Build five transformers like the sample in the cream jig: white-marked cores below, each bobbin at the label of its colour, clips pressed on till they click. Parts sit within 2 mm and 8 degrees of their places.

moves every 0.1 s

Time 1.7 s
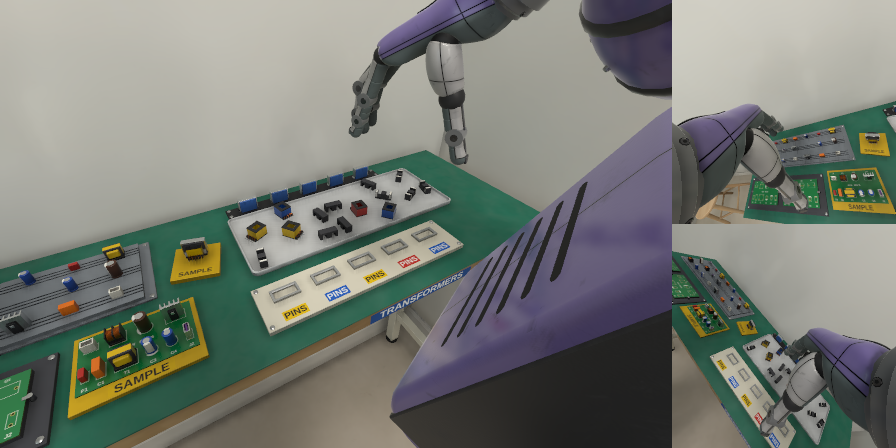C537 R517533332500600500421500561096t515488623i521606624m504606625r487607622e593533314 L424516300500600500579500439096t515512623i521394624m504394625r487393622e415493219 E448538

hold
B500500498
B501499491
B502498482
B504497473
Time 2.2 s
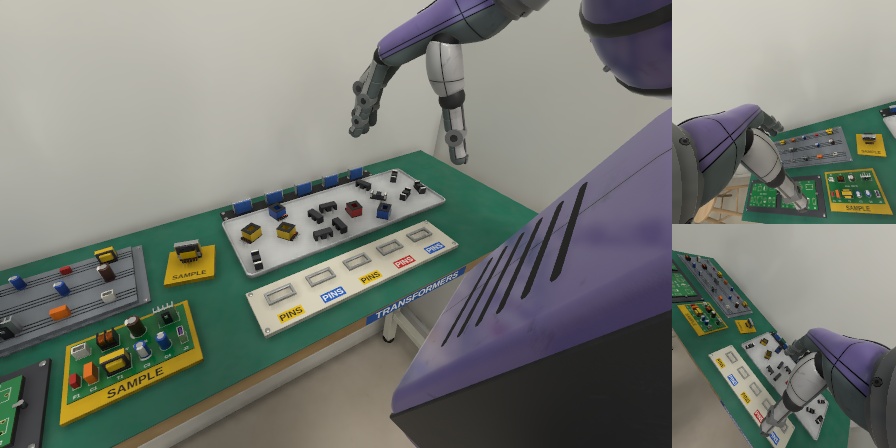C537 R517533332500600500421500561096t515488623i521606624m504606625r487607622e593533314 L424516300500600500579500439096t515512623i521394624m504394625r487393622e415493219 E448538

B505497463
B505496455
B506495447
B507494440
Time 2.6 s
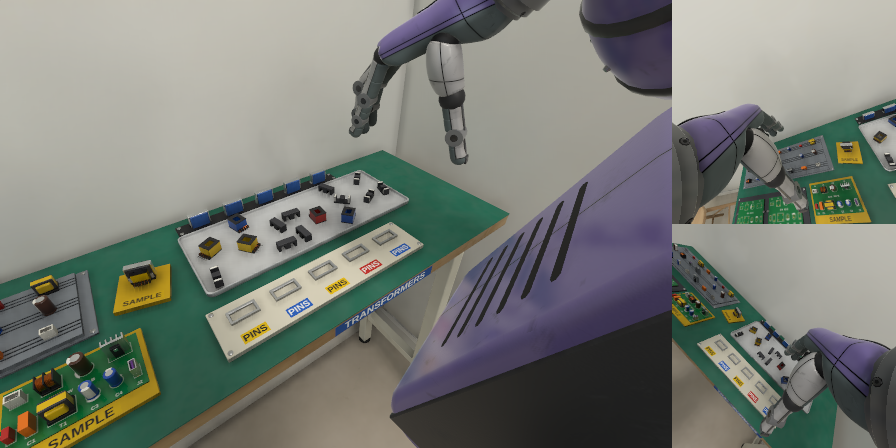C537 R517533332500600500421500561096t515488623i521606624m504606625r487607622e595533313 L424516300500600500579500439096t515512623i521394624m504394625r487393622e415493221 E448538

B508493434
B508492428
B509492422
B509492419
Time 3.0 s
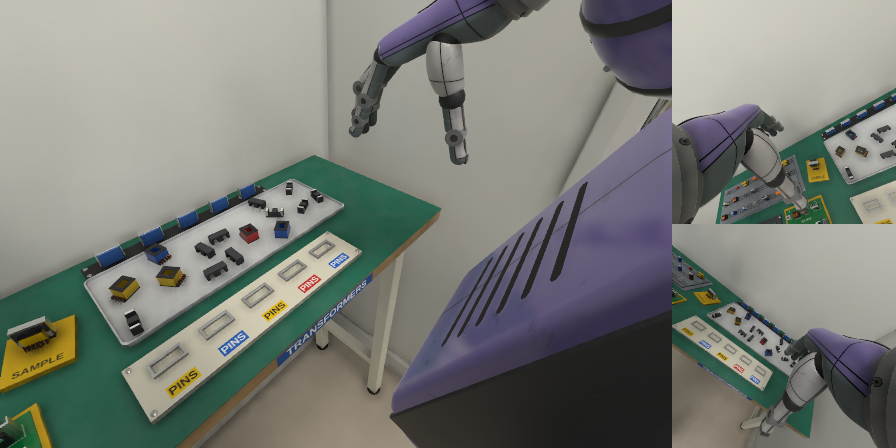C538 R517533332500600500421500561096t515488623i521606624m504606625r487607622e593533314 L424516300500600500579500439096t515512623i521394624m504394625r487393622e415493219 E448538

B510492417
B510491414
B510491413
B510491412
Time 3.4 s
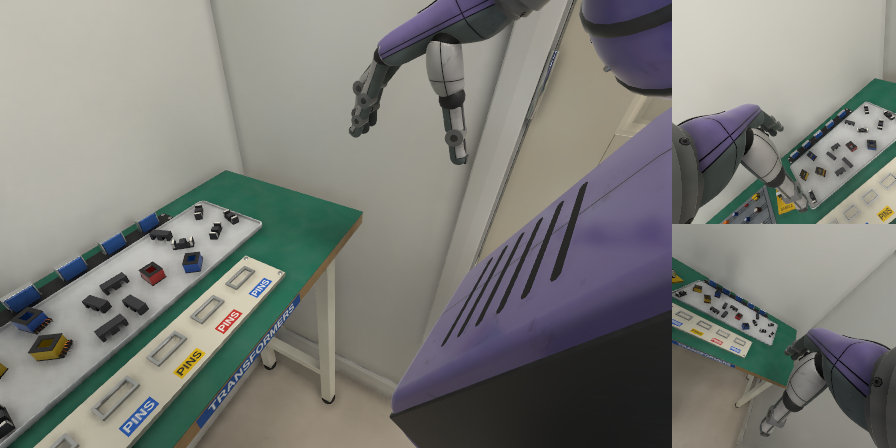C538 R517533332500600500421500561096t515488623i521606624m504606625r487607622e593533314 L424516300500600500579500439096t515512623i521394624m504394625r487393622e415493219 E448538

B510491414
B510491416
B509491419
B509492423
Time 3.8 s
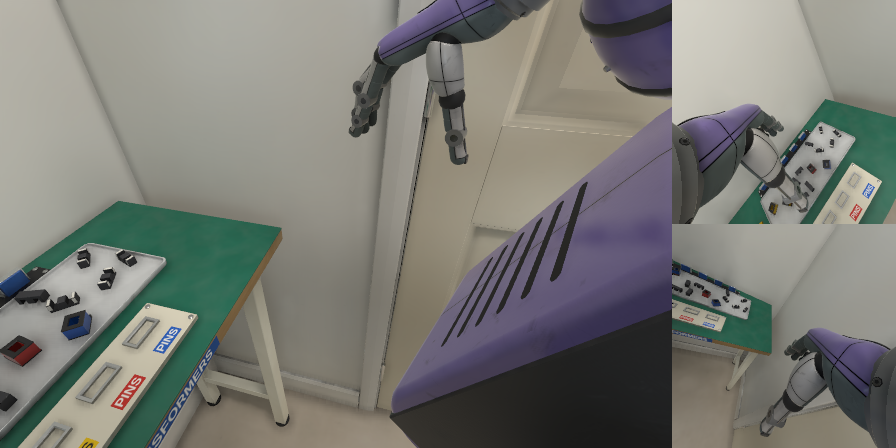C538 R517533332500600500421500561096t515488623i521606624m504606625r487607622e593533314 L424516300500600500579500439096t515512623i521394624m504394625r487393622e415493219 E448538

B508493428
B507494434
B507494441
B506495449
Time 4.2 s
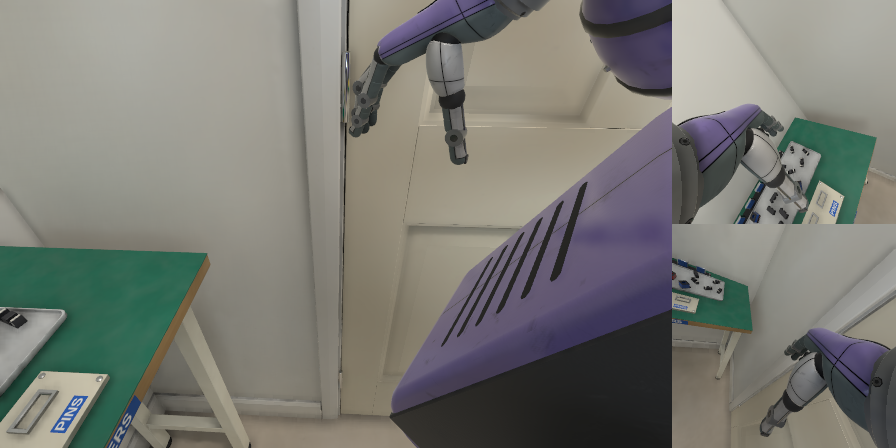C537 R517533332500600500421500561096t515488623i521606624m504606625r487607622e593533314 L424516300500600500579500439096t515512623i521394624m504394625r487393622e415493219 E448538

B505496456
B504497465
B503497475
B502498484
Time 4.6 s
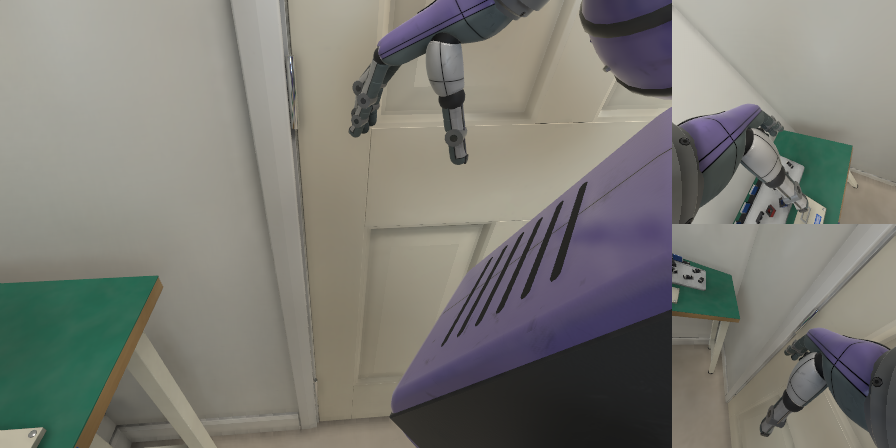C537 R517533332500600500421500561096t515488623i521606624m504606625r487607622e594533314 L424516300500600500579500439096t515512623i521394624m504394625r487393622e415493220 E448538

B501499492
hold
hold
hold
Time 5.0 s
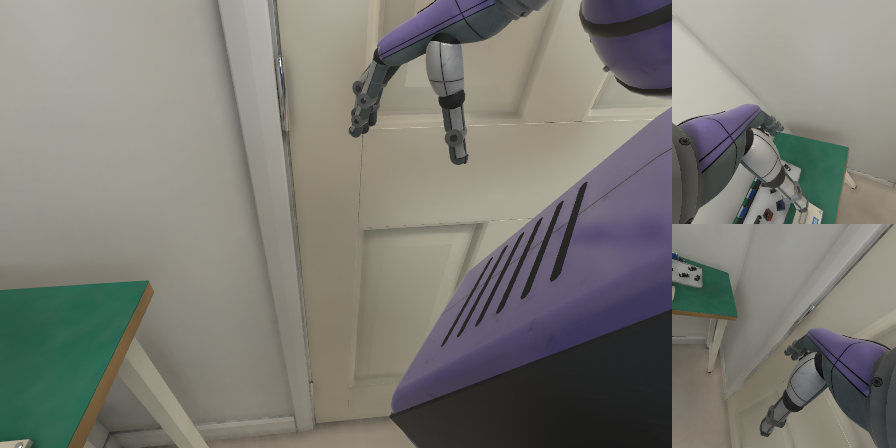C537 R517533332500600500421500561096t515488623i521606624m504606625r487607622e593533314 L424516300500600500579500439096t515512623i521394624m504394625r487393622e415493219 E448538

hold
hold
R500497500 L500497500e499502502
R500492500e496498505 L500491499e498503505
R500485500e494494507 L501485499e499500507
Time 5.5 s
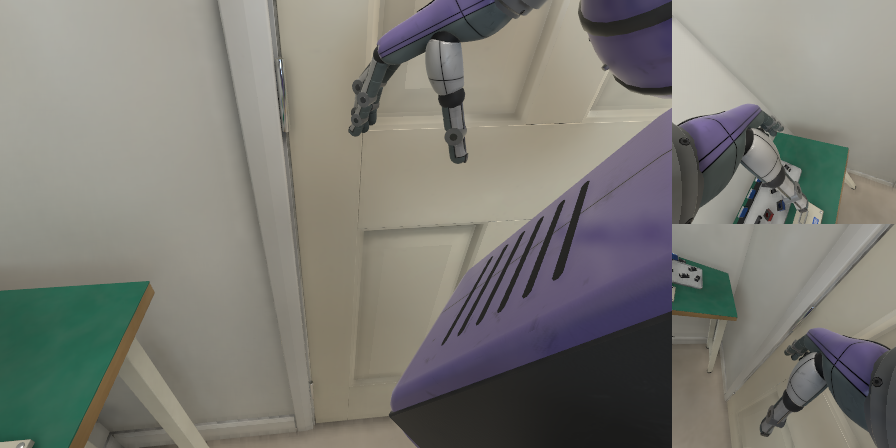C538 R516533332500600500421500561096t515488623i521606624m504606625r487607622e592533315 L424516300500600500579500439096t515512623i521394624m504394625r487393622e414494220 E448538

R500479500e493489507 L501479500e501495507
R501475499500500500500e493484508 L501475500500500501500e503491508
R501475499e494482506 L500474500e503489507
R500476500e496480504 L500476500e503487505
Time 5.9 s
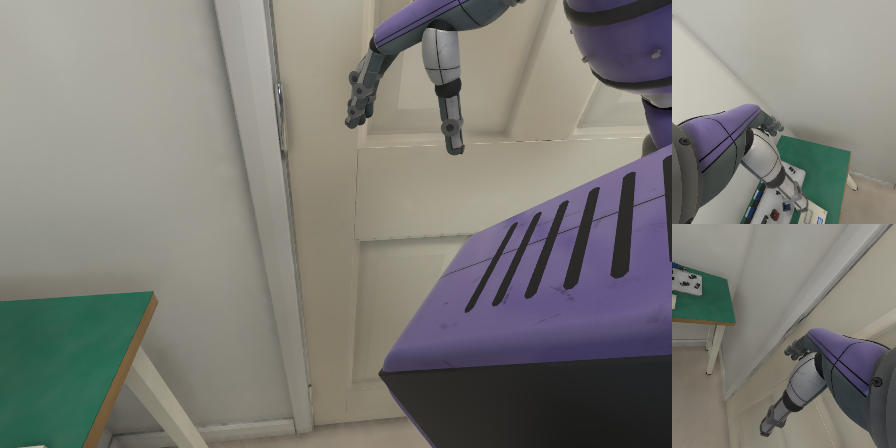C538 R515531333499600500421499561096t515488623i521606624m504606625r487607622e588536319 L422514301499600500579501439096t515512623i521394624m504394625r487393622e414499224 E448538

R499477500e498480503 L500477500e503485503
R500478500e498480502 L500478500e503485503
R500478500e499481501 L500478500e503485503
R500477500e499479501 L500477500e503484502
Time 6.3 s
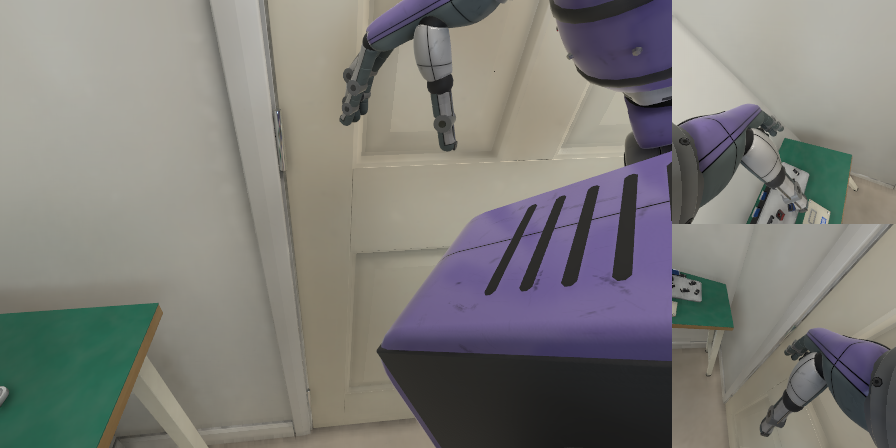C537 R514531334499600500421499561096t515488623i521606624m504606625r487607622e585536322 L421513302499600500579501439096t515512623i521394624m504394625r487393622e414502226 E448538

R500477500e499479501 L500477500e503484502
R500477500e499479501 L500477500e503483502
R500476500e499478501 L500476500e504482502
R500477500e500479500 L500477500e504483502
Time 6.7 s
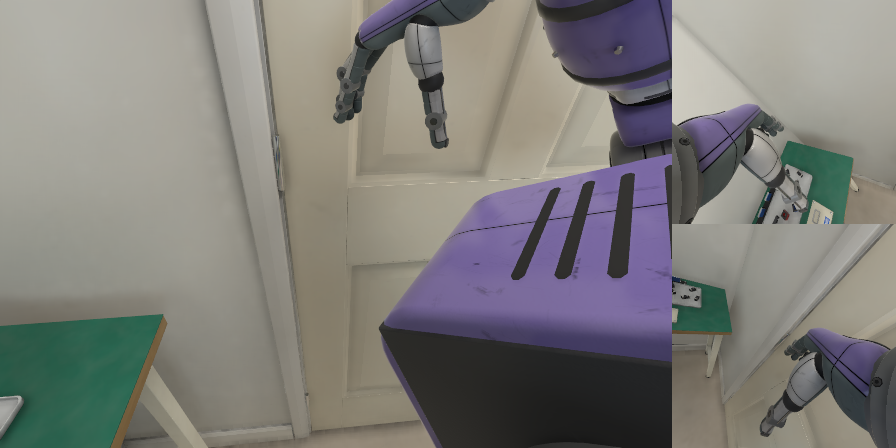C537 R512530335499600500421499561096t515488623i521606624m504606625r487607622e583536323 L419513303499600500579501439096t515512623i521394624m504394625r487393622e413504229 E448538

R500477500e501478500 L500477500e504483502
R500475500501500501500e501476499 L500476500e505482502
R500480500e501480499 L500480500e504485502
R500481500500500500500e501480499 L500481500e504486502
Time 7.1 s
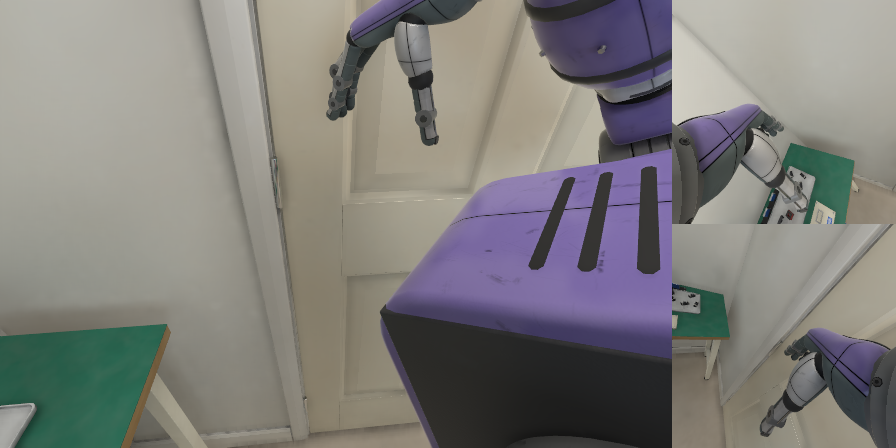C537 R510531337499600501421498561096t515488623i521606624m504606625r487607622e581537325 L417513305499600500579501439096t515512623i521394624m504394625r487393622e413507231 E448538

R500483500e502480498 L500484501e504488501
R499487501e501484498 L499489501e503492502
R499496501499500499500e499493500 L499498501500500499500e502502504
L499500501e501505503
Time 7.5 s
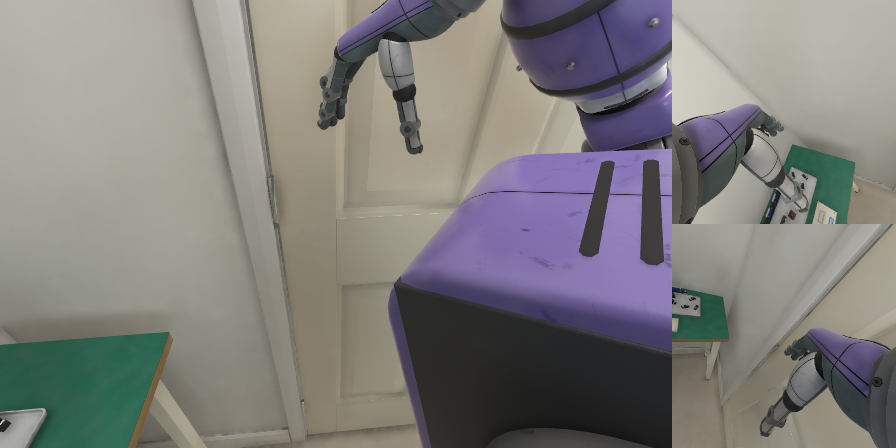C537 R507534339500600500421499561096t515488623i521606624m504606625r487607622e579539327 L414517307500600500579501439096t515512623i521394624m504394625r487393622e412512234 E448538

L499502501e501504504
hold
R500499499
hold
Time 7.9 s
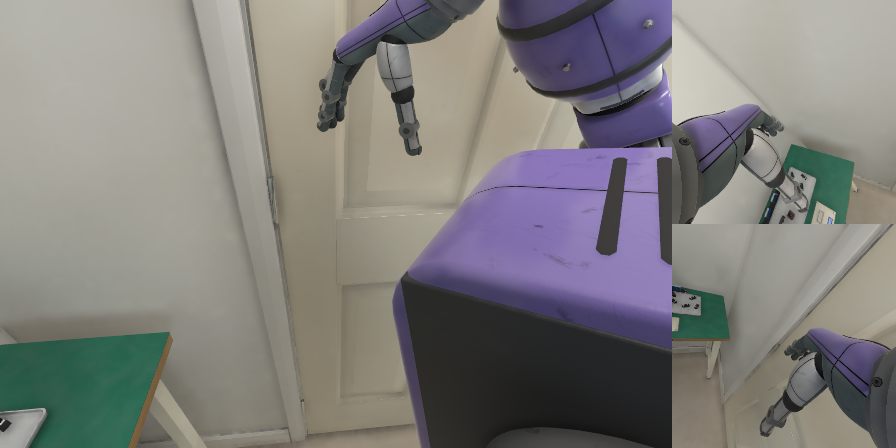C538 R507534339500600500421500561096t515488623i521606624m504606625r487607622e579539327 L414517307500600500579500439096t515512623i521394624m504394625r487393622e412514235 E448538

E507501
E526503
E555506
E587509
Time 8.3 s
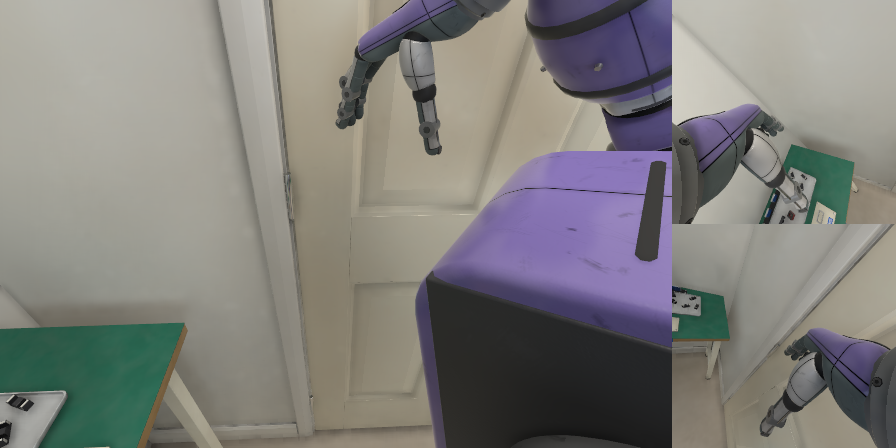C538 R516534338500600500426500568096t515488623i521606624m504606625r487607622e587539320 L421517314500600500574500432096t515512623i521394624m504394625r487393622e413513242 E452538

E617513
E642516
E659518
E668519
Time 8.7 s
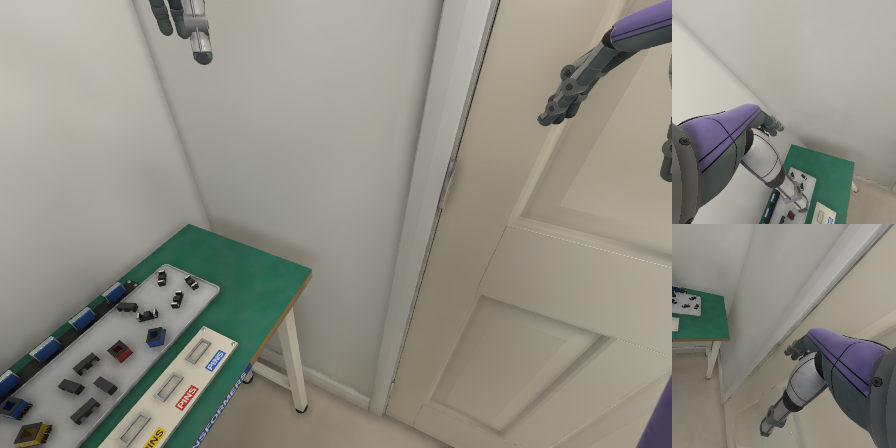C541 R569533315500600500471500596096t515488623i521606624m504606625r487607622e620538263 L474516342500600500529500404096t515512623i521394624m504394625r487393622e431512284 E483542

E668518
E661517
E644515
E620513
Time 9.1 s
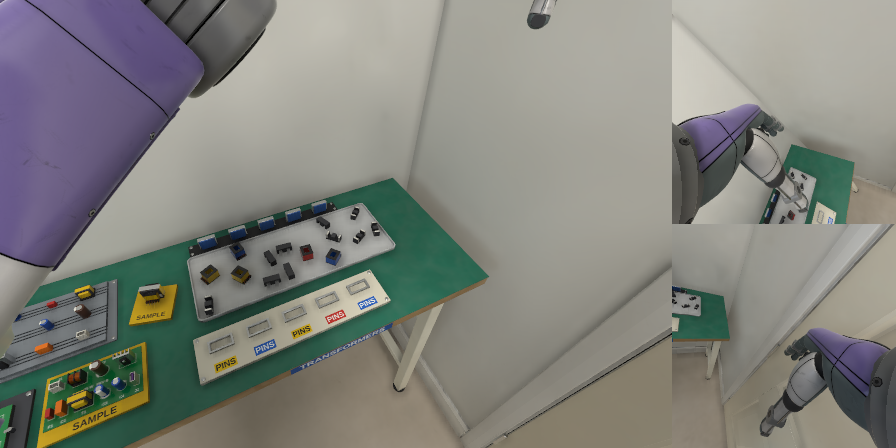C546 R606532253500600500537500593096t515488623i521606624m504606625r487607622e614536180 L550514333500600500463500407096t515512623i521394624m504394625r487393622e480511315 E522546

E589510
E554506
hold
hold
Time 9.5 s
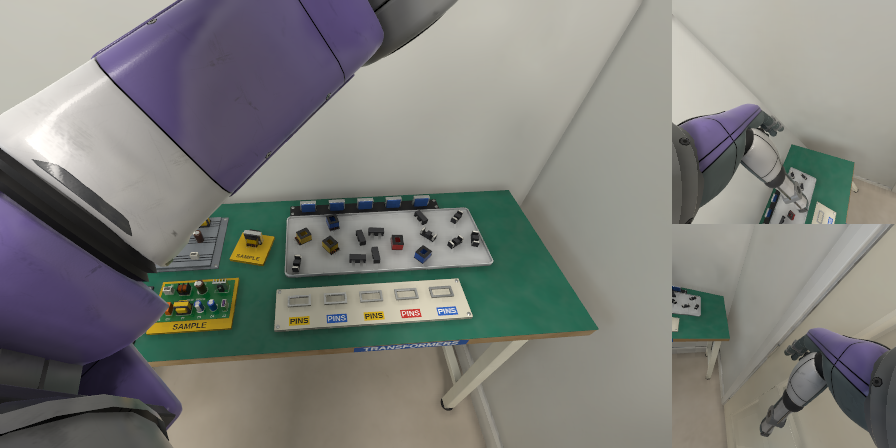C548 R608531219500600500564500577096t515488623i521606624m504606625r487607622e593536148 L578514313500600500436500423096t515512623i521394624m504394625r487393622e506510317 E539548

hold
hold
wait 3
Li499500500m500505500r500501500
Li497500500m500529496r500518501
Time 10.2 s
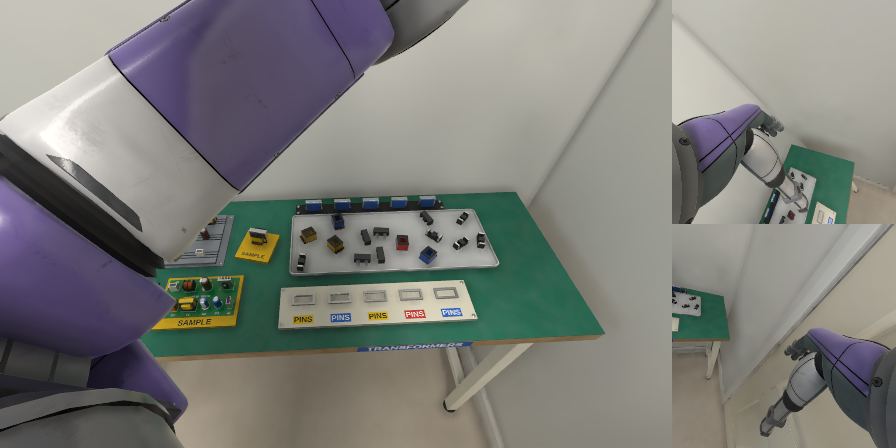C548 R607531218500600500564500576096t515488623i521606624m504606625r487607622e592536147 L579514312500600500436500424096t515512623i521394624m504397625r488394622e507510317 E540548

Li496500500m501554477r501548490
Li495500500m502553460r502563461
Lm502532455r502545449
Lm501511470r502519460
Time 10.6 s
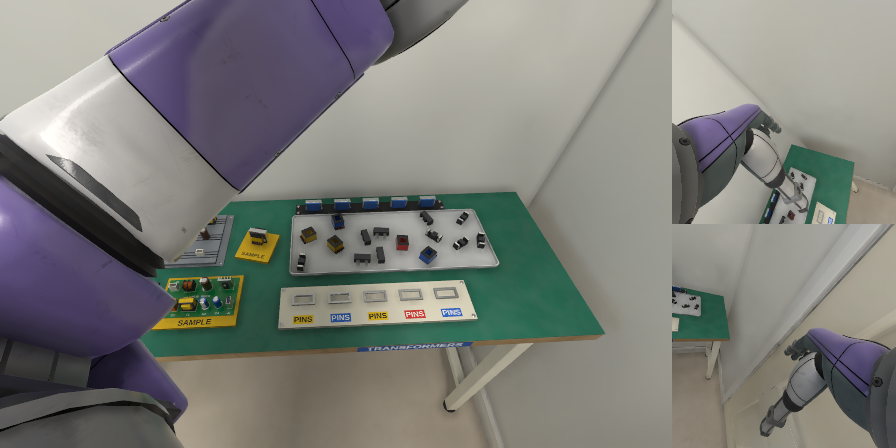C548 R607531218500600500564500576096t515488623i521606624m504606625r487607622e592536147 L579514312500600500436500424072t515512623i515395624m506455582r489459579e507510317 E540548

Lr501502479
hold
Lr500500495
Lr500500498
hold
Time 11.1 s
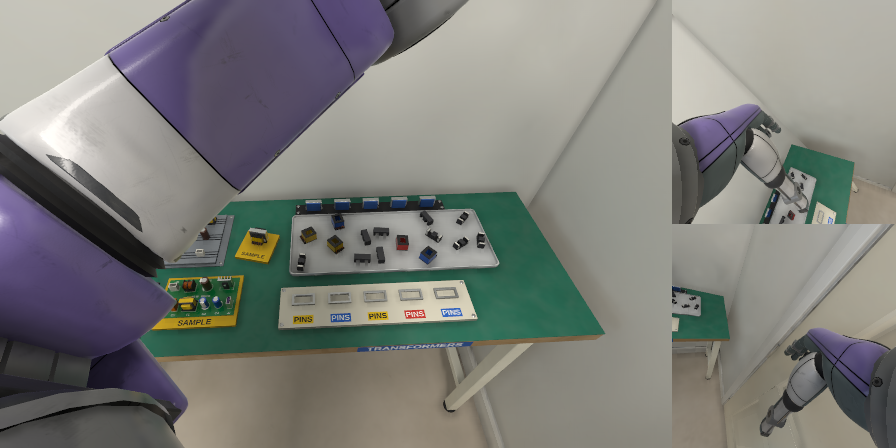C548 R607531218500600500564500576096t515488623i521606624m504606625r487607622e592536147 L579514312500600500436500424072t515512623i515395624m506456574r490460566e507510317 E540548

hold
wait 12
L499510502500502501500t500499500i500505501e493503506
L497523505501505501500t500494502i500512502e486506513
L493539512501511501500t500489501i500517501e473511523
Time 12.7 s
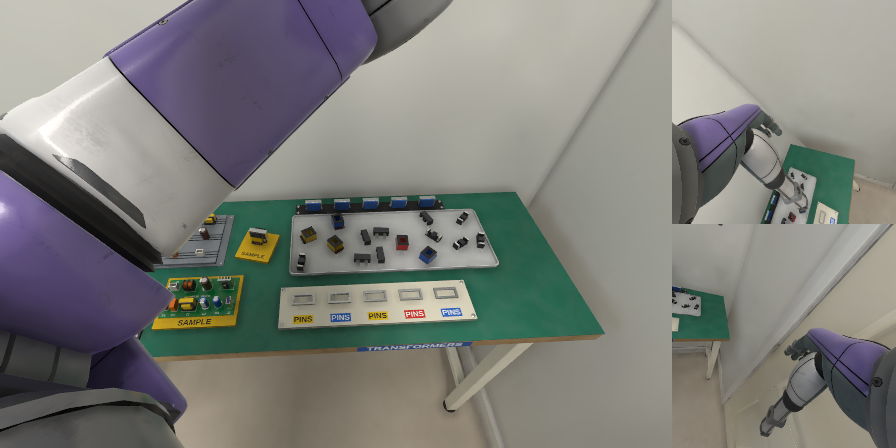C548 R607531218500600500564500576096t515488623i521606624m504606625r487607622e592536147 L578520314499600501432500427064t515509624i515403625m506456574r490460566e504511320 E540548

L490549518501517501500t500485501i500514501e461518529
L486557525501523502500t500488500i500505500e459530529
L483559528502527502500t500490500i500504500e458540526
L482559529503529502500i500509500m500500499e460547520
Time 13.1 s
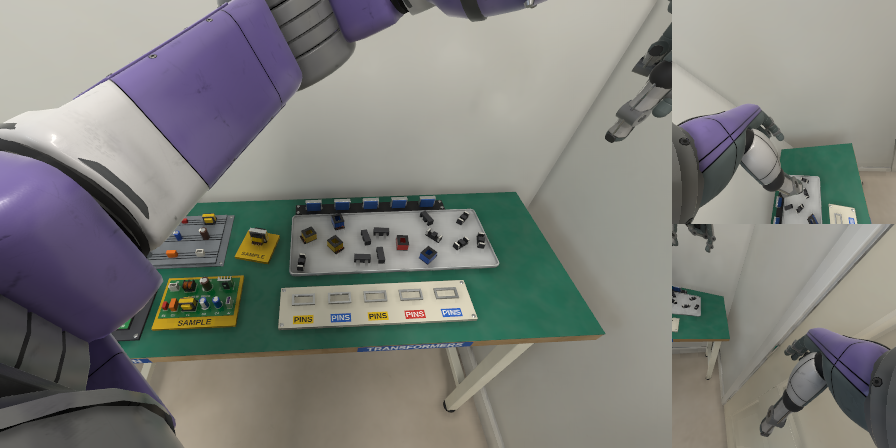C548 R607531218500600500564500576096t515488623i521606624m504606625r487607622e592536147 L573542324498600504412500453044t515494625i515414625m506456574r490460566e488522331 E540548

L482559530503530502500t500498500i500501500m501500500
L482559531504530501500t500495500i500504500
L481558531504530501500t500499500i500497500
L481557531504531500500
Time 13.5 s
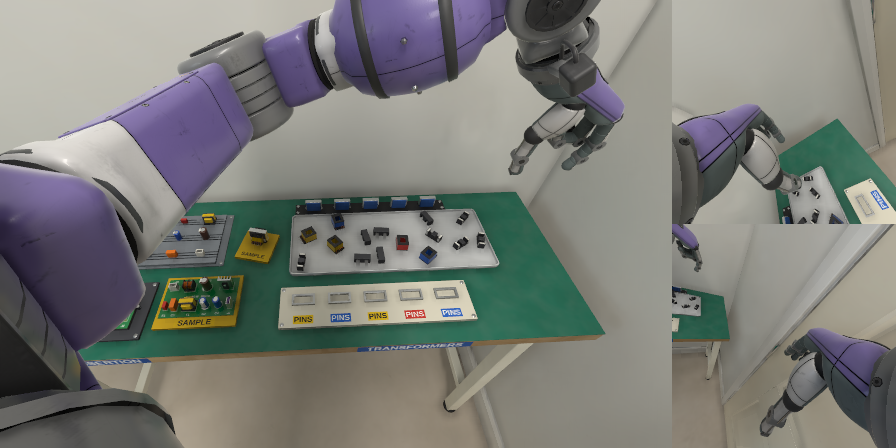C548 R607531218500600500564500576096t515488623i521606624m504606625r487607622e592536147 L566563335498600510401500488038t515490625i515417626m507456574r490460566e473539335 E540548

L481558532504531500500m499500500
L481558532504531500500
L481558532504530499500
L481558531504529499500
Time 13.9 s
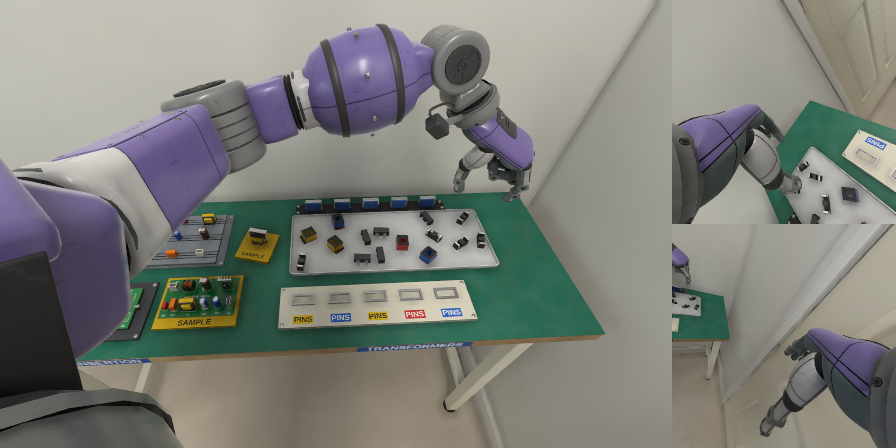C548 R607531218500600500564500576096t515488623i521606624m504606625r487607622e592536147 L558590349505599514406500535040t515491625i515415626m506456574r490460566e464550334 E540548

L481560530504529499500
L483560527504527498500
L486556523503524498500
L490547517502517499500
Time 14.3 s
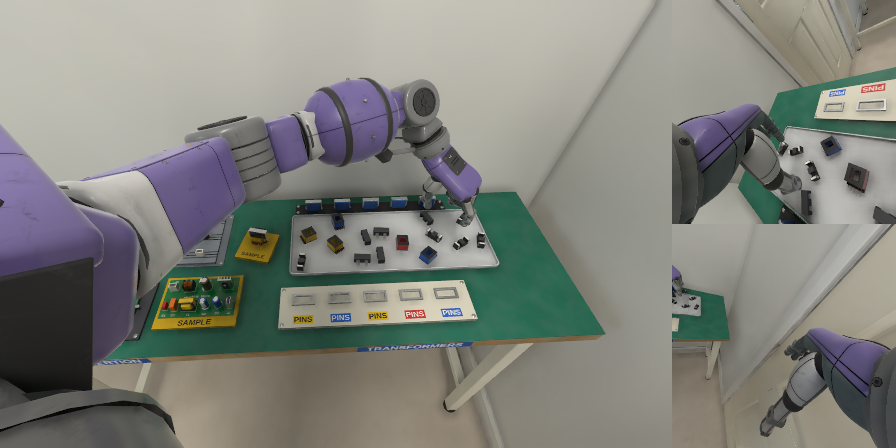C548 R607531218500600500564500576096t515488623i521606624m504606625r487607622e592536147 L552613360513598515425500566040t515491625i515415626m506456574r490460566e468559331 E540548

L495535510502510499500
L498520504
L499510501501501500500
hold
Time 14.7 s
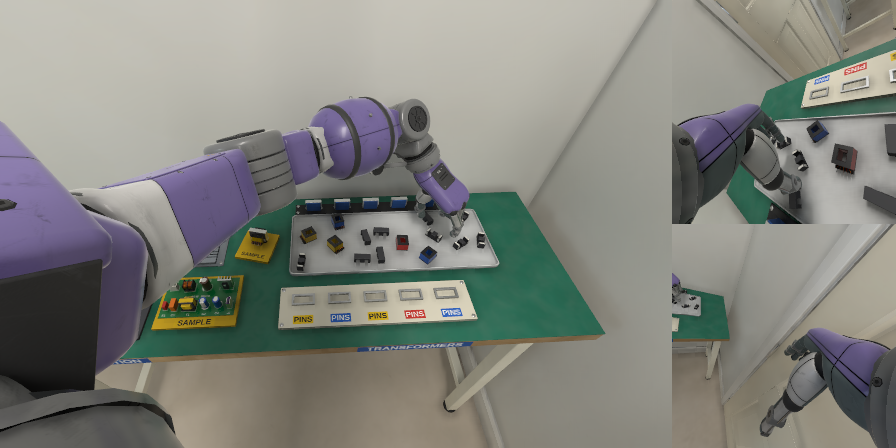C548 R607531218500600500564500576096t515488623i521606624m504606625r487607622e592536147 L551621362515598515428500570040t515491625i515415626m506456574r490460566e473562329 E540548

hold
hold
L500509500t500495500i500505500
L501518499t500490500i500510500
L501520498t500489500i500511500
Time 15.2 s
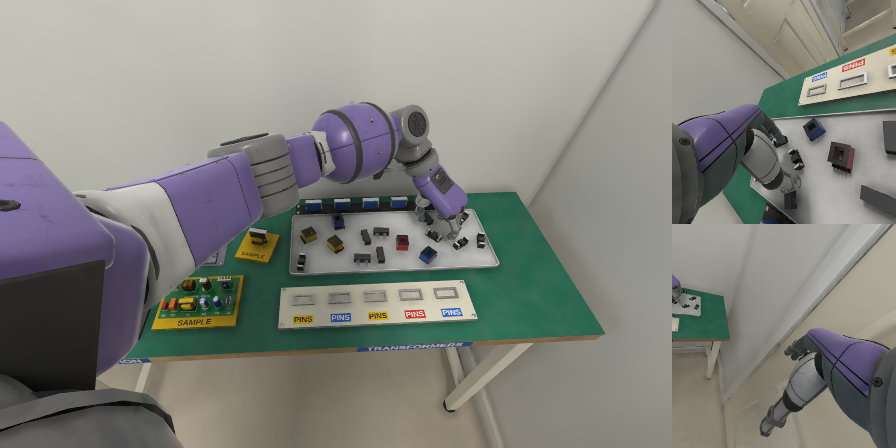C548 R607531218500600500564500576096t515488623i521606624m504606625r487607622e592536147 L551624362514598515428500570037t515489625i515418626m506456574r490460566e474563328 E540548

L501514499t500490500i500512500
L499508500t500491500i500506500
L500505500t500492500i500506500
L500502500t500496500i500505500
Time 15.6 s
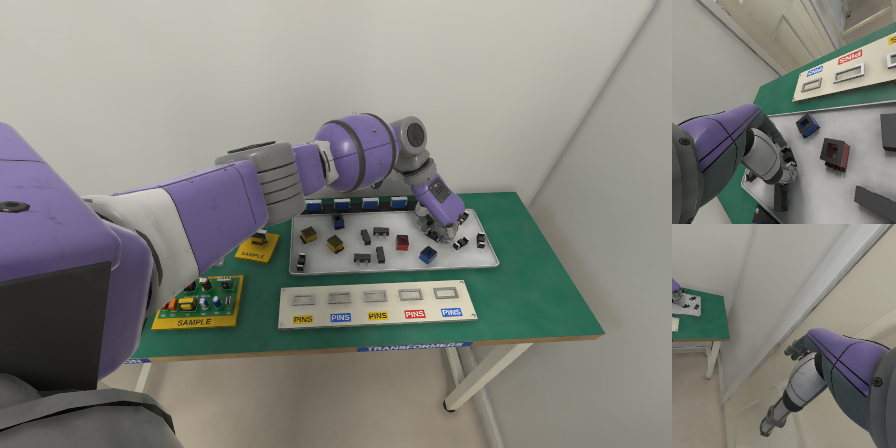C548 R607531218500600500564500576096t515488623i521606624m504606625r487607622e592536147 L551629361515598515428500570018t515476625i515430626m506457574r490460566e476565326 E540548

L500502500t500499499i500503499
Lt500494498i500507498m500500499r500500499
Lt500488497i501512497m500500497r500500497
L500501500t501485496i502514496
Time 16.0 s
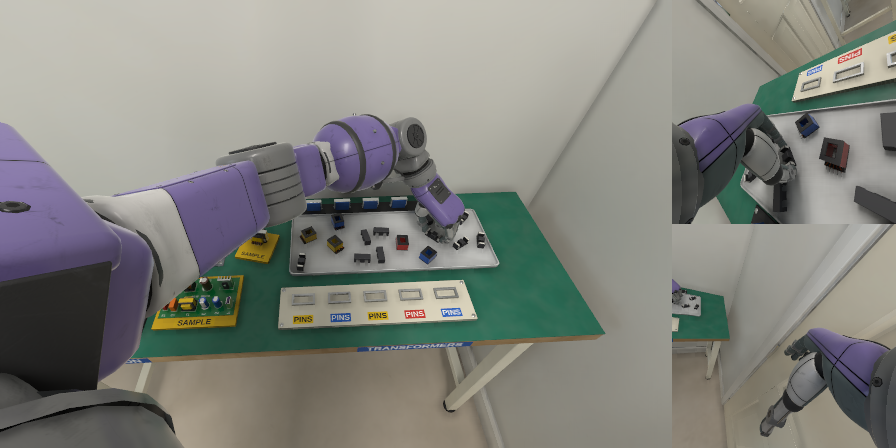C548 R607531218500600500564500576096t515488623i521606624m504606625r487607622e592536147 L551629361515598515428500570016t515475624i515431625m506456573r490460565e476565326 E540548

Lm500500497r500500497
L500499500i502514497m500500497r500500497
L500492500m500500497e498493504
L500485498500499501500m500500497r500500497e491492506
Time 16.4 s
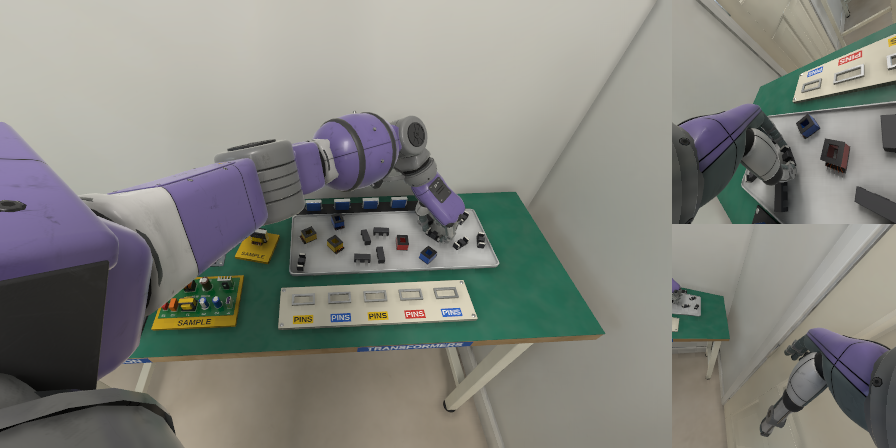C548 R607531218500600500564500576096t515488623i521606624m504606625r487607622e592536147 L551627361514598515428500570015t515474624i515431626m506456569r490460561e476564327 E540548

L500481489500492500500
L499484477500484500500i502515496m500500497r500499497
L499487465500476500500
L499492454500470500500m500500497r500499498e457506498
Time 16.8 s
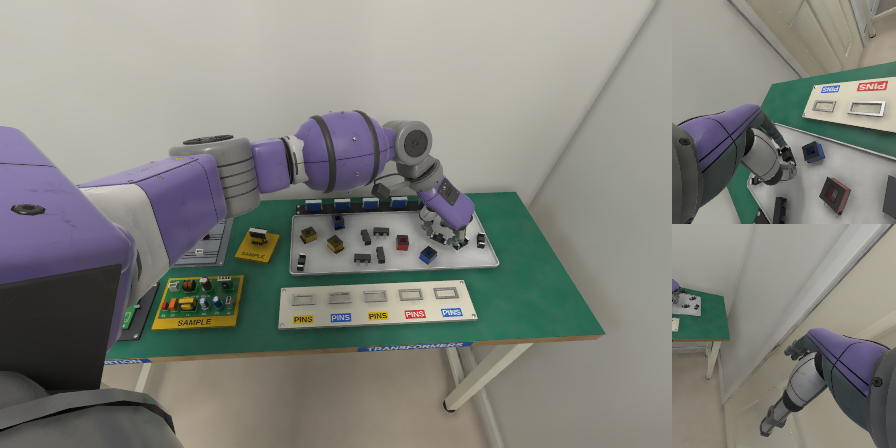C548 R607531218500600500564500576096t515488623i521606624m504606625r487607622e592536147 L550622351509598519413498549015t515474624i515432626m506456566r490459558e462564329 E540548

L499497447499467499500e465517490
L500500446499467499500m500499498r500499499e478531481
L500504452500468499500e490538475
L501508464500474499500e498533477
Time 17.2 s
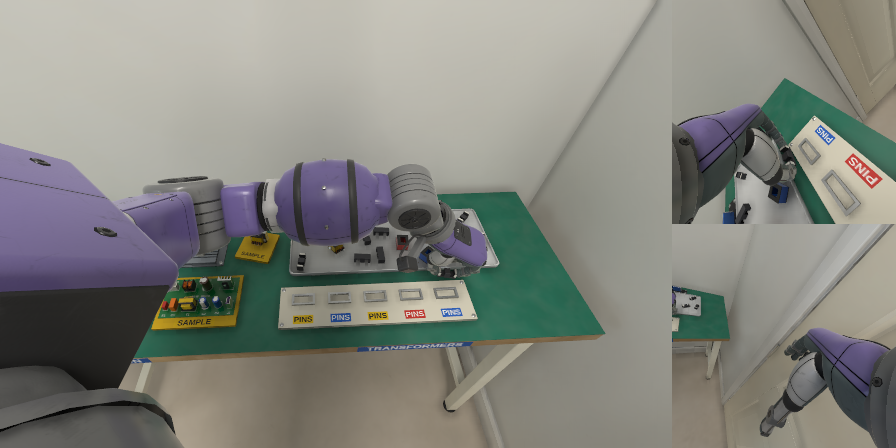C548 R607531218500600500564500576096t515488623i521606624m504606625r487607622e592536147 L550622331501598521400499507016t515474624i515432626m506455563r490458557e451574323 E540548

L501510478500482499500
L500510490500491500500
L500506497
hold
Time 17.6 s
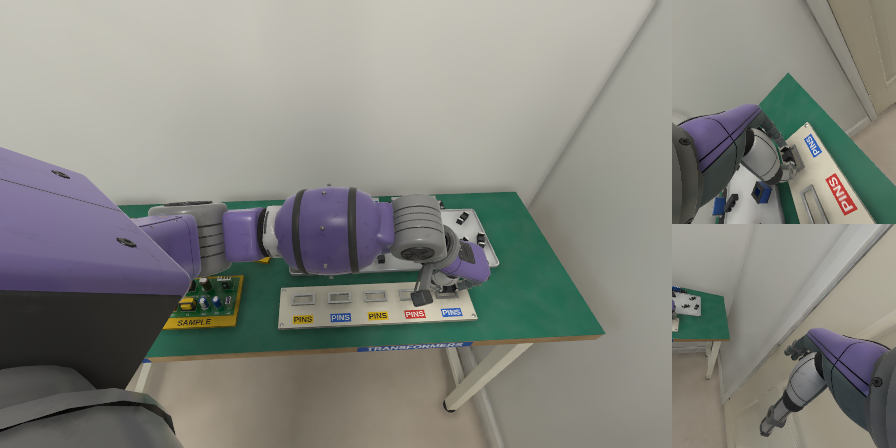C548 R607531218500600500564500576096t515488623i521606624m504606625r487607622e592536147 L549625327498598521400500495016t515474624i515432626m506455563r490458557e452580318 E540548

hold
hold
L500503500500499500500
L500505499
L500506499500499499500
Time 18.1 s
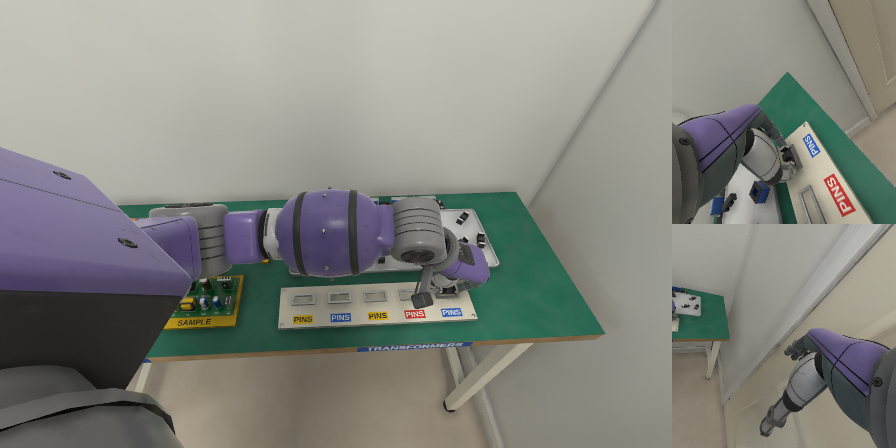C548 R607531218500600500564500576096t515488623i521606624m504606625r487607622e592536147 L549627326498598521400499494016t515474624i515432626m506455563r490458557e452581317 E540548

L500505499
hold
L500502500
hold
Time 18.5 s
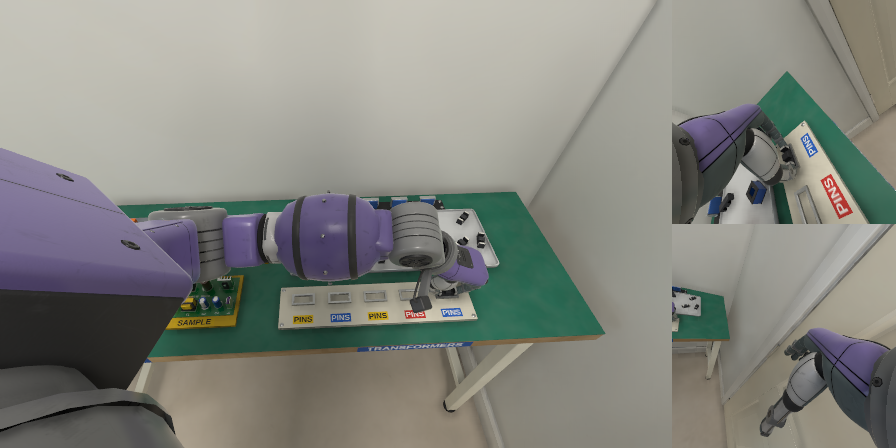C548 R607531218500600500564500576096t515488623i521606624m504606625r487607622e592536147 L550628326499598521400501494016t515474624i515432625m506455563r490458557e451582317 E540548

hold
L500502500t501490498i501511497r500499499
Lt500496499i500504499r500500499
Lt500501500i500499500r500501500
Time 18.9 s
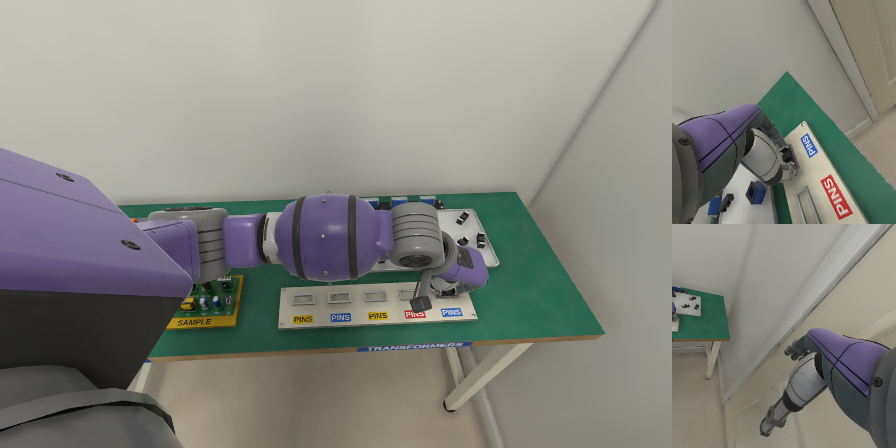C548 R607531218500600500564500576096t515488623i521606624m504606625r487607622e592536147 L550628326499598521400501494016t515475624i515432625m506455563r490457556e451582317 E540548

Lt500501500i500498500r500501501
L499500500t500501500i500497500r500500501
L500498500t500502500i500497500
L500491500t500505500i500493500m500500502r500500501
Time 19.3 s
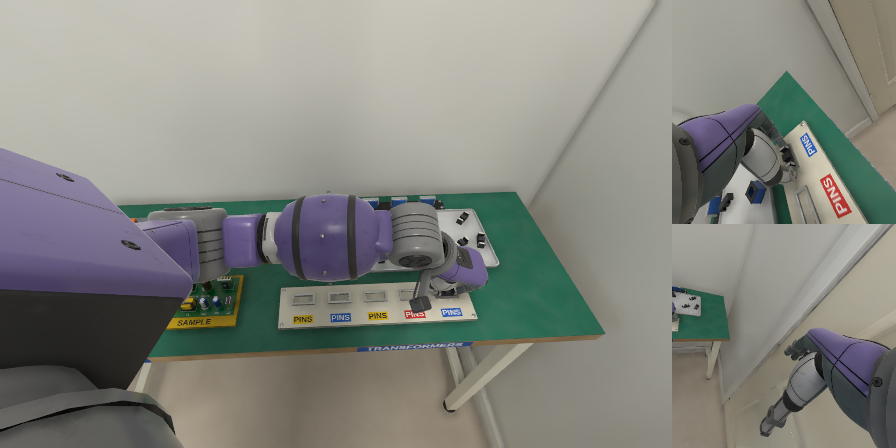C548 R607531218500600500564500576096t515488623i521606624m504606625r487607622e592536147 L549628326499598521400500494020t515477624i515429625m506455563r490458557e451582317 E540548

L501484502500499500500t500511500i500488500m500501505r500501505
L505483512498495500500t500512500i500487500m500502507r500501505
L512487523495490500500i500492500m500501507r500501506
L519491537493483499500m500500506r500501505
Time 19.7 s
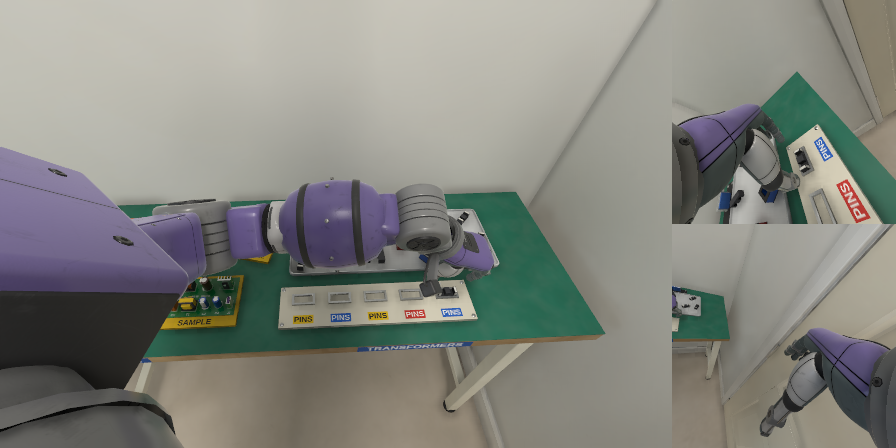C548 R607531218500600500564500576096t515488623i521606624m504606625r487607622e592536147 L552622331498598518401500487037t514489624i515416625m506457570r490459562e454580319 E540548

L523493547491479498500
L524496549491477497500
L524498548491478496500r500500501
L519503538494482497500
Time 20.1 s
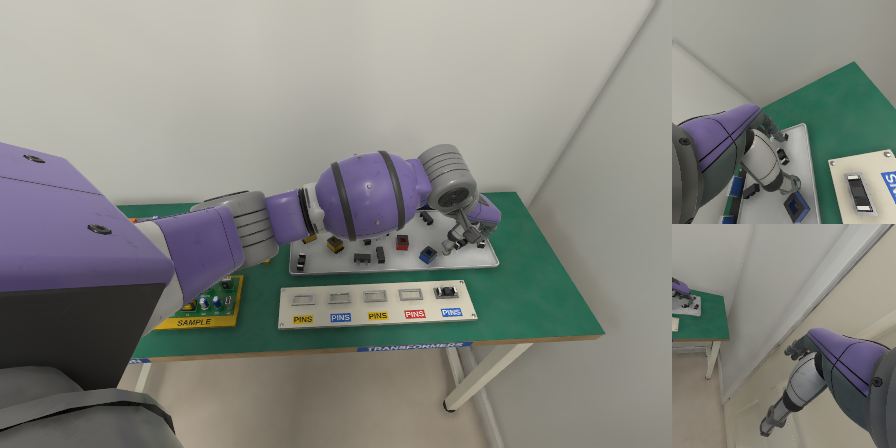C548 R607531218500600500564500576096t515488623i521606624m504606625r487607622e592536147 L560620347497600505408500461039t514490624i515416625m506457574r490460565e468578319 E540548

L512505527496488497500t500501500
L506506514499493498500
L502505505
hold
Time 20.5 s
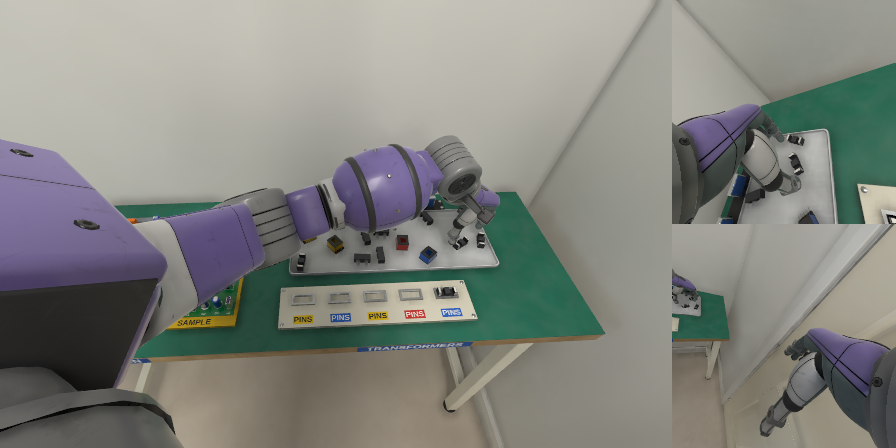C548 R607531218500600500564500576096t515488623i521606624m504606625r487607622e592536147 L565622356500600500415500447040t515491624i515416625m506457574r490460566e473577319 E540548

hold
hold
hold
L500507501t500494500i500506500
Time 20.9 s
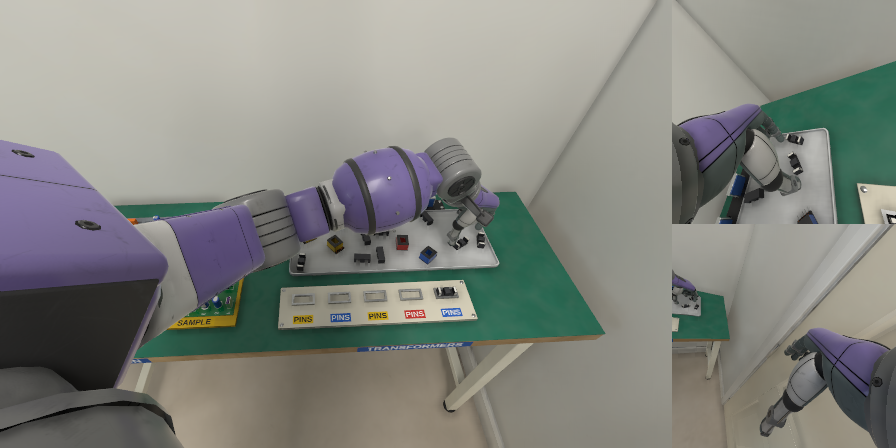C548 R607531218500600500564500576096t515488623i521606624m504606625r487607622e592536147 L565622356500600500415500447040t515491624i515416625m506457574r490460566e473578319 E540548

L500514501t500488500i500512500
L500516501i500512500
L500512500t500490500i500512500
L500508500t500491500i500505500
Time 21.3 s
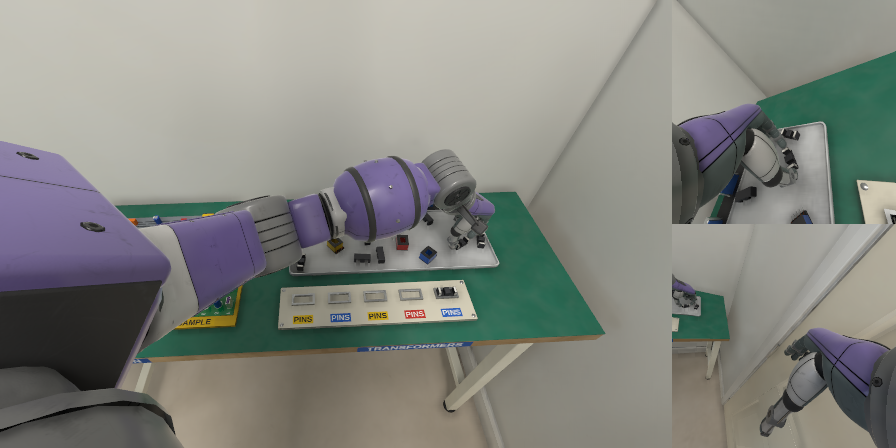C548 R607531218500600500564500576096t515488623i521606624m504606625r487607622e592536147 L565628356500600500415500447020t514479624i515430625m506457574r490460566e474579317 E540548

L500505500t500492500i500505500
Lt501501500
L500502500t501497499i501509498m500500499r500500499
Lt501491498i502513497m500500497r500500497
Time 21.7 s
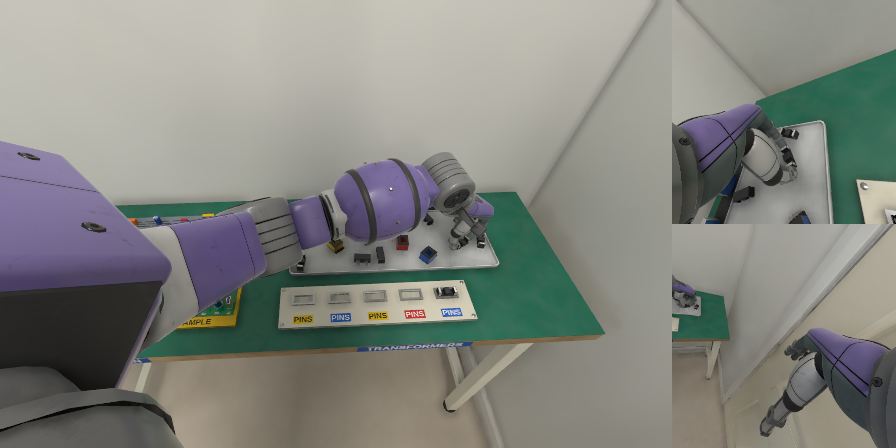C548 R607531218500600500564500576096t515488623i521606624m504606625r487607622e592536147 L565629357500600500415501447017t515477624i515432625m506457573r490460565e474579317 E540548

Lt501488497i502514496
Lt501486497i502514497m500500497r500500497
Lm500500497r500500497
L500500500m500500497
L500493500m500500497r500500497
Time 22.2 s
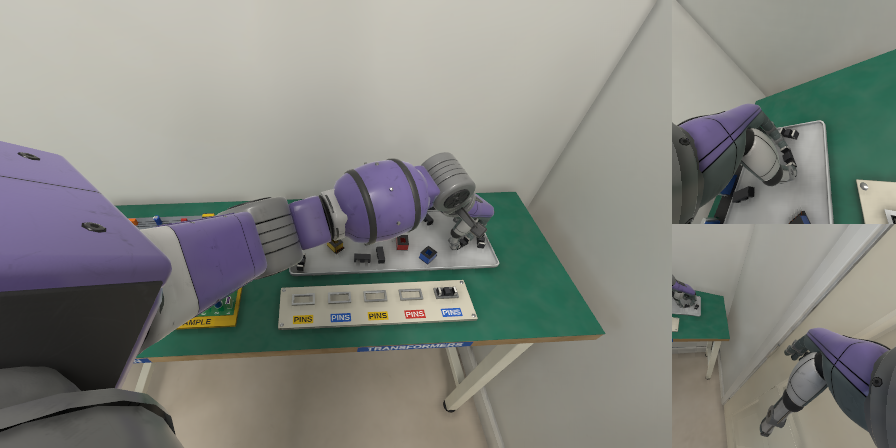C548 R607531218500600500564500576096t515488623i521606624m504606625r487607622e592536147 L565629357500600500415501447016t515476624i516433625m506457569r490460561e474579317 E540548

L498486498m500500497r500499497e496494506
L492483492500504500500
L483487483499508500500m500500497r500499497
L472492473499513500500
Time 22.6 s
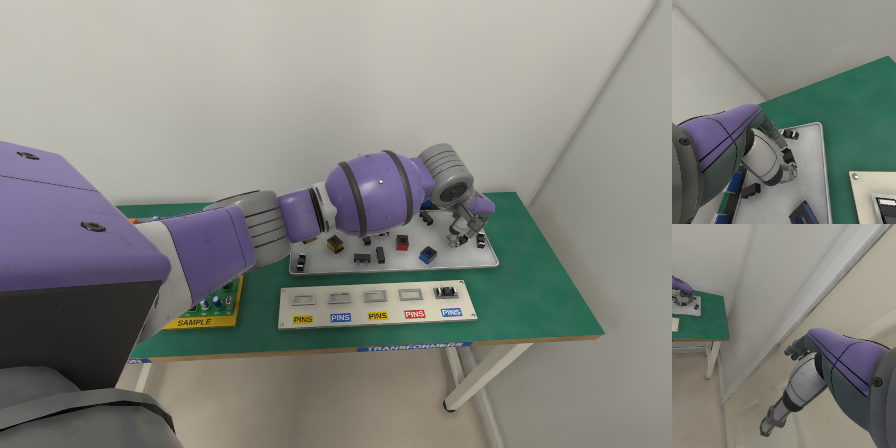C548 R607531218500600500564500576096t515488623i521606624m504606625r487607622e592536147 L562624353500600500412500452016t515476624i516433625m506457565r490459558e469578319 E540548

L464494466500517500500
L460496462500519500500m500499498r500499499
L461498462499519500500
L462501463499519501500
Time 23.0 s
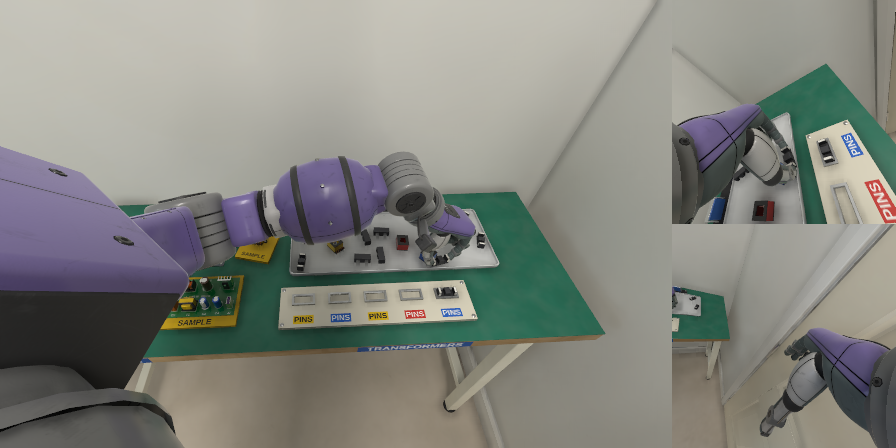C548 R607531218500600500564500576096t515488623i521606624m504606625r487607622e592536147 L546622339500600501403501475016t515476624i516433625m506456563r490458556e450578319 E540548

L464503465499518501500
L470506471499514500500
L480507481499509500500
L490508490499505500500
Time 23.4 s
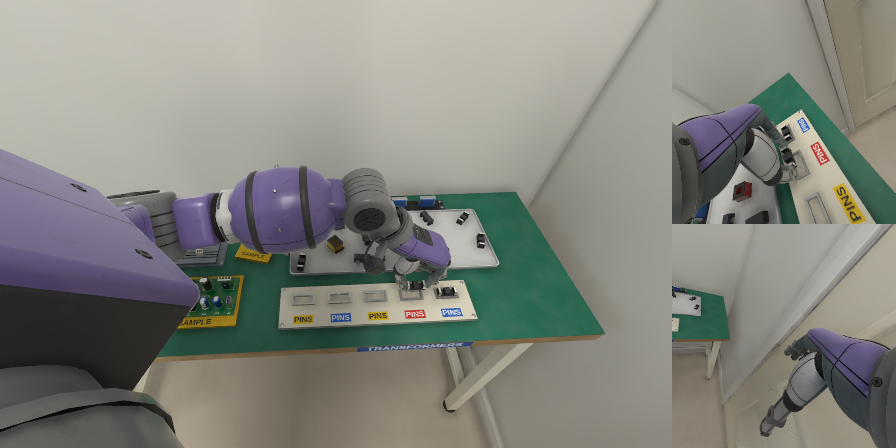C548 R607531218500600500564500576096t515488623i521606624m504606625r487607622e592536147 L534624327500600500400500494016t515476624i516433626m506456563r490457556e437576318 E540548

L497506497
hold
hold
hold
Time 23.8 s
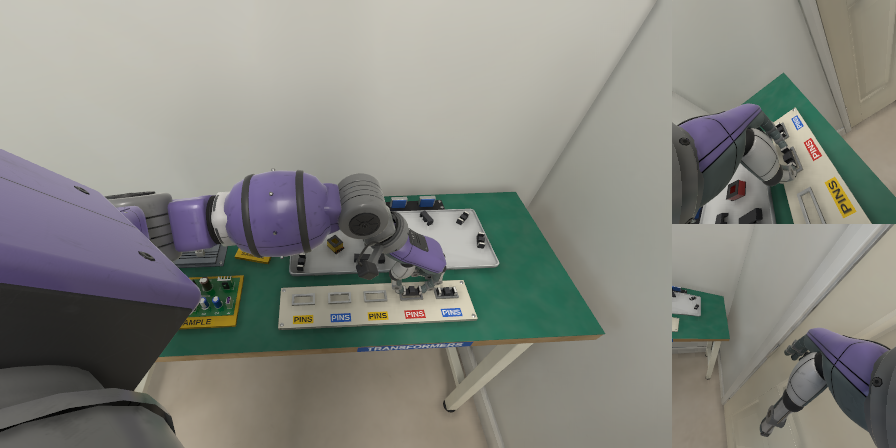C548 R607531218500600500564500576096t515488623i521606624m504606625r487607622e592536147 L533626326500600500400500496016t515476624i516433625m506456563r490457556e436576317 E540548

L500502500500499500500
L501505500500498500500
L501506500
L500505500
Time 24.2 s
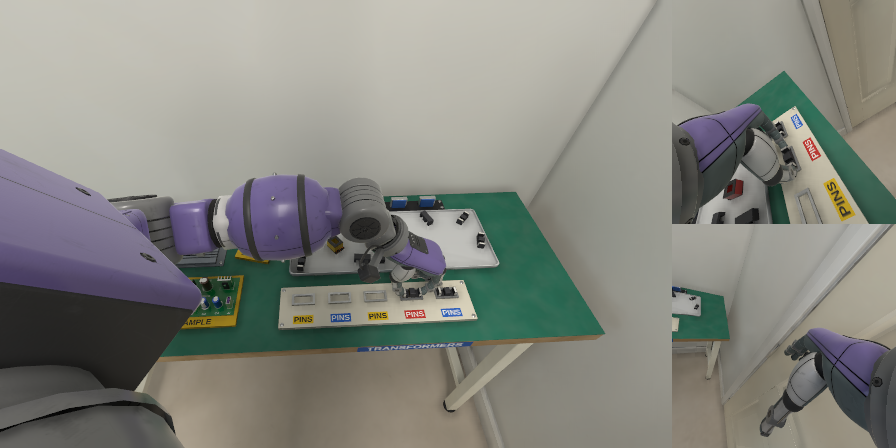C548 R607531218500600500564500576096t515488623i521606624m504606625r487607622e592536147 L534627326500600499400500494016t515476624i516433625m506456563r490457556e436577317 E540548

L499503500501500500500
L499502500
L500501500
hold
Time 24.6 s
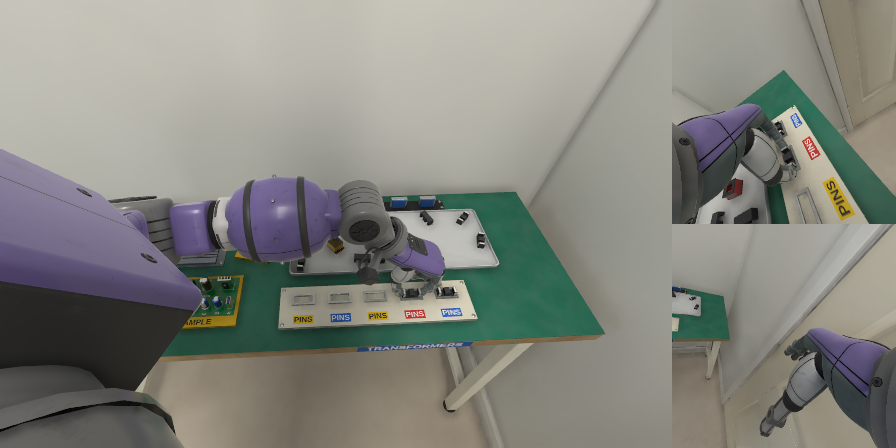C548 R607531218500600500564500576096t515488623i521606624m504606625r487607622e592536147 L534628326500600500400500494016t515476624i516433625m506456563r490457556e436577317 E540548

hold
L500502500t501493499i501507499
Lt500499500i500500501
Lt500501500i500499500
L500501500t500501500i500498500
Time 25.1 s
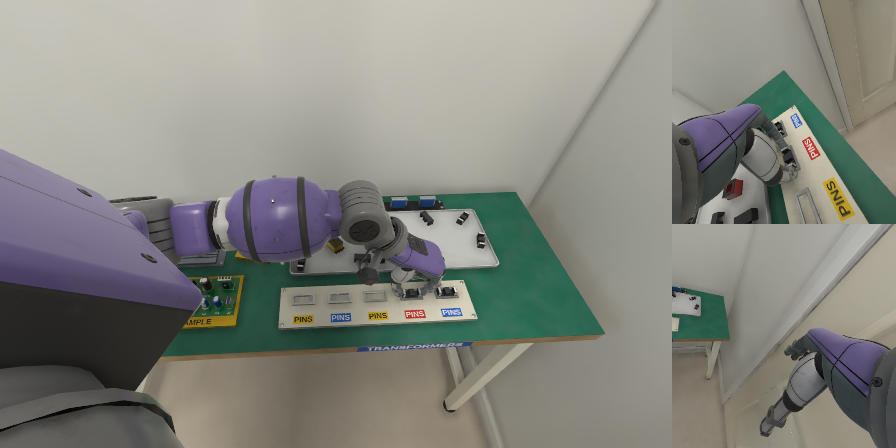C548 R607531218500600500564500576096t515488623i521606624m504606625r487607622e592536147 L534628326500600500400500494018t515478624i516433626m506456563r490457556e436577317 E540548

L500500500t500502500i500497500
L500498500t500502500i500497500
L500491500t500508500i500489500m500501504r500501504
L502485502500498500500t501513500i500484499m500502507r500501505
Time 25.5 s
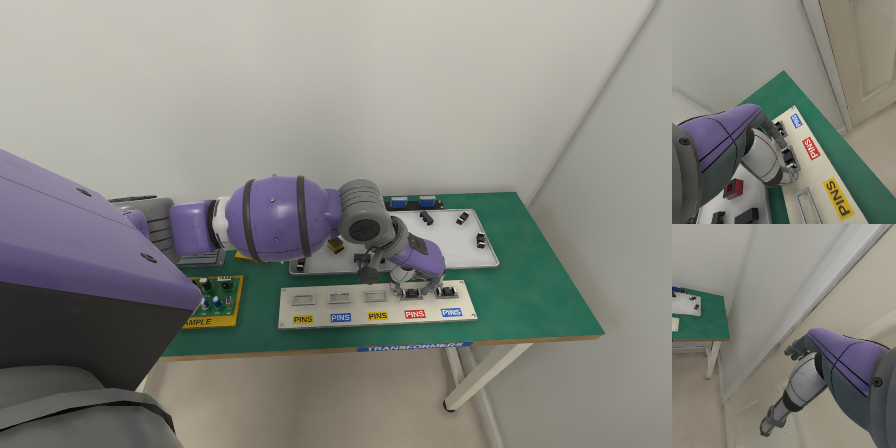C548 R607531218500600500564500576096t515488623i521606624m504606625r487607622e592536147 L533627326500600500400500494024t514481624i516428626m506456563r490458557e436577317 E540548

L512483509500490500500t501511500m500502507r500501505
L524484518500480500500t500506500i499493500m500500506r500501506
L538488529500468500500m500499505r500501505
L548491537500459500500r500501504e560516497
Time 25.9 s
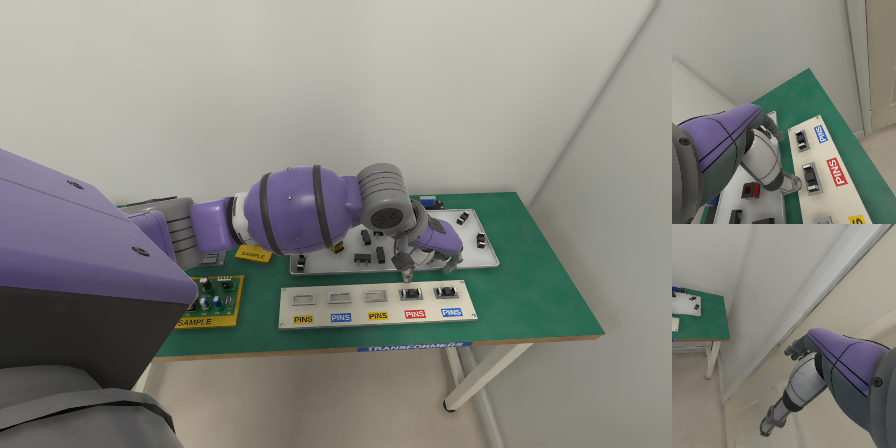C548 R607531218500600500564500576096t515488623i521606624m504606625r487607622e592536147 L542620333500600500405500469040t515491625i515415626m506457572r490459564e445580317 E540548

L552494540500455500500e571512494
L555496541501453500500m500500501e579505491
L552500539501455500500
L550502538502458500500
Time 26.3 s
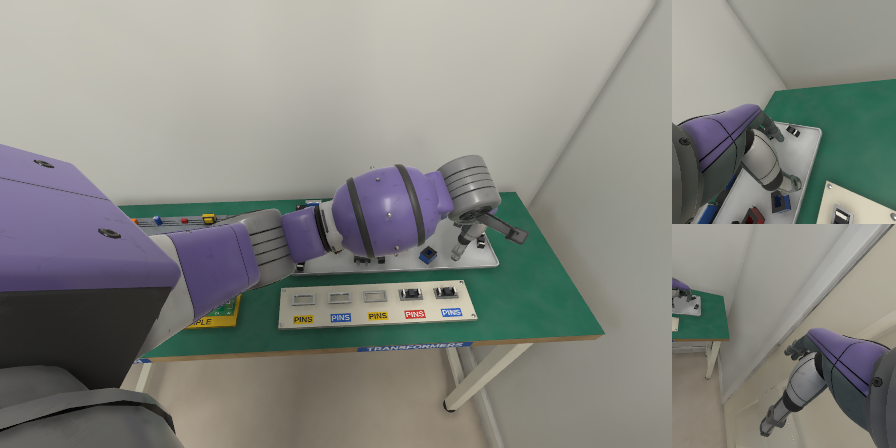C548 R607531218500600500564500576096t515488623i521606624m504606625r487607622e592536147 L563619349500600499442499419040t515491625i515415626m506457574r490460566e476582314 E540548

L540506530502466500500
L527508520502477500500
L514508510501487500500
L504506504
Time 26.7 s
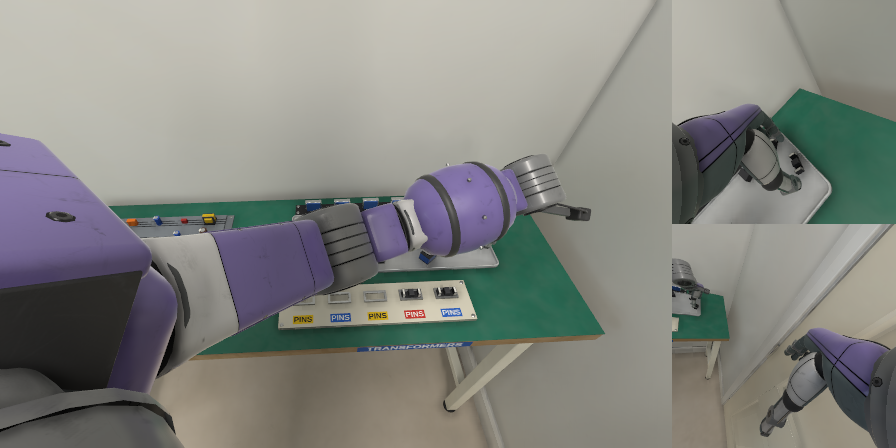C548 R607531218500600500564500576096t515488623i521606624m504606625r487607622e592536147 L576622358500600499475499403040t515491625i515415626m506457574r490460566e498575309 E540548

L500504501
hold
L500501500
hold
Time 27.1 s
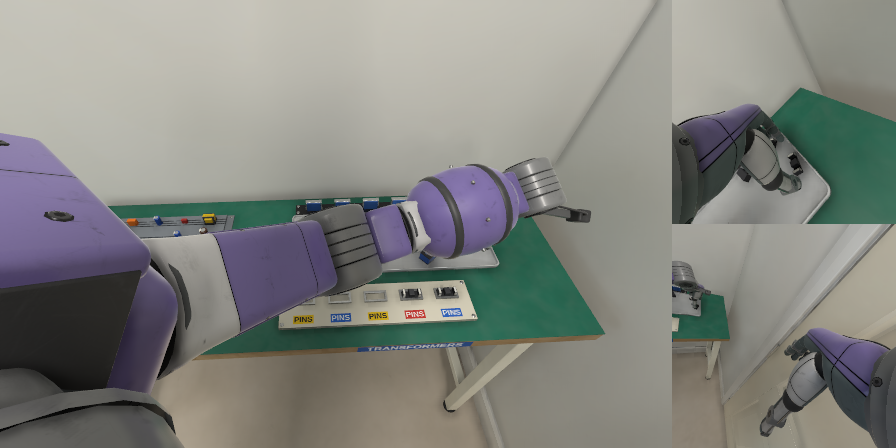C548 R607531218500600500564500576096t515488623i521606624m504606625r487607622e592536147 L576623358500600500475500403040t515491625i515415626m506457574r490460566e498575309 E540548

hold
hold
L499507500t500495500i500504500
L499513500501500500500t500490500i500509500
L499515500t500489500i500510500
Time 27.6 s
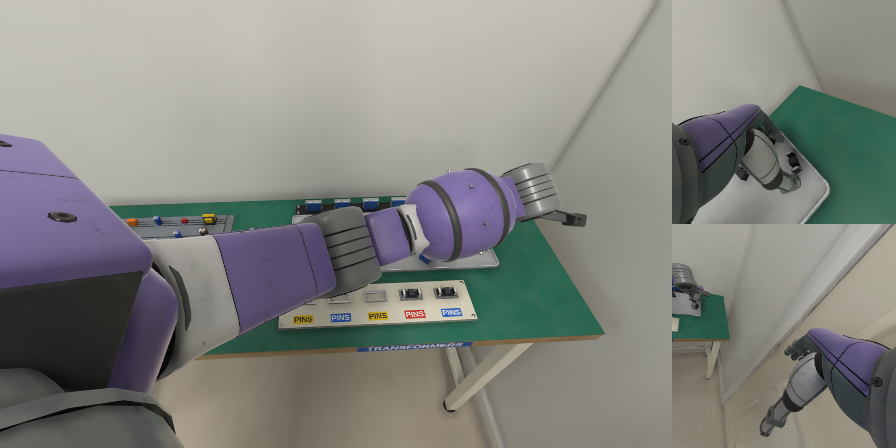C548 R607531218500600500564500576096t515488623i521606624m504606625r487607622e592536147 L575625358500600500475500403034t515487625i515419626m506457574r490460566e498576308 E540548

L500511500t500490500i500511500
L500509500t500491500i500512500
L500506500t500492500i500507500
Lt500497500i500506500
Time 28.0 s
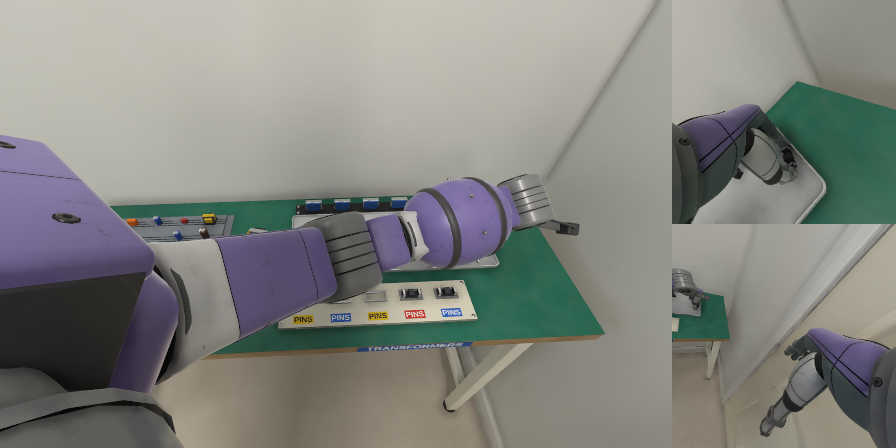C548 R607531218500600500564500576096t515488623i521606624m504606625r487607622e592536147 L575629359500600501475501403017t515477625i515431626m506457574r490460566e498576307 E540548

L500502500t501498499i501505499
Lt501493498i502511497m500500498r500500498
Lt501488497i502514496m500500497r500500497
Lt501487497i502514496m500500497
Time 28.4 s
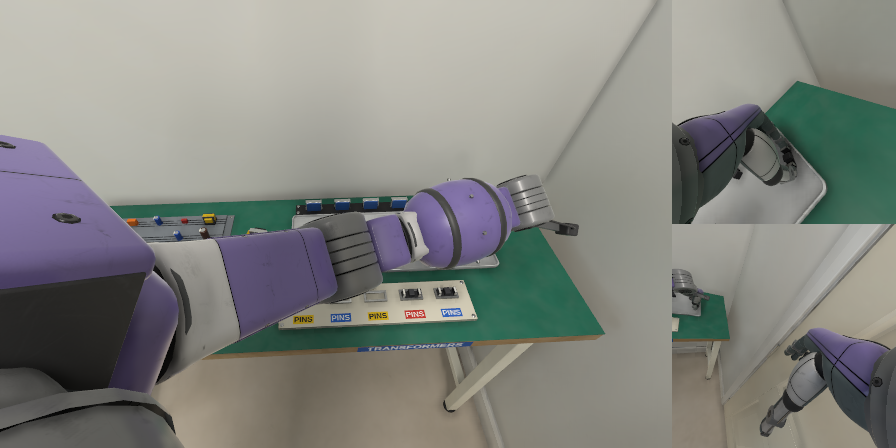C548 R607531218500600500564500576096t515488623i521606624m504606625r487607622e592536147 L575629359500600501475501403016t515476624i515433625m506457572r490460564e498576307 E540548

Lt501486497i502514496m500500497r500500497
L500499499m500500497r500500497
L500493500m500500497
L498486499500501500500m500500497r500500497
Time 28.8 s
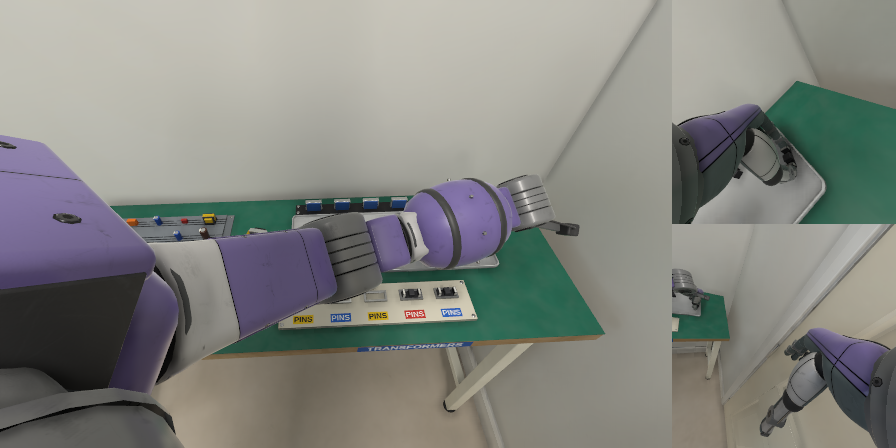C548 R607531218500600500564500576096t515488623i521606624m504606625r487607622e592536147 L575628358500600501475500403016t515476624i516433625m507457569r490460561e498577307 E540548

L488483494500508500500
L474486486500516500500m500500497r500499497e454517514
L458490478500526500500
L446492470499533500500
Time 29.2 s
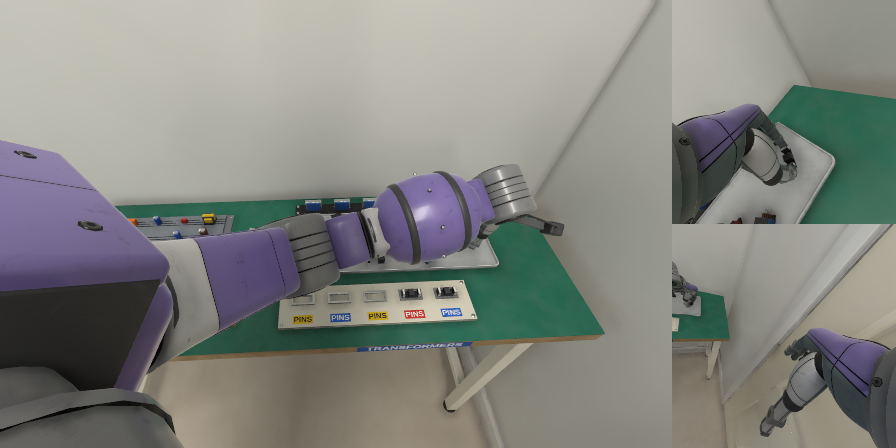C548 R607531218500600500564500577096t515488623i521606624m504606625r487607622e592536147 L566622353500600501456501410016t515476624i516433625m507457565r490459557e482582312 E540548

L441495466499537500500m500499498r500499499
L440497465499538501500
L441499466499538501500e419483509
L440501466499538501500t502486496m500499499r500499499e421473508
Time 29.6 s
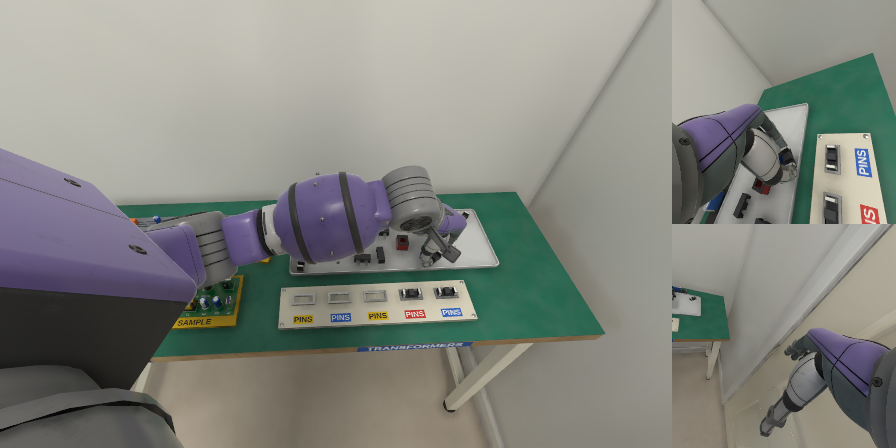C548 R607531218500600500564500576096t515488623i521606624m504606625r487607622e592536147 L542621340500600501417501444016t515476624i516433625m507456563r490458557e448582316 E540548

L442503467499536500500e429466505
L445506469499534500500
L456507475499528500500
L470509483499519500500
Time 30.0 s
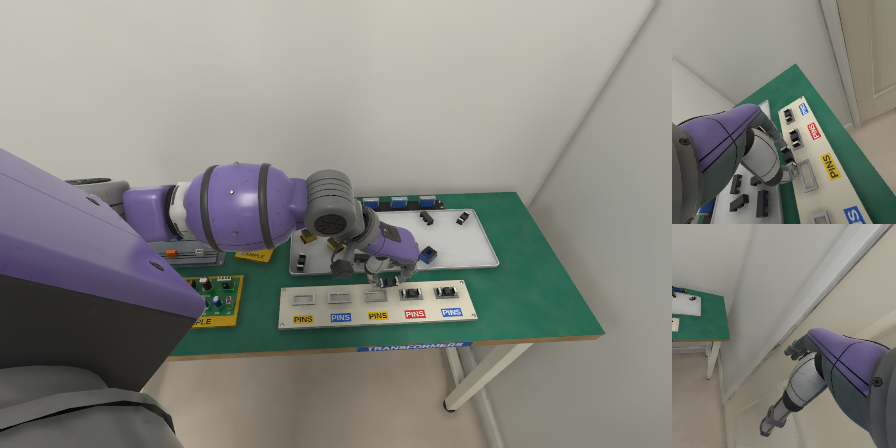C548 R607531218500600500564500576096t515488623i521606624m504606625r487607622e592536147 L521623328500600501401500486017t515476624i515433625m507455563r490457556e423569317 E540548

L484509491499510500500
L494507497
L499504500499501501500
hold
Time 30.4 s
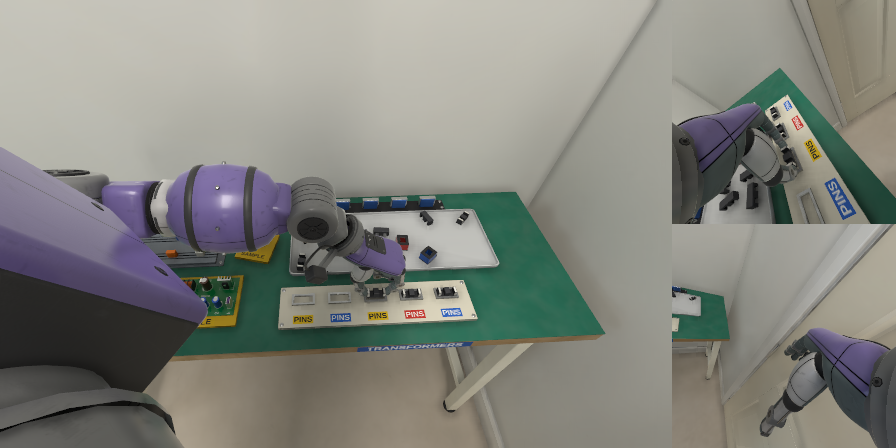C548 R607531218500600500564500576096t515488623i521606624m504606625r487607622e592536147 L517626325500600500400500496017t515476624i515433625m507455563r490457556e420566316 E540548

hold
hold
L501502500
L501504500
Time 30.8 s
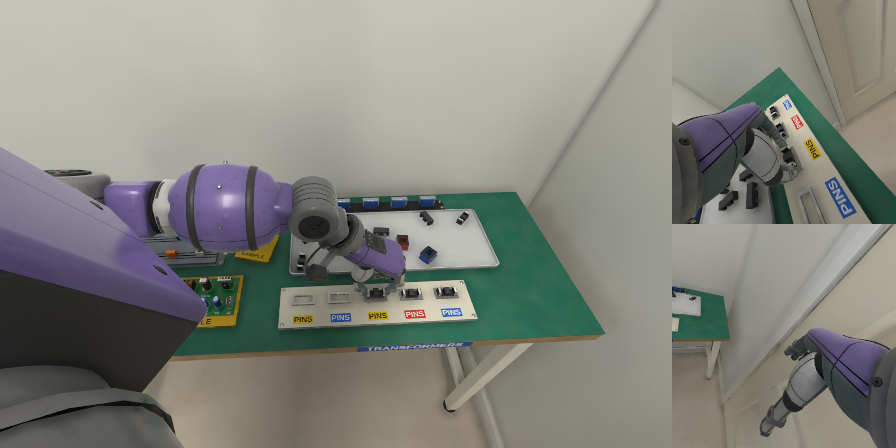C548 R607531218500600500564500576096t515488623i521606624m504606625r487607622e592536147 L517626325500600500400500496017t515476624i515433625m507455563r490457556e420566316 E540548

L500505500
L500504500
L500503500
L500502500
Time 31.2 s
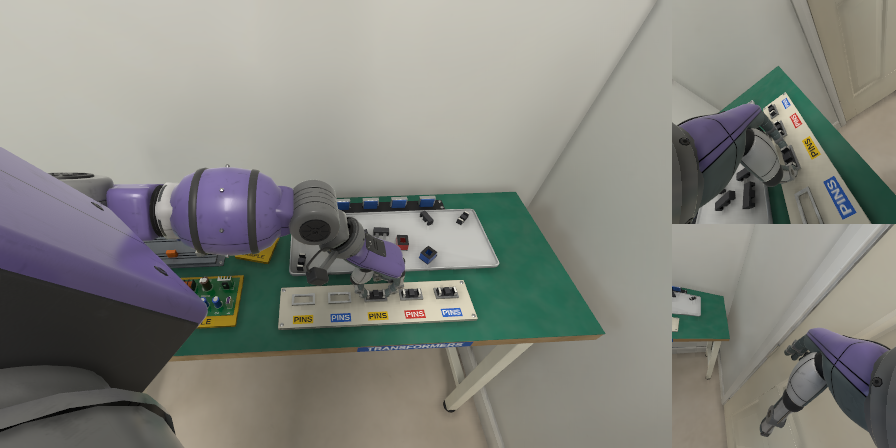C548 R607531218500600500564500576096t515488623i521606624m504606625r487607622e592536147 L517628325500600500400500496017t515476624i515433625m507455563r490457556e420567316 E540548

hold
hold
L500502500t501493499i501507499
Lt500499500i500501500
Lt500501500i500499500
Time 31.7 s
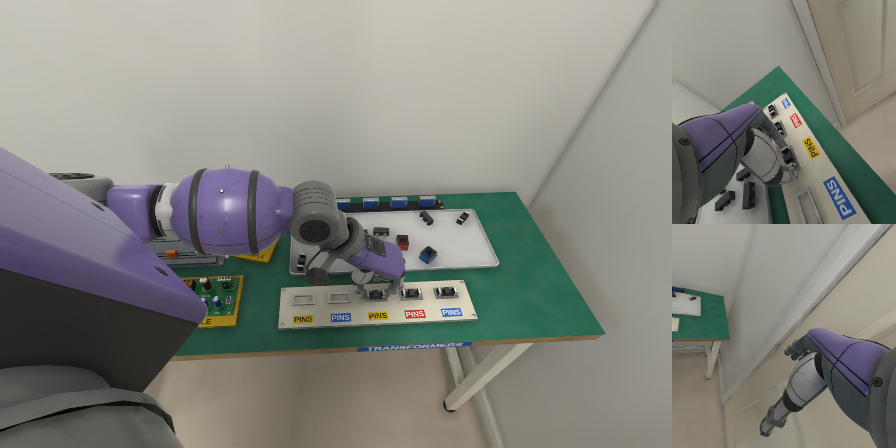C548 R607531218500600500564500576096t515488623i521606624m504606625r487607622e592536147 L517628325500600500400500496018t516477624i515434625m507455563r490457556e420567316 E540548

L500501500t500501500i500498500
L500500500t500502500i500497500
L500498500t500502500i500496500
L500491501t500508500i500488500m500501504r500501504
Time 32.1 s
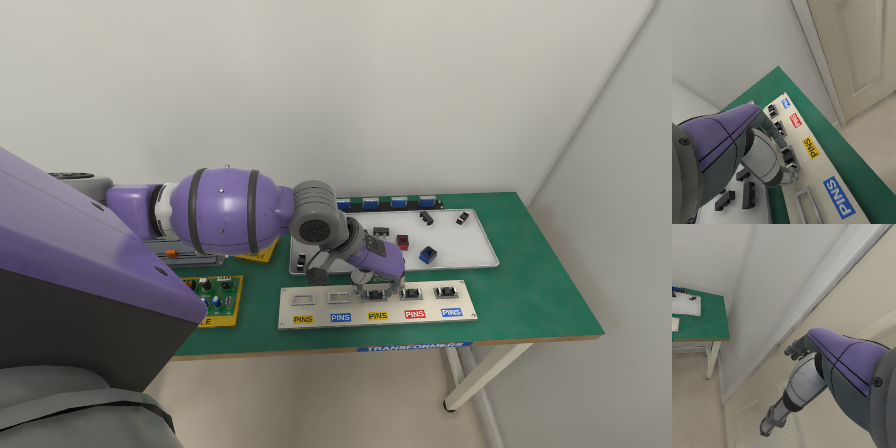C548 R607531218500600500564500576096t515488623i521606624m504606625r487607622e592536147 L517628325500600500400500496022t515479624i515430625m507455563r490457556e420567316 E540548

L501484502500499500500t500513500i500484500m500501506r500502506
L509483509500496500500t500510500r500503507
L520486518500491500500i500494500m500500506r500501506
L533489529500486500500m500500505r500500504
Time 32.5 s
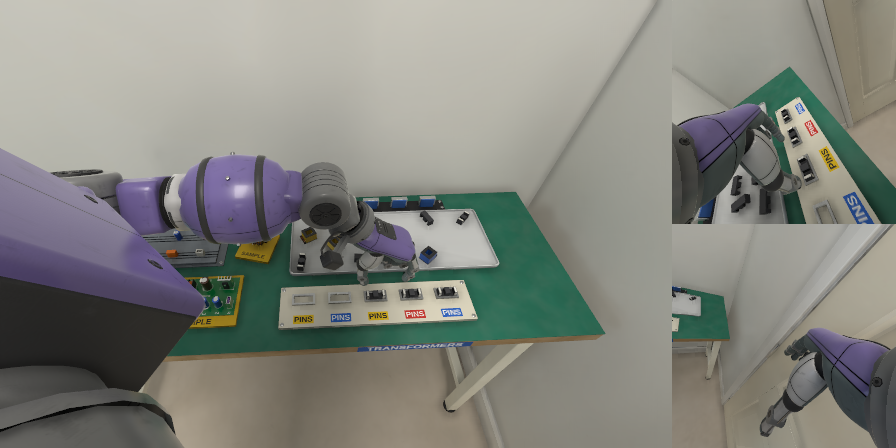C548 R607531218500600500564500576096t515488623i521606624m504606625r487607622e592536147 L522621330500600500401500487040t515491624i515415625m507456570r490460564e423568318 E540548

L540491536500483500500m500501505r500500503
L544494540500482500500
L545495541501481500500
L544497541501481500500
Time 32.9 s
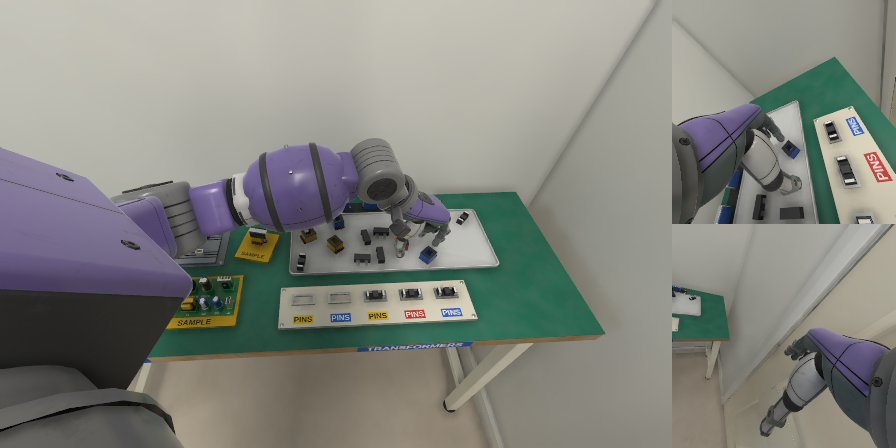C548 R607531218500600500564500576096t515488623i521606624m504606625r487607622e592536147 L540619346500600499407499462040t515491624i515415625m507457574r490460566e442575320 E540548

L545498541501481499500
L545500541501481499500
L545501541501481500500
L544503540501481500500
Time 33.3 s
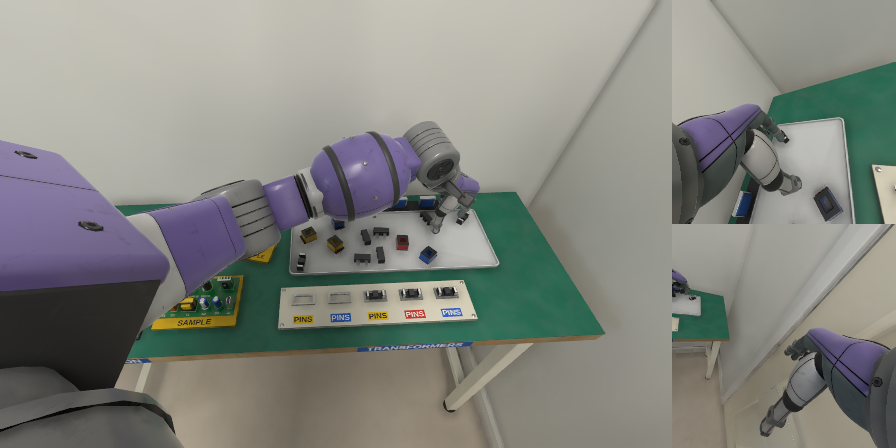C548 R607531218500600500564500576096t515488623i521606624m504606625r487607622e592536147 L558618363500600499420499439040t515491624i515415625m507457574r490460566e466576321 E540548

L541504538501482500500
L533506530502486500500
L523508521502490500500
L511509511
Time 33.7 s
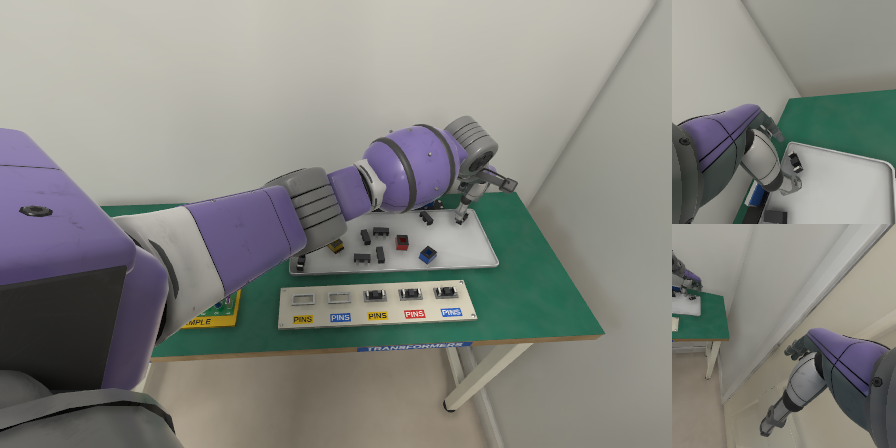C548 R607531218500600500564500576096t515488623i521606624m504606625r487607622e592536147 L570621373500600499432499427040t515491624i515415625m507457574r490460566e488570319 E540548

L503506505
L500504501
hold
L500501500500499500500
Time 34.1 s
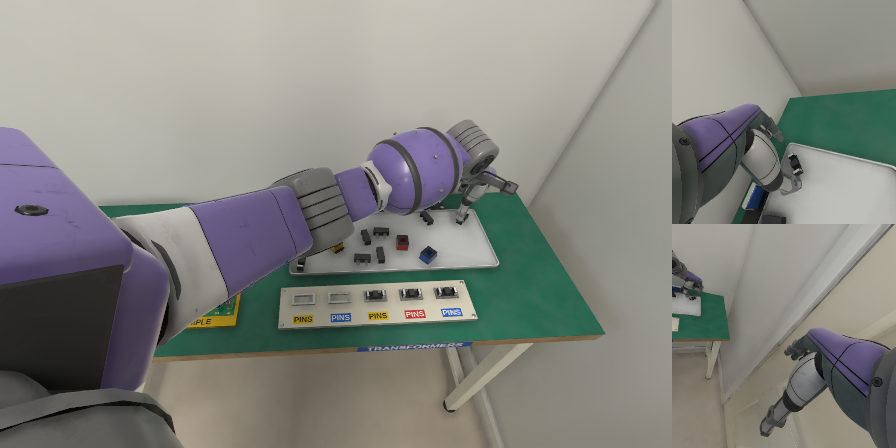C548 R607531218500600500564500576096t515488623i521606624m504606625r487607622e592536147 L571622374500600500433500426040t515491624i515415625m507457574r490460566e490569318 E540548

hold
hold
L499507501500501500500t500497500i500503500
L498513501t500491500i500508500
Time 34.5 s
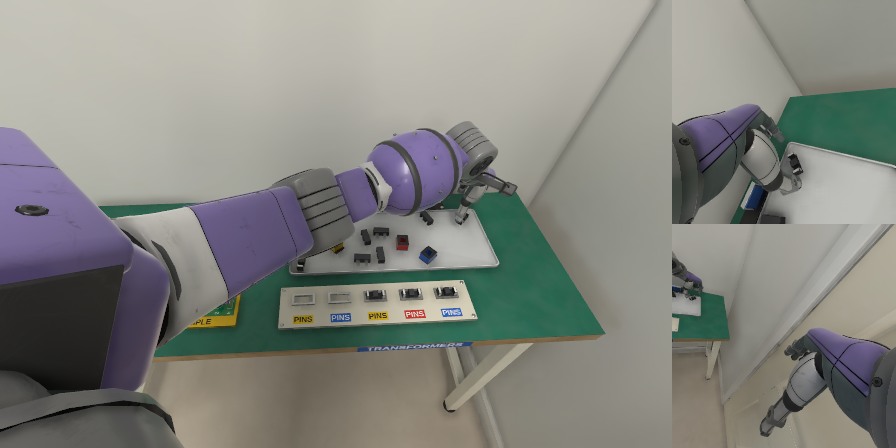C548 R607531218500600500564500576096t515488623i521606624m504606625r487607622e592536147 L571624375500600500433500426038t515490624i515417625m507457574r490460566e490569318 E540548

L499516500500501500500t500488500i500512500
L500513500t500489500i500512500
L500508500t500491500i500512500
L500505500t500492500i500505500
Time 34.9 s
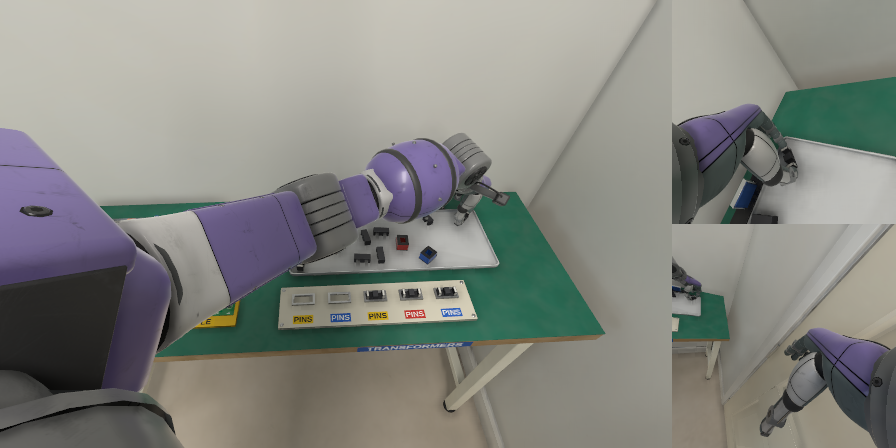C548 R607531218500600500564500576096t515488623i521606624m504606625r487607622e592536147 L570628375500600500432500426018t515477624i515431626m507457574r490460566e491570317 E540548

Lt500498500i500505500
L500502500i500504499
Lt501494498i501510497m500500498r500499498
Lt501488497i502514496m500500497r500500497
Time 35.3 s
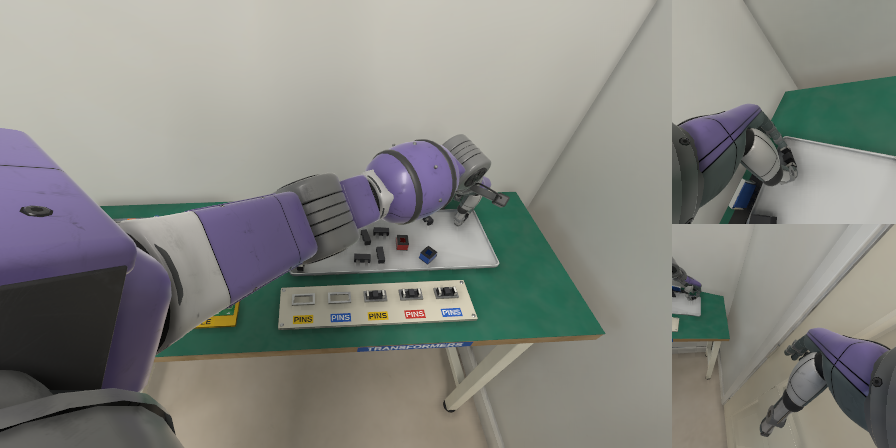C548 R607531218500600500564500576096t515488623i521606624m504606625r487607622e592536147 L570629375500600500432500426017t515477624i515434625m507457572r490459564e491570317 E540548

Lt501487497m500500497
Lt501486497i502513497m500500497r500500497
L500499500m500500497r500500497
L500493500m500500497
L498486499500501500500m500500497r500500497
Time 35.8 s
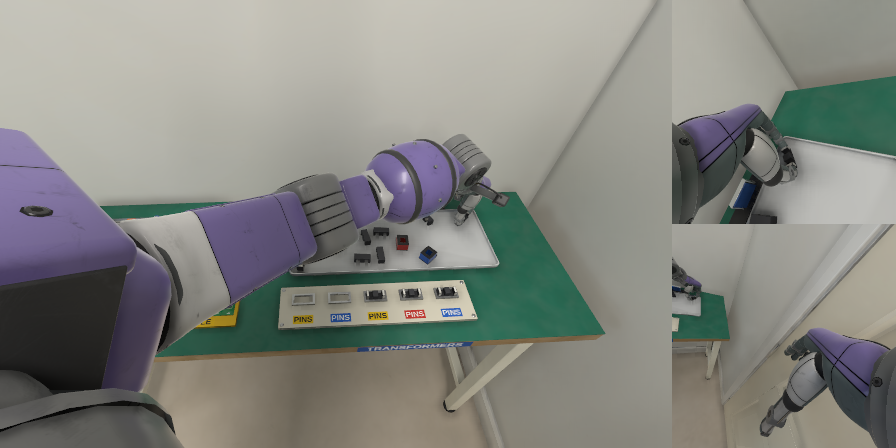C548 R607531218500600500564500576096t515488623i521606624m504606625r487607622e592536147 L570628375500600500432500426016t515477624i516434625m507457569r490460561e491570317 E540548

L489483493500504500500e476504509
L477487485500507500500m500500497r500499497e459511510
L464491475500511500500e443516508
L455494468499514500500e435515505
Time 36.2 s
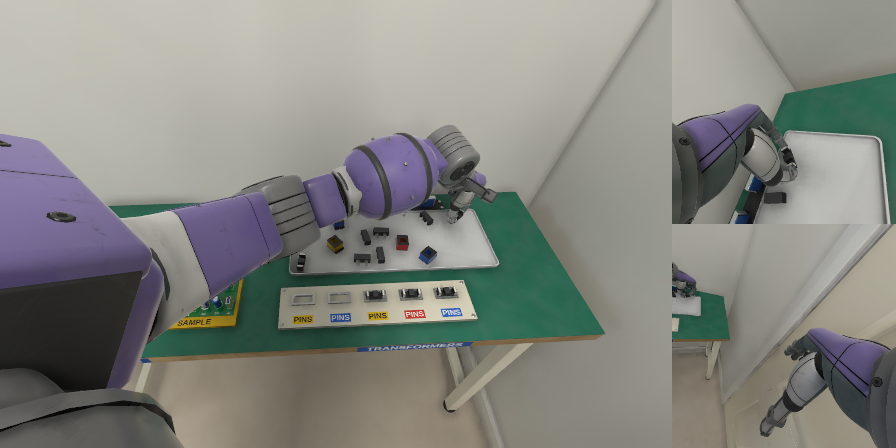C548 R607531218500600500564500576096t515488623i521606624m504606625r487607622e592536147 L562623369500600501426501433016t515477624i516434625m507457565r490459558e476574320 E540548

L450495464499516500500m500499498r500499499
L450497464499517500500
L450498464499517500500
L449499464499517500500m500499499r499499499
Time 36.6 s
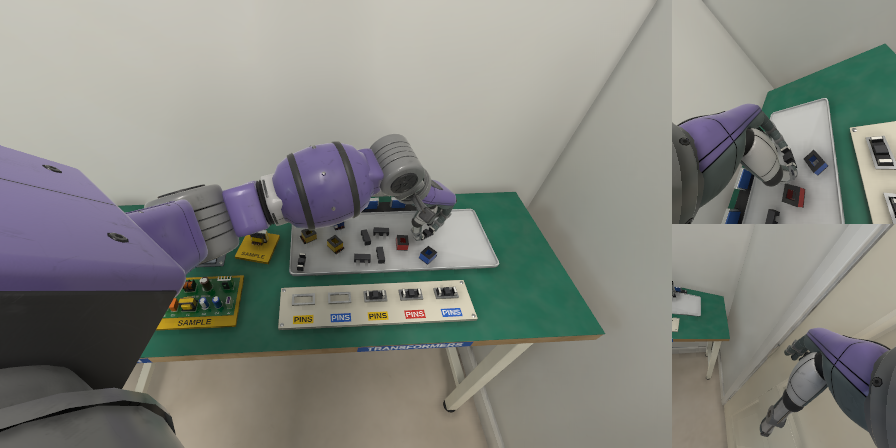C548 R607531218500600500564500576096t515488623i521606624m504606625r487607622e592536147 L542621355500600501413501451017t515477624i516434625m507456564r490458557e449577320 E540548

L450500464499516501500
L450500464499516501500
L450501463499517500500
L451502465499517500500
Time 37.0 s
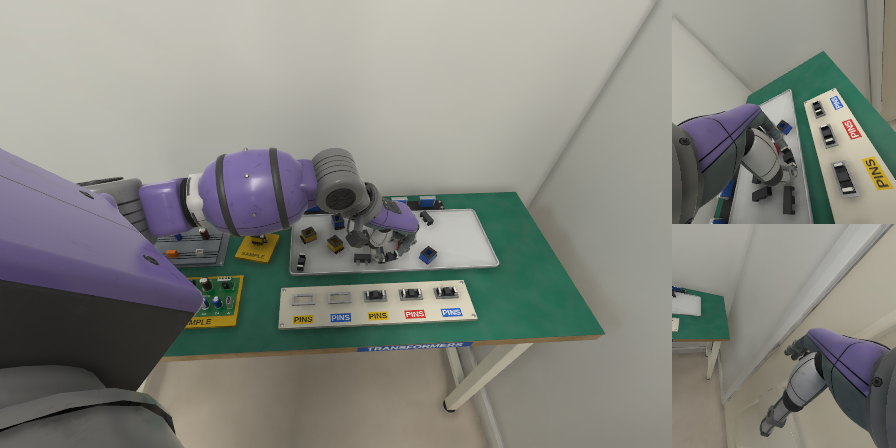C548 R607531218500600500564500576096t515488623i521606624m504606625r487607622e592536147 L522621340500600501404500472017t515477624i516434625m507455563r489457556e426570318 E540548

L450504465499516500500
L453505467499515500500
L462507473499512500500
L475508482499509500500
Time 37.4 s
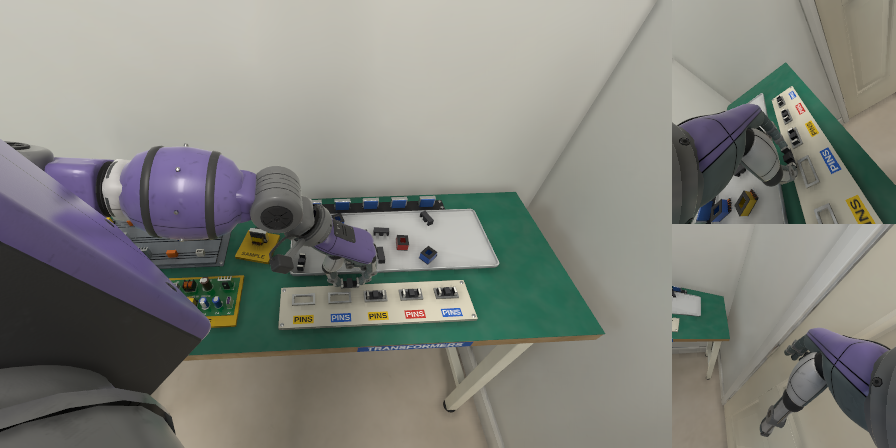C548 R607531218500600500564500576096t515488623i521606624m504606625r487607622e592536147 L504623327501600500400501492017t515477624i516434625m507455563r489457556e409555314 E540548

L487508491
L495506497
L499504499
hold
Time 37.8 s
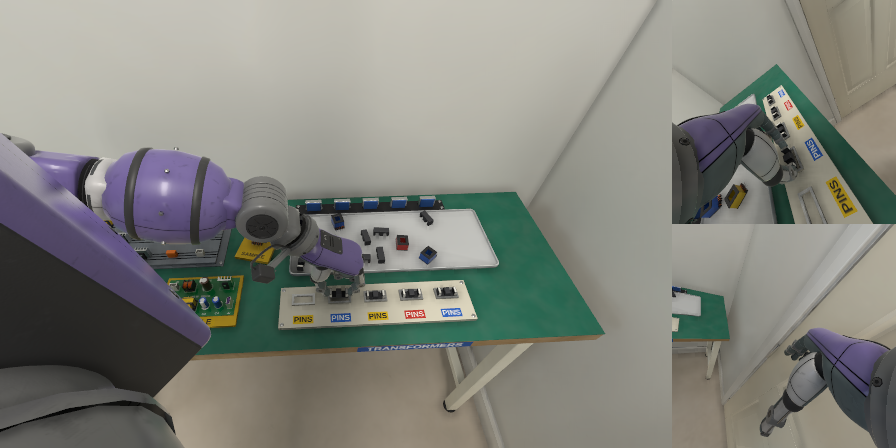C548 R607531218500600500564500576096t515488623i521606624m504606625r487607622e592536147 L500626325500600500400500496017t515477624i516434625m507455563r489457556e407552314 E540548

hold
hold
L501502501500499501500
L501504501500498501500
L501505500
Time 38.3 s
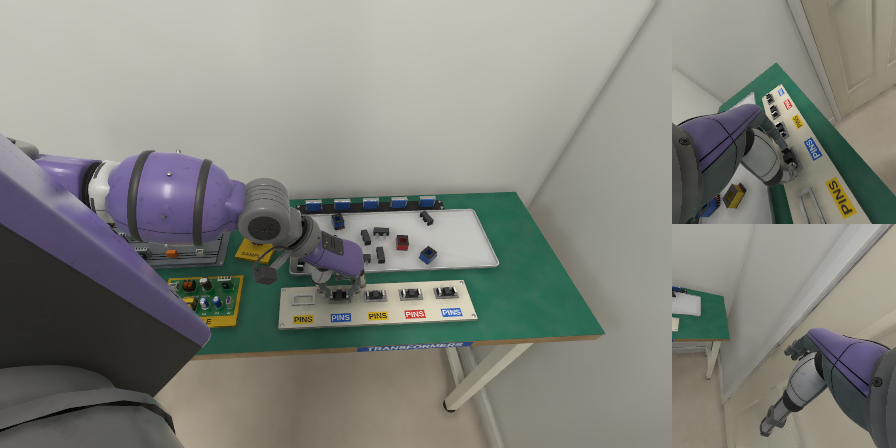C548 R607531218500600500564500576096t515488623i521606624m504606625r487607622e592536147 L500626325500600500400500495017t515477624i516434625m507455563r489457556e408553314 E540548

L500505500
L500503500501500500500
L500502500
hold
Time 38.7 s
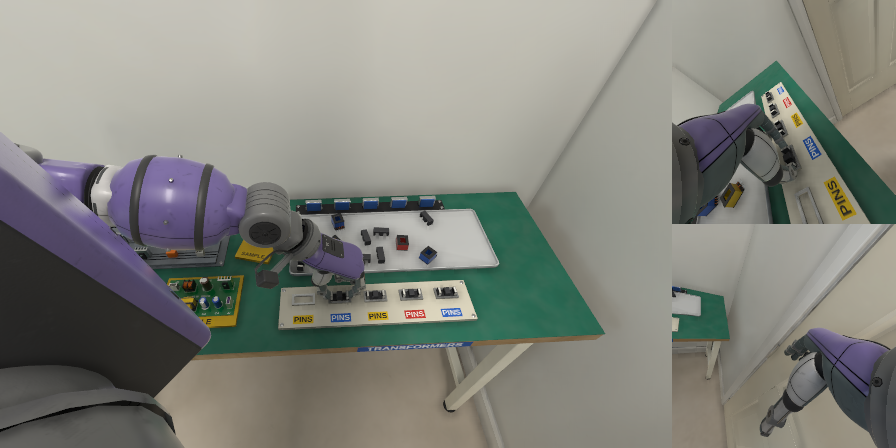C548 R607531218500600500564500576096t515488623i521606624m504606625r487607622e592536147 L501628325500600500400500494017t515476624i516434625m507455563r489457556e408554313 E540548

hold
L500501500t501493499i500507499
L500502500t500499500i500500501
Lt500501500i500499500
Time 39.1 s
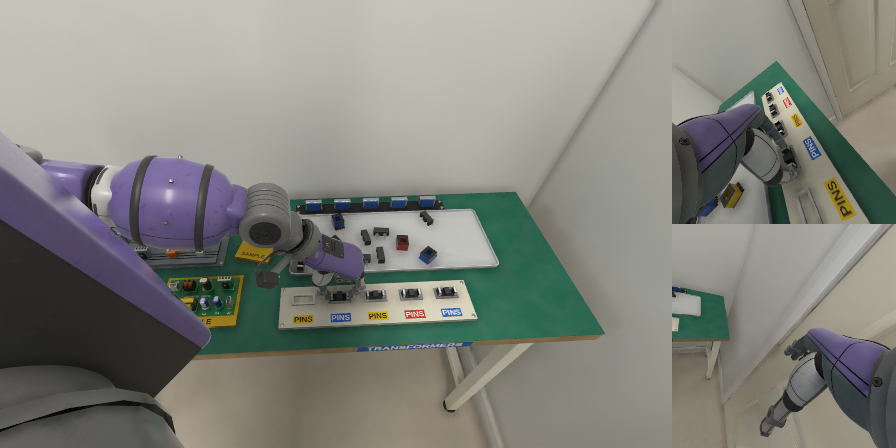C548 R607531218500600500564500576096t515488623i521606624m504606625r487607622e592536147 L501628325500600500400500494018t515478624i515433626m507455563r489457556e408554313 E540548

L500501500t500501500i500498500
L500500500t500502500i500497500
L500497500t500502500i500497500
L500491500t500508500i500488500m500501504r500501504
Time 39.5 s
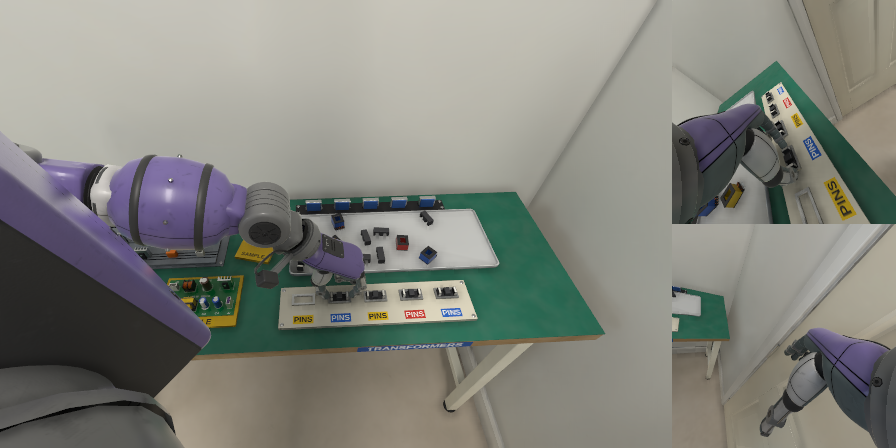C548 R607531218500600500564500576096t515488623i521606624m504606625r487607622e592536147 L501627325500600500400500494022t515480624i515430626m507455563r489457556e408554313 E540548

L499485501500502500500t500513500i500484500m500501506r501502506
L495486505500511500500t500510500m500500506r501503507
L491490509500522500500m500500506r500501505
L487494513499532501500m500500505r500500504
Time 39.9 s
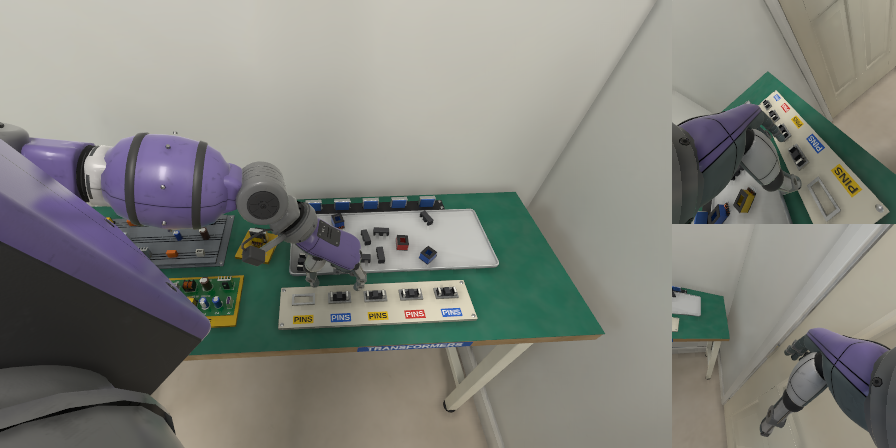C548 R607531218500600500564500576096t515488623i521606624m504606625r487607622e592536147 L498622327499600501401499514040t515491624i515415626m507456571r490460564e407549315 E540548

L486496515499537500500m499501504
L485496516499542500500r500500502
L484496517500546499500m500500501
L483497518500549500500m500500501e529520513
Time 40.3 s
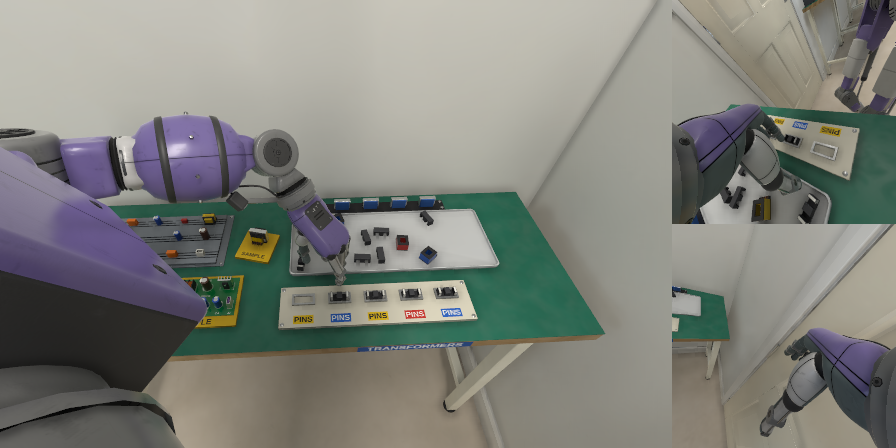C548 R607531218500600500564500576096t515488623i521606624m504606625r487607622e592536147 L492621334500600500426500568040t515491624i515415626m506457574r490460566e413555318 E540548

L482499518500549500500e533517515
L481499519500550501500
L482500518500548501500
L484502517500543502500
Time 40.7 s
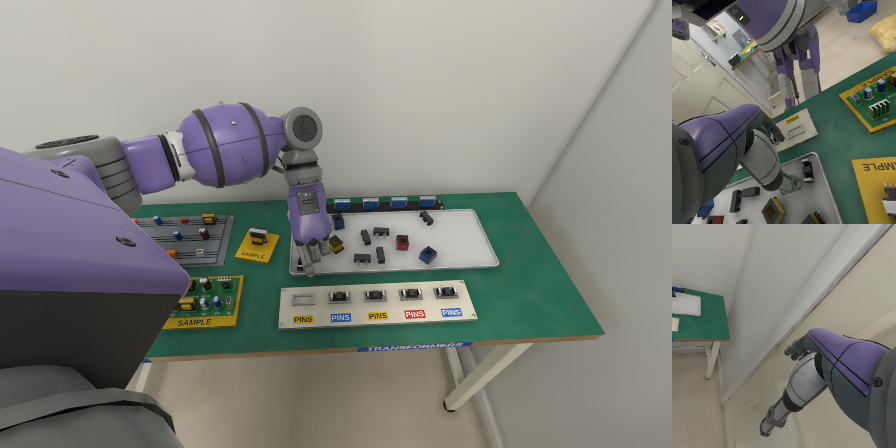C548 R607531218500600500564500576096t515488623i521606624m504606625r487607622e592536147 L484620342501600499486501599040t515491624i515415626m506457574r490460566e426560323 E540548

L487504513501533502500
L492505508501520501500
L496505504501510501500
L499504501
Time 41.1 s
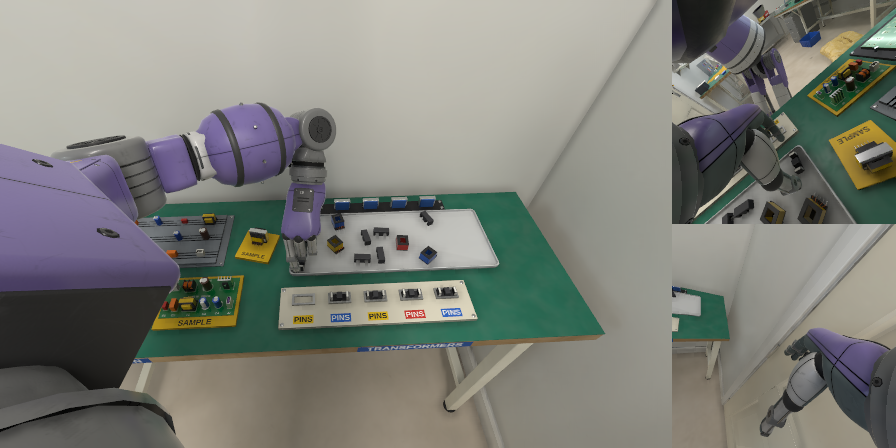C548 R607531218500600500564500576096t515488623i521606624m504606625r487607622e592536147 L482622345500600500511500599040t515491624i515415626m506457574r490460566e432562325 E540548

L500503500
hold
hold
hold
L500502499500499500500t500495500i500504500
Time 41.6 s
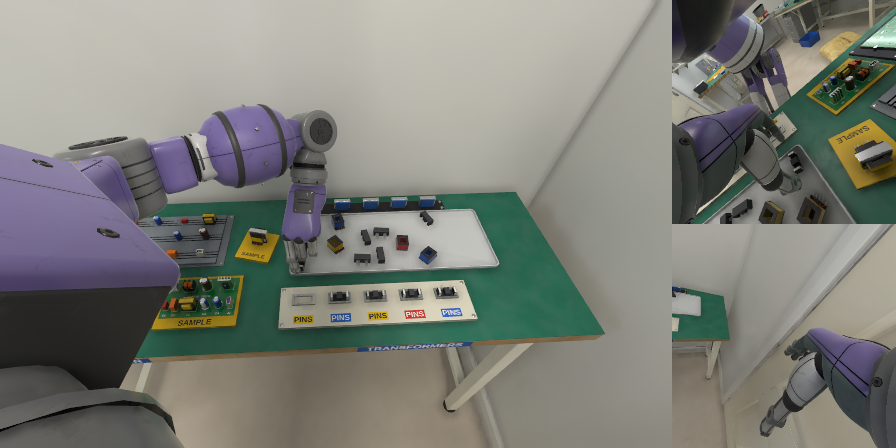C548 R607531218500600500564500576096t515488623i521606624m504606625r487607622e592536147 L482622344500600500511500599040t515491624i515415626m506457574r490460566e432562325 E540548

L499504499t500489500i500510500
L499506499t500489500i500511500
L499506500t500498500i500502500
L500506500t500493499i500506499m500500498r500500498
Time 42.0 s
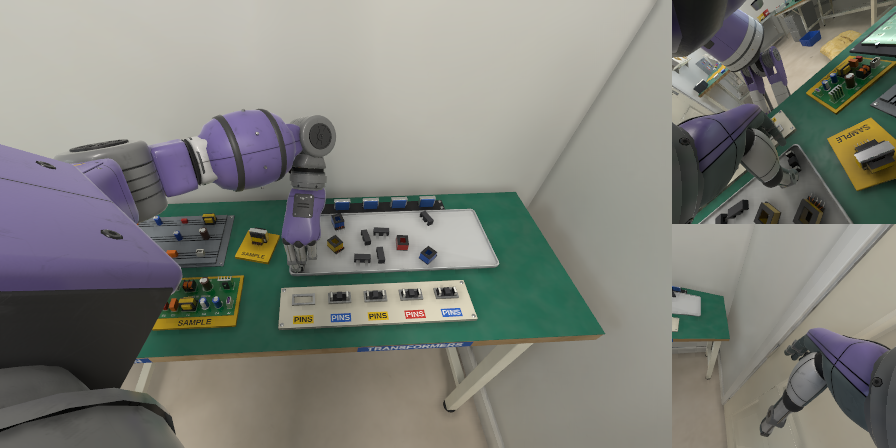C548 R607531218500600500564500576096t515488623i521606624m504606625r487607622e592536147 L481625344500600500510500599027t515482624i516423626m506457574r490460566e432563325 E540548

L500507500t500499500i500503500m501500500r501500500
L500508500i500505499m501500500r501500500
L500508500t500494499i500509498m500500499r500500499
L501505500t500499500i499500500m499500501r499500501
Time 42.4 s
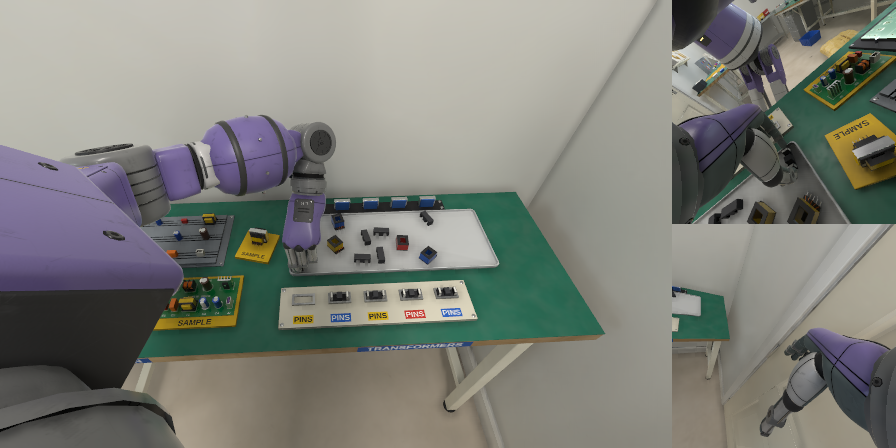C548 R607531218500600500564500576096t515488623i521606624m504606625r487607622e592536147 L481628344500600500510500600018t515477624i515431624m507457573r490460565e433564324 E540548

L501503502
L501502505t500503501i500495501m500500501r500500501
L501502507
Lt500501500
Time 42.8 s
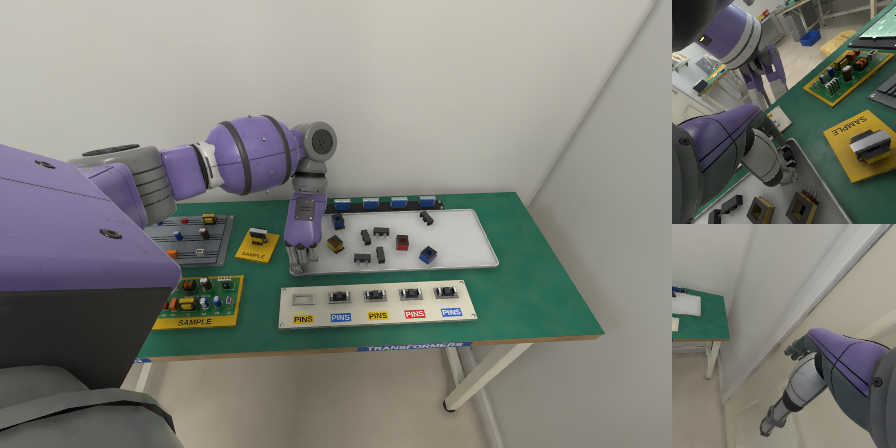C548 R607531218500600500564500576096t515488623i521606624m504606625r487607622e592536147 L482628346500600500510500600024t515480625i515425625m506457574r490460566e435564325 E540548

L500502503i500501500
hold
Li500501500
hold
Lt500497500i500503500
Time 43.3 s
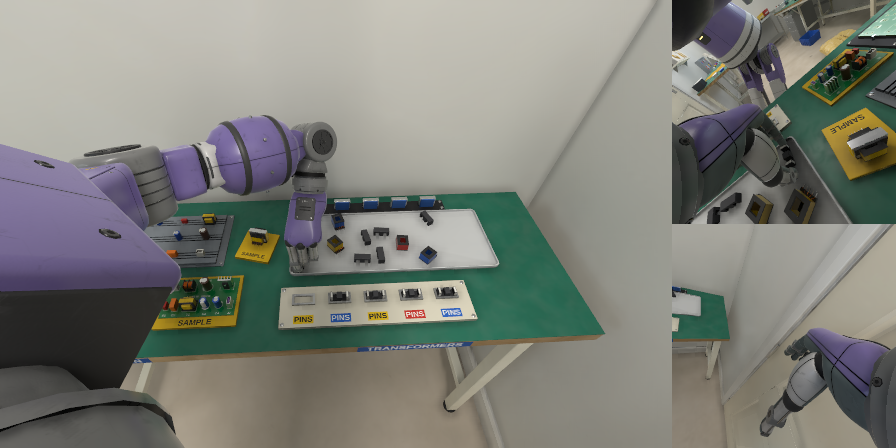C548 R607531218500600500564500576096t515488623i521606624m504606625r487607622e592536147 L482629346500600500510500600023t515480624i515426625m506457574r490460566e435565325 E540548

Lt500495500i500505500
L500501500
L500502500t500496500i500505500
Lt500499500i500501500
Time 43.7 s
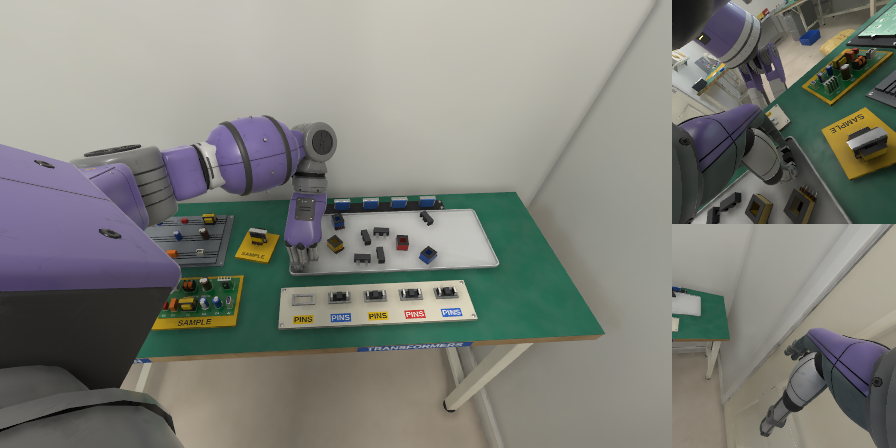C548 R607531218500600500564500576096t515488623i521606624m504606625r487607622e592536147 L482629346500600500510500600017t515476624i515430626m506457574r490460566e435565325 E540548

Lt500495499i500507499m500500499r500500499
L500501500t501489497i501512497m500500497r500500497
Lt501486496i502514496
Lt501487497m500500497r500500497
L500499500t501486497i502514497m500500497r500500497
L500492500m500500497
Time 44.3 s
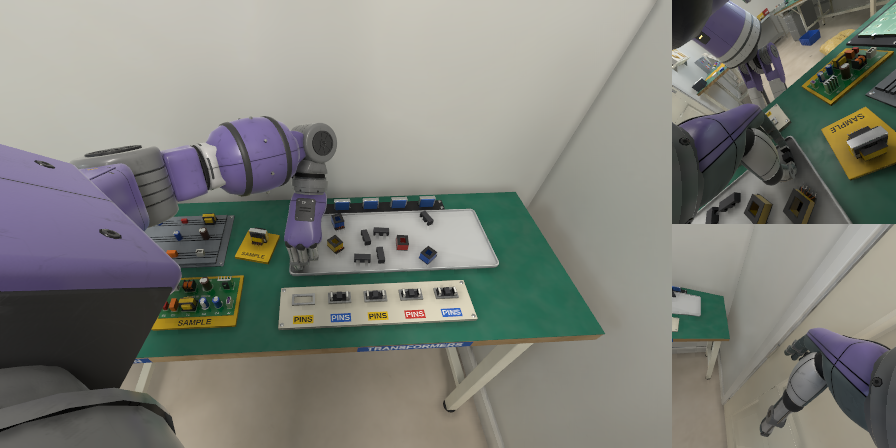C548 R607531218500600500564500576096t515488623i521606624m504606625r487607622e592536147 L482629346500600500510500599015t515475624i516432625m506457570r490460562e435565325 E540548

L500485499500502500500m500500497r500500497
L501486495500510500500e498491504
L501491489500520500500i502515496m500500497r500499497e501487507
L502495483499530500500e504485508
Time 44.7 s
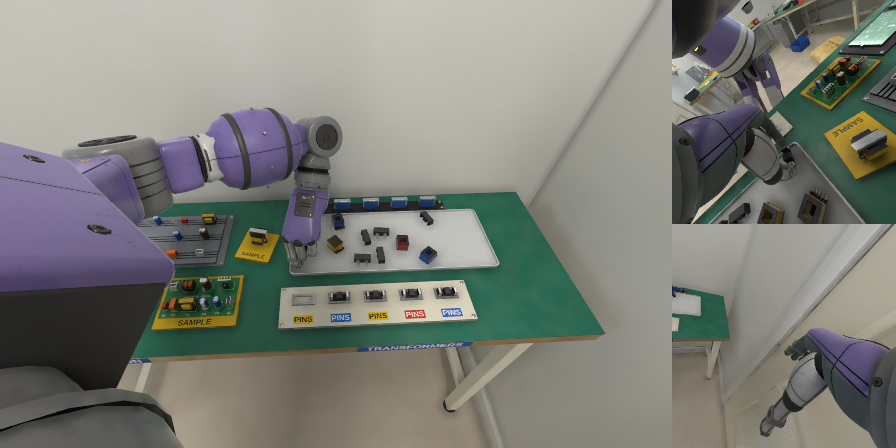C548 R607531218500600500564500576096t515488623i521606624m504606625r487607622e592536147 L482624344500600500523500597015t515474624i516432626m507457567r490459559e434561326 E540548

L502496480499537500500m500500497r500499498e506485508
L502498478499540500500e507485509
L502498478500540500500i501514496m500499498r500499498e508484509
L502499478500539500500e509485508
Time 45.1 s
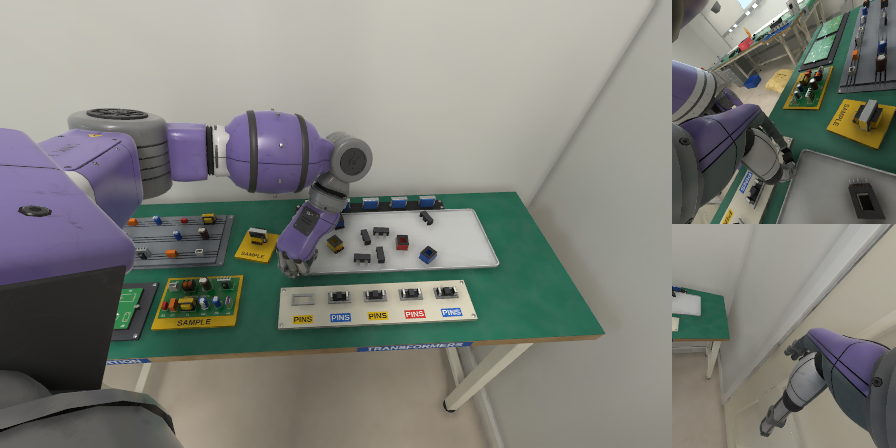C548 R607531218500600500564500576096t515488623i521606624m504606625r487607622e592536147 L482623335500600500570500571015t515474624i516432625m507456564r490458557e437555330 E540548

L502500478500540500500e511485507
L502501478499540500500e513485508
L502501480500536500500e514485508
L502503484500529500500e513488506
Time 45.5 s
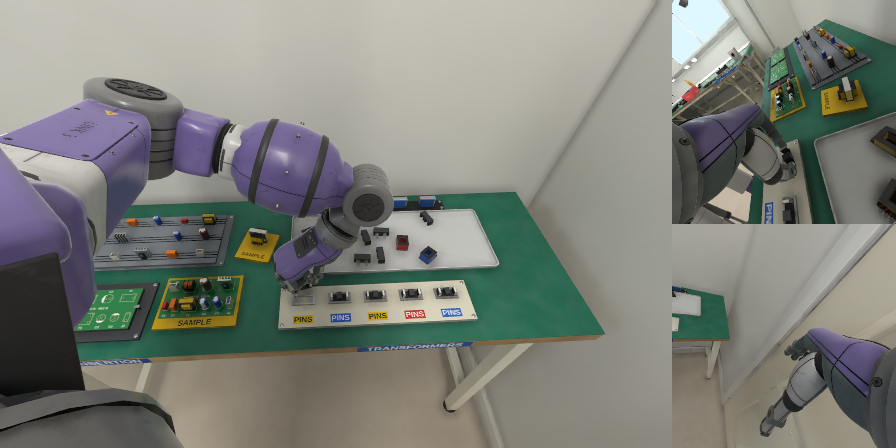C548 R607531218500600500564500576096t515488623i521606624m504606625r487607622e592536147 L483623327500600500597500524016t515475624i515432625m507456563r490458556e442549333 E540548

L501504489500521500500e511491504
L500504494499510500500e508494503
L500504498e505496502
L500503500
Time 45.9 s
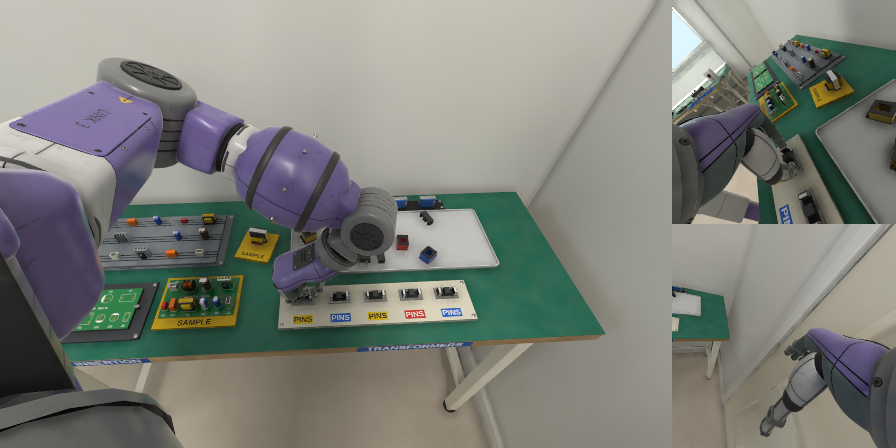C548 R607531218500600500564500576096t515488623i521606624m504606625r487607622e592536147 L483625324500600500600500505016t515475624i515432625m507456563r490458556e445546334 E540548

L500501500500500500500
hold
hold
L500502501
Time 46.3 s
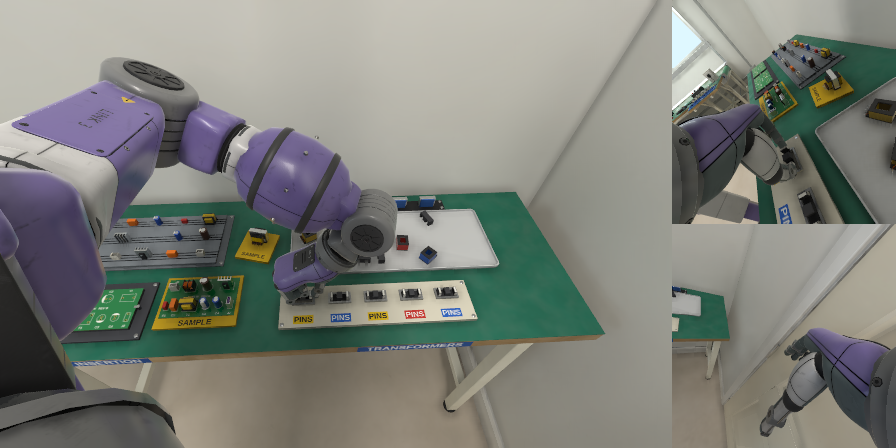C548 R607531218500600500564500576096t515488623i521606624m504606625r487607622e592536147 L484625324500600500600500505016t515475624i515432625m507456563r490458556e445546334 E540548

L500505500
L500506500
L500505500
L500503500501501500500
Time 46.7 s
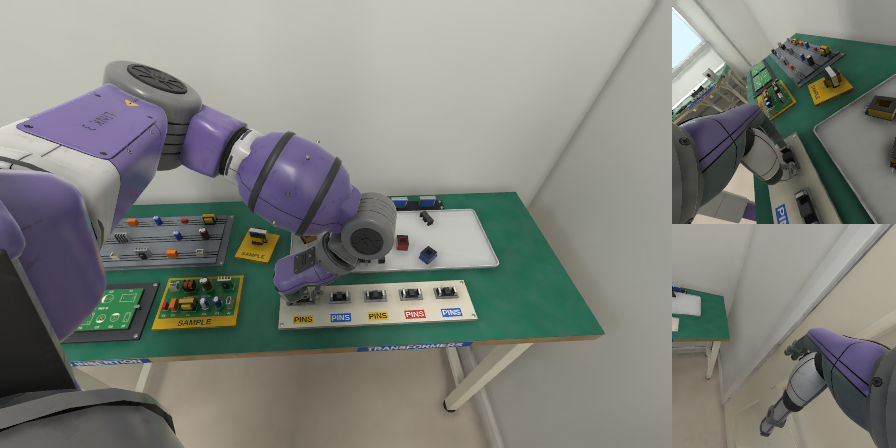C548 R607531218500600500564500576096t515488623i521606624m504606625r487607622e592536147 L484627324500600500600500505016t515475624i515432625m507456563r490458556e446547334 E540548

L500502500
hold
L500501500
hold
hold
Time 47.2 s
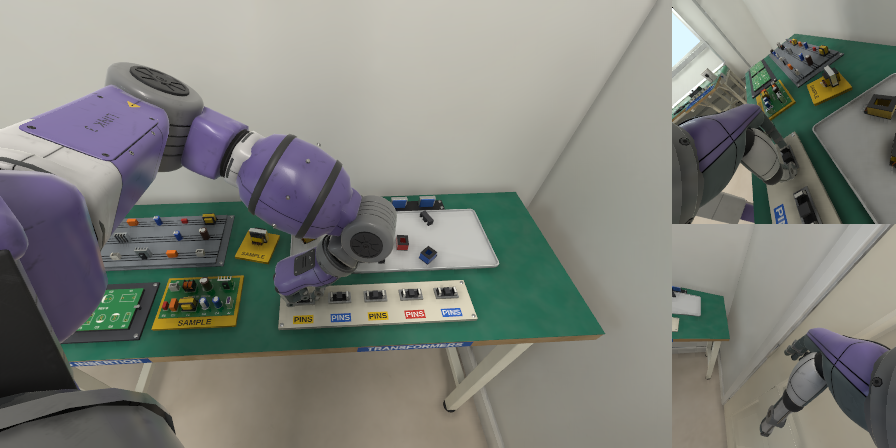C548 R607531218500600500564500576096t515488623i521606624m504606625r487607622e592536147 L484628324500600500600500504016t515475624i515432625m507456563r490458556e446547334 E540548

Lt500489498i502511498r500499500
L500501500t500496499i501504499r500499500
Lt500501500i500499500r500501500
L500500500r500501500
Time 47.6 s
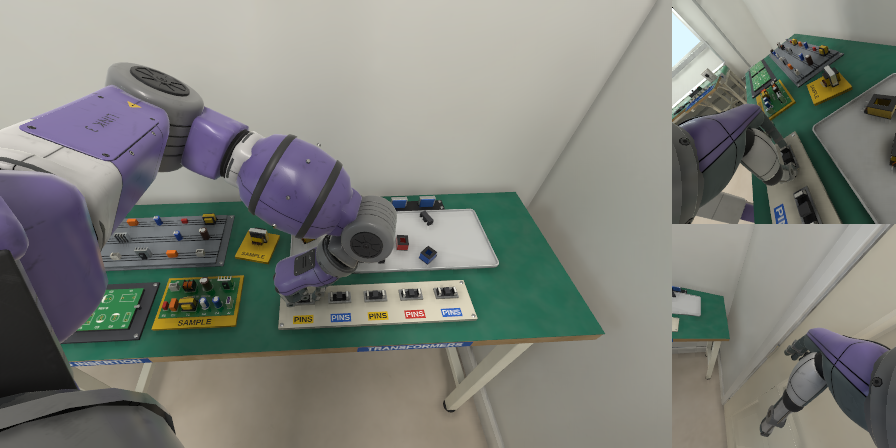C548 R607531218500600500564500576096t515488623i521606624m504606625r487607622e592536147 L484628324500600500600500504018t515476624i515431625m507456563r490458556e446547334 E540548

L500499500t501501500i500498500
L500497500t500502500i500498500
L500491500t500506500i500494500m500500502r500500502
L501485501500498500500t500511500i500489500m500501506r500501505
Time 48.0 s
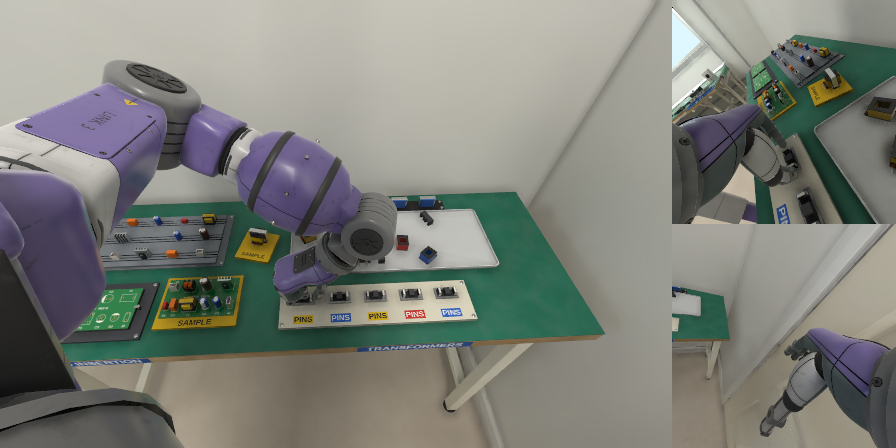C548 R607531218500600500564500576096t515488623i521606624m504606625r487607622e592536147 L484626324500600500600500504021t515478624i515428625m507456564r490458556e446547334 E540548

L503485505500489500500t500509500i500491500m500500506r500502506
L505489511500478500500m500500506r500502506
L507493517500467500500m500500505r500501505
L509495520500460500500m500500504r500500504
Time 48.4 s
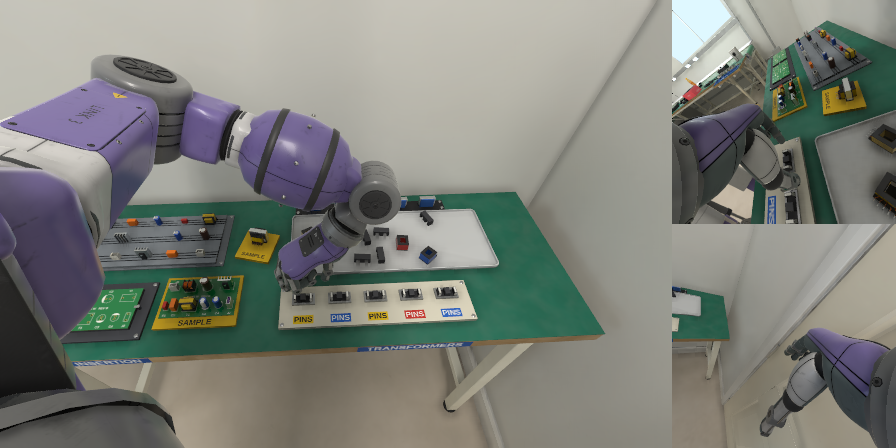C548 R607531218500600500564500576096t515488623i521606624m504606625r487607622e592536147 L486621329500600501593500538034t515487624i515419625m507456572r490460564e445545334 E540548

L510496522500456500500m500500503e501497501
L510497522500456500500
L511497523500455500500
L510498522500455500500
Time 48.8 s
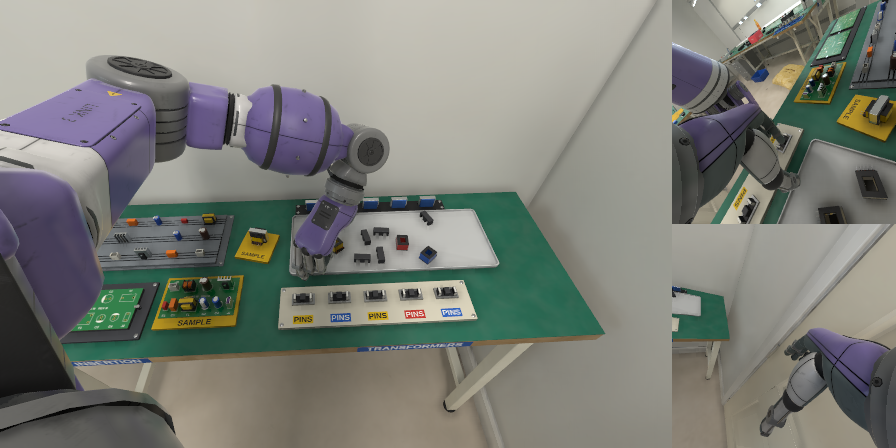C548 R607531218500600500564500576096t515488623i521606624m504606625r487607622e592536147 L490620338499600500552501586035t515488624i515419625m507456574r490460566e444545334 E540548

L510498522500456499500
L510498522501456499500
L509499522501455500500e490499498
L510500522500456500500e490498498
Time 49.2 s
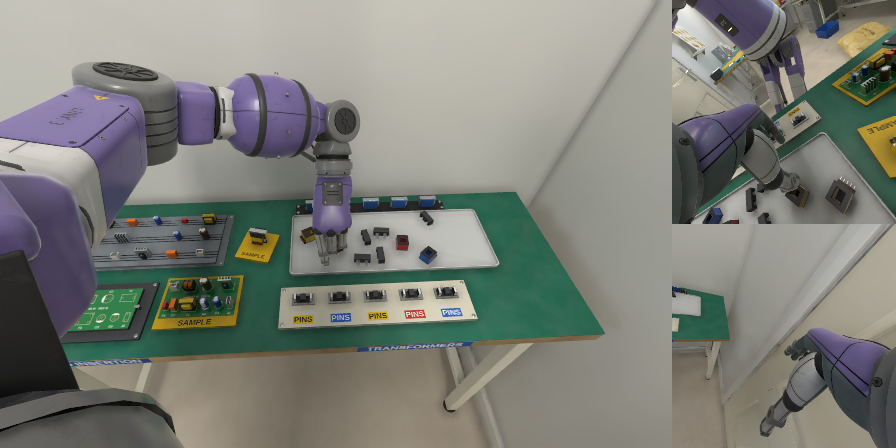C548 R607531218500600500564500576096t515488623i521606624m504606625r487607622e592536147 L494619347499600500491500600035t515488624i515419625m507456574r490460566e441546334 E540548

L510501522500457499500e487499497
L509502521501459499500e485500496
L507503516501467500500
L505504512500476500500
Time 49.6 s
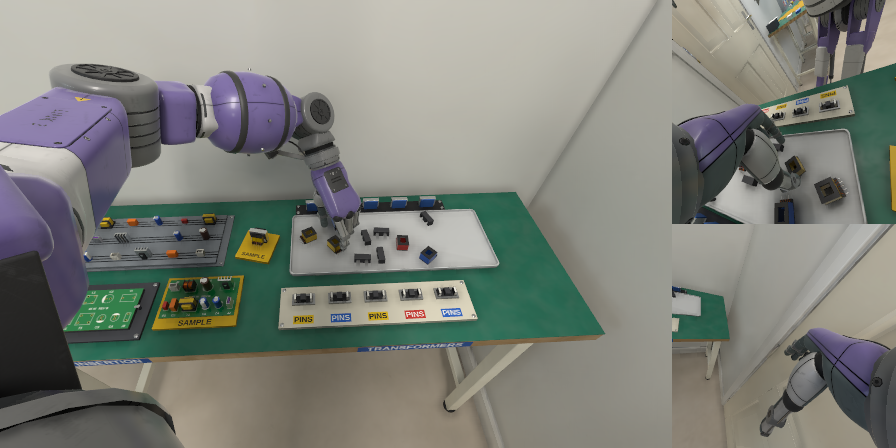C548 R607531218500600500564500576096t515488623i521606624m504606625r487607622e592536147 L498620354499600500442500582035t515488624i515419625m507456574r490460566e437545332 E540548

L503505506500487499500
L501505502
hold
L500501499
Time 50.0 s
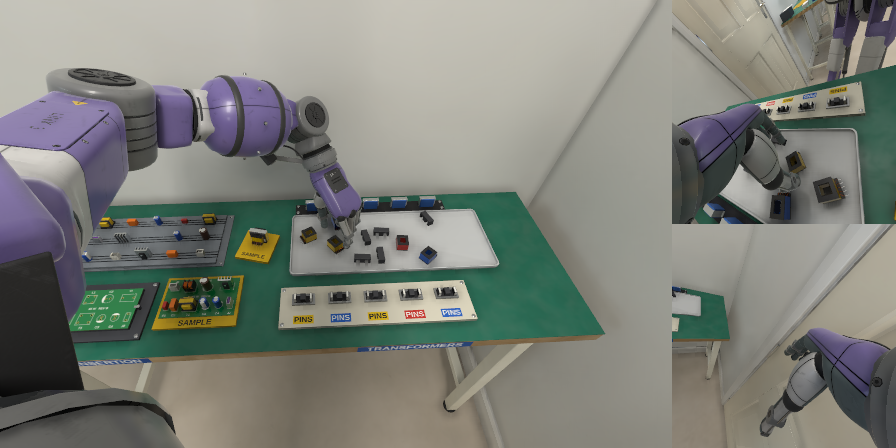C548 R607531218500600500564500576096t515488623i521606624m504606625r487607622e592536147 L498622355500600500436500577035t515488624i515419625m507456574r490460566e436546332 E540548

hold
hold
L500507500500501500500t500497500i500503500
L500514500t500491500i500508500
L500516499500501501500t500488500i500512500
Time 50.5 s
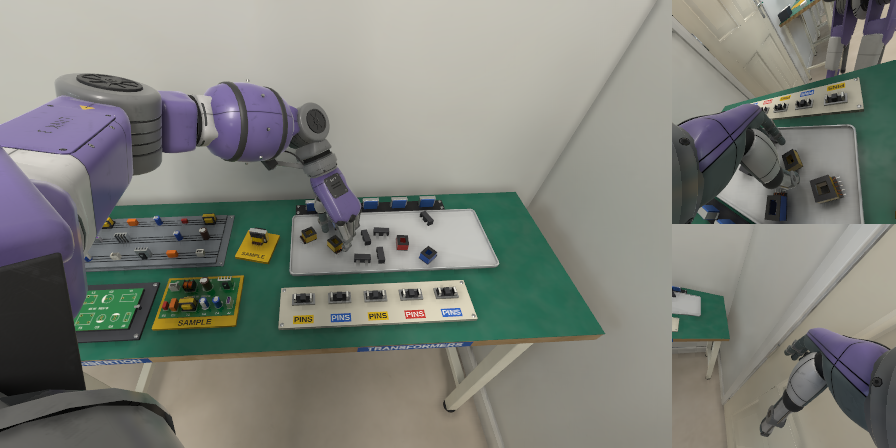C548 R607531218500600500564500576096t515488623i521606624m504606625r487607622e592536147 L498625355500600500437500578027t515483624i515424625m507456574r490460566e437548332 E540548

L500512500t500489500i500512500
L500508500t500490500i500512500
L500505500t500492500i500506500
L500502500t500497500i500505500
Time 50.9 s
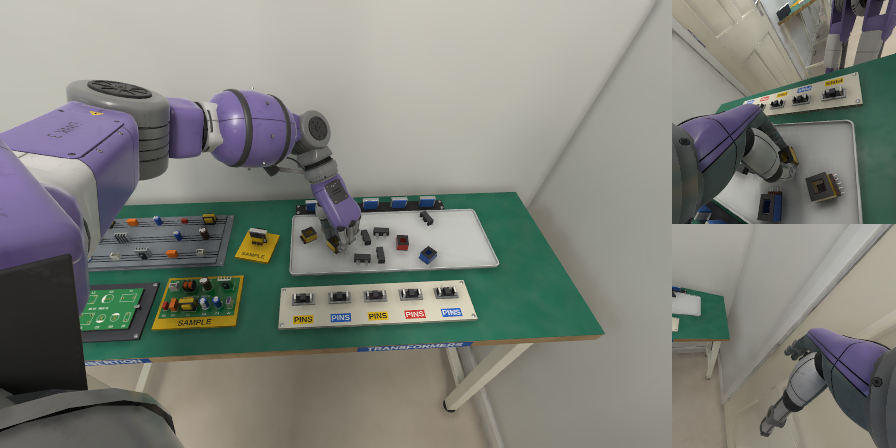C548 R607531218500600500564500576096t515488623i521606624m504606625r487607622e592536147 L498628355499600500437500578012t515473625i515435626m507456574r490460566e438549332 E540548

L500502500t500498499i501505499
Lt501493497i502510497m500500498r500500498
Lt501487496i502514495m500500497r500500497
Lt501486496m500500497
Li502514496m500500497r500500497
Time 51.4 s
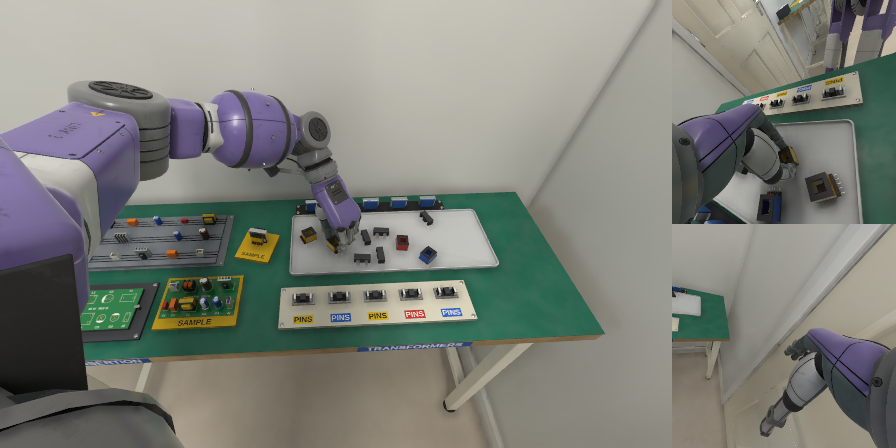C548 R607531218500600500564500576096t515488623i521606624m504606625r487607622e592536147 L498629355499600500437500578011t515473624i515437625m507456572r490460563e438550332 E540548

L500499500t501486496i502513496m500500497r500500497
L500493500m500500497
L499486498500501500500m500500497r500500497
L495483489500507499500
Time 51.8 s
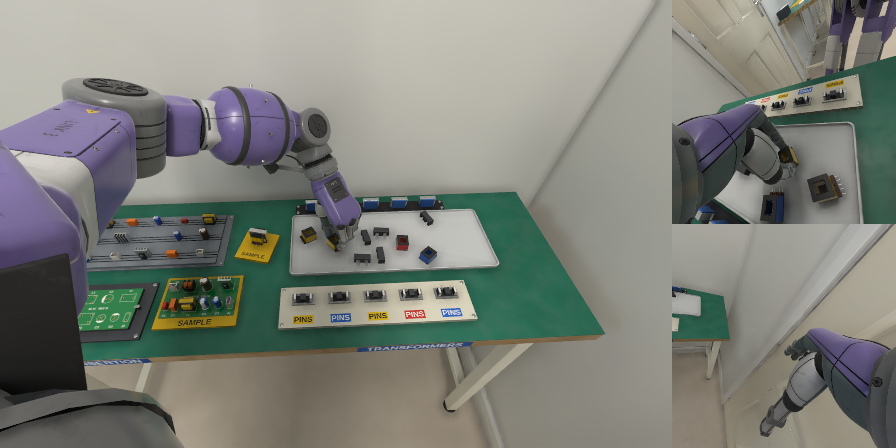C548 R607531218500600500564500576096t515488623i521606624m504606625r487607622e592536147 L498626355499600500438500578011t515473624i515437625m507456568r490460560e437548332 E540548

L489486476500514500500t501486497m500500497r500499497e485488498
L483489462500522500500e481488496
L479491453499527500500m500500497e479490494
L476494449499529500500m500500497r500499499e480493493
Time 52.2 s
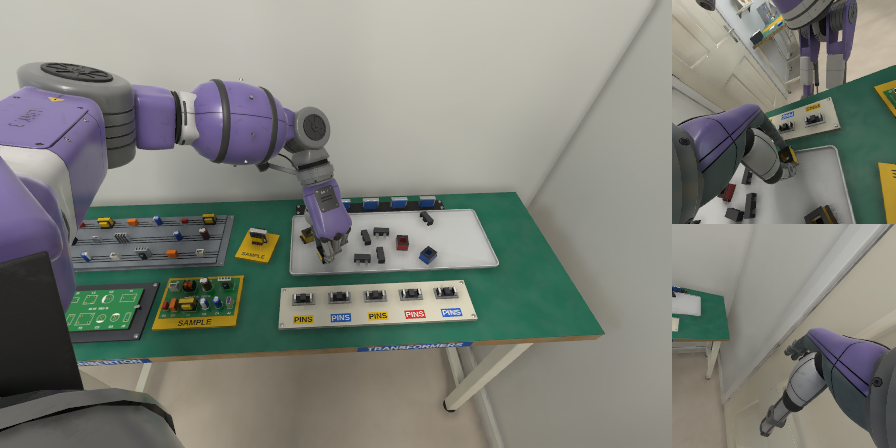C548 R607531218500600500564500576096t515488623i521606624m504606625r487607622e592536147 L492621341500600501461499592011t515473624i515437625m507456565r490459557e429544330 E540548

L477497451499528500500e484495494
L482501461499523500500
L487505472499517501500m500499500r500499499
L493506485
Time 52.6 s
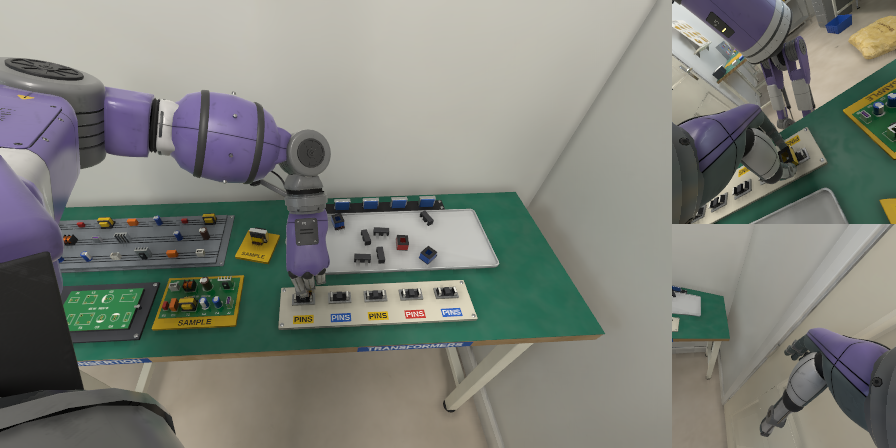C548 R607531218500600500564500576096t515488623i521606624m504606625r487607622e592536147 L484621325500600500494500600011t515473624i515437625m507456563r490458556e424543328 E540548

L498505495
L500503499500500500500
hold
L500500500
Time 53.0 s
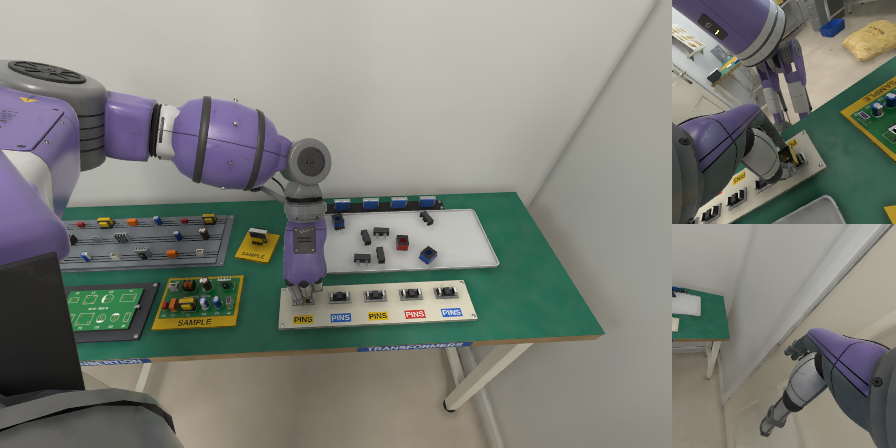C548 R607531218500600500564500576096t515488623i521606624m504606625r487607622e592536147 L484622323500600500496500600011t515473624i515437625m507455563r490457556e424543328 E540548

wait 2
L500502500
L500505500
L500507500
L500507500
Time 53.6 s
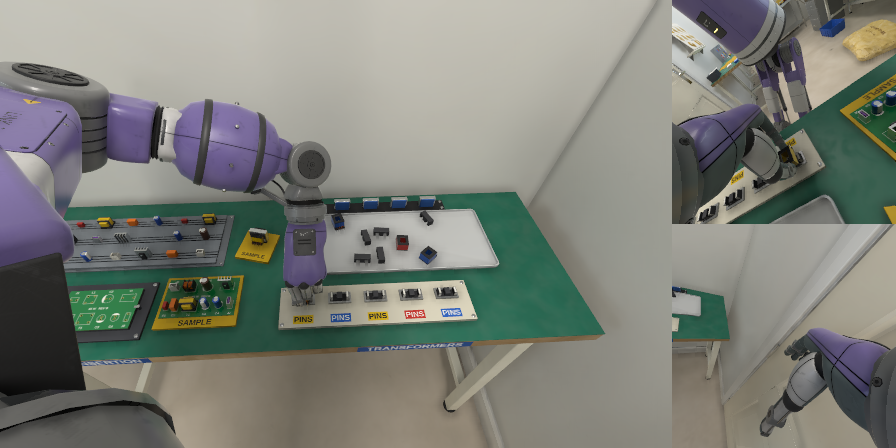C548 R607531218500600500564500576096t515488623i521606624m504606625r487607622e592536147 L483624323500600500495500600011t515473624i515437625m507455563r490457556e425544328 E540548

L500507500
L500506500
hold
hold
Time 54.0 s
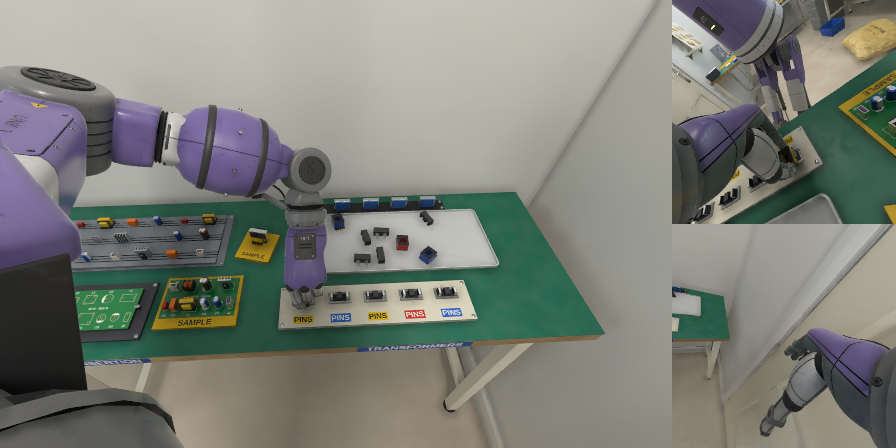C548 R607531218500600500564500576096t515488623i521606624m504606625r487607622e592536147 L483626323500600500495500600011t515473624i515437625m507455563r490457556e425545328 E540548

hold
L500501500t501493498i501507498
Lt500499500i500501500
Lt500501500i500499500
L500500500t500502500i500498500
L500499500t500502500i500498500
L500496500t500503500i500497500
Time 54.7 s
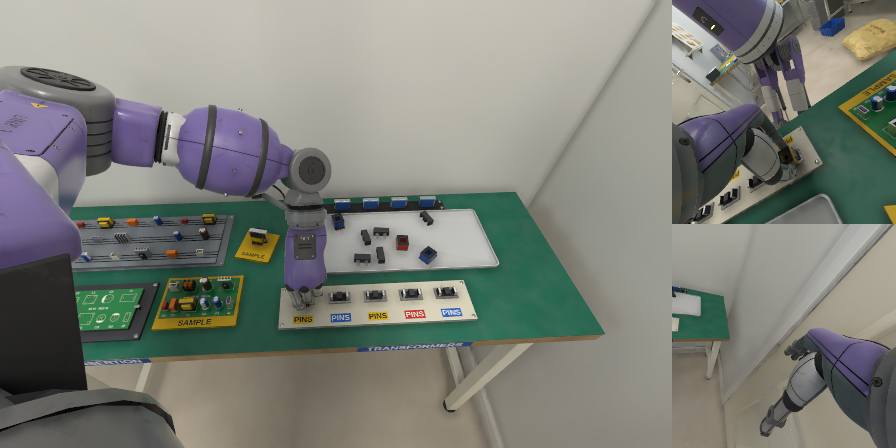C548 R607531218500600500564500576096t515488623i521606624m504606625r487607622e592536147 L483626323500600500495500600015t515475624i515434625m507455563r490457556e425545328 E540548

L500489500t500508500i500491500m500501504r500501504
L500483501499498500500t500512500i500486500m500501506r500503506
L500483508499489501500i500488500m499500506r500502508
L500488516500478502500m499500506
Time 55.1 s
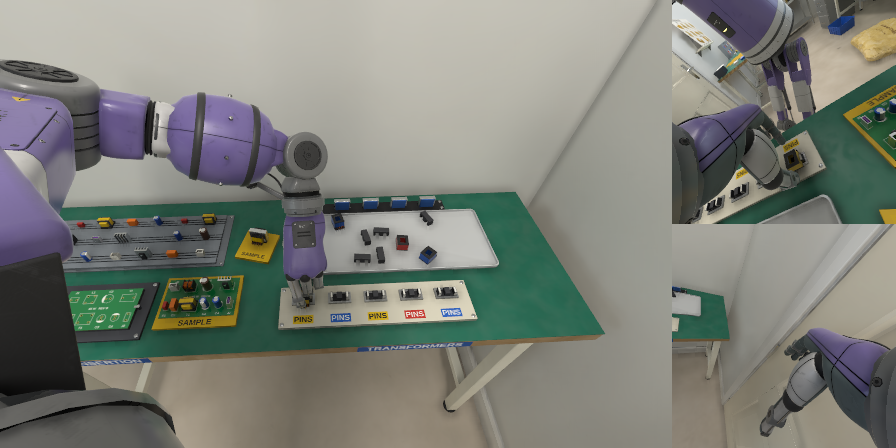C548 R607531218500600500564500576096t515488623i521606624m504606625r487607622e592536147 L483620325499600499486500599033t515486624i515421625m506456569r490460562e423543328 E540548

L501493525499465503500i500497500m499501505r500500504
L500496531498456504500m500501504
L500498533497452504500r500500502
L500498534497451504500e486491493
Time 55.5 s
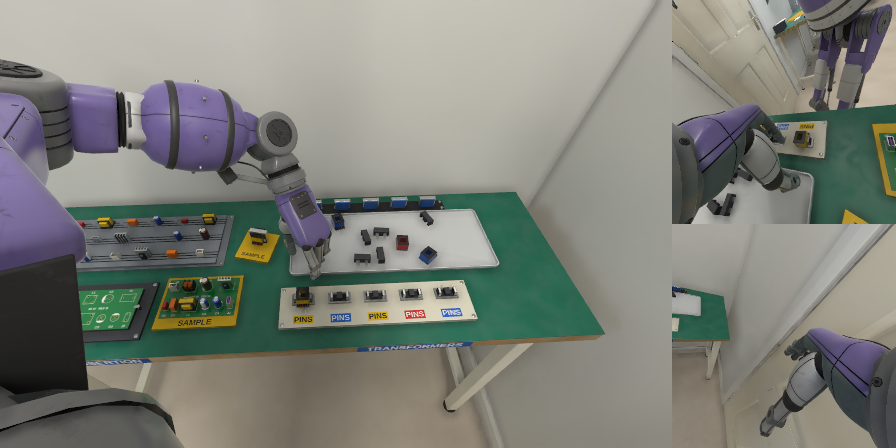C548 R607531218500600500564500576096t515488623i521606624m504606625r487607622e592536147 L484619337495600494431501573035t515488624i515419625m506457574r490460566e417541325 E540548

L500499533497453503500
L500499534496452503500
L499501533496452502500
L499502533496452501500
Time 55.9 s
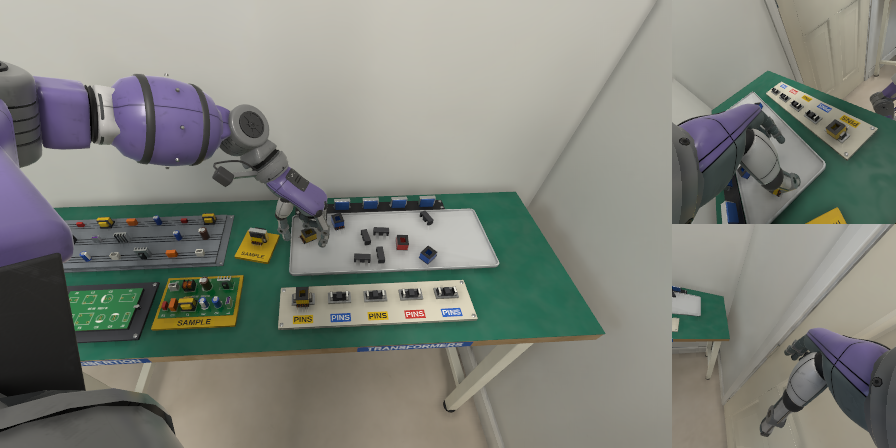C548 R607531218500600500564500576096t515488623i521606624m504606625r487607622e592536147 L484618349496599486403500523035t515488624i515419625m506457574r490460566e413538322 E540548

L499503533496452500500
L499504530496455499500
L499506524497464499500
L499506516498475499500
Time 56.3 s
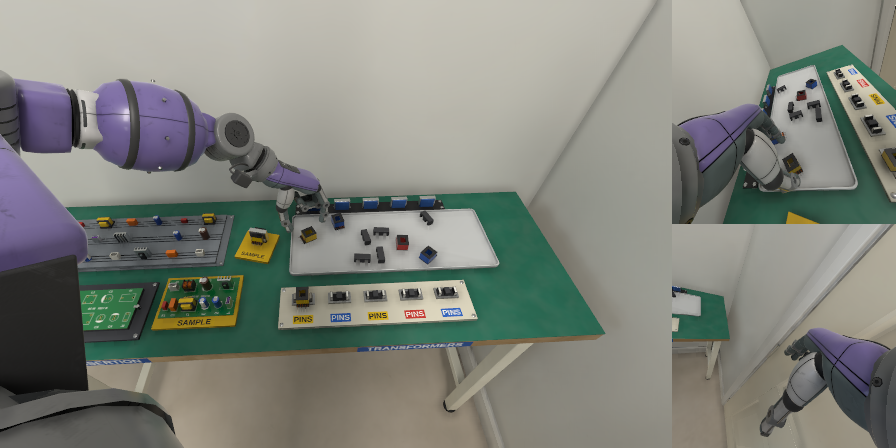C548 R607531218500600500564500576096t515488623i521606624m504606625r487607622e592536147 L484620362508598481409499458035t515488624i515419625m506457574r490460566e409537320 E540548

L500507508500487499500
L500506503500495500500
hold
hold
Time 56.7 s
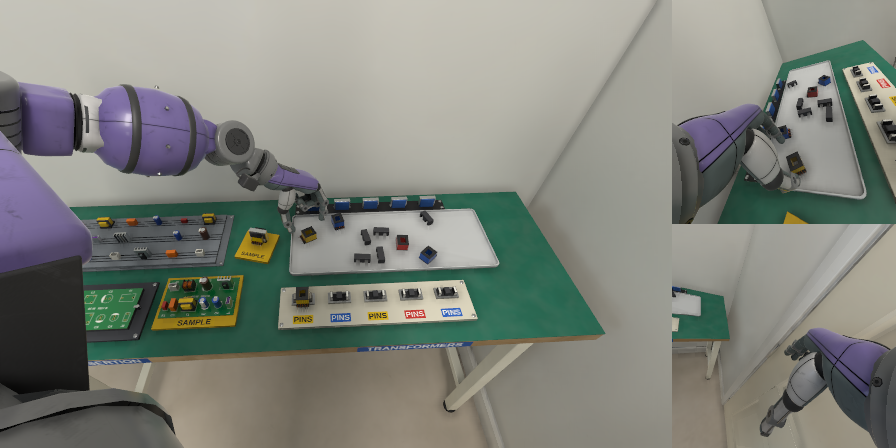C548 R607531218500600500564500576096t515488623i521606624m504606625r487607622e592536147 L484622363510598481413499451035t515488624i515419625m506457574r490460566e410538320 E540548

hold
L501507498501501500500t500497500i500503500
L501513497t500491500i500508500
L501516496t500488500i500512500
L501512498t500489500i500512500
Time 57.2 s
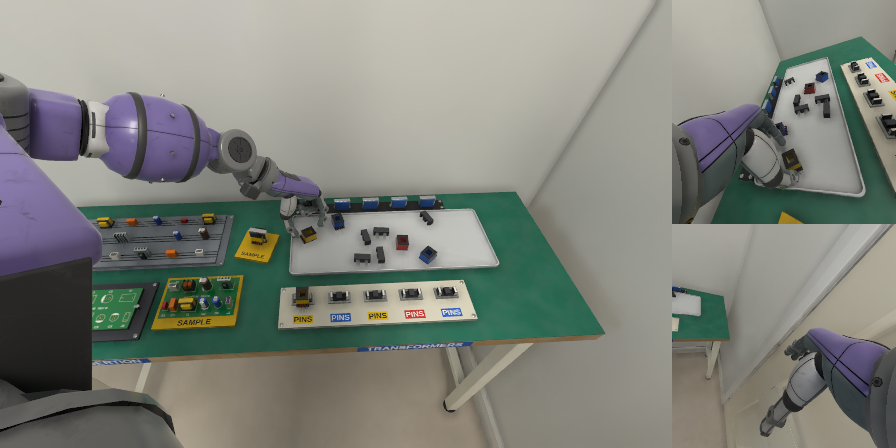C548 R607531218500600500564500576096t515488623i521606624m504606625r487607622e592536147 L484626362510598482413500451024t515481624i515426626m506457574r490460566e411539320 E540548

L501508498t500490500i500512500
L501505499t500491500i500506500
L500503499t500497500i500505500
Lt500499499i500505499
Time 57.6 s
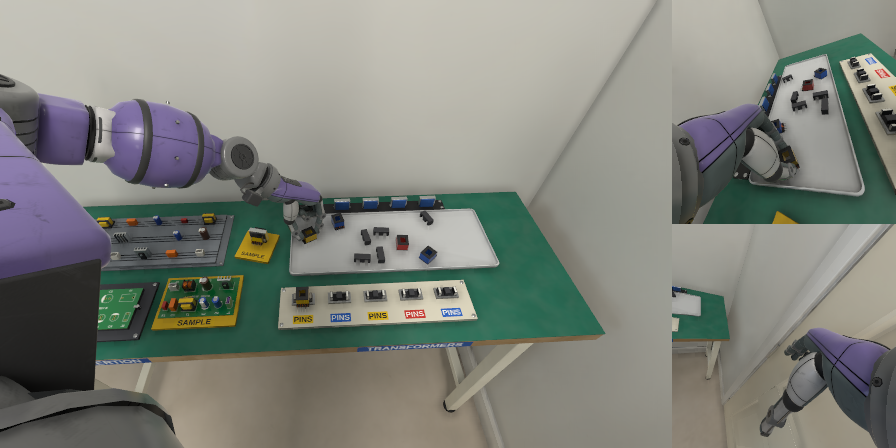C548 R607531218500600500564500576096t515488623i521606624m504606625r487607622e592536147 L484628362510598482413500451012t515473625i515434626m506457574r490460566e411540321 E540548

Lt501494498i502510497m500500499r500500498
L500501500t501488496i502515495m500500497r500500497
Lt501486496
Lt501485496i502514496m500500497r500500497
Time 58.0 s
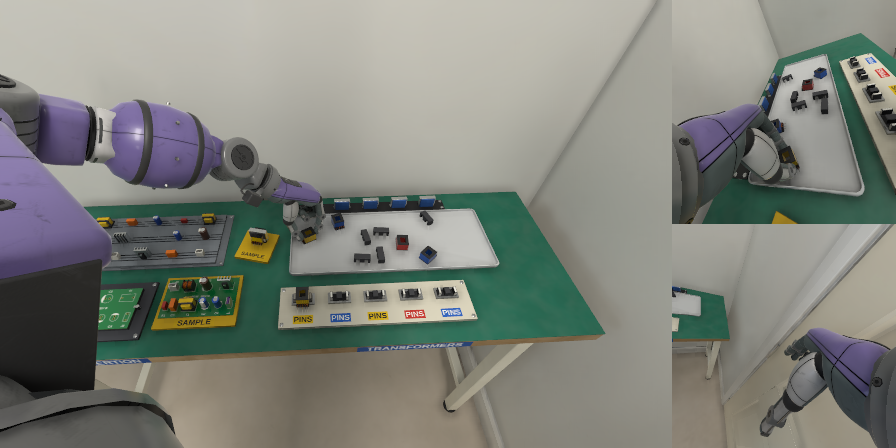C548 R607531218500600500564500576096t515488623i521606624m504606625r487607622e592536147 L484628362510598482413500451011t515473624i515437625m506457571r490460563e411540321 E540548

L500499500m500500497r500500497
L500493500m500500497
L501487499500499500500m500500497r500500497
L506485493500494500500
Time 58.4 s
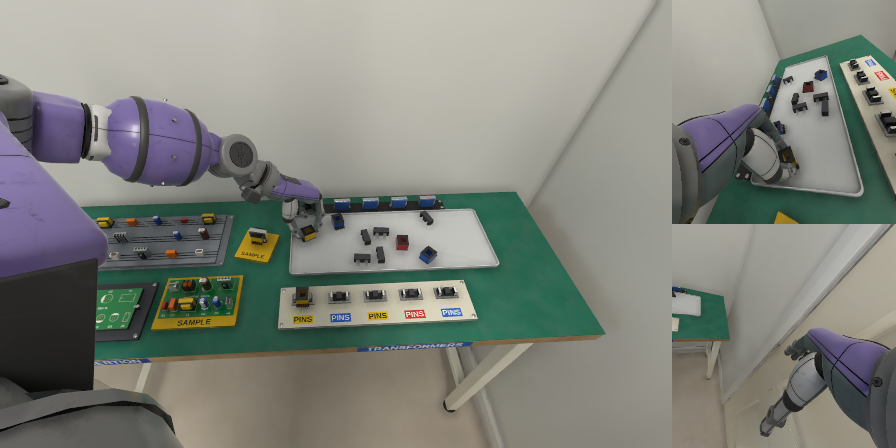C548 R607531218500600500564500576096t515488623i521606624m504606625r487607622e592536147 L484626362510598482413500451011t515473624i515437625m506456568r490460560e410539320 E540548

L511488486500489500500m500500497r500499497
L515490482500486500500
L516493482500485500500
L515496483500485500500m500499498r500499498
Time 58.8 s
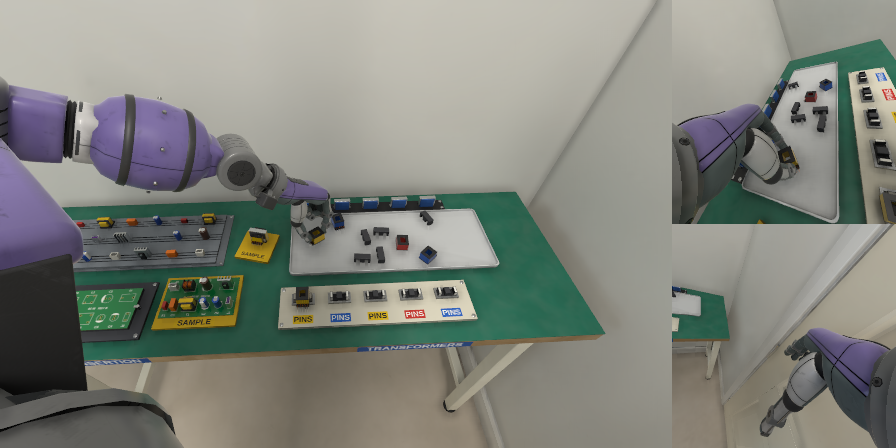C548 R607531218500600500564500576096t515488623i521606624m504606625r487607622e592536147 L490622355512598484423499437011t515473624i515437625m506456565r490459557e408537318 E540548

L515497483500484500500
L515496483500484499500
L517496482500483499500
L523498473500477500500
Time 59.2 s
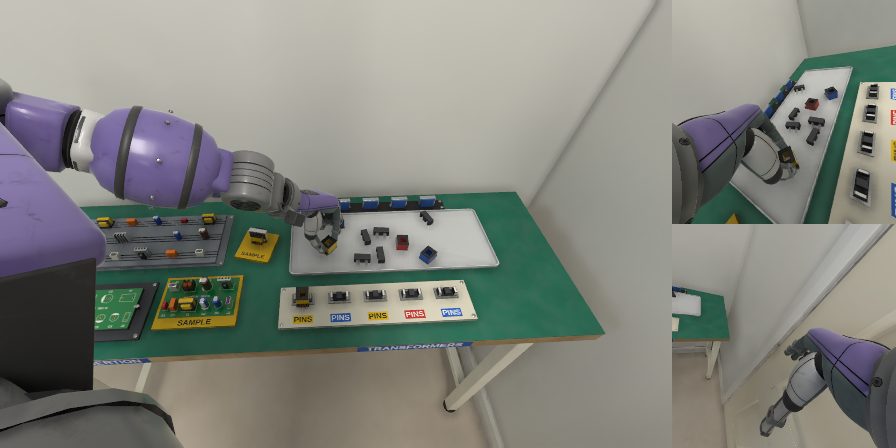C548 R607531218500600500564500576096t515488623i521606624m504606625r487607622e592536147 L496620348516598487439500421011t515473624i515437625m507455564r490458556e409538319 E540548

L533497463500468500500e526528514
L539497457501462500500
L539499456500461499500
L532503463500468499500
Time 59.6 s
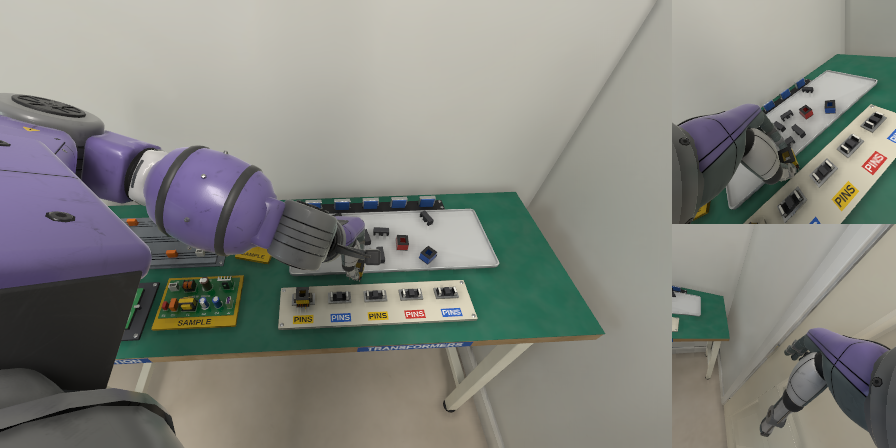C548 R607531218500600500564500576096t515488623i521606624m504606625r487607622e592536147 L510620333521598496482500402011t515473624i515437625m507455564r490458556e424553325 E540548

L523507473500477500500
L512508486500487501500
L505506494
L500504499
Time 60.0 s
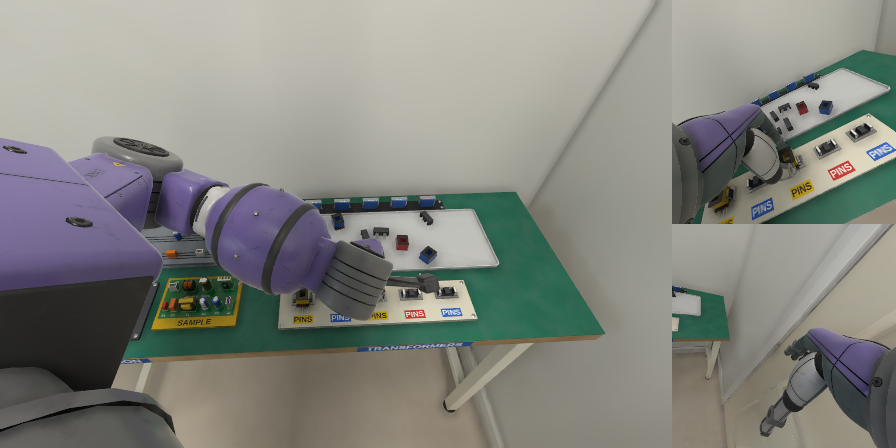C548 R607531218500600500564500576096t515488623i521606624m504606625r487607622e592536147 L516622325521598501504500400011t515473624i515437625m507455564r490458556e437564326 E540548

hold
hold
Lt503486497m500500499r500499500
hold
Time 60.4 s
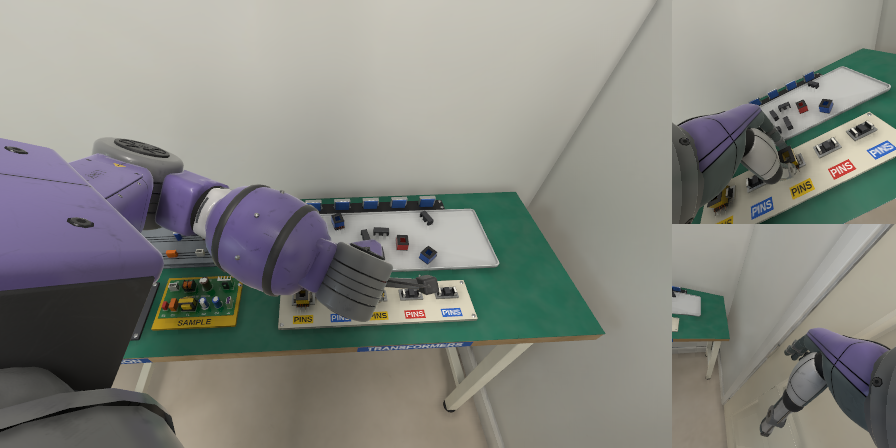C548 R607531218500600500564500576096t515488623i521606624m504606625r487607622e592536147 L516622325521598501504500400011t515473624i515437625m507455563r490457556e437564326 E540548

L500501500500499500500
L500504500500497500500
L501506500
L501507500
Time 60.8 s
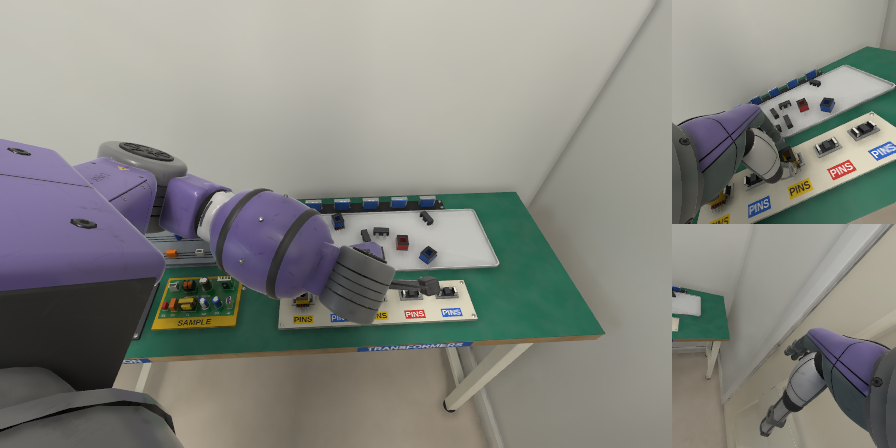C548 R607531218500600500564500576096t515488623i521606624m504606625r487607622e592536147 L516624325521598501507500400011t516473624i515437625m507455563r490457556e438565326 E540548

L500507500
L499508500t500486496i502513496
L499508500500500501500
hold
hold
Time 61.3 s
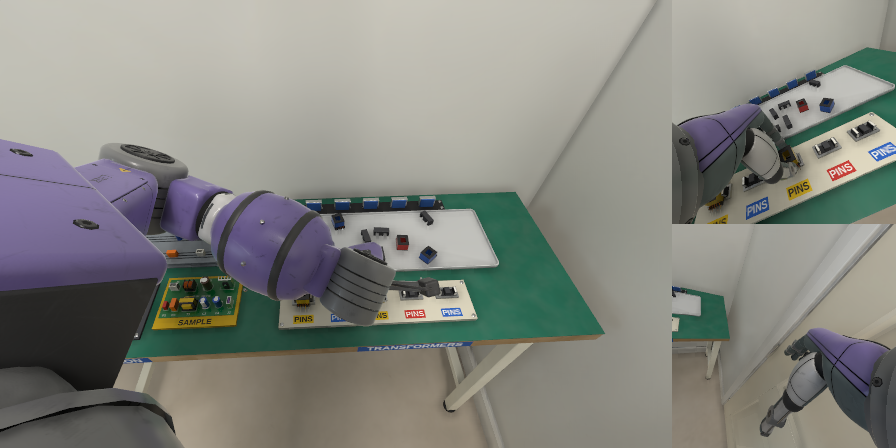C548 R607531218500600500564500576096t515488623i521606624m504606625r487607622e592536147 L517624326521598502507501400011t517472624i516437625m507455563r490457556e438566326 E540548

hold
L498502499
L498497499e502496502
L499495500
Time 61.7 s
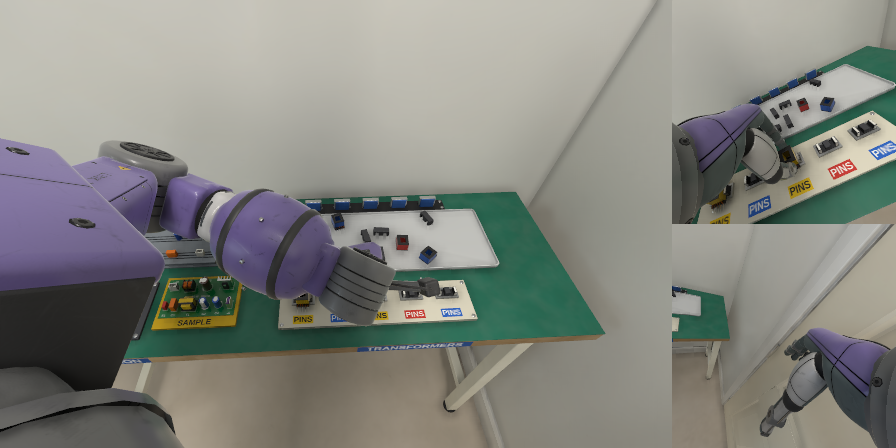C548 R607531218500600500564500576096t515488623i521606624m504606625r487607622e592536147 L516624325521598502507500400011t516472624i516437625m507455563r490457556e438565326 E540548

L500494500
L500496500
hold
hold
hold
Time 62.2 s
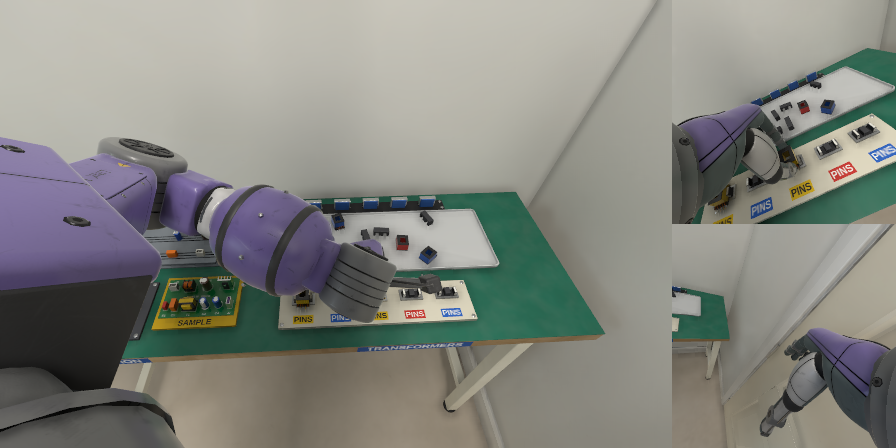C548 R607531218500600500564500576096t515488623i521606624m504606625r487607622e592536147 L516622326521598502507500400011t516472624i516437625m507455563r490457556e438564326 E540548

L500502500500502500500
L500504500500503500500
L499506500499503500500
L499507500
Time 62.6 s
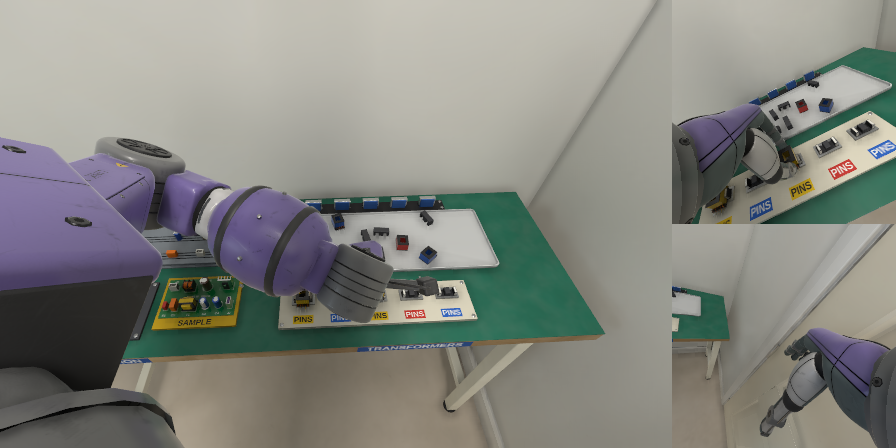C548 R607531218500600500564500576096t515488623i521606624m504606625r487607622e592536147 L516624326521598501504500400011t516472624i516437625m507455563r490457556e438564326 E540548

L500507500
L500506500
L500504500
hold
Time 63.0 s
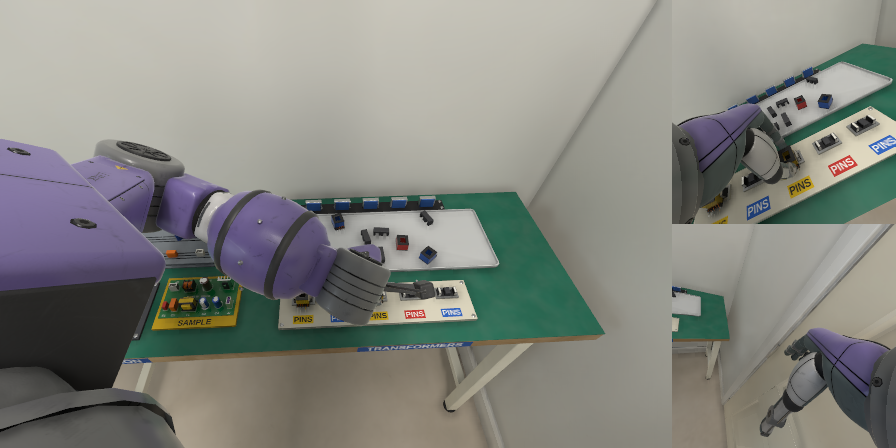C548 R607531218500600500564500576096t515488623i521606624m504606625r487607622e592536147 L516626326521598500503499400011t516472624i516437625m507455563r490457556e437565325 E540548

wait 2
Lt500493498i501507498
L501501500t499500500i500501500
L501500500t500501500i500499500
Lt500501500i500498500
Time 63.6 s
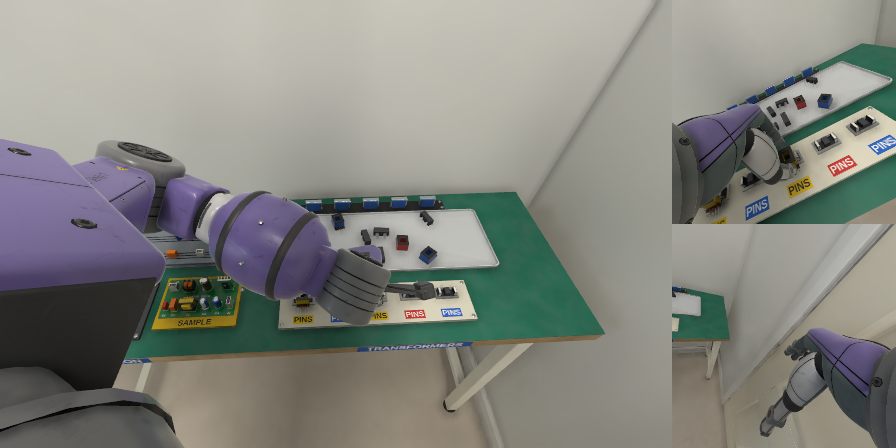C548 R607531218500600500564500576096t515488623i521606624m504606625r487607622e592536147 L516626326521598500503499400013t515474624i515436626m507455563r490457556e438565325 E540548

L500498500t501502500i500498500
L499496500t500503500i500498500
L499489500t500508500i500491500m500501504r500502504
L499483502t500513500i500486500m500502507r500501505
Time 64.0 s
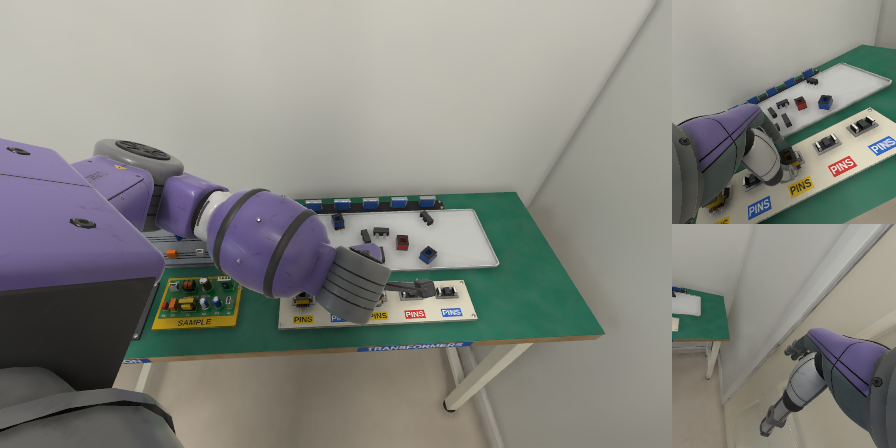C548 R607531218500600500564500576096t515488623i521606624m504606625r487607622e592536147 L516624325521598500503499400018t516477624i515432626m507456563r490457556e437564326 E540548

L496482513500498502500t500510500i500487500m500501509r500501505
L491486526500495504500r500501506
L486491541500492506500m500499504e492482506
L482494552500491506500m500500502r500501504e492481505
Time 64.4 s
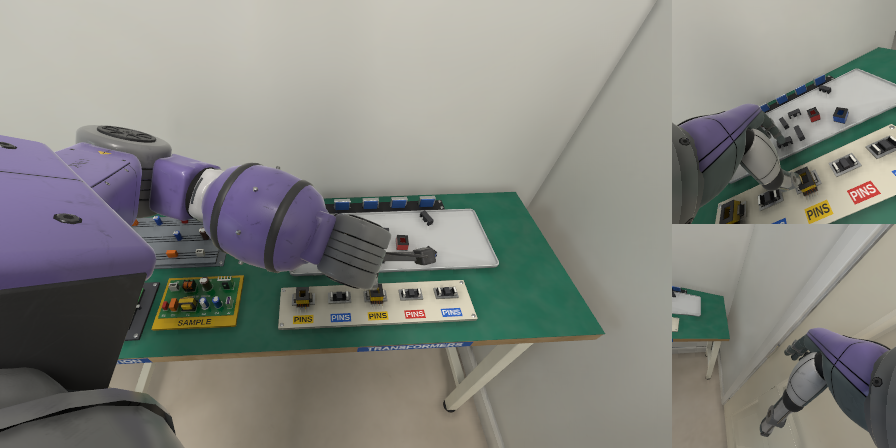C548 R607531218500600500564500576096t515488623i521606624m504606625r487607622e592536147 L513618335516599501509500400034t515487624i515419626m507457572r490459564e435559327 E540548

L480496558499490507500m500500502e493483504
L480499558498490508500e496488503
L480501557499490508500e502491504
L481504554499491507500
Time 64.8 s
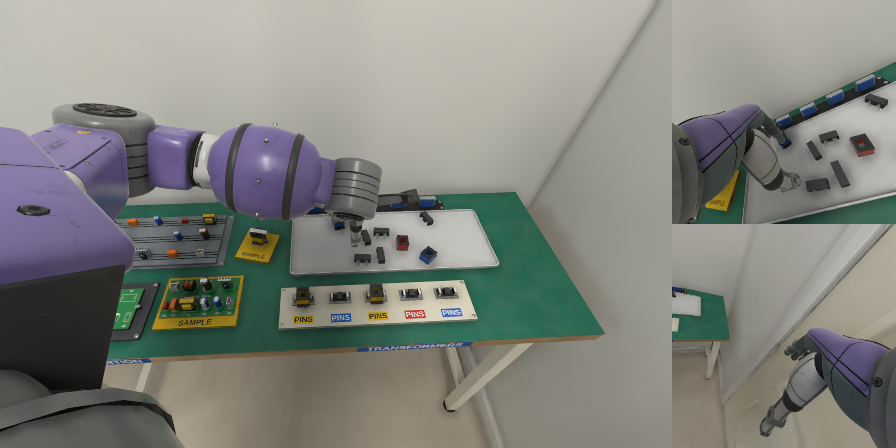C548 R608531218500600500564500576096t515488623i521606624m504606625r487607622e592536147 L504618358506600501523499403034t515487624i515419626m507457574r490460566e434554329 E540548

L485507543499493505500
L490508529499495503500
L495508515500497502500
L499506504
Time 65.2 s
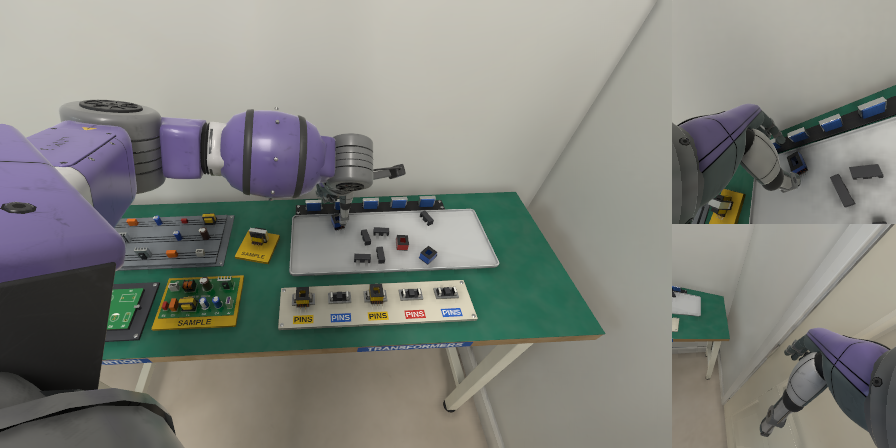C548 R607531218500600500564500576096t515488623i521606624m504606625r487607622e592536147 L500621372500600499531499405034t515487624i515419626m507457574r490460566e436554330 E540548

L500504500
hold
hold
hold
L500507500500502500500t500494500i500505499
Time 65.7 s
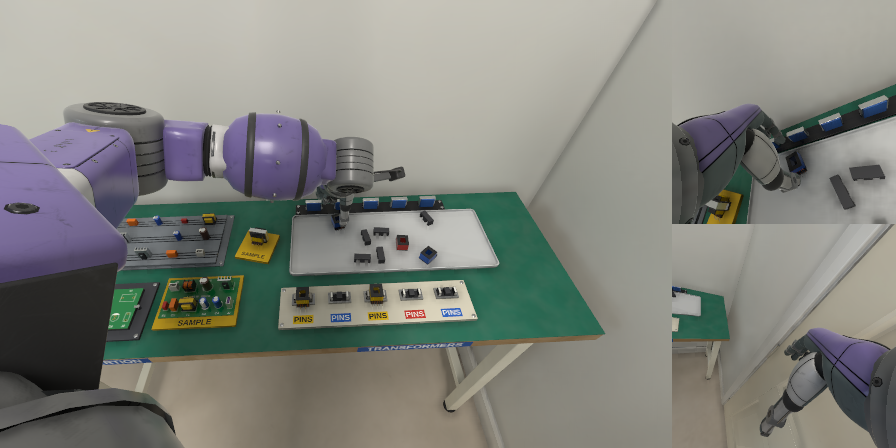C548 R607531218500600500564500576096t515488623i521606624m504606625r487607622e592536147 L500622372500600500531500405034t515487624i515419626m507457574r490460566e436554330 E540548

L500513500t500488500i500511499
L500515500501502500500i500512500
L500512500t500490500i500511500
L500508500t500491500i500510500
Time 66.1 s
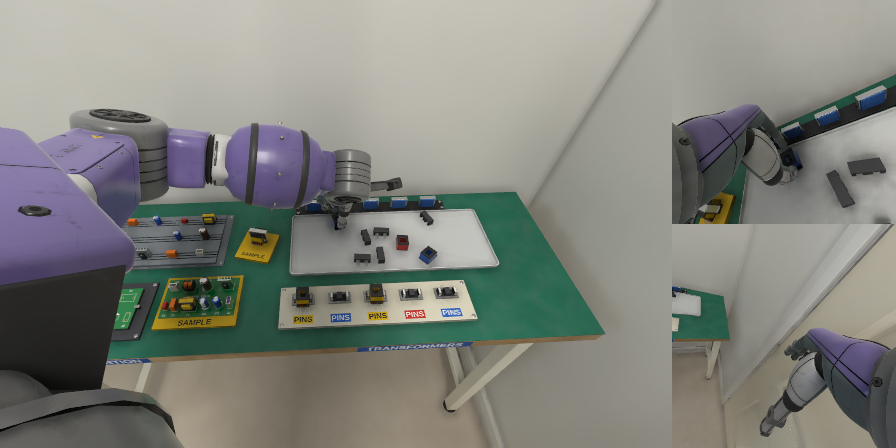C548 R607531218500600500564500576096t515488623i521606624m504606625r487607622e592536147 L499627372500600500528500404017t516476624i515431625m507457574r490460566e436556329 E540548

L500505500t500499500i500503500
Lt500494498i501506498m500500498r500500498
L500502500t501489497i502511497m500500497r500500497
Lt501487496i502512496m500500497
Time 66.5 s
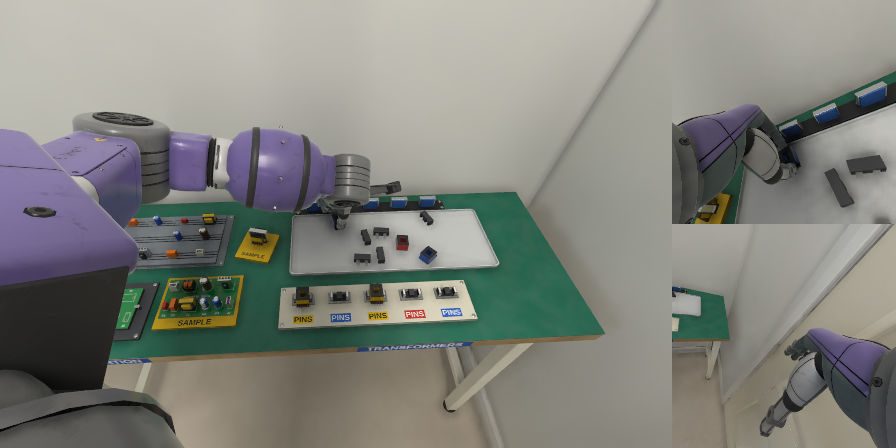C548 R607531218500600500564500576096t515488623i521606624m504606625r487607622e592536147 L499628372500600500528500404011t515472624i516436625m507457573r490460564e437557329 E540548

Li501512497m500500497r500500497
Lt501487497m500500497r500500497
Lt501488497m500500497
L500499500m500500497r500500497
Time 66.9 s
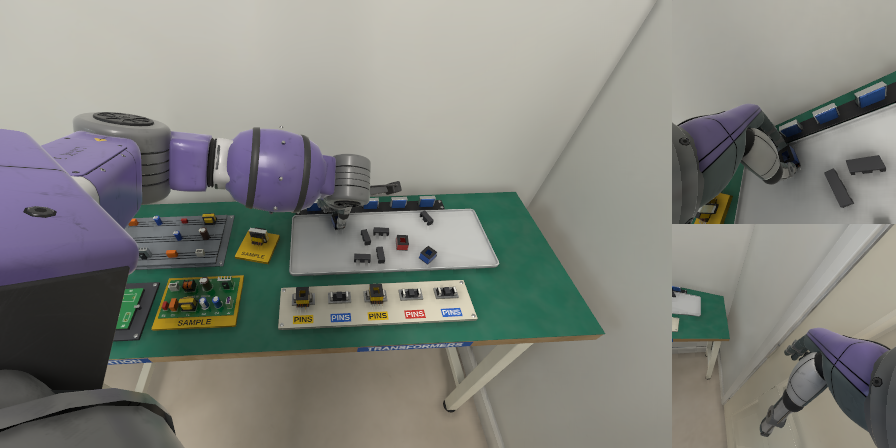C548 R607531218500600500564500576096t515488623i521606624m504606625r487607622e592536147 L500628372500600501528501404010t515472624i515436625m507456569r490460560e437557329 E540548

L500493500
L500486498m500500497r500499497
L500483487500502500500
L500485474499504500500m500500497r500499498
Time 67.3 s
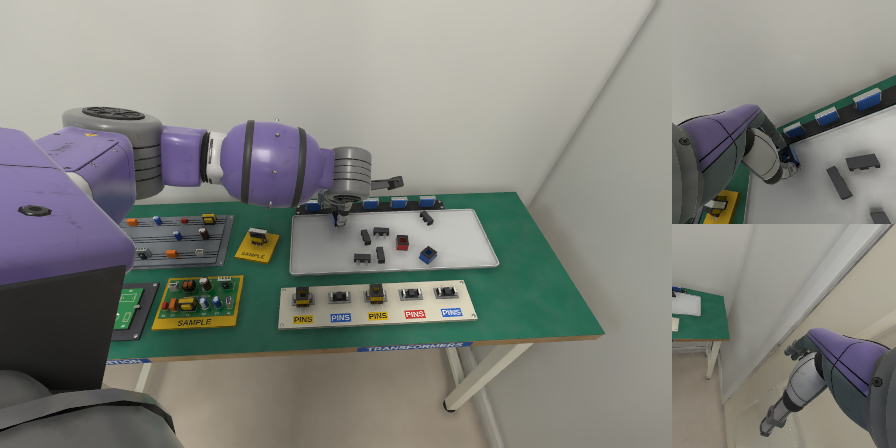C548 R607531218500600500564500576096t515488623i521606624m504606625r487607622e592536147 L500623368500600501527501404010t515472624i515436625m507456565r490459557e435555329 E540548

L500488458499506500500
L501491447500508500500e489496497
L501494442500509500500m500499499r500499499e492498497
L501496442500509500500e496503497
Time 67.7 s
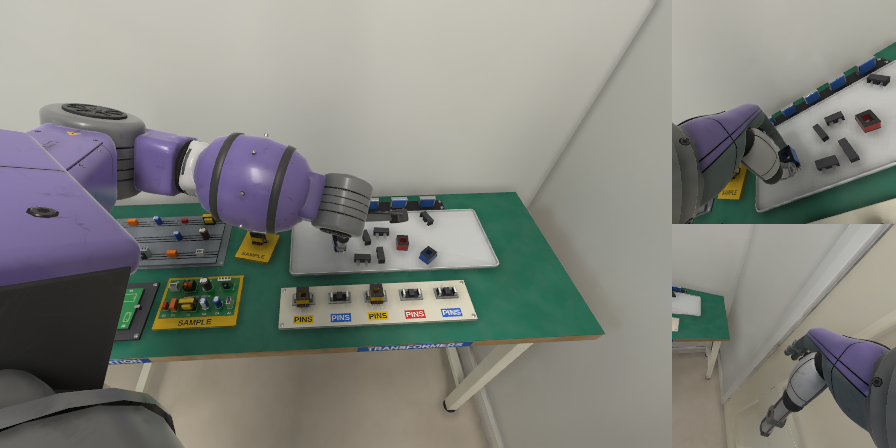C548 R607531218500600500564500576096t515488623i521606624m504606625r487607622e592536147 L500620347500600501516501401011t515472624i515436625m507456563r490458556e430554328 E540548

L501499442499508501500e500508498
L501501444499508501500
L501503457499506500500
L500507470499505500500
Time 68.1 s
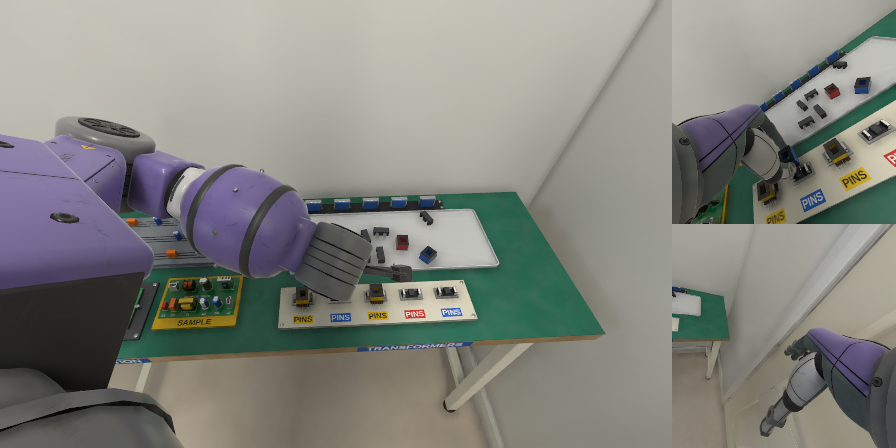C548 R607531218500600500564500576096t515488623i521606624m504606625r487607622e592536147 L500620327500600500506500400011t515472624i515436625m507455563r490457556e431558327 E540548

L500508485
L500507494
hold
hold
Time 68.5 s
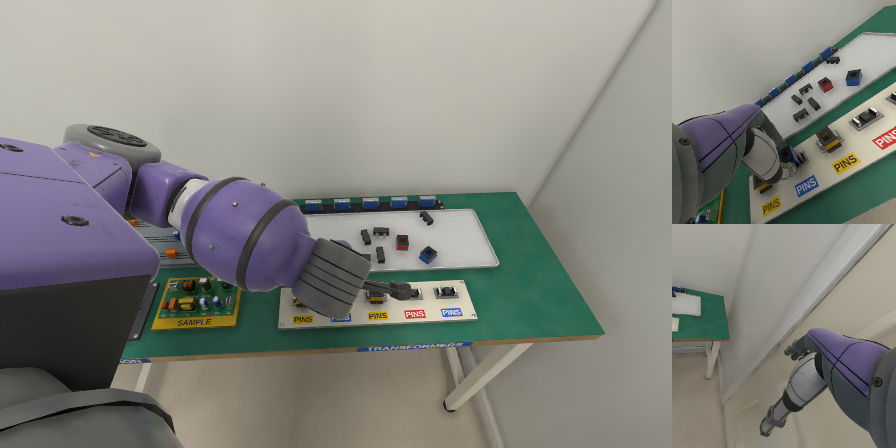C548 R607531218500600500564500576096t515488623i521606624m504606625r487607622e592536147 L500622324500600500504500400011t515472624i515436625m507455563r490457556e432560326 E540548

hold
L500502501
L501505501
L500507501
L500507500
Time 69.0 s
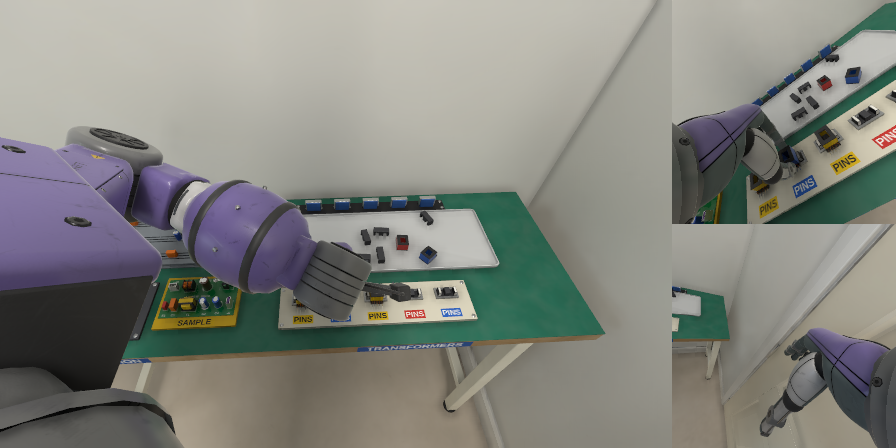C548 R607531218500600500564500576096t515488623i521606624m504606625r487607622e592536147 L500624325500600500504500400011t515472624i515436625m507455563r490457556e432561326 E540548

L500506500
L500506500
hold
hold
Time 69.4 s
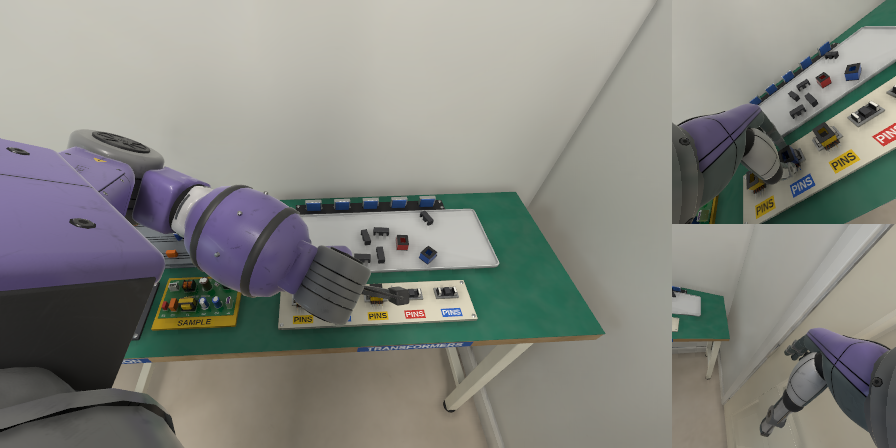C548 R607531218500600500564500576096t515488623i521606624m504606625r487607622e592536147 L500626325500600500504500400011t515472624i515436625m507455563r490457556e432561325 E540548

L500500500
hold
Lt500491498i501509497
L500501500t500497499i500503499
Lt500501500i500499500
Lt500501500i500499500
L500500500t500502500i500498500
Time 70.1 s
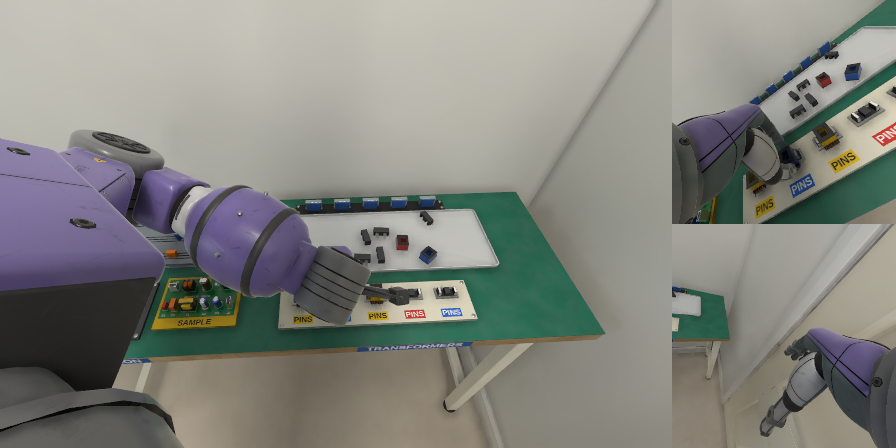C548 R607531218500600500564500576096t515488623i521606624m504606625r487607622e592536147 L500626325500600500504500400014t515474624i515434625m507455563r490457556e432561325 E540548

L500499500t500502500i500498500
L500496500t500506500i500493500m500500502r500501502
L500489500t500511500i500488500m500501506r500501505
L502483501t500511500i500487500m500502507r500501505
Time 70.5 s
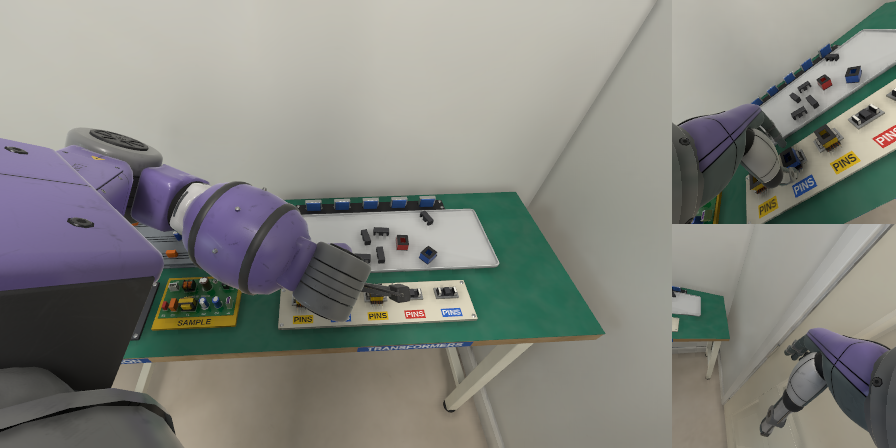C548 R607531218500600500564500576096t515488623i521606624m504606625r487607622e592536147 L500624325500600500504500400022t515479624i515428625m507456565r490458558e432561325 E540548

L509482509m499501507r500501506e506492506
L519486518500501500500m499500505r500501505e512493508
L530491529500503500500r500501505e520495509
L538494536500503500500t500501501m500499502e525498508
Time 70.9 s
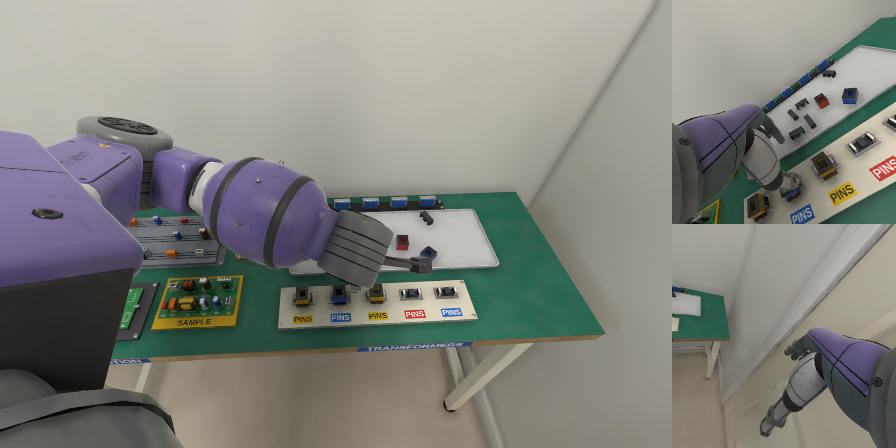C548 R607531218500600500564500576096t515488623i521606624m504606625r487607622e592536147 L509618333500600500502500400034t515487624i515419625m506457573r490460565e436558328 E540548

L542496540501503500500e529499508
L542498540501504499500e531500506
L542502539500504499500e531501505
L538504536500503500500e531502503
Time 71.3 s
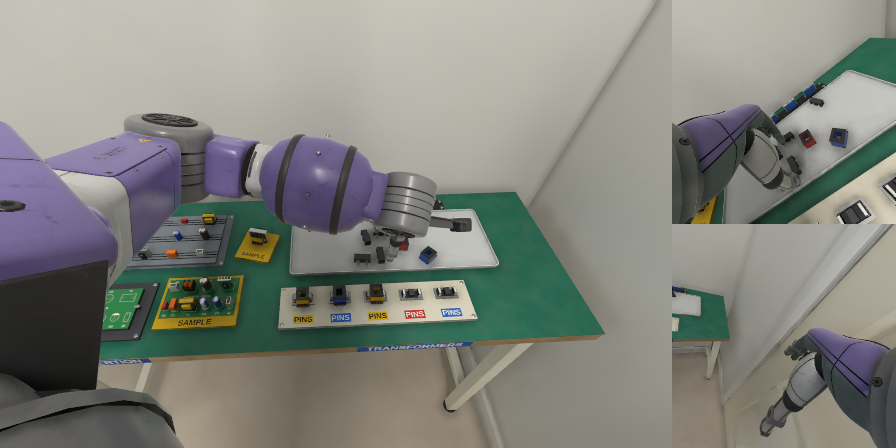C548 R607531218500600500564500576096t515488623i521606624m504606625r487607622e592536147 L526618349500600499497499400034t515487625i515419625m506456574r490460566e449558331 E540548

L530507529501502500500e526503502
L522508521501502499500e519503500
L510508510
L503505503
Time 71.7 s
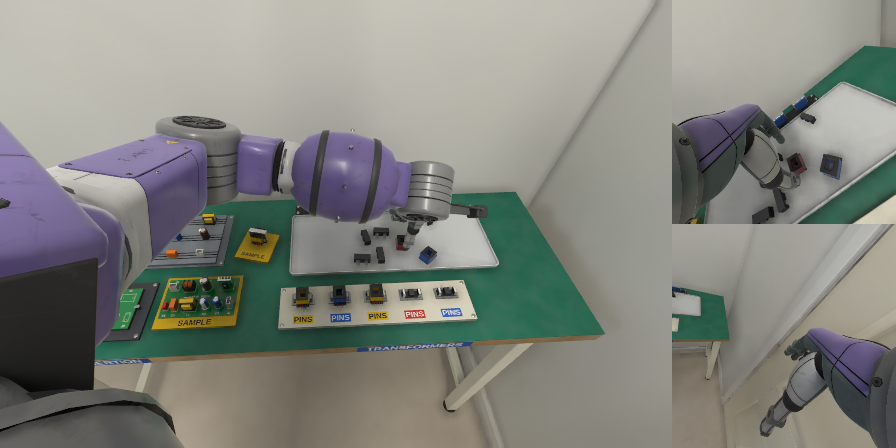C548 R607531218500600500564500576096t515488623i521606624m504606625r487607622e592536147 L534621356500600500495500400034t515487625i515419625m506456574r490460566e457559331 E540548

L499505500
hold
hold
hold
L500507500t500495500i500506501
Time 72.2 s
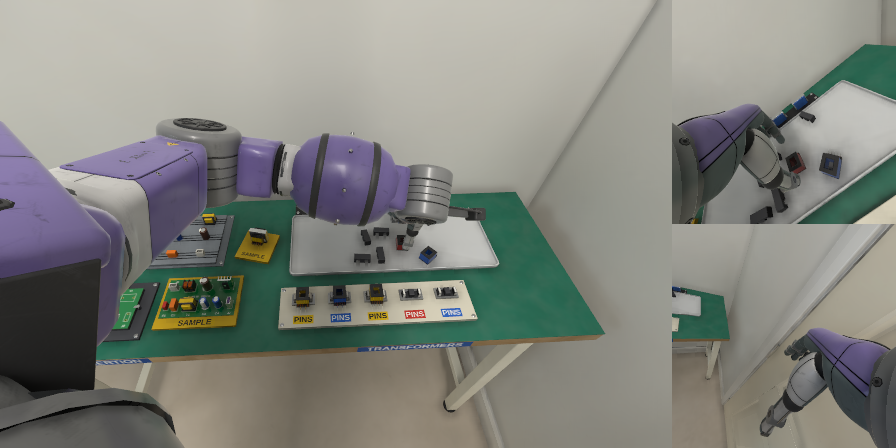C548 R607531218500600500564500576096t515488623i521606624m504606625r487607622e592536147 L533622356500600500495500400034t515487625i515419625m506456574r490460566e457560331 E540548

L500513500t500489500i500511501
L500515499t500489499i500512500
L500512500t500489500i500513500
L500509500t500490500i500507500
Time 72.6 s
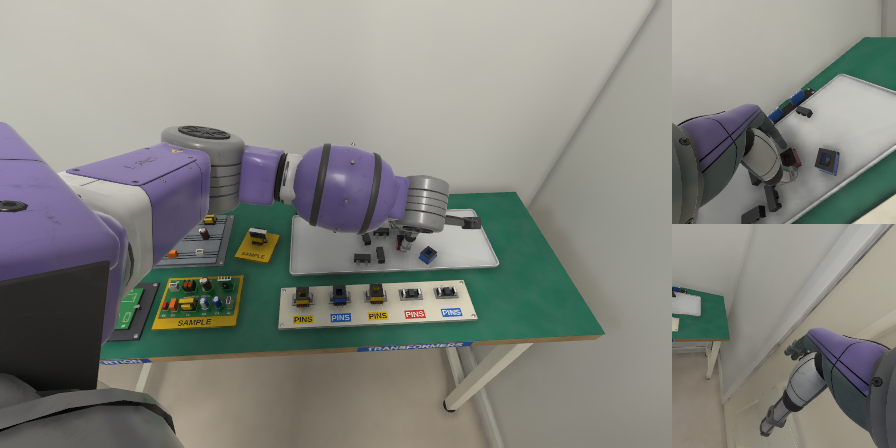C548 R607531218500600500564500576096t515488623i521606624m504606625r487607622e592536147 L533626356500600500495500400019t515477624i515430626m506456574r490460566e458562330 E540548

L500505500t500495500i500506500
L500502500t500500499
L500502500t500496499i501509498r500500499
Lt501490497i502514496m500500497r500500497
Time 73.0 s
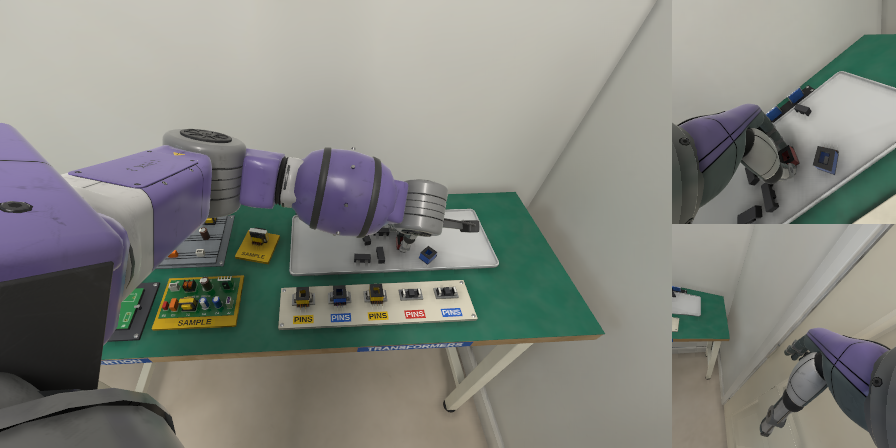C548 R607531218500600500564500576096t515488623i521606624m504606625r487607622e592536147 L533628357500600500495500400013t515473624i515435626m506456574r490460566e458563330 E540548

Lt501486497i502516495
Lt501486496m500500497r500500497
L500501499t501486496i502516495m500500497r500500497
L500500499i503516495m500500497
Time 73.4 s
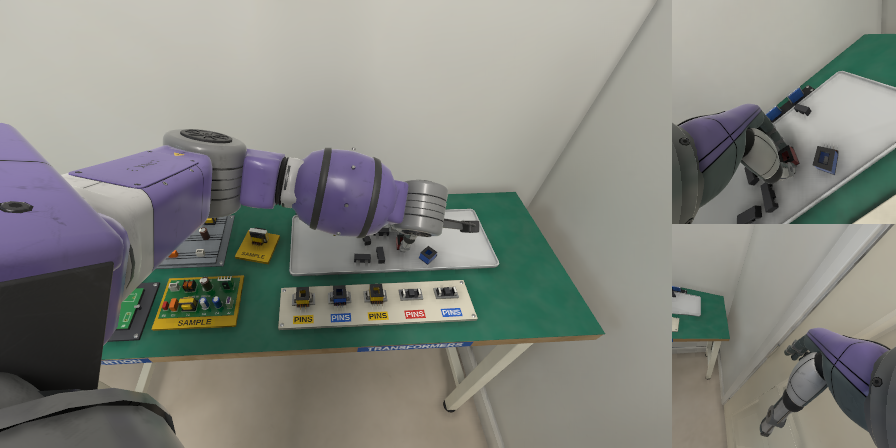C548 R607531218500600500564500576096t515488623i521606624m504606625r487607622e592536147 L533628356500600500495500400010t515472624i515436626m506456570r490460562e458563330 E540548

L500493499m500500497r500500497
L500486499500502501500
L500485497500512500500m500500497r500499497
L500490493500523500500e480487505
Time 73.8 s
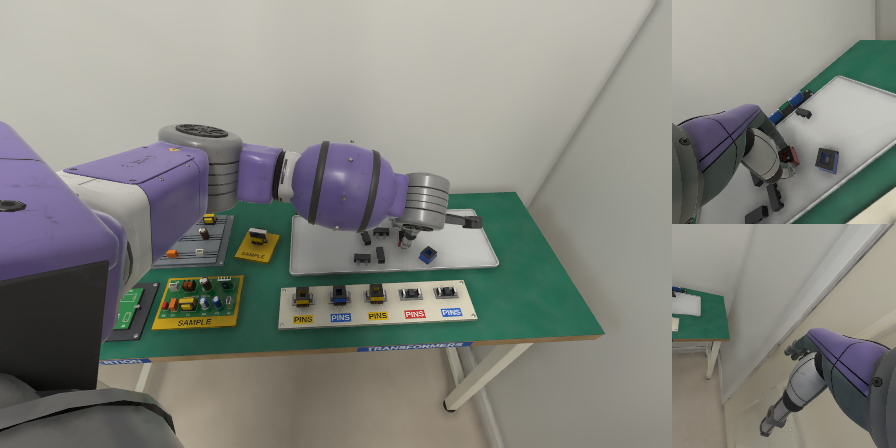C548 R607531218500600500564500576096t515488623i521606624m504606625r487607622e592536147 L533624356500600500489500401011t515472624i516437626m506456567r490459559e456561331 E540548

L499494489499535500500e472484504
L500494485499543500500t502486496m500500497r500499498e469483503
L499495483500547500500e469483501
L499497483500548500500e474482501
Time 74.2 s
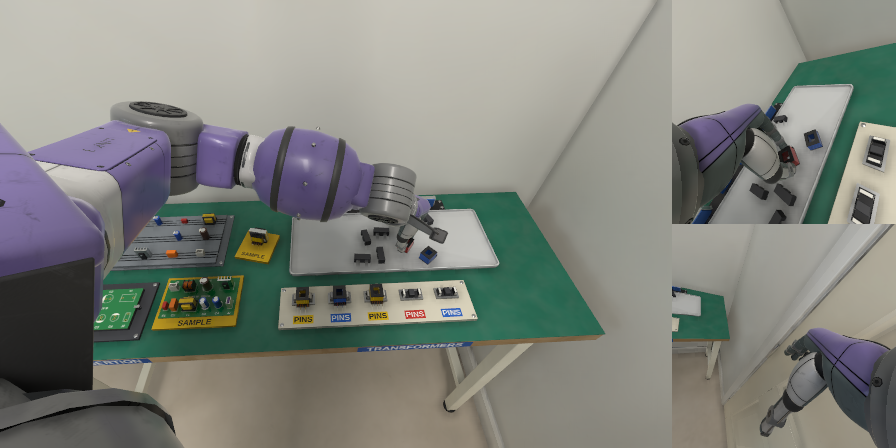C548 R607531218500600500564500576096t515488623i521606624m504606625r487607622e592536147 L533622350499600500438499422011t515472624i516437626m506456564r490458556e445554332 E540548

L500497484499548500500e482481502
L500498484499548500500e490481503
L500497485499543499500e498480505
L500497487499539499500e504481505
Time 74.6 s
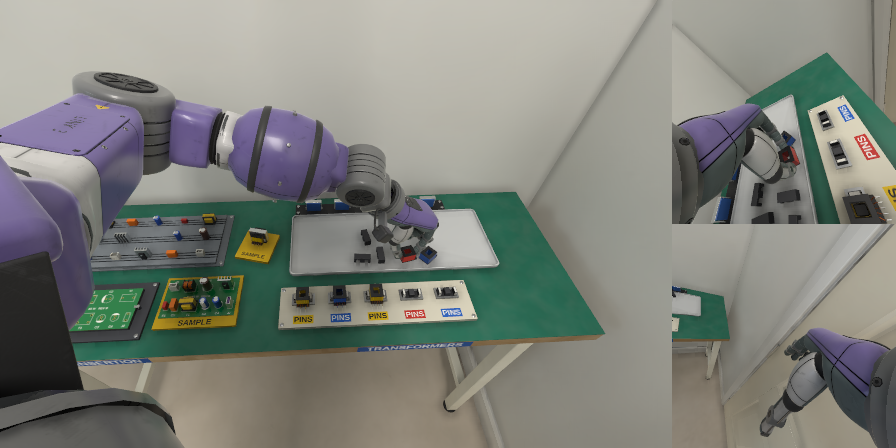C548 R607531218500600500564500576096t515488623i521606624m504606625r487607622e592536147 L533621344499600500405499469011t515472624i516436626m506456563r490458556e440547333 E540548

L500498488499537500500
L501498489500538500500
L501499488499539499500
L501498485499542499500
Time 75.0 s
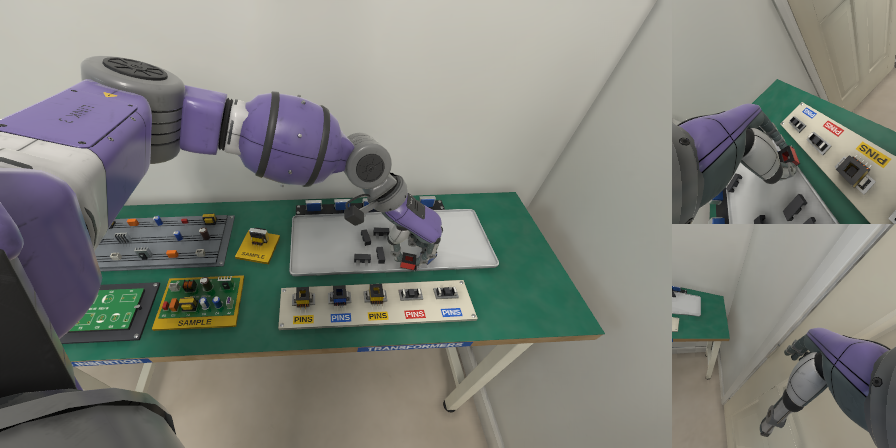C548 R608531218500600500564500576096t515488623i521606624m504606625r487607622e592536147 L533621338499600500404499528011t515472624i516437626m506456563r490458556e444545334 E540548

L501498483499546500500
L501499483500548500500e531508502
L500500483500549500500e536506502
L500500484500548500500e538504500
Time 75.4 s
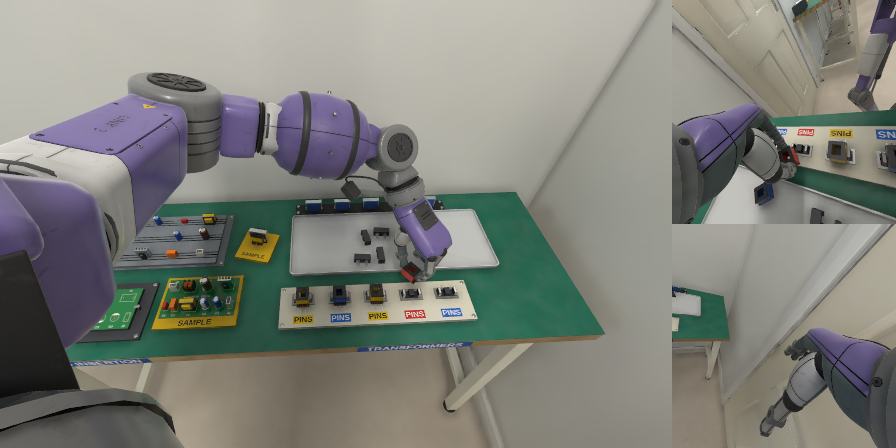C548 R607531218500600500564500576096t515488623i521606624m504606625r487607622e592536147 L533620332500600500441500581011t515472624i516436626m506456563r490458556e455549335 E540548

L500501484500545500500e540504499
L500502487500537500500
L500504491500527501500
L500504495500516501500
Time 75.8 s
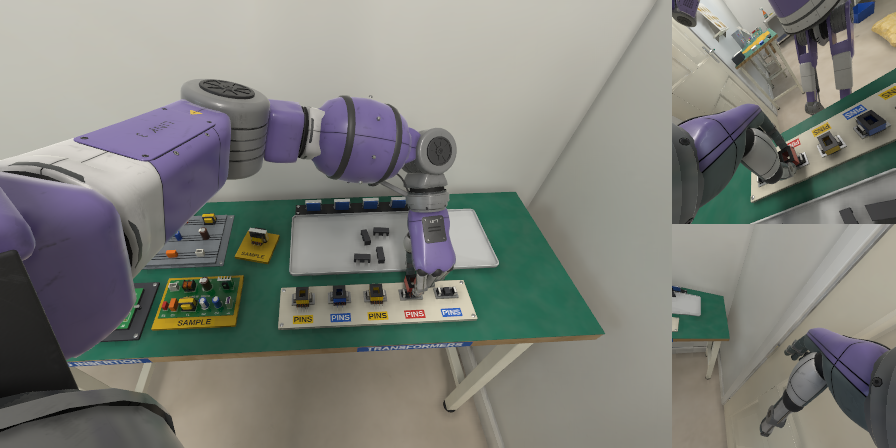C548 R607531218500600500564500576096t515488623i521606624m504606625r487607622e592536147 L533621326500600499490501599011t515472624i516436626m506456563r490458556e467550334 E540548

L500504498
L500504500
hold
hold
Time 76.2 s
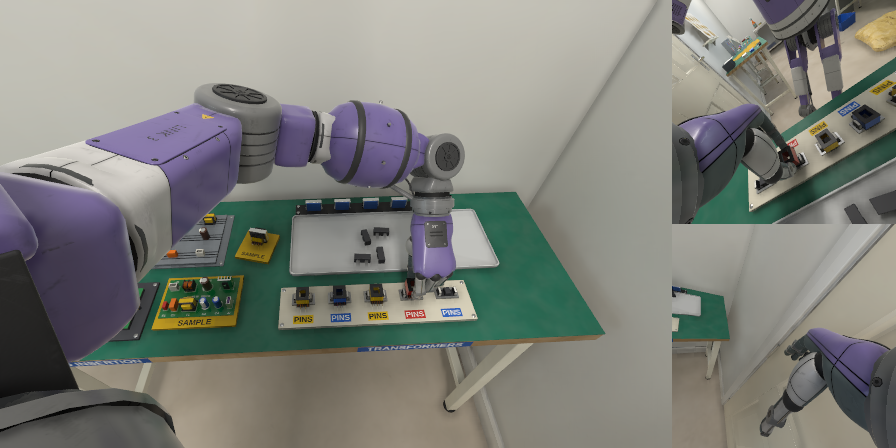C548 R607531218500600500564500576096t515488623i521606624m504606625r487607622e592536147 L533622326499600499495501600011t515472624i516436626m506456563r490458556e470551333 E540548

hold
L500502500501499499500
L500504500
L500507500500499500500
L501507500
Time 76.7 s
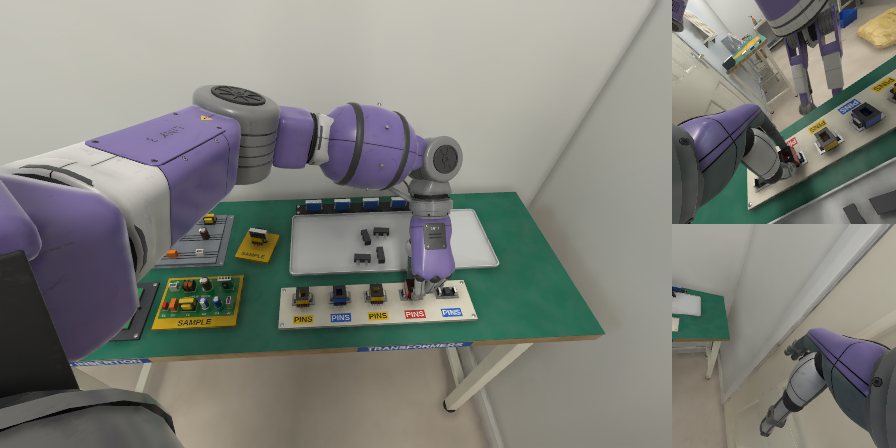C548 R607531218500600500564500576096t515488623i521606624m504606625r487607622e592536147 L533624326500600500494500600011t515472624i516436626m506456563r490458556e469552333 E540548

L500507500
L500505500
L500504500
hold
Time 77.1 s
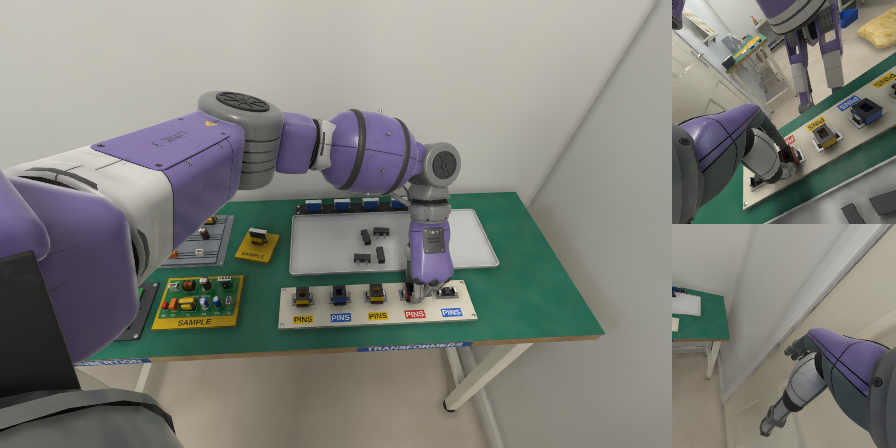C548 R607531218500600500564500576096t515488623i521606624m504606625r487607622e592536147 L533626326500600500494500600011t515472624i516436626m506456563r490458556e470553333 E540548

hold
hold
Lt501493499i500508498
L500501500t500499500i500501500
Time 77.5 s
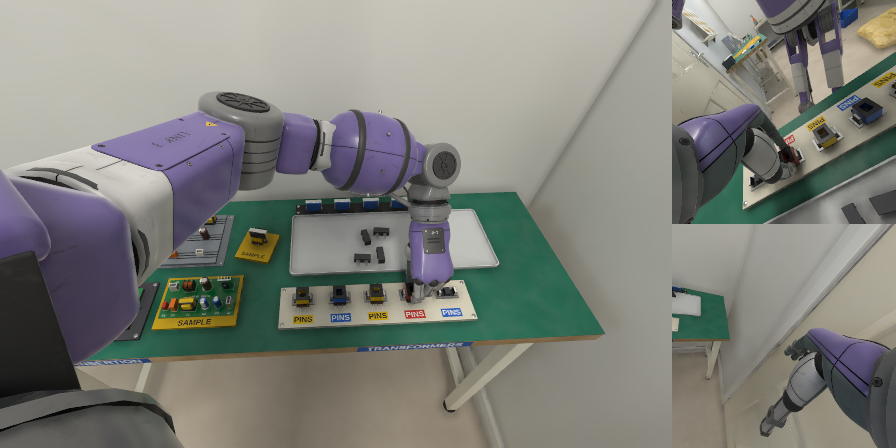C548 R607531218500600500564500576096t515488623i521606624m504606625r487607622e592536147 L533626326500600500494500600011t515473624i515436626m506456563r490458556e470553333 E540548

Lt500501500i500499500
L500500500t500501500i501498500
L500499500t500502500i500498500
L500496500t500502500i500497500
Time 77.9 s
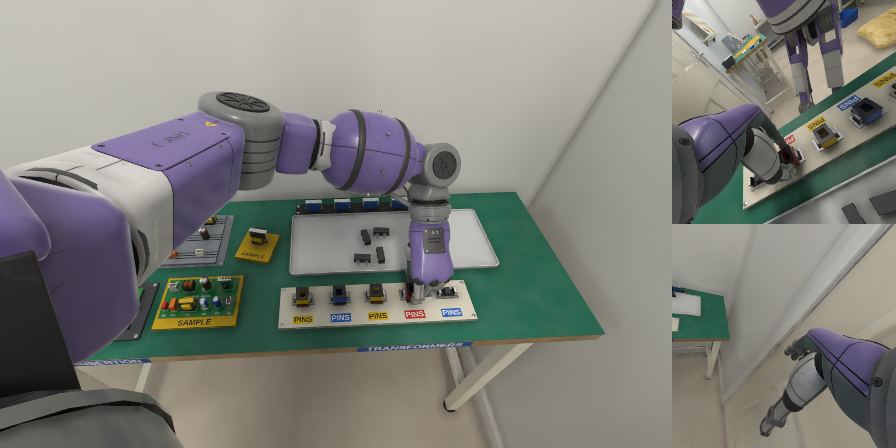C548 R607531218500600500564500576096t515488623i521606624m504606625r487607622e592536147 L533626326500600500494500600015t515475624i516434626m506456563r490458556e470553333 E540548

L500489500t500508500i500491500m500501504r500501504
L500483501500498500500t500513500i500486500m500501507r500501505
L502485504500489500500m500501508r500500506e490490504
L504492507500478500500i499493499m500500506r500501506e484493504
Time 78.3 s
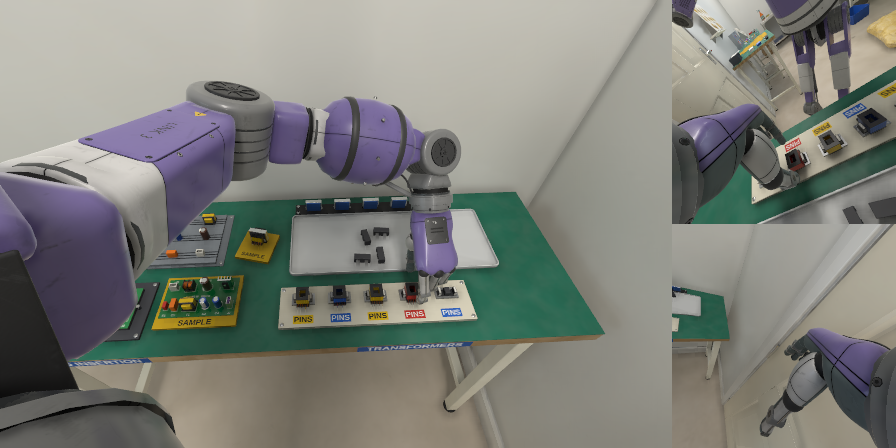C548 R607531218500600500564500576096t515488623i521606624m504606625r487607622e592536147 L534620327500600500484500599032t515486624i516420626m506457570r490459562e468551334 E540548

L506496512500467500500t500502500m500499504r500501505e477496503
L507497514500459499500m500499503e471497502
L508497516500455499500e470496501
L508498516500454499500e471494501
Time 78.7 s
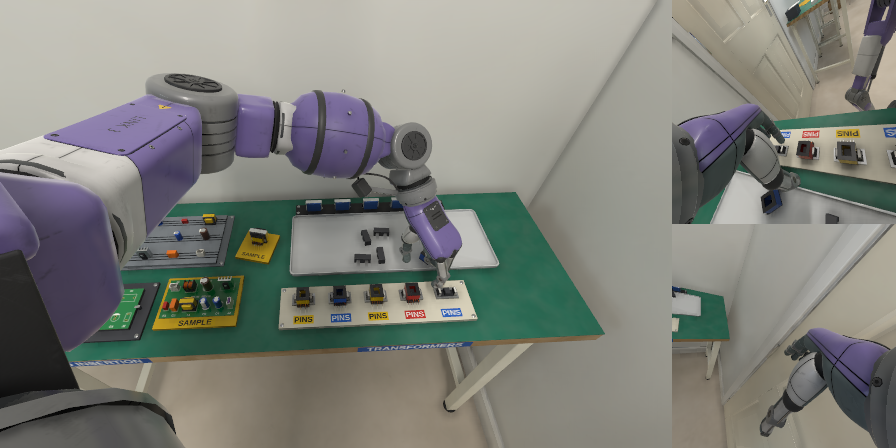C548 R608531218500600500564500576096t515488623i521606624m504606625r487607622e592536147 L537619333500600500433500574035t515487624i515419625m506456574r490460566e458549335 E540548

L508500516500455500500e476493501
L508500516500456500500e480490501
L508499515500458499500e486488501
L507500513500462499500e493486502
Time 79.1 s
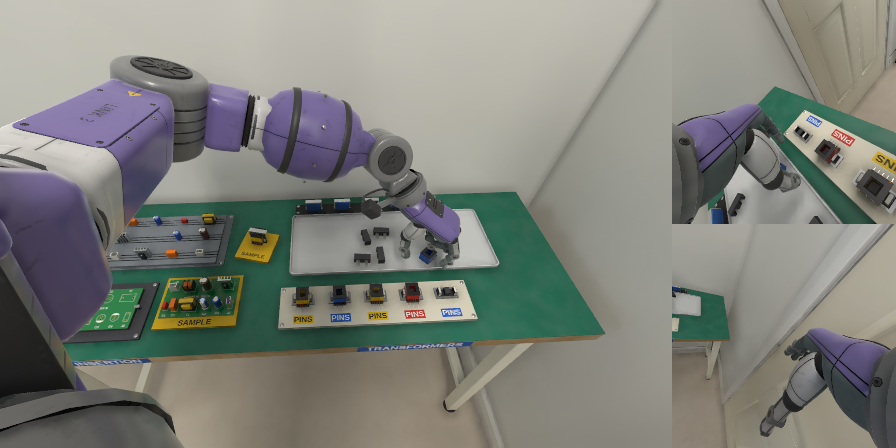C548 R607531218500600500564500576096t515488623i521606624m504606625r487607622e592536147 L540619339500600500403500523035t515487624i515419625m506456574r490460566e450545335 E540548

L507500512500463500500e495495500
L507501511500463500500e495511497
L507501513500461499500e497520495
L507502515500459499500e503522495
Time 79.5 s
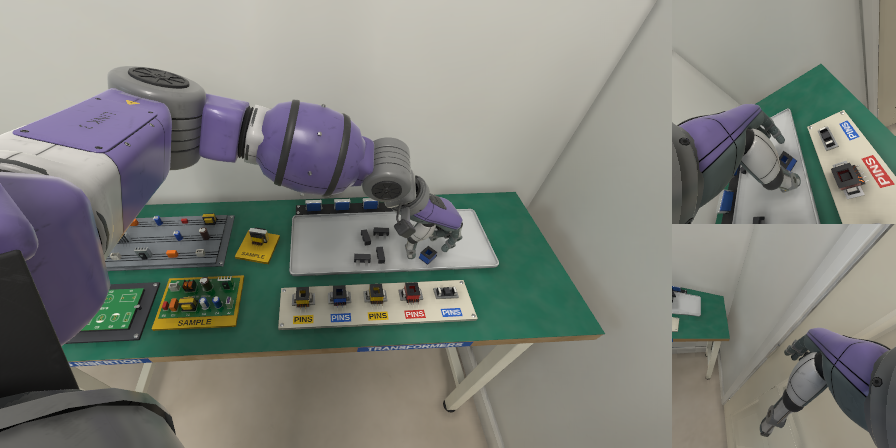C548 R608531218500600500564500576096t515488623i521606624m504606625r487607622e592536147 L543620344500600500404500471035t515487624i515419625m506456574r490460566e448547334 E540548

L508501515500459499500e510519496
L507503512501467500500
L505504509501476500500
L502505505500487500500
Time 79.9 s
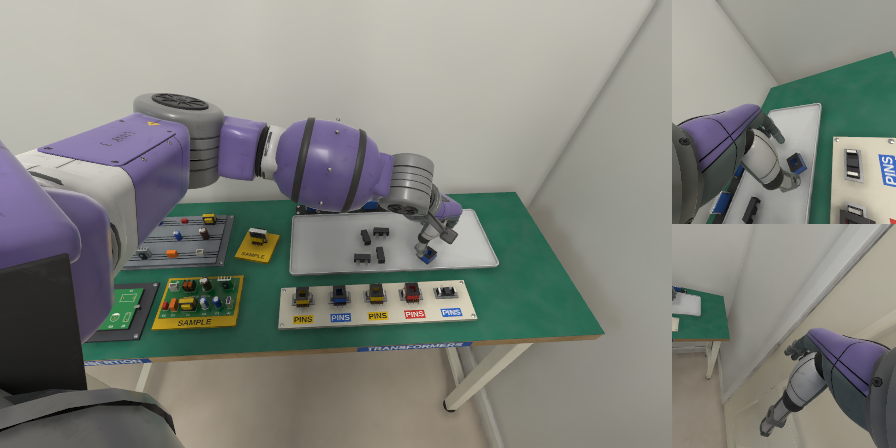C548 R607531218500600500564500576096t515488623i521606624m504606625r487607622e592536147 L545621348501600500425501434035t515487624i515419625m506456574r490460566e452554333 E540548

L500505502
hold
L500501500
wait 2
L500507500500500501500t500496500i500504500
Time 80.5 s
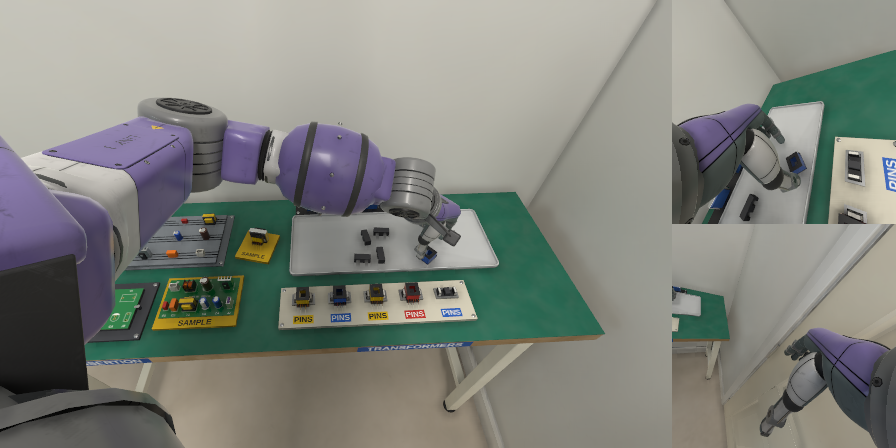C548 R607531218500600500564500576096t515488623i521606624m504606625r487607622e592536147 L545622348501600500426500433035t515487624i515419625m506456574r490460566e453555333 E540548

L500514499t500491500i500509500
L500516499t500488500i500512500
L500513500t500489500i500511500
L500508500t500490500i501511500
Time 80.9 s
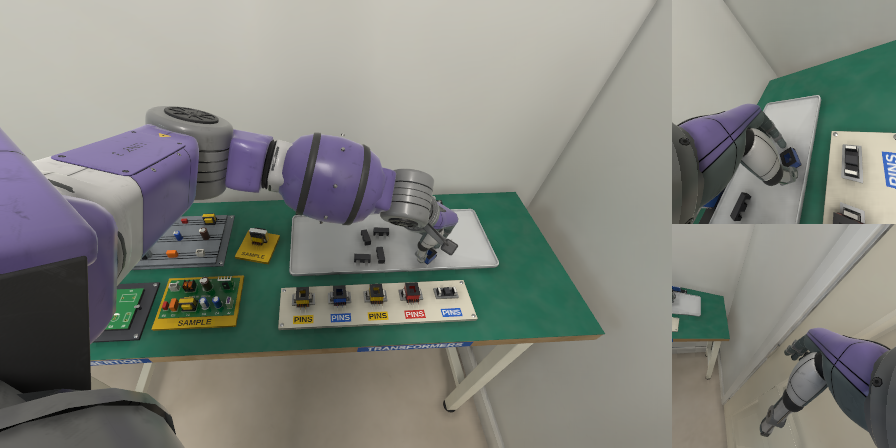C548 R607531218500600500564500576096t515488623i521606624m504606625r487607622e592536147 L545627348500600500426500433018t515477625i515430625m506456574r490460566e454557332 E540548

L500505500t500499500i500502500
Lt500494498i501507498m500500498r500500499
L500502500t501489497i502511497m500500497r500500497
Lt501485496i502514496
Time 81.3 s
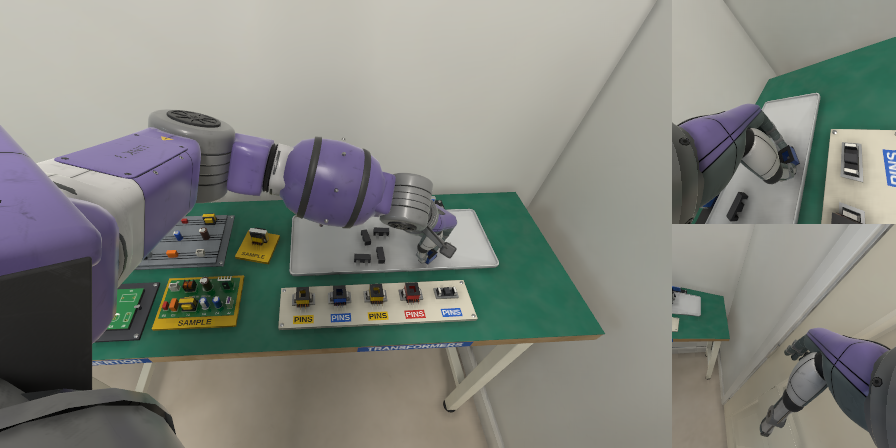C548 R607531218500600500564500576096t515488623i521606624m504606625r487607622e592536147 L545628348500600500426500433011t515472624i516436625m506456573r490460565e455558332 E540548

Lt501487497m500500497r500500497
Lm500500497r500500497
Lm500500497
L500499500m500500497r500500497
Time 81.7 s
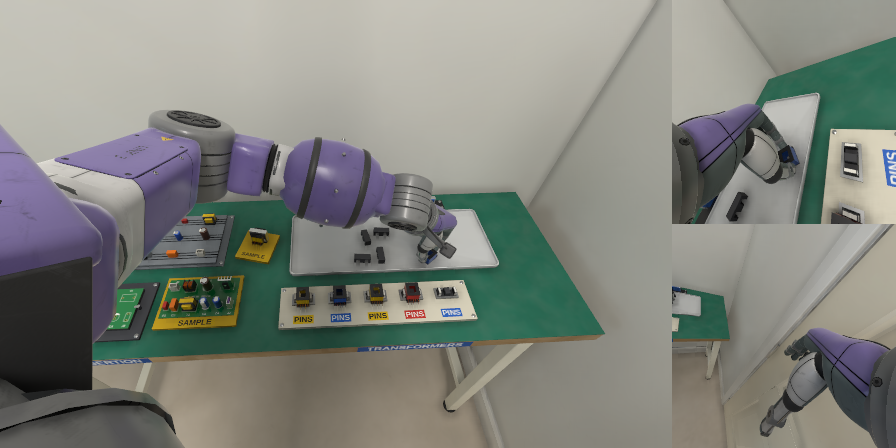C548 R607531218500600500564500576096t515488623i521606624m504606625r487607622e592536147 L546628348500600500426500433011t515472624i516436625m507456569r490460561e455558332 E540548

L500493500
L500486500500502500500m500500497r500499497
L501486497501510500500
L501491493500521500500m500500497r500499498e494486505
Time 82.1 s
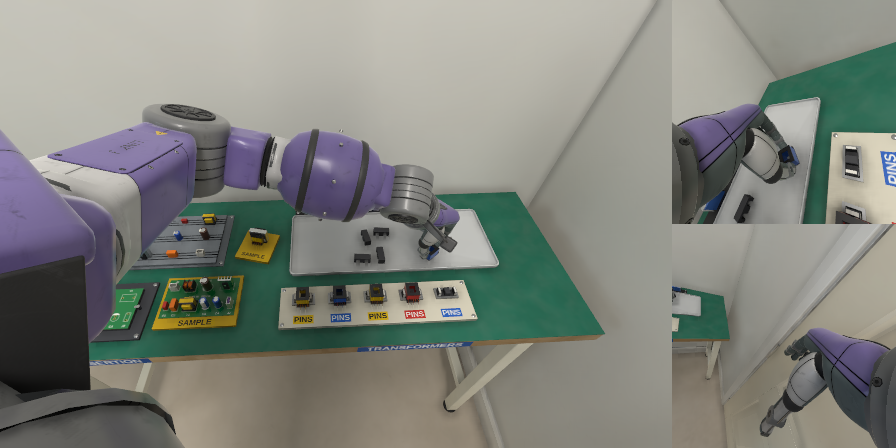C548 R607531218500600500564500576096t515488623i521606624m504606625r487607622e592536147 L545625348500600500424500435011t515472624i516436625m507456566r490459558e453556332 E540548

L502494488500534500500e495481506
L502495486499542500500m500499498r500499499e499477507
L503496487499542500500e506478506
L502497489500538500500e509485504
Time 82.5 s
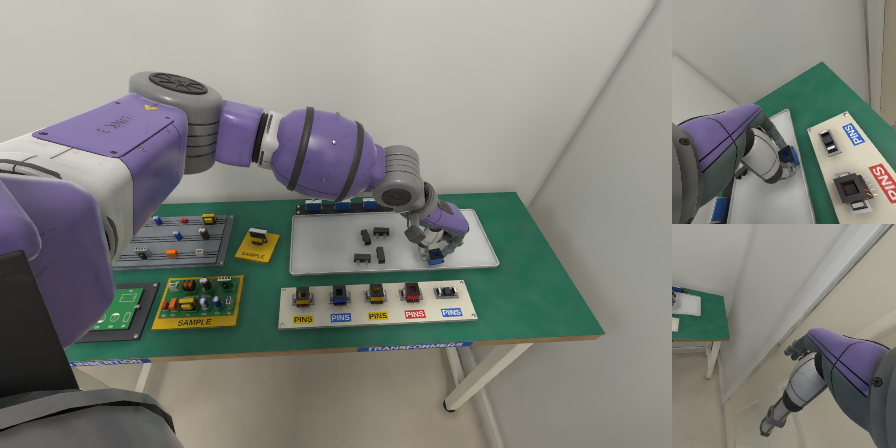C548 R607531218500600500564500576096t515488623i521606624m504606625r487607622e592536147 L546623342499600500401499484011t515472624i516436625m507455563r490458556e453548335 E540548

L503497489500537500500
L503498488500539500500
R500500500 L503498486499541500500
L503497485499544500500
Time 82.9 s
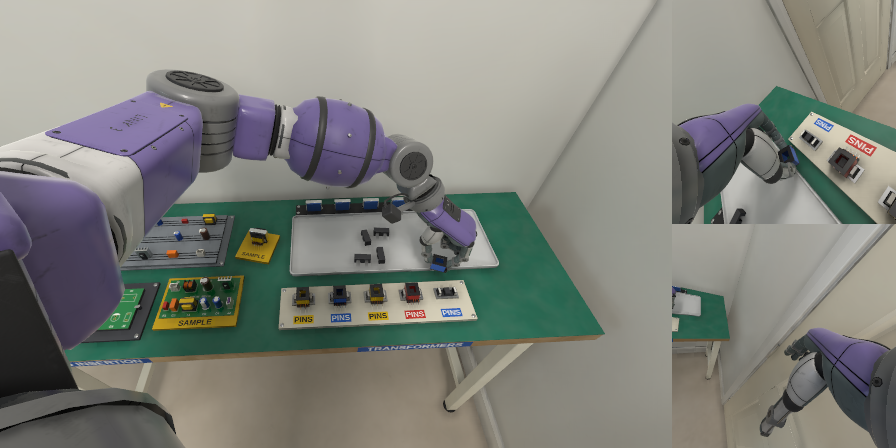C548 R608531218500600500564500576096t515488623i521606624m504606625r487607622e592536147 L547622338499600501407499537011t515472624i516436625m507455563r490458556e459549335 E540548

L503498484499544500500
L504498484500546500500e537506495
L504499485500545500500e541502494
L504498485500546500500e545500491
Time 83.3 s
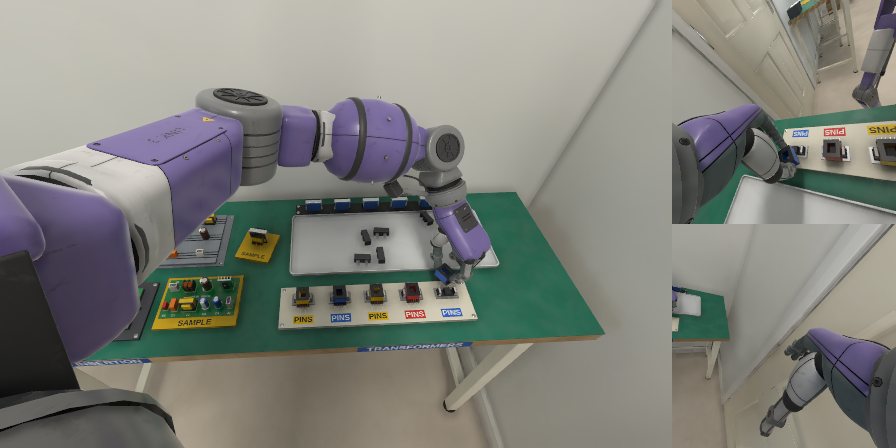C548 R607531218500600500564500576096t515488623i521606624m504606625r487607622e592536147 L549621331500600500447500585011t515472624i516436625m507455563r490458556e473552332 E540548

L503500487500541500500e542500489
L502501490500533500500
L501503493500523501500
L500504497501511501500
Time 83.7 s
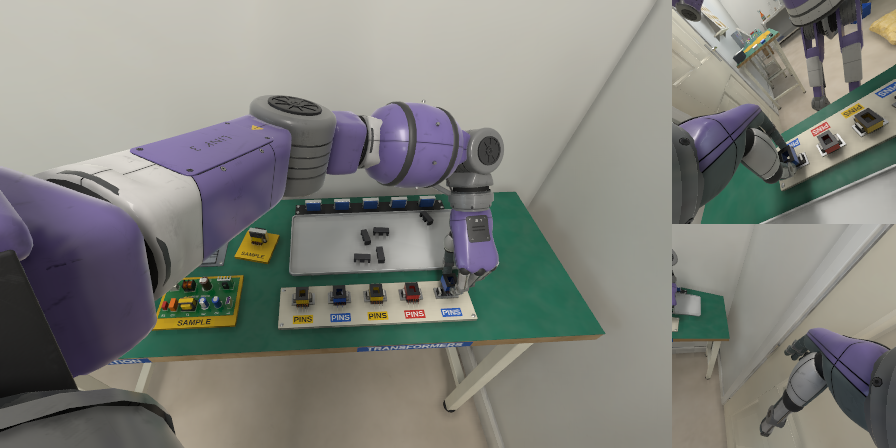C548 R607531218500600500564500576096t515488623i521606624m504606625r487607622e592536147 L550621327500600500492500600011t515472624i516436625m507455563r490458556e486552328 E540548

L500504499
hold
L500501500
hold
hold
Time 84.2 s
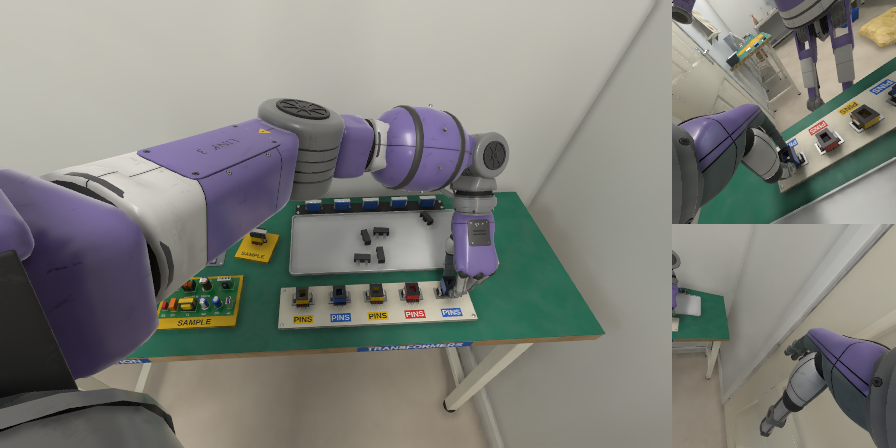C548 R607531218500600500564500576096t515488623i521606624m504606625r487607622e592536147 L550622326499600500495500600011t515472624i516436625m507455563r490458556e487553328 E540548

L501502500500499499500t502487496i501512497r499499499
L501505500499498499500
L500507500
L500508500
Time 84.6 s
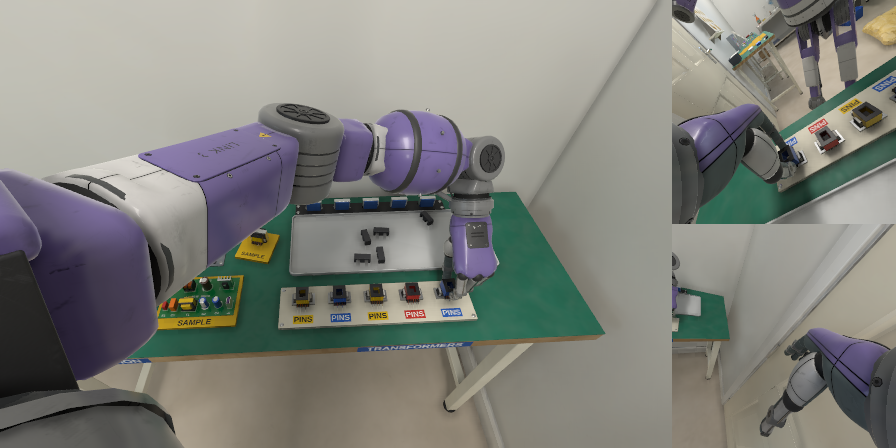C548 R607531218500600500564500576096t515488623i521606624m504606625r487607622e592536147 L550624326500600499493501600011t516471624i515435625m507455563r489457555e487554327 E540548

L500507500
L500506500
L500503500
hold
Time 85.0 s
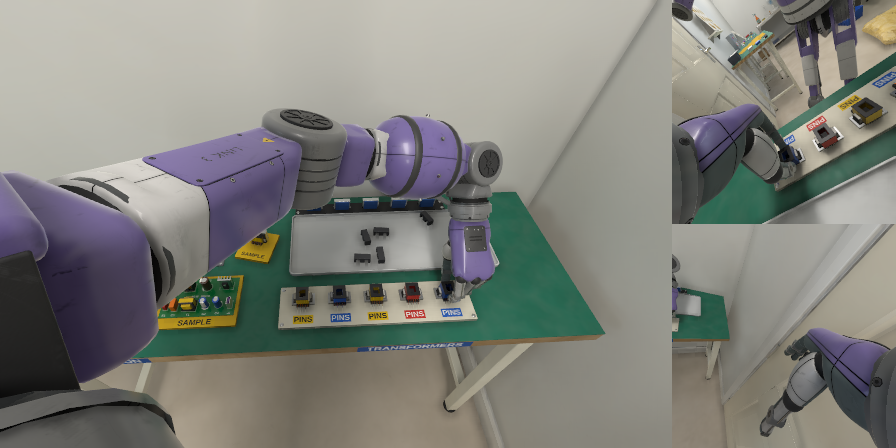C548 R607531218500600500564500576096t515488623i521606624m504606625r487607622e592536147 L550626326500600499493501600011t516471624i515436625m507455563r489457555e488555327 E540548

hold
L500501500t500494499i501507499
Lt500499500i500500501
Lt500501500i500499500
Lt500501500i500498500
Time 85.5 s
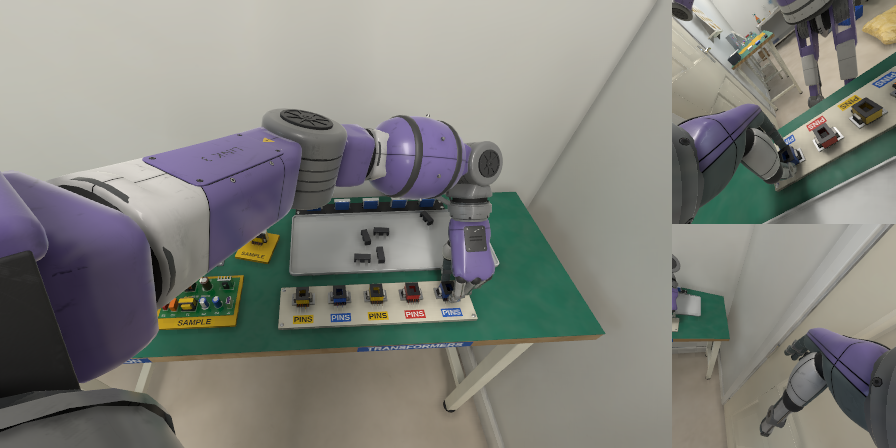C548 R607531218500600500564500576096t515488623i521606624m504606625r487607622e592536147 L550626327500600500493501600013t516473624i515434626m507455563r489457555e488555327 E540548

L500500500t500502500i500498499
L500497500t500503500i500497500
L500489500t500510500i500491500m500501504r500502504
L498482502t500514500i500486500m500500506r501503506
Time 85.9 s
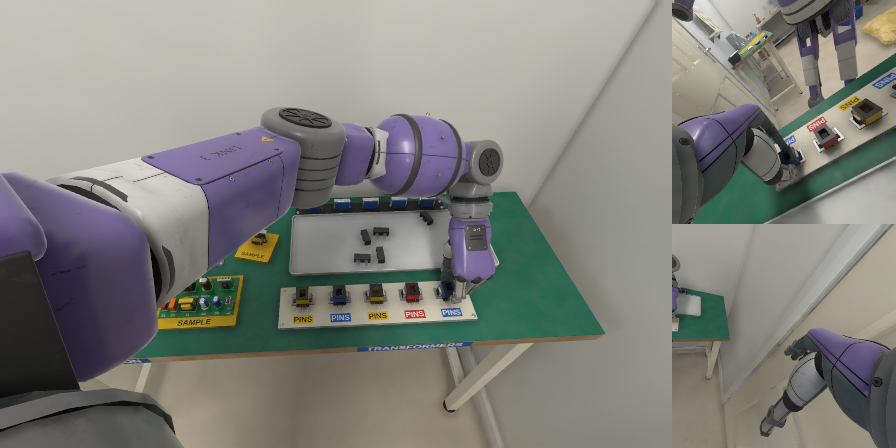C548 R607531218500600500564500576096t515488623i521606624m504606625r487607622e592536147 L550624326500600500493500600019t516477624i515430625m507455564r489457556e488554327 E540548

L489482508t499514500i500485500m500500506r501502508
L478488516m500500506e480490510
L466493527t500505500m500501505r500500504e473491511
L457497533r500500503e469493511
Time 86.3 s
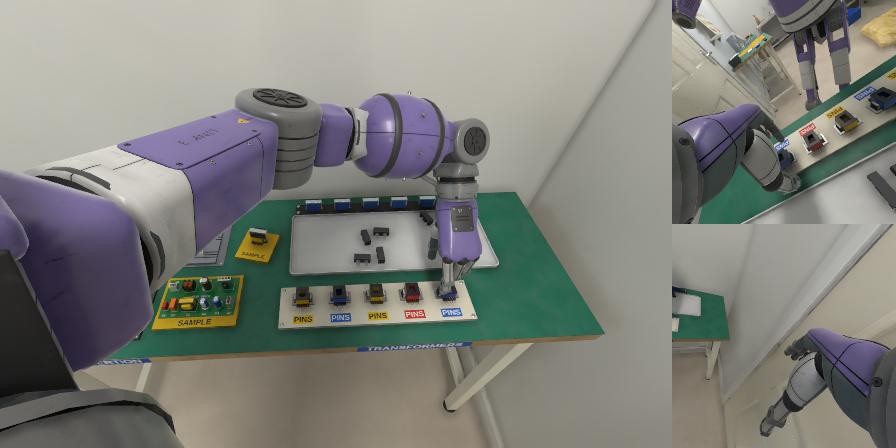C548 R608531218500600500564500576096t515488623i521606624m504606625r487607622e592536147 L542619333501600500493500600039t515490624i515416626m507456572r490459564e480551331 E540548

L453501535m499501502
L455503534
L464506527
L475509518
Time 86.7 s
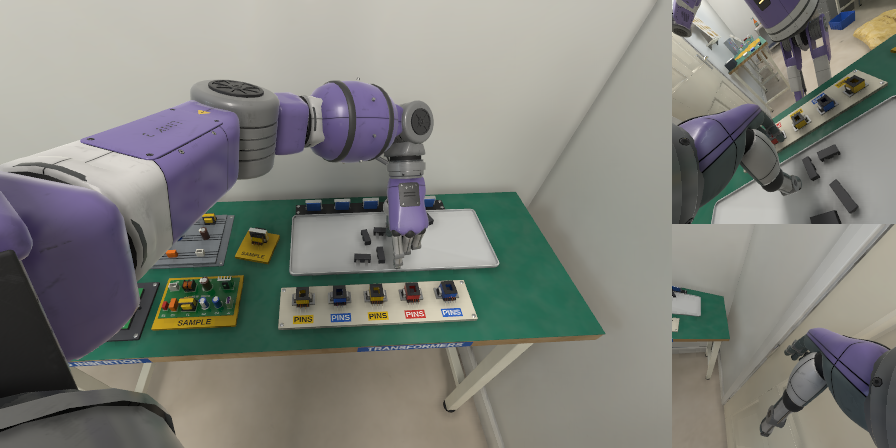C548 R607531218500600500564500576096t515488623i521606624m504606625r487607622e592536147 L524620346501600499493501600040t515491624i515415625m506457574r490460566e469550334 E540548

L488508509
L496505503
L500503501
hold
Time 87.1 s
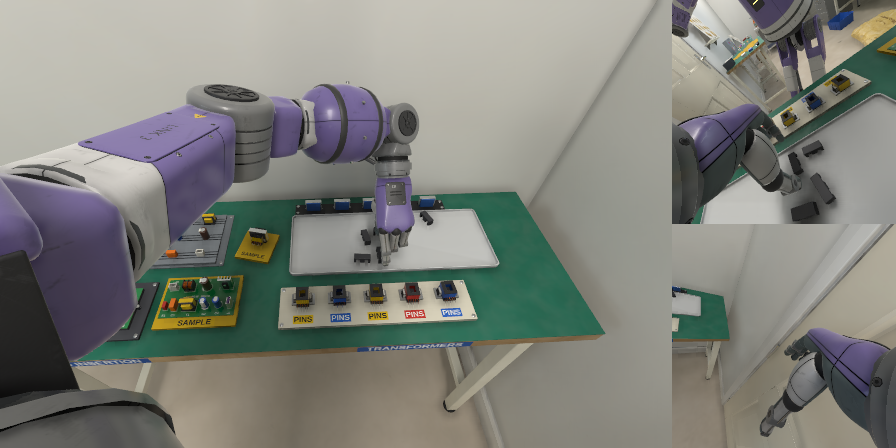C548 R607531218500600500564500576096t515488623i521606624m504606625r487607622e592536147 L521622348500600499493501600040t515491624i515415625m506457574r490460566e468551333 E540548

hold
hold
L500506499501501500500t499494500i500505500
L500512500t499488500i500511500
L500515500t500488500i500512500
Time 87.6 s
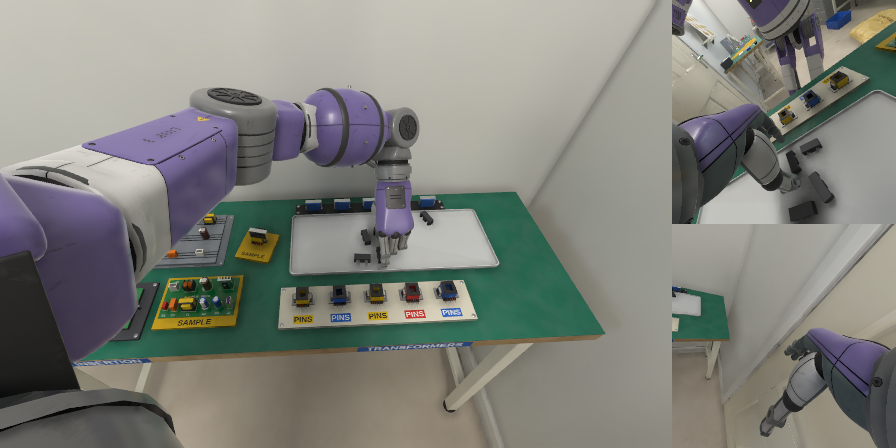C548 R607531218500600500564500576096t515488623i521606624m504606625r487607622e592536147 L521624348500600500494500600036t515489624i515418626m506457574r490460566e469553333 E540548

L501512500t500490500i500512500
L500508500t500491500i500506500
L500505500t500493500i500506500
L500503500t501500500i500504499
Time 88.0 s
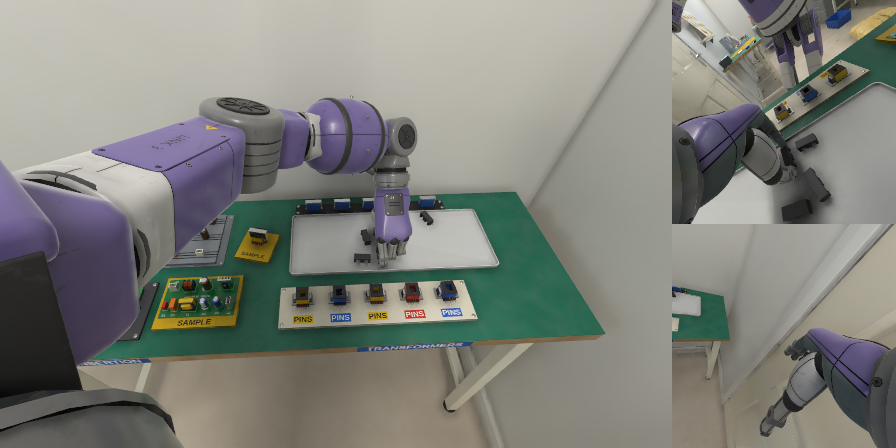C548 R607531218500600500564500576096t515488623i521606624m504606625r487607622e592536147 L521629348500600500494500600017t515475624i515430626m506457574r490460566e470554332 E540548

Lt501497499i501510498m500499499r500500498
Lt501491497i502514496m501500497r500500497
Lt501488497i502514497
Lt501486497i502513497m500500497r500500497
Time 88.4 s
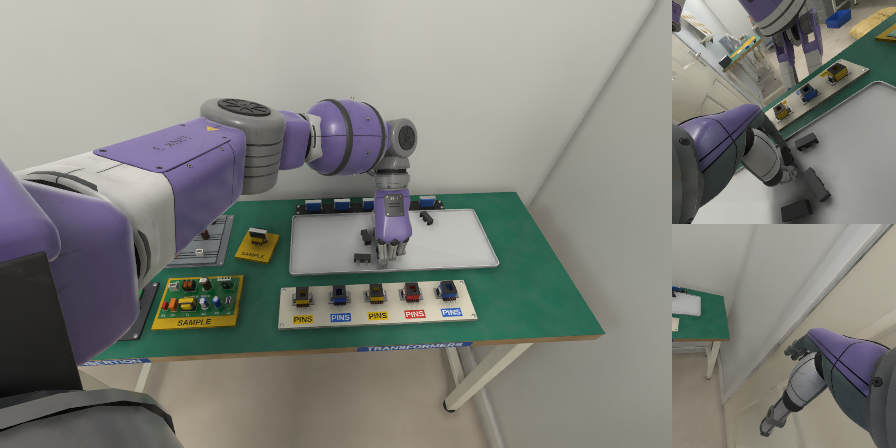C548 R607531218500600500564500576096t515488623i521606624m504606625r487607622e592536147 L521629348500600500494500600016t515476624i516433625m507457571r490459563e471555332 E540548

Li501513497m500500497r500500497
L500499500m500500497
L500490500m500500497r500500497
L499481499500499500500e491487505
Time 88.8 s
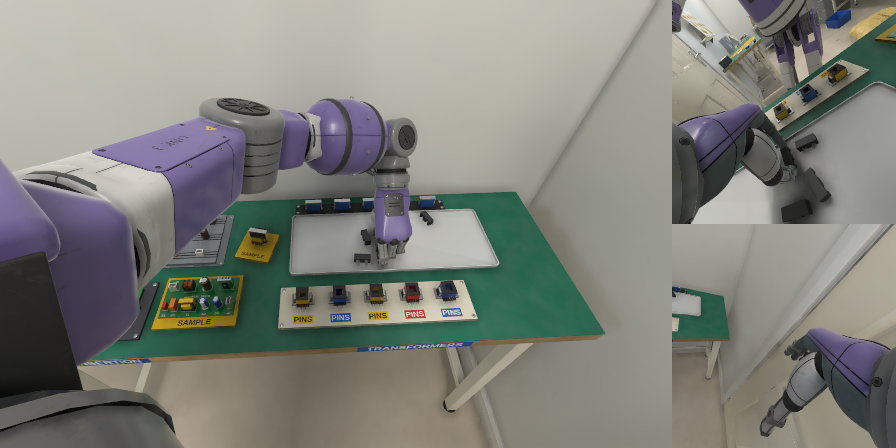C548 R607531218500600500564500576096t515488623i521606624m504606625r487607622e592536147 L521628348500600500494500600016t515476624i515433625m507457568r490459560e470554332 E540548

L492479495500490500500m500500497r500499497e472485507
L483484489500479500500e451488506
L472489482500468500500e429492501
L466491478499460500500m500499498r500499498e419488494
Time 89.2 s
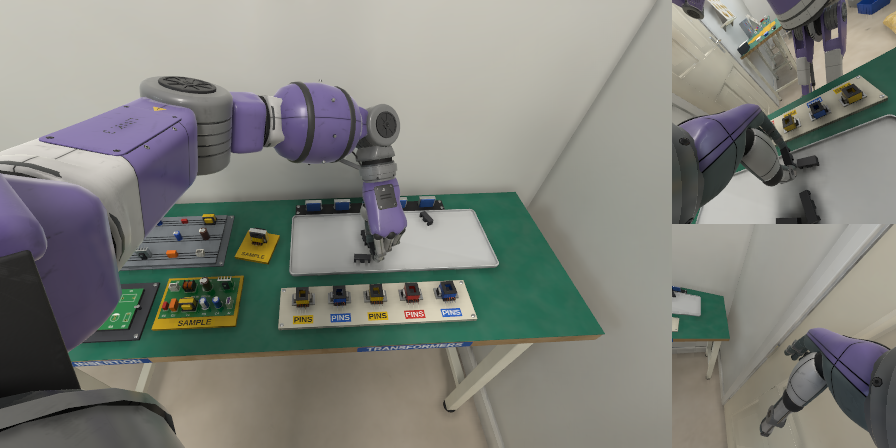C548 R608531218500600500564500576096t515488623i521606624m504606625r487607622e592536147 L515621344500600501469499595016t515476624i515433625m507457565r490458557e452549334 E540548

L463493476499457500500e418484485
L462494475499456499500e422481477
L462495475500456499500
L462497475499455499500
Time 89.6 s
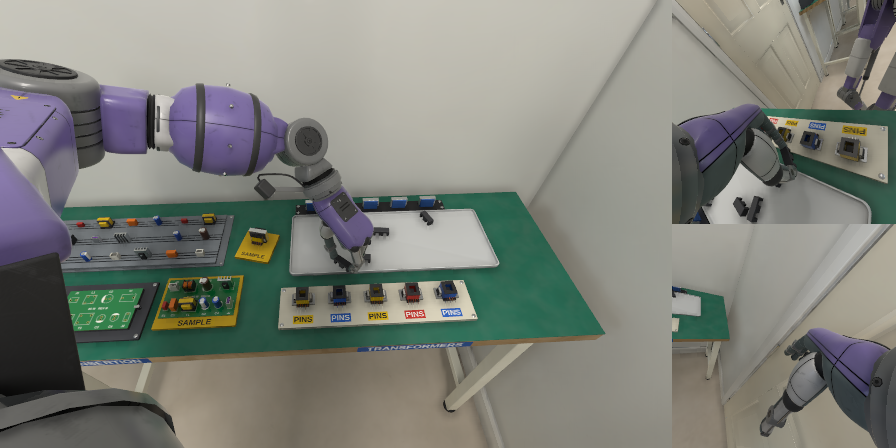C548 R607531218500600500564500576096t515488623i521606624m504606625r487607622e592536147 L500618335499600501419499559016t515476624i515433625m507456563r490458556e420541326 E540548

L464499476499456499500
L465501477499458500500
L472503480500466500500
L482504486500477499500
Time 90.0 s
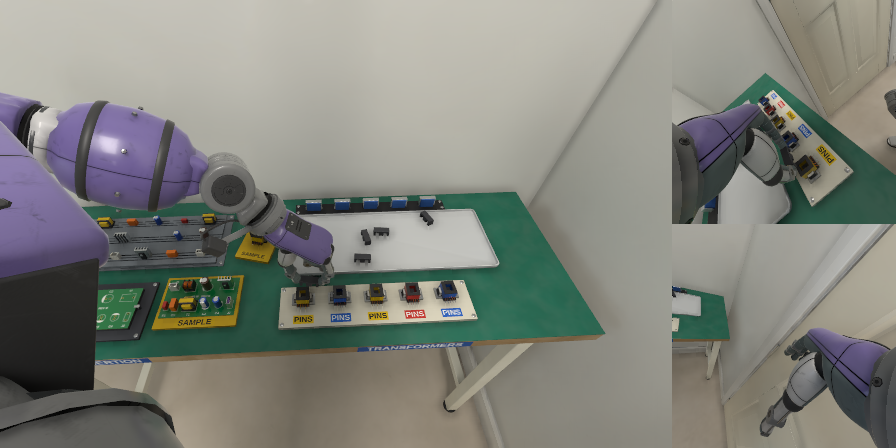C548 R607531218500600500564500576096t515488623i521606624m504606625r487607622e592536147 L486619326499600501400499507016t515476624i515433625m507456563r490458556e401533313 E540548

L491506493499487499500
L497506497
Lt500487497m500499499r499499500
hold
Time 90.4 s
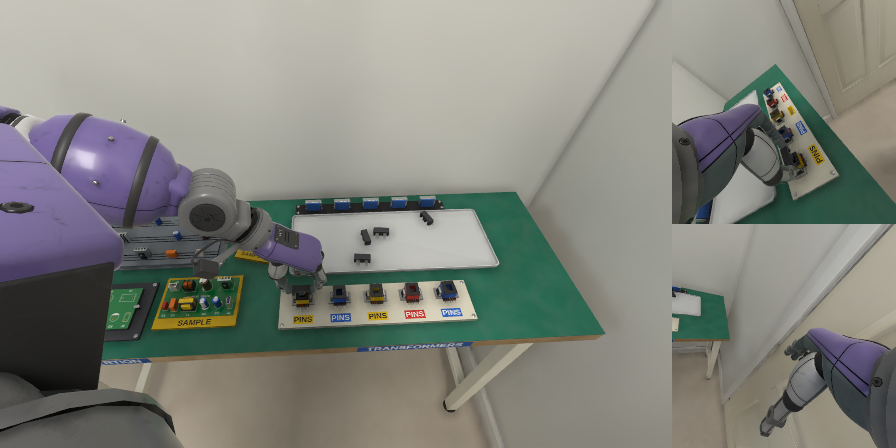C548 R607531218500600500564500576096t515488623i521606624m504606625r487607622e592536147 L484620323500600500400500495016t515476624i515433625m507456563r490457556e400531311 E540548

L500500501
hold
hold
L500502501500501500500
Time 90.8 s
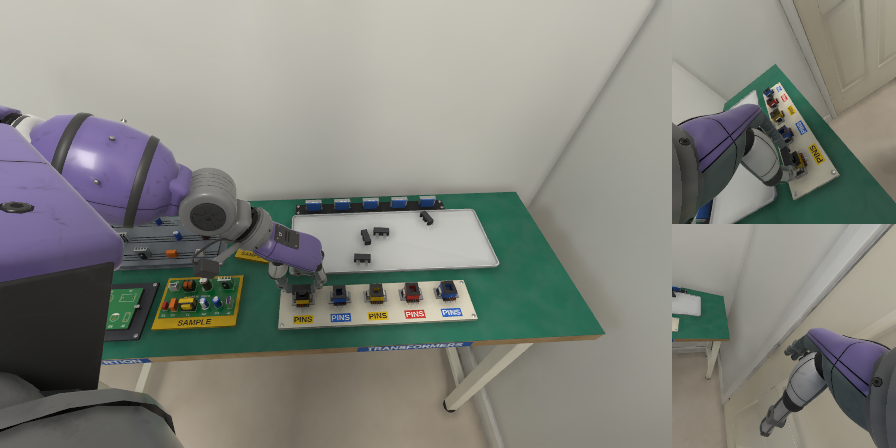C548 R607531218500600500564500576096t515488623i521606624m504606625r487607622e592536147 L484620324500600500400500496017t514476624i515433625m507455562r489457556e400531311 E540548

L500505501501502500500
L500507500
L500507500
L500506500
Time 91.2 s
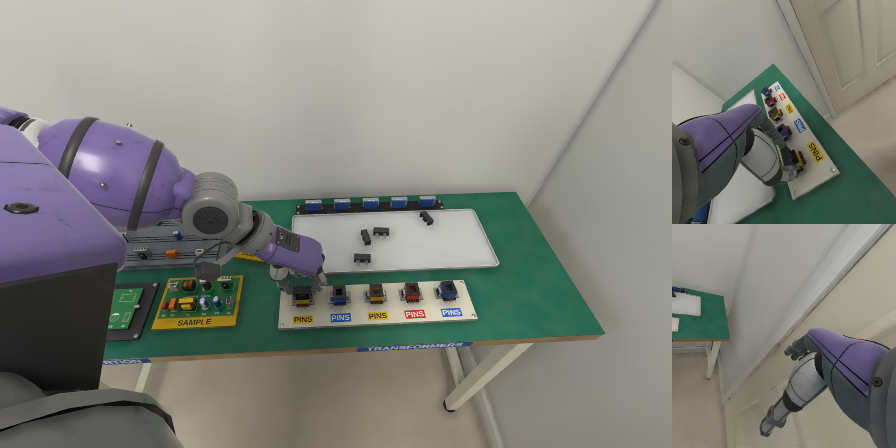C548 R607531218500600500564500576096t515488623i521606624m504606625r487607622e592536147 L484623324500600501400500497017t514476624i515433625m507455562r489457556e400532312 E540548

L500506500
hold
hold
hold
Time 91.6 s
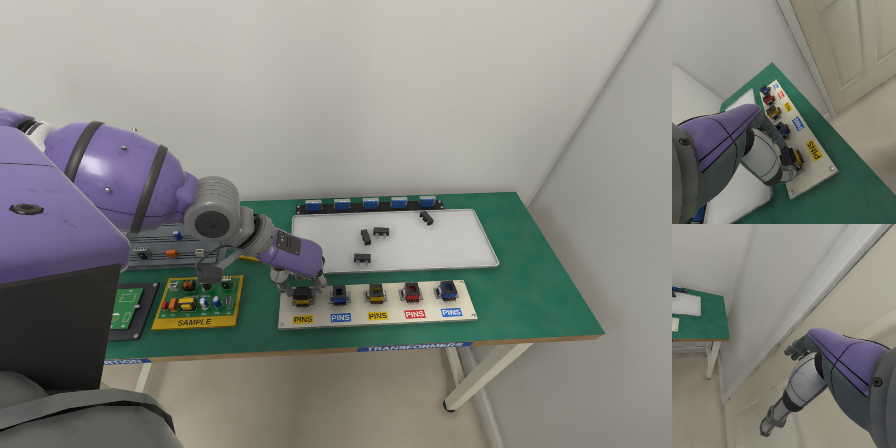C548 R607531218500600500564500576096t515488623i521606624m504606625r487607622e592536147 L484624324500600501400500497017t514476624i515433625m507455562r489457556e401533312 E540548

L500500500t500493499i501507499
L500501500t500501500i500501500
Li500499500
L500500500t500501500i500498500
L500499500t500502500i500498500
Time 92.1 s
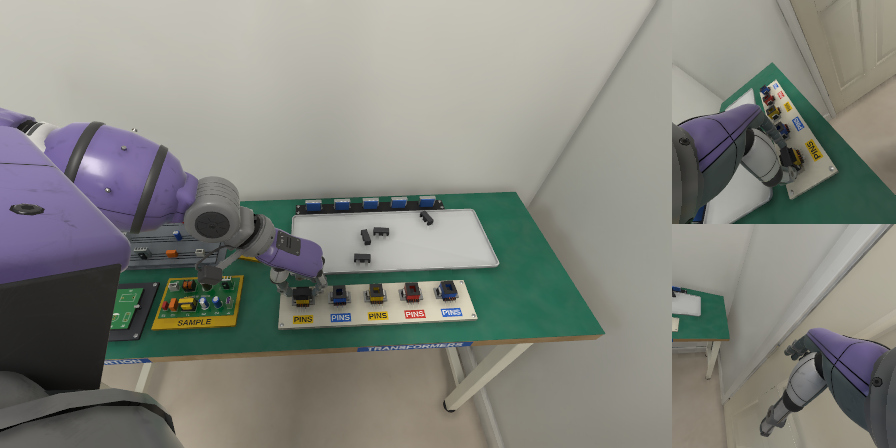C548 R607531218500600500564500576096t515488623i521606624m504606625r487607622e592536147 L484624324500600501400500497020t514478624i515431626m507455562r489457556e401533312 E540548

L500496500t500503500i500497500
L500490500t500508500i500491500m500501504r500502504
L501485501500498500500t500513500i500486500m500502507r501503506
L506485507500491500500t501510500i501488500m500501508r501503507
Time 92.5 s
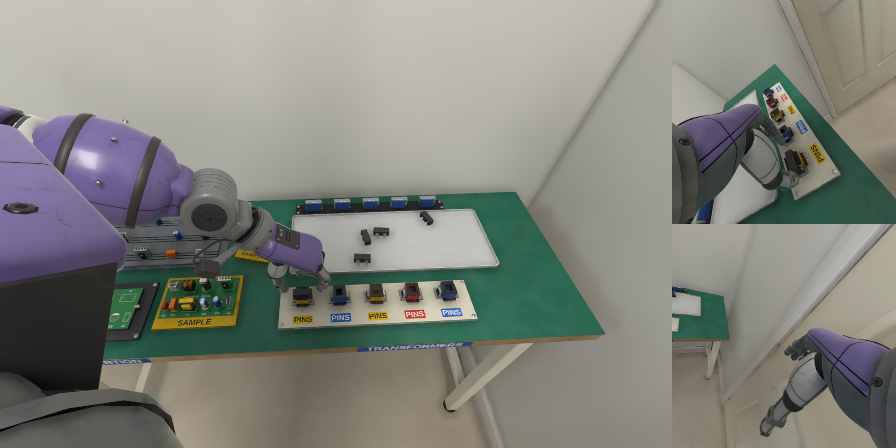C548 R607531218500600500564500576096t515488623i521606624m504606625r487607622e592536147 L484620324500600501400500495034t514488624i515420626m507456567r490459560e400532311 E540548

L511489514499482500500m500501507r500501506
L516493519499474500500i500497500m500500505r500500504
L518496521500470500500
L520498523501467500500r500500501
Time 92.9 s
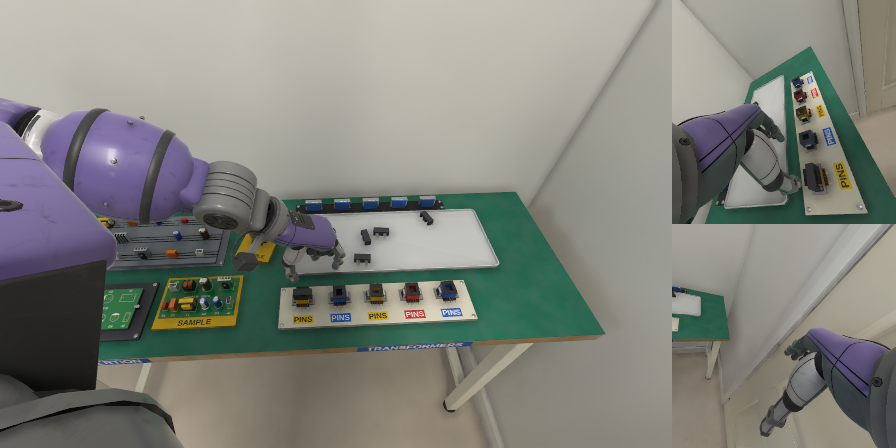C548 R607531218500600500564500576096t515488623i521606624m504606625r487607622e592536147 L490618332499600500408499460040t515491624i515415626m507457573r490460565e402533313 E540548

L523498528501463500500m500500501r500500501
L525499530501459499500e531518524
L526500531500458499500e538519526
L525501531500458500500e544520526
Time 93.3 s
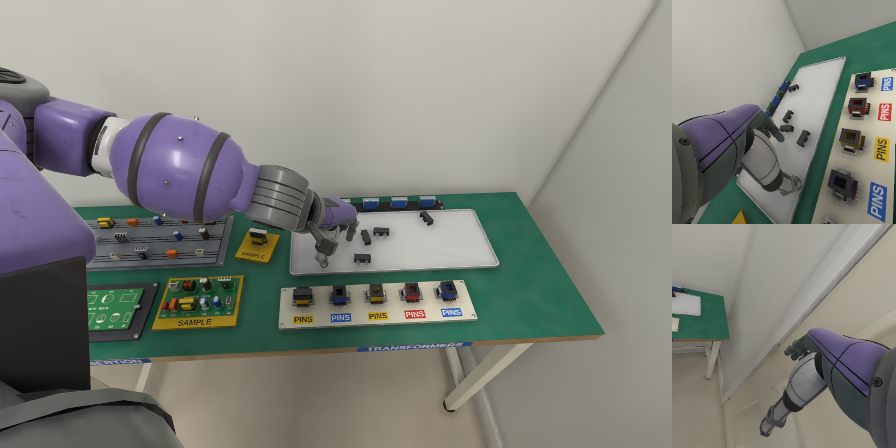C548 R608531218500600500564500576096t515488623i521606624m504606625r487607622e592536147 L501617344500600500444500417040t515491624i515415626m507457574r490460566e414540322 E540548

L526502531500457500500
L525504530501458500500
L525506529501459500500
L522507525500463501500
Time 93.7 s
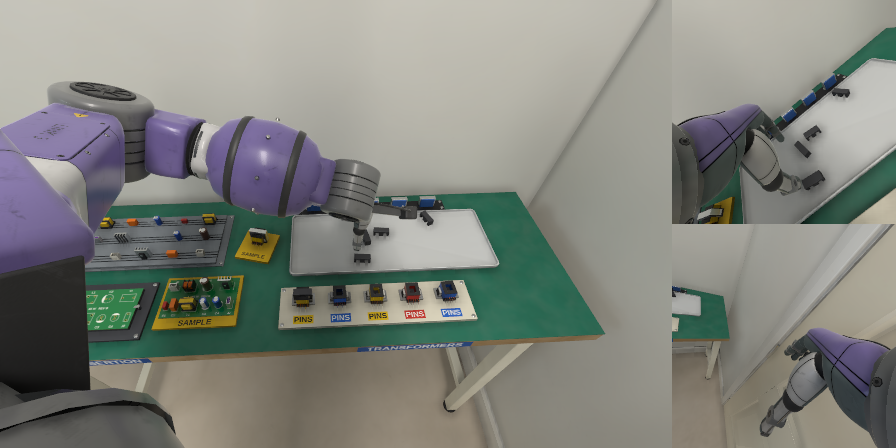C548 R607531218500600500564500576096t515488623i521606624m504606625r487607622e592536147 L511619356501600501499501400040t515491624i515415626m507457574r490460566e434549331 E540548

L517508520500470501500e544513508
L511509513500481501500
L505508506500491500500
L501506501
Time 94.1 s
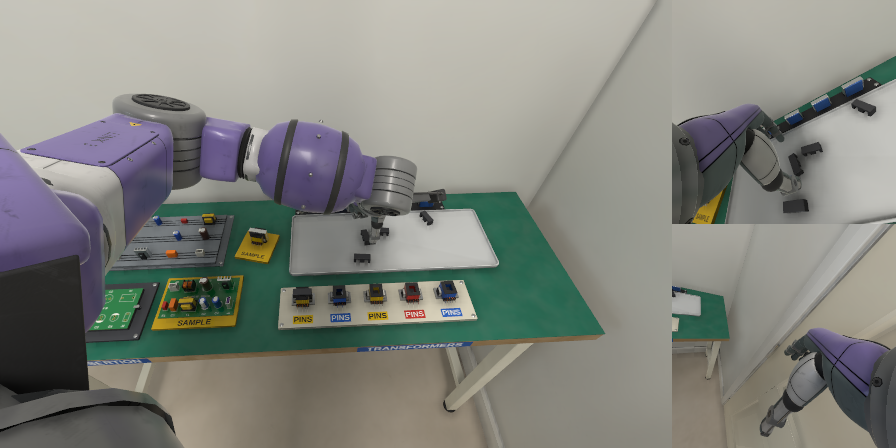C548 R607531218500600500564500576096t515488623i521606624m504606625r487607622e592536147 L515622361500600500522500403040t515491624i515415626m507457574r490460566e447554333 E540548

hold
L500501500
hold
hold
L500507500t500495500i500504500
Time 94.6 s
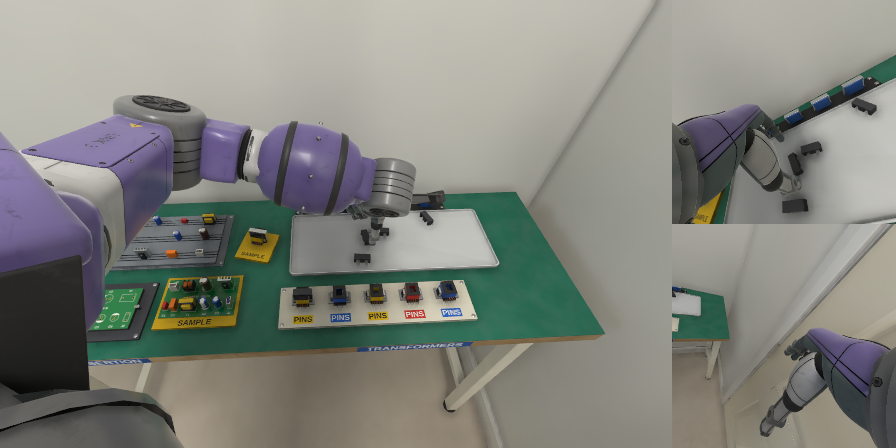C548 R607531218500600500564500576096t515488623i521606624m504606625r487607622e592536147 L515622361500600500522500402040t515491624i515415626m507457574r490460566e447554332 E540548

L500513499500499500500t500490500i500509500
L500516499t500488500i500511500
L500512500t500490500i500512500
L499509500t500491500i500511500
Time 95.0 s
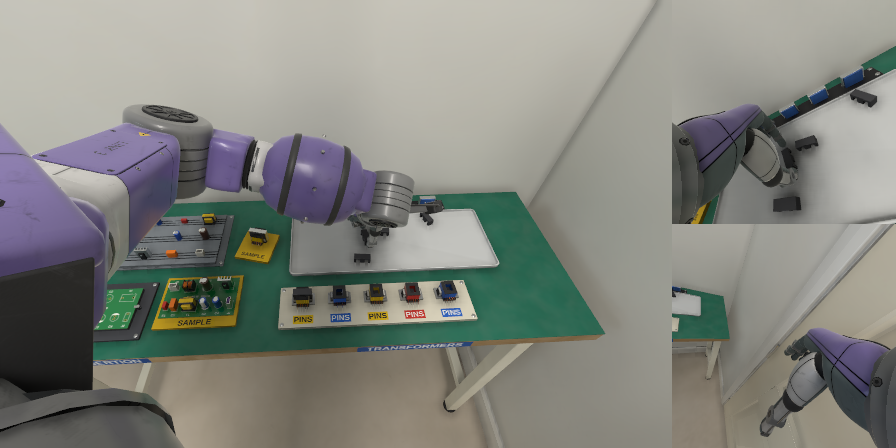C548 R607531218500600500564500576096t515488623i521606624m504606625r487607622e592536147 L515628361500600500523500403021t515479624i515428626m507457574r490460566e448556332 E540548

L500505500t500492500i500507500
Lt500501500i500504499
L500502500t500496499i501508498m500500499r500500499
Lt501491497i502513496m500500497r500500497
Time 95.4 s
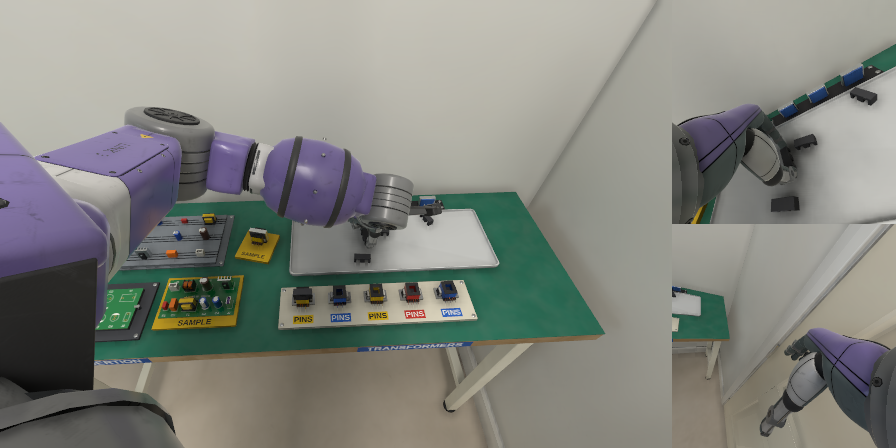C548 R607531218500600500564500576096t515488623i521606624m504606625r487607622e592536147 L515629361500600500523500403017t515477624i515433625m507457574r490460565e449557332 E540548

Lt501487497i502514497
Lt501486497i502514497m500500497r500500497
Lm500500497r500500497
L500499500m500500497
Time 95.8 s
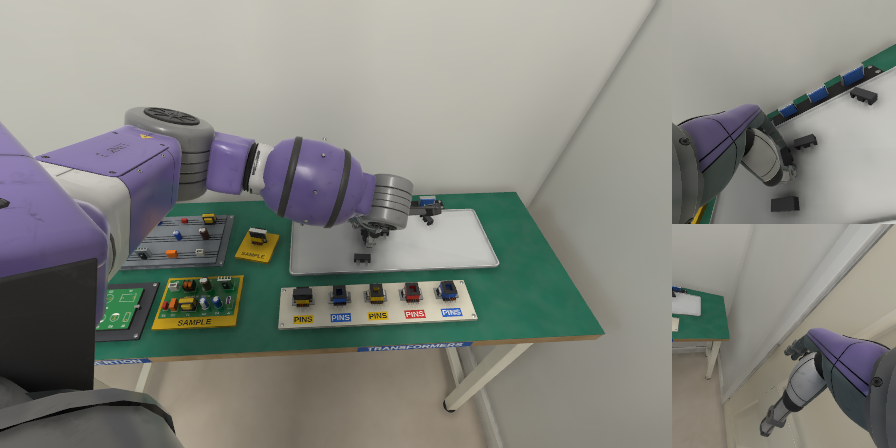C548 R607531218500600500564500576096t515488623i521606624m504606625r487607622e592536147 L515629361500600500523500403016t515476624i515434625m507457570r490460561e449557331 E540548

L500490500m500500497r500500497
L499481499500502500500
L497480493500510500500m500500497r500499497
L495485486500519500500e477486500
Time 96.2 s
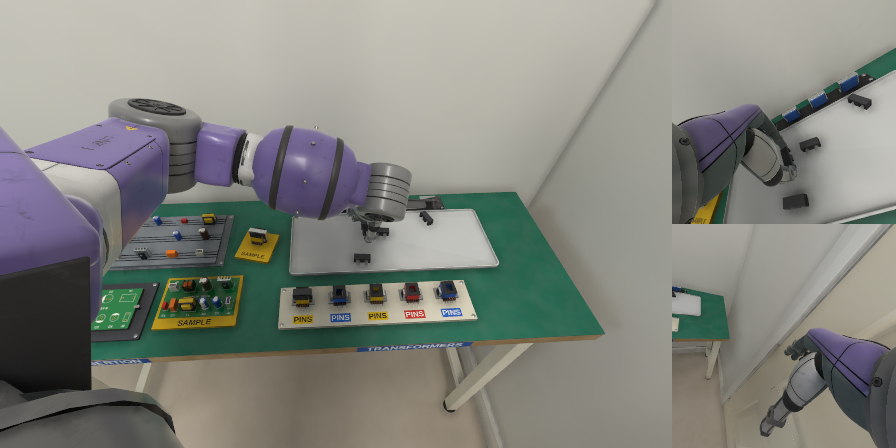C548 R607531218500600500564500576096t515488623i521606624m504606625r487607622e592536147 L514623359500600500514500401016t515476624i515434626m507457566r490459558e446555332 E540548

L491490478500530500500t502486497m500500497r500499498e467484497
L490492474500537500500e460483494
L489495471499540500500m500499498r500499499e458482491
L488495469499542500500
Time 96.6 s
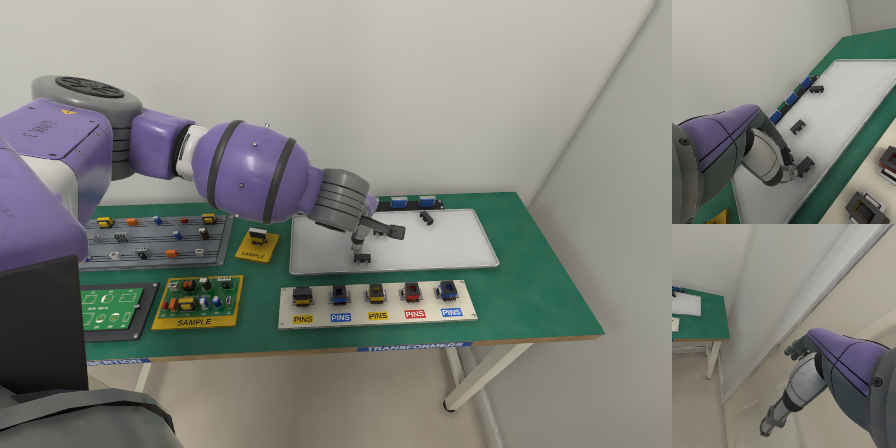C548 R607531218500600500564500576096t515488623i521606624m504606625r487607622e592536147 L510620348500600500463500407016t516476624i515434626m507456564r490458557e431548330 E540548

L488495470499542500500
L488497470500541500500
L489498471500541500500
L488499470499542500500
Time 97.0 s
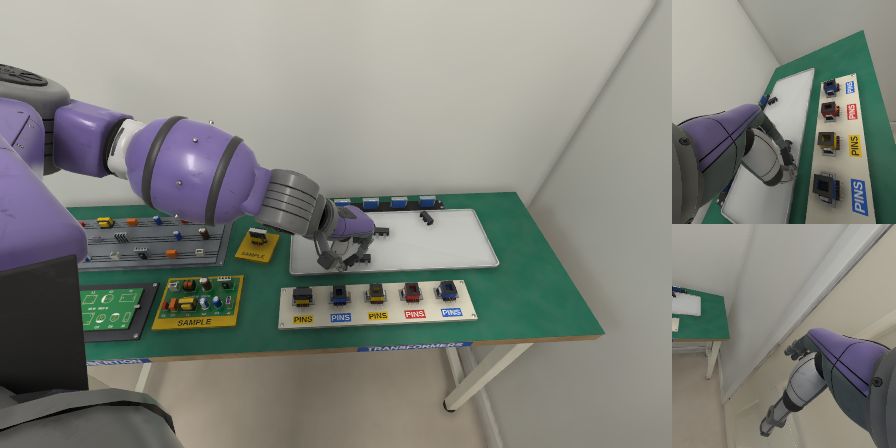C548 R607531218500600500564500576096t515488623i521606624m504606625r487607622e592536147 L506619337499600501422500437017t516476624i515434626m507456563r490458557e417542324 E540548

L489499471499541500500
L489501472499539500500
L492503478499531500500
L495505486499522499500
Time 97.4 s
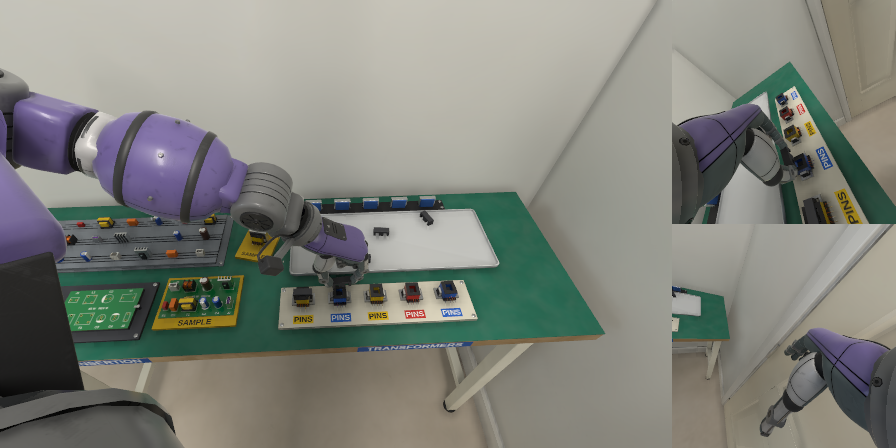C548 R607531218500600500564500576096t515488623i521606624m504606625r487607622e592536147 L501619326500600500401500488017t516476624i515434626m507456563r490458557e411538320 E540548

L497506492499512500500
L499505497
hold
L500501500500500500500
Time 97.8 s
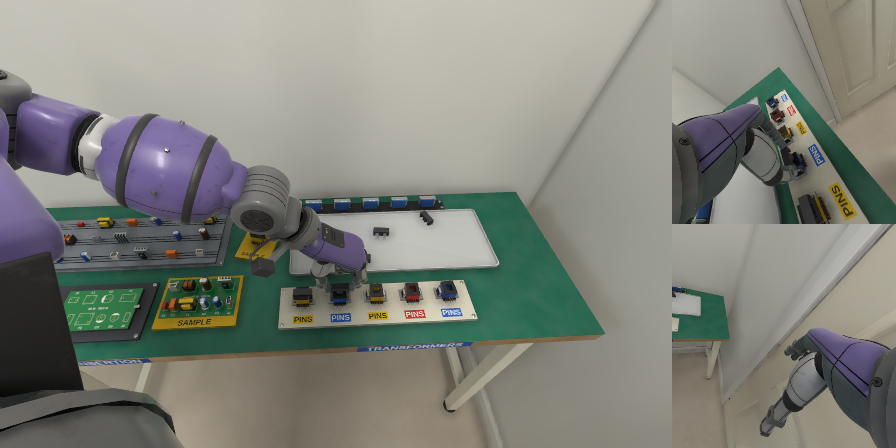C548 R607531218500600500564500576096t515488623i521606624m504606625r487607622e592536147 L501620324500600500400500495017t516476624i515434626m507456563r490458557e411538321 E540548

hold
hold
L500503501
L500505501
L500507501
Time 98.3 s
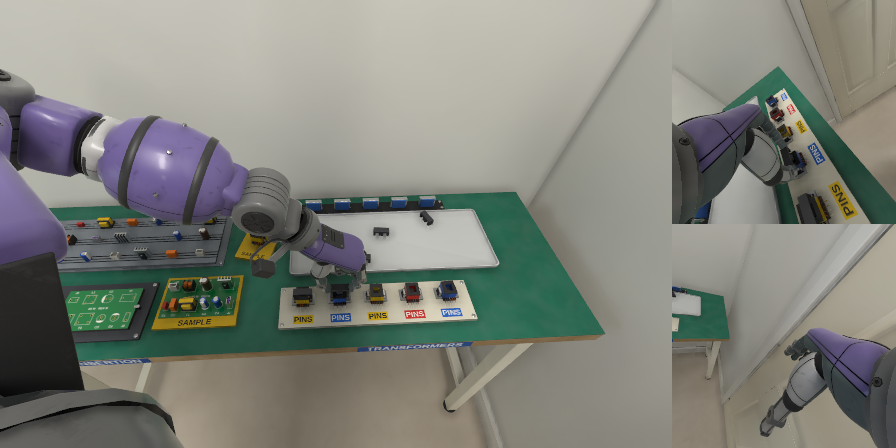C548 R607531218500600500564500576096t515488623i521606624m504606625r487607622e592536147 L501622325500600500400500495017t516476624i515434626m507456563r490458557e411538321 E540548

L500507500
L500507500
L500505500
hold
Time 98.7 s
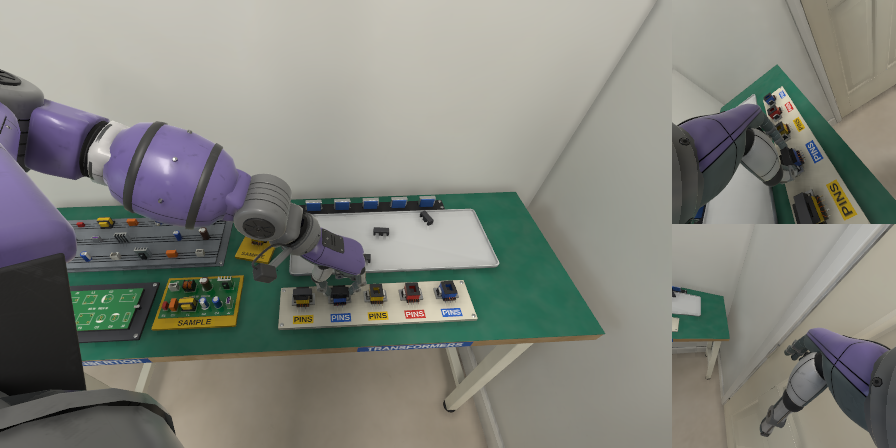C548 R607531218500600500564500576096t515488623i521606624m504606625r487607622e592536147 L501624324500600500400500495017t516476624i515434626m507456563r490458557e412539321 E540548

L500501500
hold
hold
Lt500490498i501510497r500499499
L500501500t500497499i500503499r500499500
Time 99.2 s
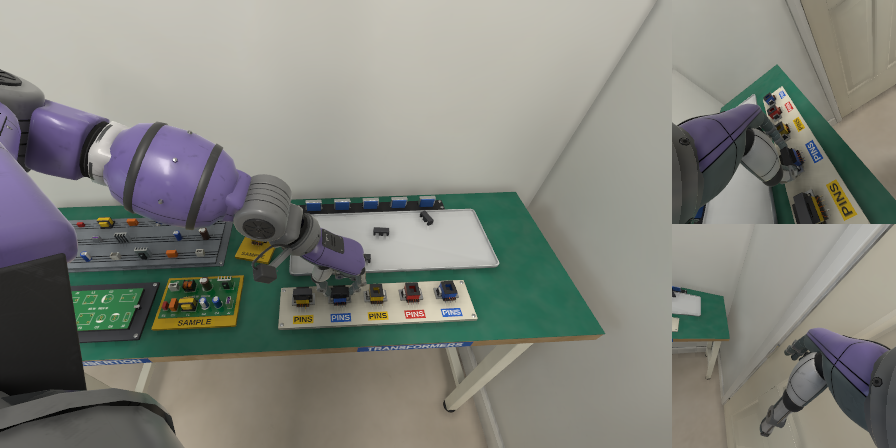C548 R607531218500600500564500576096t515488623i521606624m504606625r487607622e592536147 L501624324500600500400500495017t515477624i515434625m507456563r490457556e412539321 E540548

Lt500501500i500499500r500501500
L500500500t500501500i500499500r500501501
L499499500t500502500i500498500
L500497501t500502500i500498500
L500491501t500505500i500493500m500500502r500500501
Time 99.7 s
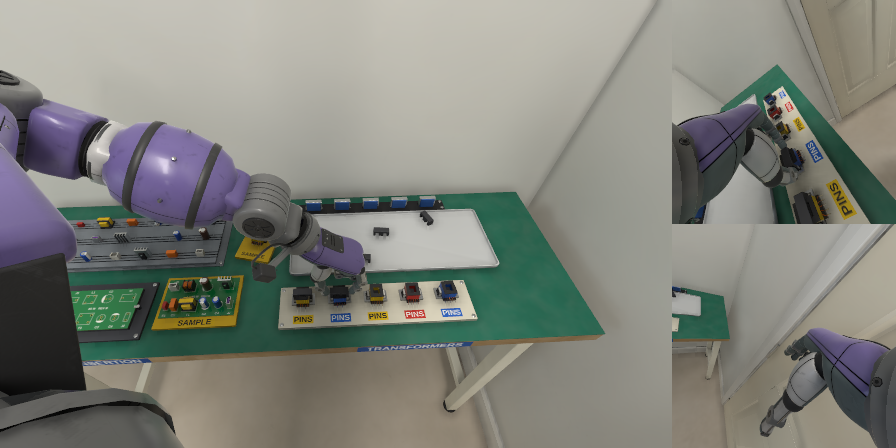C548 R607531218500600500564500576096t515488623i521606624m504606625r487607622e592536147 L501624325500600500400500495021t515480624i515431625m507456563r490458557e412539321 E540548

L501485502t500510500i500488500m500501506r500501505
L507486512500502500500t500513500i500486500m500500506r500502506
L514491526500504500500t500508500m499500506r500502506e515497511
L521498540500506500500m499500505r500501504
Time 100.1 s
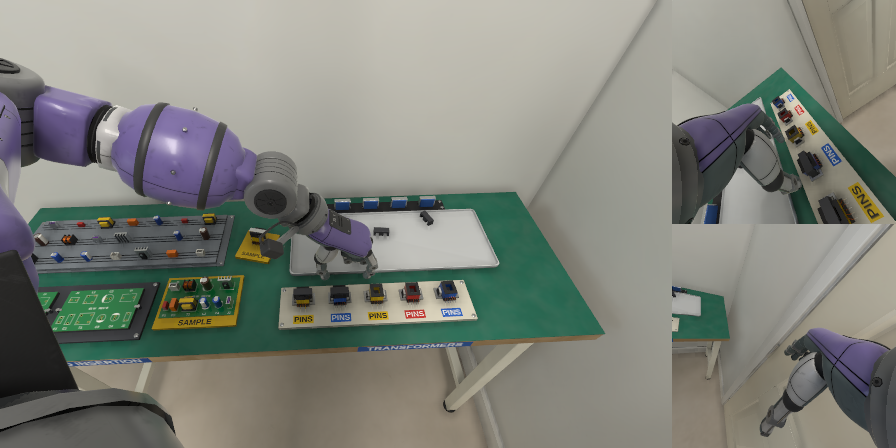C548 R607531218500600500564500576096t515488623i521606624m504606625r487607622e592536147 L504619332500600500400500499040t515491624i515416626m506456570r490460563e414538323 E540548

L524503547500506500500m500500504r500500503
L521506540500505500500m500500503
L515506528500504499500
L508507515
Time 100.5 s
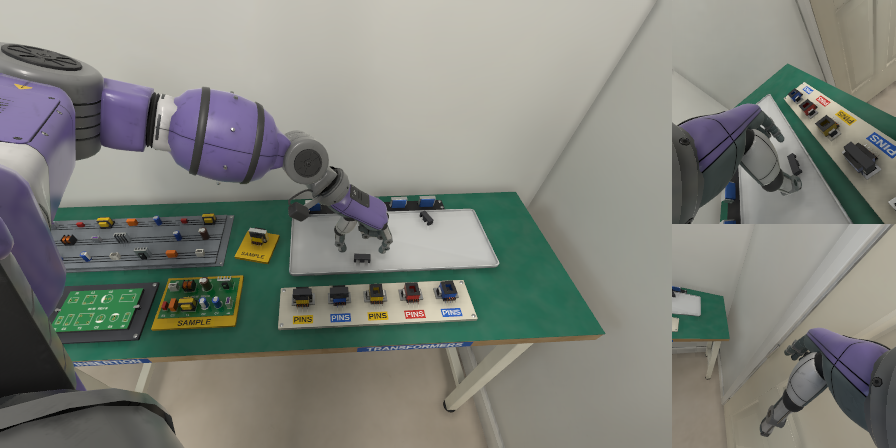C548 R607531218500600500564500576096t515488623i521606624m504606625r487607622e592536147 L512621346500600499400500506040t515491624i515416625m506456574r490460566e425540329 E540548

L503506505
hold
L499501500
hold
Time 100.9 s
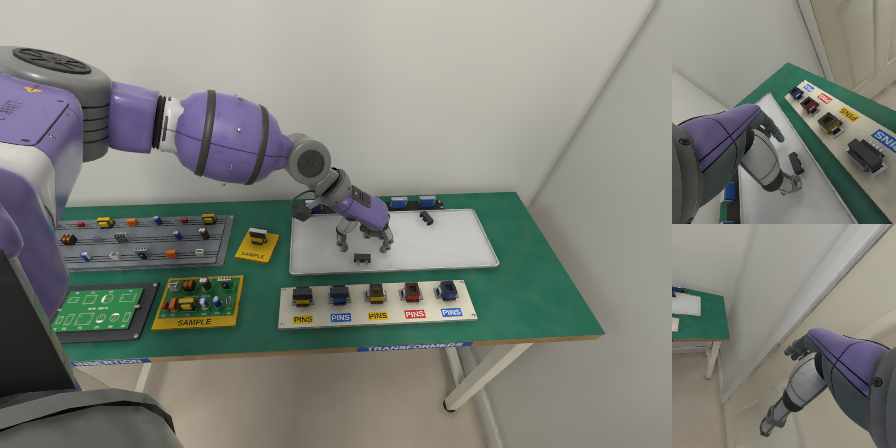C548 R607531218500600500564500576096t515488623i521606624m504606625r487607622e592536147 L512622347500600500400500506040t515491624i515416625m506456574r490460566e426541329 E540548

hold
L500507499t500497500i501502500
L500513499500500501500t500491500i501508500
L500516499t500488500i500512500
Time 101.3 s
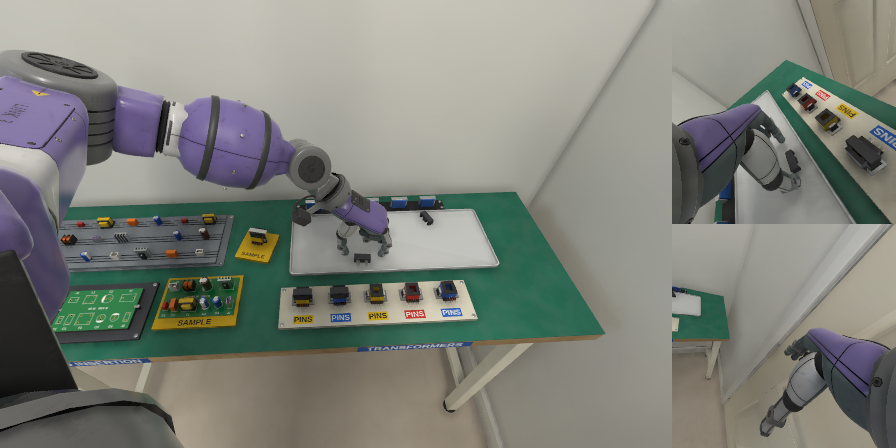C548 R607531218500600500564500576096t515488623i521606624m504606625r487607622e592536147 L512626347500600500400500506033t515486624i515420626m506456574r490460566e427542329 E540548

L500512500t500489500i500512500
L500508500t500491500i500512500
L500505500t500492500i500505500
Lt500498500i500505500
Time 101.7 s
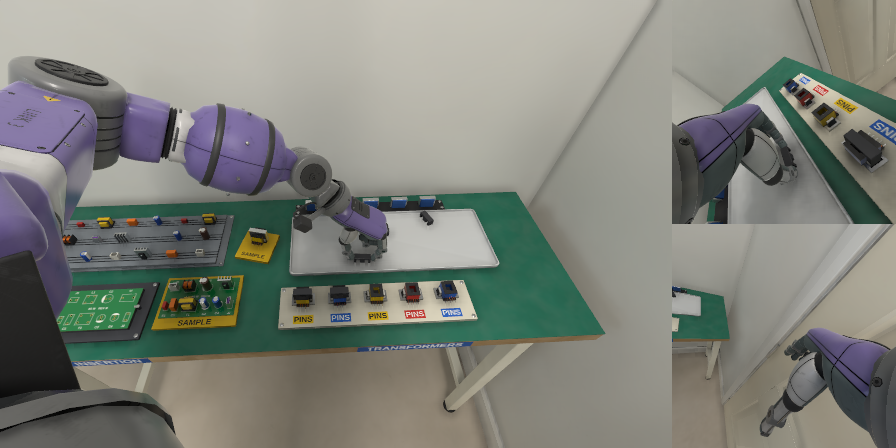C548 R607531218500600500564500576096t515488623i521606624m504606625r487607622e592536147 L512629347500600500400500506018t515477624i515431626m506456574r490460566e428544330 E540548

L500502500i500504499
Lt501495499i501510498m500500498r500500499
Lt501489497i502514496m500500497r500500497
Lt501487497i502514496m500500497
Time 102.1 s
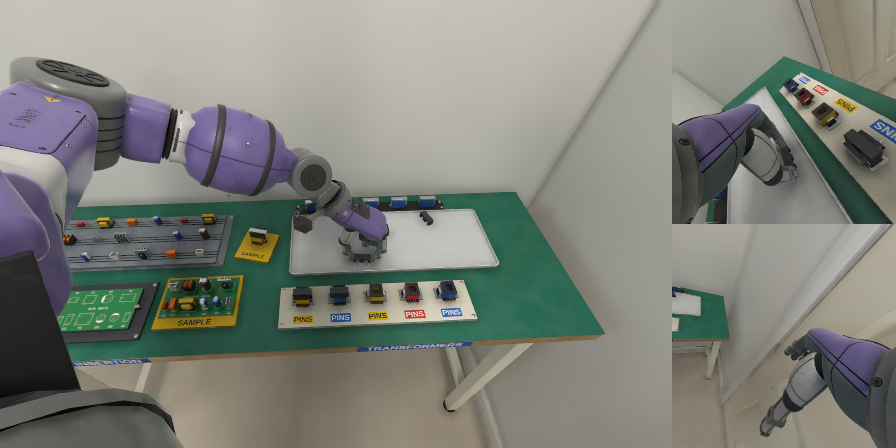C548 R607531218500600500564500576096t515488623i521606624m504606625r487607622e592536147 L512629347500600500400500506017t515477624i516434625m506456572r490460564e428544330 E540548

Lt501485497i502515496m500500497r500500497
L500499500m500500497r500500497
L500493500m500500497
L501486498m500500497r500500497
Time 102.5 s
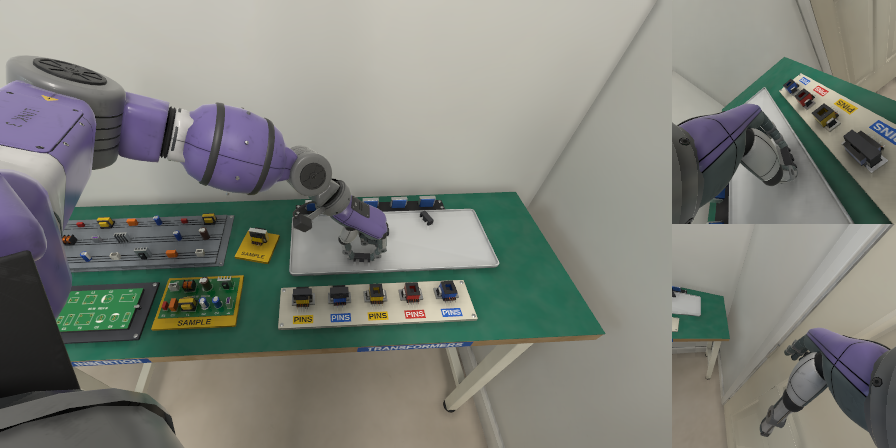C548 R607531218500600500564500576096t515488623i521606624m504606625r487607622e592536147 L512627346500600500400500506016t515476624i516434625m506456568r490460560e428543330 E540548

L503482489500498500500
L505483477500497500500m500500497r500499497
L508485463500495500500
L510488455500494500500m500500497r500499498e497495499
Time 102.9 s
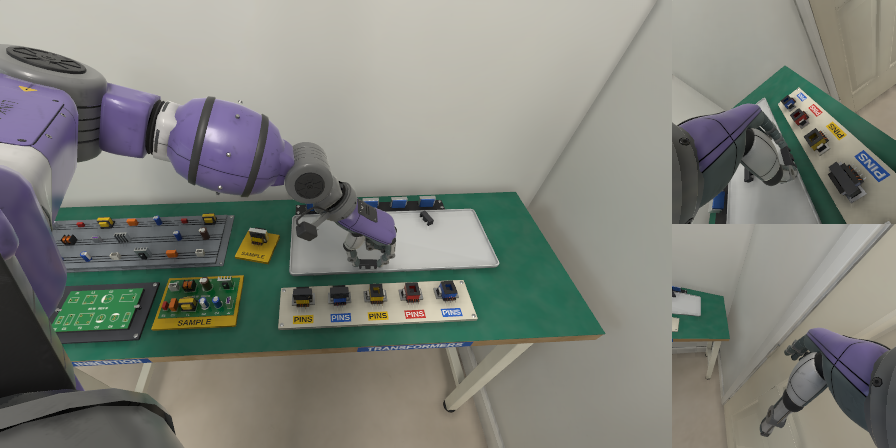C548 R607531218500600500564500576096t515488623i521606624m504606625r487607622e592536147 L515621335499600500400499501016t515476624i516434625m506456565r490459557e425540329 E540548

L509492461500494500500
L507497472500496500500
L504502485m500499499r500498499
L502504495
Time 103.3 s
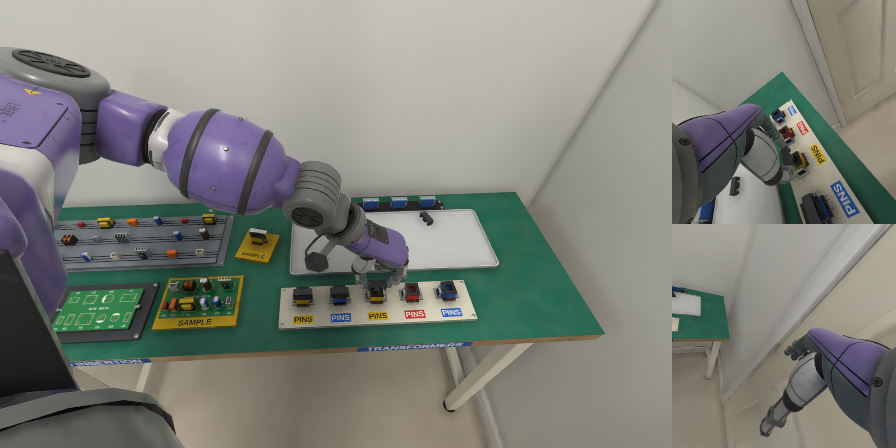C548 R608531218500600500564500576096t515488623i521606624m504606625r487607622e592536147 L517620325499600500400499496017t515476624i516434625m506455563r490458556e425541329 E540548

hold
L499502500
hold
hold
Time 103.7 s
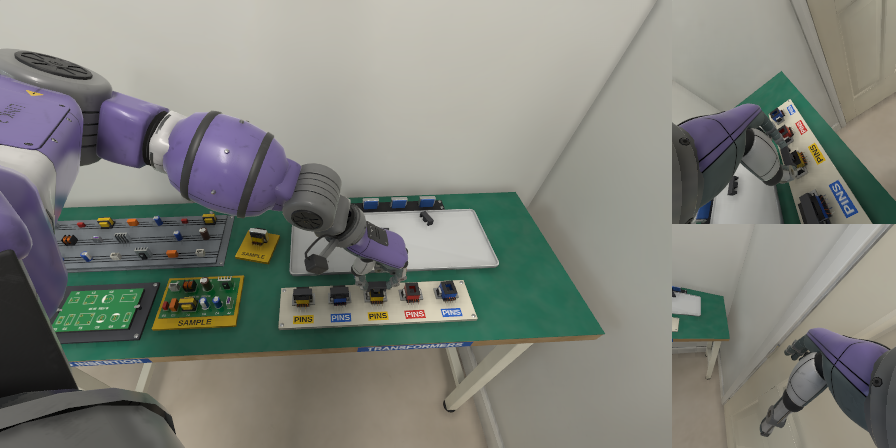C548 R608531218500600500564500576096t515488623i521606624m504606625r487607622e592536147 L517621325499600500400499496017t515476624i516434625m506455563r490457556e425542329 E540548

L500503500500499499500
L500505500499498499500
L500507500
L501507501
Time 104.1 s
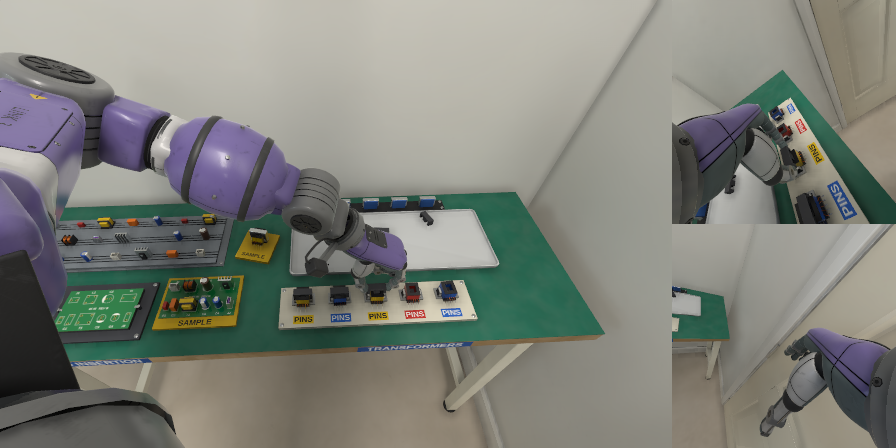C548 R608531218500600500564500576096t515488623i521606624m504606625r487607622e592536147 L517623325500600499400500494017t515477624i516434625m506455563r490457556e425542329 E540548

L500507500
L500507500i501513497
L501504500
hold
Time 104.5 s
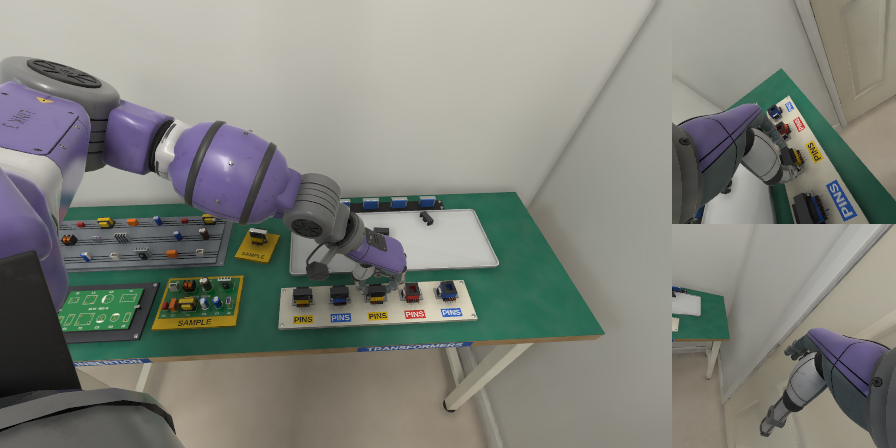C548 R608531218500600500564500576096t515488623i521606624m504606625r487607622e592536147 L517625325500600499400500494017t515477624i515434626m506455563r490457556e426543329 E540548

Lt502487497i502513497
Lt501488497i502512497
Lt501492498i501508498
L500501500t500497499i500503499
Lt500501500i500499500
Lt500501500i500499500
Lt500502500i500498500
L499499500t500502500i500498500
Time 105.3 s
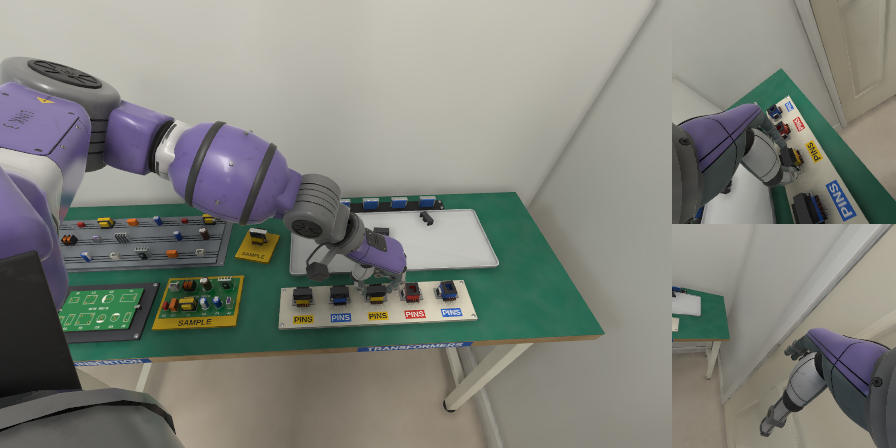C548 R608531218500600500564500576096t515488623i521606624m504606625r487607622e592536147 L517625325500600499400500494021t515479624i515431626m506455563r490457556e426544329 E540548

L500497500t500505500i500493500m500500502r500501502
L500490500t500510500i500489500m500501505r500501505
L501484503t500513500i500485500m500502507r500503507
L502483515501501500500t500508500i500490500m500501507r500502507
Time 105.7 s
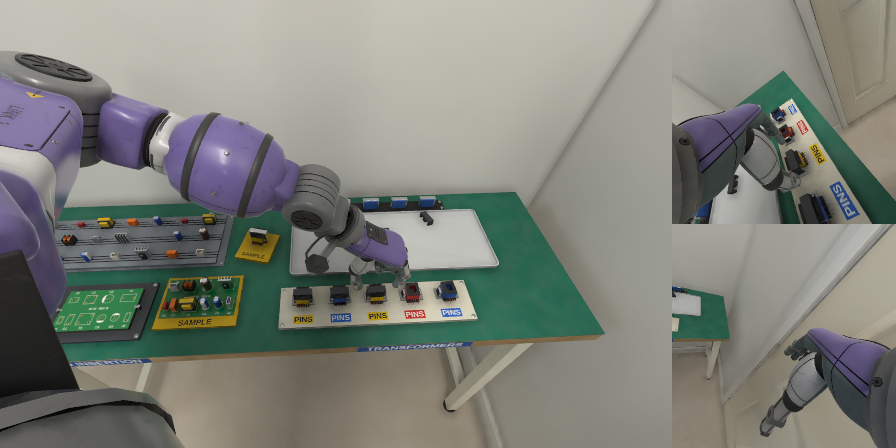C548 R608531218500600500564500576096t515488623i521606624m504606625r487607622e592536147 L517620326500600499400500494037t515490624i515418626m506457569r490459561e425542329 E540548

L505489530500502500500m500500506r500501505
L507494548500504500500r500500503
L510499559500505500500
L510502563500505500500m500500501r500500501
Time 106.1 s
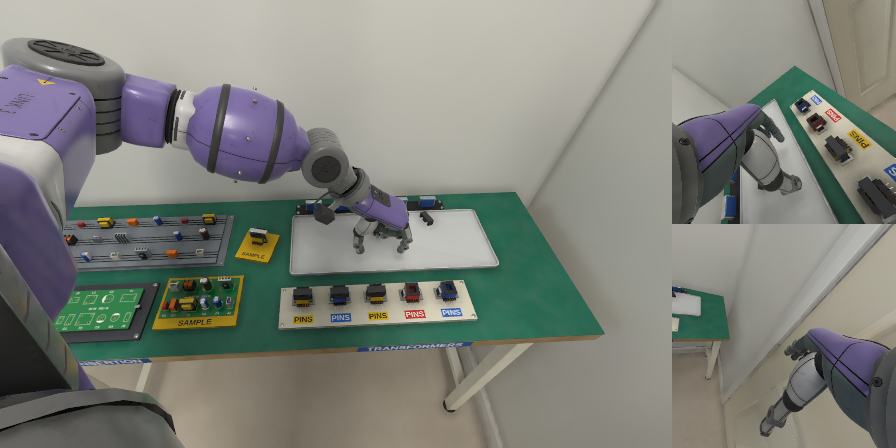C548 R608531218500600500564500576096t515488623i521606624m504606625r487607622e592536147 L520618346500600500400500500040t515491624i515416626m506456573r490460565e430540331 E540548

L510505560500505500500m500500501
L507508547500504500500
L505510534501503500500e522510505
L502509517
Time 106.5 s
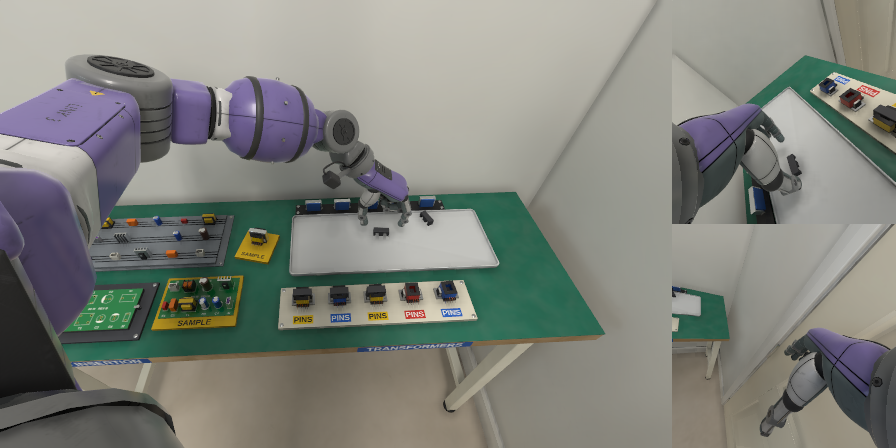C548 R607531218500600500564500576096t515488623i521606624m504606625r487607622e592535147 L523621364500600499400500505040t515491624i515416626m506456574r490460566e440544333 E540548

L501506506
hold
hold
hold
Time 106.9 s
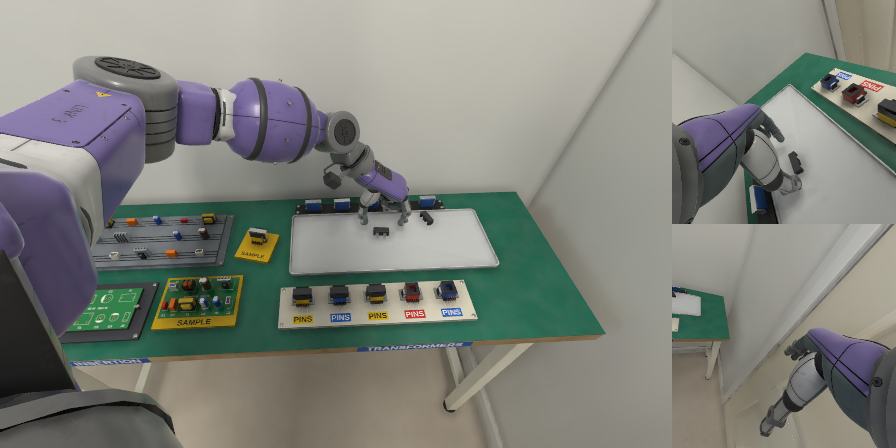C548 R607530218500600500564500576096t515488623i521606624m504606625r487607622e592535147 L523622364500600500400500505040t515491624i515416626m506456574r490460566e441544334 E540548

L500507500500501500500t500494500i500504500
L500513499t500489500i500510500
L500516499500501500500t500488500i500510500
L500513499t500490500i500511500
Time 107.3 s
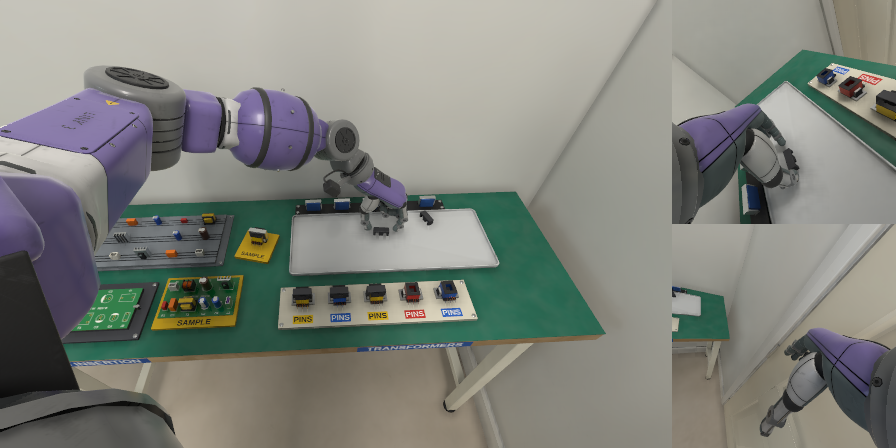C548 R607530218500600500564500576096t515488623i521606624m504606625r487607622e592535147 L523626364500600500400500506027t515482624i515424626m506456574r490460566e443547334 E540548

L500509500t500491500
L500505500t500493500i500507500
Lt500497500i500506500
L500502500t500500499i501505499
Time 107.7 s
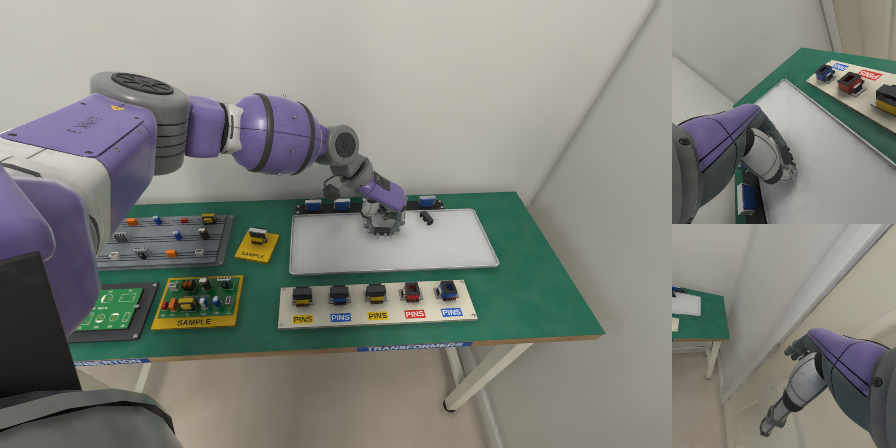C548 R607530218500600500564500576096t515488623i521606624m504606625r487607622e592535147 L523629364500600500400500506017t515476625i515430626m506456574r490460566e443548333 E540548

Lt500494498i501510497m500500498r500500499
Lt501488497i502514496m500500497r500500497
Lt501486497i502514496m500500497
Lt501486497m500500497r500500497
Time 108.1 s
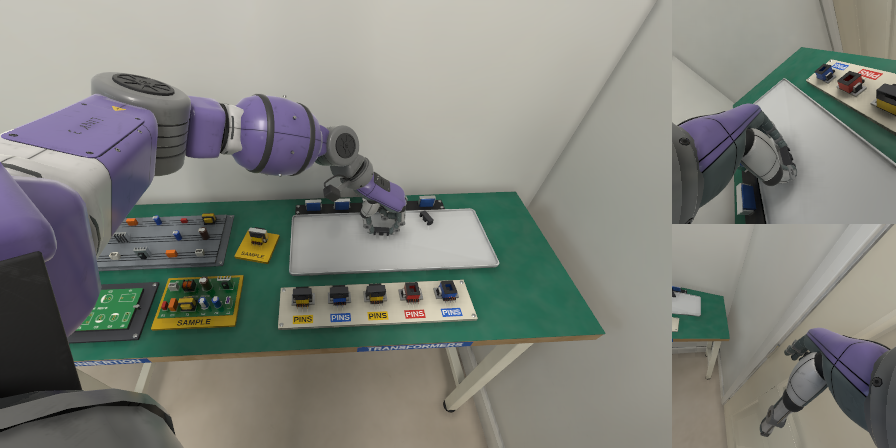C548 R607530218500600500564500576096t515488623i521606624m504606625r487607622e592535147 L523629364500600500400500506016t515475624i515433625m506456571r490460563e443549333 E540548

L499499500m500500497r500500497
L499493500m500500497
L501486498m500500497r500500497
L504482487500499500500
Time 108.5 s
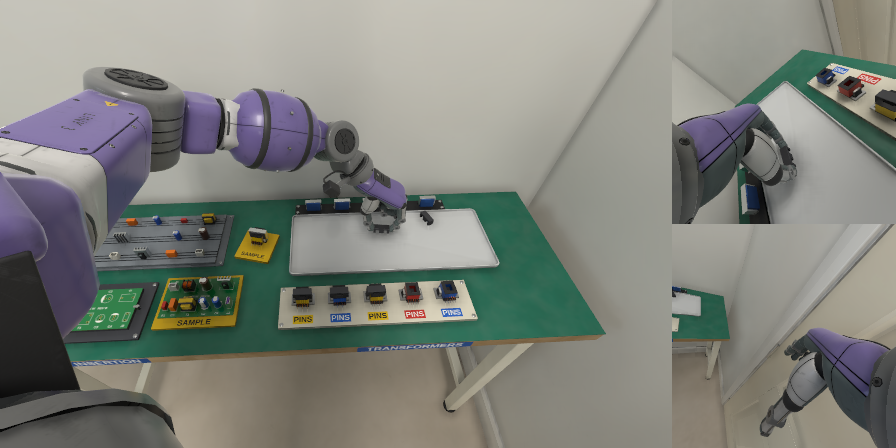C548 R607530218500600500564500576096t515488623i521606624m504606625r487607622e592535147 L523625363500600500400500506016t515476624i515433625m507456567r490459560e442547333 E540548

L508483472500498500500t502486497m500500497r500499497e490482501
L512486455500496500500e491480501
L515487444500495500500m500500497r500499498e496481502
L516490438499495500500
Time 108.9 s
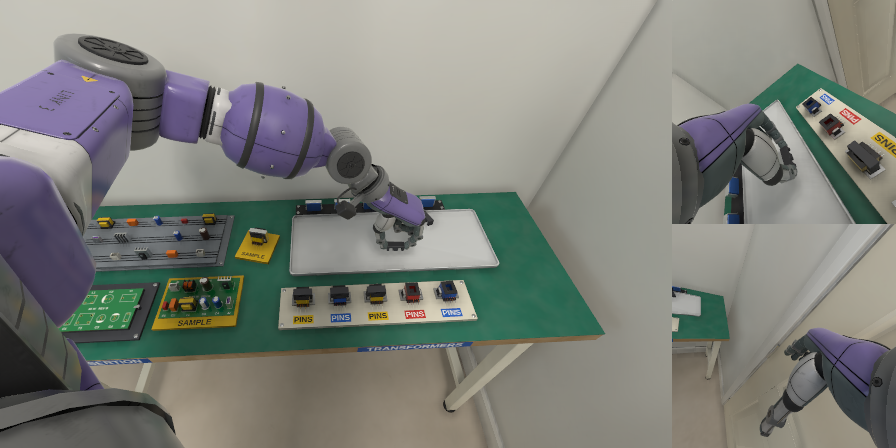C548 R607531218500600500564500576096t515488623i521606624m504606625r487607622e592536147 L528620344500600501400500501016t515475624i515433625m507456564r490458557e439540334 E540548

L515493441499495500500m500499498r500499499
L513498452499496500500
L509503465499497500500
L505505483
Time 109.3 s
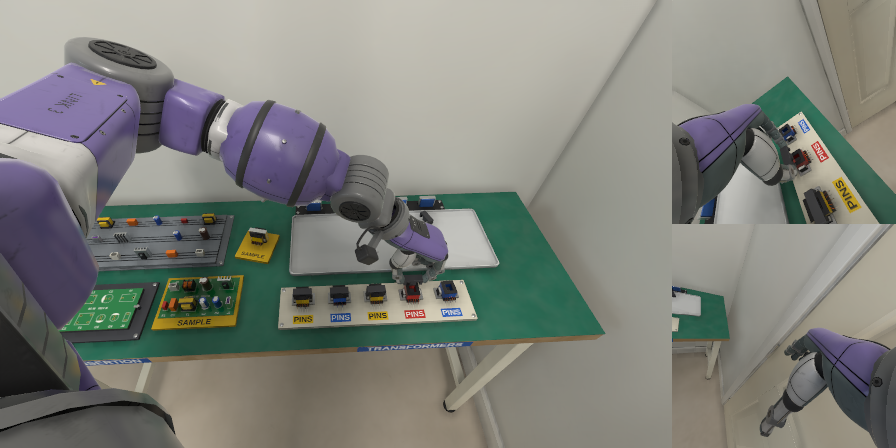C548 R607531218500600500564500576096t515488623i521606624m504606625r487607622e592536147 L533620326500600500400500496016t516475624i515433625m507455563r490458556e441541334 E540548

L502505494
L500503500500500499500
L500501501
hold
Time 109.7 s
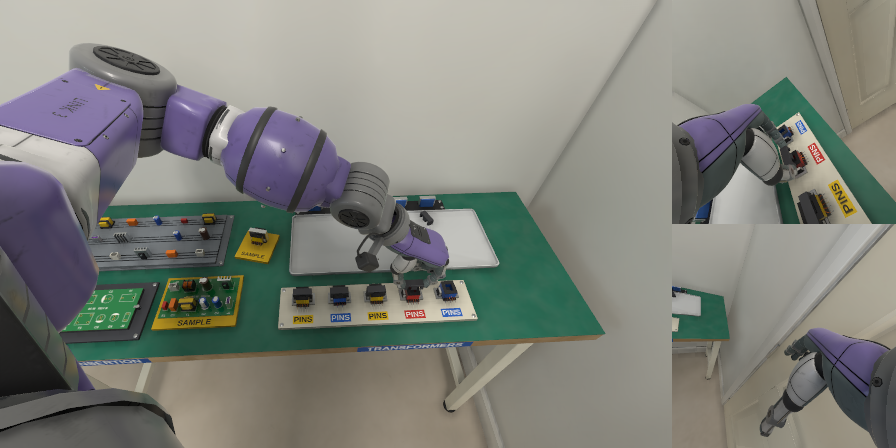C548 R607531218500600500564500576096t515488623i521606624m504606625r487607622e592536147 L533621326501600500400500496016t516475624i515433625m507455563r490458556e441542334 E540548

hold
L500503500500499501500
L501505500500498501500
L500507500
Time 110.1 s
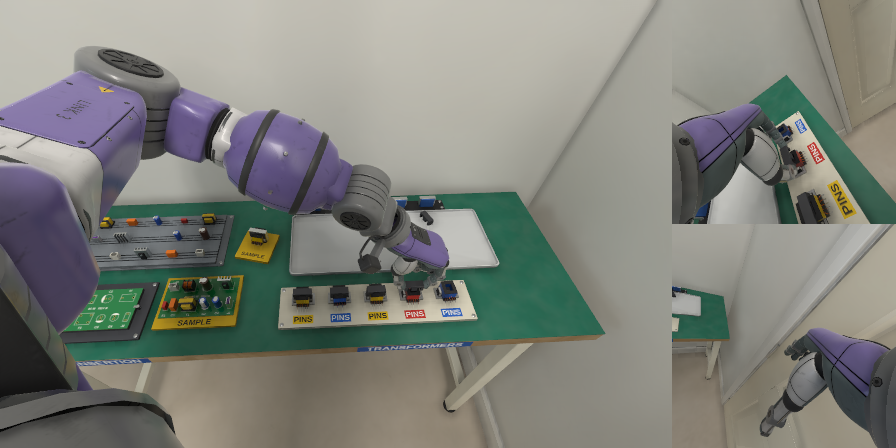C548 R607531218500600500564500576096t515488623i521606624m504606625r487607622e592536147 L533622326500600500400500494016t516475624i515433625m507455563r490457556e441543334 E540548

L500507501
L500507500
L500505500
L500503500
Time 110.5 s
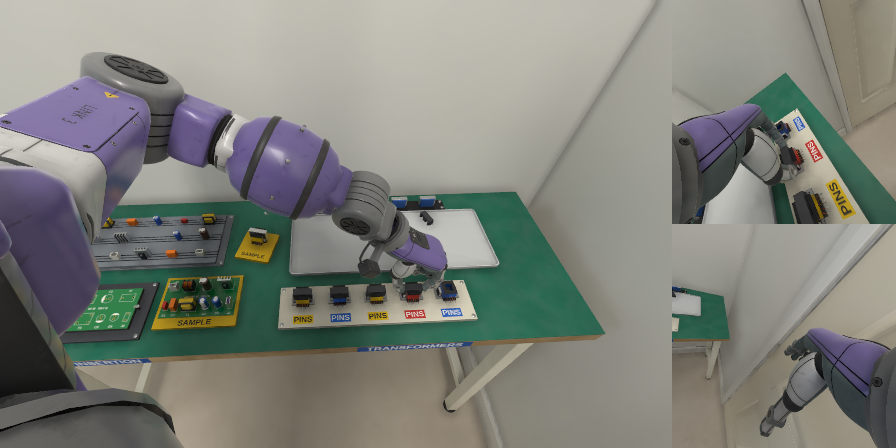C548 R607531218500600500564500576096t515488623i521606624m504606625r487607622e592536147 L533624326500600500400500494016t516475624i515433625m507455563r490457556e442544334 E540548

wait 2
Lt501489498i501510498
L500501500t500496499i500503499
Lt500501500i500499500
L500500500t500502500i500499500
L500499500t500502500i500499500
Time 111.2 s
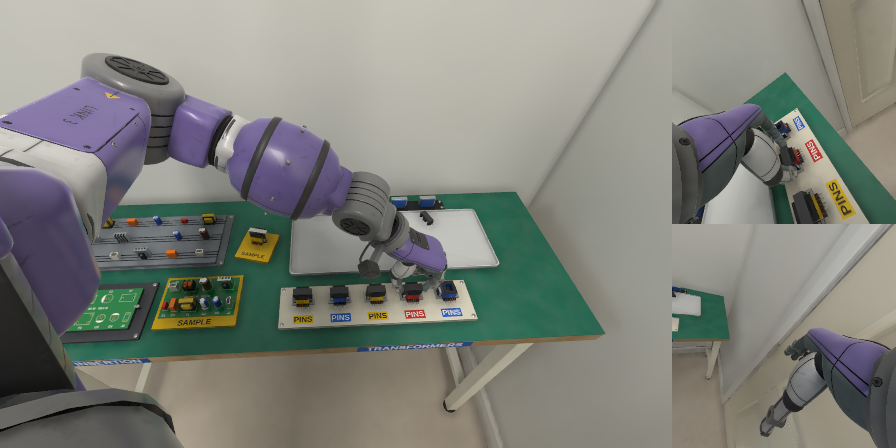C548 R607531218500600500564500576096t515488623i521606624m504606625r487607622e592536147 L533625326500600500400500494019t515477624i515431625m507455563r490458556e442545334 E540548

L500497500t500502500i500498500
L500490500t500505500i500494500m500500502r500501501
L500484502500498500500t500510500i500489500m500501506r500501505
L503483509500489500500t500512500i500487500
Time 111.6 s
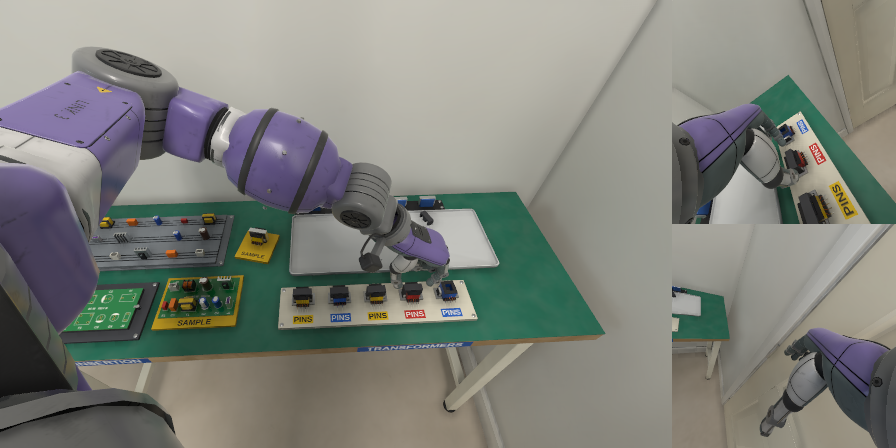C548 R607531218500600500564500576096t515488623i521606624m504606625r487607622e592536147 L533620327500600500400500492030t515484624i515423625m507456567r490459559e441543334 E540548

L506488519500478500500m500500506r500501506
L510493529500467500500m500500506r500501505e508507500
L512495536501459500500r500501504e516509501
L514497539501455500500e524512502
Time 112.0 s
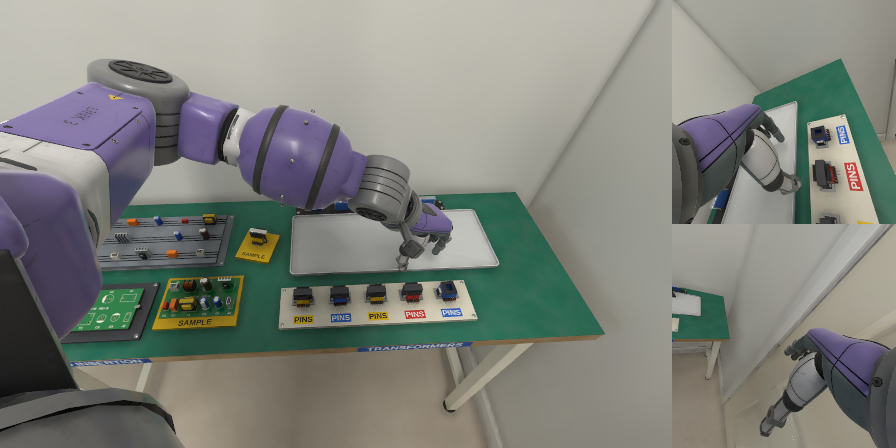C548 R608531218500600500564500576096t515488623i521606624m504606625r487607622e592536147 L537617339500600500416499446040t515491624i515416625m507456573r490460565e444545334 E540548

L514499540501454500500r500500501e531513502
L514501541501454500500e537513501
L514501541501454500500e542511499
L513503540501454500500m500500501e547511496
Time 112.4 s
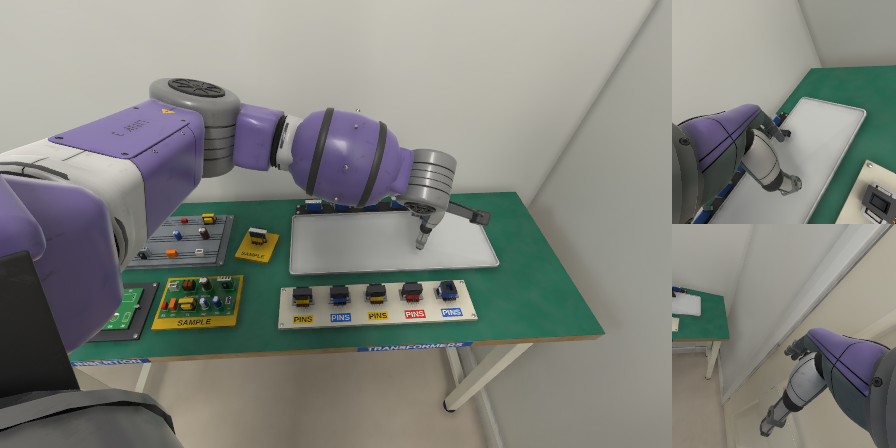C548 R607531218500600500564500576096t515488623i521606624m504606625r487607622e592536147 L543617355500600499465499406040t515491624i515416625m507456574r490460566e458550334 E540548

L513503539501454500500e551509493
L513505539501454501500
L513507537500457501500
L510508529501466500500
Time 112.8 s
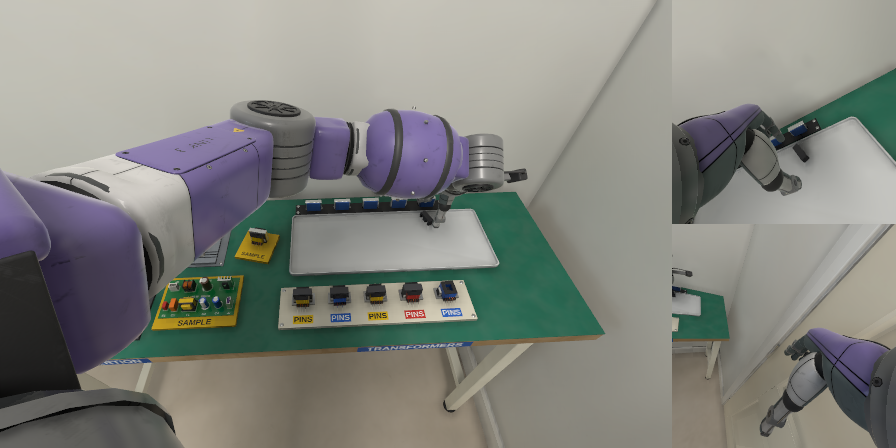C548 R607531218500600500564500576096t515488623i521606624m504606625r487607622e592536147 L548619369500600499520499402040t515491624i515416625m507456575r490460566e480554330 E540548

L507509520501476500500
L503508511501487501500
L502506504
hold
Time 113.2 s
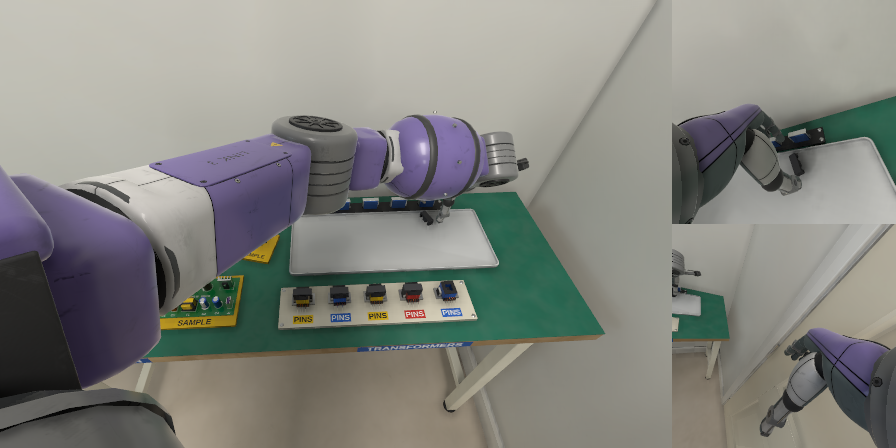C548 R607531218500600500564500576096t515488623i521606624m504606625r487607622e592536147 L549622375499600500542500409040t515491624i515416625m507456575r490460566e492556325 E540548

hold
L500501500
hold
Lt500497500i500503500
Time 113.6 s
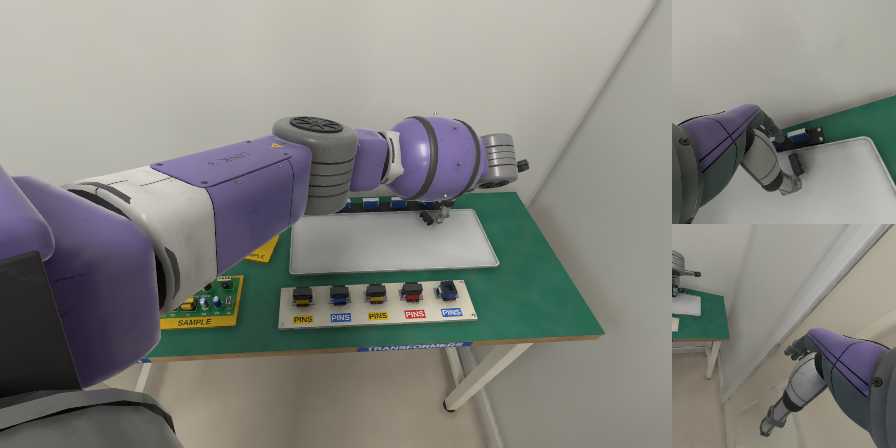C548 R607531218500600500564500576096t515488623i521606624m504606625r487607622e592536147 L549623375499600500542500409040t515491624i515416625m507456575r490460566e492556325 E540548

L499502499500500499500t500491500i500508500
L499504499t500498500i500502500
L499506500t500494500i500506500m500500498r500500499
L501506500t500498500m499500500r500500501
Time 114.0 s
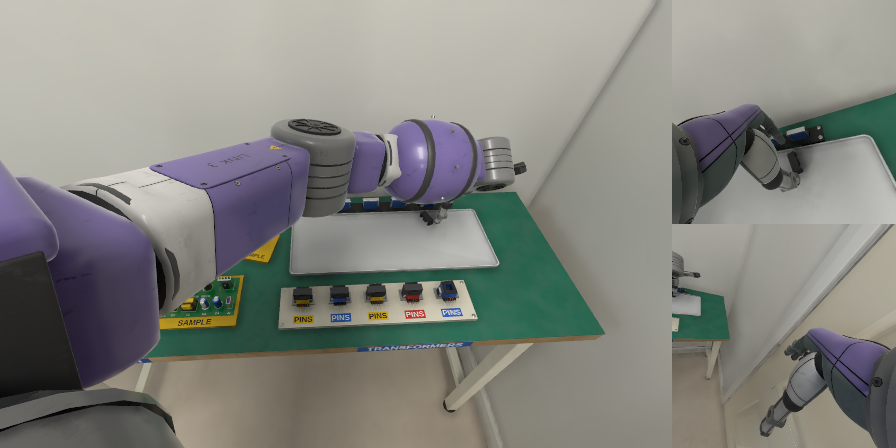C548 R607531218500600500564500576096t515488623i521606624m504606625r487607622e592536147 L549624375500600500542500409031t515485624i515422625m507456574r490460565e491557325 E540548

L501507500t500497500i500505500
L500507500t500497500i500504500m500500501r500500501
L500507500t500496500
L500507500t500499500
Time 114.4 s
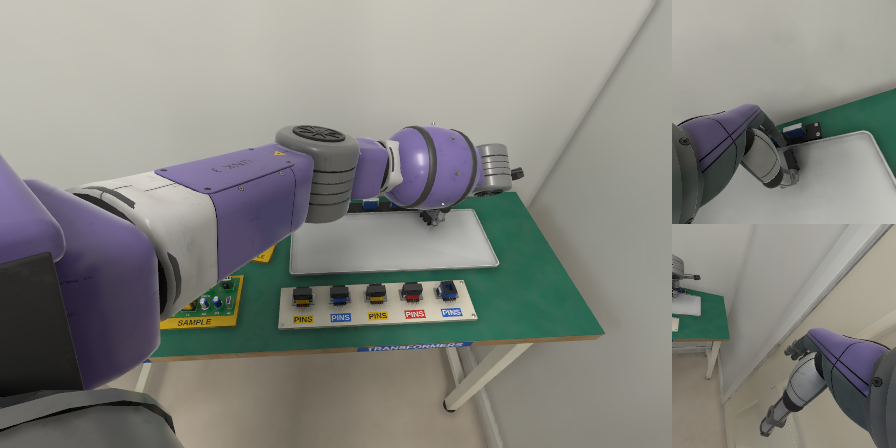C548 R607531218500600500564500576096t515488623i521606624m504606625r487607622e592536147 L549627375500600500542500409026t515482624i515426625m506456574r490460566e492558323 E540548

L500505499t500494499i500507499m500500499r500500498
L501504498t500499500i500501500m499500500r500500499
L502502496t500497500i500503500m500500499
L503502493t500501500i500497500m500500501r500500501
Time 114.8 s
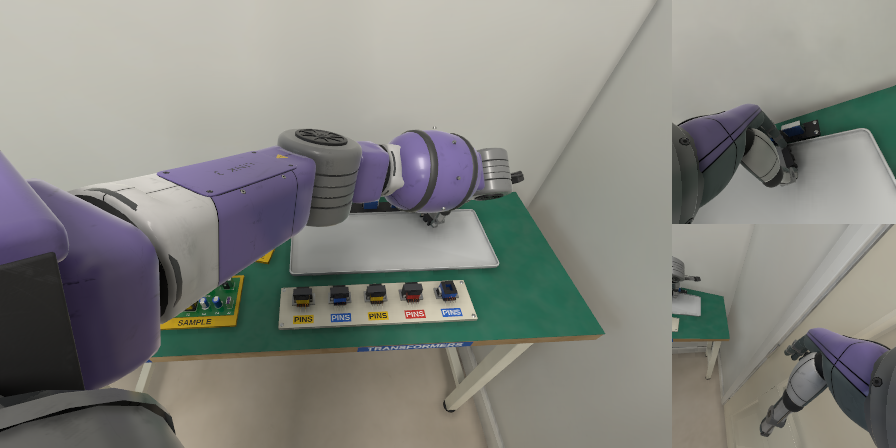C548 R607531218500600500564500576096t515488623i521606624m504606625r487607622e592536147 L550628374500600501542500409021t515479624i515428625m506456574r490460565e493559323 E540548

Li500498500
L501502497499500500500
hold
L500502499
hold
Lt500498500i500502500
L500504499t500496500i500504500
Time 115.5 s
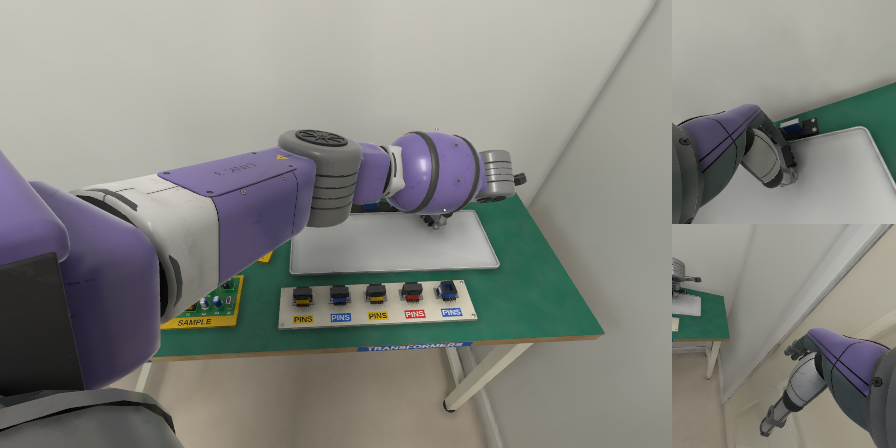C548 R607531218500600500564500576096t515488623i521606624m504606625r487607622e592536147 L550628373500600500542500409023t515480624i515426625m506456575r490460566e493559323 E540548

L500505499i500504500
L500506498t500497500i500504500
Lt500497500i500504500
L500506498i500504500
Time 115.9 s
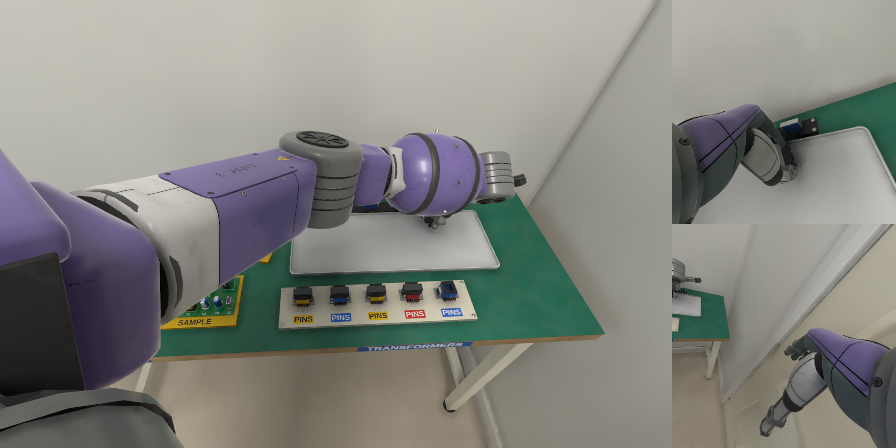C548 R607531218500600500564500576096t515488623i521606624m504606625r487607622e592536147 L550629372500600500542500409017t516476624i515430625m506456575r490460566e493560322 E540548

L501502501499500500500t500501500i500499500
Lt500496499i501504499m500500499r500500499
L500501500t500490498i501509498m500500497r500500497
Lt501486497i502513497
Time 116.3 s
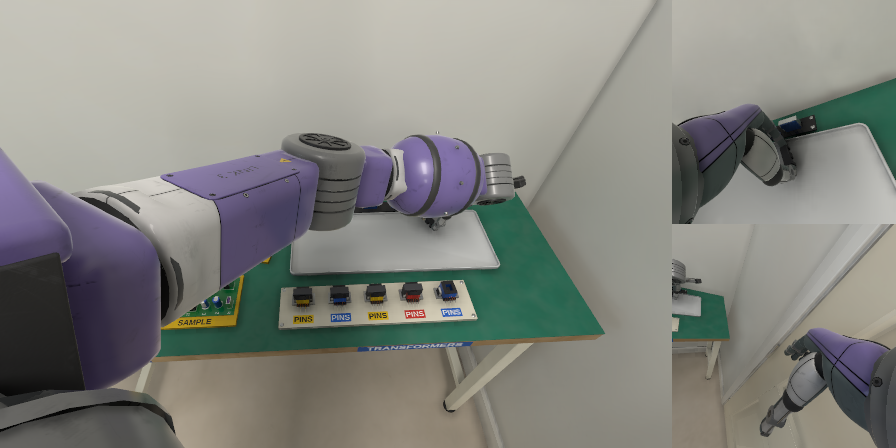C548 R607531218500600500564500576096t515488623i521606624m504606625r487607622e592536147 L550629372500600500542500409016t515475624i515431625m506456573r490460565e494560322 E540548

Lm500500497r500500497
L500499500i501513497m500500497r500500497
L500494500i501513497m500500497
L500488499500502500500t501490498i501511498m500500497r500500497e495491507
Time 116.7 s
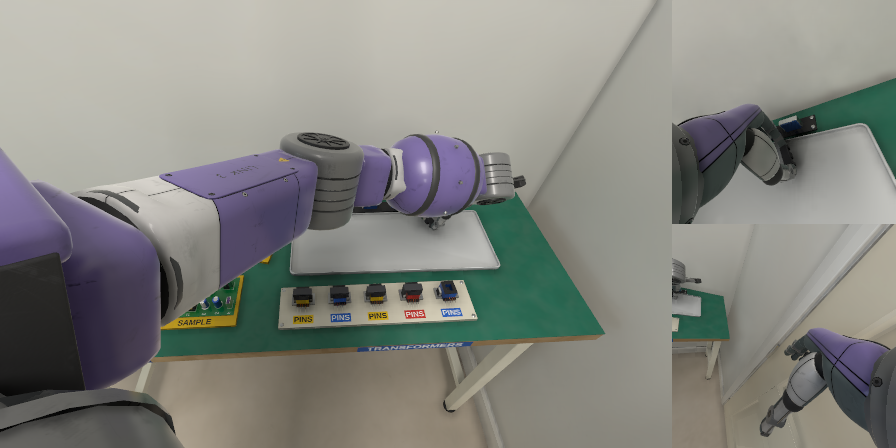C548 R607531218500600500564500576096t515488623i521606624m504606625r487607622e592536147 L550629372500600499542499409015t515474624i515431625m506456569r490460561e493559322 E540548

L500485492500510500500t501494499i501506499m500500497r500499497
L500486483500521500500t501495499i501505499m500500497
L499488473500534500500m500500497r500499498
L499490467499541500500t500493499i501506499m500499498r500499499
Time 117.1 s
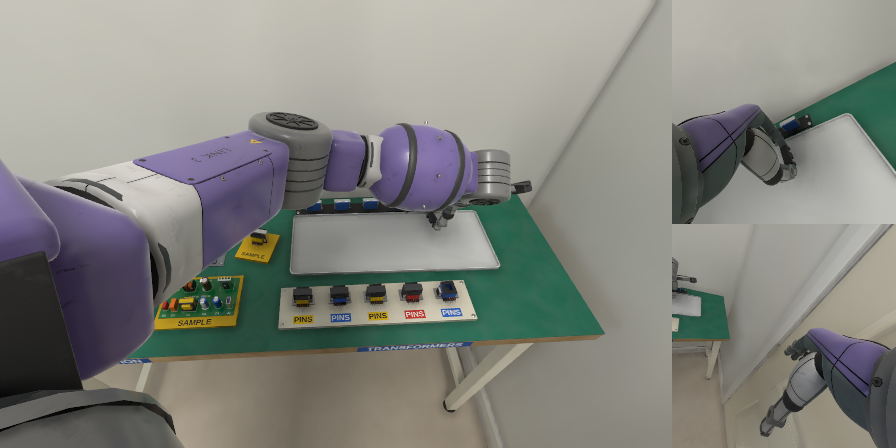C548 R608531218500600500564500576096t515488623i521606624m504606625r487607622e592536147 L550623366500600500516500401016t516475624i515431625m506456566r490459558e482556329 E540548

L499492462499546500500t500492498i501508498m500499498r500499498e454490515
L500493462499547499500t500490498i501509498m500499498e459489512
L500494462499547499500t501489498i501511498r500499499e463489509
L500495463499546500500t501488497i501512497r500499499e469489506
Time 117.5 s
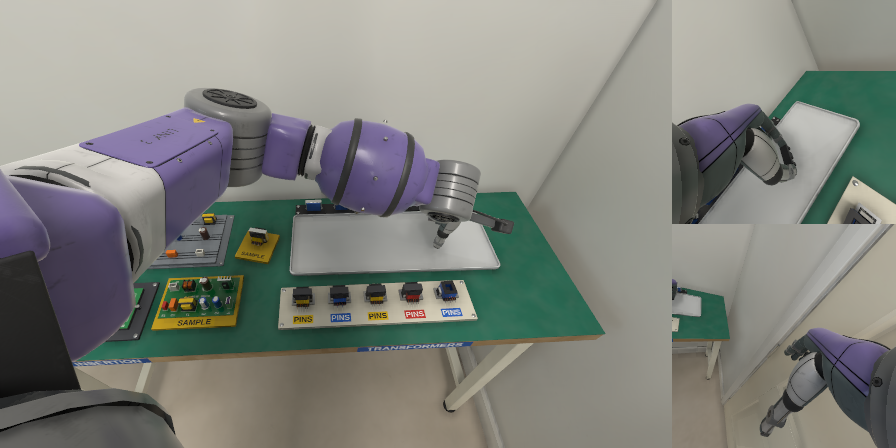C548 R607531218500600500564500577096t515488623i521606624m504606625r487607622e592536147 L550620351500600500453500412016t515474624i515431625m506455563r490457556e465552334 E540548

L500495463500547500500t501487497i501513497e474488504
L500497463499546499500t501486497i502514497e479487503
L500499464499545499500e486486503
L500500466499544499500
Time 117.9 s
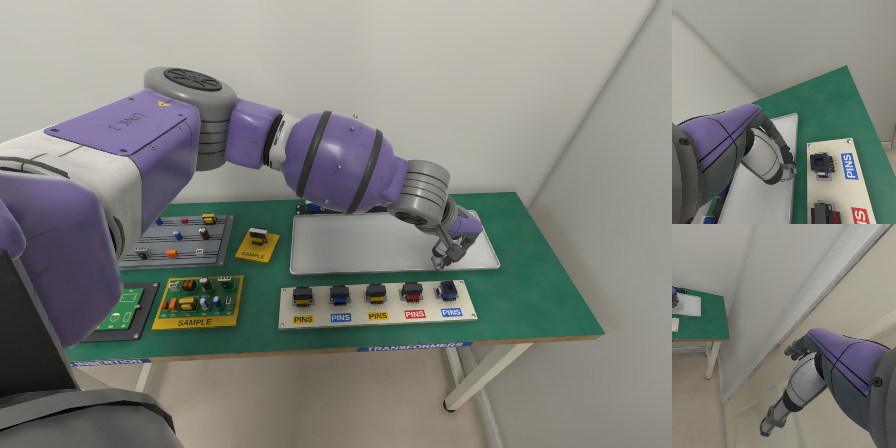C548 R608531218500600500564500576096t515488623i521606624m504606625r487607622e592536147 L550619335500600500409500458016t515474624i515431625m506455563r490457556e456547335 E540548

L501502473500535499500
L501504481500525500500
L501506490499513500500
L501505497t501491498i501510498m500500499
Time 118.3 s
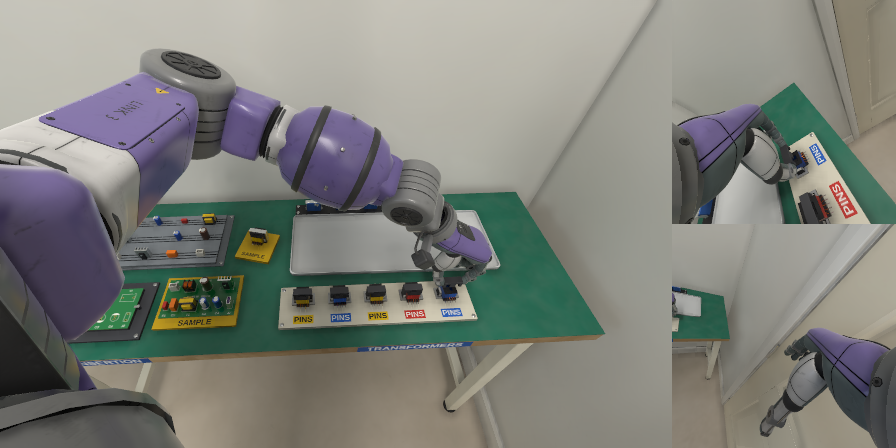C548 R607531218500600500564500576096t515488623i521606624m504606625r487607622e592536147 L550620327500600500400500493016t515474624i515431625m506455563r490457556e457544336 E540548

Lt501494499i501506499
L500501500500500500500m500500501r500501501
Lt500494499
Lm500500502r500501502
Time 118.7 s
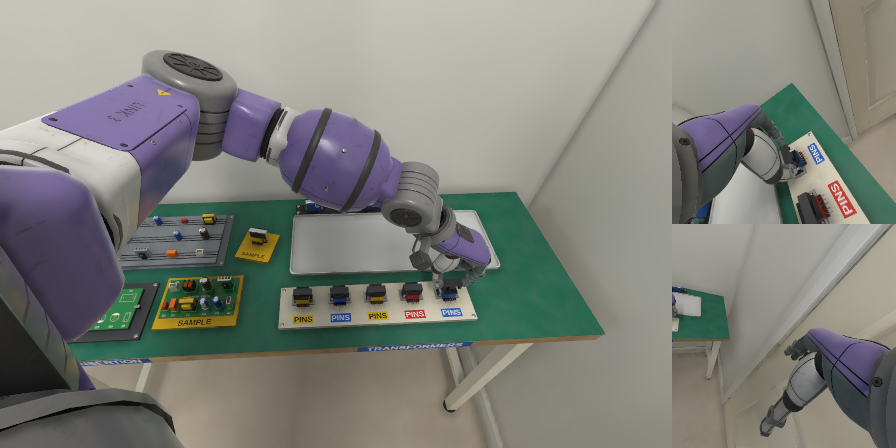C548 R607531218500600500564500576096t515488623i521606624m504606625r487607622e592536147 L550621327500600499400500495017t516475624i515431626m506455564r490458557e457544336 E540548

hold
L500502501500501500500
L499504502500502500500
L499506501
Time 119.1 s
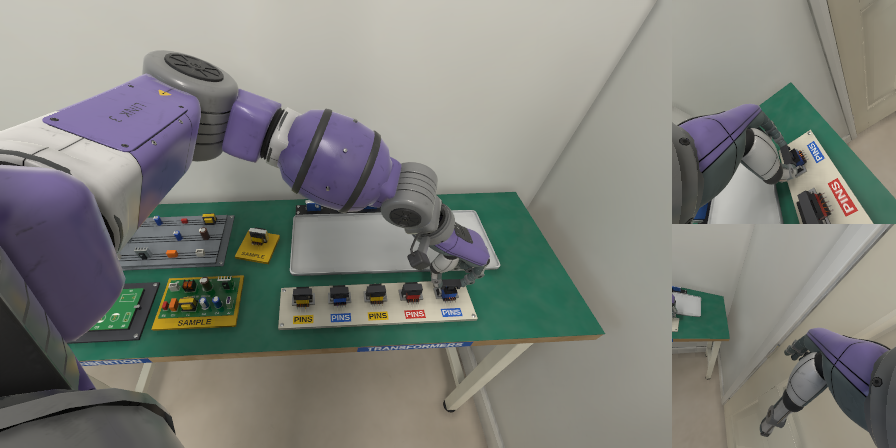C548 R607531218500600500564500576096t515488623i521606624m504606625r487607622e592536147 L549622327500600499400500497017t515475625i515431626m506455564r490458558e457545336 E540548

L500507500
L500507500
L500506500
hold
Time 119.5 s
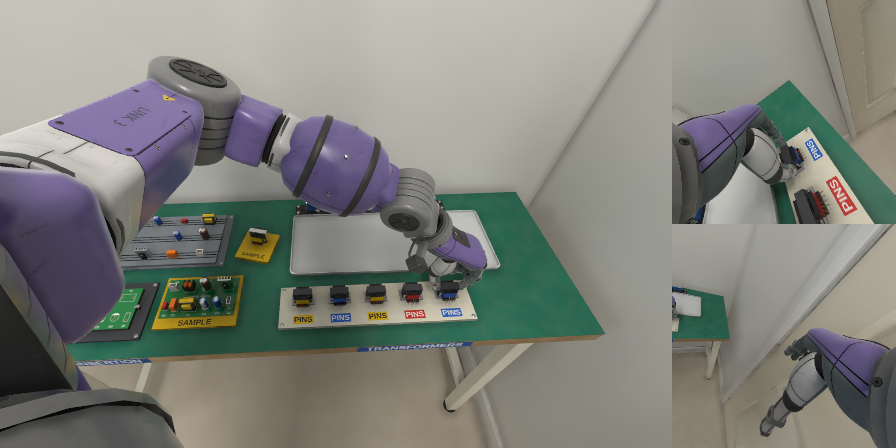C548 R607531218500600500564500576096t515488623i521606624m504606625r487607622e592536147 L550625327500600499400500497017t515475625i515431626m506455564r490458558e458546335 E540548

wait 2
L500502500t501495499i500505499
Lt500498500i500502500
L500501500t500501500i500499500
Lt500501500i500498500
L500499500t500502500i500498500
L500497500t500503500i500498500
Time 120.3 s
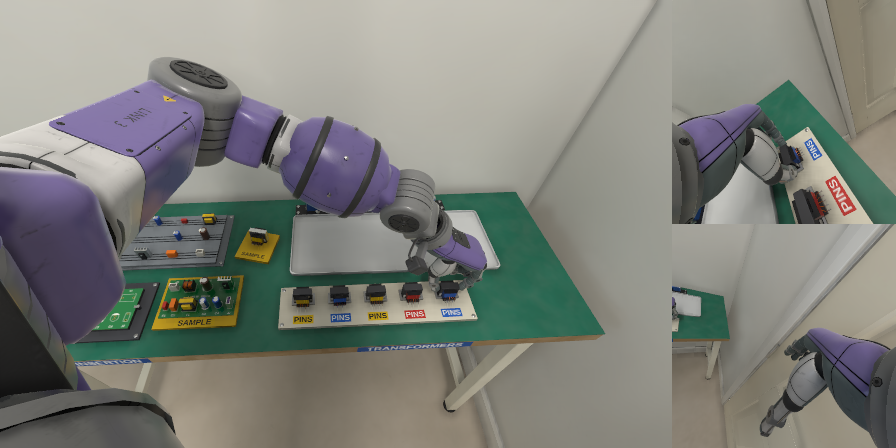C548 R607531218500600500564500576096t515488623i521606624m504606625r487607622e592536147 L549625327500600499400500497020t515477625i515429626m506455564r490458558e458546335 E540548

L500489501t500506500i500495500m500500502r500500501
L499483503501500500500t500511500i500490500m500501505r500501504
L494481512t500514500i500486500m500501507r500501505
L487484525501500500500i500490500m500501506r500501505e487483502
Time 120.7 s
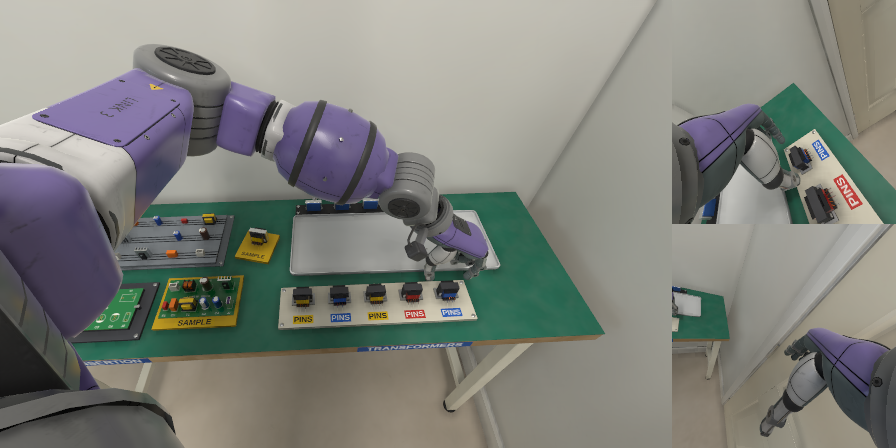C548 R607531218500600500564500576096t515488623i521606624m504606625r487607622e592536147 L549619329500600500400500497034t515486625i515419626m506456569r490459561e455543336 E540548

L478489541502500500500m500500505r500501504e481484501
L473492552503499500500r500501503e478487500
L470496555504499501500
L469497558504499501500r500500501
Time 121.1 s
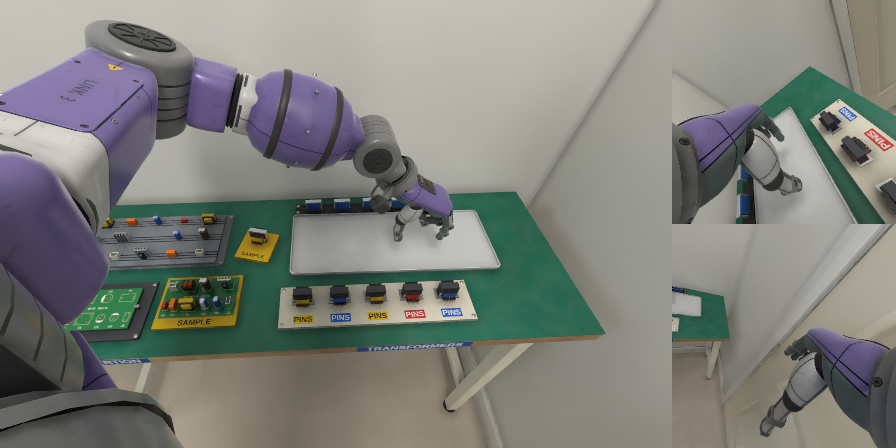C548 R607531218500600500564500576096t515488623i521606624m504606625r487607622e592536147 L537615351500600505400500496042t515493625i515414626m506456574r490460565e447538336 E540548

L470499556504500500500
L469502557503500500500
L471503555504500500500
L472505553504500501500
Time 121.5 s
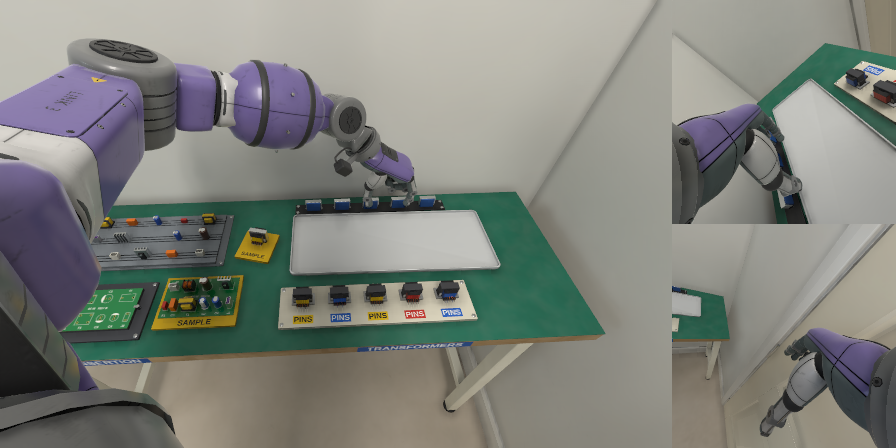C548 R607530218500600500564500576096t515488623i521606624m504606625r487607622e592536147 L525616374500600509400500495043t515493625i515414626m506456574r490460566e442541335 E540548

L478508541503500501500e507508500
L484510529502500500500
L493508514
L497507505
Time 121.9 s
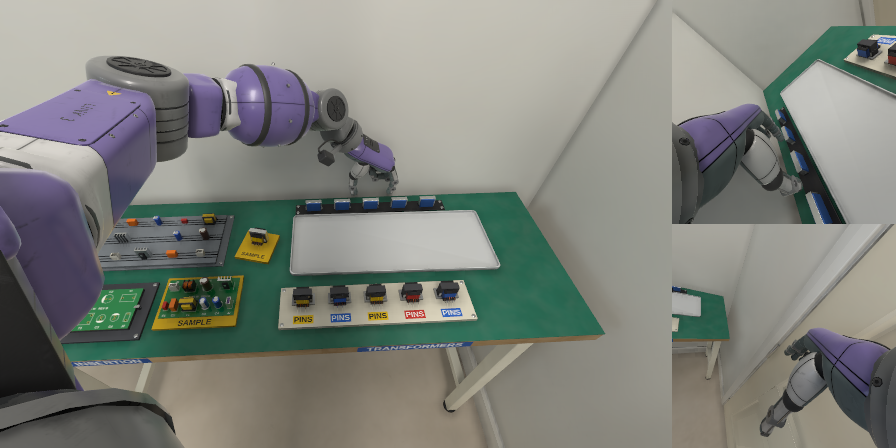C548 R608531218500600500564500576096t515488623i521606624m504606625r487607622e592536147 L519619385500599511400500495043t515493625i515414626m506456574r490460566e445544334 E540548

hold
hold
hold
L500507500t500496500i500504500
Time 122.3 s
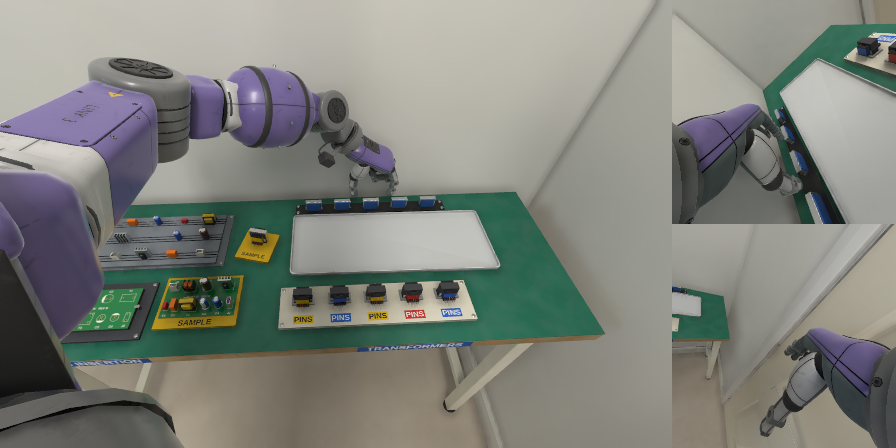C548 R607531218500600500564500576096t515488623i521606624m504606625r487607622e592536147 L519620385500599512400500495042t515493625i515414626m506456574r490460566e445545334 E540548

L501513499501499501500t500490500i500510500
L501516499t500490500i500510500
L500513500t500490500i500511500
L499509500t500491500i500506500
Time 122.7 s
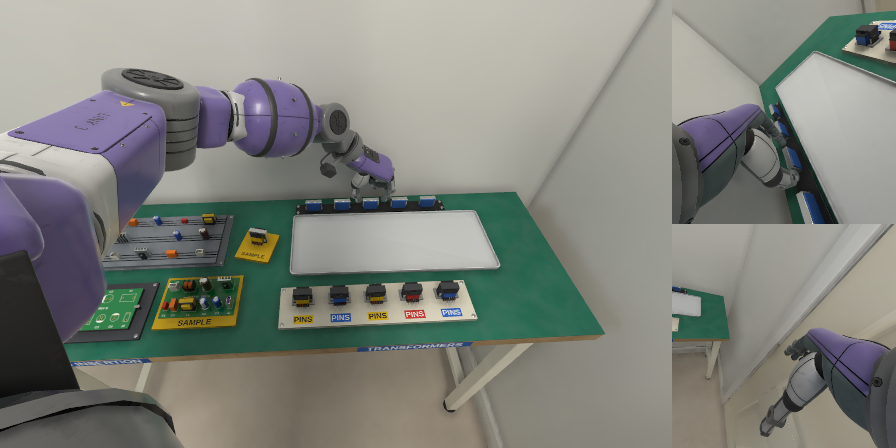C548 R607531218500600500564500576096t515488623i521606624m504606625r487607622e592536147 L519625385499599513400499495027t515483625i515425626m506456574r490460566e447548334 E540548

L500504500t500491500i500507500
L501502500t500500499i500504499
Lt501496499i501510498m500500499r500500499
L500501500t501490498i502514497m500500497r500500497
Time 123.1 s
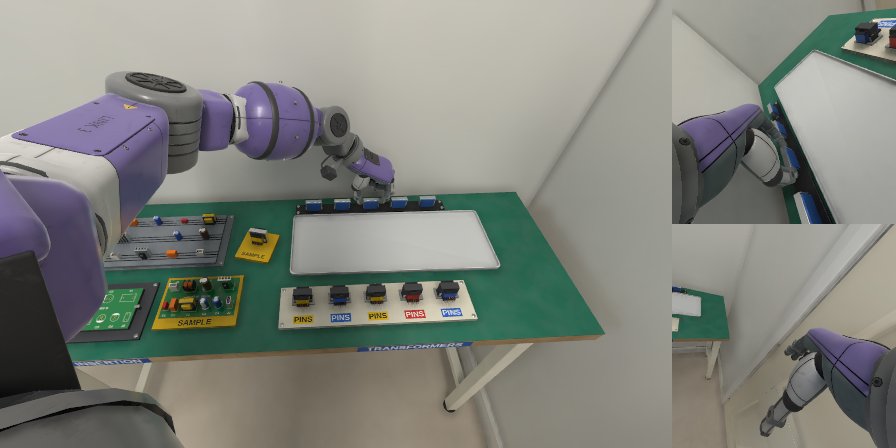C548 R607531218500600500564500576096t515488623i521606624m504606625r487607622e592536147 L520627385499599513400499495020t515479624i515431625m506456573r490460565e447548334 E540548

Lt501486497i501514497
Lt501486497m500500497r500500497
Lt501484497i501514497m500500497r500500497
L500499500t501485497m500500497
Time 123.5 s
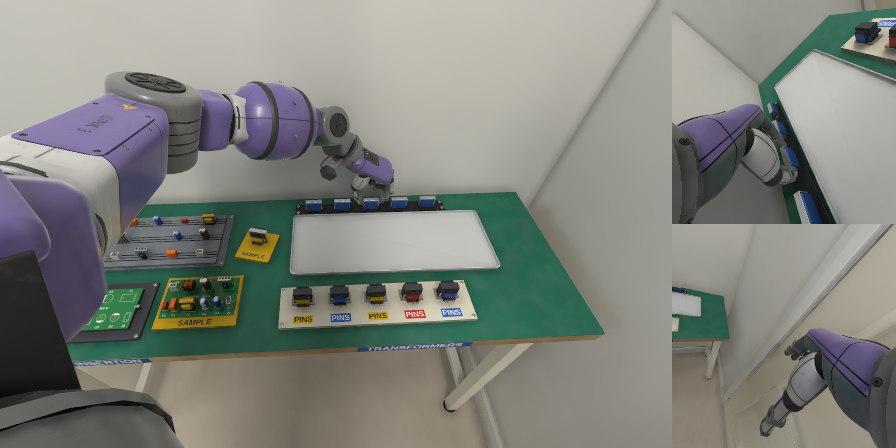C548 R607531218500600500564500576096t515488623i521606624m504606625r487607622e592536147 L519627385499599513400499495019t515478624i515432625m507456569r490460561e447548334 E540548

L500495500m500500497r500500497
L500489500t501487497m500500497r500499497
L500483500t501489498i502513497m500500497
L499479498t500490498i502512497m500500497r500499498
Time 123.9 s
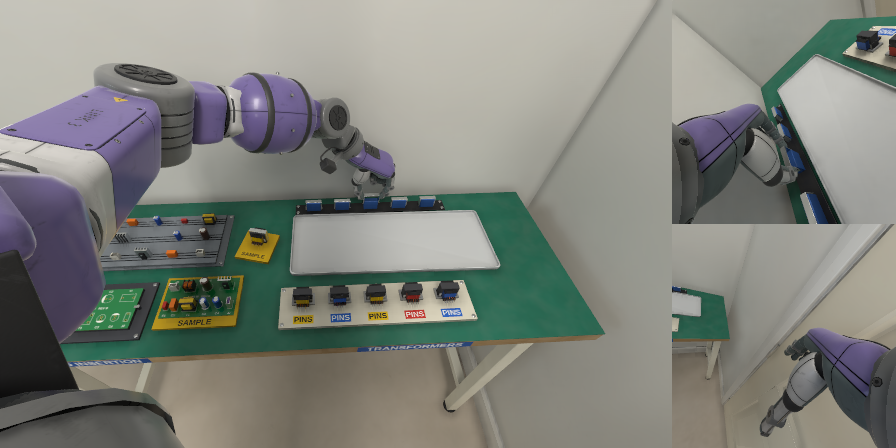C548 R607531218500600500564500576096t515488623i521606624m504606625r487607622e592536147 L519622385499599513400499495019t515478624i515432626m507456566r490459558e446546334 E540548

L493480488i502511497m500500497r500499498
L485485473t500491498m500499498e467481495
L475489457500500499500i501510498r500499499e455480490
L468491445t501487497i501511497m500499499r500499499e447482483
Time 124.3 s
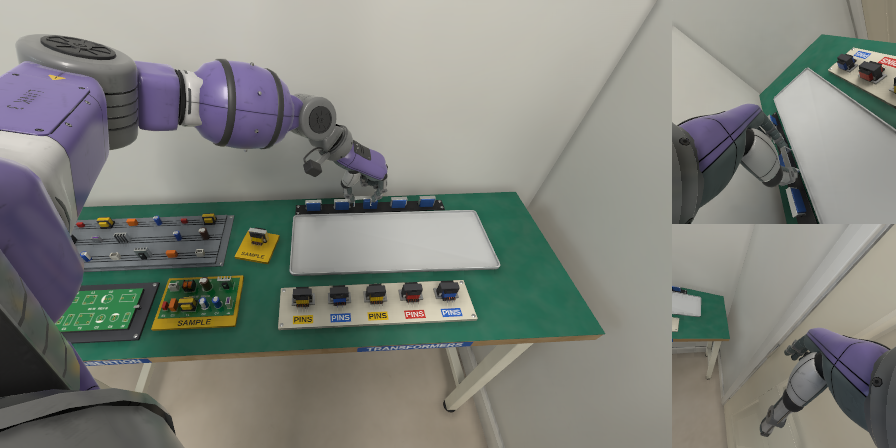C548 R607531218500600500564500576096t515488623i521606624m504606625r487607622e592536147 L512615372499599513400500494020t515479624i515432625m507455563r490458556e433539332 E540548

L465493440t502485497i502513497e448487478
L465495438499501499500t501485497
L466497439
L465500438
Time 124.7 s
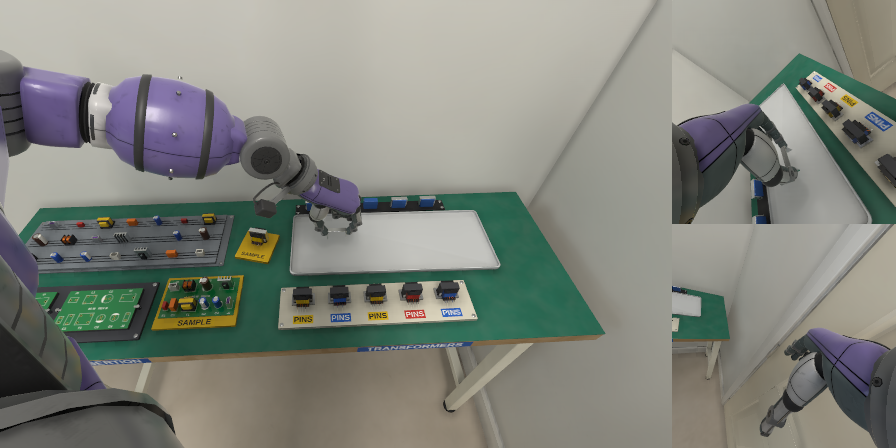C548 R607531218500600500564500576096t515488623i521606624m504606625r487607622e592536147 L498613347501599513400501495019t515478624i515432626m507455563r490457556e412535322 E540548

L465501439
L467503442t501487497
L475506456
L483509469499500500500
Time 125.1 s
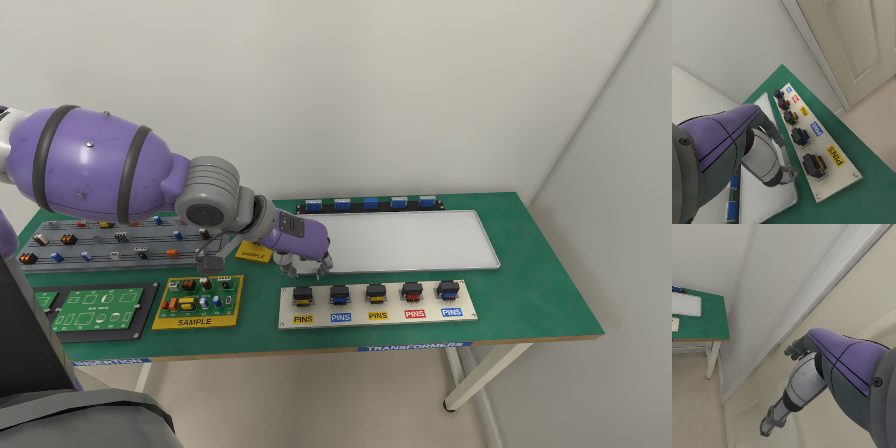C548 R607531218500600500564500576096t515488623i521606624m504606625r487607622e592536147 L486615326501599513400501495019t515478624i515432626m507455563r490457556e398532309 E540548

L491509484
L497507494
hold
hold
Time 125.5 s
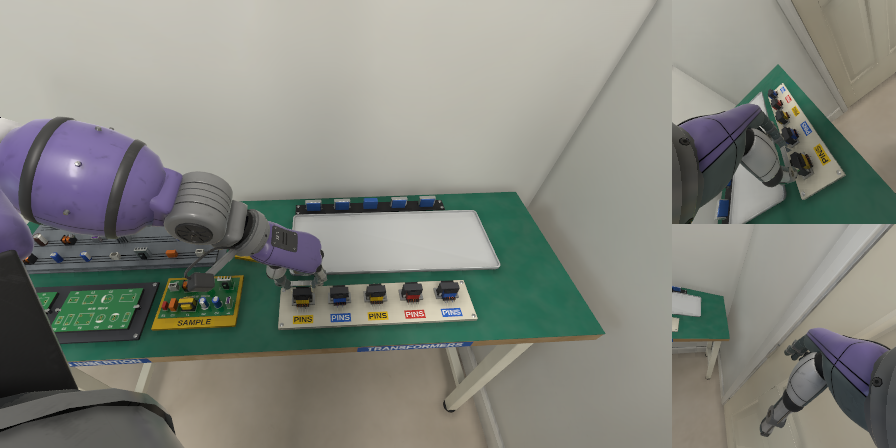C548 R607531218500600500564500576096t515488623i521606624m504606625r487607622e592536147 L484617323501599512400501495019t515478624i515432626m507455563r490457556e397531307 E540548

hold
L500503500500501499500
L499506500
L499508500
L500509500
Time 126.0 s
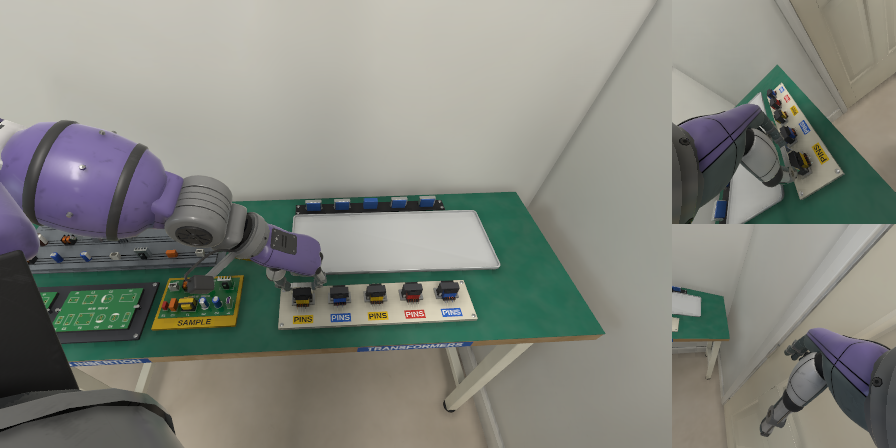C548 R607531218500600500564500576096t515488623i521606624m504606625r487607622e592536147 L484619324502599512400502496019t515478624i515432626m507455563r490457556e397532308 E540548

L500509500
L500509500
L500508500
L500506500
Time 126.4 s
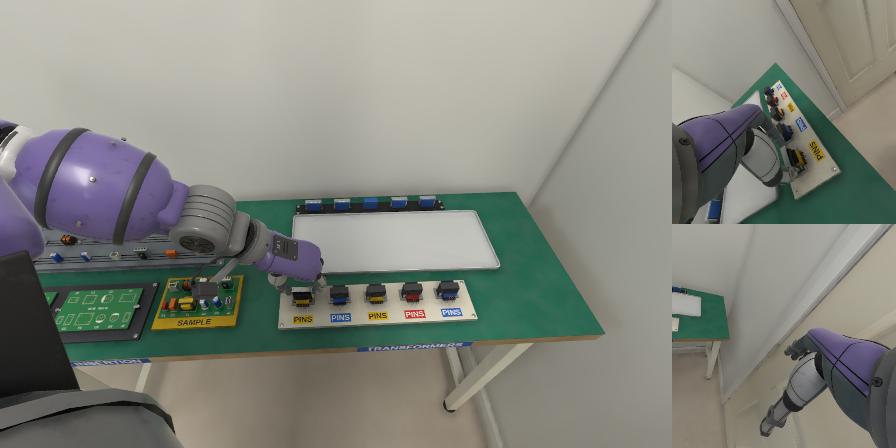C548 R607531218500600500564500576096t515488623i521606624m504606625r487607622e592536147 L484623323502599512400502496019t515478624i515432626m507455563r490457556e399533310 E540548

L500504500
hold
hold
hold
L500502500t502480495i502520494
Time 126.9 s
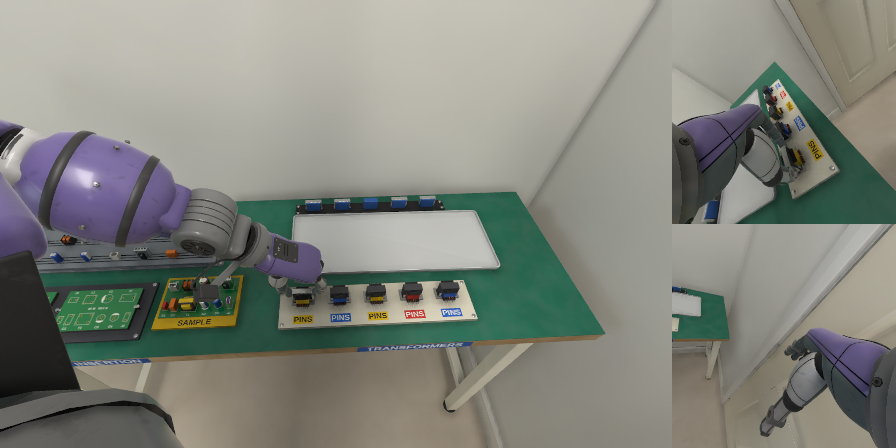C548 R607531218500600500564500576096t515488623i521606624m504606625r487607622e592536147 L484624323502599512400502496019t515478624i515432626m507455563r490457556e399533310 E540548

L500505500t503477494i503522493
L500507500t503476494i504523493
L500507500i504523493
L499507500t502477494
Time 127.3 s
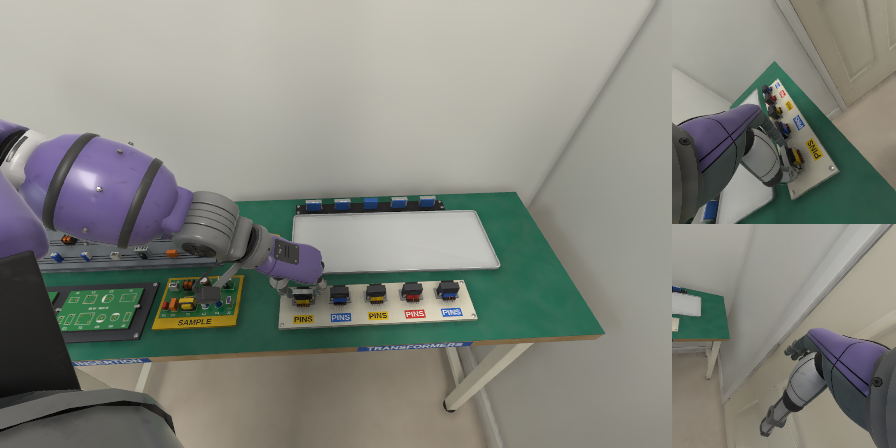C548 R607531218500600500564500576096t515488623i521606624m504606625r487607622e592536147 L484625324502599513400502496019t515478624i516433625m507455563r490457556e400533311 E540548

L499507500t503477494
L499505500
L499502500
L499500501
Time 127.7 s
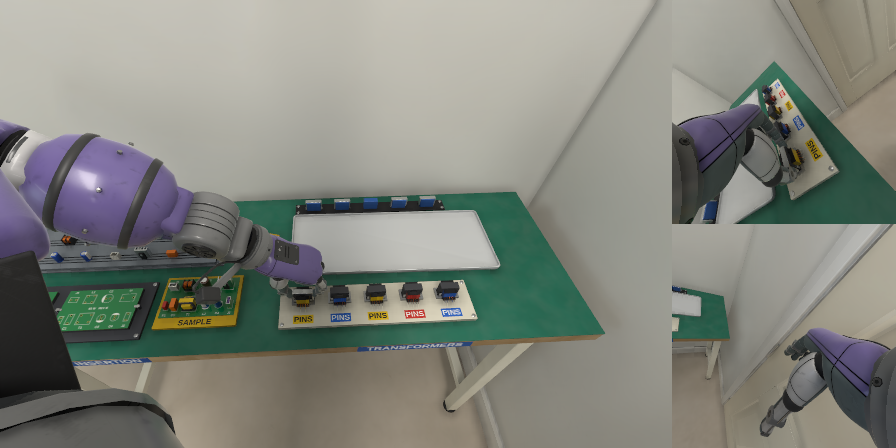C548 R607531218500600500564500576096t515488623i521606624m504606625r487607622e592536147 L484625324502599513400502496019t514478624i515433625m507455563r490457556e400533311 E540548

L499499501
L499499500t503478494i503521493
hold
Lt502479495i503520494
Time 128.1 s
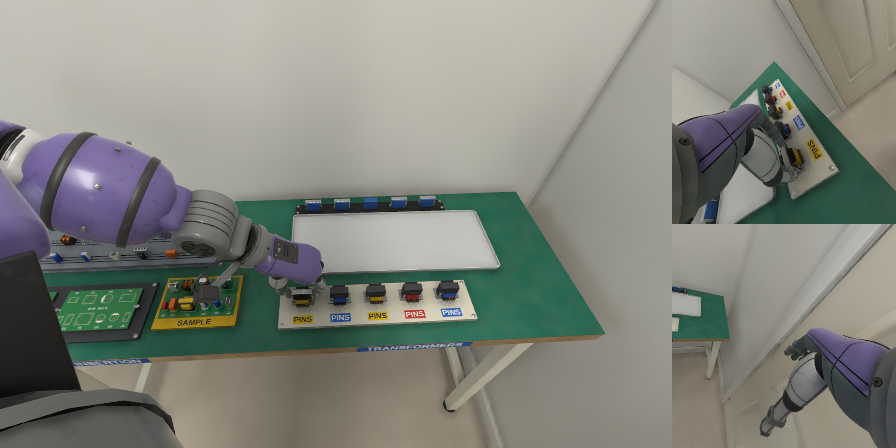C548 R607531218500600500564500576096t515488623i521606624m504606625r487607622e592536147 L484624323502599512400502496019t515478624i515433625m507455563r490457556e399533310 E540548

Lt502480495
hold
L500499500t502481495i503519494
L500498500
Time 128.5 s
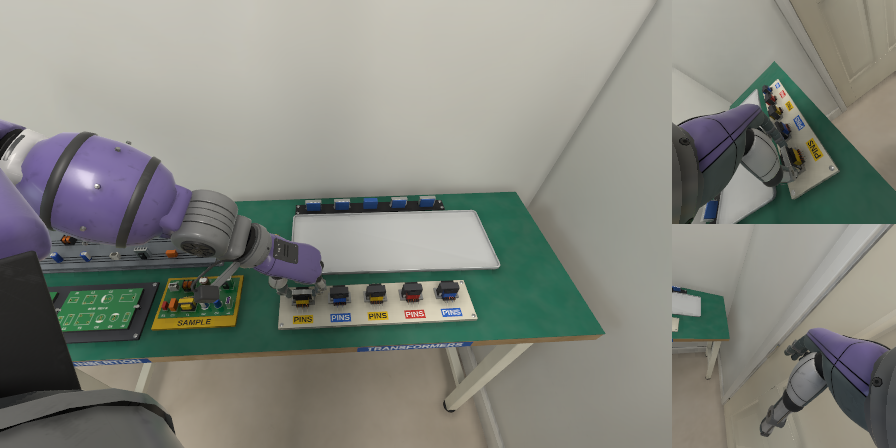C548 R607531218500600500564500576096t515488623i521606624m504606625r487607622e592536147 L484624323502599512400502496019t516478624i516433626m507455563r490457556e399533310 E540548

L500498500500500499500
L499499500500501497500t502479495
hold
Lt502478495i502520494
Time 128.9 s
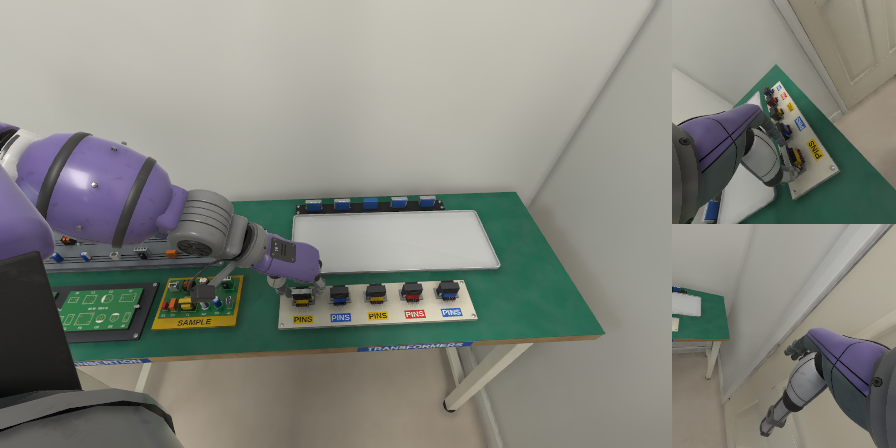C548 R607531218500600500564500576096t515488623i521606624m504606625r487607622e592536147 L484624324505599512400505497019t516478624i516432626m507455563r490457556e399533310 E540548

hold
Lt502480495
hold
Lt501486497i501515496
L501501500500500502500t500495499i500505499
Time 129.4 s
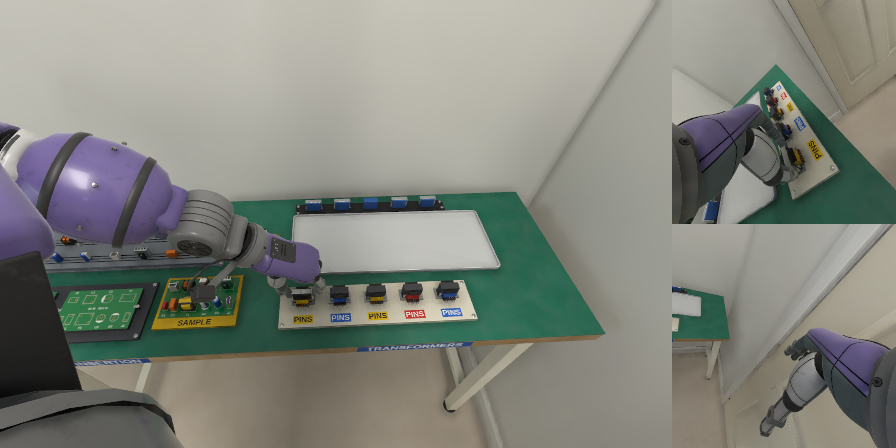C548 R607531218500600500564500576096t515488623i521606624m504606625r487607622e592536147 L484624324504599512400505497019t516478624i516432626m507455563r490457556e399533310 E540548

L501501500500499503500t500501500i500499500
L501501500t500501500i501499500
L500501500t500501500i501498500
Lt500502500i500498500
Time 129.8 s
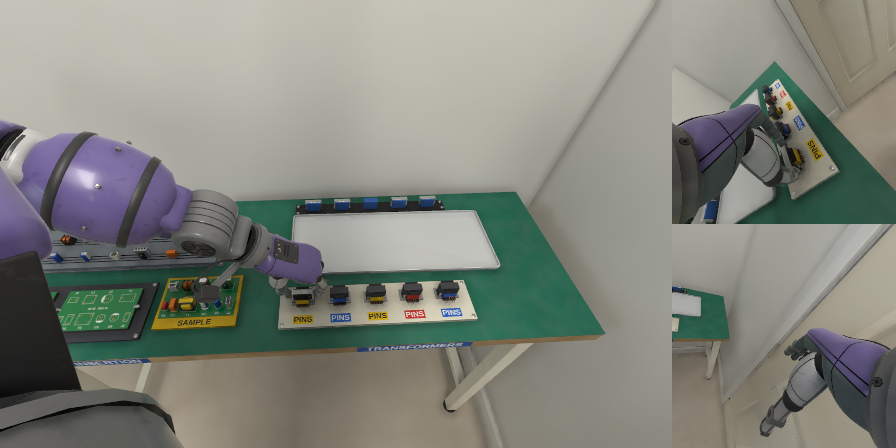C548 R607531218500600500564500576096t515488623i521606624m504606625r487607622e592536147 L484624324502599512400502496022t516480625i516430626m507455563r490457556e399533310 E540548

L500500500t500505500i500493500m500501502r500501502
L500499500t500510500i500489500m500501505r500501505
L500496500t500513500i500486500m500501506r500503506
L500490500t500509500m500500506r500502506
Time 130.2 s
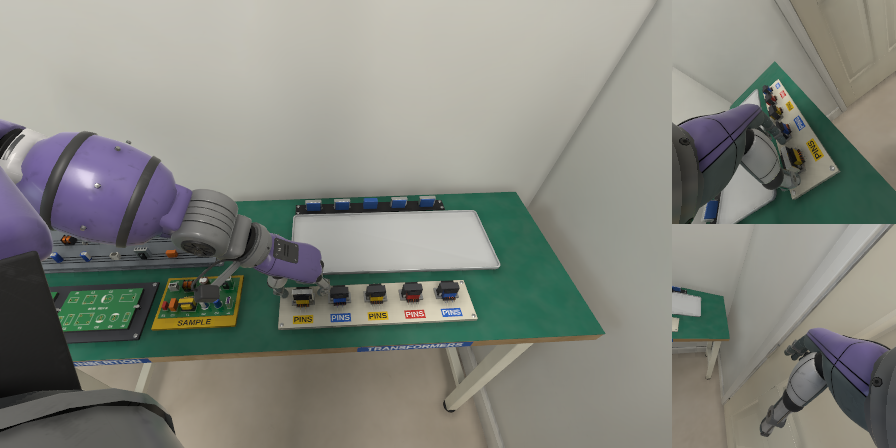C548 R607531218500600500564500576096t515488623i521606624m504606625r487607622e592536147 L484624324502599512400502496036t515489625i516419626m507456567r490459560e399533310 E540548

L500484502m500500506r500501505
L500483512m500500505r500500504
L501486526i499499500
L502490543500500501500
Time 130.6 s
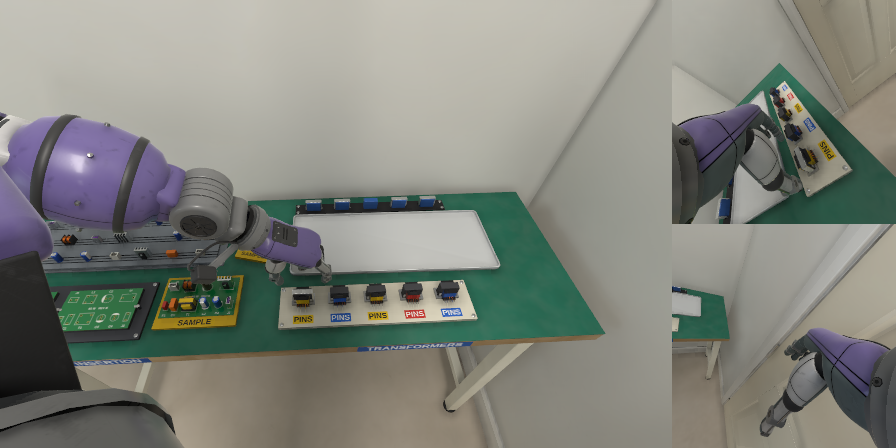C548 R607531218500600500564500576096t515488623i521606624m504606625r487607622e592536147 L484618329502599512400502496043t516493625i516414626m507456573r490460565e398531309 E540548

L503493555m500500501
L502495559
L502497559
L503499560500499500500
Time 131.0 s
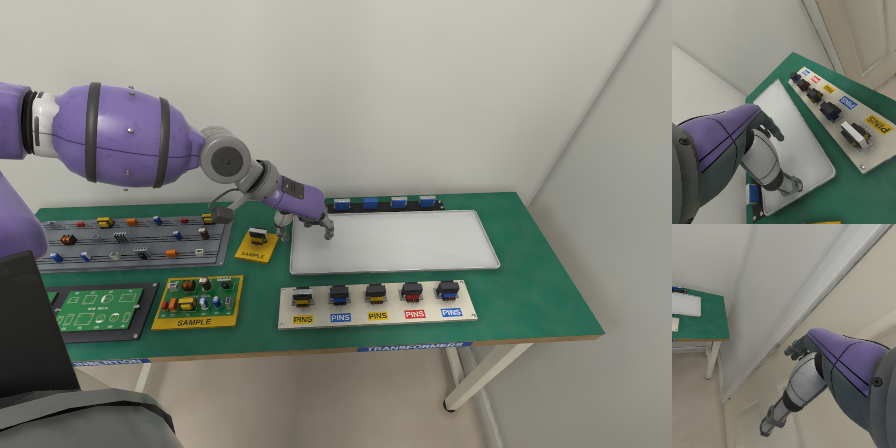C548 R607531218500600500564500576096t515488623i521606624m504606625r487607622e592536147 L485615352501599512400501496044t516493625i515413626m507456574r490460566e404533315 E540548

L503501560500499501500e527504524
L502503559
L502503558
L501509544
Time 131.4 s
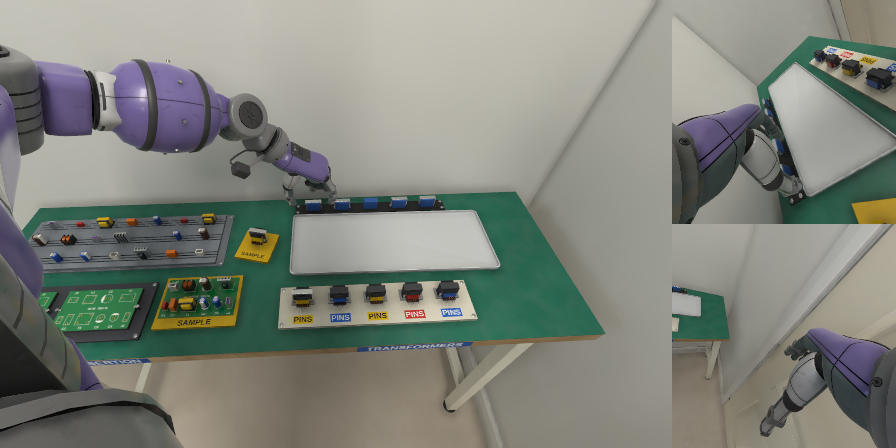C548 R607531218500600500564500576096t515488623i521606624m504606625r487607622e592536147 L486616375500599512400501495044t516493625i515413626m507456574r490460566e416536324 E540548

L501510530
L500510515
L499507505
hold
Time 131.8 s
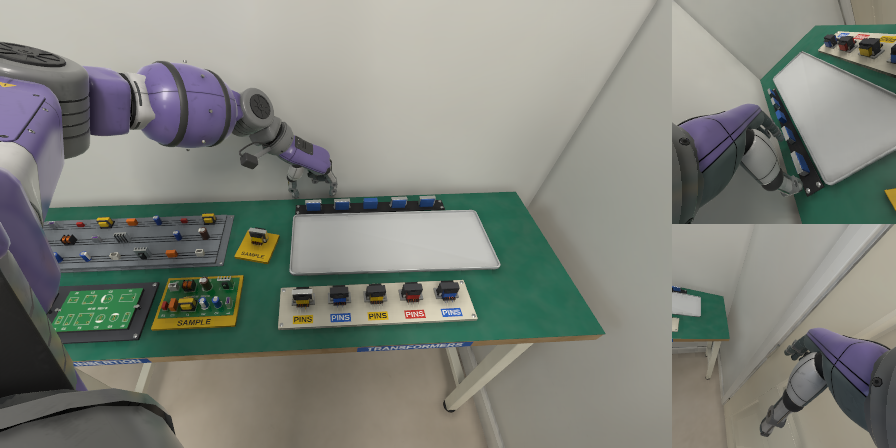C548 R607531218500600500564500576096t515488623i521606624m504606625r487607622e592536147 L487620383500599512400501495044t515493625i515413626m507456574r490460566e422539328 E540548

hold
hold
L499507500t499495500i500503500
L499514499500500501500t499490500i500508500
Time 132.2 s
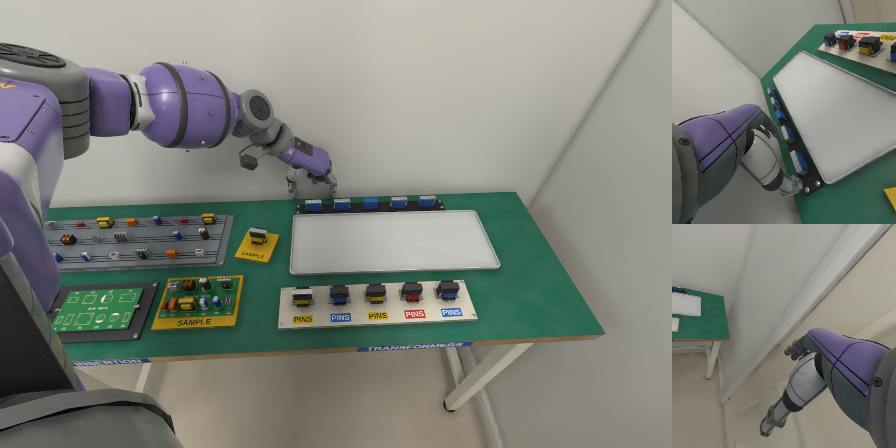C548 R607531218500600500564500576096t515488623i521606624m504606625r487607622e592536147 L486620383500599512400501495043t515493625i515413626m507456574r490460566e422539328 E540548

L499516499t499489500i500509500
L500512500t500490500i500509500
L499508500t500491500i500511500
L500505500t500491500i500507500
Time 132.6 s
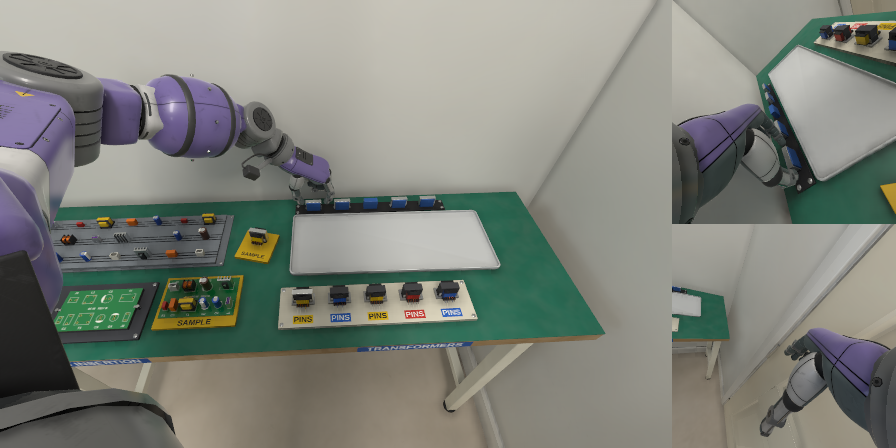C548 R607531218500600500564500576096t515488623i521606624m504606625r487607622e592536147 L486626383499599512400500495024t515480625i515425626m507456574r490460566e424542328 E540548

L500503500t500497500i500507500
Lt500501499i500504499
Lt501496499i501510498m500500499
Lt502489498i502513497m500500497r500500497
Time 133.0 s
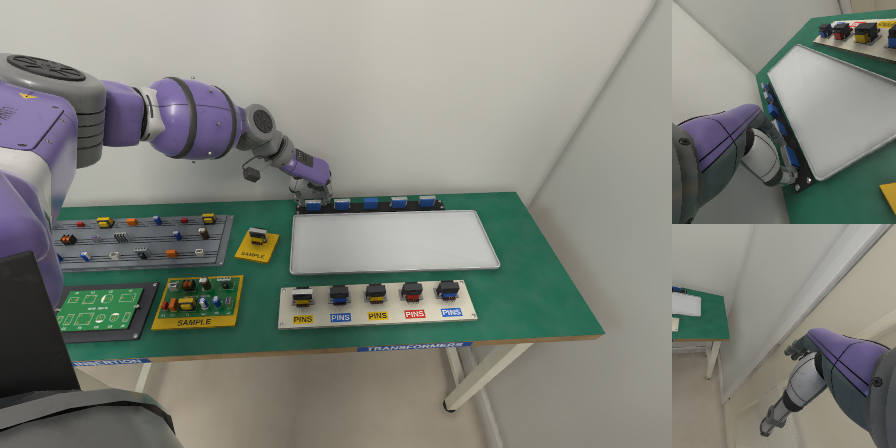C548 R607531218500600500564500576096t515488623i521606624m504606625r487607622e592536147 L486627383499599512400500495020t514479624i515431626m507456574r490460566e424542328 E540548

Lt502484497i502514497
Lm500500497r500500497
L500499500t501484496i501514496m500500497r500500497
L500494500t501486497m500500497
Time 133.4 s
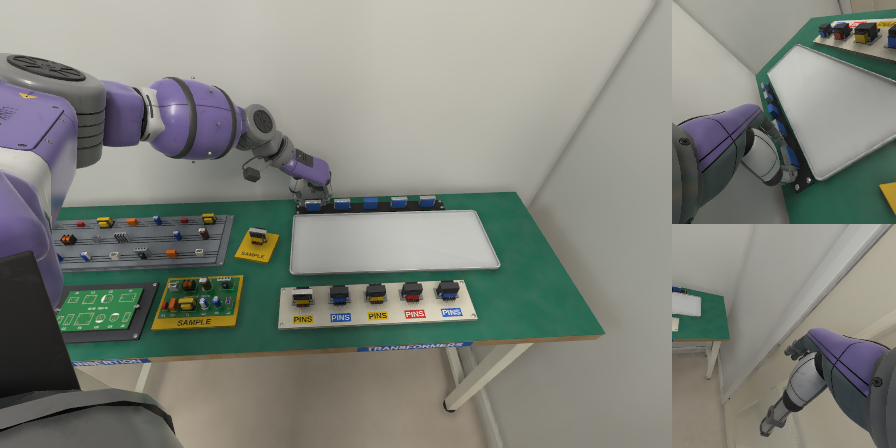C548 R607531218500600500564500576096t515488623i521606624m504606625r487607622e592536147 L486626383499599512400500495018t515477624i515431626m507456570r490460562e424542328 E540548

L500489500m500500497r500500497
L500483500
L501481498t501487497i502513497m500500497r500499497
L503481488m500500497
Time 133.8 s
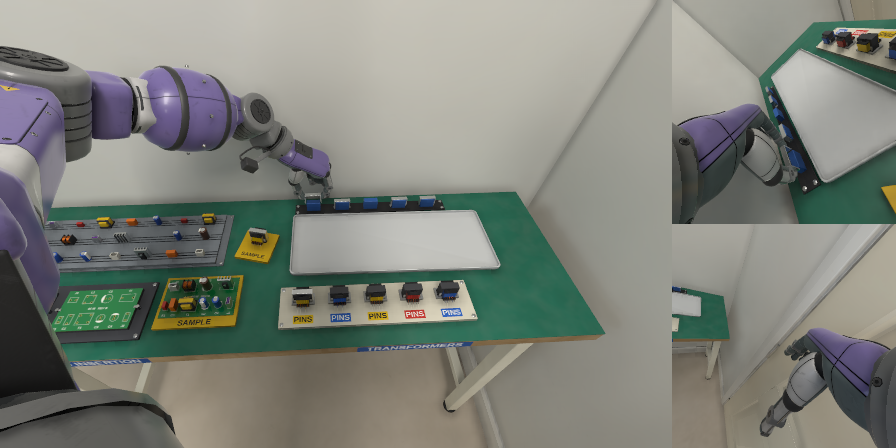C548 R607531218500600500564500576096t515488623i521606624m504606625r487607622e592536147 L486620383499599512400500495019t515477624i515432625m507456567r490459559e422539327 E540548

L506485474r500499498
L510488458t501488497m500500497r500499498
L513491448500500499500m500499498
L515493441
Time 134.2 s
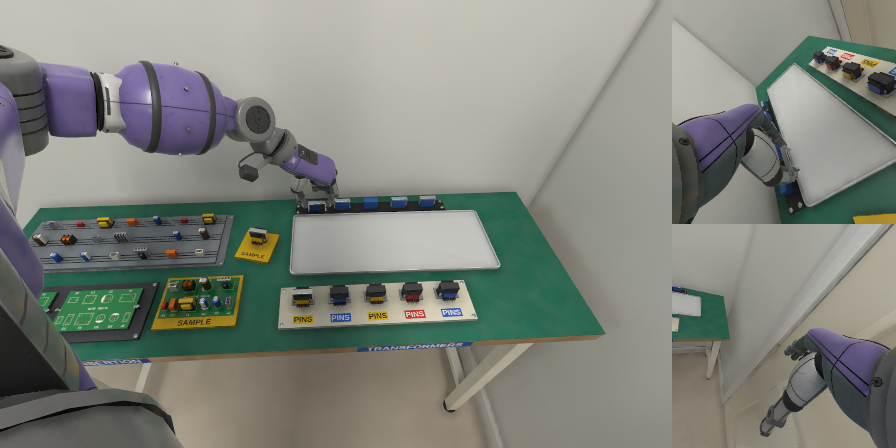C548 R607531218500600500564500576096t515488623i521606624m504606625r487607622e592536147 L489616371499599512400500495019t515478624i515432625m507456564r490458556e413535323 E540548

L514495441t500486497r500499500
L515497439499501499500t501484497i503514497
L515498441i503515496
L515501440i502515496
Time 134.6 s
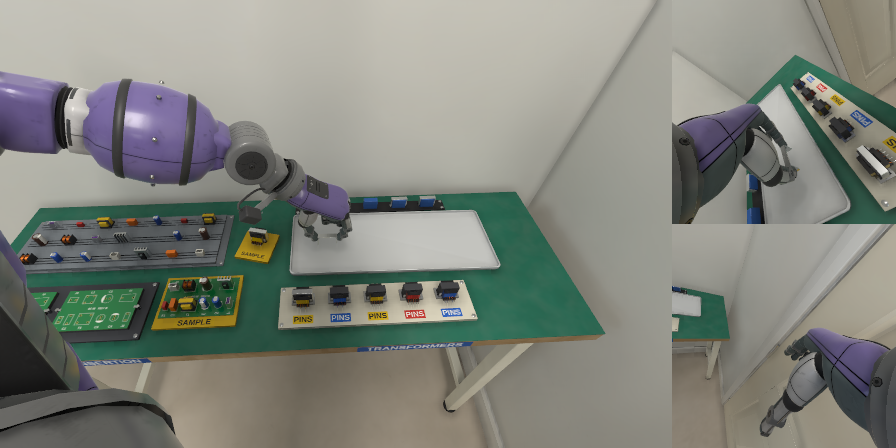C548 R607531218500600500564500576096t515488623i521606624m504606625r487607622e592536147 L496614344500599512400501496019t515477624i516431626m507455563r490457556e408534318 E540548

L514503445500500499500t501486497
L511506456
L508508471t501487498i502514497e505502505
L504508486t501488498i502513497
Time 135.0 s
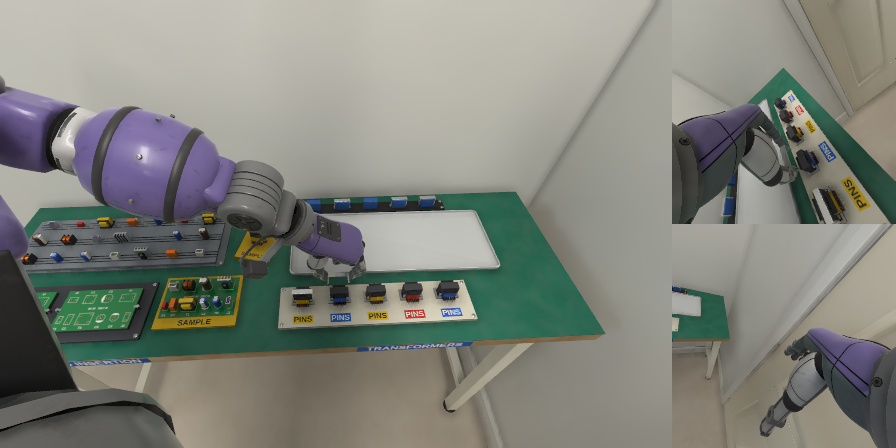C548 R607531218500600500564500576096t515488623i521606624m504606625r487607622e592536147 L500616325501599513400502496019t514477624i515431626m507455563r490457556e408536319 E540548

L502506495
L500504499t501488497i501512497
Lt501489498i501511498
Lt501490498i501510498
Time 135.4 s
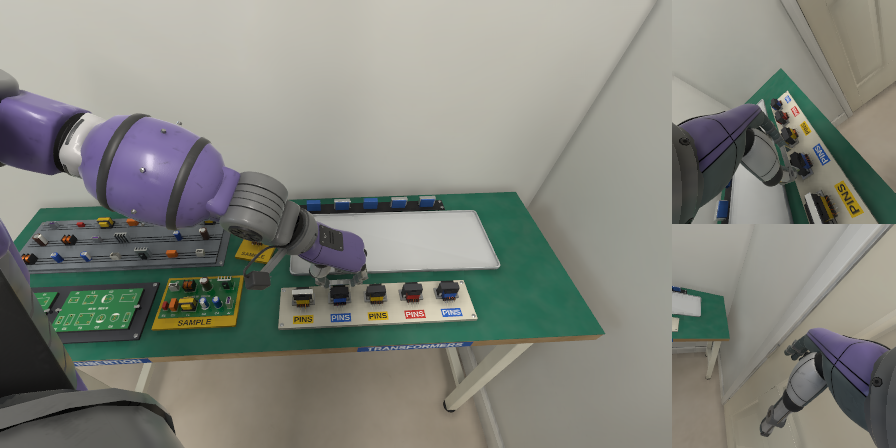C548 R607531218500600500564500576096t515488623i521606624m504606625r487607622e592536147 L501618324501599513400502496019t514478624i515432626m507455563r490457556e409536320 E540548

hold
L500501500t501491499i502509498
L499503501t501492499
L499505501i501508498
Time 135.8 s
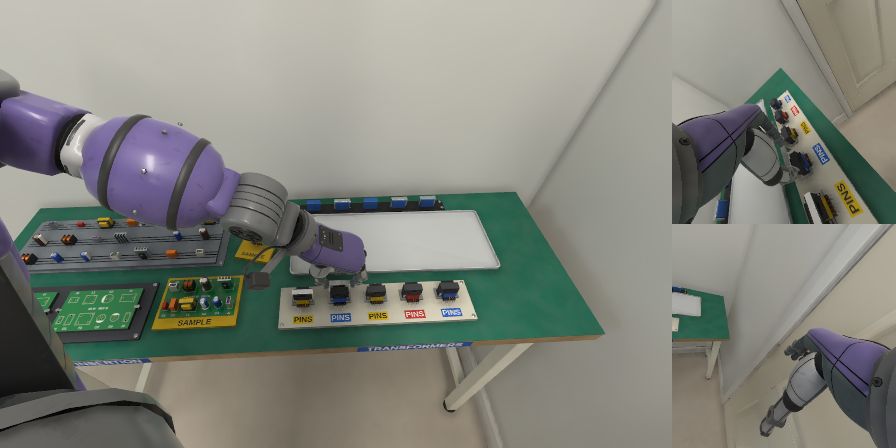C548 R607531218500600500564500576096t515488623i521606624m504606625r487607622e592536147 L500618324501599513400502496020t515478625i515432626m507455563r490457556e409536320 E540548

L499507501m500500501
L500508500r500500501
L500509500
L500509500t500490498i501509498
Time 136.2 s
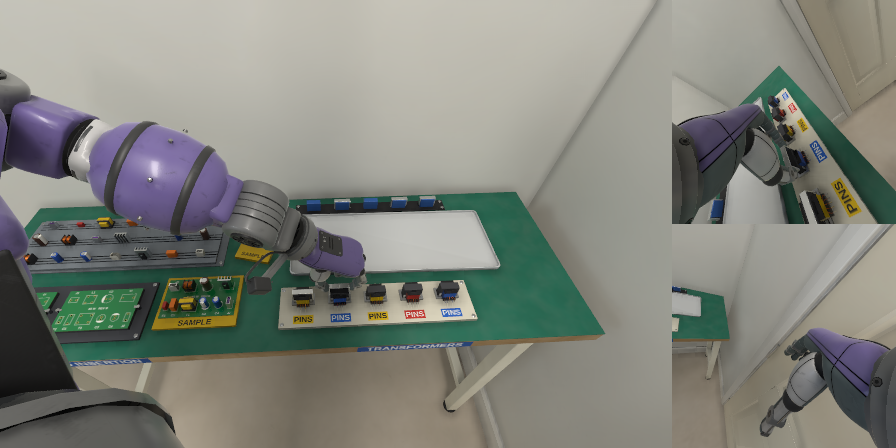C548 R607531218500600500564500576096t515488623i521606624m504606625r487607622e592536147 L500622325501599513400502496020t515478625i515431626m507455564r490457557e410537320 E540548

L500508500r500500499
L501506500m500500499
L501504500i502509498
hold
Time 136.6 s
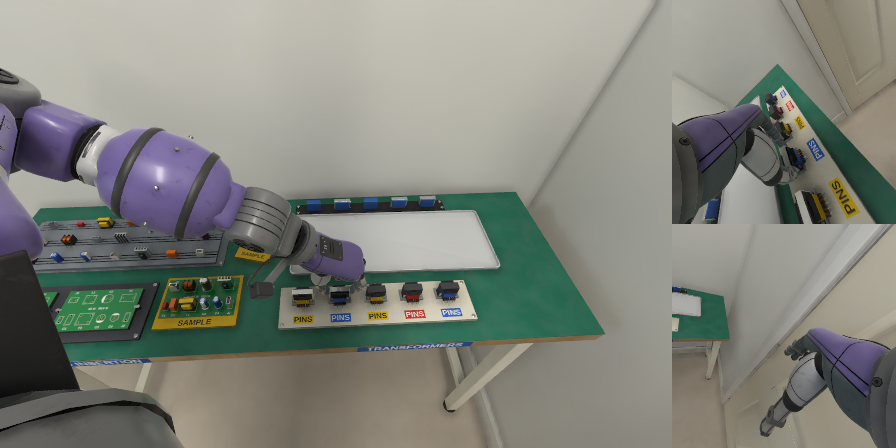C548 R607531218500600500564500576096t515488623i521606624m504606625r487607622e592536147 L501624325501599512400502496019t514478625i515431626m507455563r490457556e412538321 E540548

hold
Lt501490498i501510498
Lt501486497i501512497
L500503500t502480495i502519495
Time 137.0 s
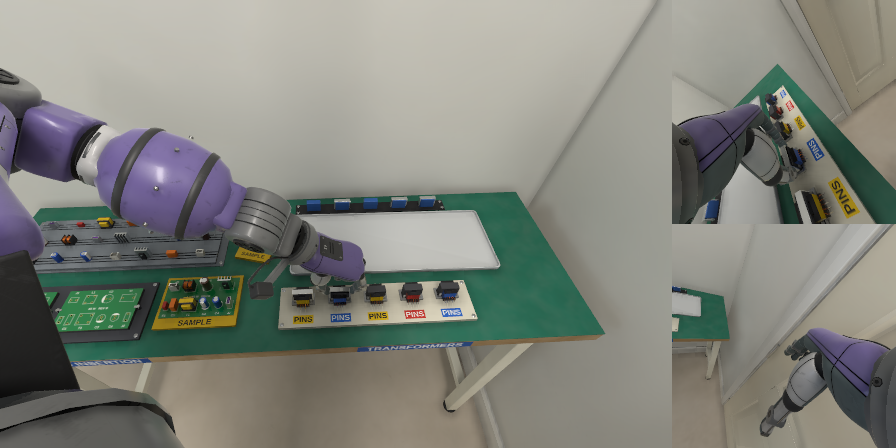C548 R607531218500600500564500576096t515488623i521606624m504606625r487607622e592536147 L501624325501599512400502496019t514478624i515431626m507455563r490457556e412538321 E540548

L500506500t502479494i503520494
L500506500t502479494
L499506500t502480495
L499507500t503479495i503520494
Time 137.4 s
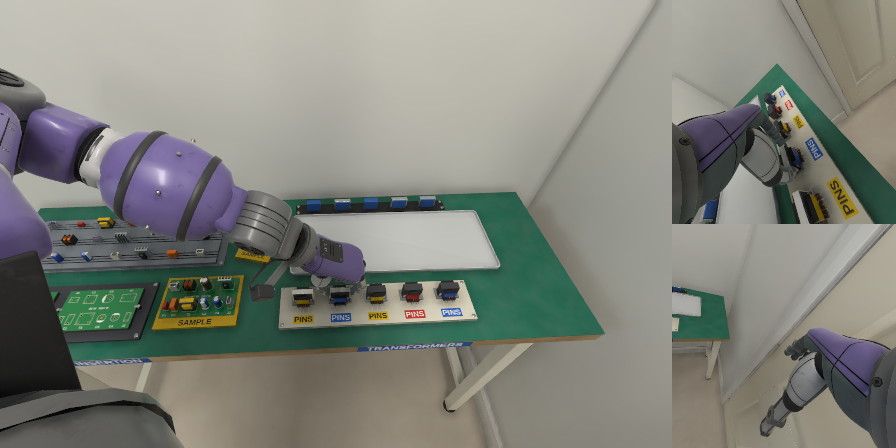C548 R608531218500600500564500576096t515488623i521606624m504606625r487607622e592536147 L501625325502599513400502496018t514477624i515432625m507455563r490457556e412539322 E540548

Lt503478494i503522493
L499504500
L499502500
L499500501t504477494
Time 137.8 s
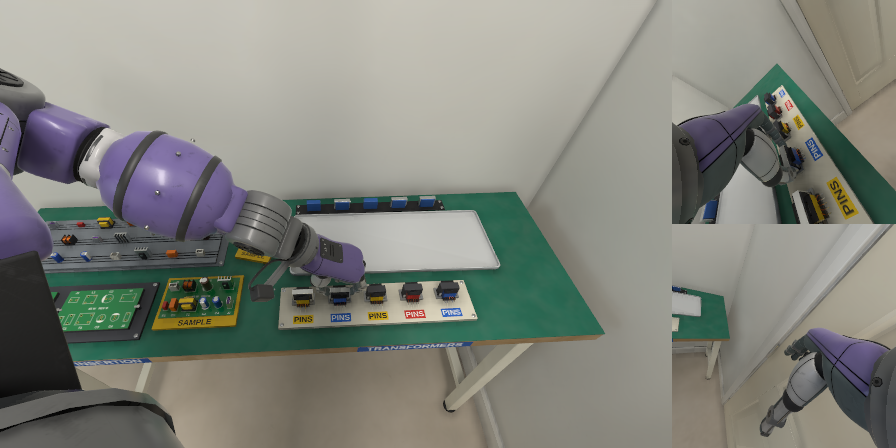C548 R607531218500600500564500576096t515488623i521606624m504606625r487607622e592536147 L501625324501599513400502496018t514477624i515432625m507455563r490457556e412539321 E540548

L499499501
L499499500
L500499500
hold
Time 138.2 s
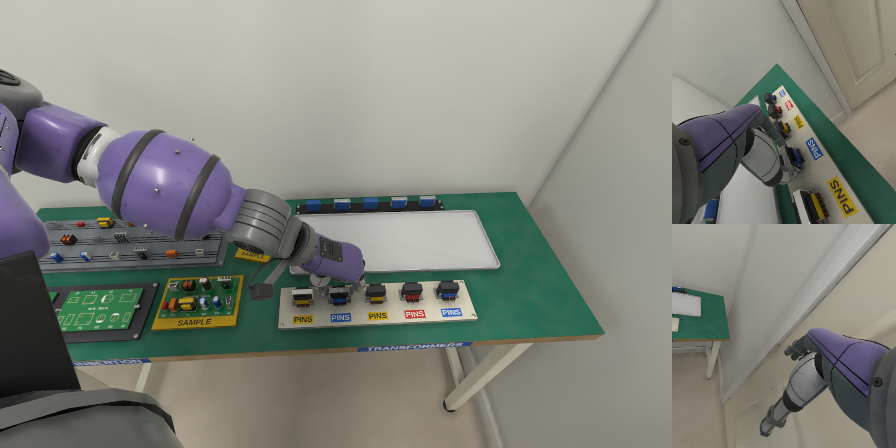C548 R607531218500600500564500576096t515488623i521606624m504606625r487607622e592536147 L500625324501599512400502496019t515477624i515432625m507455563r490457556e412539321 E540548

Lt502478494i504521494
hold
L500499500
L500498500
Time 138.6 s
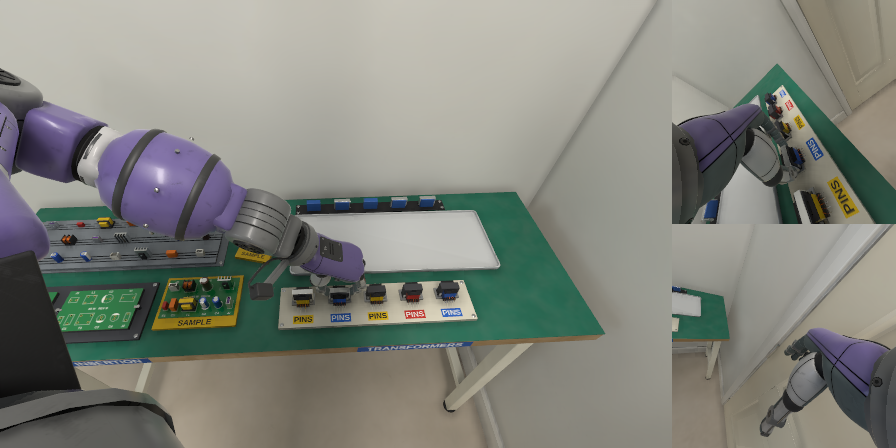C548 R607531218500600500564500576096t515488623i521606624m504606625r487607622e592536147 L500624324501599513400502496019t515477624i516432626m507455563r490457556e412539321 E540548

L499498500500500498500
L499499500500500497500
hold
hold
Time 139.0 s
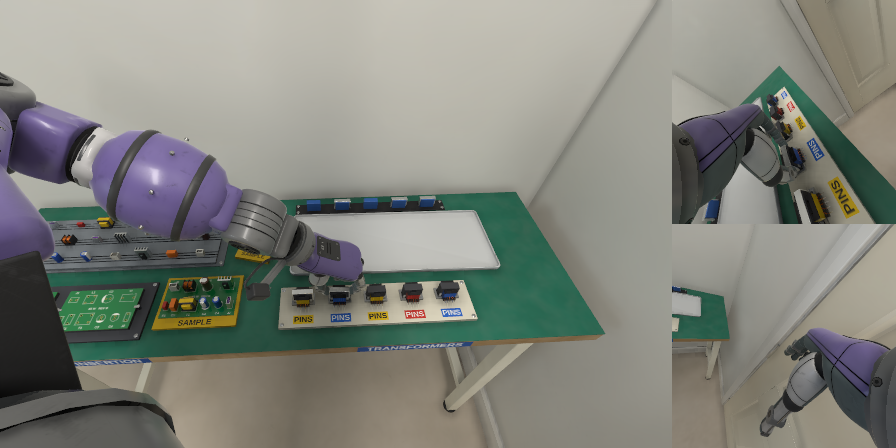C548 R607531218500600500564500576096t515488623i521606624m504606625r487607622e592536147 L500624325504599513400504496018t515477624i516432626m507455563r490457556e411538320 E540548

L500501499499500501500t502484497i501516496
L501502499499500503500t500495499i500505499
L501502500t500501500i500499500
Lt500501500i501499500
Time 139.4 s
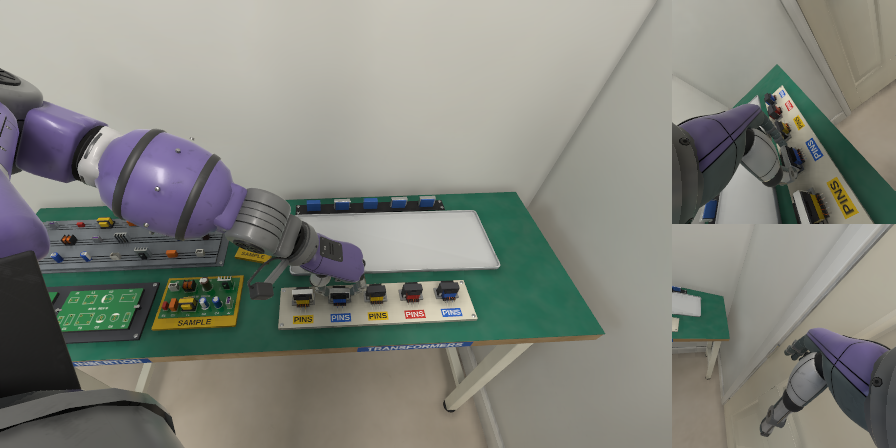C548 R607531218500600500564500576096t515488623i521606624m504606625r487607622e592536147 L500625324501599512400502496021t515479624i516430626m507455563r490457556e412539321 E540548

Lt500502500i501498500
Lt500502500i500498500
L500499500t500505500i500493500m500501502r500501502
L500496500t500510500i499489500m500501506r500501505
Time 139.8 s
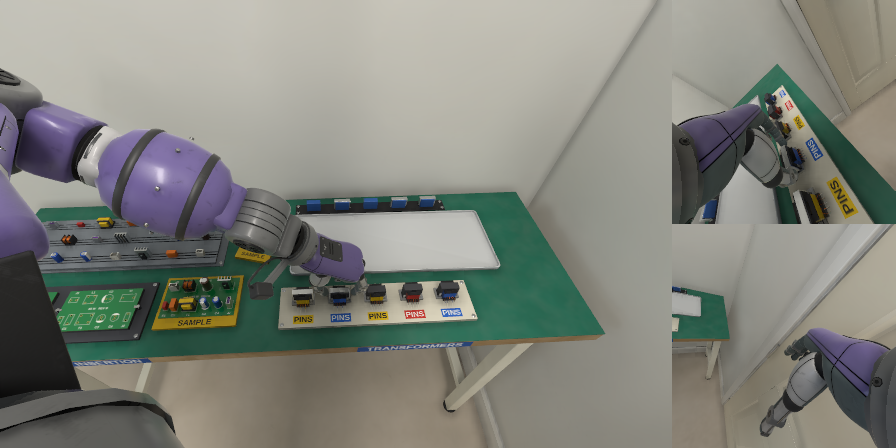C548 R607531218500600500564500576096t515488623i521606624m504606625r487607622e592536147 L500624324501599512400502496027t514482624i516425626m507456564r490458557e412539321 E540548

L500489500t500513500i499486499m500502507r500501505
L500483502t500509500m499501507r500501506
L501483512m499500506r500501505
L501486526r500501504
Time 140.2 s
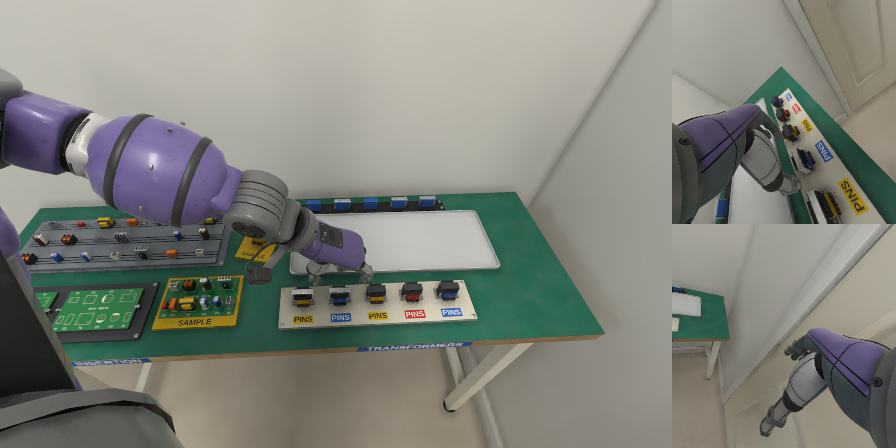C548 R607531218500600500564500576096t515488623i521606624m504606625r487607622e592536147 L501618328501599512400502496042t514493624i515414625m506457573r490459564e410536320 E540548

L501490542500500501500t501500500
L501493553r500500501
L502496559r500500501e516496512
L503497560e520497514
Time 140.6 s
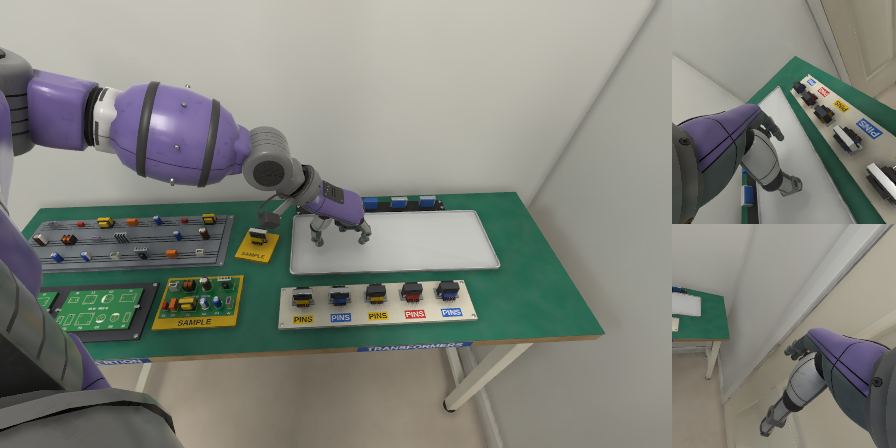C548 R607531218500600500564500576096t515488623i521606624m504606625r487607622e592536147 L501616349501599512400501496043t515493624i515413625m506457574r490459566e413535323 E540548

L503499561e523499515
L502501559500500501500
L502503559
L502505556
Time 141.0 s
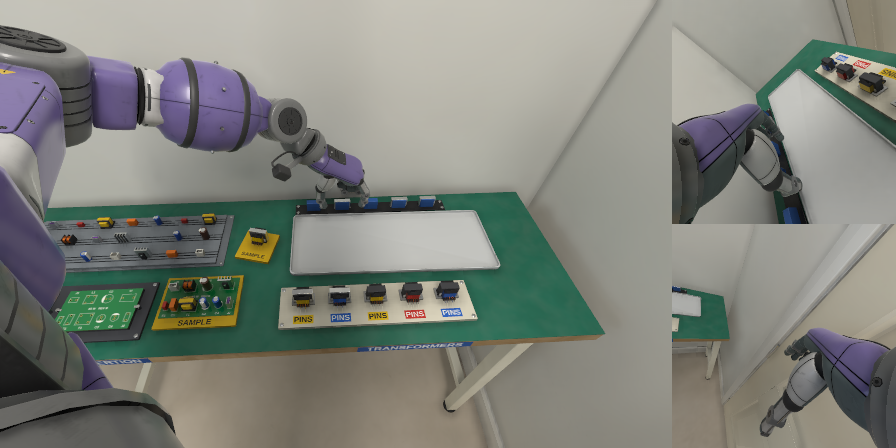C548 R607531218500600500564500576096t515488623i521606624m504606625r487607622e592536147 L502616373500599511400500496043t515493624i515413625m506457574r490460566e424536329 E540548

L501509542
L500510530
L500509515
L500506506
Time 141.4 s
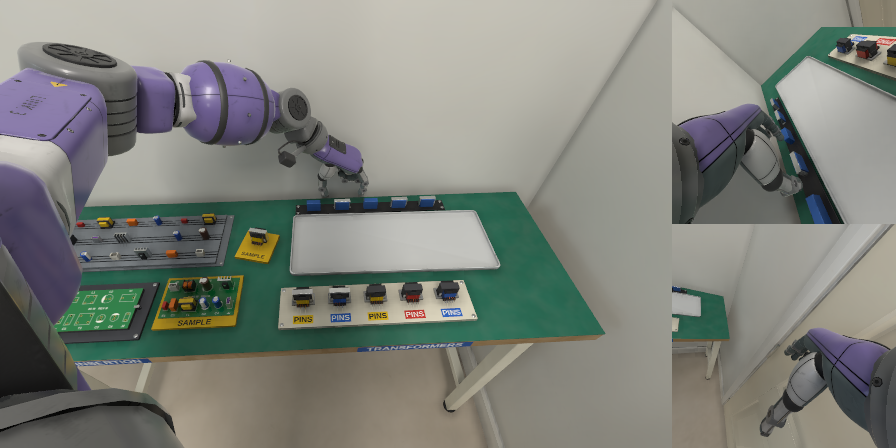C548 R607531218500600500564500576096t515488623i521606624m504606625r487607622e592536147 L503619384500599511400500496043t515493624i515413625m506457574r490460566e432541332 E540548

L499503501
hold
hold
hold
L500507500501499501500t500495500i500507500
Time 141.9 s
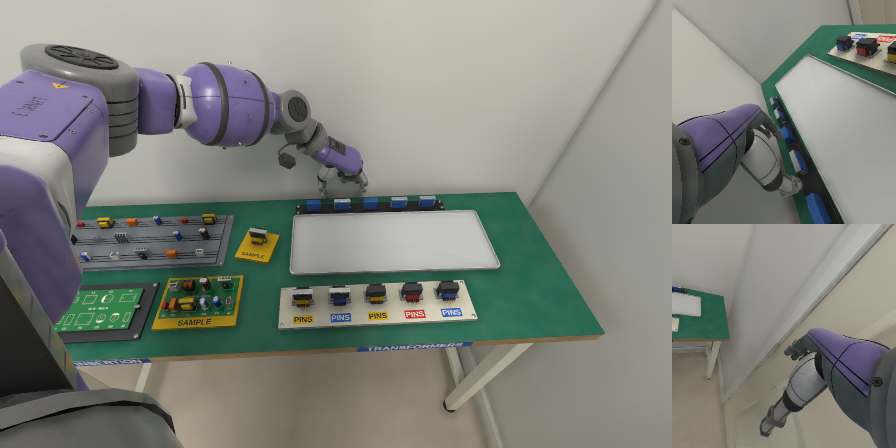C548 R607531218500600500564500576096t515488623i521606624m504606625r487607622e592536147 L503620384500599512400500495042t515493624i515413625m506457574r490460566e432541332 E540548

L500514501t500489500i500512500
L500516500t500489500i500513500
L501512500t500490500i500512500
L501508500t500491500i500504500
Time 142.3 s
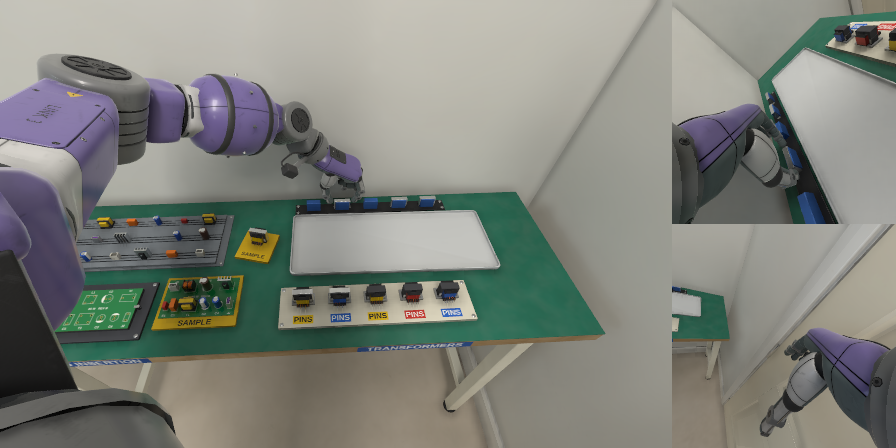C548 R607531218500600500564500576096t515488623i521606624m504606625r487607622e592536147 L503626384499599512400499495023t515480624i515428625m506457574r490460566e434544332 E540548

L500505500t500492500i500504500
L500502500t500497500i500504500
L500502500t500500499
Lt501495498i501509498m500500498r500500498
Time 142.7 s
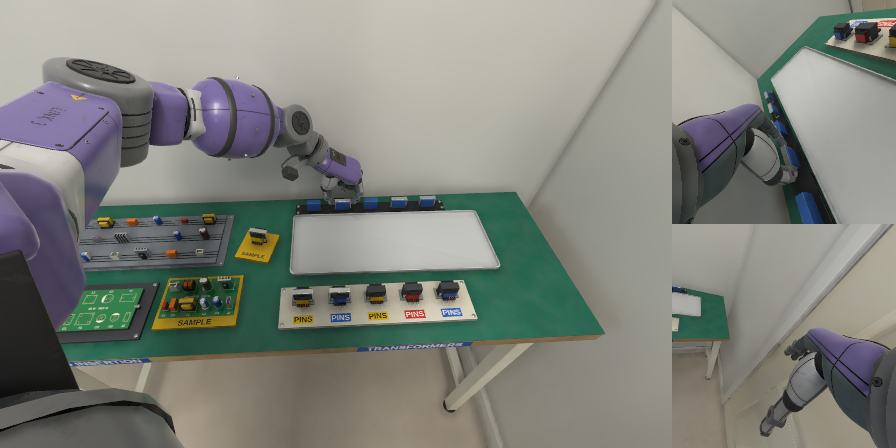C548 R607531218500600500564500576096t515488623i521606624m504606625r487607622e592536147 L503627384499599513400500495020t515478624i515429626m506457574r490460566e435544332 E540548

Lt501488497i502513497m500500497r500500497
Lm500500497
Lt501486497i501513497m500500497r500500497
L500499500m500500497r500500497
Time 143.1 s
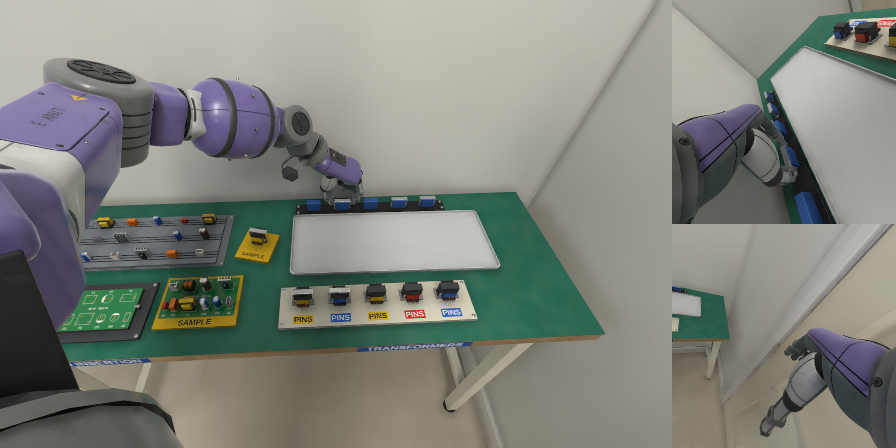C548 R607531218500600500564500576096t515488623i521606624m504606625r487607622e592536147 L503627384499599512400499495018t515477624i516431625m506457570r490459562e435545332 E540548

L500495500m500500497
L500489500m500500497r500500497
L500483500
L500480499m500500497r500499497e494486500
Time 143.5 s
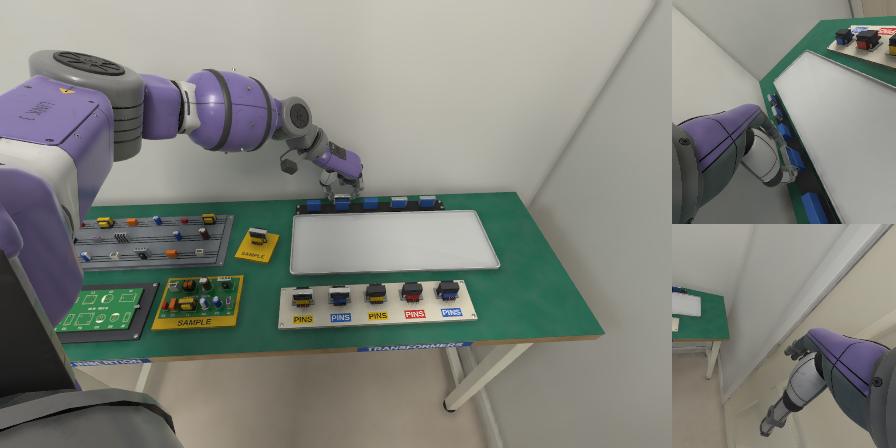C548 R607531218500600500564500576096t515488623i521606624m504606625r487607622e592536147 L503622384499599512400499495018t515477624i515431625m506456566r490459559e433543332 E540548

L503481488
L507484475
L510488459500500499500m500499498r500499498
L513490447
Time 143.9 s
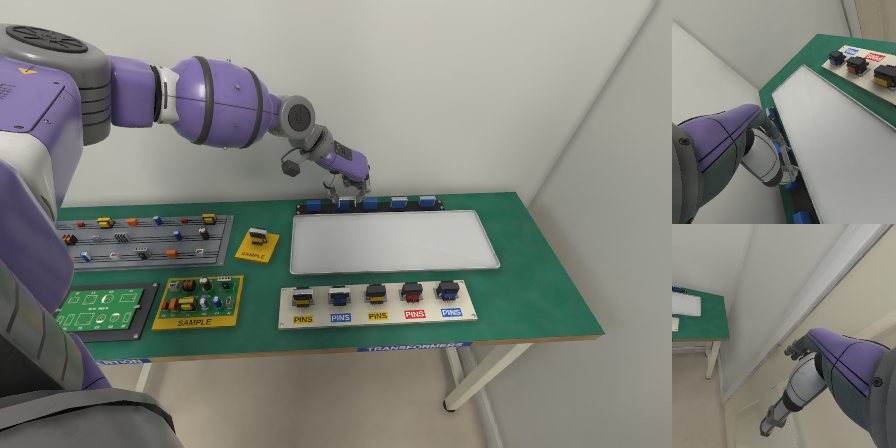C548 R608531218500600500564500576096t515488623i521606624m504606625r487607622e592536147 L506616372499599513400500495018t515477624i515431625m506456564r490458556e428537331 E540548

L514493441
L515495441499500499500
L515498439
L515499441e498500499
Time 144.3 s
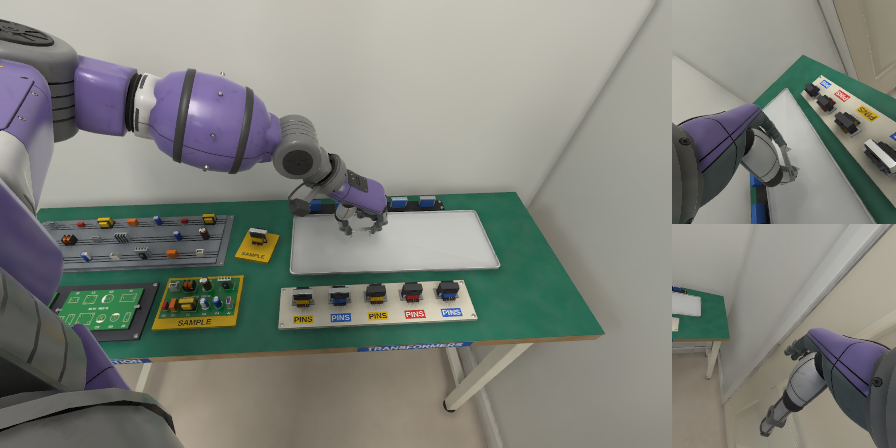C548 R608531218500600500564500576096t515488623i521606624m504606625r487607622e592536147 L511614348500599513400501495019t515477624i515431625m506455563r490458556e422534328 E540548

L515501441
L514503445500500499500
L511507456
L508508471
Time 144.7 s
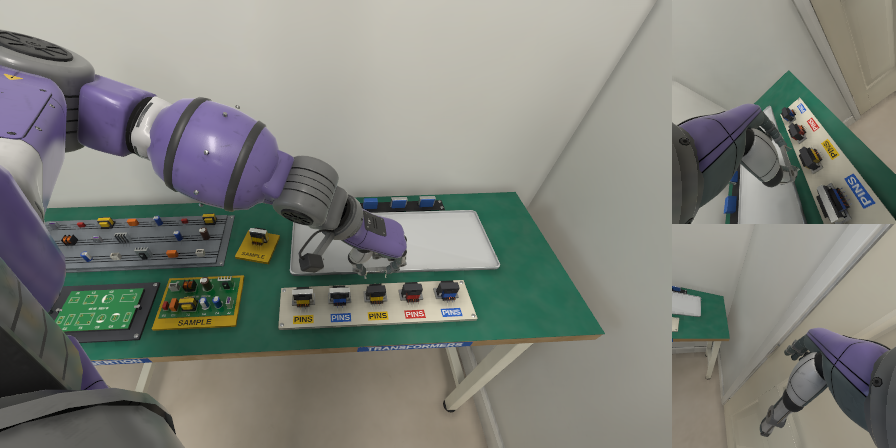C548 R608531218500600500564500576096t515488623i521606624m504606625r487607622e592536147 L516616328501599513400502495019t515477624i515431625m506455563r490458556e423537329 E540548

L504508485
L501506495
hold
hold
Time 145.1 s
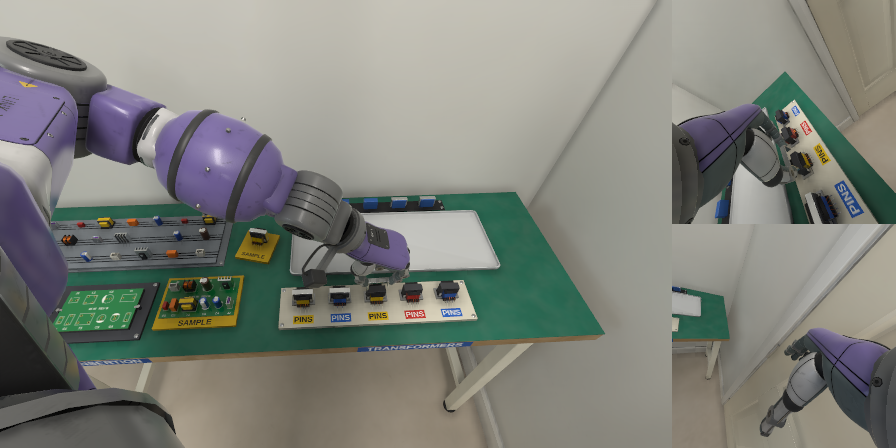C548 R608531218500600500564500576096t515488623i521606624m504606625r487607622e592536147 L517618325501599513400502495019t515477624i515431625m506455563r490458556e425539329 E540548

hold
L500503501499501500500
L499505500499503500500
L499507500
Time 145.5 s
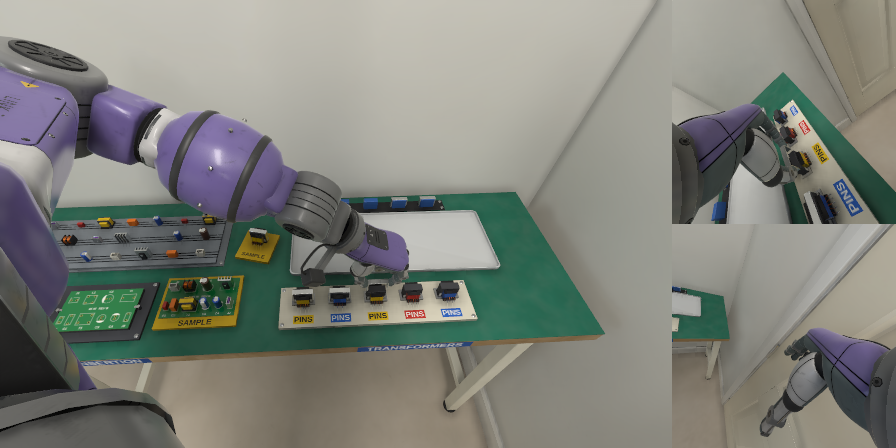C548 R608531218500600500564500576096t515488623i521606624m504606625r487607622e592536147 L517619325501599512400502497019t515477624i515431625m506455563r490458556e425539329 E540548

L499508500
L500509500
L500509500
L500508500
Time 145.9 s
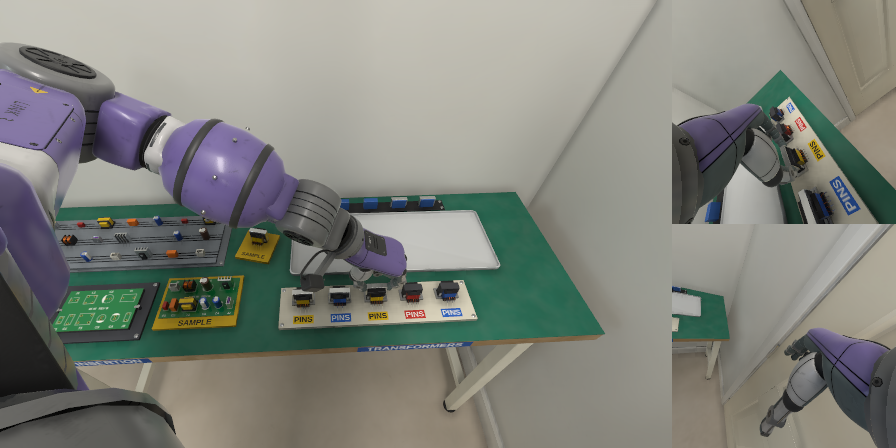C548 R608531218500600500564500576096t515488623i521606624m504606625r487607622e592536147 L517623325501599512400502497019t515477624i515431625m506455563r490458556e426541329 E540548

L500507500
hold
hold
hold
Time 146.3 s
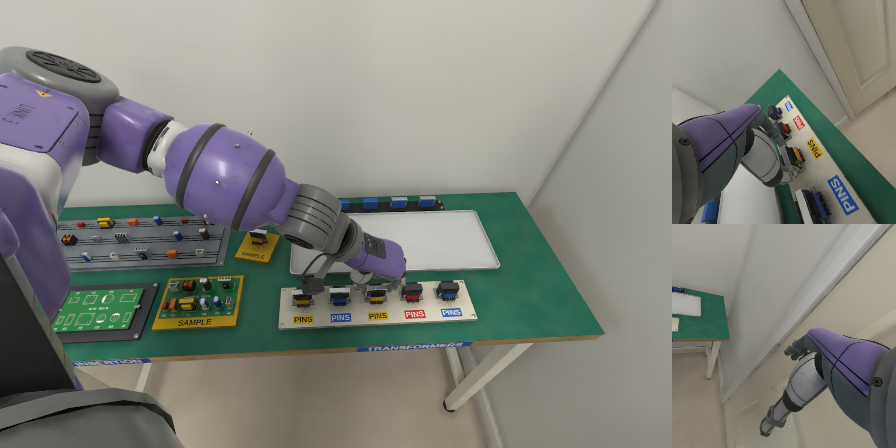C548 R608531218500600500564500576096t515488623i521606624m504606625r487607622e592536147 L517624325501599512400502497019t515477624i515431625m506455563r490458556e426542329 E540548

L500503500t501484497i503516496r500499500
L500506500t501479495i503521494
L500507500i503522493
L500507500t502478494i503522493
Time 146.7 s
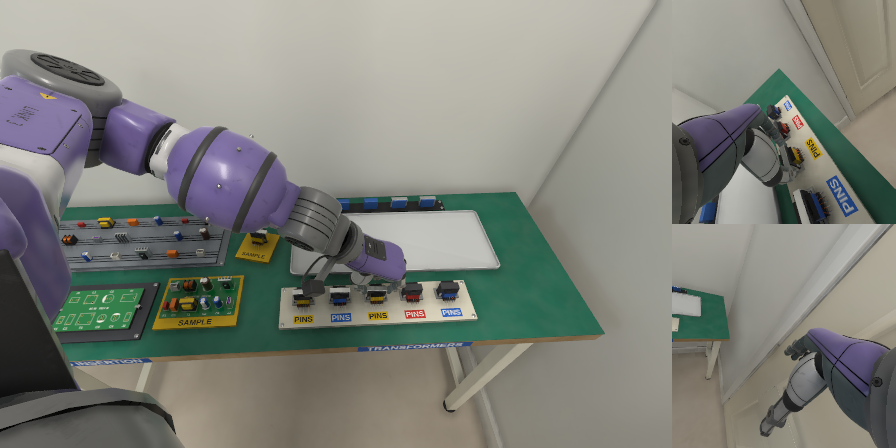C548 R608531218500600500564500576096t515488623i521606624m504606625r487607622e592536147 L517625325502599512400502497018t514477624i515432625m506455563r490457556e427542330 E540548

L499507501500500500500
L499507501
L499505500
L499502500
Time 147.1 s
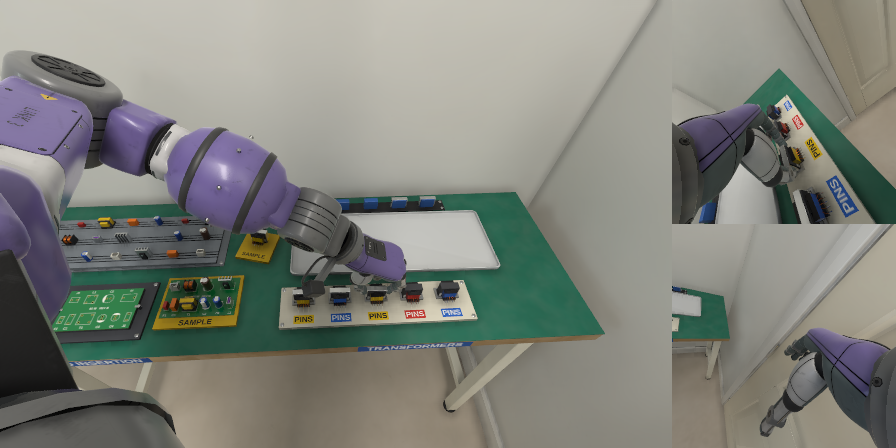C548 R608531218500600500564500576096t515488623i521606624m504606625r487607622e592536147 L517625325502599512400502497018t514477624i516432625m506455563r490457556e427543329 E540548

L499500500
L499499500
L500499500
hold
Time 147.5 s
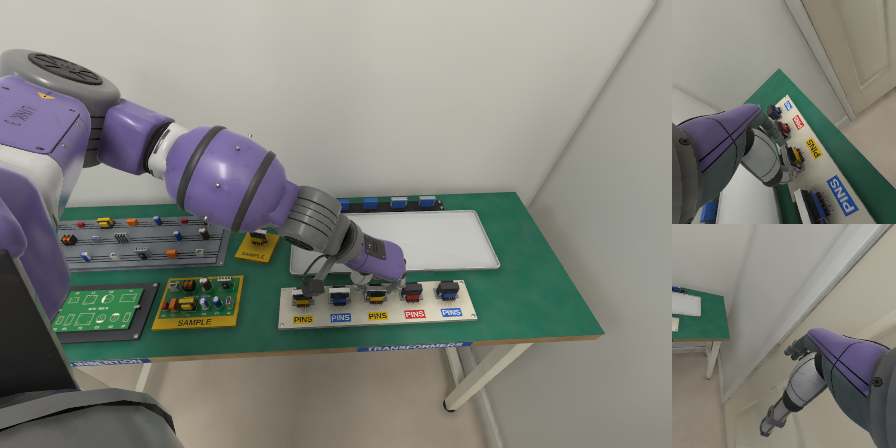C548 R608531218500600500564500576096t515488623i521606624m504606625r487607622e592536147 L517625325501599512400502497018t514477624i516432625m506455563r490457556e426542329 E540548

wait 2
L500499500
L499498500
L499498500500500498500t503477494
L499499500500500497500
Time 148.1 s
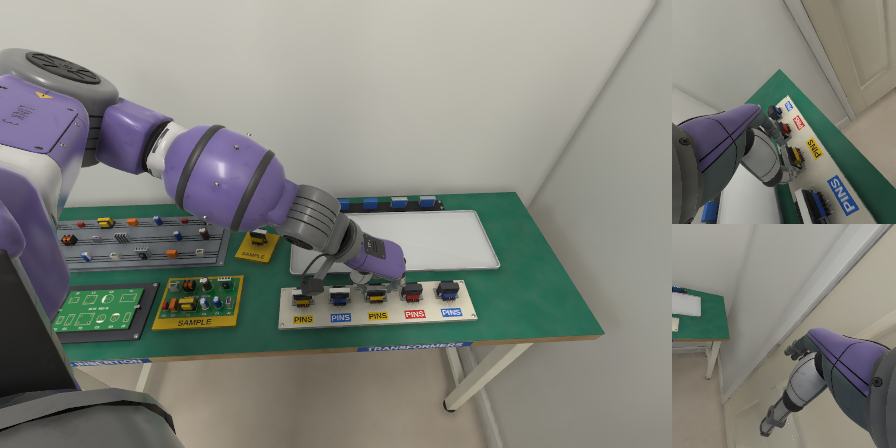C548 R608531218500600500564500576096t515488623i521606624m504606625r487607622e592536147 L517624325502599512400503497018t515477624i516432625m506455563r490457556e426542329 E540548

hold
hold
L500500500
hold
Lt503483496i502516495
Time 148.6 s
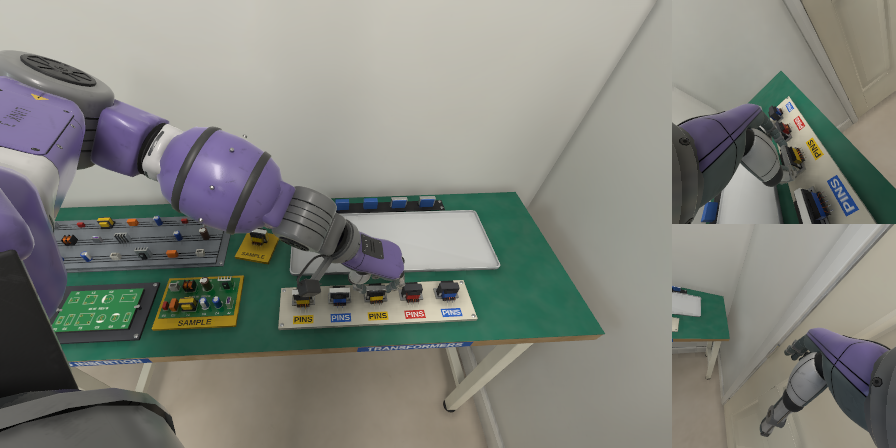C548 R608531218500600500564500576096t515488623i521606624m504606625r487607622e592536147 L517624325504599512400504497018t515477624i516432625m506455563r490457556e425542329 E540548

L500501500500500501500t501494499i500506499
L501502500500500503500t500501500i500499500
Lt499501500i500499500e507497504
Lt499502500i500499500
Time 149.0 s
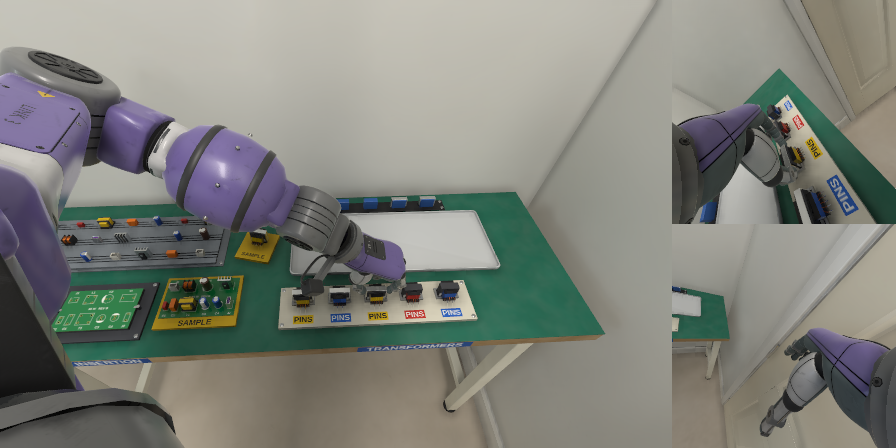C548 R607531218500600500564500576096t515488623i521606624m504606625r487607622e592536147 L517624325502599512400502497021t515479624i516429625m506455563r490457556e426542329 E540548

Lt499502500i500498500
Lt500506500i500495500m500500502r500501502
L500499500t500510500i500488500m500501506r500501505
L500497500t500512500i499486500m500502507r500503507
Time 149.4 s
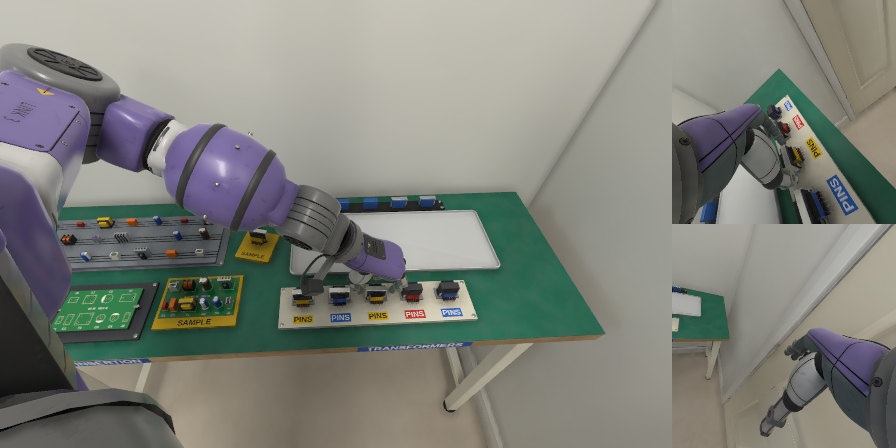C548 R607531218500600500564500576096t515488623i521606624m504606625r487607622e592536147 L517624325501599512400502497029t515484624i516424625m506456565r490458558e427541330 E540548

L500489500m500501507r500502507
L501483502m500500505r500501505
L504483513i500499500m500499504r500500503
L509486527
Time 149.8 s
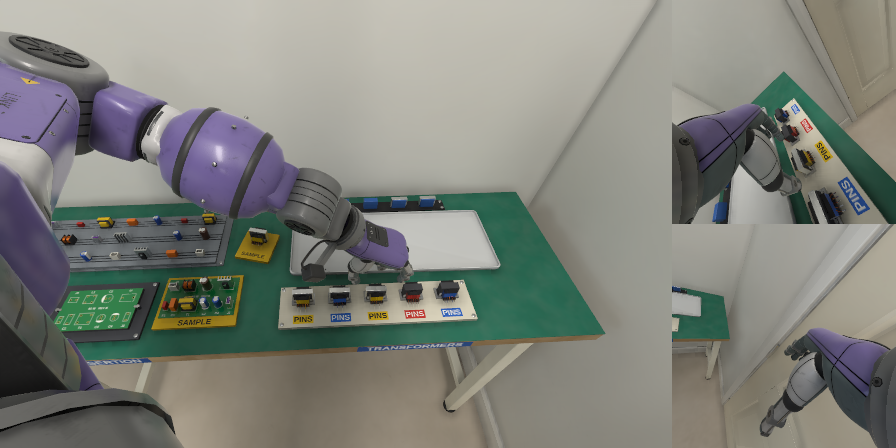C548 R607531218500600500564500576096t515488623i521606624m504606625r487607622e592536147 L517619327502599512400502497042t515492624i515414625m506457573r490460565e426538330 E540548

L514490544r500500501
L518493555500499501500
L519495560e528488511
L519497560e533491511
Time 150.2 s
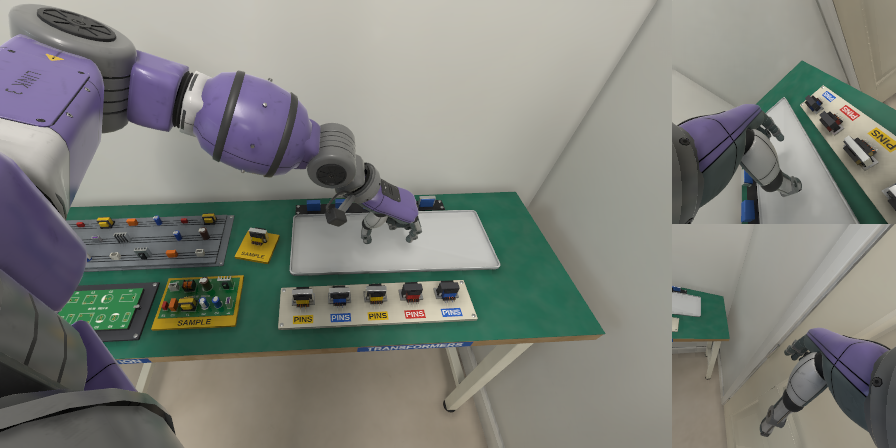C548 R607531218500600500564500576096t515488623i521606624m504606625r487607622e592536147 L525616351500599512400501497043t515493624i515414625m506456574r490460566e434534333 E540548

L519498562500499500500
L518501561
L518503560501499501500
L517506556501499501500
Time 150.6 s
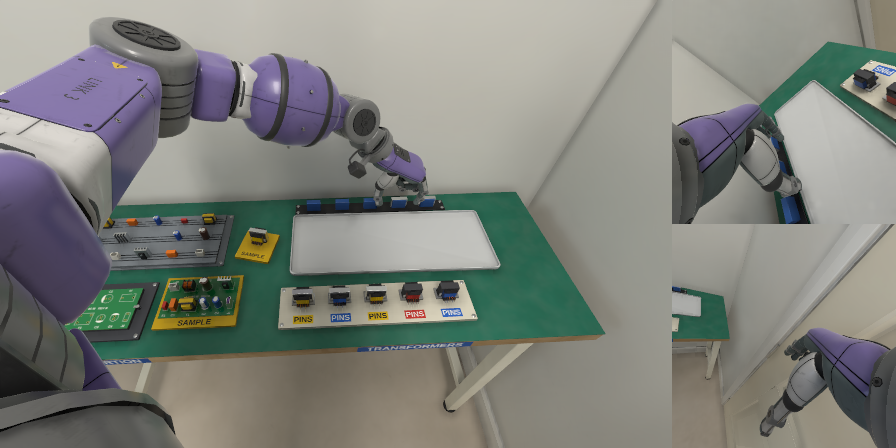C548 R607531218500600500564500576096t515488623i521606624m504606625r487607622e592536147 L532616375500599512400500496043t515493624i515414625m506456574r490460566e448537336 E540548

L514509544
L509511531
L504510515
L501507505
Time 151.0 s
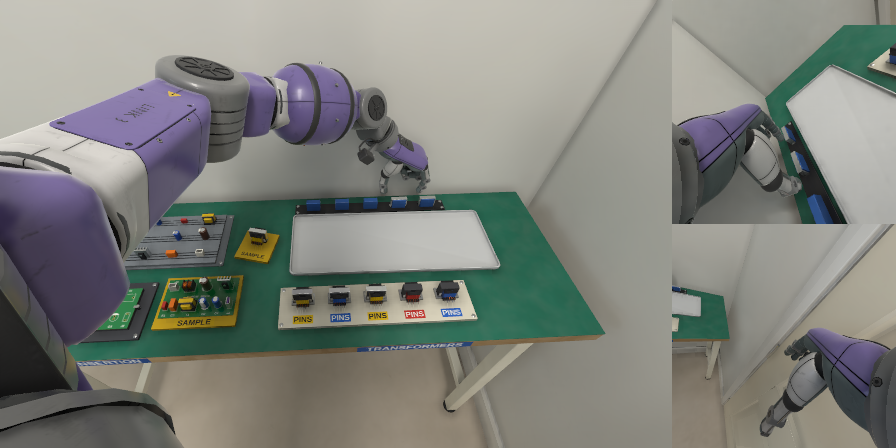C548 R607531218500600500564500576096t515488623i521606624m504606625r487607622e592536147 L536619386499599512400500495043t515493624i515414625m506456574r490460566e461545335 E540548

hold
hold
hold
L499507499t500494500i500506500
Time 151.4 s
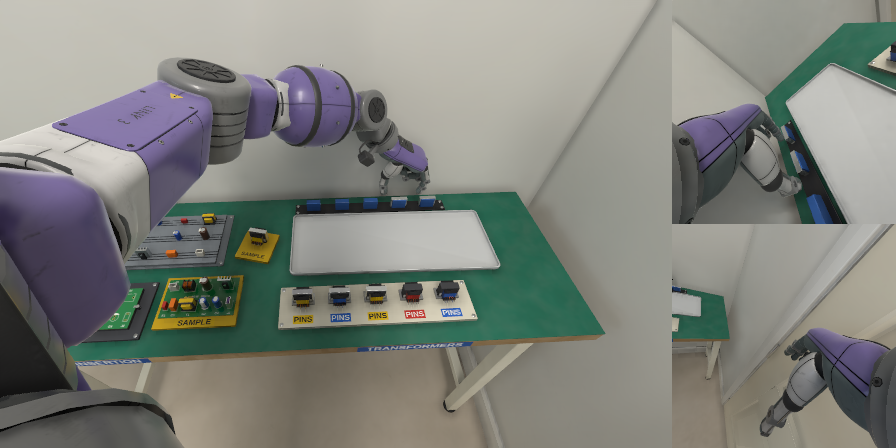C548 R607531218500600500564500576096t515488623i521606624m504606625r487607622e592536147 L536620386499599512400500495042t515493624i515414625m506456574r490460566e461546335 E540548

L499513499t500489500i500511500
L499515499t500488500i500512500
L500512499t500490500i500512500
L500509499t500491500i500505500
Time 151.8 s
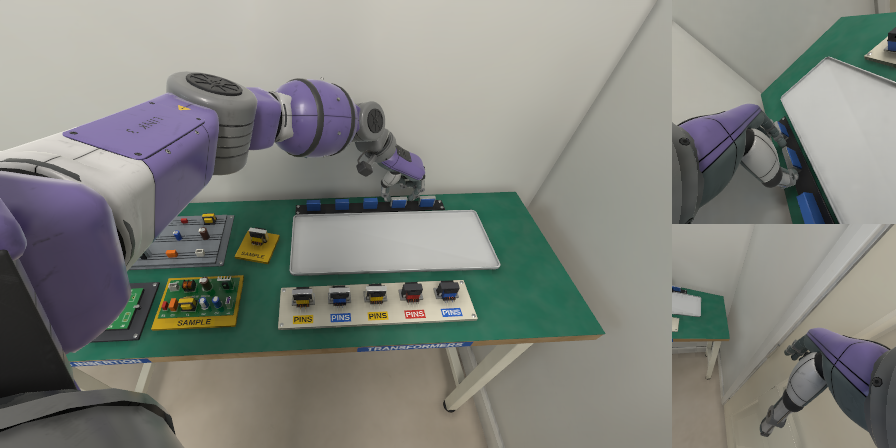C548 R607531218500600500564500576096t515488623i521606624m504606625r487607622e592536147 L536626385499599512400500495023t515480624i515428626m506456574r490460566e462549335 E540548

L500505500t501493500i500505500
Lt501498500i500504500
L500502500i501506499
Lt500494498i501511497m500500497r500500497
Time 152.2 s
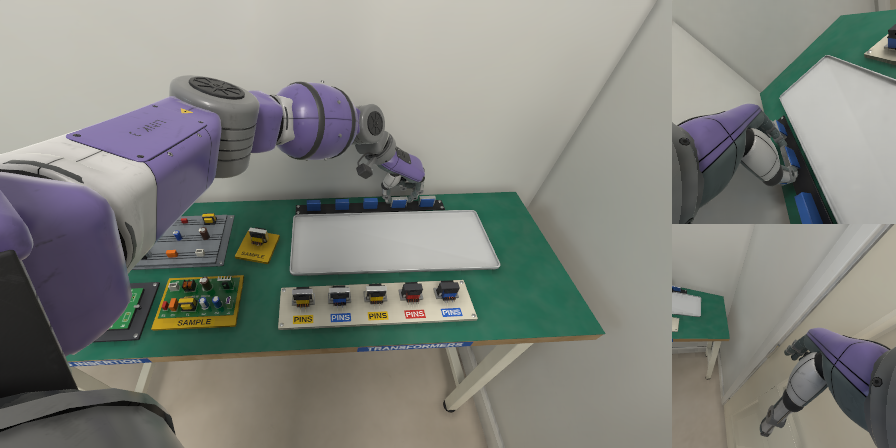C548 R607531218500600500564500576096t515488623i521606624m504606625r487607622e592536147 L536627386499599512400500495020t515478625i515430625m506456574r490460566e463550334 E540548

Lt501487497i502514496
Li501512497m500500497r500500497
Lt501485497i501512498m500500497r500500497
L500499500m500500497
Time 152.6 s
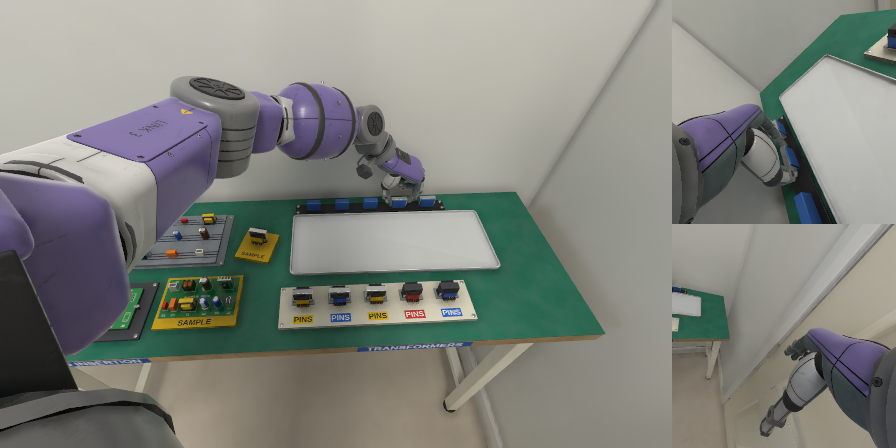C548 R607531218500600500564500576096t515488623i521606624m504606625r487607622e592536147 L536627385499599512400500495018t515477624i515431625m506456570r490459562e463550334 E540548

L500494500i502513497m500500497r500500497e500493502
L500489500m500500497r500500497
L500483501
L500481498m500500497r500499497
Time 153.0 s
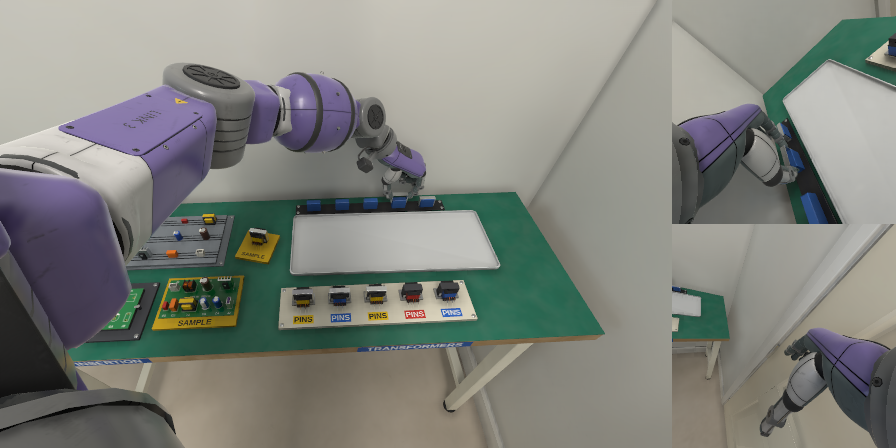C548 R608531218500600500564500576096t515488623i521606624m504606625r487607622e592536147 L536622386499599512400500495018t515477624i516431625m506456566r490459558e462547335 E540548

L500480488
L499484475m500500497
L498488459m500499498r500499499
L499490446e475471502
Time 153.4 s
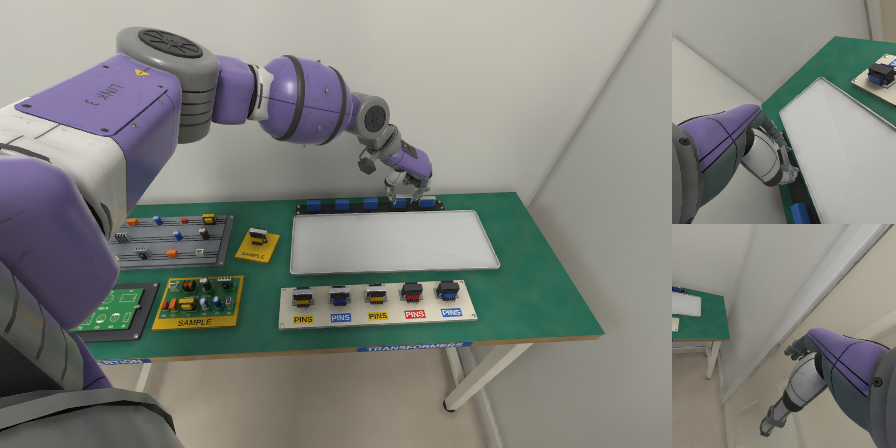C548 R608531218500600500564500576096t515488623i521606624m504606625r487607622e592536147 L535616374499599513400500495019t515477624i516431625m506456563r490458556e453539336 E540548

L498493440499500499500e479470500
L498495438
L498497439
L498500438
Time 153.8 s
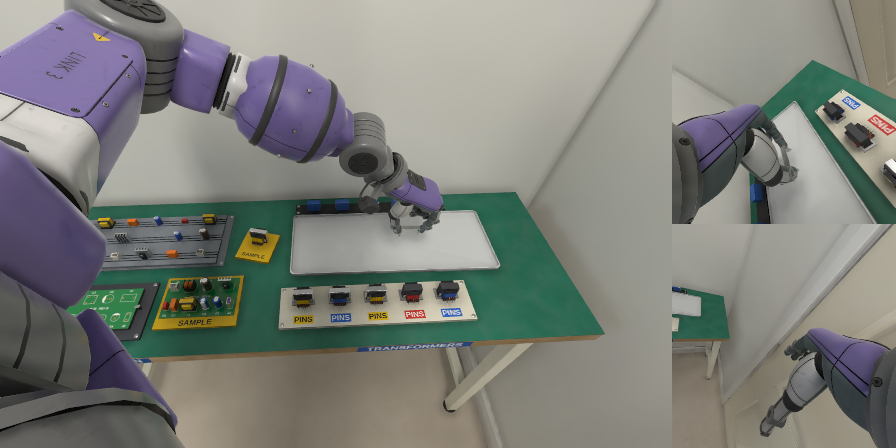C548 R608531218500600500564500576096t515488623i521606624m504606625r487607622e592536147 L534614349500599512400501495019t515477624i516431625m506455563r490458556e446530336 E540548

L498501440499500499500
L499503443
L499506456
L500508470500500499500
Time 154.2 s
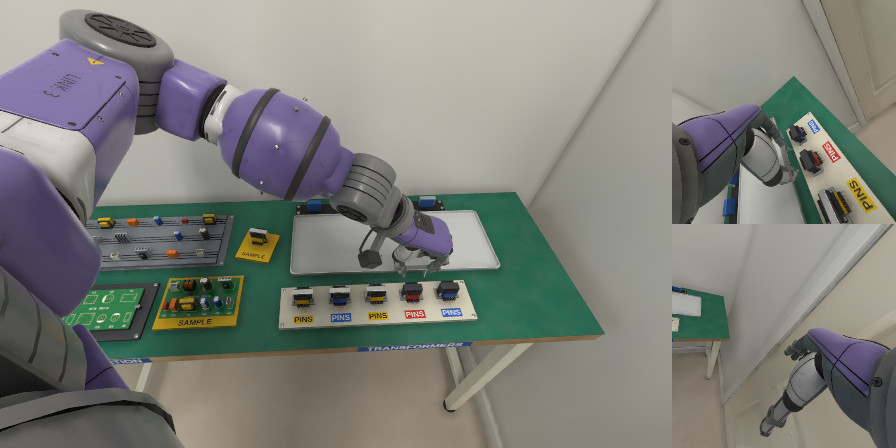C548 R608531218500600500564500576096t515488623i521606624m504606625r487607622e592536147 L534615329501599512400502495019t515477624i516431625m506455563r490458556e442536335 E540548

L500508485
L500506494
L500503500
hold
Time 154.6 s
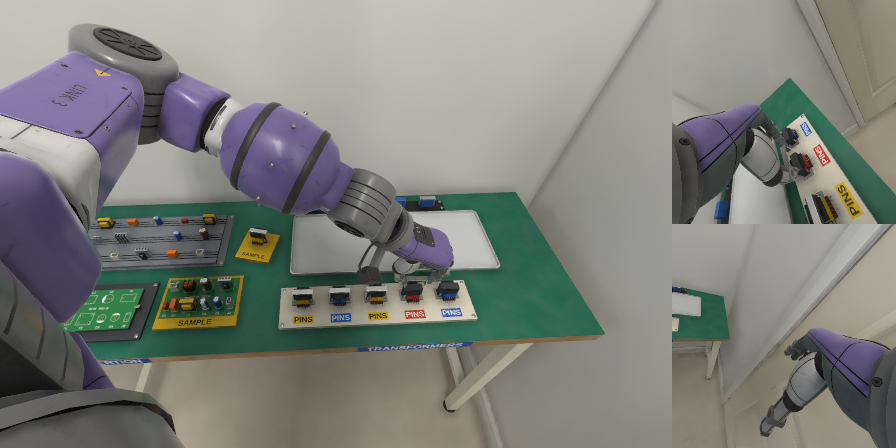C548 R608531218500600500564500576096t515488623i521606624m504606625r487607622e592536147 L534618326502599512400502495019t515477624i516432625m506455563r490458556e442538335 E540548

hold
hold
L499503500500499501500
L499505501
L500507501
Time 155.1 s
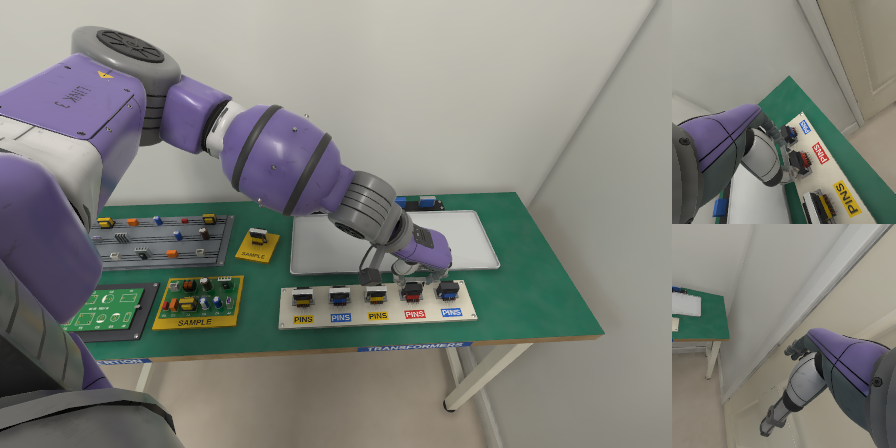C548 R608531218500600500564500576096t515488623i521606624m504606625r487607622e592536147 L533619326501599512400502494019t515477624i516432625m506455563r490458556e443539335 E540548

L500508500
L500509499
L500509499
L500508500
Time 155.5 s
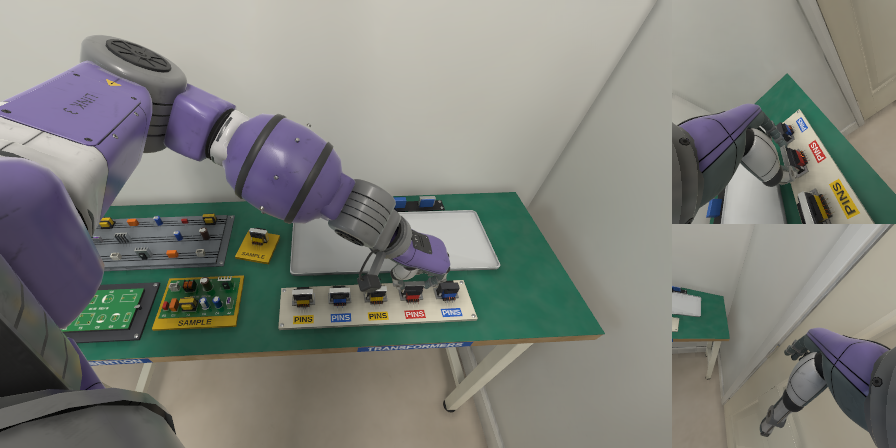C548 R608531218500600500564500576096t515488623i521606624m504606625r487607622e592536147 L533623326501599512400502494019t515477624i516432625m506455563r490458556e443541335 E540548

L500507500
L500504500
hold
L500500500
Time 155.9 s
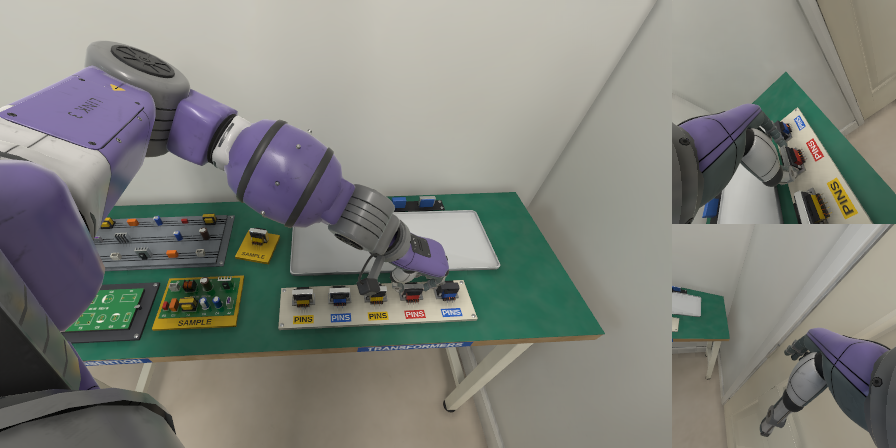C548 R608531218500600500564500576096t515488623i521606624m504606625r487607622e592536147 L533624326501599512400502494019t515477624i516432625m506455563r490458556e444542335 E540548

hold
Lt502483496i501516496r500499500
L500503500t503479494i502520493
L500506500t503478494i503521493
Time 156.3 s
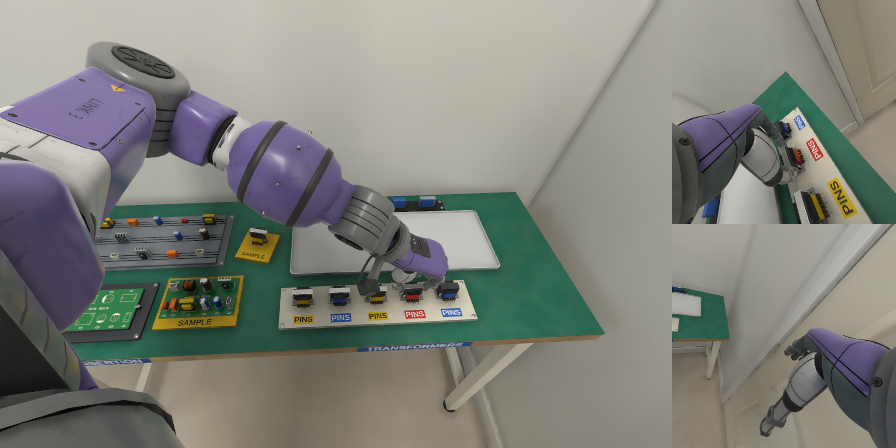C548 R608531218500600500564500576096t515488623i521606624m504606625r487607622e592536147 L533625326501599512400502494018t515477624i515432625m506455563r490457556e444542335 E540548

L500507500t503476494i504523493
L500507500t502476493
L499507500t502477494
Li503521494
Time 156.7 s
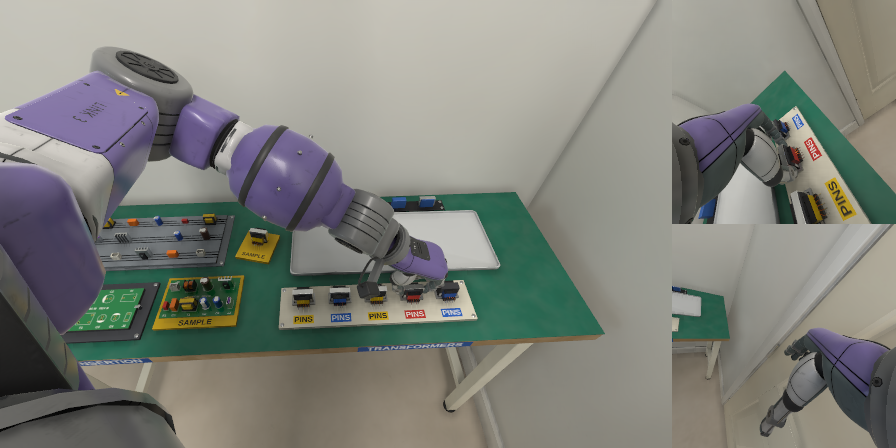C548 R608531218500600500564500576096t515488623i521606624m504606625r487607622e592536147 L534626326501599512400502494018t515477624i516432625m506455563r490457556e444544335 E540548

L500502501t502476493i503522493
L500498500e501496501
L499496500e501495501
L500495500e500495501
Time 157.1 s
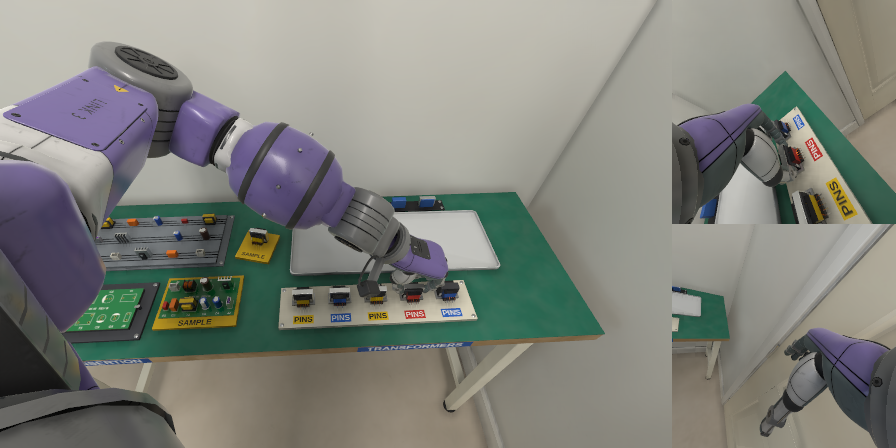C548 R608531218500600500564500576096t515488623i521606624m504606625r487607622e592536147 L534625326501599512400502494018t515477624i517432625m506455563r490457556e444543335 E540548

hold
hold
hold
L500499500
L500498500
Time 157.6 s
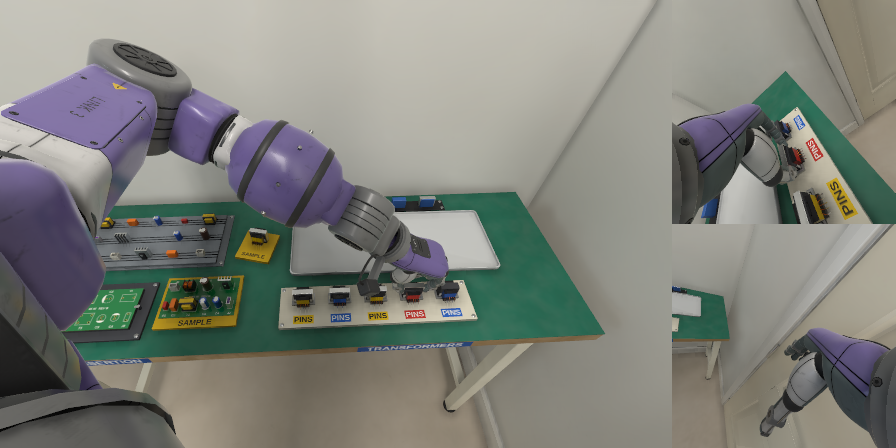C548 R608531218500600500564500576096t515488623i521606624m504606625r487607622e592536147 L533624326501599512400502494018t515477624i517432625m506455563r490457556e444542335 E540548

L499498500500500498500
L499499500500500497500
hold
hold
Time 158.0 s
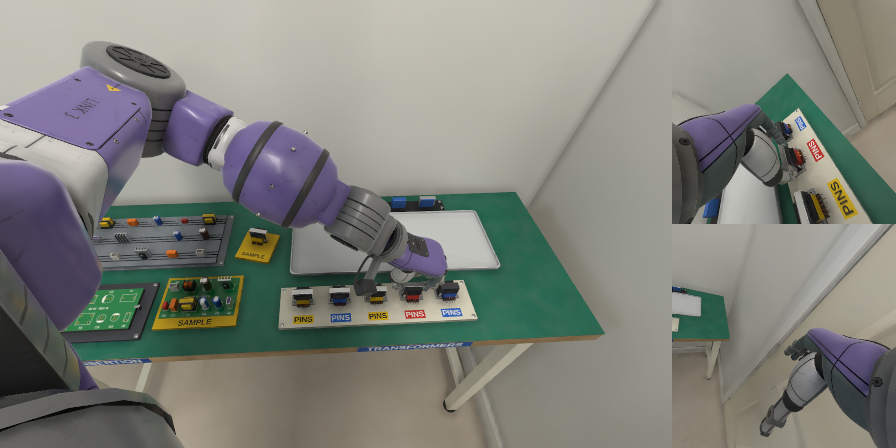C548 R608531218500600500564500576096t515488623i521606624m504606625r487607622e592536147 L533624326503599512400504494018t515477624i517432625m506455563r490457556e443542335 E540548

L500501500
hold
hold
Lt504476494
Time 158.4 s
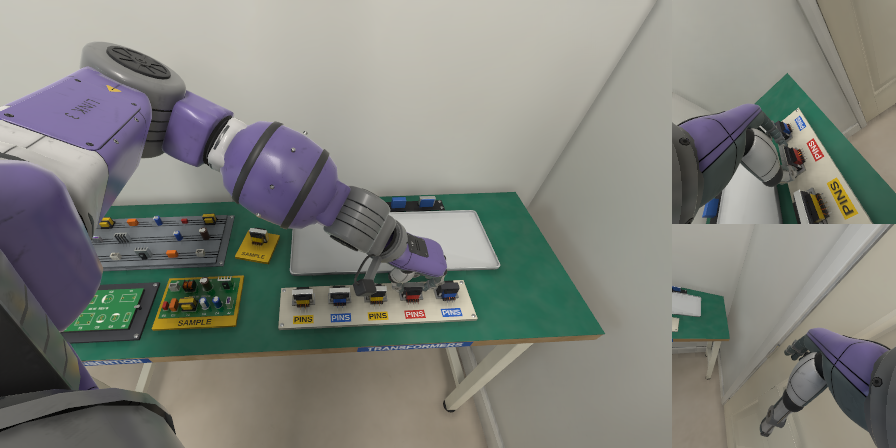C548 R608531218500600500564500576096t515488623i521606624m504606625r487607622e592536147 L533624326503599512400504494018t515477624i517432625m506455563r490457556e443542334 E540548

L500499500
hold
L500498500500500501500t503477494i502522493
L501499500500500503500
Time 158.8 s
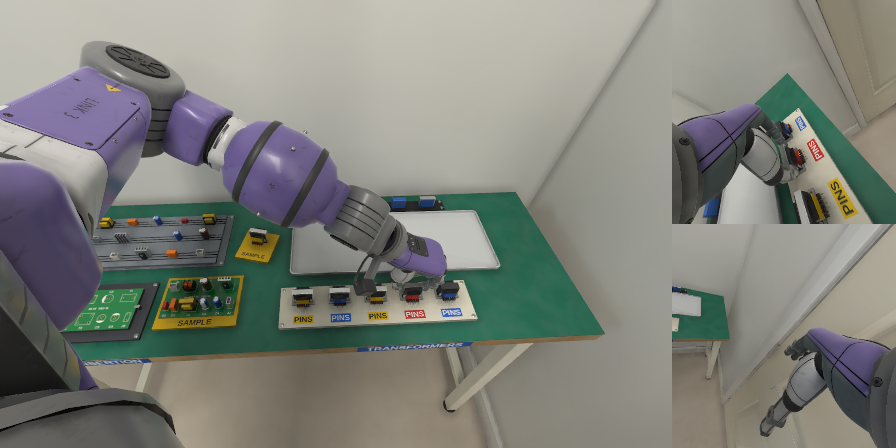C548 R608531218500600500564500576096t515488623i521606624m504606625r487607622e592536147 L533624326503599512400504494018t517477625i516432625m506455563r490457556e443542335 E540548

L502499500500500504500t502479494i502521494
L501500500t501479494i502520494
L500500500
Lt500480494i502519494
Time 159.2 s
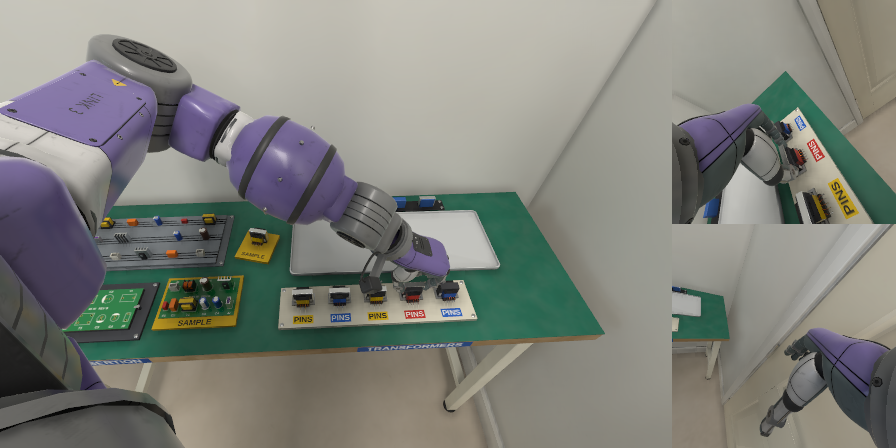C548 R608531218500600500564500576096t515488623i521606624m504606625r487607622e592536147 L533623326499599512400500494018t517477624i515432625m506455563r490457556e445541335 E540548

Lt500480495
L500498500
L500494500500500499500
L500490500
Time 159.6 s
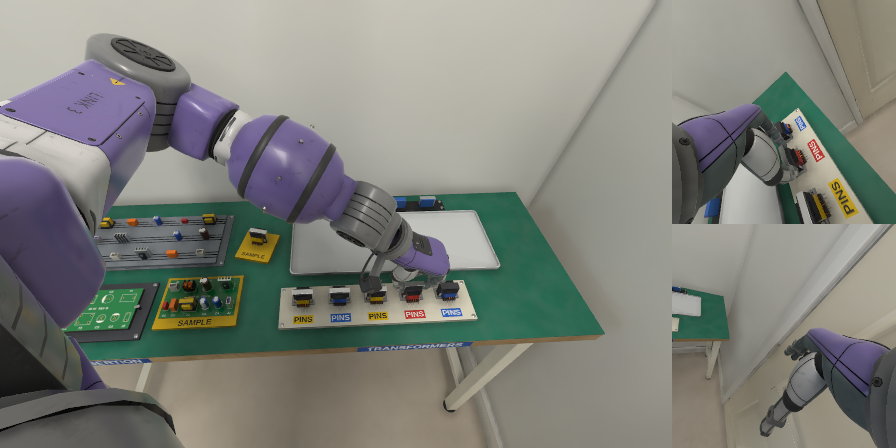C548 R608531218500600500564500576096t515488623i521606624m504606625r487607622e592536147 L533623326500599512400500494019t516477624i515432625m506455563r490457556e444541335 E540548

L500488500500500499500
L500489500
L500492500
L500495500
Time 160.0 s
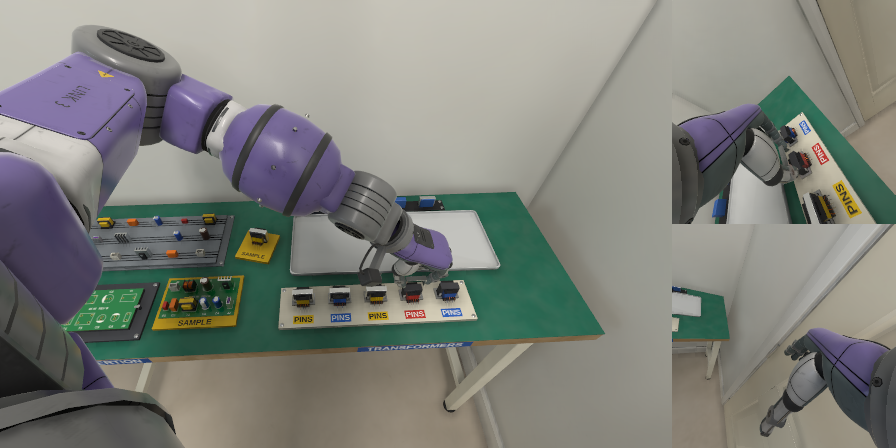C548 R608531218500600500564500576096t515488623i521606624m504606625r487607622e592536147 L533618326501599512400502494019t516477624i515432625m506455563r490457556e443539335 E540548

hold
L500500500t500479494
hold
hold
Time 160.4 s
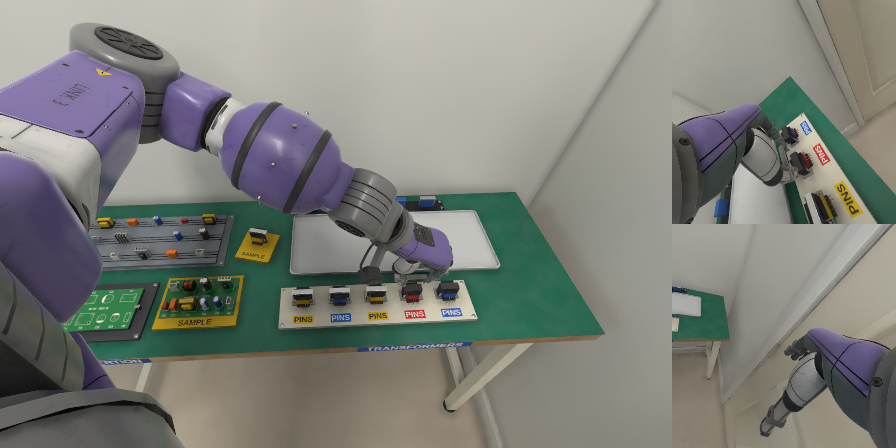C548 R608531218500600500564500576096t515488623i521606624m504606625r487607622e592536147 L533618326501599512400502494019t515477624i515432625m506455563r490457556e443538335 E540548

L499504500500503496500
L499509500500506492500
L498511501500505494500
L499510500
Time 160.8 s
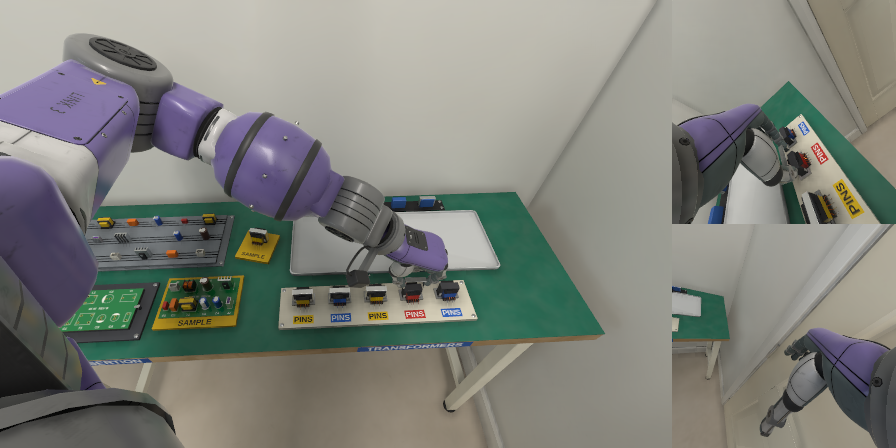C548 R608531218500600500564500576096t515488623i521606624m504606625r487607622e592536147 L533620326508599512400508499018t515477624i515432625m506455563r490457556e440541334 E540548

L500509500
L500509500
L500508500
L500506500t500479494i503520494
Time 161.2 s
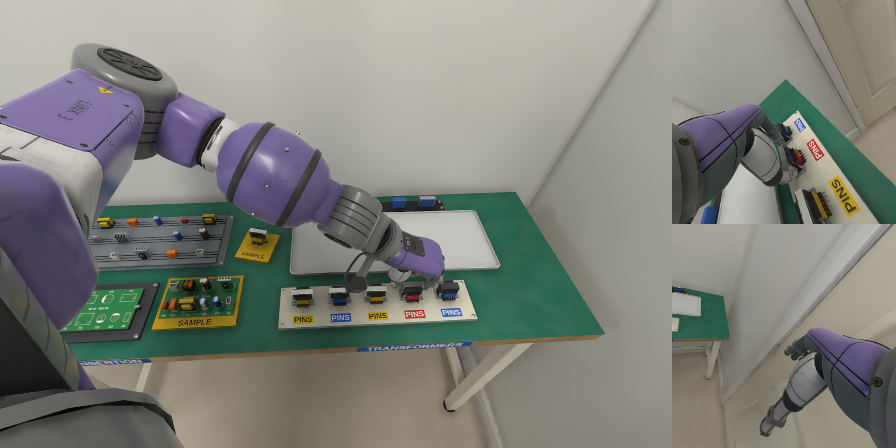C548 R608531218500600500564500576096t515488623i521606624m504606625r487607622e592536147 L533624326508599511400508500018t515477624i515432625m506455563r490457556e440543334 E540548

L500503500
hold
hold
hold
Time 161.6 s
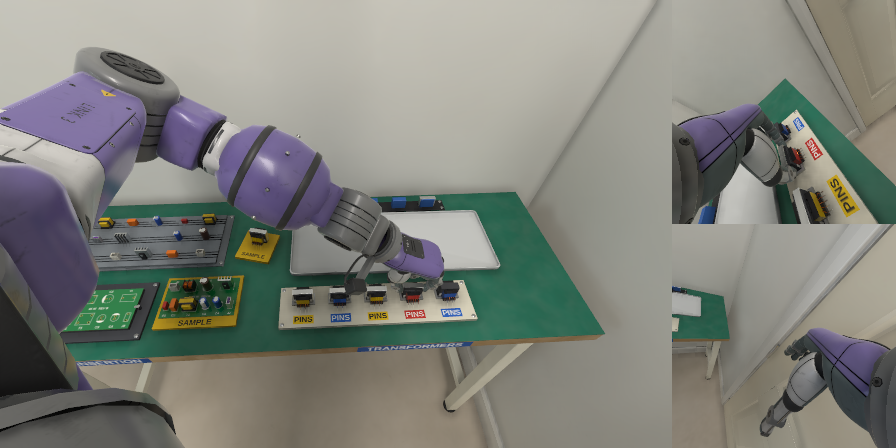C548 R608531218500600500564500576096t515488623i521606624m504606625r487607622e592536147 L533625326508599511400509500018t513477624i515432625m506455563r490457556e440543334 E540548

L500504500
L500507500
L500508500
L500508500
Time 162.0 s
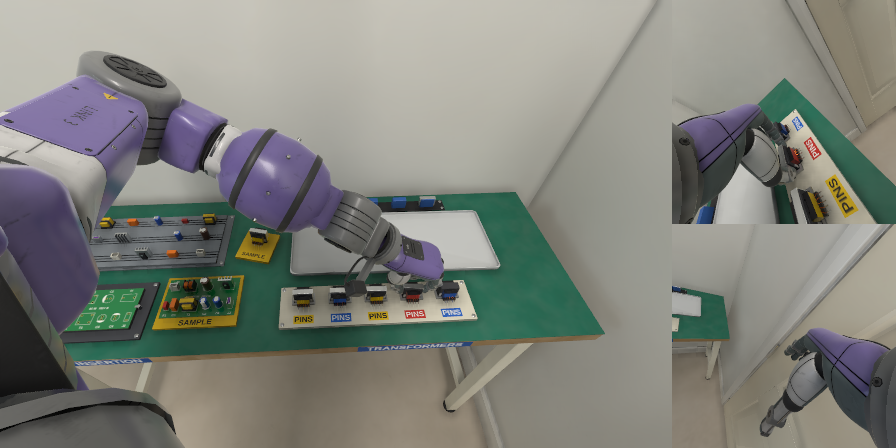C548 R608531218500600500564500576096t515488623i521606624m504606625r487607622e592536147 L534626326509599512400509500018t513477624i515432625m506455563r490457556e441544334 E540548

L500508501499500500500t503478494i504521493
L499508501t504477494i504521493
L499506501
L499503500t503476494i503521494
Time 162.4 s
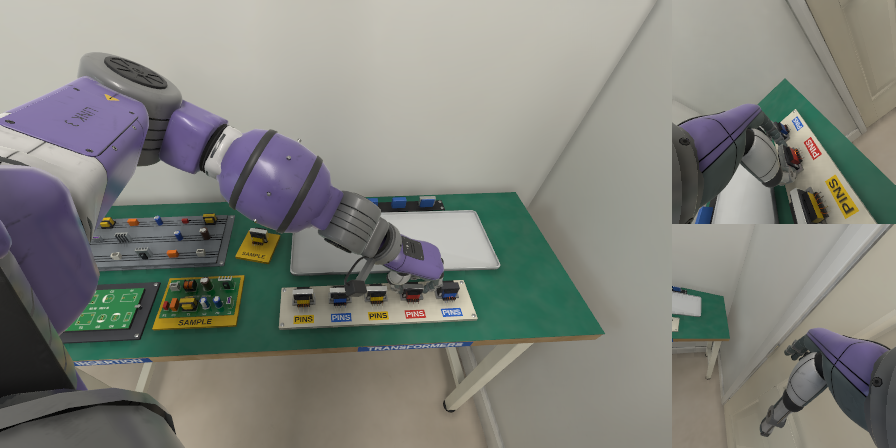C548 R608531218500600500564500576096t515488623i521606624m504606625r487607622e592536147 L534626326509599511400509500019t514478624i516433625m506455563r490457556e441545334 E540548

L499501500
L499499500
hold
L500499500
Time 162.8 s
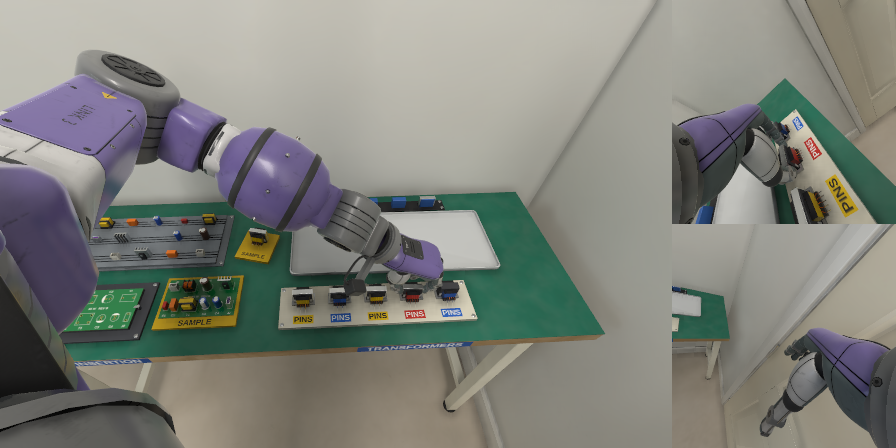C548 R607531218500600500564500576096t515488623i521606624m504606625r487607622e592536147 L533626326509599511400509500018t514477624i516432625m506455563r490457556e440544334 E540548

hold
hold
L500499500t503478494i503521493
hold
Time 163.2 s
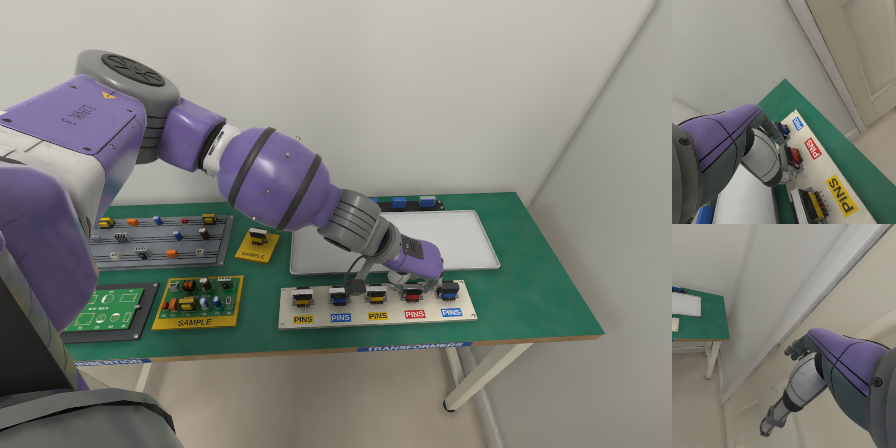C548 R608531218500600500564500576096t515488623i521606624m504606625r487607622e592536147 L533626326509599511400509500018t514477624i516432626m506455563r490457556e440544334 E540548

L500499500500500498500
L499499500500501497500
Lt503476494i502522493
hold
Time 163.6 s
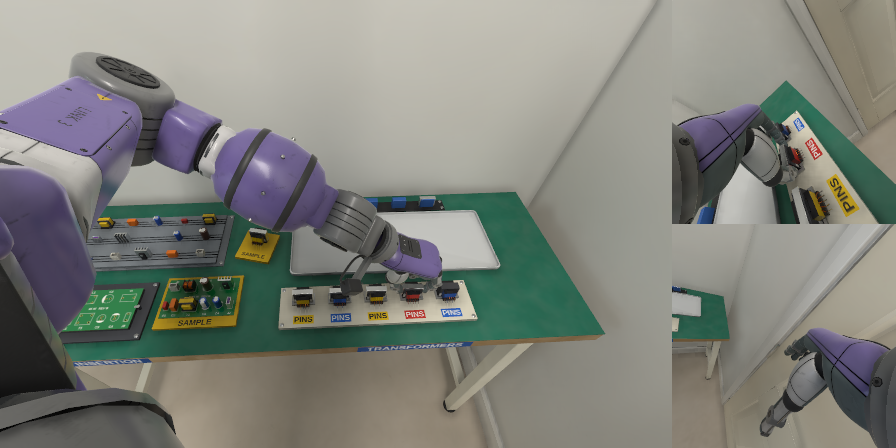C548 R608531218500600500564500576096t515488623i521606624m504606625r487607622e592536147 L533625326511599511401511501018t515477624i517432625m506455563r490457556e439544333 E540548

hold
hold
L500501500500500501500t501488497i500511497
L501501500500499503500t500500499i500501500
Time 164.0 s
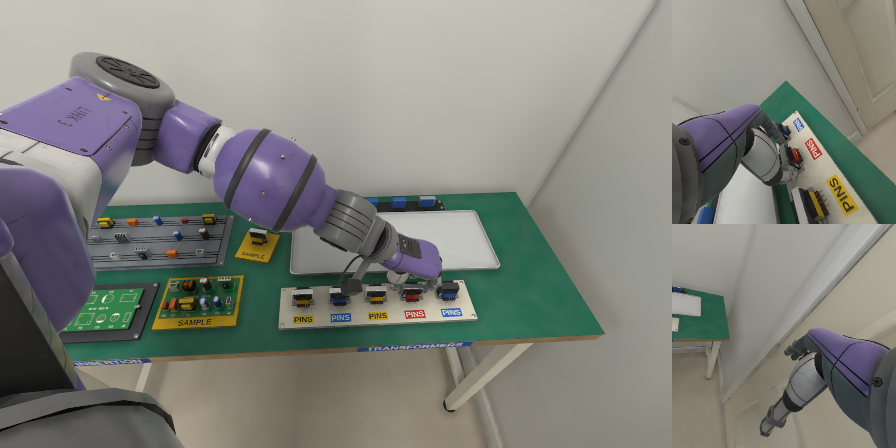C548 R608531218500600500564500576096t515488623i521606624m504606625r487607622e592536147 L533625326511599511401511501019t515477624i516432625m506455563r490457556e439544333 E540548

L501502500t500501500i500499500
Lt500502500i501499500
Lt500501500i501498500
L500499500t500502500i500498500
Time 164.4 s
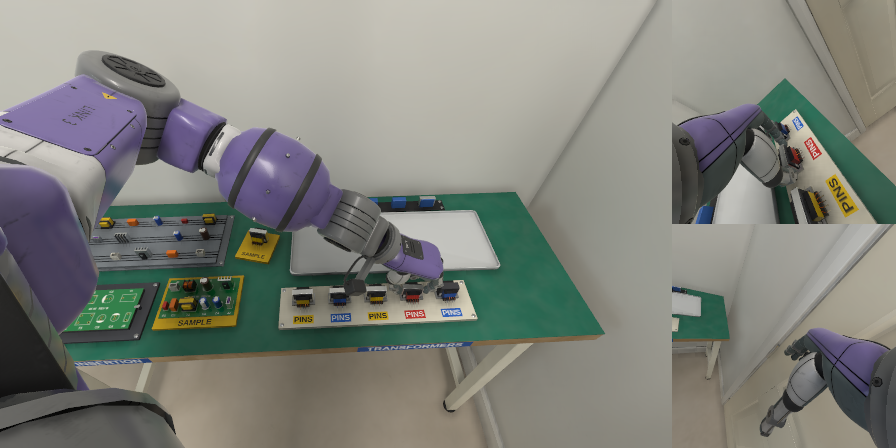C548 R608531218500600500564500576096t515488623i521606624m504606625r487607622e592536147 L533626326509599511400509500023t515480624i517429626m506455563r490457556e440544334 E540548

L500498500t500507500i500491500m500501504r500502504
L500496500t500512500i499487500m500502507r500501505e501494502
L500488500t500511500i499487500m500502508r500501505
L501480502m500500506r500501505
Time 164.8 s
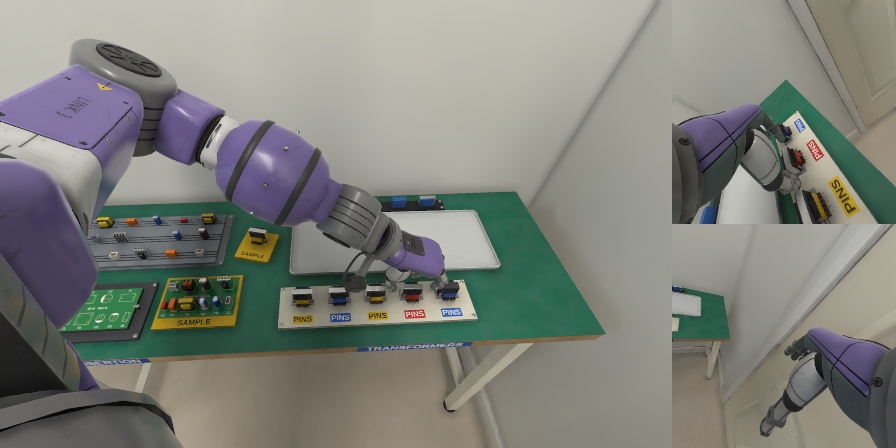C548 R607530218500600500564500576096t515488623i521606624m504606625r487607622e592535147 L533622326509599511400509500039t514491624i516416626m506457570r490458561e440542334 E540548

L504478513501500500500m500499504r500501505
L508484526501500501500m500499503r500501504
L514490542502499502500
L518494553502499503500
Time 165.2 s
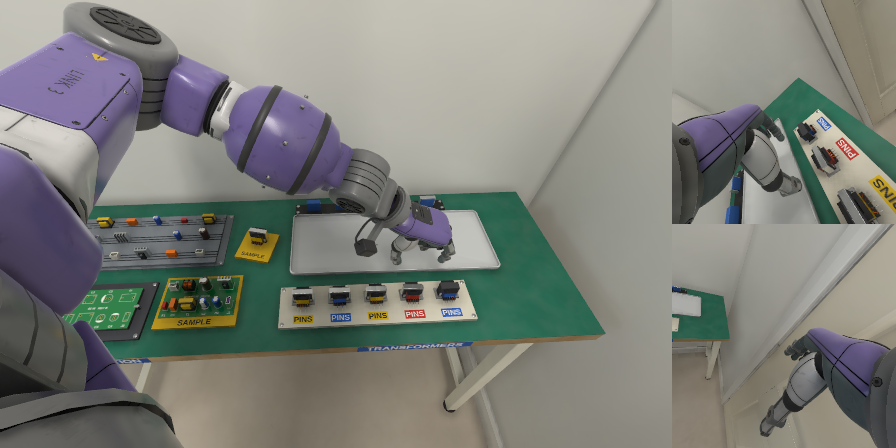C548 R607530218500600500564500576096t515488623i521606624m504606625r487607622e592535147 L537616338507599513400507499042t515493624i515414626m506456574r490459566e443534336 E540548

L519496560503498503500e534481505
L520496561503498503500e530498503
L519499560503498503500e526514501
L518502559503499503500
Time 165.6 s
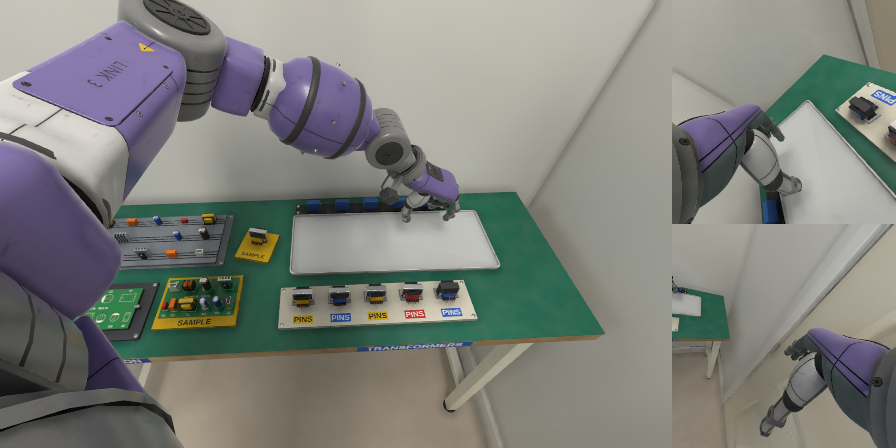C548 R607531218500600500564500576096t515488623i521606624m504606625r487607622e592536147 L545615363503599517400503497042t515493624i515414626m506456574r490459566e456532337 E540548

L519503560503499502500
L518506557503499502500
L514509544502499502500
L509511530502499501500
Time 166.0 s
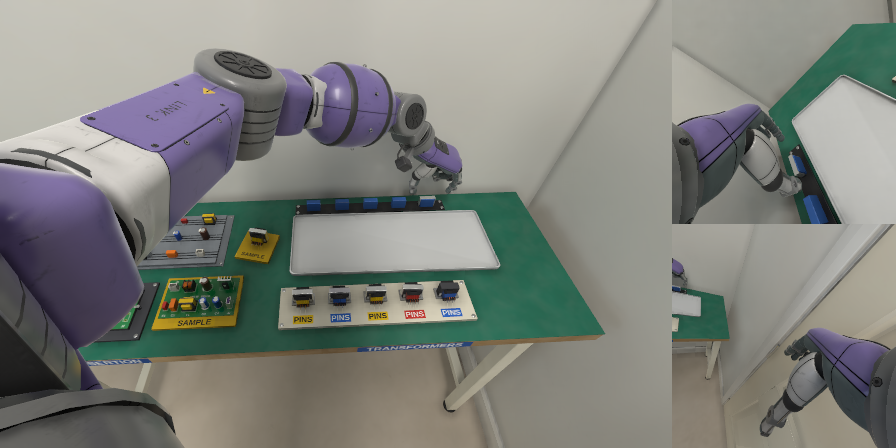C548 R607531218500600500564500576096t515488623i521606624m504606625r487607622e592536147 L552618384500598519400500496042t515493624i515414626m506456574r490459566e471544335 E540548

L504510514
L501507505
L500503501
hold
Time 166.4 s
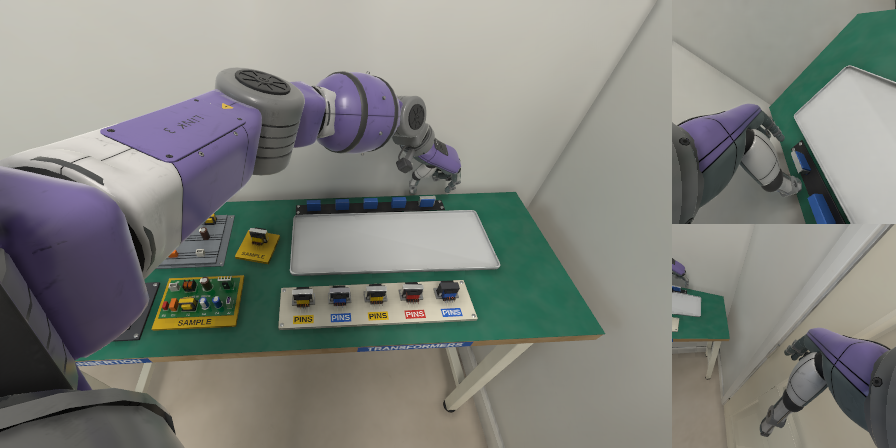C548 R607531218500600500564500576096t515488623i521606624m504606625r487607622e592536147 L553620386500598520400501496042t515493624i515414626m506456574r490459566e476547333 E540548

hold
hold
L499507500500499501500t501494500i500504500
L498514500t501489500i500510500
L499516499t500488500i499511500
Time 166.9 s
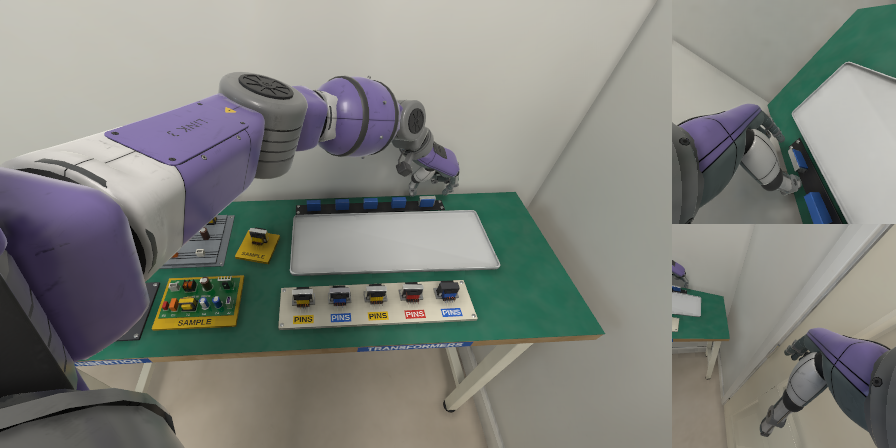C548 R607531218500600500564500576096t515488623i521606624m504606625r487607622e592536147 L552623386499598520400500495036t515488624i515418626m506456574r490459566e477549332 E540548

L500512500t500490500i500511500
L500508500t500491500i500506500
L500505500t500493500i500507500
Lt500498500
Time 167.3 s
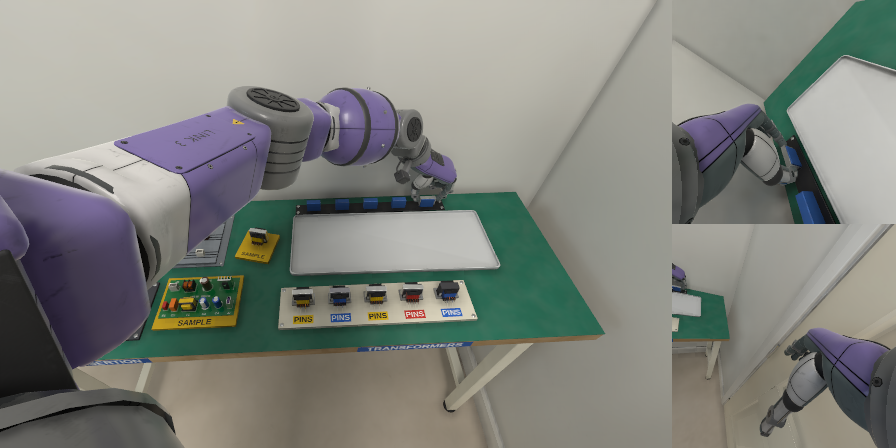C548 R607531218500600500564500576096t515488623i521606624m504606625r487607622e592536147 L552626386499598520400500495020t515477624i515428626m506456574r490459566e478552331 E540548

L500502500i500505499
Lt501494499i501509498m500500498r500500498
Lt501488497i502513496m500500497r500500497
Lt502485497i502513497m500500497
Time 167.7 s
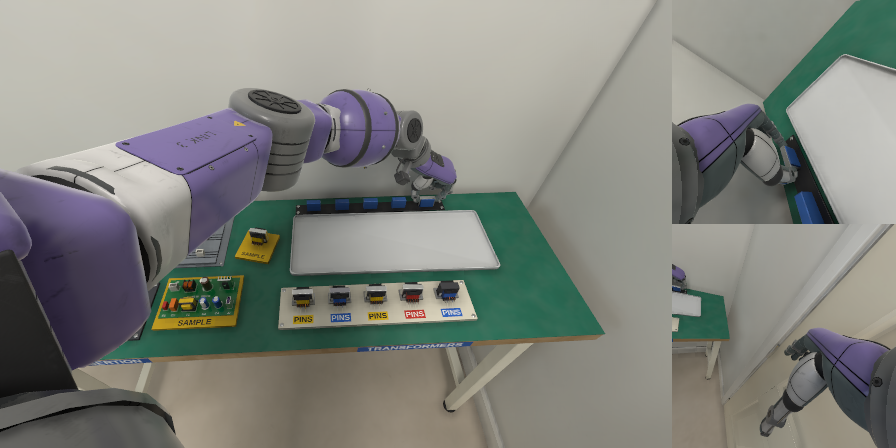C548 R607531218500600500564500576096t515488623i521606624m504606625r487607622e592536147 L552627386499598520400500495019t515478624i515431625m506456572r490459564e479552331 E540548

Lt501484496i501514496m500500497r500500497
L500499500i501514497m500500497r500500497
L500494500m500500497
L500488500t501486497m500500497r500500497
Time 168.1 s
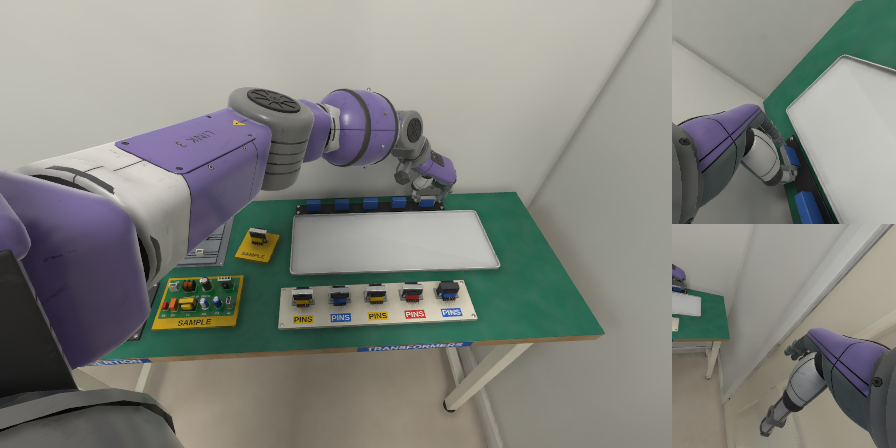C548 R607531218500600500564500576096t515488623i521606624m504606625r487607622e592536147 L552626386499598520400500495018t515476624i514431625m506456569r490459561e478551331 E540548

L500483500
L500480498t501486497m500500497r500499497e491482507
L500481488
L500484475t501487497m500500497r500499498
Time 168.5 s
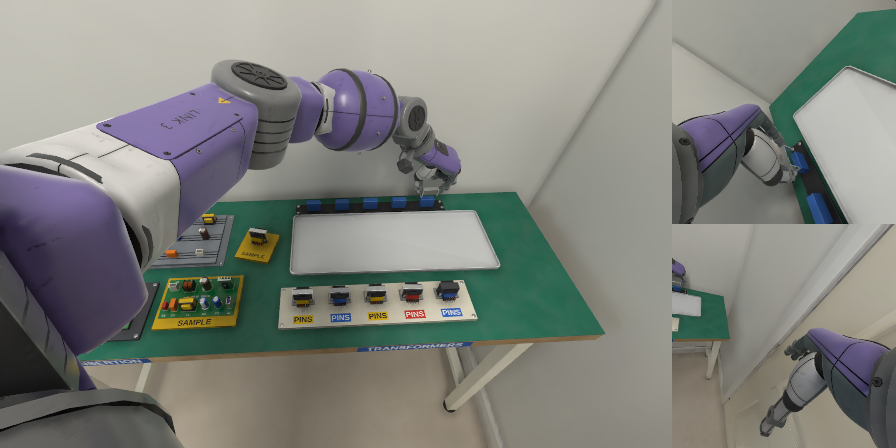C548 R607531218500600500564500576096t515488623i521606624m504606625r487607622e592536147 L552619385499598521400500495018t515476624i514431625m507456565r490459557e474545334 E540548

L499488458
L498490447500500499500
L497493439t500487497m500499499r500499499
L498496437e484483502
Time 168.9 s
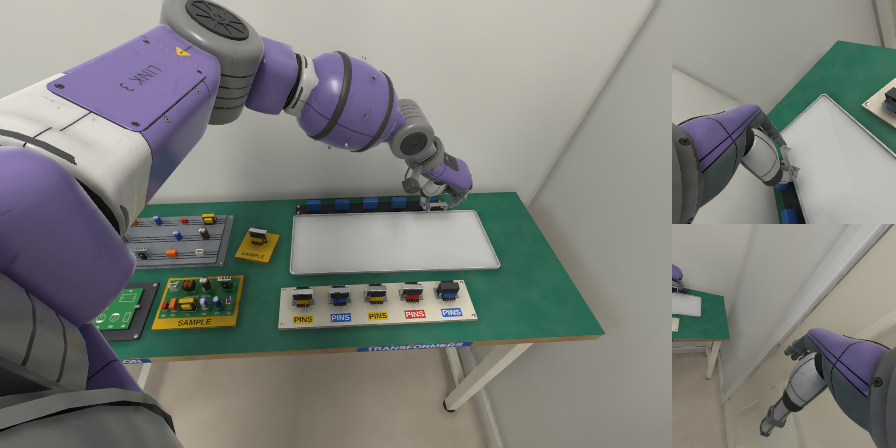C548 R607531218500600500564500576096t515488623i521606624m504606625r487607622e592536147 L551614365499598522400500495018t515477624i514431625m507456563r490458556e465531337 E540548

L498498437
L498499438499500500500
L499500442
L499503444500501499500
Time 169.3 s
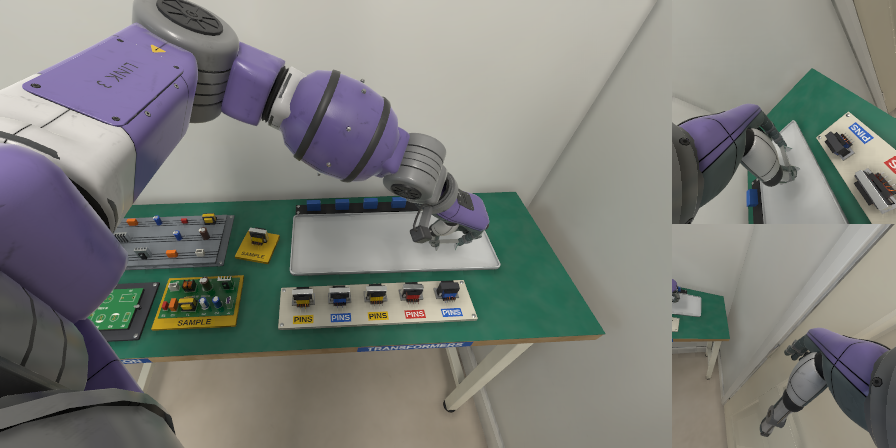C548 R607531218500600500564500576096t515488623i521606624m504606625r487607622e592536147 L550614340500598521400501495018t514477624i514431625m507455563r490457556e459534337 E540548

L499506456
L500508470
L500508485499500500500
L500506495t501488498i502513497
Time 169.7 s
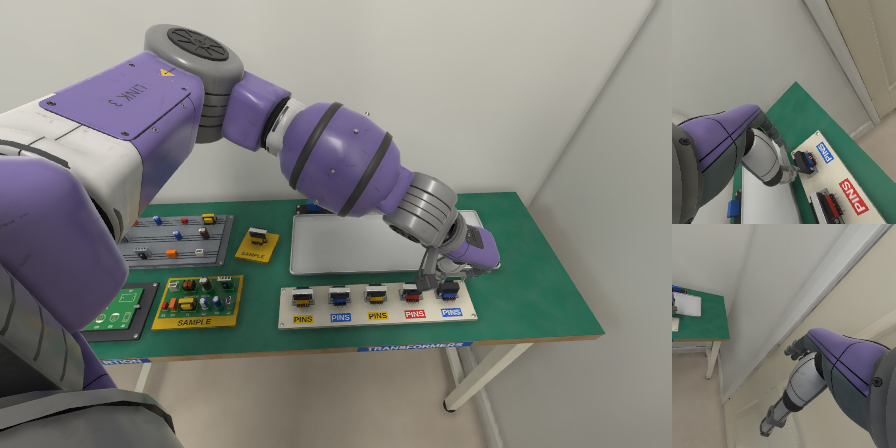C548 R607531218500600500564500576096t515488623i521606624m504606625r487607622e592536147 L550616326501598521400501496018t514477624i514431625m507455563r490457556e460539337 E540548

hold
L500502500
Lt501487497
hold
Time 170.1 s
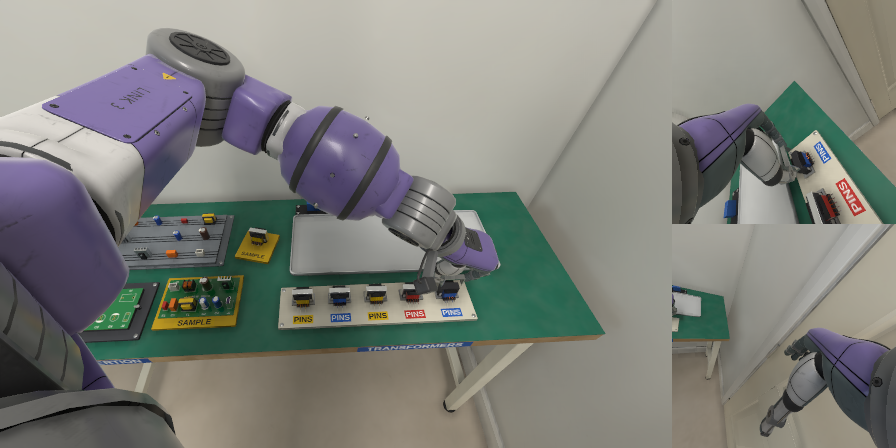C548 R607531218500600500564500576096t515488623i521606624m504606625r487607622e592536147 L550617326500598521400501496019t514477624i515431625m507455563r490457556e460540336 E540548

Lt501488497i502512497
L500502501
L499504501500501499500
L499507500t501486497i502513497
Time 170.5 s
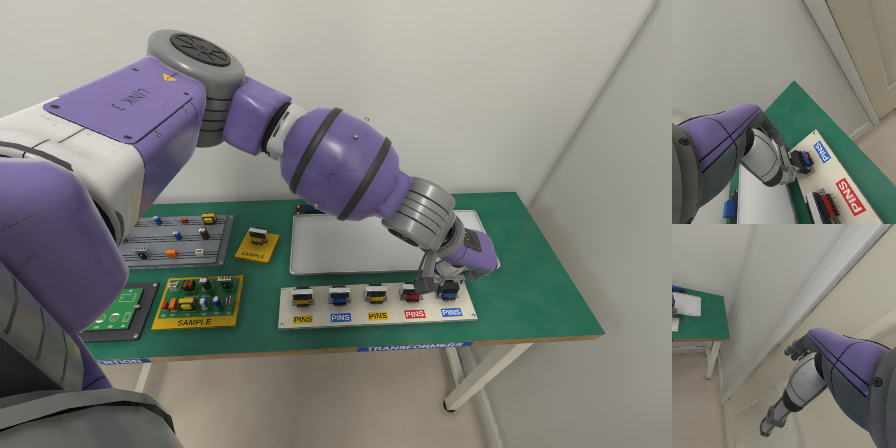C548 R607531218500600500564500576096t515488623i521606624m504606625r487607622e592536147 L550618327501598521400502496019t514477624i515431625m507455563r490457556e459540336 E540548

L499508500t501485497i502514497
L500509500
L500509500
L501508500t501486497
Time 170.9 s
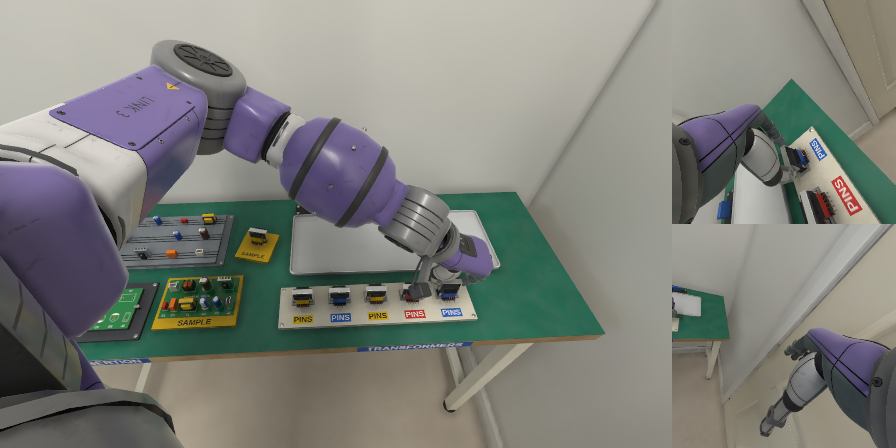C548 R607531218500600500564500576096t515488623i521606624m504606625r487607622e592536147 L550621327501598521400502496018t514477624i515431626m507455563r490457556e459543336 E540548

L500506500
L500504500t501488498i502513497
Lt501490498i501511497e503497500
hold
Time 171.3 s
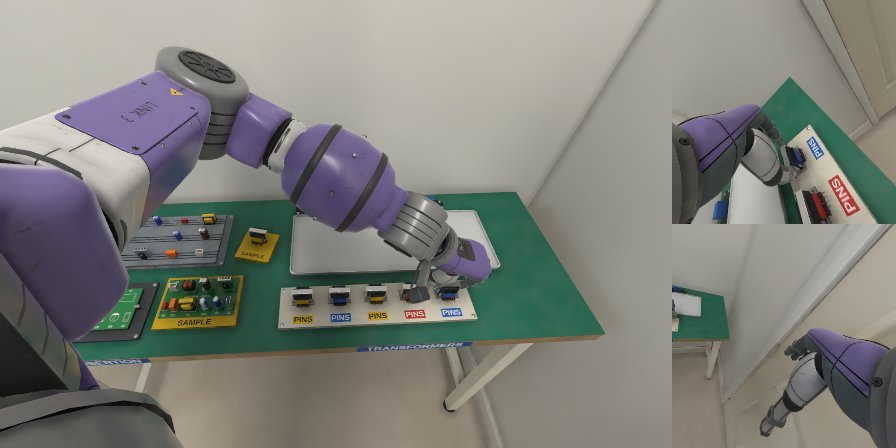C548 R607531218500600500564500576096t515488623i521606624m504606625r487607622e592536147 L550624327501598520400502496019t514477624i515431626m507455563r490457556e460544336 E540548

hold
L500503499t501485497i502514497
L500506500t502477494i503521494
L500507500t503476493i504522493
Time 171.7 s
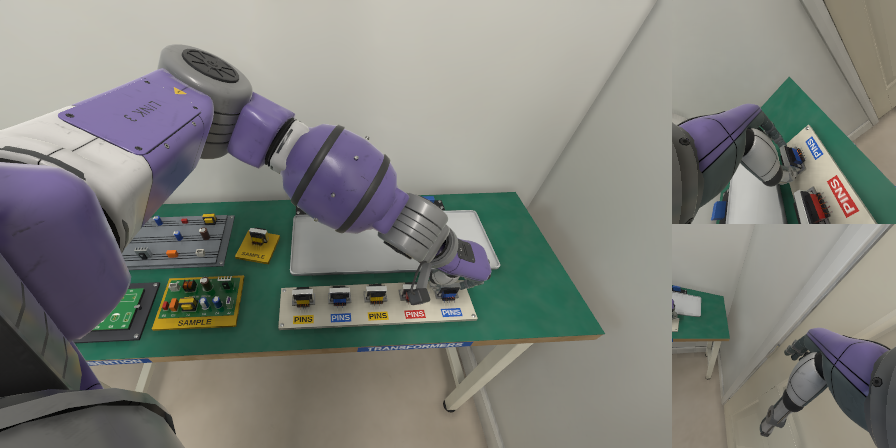C548 R608531218500600500564500576096t515488623i521606624m504606625r487607622e592536147 L550625326502598521400502496018t514477624i514431625m507455563r490457556e461544336 E540548

L500506500t503476493i504523493
L499506500i504522493
hold
L499504500500500501500
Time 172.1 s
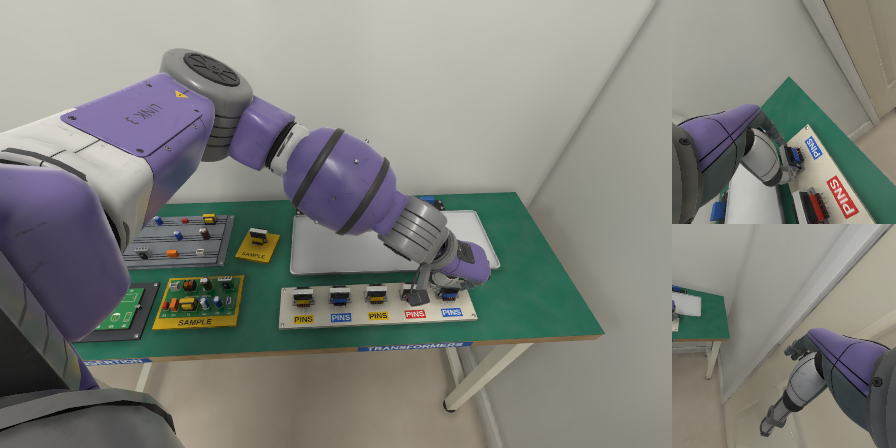C548 R608531218500600500564500576096t515488623i521606624m504606625r487607622e592536147 L550625327502598521400503497018t514477624i515432625m507455563r490457556e461545336 E540548

L499501500
L499499500
L499498501
hold
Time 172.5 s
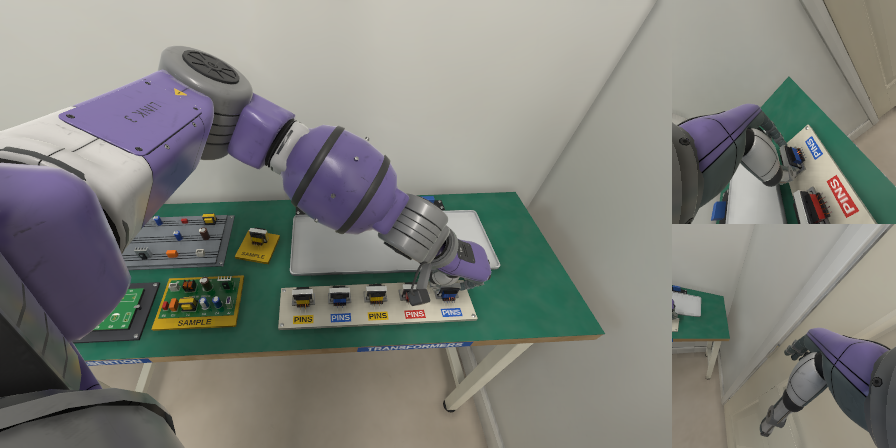C548 R608531218500600500564500576096t515488623i521606624m504606625r487607622e592536147 L550624326501598521400502497018t514477624i516432625m507455563r490457556e461544336 E540548

L500499500
hold
hold
hold
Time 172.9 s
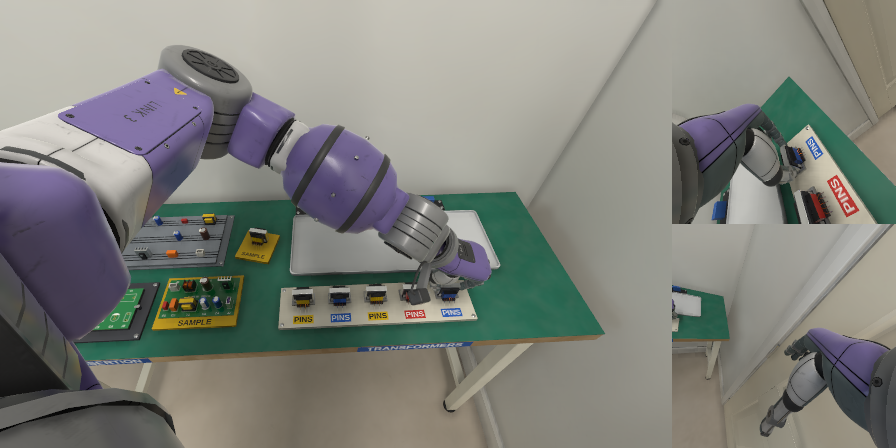C548 R608531218500600500564500576096t515488623i521606624m504606625r487607622e592536147 L550624326501598521400502497018t514477624i516432625m507455563r490457556e461544336 E540548

hold
hold
L500499500
L500498500
L499499500500500498500
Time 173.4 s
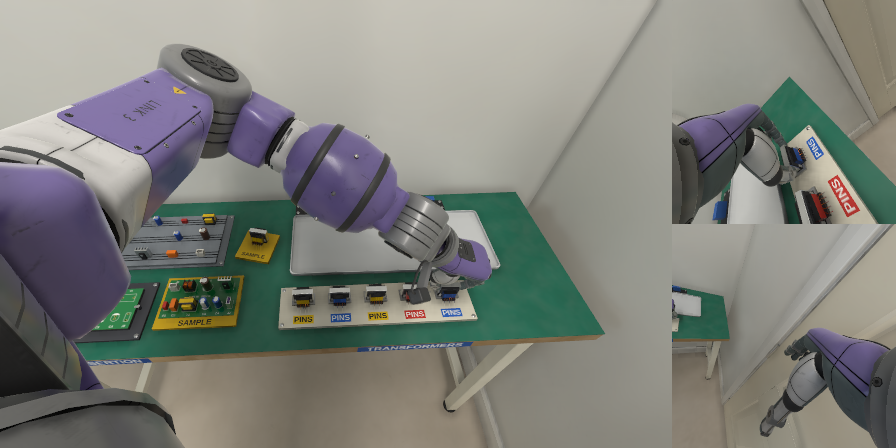C548 R608531218500600500564500576096t515488623i521606624m504606625r487607622e592536147 L550624326501598521400502497018t514477624i516432625m507455563r490457556e461543336 E540548

L499500500500501497500t504477493
hold
hold
L500500500
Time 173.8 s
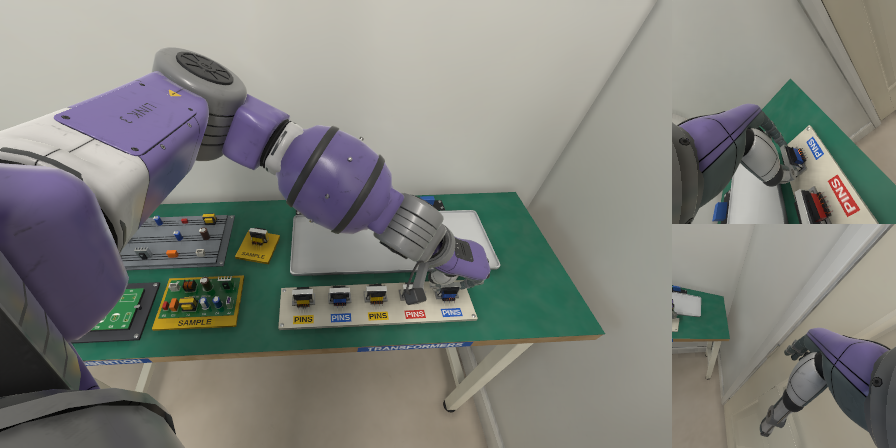C548 R608531218500600500564500576096t515488623i521606624m504606625r487607622e592536147 L550624326504598521400505497018t516477624i516432625m507455563r490457556e459544336 E540548

Lt502476493
hold
L500499500
L500498500
L501498500500499502500
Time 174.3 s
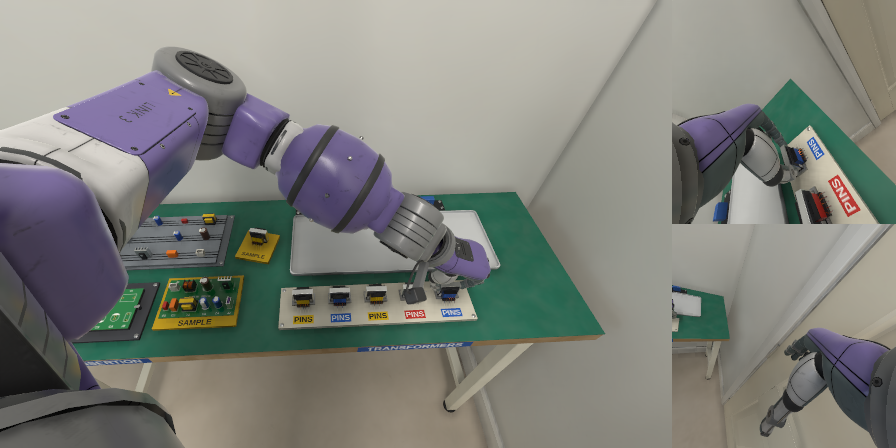C548 R608531218500600500564500576096t515488623i521606624m504606625r487607622e592536147 L550623327504598521400505497018t516477624i516432625m507455563r490457556e459544336 E540548

L501499500500499504500
hold
hold
hold
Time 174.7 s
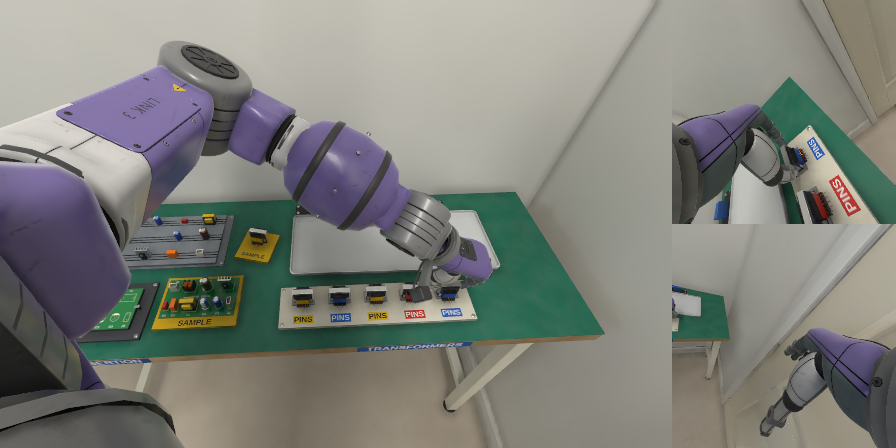C548 R608531218500600500564500576096t515488623i521606624m504606625r487607622e592536147 L550623326500598521400501497018t516477624i516432625m507455563r490457556e461543336 E540548

L500496500
L500493500500500499500
L500489500
L500488500
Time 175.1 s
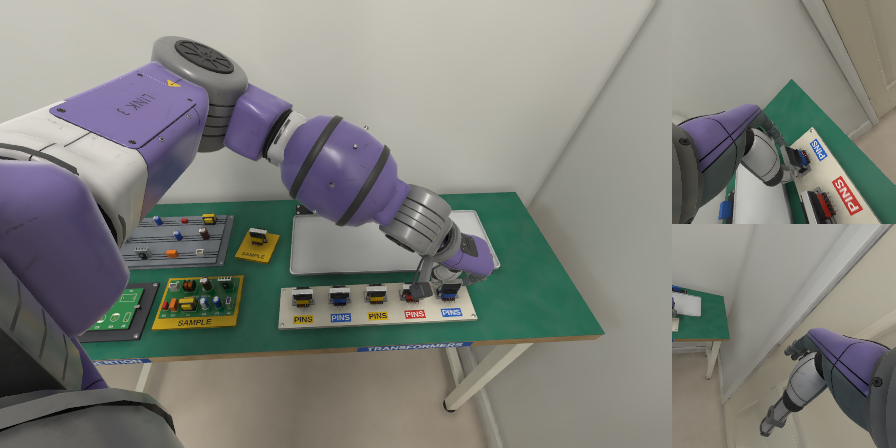C548 R608531218500600500564500576096t515488623i521606624m504606625r487607622e592536147 L550620327501598521400502497018t516477624i516432625m507455563r490457556e460542336 E540548

L500489500
L500493500t501476493
hold
hold
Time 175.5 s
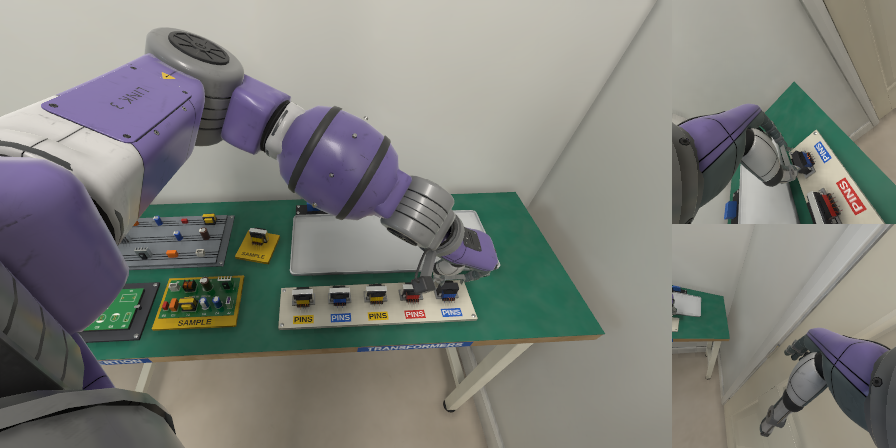C548 R608531218500600500564500576096t515488623i521606624m504606625r487607622e592536147 L550618327501598521400502497018t516477624i516432625m507455563r490457556e459540337 E540548

hold
L500501501500501500500
L500502502500503500500
L500503502
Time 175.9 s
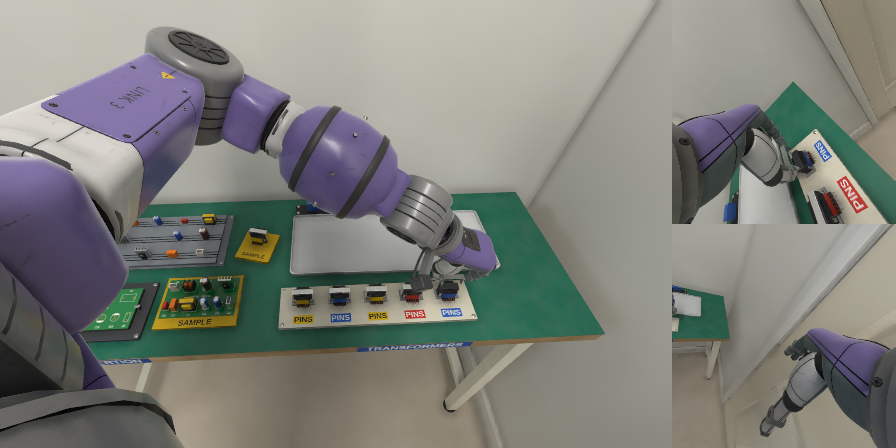C548 R608531218500600500564500576096t515488623i521606624m504606625r487607622e592536147 L550618327502598521400502498018t515477624i516432625m507455563r490457556e459540337 E540548

L500505501
L500507499
L501508499
L501509500
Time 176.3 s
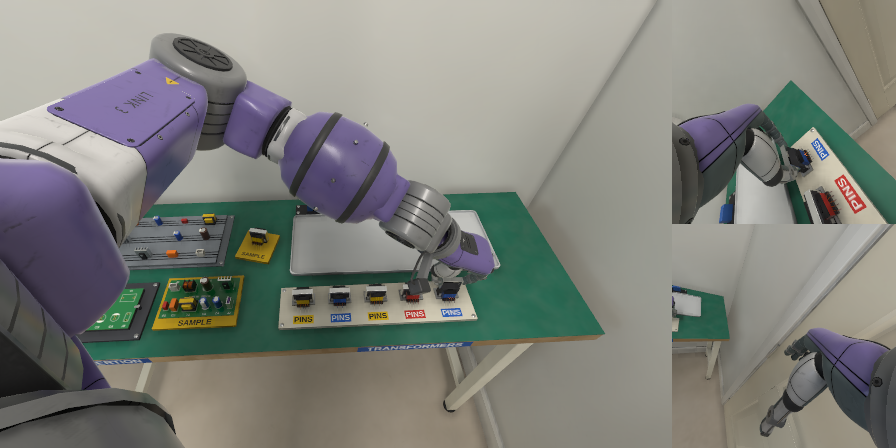C548 R608531218500600500564500576096t515488623i521606624m504606625r487607622e592536147 L550621327502598521400502499018t515477624i516432625m507455563r490457556e460541336 E540548

L500509500
L500508500
L500506500
L500505500
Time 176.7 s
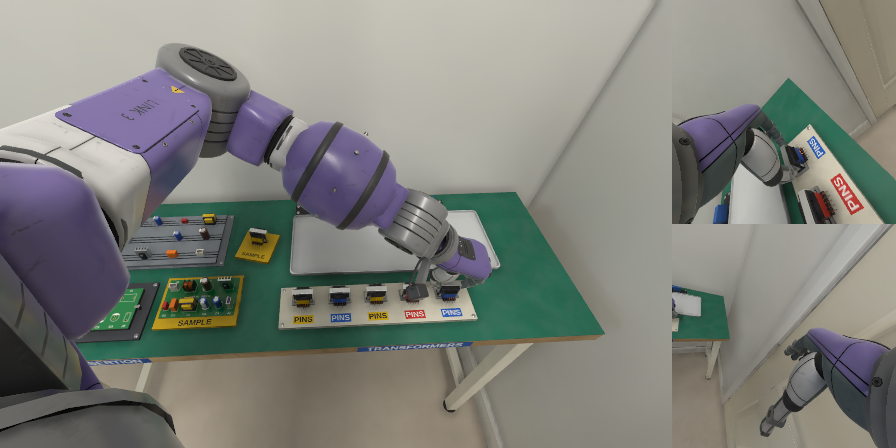C548 R608531218500600500564500576096t515488623i521606624m504606625r487607622e592536147 L550624327502598521400502499018t515477624i516432625m507455563r490457556e460543336 E540548

hold
L500500500
hold
L500500500
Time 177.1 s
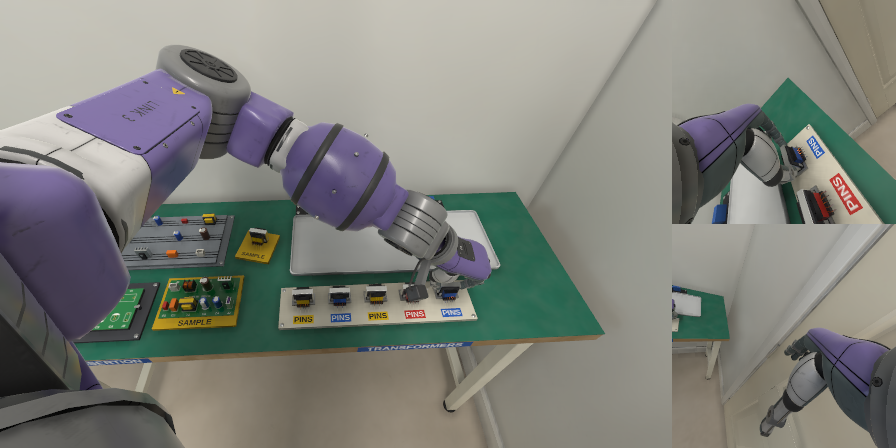C548 R608531218500600500564500576096t515488623i521606624m504606625r487607622e592536147 L550624327502598521400502499018t515477624i516432625m507455563r490457556e460544336 E540548

L500503500
L500506500
L500507500
L500508500
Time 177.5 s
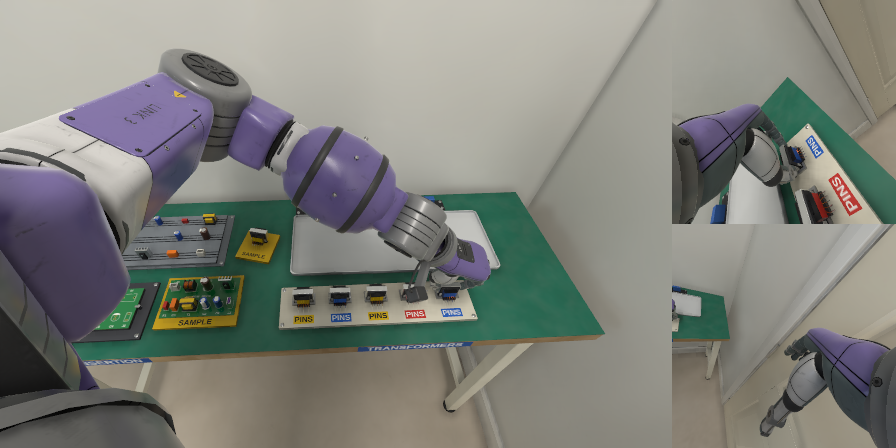C548 R608531218500600500564500576096t515488623i521606624m504606625r487607622e592536147 L550625327502598521400502499018t515477624i516432625m507455563r490457556e461545336 E540548

L500508500
L499508500
L499505501e502498501
L499503501
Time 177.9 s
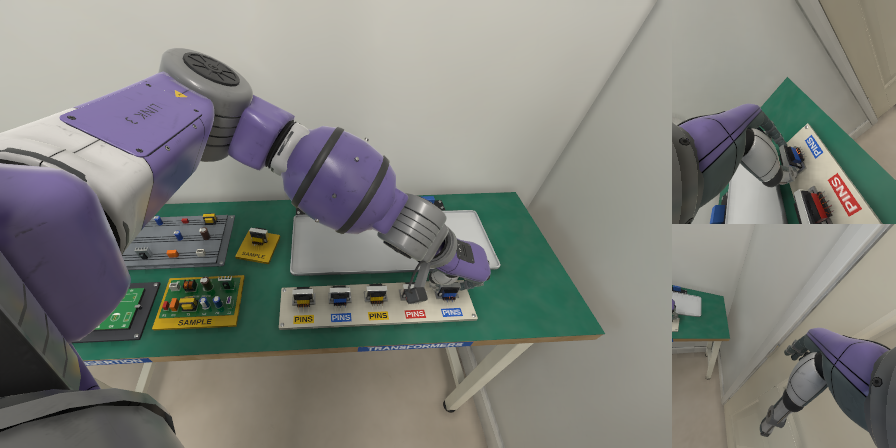C548 R607531218500600500564500576096t515488623i521606624m504606625r487607622e592536147 L550625327502598521400503499018t515477624i516433625m507455563r490457556e461544336 E540548

L499500500
L499498500
hold
hold
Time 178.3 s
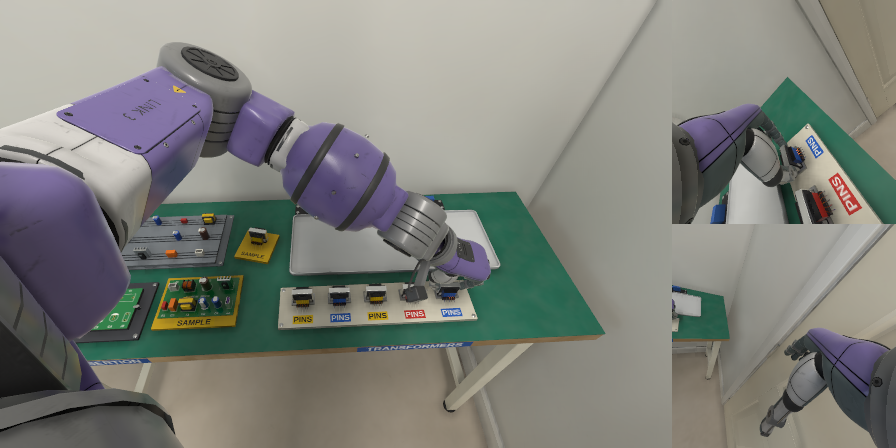C548 R607531218500600500564500576096t515488623i521606624m504606625r487607622e592536147 L550624327502598521400502499018t515477624i516432625m507455563r490457556e461543336 E540548

hold
L500499500
L500498500
L499498500500500498500
L499499500500501497500
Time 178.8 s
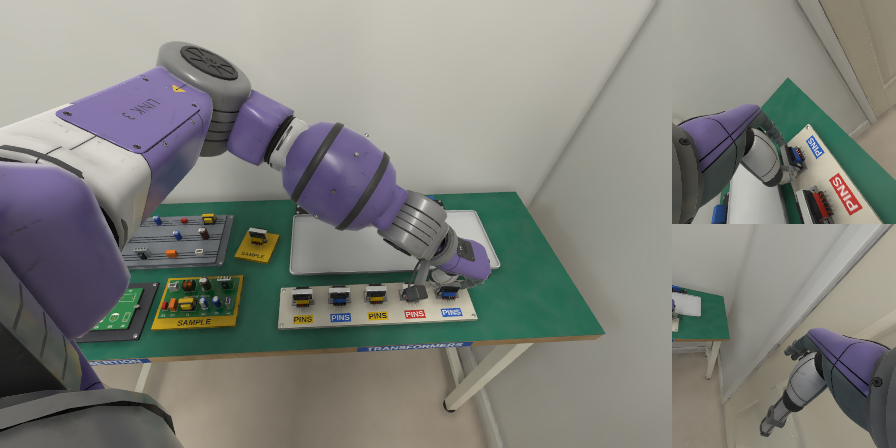C548 R607531218500600500564500576096t515488623i521606624m504606625r487607622e592536147 L550624327503598521400503499018t515477624i516432625m507455563r490457556e460543336 E540548

L499500500
hold
hold
L500501500500499501500t501487497i501511497
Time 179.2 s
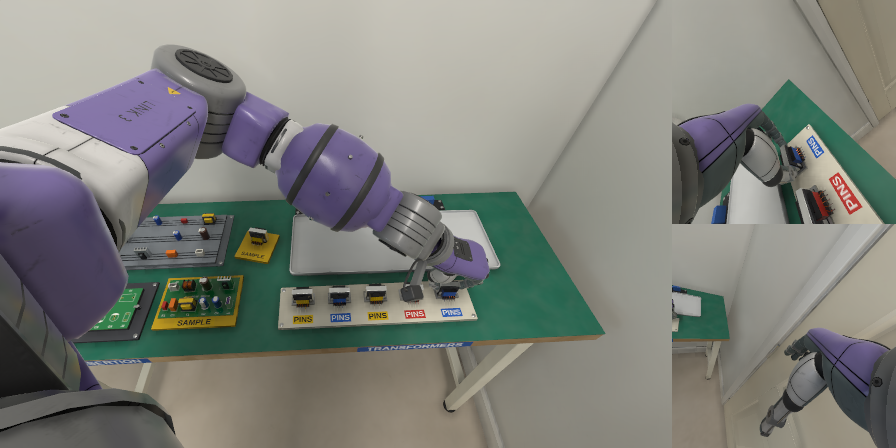C548 R607531218500600500564500576096t515488623i521606624m504606625r487607622e592536147 L550624327504598521400505500018t515477624i516432625m507455563r490457556e459544336 E540548

L501501500500499503500t500499500i500501500
L501502500t500501500i500499500
Lt500502500i500499500
Lt500502500i500499500
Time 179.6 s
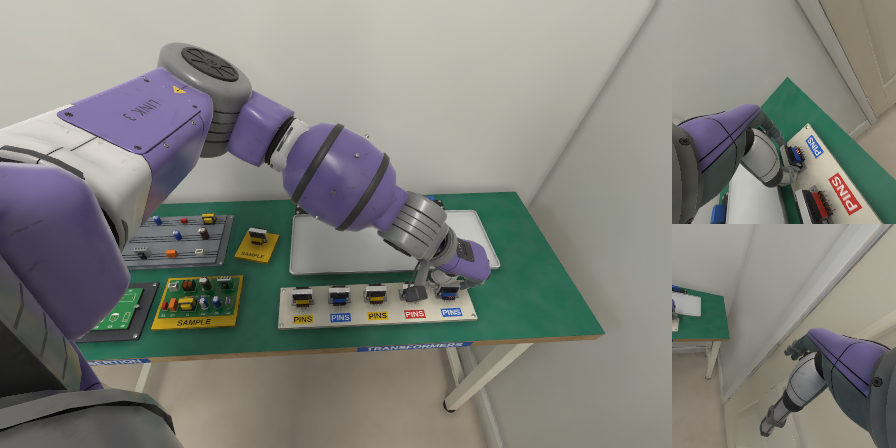C548 R607531218500600500564500576096t515488623i521606624m504606625r487607622e592536147 L550625327502598521400502499022t515479624i515430625m507455563r490457556e461543336 E540548

L500499500t500502500i500498500
Lt500508500i500491500m500501504r500501504
L500496500t500512500i500486500m500502507r500502506
L500487500m500501509r500503507
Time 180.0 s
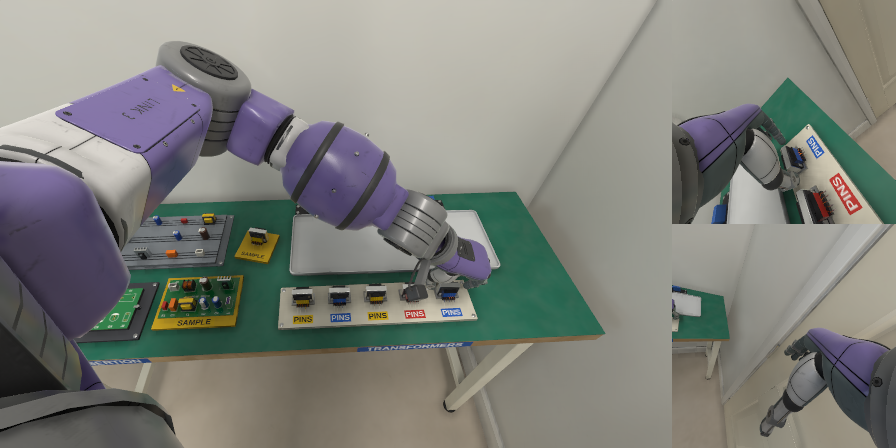C548 R607531218500600500564500576096t515488623i521606624m504606625r487607622e592536147 L550623327502598521400502499035t515488624i515419626m507457568r490459560e460543336 E540548

L500477500499500500500r500501506
L500473497497500500500m500499504r500500504
L500473493493500501500m500500502r500500503
L501468489490501501500m500500502e498472502
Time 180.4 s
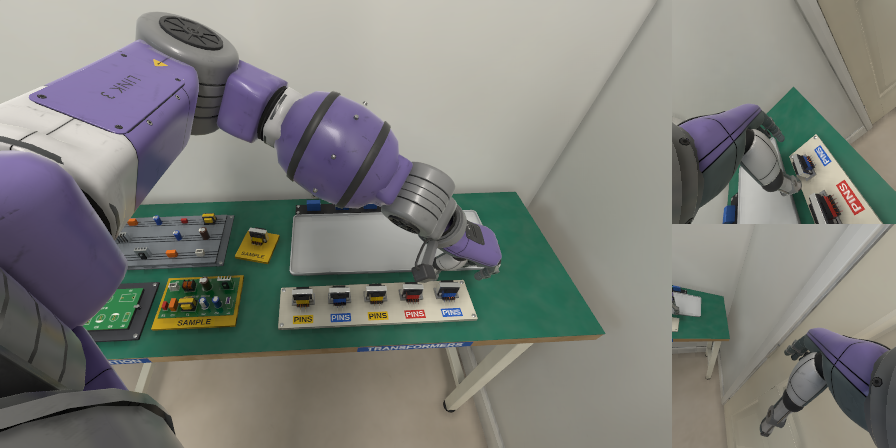C548 R607531218500600500564500576096t515488623i521606624m504606625r487607622e592536147 L550613325501599514400501499041t515492624i515415625m507457573r490460566e459536337 E540548

L501461487487501501500r500500501
L501465488488500501500
L500475491491500501500
L500487495
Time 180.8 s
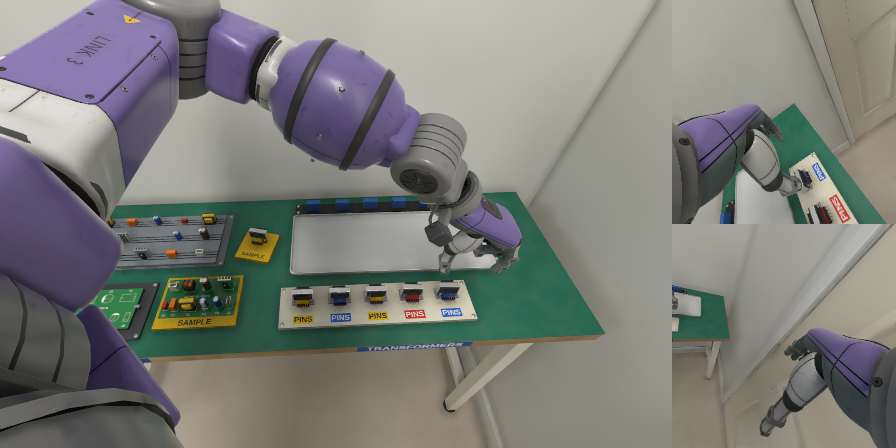C548 R607531218500600500564500576096t515488623i521606624m504606625r487607622e592536147 L550600320500600500400500500041t515492624i515415625m506457574r490460566e458526337 E540548

hold
L500500500499500500500
hold
hold
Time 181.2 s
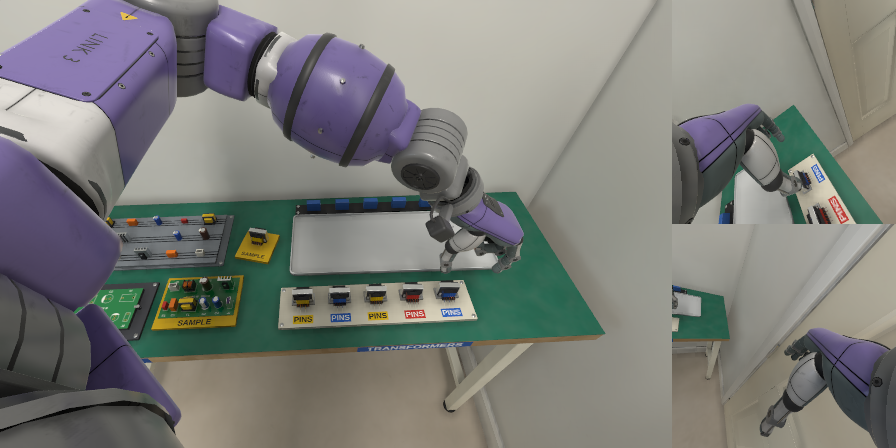C548 R607531218500600500564500576096t515488623i521606624m504606625r487607622e592536147 L550600320500600499400500500041t515492624i515415625m506457574r490460566e457526337 E540548

hold
hold
hold
hold
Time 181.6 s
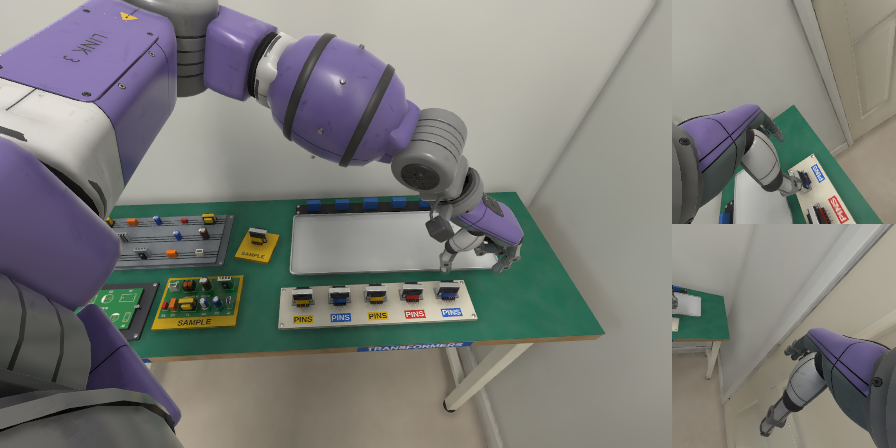C548 R607531218500600500564500576096t515488623i521606624m504606625r487607622e592536147 L550600320500600499400500500041t515492624i515415625m506457574r490460566e457526337 E540548

hold
hold
hold
hold
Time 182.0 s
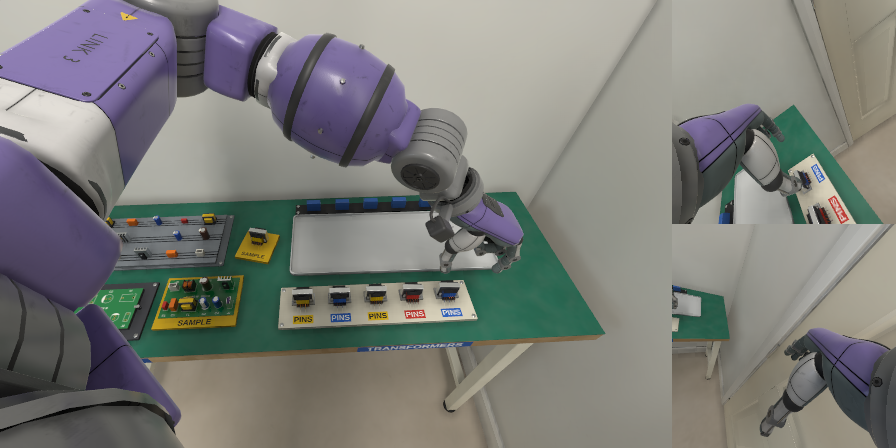C548 R607531218500600500564500576096t515488623i521606624m504606625r487607622e592536147 L550600320500600499400500500041t515492624i515415625m506457574r490460566e457526337 E540548

done
